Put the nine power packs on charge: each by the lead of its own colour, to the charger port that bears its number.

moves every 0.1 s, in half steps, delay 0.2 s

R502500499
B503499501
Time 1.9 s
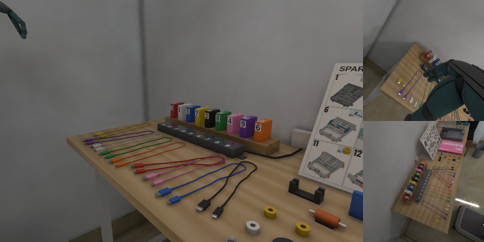C515 R367479427500600500584500555081t513490603i518589604m503590605e335460338

B512495504
B524490507
B536485511
B546481515
B554478518
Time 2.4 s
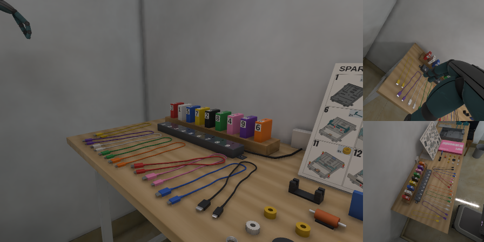C515 R372479428501600500583500556081t513490603i518589604m503590605e339460339

B560476519
B564475520
B565475520
B563475520
B557477518
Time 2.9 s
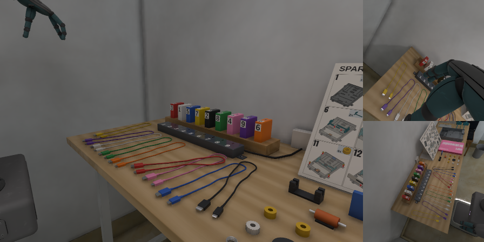C515 R396479436500600500579500561081t513490603i518589604m503590605e367460344

B550480516
B541483513
B531487510
B518492506
hold
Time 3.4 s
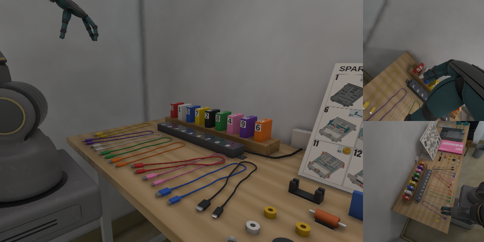C515 R417479445500600500576500565081t513490603i518589604m503590605e395460352

hold
hold
hold
hold
hold
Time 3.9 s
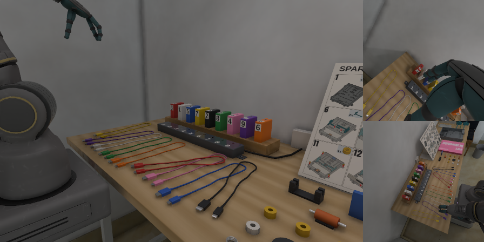C515 R419479445500600500575500566081t513490603i518589604m503590605e399460353

Ri499500500m500489500
Ri497500500m500467492
Ri496500500m501453473
Ri496500500m502462461
Rm502481467
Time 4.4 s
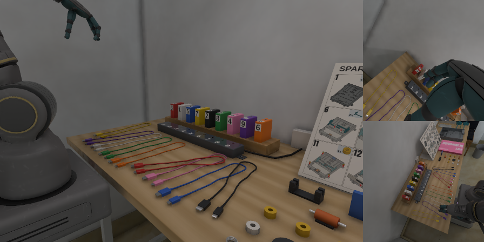C515 R419479445500600500575500566070t513490603i515589604m504555596e399460353

Rm501495483
Rm500499494
hold
R504500500
R509506500496496500500
R522522499488492503500e509496508
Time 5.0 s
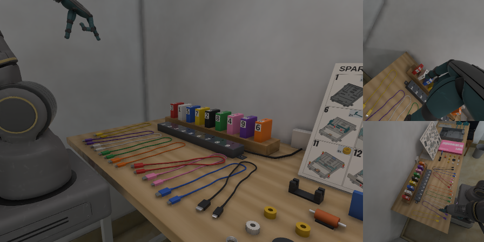C515 R419479445500600500575500566061t513489603i513589604m505537563e399460353

R538542497476484505500e518494514
R556562492466474509500e525492522
R569580487457462514500e535488524
R578596477454452521500e546486529
R583608466453444527500e555486529
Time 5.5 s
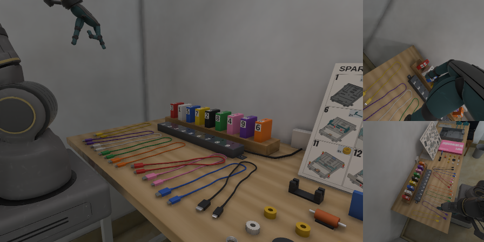C515 R427488444497598481565516574061t513489603i513589604m505537563e404459356

R583616456456436535500e565488526
R577618444462428542500e572490525
R569616437472422549500e577492519
R557612431483420554500e580496511
R543604432497422556500
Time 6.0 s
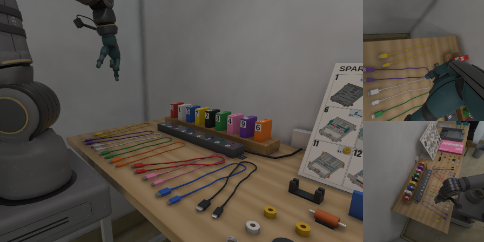C515 R441510435491587451524549584061t513489603i513589604m505537563e414457361

R529594434510428557500
R518582440520434555500
R506568446528442550500e567506486
R500556454532452542500e560506483
R496544463532462536500
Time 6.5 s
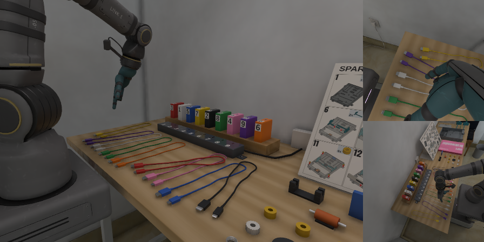C515 R449531421485583446458544580061t513489603i513589604m505537563e430457362

R494532473527470527500
R495522482522478519500
R496512489515488511500
hold
hold
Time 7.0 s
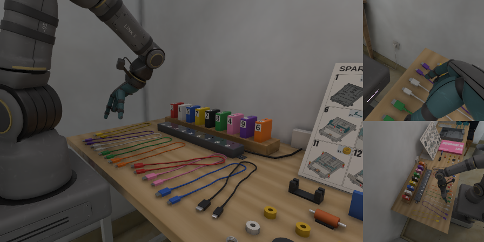C515 R447539414477589460432515571061t513489603i513589604m505537563e441458358

hold
R503502499t500501500i500496501
R503508499499500502500t500506501i500490498
R503516499500502504500t500509499i500485490
R502522501501502507500t500512495i500486487
R502530501500504509500t500513488i501490490
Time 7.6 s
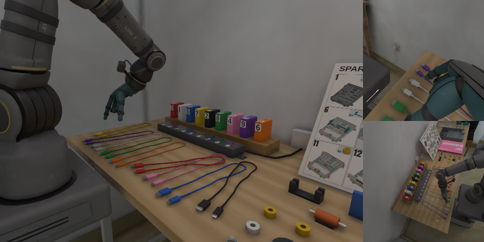C515 R447540414476589461431512571056t513492604i513583605m505537563e442458358

R502536501502504510500t500511488i501490496
R501538498501504512500t500510492i501490499
R501538498501504512500t501510496i501489499
R501538498501504512500t501510499i501495500
R502540501502506510500t501509500i500498500
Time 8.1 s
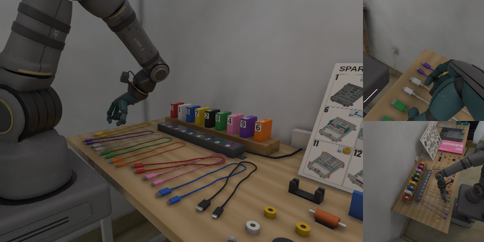C515 R447546414469588463432507573027t513510592i514562592m505537563e451461357

R502538501502506510500t500505498i501494497m500500499
R502534501501504507500t499496500i500498500m501500500
R503530499t500499500m500500501
R501528498501502503500t501502500m500500501
R500524500t501504500
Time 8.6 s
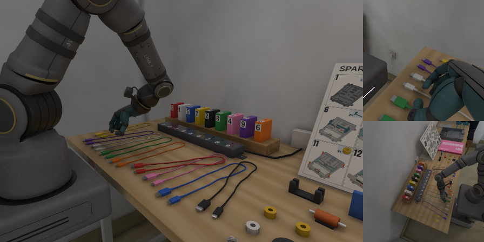C515 R447555414461585465434501575014t514519590i515554591m506537562e462468357

R500522500t500504498i500495498m500500499
R502520501500500500500t501513495i503486493m500500498
R502518501t500502499i500498499m500500499
R500512500t500498502i499506503m500500501
R500508500i498508504m500500501
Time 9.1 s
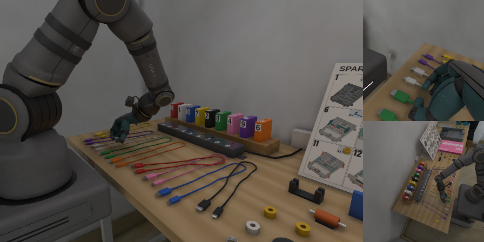C515 R447560414460585465435500576004t515526589i516549589m505536562e465470357

hold
hold
Ri500501500
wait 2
R492506492497500503500t500497500i500503500
R484512486495502507500
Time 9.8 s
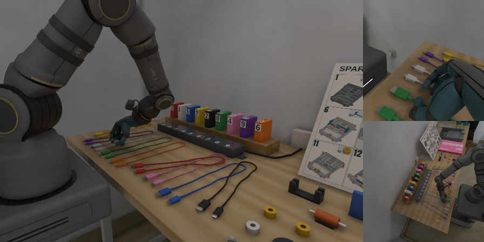C515 R447562414460585465435500576009t514524591i515555592m505536562e466471358

R475520478491502511500
R473522477491502511500
R478522481
R487522490
R495520496499500502500
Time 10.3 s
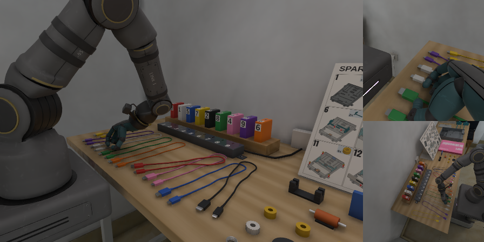C515 R443565411455581462435500576013t514521591i515558592m505536562e468472358

R498520499t500503500i500497500
Rt499505500i500495500
hold
Ri500495500
Rt495502501i500495500
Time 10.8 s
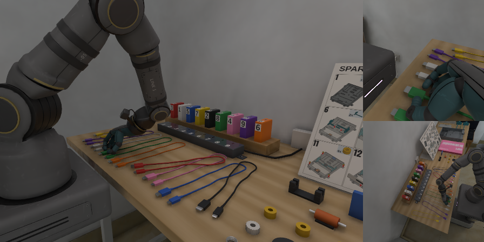C515 R441568410454580461436501576008t519524590i515554592m505536562e470474359

Rt495502500i500495500
Rt496503498i501495498
R502510496t497515492i503486491m500500498
Rt499524485i505478483m500500497
Rt500526482i506477480
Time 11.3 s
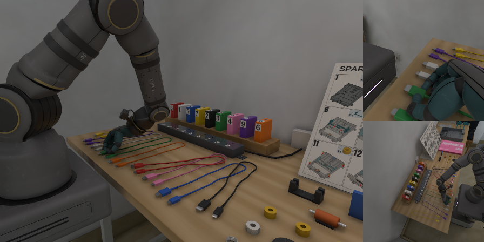C515 R441568410454580461436501576005t519526590i515551591m505536562e470474359

R502508496t500527481i506475480m500500497
R502500496
R502488496t499527480m500500497
R501476498
R501466498t498526480i506476480m500500497
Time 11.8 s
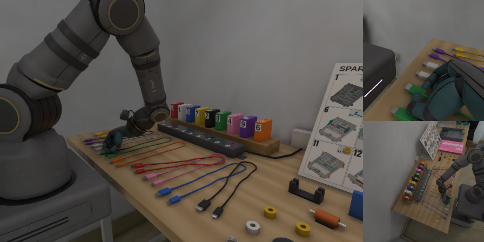C515 R441568410454580461435500576004t520527590i515551591m505537558e470475359

R500472500t498522484i505478484
R502484501t497519487i504481487m500500498
R502494501t496515491i503485491m500500498
Rt496513492i503486492m500500498
Ri503486491m500501498
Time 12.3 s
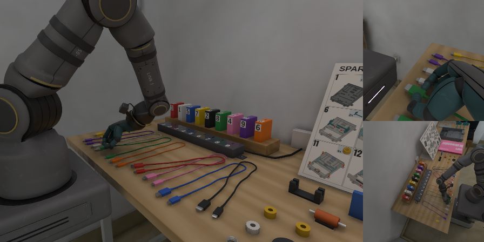C515 R441563410454580461436500576004t520527591i515550592m505537554e467471357

hold
hold
hold
R507506505t500512493i503487492
R513514510t500510495i502490494
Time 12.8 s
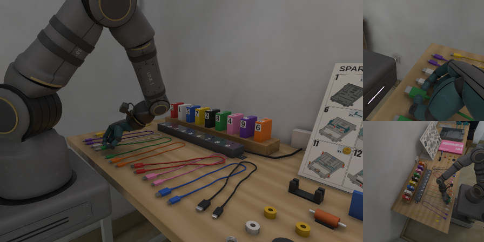C515 R441563410454580461436500577005t516526591i515550592m505538552e467471357

R520522515t500508496i502492495
R521524516t500507497i501493496m500500501
R515518511t500506497i501494497
R508512506t500504498i501496498
Rt500501499i500498499m500500499
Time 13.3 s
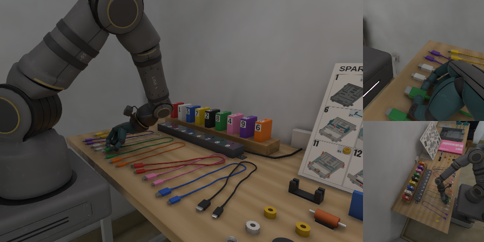C515 R444566412454580461436500576005t516526591i515550592m505538552e470475359

Rt500499500i500501500m500500499
Rt500499500
Rt500498500i500502500
Rt500497500i500503500
Rt499495500i500506499m500500502
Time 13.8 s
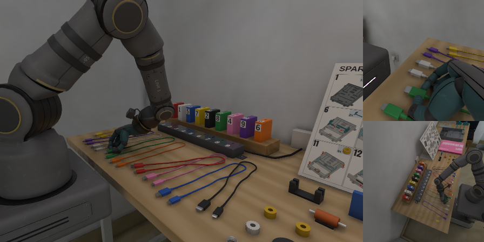C515 R445567413454580461436500576007t517525590i515552592m505538552e471476360

Rt498498500i499504499m500499505
Rm500500506
Rm500500505
R500498500m500500505
R500492500m500499504
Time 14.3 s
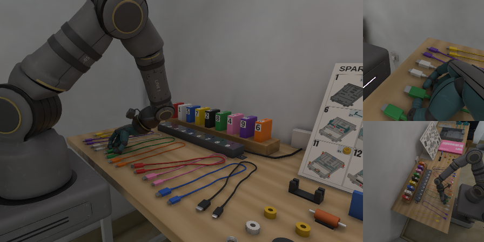C515 R445567413454580461436500576013t515521590i514557591m505537556e471476360

R502484501
R510474507503500497500
R520470515506500492500t500502500i500498500m500500501
R528474521509500489500
R528482521509500489500
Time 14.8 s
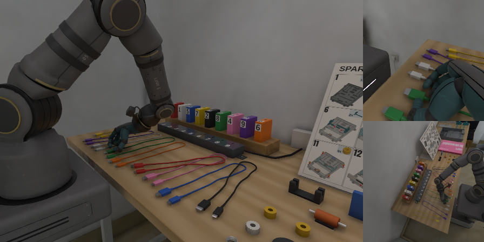C515 R445565413454580461436500576012t515522590i514557591m505536562e470475359

R521490516t499502499i500498499
Rt500505498i501496498m500500498
Rt500499500i500499500m500501500
Rt500499501i500501501
Rm500500501
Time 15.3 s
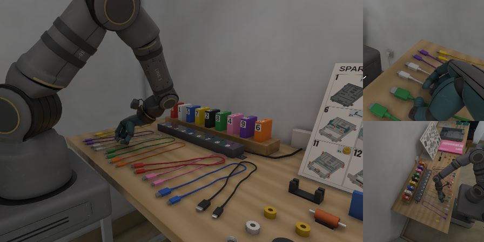C515 R450562417459585466436500576007t514525590i515554590m505536562e468473359

R499500497t499497501i499504501
R491506492498498504500t500497500
R482514486496496505500
R473522482492492508500
R471524481492492509500
R479524484
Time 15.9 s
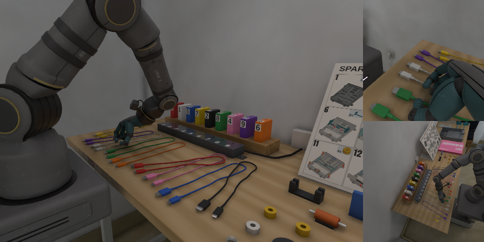C515 R448563416458584465435500576013t514522590i514557592m505536562e468473359

R488520488
R496520494
R498518499t500503500i500497500
Rt500505500i501495500
hold
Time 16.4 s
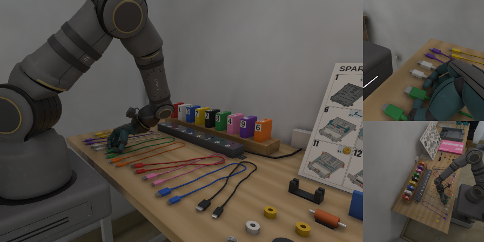C515 R444567413456581460432500574013t514521590i514558592m505536562e471476361

Ri500496500
Ri500496501
Ri500496501
Rt499503500i500496501
Ri500498501
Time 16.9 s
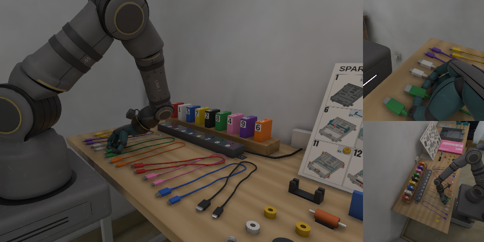C515 R444568413456581460432500574008t516524590i515553591m505536562e471476361

Rt499510495i501490495m500500499
Rt501521488i504481488m500500497
Rt503527481i506476481
R503498497m500500497
R503488497t502527480m500500497
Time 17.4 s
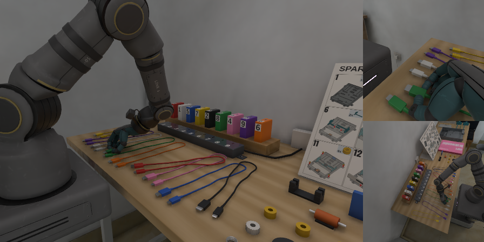C515 R444568413456581460432500574005t516526590i515551590m506536561e472476361

R503476497t501528479i506475481
R500466500t501527480i506475481m500500497
R500472500t500524483i505478484
R500482500t500520487i504481487m500500497
Rt499516490i503484490
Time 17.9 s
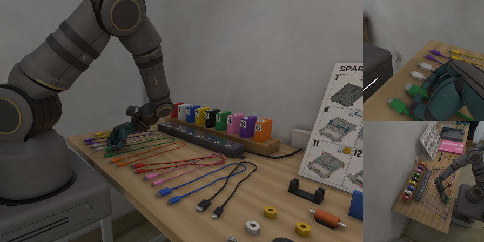C515 R444565413456581460432500574004t517527591i515551592m506537557e470474360

Rt499515491i503486491m500500498
Rm500501498
hold
hold
R505492502499498497500
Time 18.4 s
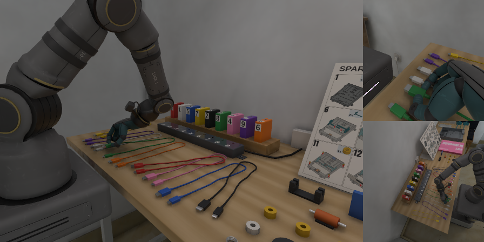C515 R444563413456581460432500574004t517527591i515551592m506537553e468473359

R512484507498496495500
R521468516498496490500
R532454521498496484500
R549446522500502474500
R564442519502510466500
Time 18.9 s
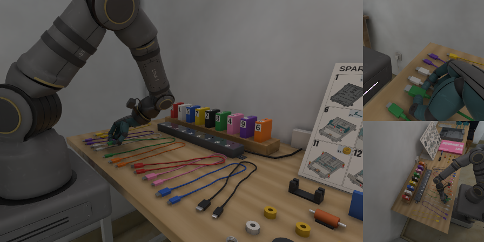C515 R446561414459581459431502572005t516527591i515551592m506538552e467472360

R579448513504522456500
R589454506505532450500
R595460502503538444500
R596462501501544444500
R598464501495546441500
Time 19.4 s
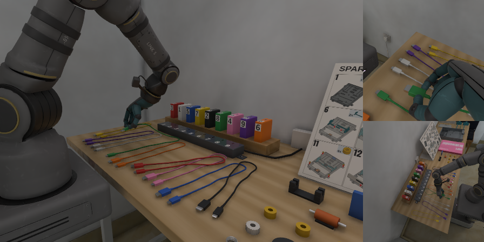C515 R462549418481591464444520581005t516527591i515551592m506538552e450461359

R598464501491548441500
R598466501488550442500t501516491i503484491
R596466501488552442500t502519488i504482488
R595472498494554443500t502522486i505480486
R594476495502554442500t502524484i505478483
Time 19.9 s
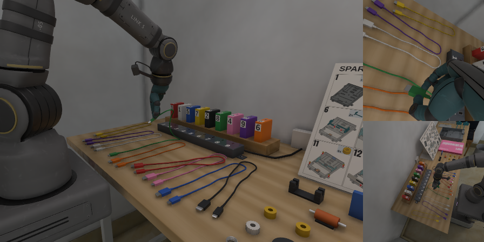C515 R482542418505592462483538591005t516527591i515550592m506538552e438457360

R592484490509552440500t502527481i506476481
R590490485512548438500t503529478i507475478
R586494483510544437500
R585496485507540435500
R584498487502536435500
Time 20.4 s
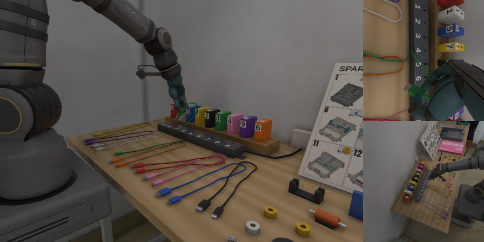C515 R502537416527586456536534587005t518527592i515550592m506538552e433457361

R585500489495532437500
R583510495492526444500
R577524503489520451500e597538532
R567546512490514467500
R553562519492510479500
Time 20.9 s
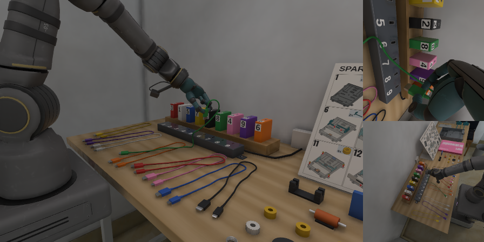C515 R523536413551566445569507572004t518527592i515550592m506538552e446460365

R539568521496504489500
R526562516
R515544511t502527478i507475479
R507526505t501524482i506478483m500501499
R502512501t500520486i504481487
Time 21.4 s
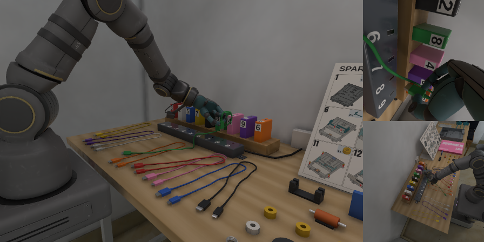C515 R532547416555557439573501568004t518527592i515550592m506538552e460469371

Rt499516490i503484490m500501499
R501502498t499515491i503486491
Rm500500501
hold
hold
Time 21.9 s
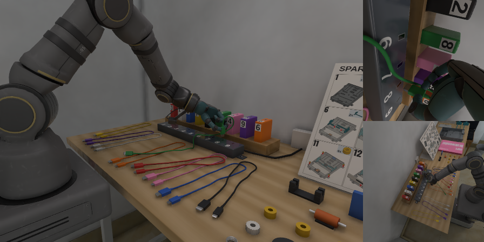C515 R533550417556557439573501568005t517527591i516550592m506539551e462471372

hold
hold
hold
hold
hold
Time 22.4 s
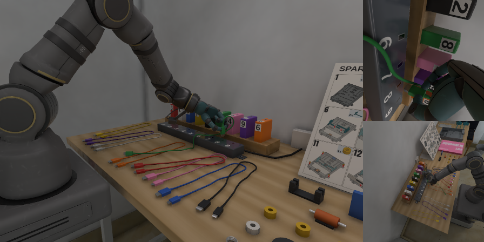C515 R533550417556557439573501568005t517527591i515550592m506539552e462471372

hold
R503504499501500503500
R503510499502498505500
R503514497
R503514497502496505500
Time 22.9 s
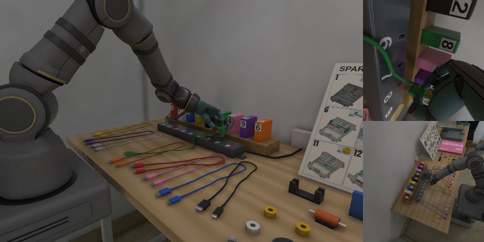C515 R533551417556557439573501568005t517527591i515550592m506539552e462471372

R503514499
R502514501
R502512501
R500510500
Rt502518489i503483489
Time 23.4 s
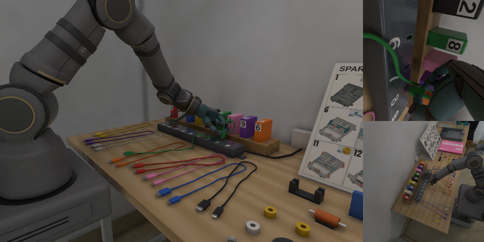C515 R533554416555559441572503570005t517527591i515550592m506539552e463471372

Rt503521487i504481486m500499501
R500506500t504523485i505478484
Rt504525482i505477481
Rt504528480i506475479
Rt505529478i507474477
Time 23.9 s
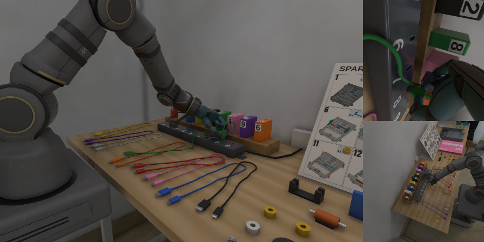C515 R533554416555559441572503570005t516527591i515551592m506538553e463472372

hold
hold
R502508501
R502512501503500499500
R502514501
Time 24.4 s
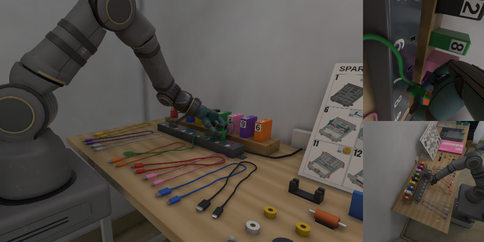C515 R533555416555559441572503570005t516527591i515551592m506538553e463472372

R500516500
R502516501503500499500
R502516501
Ri507475479
Rt503529477i507473478
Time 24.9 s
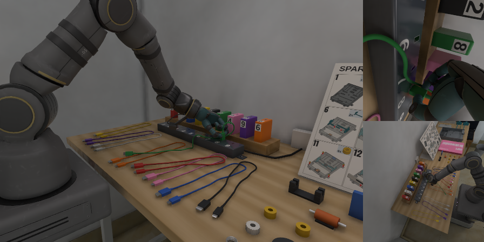C515 R533556416556559442572501570004t517527592i515550592m506538553e464472372

R499508502
R499504502
R500502500
hold
hold
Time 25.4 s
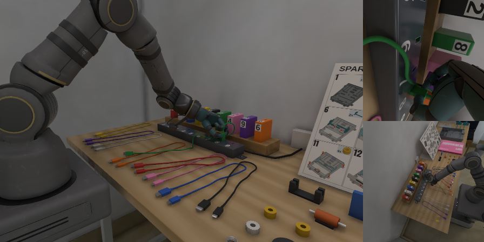C515 R533556416556560442572500570004t516527592i515551592m506538553e464472372

Rt504529477i507473477
Rt502523484i505478484m500500502
Rt500508494i502493495m500499506
R500502500t499496499i500505499m500499507
Rt498494500i499507499m500500505
Rt498494501i498507500m500500504
R502498501t499496500i499504500
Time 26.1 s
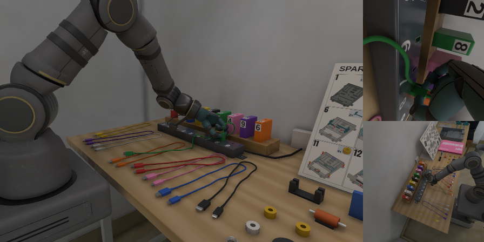C515 R533556416556560442572501570006t515526590i515553591m506536559e464472372

Rt500499499i500501500
Ri500499500
Rt500501500
R500496500
hold
R500494500
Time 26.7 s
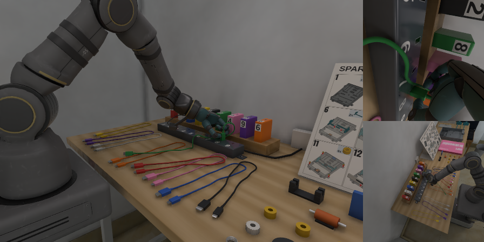C515 R533556416556560442572501570013t514522590i514557591m506536562e464472372

R501490498
R501486498
R500478500
R497474503
R491468511
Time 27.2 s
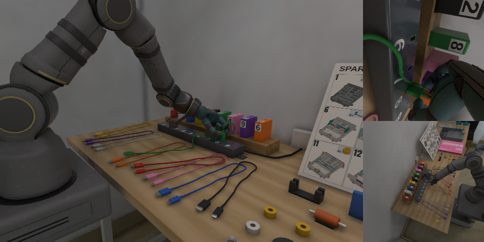C515 R533554416556560442572501570012t514522591i514557591m506536562e463472372

R484468517
R475462528
R468462532
R475470526
hold
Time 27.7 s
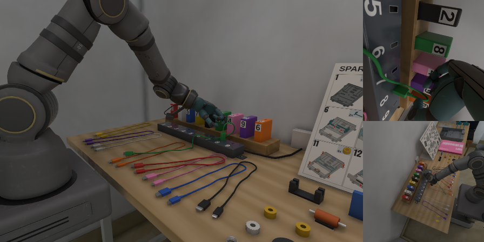C515 R530548420556560442572501570012t514522591i514557591m506536562e460469372

hold
hold
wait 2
R493492495501500503500t500501499i500498499
R488484488503500503500t501510496i502491496m500500498
R474466475508500508500t500502499i500498499m499500500
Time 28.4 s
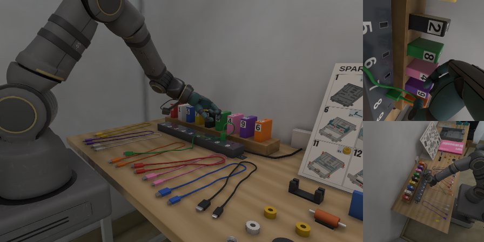C515 R528545422556560442572501570012t514522591i514557591m506536562e458468372

R462452468510500511500t501510497i501491497m500500499
R442442463514498517500t500497502i499503503m500500501
R426442470516494524500t500496502
R406456485517488536500
R390472506514480548500
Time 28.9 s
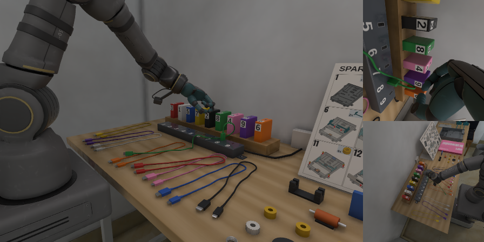C515 R518536416550569448571502571005t515527590i515553591m505536562e442459364

R376488529512470558500i500501500
R367498544507462564500
R362504555503456569500
R358508560497450571500
R359516558497446571500
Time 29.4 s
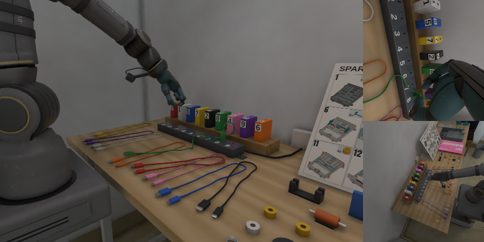C515 R491533421528588462550521584009t514524590i515555592m505536562e422456360

R360524556501442568500
R361532553509440565500
R363538553518440563500
R364544552520442563500
R366546551520446563500
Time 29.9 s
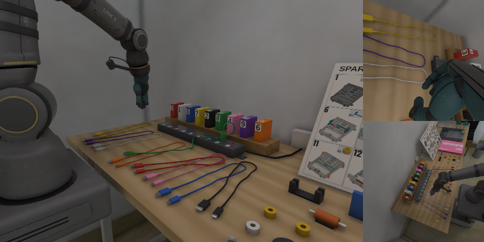C515 R460539434498595469498531595009t514524590i515555592m505536562e427456361

R370548548516452564500
R379552543512458562500e605538555
R395558530507468553500e605546555
R416564518505478544500
R442564503504488530500
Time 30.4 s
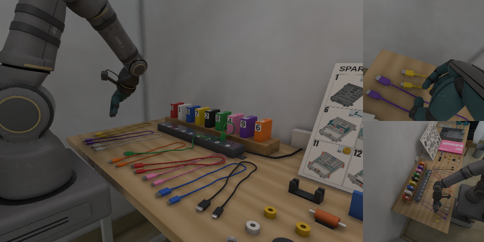C515 R435548443469592474459512590009t514524590i515555592m505536562e440459369

R462562492504496521500
R481548489503502512500
R489532491503504508500
R495516496
R499508497
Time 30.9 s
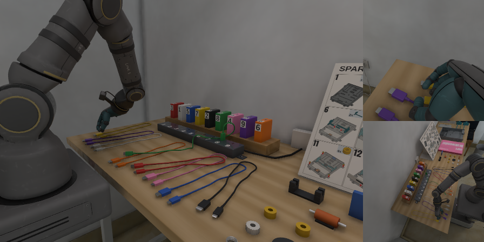C515 R423561443454585474452501588009t514524590i515555592m505536562e457469376

hold
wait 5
R501498498
hold
hold
hold
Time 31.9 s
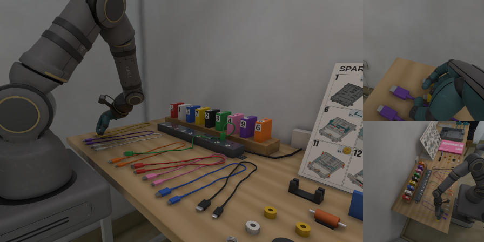C515 R423562443453585475453500588009t514524590i515555592m505536562e457469377

R492504494498500504500t500498500i500502500
R482508490497500507500
R472514485495502511500
R469516486495502511500
R475518487
R486518492
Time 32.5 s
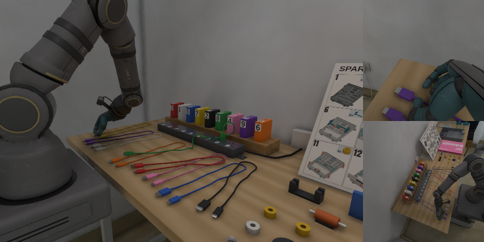C515 R420563441450582473453500588011t514523590i515557592m505536562e459471377

R495514496
R498512499
R497506507
R493504516
R490502522
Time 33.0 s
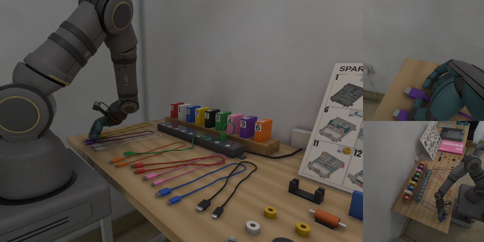C515 R417566440448581473453500588012t514523590i515557592m505536562e461472378

R490504522
R493508512t499500500
R498510504i500497500
R501508498i500495500
Ri500495500
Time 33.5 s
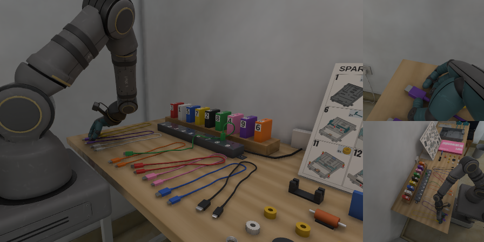C515 R415568443448581473453500588012t514522590i515557592m505536562e461474381

Ri501495500
Ri501495500
R503506499i500495500
Ri500497500
Rt501511497i502491495m500500499
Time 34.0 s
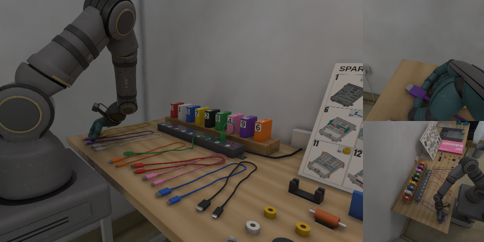C515 R415568443448581473453499588008t515522590i515550592m505536562e462474381

Rt502522490i504483487m500500498
Rt503529482i505477479m500500497
R501504498
R500496500t503529481i506475478m500500497
R500486500
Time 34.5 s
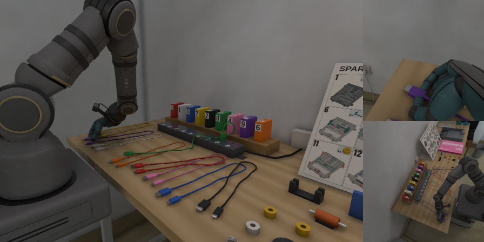C515 R415568443448581473453499588005t515525590i516549592m505536560e461474381

R500474500t503528480i506474477m500500497
R501466498t503526481i506475477
R503472499t503523485i506477481m500500497
R503482499t502519488i504480485
Rt501515491i503484488m500500498
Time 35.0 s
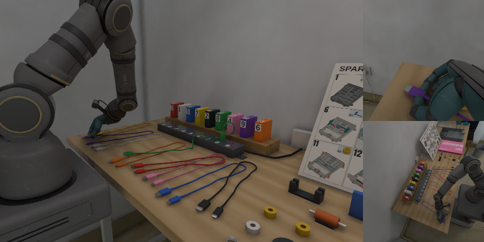C515 R415564443448581473453500588004t515526591i515549593m505536556e459471379

Rt501513492i503485490m500501498
hold
R500500500
hold
R502498501
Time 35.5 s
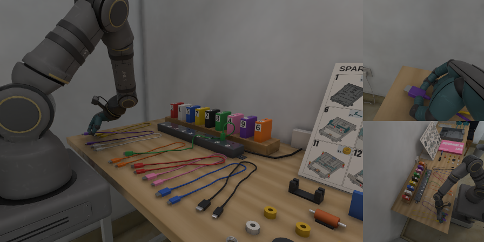C515 R415562443448581473453500588005t515526591i516549593m505537553e458471379

R505492502498498499500
R510484507497498497500
R521468511495496491500
R535456515494496484500
R559446511495500476500
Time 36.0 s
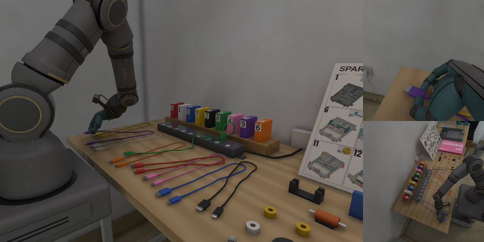C515 R416561444449581471453501588005t515526591i516549593m505537552e458470379

R582444503495506467500
R607446486495518456500
R626452472494526449500t501515492i503484488
R640458461494534445500t502518490i504481486
R646460457490538443500t502521487i504479483
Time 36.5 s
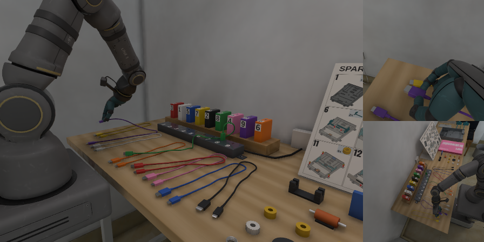C515 R432550445466589470459515590005t515526591i516549593m505537552e448463374

R647462453486542442500t503523485i506477481
R647462453482542442500t503526483i506476478
R647466453479544443500t504528480i507474475
R647468453481546444500
R644474450486548443500
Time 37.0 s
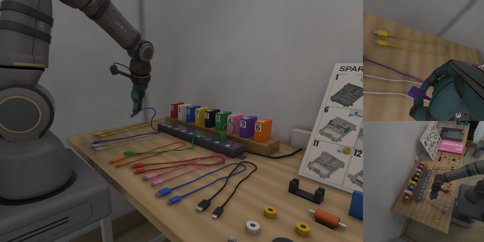C515 R463542435496594467496533594005t515525591i515549593m505537552e434457365

R640480444493546442500
R638486440499542438500
R634490439501538437500
R632494438500536436500
R631496440497532437500
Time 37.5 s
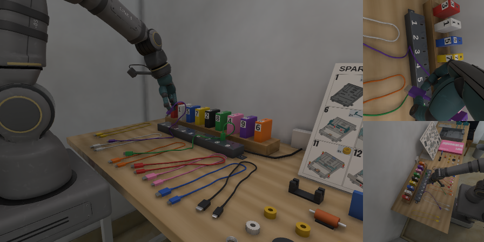C515 R495537423522588457542532585005t515526591i515549593m505537552e432457363

R631500440492530440500
R627504444486526442500
R618516456485522450500
R604530472485516459500
R583550491488510473500
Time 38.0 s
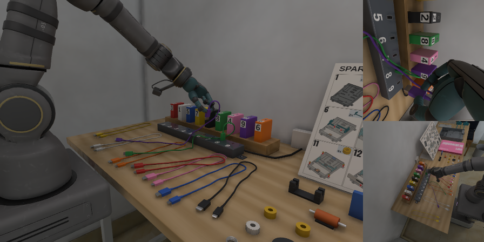C515 R523536409545570445570511571005t515526591i515549593m505537552e438458365

R563564506490506483500
R542568514
R526562516
R514544508t503526481i507475477
R507528505t502523485i505477481m500501499
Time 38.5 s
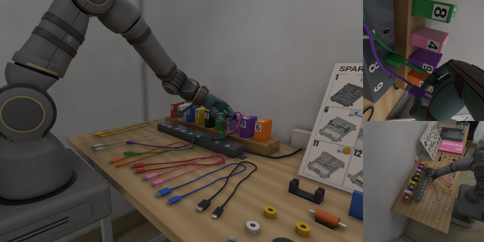C515 R539547409552557437576503565005t515526591i515549593m505537552e454467376

Rt502522486i505478484m500501498
Rt502518490i504481488
R500502500t501516491i503482489m501500500
Rm500500501
hold
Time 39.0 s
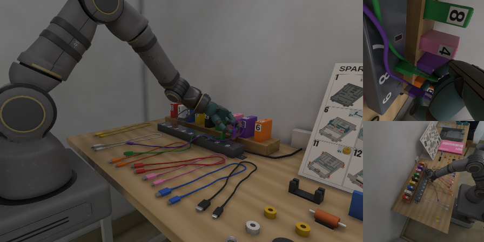C515 R540550409552557437576503565005t515526591i515549593m505538551e456469378

hold
hold
hold
hold
hold
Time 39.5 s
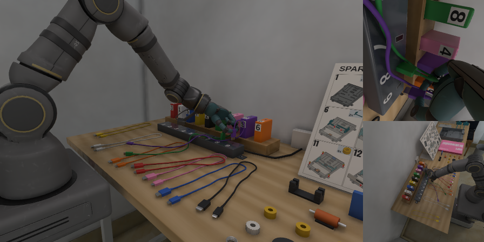C515 R540551409552557437576503565005t513526591i516549594m505538552e456469378

R500488500
R500476500
R500466500
R501466498
R501476498
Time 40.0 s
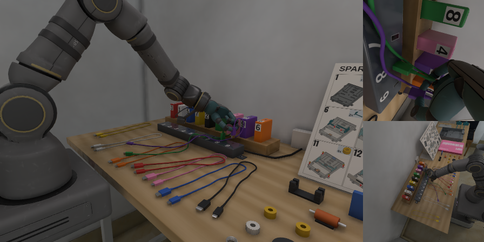C515 R539548409552557437576503565005t513526591i516549594m505538552e455468377

R503486499
hold
hold
hold
hold
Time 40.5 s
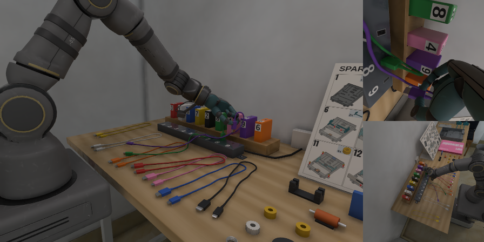C515 R540544409552557437575503565005t513526591i516549594m505538552e453466376

hold
hold
R500498500
hold
hold
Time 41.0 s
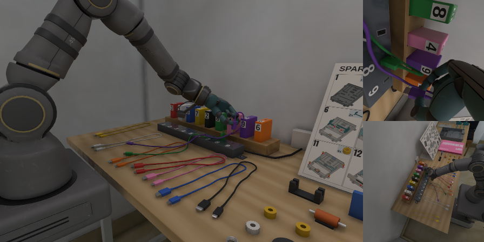C515 R540545409552557437576503565005t513526591i516549594m505538552e453466376

hold
R501500498
hold
hold
hold
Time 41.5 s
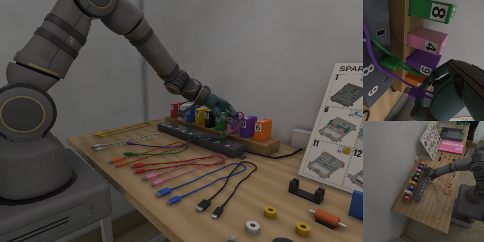C515 R540544409552557437576503565005t513526591i516549594m505538552e453466376

hold
hold
hold
hold
hold
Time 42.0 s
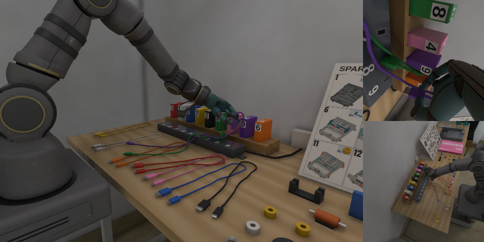C515 R540544409552557437576503565005t513526591i516549594m505538552e453466376

hold
hold
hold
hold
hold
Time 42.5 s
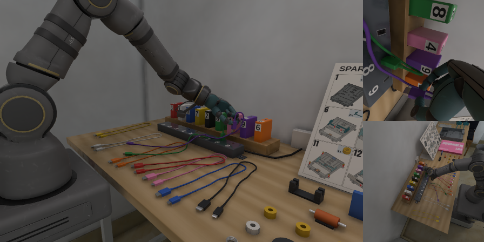C515 R540544409552557437576503565005t513526591i516549594m505538552e453466376

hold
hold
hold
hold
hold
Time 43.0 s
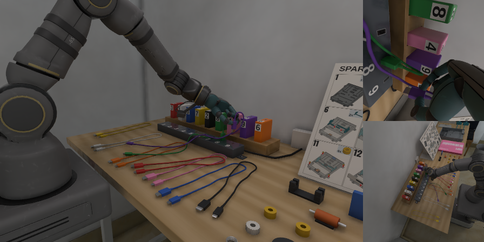C515 R540544409552557437576503565005t513526591i516549594m505538552e453466376

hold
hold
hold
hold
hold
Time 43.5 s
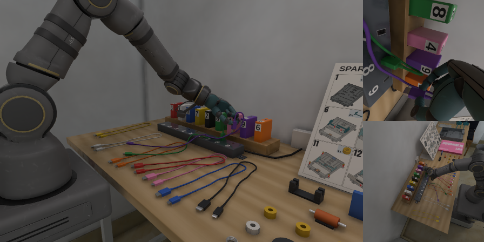C515 R540544409552557437576503565005t513526591i516549594m505538552e453466376

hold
R500504500503500499500
R500510500504500495500
R500518500508500492500
R500524500508498491500
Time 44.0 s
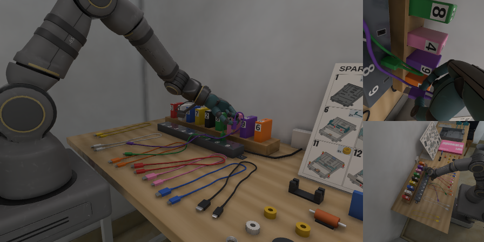C515 R539545409552558437576503565005t513526591i516549594m505538552e453466376

R498528499511498490500
R498528499512498488500
R498522499511500490500
R500518500508500492500e513508501
R500510500504500495500
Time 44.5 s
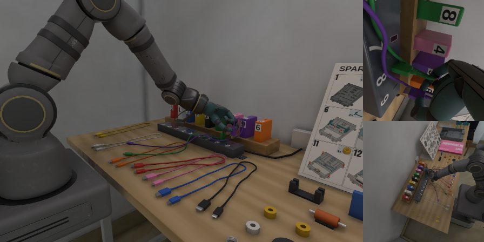C515 R539550409557558442575492566005t513526591i516549594m505538552e455468377

hold
hold
hold
R503504499505500504500
R503508497509500508500
R503512497
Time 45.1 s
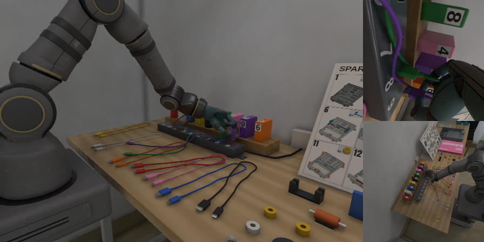C515 R539552409559558443575488566005t513526591i516549594m505538552e456469377

R503514497
R500514500
R500512500
R500510500t503518491i503481487m500499501
Rt505521489i504479484
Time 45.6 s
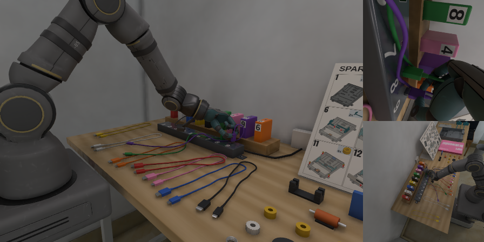C515 R540554409557562446575488565005t513526591i516549594m505538552e457469377

Rt506523486i505476481
Rt506526484i506475478
Rt507528481i507473475
Rt507530478i507471472
hold
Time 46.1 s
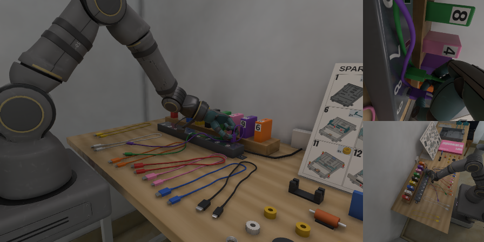C515 R540555409557562446575488565005t512526591i515549594m505538553e458470377

hold
hold
hold
hold
R501506498500500496500
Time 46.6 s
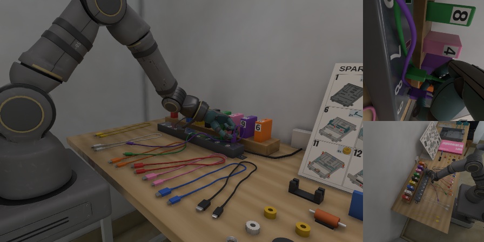C515 R540555409557562446575488565004t511527591i515550594m505538553e458470377

R500510500499500493500
R498512499498500490500
R497516501498500490500
R498518499498500490500
R498520499498500490500
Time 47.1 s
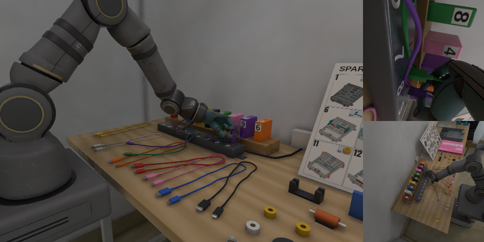C515 R539555409559559446574485565004t510528590i515551594m505538553e458470378

hold
hold
R500506500
R500502500
R500500500
hold
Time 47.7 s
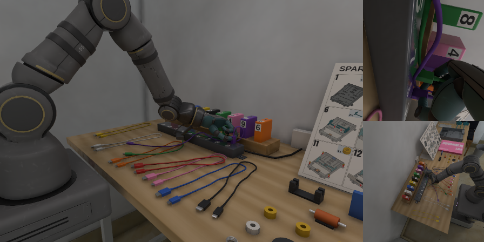C515 R539557409563555445574482565003t509528590i515551594m505538553e459472380

hold
Rt510528480i507471473
Rt508522487i505476480m500500502
Rt506507496i502491492m500500505
Rt505496500i499505497m500498507
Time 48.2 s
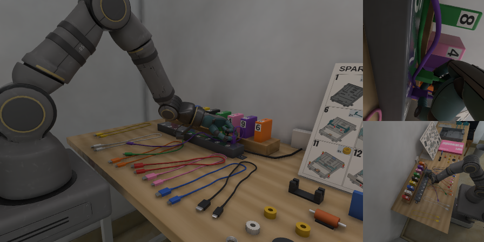C515 R539557409562556445574482565003t510528590i515551594m505538553e459472380

Rt505493501i499507497m500499507
Ri498507499m500500505
Ri499504500
Rt500499500i499500500
Ri500499500
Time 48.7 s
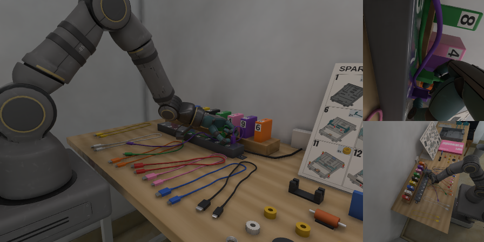C515 R539557409562555445574482565013t515521591i514557591m505537562e459472380

R503498499
R503496499
R501494498t500501500
R500494500
R500490500
R500486500
R500480500
R497474503
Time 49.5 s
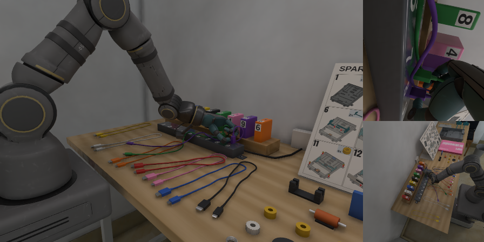C515 R539556409562555445574482565012t515522591i514557591m505537562e459471379

R490470509
R482466516
R472462525
R467462529
R472472523
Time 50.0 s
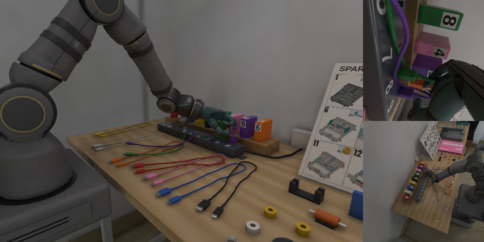C515 R537550411562555445574482565012t515522591i514557591m505537562e454468378

R485484513
R497496503
hold
hold
R496492494502500501500t500502500i500498501
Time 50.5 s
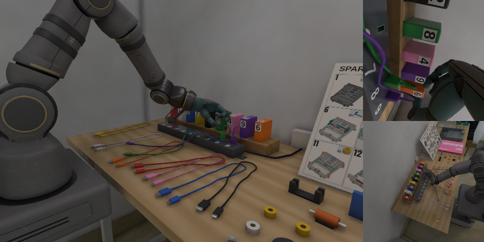C515 R533545415562555445574482565012t515522591i514557591m505537562e452466377

R488484488504500502500t500505498i501495498m500500499
R476466476509500504500t500501500i500498500m500500501
R462452468512500507500t500506497i501494497m500500499
R447442466517498512500t500499501i500501501m500500501
R433440473518494519500
R418452492520488529500
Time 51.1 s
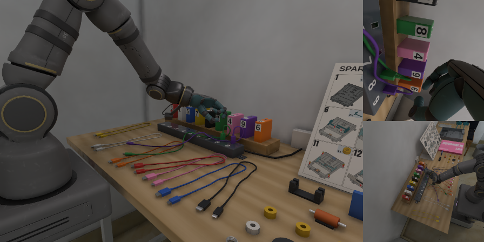C515 R529541412561559447574481565007t515526590i515553591m505537562e446462373

R408468516517482540500
R398486543512472551500
R392498562507466560500
R388502575500458565500
R388504582494454569500
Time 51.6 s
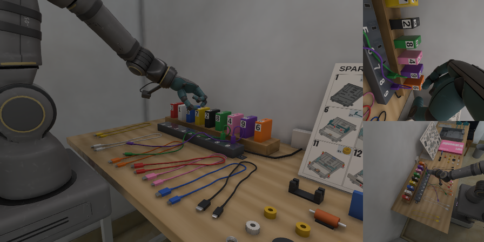C515 R511533411550577461571489570009t515524591i515555592m505537563e427456360

R387506584485450570500
R385510583479444567500
R383514582482438562500
R384520580486434557500
R386526576496430553500
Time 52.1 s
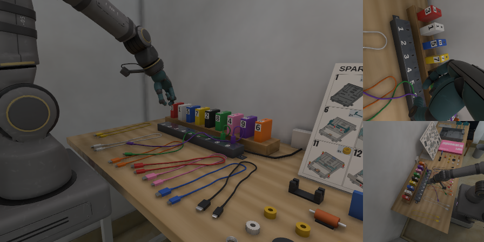C515 R484534429518592466537525589009t515524591i515555592m505537563e428456361

R386532576505430553500
R388536575512430553500
R388538575513432554500
R389540574509434554500
R389540574504438554500
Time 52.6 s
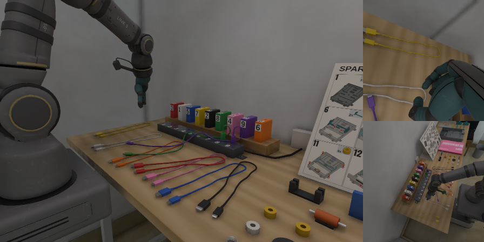C515 R459540446498595470479529593009t515524591i515555592m505537563e437459372

R393542569498442554500
R398546562495448550500
R414554545494460543500
R431560527495472535500
R453562508498486525500
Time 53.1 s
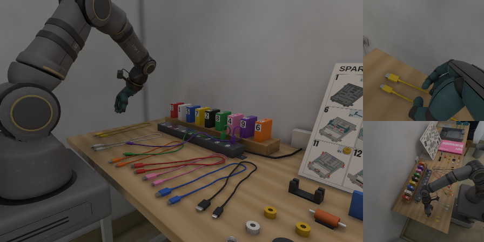C515 R437548459478592466437513576009t515524591i515555592m505537563e448470388

R469558495499496517500
R482546490500502511500
R491532490
R496518494500502504500
hold
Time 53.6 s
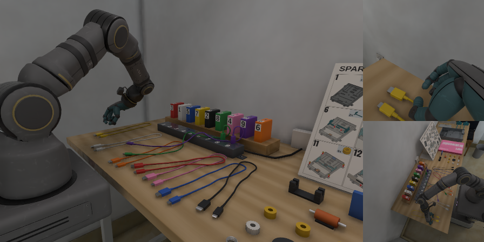C515 R426560462466585461427502568009t515524591i515555592m505537563e454482397

hold
hold
R493502490497500503500t499498500i499502500
R484506482492498508500
R475512474489498510500
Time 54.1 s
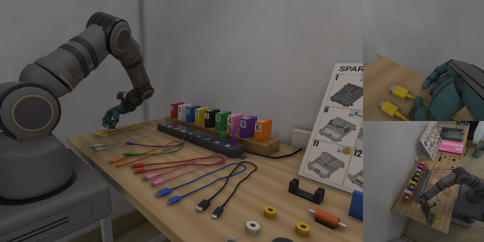C515 R425562462464585461427500569009t515524591i515555592m505537563e455483398

R473516473488498512500t500499500
R478518480
R488516488496498505500
R496514494
R499512497
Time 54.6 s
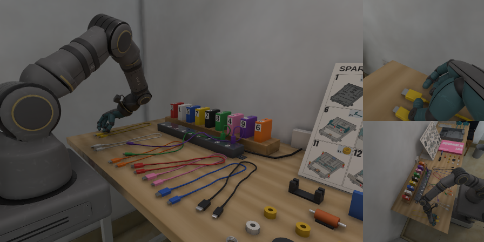C515 R421565457459579455427500568012t514522591i514557592m505537563e456484398

R493508506
R485506513
R479504519
R479504519t498500500
R486508511
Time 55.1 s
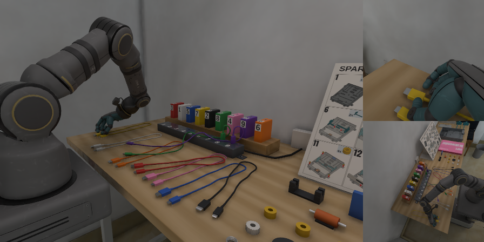C515 R419567457459579455426500567012t516522591i514557592m505537563e455485400

R496512505t499503500i500497500
Rt500505500i500495500
hold
Ri500496501
R503508497i500496501
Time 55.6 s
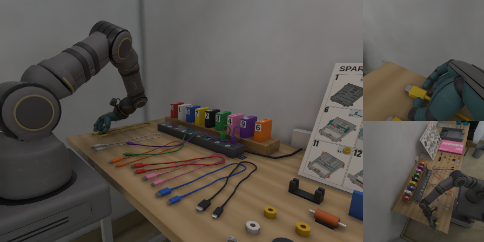C515 R416568460459579455426500567010t515523590i515555591m505537563e454487402

Rt499501500i500496500
Rt500508495i502491495m500500498
Rt501519489i504482488m500500497
R502506496t503526482i506477482
R502496496m500500497
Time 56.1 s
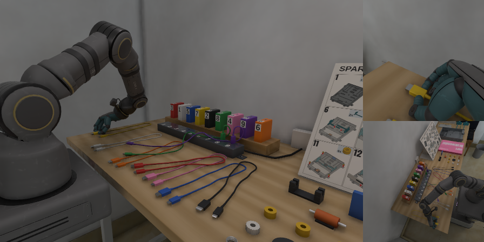C515 R416568460459579455426499567005t516526590i515551591m505537562e455487402

R502486496t503527481i506476481
R503474497i506475481m500500497
R503466499t503525482i506476482
R503472499t502522485i505479485m500500497
R501482498t501518488i504482487
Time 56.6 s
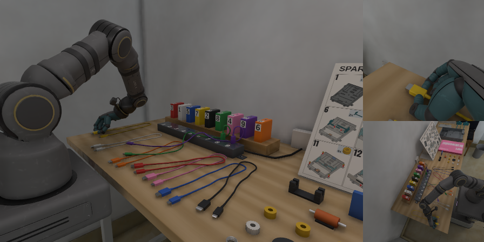C515 R416566460459579455426500567004t516527591i515551591m505537558e454486401

Rt500514491i503485491m500500498
Rt500513493i503487492m500500498
Rm500500498
hold
hold
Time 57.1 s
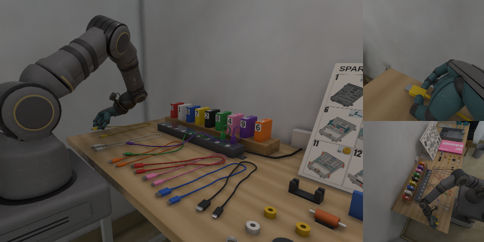C515 R416563460459579455426500567004t516527591i515551592m505537554e454484400

R505492504499500497500t501513493m500501499
R512482507498498495500
R525464513499496488500
R537452514500496485500
R557444510502502475500
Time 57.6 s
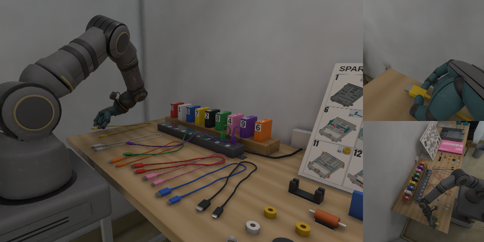C515 R417562460460579454426501567005t515527590i515551592m505538553e453484400

R574442500505510465500
R598446482507522455500
R610454468508530447500t501514492i503486491
R621460457505538443500t502517490i504483489
R623462454501544439500t502520488i504481486
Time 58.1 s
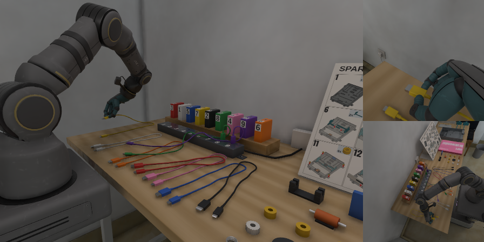C515 R430551462475587457430515570005t515527590i515551592m505538552e450476395

R623462454496546439500t502522486i505479484
R623462454492548440500t503525483i506477481
R623464454489552441500t503527480i506475478
R624466452488554442500
R621472448493556442500
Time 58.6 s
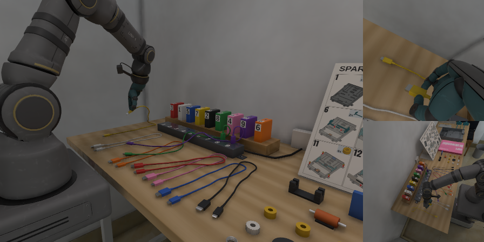C515 R456543452502592461467537587005t516527591i515551592m505538552e441463381

R621478444501556444500
R618484440509554440500
R618488436514550438500
R616492435513546436500
R615494432508542436500
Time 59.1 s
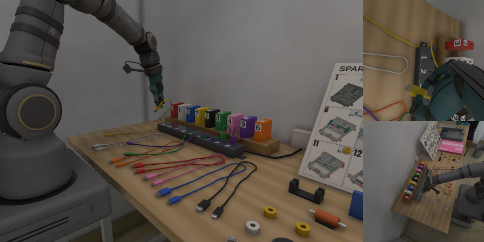C515 R483537441521586453522543588005t516527591i515551592m505538552e435460374

R614496434502540435500
R612500438497536437500
R607510451492530444500
R597524464488524453500
R581546485488516467500
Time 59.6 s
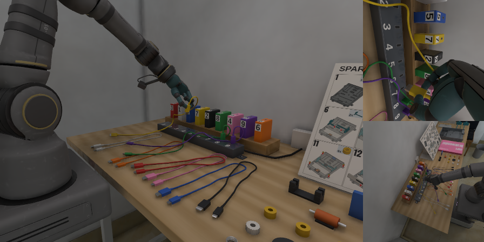C515 R510536425545571446565516574005t516527591i515551592m505538552e435460375

R563564501492510479500
R545570513496504489500
R528564515
R515546511t503525481i506476479
R508528506t502522485i505479483m500501499
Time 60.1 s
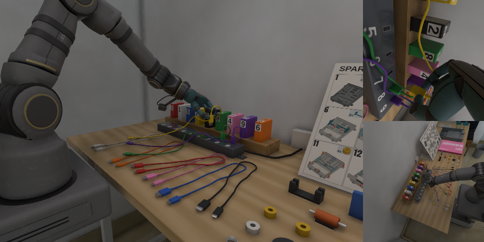C515 R525546423551558437575506566005t516527591i515551592m505538552e441468389

Rt502518488i504482487m500501498
Rt501514492i503485491
Rt501512493i503487492m501500500
R500500500m500499501
hold
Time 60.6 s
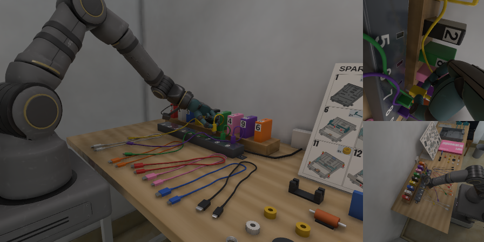C515 R527551424551558437575506566005t516527591i515551592m505539551e442470391

hold
hold
hold
hold
hold
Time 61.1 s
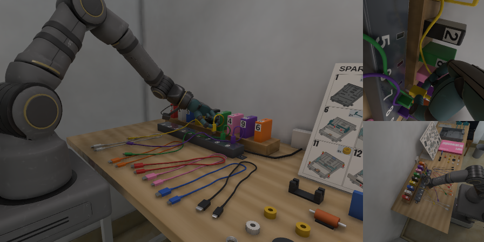C515 R527551424552558437574506566005t516526590i515551592m505538552e442470391

hold
hold
R501506498502500501500
R501510498503500503500
R501514498
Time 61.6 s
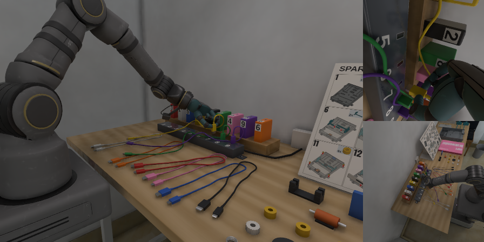C515 R527551424552558437574506566005t516526590i515551592m505538552e442470391

R500516500502500505500
R500516500
R500514500
R503512499
R502510501
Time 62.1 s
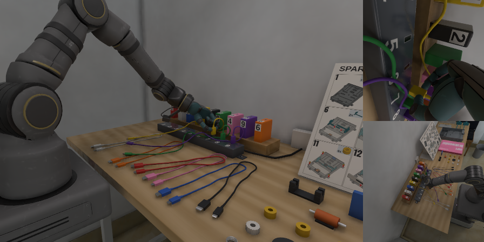C515 R527554424550560438574507567005t516526590i515551592m505538552e443470392

Rt501516492i503485490m500500501
R500506500t502519490i504482487
Rt503521488i505480485
Rt503524485i505478482
Rt504526482i506476480
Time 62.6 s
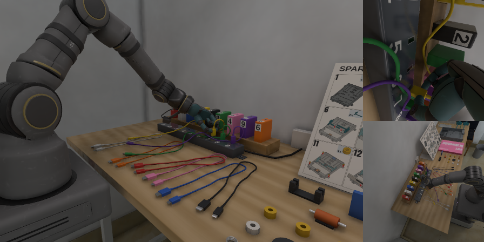C515 R527555424550561438574507567005t515527590i515551591m505538552e443471392

Rt504527481i506476479
hold
R501506498
R501508498501500498500
R500512500500500496500
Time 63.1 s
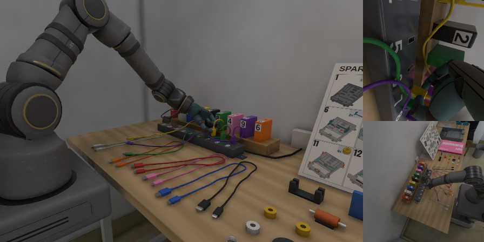C515 R527555424550561438574507567005t515527591i515551591m505538553e443471392

R500514500
R498516499500500496500
R498518499500500496500
R498518499500500496500
hold
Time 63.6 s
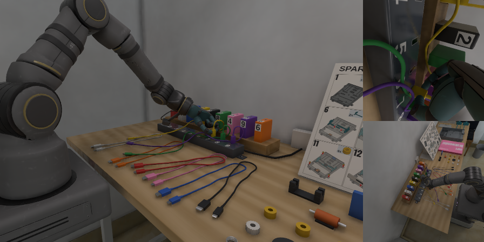C515 R527556424552559438575504567005t514527591i515551591m505538553e443472393

hold
R501508498
R501504498
hold
hold
hold
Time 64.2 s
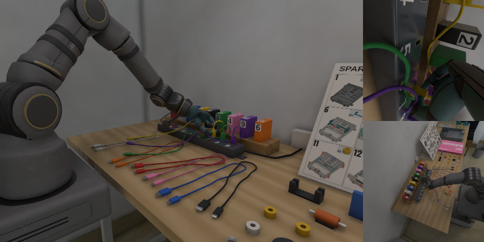C515 R527556424553558438575503566005t514527591i515551591m505538553e443472394

R500502500t503515492i503485491
Rt499500500i500499500
Rt500499500i500501500
Rt500498500i500502500
Rt500498500i500502500
R501500498t500497500i500503500
Rt500496500i499504500m500499504
Rm500500505
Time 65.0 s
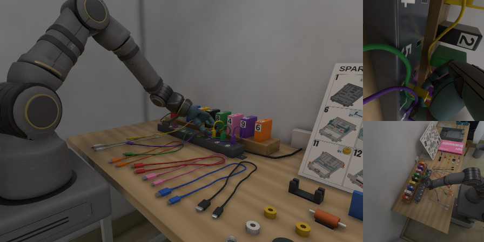C515 R526557424553558438575503567008t514525591i515553592m505538553e443472394

Rt501499500m500500505
Rm500500505
Rm500500504
R501496498m500499503
Rm500500502
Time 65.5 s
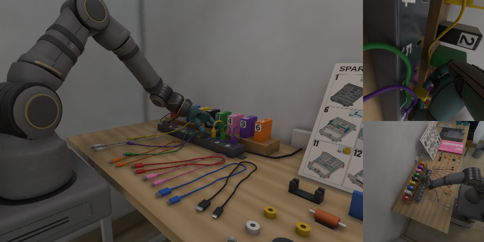C515 R526557424553558438575503566013t514522591i514557592m505537559e443472394

R501494498
R502492501m500500501
R502488501
R500482500
R500476500
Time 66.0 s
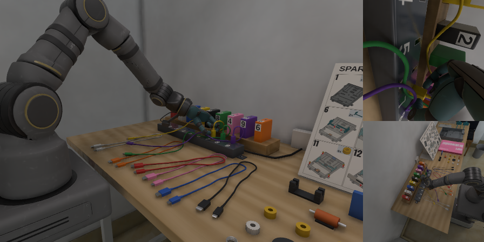C515 R526556424553558438575503567013t514522591i514557592m505537562e443472393

R495472507
R489468515
R479464523
R471460531
R473466532
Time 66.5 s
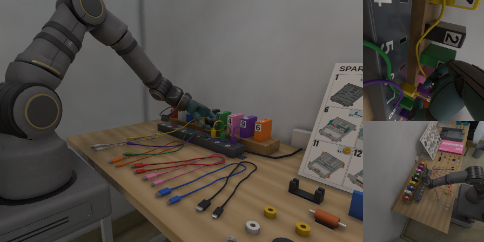C515 R526551425553558438575503567013t514522591i514557592m505536562e442470391

R482478521
hold
hold
hold
R496494494t500502500i500498500
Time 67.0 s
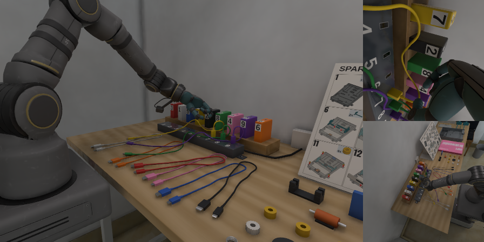C515 R521545430553558438575503566013t514522591i514557592m505536562e439468390

R490484489504500502500t500505498i501495498m500500499
R477468477507500505500t500502500i500498500m500501500
R464454467509500510500t500505498i501495498m500500499
R451444457512498516500t500499501i500501501m500500501
R442442453515494522500
R439452454516486533500
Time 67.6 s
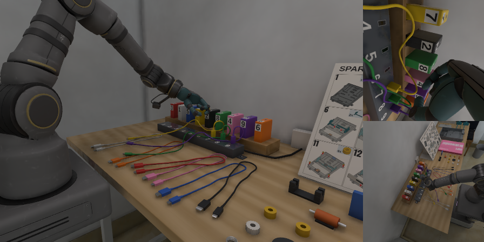C515 R517541427551561440574503567007t515525590i515553591m505537562e437464384

R438468457514478543500t500499500
R437486464509470554500
R437498470504462561500
R438504473498458565500
R437506474493452565500
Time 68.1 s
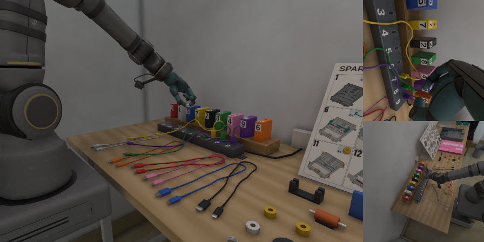C515 R502533418538580453562516577009t514524591i515555592m505537563e428456360

R436510476490448563500
R436514476491442561500
R438522477498438560500
R439528475505438559500
R441536476514438558500
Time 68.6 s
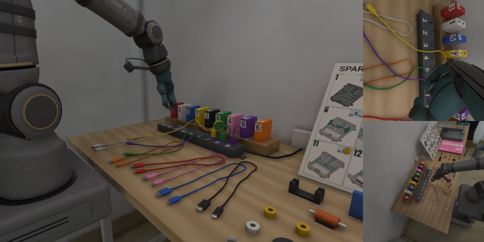C515 R489535413517589458523538590009t514524591i515555592m505537563e427456356

R442538477517442560500
R442542477517444562500
R442542479512448562500
R444544478507452558500
R447548477503460554500
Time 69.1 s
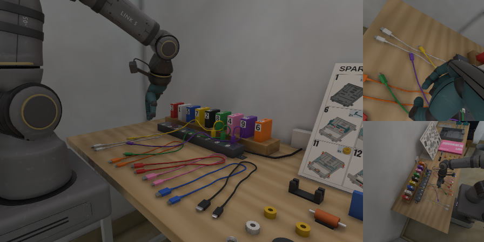C515 R475542408494594468466528590009t514524591i515555592m505537563e432456361

R453554477500470546500
R459560478498480539500e543534567
R469562480499490528500
R478560481500498520500
R484546486
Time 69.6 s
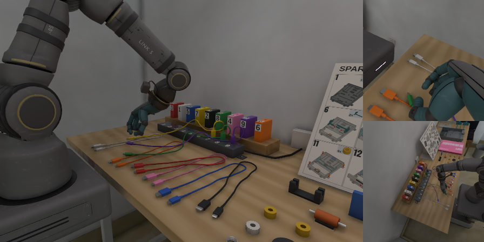C515 R462554403466587465435505576009t514524591i515555592m505537563e444463379

R491532490502504505500
R495516496501502503500
R499508497
hold
hold
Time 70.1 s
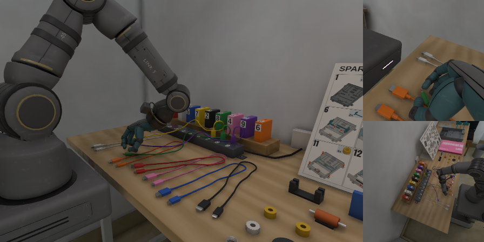C515 R459562401460585466435500576009t514524591i515555592m505537563e447466382

hold
R492502492497500503500t500498500i500502500
R482508486492500508500
R472512479490500513500
R470516478490498513500
R478518481492498509500
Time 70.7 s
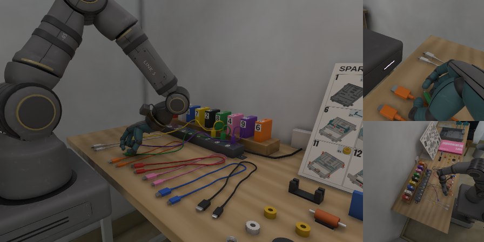C515 R458563400459584464435500576011t514523590i515556592m505537563e447467382

R488518488
R496516494
R498512499
R495508507
R490504513
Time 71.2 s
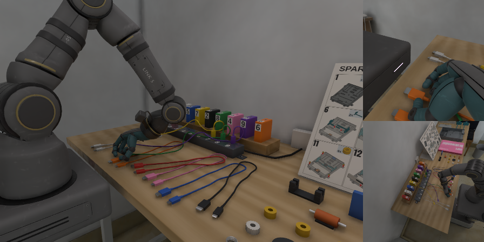C515 R454566396454579460434500576012t514522590i515557592m505537563e449468385

R486504518
R486504518t499500500
R492506509
R497510503t500503500i500497500
Rt500505500i500495500
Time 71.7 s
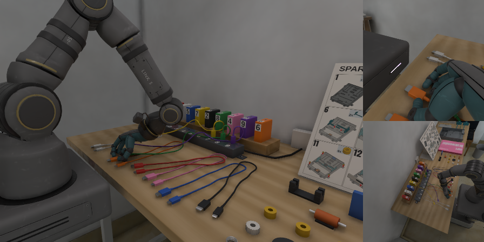C515 R451567399454579459434501575012t515522590i515557592m505537563e449469386

R501508498
Ri500496500
Rt499498500i499500500
Rt500509496i501490496m500500498
Rt502520489i504481488m500500497
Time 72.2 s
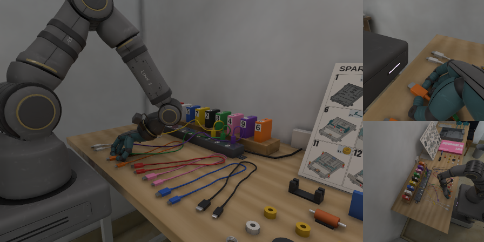C515 R451568399454579460434500575007t515525590i515553591m505537563e449469386

Rt503526483i506477483
Rm500500497
R501496498t503526483i506476483
R501486498t503526482m500500497
R501474498t503526481i506476482
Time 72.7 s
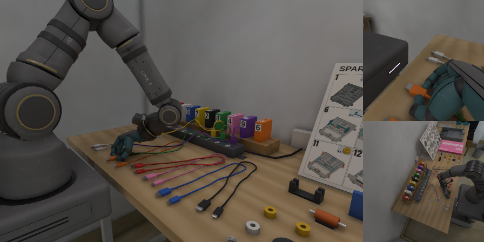C515 R451568399454579460434500575005t516527590i515552590m505537559e449469386

R501466498t503525482i506477482m500500497
R503472499t502521485i505480485
R503484499t501517488i504483488m500500498
R502494501t500513492i503486492m500500498
Rt500512493i503488493m500500498
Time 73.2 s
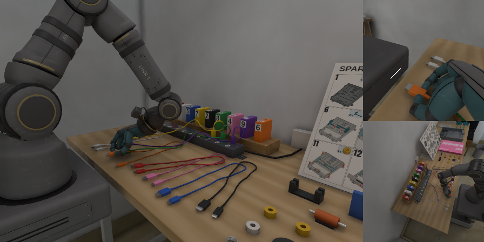C515 R451563399454579460434500575004t516527591i515551591m505537555e446466383

Rm500501498
hold
hold
hold
hold
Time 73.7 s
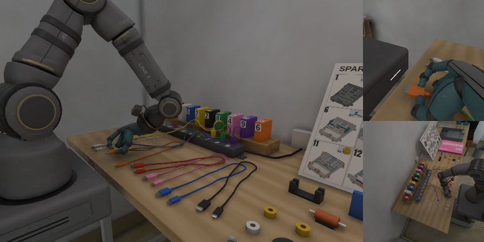C515 R451563399454579460434501576004t513527590i522550592m505538552e446466383

R501508498
R501516498t504509495i494491494
R501524498t505507497i494492495
R502526501t505505497i496493496
R502522501t503504498i500496498
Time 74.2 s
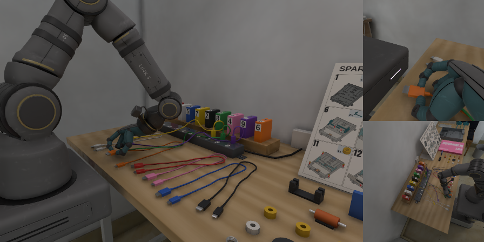C515 R451564399454579460434500575004t513527590i520551592m505538552e447467383

R502514501t500503499i500497499
R500506500499502502500t499501500i500499500
Rt499500500i500501500
Rt499499500i500502500
R501500498500500500500t500498499i500503500
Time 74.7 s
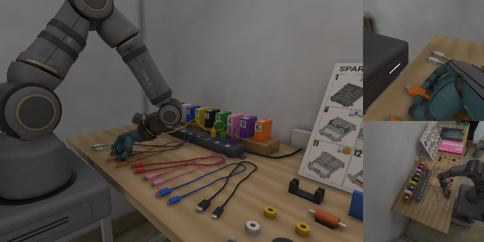C515 R451568399454579460434500576006t517526590i515551591m505538552e449469386

Rt500498500i500503501
Rt499496500i499504501
R500500500t499498500i499504500
Rt500499500i499504500
R500494500
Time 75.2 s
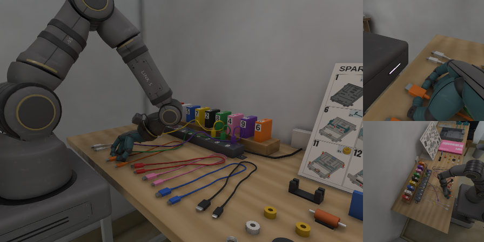C515 R451568399453579460435500576010t516523590i515553591m505538552e449469386

R502484501501500498500i500503501e488494497
R510474507504500495500m500500501
R520468513508500492500t498502500i500498500m500499510
R529472519511500490500
R529478519512500488500t499502500i500498500
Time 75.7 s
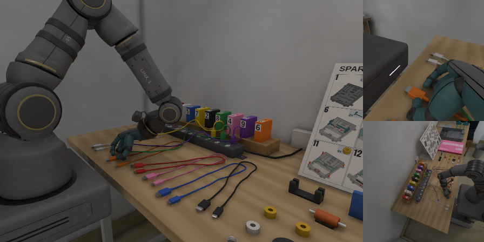C515 R451566399454579460435500576014t516521590i515558591m505538552e447468385

R522488514i500499500
Rt500504499i500496499m500500499
Rt500499500i500499500m500500501
R500500500t500502499i500497499m500500499
Rt500499501i500501501m500500501
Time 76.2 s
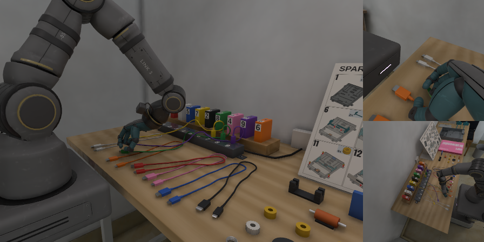C515 R456562403459585466435500576009t514524590i515555591m505537562e446466382

hold
hold
R486508487496512505500t500497500i500503500
R473514477491524511500t500498500
R470522474491526511500
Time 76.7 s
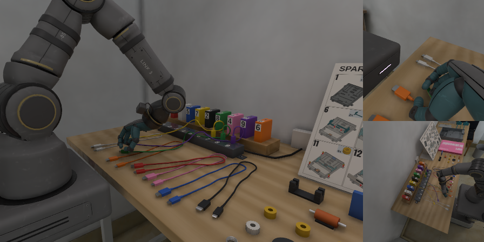C515 R456562403459585466435500576009t514524591i515554592m505536562e446466382

R478524481494518508500
R489522491496510505500
R495516496
R497510503
R496506509
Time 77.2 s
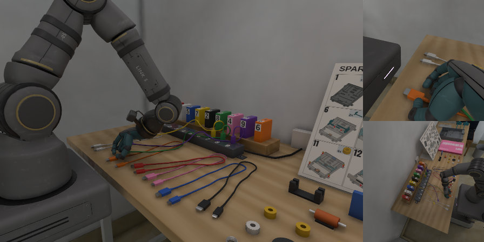C515 R451566399450580468446500584012t514522591i515557592m505537562e447466382

R497508507
R499512502t500503500i500497500
Rt500505500i500495500
hold
Ri500496501
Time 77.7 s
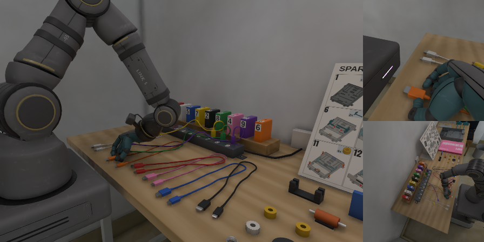C515 R450568400449580468447500585011t515523590i515556591m505537562e448467384

Ri500496501
Rt499500500i500496501
Rt500508496i502491496m500500499
Rt501519488i503482488m500500497
Rt503526481i505477481
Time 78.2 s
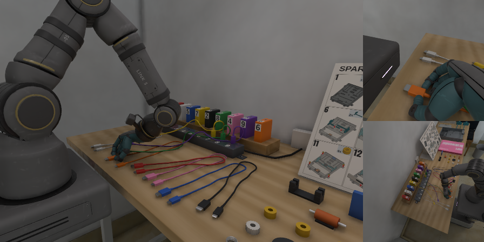C515 R450568400449580468447500585006t516526591i515552591m505537562e448467384

R501496498t502526482m500500497
R501486498t503527481i505475481m500500497
R501474498t502527480
R501466498t502525481i506476482m500500497
R501470498t501522484i505479485
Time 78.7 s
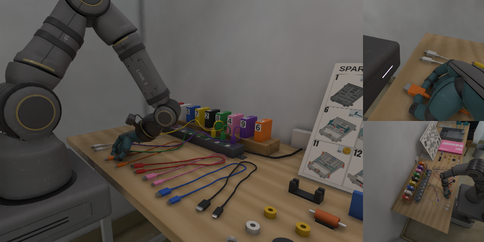C515 R450567400449580468447500585004t517527591i515551591m505537558e447467382

Rt500519487i504482488m500500497
Rt499514491i503486491
Rt499513492i503487492m500500498
Rm500501498
hold
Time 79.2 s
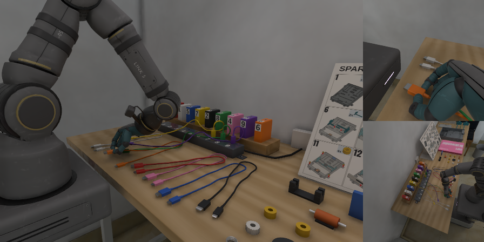C515 R450563399449580468446500584004t517527591i515551592m505537554e445465380

hold
R505492504501498498500
R509484508500496496500
R520468515498496490500
R530456522496496485500
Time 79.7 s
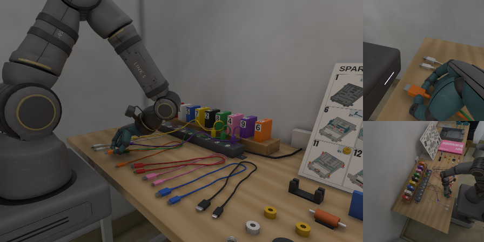C515 R450563400449580467446500584005t516527591i515551592m505538552e445465380

R542448529495500476500
R553444534497506468500
R563448536499516458500
R570452535498524451500
R576458536496532446500
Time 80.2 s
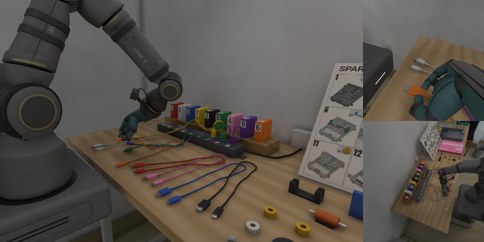C515 R457554404461585465446510584005t516527591i515551592m505538552e440461375

R579460535493538442500
R578462536491540441500
R578462536486542442500t500515492i503486491
R576464536484544443500t501518490i504483489
R576466536484548443500t501520487i504481486
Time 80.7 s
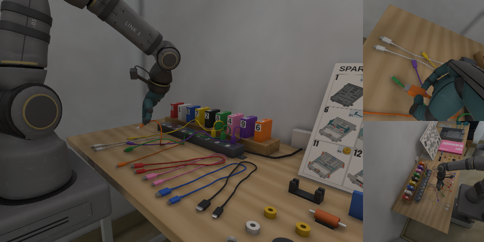C515 R474545412489594466474530592005t516527591i515551592m505538552e433457364

R573472532490548443500t502523485i505479484
R571478531495548441500t503525482i506477481
R569484526501546439500t503527480i506475479
R566490524503542438500
R564494524503538438500t502527479
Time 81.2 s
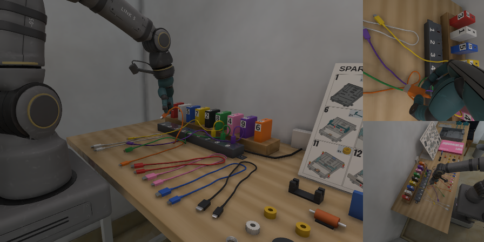C515 R491538419514589457521540589005t516527591i515551592m505538552e431456363

R562496523500536436500
R564496524495534437500
R564500524490530439500e494526587
R561512525488524449500
R559528526485520459500
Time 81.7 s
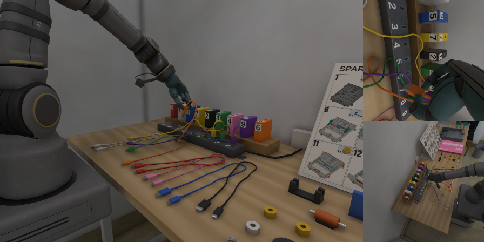C515 R505536424539577450560520577004t517527591i515551592m505538552e430458370

R552548525489514471500
R545562526493508482500
R532562521
R524556515
R514538508500500500500t501524482i505477481
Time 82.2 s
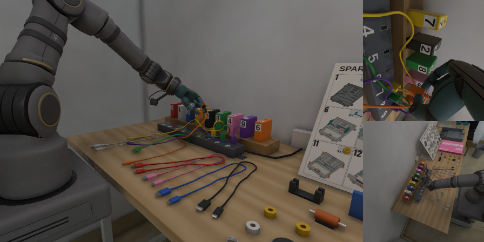C515 R517542430551560438574507567004t517528591i515551592m505538552e431467391

R507524503t500520486i504480485m500501499
Rt499516490i503484489m500501498
R501504498t499513492i502487491m500501499
hold
R501500498
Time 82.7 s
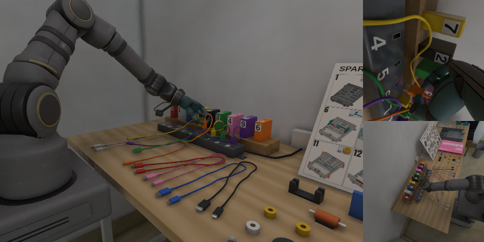C515 R520550432551559437575506566005t516527591i516551592m505538551e432473398

Ri499487492m500499501
hold
hold
hold
Rt503513493
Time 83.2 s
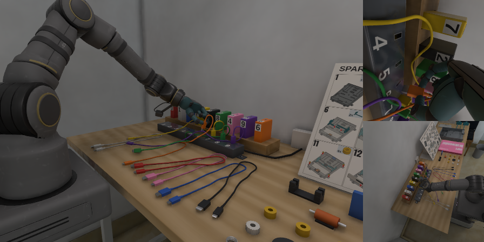C515 R520550432551559437575506566004t514527590i521550592m505538552e432473398

hold
hold
hold
Rt505513493i497487491m500500501
hold
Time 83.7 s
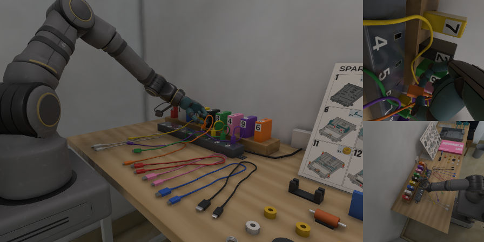C515 R520550432551559437575506566004t513527590i521550592m505538552e432473398

R503500499502500496500
R503502499506500492500i502488493
R502504496513502481500
R502506496517504470500
R502506496518504469500
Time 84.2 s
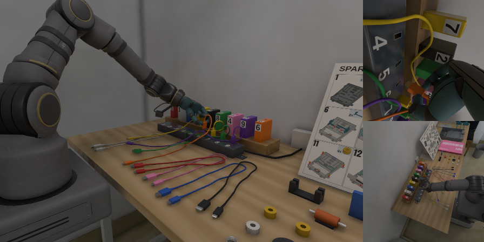C515 R520550432553558438575503566005t517527590i515550591m505538553e431473399

R503504499514502473500
R503502499508502482500
hold
hold
R501500498501500498500
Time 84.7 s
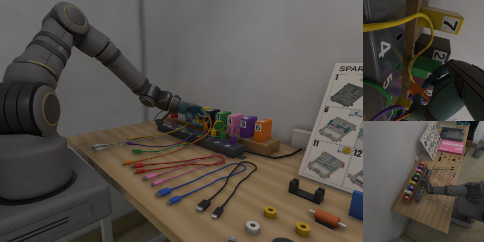C515 R521551431561554443575483564005t517527590i515550591m505538553e426477403

hold
hold
hold
hold
hold
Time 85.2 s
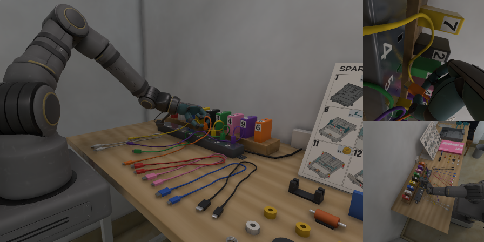C515 R521551431562553443575481564005t517527590i515550591m505538553e426478404

hold
hold
R503486499
R503474499
R503466499
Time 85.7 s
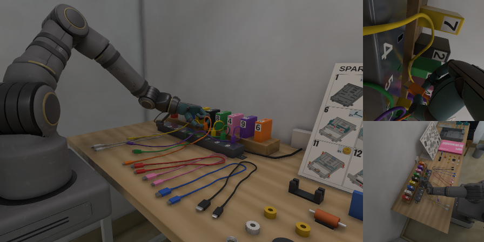C515 R521551431562553443575481564005t517527590i515550591m505538553e426477403

R501468498
R501476498
R500486500
hold
Rt500513494
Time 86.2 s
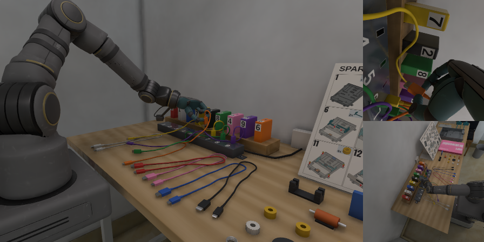C515 R521545431562553443575481564005t517527590i515550591m505538553e426474400

hold
hold
hold
R503506499495498507500
R503512499487498514500
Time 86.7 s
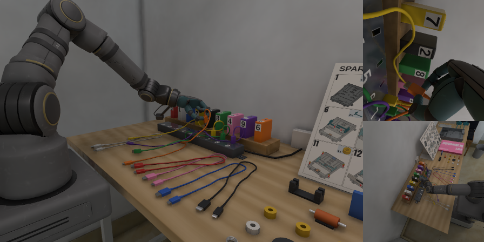C515 R521545431562553443575481564005t517527591i515550591m505538553e426474400

R502522501478496521500
R500528500470496524500
R500528500471496520500
R500524500476498516500
R501514498485498509500
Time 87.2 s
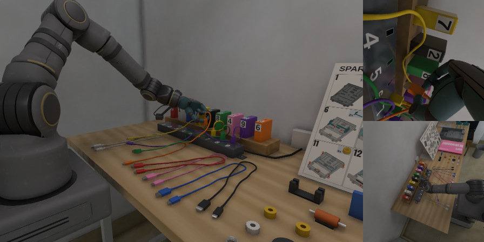C515 R521548431558552438575495566005t517527591i515550591m505538553e428474400

hold
R502502501497500501500
R502500501
hold
hold
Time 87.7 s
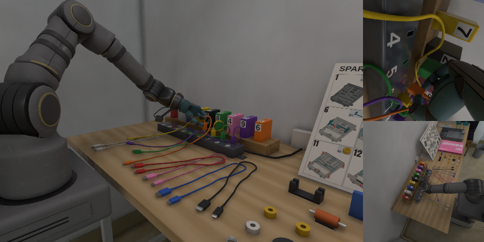C515 R520551431556549433574508567005t517527591i515550591m505538553e431476401

hold
hold
hold
hold
hold
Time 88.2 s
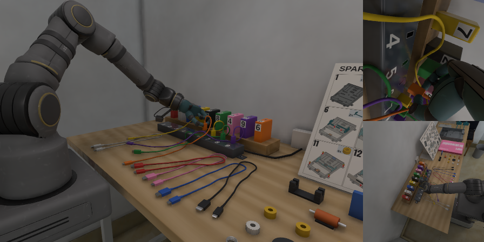C515 R521551431555549433574508567005t517527591i515550591m505538553e431476402

hold
hold
R501504498499500497500
R502508496498500495500
R502512496
R501512498
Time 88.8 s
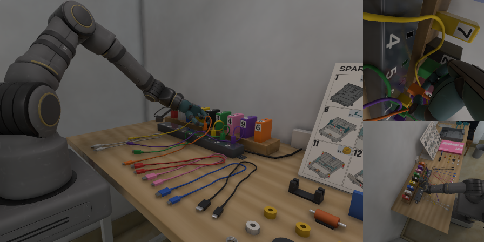C515 R521551431556549433574508567005t517527591i515550591m505538553e431476402

R501510498
R500510500
R500508500t500515492i503486491
R499510502t501518490i504484489
Rt502520488i504482487
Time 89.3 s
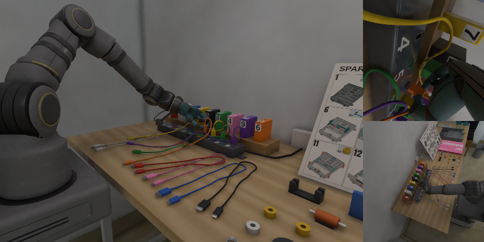C515 R520553431557547432574507567005t516527591i515550591m505538553e430478404

Rt502523485i505480484
Rt503525483i505478482
Rt504527480i506476479
Ri506476480
hold
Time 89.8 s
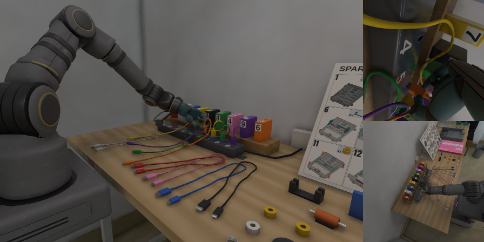C515 R520554431557547432574507567005t515527591i515551591m505538553e430478404

hold
R500508500
R500512500498500499500
R500514500
R500518500497500497500
R500520500
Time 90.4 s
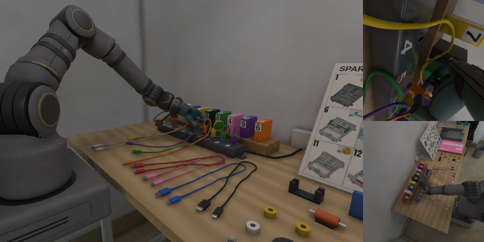C515 R520554431557547432574507567004t515527591i515551591m505538553e430478404

R500522500497500497500
hold
hold
R500506500
R500502500
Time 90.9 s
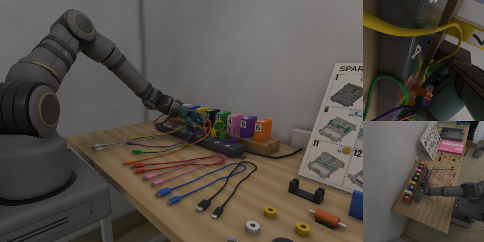C515 R520556431558544431574506566004t514527591i515551591m505538553e430480406

R500500500
hold
hold
Rt503522486i504480486
Rt501508496i501492496
Rt500499500i499500500
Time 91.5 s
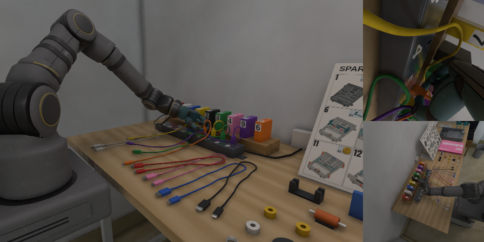C515 R520556431558544431574506567004t514527591i515551591m505538553e430480405

Rt500498500i500501500
R502500501t500498500i500502500
Rt500498500i500502500
Rt500495500i499505499m500500501
Ri499504500m500499505
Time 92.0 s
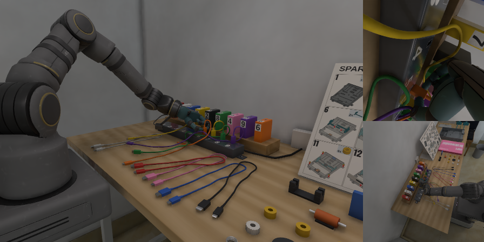C515 R520556431558544431574506567008t514525591i515553592m505538553e430480406

Rt501498500i500502500m500498506
Rm500499506
Rm500500505
R501498498
Rt500501500
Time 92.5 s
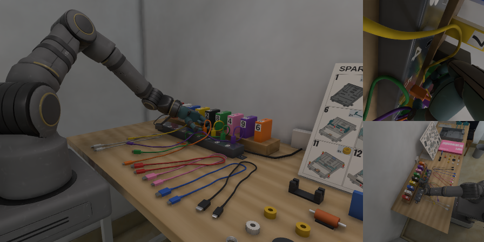C515 R520556432558544431574506566013t515521591i515557592m505536560e430480406

R501496498
R501494498
R501488498
R501484498
R500480500
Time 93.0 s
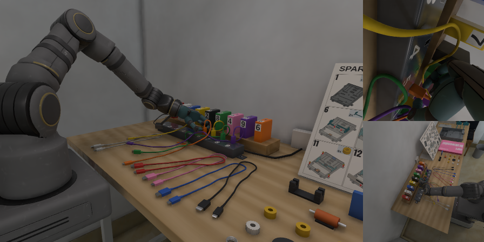C515 R520555431558544431574506566012t515522591i515557592m505537562e430480405

R498476504
R493470510
R486466518
R476462529
R471460535
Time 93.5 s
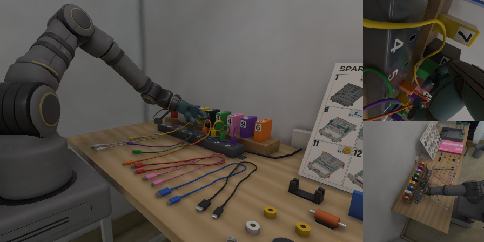C515 R519550432558544431574506567012t515522591i515557592m505537562e429478403

R477472527
hold
hold
hold
R508508492507498503500
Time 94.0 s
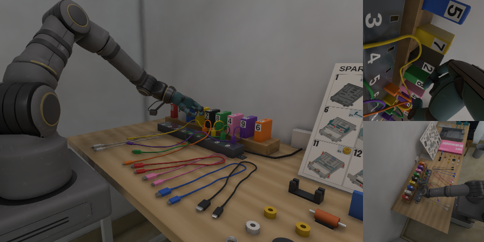C515 R515544438558544431574506566012t515522591i515557592m505537562e428475401

R514516484515498506500t500503499i500497499
R521526477522498510500t500500499i500499500
R523530473524498510500t500501500
R522526475520498509500
R519520478
R516514483
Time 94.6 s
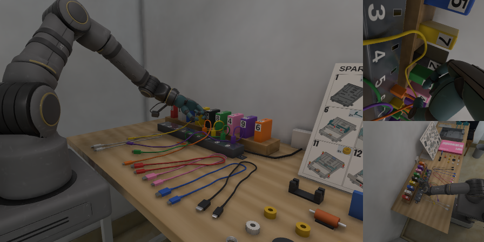C515 R517548435557553437573502568010t515523590i515555591m505537562e429474400

R513512486
hold
Rt500502500i500497500
R503500499t500504500i500495500
R503500499t500504500
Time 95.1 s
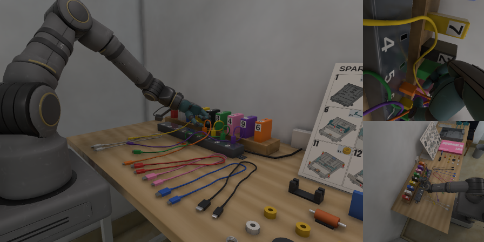C515 R520552431556557440573500568010t515523591i515555592m505537562e430474400

Ri501495500
Rt500502500i501495500
Rt500502500i501495500
Rt500502500i501495500
Rt500503500i500495500
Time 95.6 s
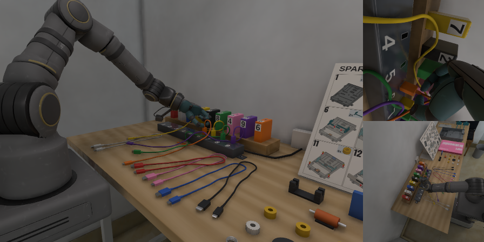C515 R521552431556557440573500568002t515528591i516548592m505537562e430474400

Rt500504500
Rt500500499i500499499
Rt500504497i501496497
Rt501507496i502493496m500500498
Rt501510495i502491494m500500497
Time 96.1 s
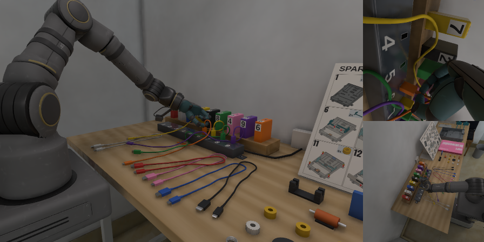C515 R521552431556557440573500568000t515529591i516544592m505537562e430474400

hold
Ri500491495m500500497
Rt501507497i501493496
Rm500500497
hold
R501500498m500500497
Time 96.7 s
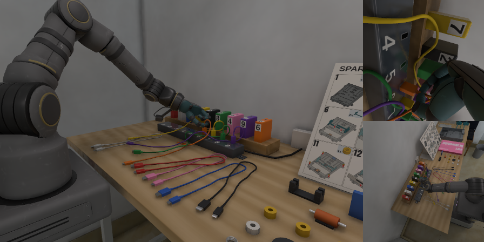C515 R521552431556557440573500568000t514531590i516543591m506537557e430474400

R501504498
R501508498m500500498
R501512498t501508496m500501498
R503516499i502492495
R503518499t502509496
R503520499500500500500i502491495
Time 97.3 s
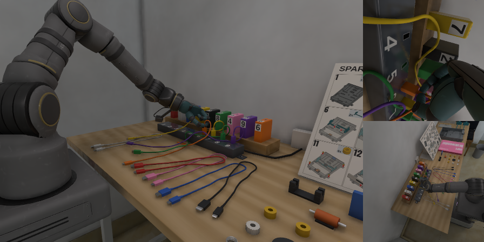C515 R521553431556557440573500568000t514531590i516543591m506537553e430474400

R500520500
R500518500
R500514500
R500510500
hold
hold
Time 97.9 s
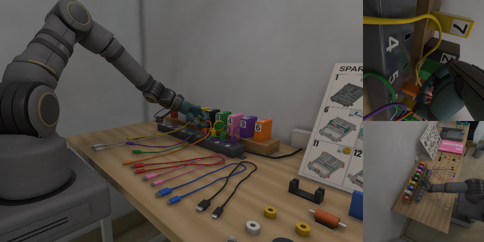C515 R521553431556557440573499568000t513531590i516543591m506538553e430475401

hold
R500506500t502507497i501493496m500500501
R500504500t502501499i500501499m500500502
R498502499t501493502i498509500m500499507
R497502501t500491501i497513500m500500507
R500494500t500491501i498513501
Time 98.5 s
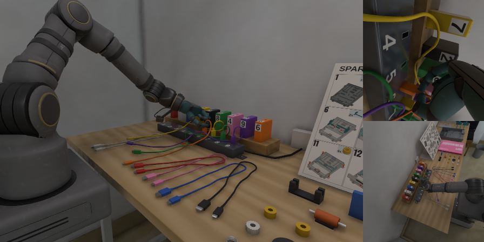C515 R521552431556558440573499568000t515531590i519544591m506538554e430475400

R503492499i498508500m500500504
R500490500t500498500i499502500
R498490504
R492486509i500499500
R484480517i500499500
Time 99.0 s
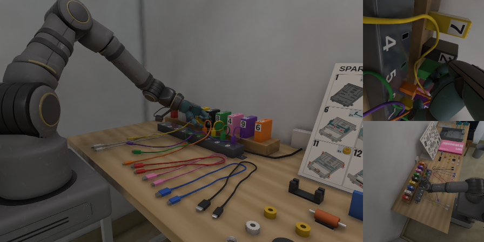C515 R521552431556557440573500568014t514521591i514558591m506537562e430474400

R475470526t500501500
R468462532
R475468526
hold
hold
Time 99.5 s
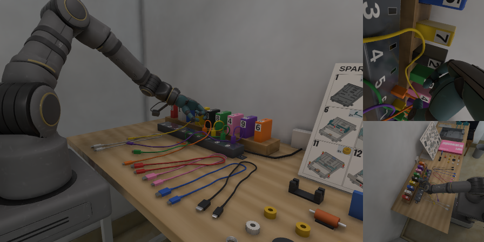C515 R516546436556557440573500568012t514522591i514557591m506537562e428472397

hold
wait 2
R496494494502500501500t500502499i500498500
R488484488503500503500
R476468476508500508500t500501500
R464454467510500511500t500501499i500498499
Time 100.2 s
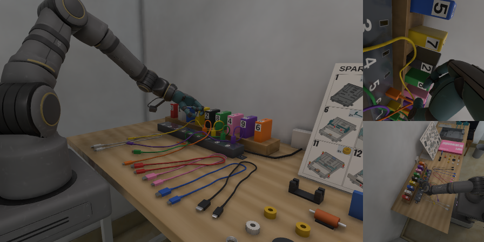C515 R514544437556558440573500568011t514523590i514556591m506537562e428471397

R454444456513496515500t500505498i501495498m500500497
R446442448515494522500t500501500i500499500m499500500
R445452447516486533500t500499501i500502501
R447468446514480543500
R451486448509470554500
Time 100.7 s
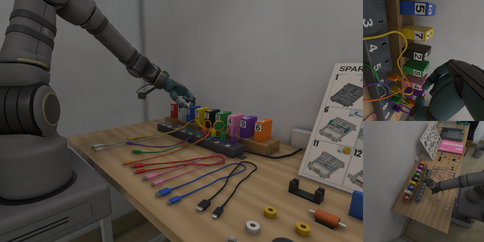C515 R505535429551568447571501570006t514526589i515553591m505537561e427461381

R453498449504464561500
R454504451495458566500
R455508454491454566500
R454510456487448564500e516502468
R453514458490442563500
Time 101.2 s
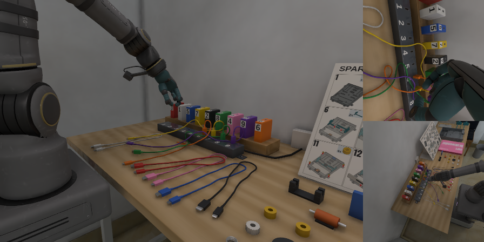C515 R494533419530586459548524585009t514524590i515555591m505537562e429456356

R454520456496438559500
R456528457505436559500
R456536457511438559500
R456538457515440559500
R457536459514444558500
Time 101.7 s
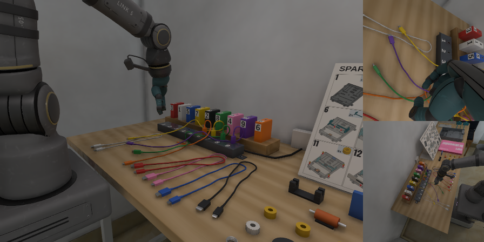C515 R482539408504593464487536593009t514524590i515555591m505537562e432456353

R459538460512446558500
R460544463507452558500
R461550463504458556500
R463556464501468548500
R466560468498478539500
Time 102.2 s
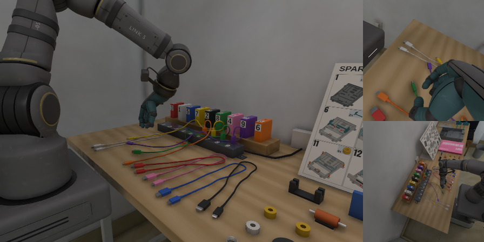C515 R472546401479593468446516583009t514524590i515555591m505537562e432460377

R473562473500490526500
R478558480501498518500e531538540
R487546485501502512500
R491532490
R496516494
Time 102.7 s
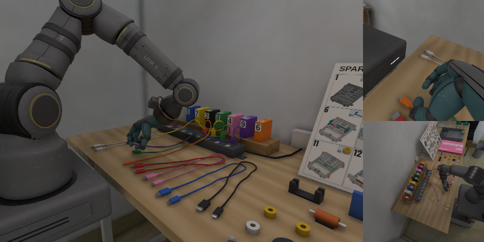C515 R465559395462586465434501575009t514524590i515555591m505537562e442470392

R497508497
hold
hold
hold
R501506494495520507500
R500514489493536512500
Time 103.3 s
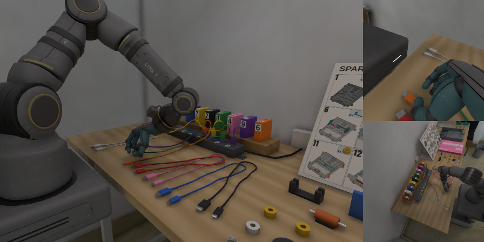C515 R464562394460585466435500576009t514524590i515555591m505537562e444473394

R499522487493538512500
R498524490495526507500
R496520494497512503500
R496516498
R493508510
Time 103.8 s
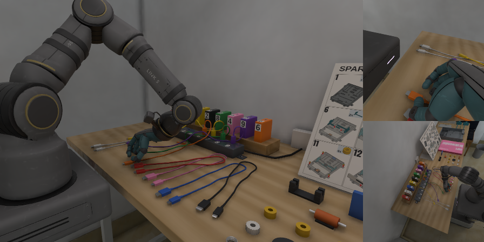C515 R464565392449581471450500586009t514524590i515555591m505537562e447475395

R489506521
R484504530t498499501e485500509
R484506530e484502511
R489510519
R495514507i500497500
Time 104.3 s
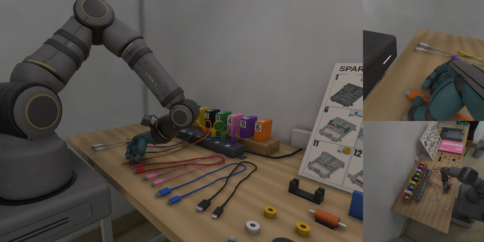C515 R462567395448581471452500587010t516524590i515555591m505537562e447475396

Ri500495500
R501508498
Ri500496501
Ri500496501
Ri500496501
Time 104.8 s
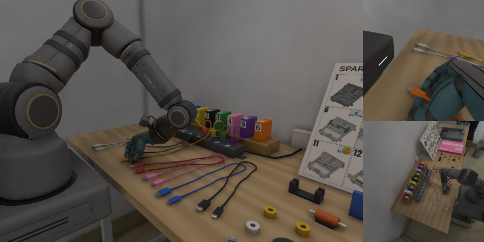C515 R461568397448581471451500587008t515524590i515552591m505537562e446476397

Rt499500500i500496500
Ri500496500
Ri500496500
Ri500496501
Rt499502500i500500501
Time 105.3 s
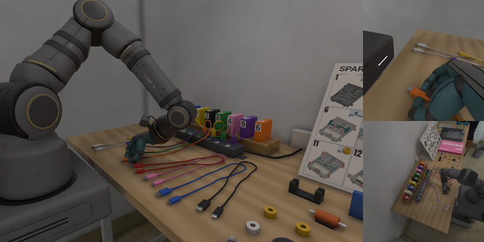C515 R461568397448581471452500587006t515524590i516548591m505537562e446476397

Rt499505499i500498499m501500498
Rt500508497i501495497m501500497
hold
R501504498t499507498i501493498m500500497
R501496498500500500500
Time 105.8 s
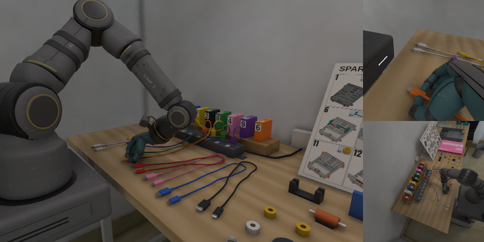C515 R461568397448581471452500587004t516526590i516547590m505537561e446476397

R502486496i501493497m500500497
R508476491500492500500
R519472482500484500500t500505497i501494496m500500497
R537478470500470500500t501503499i501496498
R550490461500460500500t501502499i501497498
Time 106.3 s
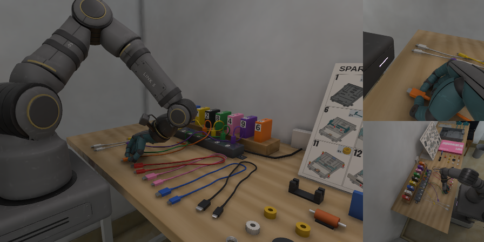C515 R461566396449581471451500587003t515526590i515547592m506537556e446475396

R553500460500458500500t500502499m500501499e530532517
R544508465499464502500
R528512477499478502500
R514512489
R504508495500496500500t500501500i500499500
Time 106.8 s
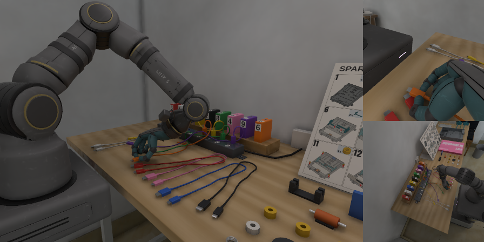C515 R471564388458581458429500571004t515526590i516547592m506538554e451480398

Rt500499500i500501500
R500502500t500498500i500501500
Rt500498500i500502500
Rt500497500i500503500
Rt500496500i500505500
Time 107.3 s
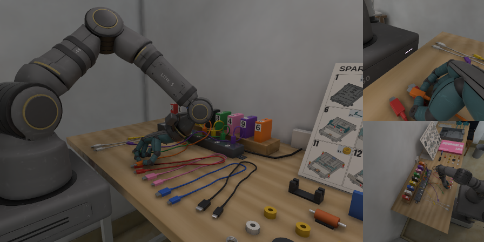C515 R472566387459581457427500568006t515525590i516548592m506538554e452481398

Rt500498500i499505500
Rt500501500i499505500m500499503
Ri499503500m500499505
R500498500m500500505
R504490502t500501500m500500505
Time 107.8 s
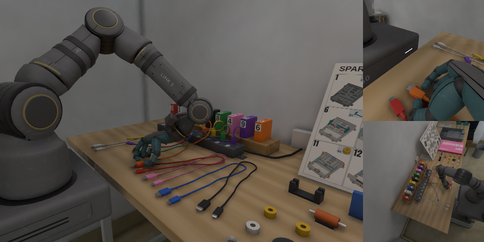C515 R472566387459581457427500568012t515521590i515554592m506537555e452481398

R507482505501500498500m500500504
R519474517505500493500t500503499i500497499
R529472528510500491500t499500500i500499500
R527478527510500491500t500501500
R519488517
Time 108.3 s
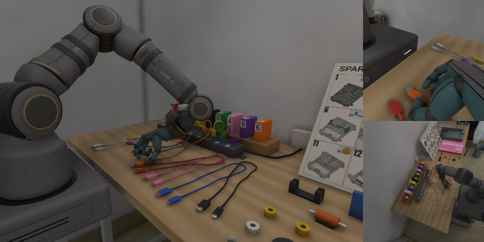C515 R473563389461582458427500568009t515524590i515554591m506537562e451479397

hold
hold
hold
R499504493496510505500t500502500i500498500
R497510488489522510500i500498499
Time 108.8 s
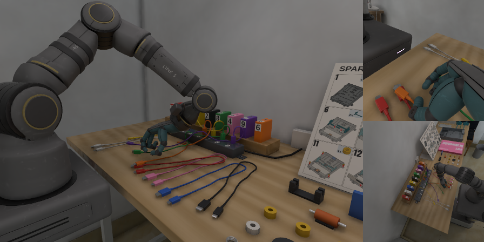C515 R476561392463585461427500568009t515524590i515555592m506537562e451478396

R495516482485530515500t500501500i500499500e525526509
R495520482486532518500t500501499i500498499e526530509
R496520485490524513500t500504498i501495498m500500498
R495520491t500499500i500499500m499500500
R497516497t500499501i500502501
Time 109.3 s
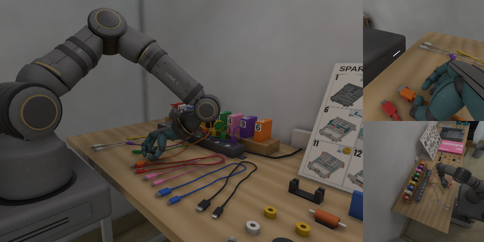C515 R475564390450578462439500580006t515526590i515552591m506537562e454481397

R498512499t500500501i500499501m500500501
R501508498t500504501i500496501
Rt500505500
Rt500504500i501495500
Rt500503500i501495500
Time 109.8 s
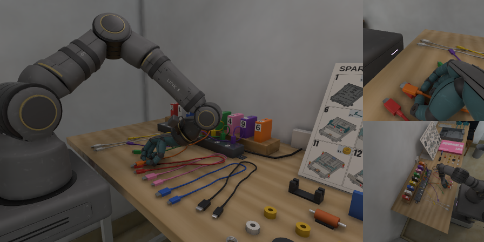C515 R474567389447576463442500582002t515529591i515549592m505537562e456484398

Rt499500500i501495499
Rt500500499i500498499
Rt501505497i501495497m500500499
Rt501509496i501492495m500500497
Rt501509496
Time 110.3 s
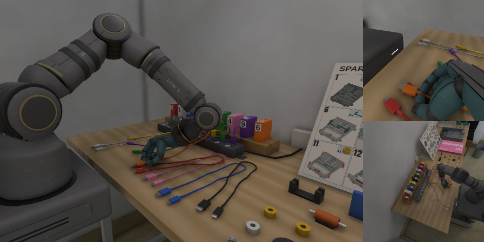C515 R474567389447577463442500582000t515530590i516545592m505537562e456484398

R500498500m500500497
R500490500i502492495m500500497
R500480500
R500468500m500500497
R500464500
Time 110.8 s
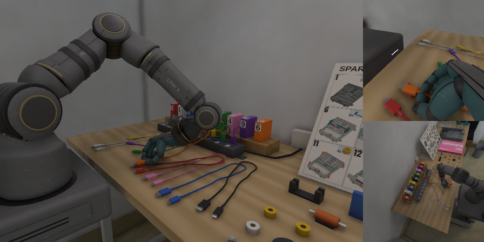C515 R474565389448577463442500582000t515532590i516544591m506537557e456483397

R500472500
R500484500m500500498
R503494499
hold
hold
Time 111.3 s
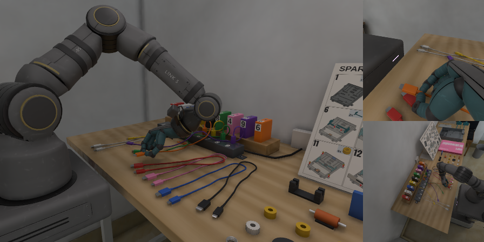C515 R474560389448577463442500582000t515532590i516544591m506537554e454480396

Rm500501499
R500500500
hold
hold
R500500500
hold
R500500500
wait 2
R505492504498498499500
R509484508497498497500
R520468515497496492500e484488502
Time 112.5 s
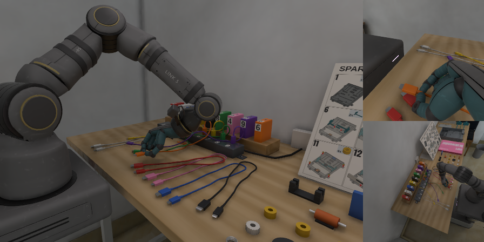C515 R474560389448577463442500582000t515532590i516544591m506538553e454480396

R529456519498496486500e479482497
R545442526499500478500e475476491
R558436528498508469500
R573434528500520461500
R581438525500532454500
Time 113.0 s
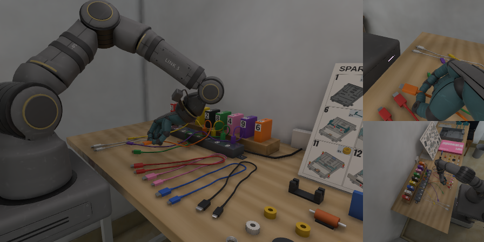C515 R480552393456581461441507581000t515532590i516544591m506538553e451477395

R587440525500540450500
R590442524497544446500e470474484
R590444524493546447500
R590444524488548447500
R591444522483550449500
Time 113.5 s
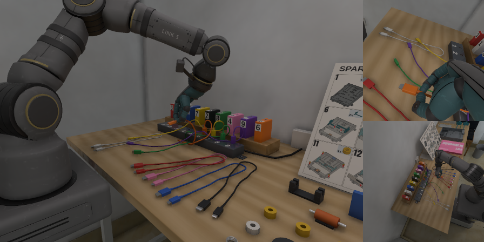C515 R499540399477592468469525592000t515532590i516544591m506538553e446471390

R591444522479552449500
R591446522479554449500e479516532
R589448522483554449500e481524538
R585454520490554448500
R584458517498552445500
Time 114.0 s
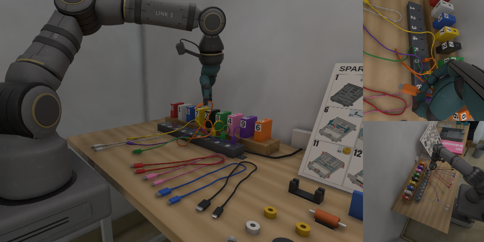C515 R520527404500591458522540589000t515532590i516544591m506538553e440471394

R581464514502548440500
R580466511504544436500
R578470510498540434500
R578470510494536434500e481560557
R578472510486534437500
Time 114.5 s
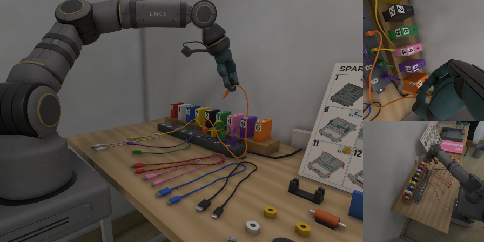C515 R539518407523586454566521573000t515532590i516544591m506538553e435477402

R580472511482530442500
R578482512477526448500
R572496514476522455500
R563522517478516466500
R553546519484512478500
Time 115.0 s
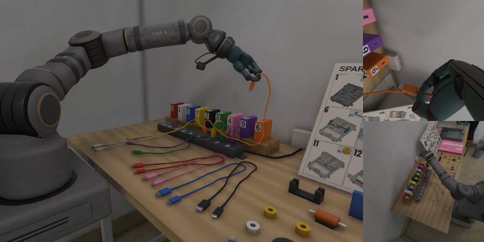C515 R554513409542567439583499556000t515532590i516544591m506538553e436491411

R541570520
R533582519496502494500
R523578517
R517564512e512544503
R508542506
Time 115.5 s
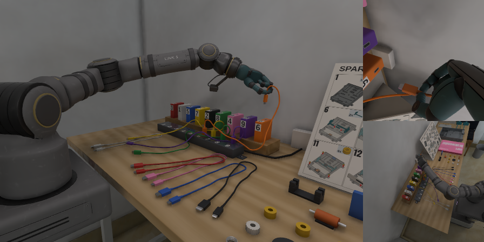C515 R565526413546555430586492550000t515532590i516544591m506538553e445510416

R504526502
hold
hold
R501500498
hold
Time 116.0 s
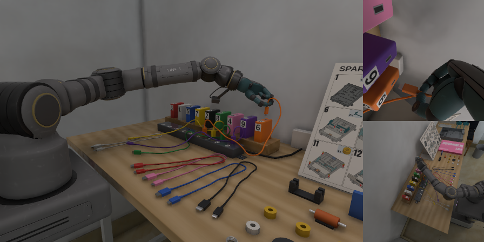C515 R566532414546555430586492551000t515532590i516544591m506538553e446514416

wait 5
R504502502501500498500
R508506506503500497500
R511510509
R511510509503502497500
R508510508
R503508503
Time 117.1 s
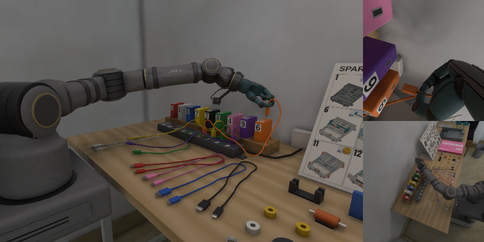C515 R567533415547555431586490550000t515532590i516544591m506538553e447515416

R502508501501500498500
R501510498
hold
R501506498
hold
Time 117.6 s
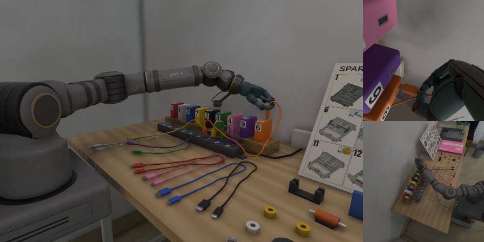C515 R568535416547555431586489550000t514532590i516544591m506538553e448517416

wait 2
R501496498
R501488498
R494486493
R488490488
R488496488
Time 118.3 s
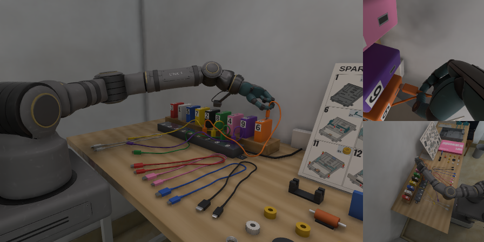C515 R568534416547555431586489550000t514532590i516544591m506538553e448517416

R492502492
R497506497
R500508500
R500510500
R501510498
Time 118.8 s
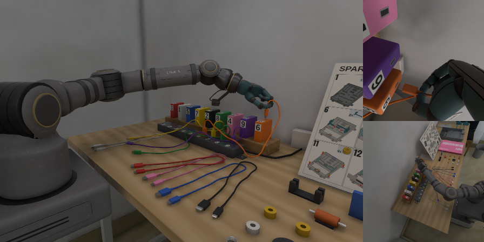C515 R566534414547555431586489550000t514532590i516544591m506538553e445516417

R501508498
hold
hold
hold
R500506500
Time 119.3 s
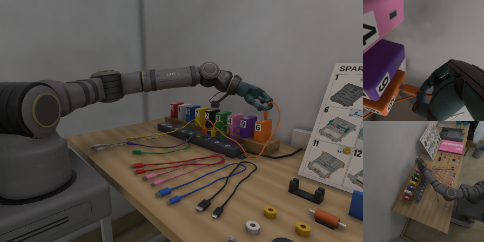C515 R566535414547555431586489550000t514532590i516544591m506538553e445517417

R500510500
R500514500
R501516498
R501520498
R501522498
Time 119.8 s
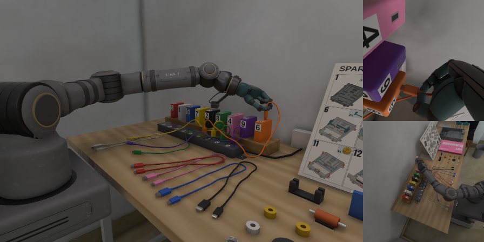C515 R565535414547555431586488550000t514532589i516544591m506538553e445517417

R503526499
R503530497
R503530497
hold
hold
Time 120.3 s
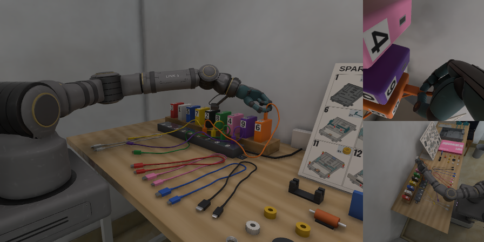C515 R565537414548555431586488550000t513533589i516545591m506538553e445518417

R503516499
R503510499
hold
hold
hold
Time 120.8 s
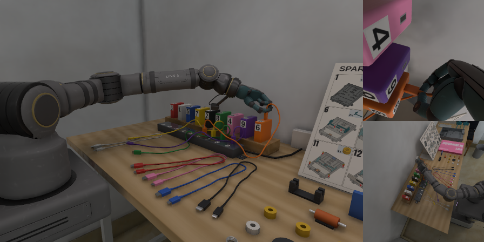C515 R565537414548555431586488550000t513533589i516545591m506538553e445517417

R502506501t502506498i501493497m500500501
R502504501t502499499i500501499m500499504
R503502499t501492502i499509501m500499507
R503498499t501490501i499511501m500499505
R503494499t501490502i499510501m500500502
R501492498t501491501i499505500m500500504
R500490500t500497500
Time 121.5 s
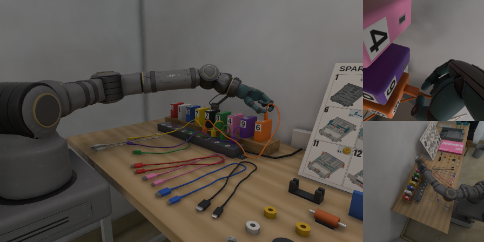C515 R565536414547555431586489550010t514524591i515555592m506537559e445517417

R497490503t500501500
R493486510
R487480519e490502502
R480468531e486496502
R475462537e488492503
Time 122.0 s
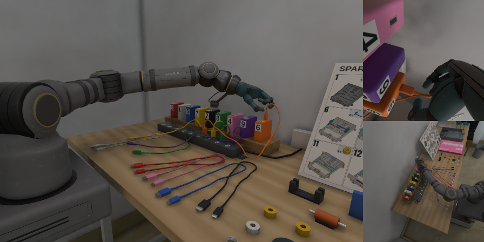C515 R565534415547555431586489550013t514522591i514557592m506537562e444516417

R478468530e492490503
Re495498502
hold
hold
hold
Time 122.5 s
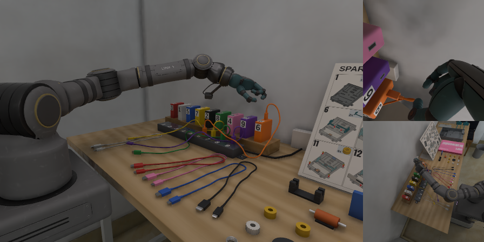C515 R561529421547555431586489550012t514522591i514557592m506537562e442515417

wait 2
R494494493504500502500t500501499i500499499
R485490485505500502500t501504498i501496498m500500499
R467484470513500506500t500501500i500499500m499500500
R449480458518498508500t500503499i500497499m500500499
R430478450528498517500t501506498i501494498m500500497
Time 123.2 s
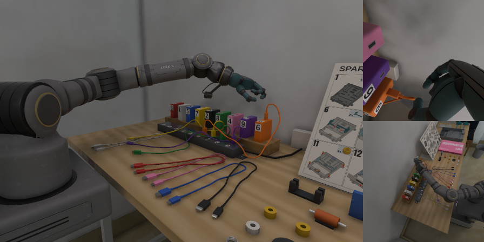C515 R560528420547556432586489550010t514523590i515556591m506537562e441514418

R419484447533494525500t500499500i500500501m500500501e426394479
R410494452540490539500t500498501e437378459
R404506460542486549500m500500502e453368438
R401512467541480560500e474368421
R401516472539474565500e493380412
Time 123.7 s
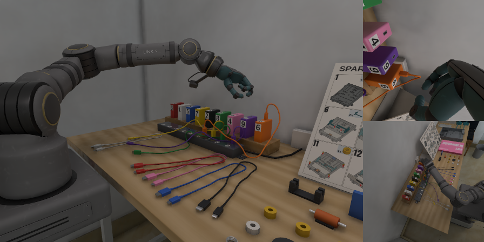C515 R545525411540574446586490550007t515525590i515554591m505536562e427496415

R401522472537468569500
R401528472536464566500
R401538472540458563500
R401548472542456558500
R403556473545456557500e555456415
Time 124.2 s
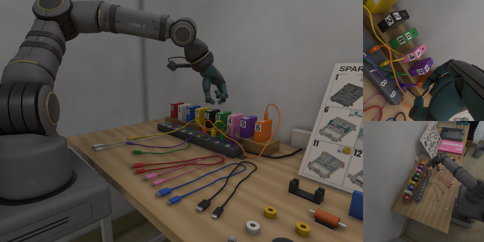C515 R523530406507597476574511566009t515524590i515555592m505536563e424471397

R405558473544458554500e563478442
R410554476540460553500e566500474
R422546479534466548500e566514499
R442534483525476537500e554520511
R462524488517484527500
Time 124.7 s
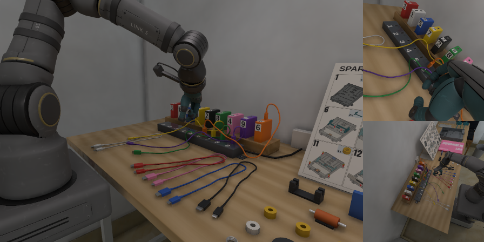C515 R500542402470595503544510589009t515524590i515555592m505536563e435462381

R479514493509492515500
R491506496503496508500
hold
hold
hold
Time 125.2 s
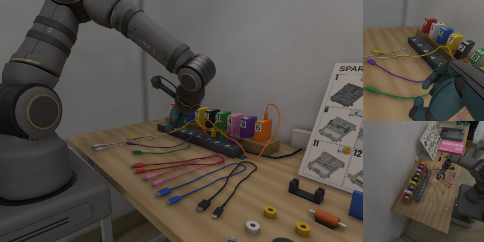C515 R491547399452587510531506595009t515524590i515555592m505536563e442465382

hold
hold
R502500501
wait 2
B500504500
B500515499
R499500502 B501531498
B502546497
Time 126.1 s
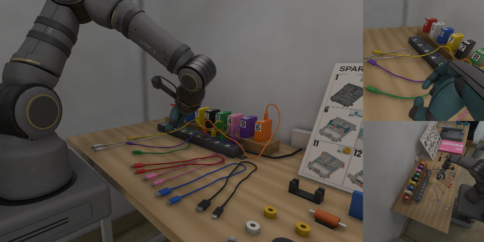C515 R490547400452587510531506595009t515524590i515555592m505536563e443465383

B502556496
B502560496
B502559496
B502551497
B502539498
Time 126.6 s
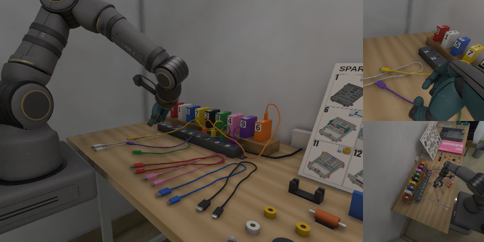C515 R475547419452587510532506595009t515524590i515555592m505536563e429465400

B501522499
hold
hold
hold
hold
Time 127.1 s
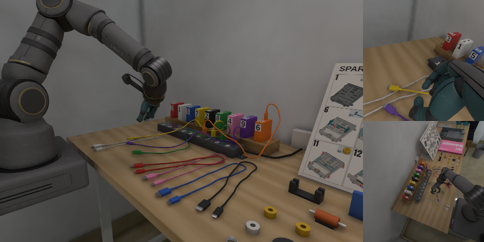C515 R467547429452587511532506594009t515524590i515555592m505536563e419465413

hold
hold
hold
R496510498502500501500
R491522496504500502500
R482542490507502503500
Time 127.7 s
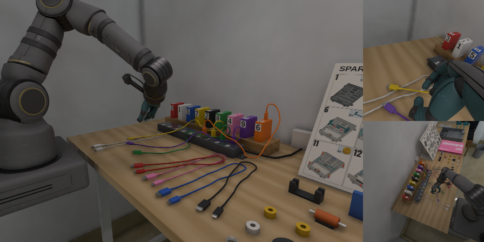C515 R467547429452587511532506594009t515524590i515555592m505536563e419465413

R477556488511502505500
R477562488511502505500
R482558492
R491544496504500502500
R496528498502500501500
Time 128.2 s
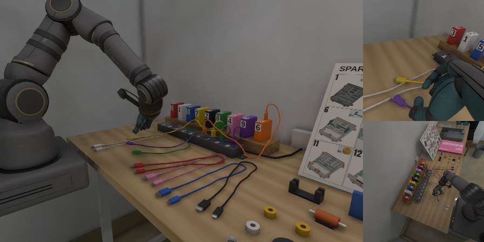C515 R463557427450585517533501594009t515524590i515555592m505536563e423468414

R500514500
hold
hold
hold
R490506502502504505500
R480514507502508510500e502508510
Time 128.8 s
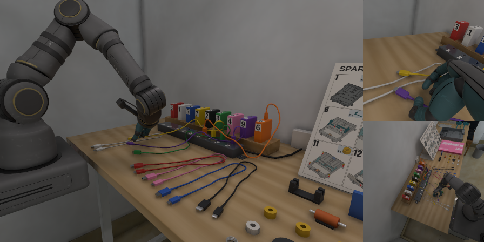C515 R462562427450585518533500594009t515524590i515555592m505536563e427471416

R469522511505512515500
R468524515506512516500
R476522511
R486520507
R495518502
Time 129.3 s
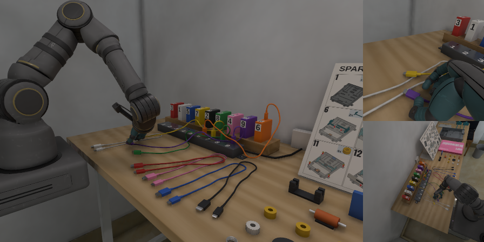C515 R457565429445580523539500592009t515524590i515555592m505536563e428472418

R497518501t500502500i500497500
R500512500t500505500i500495500
hold
Ri500496500
Ri500496501
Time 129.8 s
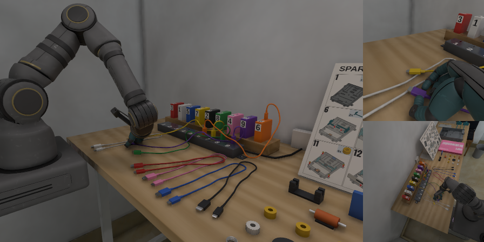C515 R456568430444579525540499592004t515528590i515552591m505536563e430474419

Rt499498500i500499500
Rt499501499i500497499m500500498
Rt500504497i501495497m500500497
R499504497t500506497i501493497
R501494498m500500497
R501482498499502502500
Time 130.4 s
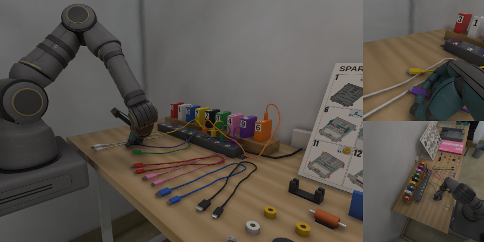C515 R456568430444579525540499592003t516528589i515550590m505536561e430474419

R501470498m500500497
R500464500t500504499i501496499
R500474500t499502500i500498500m500500497
hold
Rt500503499i501496499m500501498
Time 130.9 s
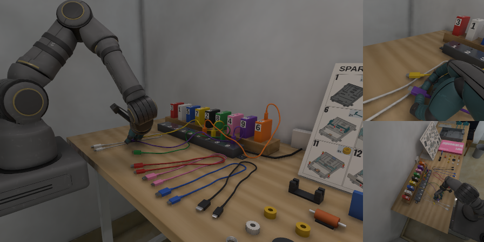C515 R456564430444579525540500591002t516528590i515550591m505537557e427471417

hold
hold
R502492494500494500500
R506484492498486499500
R510468482499474497500e498498499
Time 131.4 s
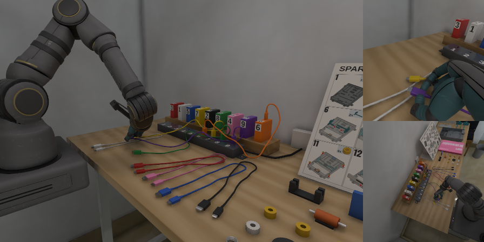C515 R456563430444579525540500591003t515528590i516549592m505538554e426470416

R515456474498464495500e501498498
R518444462499452493500e506500496
R523440455499442493500t501504499i500496498m500500501e511502494
R525446450499434493500t501505498m500499500e520510498
R525456450499432493500i501495497m500500499e526516500
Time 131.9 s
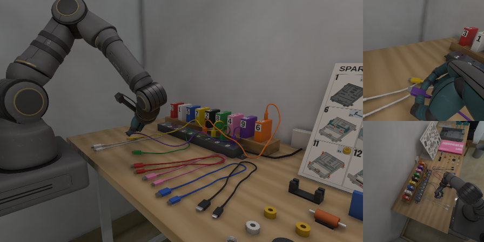C515 R458556425442581513522500598003t515528590i516549592m505538554e426470415

R522472453501438492500t501506497i501494497e525518502
R519484460502446494500t501507497i501493497
R515492469502460496500t501506497i501494497
R510496480501472498500t500504499i500496498
R505498489t500503499i500497498
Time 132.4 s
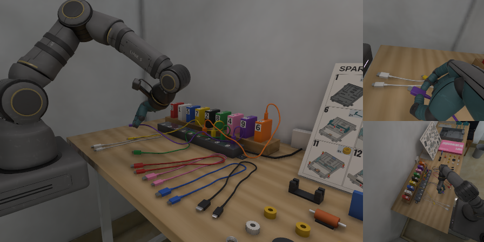C515 R463547413448584485473500596003t516528590i515549592m505538553e432473415

R502498496501494498500m500500501
hold
hold
B500499500
B500491500
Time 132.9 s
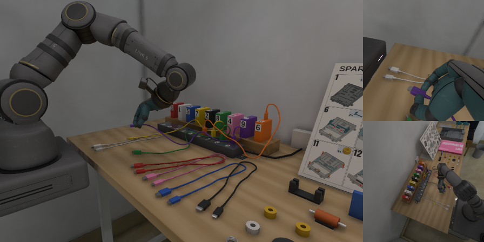C515 R464547411451585481464500593003t516528590i515549591m505537554e432473415

B500476501
B500459502
B500448502
B500444502
B500449502
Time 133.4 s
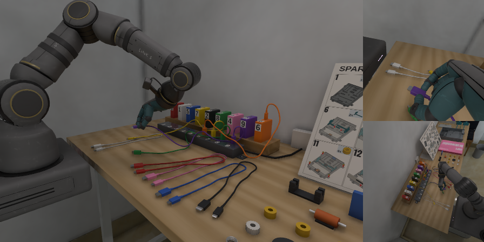C515 R469547406451585481464500593003t516528590i515549591m505538554e438473409

B500461502
B499478501
hold
hold
hold
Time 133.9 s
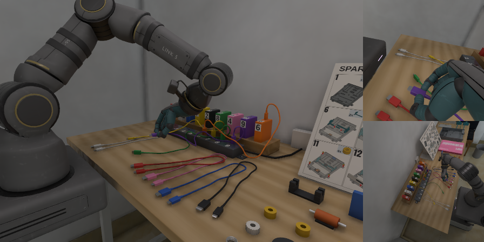C515 R484547388451585481463500593003t516528590i515549591m505538554e451473392

hold
hold
hold
R500502500
R501510498
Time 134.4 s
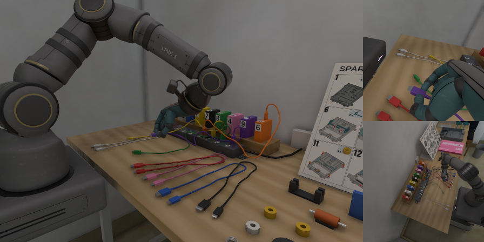C515 R483547389451585481463500593003t516528590i515549591m505538554e451473392

R501522498
R503542497
R503558497500502500500
R503564499
R503558499
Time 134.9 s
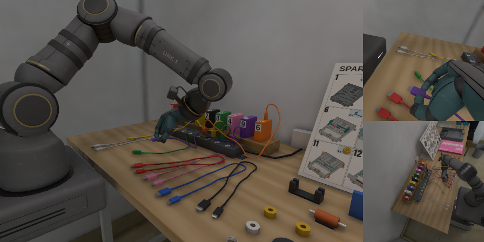C515 R483551389451585481463500593003t516528590i515549591m505538554e453474393

R501542498
R503526499
R500512500
Re501506507
hold
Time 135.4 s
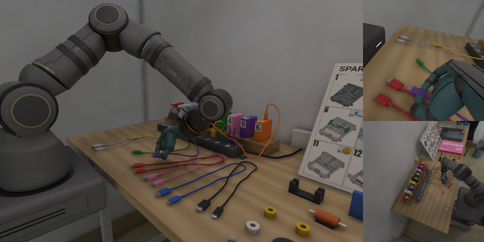C515 R483561388450585481464500593003t516528590i515549591m505538554e457480394

hold
hold
R482504497498500504500
R460508496496500509500
R440512494494500515500
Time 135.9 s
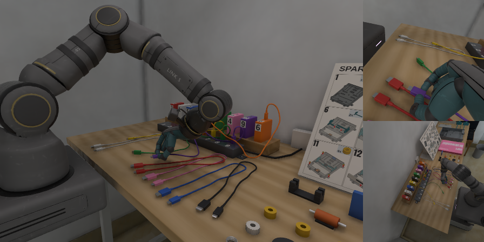C515 R483562388451585481464500593003t516528590i515549591m505538554e457480395

R434514496493500517500
R450516496
R473518497t500503499i500498499
Rt500501500i500499500
R500508500499500502500t500499500i500501500
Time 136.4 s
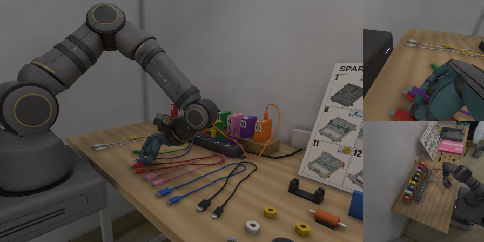C515 R471565387443579478464500593003t516528590i515549591m505538554e455479397

Rt500498500i500501500
Rt500498500i500502500
Rt500497500i500503500
Rt499496500i499504500
hold
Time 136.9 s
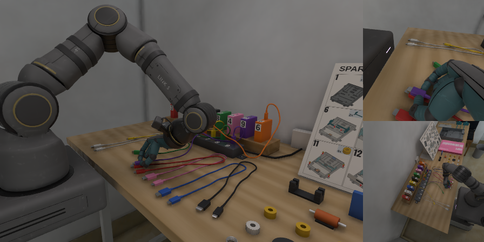C515 R471566387443579478464500593006t516526590i515551591m505538554e456480397

R501498498t499499500i499502500m500499504
R504490500m500499506
R510480502501500498500m500499507e493494501
R525474508505500489500t500501500e488488497
R538472514508500482500
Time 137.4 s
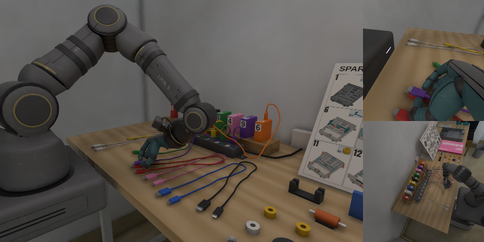C515 R472565387443579478464500593010t515523590i515555591m505536559e456480397

R534478512508500482500
R523488508
hold
hold
hold
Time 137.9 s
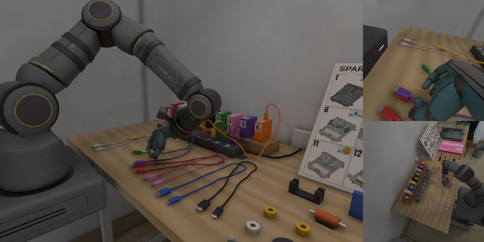C515 R477561389451585481464500593009t515524590i515555591m505536562e453477396

hold
R491508496494500513500i500499500
R483518493491498527500t500503499i501497499m500501499
R481524494490498528500t500501500i500499500m500501500
R486526496t500504499i500497499m500500499
R492520499497500507500t500501501i500500501m500500501
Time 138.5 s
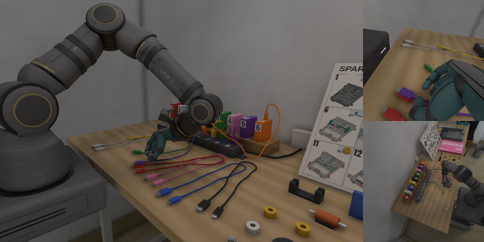C515 R476563389443579478464500593007t515525590i515553591m505537561e455479396

R498516499t500501500i500498500
Ri500499501
Rt500503500i501495500
hold
Rt500504500i501495500
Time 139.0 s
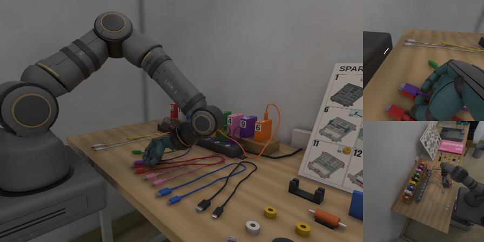C515 R474566388439576476463500593005t515527590i515551592m506537562e458483398

Ri500495500
Rt500503500i500495500
Rt500498500i500497499
Rt500503499i501496498m500500499
Rt500507497i501494496m500500497
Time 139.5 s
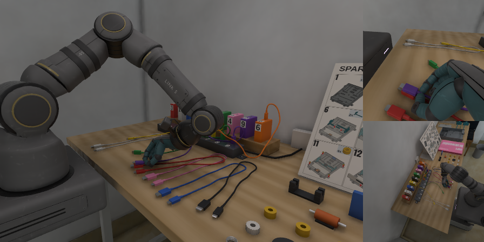C515 R474566388439576476463500593000t515530591i516545592m506537562e458483398

R501498498t501510495i502492495
R501490498m500500497
R500480500m500500497
R500470500t500506497i501494497
R500464500t500504498i501496498m500500497e484482497
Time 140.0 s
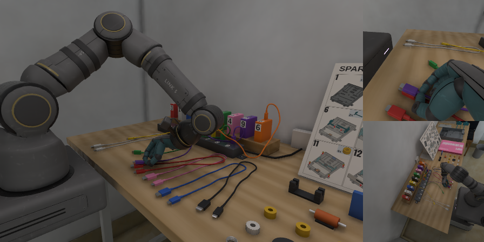C515 R474566388439576476463500593000t515531590i516544591m506537559e458483398

R501472498
R500482500m500500498
Rm500501498
hold
hold
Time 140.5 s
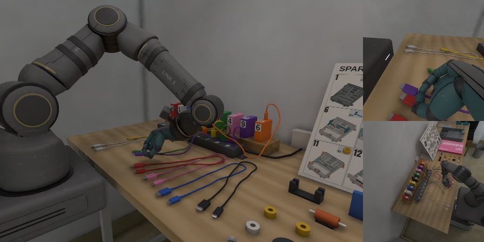C515 R474560388439576476463500593000t515531591i516544592m506537555e456480397

R506494502499498497500
R510484507497498497500t500505498
R522468516495496491500i501495497m500500499
R531452524495496487500
R547440533495500476500
R559432536494508467500
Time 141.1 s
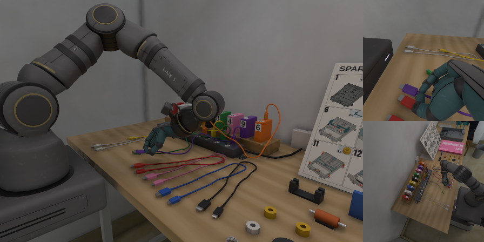C515 R476558389441577474462502593000t515531591i516544592m506538554e454479397

R571432537493520456500i500496498e456464486
R579434538493530449500e452464486
R586436539491536444500m500500501e447466486
R587436540490540441500e447468486
R588438538484542441500i500495497
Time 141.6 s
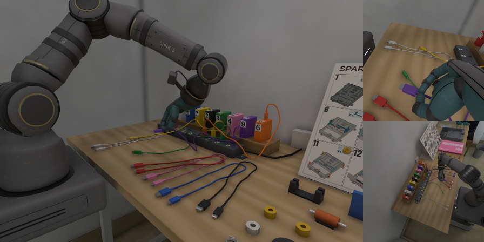C515 R489545397460588474472516595000t514531591i517544592m506538553e446471394

R587438540481544442500t501506497i501494497
R587440540476546444500t501507496i501493496m500500499
R587440540476548444500t501508496i501492495e460508533
R586446537479550443500t501509495e463518545
R585450536484550441500i501491494e463526551
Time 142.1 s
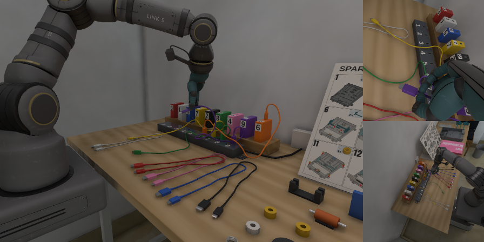C515 R510530406494595469517532593000t514531591i516544592m506538553e434467395

R581456530488546436500e463528551
R579460529492542433500t502508497e461536555
R576464526491536431500t502508496e463546560
R576468526489532430500
R575468528482528431500
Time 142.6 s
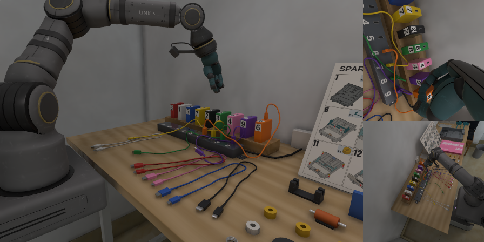C515 R527521412519589458557525578000t513533590i517542591m506538553e428472403

R575470528476526435500i501493496
R573478527472524442500
R571492526471520451500t502504498i500497498m500501498
R564518528475514463500t501501499i500499499m499500500
R556542526478510475500m500499502
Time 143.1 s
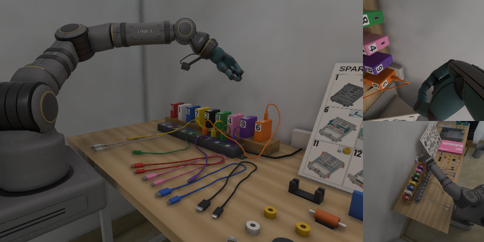C515 R544513417546566440579501562000t513534590i516541591m506538553e426488418

R544568525487506486500t501501499m500499504
R534582521
R523580517m500500502e521558507
R517568512i500499499m500500502e514548504
R510546507
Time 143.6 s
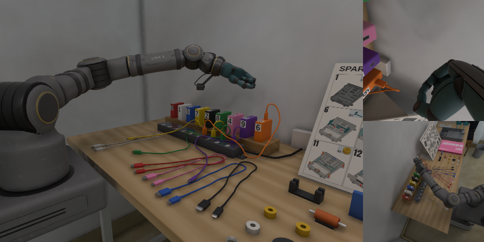C515 R555521423551547428583494556000t514533590i516542591m506537555e434509424

R506528502
hold
hold
hold
hold
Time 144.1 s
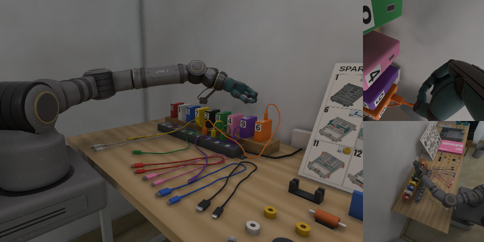C515 R557531425552547429583494556000t514533590i516542591m506537557e436516425

hold
hold
hold
R501498498
hold
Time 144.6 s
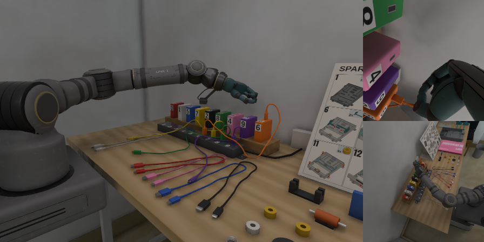C515 R557531425552547429583494556000t514533590i516542591m506537557e436515425

hold
hold
hold
hold
hold
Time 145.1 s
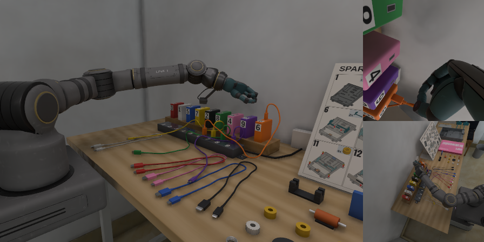C515 R557531425552547429583494556000t514533590i516542591m506537557e436515425

R501488498
R501476498
R501466498
R501466498
R500476500
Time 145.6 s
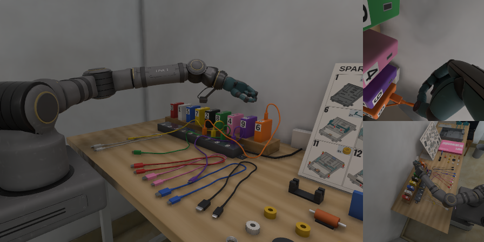C515 R557530425552547429583494556000t514533590i516542591m506537557e436515425

R500486500
hold
hold
hold
hold
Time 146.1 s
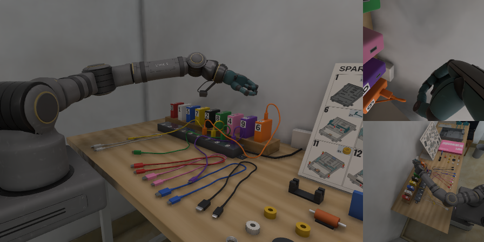C515 R557525425552547429583494556000t514533590i516542591m506537557e436512424

hold
hold
hold
hold
hold
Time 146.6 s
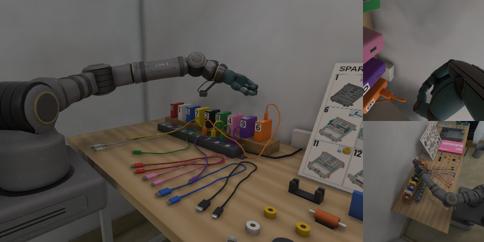C515 R557525425552547429583494556000t514533590i516542591m506537557e436512424

hold
hold
R495496491502500501500t501501500i500499500
R485490485506500502500t501498500i500504500m500500502
R467484471510498507500t501493501i499510501m500501503
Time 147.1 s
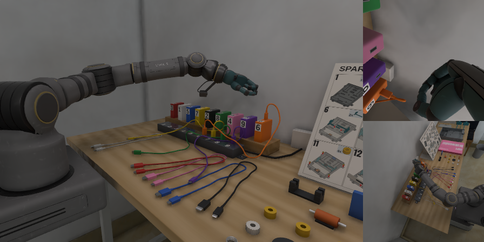C515 R557525425552547429583494556000t514533590i516542591m506537557e436512424

R452478460515498511500t500491502i498512501
R434478456521494518500t500493501m500499504
R424482459526490526500i499504500e435390468
R416494473527482540500m500500501e444376448
R413504484522474551500m500500501e463376430
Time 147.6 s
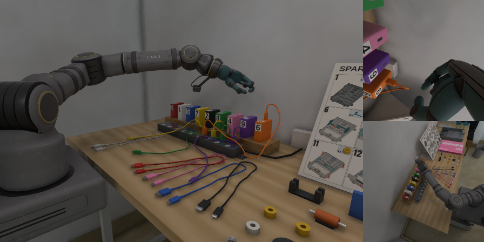C515 R550522419550555433582494557008t514525591i515554592m506537561e428502424

R412512497516466559500e480386420
R411516503509460565500e499406421
R412516508501456568500
R414516509492452569500
R414516509489448567500
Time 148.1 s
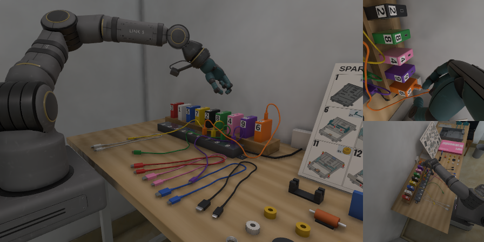C515 R531524417537580452569512572009t514524591i514555592m506536563e420477410

R414520507488444564500
R416526508494438559500
R419532507501436553500e532484470
R420536505510434552500e533490475
R421540505517436553500e537498485
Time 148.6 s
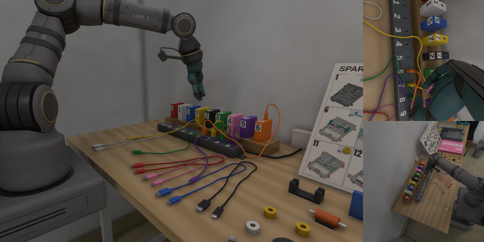C515 R511528419514589457523540589009t514524591i514555592m506536563e425468399

R421542505518438555500e543508497
R423544506515440556500e545518513
R423546506508442558500e545530526
R423546506504446556500e544538534
R430542507499452552500
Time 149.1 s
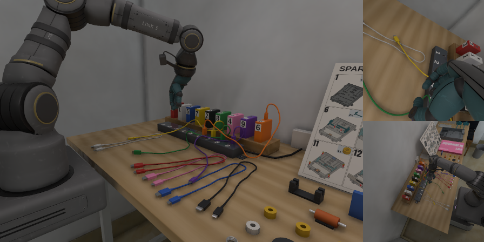C515 R493537421496595469466528590009t514524591i514555592m506536563e433467396

R437536505496458546500
R453528504494468534500
R469520502494478524500
R484510502
R494504499498496506500
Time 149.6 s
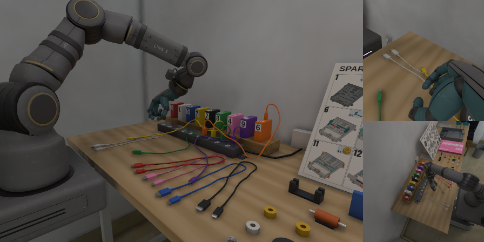C515 R477545422474589463430509571009t514524591i514555592m506536563e440475403

hold
hold
hold
hold
B500493500
B500482500
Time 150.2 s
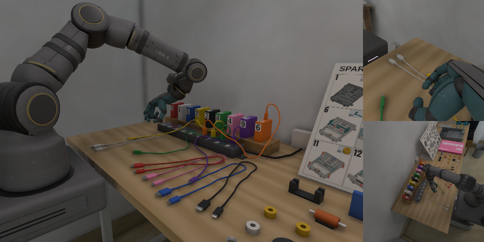C515 R475547422471587460426506567009t514524591i514555592m506536563e441477404

B500467500
R504498495 B499454499
B499444499
B499437499
B500433499
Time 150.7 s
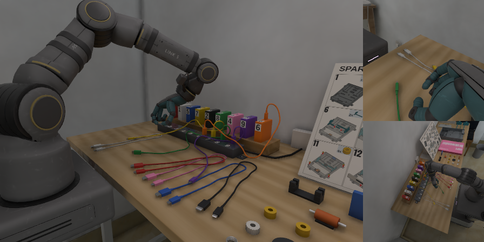C515 R484547412471587460426506567009t514524591i514555592m506536563e448477396

B499431499
B499434499
B499440499
B500449499
B500459499
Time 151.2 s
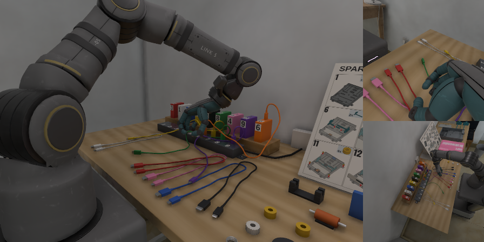C515 R506547385471587461427506568009t514524591i514555592m506536563e469477370

B500472500
B500486500
hold
hold
hold
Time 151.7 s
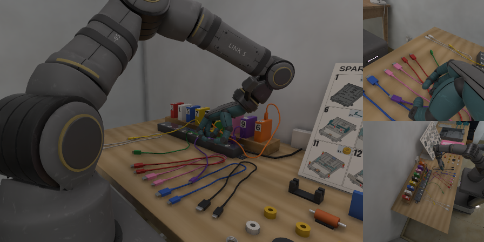C515 R516547374471587461427506568009t514524591i514555592m506536563e481477356

hold
R497510497501500503500
R492522494500502504500
R485542489501502509500
R480556485500504511500
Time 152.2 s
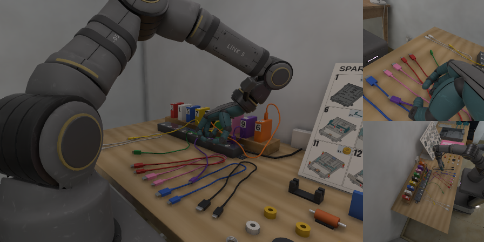C515 R515547374470587461427506568009t514524591i514555592m506536563e481477356

R482564486502504512500
R487558490501502509500
R493544495
R497528497
hold
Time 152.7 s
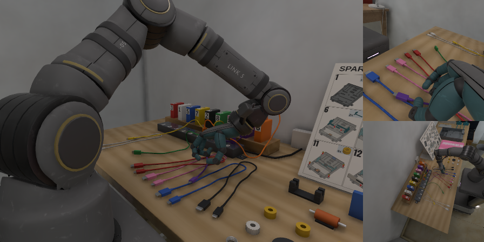C515 R511560371463585462428500569009t514524591i514555592m506536563e484481359

R501506498
hold
hold
hold
R492504494497494503500e496508509
R483512489493488506500e494514515
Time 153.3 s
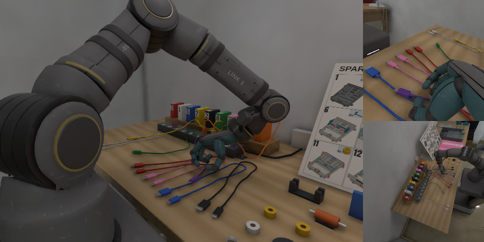C515 R511562371463585462428500569009t514524591i514555592m506536563e485482359

R473520482490482509500
R474524480489480511500
R478522484492484508500
R488520488
R495518496497496501500
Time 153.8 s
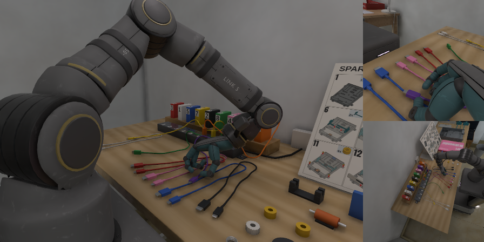C515 R507565368463580452421500561009t514524591i514555592m506536563e484485362

R499518497t500503500i500497500
Rt500505500i501495500
hold
Ri500495501
Ri500497500
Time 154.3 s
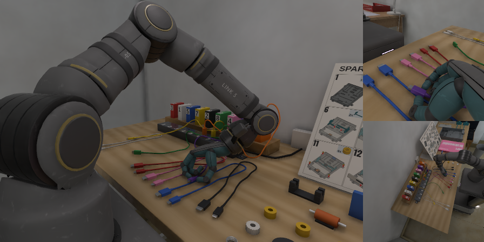C515 R506568367464579451420500559005t515526591i515552591m506536563e484486363

Rt499499499i500499499m500500499
Rt500503498i501496498m500500498
Rt500506497i501493497m500500497
R503502499t500507497i501492497m500500497
R501492498m500500497
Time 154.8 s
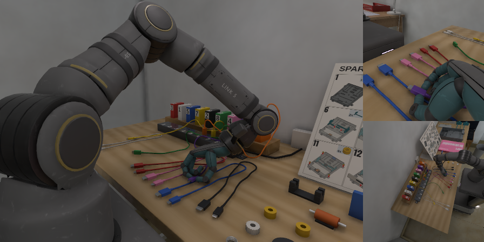C515 R506568367464579451420500559003t516527590i516549590m506537561e484487363

R499480497i501494498m500500497
R487472486500502500500i501495498
R470472474500506500500t499503499i500497499m500500497
R450482459500508500500e467458482
R439490450500508500500m500500498e462456477
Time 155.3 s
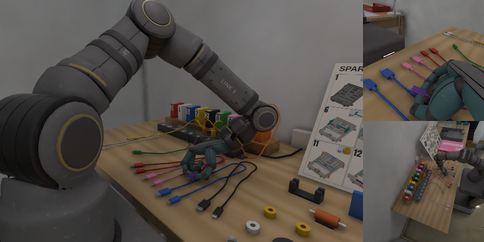C515 R505565366464579451420500560002t516528590i516548591m506537557e483485362

R437500448500508500500m500501499e465460479
R444504453500508500500t501504498m500501499e474468478
R463510469t501505498i501496498m500501499
R481512483t501504498
R495510496t500501500i500499500
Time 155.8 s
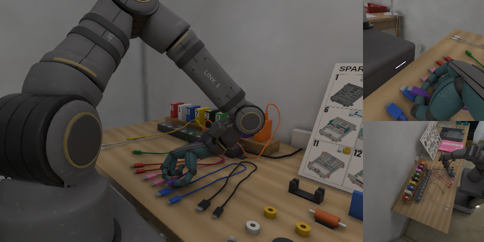C515 R492564357461580454424500565003t515527590i515548591m506538554e476476357

Rt500499500i500501500m500499501
Rt500499500
Rt500498500i500502500
Rt500497500i500503500
Rt499496500i499504500
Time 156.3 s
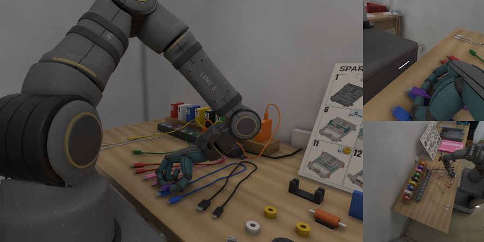C515 R491566356461580454424500565005t515526590i515550591m506537555e476475357

Rt500498500i499504500m500500502
R503498499t499500500m500500505
R504490502t500501500m500500505
R507482505m499500505
R518474519509500495500t500501500
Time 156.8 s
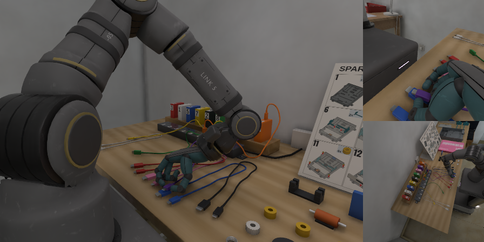C515 R491565356461579454424500565010t514523590i515555591m506537559e476475357

R527472529513500490500m500500502
R528478527514500488500
R517488516
hold
hold
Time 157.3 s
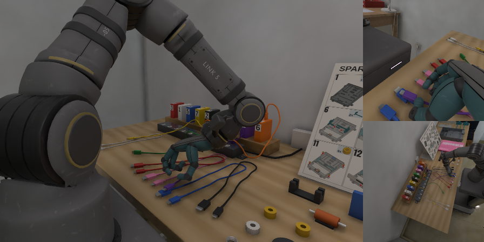C515 R495561360465584459424500565010t514524590i515555591m505537562e475472354

R502500501
hold
hold
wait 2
R498510499489496511500
R496520498480494517500t501503499i501497499m500500499
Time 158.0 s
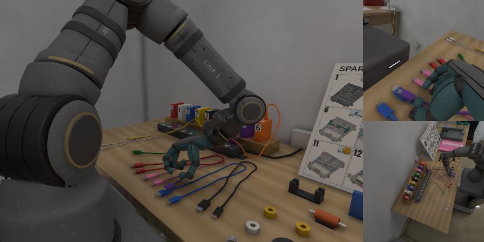C515 R496561360466585459424500565010t514524590i515555591m505537562e475472354

R494528498479494519500t500501500i500499500m499500500
R495526496486496512500t500503499i500497499m500500499
R498520495493498506500t500500501i500499501m500500501
R499514497t500501500i500499500
Rt501503499i501496499m500500499e499510508
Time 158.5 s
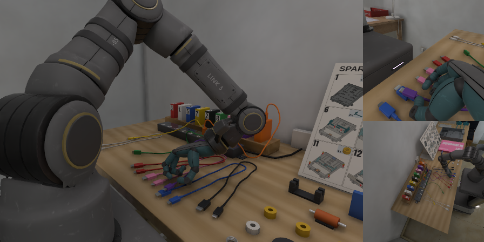C515 R494565360459576449422500562006t514526590i515553591m505536561e479479360

R502504501t500503500i500496500m500500501
Rt500503501i500496501m500500501
Rt500503501i500496501m500500501
Rt500503500i501495500
Rt500503500i501495500
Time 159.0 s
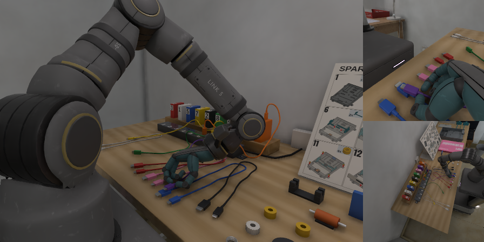C515 R494566360459575449422500562001t515529590i515549591m505536562e479481361

Rt500504500i501495500
Rt500502499i500498499
Rt501506496i501494496m500500498
Rt501510494i501491494m500500497
Ri502491494
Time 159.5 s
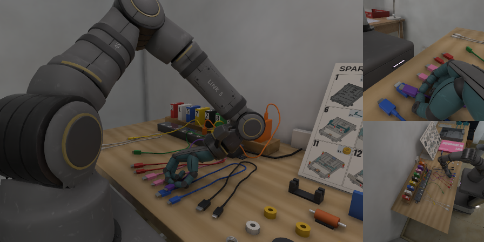C515 R494566360459575449422500562000t515531591i516545592m505536563e479481361

R501498498m500500497
R501490498t501508496i500492495m500500497
R501480498t501507497i501493496
R500468500m500500497
R500464500
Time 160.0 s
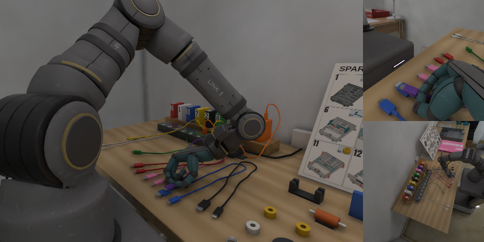C515 R494566360459575449422500562000t514532591i516544592m505536558e478480361

R500472500m500500497
R501484498
hold
Rt502507496m500501499
hold
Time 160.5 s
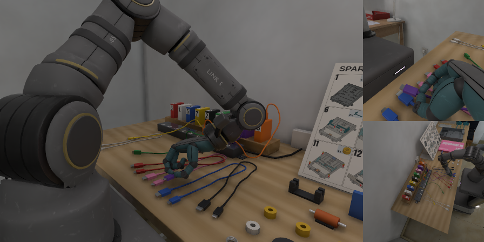C515 R494560360459575449422500562000t514532591i516544592m505536554e477477358

Ri502492495m500501499
Rt502508496
hold
R503508499
R503520499
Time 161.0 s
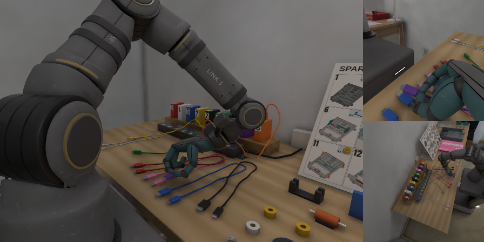C515 R494560360459575449422500562000t514532591i516544592m505538553e477477358

R502530501
R502532501
R500524500
R500514500t502507496
R501506498t501503497i501497497m500500502
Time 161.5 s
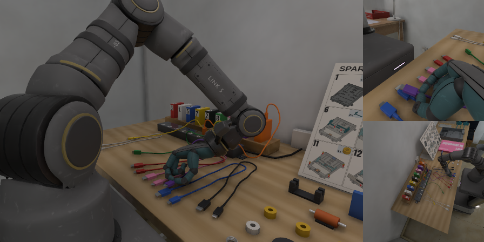C515 R494565360459575448422500562000t514532591i516544592m505538553e478479360

Rt501496499i500506499m500500505e498504506
Rt500491500i498512500m500498507
Rt500490501i498512500m500499507
Rt500494501
hold
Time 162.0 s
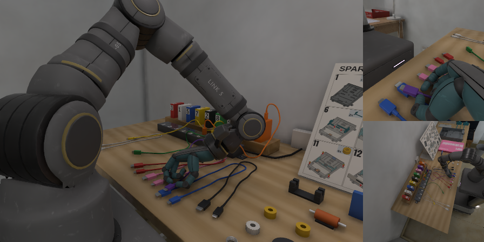C515 R494566359459575449422500562006t514526590i515552591m505536559e479480361

hold
Rm500500501
R502492501
R502484501503500499500
R505476504509500495500
R510474508515500489500t500502500i500498501
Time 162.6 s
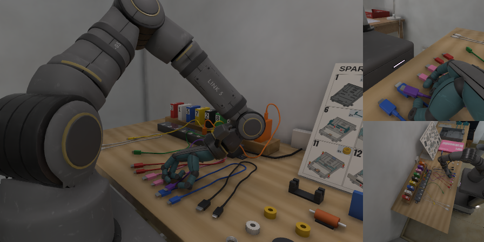C515 R495565360459576449422500562012t514522591i514557591m505536562e478480360

R512478512519500486500t500502499i500499500
R512486512520500484500t500505498i500496498m500500498
R510492508t500500499i500499500m499500500
Rt500502499i500497499m500500499
Rt501504499i501495499m500500497
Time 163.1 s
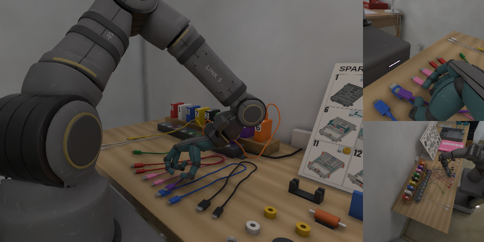C515 R497562362467584458422500562008t514525589i515555591m505536562e476474356

Rt500499501i500499500m500500501
Ri500502501
R501502498497500501500t500499501i500501501
R497508492488496508500t500501500i500498500m500501500
R492518488478494517500t500501500i500499500
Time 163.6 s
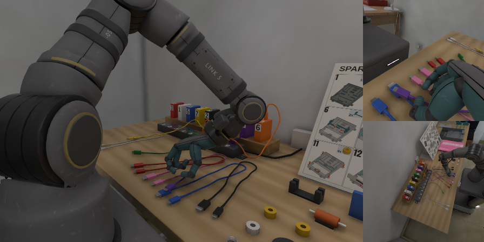C515 R497562362467585459422500562007t515525590i515554591m505536562e476474355

R491524485478494517500t500503499i500498499e513542536
R492524488486496513500t500500501i500500501m500500501
R496520494493498506500
R497514497t500500501i500498501
Rt500504500i500495500
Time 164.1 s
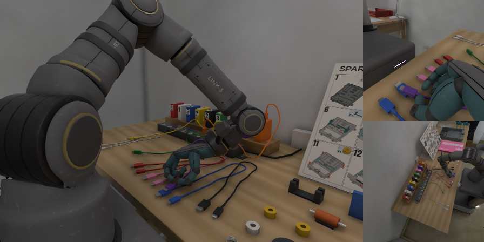C515 R495566360461576448420500559005t515527591i515553592m505537562e478481361

R501504498i501494500
Rt500504500i501494500
Rt500503500i501495500
Rt500503500i501495499
Rt500501498i500497498
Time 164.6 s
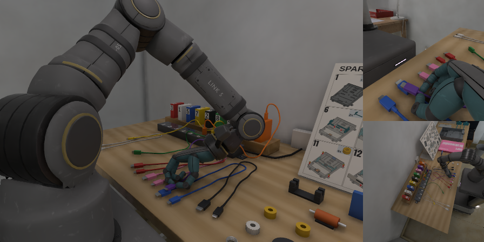C515 R495567359461575447420500559000t515530591i516546592m505537563e479481361

Rt501505497i501494496m500500498
Rt501508495i501491494m500500497
Rt501509496
R500498500m500500497
R500490500t501507496i499493496
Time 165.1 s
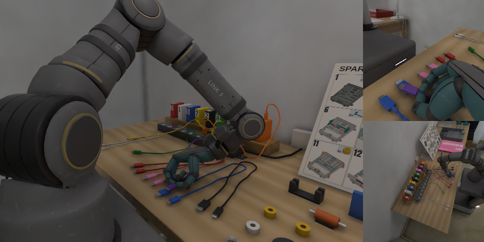C515 R495567360461575447420500559000t515531590i518544592m505537560e479481361

R500478500t501504498i498496498m500500497
R501468498
R501464498m500500497
R503472499
hold
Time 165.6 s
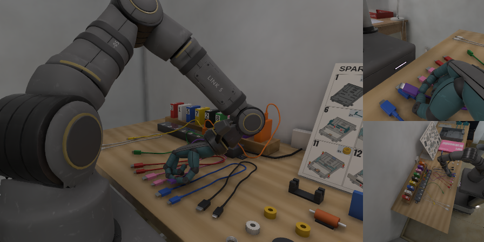C515 R495563360461576447420500559000t514531590i516543592m505537557e478479360

R502494501
hold
Rm500501499
hold
Ri501495497m500501499
R501502498t501505498m500500499
R501510498
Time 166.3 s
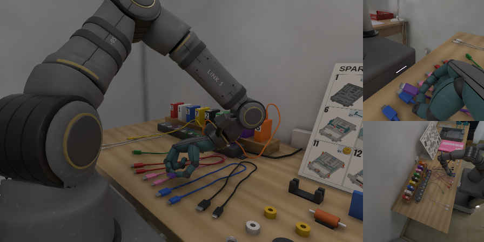C515 R495561360461576447420500559000t514531590i516543592m505538554e477477359

R501520498
R503528499
R503532499
R500526500t501506497
R500516500
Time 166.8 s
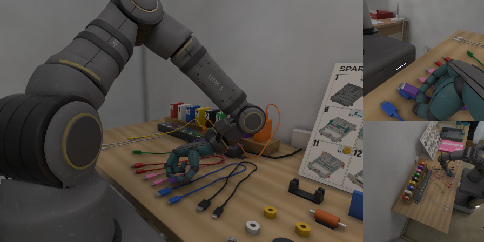C515 R495564359461575447420500559000t514531591i516543592m505538553e478479360

Rt501502498i500499498m500500502
Rt501496500i499507499m500497504
Rt501492501i499512500m500499508
Rt500491501i498512500
Rt500494500
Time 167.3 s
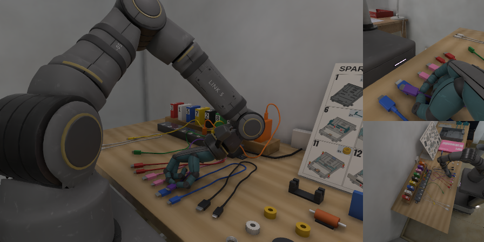C515 R495567360461575447420500559000t514529590i516547591m505536556e479481361

Ri500503500m500501502
hold
R501498498m500500501e496502505
R501492498
R503484499503500499500
R505476504509500495500
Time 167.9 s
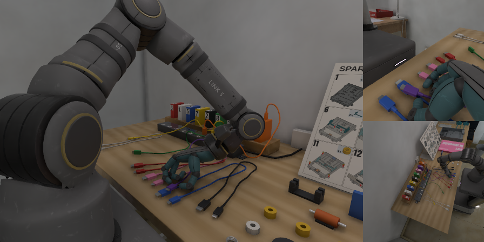C515 R495567360461576447420500559013t514522590i515557591m505537562e479481361

R510472508515500491500t500502500i500498500
R512476514519500486500
R512484512520500484500
R510492508t500502499i500498499
R505496504t500501500i500499500
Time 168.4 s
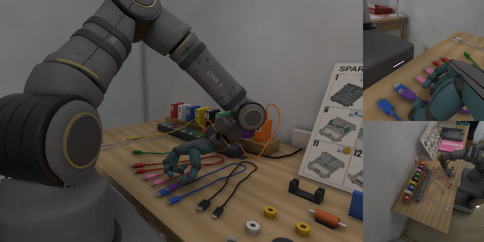C515 R496563361465581453420500559011t515523590i515556591m505537562e477477358

Rt500501500i500498500
Rt500504499i501495499m500500497
Rt500499500i500501500m499500500
R501502498499500502500t500501501i500500501m500500501
R497510492487498510500t500500501i500499500m500500501
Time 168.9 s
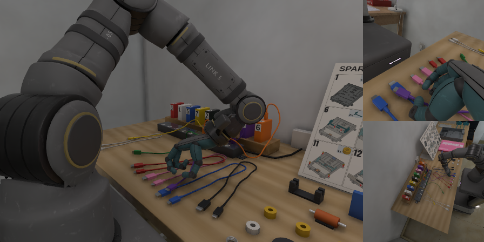C515 R497562362468585457420500559006t515526590i515552591m505537561e476474356

R492518488475496518500i500499500
R493524486475496518500t500502499i500497499e515546537
R494526489484498513500t500500499i500501501
R497522492493498506500t500499500
R499516497t500501500i500498500
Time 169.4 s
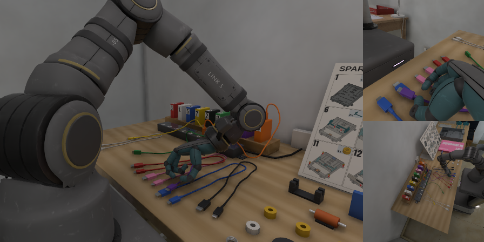C515 R496564361463577448419500558005t515526591i515552591m505536562e478479360

Rt500504501i500495500
Ri500495500
R501500498t500504500i501495500
Rt500503500i501495500
Rt500503500i501495500
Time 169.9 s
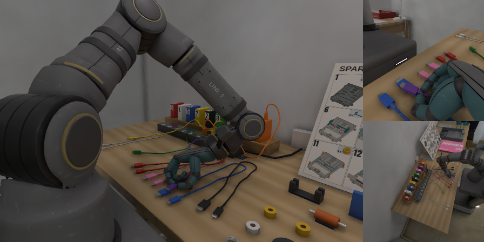C515 R496567360462575446418500557001t515529591i515549592m505536562e479482362

Rt500499499i500499499
Rt500504497i500495497
Rt501508496i501492495m500500497
Rt501509496i502491495
R500498500m500500497
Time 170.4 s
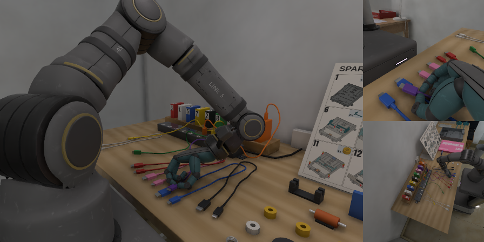C515 R496567360462575446418500557000t515530590i516545592m505536562e479482362

R500490500m500500497
R500480500
R501468498m500500497
R501464498
R501472498
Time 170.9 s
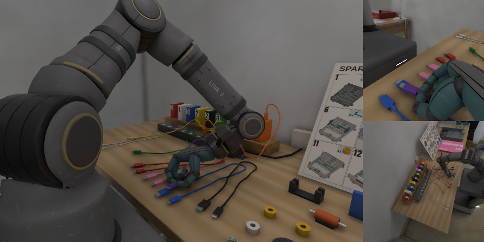C515 R495565360462575446418500557000t515532590i516544592m505537557e478481361

R502484501m500500498
hold
hold
Rm500501499
hold
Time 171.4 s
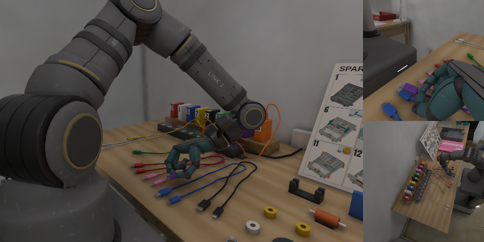C515 R496561360462575446418500557000t515532590i516544592m505537554e478479359

hold
R506492502501500498500
R510482507500498496500
R522464516500496489500
R534450523503496484500
R549438527506502474500e483472478
R565434527511510468500e484470471
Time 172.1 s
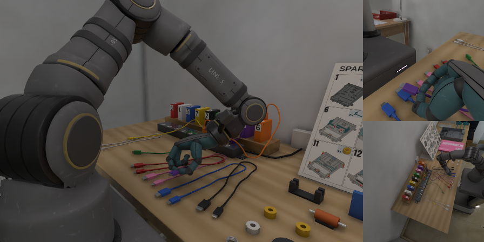C515 R498558361465576445417503556000t515532590i516544592m505538553e476476358

R579434524515524459500e486466466
R587438521518536453500e487464460
R591440521515544448500
R594442520513546445500
R594442520507548442500
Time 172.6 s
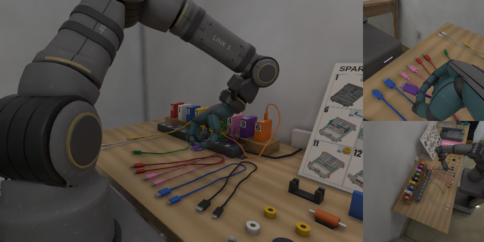C515 R511546367479587455426517566000t515532590i516544592m505538553e474471352

R594444520503552441500
R594444520497554440500e471488488
R593444522494556441500e470498505
R594446520492556442500
R592448519495558444500
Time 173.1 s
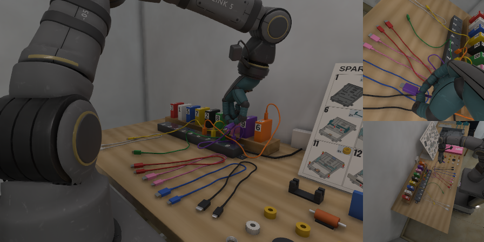C515 R532534371503593462467536587000t515532590i516544592m505538553e469465345

R591454517504558443500
R588458513511556442500
R587462511517552438500e466516529
R586466508517546433500e465524537
R585468510514542432500e466538551
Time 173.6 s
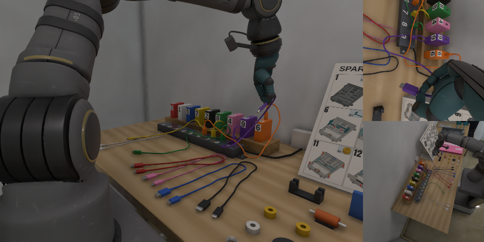C515 R552523375523587456522539589000t515532590i516544592m505538553e464467349

R585470510507538431500
R585470510498536432500
R585472510490532435500
R579472507484528441500
R570478508480524450500
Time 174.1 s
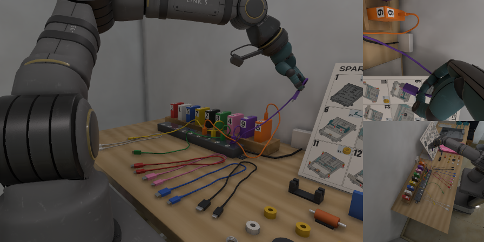C515 R571515377548574452562511578000t515532590i516544591m505538553e458475360

R554484505483518463500
R537490505487512475500
R522494500
R509498499496502494500
R503500497
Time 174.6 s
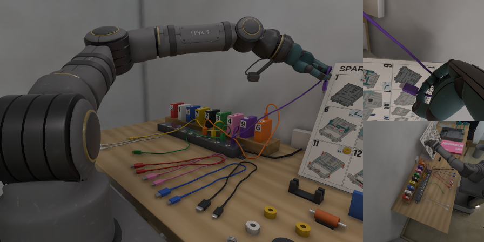C515 R585509378559549436575495566000t515532590i516544591m505538553e462495374

hold
hold
hold
B500501500
B500507500
B500520501
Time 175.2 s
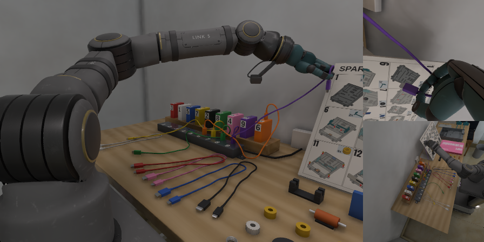C515 R586509378560546434576494565000t515532590i516544591m505538553e463497375

B500535501
B500548501
B500558501
B500564502
B501566502
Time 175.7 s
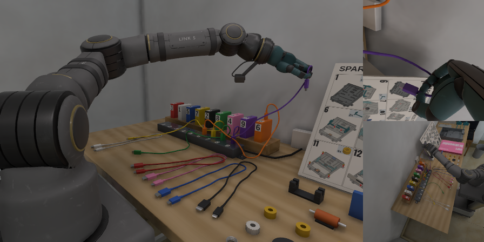C515 R576509390560546435576494565000t515532590i516544591m505538553e455497384

B501563502
B500558501
B500549501
B500537501
B500522501
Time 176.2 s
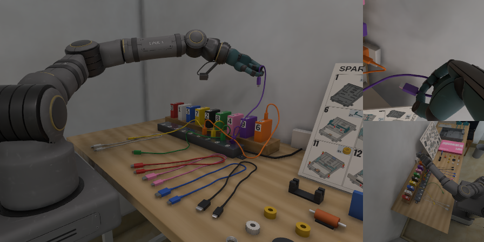C515 R556509415560546435575494566000t515532590i516544592m505538553e434497408

hold
hold
hold
hold
hold
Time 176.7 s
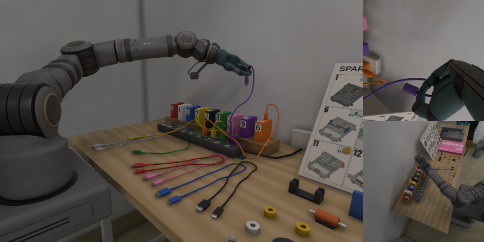C515 R551509420561546435575494566000t515532590i516544592m505538553e428497416

hold
hold
R504510500
R509522504
R518544508
R525562513500502500500
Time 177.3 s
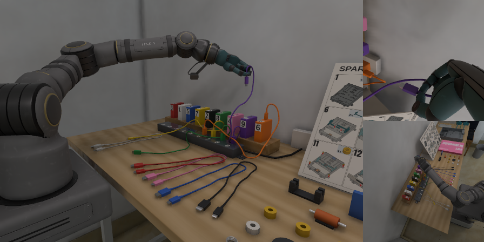C515 R551510421561546435575494566000t515532590i516544592m505538553e428497416

R529576515
R529580513
R524572510
R517560507
R509540504
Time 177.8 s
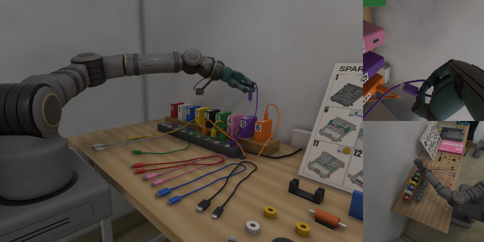C515 R556524424560546434576495565000t515532590i516544592m505538553e432505418

R504524502
hold
R501504498
hold
hold
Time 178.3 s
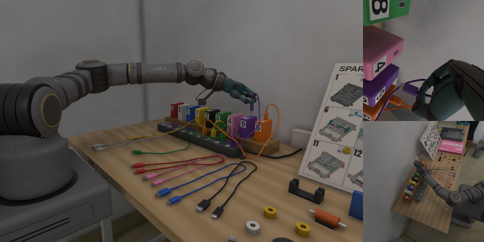C515 R557531424560546434576494565000t515532590i516544592m505538553e434509419

hold
R504504502504502502500
R508508506505502504500
R512512507507502505500
R512512507508502506500
R508512506
R506510502
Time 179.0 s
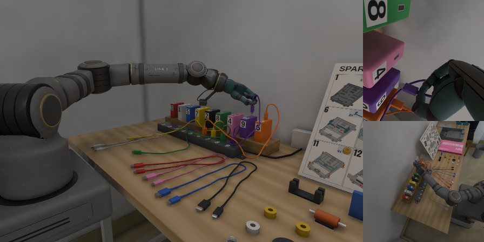C515 R559533426558549435577494564000t515532590i516544592m505538553e436510418

R503510499
R501510498
hold
hold
hold
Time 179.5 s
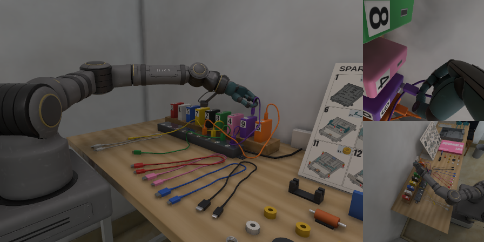C515 R559535426558551436577493564000t514532590i516544591m505538553e437510418

R503496499
R502488496
R495486491
R487490486
R488498488
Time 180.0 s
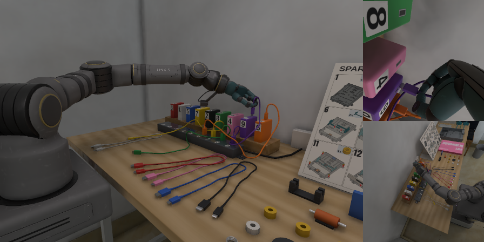C515 R559534426557551436577494564000t514532590i516544592m505538553e437510418

R492504492
R499506497
R501508498
R501508498
R501510498e503514503
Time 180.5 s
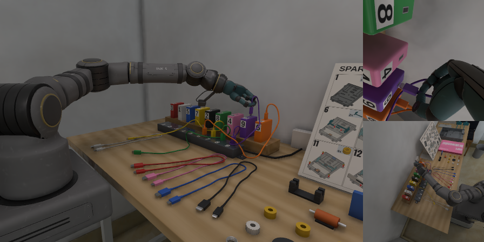C515 R557534424558551436577494564000t514532590i516544592m505538553e435508418

hold
hold
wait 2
R503510499
R503514499
R501518498
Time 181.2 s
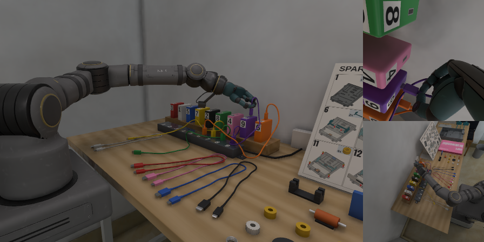C515 R557535424558551436577494564000t514532590i516544592m505538553e435510419

R500522500
R500524500
R503524499
hold
R503522499
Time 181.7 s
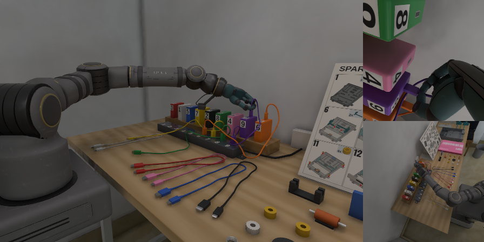C515 R557536424558550436577493564000t514532590i516544591m505538553e435511419

R503516499
R502510501
hold
R503508499
hold
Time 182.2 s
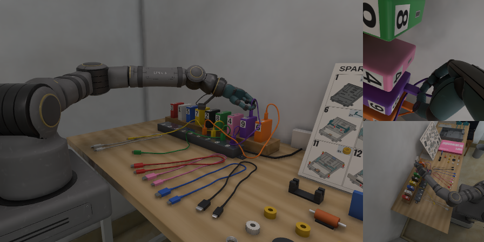C515 R557536424558551436577493564000t514532590i516544591m505538553e435511419

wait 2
R502506501t501506497i501493497
R502504501t501500499i500501499m500499504
R502500501t500493500i499509500m500499508
R503498499t500490501i498512500m500500505
R503494499t500490502i498512501m500500503
R501490498t501493501i499506500m500500503
R500488500t501498500i500501500m500500504
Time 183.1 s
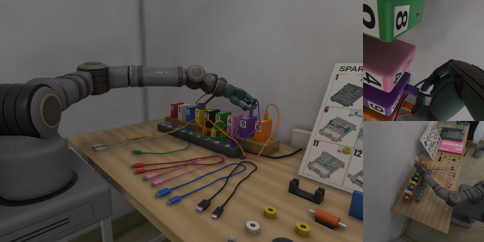C515 R557537425557551436577494564008t514525590i515554591m505537559e435511419

R497488503m500500502
R492486509t500501500
R484480517
R475470528
R470462533
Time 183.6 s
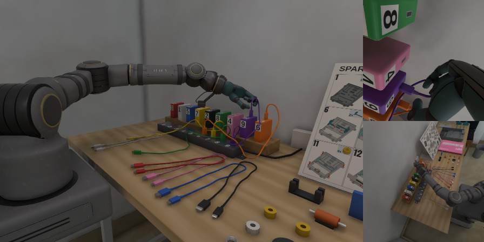C515 R557534425557551436577494564013t515521591i514557591m505536562e434510419

R478470525
R488482512
hold
hold
hold
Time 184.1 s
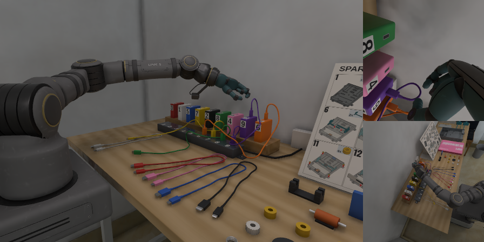C515 R552528431558551436577494564012t515522591i514557591m505536562e431509419

hold
hold
R503502499
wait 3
R494496493502500501500t500502500i500498500
R485492485506500502500t500502499i500498499
R467484470510500507500t500501500i500498500
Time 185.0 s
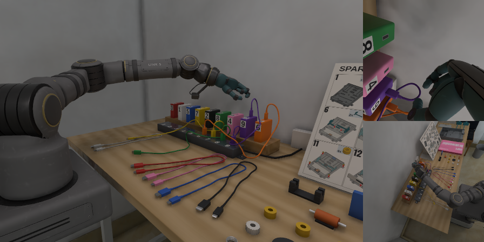C515 R552529431557551436577494564012t515522591i514557591m505536562e431509419

R451478457514500513500t500502499i500498499
R434478445521496522500t500505498i501495498m500500498e440406467
R424484439526492531500t499500500i500499500m500501500e443382445
R419496441527486542500t500499501i500502501m500500501e459360419
R415508444524480554500e481356394
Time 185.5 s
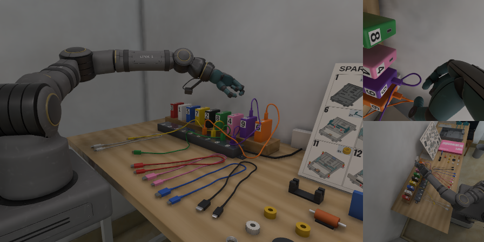C515 R544526425555559440577493564007t515525590i515553590m505536562e423499416

R416514448520472565500e505368382
R416518448515466570500e524392384
R417520451509460574500
R417524451506456572500
R419528452507452569500
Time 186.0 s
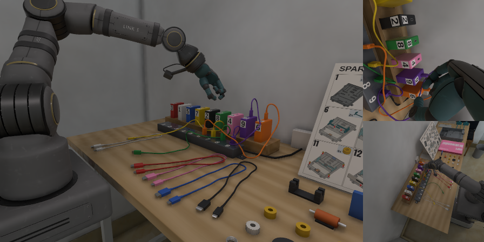C515 R525528414534585460565510575009t515524591i515555591m505536562e419470396

R419534452511448566500
R419542452519446563500
R420546452524446560500
R420550452527448559500e557512509
R422552453524450560500e564528539
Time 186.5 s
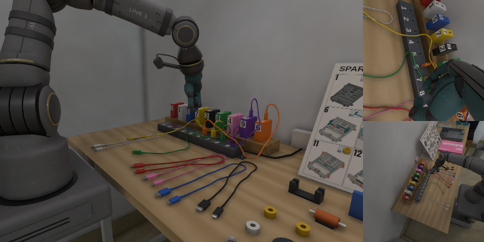C515 R504536403497597474519526595009t515524591i515555591m505536562e432460375

R425556457518454558500e568538554
R429560458515460557500e573546553
R439564460512470549500
R450568465508480541500
R462566473508490527500
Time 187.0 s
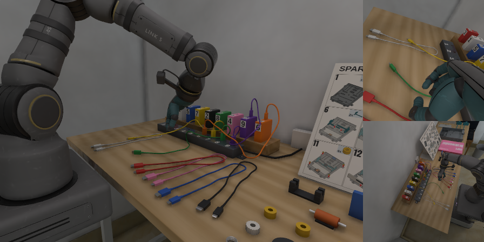C515 R488547395468593482481512597009t515524591i515555591m505536562e443465382

R474562480505498518500
R484548487504502511500
R491532490
R496516494501502503500
hold
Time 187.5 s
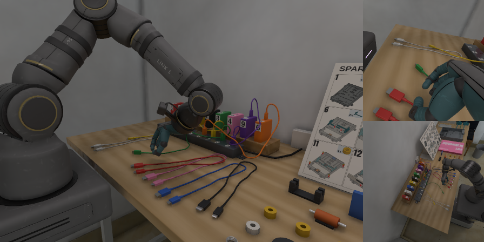C515 R479560390450585484471501596009t515524591i515555591m505536562e453473388

hold
hold
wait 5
R487504499498502504500t499498500i499502500
R476508496498504510500
R464514493496506514500t500498500
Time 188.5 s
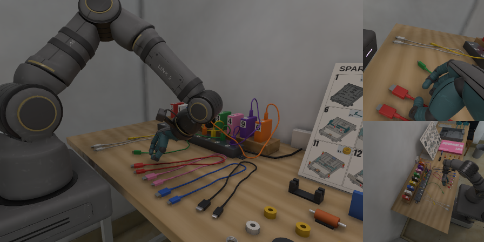C515 R478562389449585485472500596009t514524591i515556591m505536562e455474388

R462516492496506514500e502510510
R470518494498504510500
R482518497
R494516498
R498512499
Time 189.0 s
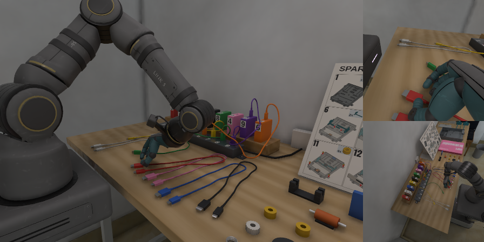C515 R472565388442580485476500597012t514522591i514557591m505536562e455475389

R499508508
R497504518
R493504525t499500500
R493504527
R497508518
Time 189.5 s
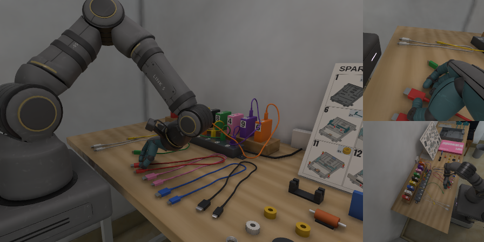C515 R471567389442580485476500597012t515522591i514557591m505536562e456476390

R499512506t499503500i500498500
Rt500505500i500495500
hold
R500508500i500496501
Ri500496501
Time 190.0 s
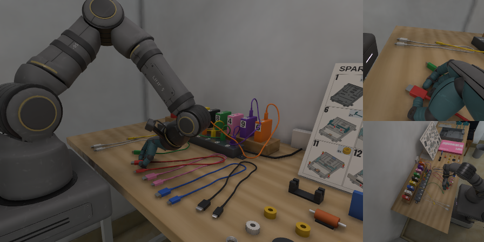C515 R470568392442580486475499597009t516524590i515555591m505536562e455476391

Rt499502500
Rt499498500i500500501
Rt500509496i502491496m500500499
Rt501520489i504482489m500500497
Rt502526482i505477482
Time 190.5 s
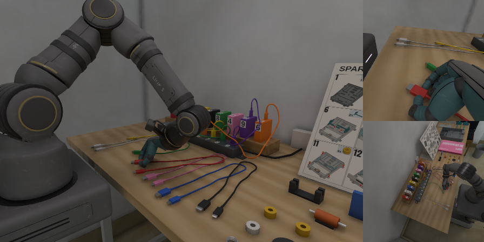C515 R470568392442580486476499597006t516526590i515552591m505536562e455476391

R499504497m500500497
R501496498t503526482i506476482m500500497
R501486498
R500474500t503526481i506475481m500500497
R500466500t503525481i506476481
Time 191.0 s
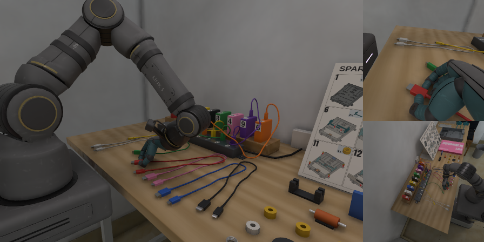C515 R470568392442580486476499597004t516528590i515552591m505536558e455476391

R500472500t502521485i505479485m500500497e485486495
R500484500t501517488i504482488
R500494500t500513492i503486491m500500498
Rt500512493i503487492m500501498
hold
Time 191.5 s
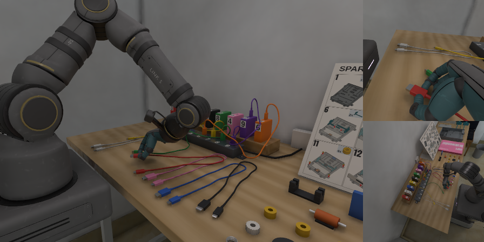C515 R470563392442580486476500597004t516527590i515551592m506536554e452473389

hold
hold
R506492502498498499500
R510484507497498497500
R519468517494496493500
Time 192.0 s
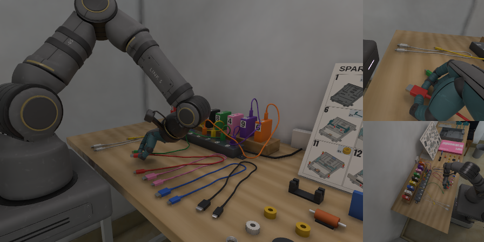C515 R470563392442580486475500597005t516527590i515551591m505537552e452473389

R526456526490496487500
R534444541488498477500
R536442553488504467500
R537444566487512455500
R535450574486520446500e420452443
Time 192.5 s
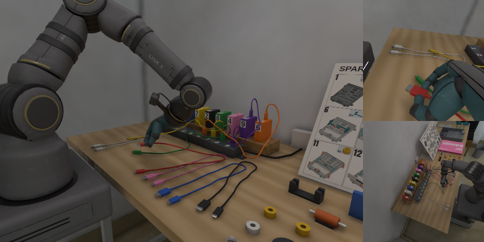C515 R476554398452585479474510596005t516527590i515551591m505537552e444467386

R533454580482528440500e422456434
R534456582481532437500e434466432
R533458584479536438500t501515492i503485491e447476446
R533460584476538440500t502518490i504483488e450490479
R531464585478540440500t502521488i504480486e442504518
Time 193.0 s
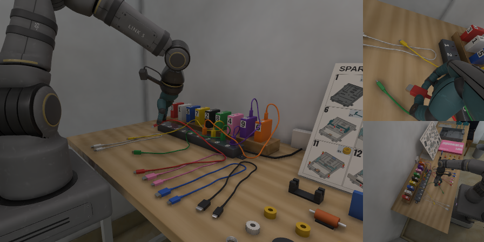C515 R484544414486595472501529596005t516527590i515551591m505537552e429459374

R527468584481540439500t502523485i505478483e423522556
R520476579486538437500t503525482i506477481e402540580
R518482575489536434500t503526481i506476479
R515486572490534432500
R513490571488532432500
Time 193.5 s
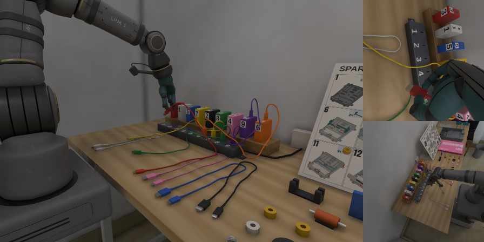C515 R490538430514590459539533586005t516527590i515551591m505537552e417462380

R513494571485528435500
R514500569483526438500
R518514564481522448500t503525482i506477481
R523532558483518458500t502523484i505479483
R529554548486510472500t501519488i504481487m500501499
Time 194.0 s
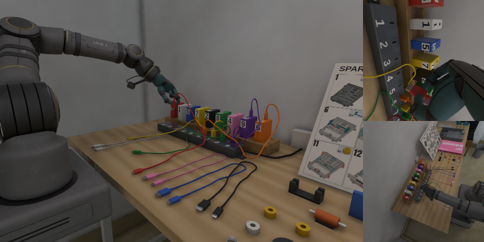C515 R494535444543571444568515572004t516527591i515551591m505537552e397484401

R532566538492506483500t501515491i503485490
R528568525t500512493i502487492
R521558518
R514542508
R507524503
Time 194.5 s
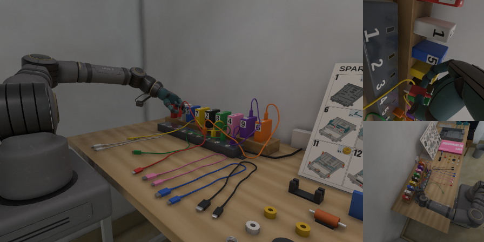C515 R499547453550558435575508565005t515527590i522551592m505538551e399506413

Rt505512494m500500501
hold
R501500498
Rt507513493i494488491
hold
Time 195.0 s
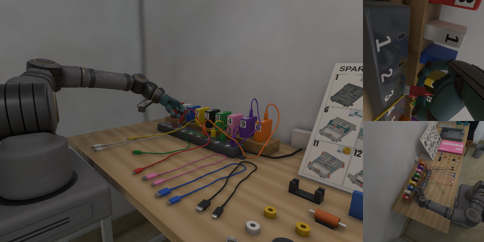C515 R501551454550558436575508566004t513527590i524549591m505538552e400508415

hold
Rt503513493i501488493
hold
hold
R503502499497500492500
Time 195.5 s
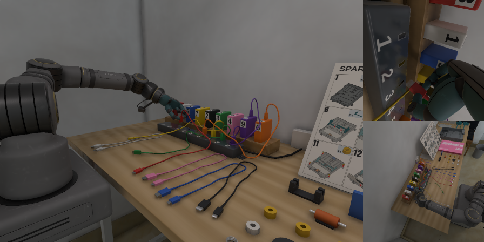C515 R500551454550558436575508566005t519527590i515550591m505538552e400508415

R503504499494500484500
R503506499492500477500
R503506499492500477500
R503504497
R503502497497500492500
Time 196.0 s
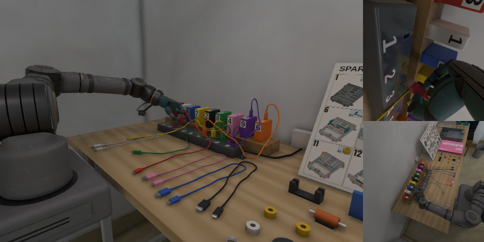C515 R501552454556550434576502565005t519527590i515550591m505538552e398515415

hold
hold
hold
R503500499495498507500
R503502497489496515500t499513494i502489494
R506504496482496521500e520472504
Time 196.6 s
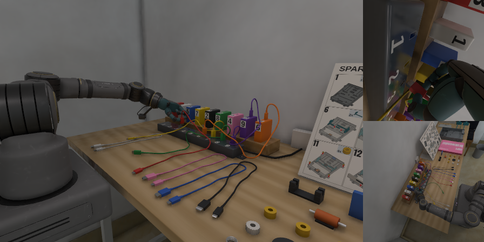C515 R501552454558547433576501565005t519527590i515550591m505538552e398517415

R506506496480496520500
R503508497485498515500
R501510498
R500510500
R499510502
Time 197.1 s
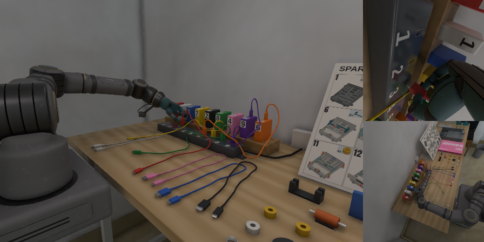C515 R502553453554546429573517566005t518527590i515551591m505538552e402512416

R498508504
R497508503t502515491i503486491
R497508503t503518489i504483489
Rt503521487i504481487
Rt503523485i505479485
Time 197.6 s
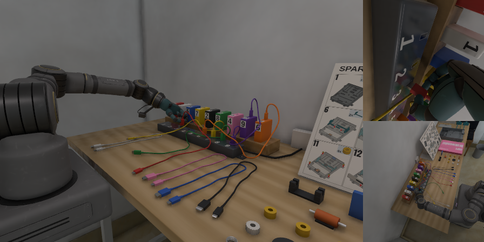C515 R501554454553546429573518566005t516527590i515551591m505538552e402513416

Rt504525482i506477482
Rt504526481i506476481
hold
hold
R501502498
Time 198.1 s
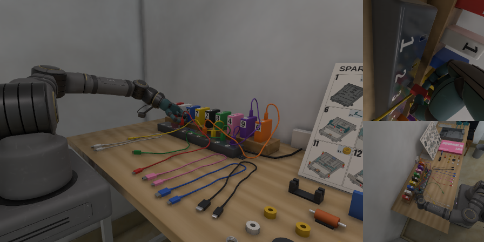C515 R501554454553546429573518566005t516527591i515551591m505538552e402513416

R501498498
R500494500
R502490501
Rt504525481i506477481
R503494499t503521485i505480485m500500499
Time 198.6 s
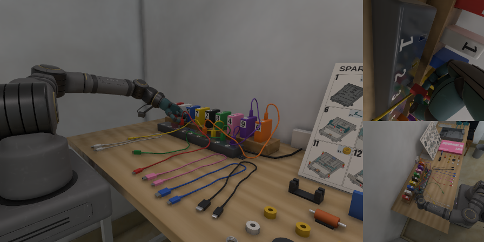C515 R501554454553546429573518566004t516528591i515551591m505538552e402513416

Rt502518489i504483489m500500498
Rt500513493i503487492
Rt500511494i503488493m500499500
Rm500500501
hold
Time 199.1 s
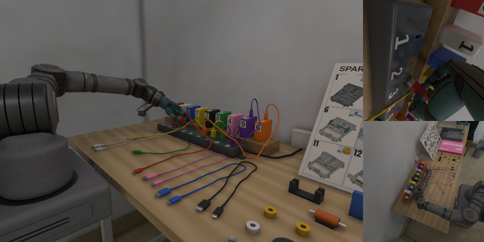C515 R501553454553546429573518566004t518528590i515551591m505538551e402512416

Ri496488491m500500501
hold
hold
Ri502489493
hold
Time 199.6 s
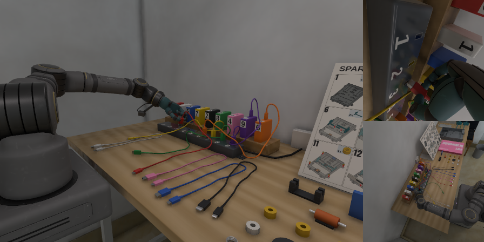C515 R501553454553546429573518566004t517528590i515550591m505538552e402512416

hold
R501486498
R501474498
R501466498
R501466498
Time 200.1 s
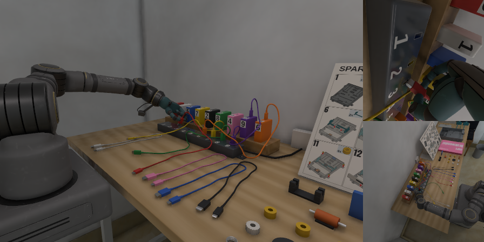C515 R501551454553546429573518566004t517528590i518550591m505538552e402511416

R503476499i500488492
R503486499
hold
hold
hold
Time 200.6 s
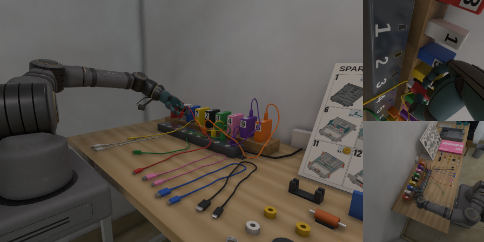C515 R501547454553546429573518566004t517528589i517550591m505538552e402509416

R503504497503500497500
R504510495507500494500
R508520492510500491500
R510526491511498490500
R510526491509498489500
R508520492508498491500
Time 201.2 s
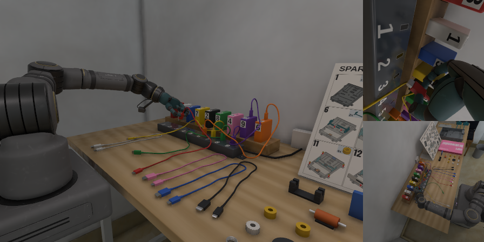C515 R502549454555547431573513567004t517528589i517550591m505538552e401510415

R505512493t502511495
hold
R503502497
hold
hold
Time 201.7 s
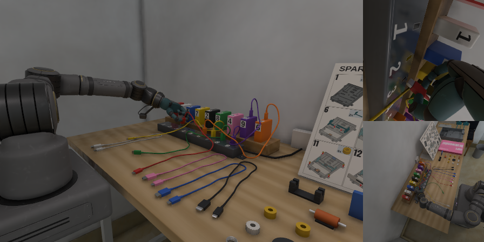C515 R503552452558547433573506568004t518528589i517550591m505538552e398514415

hold
R500504500498504504500
R500508500496508505500
R500512500496508505500
R500512500
R499510502
R499508502
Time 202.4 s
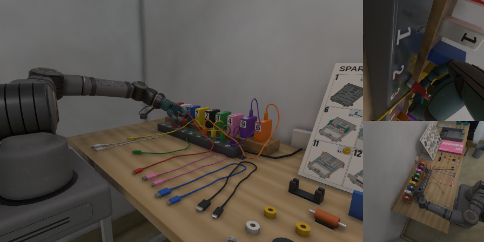C515 R503554453554547430576509565004t518528589i517550591m505538552e400515416

R498506506t502514494i501485490
R495506507t503517492i502483488
R494506508t503520490i503481486
R494508508t504522487i504480484
Rt505525484i506478482
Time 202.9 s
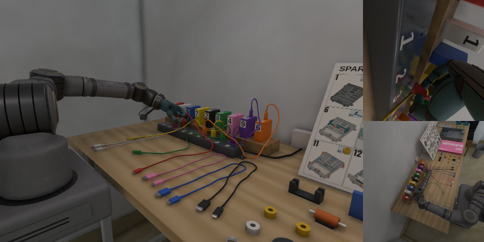C515 R502554453554547430576509565004t517527590i516550591m505538552e401515416

Rt505526483i506477481
Rt506527482i507476480
hold
R498506504
hold
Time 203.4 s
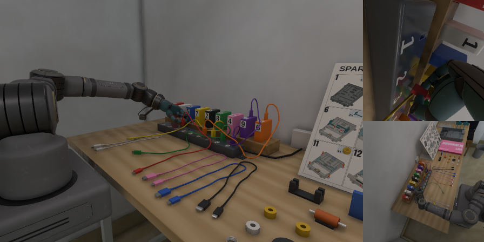C515 R502554453554547430576509565003t516528590i515550591m505538552e401516416

hold
R498510504499500497500
R498514504500500496500
R498518506499500493500
R498520506498500495500
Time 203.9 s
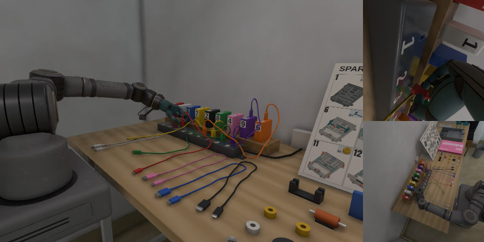C515 R502554453555546430576509565003t516528590i515550591m505538552e401516416

R499524506496500494500t503527480i506475480e497534501
R500524504496500494500
R501522503
Rt508524483i507475479
R498506499
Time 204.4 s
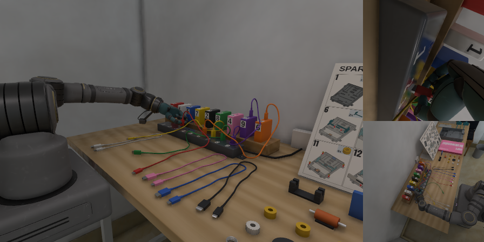C515 R502557454557542429576505565001t509531588i515551592m505538552e400522416

R498500499
hold
hold
hold
R498500499t509523484i506476480
Rt507516491i504481488
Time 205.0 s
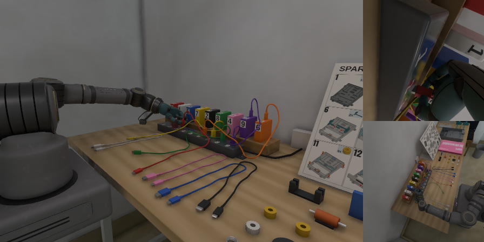C515 R502557454557541429576506565001t510531589i515551592m505538552e400521416

Rt502506498i501493497
Rt499500500i499500500
Rt500499500i500501500
Rt501499499i500501499
Rt501498499i500501499
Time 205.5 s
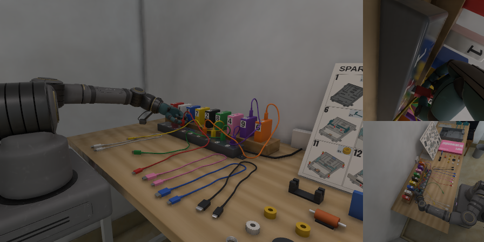C515 R501556454557541429576506565003t509529589i515552592m505538552e400521416

Rt500497499i500501499
Rt500497500i500501500
R501496498502500501500
R501488498511500505500t500500501
R502478496521500511500
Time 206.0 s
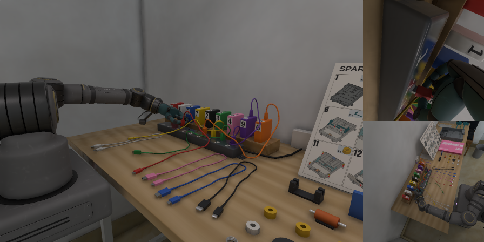C515 R501557454557541429576506565009t510525588i515555592m505538552e399521416

R503468497529500513500
R502468496529502513500
R502476496522502510500
R501488498t501499500i500499500m500499502
R503496499504500502500t503499501m500499506
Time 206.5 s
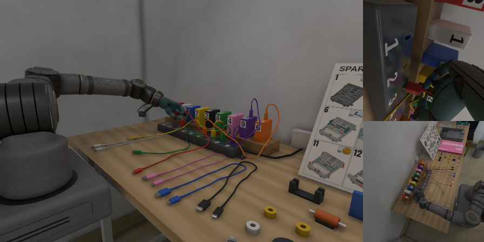C515 R501552454553556437576501565008t510526589i515556592m505538552e398514415

Rt505501501i500497500m500499510
Rt504503501i501495500
Ri501495500
Ri501495500
Rt500502500i500494500
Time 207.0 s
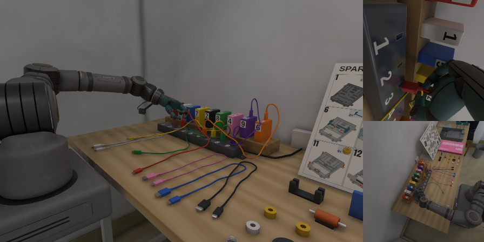C515 R501551454552559438576500565004t514527590i515552592m505536562e398512415

Ri500500499
Rt500503500
Rt500504500
Rt500504500
Rt500504500
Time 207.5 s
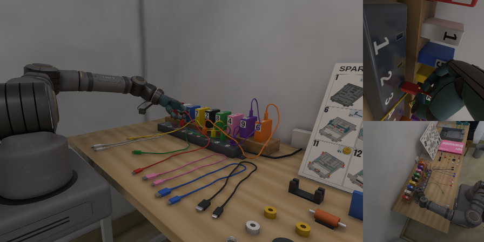C515 R501551454552559438576500565000t515530591i515550591m505537563e398512415

Rt500504500
Rt500504500
Rt500500499i500499500
Rt501502498i501496499m500500498
Rm500500497
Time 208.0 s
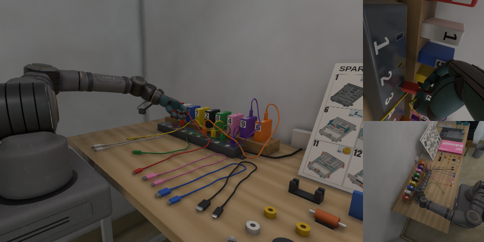C515 R501551454552559438576500565000t514535591i515551591m505537563e398512415

R501504498
R500510500i500497499m500500497
R501514498
R503516499t500503498i500496498m500500497
R503520499t501504498
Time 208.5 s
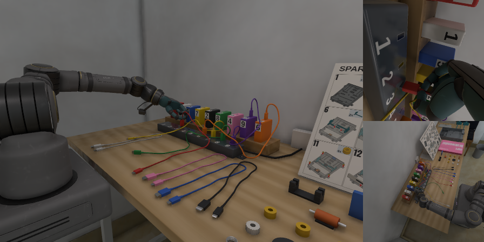C515 R501552454552559438576500565000t514535590i516549591m506537559e398512415

R503522499i501495498m500500497
R501524498t502505498i501494498
R501526498i501493498m500500498
R501528498t502505498m500501498
R501526498
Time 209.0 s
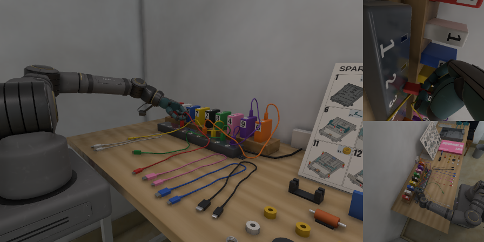C515 R501553454553559439576499565000t513536589i515549590m506537555e398513415

R501520498
R501512498
hold
hold
hold
R502516496
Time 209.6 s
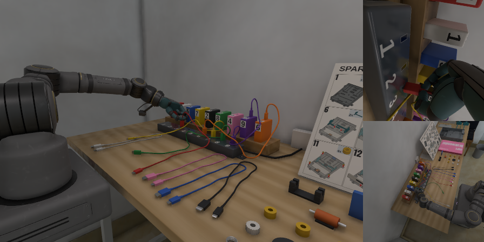C515 R501553454553559439576499565000t513536589i515549590m506538553e398513415

R502520496t502506497i501493497m500500499
R502524496
R500528496
R501530494
R501534494
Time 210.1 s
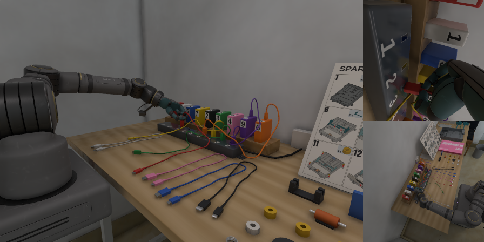C515 R501553454553559439576498565000t513536588i515549590m506538552e398513415

hold
R501530498
R500522500
R500512500
R500510500
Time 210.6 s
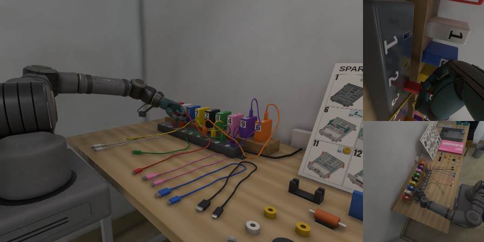C515 R501554453553559439576498565000t513536588i515549589m506538552e398513415

hold
hold
R501508498
R501506498t502501499i501496499m500500502
R501502498t501493501i499503501m500498506
R501498498t501487502i499507502m500500507
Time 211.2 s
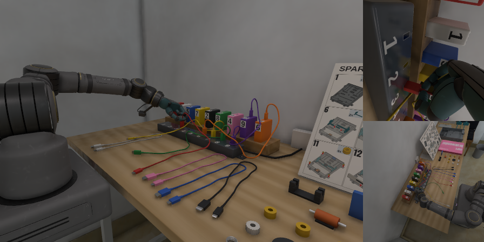C515 R501553453553559439576499565000t513536589i515549590m506538552e398512415

R500496500t501487502i499509502m500501506
R502492501t501488502i499508501m500500505
R502490501t500495500i499503500
R499490502t500499500i500500499
R492486509t500502500i500499500
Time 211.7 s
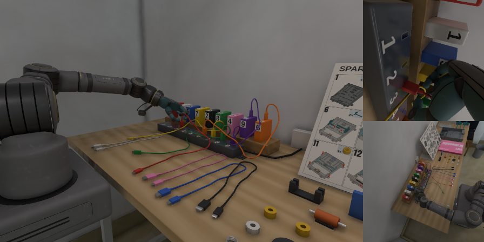C515 R501552454552559438576500565014t514521591i514558592m506537561e398512414

R485480520i500499500
R477470529
R472462534e502498501
R478470525
hold
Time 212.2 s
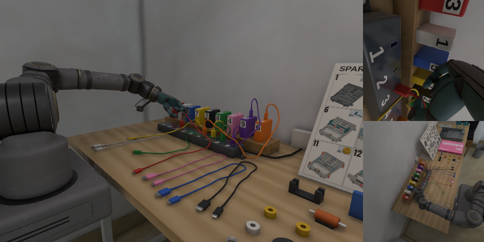C515 R498548457552559438576500565012t514522591i514557591m506536562e398510414

hold
hold
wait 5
R507508494500498500500i500499500
R512518488498494499500t500503499i501496499m500500499
R519526482498492499500t500500499i500499499m499500500
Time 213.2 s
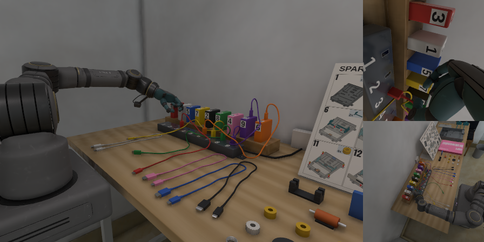C515 R496545460552559438576500565012t514522591i514557591m506536562e398510414

R520528478498492499500t500504499i500496499m500500499
R522524479t500499500i500501501m500500501
R519520482
R515514485
R512510488
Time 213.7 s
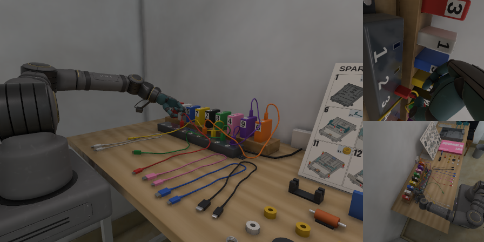C515 R499550456555558440573500568008t514525590i515554591m505536562e397511414

R508506491
Rt500502500i500497500
Rt500505500i500495500
Ri500495500
Ri500495500
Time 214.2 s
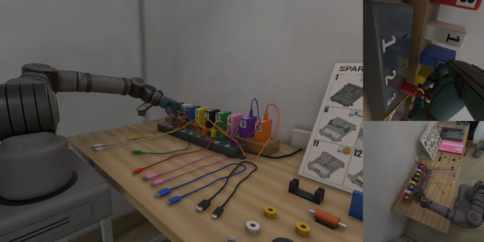C515 R501552454555558440573500568010t514523590i515555592m505536563e397512414

Rt500502500i501495500
Ri501495500
Rt500502500i501495499
Rt500503500i500495499
Rt500504500
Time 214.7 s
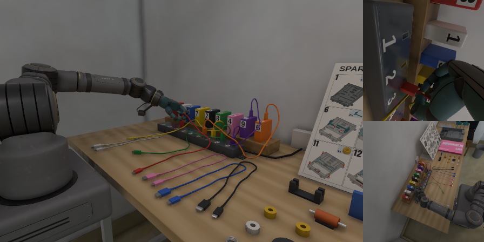C515 R501552454555558440573500568000t515528590i516546592m505536563e397512414

Rt500500499i500499500
Rt501504498i501496498m500500499
Rt501507497i501493496m500500497
Rt501509496i502491495
Rm500500497
Rm500500497
Rt501509496
Ri502492495m500500497
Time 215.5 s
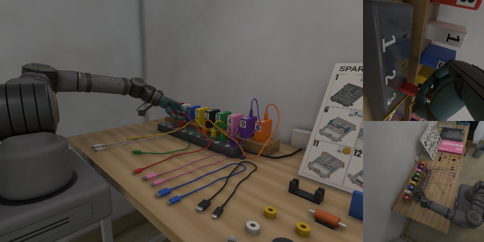C515 R501552454555558440573500568000t514531590i516543592m506536559e397512414

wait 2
R503504499m500500498
R503510499
R503514499
R501518498m500501498
R501520498
R501522498
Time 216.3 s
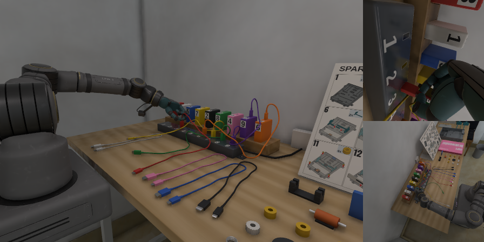C515 R501553454556558440573500568000t514531590i516543592m506537554e397512414

hold
hold
R503518499
R503512499
hold
hold
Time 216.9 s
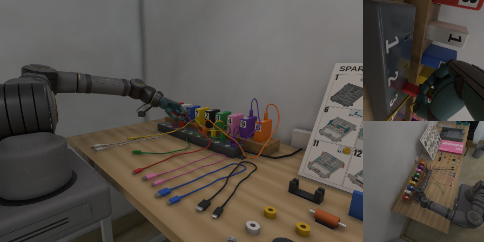C515 R501553454556558441573499568000t513532589i516544591m506538553e397512414

hold
R503510499t502507497i501493496m500500501
R503506499t502500500i500501499m500499504
R503502499t501493502i499510500m500501506
R503498499t501491501i498513500m500499508
R503494499t500491501i498513501
R501492498t501492501i499507501
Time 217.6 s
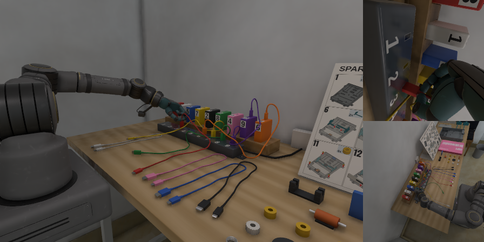C515 R501553454555558440573500568002t514528590i515549590m506537558e397512414

R500490500t501497500i500501500
R497490503t500500499i500499500
R492486509t500502500
R486480518
R477468527t500501500
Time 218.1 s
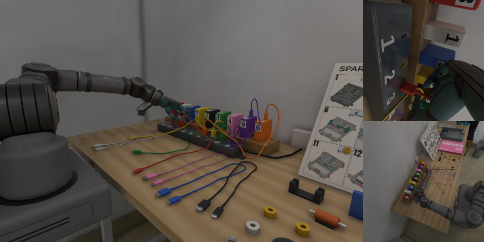C515 R501552454555558440573500568013t515521591i514557591m506536562e397511414

R470462533
R476468525
hold
hold
hold
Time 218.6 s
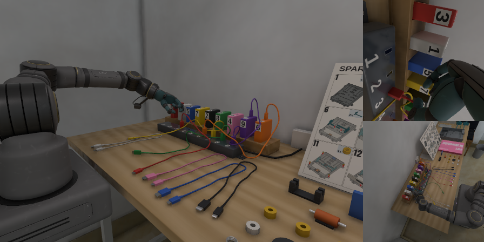C515 R496546460555558440573500568012t515522590i514557591m506536562e397509413

hold
R496494494i500499500
R490484489503500503500t500503499i501497499m500500499
R476468479507500505500t499500500i500499500m500501500
R466454468509500508500t500503499i500497499m500500499e464456467
R460444452511498514500t500500501i500500501m500500501e457440453
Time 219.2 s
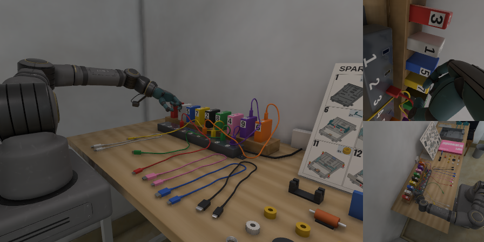C515 R494544459555559441573500568010t515524590i515555591m506536562e396508413

R461442439513496521500t500502500i500498500e462422442
R472450425512494532500t500500501i500500501e479398432
R487464409510490543500e507380424
R504482395502484555500t500499500i500501500e544364419
R518498383494478563500
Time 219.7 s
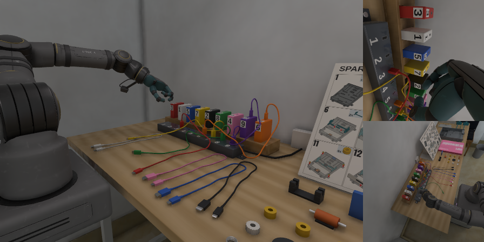C515 R486533448547571448571504570008t514525591i515554592m506536562e388494403

R526506380484472567500
R528508379477468568500
R528508379471464566500
R528510379471458562500
R528514381480452557500
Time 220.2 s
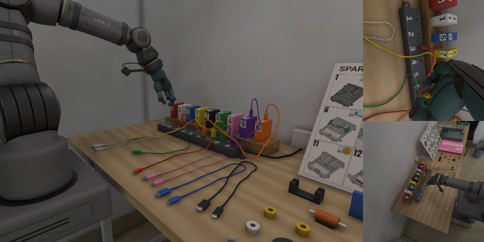C515 R490534421518582446543543580009t514524590i515555591m506536562e410464382

R527518383490446552500
R526524385508444552500
R523528386522444551500
R523532388529448554500
R524534388531450555500
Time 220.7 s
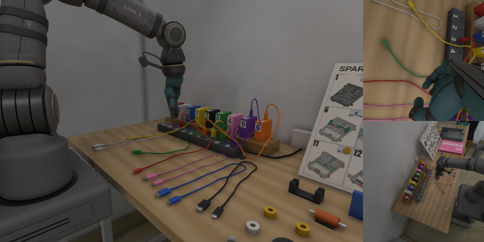C515 R494538396506585447490553584009t514524590i515555591m506536562e429458371

R526538389527454558500
R528540390524458560500
R525544393518464560500
R517548401513470556500e629586519
R507554418509478545500e604580506
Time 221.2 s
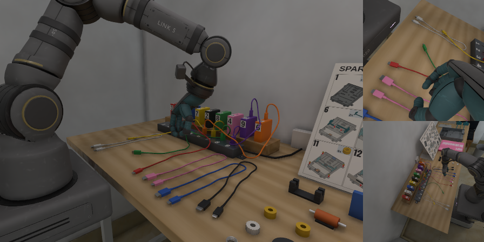C515 R498545376486592462448526582009t514524590i515555591m506536562e446466381

R497558436506488537500e581570500
R490560457502496525500e555554498
R487556470501500518500
R487544484500502509500
R492530492500502504500
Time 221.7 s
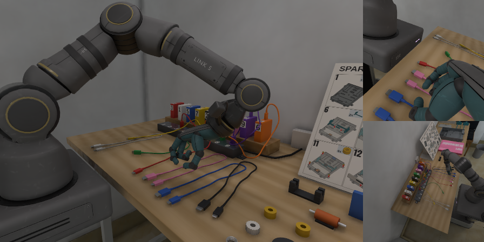C515 R498557361463586465434502575009t514524590i515555591m506536562e468482383

R495516496
hold
hold
hold
hold
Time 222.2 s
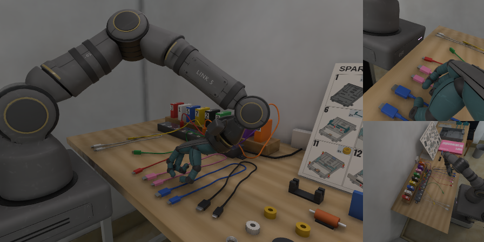C515 R496562359460585466435500576009t514524590i515555591m506536562e471485382

hold
hold
R499498502
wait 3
R485506489494502508500t500498500i500502500
R469514480489502515500
R464522478488502517500
R473526482491502511500
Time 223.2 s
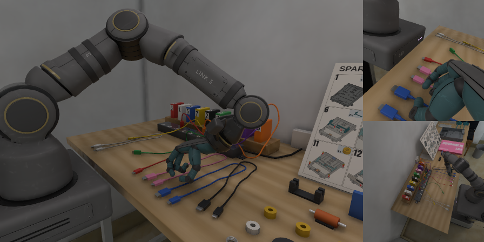C515 R495562358458584464435500576011t514523590i515556591m506536562e472486383

R487522490
R496516494
R506508492
R513504484
R519502476
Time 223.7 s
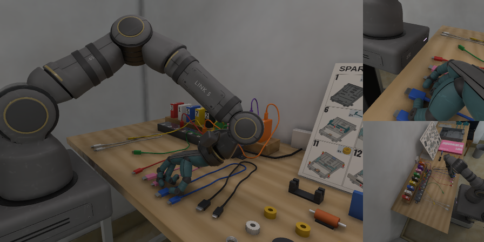C515 R490567355452579461436500577012t514522590i515557591m506536562e473488383

R523502473
R523502473
R522504475t498497501e518508473
R515502480t498496502
R508502491t497495502
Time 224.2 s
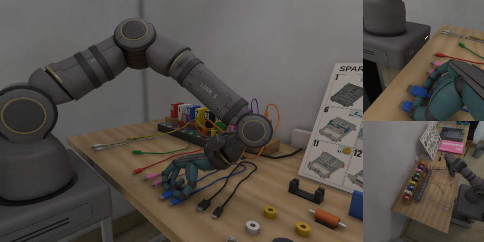C515 R494567351453579461436500577009t516525589i515557591m506536562e476491380

R495502507
R485502520t496495502
R477504529t496496502
R477506529
R484510521t496500501
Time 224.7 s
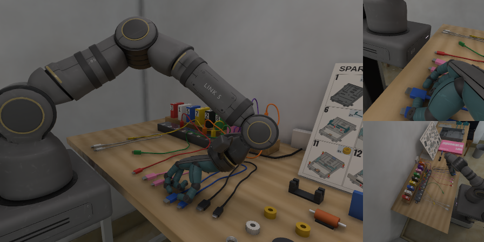C515 R494567350453579461436500577013t515521590i515557591m506536562e476489379

R493514510t497500500i500497500
Rt498501499i500495500
Rt498501498
R501510498i500495500
Rt497500500i500495501
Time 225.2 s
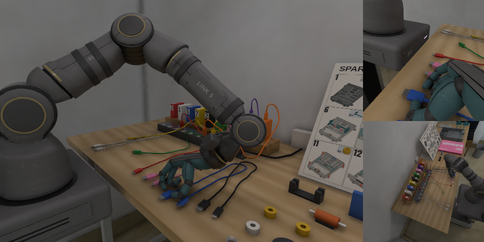C515 R492568354453579460436501577014t517519591i515554591m506536562e474488380

Ri500496501
Ri500496501
Ri501496501
Ri501496500
Rt499500500i500501500
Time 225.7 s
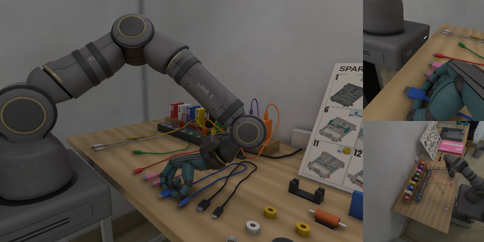C515 R491568354453579461436500577009t515520590i515548591m506536562e474488380

Rt499511496i501491494m500500498
Rt501522491i504482487m500500497
R501504498t502528485i505477480
R498496499i505476479m500500497
R498486499t502528481i506474477m500500497
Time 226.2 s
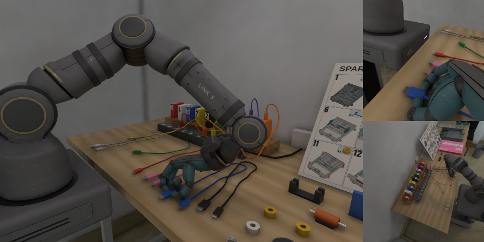C515 R492568354453579461436500577006t516523590i517547591m506536561e475488380

R500474500i506474476
R500466500t502526482i507474476m500500497
R500472500t501522485i506476479
R500484500t500518488i505479483m500500497e496496505
Rt499514491i504482487
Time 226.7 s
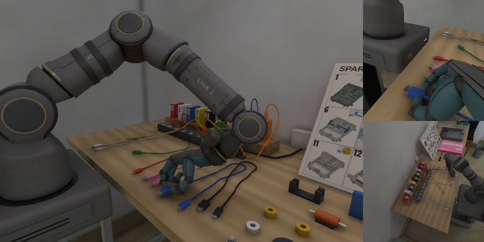C515 R492564354453579461436500577005t516525592i515548593m506536556e473485380

Rt499512492i504483488m500500498
Rm500501498
hold
hold
R507508503t499511494i503485491m500501500
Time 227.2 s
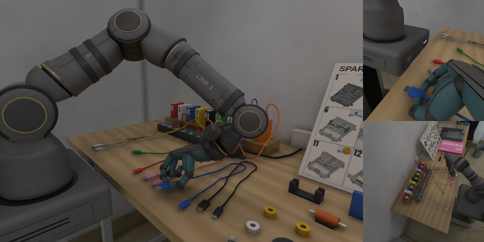C515 R492563354453579461436500577005t516525592i515548593m506537553e473485380

R515516506t499508495i503488492
R522524510t498506496i502489494
R521526511t498505496i502491494
R516520509t499504497i502491495
R507514503t499502498i501494496
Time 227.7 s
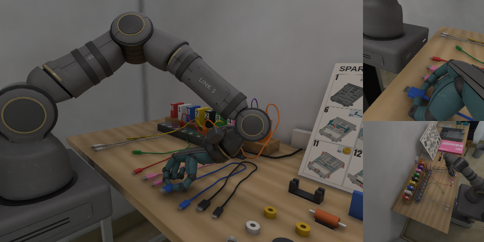C515 R494565355452579461436500577006t515524591i515548593m506538552e475489380

Rt500501500i500497499
R500502500t501499500i499500500
Ri500501500
Rt500498500i500502500
Rt500497500i500503500
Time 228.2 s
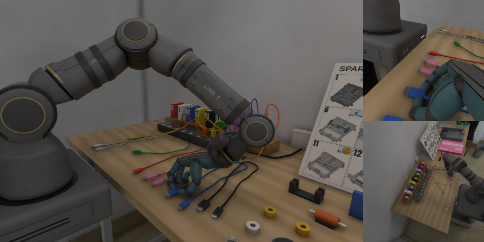C515 R495568356452579461436500577007t515523592i515549593m506538552e476490380

Rt499494500i499508500m500499501
Rt498495500i498510500m500499505
Rt498497499i498509499m500498506
Ri499506499m500499506
Rt499502499i500502499m499500506
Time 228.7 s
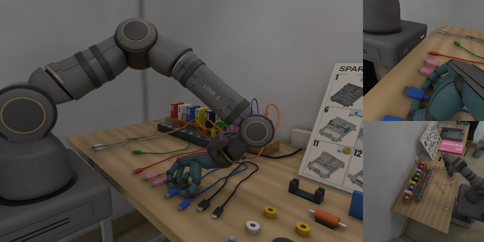C515 R495568356453579461436500577015t515518591i515555592m506537554e476490380

R500492500i500499500
R502484501t500504499i501495499m500501500
R510474507503500497500t500504499i501494499m500500497
R520470513508500492500i500496500
R529472519512500488500t501503501i500499501m500500502
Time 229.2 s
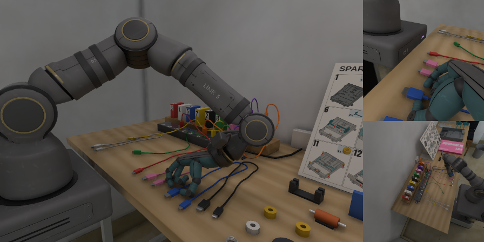C515 R495566356453579461436500577014t514520590i514557590m505537561e475489380

R531480520510500487500t500499501
R521490516508500491500t500502500i500497500m500500501
Rt500499500i500500501m500500501
Rt500503499i500497499m500500499
Rt500501500i500501500m500500501
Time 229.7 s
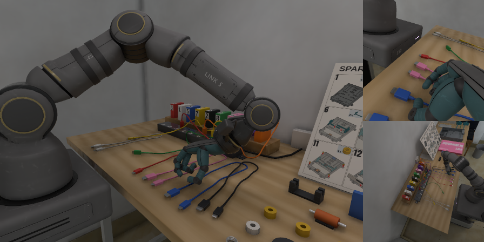C515 R501562359458584466436500577010t514523590i515554591m505537562e474487379

hold
R499500497t500498501i500504501
R491504492496496505500
R480508485492494508500e499508513
R472512479489490510500t500499500
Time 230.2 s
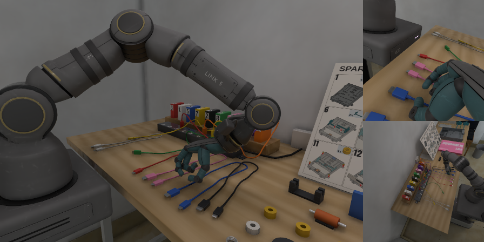C515 R501562360459585467436499577010t514523590i515556592m505536562e474486378

R470516478488490512500
R477518482492492509500
R486518487
R493516495
R498512499
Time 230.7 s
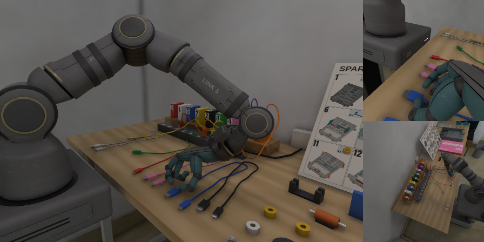C515 R495565355455579458432500573012t514522590i515557592m505536562e475489381

R496510505
R495506507
R495508507
R499510502t501503500i500497500
Rt500505500i500495500
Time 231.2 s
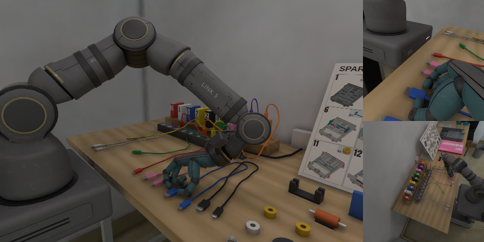C515 R494567356455579458432500573012t514522590i515557592m505536562e475489381

R501508498i500495500
Ri500495500
Rt499502500i500495500
Rt499502499i500496499
Rt501513493i503487492m500500498
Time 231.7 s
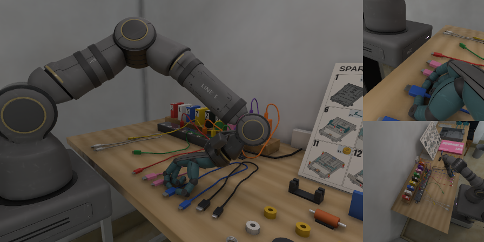C515 R494568356455579458432500573006t516526590i515552591m505536562e475489381

Rt503523485i505479484m500500497
R500504500t503527482i503476480
R500494500i500476481m500500497
R500484500i504475480
R500472500t503526480m500500497
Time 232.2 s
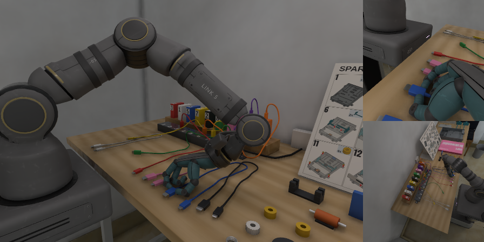C515 R494568356455579458432500573004t516527590i516551591m505536559e475490381

R500466500t502524483i505477483
R500472500t501520486i504480486m500500497
R500484500t500516490i503484489
Rt500512493i503487492m500500498
Rm500500498
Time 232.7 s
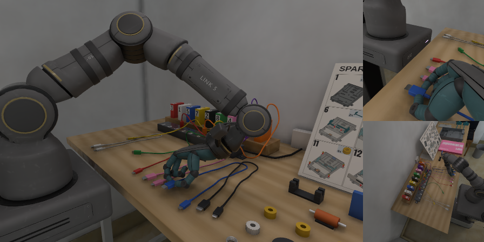C515 R494563356455579458432500573004t516527591i515551592m505537555e473487381

hold
hold
Rm500501499
R500498500
R505492504499498497500
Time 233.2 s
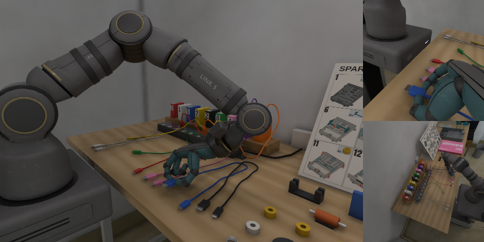C515 R494563356455579458432500573005t516527590i515551592m505537553e473486381

R509482508498496495500e490494509
R518468519498496490500e482484512
R525454528498496484500e474474510
R530446546500502474500
R530444561503508464500
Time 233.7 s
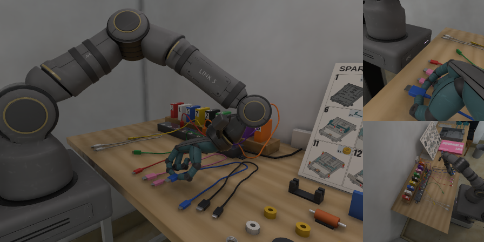C515 R496559357459580457430503572005t516527590i515551592m505538552e472485382

R526448577506520455500
R520454585508530447500
R517460590506538441500
R516462594502542440500
R515464596498544440500e395442476
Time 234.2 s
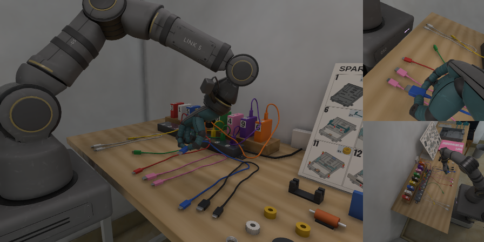C515 R503549372480590462443521579005t515527590i515551592m505538552e460474382

R513464595493546440500
R513466595489550441500
R513468595489552441500
R511472594495554441500
R507478595502552440500t501514493i503486491
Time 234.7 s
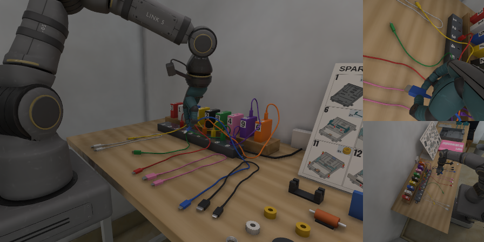C515 R507541392508591459486542590005t515527590i515551592m505538552e439462376

R503484593509550439500t502517490i504483488e447490481
R501490594513546436500t502520488i504481486e432504525
R496492594513542434500t502523486i505479484e402528580
R496490594510538432500t503525483i506477481
R495490592501534433500t503527480i506476478
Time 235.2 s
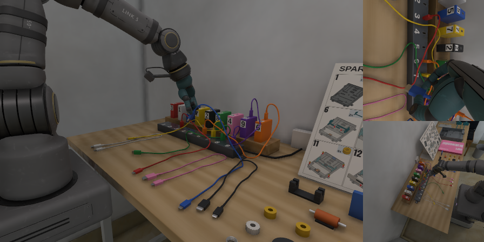C515 R508537411531583453538534586005t516527590i515551592m505538552e426458371

R498494591496532435500i506476479
R503510584490528443500t503526481i506477480
R510528576489522454500t502523484i505478483
R519550561489516469500t501519488i504481487m500501499
R525566548493510482500t500515491i503484490
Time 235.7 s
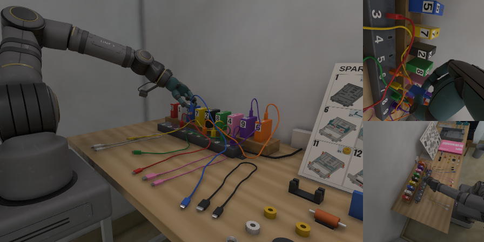C515 R509536432554560441570508571005t516527591i515551592m505538552e399486404

R526570531495504491500t500513493i502487492
R524562521i502487492
R515544511
R508526506
Rt502515493i498486492m500499501
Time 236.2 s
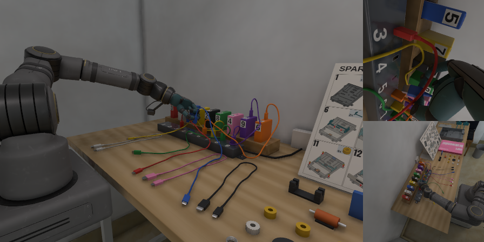C515 R513548439556553436573504568005t514527590i520550592m505539551e402501413

R503504499
hold
hold
hold
hold
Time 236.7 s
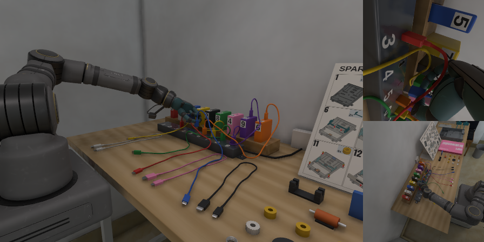C515 R514551439556553437573504568004t514527591i517551592m505538552e403503414

hold
hold
hold
R502500496
hold
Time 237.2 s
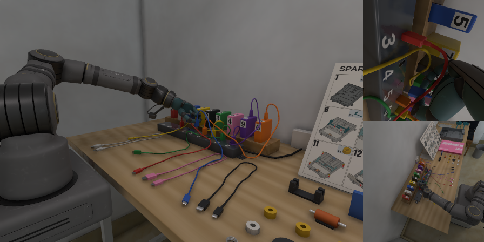C515 R514551439556553437573504568004t514528591i517551592m505538552e403503414

hold
hold
R503502499510502498500
R503506499518502493500
R502510496526502490500
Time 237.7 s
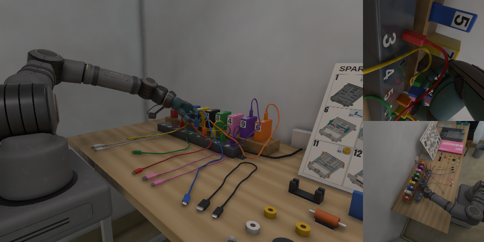C515 R514551439556553437573504568004t514528591i517551592m505538552e402503414

R502512496526502490500
R502514496518502493500
R503514499
R503514499
R501512498
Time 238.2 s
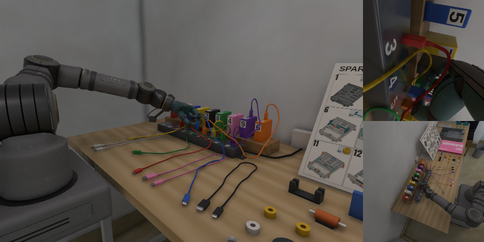C515 R514554439559559445574489567004t514528591i517551592m505538552e399507414

R501510498t503516491i501483489
Rt504519489i502481487
Rt504521487i503478485
Rt505524484i504476482
R503504497500500500500t506526482i506474479
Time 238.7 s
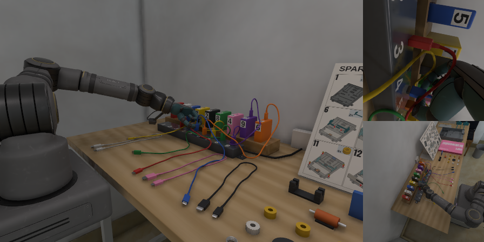C515 R514555439559559445574488567004t512528590i516551593m505538552e399508414

Rt507528479i507473476
hold
hold
R503506499i507472475
R503510499499500497500
R503514499497500497500
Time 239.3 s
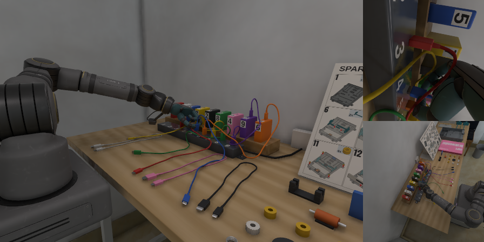C515 R514555439559559445574488567004t512528591i515552593m505538552e399508414

R503516499497500497500
R503518499497500497500
R503520499497500497500
hold
R503512499
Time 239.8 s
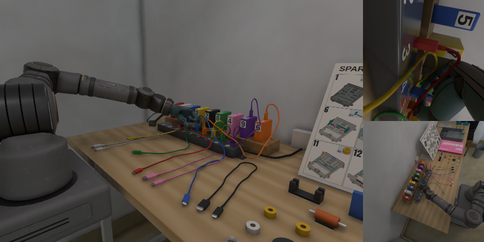C515 R514556439561557444573487567004t511529590i515552593m505538552e398512414

R503508499
R503504499
R503502497
hold
hold
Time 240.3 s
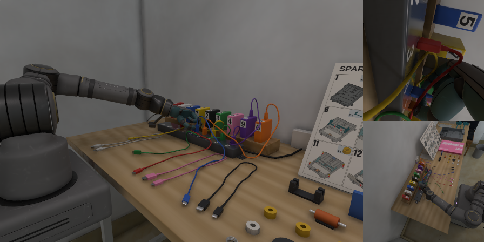C515 R513556439561556444573486567004t511529590i515552593m505538552e398512414

Ri507472476
R503502499t506521486i505477483m500500502
Rt504506497i502491494m500500505
Rt503495500i499503498m500498507
Rt503493500i499505498m500499507
Rt502493501i498506500m500500505
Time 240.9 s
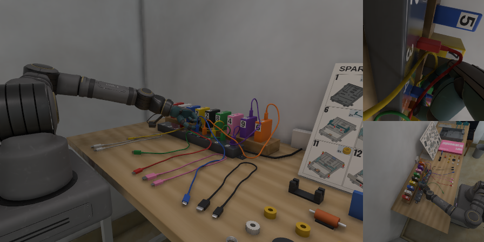C515 R514556439561556444573487567004t512528590i516552592m505537556e398512414

hold
Rt500499500i500501500
Rm500500501
R503498499
R503496499t500501500
R503494499
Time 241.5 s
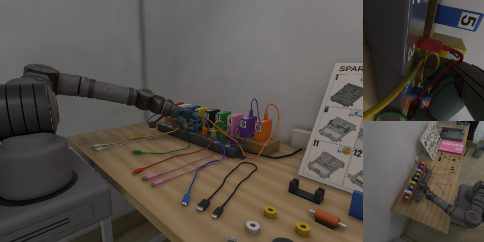C515 R514557439561556444573487567013t515521590i514557591m505537562e398512414

R501494498
R501490498
R501486498
R500478500
R498474504
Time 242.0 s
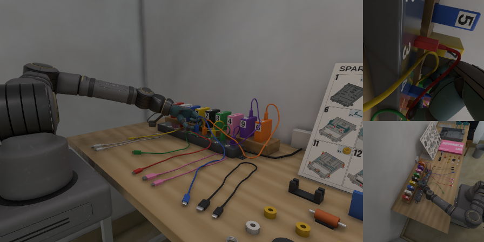C515 R514555439561556444573487567012t515522591i514557591m505537562e398511414

R492470509
R484466517
R474462526
R468460528
R475472522
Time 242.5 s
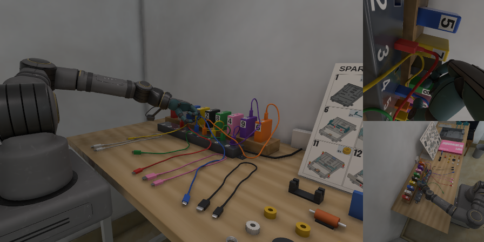C515 R512549441561556444573487567012t515522591i514557591m505537562e397508413

R486484511
hold
hold
hold
R509510493496502505500t500501500i500499500
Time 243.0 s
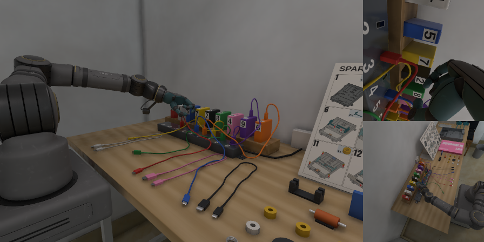C515 R508545445561556444573487567012t515522591i514557591m505537562e395506412

R518518488493502510500t500502499i500498499m500500499
R527528483489504515500t500501500i500499500m500501500
R529530482488504517500t500502499i500498499m500500499
R526528481490504513500t500505498i501495498m500500497
R521522481494502508500t500501500i500499500m500499500
R517514481t500498501i500502501m500500502
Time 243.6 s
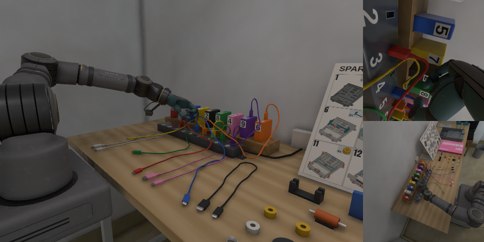C515 R511549442556557440575495566010t515524590i514556591m505537562e400504413

R513510484m500500502
R508506491i500501501
Rt500502501i500498501
Rt500504500i500496500
R503500499t500504500i500495500
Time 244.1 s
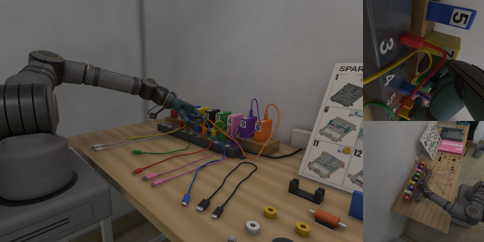C515 R514552439553557438576500565010t515524590i515556591m505536562e403503414

Rt500503500i500495500
Ri501495500
Ri501495500
Rt500502500i501495500
Rt500503500i500495500
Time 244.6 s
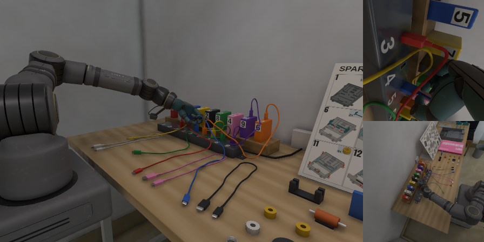C515 R514552439553557438576500565002t515528591i515550592m505536562e403503414

Rt500504500i500496500
Rt500502500i500499500
Rt500503498i501496498
Rt501507496i502493496m500500498
Rt501509495i502491494m500500497
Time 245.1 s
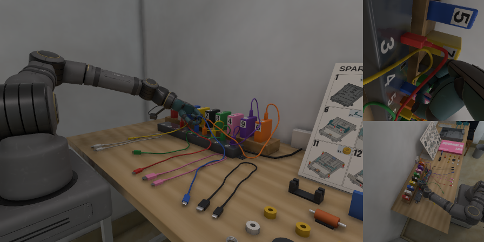C515 R514552439553557438576500565000t515530591i516545592m505536562e403503414

Ri501491494
Rt501507496i500492495m500500497
Rt501504498i501495497
Ri501496498m500500497
hold
Rm500500497
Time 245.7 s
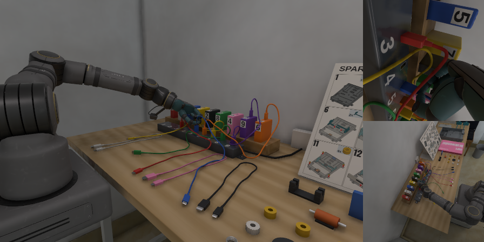C515 R514552439553557438576500565000t515531590i516544592m505536558e403503414

R501504498
R501510498
R501514498
R503516499i500495497m500501499
R503520499t501506497i500494496
R501522498i501493496m500501499
R501522498t502507497i502492496
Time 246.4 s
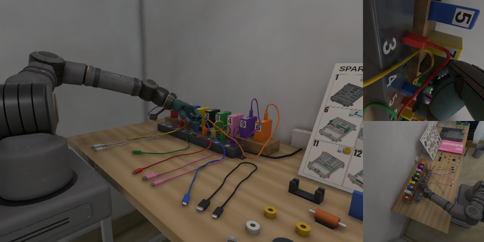C515 R514553439554557438576499565000t514531590i516544592m505537554e403504415

Rt502508497
R501518498i501491496
R503512499
hold
hold
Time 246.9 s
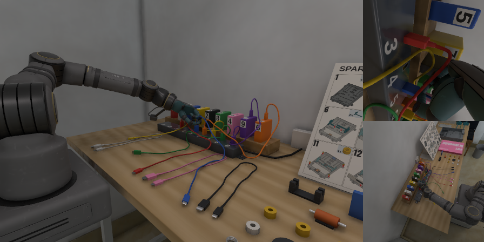C515 R514553439554557438576499565000t514532589i516544591m505538553e403504415

hold
R501510498t501507497i500492496
R501508498t501500499i500500498m500499504
R500506500t500493501i498508500m500500506
R497504501t499491502i496512501m500499508
R500496500t499492501i497514502
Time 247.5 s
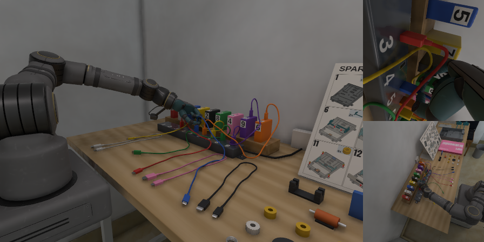C515 R514553439554557438576499565000t515530589i518545590m505537555e403504415

R503492499t500494500i498511501
R500490500t500498500i498503500
R498490504i499499500
R492486509t500501500
R486480518e490502498
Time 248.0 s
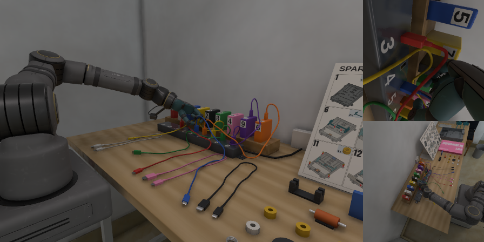C515 R514552439553557438576500565014t514521590i514559592m505536562e403503414

R477470527i500499500
R472462534
R477470527
R487482514
hold
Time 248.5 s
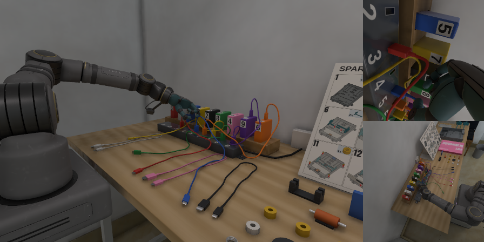C515 R510547443554557438576500565012t514522590i514557592m505536562e401503414

hold
hold
R496494494502500501500t500502500i500498500
R490484487503500503500t500501499i500498499
R475466476507500505500t500501500i500498500
R465452465509500508500t500501499i500498499
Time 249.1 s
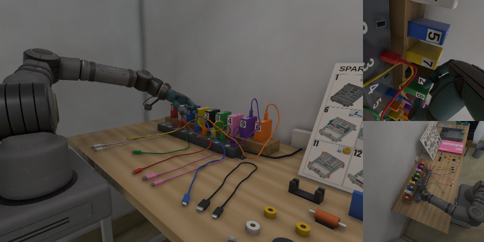C515 R508545445553557438576500565011t514523590i514556592m505536562e400502413

R457442453513498516500t500505499i501495498m500500498
R456442442516498524500t500500501i500500501m500500501
R462452431515494535500t500499501i500502501m500500501
R472470425512490547500
R485488419505482559500
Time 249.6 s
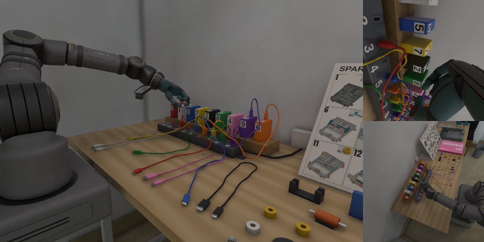C515 R501535438549566443575501566006t514526590i515552591m505536561e395489404

R494500414497478568500
R498506414491472572500
R501510413483468573500
R500512415482460571500
R498514414487454564500
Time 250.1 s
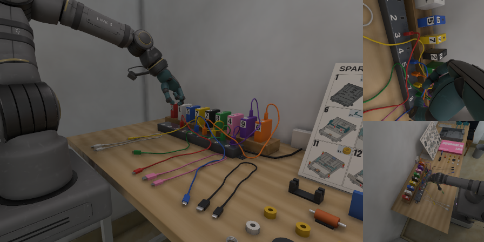C515 R496533421524583450560528575009t514524591i515555592m505536562e409464382

R497518416501448559500
R495524417514446554500
R496532418527446553500
R496536418535448555500
R500540419536452557500
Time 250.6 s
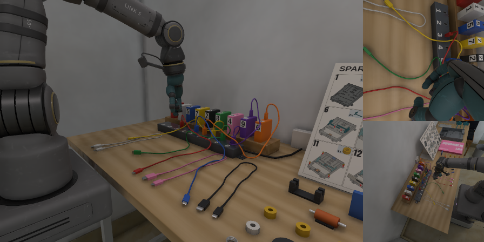C515 R494537403501586449512551585009t514524591i515555592m505536562e429458369

R499542421534456558500
R500546424529462558500
R497550427524468556500
R493556436518478549500
R488560447513486540500e584564523
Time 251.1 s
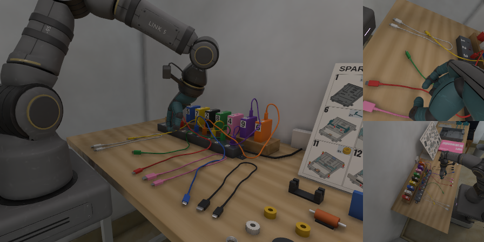C515 R492546385475592469461520590009t514524591i515555592m505536562e449467382

R484562462508494527500e561554515
R483558473505500519500e543542512
R486546483
R491532490502502505500
R495518496501502503500
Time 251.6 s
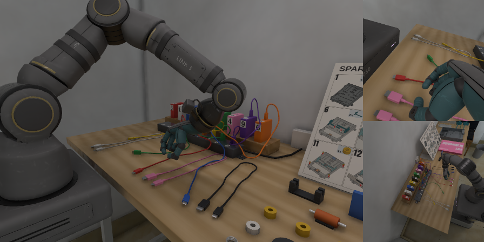C515 R489559376455585474452501588009t514524591i515555592m505536562e463478385

hold
hold
hold
R490504493496494505500t500498500i499502500
R479508489494490508500
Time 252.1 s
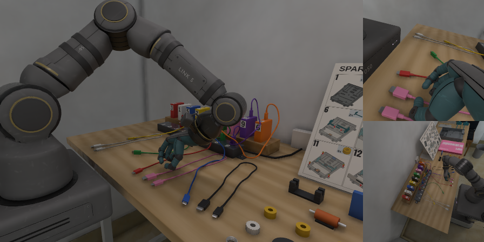C515 R488562375453585475453500588009t514524591i515555592m505536562e464479386

R467514486492484514500
R465516485492484514500
R472518488493488510500
R483518493
R494516498499498502500
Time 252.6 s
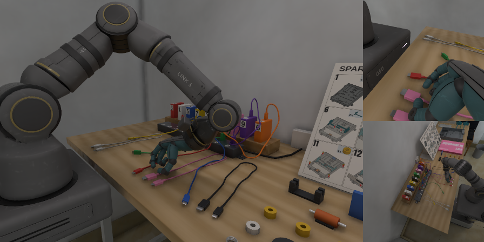C515 R482564373450580467445500584012t514522591i514557592m505536562e464481387

R501512498
R508506491
R513504480
R519502471e517516496
R521502468t498498501
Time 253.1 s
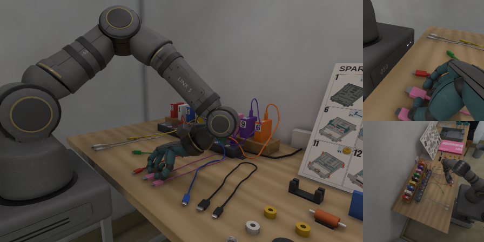C515 R482567372449579465444500583011t515523590i514557592m505536562e465482388

R515502476t498496502
R507502488t497496502
R495502507t497495502
R487504520t496495502
R480504531
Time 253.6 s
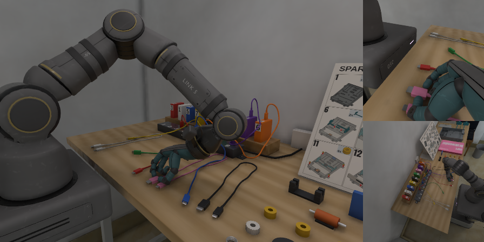C515 R484567367449579465444500583010t516524590i514557592m505536562e468484387

R479506532
R486510522t496500500
R493514510t497503499i500497500
Rt499506499i501495500
R501512498t499506499i501495500
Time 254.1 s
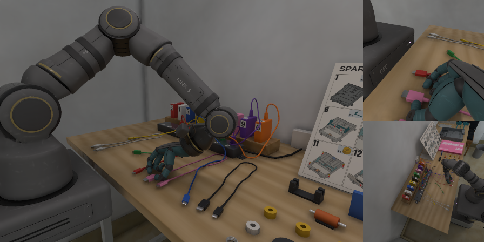C515 R481567372450579465444501583015t515519592i514557592m505536562e465483388

Ri500495500
Rt499502500
Rt499502500i500496501
Rt499500500i500498501
Rt500509496i502491496m500500499
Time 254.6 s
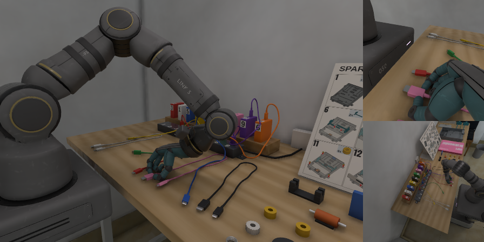C515 R481568373449579466444500583007t516525590i515552591m505536562e465483388

Rt501520489i504482488m500500497
Rt503528481i506476480
R501504498i505476481m500500497
R501496498m500500497
R501486498
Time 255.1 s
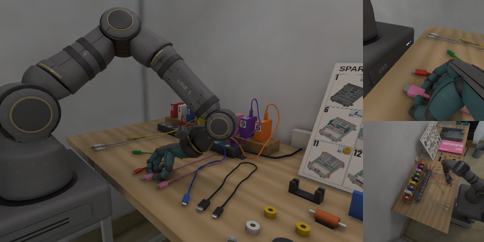C515 R481568372449579466444500583005t516526590i516550590m505536560e465483388

R501474498m500500497
R501466498t501524483i505478483
R502472501t500521486i504480486m500500497
R502482501t500517489i504484489e492494503
Rt499513492i502487492m500500498
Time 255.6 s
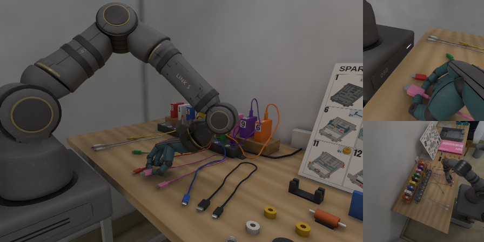C515 R481564372449579466444500583004t517527591i515550592m505536556e464481388

Ri503487492m500501498
R500500500
hold
hold
hold
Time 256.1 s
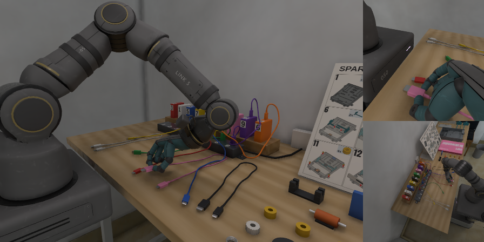C515 R481562372449579466444500583005t515526590i515550592m505537552e463480388

hold
R500500500
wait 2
R500500500
hold
R503494503498498499500
R508486508499498497500
R515472515497496492500
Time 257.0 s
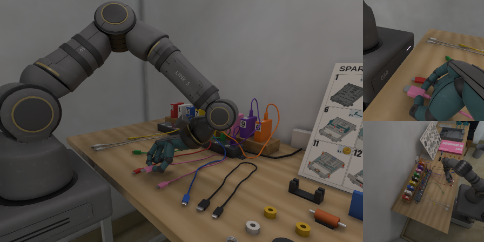C515 R481563372449579466444500583005t515526590i515550592m505537552e463480388

R525458524497496486500t502513494
R531448540497500477500
R533442554498506469500
R532446566500518459500
R528452575502528451500e421444477
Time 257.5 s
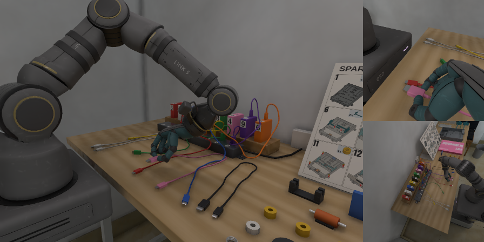C515 R485557376456582463442506582005t516526590i515550591m505537552e459476387

R526458581500536445500
R524460585499542443500
R524462586493544440500
R524464586491546441500
R524466586486548442500t500516492i503485490
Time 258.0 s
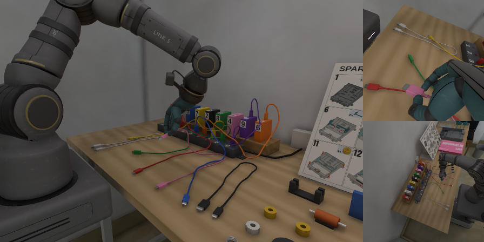C515 R491547392481593468465524591005t517526591i515550591m505537552e442465382

R524466586487552444500t501517491i504484489
R519472587492552442500t500516492i503485490e454488469
R517476586499552443500t501519489i504482487
R512484584505548439500t502522487i505480485
R508488582508544436500t502524484i505478482
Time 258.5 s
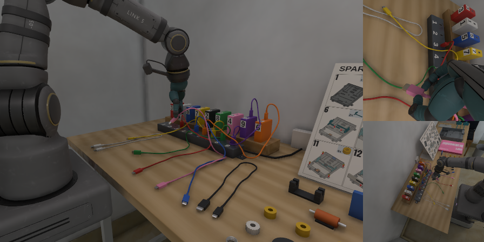C515 R497539410508592461512538592005t517526591i515550591m505537552e429458370

R504490580508538431500t502527482i506477480
R504490580505534433500t502528480i506476478
R505492579498532434500
R506496577493530436500
R510510572487526444500t502525482i506478481
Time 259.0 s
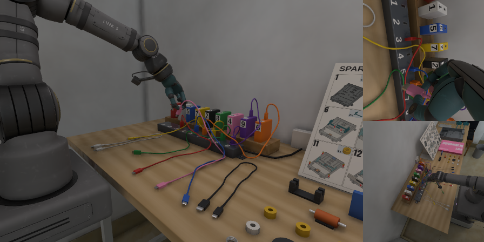C515 R500536429539581457557515580005t517526591i515550591m505537552e403471390

R516526568485520454500t502521486i505480485m500501499
R524546556488514468500t501518489i504483488m500501498
R528562545491508481500t500513493i503487492m500501499
R529566530
R524562521
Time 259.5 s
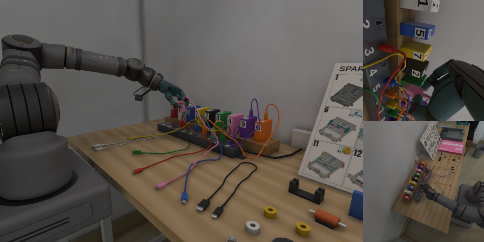C515 R503538442556561443572499570005t517526591i515550591m505538551e394496407

R517546512i503487491m500499501
R508528506
R504514502i503487492
Rt500516492i503486493m500500501
hold
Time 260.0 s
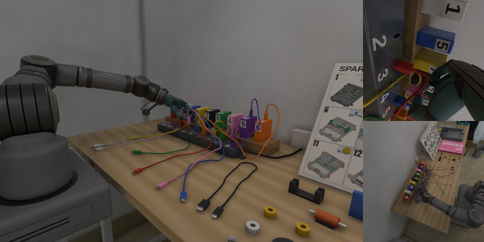C515 R507550447557557441573498568005t517526591i515550591m505538552e398507413

hold
hold
hold
hold
R503498497
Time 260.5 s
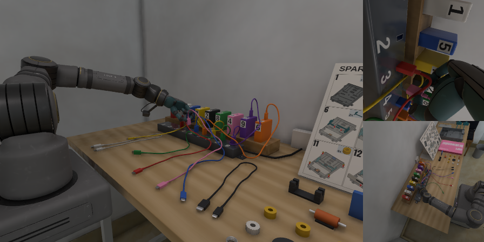C515 R507551447557557441573498569005t516526591i515550592m505538553e398507413

hold
hold
hold
R503504499497502507500
R505510498494504515500e522486505
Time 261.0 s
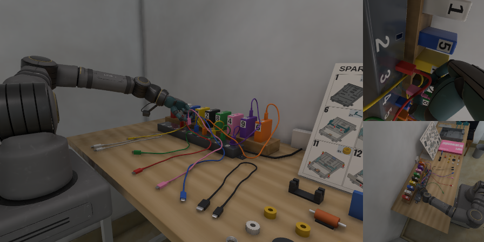C515 R507550447557557441573498569005t516526591i515550592m505538553e398507413

R505516498494504515500e523492508
R503518497
R501516498
R501512498
R503510499t501517490i504484490
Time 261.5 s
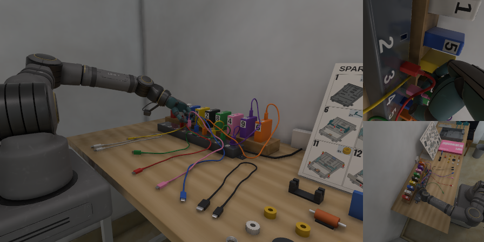C515 R507553447552559438574505567005t516526591i515550592m505538553e401506414

Rt501520488i504481487
Rt502523486i505479485
Rt503525483i506477482
Rt503527481i506475480
Rt504529478i507474477
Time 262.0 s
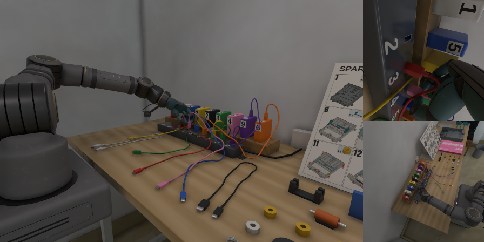C515 R507554447552559439574505567005t515526591i515550592m505538553e401506415

hold
Rt504529477i507473476
R503510499501500503500
R503514499
R503518499500500504500
R503520499500500504500
R503522499
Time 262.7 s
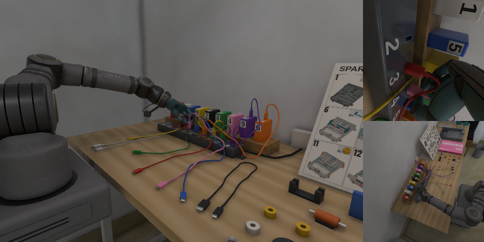C515 R507554447552560439574505567005t515527591i515550592m505538553e401506415

R503522499500500504500
R503518497
hold
R503510499
R503504499
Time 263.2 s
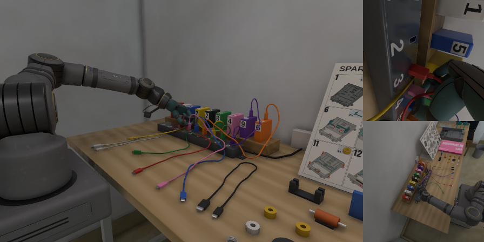C515 R507556447550562439573506568004t514528591i515551593m505538553e402505415

R503502499
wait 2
Rt505528479i507473477
R503500499t504526481i506474479
Rt504520487i505480485m500499502
Rt502508496i502492495m500500505
Rt501498499i500503498m500498507
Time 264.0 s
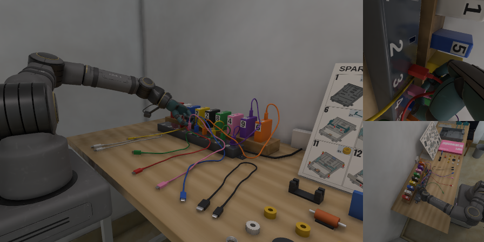C515 R507555447550562439573507567004t514528591i515551593m505538553e402505415

Rt500496500i499505499m500499507
Rt500496500m500500505
R503500499
hold
hold
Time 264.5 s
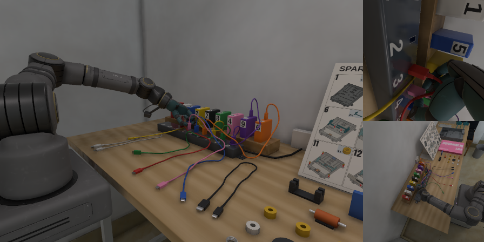C515 R508556447550562439574507567009t514524590i514555592m505536562e402505415

R501494498502502496500i500499500
R501486498501504492500
R501482498503506488500
R501480498504506486500t500501500
R501486498
hold
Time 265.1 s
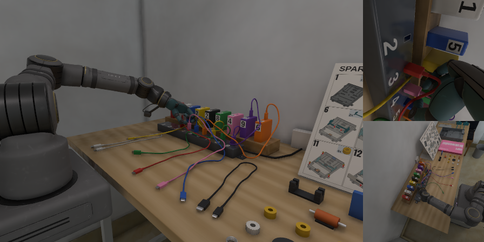C515 R507553447551560438575503566010t515523590i514555592m505537562e401506415

hold
Rt500502500i500497500
Rt500504500i501495500
Rt500504500i501495500
Rt500503500i501495500
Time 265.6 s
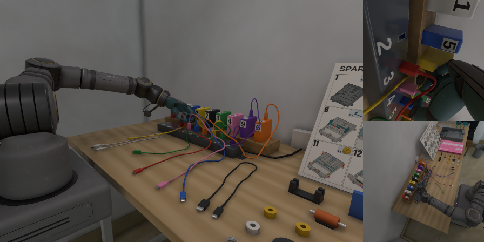C515 R507552447553559438576500565008t515525591i515553592m505537562e400508414

Rt500502500i500495500
Rt500502500i500495500
Rt500503500i500495500
Rt500504500i501495499
Rt500504500i501495499
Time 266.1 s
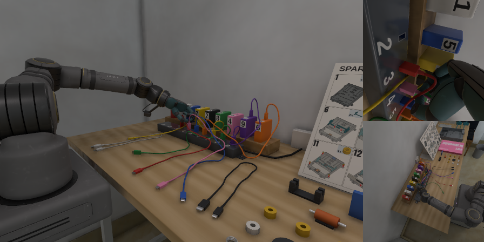C515 R507552447553559438576500565000t515529591i516546592m505537562e400508414

R503504499t500501499i500499499
R503510499t501504497i501495497m500500499
R503516499t501507496i501492495m500500497
R501518498t502509496i502491495
R501522498m500500497
R499526497m500500497
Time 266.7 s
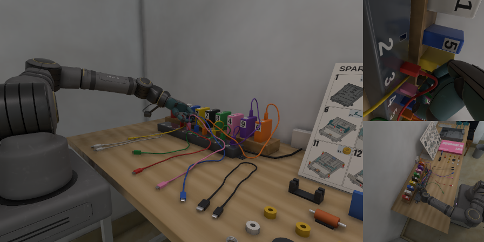C515 R508553447553559438576499565000t514531590i517544592m505537561e400508415

hold
Rt503508497m500500497
R501518498
R501512498
Rm500500498
hold
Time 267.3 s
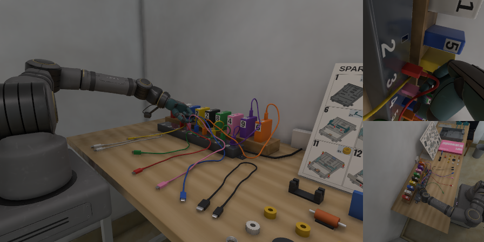C515 R508553447553559439576499565000t513531589i516544592m506537555e400509415

hold
R501508498t503506498i502493496
R501506498t502500499i500501498m500500502
R501504498t501493502i498509499m500500507
R500504500t500491502i496512500m500500508
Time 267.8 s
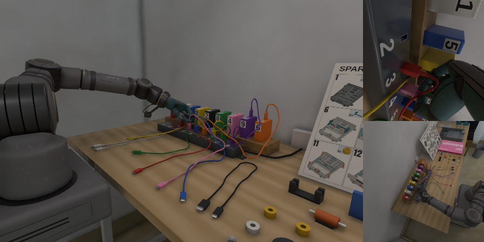C515 R508552446553559439576499565000t514532590i519544592m506537554e400509415

R502494501t500491501i497513501
R503492499
R500490500t500498500i499502500
R497490501i500499500
R492486509
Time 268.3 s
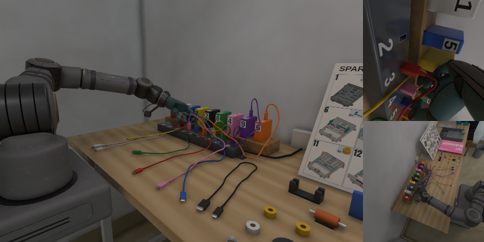C515 R507552447552559438576500565013t514522591i514558591m506537562e400508415

R486480518
R477468529
R472462534
R477468527
hold
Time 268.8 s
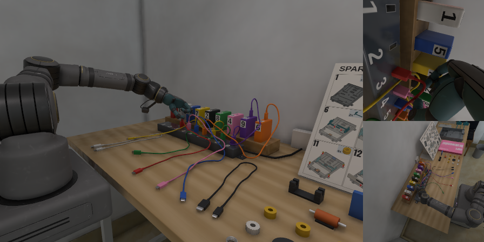C515 R504548450553559438576500565013t514522591i514557591m506537562e399507414

hold
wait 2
R496494494502500501500t500501499i500499500
R490484489503500503500t501504498i501497499m500500499
R477468477507500505500t500501500i500499500m499500500
R468456469509500508500t500503499i500497499m500500499e466458468
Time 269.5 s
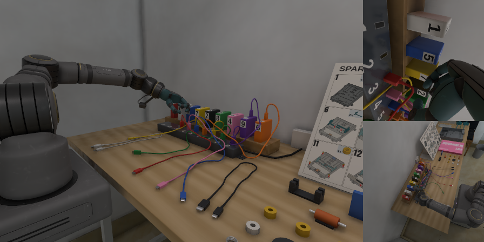C515 R502545453552559439576500565012t514522591i514557591m506537562e399506413

R459446454511498514500t500500501i500500501m500500501
R458442445513498521500t500501500i500498500
R466450433511494531500t500499501i500500501
R478464425507490540500
R493484416499482552500
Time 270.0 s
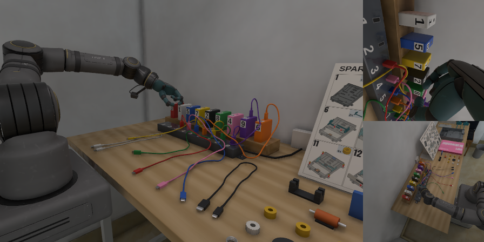C515 R494535445547568444575502566008t514525590i515554591m505537562e391491403

R505496413493478560500
R513504410483472565500
R515506411476468566500
R513508410467462562500
R513506410463458560500e593468473
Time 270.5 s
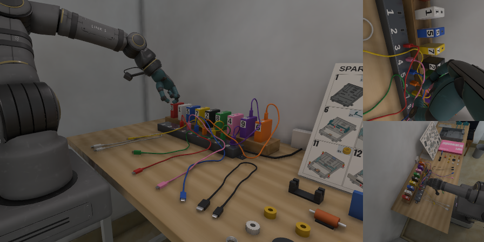C515 R492532429528581448561527574009t514524591i515554592m505537562e402470389

R513508410465452555500
R512512412473448552500
R510518413491444546500
R509522414506442546500
R509528414521442548500
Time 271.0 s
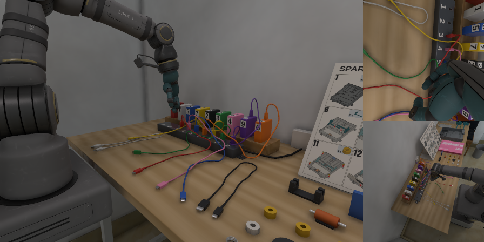C515 R494535407513574434511565575009t514524591i515554592m505537562e424461380

R511530415528444551500
R512532418529446554500
R512532418527450558500
R512534418522454560500
R512536418518458560500
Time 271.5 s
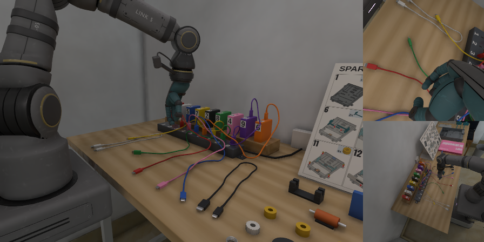C515 R495541390507587451457547577009t514524591i515554592m505537562e437462378

R510538422510462557500
R506542426505468554500
R500550439502478546500e581568524
R494556449499486537500e566562520
R489560465498494525500
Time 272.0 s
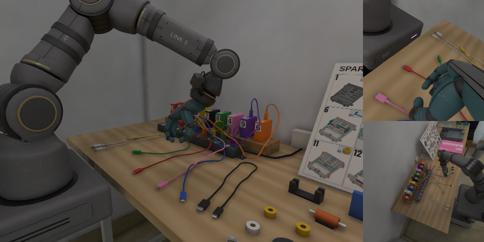C515 R496549374482589459423513563009t514524591i515554592m505537562e458475386

R486556477497500516500
R487544486
R491530492500502504500
R495514496
R499506497
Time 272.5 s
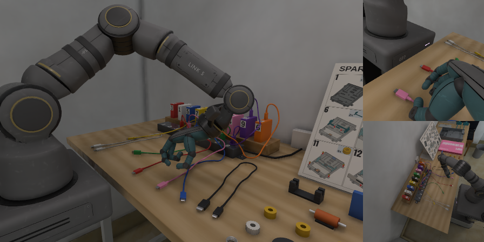C515 R494560367469585458420501560009t514524591i515554592m505537562e465482388

hold
hold
hold
R493506495494504504500i500501500
R486514487491508507500
R478522480487510510500
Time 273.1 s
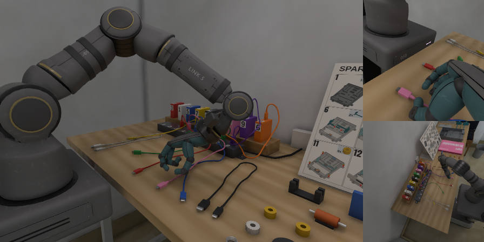C515 R493562367468585458421500561009t514524591i515554592m505537562e466483388

R475524476489510510500
R479522482492508508500
R490520489496504505500
R495518496
R499516497t500503500i500497500
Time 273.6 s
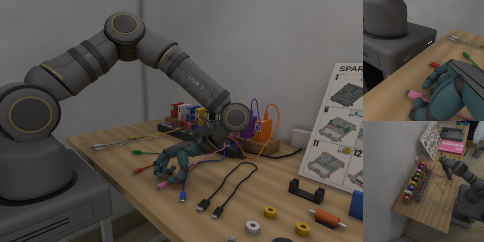C515 R489566363460580454424500566010t514524591i515555592m505537562e468486388

R500510500t500505500i500495500
Ri500495500
Ri500495500
Ri500495500
Rt499500500i500498501
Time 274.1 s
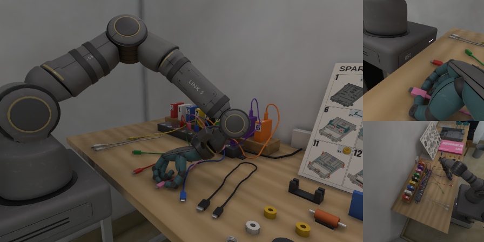C515 R488568363459579454425500566005t515527591i515552591m505537562e469487388

Rt499500498i500499499m500500499
Rt499503497i501496498m500500497
Rt500506497i501494497
R503494499i501495498m500500497e496500505
R500484500498502499500t500506498i501494498m500500497e491494505
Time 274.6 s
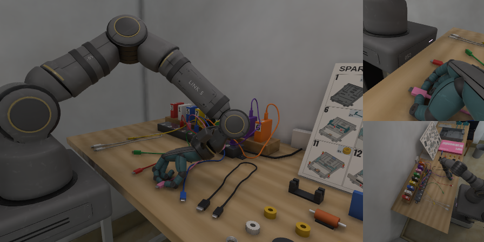C515 R488568363459579454425500566003t516527589i516549590m505537561e469487388

R492476509498510499500
R479474524500518500500t500504499i501495499m500500497
R465480541500532500500t500502500i500497500
R454490552500542500500m500500498
R446496559500548500500i500498499e467468501
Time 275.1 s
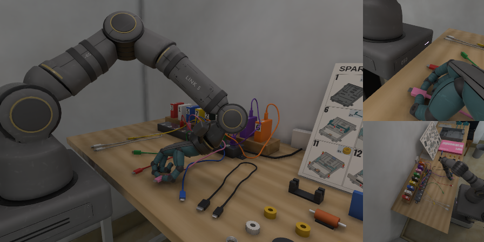C515 R485564366456579458431500572003t515527590i516549592m505537556e466484388

R444500559500548500500t500504499i500496498e464468502
R450504555500544500500t500505498e467472501
R459506545500538500500e475478498
R475510528502524501500
R488512512t500503499i500497499
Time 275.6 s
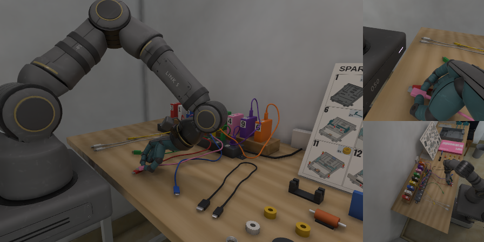C515 R475564377445579472456501590003t515527590i515549592m505537555e460478389

R497510503t500501500i500499500
Rt500499500i500501500
Rt500498500
Rt500498500i500502500
Rt500498500i500503500
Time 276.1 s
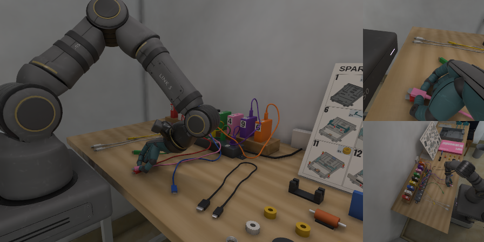C515 R472566380443579477463500593004t515526591i515549592m505537555e458477389

Rt500496500i499505500
Rt500498500i499505500
Ri499505500m500500501
Rt500501500i500502500m500500504
R502498501m500500505
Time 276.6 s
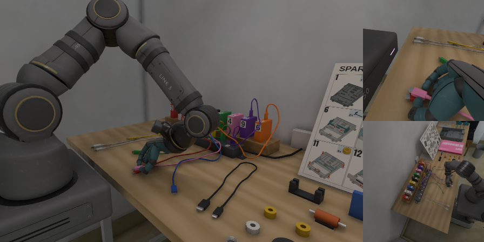C515 R472566380443579477463500593010t515523590i515554591m505537555e458477389

R504490502i500499500m500500505
R510482502501500498500i499500500m500500504
R525474509504500491500t500503499i500498499m500500502
R538472512505500483500t499500500i500499500m500500501
R536478513505500483500
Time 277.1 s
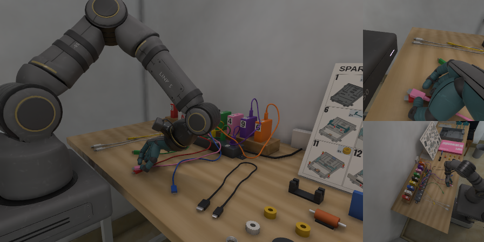C515 R473564380444580477463500593010t515524590i514556591m505537562e458476388

R523488508t500499500
hold
hold
hold
hold
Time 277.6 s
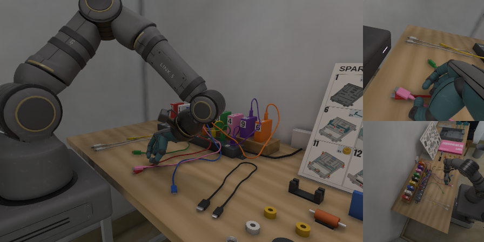C515 R478561382451585480463501593009t515524590i515555591m505537562e456474386

hold
hold
R500500500
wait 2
R492510499496502514500i500499500
R485520495491504525500t500503499i500497499m500500499
R485528494491504525500t500501500i500499500m500500501e532542522
R489526495495504517500t500504499i500497499m500500499
R494520498t500500501i500500501m500500501
R496514498t500501500i500498500m499500500
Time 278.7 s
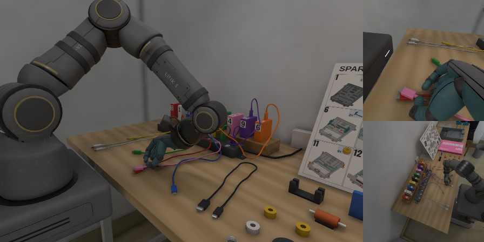C515 R476565382440577478465500594006t515526590i515553591m506537562e460479389

R500508500t500500501m500500501
Rt500503500i501495500
Rt500504500
R501500498t500504500i501495500
Rt500503500i500495500
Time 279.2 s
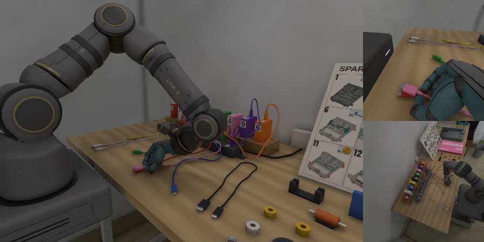C515 R475567382439576478465500594003t515528590i515550592m505536562e462481390

Rt500503500i500495500
Rt500499500i500499500
Rt501503498i501496498m500500499
Rt501507496i502493495m500500497
R500498500t501509495i502491494
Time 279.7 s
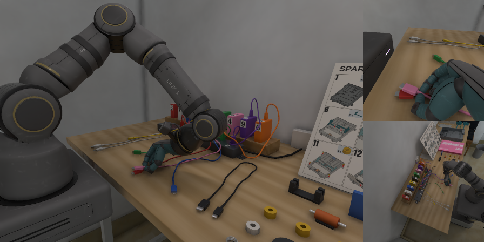C515 R475567381439576478465500594000t515530591i516545592m506536562e462481390

R500490500i501492495m500500497
R500480500m500500497
R500470500
R500464500m500500497
R500472500
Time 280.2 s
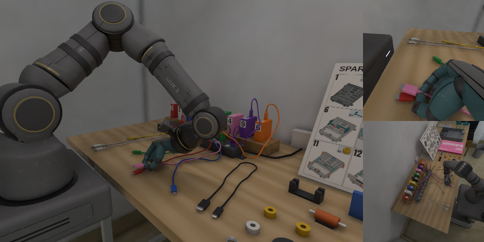C515 R475565381439576478465500594000t515531590i516544591m506537558e461480389

R502482501
Rm500500498
hold
hold
Rm500501498
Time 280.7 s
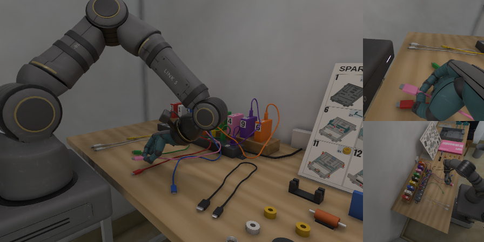C515 R475561382439576478465500594000t515531590i516544591m506537555e459477388

R501502498
R501510498
R501520498
R500528500
R501532498
R500526500
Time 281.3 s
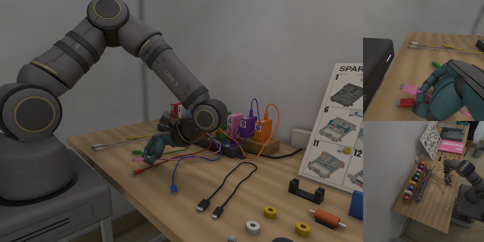C515 R475563381439576478465500594000t515531590i516544591m506538552e460478388

Rt501507497i501494497
R502506501t500503498i500498498m500500502
Rt500496500i499506500m500499505
Rt500491502i499512500m500499508
Rt500491501i499512500m499499507
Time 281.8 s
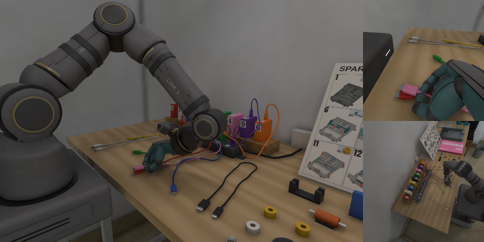C515 R475567381439576478465500594000t515531590i516544591m506538553e462480389

Rm499500505
Rt500498500i500503501
hold
R500498500
R500492500
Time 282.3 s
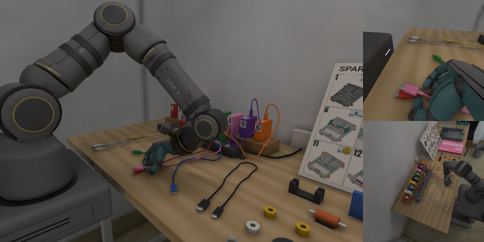C515 R475567381439576478465500594012t514522591i515557592m505536562e462480389

R501484498501500498500e490492502
R506476501503498493500
R512472503505498485500t500502500i500498500
R517478505507500479500t500503499i500497499
R517484505507500479500t500501500i500498500
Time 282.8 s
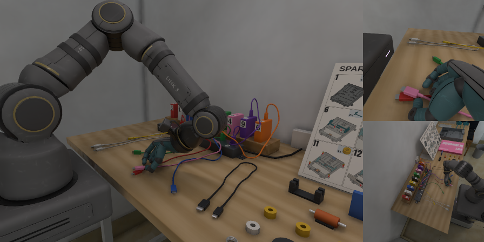C515 R476564382441578478465500594012t514522591i515557592m505537562e459478389

R512492503506500485500t500502499i500497499
Rt500500501i499500500
Rt500499500
Rt500499500i500501500
hold
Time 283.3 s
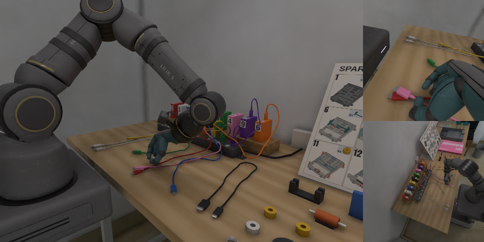C515 R478562382450585481465500594008t515525590i515554591m505537562e457474386

R500502500498500504500t500502500i500498500
R494508498494498515500t500502499i500498499
R486518496489496526500t500502500i500498500
R485524495489494526500t500502499i500498499
R488524497493496517500t501505498i501495498m500500498
R494520498t500499500i500499500m501500500
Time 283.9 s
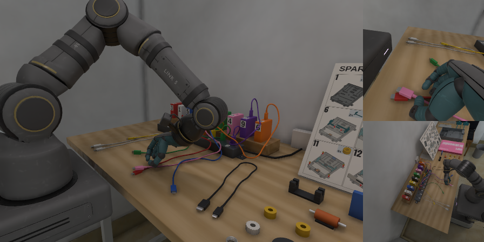C515 R477564382443579477463500593007t515526590i515554591m505536562e459477388

R498514499501500503500t500501500i500497500m500500499
R500508500t500501501i500497501m500500501
Rt500503501i500496501
Rt500503501i501496501
Rt500503500i501495500
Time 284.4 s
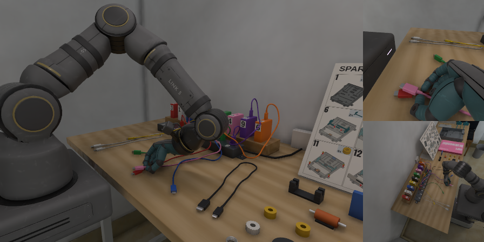C515 R476567382439576476462500593002t515528590i515549591m505536561e462481390

Rt500503500i501495499
Rt500499500i500497499
Rt500503498i500497498
Rt501506496i501494496m500500498
Rt501509496i502492495m500500497
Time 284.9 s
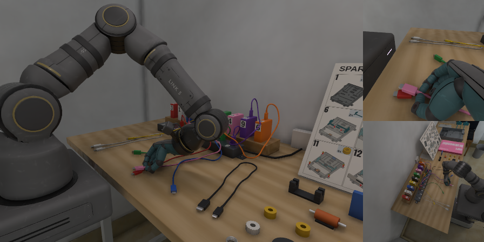C515 R476567382440576476462500593000t515530591i516545592m505536562e462481390

hold
R501490498m500500497
R500480500
R500468500m500500497e484484497
R500464500
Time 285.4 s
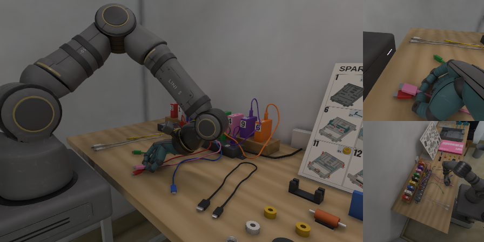C515 R476566381440576476462500593000t515532590i517544591m505536558e462480389

R500472500
R501484498m500500498
hold
hold
Rm500501498
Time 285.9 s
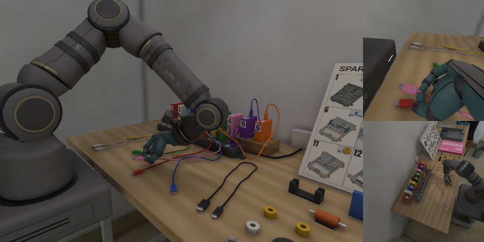C515 R476561381440576476462500593000t515532590i517544591m505536555e459478389

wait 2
R505492504498498499500
R511482509497498497500
R523464518495496491500
R532450527494496484500
R545438537493502475500
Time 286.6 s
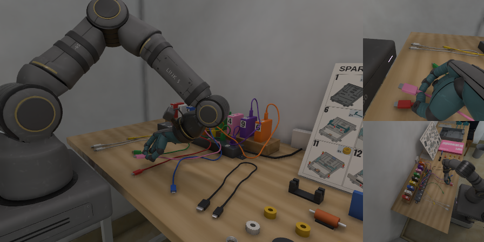C515 R477559382441576474461501592000t515532590i517544591m505537553e459477389

R555432544493512466500e452462486
R565432550495526456500e446458479
R570434554494536449500e439456474
R574438556492544444500e436456468
R574438556488546442500e434462467
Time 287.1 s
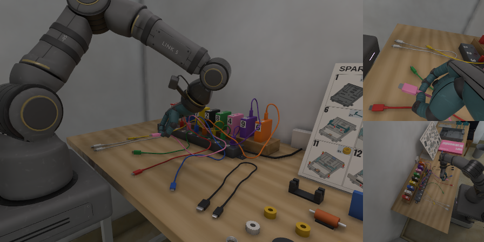C515 R488546391457586474470514594000t515532590i517544591m505537553e450470386

R576438557483550443500e437470475
R576438557480550446500e442480488
R576440557476552446500e450494511
R576442557475554448500e454508535
R573446558477554447500e455520553
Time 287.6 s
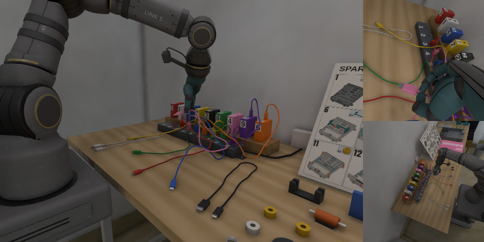C515 R505534403486595473513529595000t515532590i517544591m505537553e437463380

R570450554483554443500e454532565
R567456551490550437500
R564460549493546431500
R562464549492540429500
R560466548487536429500
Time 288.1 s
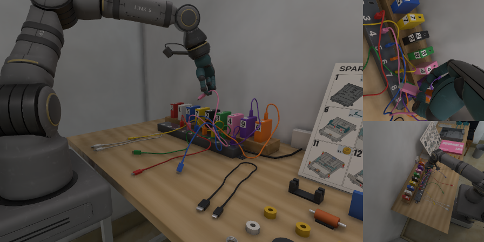C515 R521523414512591461560525576000t515532590i517544591m505537553e427467391

R561466546480532430500
R562468544474528434500
R561476546468524443500
R560486543467520451500
R556510542470516463500
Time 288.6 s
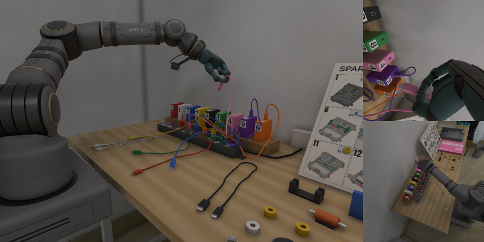C515 R534514423542571443583496556000t515532590i517544591m505537553e420485409

R551536537476510474500
R543566532485506485500
R535582524e538570512
R527582518497500497500e527558507
R519570512e520544504
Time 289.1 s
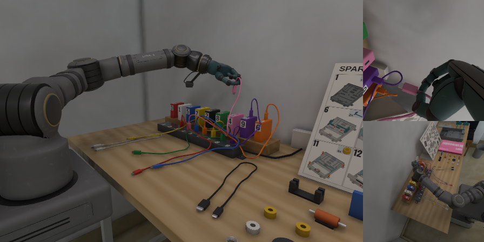C515 R545519432549549428586487550000t515532590i517544591m505537553e429508419

R512548507e508530501
R506528502
hold
R501504498
hold
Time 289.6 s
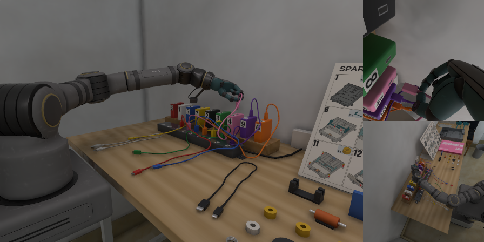C515 R549531434550547427586486550000t515532590i517544591m505537553e433517420

hold
R504504502499494497500
R509508504496486494500
R512512507493482491500
R512512507494480489500
R507512505
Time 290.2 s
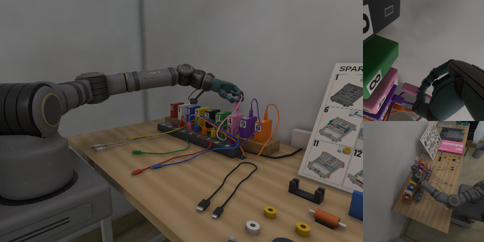C515 R549532435554546429583485554000t515532590i517544591m505537553e431519420

R504510502
R503510499
R503510499
R501508498
R501508498
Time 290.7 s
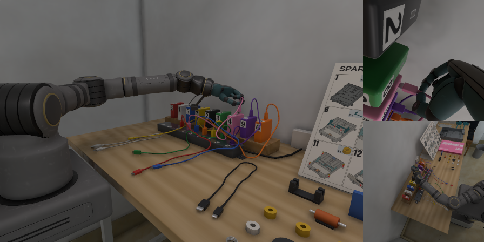C515 R551534436561542432578483560000t515532590i517544591m505537553e430521420

hold
hold
R503498499
R501490498
R495488491
R489490484
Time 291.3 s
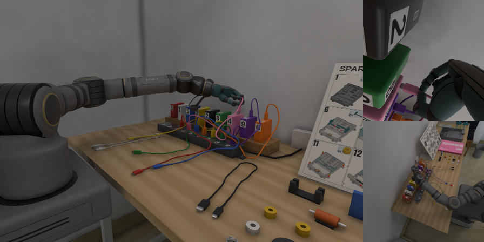C515 R551534436561542433578483560000t514532590i517544591m505537553e430521420

R489498486
R495502491500500500500
R499506497
R501508498
R501510498
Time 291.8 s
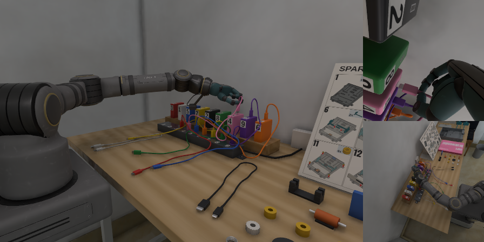C515 R549533434561542433578483560000t514532590i517544591m505537553e427520421

R501510498
hold
hold
R503506499
hold
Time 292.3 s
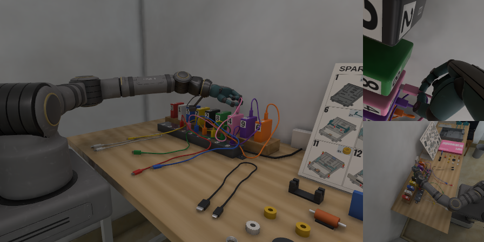C515 R549535434561541433578483560000t514532590i517544591m505537553e427520421

hold
hold
R501498498
R501490498
R503490499
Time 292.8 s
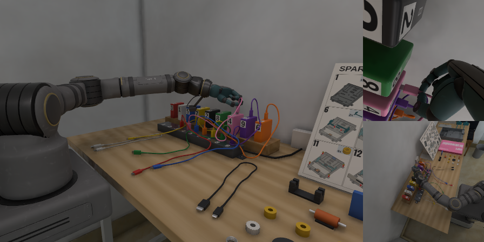C515 R549535434561542433578483560000t513532590i517544591m505537553e427520421

R502492501
R501500503
R502506501
R500510500
R501510498
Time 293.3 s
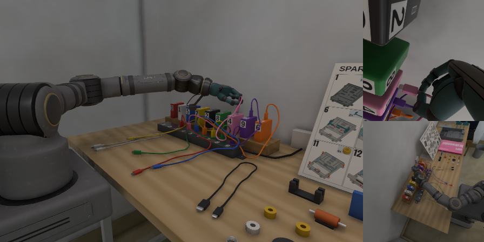C515 R549534434561542433578483560000t514532590i517544591m505537553e427520421

R501508498
hold
R503506499
hold
hold
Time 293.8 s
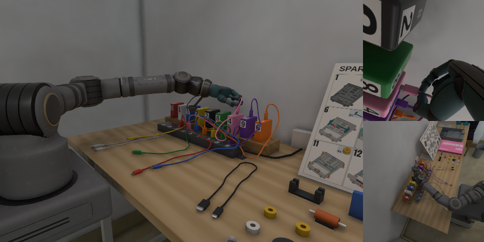C515 R549535434561542433578483560000t513532590i517544591m505537553e427520421

hold
R502496496
R501490498
R501488498
R499492502
R499500502
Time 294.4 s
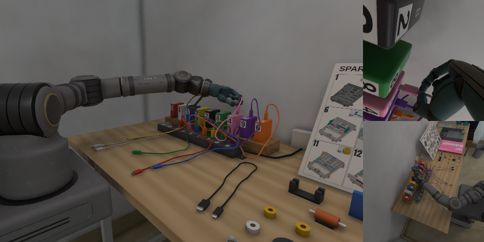C515 R549534434561542433578483560000t514532590i517544591m505537553e427520421

R500506500
R501510498
R501510498
R501508498
hold
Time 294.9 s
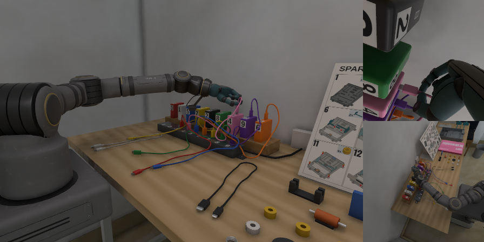C515 R549534435561542433578483560000t514532590i517544591m505537553e427520421

hold
R503498499
R503492499
R508490497
R511492494
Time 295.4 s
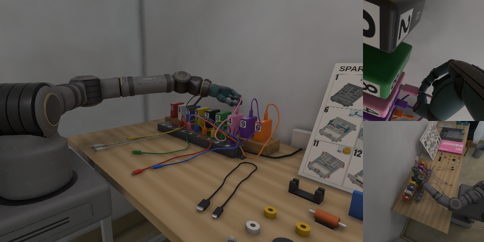C515 R549534435561542433578483560000t514532590i517544591m505537553e427520421

R511498494
R506502496
R503504499
R501506498
R501508498
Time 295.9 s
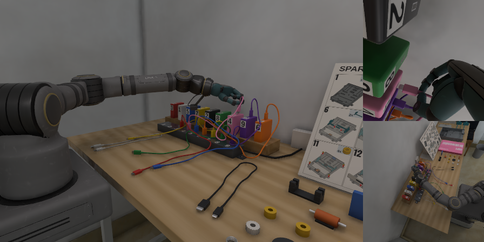C515 R550534434561542433578483560000t514532590i517544591m505537553e428519421

R501508498
R500508500
hold
hold
hold
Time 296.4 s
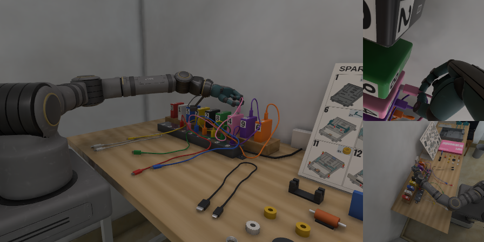C515 R550535434561542433578483560000t513532590i517544591m505537553e428520421

R503498499
R503492499
R500490500
R496492500
R496500500
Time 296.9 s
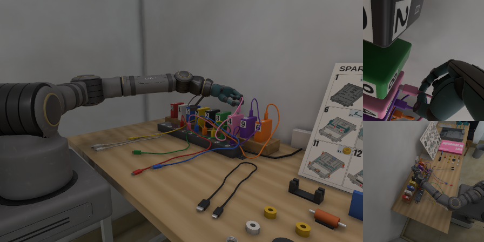C515 R550534434561542433578483560000t514532590i517544591m505537553e428520421

R497506501
R500510500
R500510500
R501508498
hold
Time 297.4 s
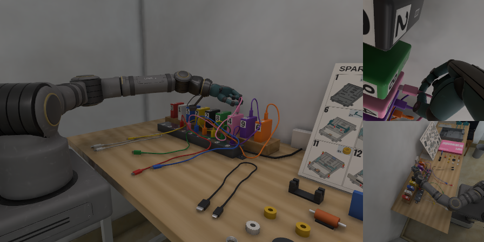C515 R549534435561542433578483560000t514532590i517544591m505537553e428520421

hold
R502506496
R501508494
R501512494
R501516494
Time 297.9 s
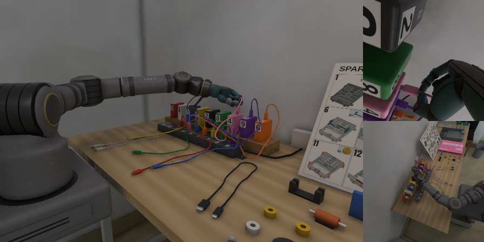C515 R549535435561542433578483560000t513532590i517544591m505537553e428520421

R502520496
R502522496
R503524499
R503522499
R503524499
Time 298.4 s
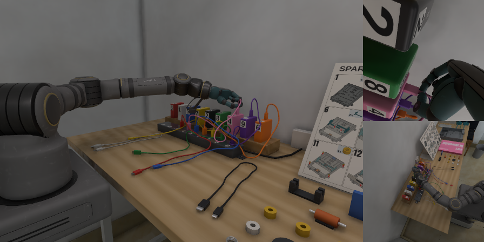C515 R549536434561541433578482560000t513533589i517544591m505537553e427521421

hold
R504516500
R505510498
hold
hold
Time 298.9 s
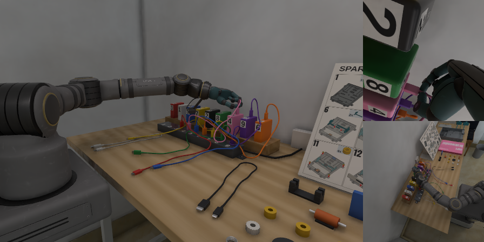C515 R549536434561542433578482560000t513533589i517545591m505537553e427521421

hold
R504508500t502505498i500493497m500500501
R504506500t501499500i499500499m500499504
R504502500t501492502i498509501m500500505
R503498499t501490501i498512501m500500508
R503494499t502490501i499511501m500500506e500504500
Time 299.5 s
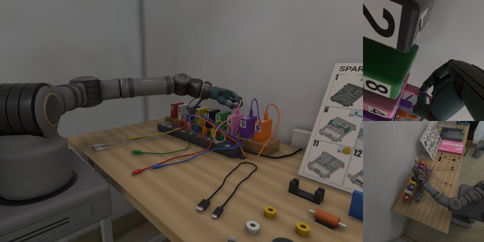C515 R549536434561542433578483560000t513531589i516546591m505537555e427521421

R501492498i499505500m500500504
R500490500t500498500
R497490501t500501500
R492486509
R484480517
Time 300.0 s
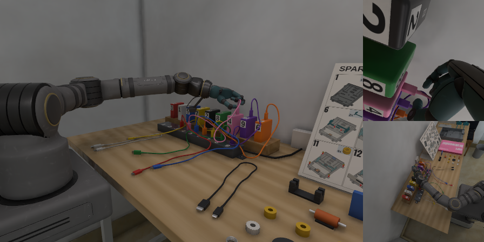C515 R549535434561542432578483560013t514521590i514557592m505537562e427521421

R475468526
R471462531
R476468525
hold
hold
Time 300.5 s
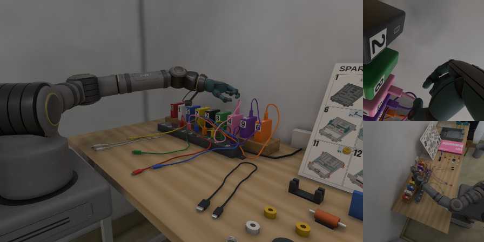C515 R545530439561542433578483560012t514522590i514557592m505537562e425519421

hold
R503500499
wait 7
R495496491502500501500t500501500i500499500
R486492483506500502500t500504499i501496499m500500499
R470484469511500505500t500501500i500498500m500500501
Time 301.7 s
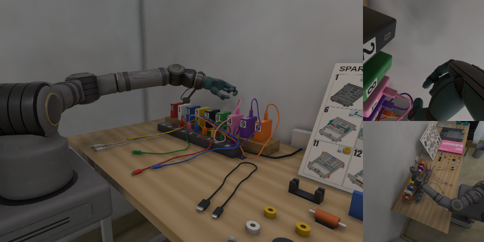C515 R544528440561542433578483560012t514522590i514557592m505537562e425518421

R456480461517500507500t500504499i501496499m500500499
R443478449522504514500t500499500i500499500m500500501
R437480444527508523500t500499500i500501500
R438488442529512539500e461410470
R441496446530514552500e484398462
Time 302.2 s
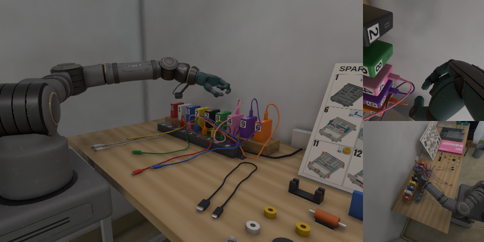C515 R534525432557554438580481557008t514524590i515554591m505537562e413508418

R445502450527514564500
R446504453521512572500
R448508454518506575500
R448510454515496576500
R446518453520484570500
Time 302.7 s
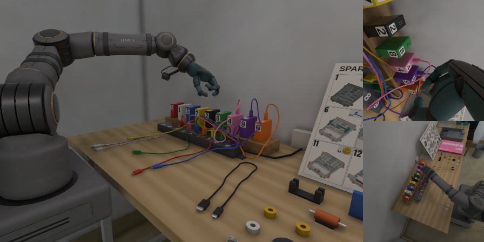C515 R521526422525581446587506548010t514524590i515555591m505537563e412490411

R443524451527472559500
R440534448538464549500e520412398
R438542447548458540500e525414378
R439548445555456539500e539422364
R436550446556458542500
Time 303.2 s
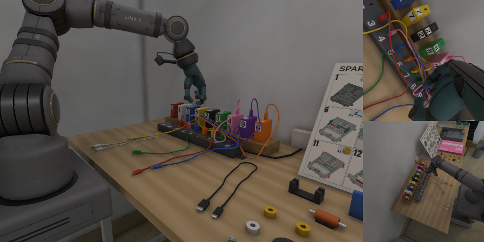C515 R508531413492593463568532566010t514524590i515555591m505537563e420470395

R436550446553460543500
R437548449548462545500
R444542454543466542500
R452536460537472540500
R465528470528480532500
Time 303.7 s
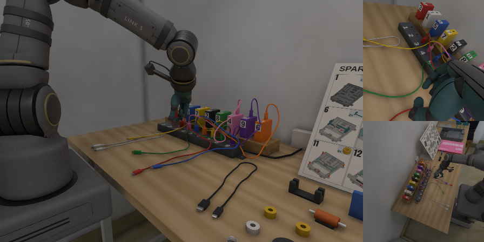C515 R493542402469595495536517592010t515524590i515555591m505537563e431458370

R476520479518486523500
R488512488
hold
hold
hold
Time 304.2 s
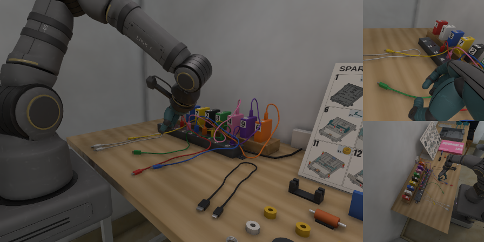C515 R486547398452587505522506597010t515524590i515555591m505537563e442463378

hold
B500504500
B501517499
B502531498
R496500505500500500500 B502540497
B502535498
B501520499
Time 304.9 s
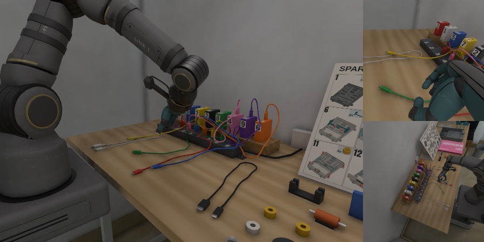C515 R483547401451587505522506597010t515524590i515555591m505537563e438463382

hold
hold
hold
hold
hold
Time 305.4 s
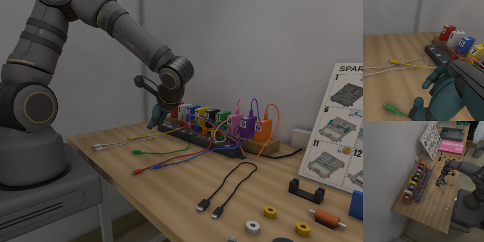C515 R477547409451587506522506597010t515524590i515555591m505537563e433463390

hold
R497510497502500501500
R492522494504502502500
R485542489509504504500
R482556486511504505500
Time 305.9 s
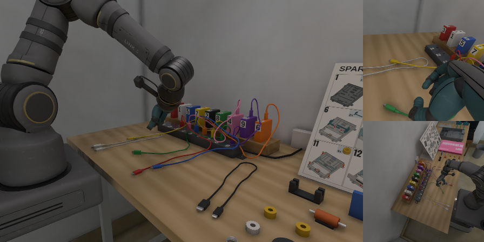C515 R477548409451587506522506597010t515524590i515555591m505537563e433463390

R482562486510504507500
R487558490
R493544495504502502500
R499528497
R500514500
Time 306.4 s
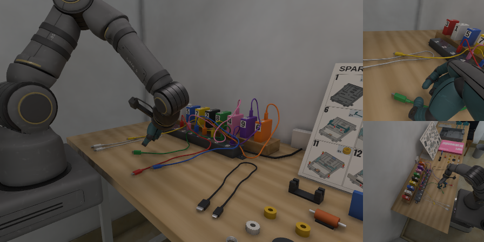C515 R473560407449585513525500597010t515524590i515555591m505537563e441468394

hold
R500502500
hold
hold
R491512505503490514500i500499500
R482524507505484524500t500503499i500497499m500500499
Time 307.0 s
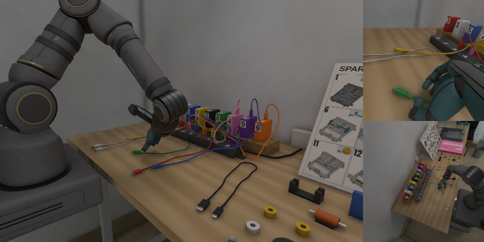C515 R473562406449585513525500597010t515524590i515555591m505537563e442469395

R481532509504482526500t500501500i500499500
R485528504t500504499i500497499m500500499e530536526
R492522503t500500501i500499501m500500501e516524518
R497516501t500501500i500499500m500500501
Rt501503499i501496499m500500498
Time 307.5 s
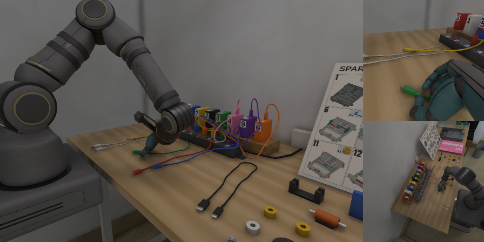C515 R470567408438578510516500599006t515526589i515553591m505537562e448475399

R501504498500500500500t500503501i500496501m499500500
R501502498t500503501i500496501m500500501
Rt499502501i500496501
Rt499503500i500496500
Rt499503500i500496500
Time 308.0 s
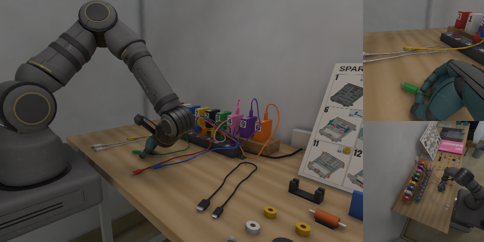C515 R470568408438577510516500599001t515529590i515549591m505536562e449477400

Rt499504500i500496500
Rt499499500i500499500
Rt500503498i501497498m500500499
Rt500506497i501494497m500500497
Rt500509496i501492496
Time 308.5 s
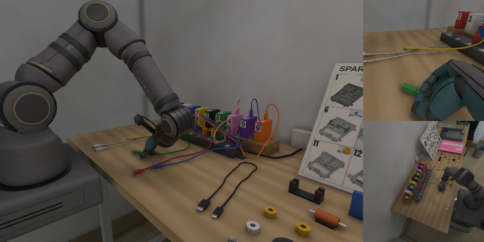C515 R470568408438577510516500599000t515531590i516545591m505536562e449477400

R502500501m500500497
R502492501m500500497
R500482500
R500470500t500507497i501494497m500500497
R500464500t500504498i501496498
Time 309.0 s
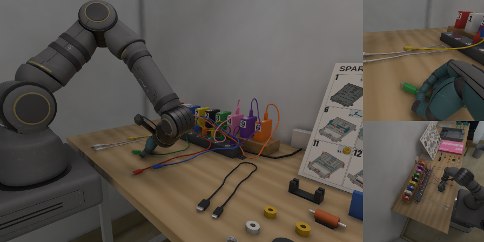C515 R470567408438577510516500599000t516532590i516544591m506537558e449477400

R502472501m500500497
R503484499
R501494498m500501499
hold
hold
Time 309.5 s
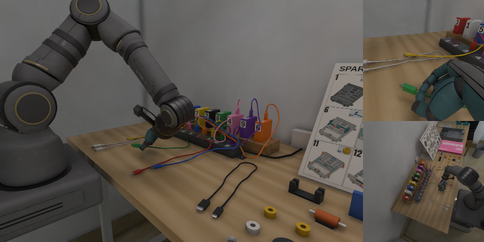C515 R470562408438578510516500599000t516532590i516545591m506537554e446473398

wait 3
R502492501
R505482504498498499500
R508462506
R511446509496496498500
R513426510494496498500
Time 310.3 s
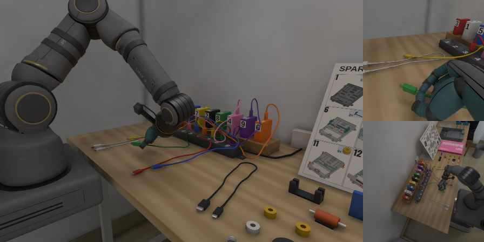C515 R470560408438578509516501599000t516532590i516545591m506537554e445472397

R516412513493494497500e453466473
R518404514493494497500e453468471
R518402514492494499500t500505498i501495498m500500499
R516410513494496499500t500506497i501494497
R514424513494496498500t500507496i501493496
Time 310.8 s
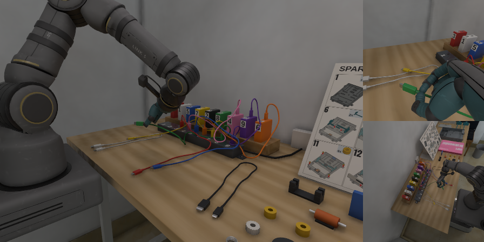C515 R473544410439579504512505599000t516532590i516545591m506537554e437465392

R509444508496498498500t500508496
R508462506496498498500t500505497i500495497
Rt500504498i499496498
hold
hold
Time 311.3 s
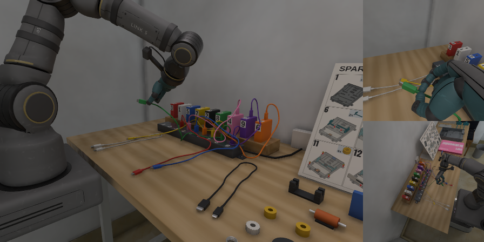C515 R475530412440580499510509599000t515532590i517544592m506537553e432461387

Rm500500501
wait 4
R502500501
R503504503501498498500
R507510505501494494500e504500500
R509516508500492489500e507500494
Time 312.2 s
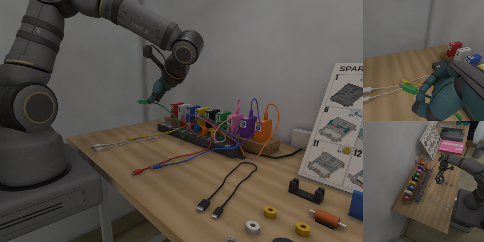C515 R475530412440580499510509599000t515532590i516544592m506537554e431461387

R513520510499490487500e509498489
R516522513498488484500e510500487
R519524517500484480500e511498485
R519526521502482475500e510498481
R520526524504480471500e508496477
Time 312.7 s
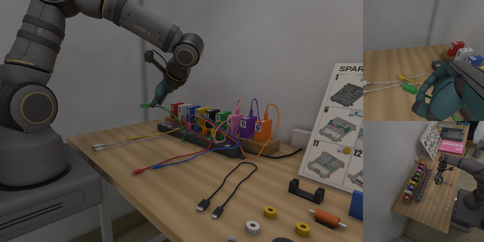C515 R477533414446584495504508600000t515532590i516544592m506537554e433461386

R523526527503480467500e505496474
R526522531504478460500e503494473
R529518539506476455500e499494471
R531514550510474450500e499494476
R534512569514474447500t500506497i501495497m500500499e502496481
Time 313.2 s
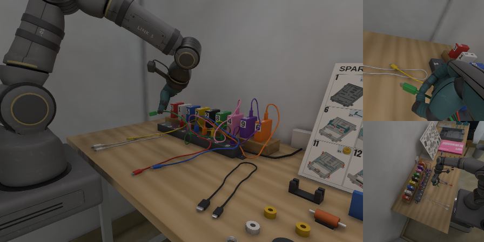C515 R483539419467594490492507599000t515532590i516544592m506537554e435461381

R537508592516472442500i501494497e505500487
R537500613520470437500t501507496i502493496e510502491
R540482626526470435500t501508496e516504494
R543456629530470435500t501509496i501492495e518506493
R550424628534470436500e524508489
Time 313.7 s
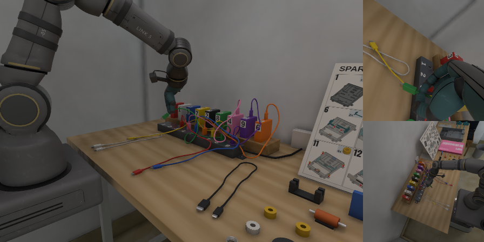C515 R491542435507600497474505596000t515532590i517544592m506537553e436460378

R557384622536468435500e531510483
R567360598537470440500e540512473
R571374554535474449500t502507497i501493496e545516461
R569422506529480462500t502504498i501496497m500500501e549520447
R563474470523484473500m500500502e552528433
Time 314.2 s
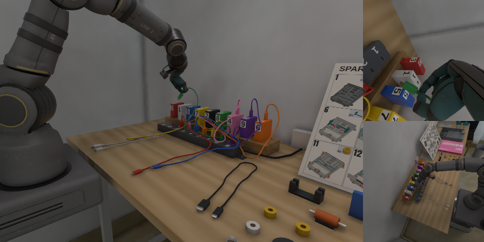C515 R505521463552580528452501588000t514532590i516544592m506537553e443463373

R558504451518486479500e556536424
R556516441516488483500m500500503e558546416
R555516437515490485500e556552415
R555510437513492486500e548554418
R553502438512494488500m500500499e539554430
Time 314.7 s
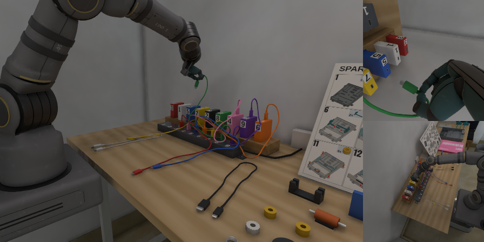C515 R517516458562565544443498582000t514532590i516545592m506537555e452468361

R551494441509496489500e528548440
R545490445508498492500m500500498e519542450
R539486454507500494500e515534461
R531486463504502495500e508526471
R521490476503502497500e505516483
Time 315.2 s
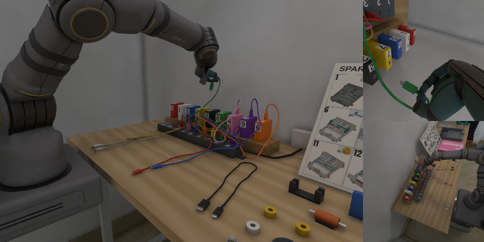C515 R528516445565555552439497579000t514532590i516545592m506537555e460479346

hold
hold
R500500500
hold
hold
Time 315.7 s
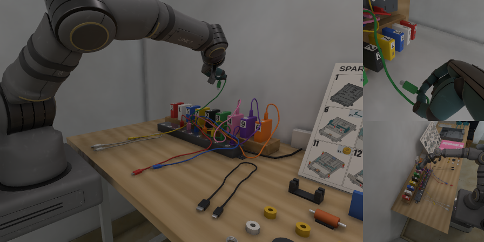C515 R533514440567552553440496580000t514532590i516545592m506537555e462482342

hold
hold
R499500502
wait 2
R506510507
R514524513
R528550525
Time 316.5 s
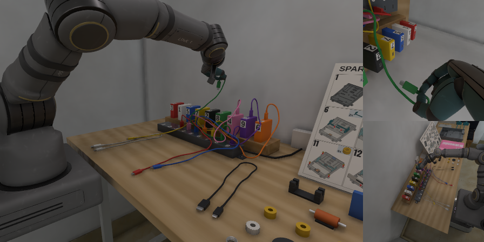C515 R533514440567553553440496580000t514532590i516545592m506537555e462482342

R537568531
R537576531
R528570525
R517550516
R508532508
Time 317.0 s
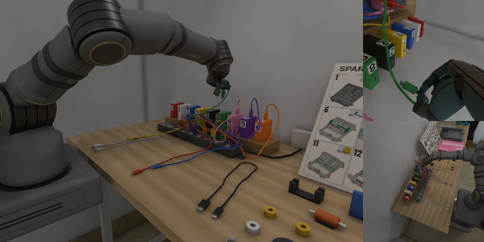C515 R538524445567553553440496580000t514532590i516545592m506537555e468489346

hold
R500506500
hold
hold
hold
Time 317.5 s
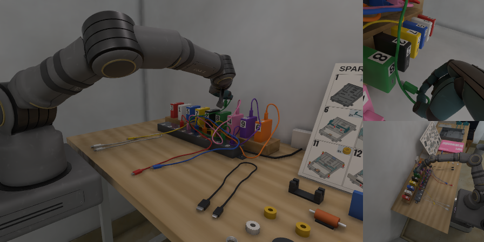C515 R540531447567552553440496580000t514532590i516545592m506537555e471493348

R503502503506496492500
R507508505511494485500
R508512506516490478500
R510512507516490478500
R507512505513492484500
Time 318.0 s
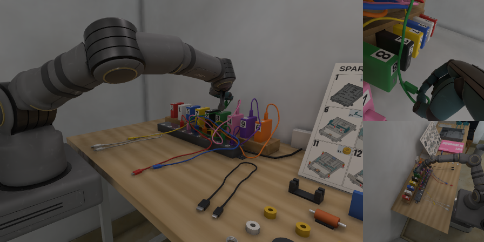C515 R541532448568547556438496578000t514532590i516545592m506537555e472496347

R503510503
R500510500
R500510500
R500508500
hold
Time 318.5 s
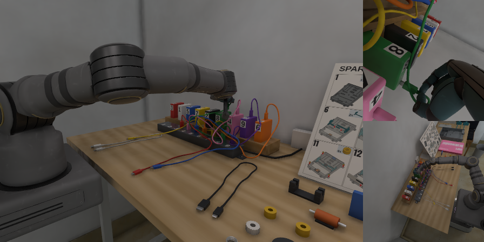C515 R542534449569537562434496575000t514532590i516545592m506537555e474505344

Ri501495498
R502506501
Rm500500501
Rm500500502
hold
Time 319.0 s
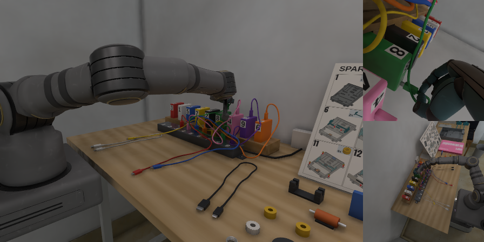C515 R542534449569537562434496575000t513532590i516544592m506537555e474505344

R502504501t502505498i501495497
R502496501
R500488500i500495497
R495488496
R488490493t501506497i500494496m500500499
R488498493t502504498i501496498m500500498
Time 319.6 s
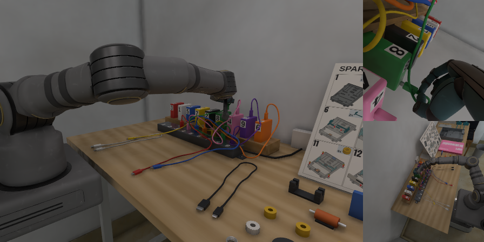C515 R542534449569537562434496575000t514532590i517544592m506537557e474505344

R493502497
R498506499
R500508500
R500510500
R500510500
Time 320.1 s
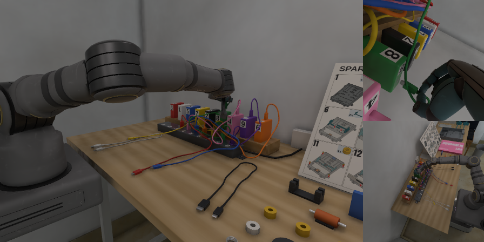C515 R540533448569537562434496575000t514532590i516544592m506537555e473504342

hold
R500506500t501505498i501495497
Rt501506497m500500499
Rt501507497i501493496
Rt502508496m500501499
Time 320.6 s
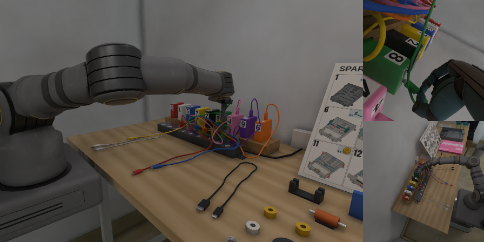C515 R540534447569537562434496575000t514532590i516544592m506537555e474505342

Ri501492495
Rm500500499
hold
Rt502509495i501491494
R499498502
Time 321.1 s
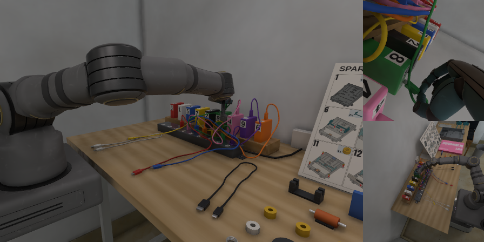C515 R540535447569537562434496575000t513532591i516545592m506538553e474505342

R499494502
R500492500
R500490500t502508496i500492495
Rt501506497i499494496
Rt501504498i499495497
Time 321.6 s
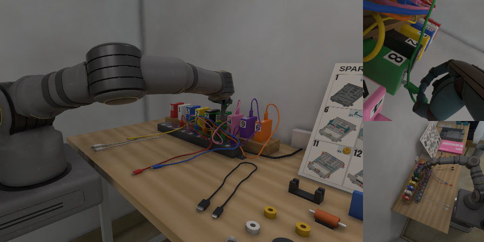C515 R540534448569537562434496575000t514532591i518544593m506538553e473505342

Ri501495497m500500501
hold
hold
hold
hold
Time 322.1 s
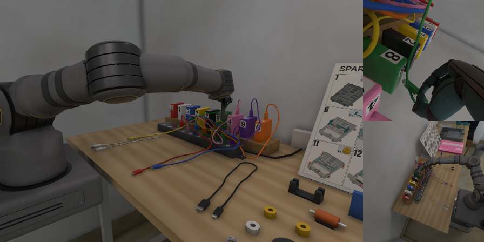C515 R540533448569537562434496575000t514532591i516544592m506538553e473504342

hold
hold
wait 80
R497498497497500501500
R491496492497500503500
R481494483495500507500
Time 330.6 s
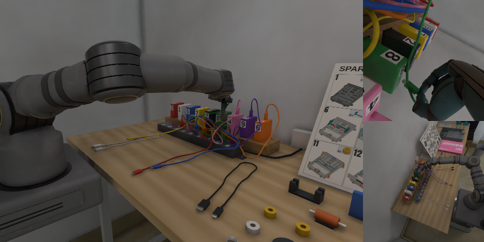C515 R540533448569537562434496575000t514532591i516544592m506538554e473504342

R472490475493500510500
R458488467489498515500
R447488460487496521500
R436494457486490527500
R426500455486484533500
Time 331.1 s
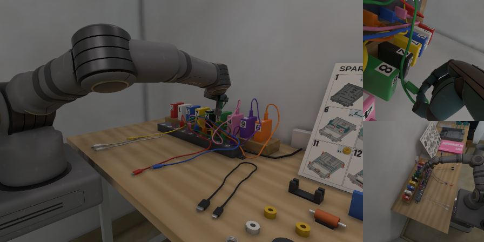C515 R534532443566545560434496575000t514532591i516544592m506538554e470499339

R415506455485478539500t501506497i501494496e468462484
R407512454486474544500t501507497i501493496
R402516454486472548500t501508496i501493495m500500499
R401522456487472551500t502509495i502492495
R405528457488474549500t502510495
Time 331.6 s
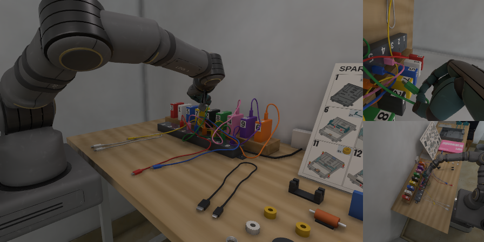C515 R516533433544565562427485567000t514532591i516544592m506538554e462490335

R407538458490474550500
R411548458490478548500
R412558461490480548500i502491494
R414564461489482545500
R416566462490482544500
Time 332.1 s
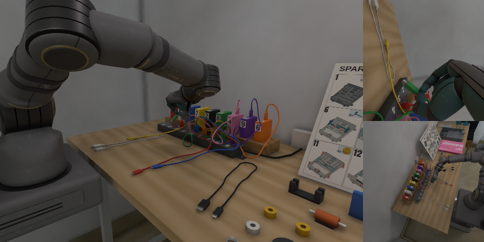C515 R495541424506579560426463556000t514532591i516544592m506538553e460490331

R422564464491484542500
R427562467492488540500t502508495i502492495
R441556475492490534500t501507496i501493496
R456550481493494525500t501505497i501495497
R474540489
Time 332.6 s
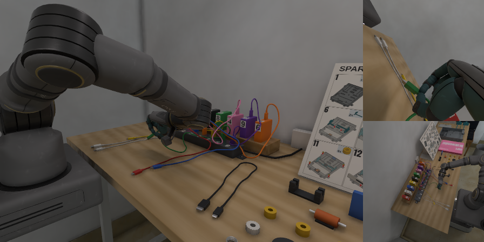C515 R477555416475580554434445551000t514532591i516544592m506538553e461496328

R487532495498498506500m500500501
R496522498
R500514500
hold
hold
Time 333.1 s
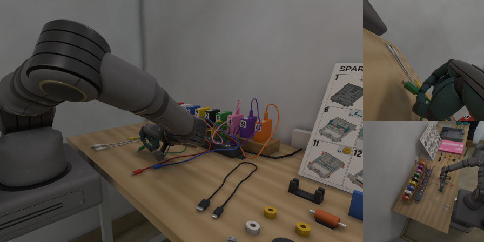C515 R472563414466579552438440551000t514532591i516544592m506538553e463500327

hold
R502500501m500500501
Rt501501498i500499498m500500502
R501496503t500495499i499507499m500500504
R499490502499500502500t501499500i500503500m500498505
R501484503490502502500t500494501i499508501m499499506
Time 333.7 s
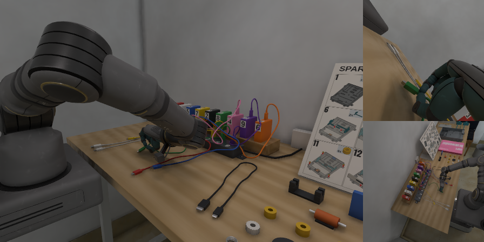C515 R472563414467579551438440551000t514532590i516545592m506537555e463501327

R503482503477504503500t500494501i499506500
R507488505460504502500t500495500m500500502
R506496507446504503500m500500502
R508500508439502505500i500501500
R507502509438500504500
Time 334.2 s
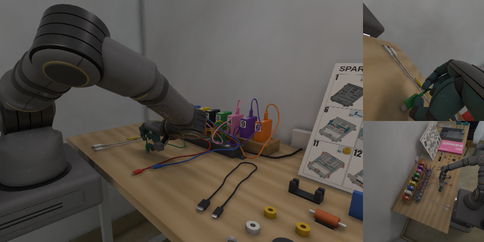C515 R472561414466585540440448561008t514524590i515554592m505536561e462495330

R509502510437498506500
R507502509437494506500
R507502509436492508500
R507502509440488507500
R506502507449488507500
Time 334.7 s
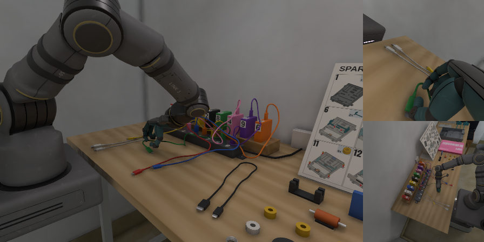C515 R473562414462593497440478577009t515524590i515555592m505536563e465484346

R505502504461490505500
R503502503477494503500
hold
hold
hold
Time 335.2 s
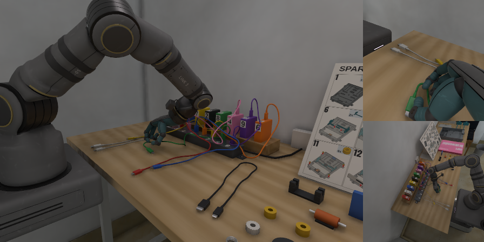C515 R474562414460585466435500576009t515524590i515555592m505536563e468484361

R500496500500492500500
R498492499500484500500
R496484500499466502500
R493478501500452500500
R490470502500436500500
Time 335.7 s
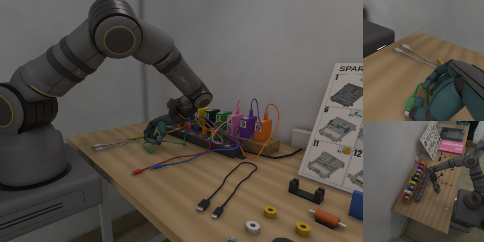C515 R474561414462585464431500573009t515524590i515555592m505536563e469484362

R490466502500426500500
R488464502500420500500
R488468502500418500500
R488476502500418500500
R488490502498418499500
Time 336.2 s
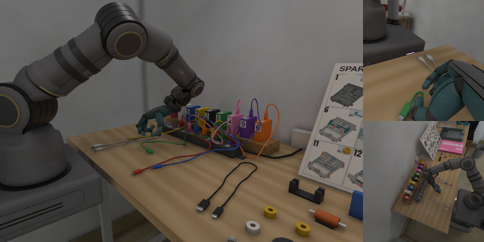C515 R473554414487585449403500525009t515524590i515555592m505536563e469484372

R487506501497418501500
R487520499498418499500
R487530499500418500500
R489534500500420500500
R489532500500424500500
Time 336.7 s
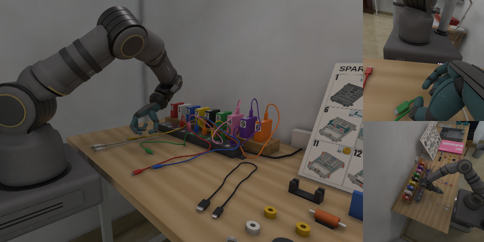C515 R471555414516585449404500471009t515524590i515555592m505536563e468484380

R492530499500434500500e497504516
R493522497500450500500
R496514498500468500500
R498506499500482500500
hold
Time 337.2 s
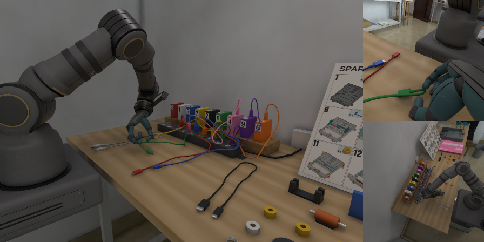C515 R470561414538585462430500429009t515524590i515555592m505536563e466485385

hold
R500500500
hold
hold
R501502492506484507500t500501500i500499500
R501504483511468515500t500504499i500496499m500500498
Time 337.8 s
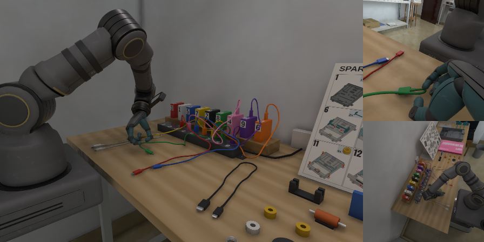C515 R470562415540585464434500425009t515524590i515555592m505536563e466485385

R502506475516452524500t500501500i500499500m500501500
R503510473517448527500t500504499i500496499m500501499
R504514480513460521500t500499500i500499500m500500501
R504518486508476512500t500502499i500496499m500500499
R504516495502490505500t501505498i501494497m500500497
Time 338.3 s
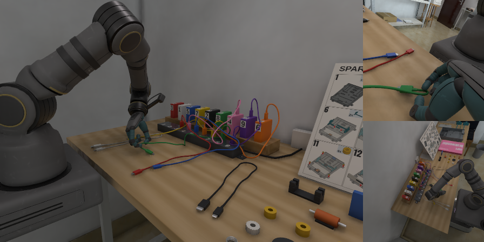C515 R470563412536591480452500412005t515527590i515552591m505537562e466482379

R503514497t501507498i501493497m500500497
R503508499t501506498i501494498m500500497
Rt501505499i501496499m500500497
Rt500504499i501496499
R500498500t500505498i501496499m500500497
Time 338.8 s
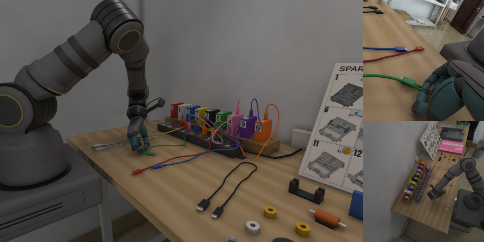C515 R470567410533594487462500407000t515532588i516545589m505536559e466482377

R500490500i500495498
R500480500t500506498m500500498
R501470498i501494498m500501498
R500464500
R501472498t500506497
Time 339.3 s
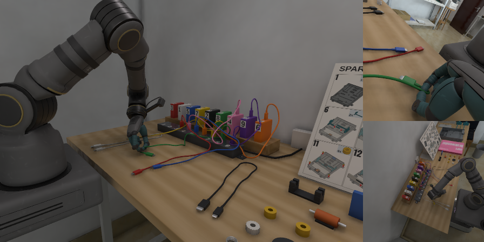C515 R470565410533593487462500407000t516533589i516545590m505537554e465480376

Rt500507497
Ri500493497
R502498501
hold
Rt500508496
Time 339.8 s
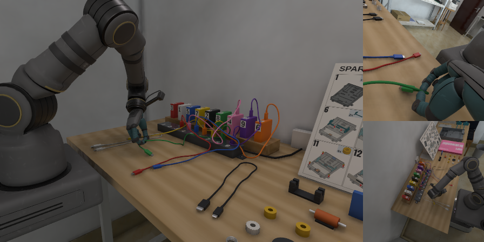C515 R470561410533593487462500407000t516533590i517545591m505538553e464478375

hold
hold
R501490498
R498480499
R496464498500502500500e490488487
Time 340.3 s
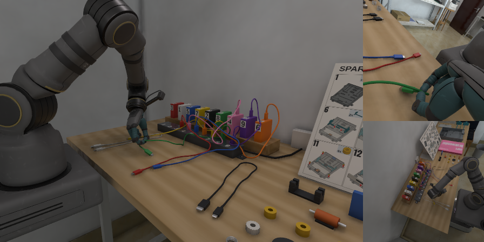C515 R470560410533593487462500407000t515533590i516544591m505537553e464478375

R491454501501504503500
R481448498502510505500
R472448499503514508500
R470456498502514505500
R476466501502510505500
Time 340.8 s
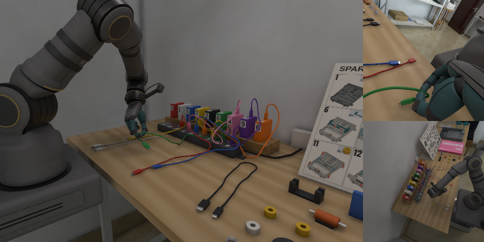C515 R469553410531594486460500408000t515533590i516544591m505537553e461476372

R485480500501506503500
hold
R498496499
hold
hold
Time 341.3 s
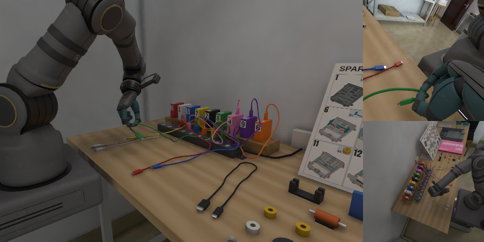C515 R464547410528595486454500411000t515533590i516544591m505538553e458472370

hold
R497502501505500509500
R494506504509498519500
R488510508518496534500
R483512510522494546500
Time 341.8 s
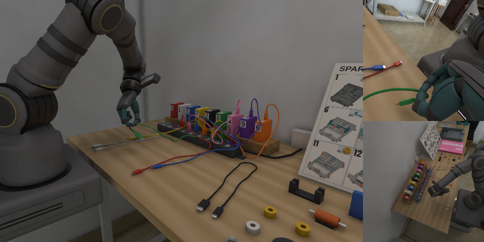C515 R463547410525596487454500411000t515533590i516544591m505538553e458472370

R479514513526492552500
R479516513527492555500
R479518513527492555500
R483518510524492551500
R491522507518494540500
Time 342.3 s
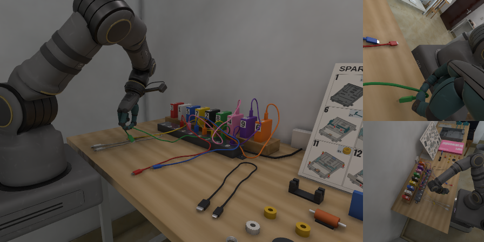C515 R458550413492600504458500409000t515533590i516544591m505537553e464478364

R502526501511496526500
R515530496503498508500
R524530490498500495500
R531524489493500482500
R534520486488500471500
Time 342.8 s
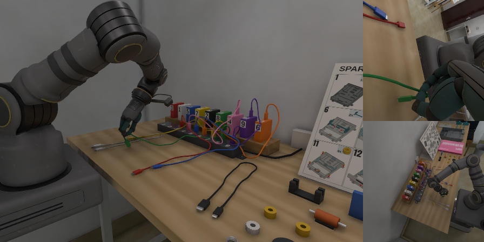C515 R458556414470595512462500408000t515533590i516544591m505538553e470487360

R536516487486500466500
R537514485485500463500
R537514485485500463500
R537516485483500462500
R536520487483500462500
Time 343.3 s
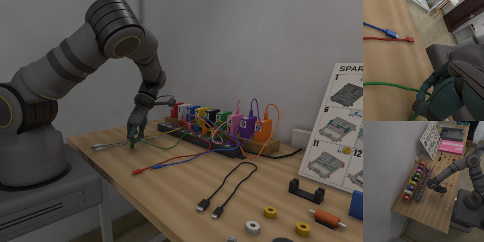C515 R466560411493600503461500408000t515533590i516544591m505538553e468484363

R536522487483500462500
R534522486484500461500
R532522485485500463500
R526518489487500469500
R521514492490500476500
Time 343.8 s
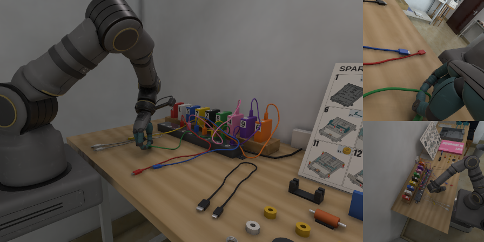C515 R474564408518598492461500408000t515533590i516544591m505538553e467482368

R513508495
R508504497499500493500
R503502499499500497500
hold
R500500500
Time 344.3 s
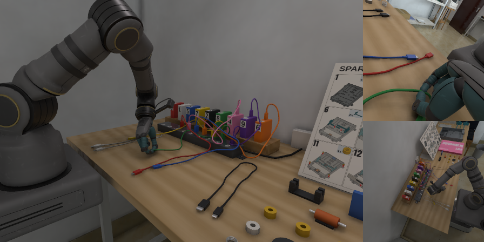C515 R477566406531594487461500408000t515533590i516544591m505537553e467481372

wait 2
Rt500506497i501494497
Rt500500499i500502499m500500503
Rt499492501i499509500m500498505
Rt499489502i498512501m500499505
Rt499489502i498510501
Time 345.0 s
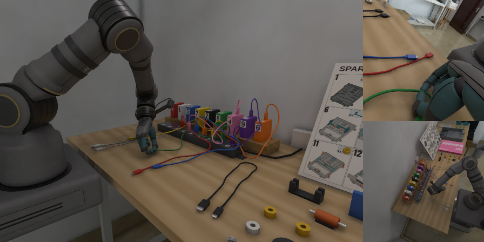C515 R477566406531594487461500408000t515532590i516546591m505537555e467482372

Rt499491500m500501505
Ri500501500
Rt500497499m500500503
R500492500t500502500
R500482500t500503500
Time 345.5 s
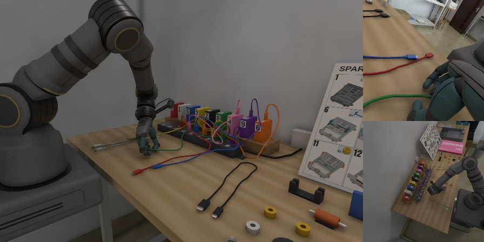C515 R477566406531594487461500408015t514519591i514557592m505537562e467481372

R500462500t500505500i500498500e488484486
R502444501t500501499i500497499e482476481
R502432501t500501500i500499500
R501432498t500500499i500499499
R501446498t501504499i501496499m500500498
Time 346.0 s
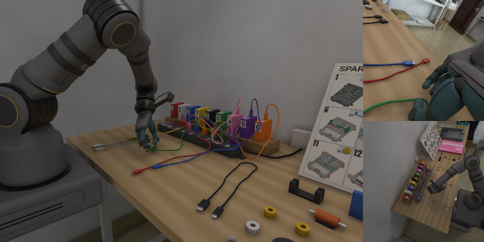C515 R477560406531594487461500408011t514522590i515555591m505536562e465479371

Rt501500500i500499500m500501500
Rt500503499i500497499m500500499
Rt500500501i500502501m500500501
Ri500502501
hold
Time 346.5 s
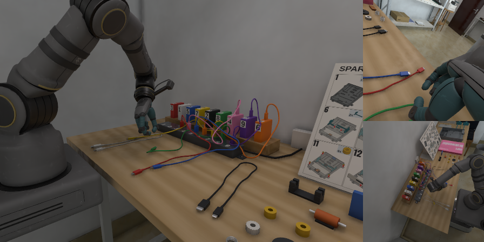C515 R477551406531594487461500408007t515525590i515553591m505537561e461475368

hold
hold
hold
hold
hold
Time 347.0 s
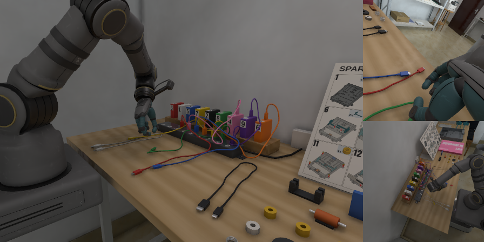C515 R477551406531594487461500408009t515524591i515555592m505537562e461475368

hold
hold
R502500501500508500500
R501502503502516501500
R502504505501534503500
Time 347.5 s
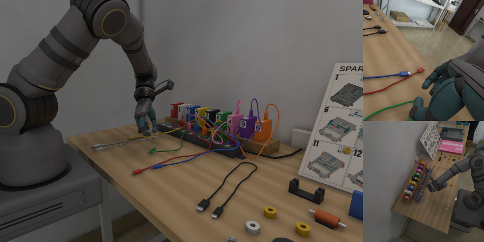C515 R477551406531594487461500408009t515524591i515555592m505537562e461475368

R502506510503548503500
R502508510502562505500
R502510510505568504500
R502510510505570504500
R504510510505570504500
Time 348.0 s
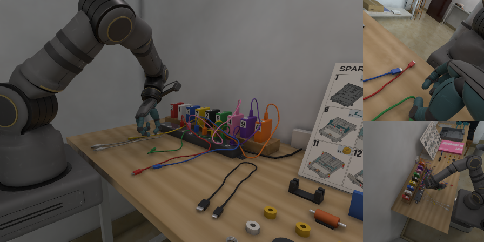C515 R477553408524595479435500424009t515524591i515555592m505537562e463477370

R504510510507570505500
R504512510507572503500e514518478
R502512510507572503500
R502512510506572502500
R504516510506570501500
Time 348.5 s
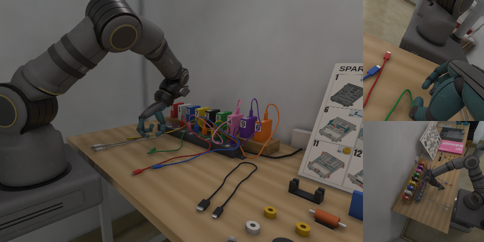C515 R477555410507596475404500472009t515524591i515555592m505537562e467482367

R504520510506570501500
R504524510507568499500
R502526510506562501500
R501522507504550500500
R499516506503534499500
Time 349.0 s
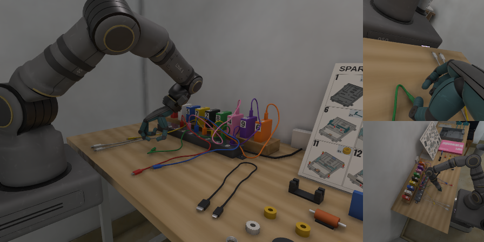C515 R478559412496597478402500519009t515524591i515555592m505537562e467483362

R501508503503520499500
hold
hold
hold
R497508497500500500500t500499500
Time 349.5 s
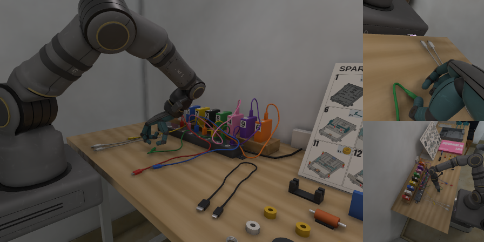C515 R478562413492598481408500538009t515524591i515555592m505537562e466482358

R494518493500502500500
R494526493
R496528494
R497524497
R499520497
R500512500
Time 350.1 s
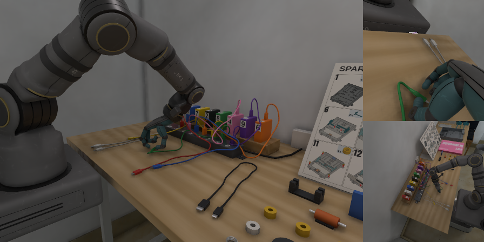C515 R477566412492598481408500539009t515524591i515555592m505537562e467483357

Rt500503500i500497500
R500502500t500505500i500495500
hold
Ri501495500
Ri501495500
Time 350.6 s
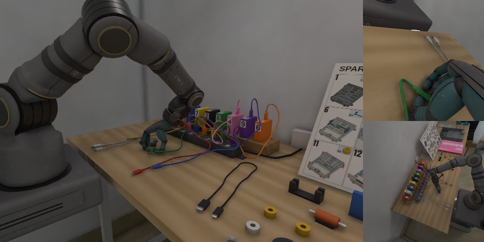C515 R477568412492598481408500539006t515526590i515552591m505537562e468484357

Rt500497500i500499500
Rt500501498i500498498m500500499
Rt501506497i501495496m500500497
Rt501509496i502492495
R500492500m500500497
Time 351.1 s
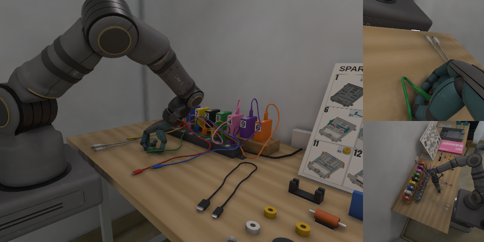C515 R476568412492598481408500539003t515527590i516548591m505537562e468484357

R500484500t500505499i500495499m500500497
R500476500t500502500i499496499
R500474500t500501501i499497500m500500497
R502480501t501503500i501496499
R502486501i501495498m500500498
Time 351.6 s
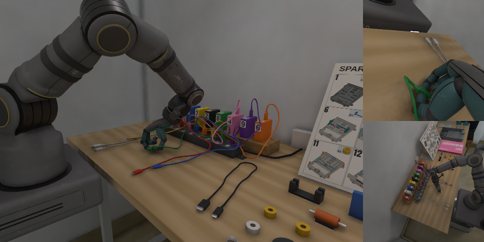C515 R476566412492598481408500539000t515530589i516546591m505537557e467483357

Rt501504499m500500498
hold
R500500500
Rm500501499
hold
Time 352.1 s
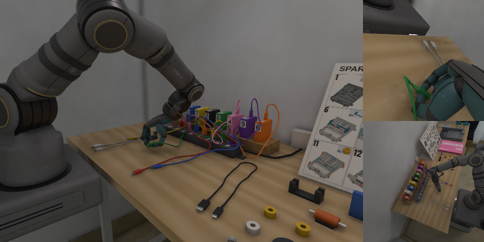C515 R477564412492598481408500539000t515530589i516545592m505537554e466482357

hold
R498498499500494500500
R494498498500482500500
R487496495503464499500
R482496492505448498500
R479496489507436499500
R476494490506430501500e505502513
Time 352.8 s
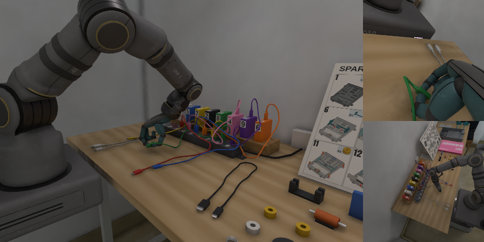C515 R475563411494598481404500527000t515530589i516545592m505538553e466482358

R476496490506426501500
R476494490506426501500
R477496488506426501500
R477494488506426502500
R478496486505426504500
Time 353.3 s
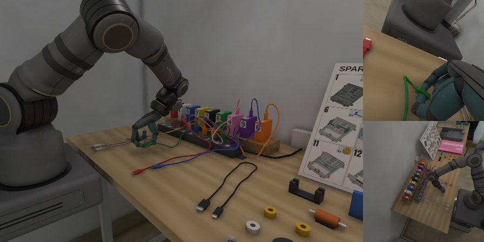C515 R471562409504599486403500475000t515530589i516545592m505538553e467482361

R478496486505426504500
R480500485505426504500
R480502485505426504500
R483506484504428506500
R483506484504428506500
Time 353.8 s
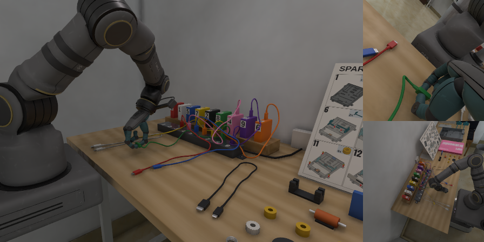C515 R465562406507600494435500424000t515530589i516545592m505538553e465479363

R486506483502428505500t500505498i501494497e496498494
R484506482502426505500t500504499i501495498
R486506483501426507500
R486506483501426507500i501495497
R486506483499430508500t501505498e508512482
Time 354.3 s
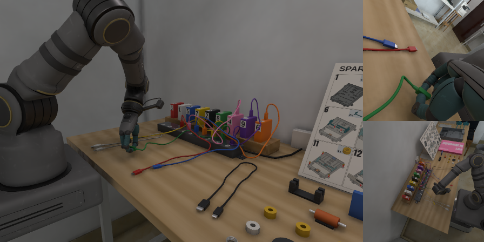C515 R462563403505600499478500402000t514530590i516545592m505538553e464478362

R485506485498434506500e541554465
R488506488498448506500i501494496e556582461
R494504493501464503500i501495497e552586465
R497502497502480501500e531558478
R499500497500492500500t501504499i500495497
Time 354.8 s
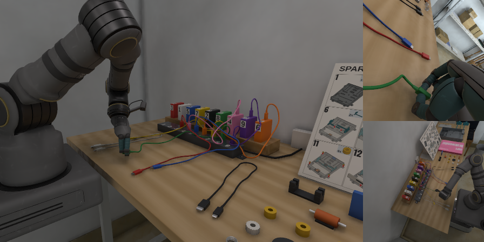C515 R459565400500600500528500404000t514530590i517545592m505538553e470488356

hold
hold
R502500501500500500500
hold
hold
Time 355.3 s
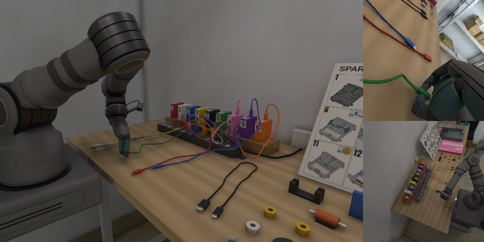C515 R459565399500600500531500405000t515530590i516545592m505538553e472492355

R500506500
R500510500
R500514500
R500512500t501503499i501496498
Rt500501499i500499499
Rt500499500i500501500
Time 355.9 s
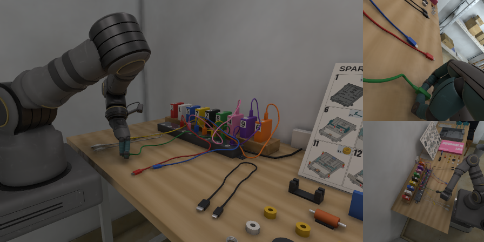C515 R459567400500600500531500405000t515530590i516545592m505538553e472492355

Rt500499500i500501500
Rt500498500i500502499
Rt500497500i500502499
Rt500494500i499507499m500500501
Rt500492501i499509500m500499505
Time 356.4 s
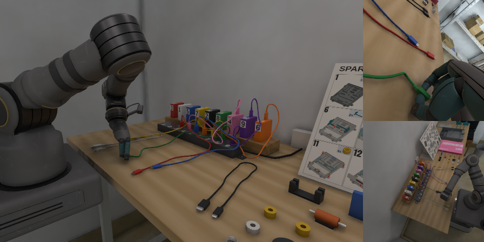C515 R459567400500600500531500405002t515528590i515548592m505538553e473493355

Rt499495500m500498506
Rt500499500m500499506
Rt500501500m500500505
R499500508
R496500516
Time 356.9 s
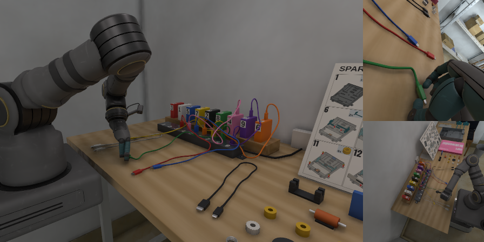C515 R459567400500600500531500405012t514521590i514557592m505536560e473493355

R493500521
R494500519
R495500517
R496498514
R499490508
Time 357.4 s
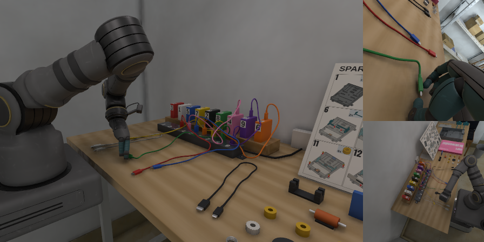C515 R457567403500600500531500405012t514522590i514557592m505536562e474493360

R501482503t500502500i500498500
R502472494t500503499i500497499
R504468491t500502500i500498500
R504472491t500503499i500497499
R503482493t500500501i500500501
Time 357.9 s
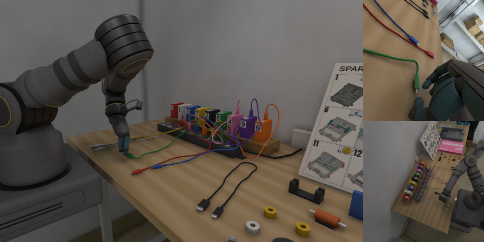C515 R457564404500600500531500405009t514524590i515555591m505536562e473492360

Ri500501500
Ri500501500
Rt500499500
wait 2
R502500501500510500500
R504498500501522498500
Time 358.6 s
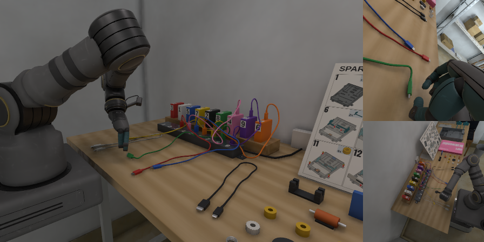C515 R458561403500600500531500405009t514524591i515555591m505536562e472490357

R508498501502542496500
R511496500501560494500
R513496499499574491500
R513496499499582491500
R515496500499586491500
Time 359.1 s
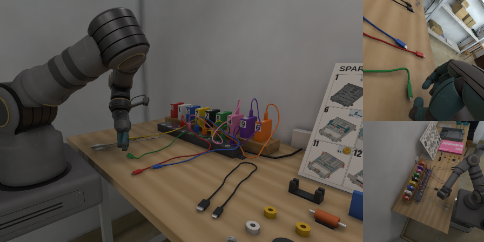C515 R459561403503600500506500400009t514524591i515555591m505536562e472490357

R515496500497586492500
R515496500495586491500
R515496500494586493500
R515498500494586493500
R515496500494586493500
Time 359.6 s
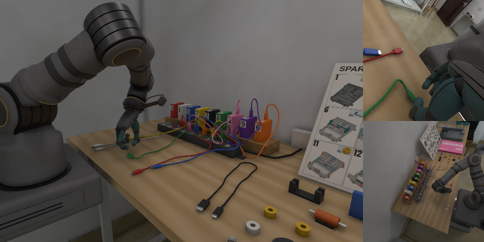C515 R462560402508600494446500416009t514524591i515555591m505536562e470488356

R516496498493584495500e492498473
R516496498493584495500e489498469
R516496498493586497500e489498469
R515496500490586498500e485494470
R513498499489586500500
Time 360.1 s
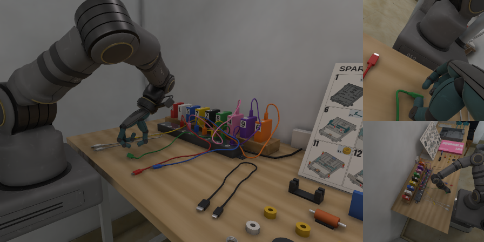C515 R465560402506599485406500465009t514524591i515555591m505536562e469487351

R512500497488584502500
R511502494488584502500
R509502493488584503500
R507504494487586505500
R505504493486586507500
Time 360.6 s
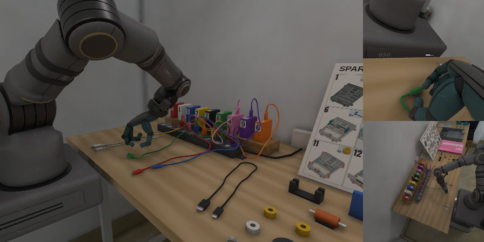C515 R467559401493597477404500528009t514524591i515555591m505536562e465485344

R506504492487584510500
R506504492489584511500
R506506492493584512500
R506506492493584512500
R506504492495584513500
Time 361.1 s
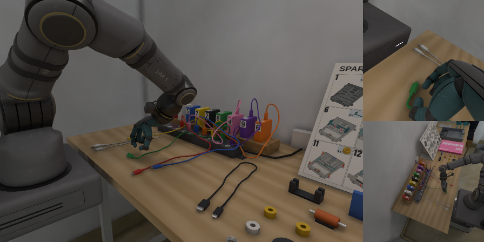C515 R468560399472594478439500579009t514524591i515555591m505536562e457482337

R504504491496584516500
R504504491498586514500e438486463
R504504491500584515500e435486464
R505504489503582514500e433486469
R504504491503576514500e436486477
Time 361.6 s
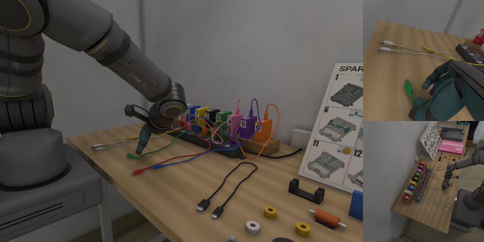C515 R468561398455589499498500600009t514524591i515555591m505536562e446477330

R503504493504560510500e446490484
R502502496501542507500e462494488
R501502498501524503500
hold
hold
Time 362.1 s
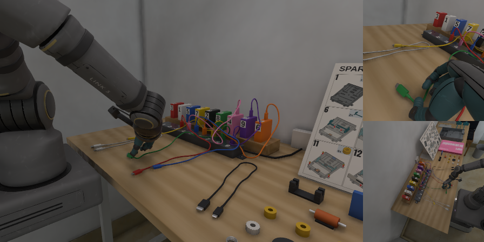C515 R468562397453585523544500590009t514524591i515555591m505536562e434475325

hold
R491504507504504506500
R482510512506508511500
R471518518509512515500
R468522519509514515500
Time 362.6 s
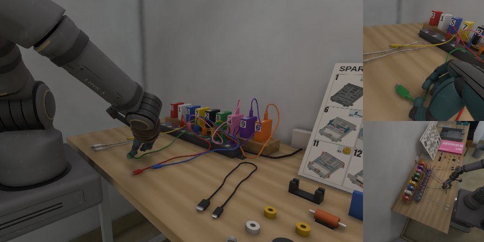C515 R468562398452584526547500588009t514524591i515555591m505536562e432475324

R474522515
R485520509502506505500
R494516504
R499514502t500503500i500497500
Rt500505500i500495500
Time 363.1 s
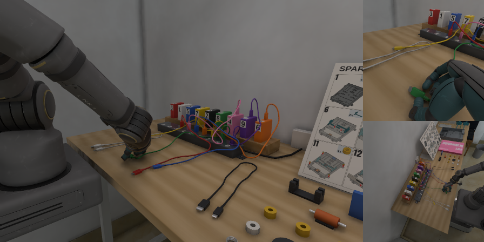C515 R462566401448579533554500584009t514524591i515555591m505536562e434479321

hold
Ri501495500
Ri501495500
Ri501495500
Rt500499499i500499499
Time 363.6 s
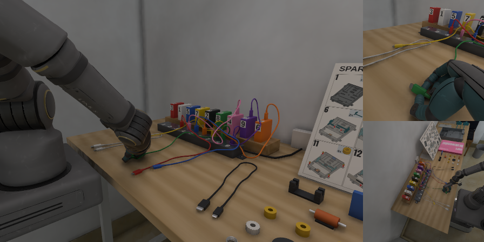C515 R462568401448579533554500584002t515528591i516548592m505536562e435480320

Rt501511494i502489493m500500499
Rt503521486i504481485m500500497
Rt503519489i504484489
R502498501t502515492i503488492m500500497
R503490503t502514492i503488493m500500497
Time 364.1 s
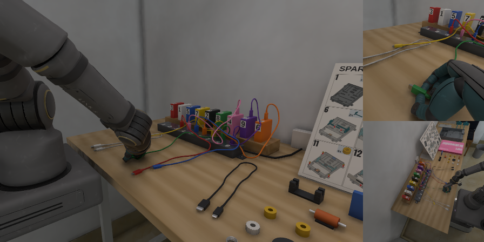C515 R462568401448579533554500584000t515529590i516545590m506537560e435480320

R505480504
R508470508m500500497
R509466508
R509472508
Rt502515492m500500498
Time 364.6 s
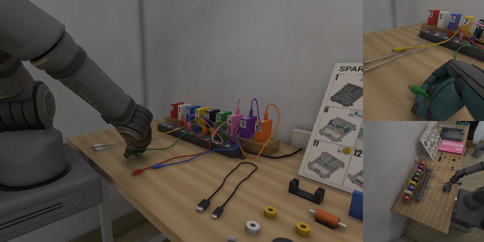C515 R463564402448579533554500584000t515529590i516545591m506537556e433478321

hold
R502498501502500501500
Ri503487492m500501499
hold
hold
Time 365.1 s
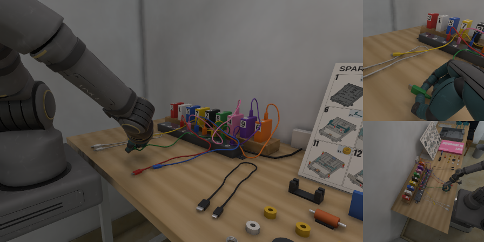C515 R464562402448579533554500584000t515530591i516545591m506537554e432477322

R505494504498496499500
R511484509496492494500
R522468520492484488500
R533456529490478483500
R544446539487468475500
R555442545484462465500
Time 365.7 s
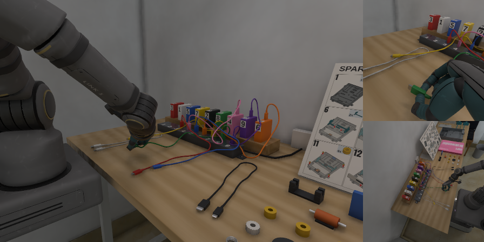C515 R465559404449581530550500587000t515530591i516545591m506538553e433475324

R562442548484456456500
R565446552484454450500t502517490i503486490
R569450551486454446500t503520488i504483488
R569452551489454443500t504522485i505481485
R569454551493454440500t504524482i505479482
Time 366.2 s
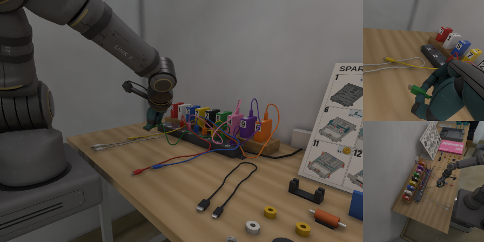C515 R479547413470595505521501598000t515530591i516545591m506538553e439468338

R569454551497454440500t505527479i506477479
R570458549502454440500t505528476i507475476
R570460549505454441500
R571466548510454441500t506529475i507475475
R570470549514454441500
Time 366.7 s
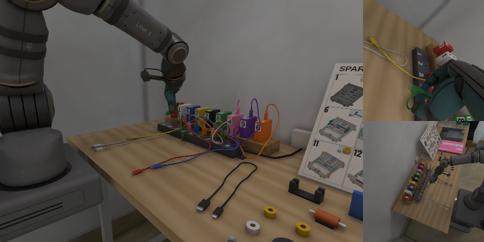C515 R495537423513599499487503599000t515530591i516545592m506538553e445468344

R571476548518456442500
R571478548522456444500
R571480548525456446500
R571482548529454447500
R571484548534456451500t505526479i506476479m500500499
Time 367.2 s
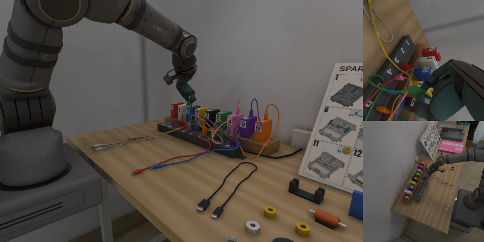C515 R510532433547586518459504591000t515531592i516545592m506538553e453474343

R573488544534460456500t504523483i505479483m500501498
R575496538531466463500t503520487i504482487
R575506532524474473500t503521486i504481486
R573520522516484483500t504523483i505479483m500500501
R565528515t505526480i506477480
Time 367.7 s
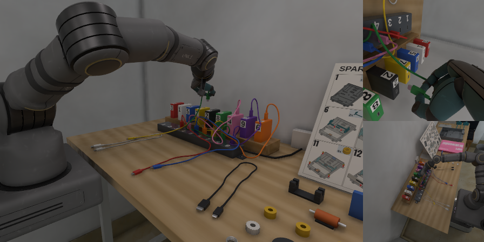C515 R525527444562558552434504575000t515530592i516545592m506538551e468494339

R553532507t505528477i506476477
R540530502t504525481i505478481
R524524499t503522485i504481485m500500499
R512516497t502518489i503484489
Rt502517489i503485489
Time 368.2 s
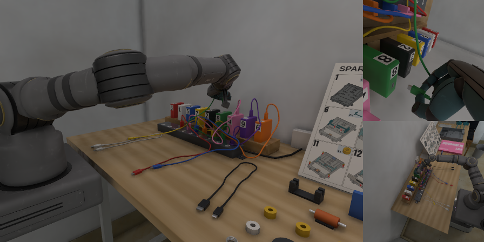C515 R539533448562550561429504570000t514530592i516544592m506538552e476507346

Rm500500501
R500500500
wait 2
R500506500499496502500
R498512499498492506500
R497516501498492506500
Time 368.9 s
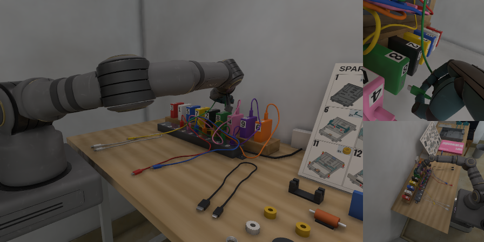C515 R540535447562550560429504570000t514530592i516544592m506538552e476509346

R500514500498494504500
R500512500
R500510500
Rt503519488i504484488
Rt503521486i504481485
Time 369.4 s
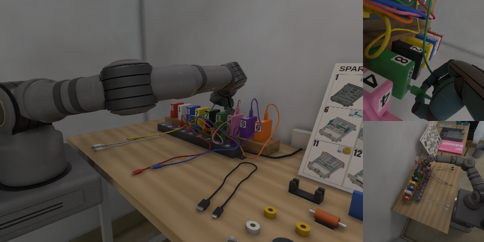C515 R540537448558552563426503567000t514530592i516544592m506538552e477511348

Rt504524483i505479482
Rt505526480i506477479
Rt506528477i507476476
Rt506530474i507474473
hold
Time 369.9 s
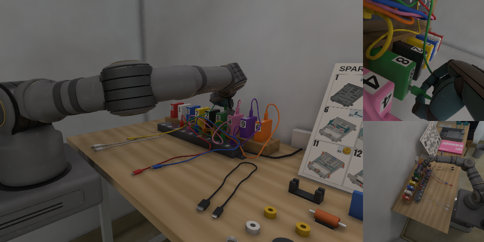C515 R540538448558552563426503567000t514530592i516544592m506538552e477511348

hold
R500500500
R500496500
R502496501505498498500
R502496501510496496500
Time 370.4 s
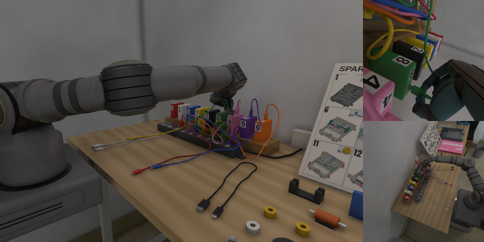C515 R540538447558552563426503567000t514531592i516545593m506538552e477511348

Rt505527478i506476477
Rt505524482i506478481m500500498
Rt504520486i504481485
Rt503517489i504484489m500500499
Rm500500501
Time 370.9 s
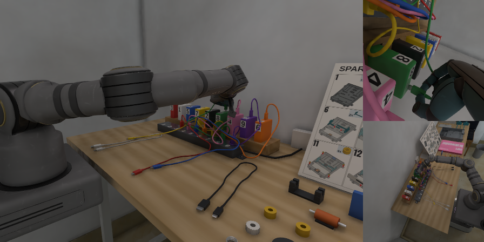C515 R540537448558548566424501566000t514531592i516545593m506538552e477513347

hold
hold
hold
R500502500
R500504500500502500500
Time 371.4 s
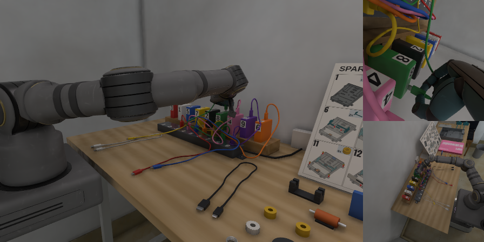C515 R540537448558548566425501566000t514530592i516544593m506538552e477513347

R499506502
R500506500
R500506500t503521487i504482486m500499501
Rt504523484i505480483
Rt505525481i506478480
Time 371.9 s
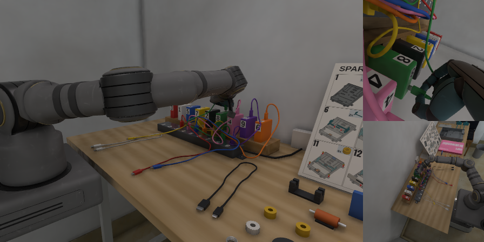C515 R540538448559548565425501566000t514530592i516544593m506538552e477513347

Rt505527478i506476477
Rt506529475i507475474
R499504502500500500500t506530474i507474473
hold
hold
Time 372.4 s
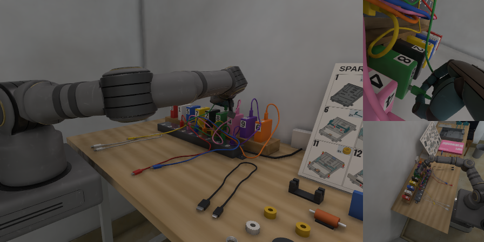C515 R540538447559548565425501566000t514530592i516545593m506537553e477513347

hold
R500510500
R498514499503500499500
R498518499503500497500
R498522499503500497500
hold
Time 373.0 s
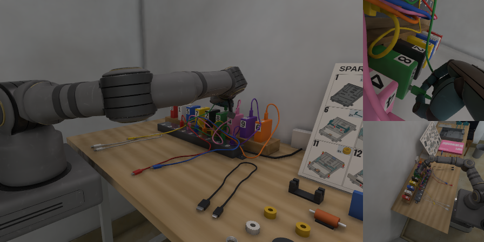C515 R540538447559547566425501566000t513531592i516545593m506537553e477514346

hold
R500508500
R500502500t510527476i508472471
hold
hold
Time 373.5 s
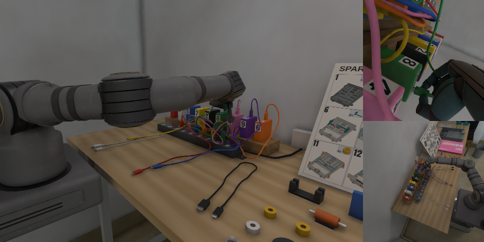C515 R540539447560545566426501567000t510533590i515546594m506537553e477515345

R501500498t510526478i508473473
Rt509524480i507474475
Rt507519487i505480483m500500502
Rt505505496i502494493m500499506
Rt504494501i499506498m500500507
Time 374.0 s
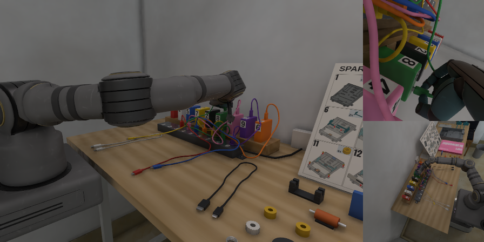C515 R540539447560546566426501567000t510533591i515546593m506537553e477515345

R501502498t504493500i499507498
Rt503493500i498507499m500500505
Rt501496500i499505500
Rt500499500i500502500m499500501
R499498502499500502500i500499500m499500500
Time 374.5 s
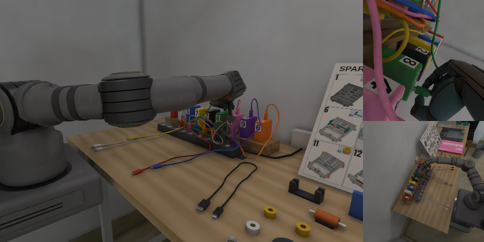C515 R540539447560546566425501567006t515527590i515553591m506537561e477515345

R499492502492504508500
R499486502486508513500t500501500
R499480502481512520500
R501480503480512522500
R501480503480512522500i500499501
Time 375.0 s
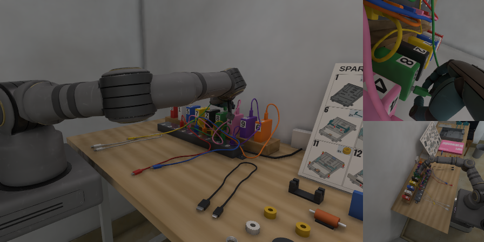C515 R540538447559550563426501568007t515526590i515554591m505537562e477512346

R501482503483510519500
R499488502488508512500i500499500
hold
hold
Rm501500501
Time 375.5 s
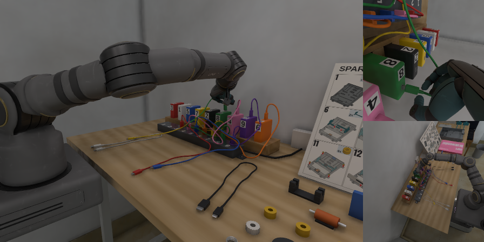C515 R540535447555566551432500573006t515526590i515553592m505537562e476503352

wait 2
R499498502t500498500i500502500
R497498503
R495498507503500499500
R492500509504500495500
R495502511507500494500
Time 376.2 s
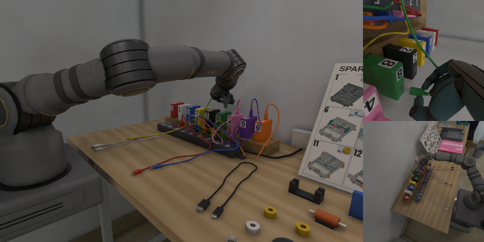C515 R540535447555567550433500574007t515525590i515554592m506537563e476502352

R500502511505500493500
R505502509504500495500
R506502507503500497500
R505502504503500497500
hold
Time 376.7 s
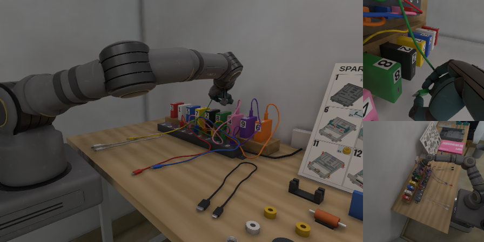C515 R539535450558563552433500574008t515525590i515555592m506537563e476503352

hold
hold
R503500503
R506500507t500504499i500496499m499500499
Rt500507497i501493497m500500497
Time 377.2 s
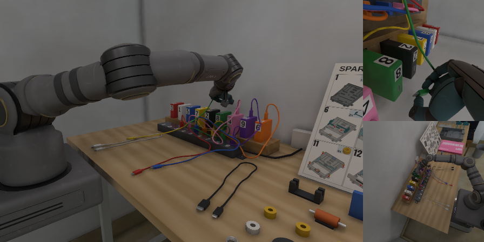C515 R540535450558561553433500574008t515525590i515555592m506537563e476504352

Rt501510496i502491496
Rt501505498i501496498m500500497
Ri500497499m500500497
Rt500503499
Rt500501500i500499500m500500497
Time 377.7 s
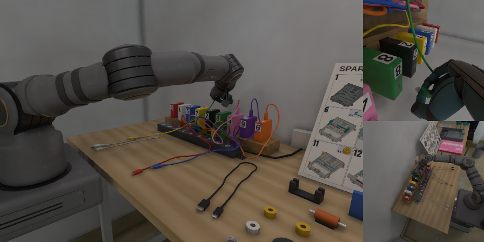C515 R540536451558561553433500574000t515531588i516549590m506537559e477505353

Ri500498500
Rt500502500m500500497
hold
Ri500497499m500501498
R494496499t500503499
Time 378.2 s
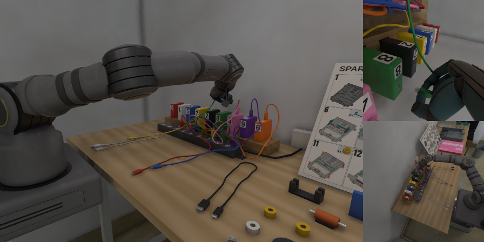C515 R540536451558561553433500574000t515531589i515549591m506537555e477505353

R488490497
R475480493
R461472490499500502500
R441472481496500505500
R427474473492500509500
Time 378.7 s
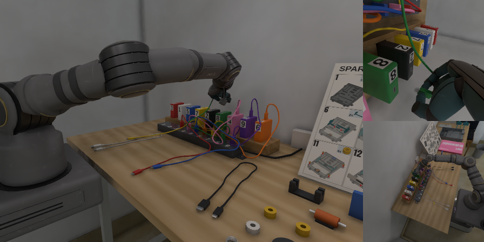C515 R538534450558561553433500574000t515531590i515548591m506538553e476503351

R411490460484500517500i501497499
R402502450479502524500t501504498i501496498
R392516441474502530500t501505498i501495498
R387524434470502535500t501506497i501494497m500500499
R383530433466502538500t501507497i501493497
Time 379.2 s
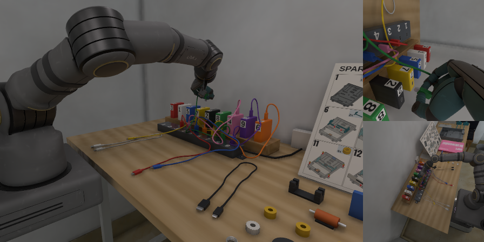C515 R520531443552571547434500575000t515531589i516548591m506538553e469493342

R383532433466502540500t501508496
R387536434466500540500i501492496
R390538436466498538500t501509496
R396542438466494538500
R399544442466492538500
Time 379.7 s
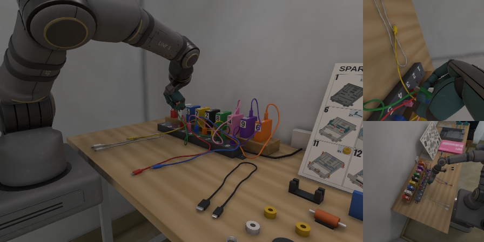C515 R495538428531591526435500576000t515532590i515548591m506538553e456482335

R401548442466490538500
R402550445467488536500
R403550446468488534500
R405550447468488534500
R411548449470490531500
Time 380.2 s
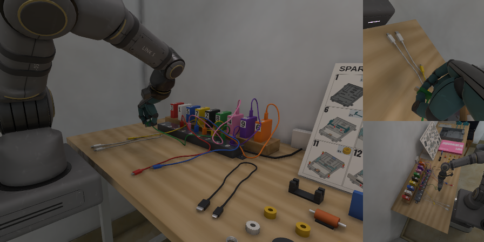C515 R472549415504600504430500572000t515532590i515548591m506538553e451478333

R417546454472490525500
R428540461479494519500
R435536468486496512500t500508496i501493496
R446530475492498508500t500505498i501495498
R451528477t500503498i501497498
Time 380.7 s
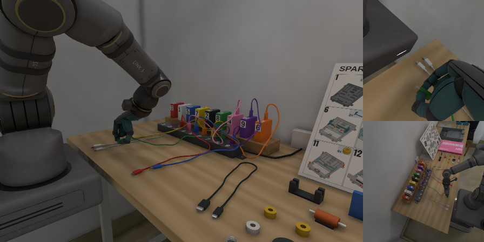C515 R452559403485597483426500567000t515532590i515548591m506538553e450477334

R460524483
R465522485m500500501
R476516490
R483510493
hold
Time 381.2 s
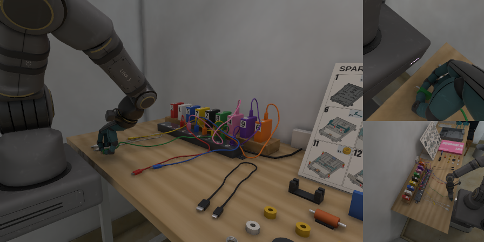C515 R444564399484597482425500566000t515532590i516548591m506538553e448476333

R496502498
hold
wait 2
R510500502496504494500
R519502506490508487500
R527508507486510483500
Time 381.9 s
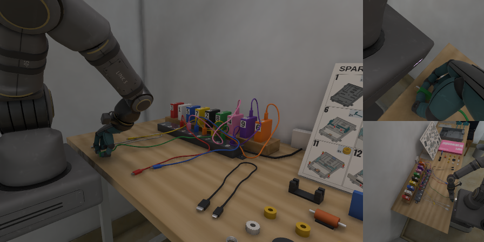C515 R442565398484597482425500566000t515532590i516548591m506538553e448476332

R528510510485510485500
R521510507489508489500
R512506503t500503499i500498499
Rt500501500i500499500
Rt500499500i500501500
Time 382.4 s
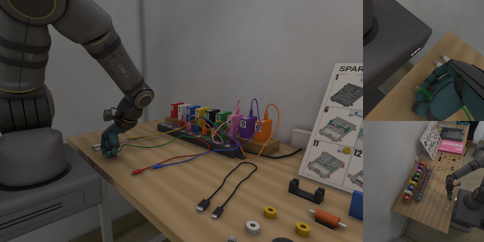C515 R447567400491596474430513570000t515532590i516548591m506538553e447472338

Rt500498500
Rt500498500i500502500
Rt500497500i500503500
Rt500494500i500506500m500500501
Rt499493500i499506500m500499504
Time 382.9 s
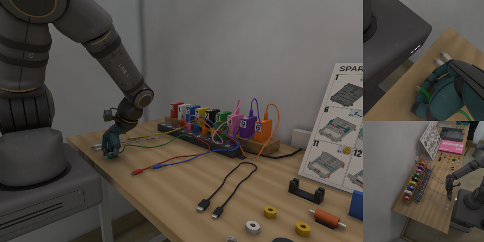C515 R447567399492596474431514571002t515529590i516550591m506538553e447472338

Rm500499506
Rm500499506
Rm500500505
R500492500
R503484503498500504500t500502500i500499500
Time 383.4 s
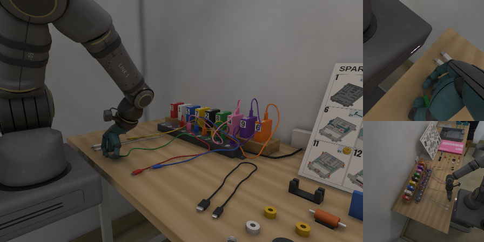C515 R447567399492596474431514571011t514523590i515556591m506536559e447472338

R514478513494504519500i500498499
R528476525489510537500i500499500
R536480533484514548500t500502499i500498499
R536486533482514547500t500500501i500500501
R525492524488510534500t500502499i500497499
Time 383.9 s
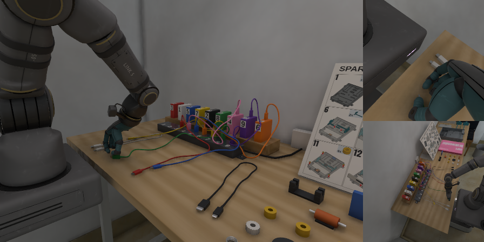C515 R448564401483594471431509572009t514524590i515555591m506537562e450474339

R515496515492506518500t500499501i500500501
R507498505497502507500t500499500
hold
Ri500501500
hold
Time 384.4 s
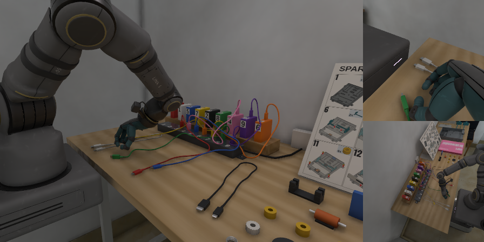C515 R453562406460585466435500576008t514525590i515554592m506537562e462481345

hold
R503498499500508500500
R507498494500518500500
R512498488500538500500
R516500483500554500500
R520500478500566500500
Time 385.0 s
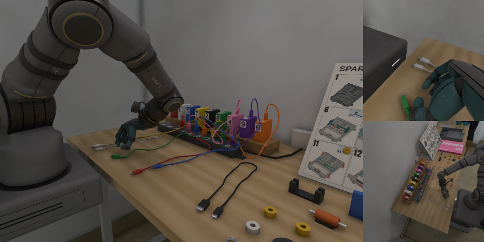C515 R453562405458585468440500580009t514524590i515555592m506537562e461481344

R523500477500572500500
R523500477500572500500
R521500476500568500500
R516500483502554501500
R512500488500538500500
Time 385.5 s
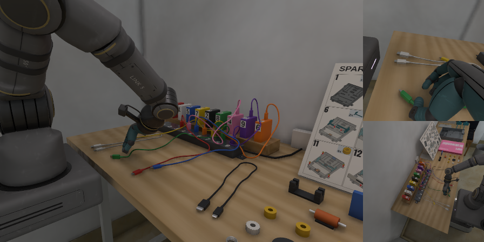C515 R457562401448585492485500599009t514524590i515555592m506537562e449476334

R507500494500520500500
hold
hold
hold
R493512501502504510500t500501500i500499500
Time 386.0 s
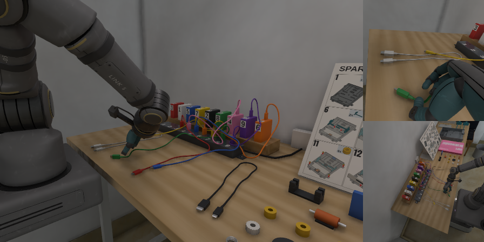C515 R459562400447585504507500600009t514524590i515555592m506537562e441474330

R485524500503508519500t500504499i500496499m500500499
R482530501502508520500t500501500i500499500m499500500
R487526501t501504499i501496499m500500499
R495520502t500499500i500499500m500500501
R499514502t500502499i500497499m500500499
R502508501t500502501i500497501m500500501
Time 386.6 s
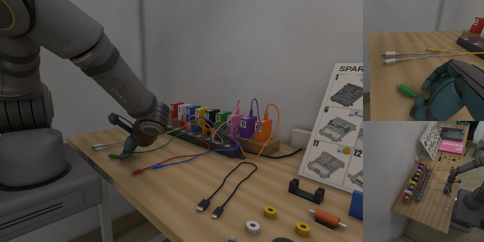C515 R456566400440579507511499599005t515527590i515552591m505537561e445478328

Rt500503501i500496501
Rt500503501i500496501
Rt500503500i501495500
Rt500504500i501495499
Rt500504500i501495499
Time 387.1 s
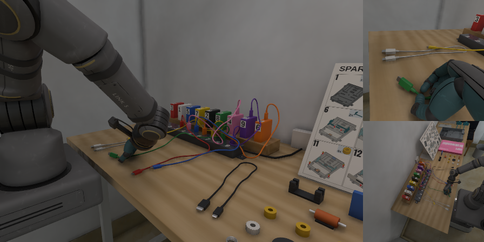C515 R456568400439579507511500599000t515530591i515548592m505536562e446479328

Rt500504500i501495499
Rt500505500
R500492500t500501499i500499499
R499482502t500505497i500495497m500500499
R499470502t501508495i501492495m500500497
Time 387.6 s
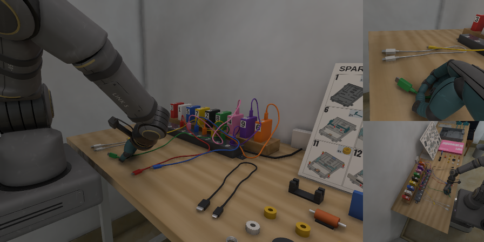C515 R456567400439579507511500599000t515533592i517543593m505537562e446479328

R500464500i501493495
R500472500m500500497
R500484500m500500497
hold
R502498501m500500497
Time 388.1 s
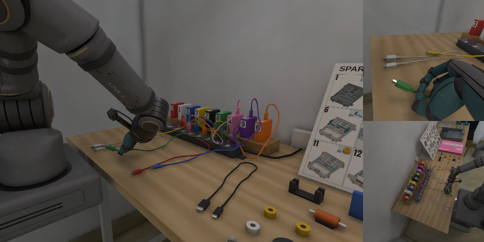C515 R456562400440579507511500599000t517532591i519542592m505537559e442476329

hold
Rt499509495m500500498
Rm500500498
hold
Ri497493495m500501498
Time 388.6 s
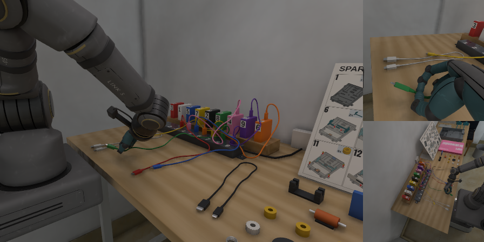C515 R456561400439579507511500599000t517532591i520542592m505537555e442475329

hold
hold
Rt500509494i499492494
Ri500491494
hold
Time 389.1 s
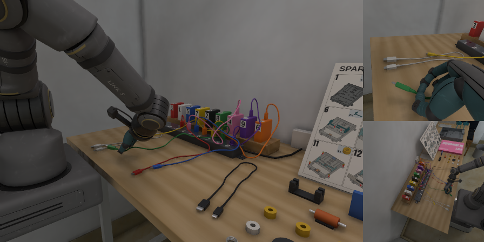C515 R456561400439579507511500599000t515533591i518543592m505538553e442475329

Rt501510494
hold
hold
hold
hold
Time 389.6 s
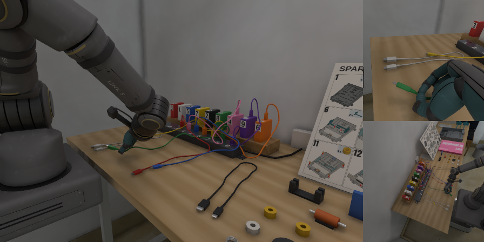C515 R456561400439579507511500599000t514533591i516543592m505538553e442475329

R504510502494500489500
R507518503487500475500
R508526506480502465500
R508528506480502465500
R505522504487502475500
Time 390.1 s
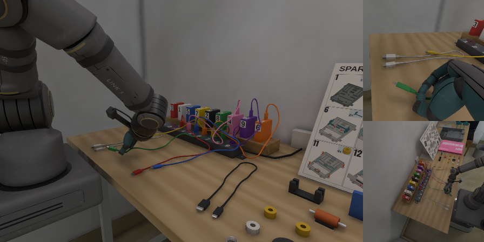C515 R456563400444583504511502599000t514533591i516543592m505538553e441474330

R504514502493500486500
Rt501505496i501496496m500500502
Rt500497499i499506499m500500505
Rt500491500i498512499m500498507
Rt500490501i498513500m500499507
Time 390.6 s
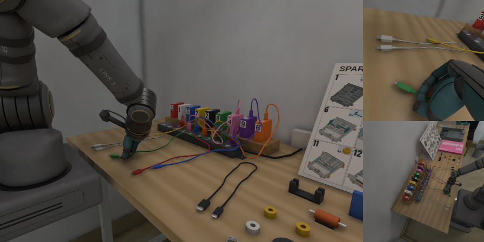C515 R458567400459591497512509599000t514533591i516543592m505538553e438469335

Rt500493500i499508501m500499503
Rm500501503
hold
R500498500
R500492500
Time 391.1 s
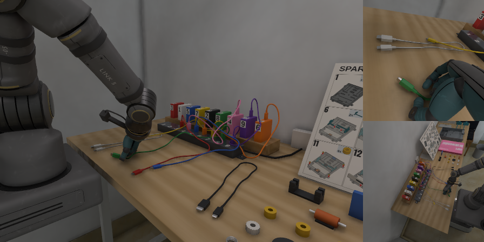C515 R458567400459591497513509599010t514523590i515556592m505536561e438469335

R502484501501500503500
R505478498506498507500t500502500i500497499m500500499
R510476498512496514500t500501500i500499500m500499500
R510480496516494518500t500503499i500497499m500500499
R512486497516494520500t500500501i500501500m500500501
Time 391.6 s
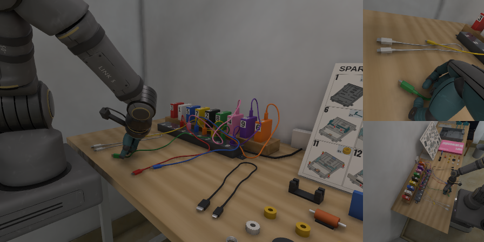C515 R458565400457590497512509599010t514523590i515555592m505537562e437469334

R508492497511496515500i500501500
R505494498507498509500t500499500
hold
hold
hold
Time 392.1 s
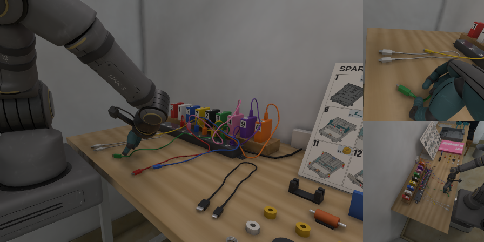C515 R459562399447585504508500600009t514524591i515555591m505537563e441474330

R491514505500510511500t500502500i500498500m500500499
R481526509502518520500
R479534508502518520500
R486530507i500498499
R495524502500504504500t501504498i501495498m500500498
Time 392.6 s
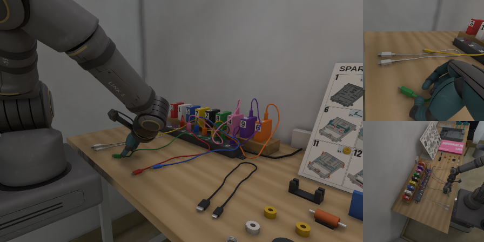C515 R457565401441580510516500599007t514526590i515554591m506537562e443477328

R499516502t500499500i500499500m499500500
Rt500502499i500497499m500500499
Rt500498501i500502501m500500501
Ri499503502m500500501
Rt499498502
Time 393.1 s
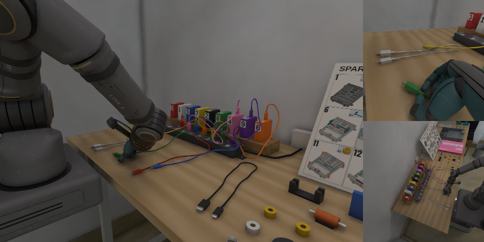C515 R456568401439578511517500598003t515528589i515550590m505537561e445479327

Rt499497502i499504502m500500501
Ri499504502
R500504500t499497502i499504502
R500504500499500497500i499504502
R500502500500496489500i499504503
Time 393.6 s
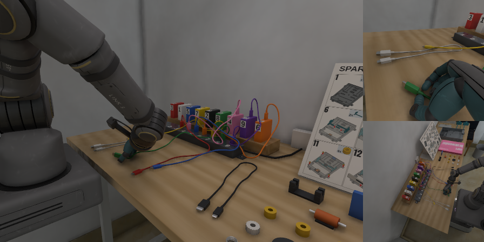C515 R456568401439579511517500598005t515527590i515552591m505536562e445479327

R500502500502494481500t498497502i499504503
R499502502504492476500
R499504502504490476500i499504502
R499504502503492482500
hold
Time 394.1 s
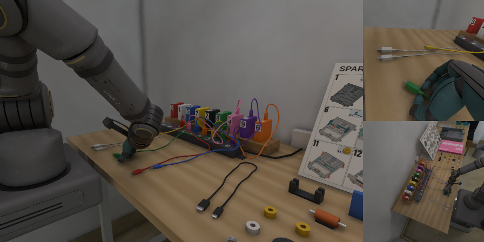C515 R456568401447584510514497599006t516526591i515553592m505536562e443478327

Rt496497501
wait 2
Rt496498502
hold
Ri500502501
R504504502496498500500
R504502502493496501500
R506504502491494501500t495498501i499501500
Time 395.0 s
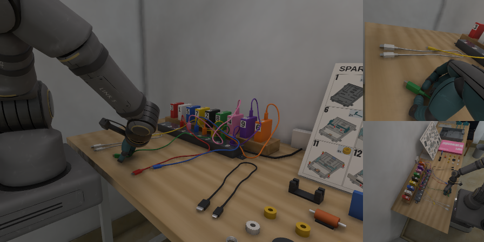C515 R456568401452587510511495599007t516526590i515554592m505536562e441477327

R506504501491494501500t497501501i500497500
Rt499504500i500494500
R504506500t500504500
R502506501498500499500i501495500
Ri501495500
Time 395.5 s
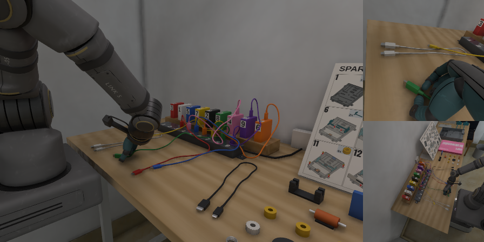C515 R457568401451587503508501600005t515527591i515552592m505536562e443475330

R500504500t499502500i500495500
Rt499503500i500495500
Rt499499500i500499500
Rt500503498i501497498m500500499
Rt500507496i501494496m500500497
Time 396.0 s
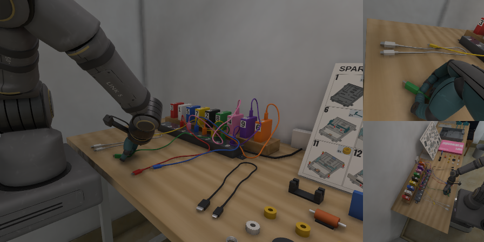C515 R457568401452588503508501600000t515530591i516545592m505536562e443475330

Rt500509496i501492496
R500492500m500500497
R500482500m500500497
R500470500t500506497i501494497
R500466500t500504498i501496498m500500497
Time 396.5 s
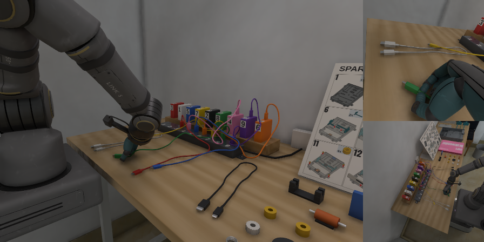C515 R457568401452588503508501600000t515531590i516544591m505537560e443475330

R502472501t500503499
Rm500500497
R502494501
Ri500496498m500501498
hold
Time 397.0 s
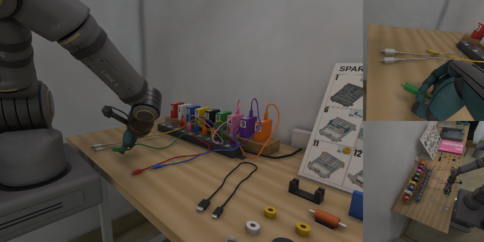C515 R457562401452588502508502600000t515530590i516544591m506537555e438472331

hold
R507494505501498498500
R512486512500496496500
R524470521498492488500
R535456530500490480500
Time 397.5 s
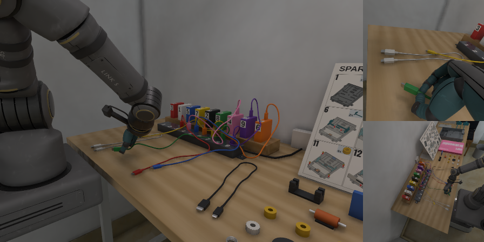C515 R457562401452588503508501600000t515530590i516544591m506538554e438472331

R552442542500486470500
R568436551503482458500
R580434556505480448500t500505498
R590434560509478439500i501495497
R597434563513478434500t500506497i501494497
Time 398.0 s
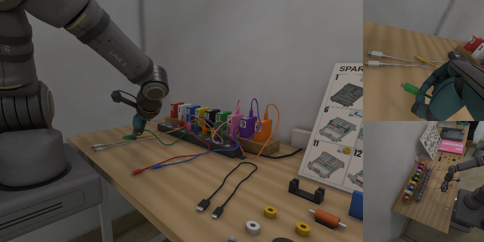C515 R466553407467594499500501600000t515530590i516544591m506538554e437468336

R601436565516476431500t501507496m500500499
R601440565519476430500t501508496i502493496
R602444563521474431500t501509496i502492495
R600452562523474431500
R600458562525474432500
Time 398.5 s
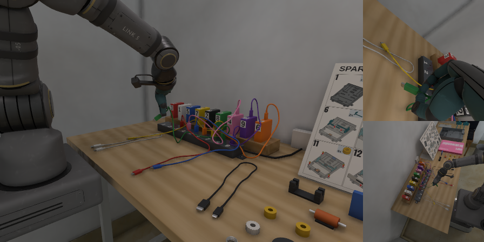C515 R487539421514599506482497598000t515531590i517544592m506538553e439467339

R600466562528474434500
R600472560530474435500
R600476560531474437500
R599480558530474439500
R597486552526478448500
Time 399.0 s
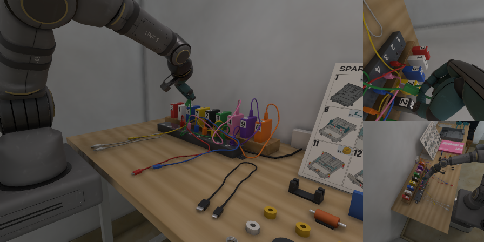C515 R512529436558574533458493591000t514532590i516543591m506538553e455479336

R593498542522482459500
R585514530515488476500
R575524517508494486500
R560530508
R544528504t502507497i502493496
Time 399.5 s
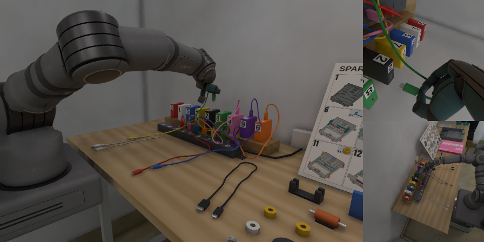C515 R533526447571546552443494582000t514532590i516543591m506538553e470500339

R526524500t501504498i501495497
R513516499i501496498
R504508500t501504499m500500501
hold
hold
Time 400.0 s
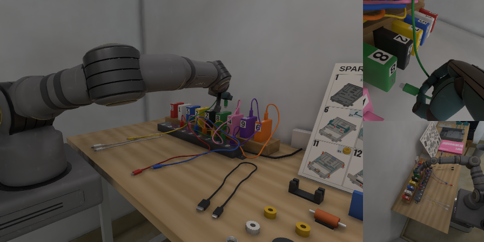C515 R540531447572545553443495582000t514531590i516543592m506538553e473505341

hold
R500502500506496502500
R502504501511492505500
R503508499518486508500
R504512502520482509500
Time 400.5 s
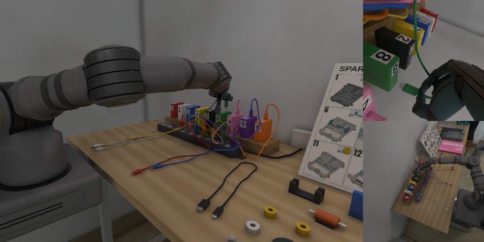C515 R540532447572545553443494582000t514531591i516544592m506538554e473506341

R504512500521484507500
R504510502517488505500
R502504501512492503500
R499502502506496502500
hold
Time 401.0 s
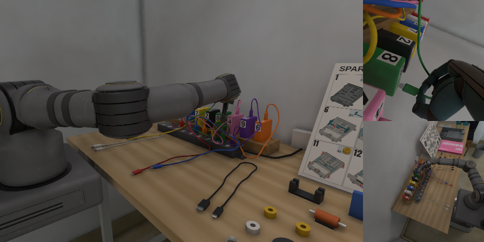C515 R541534448563540566435480574000t514531591i516544592m506538554e475520341

hold
R499498502
R500498504
R500500504
hold
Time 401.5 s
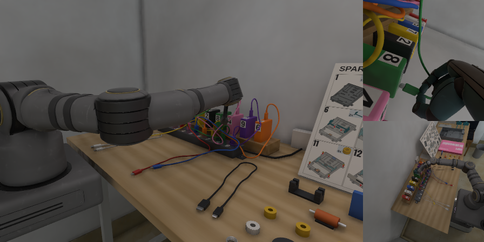C515 R541534448562539568434478572000t514531591i516544592m506538554e476522342

R500504500
R500504500
hold
R500504500
Rt502505498
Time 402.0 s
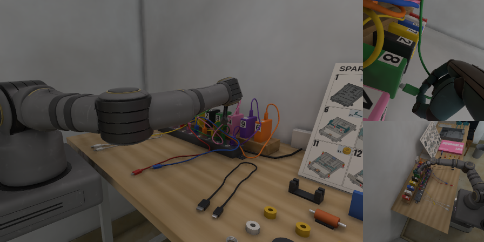C515 R541534448562539568434478572000t514531591i516544592m506538554e476522342

Rt502506497i501494496
Rt502507497
Rt502507496i501493495m500500499
Rt502508496i501492495
Rt502509496i501491495
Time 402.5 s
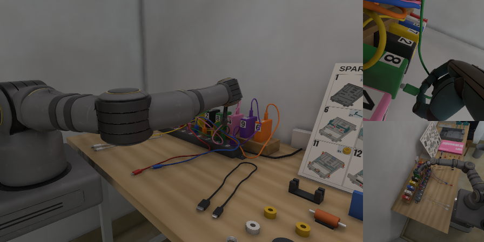C515 R541534448562539568434478572000t514531591i517544592m506538554e476522342

hold
hold
R499498502t502509495
R499496502
hold
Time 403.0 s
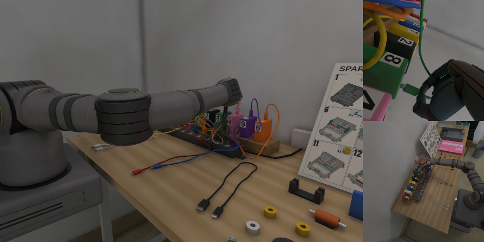C515 R541535448562539568434478572000t514532591i516543592m506538553e476522342

R501498503t502507497i502493496
Rt502504498i501495497
R501502503m500500501
hold
R500504500
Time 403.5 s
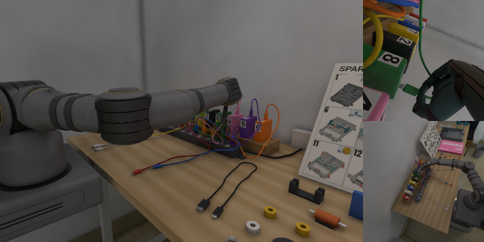C515 R541534449562539568434478572000t514531591i516543592m506538553e476522342

hold
hold
Rt502505498
Rt502506497i501494496
Rt502507497i501493496
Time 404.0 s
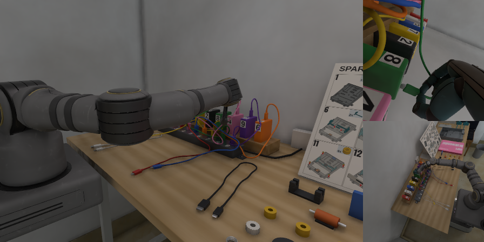C515 R541535449562539568434478572000t513531591i516543592m506538553e476522342

Rt502508496i502493495m500500499
Rt502509496i502492495
Rt502510495i502491494
hold
Rt502509495
R498502499
R497502497
hold
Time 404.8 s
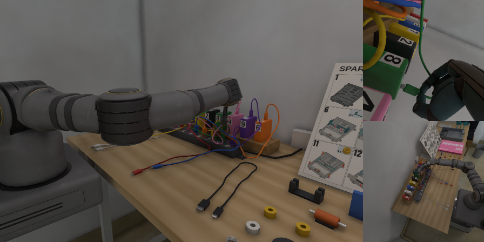C515 R541535449562539568434478572000t514532591i516543592m506538553e476522342

R498502495t502508496i501492495
R496502494t502509496i502492495
R496502494t502509495i501491494
hold
hold
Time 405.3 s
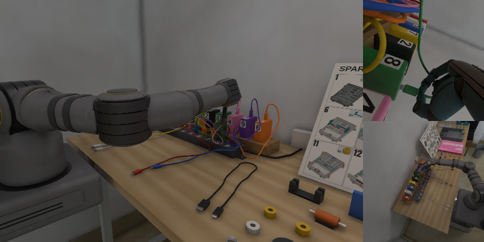C515 R540535448562539568434478572000t513532591i516543592m506538553e475522341

hold
hold
R500502500493500501500
R500502500485500500500
R500504500477500499500
R500504500475500498500
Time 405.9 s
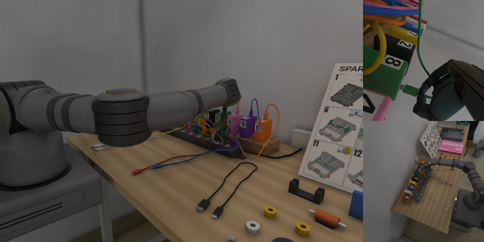C515 R540535447562540568434479573000t513532591i516543592m506538552e475520341

R500504500474500500500
R500506500476500501500
R501506498482500501500
R501506498489500500500
hold
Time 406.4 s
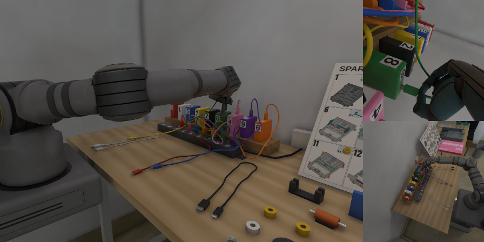C515 R540535447562551560434492575000t513532591i516544592m506538552e475510344

hold
hold
R500510500
R501514498
R503518499
R503522499
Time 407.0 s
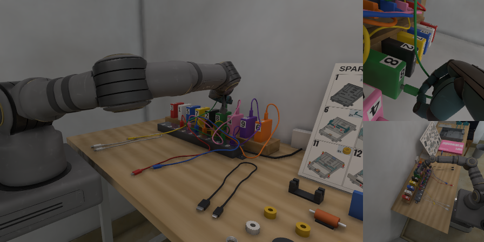C515 R539535447562552558434495575000t513532591i516544592m506538552e475509344

R503528499
R503530499
R503530497
hold
R503514499
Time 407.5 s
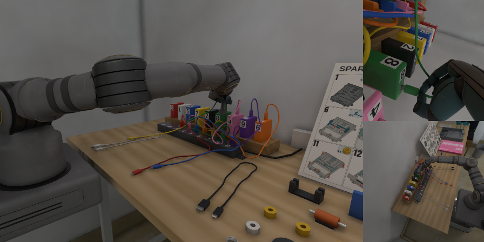C515 R539535447563552558434494575000t513532590i516545592m506538552e475509344

R503508499
hold
hold
hold
R502506501t503507496i502492495m500500501
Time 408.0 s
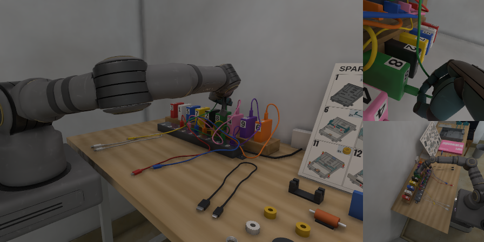C515 R540536447562552558434495575000t513532590i516544592m506538552e475509344

R502504501t502500498i500500498m500499504
R502500501t501493500i499509500m500500506
R500498500t501490502i499512501m500499506
R500492500t500491502i498511501
R500490500t500495500i499506500m500500504
R498490499m500500504
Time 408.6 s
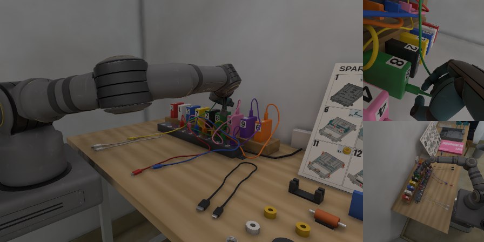C515 R540536447562553558434495575008t514525591i515554592m506536559e475509344

R497490497
R489486491m499501502
R483480484i500499500
R472470473m500500499
R468462469e474466465
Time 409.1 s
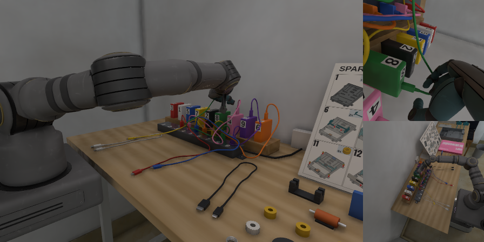C515 R538534446562553558434495575013t514522590i514557591m505537563e474507343

R473470476
R486484487
hold
hold
hold
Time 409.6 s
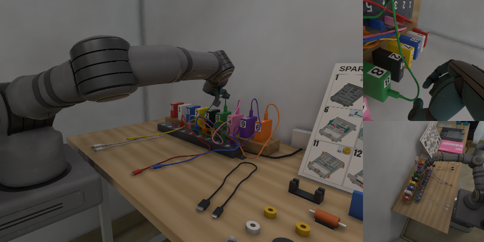C515 R534528441562553558434495575012t514522590i514557591m505536562e471503338

R493496495497500501500t500502500i500498500
R486492487496500505500i500498499
R470486474493500510500i500499500
R457482462489500515500t500502499i500498499
R442480452482498521500t500501500i500500501
R433482443473498528500t500501500i500498500
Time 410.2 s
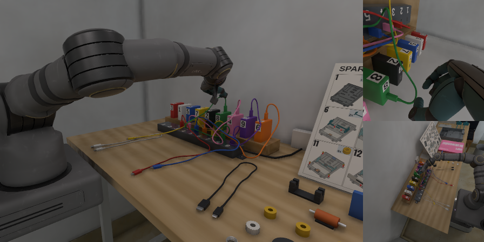C515 R531527439560556557435494575010t514524590i514555591m505536562e469501336

R428492439464496534500t500499501i500500501
R427500441452494541500
R427508441444492544500i500501500
R429514442438490543500
R429522442435488544500
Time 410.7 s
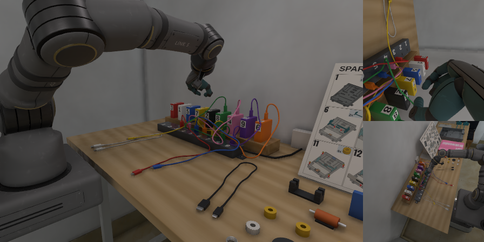C515 R516526426544580541434498575009t514524591i515555592m505536562e460488333

R431530442435484544500
R429540442437482545500
R429548442439480546500
R429556442440480548500
R431562442440480548500
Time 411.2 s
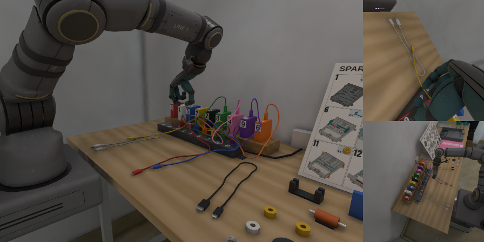C515 R499533412513599502425508566009t514524591i515555592m505536562e458479342

R438560447444482544500
R445552455452484536500
R458538467463488526500
R471526477475490518500
hold
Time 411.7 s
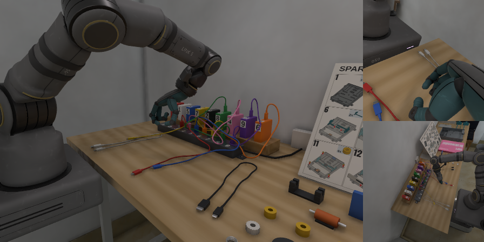C515 R484545399483590461415506552009t514524591i515555592m505536562e465482350

R493504495494498504500
hold
R500500500
hold
B500499500
B500493500
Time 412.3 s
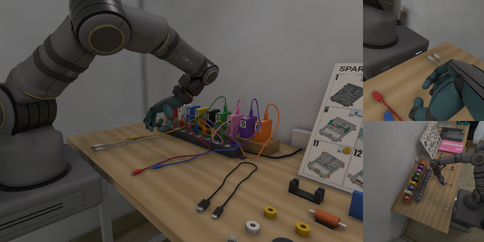C515 R482547397480587455413506549009t514524591i515555592m505536562e466483351

B500481500
B500466500
B499453499
B499443499
B499436499
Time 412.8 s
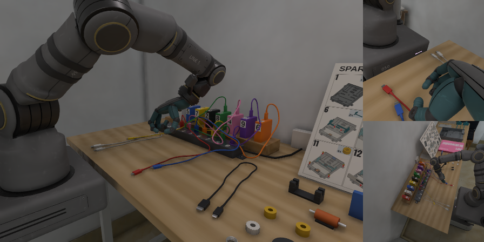C515 R487547390480587455413506549009t514524591i515555592m505536562e470483346

B499433500
B499434500
B499439500
B500446499
B500457499
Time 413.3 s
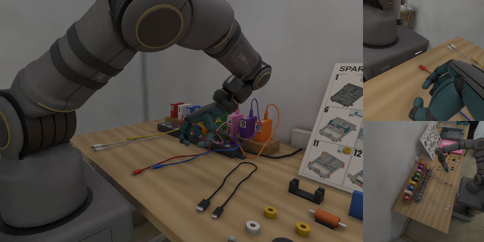C515 R508547365480587455413506550009t514524591i515555592m505536562e490483322

B500470499
B500485500
hold
hold
hold
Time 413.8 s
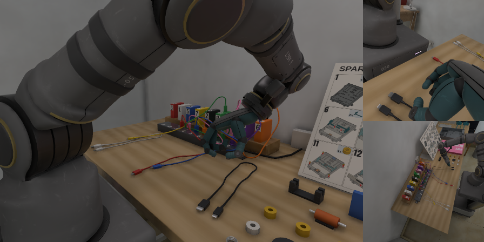C515 R518547352480587455414506550009t514524591i515555592m505536562e502483307

hold
R497510497499500502500
R492522494500502504500
R485542489499504508500
R480556485497504512500
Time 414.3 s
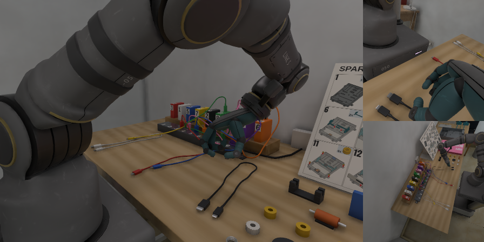C515 R518547352480587455414506550009t514524591i515555592m505536562e502483307

R482562486497504512500
R485558489
R493542495500502504500
R497528497
hold
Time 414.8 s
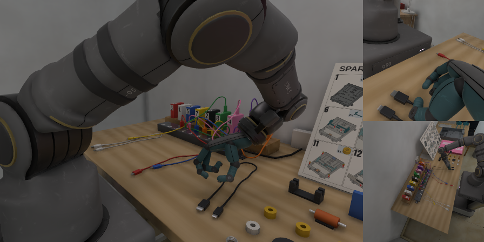C515 R514559350473585454415500552009t514524591i515555592m505536562e505488306

R500506500
hold
hold
hold
R489508485491502505500t500498500i500502500
R480516470485506509500
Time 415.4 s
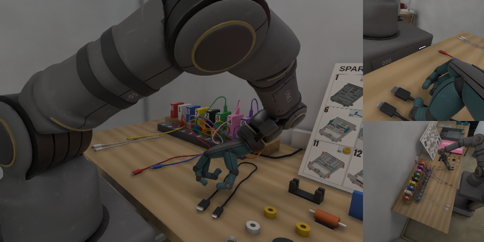C515 R514561350472585455415500552009t514524591i515555592m505536562e506490305

R477524467485506509500
R484526476491504507500
R492522488
R495516496497500501500
R492508503
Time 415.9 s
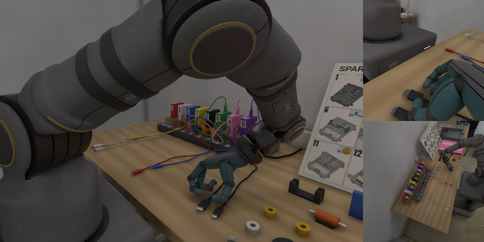C515 R510566344466579449416500555012t514522591i515557592m505536562e506491304

R485504511
R479502515
R478502517
R485506509
R494510504t500503500i500497500
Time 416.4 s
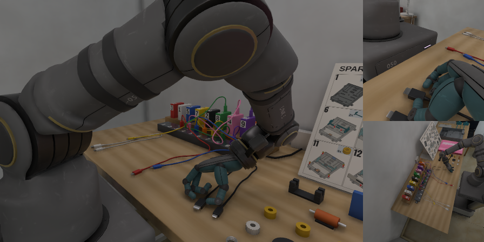C515 R507567346467579449416500555012t514522591i515557592m505536562e506491305

R500510500t500505500i500495500
hold
Ri500495500
hold
Rt499502500i500498501
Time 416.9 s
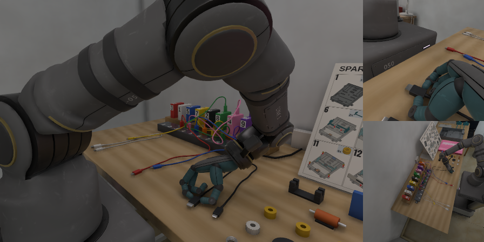C515 R506568347467579449416500555007t515525591i515553591m505536562e507491305

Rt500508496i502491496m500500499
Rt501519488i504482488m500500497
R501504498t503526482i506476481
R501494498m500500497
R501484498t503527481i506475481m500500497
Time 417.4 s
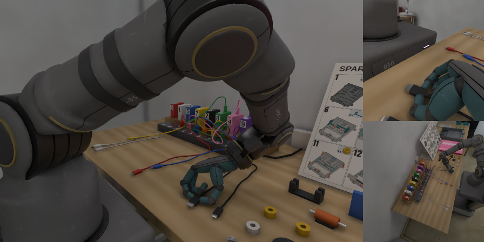C515 R506568347466579449416500555004t516527590i516551591m505536560e507491305

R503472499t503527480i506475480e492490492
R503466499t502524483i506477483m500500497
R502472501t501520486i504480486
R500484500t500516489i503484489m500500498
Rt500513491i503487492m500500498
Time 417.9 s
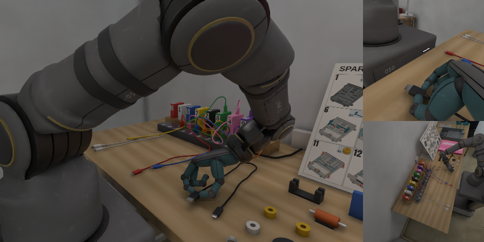C515 R506563347467579449416500555004t516527591i515551592m505536556e505489304

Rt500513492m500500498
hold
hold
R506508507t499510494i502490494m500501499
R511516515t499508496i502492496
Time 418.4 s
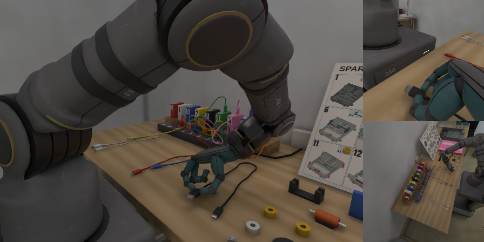C515 R506562347467579449416500555004t516527591i515550592m505536553e505489304

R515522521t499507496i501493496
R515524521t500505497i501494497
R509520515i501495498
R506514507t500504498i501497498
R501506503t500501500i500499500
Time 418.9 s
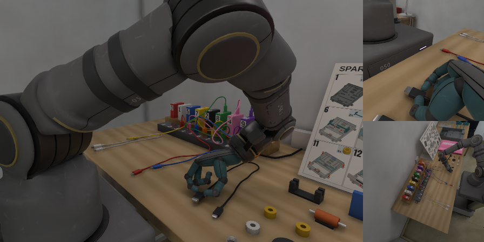C515 R509566350466579449416500555005t515526590i515550592m505537552e507492307

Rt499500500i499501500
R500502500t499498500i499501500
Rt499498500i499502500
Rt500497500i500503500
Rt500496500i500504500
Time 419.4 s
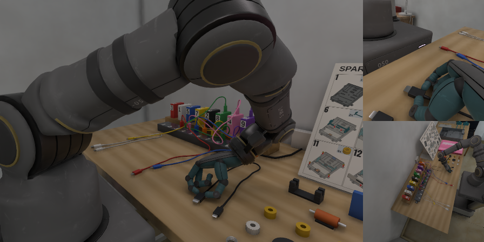C515 R509567351467579449416500555007t515525590i515552591m505537552e508493308

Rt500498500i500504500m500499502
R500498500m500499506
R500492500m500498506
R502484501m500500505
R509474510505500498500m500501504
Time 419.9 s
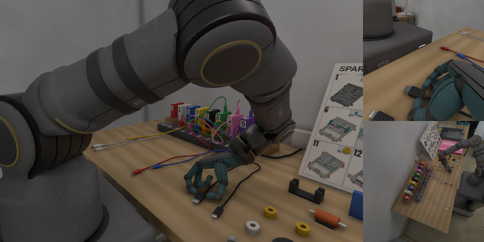C515 R509567351467579449416500555012t515522590i515557592m505536556e508493307

R516470520509500495500t500502500i500498500m500501504
R521474526512500492500i500498499m500500502
R521482526512500492500i500498500m500500501
R516492520509500493500t500501500i500498500
R508496512t500504499i501496499m500500498
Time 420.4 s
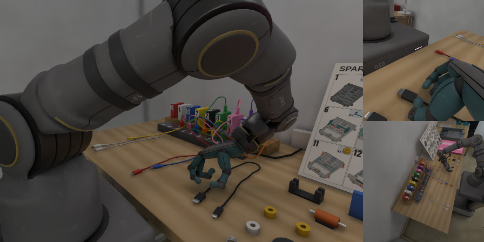C515 R511562354469582453416500555010t515523590i515555591m505536562e507491308

Rt500501500i500501500m500500501
Rm500500501
Ri499502501
R499502497t499497500i499502500
R493506491497502503500
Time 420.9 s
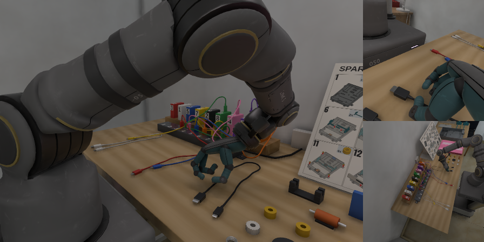C515 R513562356471585455416500555008t515525590i515555591m505536562e507491308

R486512481493502506500
R480520474490502509500i500501500
R477524471487500510500
R483524478
R488522486494500504500
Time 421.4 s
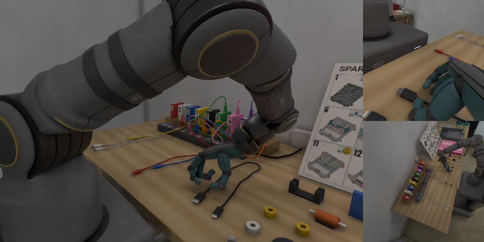C515 R510565352467581452417500556012t514522590i514557591m505536562e507491307

R495518496
R498516499t500502500i500498500
R500510500t501504500i501495500
hold
Ri500496501
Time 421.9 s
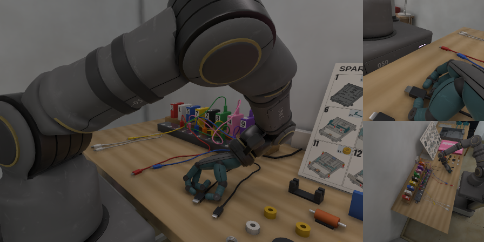C515 R508568350466579449417499555010t515523590i515555591m505536562e508493307

R501506498t499503501i500496501
Ri500496501
Rt499503498i500496498
Rt500514492i502486491m500500498
Rt502523485i505479484m500500497
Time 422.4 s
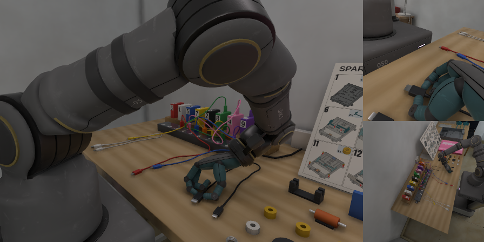C515 R508568351466579450417499555006t516526591i515552592m505536562e508493307

Rt503527482i504476480
R500502500m500500497
R500496500i505475480
R502486501m500500497
R502472501
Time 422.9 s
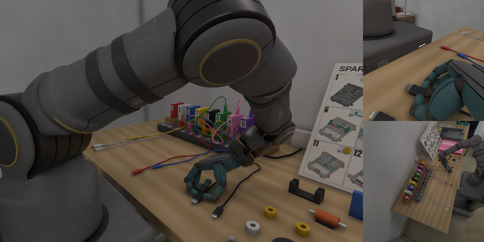C515 R508568350466579449417500555004t516527590i516551591m505537559e508493307

R502464501t503525481i506476481m500500497
R500472500t502522485i505479485
R500484500t501518488i504482488m500500498
Rt500514492i503485491m500500498
Rt500512493i503487492m500500498
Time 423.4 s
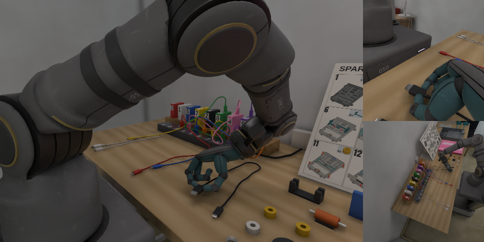C515 R508563350466579450417500556004t516527591i515551592m505537555e507490307

Rm500501498
hold
hold
R505492504499498497500
R510482508500498496500
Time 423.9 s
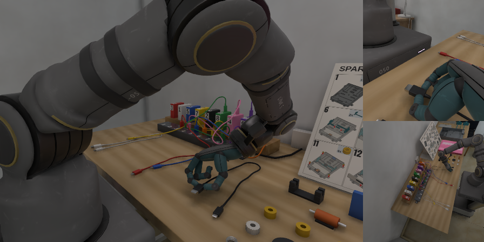C515 R508563350466579449417500556005t516527590i515551592m505538552e506490307

R518464519500496489500
R523452527503496484500e488478512
R525442543505502472500e480466511
R523442553508510464500e471456507
R516446565512524455500
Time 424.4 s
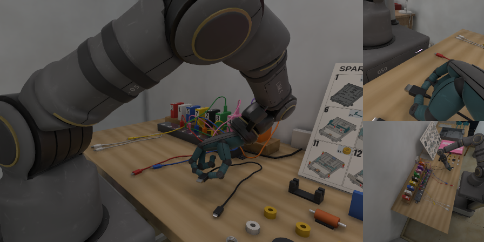C515 R512555354474583450416507554005t516527590i515551592m505538552e505486309

R509452571513534449500
R505456576513542445500
R502458577507544442500t500516491i503484490m500500501
R502458579503548442500t500514492i503486491
R500460578499550441500t501517491i503483489
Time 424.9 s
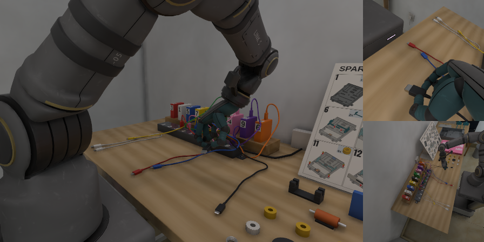C515 R515546368494591459435528571005t516527590i515551592m505538552e496475310

R500460578494554441500t502520488i504481486
R500462578492556442500t501516491i503484489m500500499
R498466577497558445500t501513494i502487492
R494470576505558446500t502515492i503484490
R489476573514556445500t502514493i501486491
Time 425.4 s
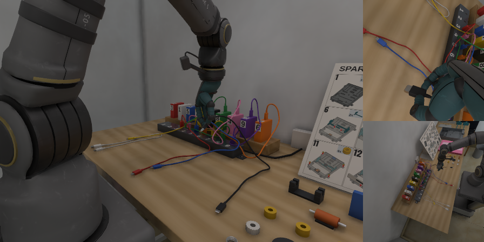C515 R516538385517587453483549585005t515527590i516551592m505538552e477461321

R486482570520554443500t502517491i500483489
R483486571520550441500t502514492i503486491
R481488570517546440500t502517490i504483489
R480488572513544438500t502520487i504481486
R485488572507542436500t502523485i505479484m500500501
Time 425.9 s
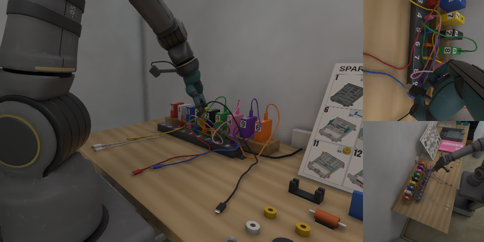C515 R514533400533581451537536586005t515527591i515551592m505538552e464458330

R484488569501536440500t503525483i506477482
R487490562496530448500t504527480i506476479
R489492547493522460500
R492496529494516474500
R496498514495508485500t502525481i506477481
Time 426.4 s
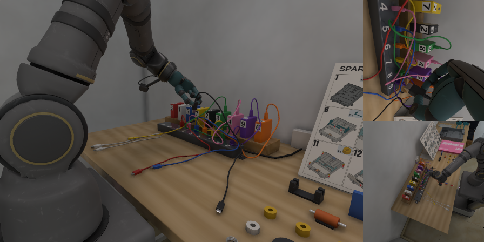C515 R511530414549564442569512571004t516527591i515550591m505538553e474465346

R498498504t501520487i505479484m500501499
Rt500515492i504482488m500501498
Rt499511495i503486491
Rt499510495i503487492
Rm500500501
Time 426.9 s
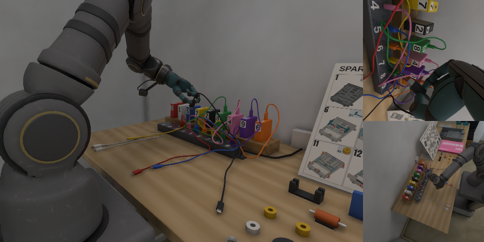C515 R510529417552558437574507567004t517528590i515550591m505539551e476470354

hold
hold
R503500497
hold
hold
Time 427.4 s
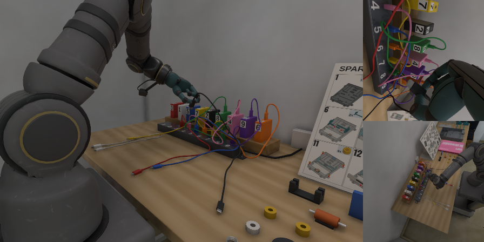C515 R510529417552558437573507567004t516527590i515550591m505539552e476469354

hold
hold
B500504500
B500514500
B500529500
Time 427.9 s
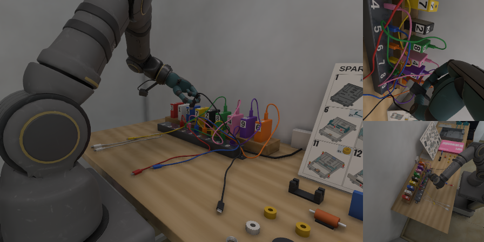C515 R510530416552558437573507568004t516527590i515550591m505539552e476469354

B500544500
B500556501
B500562501
B500563501
B500558500
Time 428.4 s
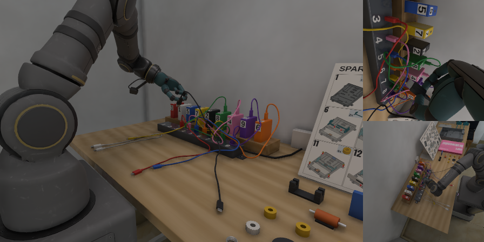C515 R498530431552558438573507568004t516527590i515550591m505539552e466469366

B500550500
B500538500
B500523500
hold
hold
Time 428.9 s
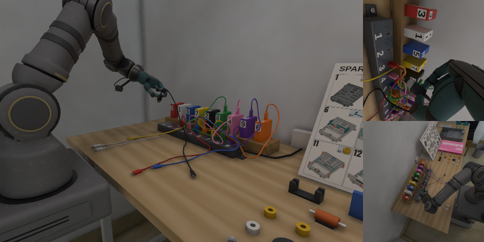C515 R480530451552558437573507568004t516527590i515550591m505539552e447469388

hold
hold
hold
hold
hold
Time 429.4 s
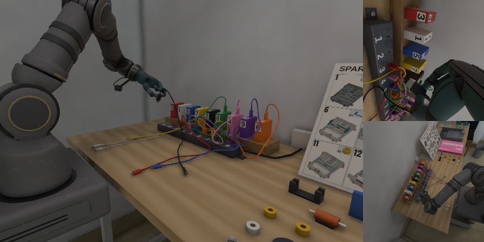C515 R481530451552558437573507568004t516527590i515550591m505539552e447469389

hold
hold
hold
hold
hold
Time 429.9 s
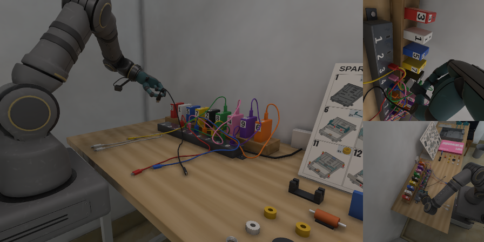C515 R481530451552558438573507568004t516527590i515550591m505539552e447469389

hold
hold
R509508504
R517520511
R533540525
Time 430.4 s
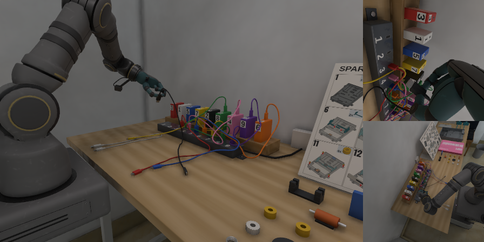C515 R481530451552558438573507568004t516527590i515550591m505539552e447469389

R546556535
R556570543
R558574542t500513495i503486490m500499500
R548568536t501516493i504483488
R536558524t501519490i504481485
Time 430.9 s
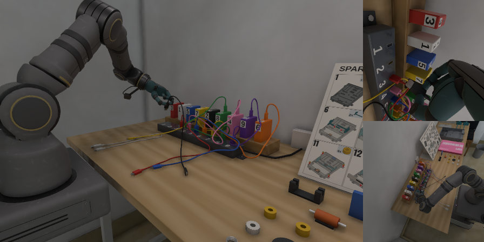C515 R489540457552558437574507567004t516527590i515550591m505539552e451476395

R518542514t502521488i505480483
R508526506t501517491i504482486
R502512501t500513494i503485489m500501499
R501506498t500511496i503487491
Rm500500501
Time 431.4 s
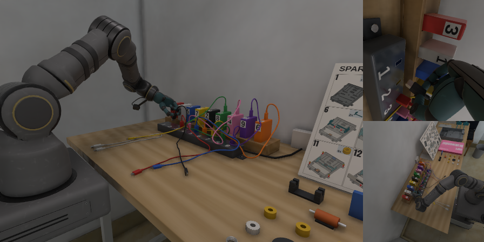C515 R494550462552558437574507567004t516528590i515550591m505538552e454485401

hold
hold
hold
hold
hold
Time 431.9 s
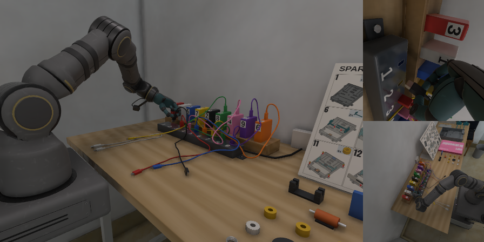C515 R494551462552558438573507568004t515527590i515550591m505538553e454485402

hold
hold
hold
hold
hold
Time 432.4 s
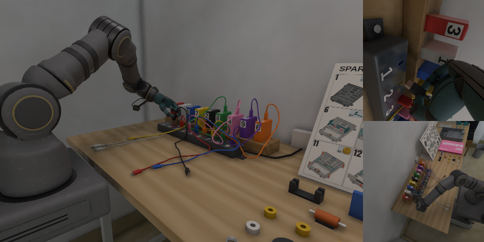C515 R494551462552558438573507568004t515527590i515550591m505538553e454485402

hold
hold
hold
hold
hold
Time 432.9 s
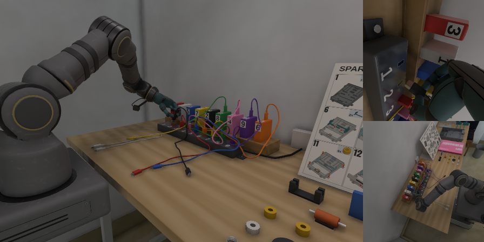C515 R494551462552558438573507568004t515527590i515550591m505538553e454485402

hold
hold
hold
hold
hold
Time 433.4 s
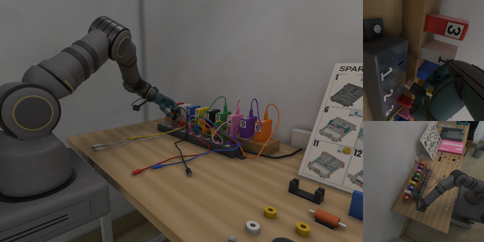C515 R494551462552558438573507568004t515527590i515550591m505538553e454485402

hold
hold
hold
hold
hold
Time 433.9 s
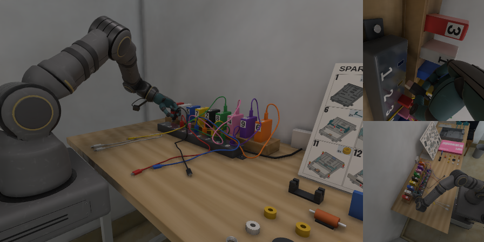C515 R494551462552558438573507568004t515527590i515550591m505538553e454485402

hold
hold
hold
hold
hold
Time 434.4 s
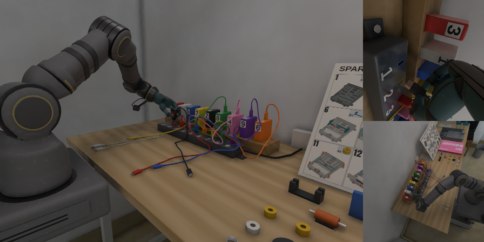C515 R494551462552558438573507568004t515527590i515550591m505538553e454485402

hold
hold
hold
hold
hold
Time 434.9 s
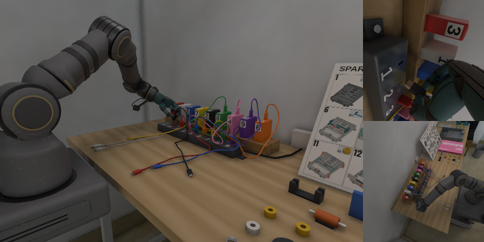C515 R494551462552558438573507568004t515527590i515550591m505538553e454485402

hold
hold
R503502497496498494500
R506504496492494488500
R507506494488492482500
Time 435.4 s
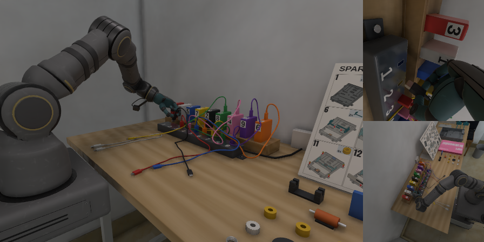C515 R494551462552558438573507568004t515527590i515550591m505538553e454485402

R507506494488492482500
hold
R503502497496498494500
Re504504500
hold
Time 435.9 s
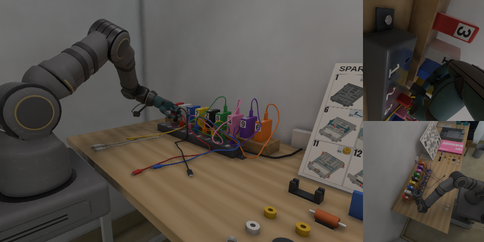C515 R496552461561547436571504571004t515527590i515550591m505538553e453486403

hold
hold
R501504498
R501510498501502498500
R501514498
R500514500
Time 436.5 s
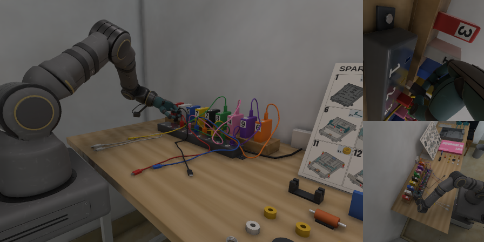C515 R496552461561547436571504570004t515527590i515550591m505538553e453487403

R500510500
R497508503
R496508505t502515492i503485489
R494508504t503518490i504483487
Rt504521488i505481485
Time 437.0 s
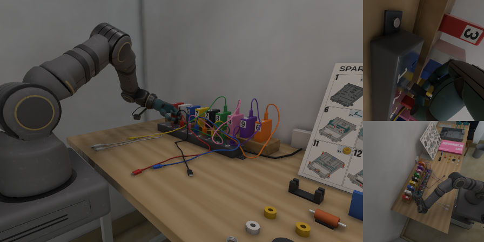C515 R496554461561547436572503570005t514527591i515550591m505538553e453488405

R497506503t505523486i505479482
Rt505525484i506477480
Rt505526482i506476479
Rt506526482
hold
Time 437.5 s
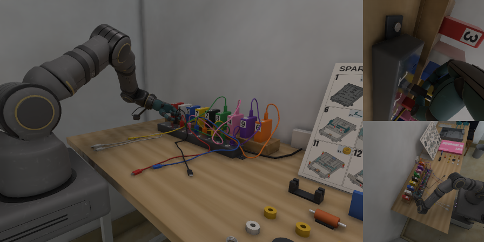C515 R495554462561547436572503570004t514527590i515550591m505538553e453489405

hold
R499508502498500499500
R497512501497500497500
R497516501496500494500
R497520501496500494500
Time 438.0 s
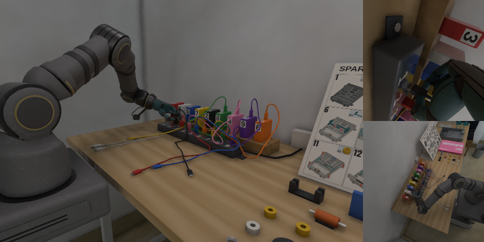C515 R495554462561547436572503570004t514528590i515550591m505538553e453489405

R497522503494500493500t505526481i506476480
R497524501494500493500
hold
Rt508523484
R496506498
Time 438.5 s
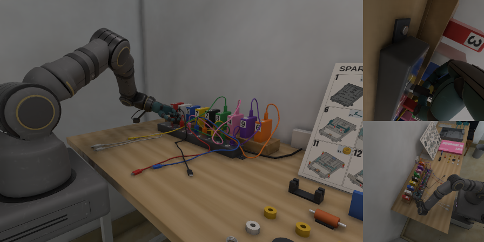C515 R495556462563541434572501570002t510530588i515551592m505538553e452491408

R496502498
hold
hold
hold
R494500498t508519488i505478482
Rt506514493i503483489
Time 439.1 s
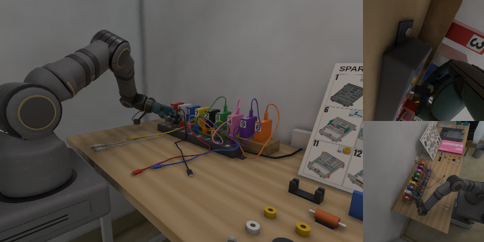C515 R495556462564540434572500570001t510531588i515551592m505538553e452492408

R495500496t502505498i501493497
Rt499500500i499500500
Rt499499500i499500500
Rt500498499i500500499
Rt500498499i500500499
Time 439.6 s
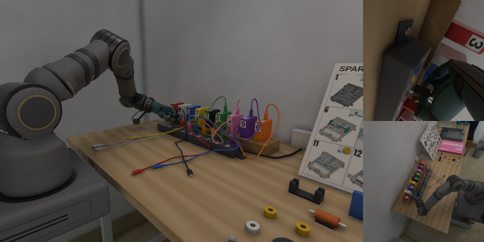C515 R494556462564540434572501570004t509529589i515553593m505538553e451491408

Rt501497499i500501499
hold
R501498498502500501500
R503492499507502505500t500500501
R503484497512504512500
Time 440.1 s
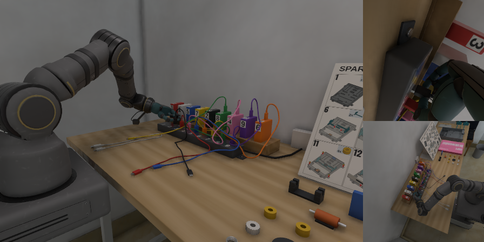C515 R494556462563540434572501570008t509526588i514555592m505538553e451491408

R505478498519506517500
R506474496522508520500
R506476496523508518500e517476470
R504478495519506517500
R503486497513504510500t501500500m500499503
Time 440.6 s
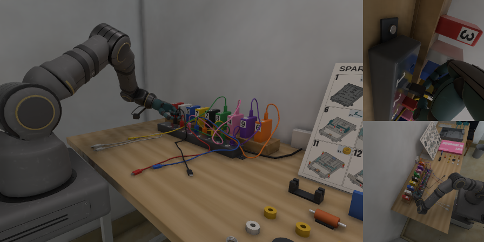C515 R495553462558551436574500568008t509526589i514555592m505538553e453488405

R503492499508502506500t503499501m500500505
Rt504499501m500500505
Rt503499501m500500505
Rt502499501m500499504
Ri500499500m500499503
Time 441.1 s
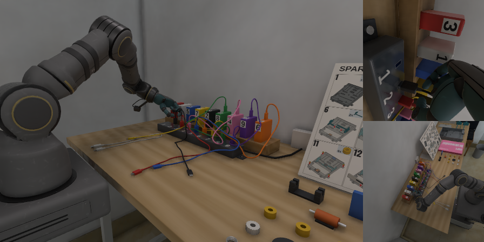C515 R495551461552561440576500565008t513525589i514555592m505538558e455485401

Rm500500502
hold
R502500501
R501502503t501502500i501497500
Rt501505500i501495500
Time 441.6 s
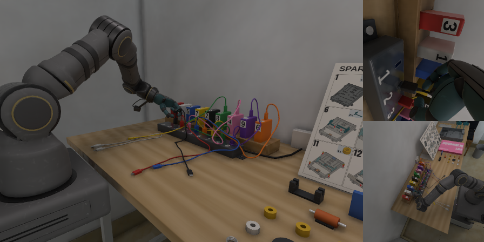C515 R495551461552561440576500565008t514524590i515554592m505537562e455485401

Ri500495500
Ri500495500
Ri501495500
Rt500502500i501495500
Rt500502500i501495499
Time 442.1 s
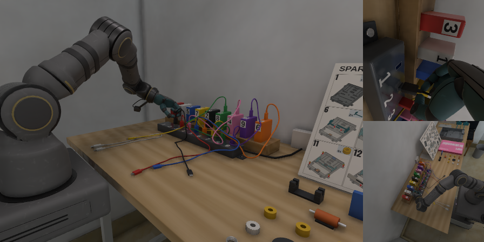C515 R495551462552561440576500565001t515529590i515548592m505537562e455485401

Rt500503500i500499500
Rt500502499i500497498
Rt500505497i501494496m500500498
Rt501508496i502491495m500500497
Rt501508496i502491495
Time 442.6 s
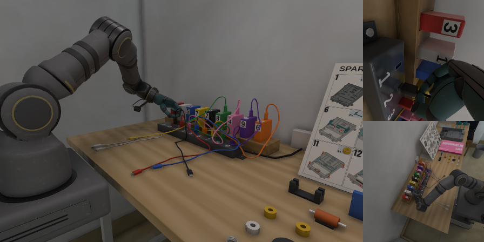C515 R495551462552561440576500565000t515531591i516545592m505537562e455485401

Rm500500497
hold
Rm500500497
hold
Rm500500498
Rm500500498
hold
R499500497m500500498
R496502494
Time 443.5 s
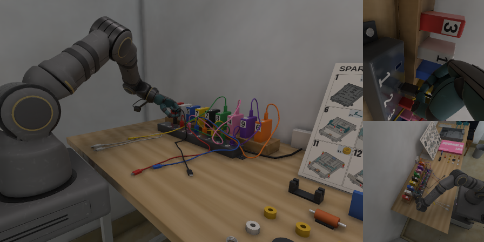C515 R495551462552561440576500565000t515531590i516544591m506537555e455485401

R496506494
R497510497
R501514498
R501516498
R501520498
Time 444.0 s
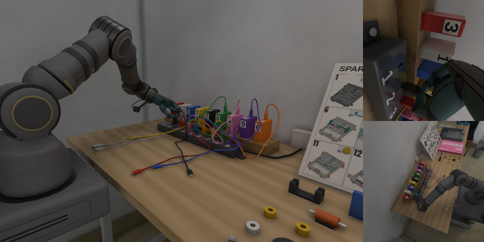C515 R494552461552561441576499565000t515531590i516544591m506537553e455485401

R501524498
R503526499
R503524499
hold
hold
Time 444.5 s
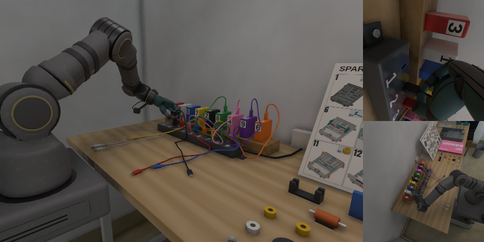C515 R495553462552562441576498565000t515532589i516544591m506537553e455486402

R499516497497500503500
R498512499
R498510499
hold
hold
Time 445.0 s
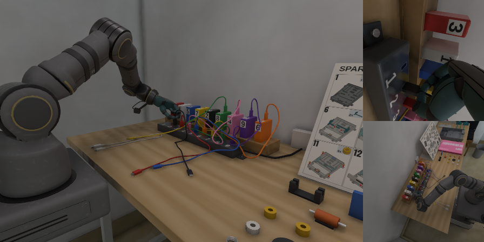C515 R495553461551562440576499565000t515532589i516544591m506537553e455486402

R499508497m500501499
R499504497t501503499i501496498m500500502
R499502497t500496501i499506500m500500505
R499498497t500491502i499512501m500498507
R501494498t500490502i498512501m500499507
R501490498t500491502i499510501
R500490500t500496500i499503500
R497490503t500499499
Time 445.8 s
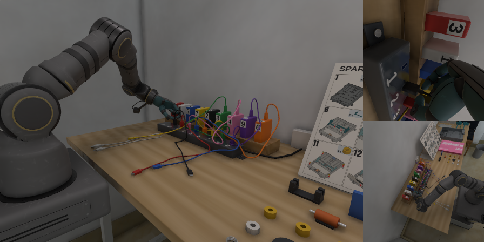C515 R494553461551561440576500565008t514525591i515554592m506536560e455485401

R492486509t500501499i500498500
R486480518i500499500
R477470529
R471462533
R478468527
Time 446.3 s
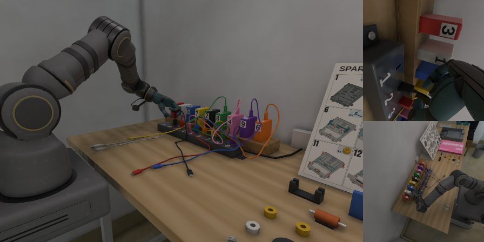C515 R493550463551561440576500565012t514522590i514557592m506536562e454485402

hold
hold
hold
R501500498
R499498497t500502500i500498500
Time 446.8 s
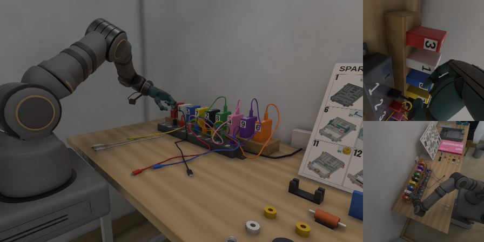C515 R489545468551561440576500565012t514522590i514557592m506536562e451486404

R496492494502500501500i500497499
R488484486503500503500t500501500i500498500
R477468477508500506500t500501499i500498499
R467454466511500509500t500505498i501495498m500500498e500450454
R460442455513496514500t500501500i500501500m499500500
R460440446514490519500t500499501i500502501
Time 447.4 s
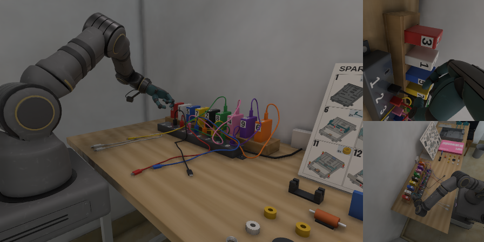C515 R485541465550565442576500565007t514525590i515553591m506536562e450480400

R473450441514478523500
R489466434512468527500
R508486430509456534500
R520498428503448538500
R524506432499444539500
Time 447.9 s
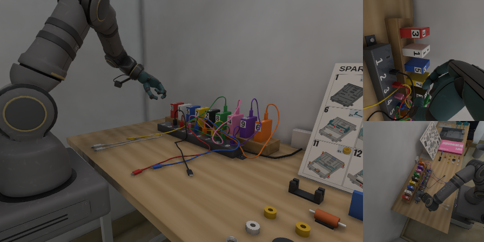C515 R480532454546577455566504575009t514524590i515555592m505536562e447467383

R527506437497444538500
R526506444494448534500
R529504447491450531500
R529504447490448528500
R530504443485442531500
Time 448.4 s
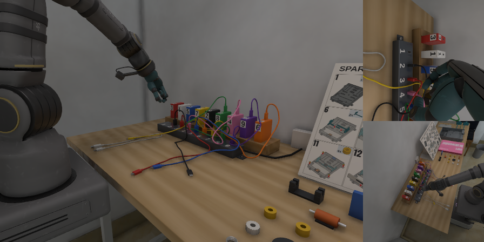C515 R484534441538588471528519594009t514524590i515555592m505536562e430457365

R530506439480436533500
R530508434473430532500
R530510430468428530500e603520463
R530510430466426525500
R530510430461426520500
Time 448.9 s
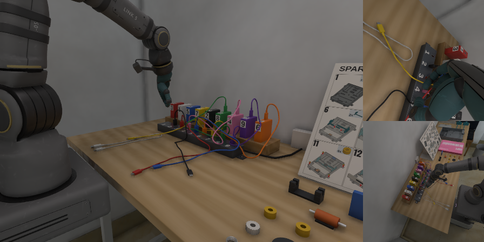C515 R490535428530591473480534592009t514524590i515555592m505536562e434457362

R530510430461426516500
R530510430460424513500
R530514430465424516500
R529518432471426522500
R529526432475430533500
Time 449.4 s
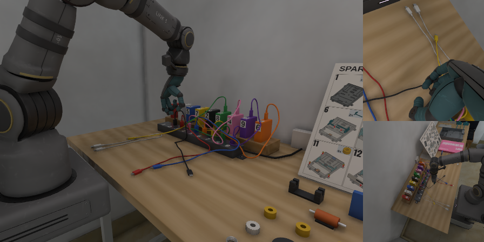C515 R496537413535587466432548555009t514524590i515555592m505536562e452463357

R528530434477432540500
R528534434474436546500
R528536434472440545500
R525538435469446543500
R519542439467452536500
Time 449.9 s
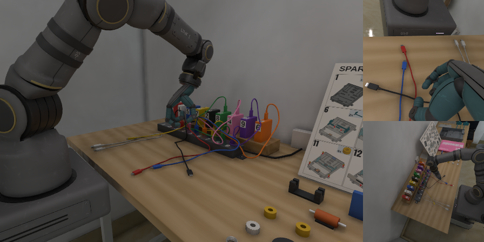C515 R502543398529590467405531504009t514524590i515555592m505536562e465472357

R511548448469464528500
R501556457472476521500
R494560469479488515500
R488558477485496509500
R488546486491502505500
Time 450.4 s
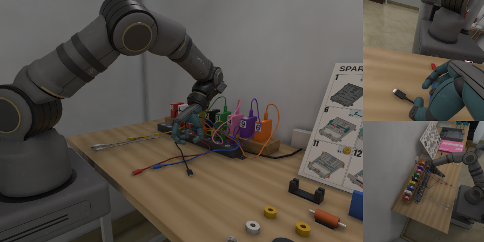C515 R505553386518587454404505472009t514524590i515555592m505536562e475483360

R491532492
R493518495497502501500
hold
hold
R500500500
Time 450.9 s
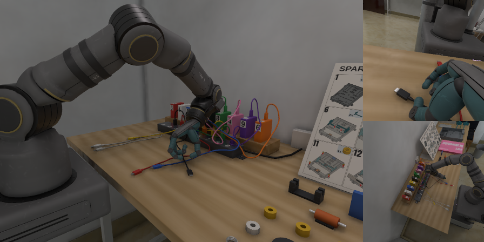C515 R502562383515585449404500472009t514524590i515555592m505536562e478488362

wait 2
R505506489496506500500
R507512479492514499500
R509522469488520497500
R510524467488520497500e514522488
R506524474492514499500
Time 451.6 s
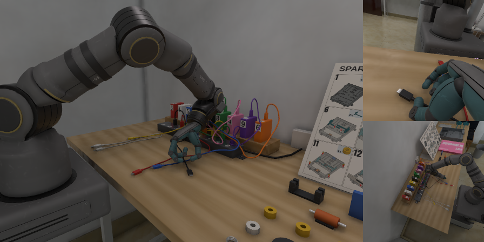C515 R503564380512583445403500478009t514524590i515555592m505536562e479489361

R504520484
R500518494
R501516498t500503500i500497500
Rt500505500i500495500
R500508500
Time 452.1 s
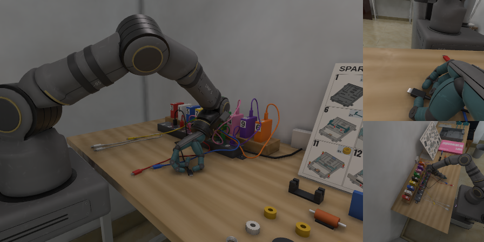C515 R504568377509581441401500484009t514524590i515555592m505536562e481492360

Ri500496500
Ri500496500
Rt499497500i499500500
Rt499501499i500497499
Rt500505498i501494498m501500498
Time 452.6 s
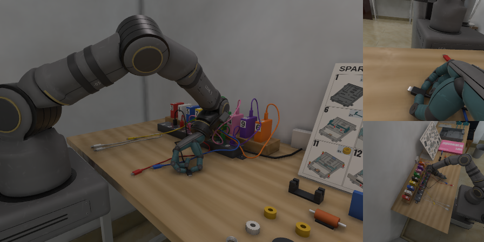C515 R503568377509581441401500484003t516528590i515551591m505536562e481493360

R502504501t500506498i501493498m501500497
R502494501
R502482501t500506498i501493498m500500497
R503470499t500507497
R500464500t500505498i501495498m500500497
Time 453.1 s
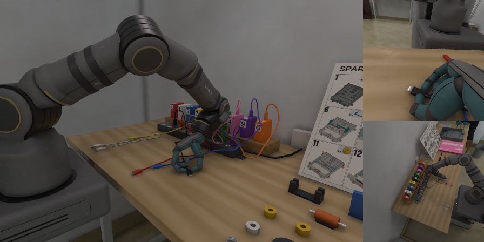C515 R504568377509581442401500484002t516528590i515549591m506536559e481493360

R500474500t499503499i500497499
Rm500500498
Rm500501499
Ri501497498m500501499
hold
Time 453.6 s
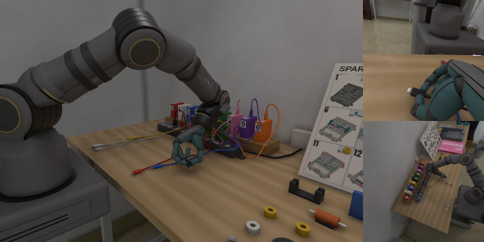C515 R504563377509581442401500484002t515528590i515549592m506536555e480490360

R500498500
R495496502500504500500
R485490505500512500500
R469484511502522501500
R455478518504532500500
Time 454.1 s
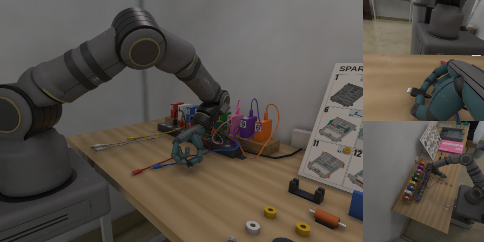C515 R503562377509581442401500485003t515528590i516549591m506537555e480489360

R442476523506542500500
R433480526506548500500
R430492527506552500500t501504498i500496498
R432506528506550500500m500500499
R440516524507546499500t502505498i501495498
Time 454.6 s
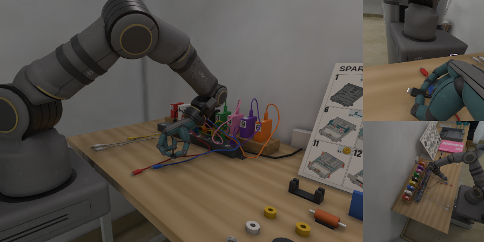C515 R492558381494583444401500511003t515528590i516549591m506537555e477485356

R450518520504538500500t501506497i501494497m500501499
R466516514503528499500t501507497i501493497m500501499
R476510510502518501500t501506497i501494497
Rt500504498i500496498
R495502502t500503499i500497499
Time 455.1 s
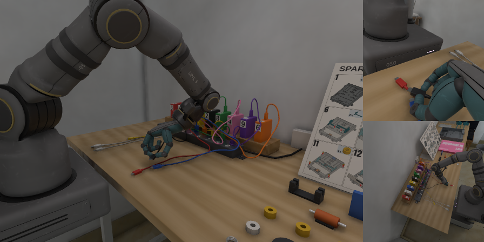C515 R480561386479584451408500539003t516528590i515549592m506538553e473481352

Rm500499501
hold
hold
R488504486497500501500
R475508472493500501500
R461514458490500504500e488490482
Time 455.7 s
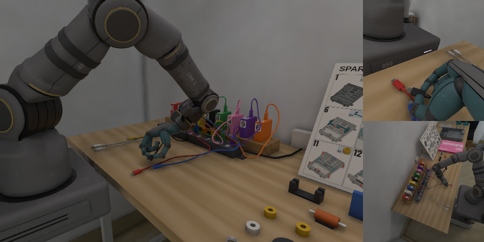C515 R479562387477585452409499541003t515528590i515549592m506537554e473480351

R460516455490500504500e491494481
R471518466492500503500
R484518480495500502500t500502499i500498498
Rt500501500i500499500
Rt500499500i500501500
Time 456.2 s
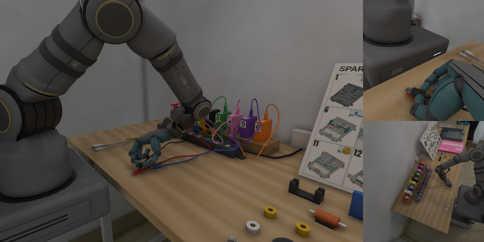C515 R472565379476581447409500541003t515528590i515549592m506537554e471479348

Rt500498500i500501500
Rt500498500i500502500
Rt500497500i500503500
Rt500496500i500504500
Rt499498500i499504500m500499504
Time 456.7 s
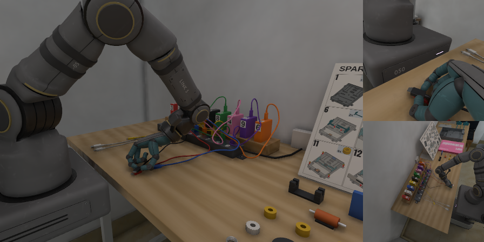C515 R472566378475580446409500542005t515526590i515551592m506537554e472479348

Rm500500505
Rm500500505
Rm500500504
R501492503m500500503
R505482509i500499500m500500503
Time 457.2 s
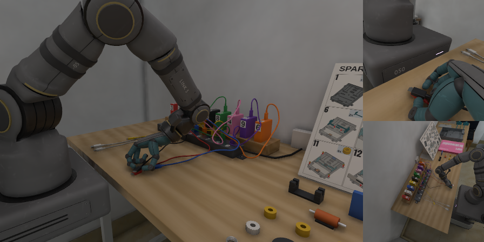C515 R472566378475580446409500541010t514523590i514555592m506537559e472479348

R512474523508500497500t500501500
R519472536514500493500
R516480533514500493500
R510488522
R505496509
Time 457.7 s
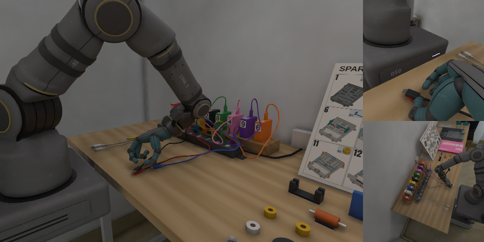C515 R474562383477583450409500541009t514524590i514555592m506536563e470478349

hold
hold
hold
hold
R494510493489498506500t500502500i500498500
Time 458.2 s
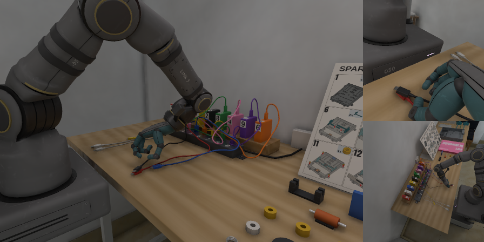C515 R475561384478585452409500541009t515524590i514555592m506536563e470478349

R489520485477496512500t500501499i500497499m500500499
R487528484476496511500t500501500i500499500
R490526487483498508500t500501500i500497499
R494520493t500505499i501495498m500500498
R499514497t500503500i500498500m499500501
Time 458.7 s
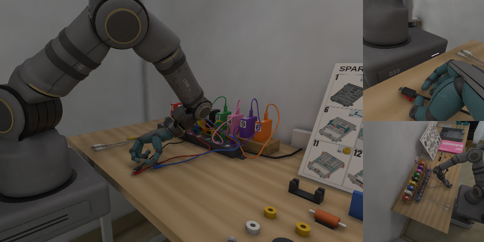C515 R473564382475578442408500540007t515525590i515553592m506536562e473481351

Rt500503501i500496501
Rt500502501
Rt500503500i501495500
R500500500t500503500i501495500
Rt500504500i501495499
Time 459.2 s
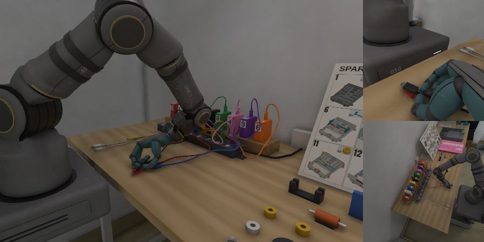C515 R473567382474577441408499540000t515530591i515548592m505536562e475483352

Rt500501499i500498499
Rt501505497i501495496m500500498
Rt501508496i501492495m501500497
Rt501509496i502491495
Rm500500497
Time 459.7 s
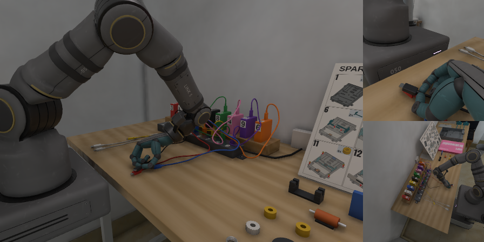C515 R473567381474577441408500540000t515531590i516545592m505536561e475483352

R500490500t501508496m500500497
R500480500
R500468500m500500497
R500466500
R500472500
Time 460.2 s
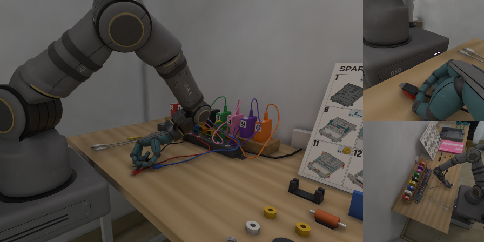C515 R472564382474577441408500540000t515532590i516544592m506536557e474481352

Rm500500498
hold
hold
Rm500501499
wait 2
R506492502501498498500
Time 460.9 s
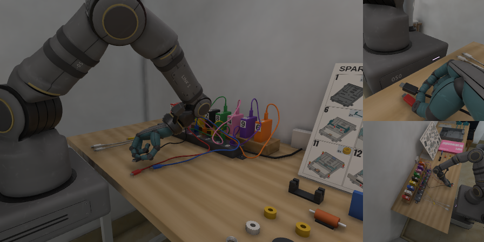C515 R472561382474577441408500540000t515532590i516544592m506537553e472479352

R510482507500496496500
R519468517502494490500
R526456526504496484500
R536446537509502478500
R544440545514510473500
R549444553520522467500
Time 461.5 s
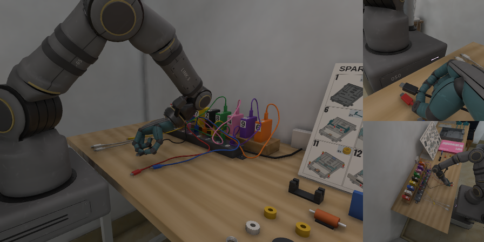C515 R475556384479578441407504538000t515532590i516544592m506537553e470477353

R551448559523532462500
R551454563524540458500
R551456565522546453500
R551458565518548451500
R551458565515550450500
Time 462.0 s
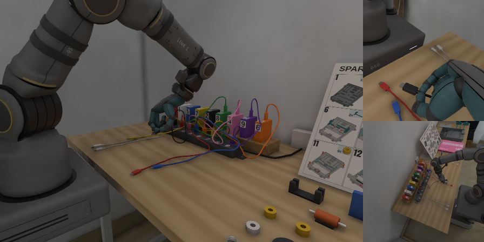C515 R486545395492589455418519553000t515532590i516544592m506537553e462470353

R553458566511552448500
R552458568506554446500
R550458567501556446500
R550460567500556448500
R548462566504558450500
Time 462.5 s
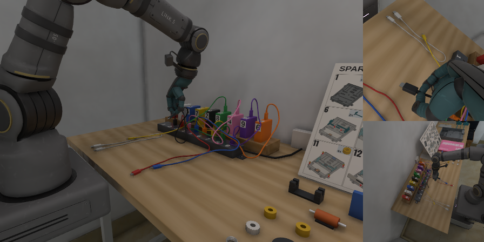C515 R498536411514592463459539582000t515532590i516544592m506537553e449462358

R549466564510558450500
R545470563517556449500
R544476560523552447500
R541480561524548443500
R540482560523544440500
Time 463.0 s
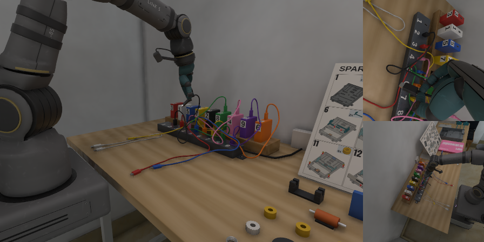C515 R508528424528586458508541591000t515532590i516544592m506537553e444460363

R539482562518542438500
R539482562511538437500
R541484563502536438500
R543484564495534439500
R543492562489530443500e556556584
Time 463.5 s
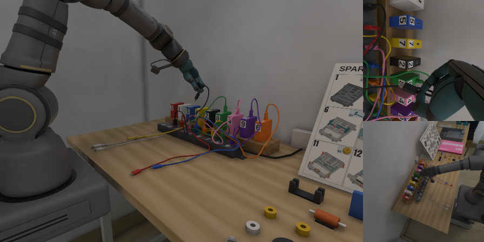C515 R517524436549576457550515585000t515532590i516544592m506537553e442460370

R544502560486526451500
R545522554487518464500
R543538547489512476500
R536548533493506486500
R527548522
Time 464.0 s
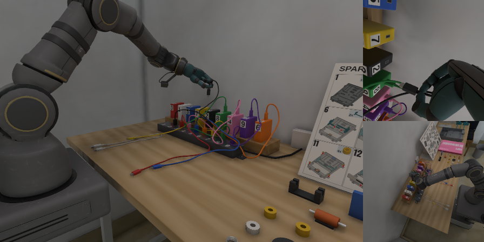C515 R527522449563551442569497572000t515532590i516544592m506537553e453472387

R517536511
R508524506
hold
hold
hold
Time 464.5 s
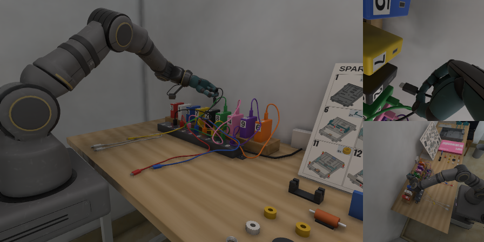C515 R532530454564546438571495570000t515532590i516544592m506537553e457481395

R501500498
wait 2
R506504500503502503500
R509506504504502506500
R513510505505502509500
R512510507505502509500
R509512504
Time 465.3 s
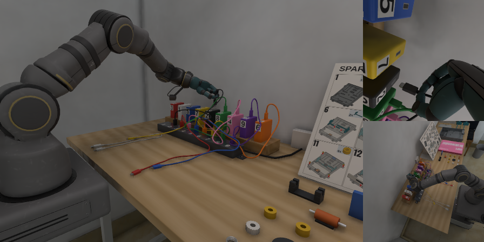C515 R533532455563547438572495570000t515532590i516544592m506537553e457482396

R506510502
R502510501502500501500
R500510500
hold
R501506498
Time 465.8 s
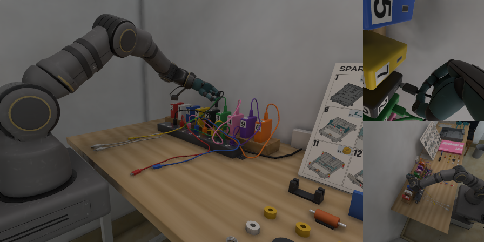C515 R534534456560551439573496569000t515532590i516544592m506537553e459484397

hold
hold
R503496499
R501488498
R494488493
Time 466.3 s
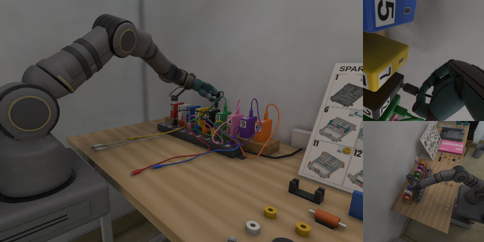C515 R534535456561551439573496569000t514532590i516544592m506537553e459484397

R486490487
R486498487
R492502492
R499506497
R503506499
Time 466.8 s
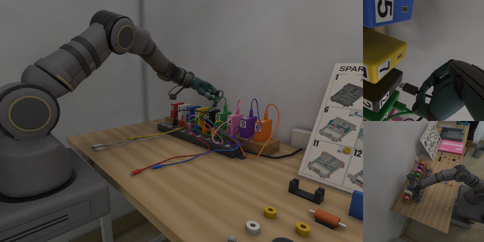C515 R532533455561551439572496569000t515532590i516544592m506537553e458481395

R503508499
R501508498
R501508498
hold
hold
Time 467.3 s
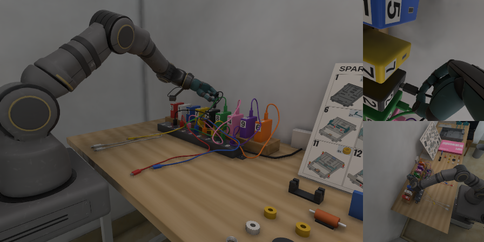C515 R532534454561551439573496569000t515532590i516544592m506537553e458482395

hold
R500508500
R500512500
R503516499
R503518499
R503522499
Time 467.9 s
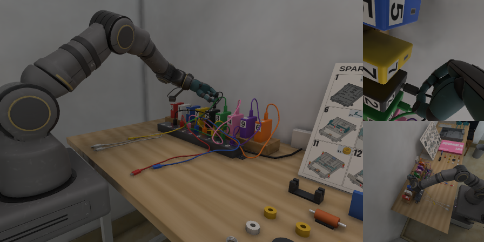C515 R532535454561551439573496569000t514532590i516544592m506537553e458482396

R500522500
R501526498
R501522498
hold
hold
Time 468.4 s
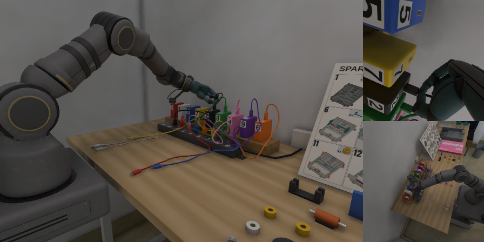C515 R532536454561551439573495569000t514532590i516544591m506537553e458483396

R502516501
R502510501
hold
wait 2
R503508499t501507497i501493496
R503504499t501500499i500501499m500499504
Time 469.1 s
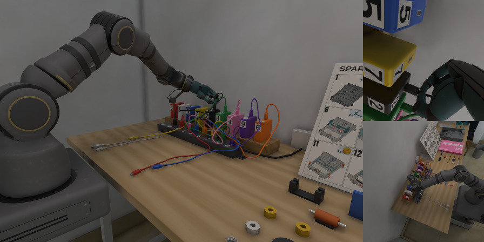C515 R532536454561551439573495569000t514532590i516544591m506537553e458483396

R503502499t501493501i499509500
R500498500t500490501i498512501m500499507
R500494500t500490501i498512501
R500492500t500492501i499506500m500500505
R500490500t500498500i500501500
R497490503
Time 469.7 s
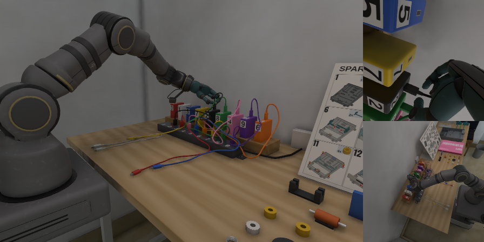C515 R532536454560551439573496569012t514522591i514557592m506536561e458482396

R490484509
R484478517t500501500
R474468526
R470462531
R475470524
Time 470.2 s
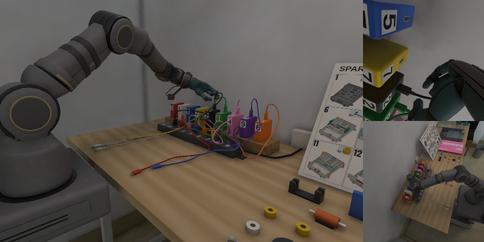C515 R530533456561551439572496569012t514522591i514557592m506536563e457482396

hold
hold
hold
R494496493502500501500t500502500i500498500
R485492485505500504500t500502499i500497499m500500499
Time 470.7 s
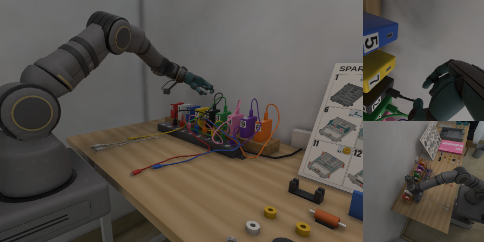C515 R526528460560551439573496569012t514522591i514557592m506536563e455482398

R467484471509500508500t500502500i500499500e490458461
R453478458514500513500t500502499i500498499e483442443
R436478451521498522500t501505498i501495498m500500498
R425484451525494532500t501500500i500501500m500500501
R419496459530488547500i499502501
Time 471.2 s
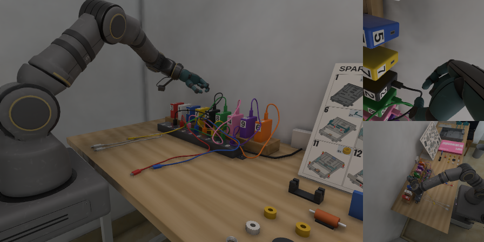C515 R520526455558558443572496569008t514525590i515554591m506536562e454476393

R419506470530484558500
R418514478525480569500t500499501
R418520483523474575500
R419524485520468576500
R420530488523464573500
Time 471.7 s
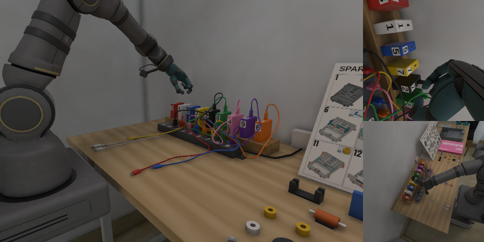C515 R500528448531587463562510578009t515524590i514555592m506536563e444462373

R422540489525460569500e515498450
R422550489530458567500e538508447
R423556487533458566500
R423558487535460567500
R427560488531464565500
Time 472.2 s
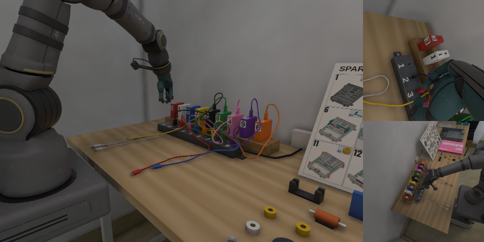C515 R483537446495598481533519592009t515524591i514555592m506536563e445461365

R431564488528468562500
R438568487524476551500
R448570484520484541500
R461568484515492526500
R474562485510498517500
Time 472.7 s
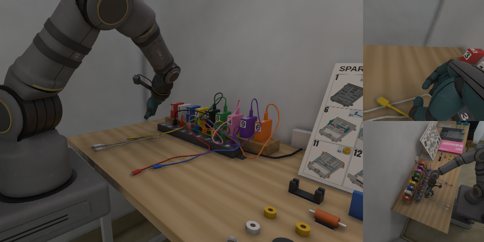C515 R467550444456590496504507600009t515524591i514555592m506536563e465472353

R484548487507502509500
R491532492
R496518494502502501500
hold
hold
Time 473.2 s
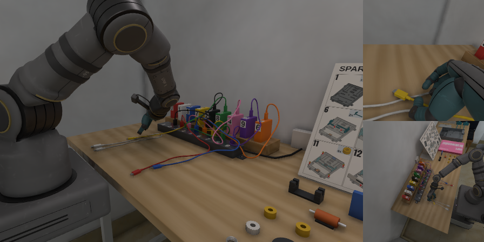C515 R462561441447585501502501600009t515524591i514555592m506536563e475483349

hold
R482506501501508498500
R467514501500514494500
R461522501500514494500
R470524498500510496500
R485522500
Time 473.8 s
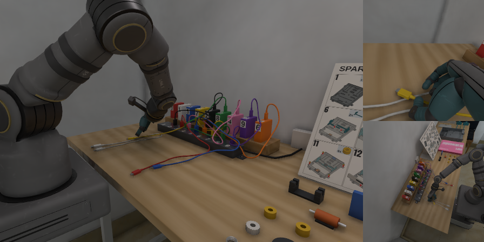C515 R458563441449586504507500600009t515524591i514555592m506536563e474482348

R494516500t500503500i501497500
R500510500t500505500i501495500
Ri501495500
Ri500495500
Rt500498499i500499499
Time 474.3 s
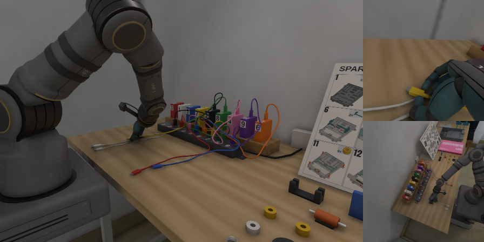C515 R455567441450586505510500599005t515527591i515552592m506536563e474482349

Rt500501498i500496498m500500498
Rt500506497i501493496m500500497
Rt501508497i502492497
R500498500m500500497
R501492498500504500500m500500497
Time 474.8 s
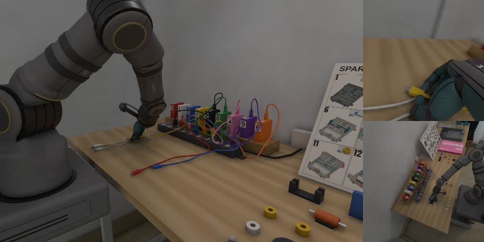C515 R455567441450586505510500599003t515527590i515549591m506536561e474483349

R500486496501508503500
R501486487501522507500i500493496m500500497
R503492482503534512500
R504496476505546515500
R505500474505548515500m500500498
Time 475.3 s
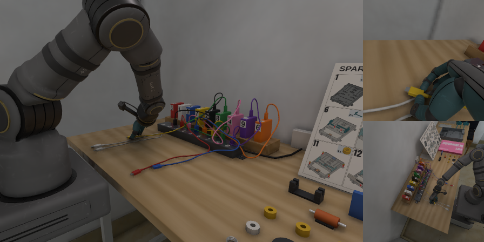C515 R455565440449585509518500598002t515528590i516548592m506536556e473481345

R502502475505548513500
R503504477506542511500
R502508486503528508500m500501499
R501510492502514505500t500506498i501495498
Rt500502499i500498499m499500500
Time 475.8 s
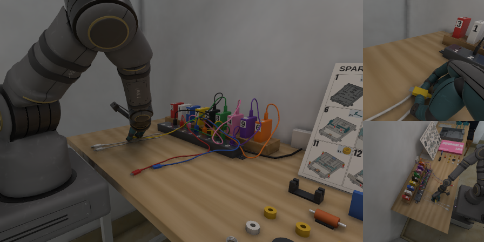C515 R456565436447580528547500588002t515528590i515548591m506536554e471483336

R500506500t500499500i500501500m500499501
Rt500498500
Rt500498500i500502500
Rt500498500i500502500
Rt500496500i499504500
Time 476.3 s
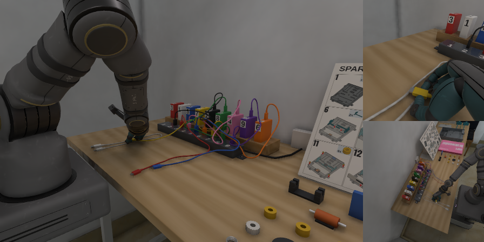C515 R456567435447578533552500585004t515526590i515549592m505536554e472485334

Rt500498500i499504500m500500502
Rm500500505
Ri500502500m500500505
R502498501m500501505
R504490500
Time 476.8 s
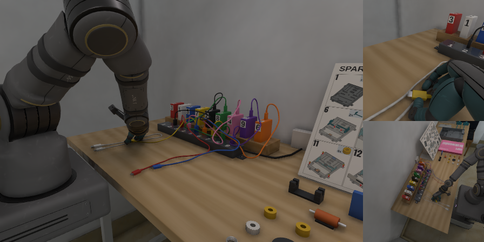C515 R456567436447578532552500585009t514523590i515554592m506536557e472485334

R509480495499500497500t500501500
R521472487493500491500m500500501
R531470478490500483500
R527478481490500483500
R518488488
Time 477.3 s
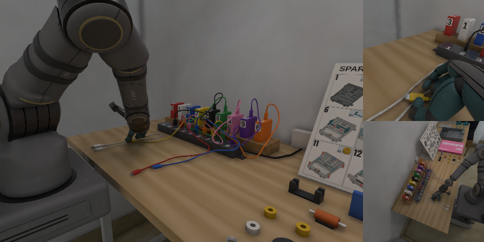C515 R457564435448580532552500585010t514524590i515555592m506537562e469482334

hold
hold
hold
hold
R500500500499496502500i500499500
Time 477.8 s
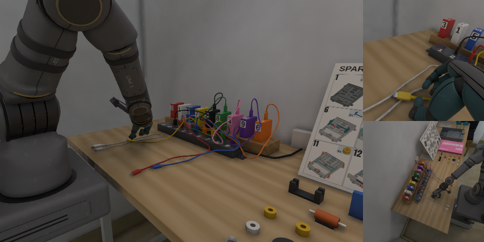C515 R461562432455585528552500585009t514524590i515555592m506537562e463475334

R501502503501488503500t500503499i500497499
R500504506503474508500t500501500i500498500
R501508509504464510500i500498499
R501510509505456513500t501504499i501496499m500500499
R501510509505454513500t500499500i500499500m500500501
R500508506504462510500t500502499i500498499m499500500
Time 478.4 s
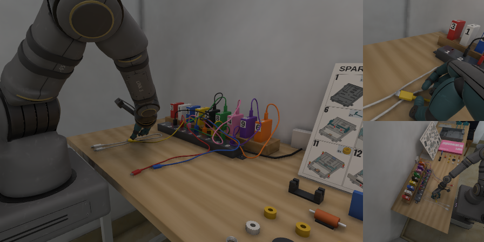C515 R460563433446581521536500593006t515526590i515552591m506537562e469481335

R500506504501474507500t500500501i500501501m500500501
R499502502500486504500t500501500i500498500
R499500502t500500501i500501501
hold
hold
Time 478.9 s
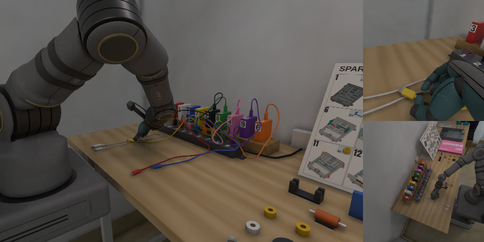C515 R460564434438578511517500599004t515527590i515551591m506536562e474487337

R500506500501500503500
R496512500500500506500
R496518500501500509500
R494518500501502509500
R496516498
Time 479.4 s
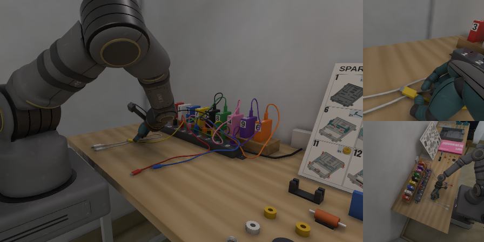C515 R459565434436577511517500599005t515527591i515552592m506537562e475488338

R498512499t500503500i500497500
Rt500505500i500495500
R501504503
Rt500504500i501495500
R502500501i500499500
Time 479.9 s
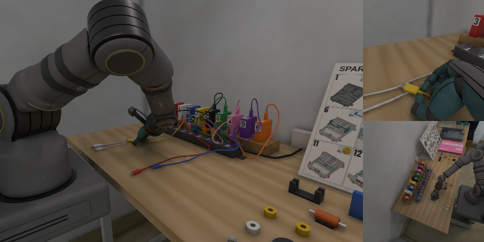C515 R459568434434574512518500598000t515530591i515550592m506536562e477492337

R500492500t500503500
R500482500t500503500
R500470500t500504499
R500464500t500501499i501497499
R500472500t500503497i501494497m500500498
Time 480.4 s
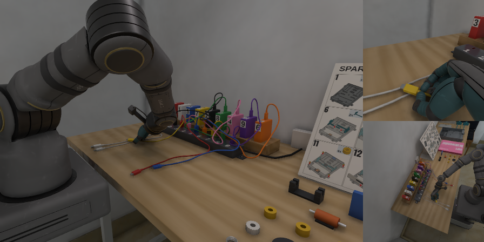C515 R459566434434574512518500598000t515534591i515549592m506536562e477491338

Rm500500497
R502494501
Rm500500497
hold
Rm500500497
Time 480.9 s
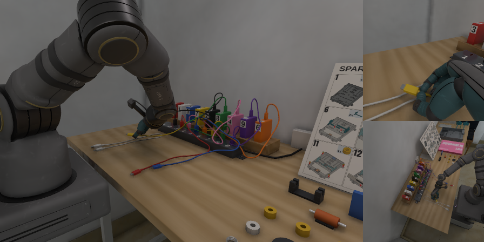C515 R459562434434574512518500598000t515534590i515547592m506537560e475488337

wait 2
R503492503498498499500m500500498
R509484508496496498500
R520470515493494495500
R533456520489494491500
R548442525484498482500
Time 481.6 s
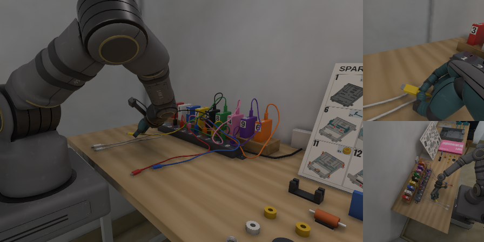C515 R459561434434575510517501599000t515534590i515547591m506537555e474487338

R561434526479504474500
R575432523476514464500
R585434521474520454500
R594436518470526448500
R597438517464530446500m500501499
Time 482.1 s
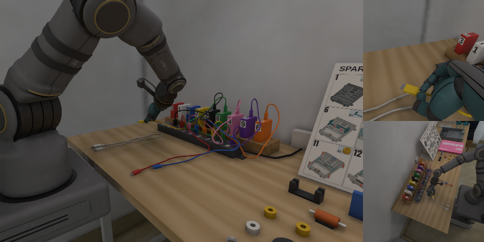C515 R470550439446584501518511598000t515534590i515547591m506537555e467475347

R598438515462534447500t501505498i501495498
R599438514461534449500t501506497i501494497m500501499
R597442511462536447500t501507496
R596448510462536445500t501508496i502493496m500500499
R591458506466536442500t501509495i502492495
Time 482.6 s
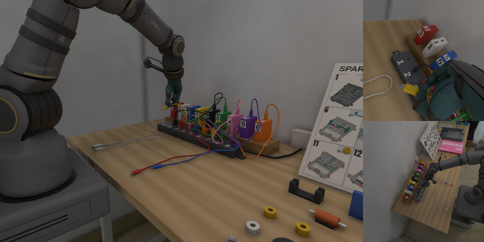C515 R491537442479597485545523586000t515534590i515547592m506538554e451463362

R588464503469534439500
R585470499470530437500
R581474498468526437500
R581478498466524438500
R579480499462520441500
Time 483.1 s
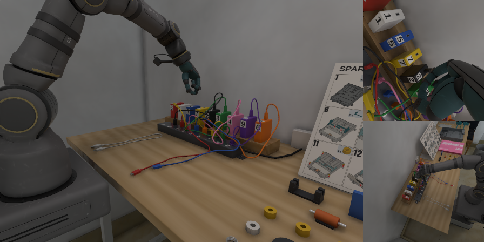C515 R512526442512592463573517566000t515536589i517545591m506538553e450464374

R574482499461518449500
R564486499464514457500e529546556
R549492497472510469500
R532494496481506479500t501505498i499495498m500501499
R519498497487502490500t500501500i498499500
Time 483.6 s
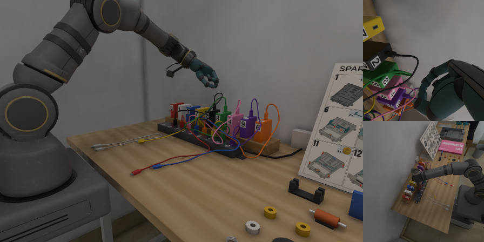C515 R529520441539566436586498551000t515536589i518545591m506538553e455474388

Ri499499500m500500501
Rm500499503
R500500500500500500500m500499504
hold
hold
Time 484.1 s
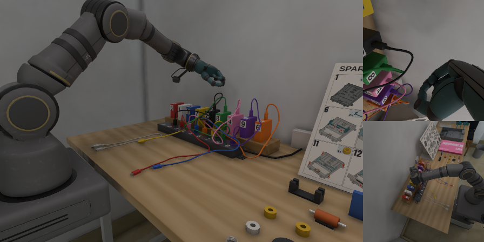C515 R533520441542559431587496549000t514536590i516545591m506538554e456476390

R501500498
Rm500500501 B500502500
B500512500
B500528501
B499543501
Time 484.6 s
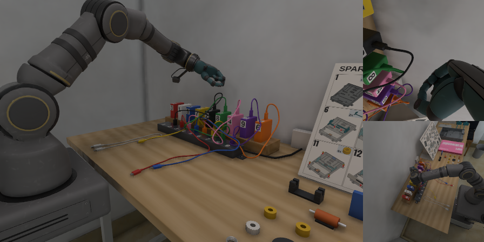C515 R533520441542559431587496549000t514536590i516545591m506537556e456476391

B499550502
B499548501
B500537501
B500519501
hold
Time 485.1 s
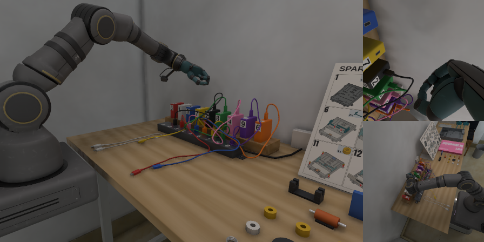C515 R519520456542559431587496550000t514536590i516545591m506537557e443476405

hold
hold
hold
hold
hold
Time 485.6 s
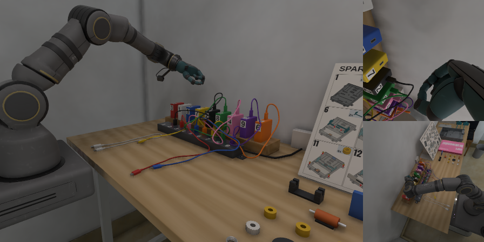C515 R516520460542559431587496550000t514536590i516545591m506537557e440476409

R507508503
R514518508
R524534515500502500500
R531544518
R531550518
R524548515
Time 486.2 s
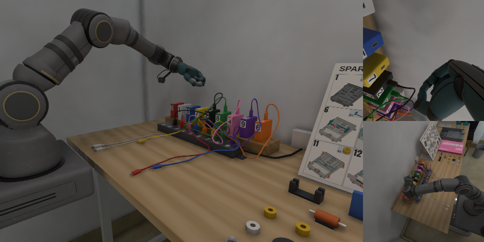C515 R518522461542559431587496550000t514536590i516545591m506537557e441478411

R514534508
R506522502
hold
R501504498
hold
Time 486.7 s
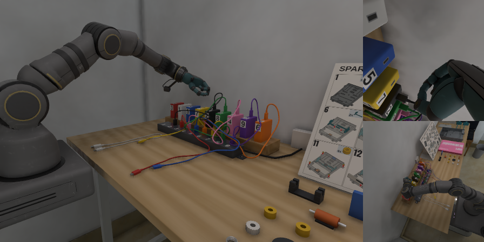C515 R522531464542559431587496549000t514536590i516545591m506537557e444485415

Rt500501499
hold
Rt501501499
hold
R499498497
R494496493502500501500t500498500i500501499m499500501
R485492485506500502500t500493501i499506500m499500502
R467486471510500507500t500489502i499509500
R453480458517500512500t500491501m500500502
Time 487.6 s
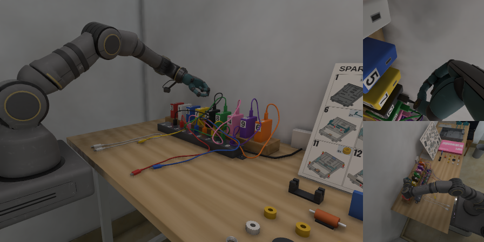C515 R522532464542559431587496549000t515535590i516545591m506537557e444485415

R438478447524496519500m500500502
R433482443532492527500
R431492442535484539500m500500502
R432502447534478552500
R434508450532472562500
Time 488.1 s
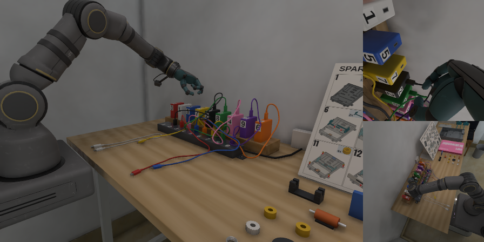C515 R512529456537571440586498551009t515525591i515554591m505537560e438470403

R437514455528468566500m500500501
R438518456527462568500
R439524459528456566500
R441532459532450562500e499494447
R443540460536448557500
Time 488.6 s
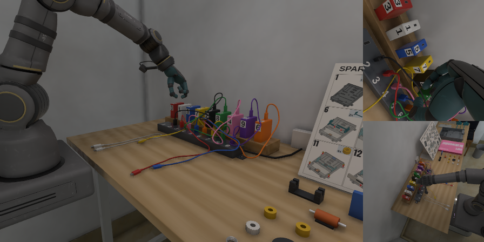C515 R497531446511593464571518568009t515524591i515555591m505537562e427460385

R443550460542450555500
R443554460544452554500
R442556462542456555500
R448558464538460553500
R456564470530468546500
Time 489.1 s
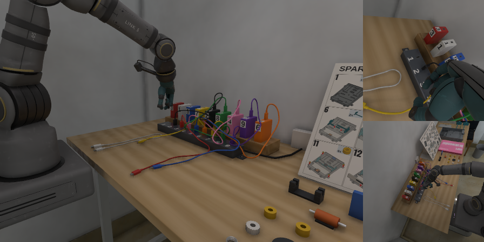C515 R481542437476596489529518594009t515524591i515555591m505537562e433462372

R468570478525478537500
R480570485519490526500
R490564493514498519500
R497550497
R500534500505502504500
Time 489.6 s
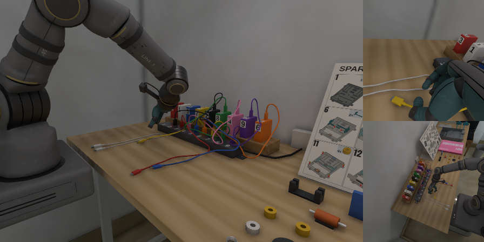C515 R472556432450587501507503600009t515524591i515555591m505537562e449474362

R502518501
R500508500
hold
hold
hold
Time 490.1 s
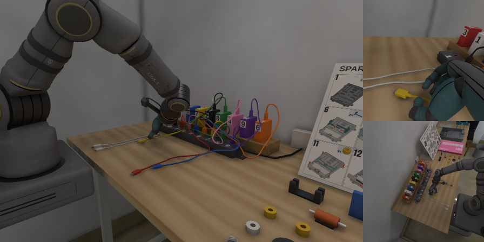C515 R472562432447585505508500600009t515524591i515555591m505537562e452477360

R489504500499510487500t500502499i500498500
R478510499496518474500t500503499
R475516498497518472500t500502500
R481520498497512481500t500502499i500498499
R492520499t500500501i500500501
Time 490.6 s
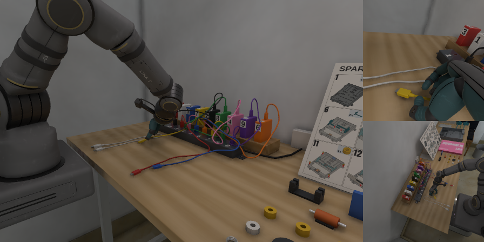C515 R470563432455589507514500599007t515526590i515553591m505537562e449474360

R497516501499502497500t500500499i500498499
Rt500500501i500498500
Rt500504500i501495500
hold
Rt500504500i500495500
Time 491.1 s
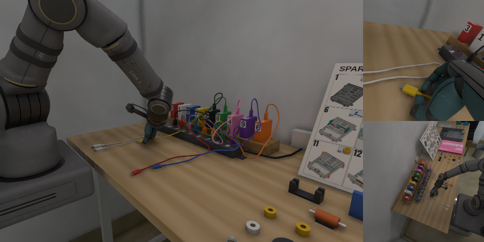C515 R469566432461592507518500598004t515527591i515550591m505537562e446472359

Rt500503500i500495500
Rt500503500i500495500
Rt500503500i501495500
Rt500501499i500498499
Rt501504497i501495497m500500499
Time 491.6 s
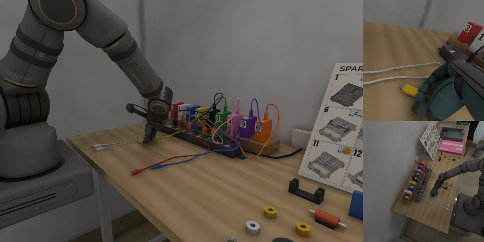C515 R469566432461592507518500598000t515532591i516545592m505537562e446472359

Rt501505497m500500497
R502490501i501495497
R502480501t500506497i501494496m500500497
R502468501t500505498i501495497m500500497
R500466500
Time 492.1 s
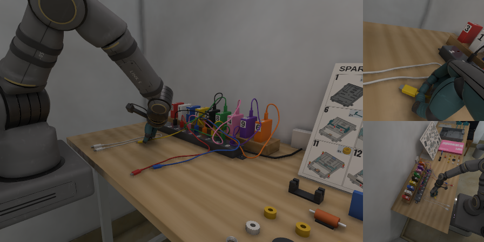C515 R469566432461592507518500598000t515531591i516544592m505537559e446472359

R500472500m500500497
hold
hold
hold
hold
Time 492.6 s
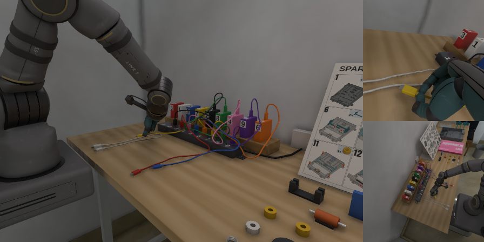C515 R469560432461592507518500598000t515531591i516544592m505537555e442469360

R500516500
R500530500
R500538500
R503532499
R500520500
R502510501i501496498
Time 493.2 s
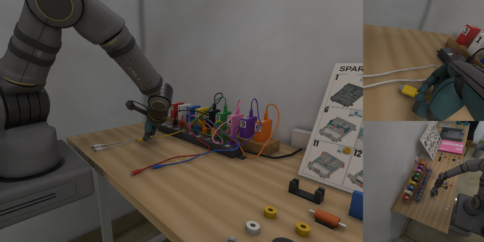C515 R469565432461592507518500598000t515531591i516544592m505537555e445471359

Rt500502498i500499498m500500501
Rt500498499i499504499m500499503
Rt500495500i499508500m500500506
Rt500494500i499508500
Rt500496500m500500504
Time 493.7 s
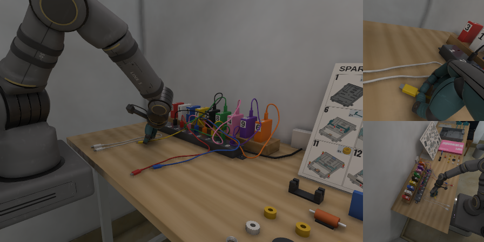C515 R469567432461592507518500598000t514530590i515548591m505536558e447473359

Rm500500502
hold
hold
hold
R500502500502496505500
R500504500502490512500
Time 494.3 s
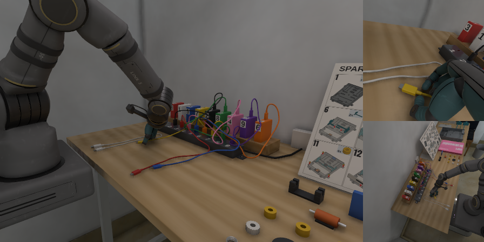C515 R469567432461592507518500598006t514526590i515553591m505537562e447473359

R502504501502486516500
R501504503500486515500t500503500i500498500
R501504503500490511500t500505500i500495500
hold
R500500500i500495500
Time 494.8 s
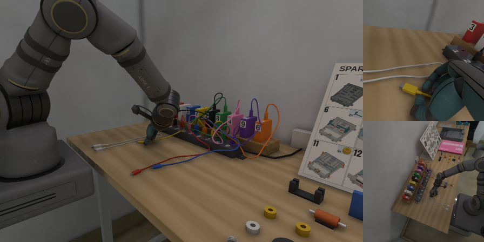C515 R468567432453588505511500599005t514527590i515552591m505537562e451476360

Rt500502500i500495500
Rt500502500i501495500
Rt500503500i501495499
Rt500499500i500499500
Rt501503498i501496498m500500499
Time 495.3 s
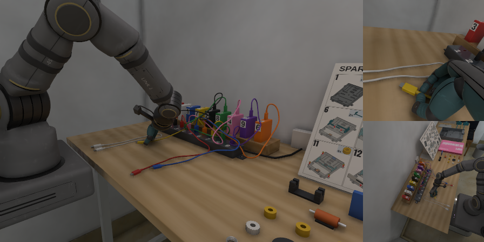C515 R468568432452587504509501600000t514531591i516545592m505537562e452477360

Rt501504498m500500498
Rm500500497
R500490500i500496498
R500480500m500500498
R500468500
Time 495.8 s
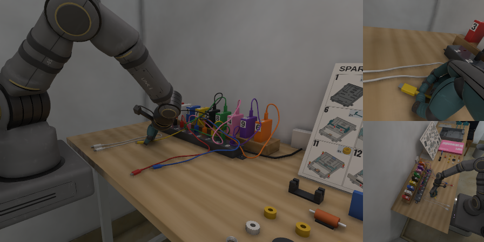C515 R468567432452587504509501600000t515531590i516544592m505537559e452477360

R500466500m500500499
R502472501
R502484501
hold
hold
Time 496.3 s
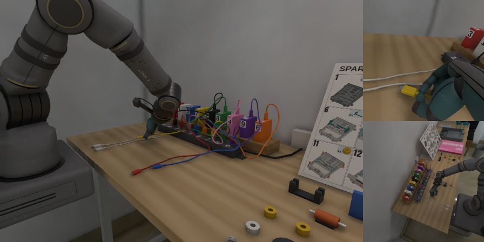C515 R468562432452587504509501600000t515531590i516544592m505537558e448474360

hold
R500512500501500494500
R500524500500500489500
R500530500500500489500
R500526500
R500518500t500502499i500499499m500500501
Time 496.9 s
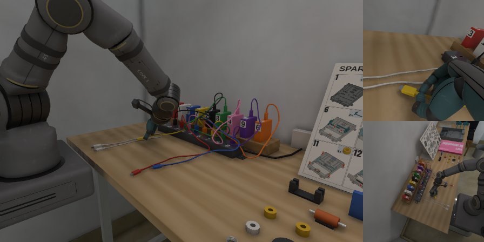C515 R468564432455589504509500600000t515531590i516544592m505537558e448474360

Rt500498499i500504499m500500502
Rt500495500i499508500m500500504
Rt500495500i499508500m500499503
Rm500500502
hold
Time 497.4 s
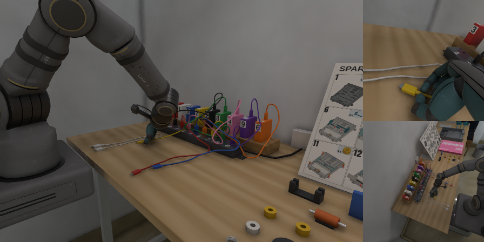C515 R468567432456590504509500600003t515528590i515551592m506536561e450475360

hold
hold
R500500500501498494500
R500502500498496488500
R498502499499494482500
R500504500499494482500
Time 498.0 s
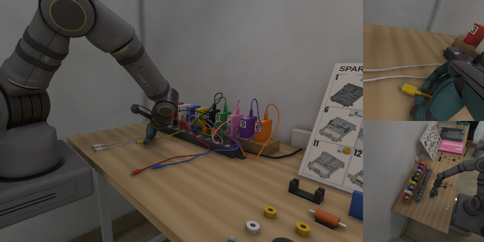C515 R468567432457590504509500600006t515526590i515553592m506536562e450475360

R500502500499496487500
hold
R500500500
hold
hold
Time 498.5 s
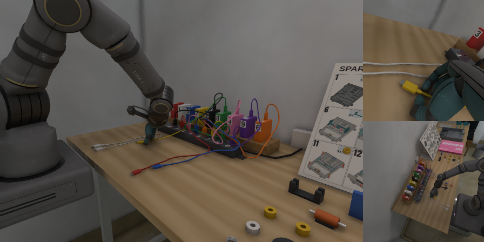C515 R469568432467594502506500600006t515526590i515553592m506536562e447473360

hold
hold
R499500502
hold
hold
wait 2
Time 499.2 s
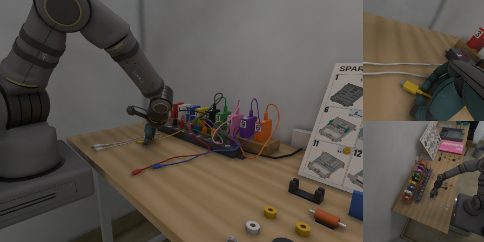C515 R468568432467594502506500600006t515526590i515553592m506536562e447473360

R501500503499486502500
R500500504500476504500
R500500504500476504500
R501500503
hold
hold
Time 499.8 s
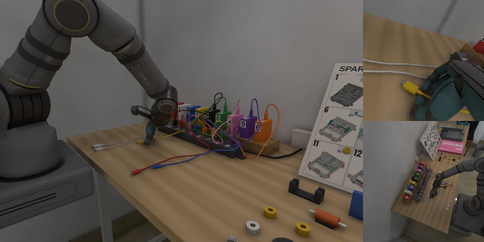C515 R468568433465594498494500600006t515526590i515553592m506536562e450475361

hold
R501500498499500502500t500503500i500497500
R501498498t500505500i500495500
Ri501495500
R500498500499500502500i501495500
R500490500t500502500i501495500
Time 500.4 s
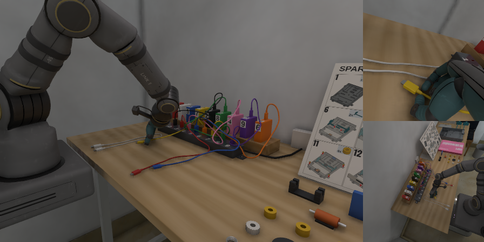C515 R468568432464593498494500600003t515529590i515551592m506536562e451475362

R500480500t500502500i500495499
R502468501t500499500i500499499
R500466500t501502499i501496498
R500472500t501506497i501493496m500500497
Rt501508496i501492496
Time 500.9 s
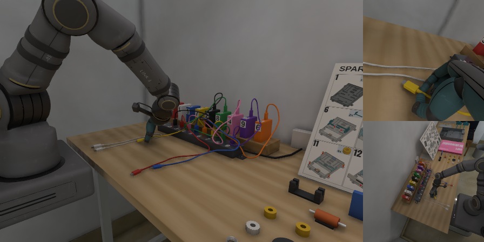C515 R468565432464593498494500600000t514531591i516546592m506537562e449474362

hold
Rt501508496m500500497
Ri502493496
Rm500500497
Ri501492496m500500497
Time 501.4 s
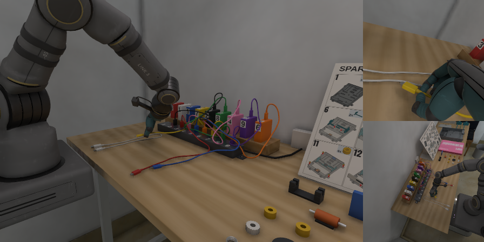C515 R468561432463593498494500600000t515531590i516544591m506537559e447472362

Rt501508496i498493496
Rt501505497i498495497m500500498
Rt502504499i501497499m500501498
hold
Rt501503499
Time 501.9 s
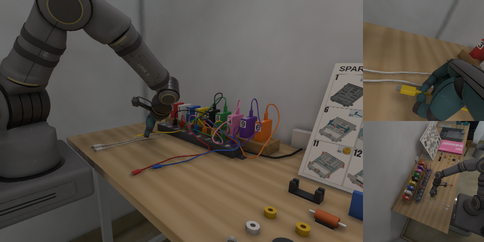C515 R468561432463593498494500600000t514532590i516543591m506537555e447472362

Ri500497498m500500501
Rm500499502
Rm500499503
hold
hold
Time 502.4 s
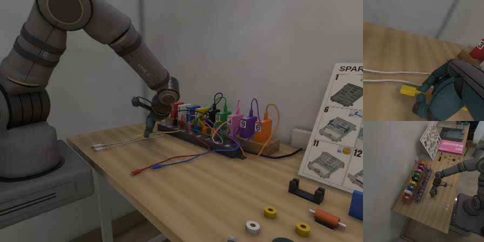C515 R468561432463593498494500600000t514531590i516544592m506537554e447472362

R505492504498498499500
R511482509497498497500
R521466518492498492500
R531452524490500489500
R542438533487508479500m500500499
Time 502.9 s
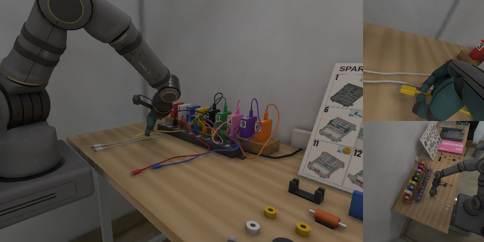C515 R469560433464593496493501600000t514531590i516544592m506537556e447471363

R555430539487518470500
R562428542490530458500
R569432543490538452500
R569436543488544447500
R571436543486548446500t502504498i501496498
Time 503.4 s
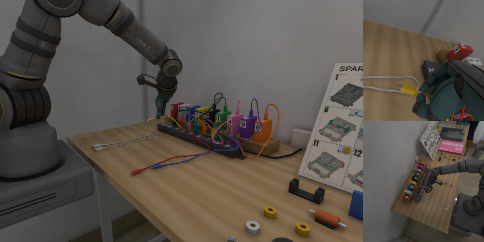C515 R480547440482598490506511599000t514531590i516544592m506537555e439465371

R571436543485550444500t502505498
R571438543485548444500t501506497i501495497m500501499
R567444542487546440500i501494497m500501498
R564450538491542435500t502507497i501494496
R559458534495536430500t502508496i501493496
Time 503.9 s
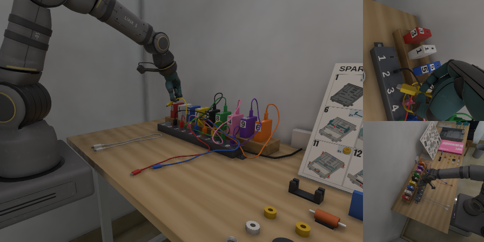C515 R496534449517596479544511589000t514531590i516543592m506537555e427460381

R555466530495528426500m500500499
R554472527491520424500
R553474529486516426500
R555480530481510433500e539528552
R554490532480508441500e548538555
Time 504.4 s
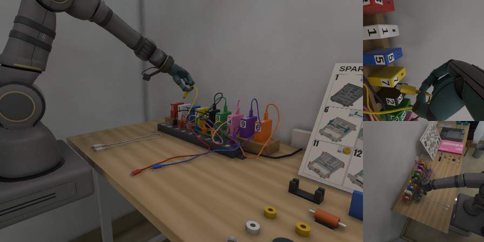C515 R509525455555576466563488576000t514532590i517543592m506538553e425460390

R553510534480504455500
R549530534485502470500
R541542531489502484500
R532546522
R519536512499500497500t501505498i500495498
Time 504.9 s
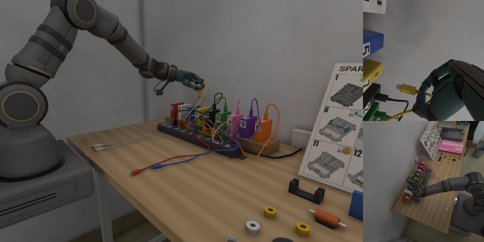C515 R521524462576547455560475576000t514532590i517543592m506538553e434468401

R509524504t501504499i500497499
Ri500497498m500500501
R500506500m500500502
R500502500
hold
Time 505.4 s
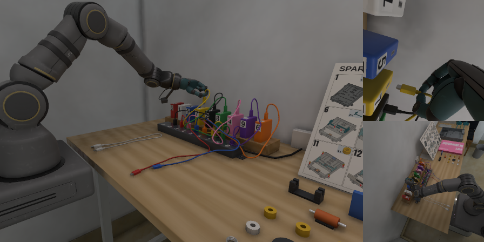C515 R524530464577545454560475576000t514531591i516544592m506538553e438473406

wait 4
R502498496
hold
hold
hold
R502500501
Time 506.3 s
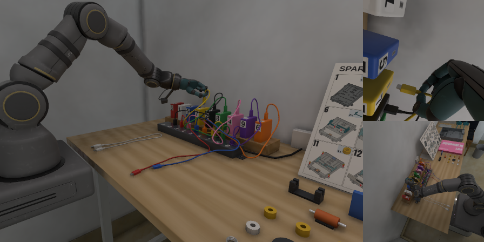C515 R524530464577545454560475576000t514532591i516544592m506538555e438473406

hold
R504502502498496499500
R507506503499488497500
R511508505498482495500
R512510507499478493500
R510512507500482496500
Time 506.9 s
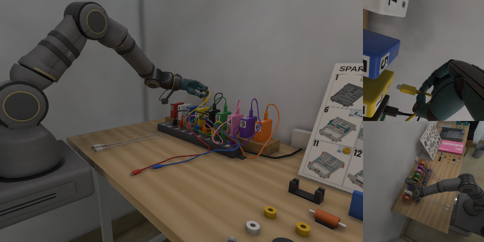C515 R525531465579544458556475579000t514532591i516544592m506538555e439473406

R505512504
R502512501500496500500
R500510500
R503508499
R503506499
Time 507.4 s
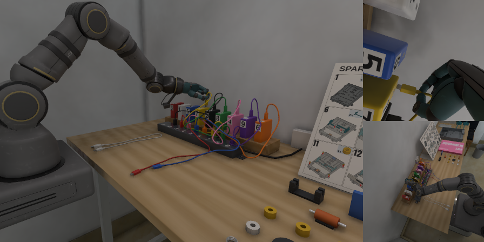C515 R526533466583542465549474584000t514532591i516544592m506538555e439473406

R503506499t502505498i501495498
Ri501494497
Rt502506497m500500499
Ri501493496
Rt502507497m500500498
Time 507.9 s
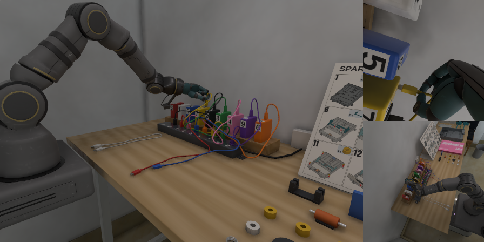C515 R526534466584542465548474584000t513532590i516544592m506538555e440474406

Ri502492496
R500500500
R500490500
R497486497
R492488488
R487494484t502505498i501495497
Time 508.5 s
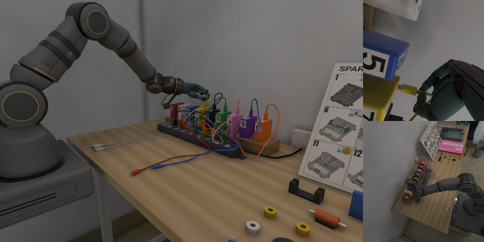C515 R526534466583542465549474584000t513532590i516544592m506538553e440474406

R490500487t502503499i501496498m500500501
R495504496
R500508500m500500502
R502508501
R501510498
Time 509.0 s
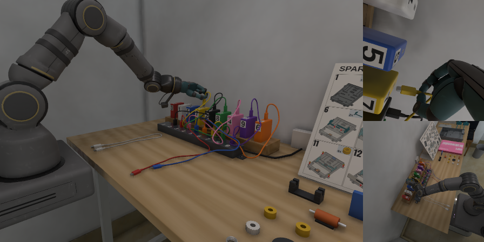C515 R524532464584542465548474584000t513532591i516543592m506538553e438472404

R501508498
R501506498
Rt502504498m500500501
Rt502505498i501495497
Rt502506497i501494496m500500499
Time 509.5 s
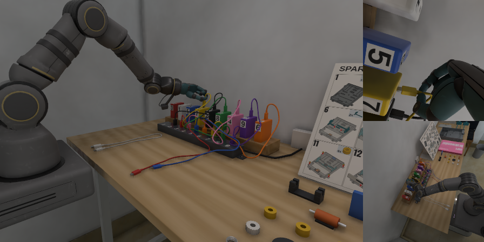C515 R524534464584542465548474584000t513532591i516544592m506538555e439472405

Ri501493496
Rt502507497m500500498
Rt502507497i500492495
R501500498
R501492498
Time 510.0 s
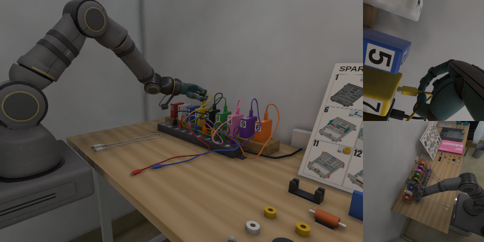C515 R525534464584542465548474584000t513533590i519544592m506538554e439472405

R502488501
R505488504t503506498i502493496
R506494507t502504499i501496498
R504500506t502503499m500500501
R503504503
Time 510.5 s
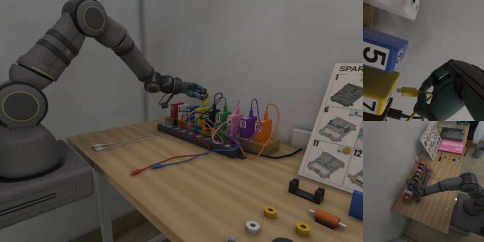C515 R525533465583542464549474583000t513533590i517543592m506537553e438472404

R502504501
R501506498m500500501
R501508498
R501508498
hold
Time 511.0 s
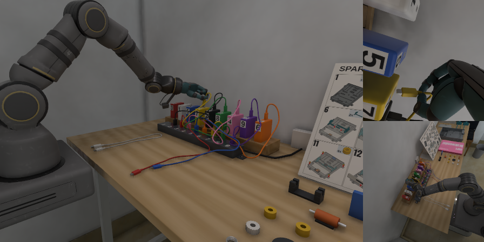C515 R525533465583542465549474584000t513532590i516544592m506537554e439473405

hold
hold
R500496500
R500492500t503505498i501495497
R501490498i501494496m500500499
Rt502504498i500496497
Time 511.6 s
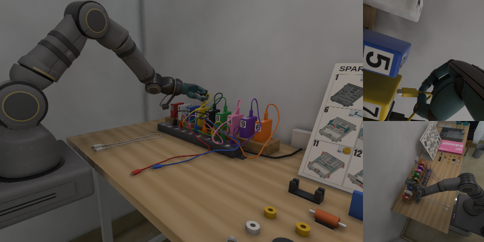C515 R525534465583542464549474584000t513532590i516544592m506537555e439473405

Rm499500500
Rm500500501
hold
hold
R504498502
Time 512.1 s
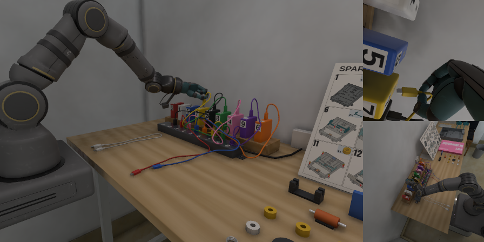C515 R525533465583542464549474584000t513532590i516543592m505537554e439473405

R507498503
R511500505
R511500505
R509504504
R506506502
R503508499
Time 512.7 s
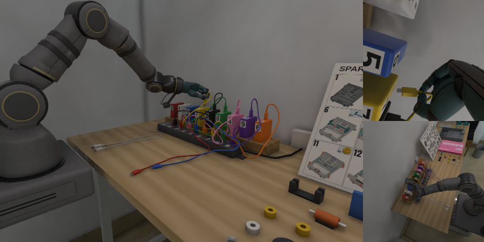C515 R527533466583542464549474584000t513532590i516543592m506537555e439473406

hold
R501504498
hold
R500502500
hold
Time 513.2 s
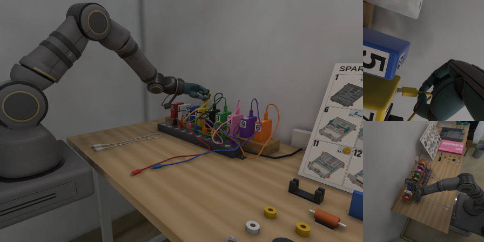C515 R527534466583542464549474584000t513532590i516543592m506537555e440474406

hold
hold
R499500497499500502500
R497500497497500503500
R495500496495500507500
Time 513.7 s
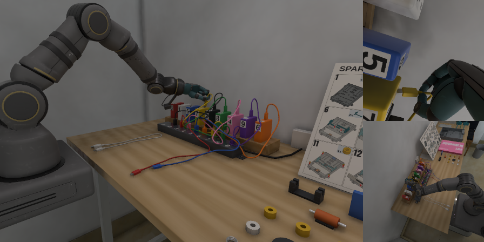C515 R527534466583542465549474584000t513532590i516544592m506537555e440474406

R495500496495500507500
R498500495495500507500
R498500495495500507500
R498500495495500507500
R495500496495500507500
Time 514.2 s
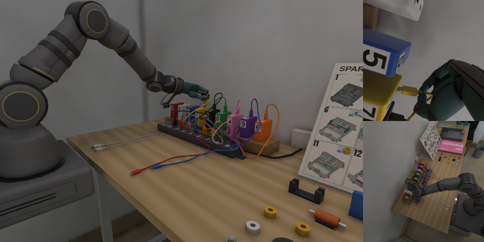C515 R526534466582544463549478584000t512532590i516544592m506537555e439473405

R496500494495500507500t503505498i501494497m500500499
R495500496494500508500
R498500495494500508500t503506498i502493496
R497502497495500507500t503507497i502492495m500500499
hold
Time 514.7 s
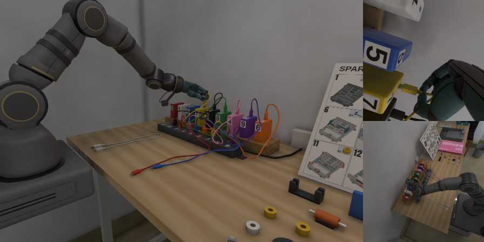C515 R525534465580547462550484585000t513532590i516544592m506538554e438472404

hold
Rm500500499
hold
hold
R501506498
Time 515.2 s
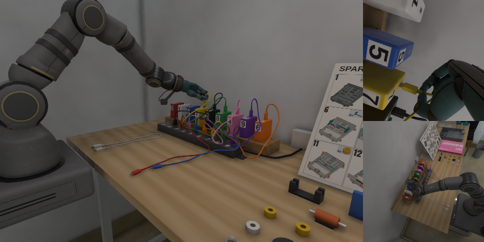C515 R525534464578548461551488585000t513533590i516544592m506538553e438472404

R501510498
R501514498
R503516499
R503518499
R503522499
R502524501
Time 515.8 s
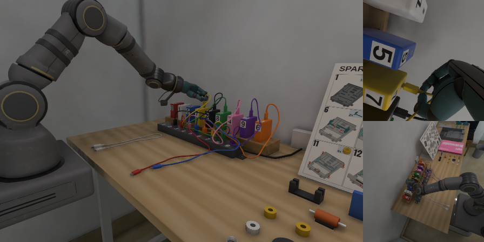C515 R525535464578548461551487585000t512533590i516544592m506537553e438472404

R502522501
hold
hold
R502512501
R502506501
hold
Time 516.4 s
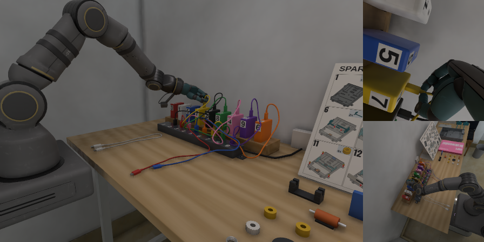C515 R525537464579548461551486585000t512533589i516544592m506537553e439473405

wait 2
R503506499t503505499i501494497m500500501
R503504499t503498500i500501498m500499504
R502500501t503491502i499509500m499500505
R502498501t502489501i498512500m499499505
R500492500t501490501i498512500m500500503
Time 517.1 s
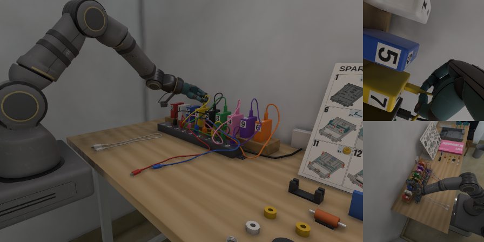C515 R525537464578548461551487585000t512533589i516545592m506537554e439472405

R500490500i499506500m500500502
R500490500t500498500i500501500m500500504
R497490501
R489486506t500501500
R478480510
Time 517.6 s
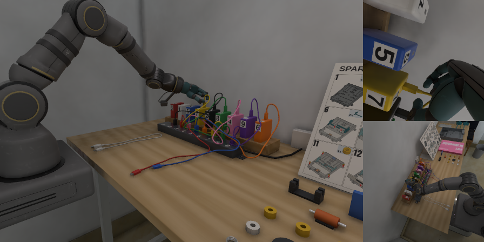C515 R524535464578548461551488585013t514521590i514557591m505536561e438472404

R467468516
R459460519
R467468516
hold
hold
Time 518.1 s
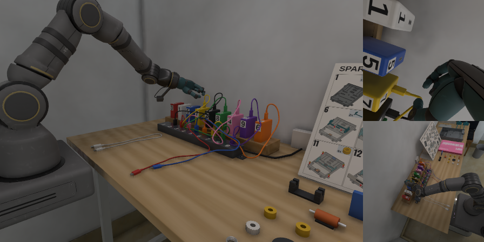C515 R520531467578548461551487585012t514522590i514557591m505536562e435470404

hold
R494496493501500503500t500502500i500498500
R485492485502500505500
R470484469507500509500t500501500
R456480455511502516500t500501499i500498499
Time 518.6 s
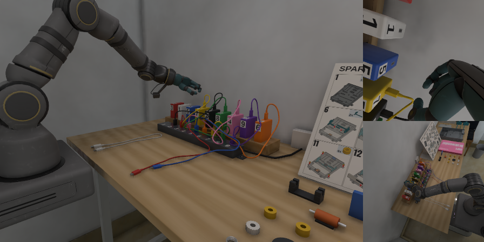C515 R517528468578549461551488585011t514523590i514556591m505536562e434469403

R450478439512504527500t501504499i501496499m500500498
R451482427510508537500t500499500i500499500m500501500
R463490419502510551500t500499501i500501501m500500501
R475498417494512560500m500500501
R485504418483508569500
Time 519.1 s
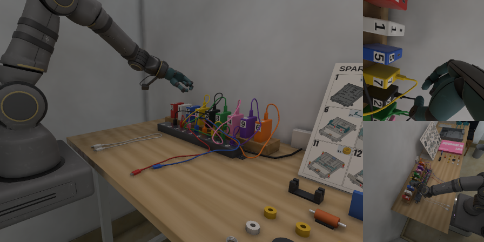C515 R507525456568563463555491583008t515525590i515553591m505537562e425461393

R490508417477504575500
R492512418469496576500
R490516417470488574500
R489522415480474567500
R489530410493464562500
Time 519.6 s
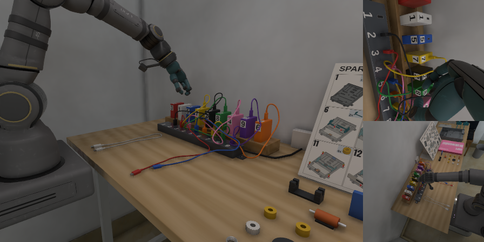C515 R502527436525582448550535579009t514524591i515555592m505536562e425460386

R488538406511454559500
R489544404526450557500
R489546404535450556500e549516447
R489548404536452557500e567528446
R489548404533454560500
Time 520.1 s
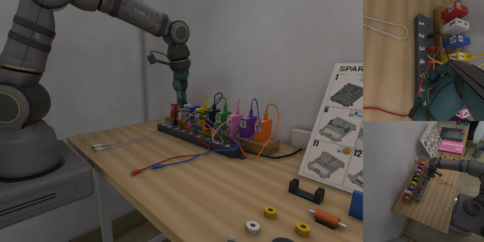C515 R499535419505589456509544589009t514524591i515555592m505536562e430461381

R490550406530456563500
R489552408521462561500
R489556415516468559500
R485560428511478550500
R481564442509486541500
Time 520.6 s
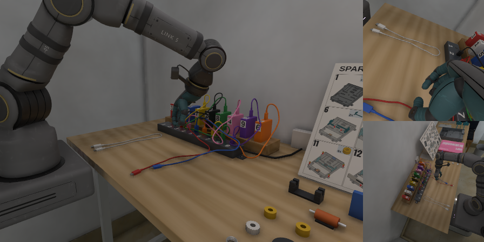C515 R495545399474593473466517592009t514524591i515555592m505536562e446470370

R481566459505494528500
R481562472503500519500
R487548486502502510500
R491532492
R495516496501502503500
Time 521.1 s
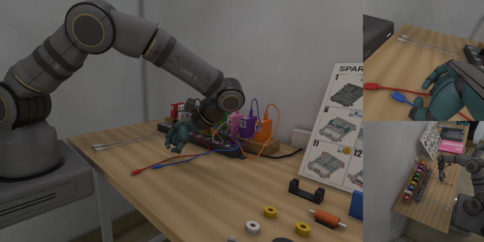C515 R491558389454585476456501590009t514524591i515555592m505536562e458483365

hold
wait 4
R499500502
hold
hold
hold
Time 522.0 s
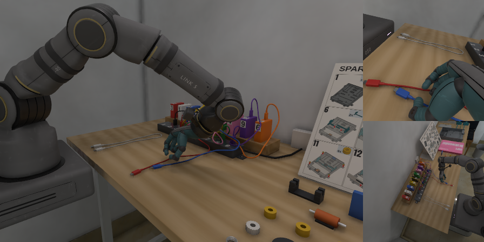C515 R490562388452585477457500590009t514524591i515555592m505536562e460485364

R490506498498500504500
R479512493496502509500
R468520488494502515500
R466524488492502514500
R473524491495502511500
R485522496
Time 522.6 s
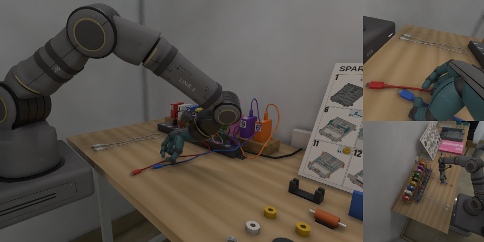C515 R486564387447581476458500591009t514524591i515555592m505536562e460485364

R494518498499500502500
R498514499t500503500i500497500
R500510500t500505500i500495500
hold
Ri499501501
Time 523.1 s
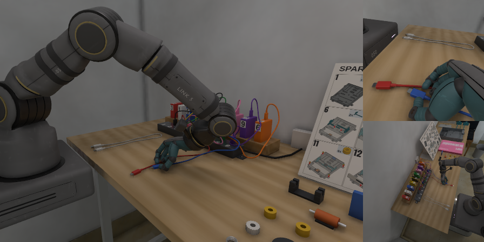C515 R483567386444579475458500591007t515525591i515554591m505536562e461487363

hold
Rt500501500
Rt500502500
Rt500503500
Rt500503500
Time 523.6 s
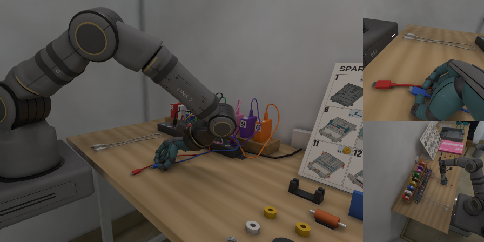C515 R483568386444579475458500591003t515529591i515554591m505536562e461487363

Rt500499500
Rt500501498i500498500m500500499
Rt501504497i501495499m500500497
R501504498t501507496i501493498
R501496498m500500497
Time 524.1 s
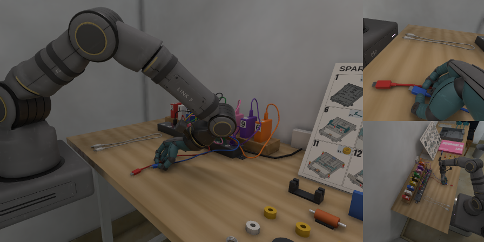C515 R483568386444579475458500591002t515530591i515554591m505537562e461487363

R500486496m500500497
R491478492
R478474486m500500497
R458482476499498502500i501493498
R444490467499496502500m500500498
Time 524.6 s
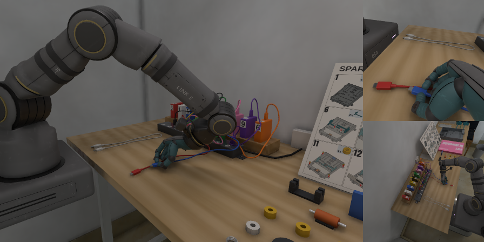C515 R483566385444579474458500591001t515531590i515553591m505537557e460485363

R444500467i501493497m500500498
R455506474500496500500
R472510484
R488512493t501506497i501495498m500501499
R496510498t500502499i500498499m500501500
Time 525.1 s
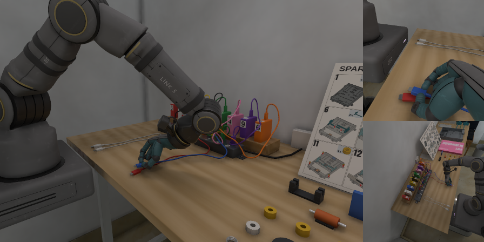C515 R473564380444579473457500590001t515531590i515552591m505537554e454479361

Rt500499500i500501500m500500501
R502502501t500498500
Rt500498500i500502500
Rt500497500i500503500
hold
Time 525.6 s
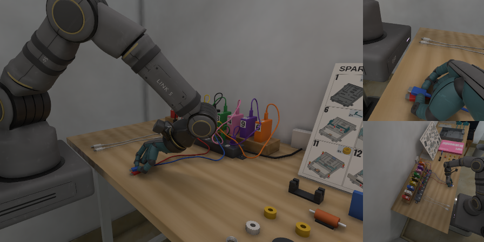C515 R471566379445579473456500590003t515529590i515553591m505537554e454479361

Rt500496500m500499502
R500498500m500500505
R504490502i499500500m500500505
R507482503501500498500i499499500m500500505
R523474512504500491500
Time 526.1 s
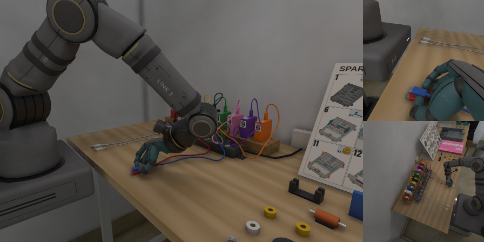C515 R471566378445579473456500590009t515525590i515556591m505536558e454478361

R536472518508500482500m500500502
R534478517510500482500
R522488509
hold
hold
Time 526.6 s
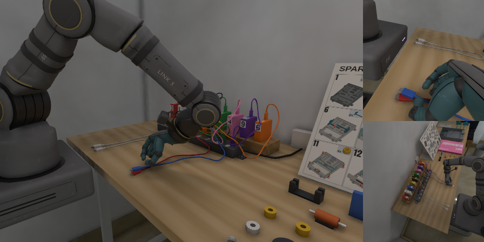C515 R476561381451584475456500590009t515524590i515555591m505536562e452476361

hold
R491510501493496512500t500502500i500498500
R483522499488494523500
R483528499487494525500
R487526499491496516500t500502499i500498499
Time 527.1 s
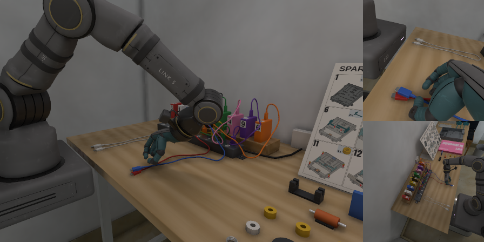C515 R476562381450583475455500589008t515525590i515554591m505536562e452477361

R494520499t500500501i500499500
R496516498t500501500i500498500
Rt500500501i500499501
R500504500t500503500i501496500
Rt500504500i501495500
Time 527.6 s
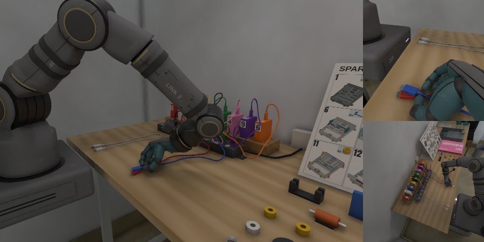C515 R474567381443576469453500588005t515527590i515552591m505536562e457482362

Ri501495500
Rt500503500i500495500
Rt500503500i500495500
Rt500501500i500499500
Rt500503498i501496498
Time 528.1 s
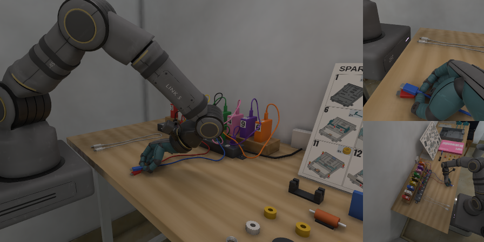C515 R474567381443576469453500588000t515530591i516546592m505536562e457482362

Rt501507496i502493496m500500498
R500498500t501509495i502491494m500500497
R500490500
R500480500i501492495m500500497
R502468501
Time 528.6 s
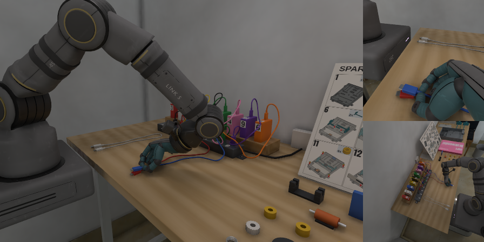C515 R474567381443576469453500588000t515532590i516544591m505536560e457482362

R502464501m500500497
R500472500
R499484502
Rm500500498
hold
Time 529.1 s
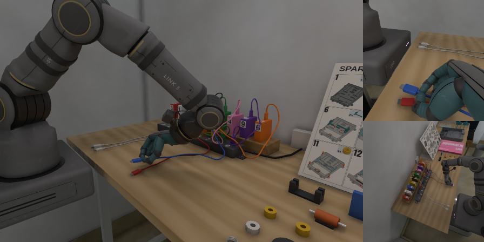C515 R474561381443577469453500588000t515532590i516544591m505536556e454479363

hold
R505492504498498499500m500501498
R509484508497498497500
R519468517497496492500
R527456529496496485500
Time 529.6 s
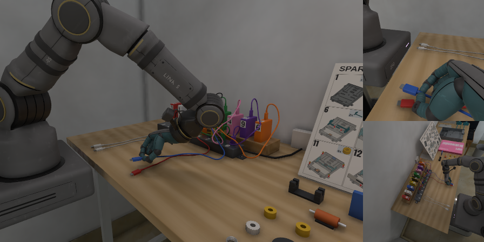C515 R474560381444576469453501588000t515532590i516544591m505537553e454479363

R535444545495500476500
R538438562496506468500
R541438581498518458500
R540440594500528450500
R541444602496536444500
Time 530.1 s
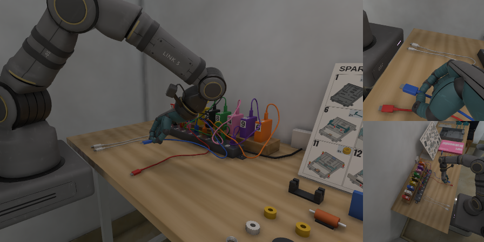C515 R482549391458585467455512589000t515532590i516544591m505538553e448472368

R539446606494540443500
R540448609490542443500
R540448609485544444500
R540450609483546443500
R538452608482548445500
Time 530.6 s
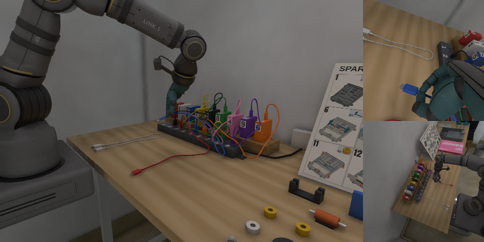C515 R491539411484594470487528595000t515532590i516544591m505538553e437463374

R537456605486550442500
R534460604492550442500
R530466602498546438500
R526472601502542435500
R525476600501538433500
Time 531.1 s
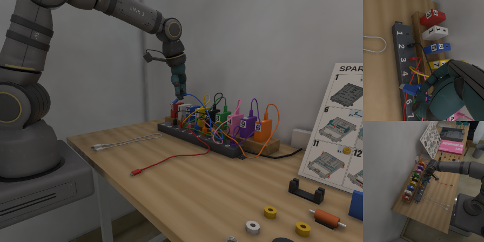C515 R499529434510591461534534588000t515532590i516544591m505538553e427460382

R525480600499534432500
R525480600494530434500
R527482599486528435500
R529488595482524440500
R534500589481520448500
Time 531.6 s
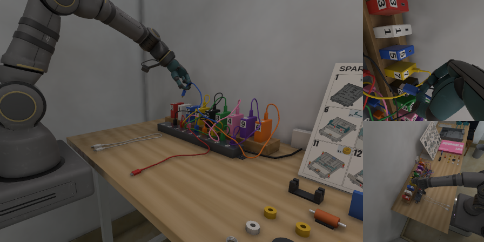C515 R505524455540579453567511574000t515532590i516544591m505538553e427461392

R535520576482514462500e538574593
R536538559487510475500
R532548542491506485500
R526546524
R516536513
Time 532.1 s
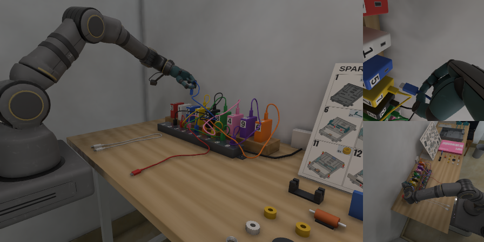C515 R512525472554558439577497564000t515532590i516544591m505538553e434475412

R509522504
R504512500
hold
hold
hold
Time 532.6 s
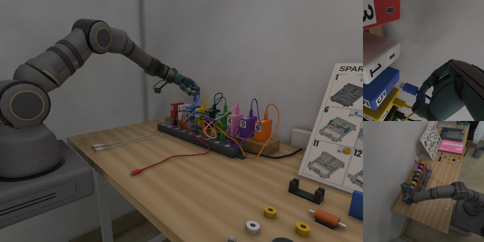C515 R515532474554556438577496564000t515532590i516544591m505537553e437482418

hold
hold
hold
hold
R502498496
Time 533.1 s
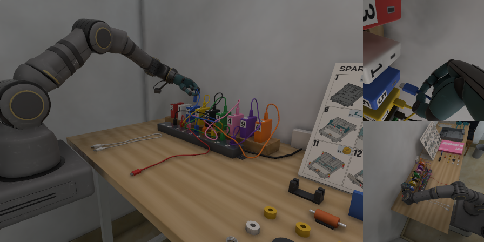C515 R515532474555556438577496564000t515532590i516544591m505538553e437481418

hold
hold
hold
R500500500
hold
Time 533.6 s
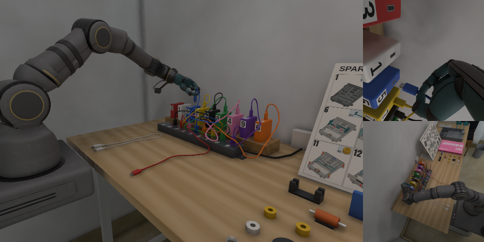C515 R515532474555556438577496564000t515532590i516544591m505537553e437481418

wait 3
R506502502499498497500
R508506506497498497500
R511510509496496494500
R509512508496496494500
R507512505
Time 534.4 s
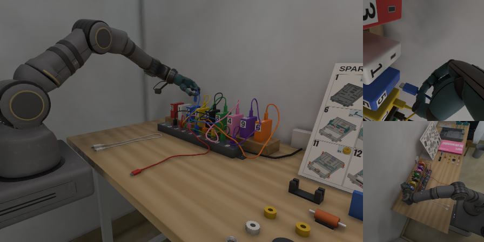C515 R516532475556555438576496564000t515532590i516544591m505537553e437483419

R503510503
R502510501
R502510501
hold
R501506498
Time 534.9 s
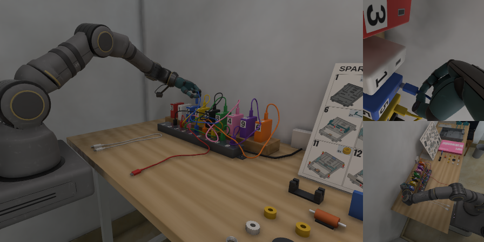C515 R517534476558553438575495566000t515532590i516544591m505538553e437484420

R501506498
hold
hold
R501496498
R501488498
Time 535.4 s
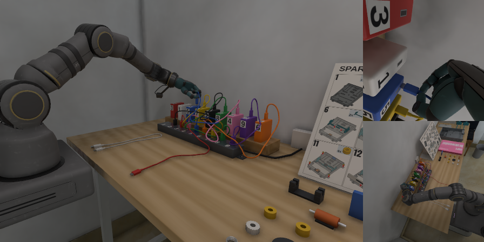C515 R517535476558552438575494566000t514532590i516544591m505538553e438484420

R495488491
R488490486
R488498486
R493502491
R499506497
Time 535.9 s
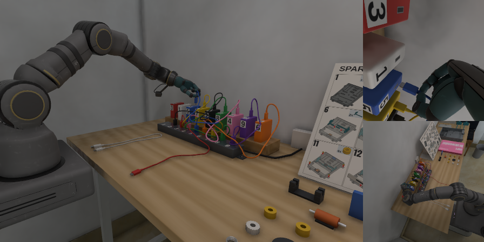C515 R516533474558553438575495566000t514532590i516544591m505538553e437483419

R501506498
R501508498
R501508498
R501508498
hold
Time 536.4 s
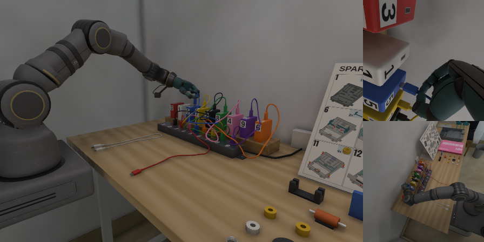C515 R515535474558552438575495566000t514532590i516544591m505538553e436482418

hold
R500498500
R501490498
R503490499
R505492498
R503500497
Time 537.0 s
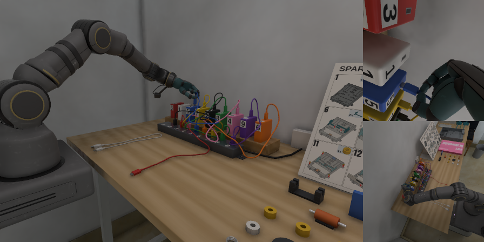C515 R515534474558553438575495566000t514532590i516544591m505538553e436481418

R503506497
R501508498
R501510498
R500508500
hold
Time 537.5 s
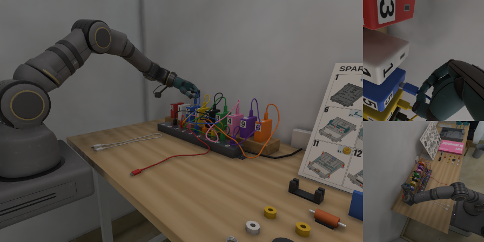C515 R516534474558553438575495566000t514532590i516544591m505538553e436482418

hold
hold
R500504500
R499506502
R499510502
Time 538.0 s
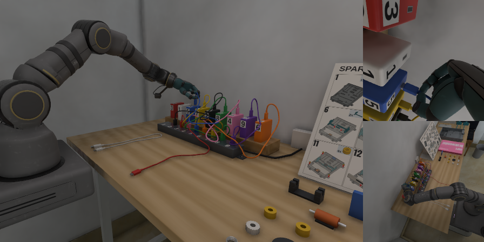C515 R515535474558552438575495566000t514532590i516544591m505538553e436482419

R499514502
R500518500
R500520500
R501522498
R500522500
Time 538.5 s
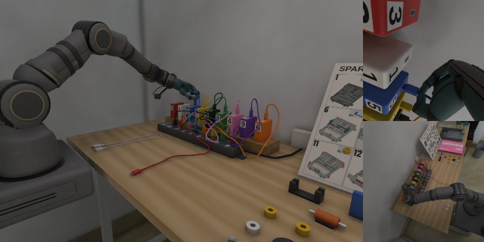C515 R515536474558553438575494566000t514532590i516544591m505538553e436482419

hold
hold
R502516501
R502510501
hold
hold
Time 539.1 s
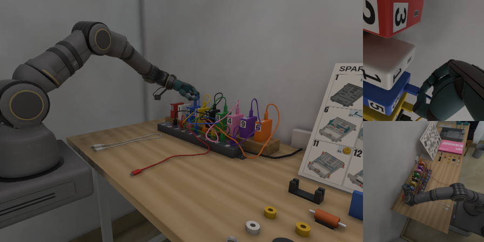C515 R515537474558553438575494566000t514532590i516545591m505538553e437483419

hold
R500508500t501506497i501494497m500500501
R500504500t501500499i500501499m500499504
R500502500t501493501i499509500m500500505
R502498501t500490501i498512501m500500508
R503494499t500490501i498512501m500500506
R501492498i499505501
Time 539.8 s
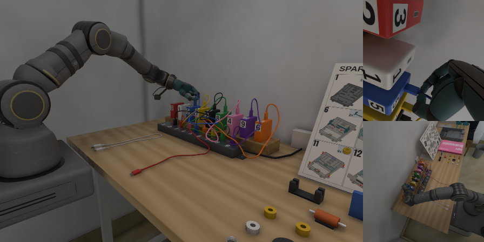C515 R515537474558553438575495566000t514530589i516547590m505537556e436483419

R500490500t501498500i500501500
R497490503
R492484509t500501500
R484478517
R476468526
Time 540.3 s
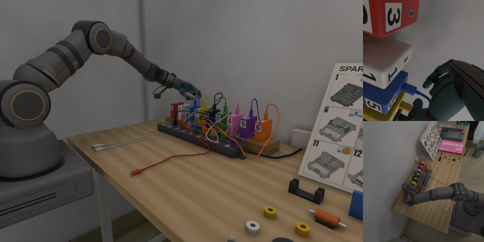C515 R515535474558553438575495566013t515521590i514557592m505537562e436482419

R469462532
R476470525
hold
R497496503
hold
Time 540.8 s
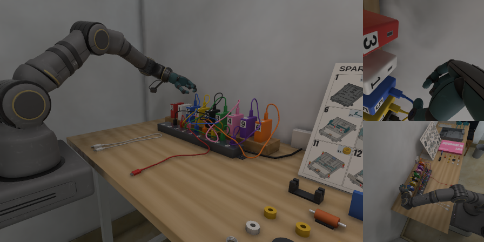C515 R510529480558553438575495566012t514522590i514557592m505537562e434482421

hold
R494496493502500501500t500502500i500498500
R486492483505500504500i500498499
R469484467509500508500i500498500
R454478450514498513500t500501499i500498499
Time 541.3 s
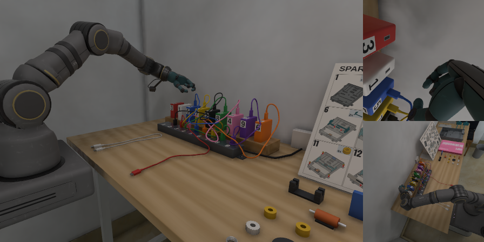C515 R509529480558553438575495566012t514522590i514557592m505537562e434482421

R445478431518494523500t501505498i501495498m500500498
R447482412521488533500t500499500i500499500m500500501
R456494396519480547500t500499501i500501501m500500501
R467504385515472556500
R473512380505464563500
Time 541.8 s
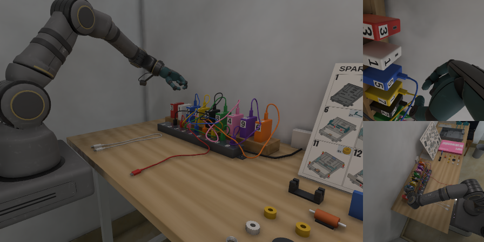C515 R500525469553565446573497568006t515526589i515552590m505537561e428468407

R478514379499458567500
R481514378490454568500
R483514382486450568500
R483518384486442564500
R481524387489436561500
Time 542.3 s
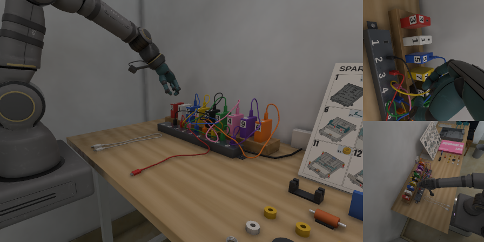C515 R492528444531586459550523584009t514524590i515554591m505537562e418458385

R481532387499432558500
R481538387508432558500
R483544388514434558500
R482546390515436556500
R482548390511438559500
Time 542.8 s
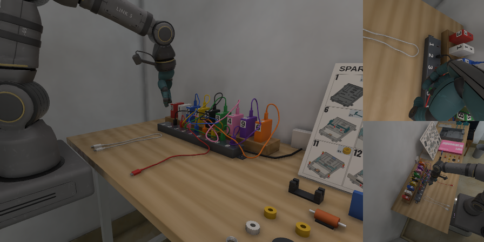C515 R487534420510592462494539592009t514524590i515554591m505537562e421458381

R481548392507442560500e595540476
R482550394501448559500
R482552401497454553500
R479558417494464545500
R478564434493474536500
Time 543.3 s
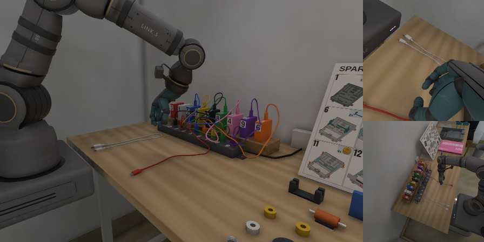C515 R482544397484594468443517580009t514524591i515554591m505537562e438464377

R479566454495488526500
R480562470497496518500
R486548483498502510500
R491532492499502506500
R495516496
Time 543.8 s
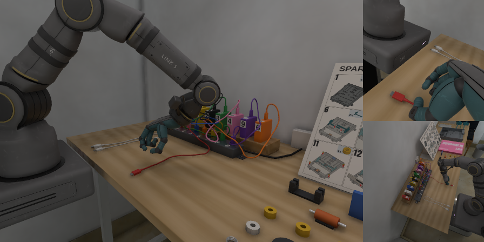C515 R477559383466586461427501568009t514524591i515554591m505537562e452474374

R498508499
R500502500
hold
hold
hold
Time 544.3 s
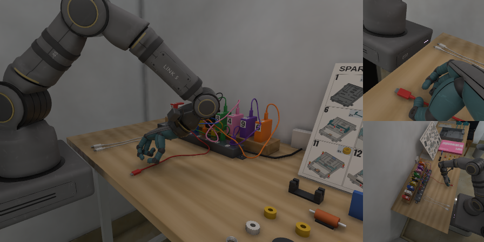C515 R476562382464585462428500569009t514524591i515554591m505537562e453475374

hold
hold
R499500502
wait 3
R487510490496498505500i500501500
R474522480492496509500
R471530477492496509500
R479530482493498506500
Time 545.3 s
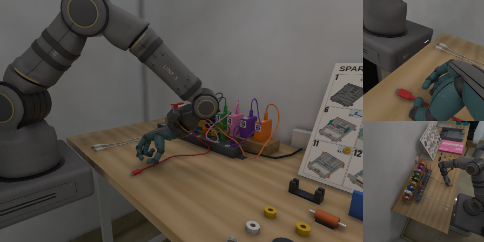C515 R475563381463584461427500568009t514524590i515555591m505537562e453475374

R489526491
R495520496t500503500i500497500
R498512499t500505500i500495500
hold
Ri500496500
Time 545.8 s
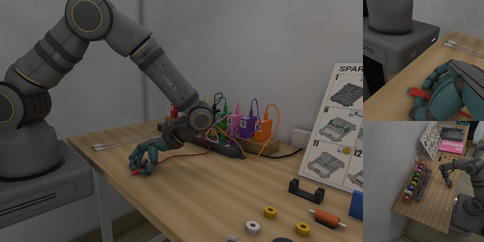C515 R471568378461581457426500567007t515526590i515553591m505537562e455477374

Ri500496501
Rt499498500i500500501
Rt499501499i500498499m500500499
Rt500504497i501495497m500500497
R503504499t500505497
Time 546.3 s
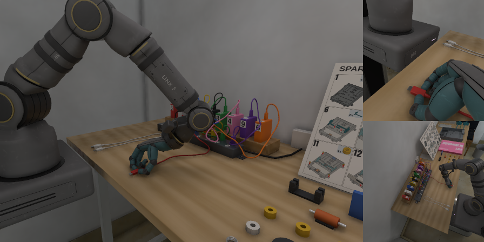C515 R471568378461581457426500567004t516527590i515550591m506537562e455477374

R503494499t500506498i501494498m500500497
R503482499m500500497
R500470500
R500464500t500504499i501495499m500500497
R500472500t499502499i500497499
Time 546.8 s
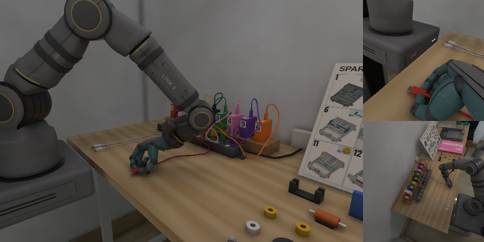C515 R471566378461581457426500567002t515528590i515550591m506537557e454476373

Rm500500498
Rt500502499
hold
hold
R494498508500502500500
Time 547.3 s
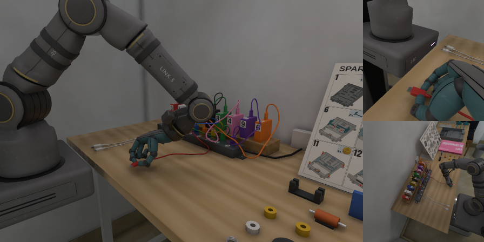C515 R471562378461581457426500568003t515528590i515549591m506537555e452475373

R488494517500508500500
R478488532500516500500
R469482546501524498500
R456478562503532497500
R448476571503538497500
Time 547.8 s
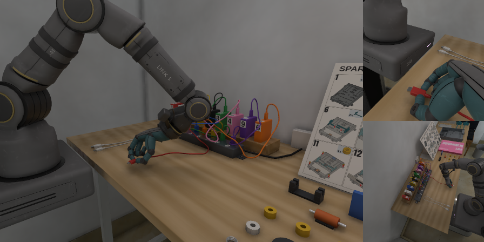C515 R468561381458581459430500571003t515528590i515549591m506537555e451474374

R444480574503540497500
R446486575503540497500t501503499i501496498m500501499
R449496572503538497500t501504499
R451506568502536496500t501505498i501495497m500501499
R453514565501534498500t501506498i501494497m500500499
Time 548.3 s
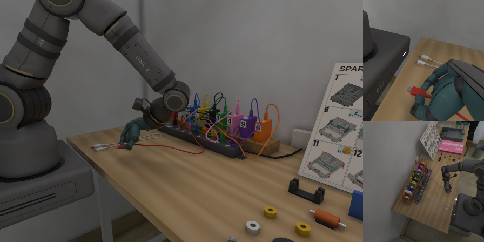C515 R457557397451583473452500588003t515528590i515549591m506537554e442466375

R456518562501532498500i501493496
R461518555503530499500
R467514547501526498500t500507497
R474510535501518498500
R483506523501512498500t500505499i501495498
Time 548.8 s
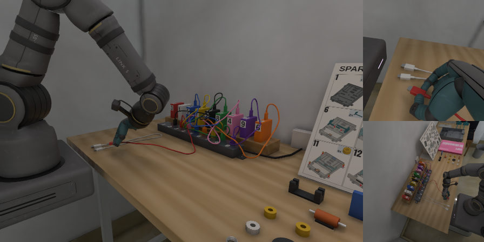C515 R447561412448584487476500597003t516528590i515549591m506538553e434462377

Rt500503500i501497499
R498502506
Rt500503499m500500501
Ri500496498
hold
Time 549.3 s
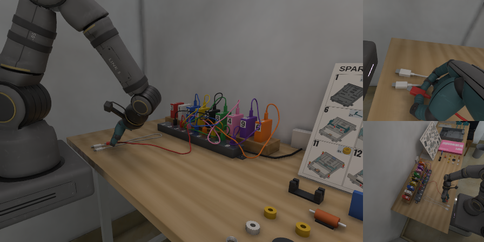C515 R444562415448585490481500598003t516528591i516549592m506538553e432461377

hold
hold
R485502504499500502500
R467508510499502506500
R450514515499500508500
R445518518498500510500
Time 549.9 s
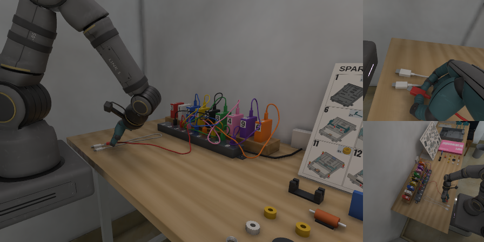C515 R443562415447584490481500598003t516528591i515549592m506538554e432461378

R460518513499500508500
R477516508t500502499i500497498
R495512502t500501500i500499500
Rt500499500i500501500
Rt500499500
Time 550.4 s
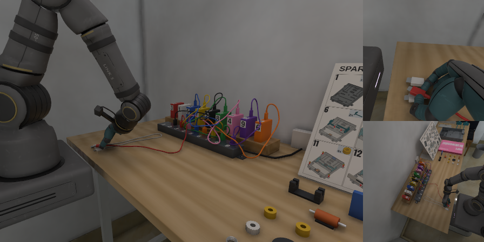C515 R434565418443581489482500598003t516528591i515549592m506538554e433462379

Rt500498500i500502500
Rt500497500i500503500
Rt500496500i499504500
Rt500498500i499504500m500500502
Rm500499504
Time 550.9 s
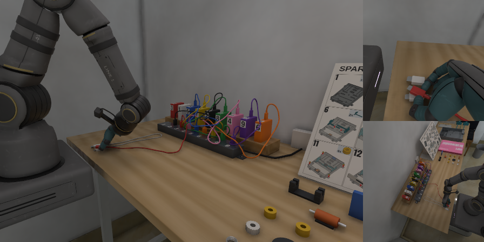C515 R434566418443581489482500598007t515525591i515551592m506538554e434462379

Rt499500500m500500505
R500498500m500500505
R504490502m500500504
R508482501t500501500
R527474503501500494500i500499500
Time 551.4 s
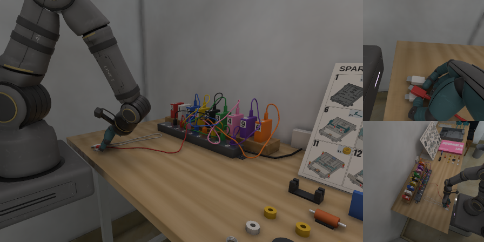C515 R434566418443581489482500598010t515523591i514555592m506537560e434462379

R540472504503500488500m500500501
R539478506503500488500
R524488504501500492500
hold
hold
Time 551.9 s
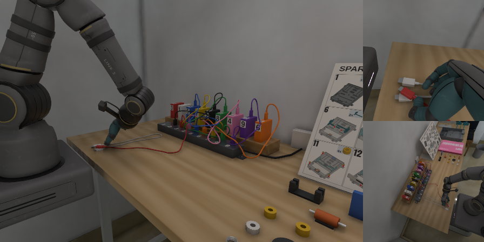C515 R440562418447584490482500598009t515524591i514555592m506537562e431461379

hold
R492510499498508514500t500502500i500498500
R485520496497516527500t500501499i501498499
R483528495496518529500t500501500i500499500
R488528497498512519500t500501499i500498499
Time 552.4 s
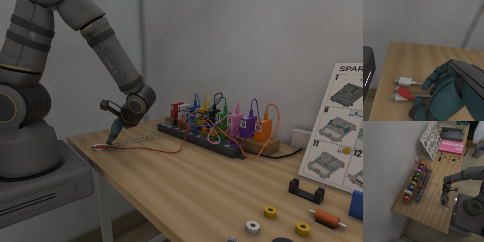C515 R439562419442581492485500599007t515525591i515553592m506537562e433462378

R494522499499506508500t500504498i500495498m500500498
R497516501t500503500i500497500m499500500
R500508500t500503501i500496501m500500501
Ri500497501m500500501
Rt500502500i501496500
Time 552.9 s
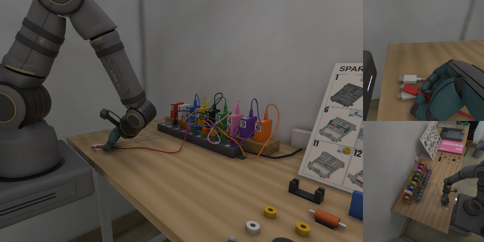C515 R437567418435576494491500600002t515529590i515550591m505537562e439465378

Rt500503500i501495500
Rt500504500
Rt500500499i500499500
Rt500504497i500496497m500500499
Rt501508496i501492496m500500497
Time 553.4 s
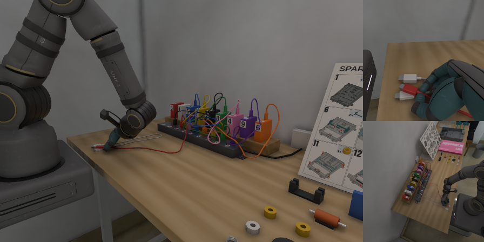C515 R437567418435576494491500600000t515531591i516545592m505537562e439465378

Rt501509495i502491495
R500498500t501509496m500500497
R500490500m500500497
R500480500
R502470501m500500497
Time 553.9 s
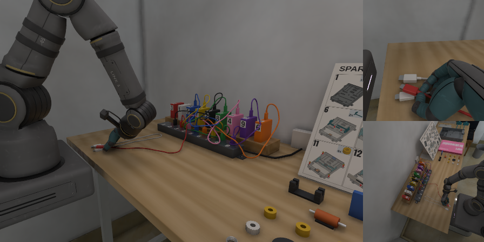C515 R437567418435576494491500600000t515531590i516544591m506537559e439465378

R502466501
R500472500
R501484498m500500498
hold
hold
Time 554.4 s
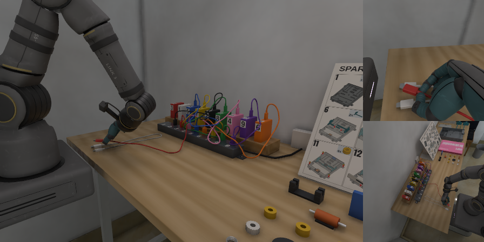C515 R437561418436576494491500600000t515532590i516544591m506537555e433462378

Rm500501499
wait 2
R505492504498498499500
R509482508497498497500
R520466519492496492500
R531452529490496487500
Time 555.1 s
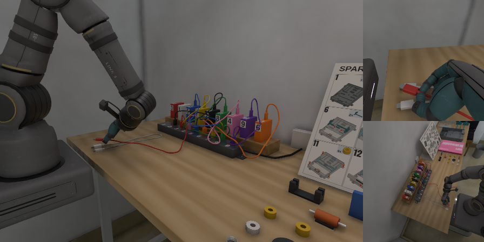C515 R438560418436576493490500600000t515532590i516544591m506538553e433462378

R548440540487498479500
R560436552487506468500
R573434562486516457500
R581436570484526447500
R586438574481532444500
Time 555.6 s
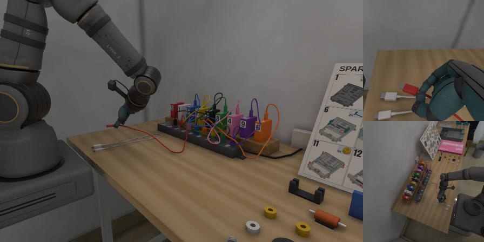C515 R447550426447584487491510599000t515532590i516544591m506538553e425459380

R588440575478534440500
R589442576475536441500
R590442578471538442500
R589446577473542441500
R587450577476542440500
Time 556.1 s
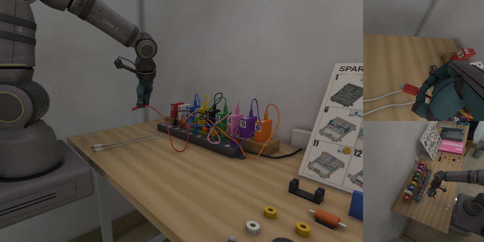C515 R466537441482596479521524595000t515532590i516544591m506538553e415457381

R582458572482540436500
R579464569483538434500
R576472566484534430500
R574476565484530430500
R573476564480524430500
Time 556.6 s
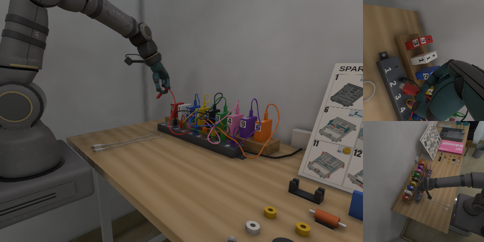C515 R485527456516592464558521579000t515532590i516544591m506538553e421458387

R572478561475522432500
R567480557471520440500
R559484549472516449500
R546488535477512462500
R532494522482508475500
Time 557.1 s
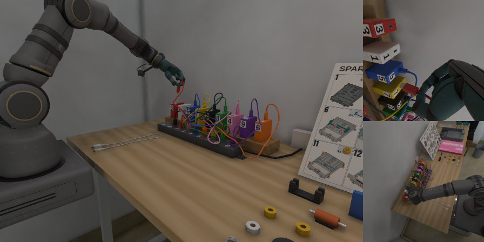C515 R500521469547570445576500565000t515532590i516544591m506538553e429467404

R517496512488504486500
hold
hold
hold
hold
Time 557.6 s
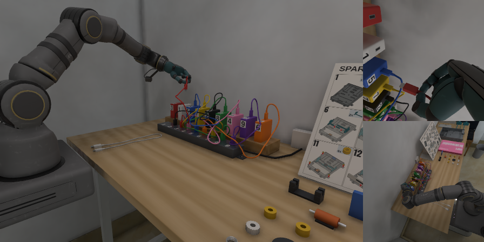C515 R506519473553556437579495562000t515532590i516544591m506538553e432475414

hold
R502500496
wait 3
R503500499
hold
hold
R501500498 B500504500
B500517500
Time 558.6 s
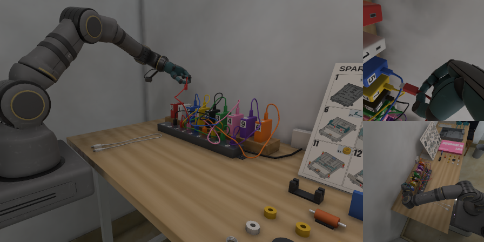C515 R506520473553556436579495562000t515532590i516544591m506538553e432475414

B501533499
B501546499
B501547499
B501537500
B501520500
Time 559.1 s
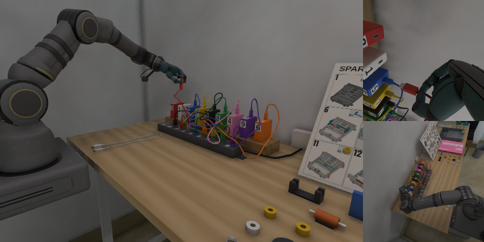C515 R499520481553556436579495562000t515532590i516544591m506538553e425475422

hold
hold
hold
hold
hold
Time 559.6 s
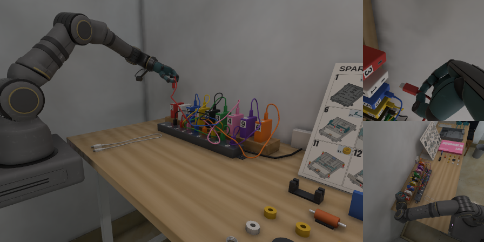C515 R493520488553556436579495561000t515532590i516544591m506538553e419475430

hold
R506506502
R511516509
R520534519
R527546524
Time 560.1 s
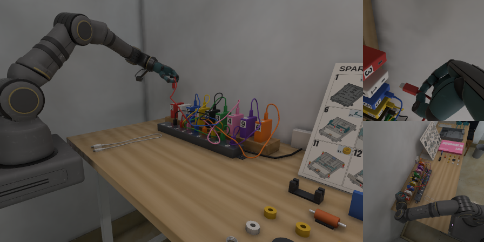C515 R493520489553556436579495562000t515532590i516544591m506538553e419475430

R527550524500498500500
R521546518
R511534509
R505520504
R502510501
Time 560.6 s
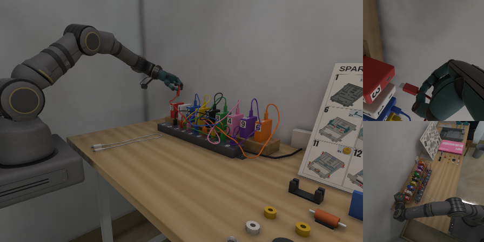C515 R498529493553556436578495562000t515532590i516544591m506538553e422482436

hold
hold
hold
R504504502499498497500
R507508503498498495500
R510512507494496493500
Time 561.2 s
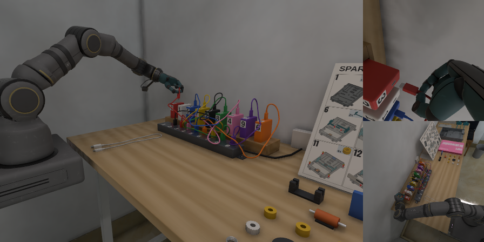C515 R498531494554556437578495562000t515532590i516544591m506538553e423483437

R512512507494496493500
R508512506
R506510502499498497500
R503510499
R503510499
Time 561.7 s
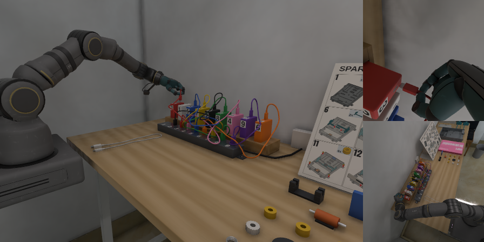C515 R500534495557552436576494564000t515532590i516544591m506538553e423486438

hold
hold
hold
R501506498
hold
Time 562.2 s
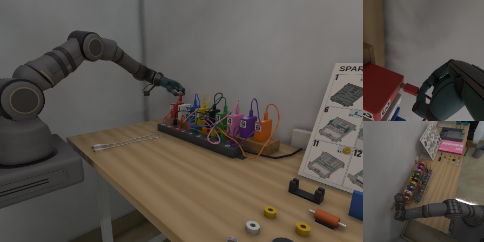C515 R500535495558551437576493564000t514532590i516544591m506538553e423486439

hold
hold
hold
hold
hold
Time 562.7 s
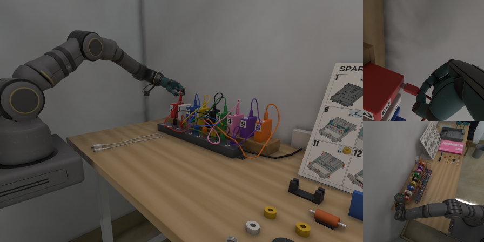C515 R500535495558551437576493564000t514532590i516544591m506538553e423486439

hold
R500496500
R501490498
R494488493
R488490486
R488496486
R495500491
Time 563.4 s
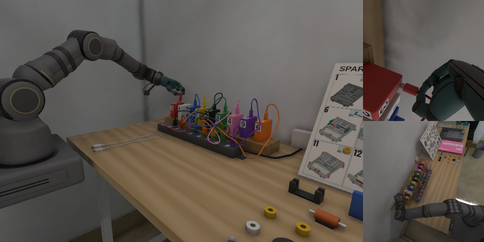C515 R500534495558551437576494564000t514532590i516544591m506538553e423486438

R499506497
R501508498
R500510500
R503510499
hold
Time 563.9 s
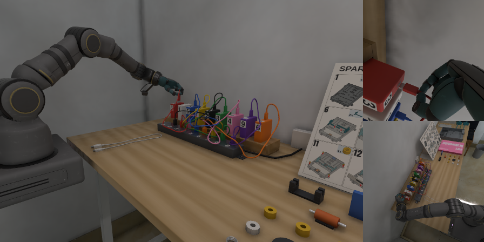C515 R498534494558551437576494564000t514532590i516544591m506538553e422484437

R501506498
hold
hold
hold
R500506500
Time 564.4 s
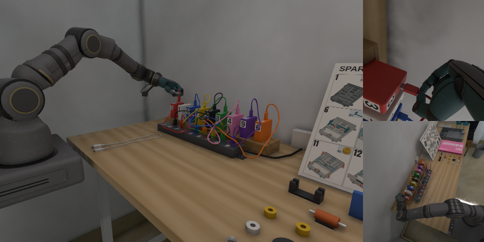C515 R498535494558551437576493564000t514532590i516544591m506538553e422484437

R500508500
R500512500
R500516500
R500518500
R500522500
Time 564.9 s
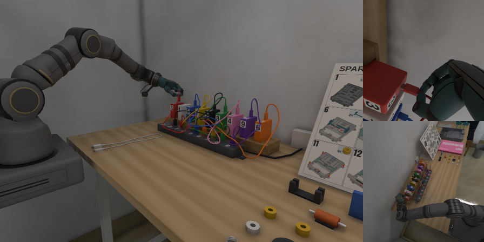C515 R498535494558551437576493564000t514532590i516544591m506538553e422484438

R500524500
R500526500
R500522500
hold
R502516501
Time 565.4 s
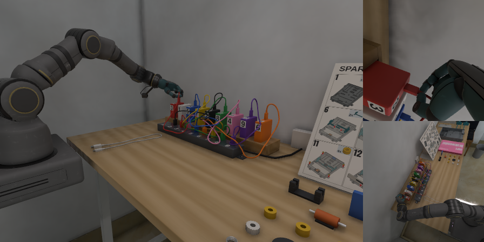C515 R498536494558551437576492564000t514532590i516544591m506538553e422485438

R502510501
R502508501
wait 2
R500506500
R500504500t501504498i501497498m500499502
R502500501t500496501i499506500m500500505
R502498501t500491501i498512500m500498507
R502494501t500490502i498512501m500499507
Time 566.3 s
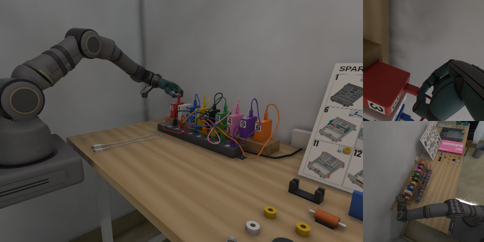C515 R498536494558551437576493564000t514532590i516545591m506537554e422484438

R501492498t501491501
R498490499t501496500i500502500
R497490503t500499499
R492486509t500501499
R484480517
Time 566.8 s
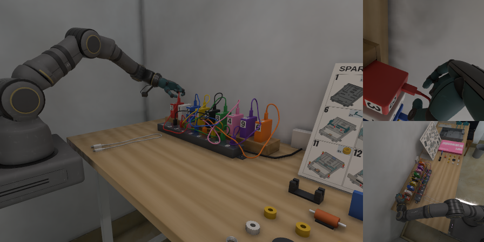C515 R498535494558551437576494564013t515521591i514557592m506536562e422484438

R476468527
R471462531
R476468525
hold
R497494503
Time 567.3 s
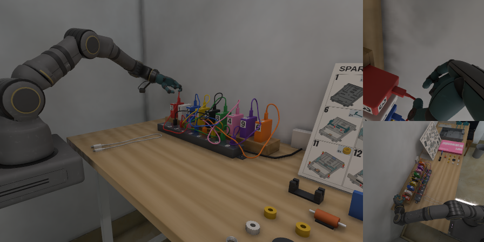C515 R494531498558551437576494564012t514522590i514557591m506536562e420485439

hold
hold
R494496493502500501500t500502500i500498500
R485492485505500504500i500498499
R470484470510500507500i500499500
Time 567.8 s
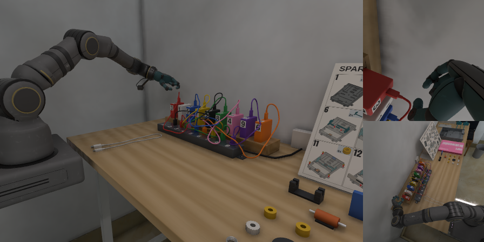C515 R492528500558551437576494564012t514522590i514557591m506536562e419485440

R455480452514498513500t500502499i500498499
R445480435521496522500t500505498i501495498m500500498
R441482420526492531500t500499500i500499500m499500500
R444494408527486544500t500499501i500502501
R452504399525480554500
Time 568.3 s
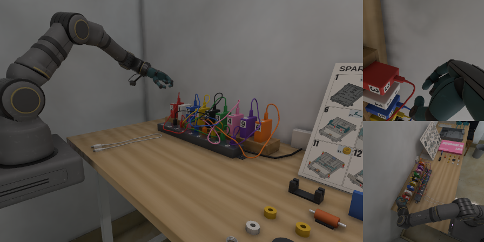C515 R484526492554562443575494565006t515526589i515552590m506536561e416474431

R459512393518472564500
R461516392513468571500
R463518393508462573500
R463522397506458572500
R465528398508452569500
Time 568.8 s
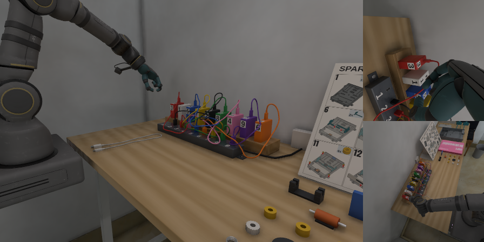C515 R472529468526589462559516579009t515524590i515555591m505536562e404458403

R465534400514448565500
R466542401522444561500
R466548403527444559500
R467552403529446560500
R467554403526448561500
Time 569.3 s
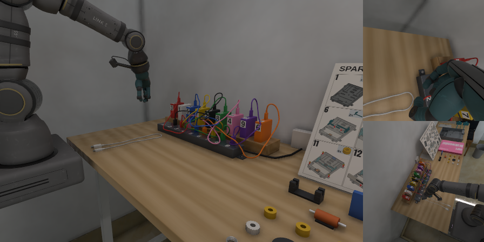C515 R464536449497596473519527594009t515524590i515555591m505536562e401457397

R468556406520452561500
R468560412515458556500
R469564426512470549500
R471568440509480539500e579536488
R475566457506490527500
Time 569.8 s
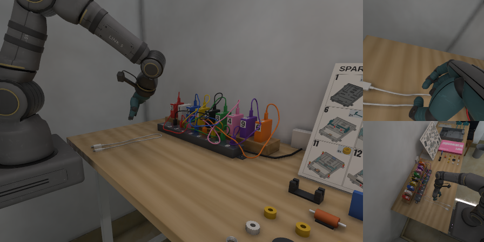C515 R455548429464592482477510597009t515524590i515555591m505536562e416460396

R480562472506498518500
R485546485
R491532492502502505500
R497516497
hold
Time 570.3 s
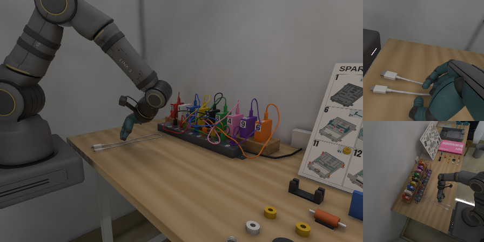C515 R450560422450585484471501596009t515524590i515555591m505536562e429467394

R500502500
R500500500
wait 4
R501500503
hold
hold
hold
R489498500500492500500
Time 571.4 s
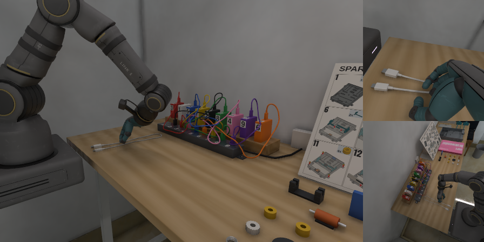C515 R449562422449585485471500596009t515524590i515555591m505536562e430467394

R479498498500480500500
R460498496502462501500
R450500496500448500500
R451500497500450500500
R461500499500460500500
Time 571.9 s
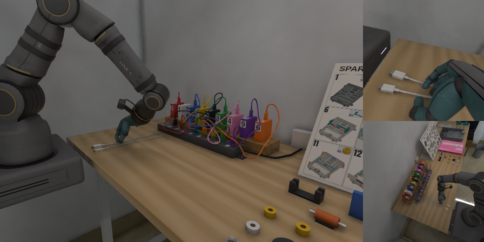C515 R445562421452585478459500591009t515524590i515555591m505536562e429467395

R479498498499478502500
R490500498499490502500
hold
R500500500
hold
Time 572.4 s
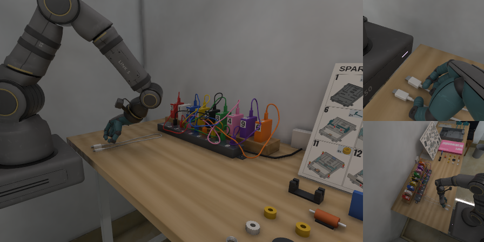C515 R439562420458585468439500580009t515524590i515555591m505536562e428466398

hold
R485506489495500507500
R472514479491500511500
R469522476490500513500
R477526482
R489522491
R496516494499500502500
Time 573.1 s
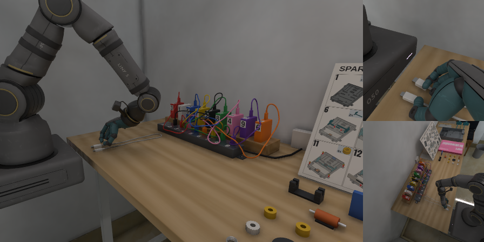C515 R435564418454581465439500580009t515524590i515555591m505536562e429467398

R506508492
R513504486
R518504479
R518506479i499499500
R511508485
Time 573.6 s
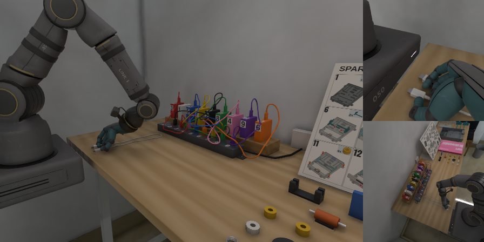C515 R434567416452580464439499580009t515524590i515556591m505536562e431468398

R504510495t500503500i500498500
R500508500t500505500i500495500
Rt500504500
hold
R500506500i500496501
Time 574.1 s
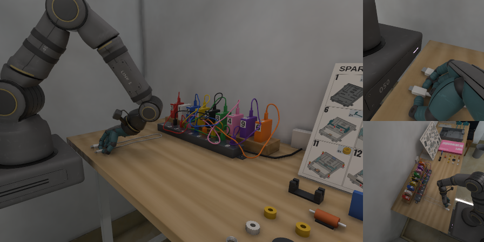C515 R436568413452580464439500580005t515527590i515553591m505536562e433469397

Rt499501500i500496501
Rt499497500i500500501
Rt499500499i500498499
Rt500504498i501496498m501500498
Rt500506497i501494497m501500497
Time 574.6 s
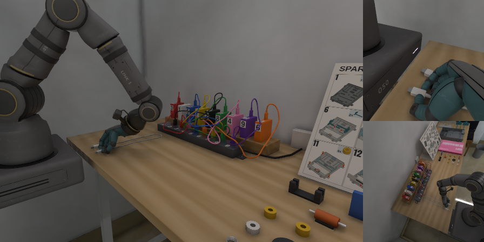C515 R436568413452580464439499580003t515528590i515551591m505536562e433469397

Ri501495498
R501494498t500506498i501494498m500500497
R500484500
R497474507500506500500m500500497
R491472520500514500500t500504499i500496499
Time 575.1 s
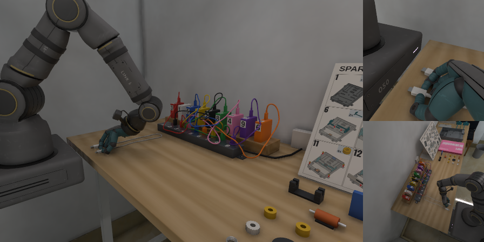C515 R436568413452580464439500580002t516528589i516550590m506536559e433470397

R481478540500526500500t500502500i500498500m500500497
R473490554500536500500m500501498
R472500555499538502500t500503499i500497499
R477506544499532502500i500496498
R486510527500520500500t500505498i501495498
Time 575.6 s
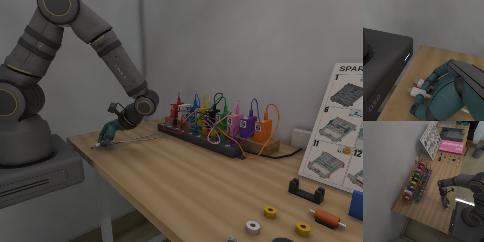C515 R433564420447580471452500588003t515528590i515550592m506537554e427466397

R494512513t500502499i500498499
Rt500501500i500499500
Rt500499500i500501500
Rt500498500i500502500
Rt500498500i500502500
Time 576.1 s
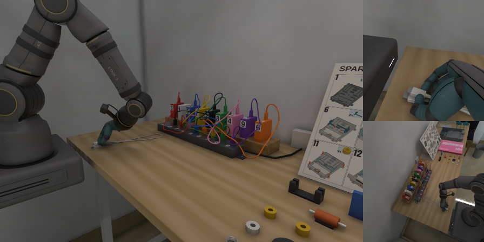C515 R430566425444580478463500593003t515528590i515550592m506537554e427466397

Rt500497500i500503500
Ri500503500m500500502
Ri499503500m500500505
Rt499499500m500500505
R504492502m500500505
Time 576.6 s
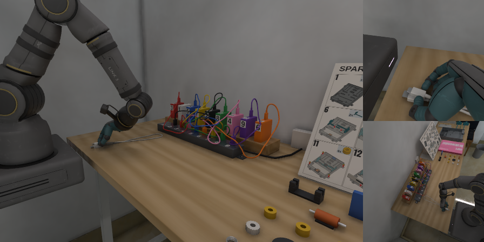C515 R430566425444580478463500593008t515525590i515554592m506537554e427466397

R509484504m500500504
R525474508503500493500i500499500
R538472512506500485500
R537478511506500485500
R523488508504500491500
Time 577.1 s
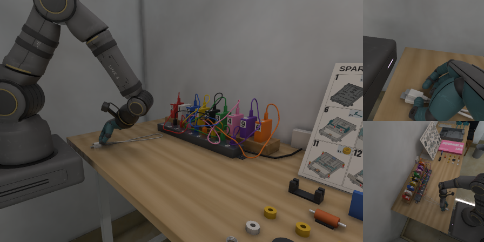C515 R432563426446581478463500593010t514524590i514555592m506537562e425464397

R509496504502500496500
hold
hold
hold
R492510499493494517500t500502500i500498500
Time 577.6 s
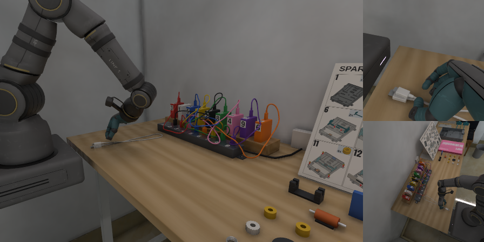C515 R437561427451585480463500593009t514524590i514555592m506537562e424464396

R483520499487488531500t500502499i500497499
R481528498486486533500t500502500i500499500
R486528498490490524500t500502499i500498499
R492522499t501505499i501495498m500500498
R496516498t500503500i500497500m499500500
R500508500t500502501i500496501m500500501
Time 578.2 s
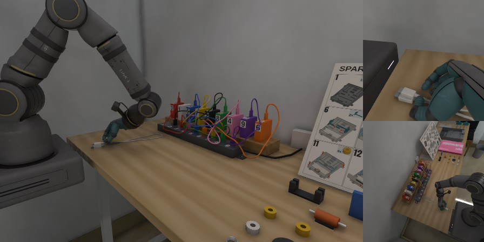C515 R433564427440574471457500590006t514526590i515553592m506537562e432469399

R500504500t500502501i500497501
Ri501495500m500500501
Rt500503500i501495500
Rt500504500i501495500
Rt500502499i500498499
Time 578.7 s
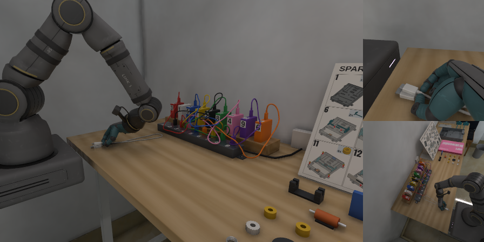C515 R433567426438573470456500590000t515530591i516547592m505537562e434471399

Rt501506497i501495497m500500498
Rt501509495i501491494m500500497
Rt501510495
R500498500m500500497
R500490500
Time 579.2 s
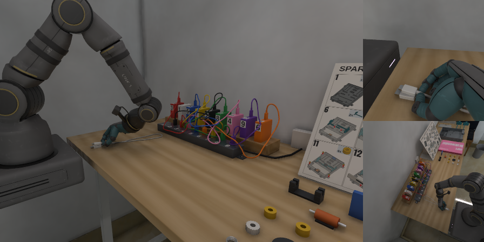C515 R433567426438573470456500590000t515531591i517544592m505537561e434471399

R500480500m500500497
R500470500
R501464498
R501472498m500500498
R502484501
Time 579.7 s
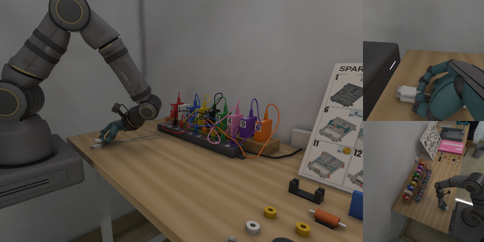C515 R433564426439573470456500590000t515532591i519543592m505537557e432469399

R502494501
Rm500500498
hold
hold
R500510500500512500500m500501499
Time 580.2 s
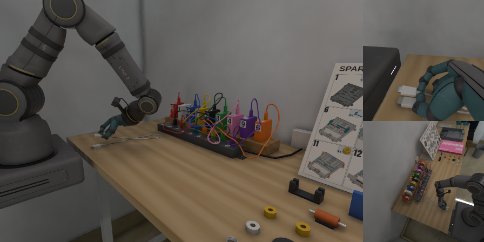C515 R433560426438573470456500590000t515532591i519543592m505537554e430468399

R501520498500522500500
R501530498499530502500
R501532498500530500500
R500526500500522500500
Rt501508496i498493496
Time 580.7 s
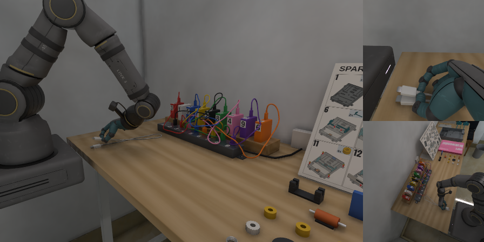C515 R433564427434573479470500595000t514532591i519543592m505538553e432469397

R500506500t501504497i498497497m500500502
Rt500496499i497506499m500500505
Rt500491500i497512500m500498507
Rt500490501i497513501m500499507
Rt500493501i498508501
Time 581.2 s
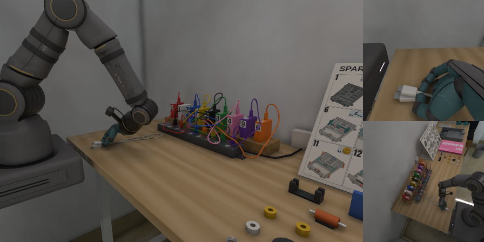C515 R433566427434573483474500597000t514530590i517547591m505537556e432469396

Rt500497500i499503500
Rm500500501
R503498499m500500501
R503492499
R502484501501498498500
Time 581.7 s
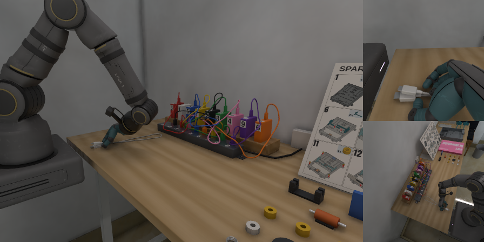C515 R433566427434573483474500597012t514522590i515557592m505536562e432469396

R506476502502490490500
R510474507506480481500t500502500i500498500
R517478507509472473500i500498499
R517486507510470472500i500498500
R513492506509478480500i500498499
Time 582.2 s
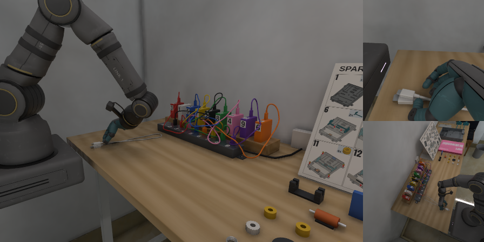C515 R434563427440578480468500595011t514522590i515556592m505536562e429467397

R507496503505488489500t501504498i501495498m500500498
Rt500500499i500499500m500501500
Rt500500501i500501501m500500501
R500500500m500500501
R498502499499500502500t500501501i500499501
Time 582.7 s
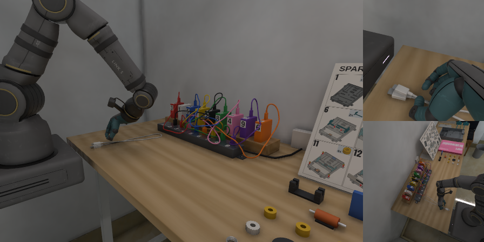C515 R436562428452585477456500590008t514525590i515553591m505537562e425465397

R488508497493496512500t500501499i500498499
R477516497488494523500t501504498i501495498m500500498
R477520497488494523500t500501500i500499500m499500500
R484522497493496517500i500501501m500500501
R493518497m500500501
R496514498t500501500i500498500
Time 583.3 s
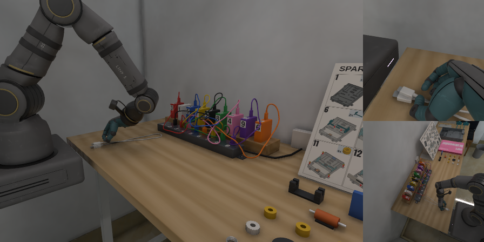C515 R433564427445579472454500589004t515527590i515551591m505536561e429467399

R500508500t500504500i500495500
R500504500t500505500
Ri501495500
Rt500503500i501495500
Rt500503500i501495500
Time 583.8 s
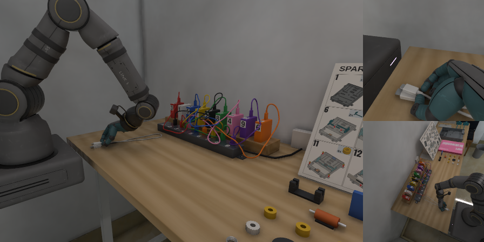C515 R432567427443577470453500588001t515529590i515549592m505536562e432469399

Rt500500499i500498499
Rt501504497i501495497m500500498
Rt501508496i501492495m500500497
Rt501508496
R500498500m500500497
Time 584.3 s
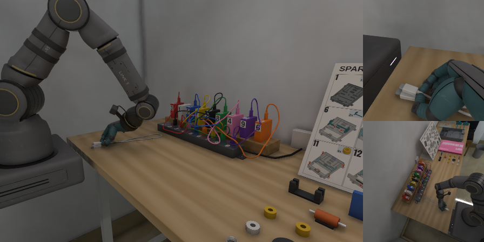C515 R432567427443577470453500588000t515531590i516545592m505536562e432469399

R500490500
R500480500m500500497
R502470501
R502464501
R500472500m500500498
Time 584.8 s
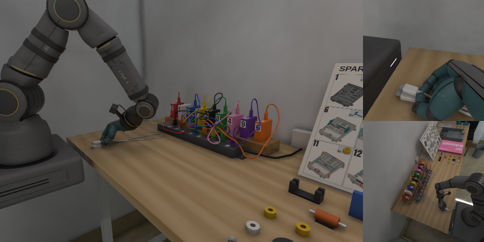C515 R432565427443577470453500588000t515532590i516544591m505537557e431468399

R500484500
hold
Rm500501498
hold
hold
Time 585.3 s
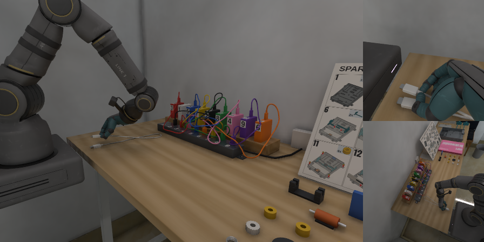C515 R432560427443577470453500589000t515532590i516544591m505537555e428466399

R506492502498498499500
R510482507497498497500
R521466518495496491500
R532454527496496485500
R544442539496500474500
R556438546497510466500
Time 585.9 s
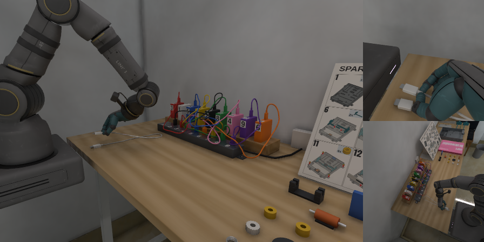C515 R434557428446578468452503588000t515532590i516544591m505538553e426465399

R566438554497522457500
R573442557497532451500
R578446562495540446500
R580448562492544442500
R579448564488546442500
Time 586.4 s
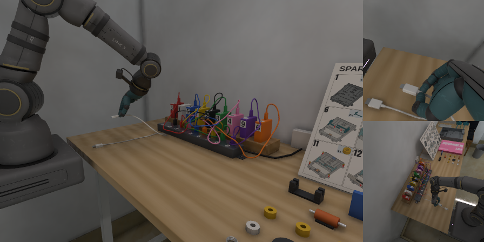C515 R449544440469590471470520593000t515532590i516544591m505538553e414460399

R579450564483548443500
R580450562479550443500
R578454562478552445500
R576456561483552443500
R574462560490552441500
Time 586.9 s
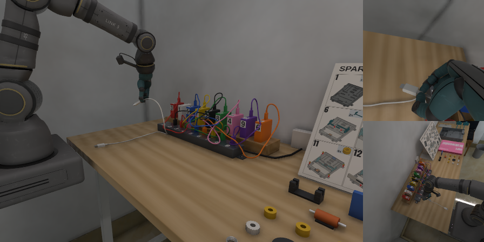C515 R467533453496593464516536592000t515532590i516544591m505538553e408458400

R571468557496548437500
R568474555500546435500
R566478554499540432500
R564480554495536430500
R566480554488532432500
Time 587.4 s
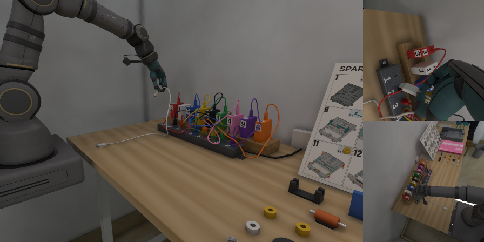C515 R481526464520588458557525578000t515532590i516544591m505538553e409459405

R567482552483530434500
R567490552478526440500
R565500552474520448500
R560520548477516462500
R554536543481510474500
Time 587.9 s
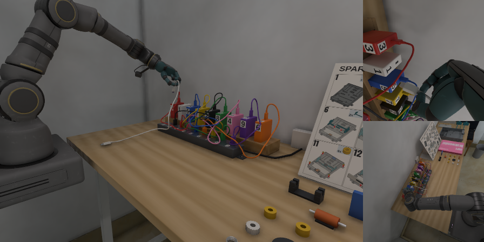C515 R496522475546568442579499562000t515532590i516544591m505538553e413465419

R543548531488506486500
R531548524
R519538512499500497500
R508524506
R504512500
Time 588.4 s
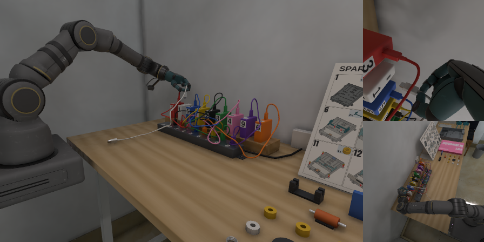C515 R506529483551554433582493557000t515532590i516544591m505538553e420480435

hold
hold
hold
hold
hold
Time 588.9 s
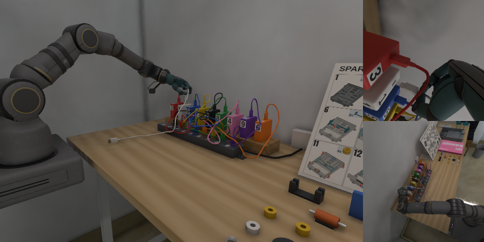C515 R506532484551554433582493557000t515532590i516544591m505538553e421482436

hold
hold
hold
hold
R504502502497492497500
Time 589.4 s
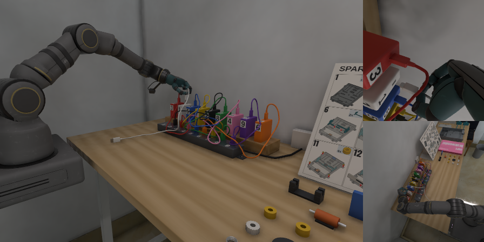C515 R506532484551554433582493557000t515532590i516544591m505538553e421482436

R509506504495486496500
R512510507492480494500
R512512507492480494500
R508512506
R504510502
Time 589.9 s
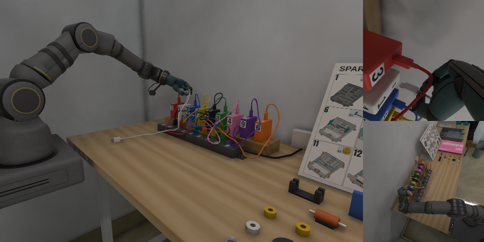C515 R508533485558550436577493564000t515532590i516544591m505538553e421481436

R503510499500498500500
R501510498
R501508498
hold
hold
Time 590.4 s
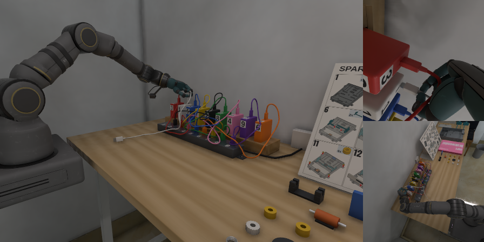C515 R509535485562548438574493567000t515532590i516544591m505538553e421481436

hold
R503496499
R501488498
R495486491
R488490486
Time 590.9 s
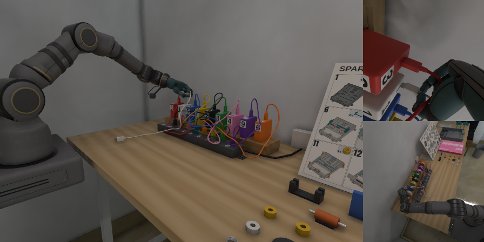C515 R509535485561548438574493567000t514532590i516544591m505538553e421481436

hold
R494502493
R499506497
R501508498
R501510498
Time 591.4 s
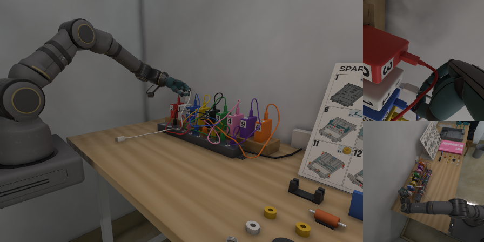C515 R507533484562548438574493567000t514532590i516544591m505538553e419479434

R501510498
R501508498
hold
hold
R503502499
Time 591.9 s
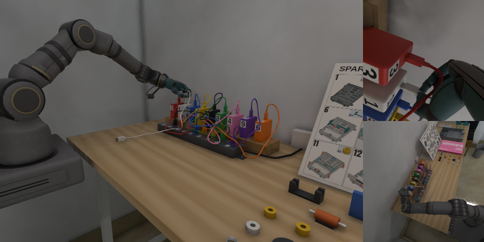C515 R507535484562548438574493567000t514532590i516544591m505538553e419479435

R503498499
R500498500
hold
R500502500
hold
R502504501
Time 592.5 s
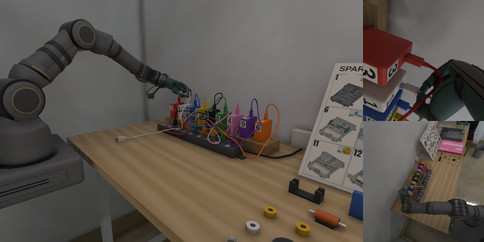C515 R507535484561548438574493567000t514532590i516544591m505538553e419479435

hold
R501506498
hold
R501504498
hold
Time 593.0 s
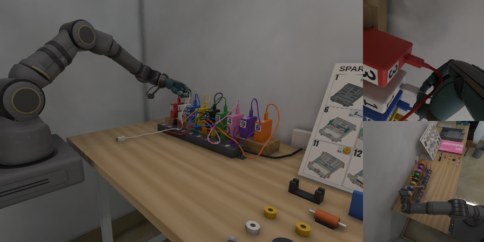C515 R507535484561548438574493567000t514532590i516544591m505538553e419480435

hold
R501508498
R501514498
R501518498
R500522500
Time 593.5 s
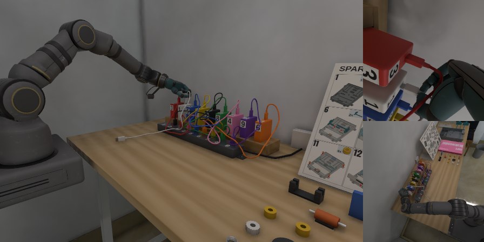C515 R507535484562548438574493567000t514532590i516544591m505538553e419479435

R500526500
R500530500
hold
hold
R498518499
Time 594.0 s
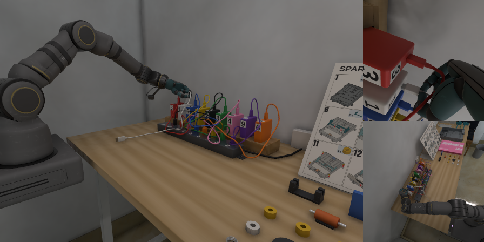C515 R507535484562548438574492567000t513533589i516546591m505538553e420480435

R500508500
hold
hold
hold
R501506498
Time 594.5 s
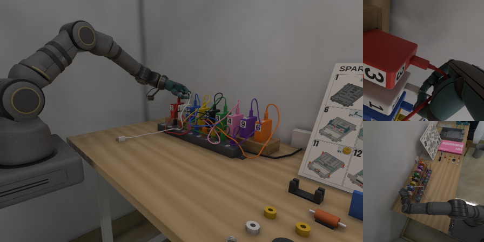C515 R507536484562548438574492567000t514533589i516545591m505538553e420480435

R501504498t502502499i501497498m500500502
R501500498t501495501i499505500m500498504
R502498501t501490502i499511500m500498507
R502494501t500489501i498511500m500499506
R502492501t501491501
R500490500m500501503
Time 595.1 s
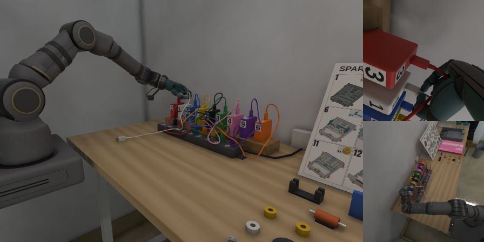C515 R507536484561548438574493567001t514529590i515550591m505536557e419480435

R497488501t500499500
R493482506t500501500i500500501
R490474509
R487460514i500499500
R486450513
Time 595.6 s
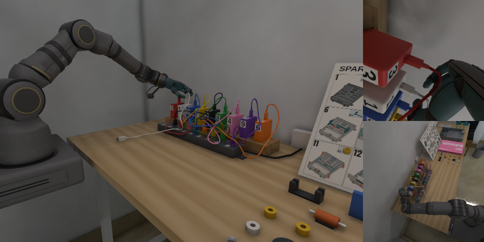C515 R506534484561548438574493567013t514521591i514558592m505536562e419479435

R489458511
hold
hold
hold
R494496493502500501500t500502500i500498500
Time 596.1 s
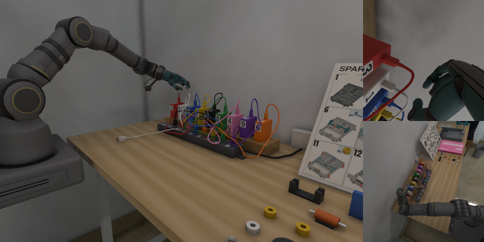C515 R504526487561548438574493567012t514522591i514557592m505536562e418477434

R487494486505500504500t500502499i500498499
R471486472508500506500t500502500i500498500
R456482460512498512500t500501499i500498499
R445478446516492518500t500504499i501496499m500500498
R441480440515486526500t500499500i500499500m500501500
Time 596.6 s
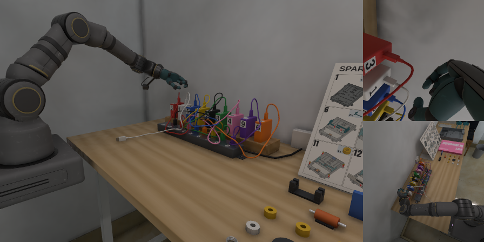C515 R501525484561552439574493567010t515523590i515555591m505536562e416475432

R444490439512476533500t500499501i500501501m500500501
R448498443506468542500t500499501m500500501
R454506445497458547500
R457508447490454548500
R458510450482448547500
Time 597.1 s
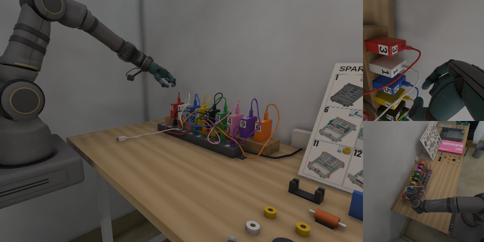C515 R489523472555569453563502578009t515524591i515554592m505537562e408462414

R460510450476446546500
R461510453469442543500
R459512454463440541500
R459514454456438536500
R457514453450436531500
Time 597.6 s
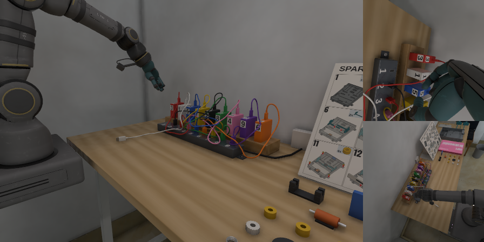C515 R479526462547579461524531592009t515524591i515554592m505537562e402457401

R457514453448434525500
R457516453450432520500
R459518454459428519500
R460520452467426521500
R461524453477424527500
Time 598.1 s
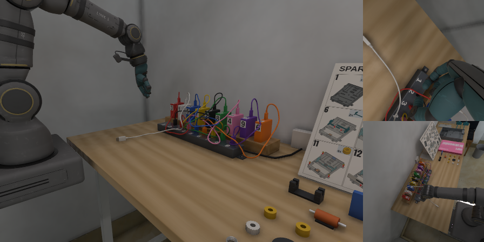C515 R469529451553573458469563571009t515524591i515554592m505537562e402457400

R463526454485424535500
R464528456487426540500
R466528457486428542500
R466528457482430542500
R466528457476430540500
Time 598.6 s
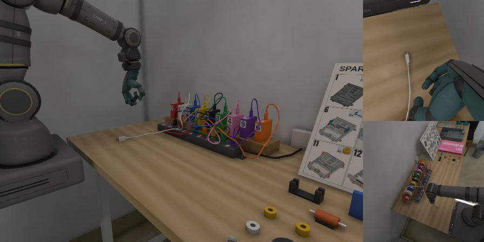C515 R461534443554581476428559537009t515524591i515554592m505537562e400457398

R463530458473432537500
R463530458471434533500
R463530458466436529500
R463528458463436525500
R463528458461438520500
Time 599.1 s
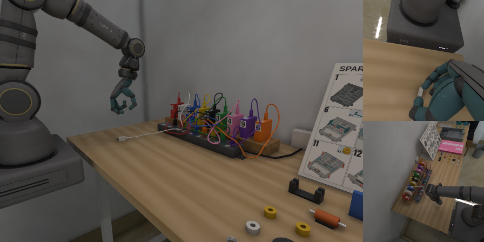C515 R453541434539591485408537485009t515524591i515554592m505537562e404458401

R463530458461440516500
R465532459460446511500
R466538462462454508500
R469546465468466504500
R471554470473476502500
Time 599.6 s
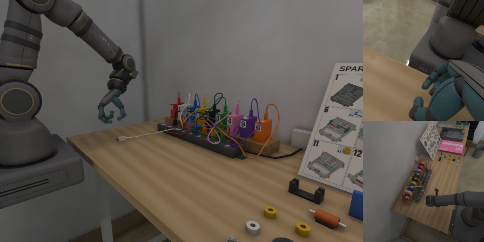C515 R445548425536590475422514439009t515524591i515554592m505537562e406459404

R475558476480488500500
R479556482486498503500
R486544487491502501500
R493530491
R498516495498502499500
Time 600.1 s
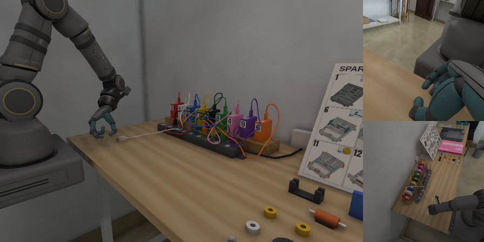C515 R439559419538585465431501428009t515524591i515554592m505537562e411461411

hold
hold
R500500500
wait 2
R504496502499506502500
R505490504499516502500
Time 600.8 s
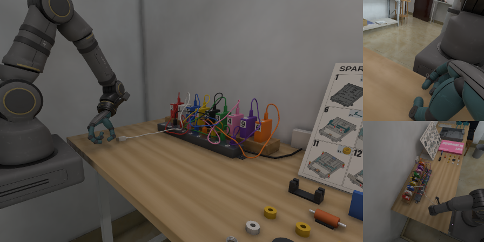C515 R438562418538585463430500429009t515524591i515554592m505537562e413463413

R509482508500532500500
R512474512500548500500
R517466516500564500500
R520462519500574500500
R520464519500580500500
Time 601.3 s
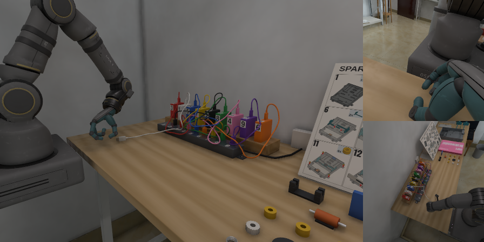C515 R439559419530585456417500444009t515524591i515554592m505537562e415463413

R520474519500582500500
R520490519500582500500
R522508520500582500500
R521524518500582500500
R521536518500580500500
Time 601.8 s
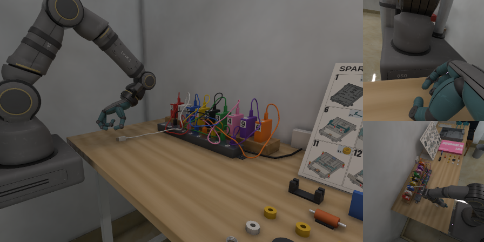C515 R442553423500585447400500500009t515524591i515554592m505537562e421466412

R517538516500574500500
R517534516500566500500
R512526512500550500500
R508516506500534500500
R504510502502518501500
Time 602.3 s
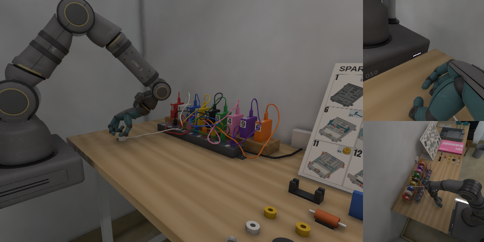C515 R445560427472584454415500553009t515524591i515554592m505537562e429470411

R502504501
hold
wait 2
R511494500500504500500
R523490503500510500500
R546482504500522500500
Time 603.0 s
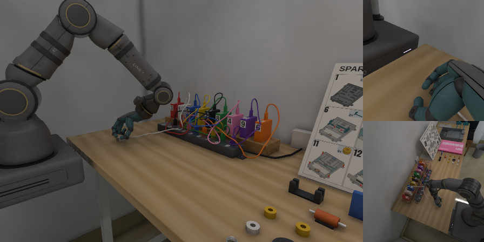C515 R446562428467585459422500562009t515524591i515554592m505537562e431471410

R566474509500532500500
R587466511500542500500
R599462512500548500500
R606466513500550500500
R604474512501548498500
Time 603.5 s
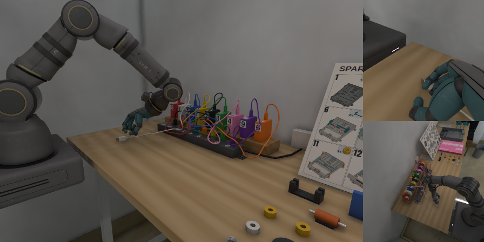C515 R458557430459585466436500577009t515524591i515554592m505537562e436475408

R599484512501546498500
R593494512501544498500
R591502511500544500500
R587508511500542500500
R580508510500540500500
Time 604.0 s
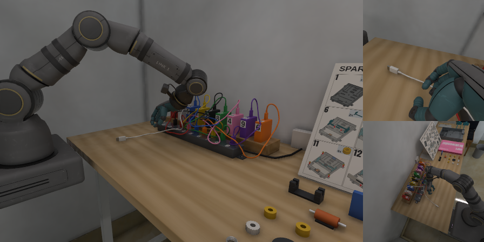C515 R479553433450585482466500594009t515524591i515554592m505537562e445483405

R570508508500534500500
R553506508501526498500
R537504505501518498500
R521502502
hold
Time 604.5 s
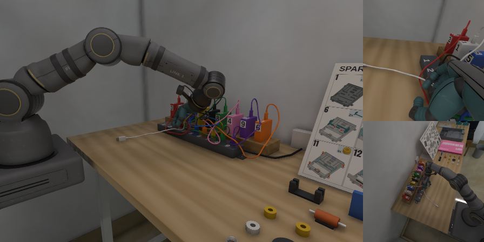C515 R493554435447584494489500599009t515524591i515554592m505537562e450491403

R502500501500502500500
hold
hold
hold
R493498501500498500500
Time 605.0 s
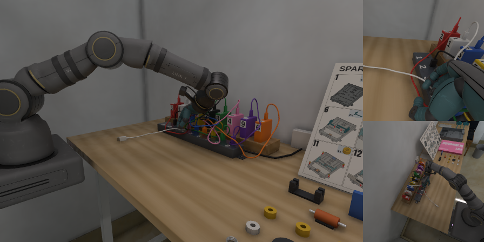C515 R496554436447585497494500600009t515524591i515554592m505537562e451492403

R481496503
R461494505500494500500
R442492508500492500500
R422492510500488500500
R410492512498488499500
R406498512498486499500
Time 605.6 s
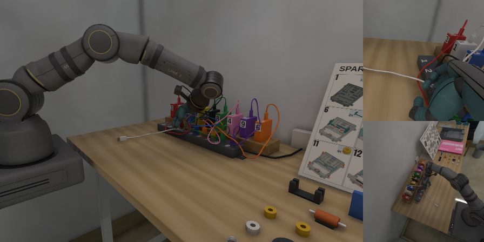C515 R490554437447585496491500600009t515524591i515554592m505537562e448487403

R408504511500486500500
R415514511500486500500
R422522510499488502500
R426528510499490502500
R429532509499490502500
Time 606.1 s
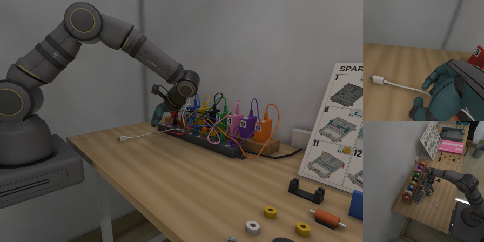C515 R470554439449585490481500598009t515524591i515554592m505537562e436474405

R436530507500492500500
R445524507500492500500
R461516505500494500500
R474510504
R486506503500498500500
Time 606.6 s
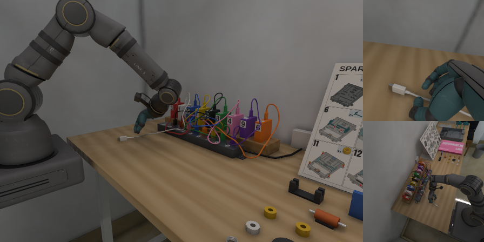C515 R456560441449585487475500597009t515524591i515554592m505537562e433471405

hold
hold
hold
R497512503498488510500
R491522505494478519500t500503499i500497499m500500499
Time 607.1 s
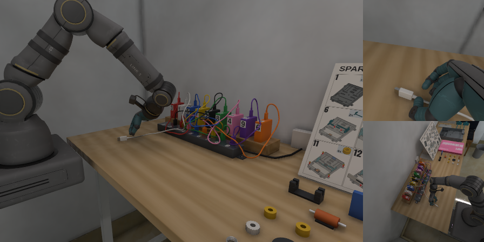C515 R453562441449585486473500596009t515524591i515554592m505537562e432470406

R489530506494478519500t500502500i500498500m499500500
R492526503496486514500t500503499i500498499m500500499
R496520500t501505498i501496498m500500498
R498514499499498502500t500500501i500498500m500500501
R500508500t500502501i500497501
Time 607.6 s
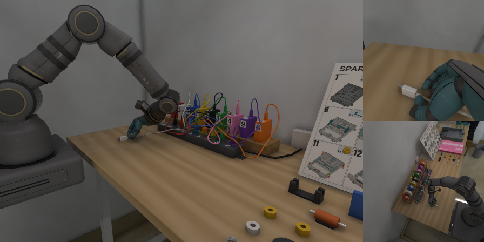C515 R451566442443579477463500593005t515527590i515552591m505536562e437476409

R500504500t500502501i500497501
Rt500503500i501496501
Rt500504500i501495500
Rt500504500i501495500
Rt500499500i500499500
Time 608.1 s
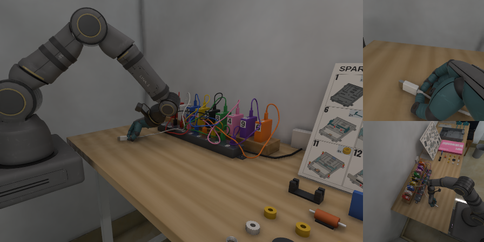C515 R451568442443579477462500593000t515530591i516547592m505536563e438477409

Rt500503498i500496498m500500499
Rt501506497i501493496m500500497
Rt500507496
R501498498t500504498i501496498m500500497
R501490498m500500497
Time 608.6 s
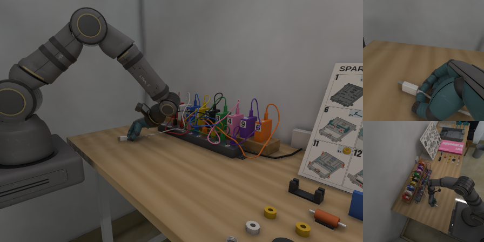C515 R451568442443579477462500593000t515532590i516545592m505536561e438477409

R501480498
R500468500m500500497
R500464500
R500472500
R502484501
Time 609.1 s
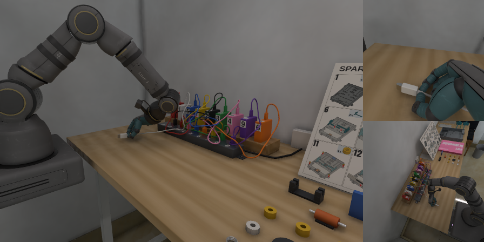C515 R451563442443579477462500593000t515531590i516545592m505537556e436475409

hold
hold
hold
R502492501e493496506
R504480502498498499500
R507462505499498497500
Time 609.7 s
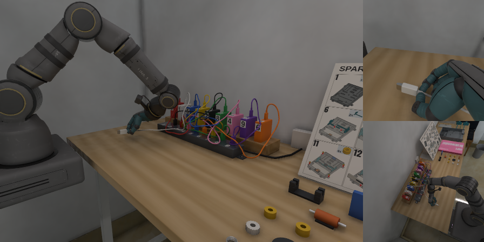C515 R451561442443579477462500593000t515531590i516545592m505537556e435474408

R509446508497496497500
R512426512496496494500
R514412513496494494500
R515402515496494494500
R516402513496494494500m500501499
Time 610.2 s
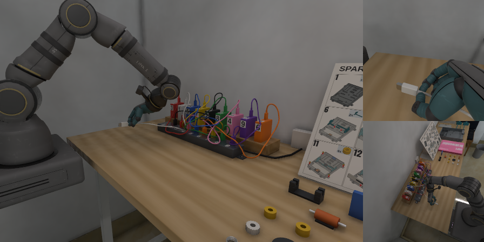C515 R452553443445580475461502592000t515531590i516545592m505537556e432471409

R516412513495496496500t500505498i500495497m500501498
R515424511495496496500t500504498i500496497
R509444508i500496498
R507462505497498497500
R503480503
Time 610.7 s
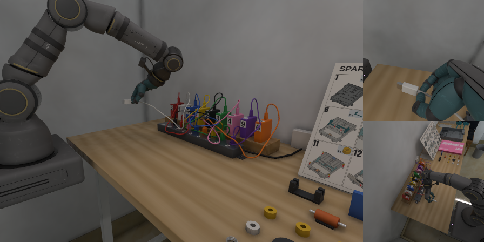C515 R456532446450581470457508590000t515532590i516545592m505538554e426467407

Rm500500501
hold
hold
R511498509495500481500
R523494518491502459500
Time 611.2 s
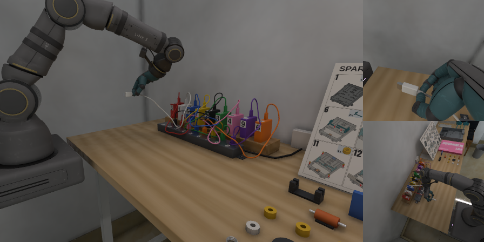C515 R457529446451582469457509590000t515532590i516545592m505537555e426467407

R533490529487502438500
R537490531489504430500
R540490534489502424500t501505498i501495497m500500499
R542490535493502419500i501494497
R542492535495500415500t501506497i501494496
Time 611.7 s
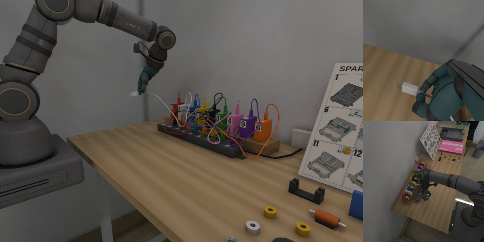C515 R463528451481591463465529589000t515532590i516545592m505537555e419463407

R540494534499498415500t501507497i502493496m500500499
R538496534503492416500t501508496
R537498531509488419500
R534502528513482423500
R530506526518478427500i498493496
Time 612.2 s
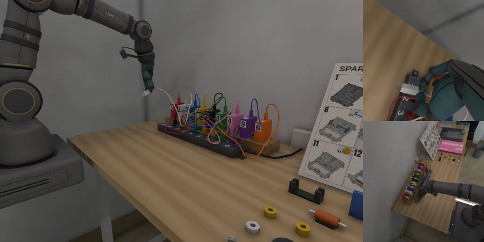C515 R473527458537585461488546588000t515532590i519544592m505537553e406458403

R527510523521472435500
R524512521524468445500
R521518518525464456500
R519518512528464464500t501506497i498494496
R516522509530464476500t501504499i498496498
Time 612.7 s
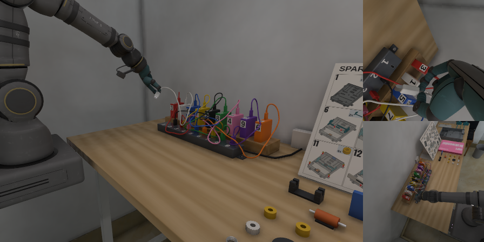C515 R481527464578560483492537592000t514533590i519544592m505537553e399457397

R512522507532462486500t501503499i499496498
R508526508531460498500i501496498m500500501
R507528505529458504500
R506528502528460510500
R506528502527460514500e550514536
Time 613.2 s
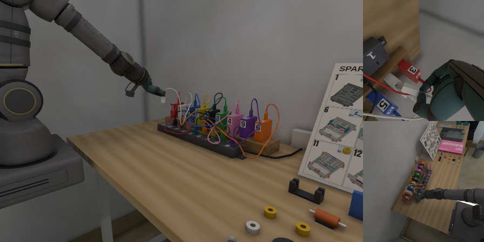C515 R484532467586548517471518594000t513532590i516545592m505537553e400457397

R504526500525462517500e554518541
R504526500521462518500
R503522499518464519500
R503522499514468517500
R509524504511478511500
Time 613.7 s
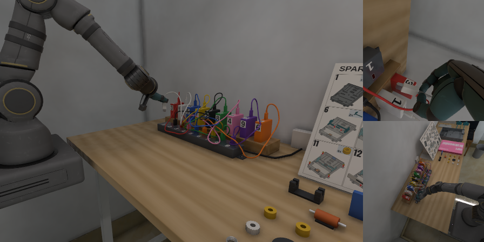C515 R484538469569551552442496582000t513532590i516545592m505537554e413461406

R515528511
R519532517
R519532517502500501500
R515528511
R510522507
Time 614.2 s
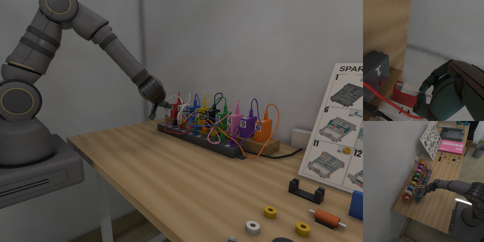C515 R486544471561551560435489575000t513532590i516545592m505537554e421465410

R505514504
hold
R502502501
hold
hold
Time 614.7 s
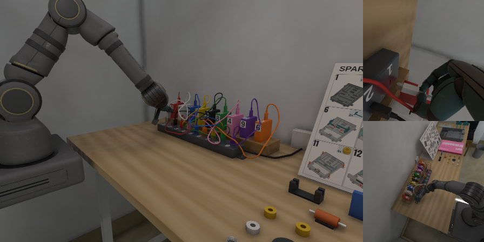C515 R488547472561551560435488575000t513532590i516545592m505537554e424468413

R501504507500504500500
R503510512500510500500
R504512517500512500500
R503512512498512499500
R503510508
R503510503500504500500
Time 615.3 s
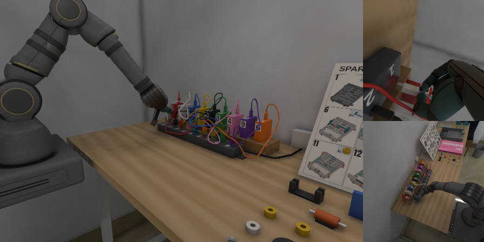C515 R488549474564551557440488579000t513532590i516545592m505537554e424468414

R501508503
R500506500
R500504500
hold
hold
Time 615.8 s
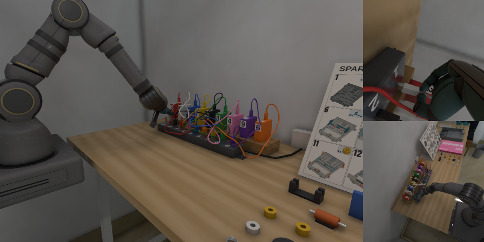C515 R489551475565551556441488580000t513532590i516545592m505537554e425469415

R500502500
hold
Rt502505498i501495497
Ri501494497
Rt502506497i501494496m500500499
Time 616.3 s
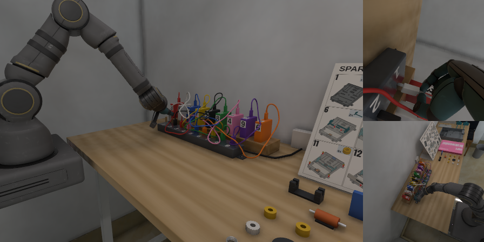C515 R489551475565551556441488580000t513532590i516545592m505537554e425469415

Rt502507497i501493496
Rt502508496i501492495
R502502496
R502502494497500501500
hold
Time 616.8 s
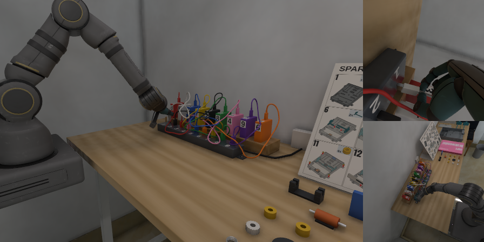C515 R488551475565551556441488580000t513533590i518545592m505537553e425469415

R501502494
R501502494498500499500
R501502492
R501502492496500498500
R502502490
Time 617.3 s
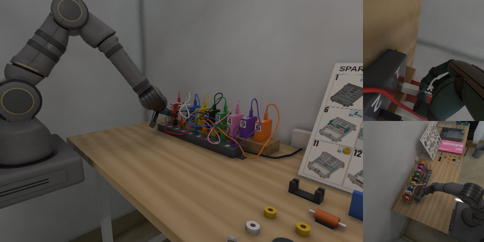C515 R488551474565552555441489580000t514533590i518545592m505537553e425469415

hold
R503504493497500501500
R502504494
R502504494
hold
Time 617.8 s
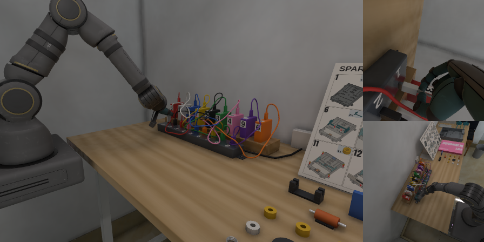C515 R488551473565553554441491580000t514533590i518545592m505537553e424468414

hold
hold
hold
hold
hold
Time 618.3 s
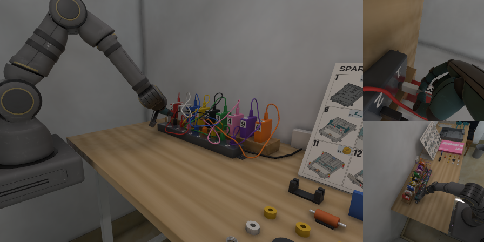C515 R488551473565553554441491580000t514533590i518545592m505537553e424468414

hold
hold
hold
hold
hold
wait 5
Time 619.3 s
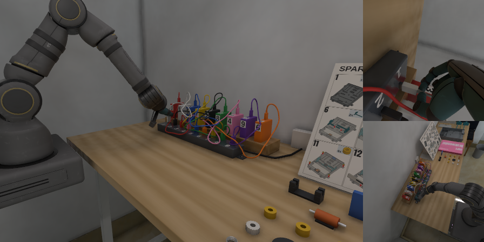C515 R488551472565553554441491580000t514533590i518545592m505537553e424468414

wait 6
R503508497
R503512497
R503516497
R503518499
R503520499
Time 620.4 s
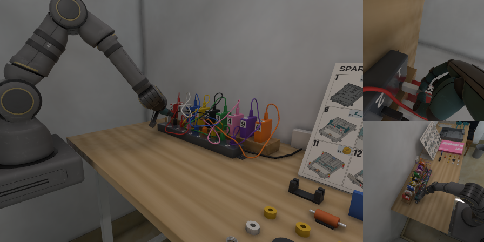C515 R488551472565553554441491580000t514533590i518545592m505537553e424468414

R503520499
R502522496
R503524497
R503526497
R502524496
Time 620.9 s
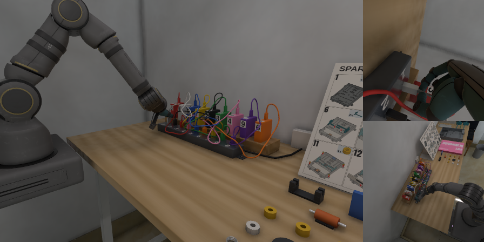C515 R488553473565552555441491580000t514533589i518545591m505537553e425469415

R502518496
R502514496
hold
hold
R502512496498500499500
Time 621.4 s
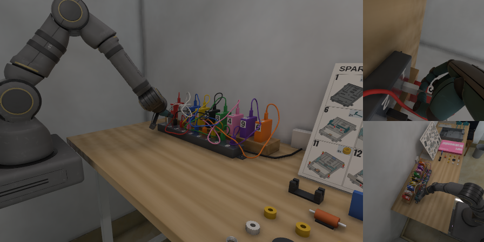C515 R488553472565553554441491580000t514533589i518545591m505537553e425469415

hold
hold
R501518498
R501520498
R501524498
R502528496
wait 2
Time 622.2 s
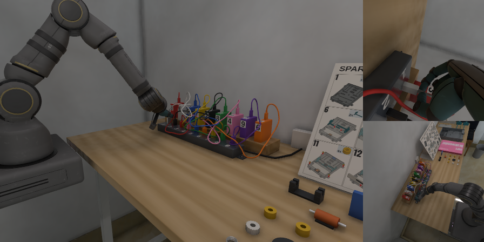C515 R488553473566552555441491580000t514533589i518545591m505537553e426469415

R502520496
R502512496
R502510496
hold
hold
hold
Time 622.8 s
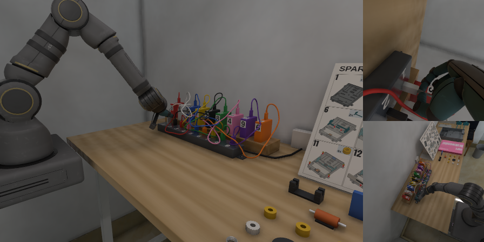C515 R488553472565553554441491580000t514533589i518545591m505537553e425469415

R501508498t502506498i500493497
R501506498t501499500i499499499m500499504
R501502498t500492502i497507500m500501506
R503500499t500490501i497512500m500501507
R503494499t500490501i498512501m500500505
R503490499t500495499i498506500m500499504
R501490498t500497500
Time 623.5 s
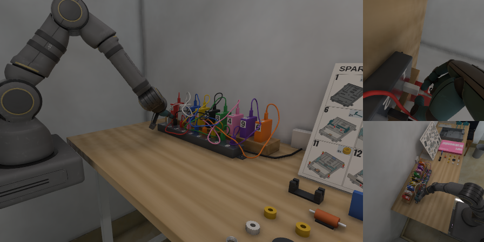C515 R488553472565553554441491580008t514525591i516553591m505538560e425469414

R497490497t500498500
R491486492t500499500
R481480483
R472470475t500501500
R465462470
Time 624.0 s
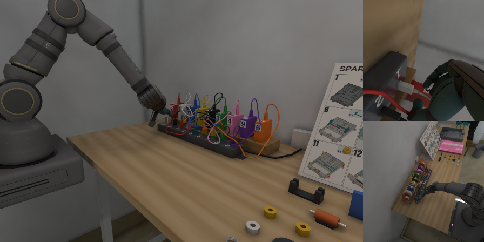C515 R487550471565553554441492580013t514521590i514557591m505537562e424467413

R473470477
hold
R497496497
hold
hold
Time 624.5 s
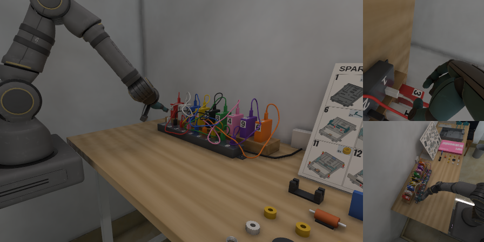C515 R482545467566553554441492580012t514522590i514557591m505537562e417463408

R497492497
R491484492500502500500
R479466482499504502500
R468452473497504501500t500497500i500503500
R459436463497506501500t499491500i499508500
R453428456497506501500t499487502i499513502
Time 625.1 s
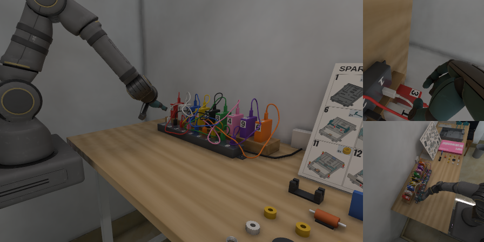C515 R481542466566553553441491581012t514522590i514557591m505537562e414461406

R464428447497510501500t499484507i499516508
R479434437495512502500t499485512i499517513
R510448421492518503500t501482510i500517509
R536460406492520503500t500486505i500511503
R562472392489524504500
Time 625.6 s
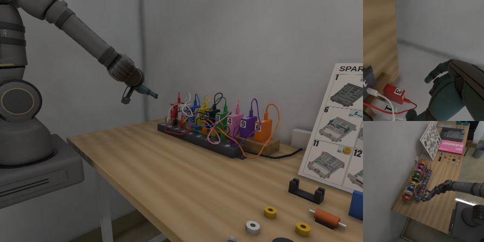C515 R472527454569555547447493585045t513502601i512581603m505537562e394456388

R576478384489526504500t499496500
R584480379489530506500
R583482381489530506500
R578484388489528504500
R569486401489524504500
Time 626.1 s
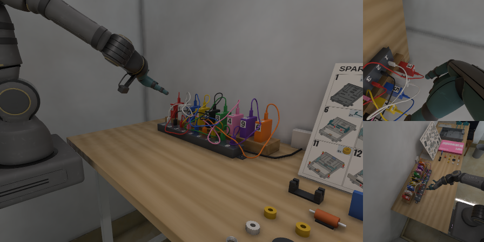C515 R486521430574560530464498593061t513489603i512589604m505537562e393456387

R554488425492518503500
R536492450495512502500
R520496474
hold
hold
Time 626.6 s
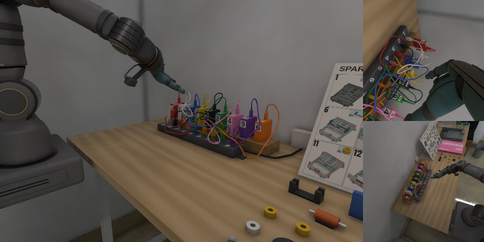C515 R498519412576563516477503597061t513489603i512589604m505537562e398456389

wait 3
R501500503
hold
R501502503
hold
hold
R502500501
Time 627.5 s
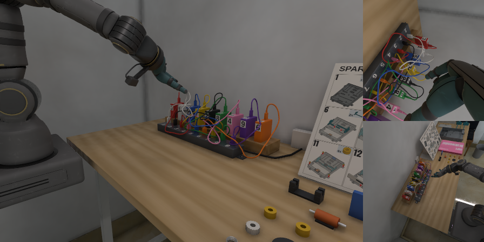C515 R499518411576563515478503598061t513489603i512589604m505537562e399456389

hold
hold
hold
hold
hold
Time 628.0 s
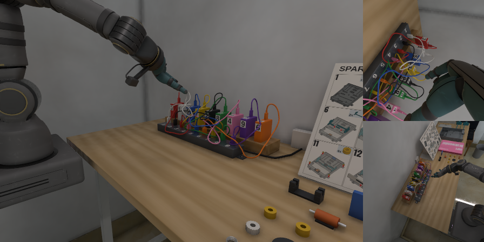C515 R499519411576563515478503598061t513489603i512589604m505537562e399456389

hold
hold
hold
hold
hold
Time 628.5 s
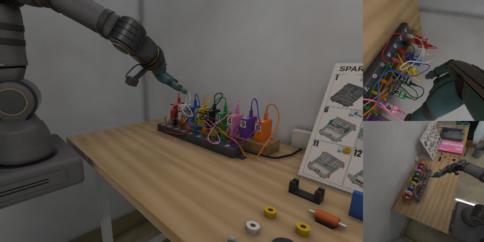C515 R499519411576563515478503598061t513489603i512589604m505537562e399456389

done
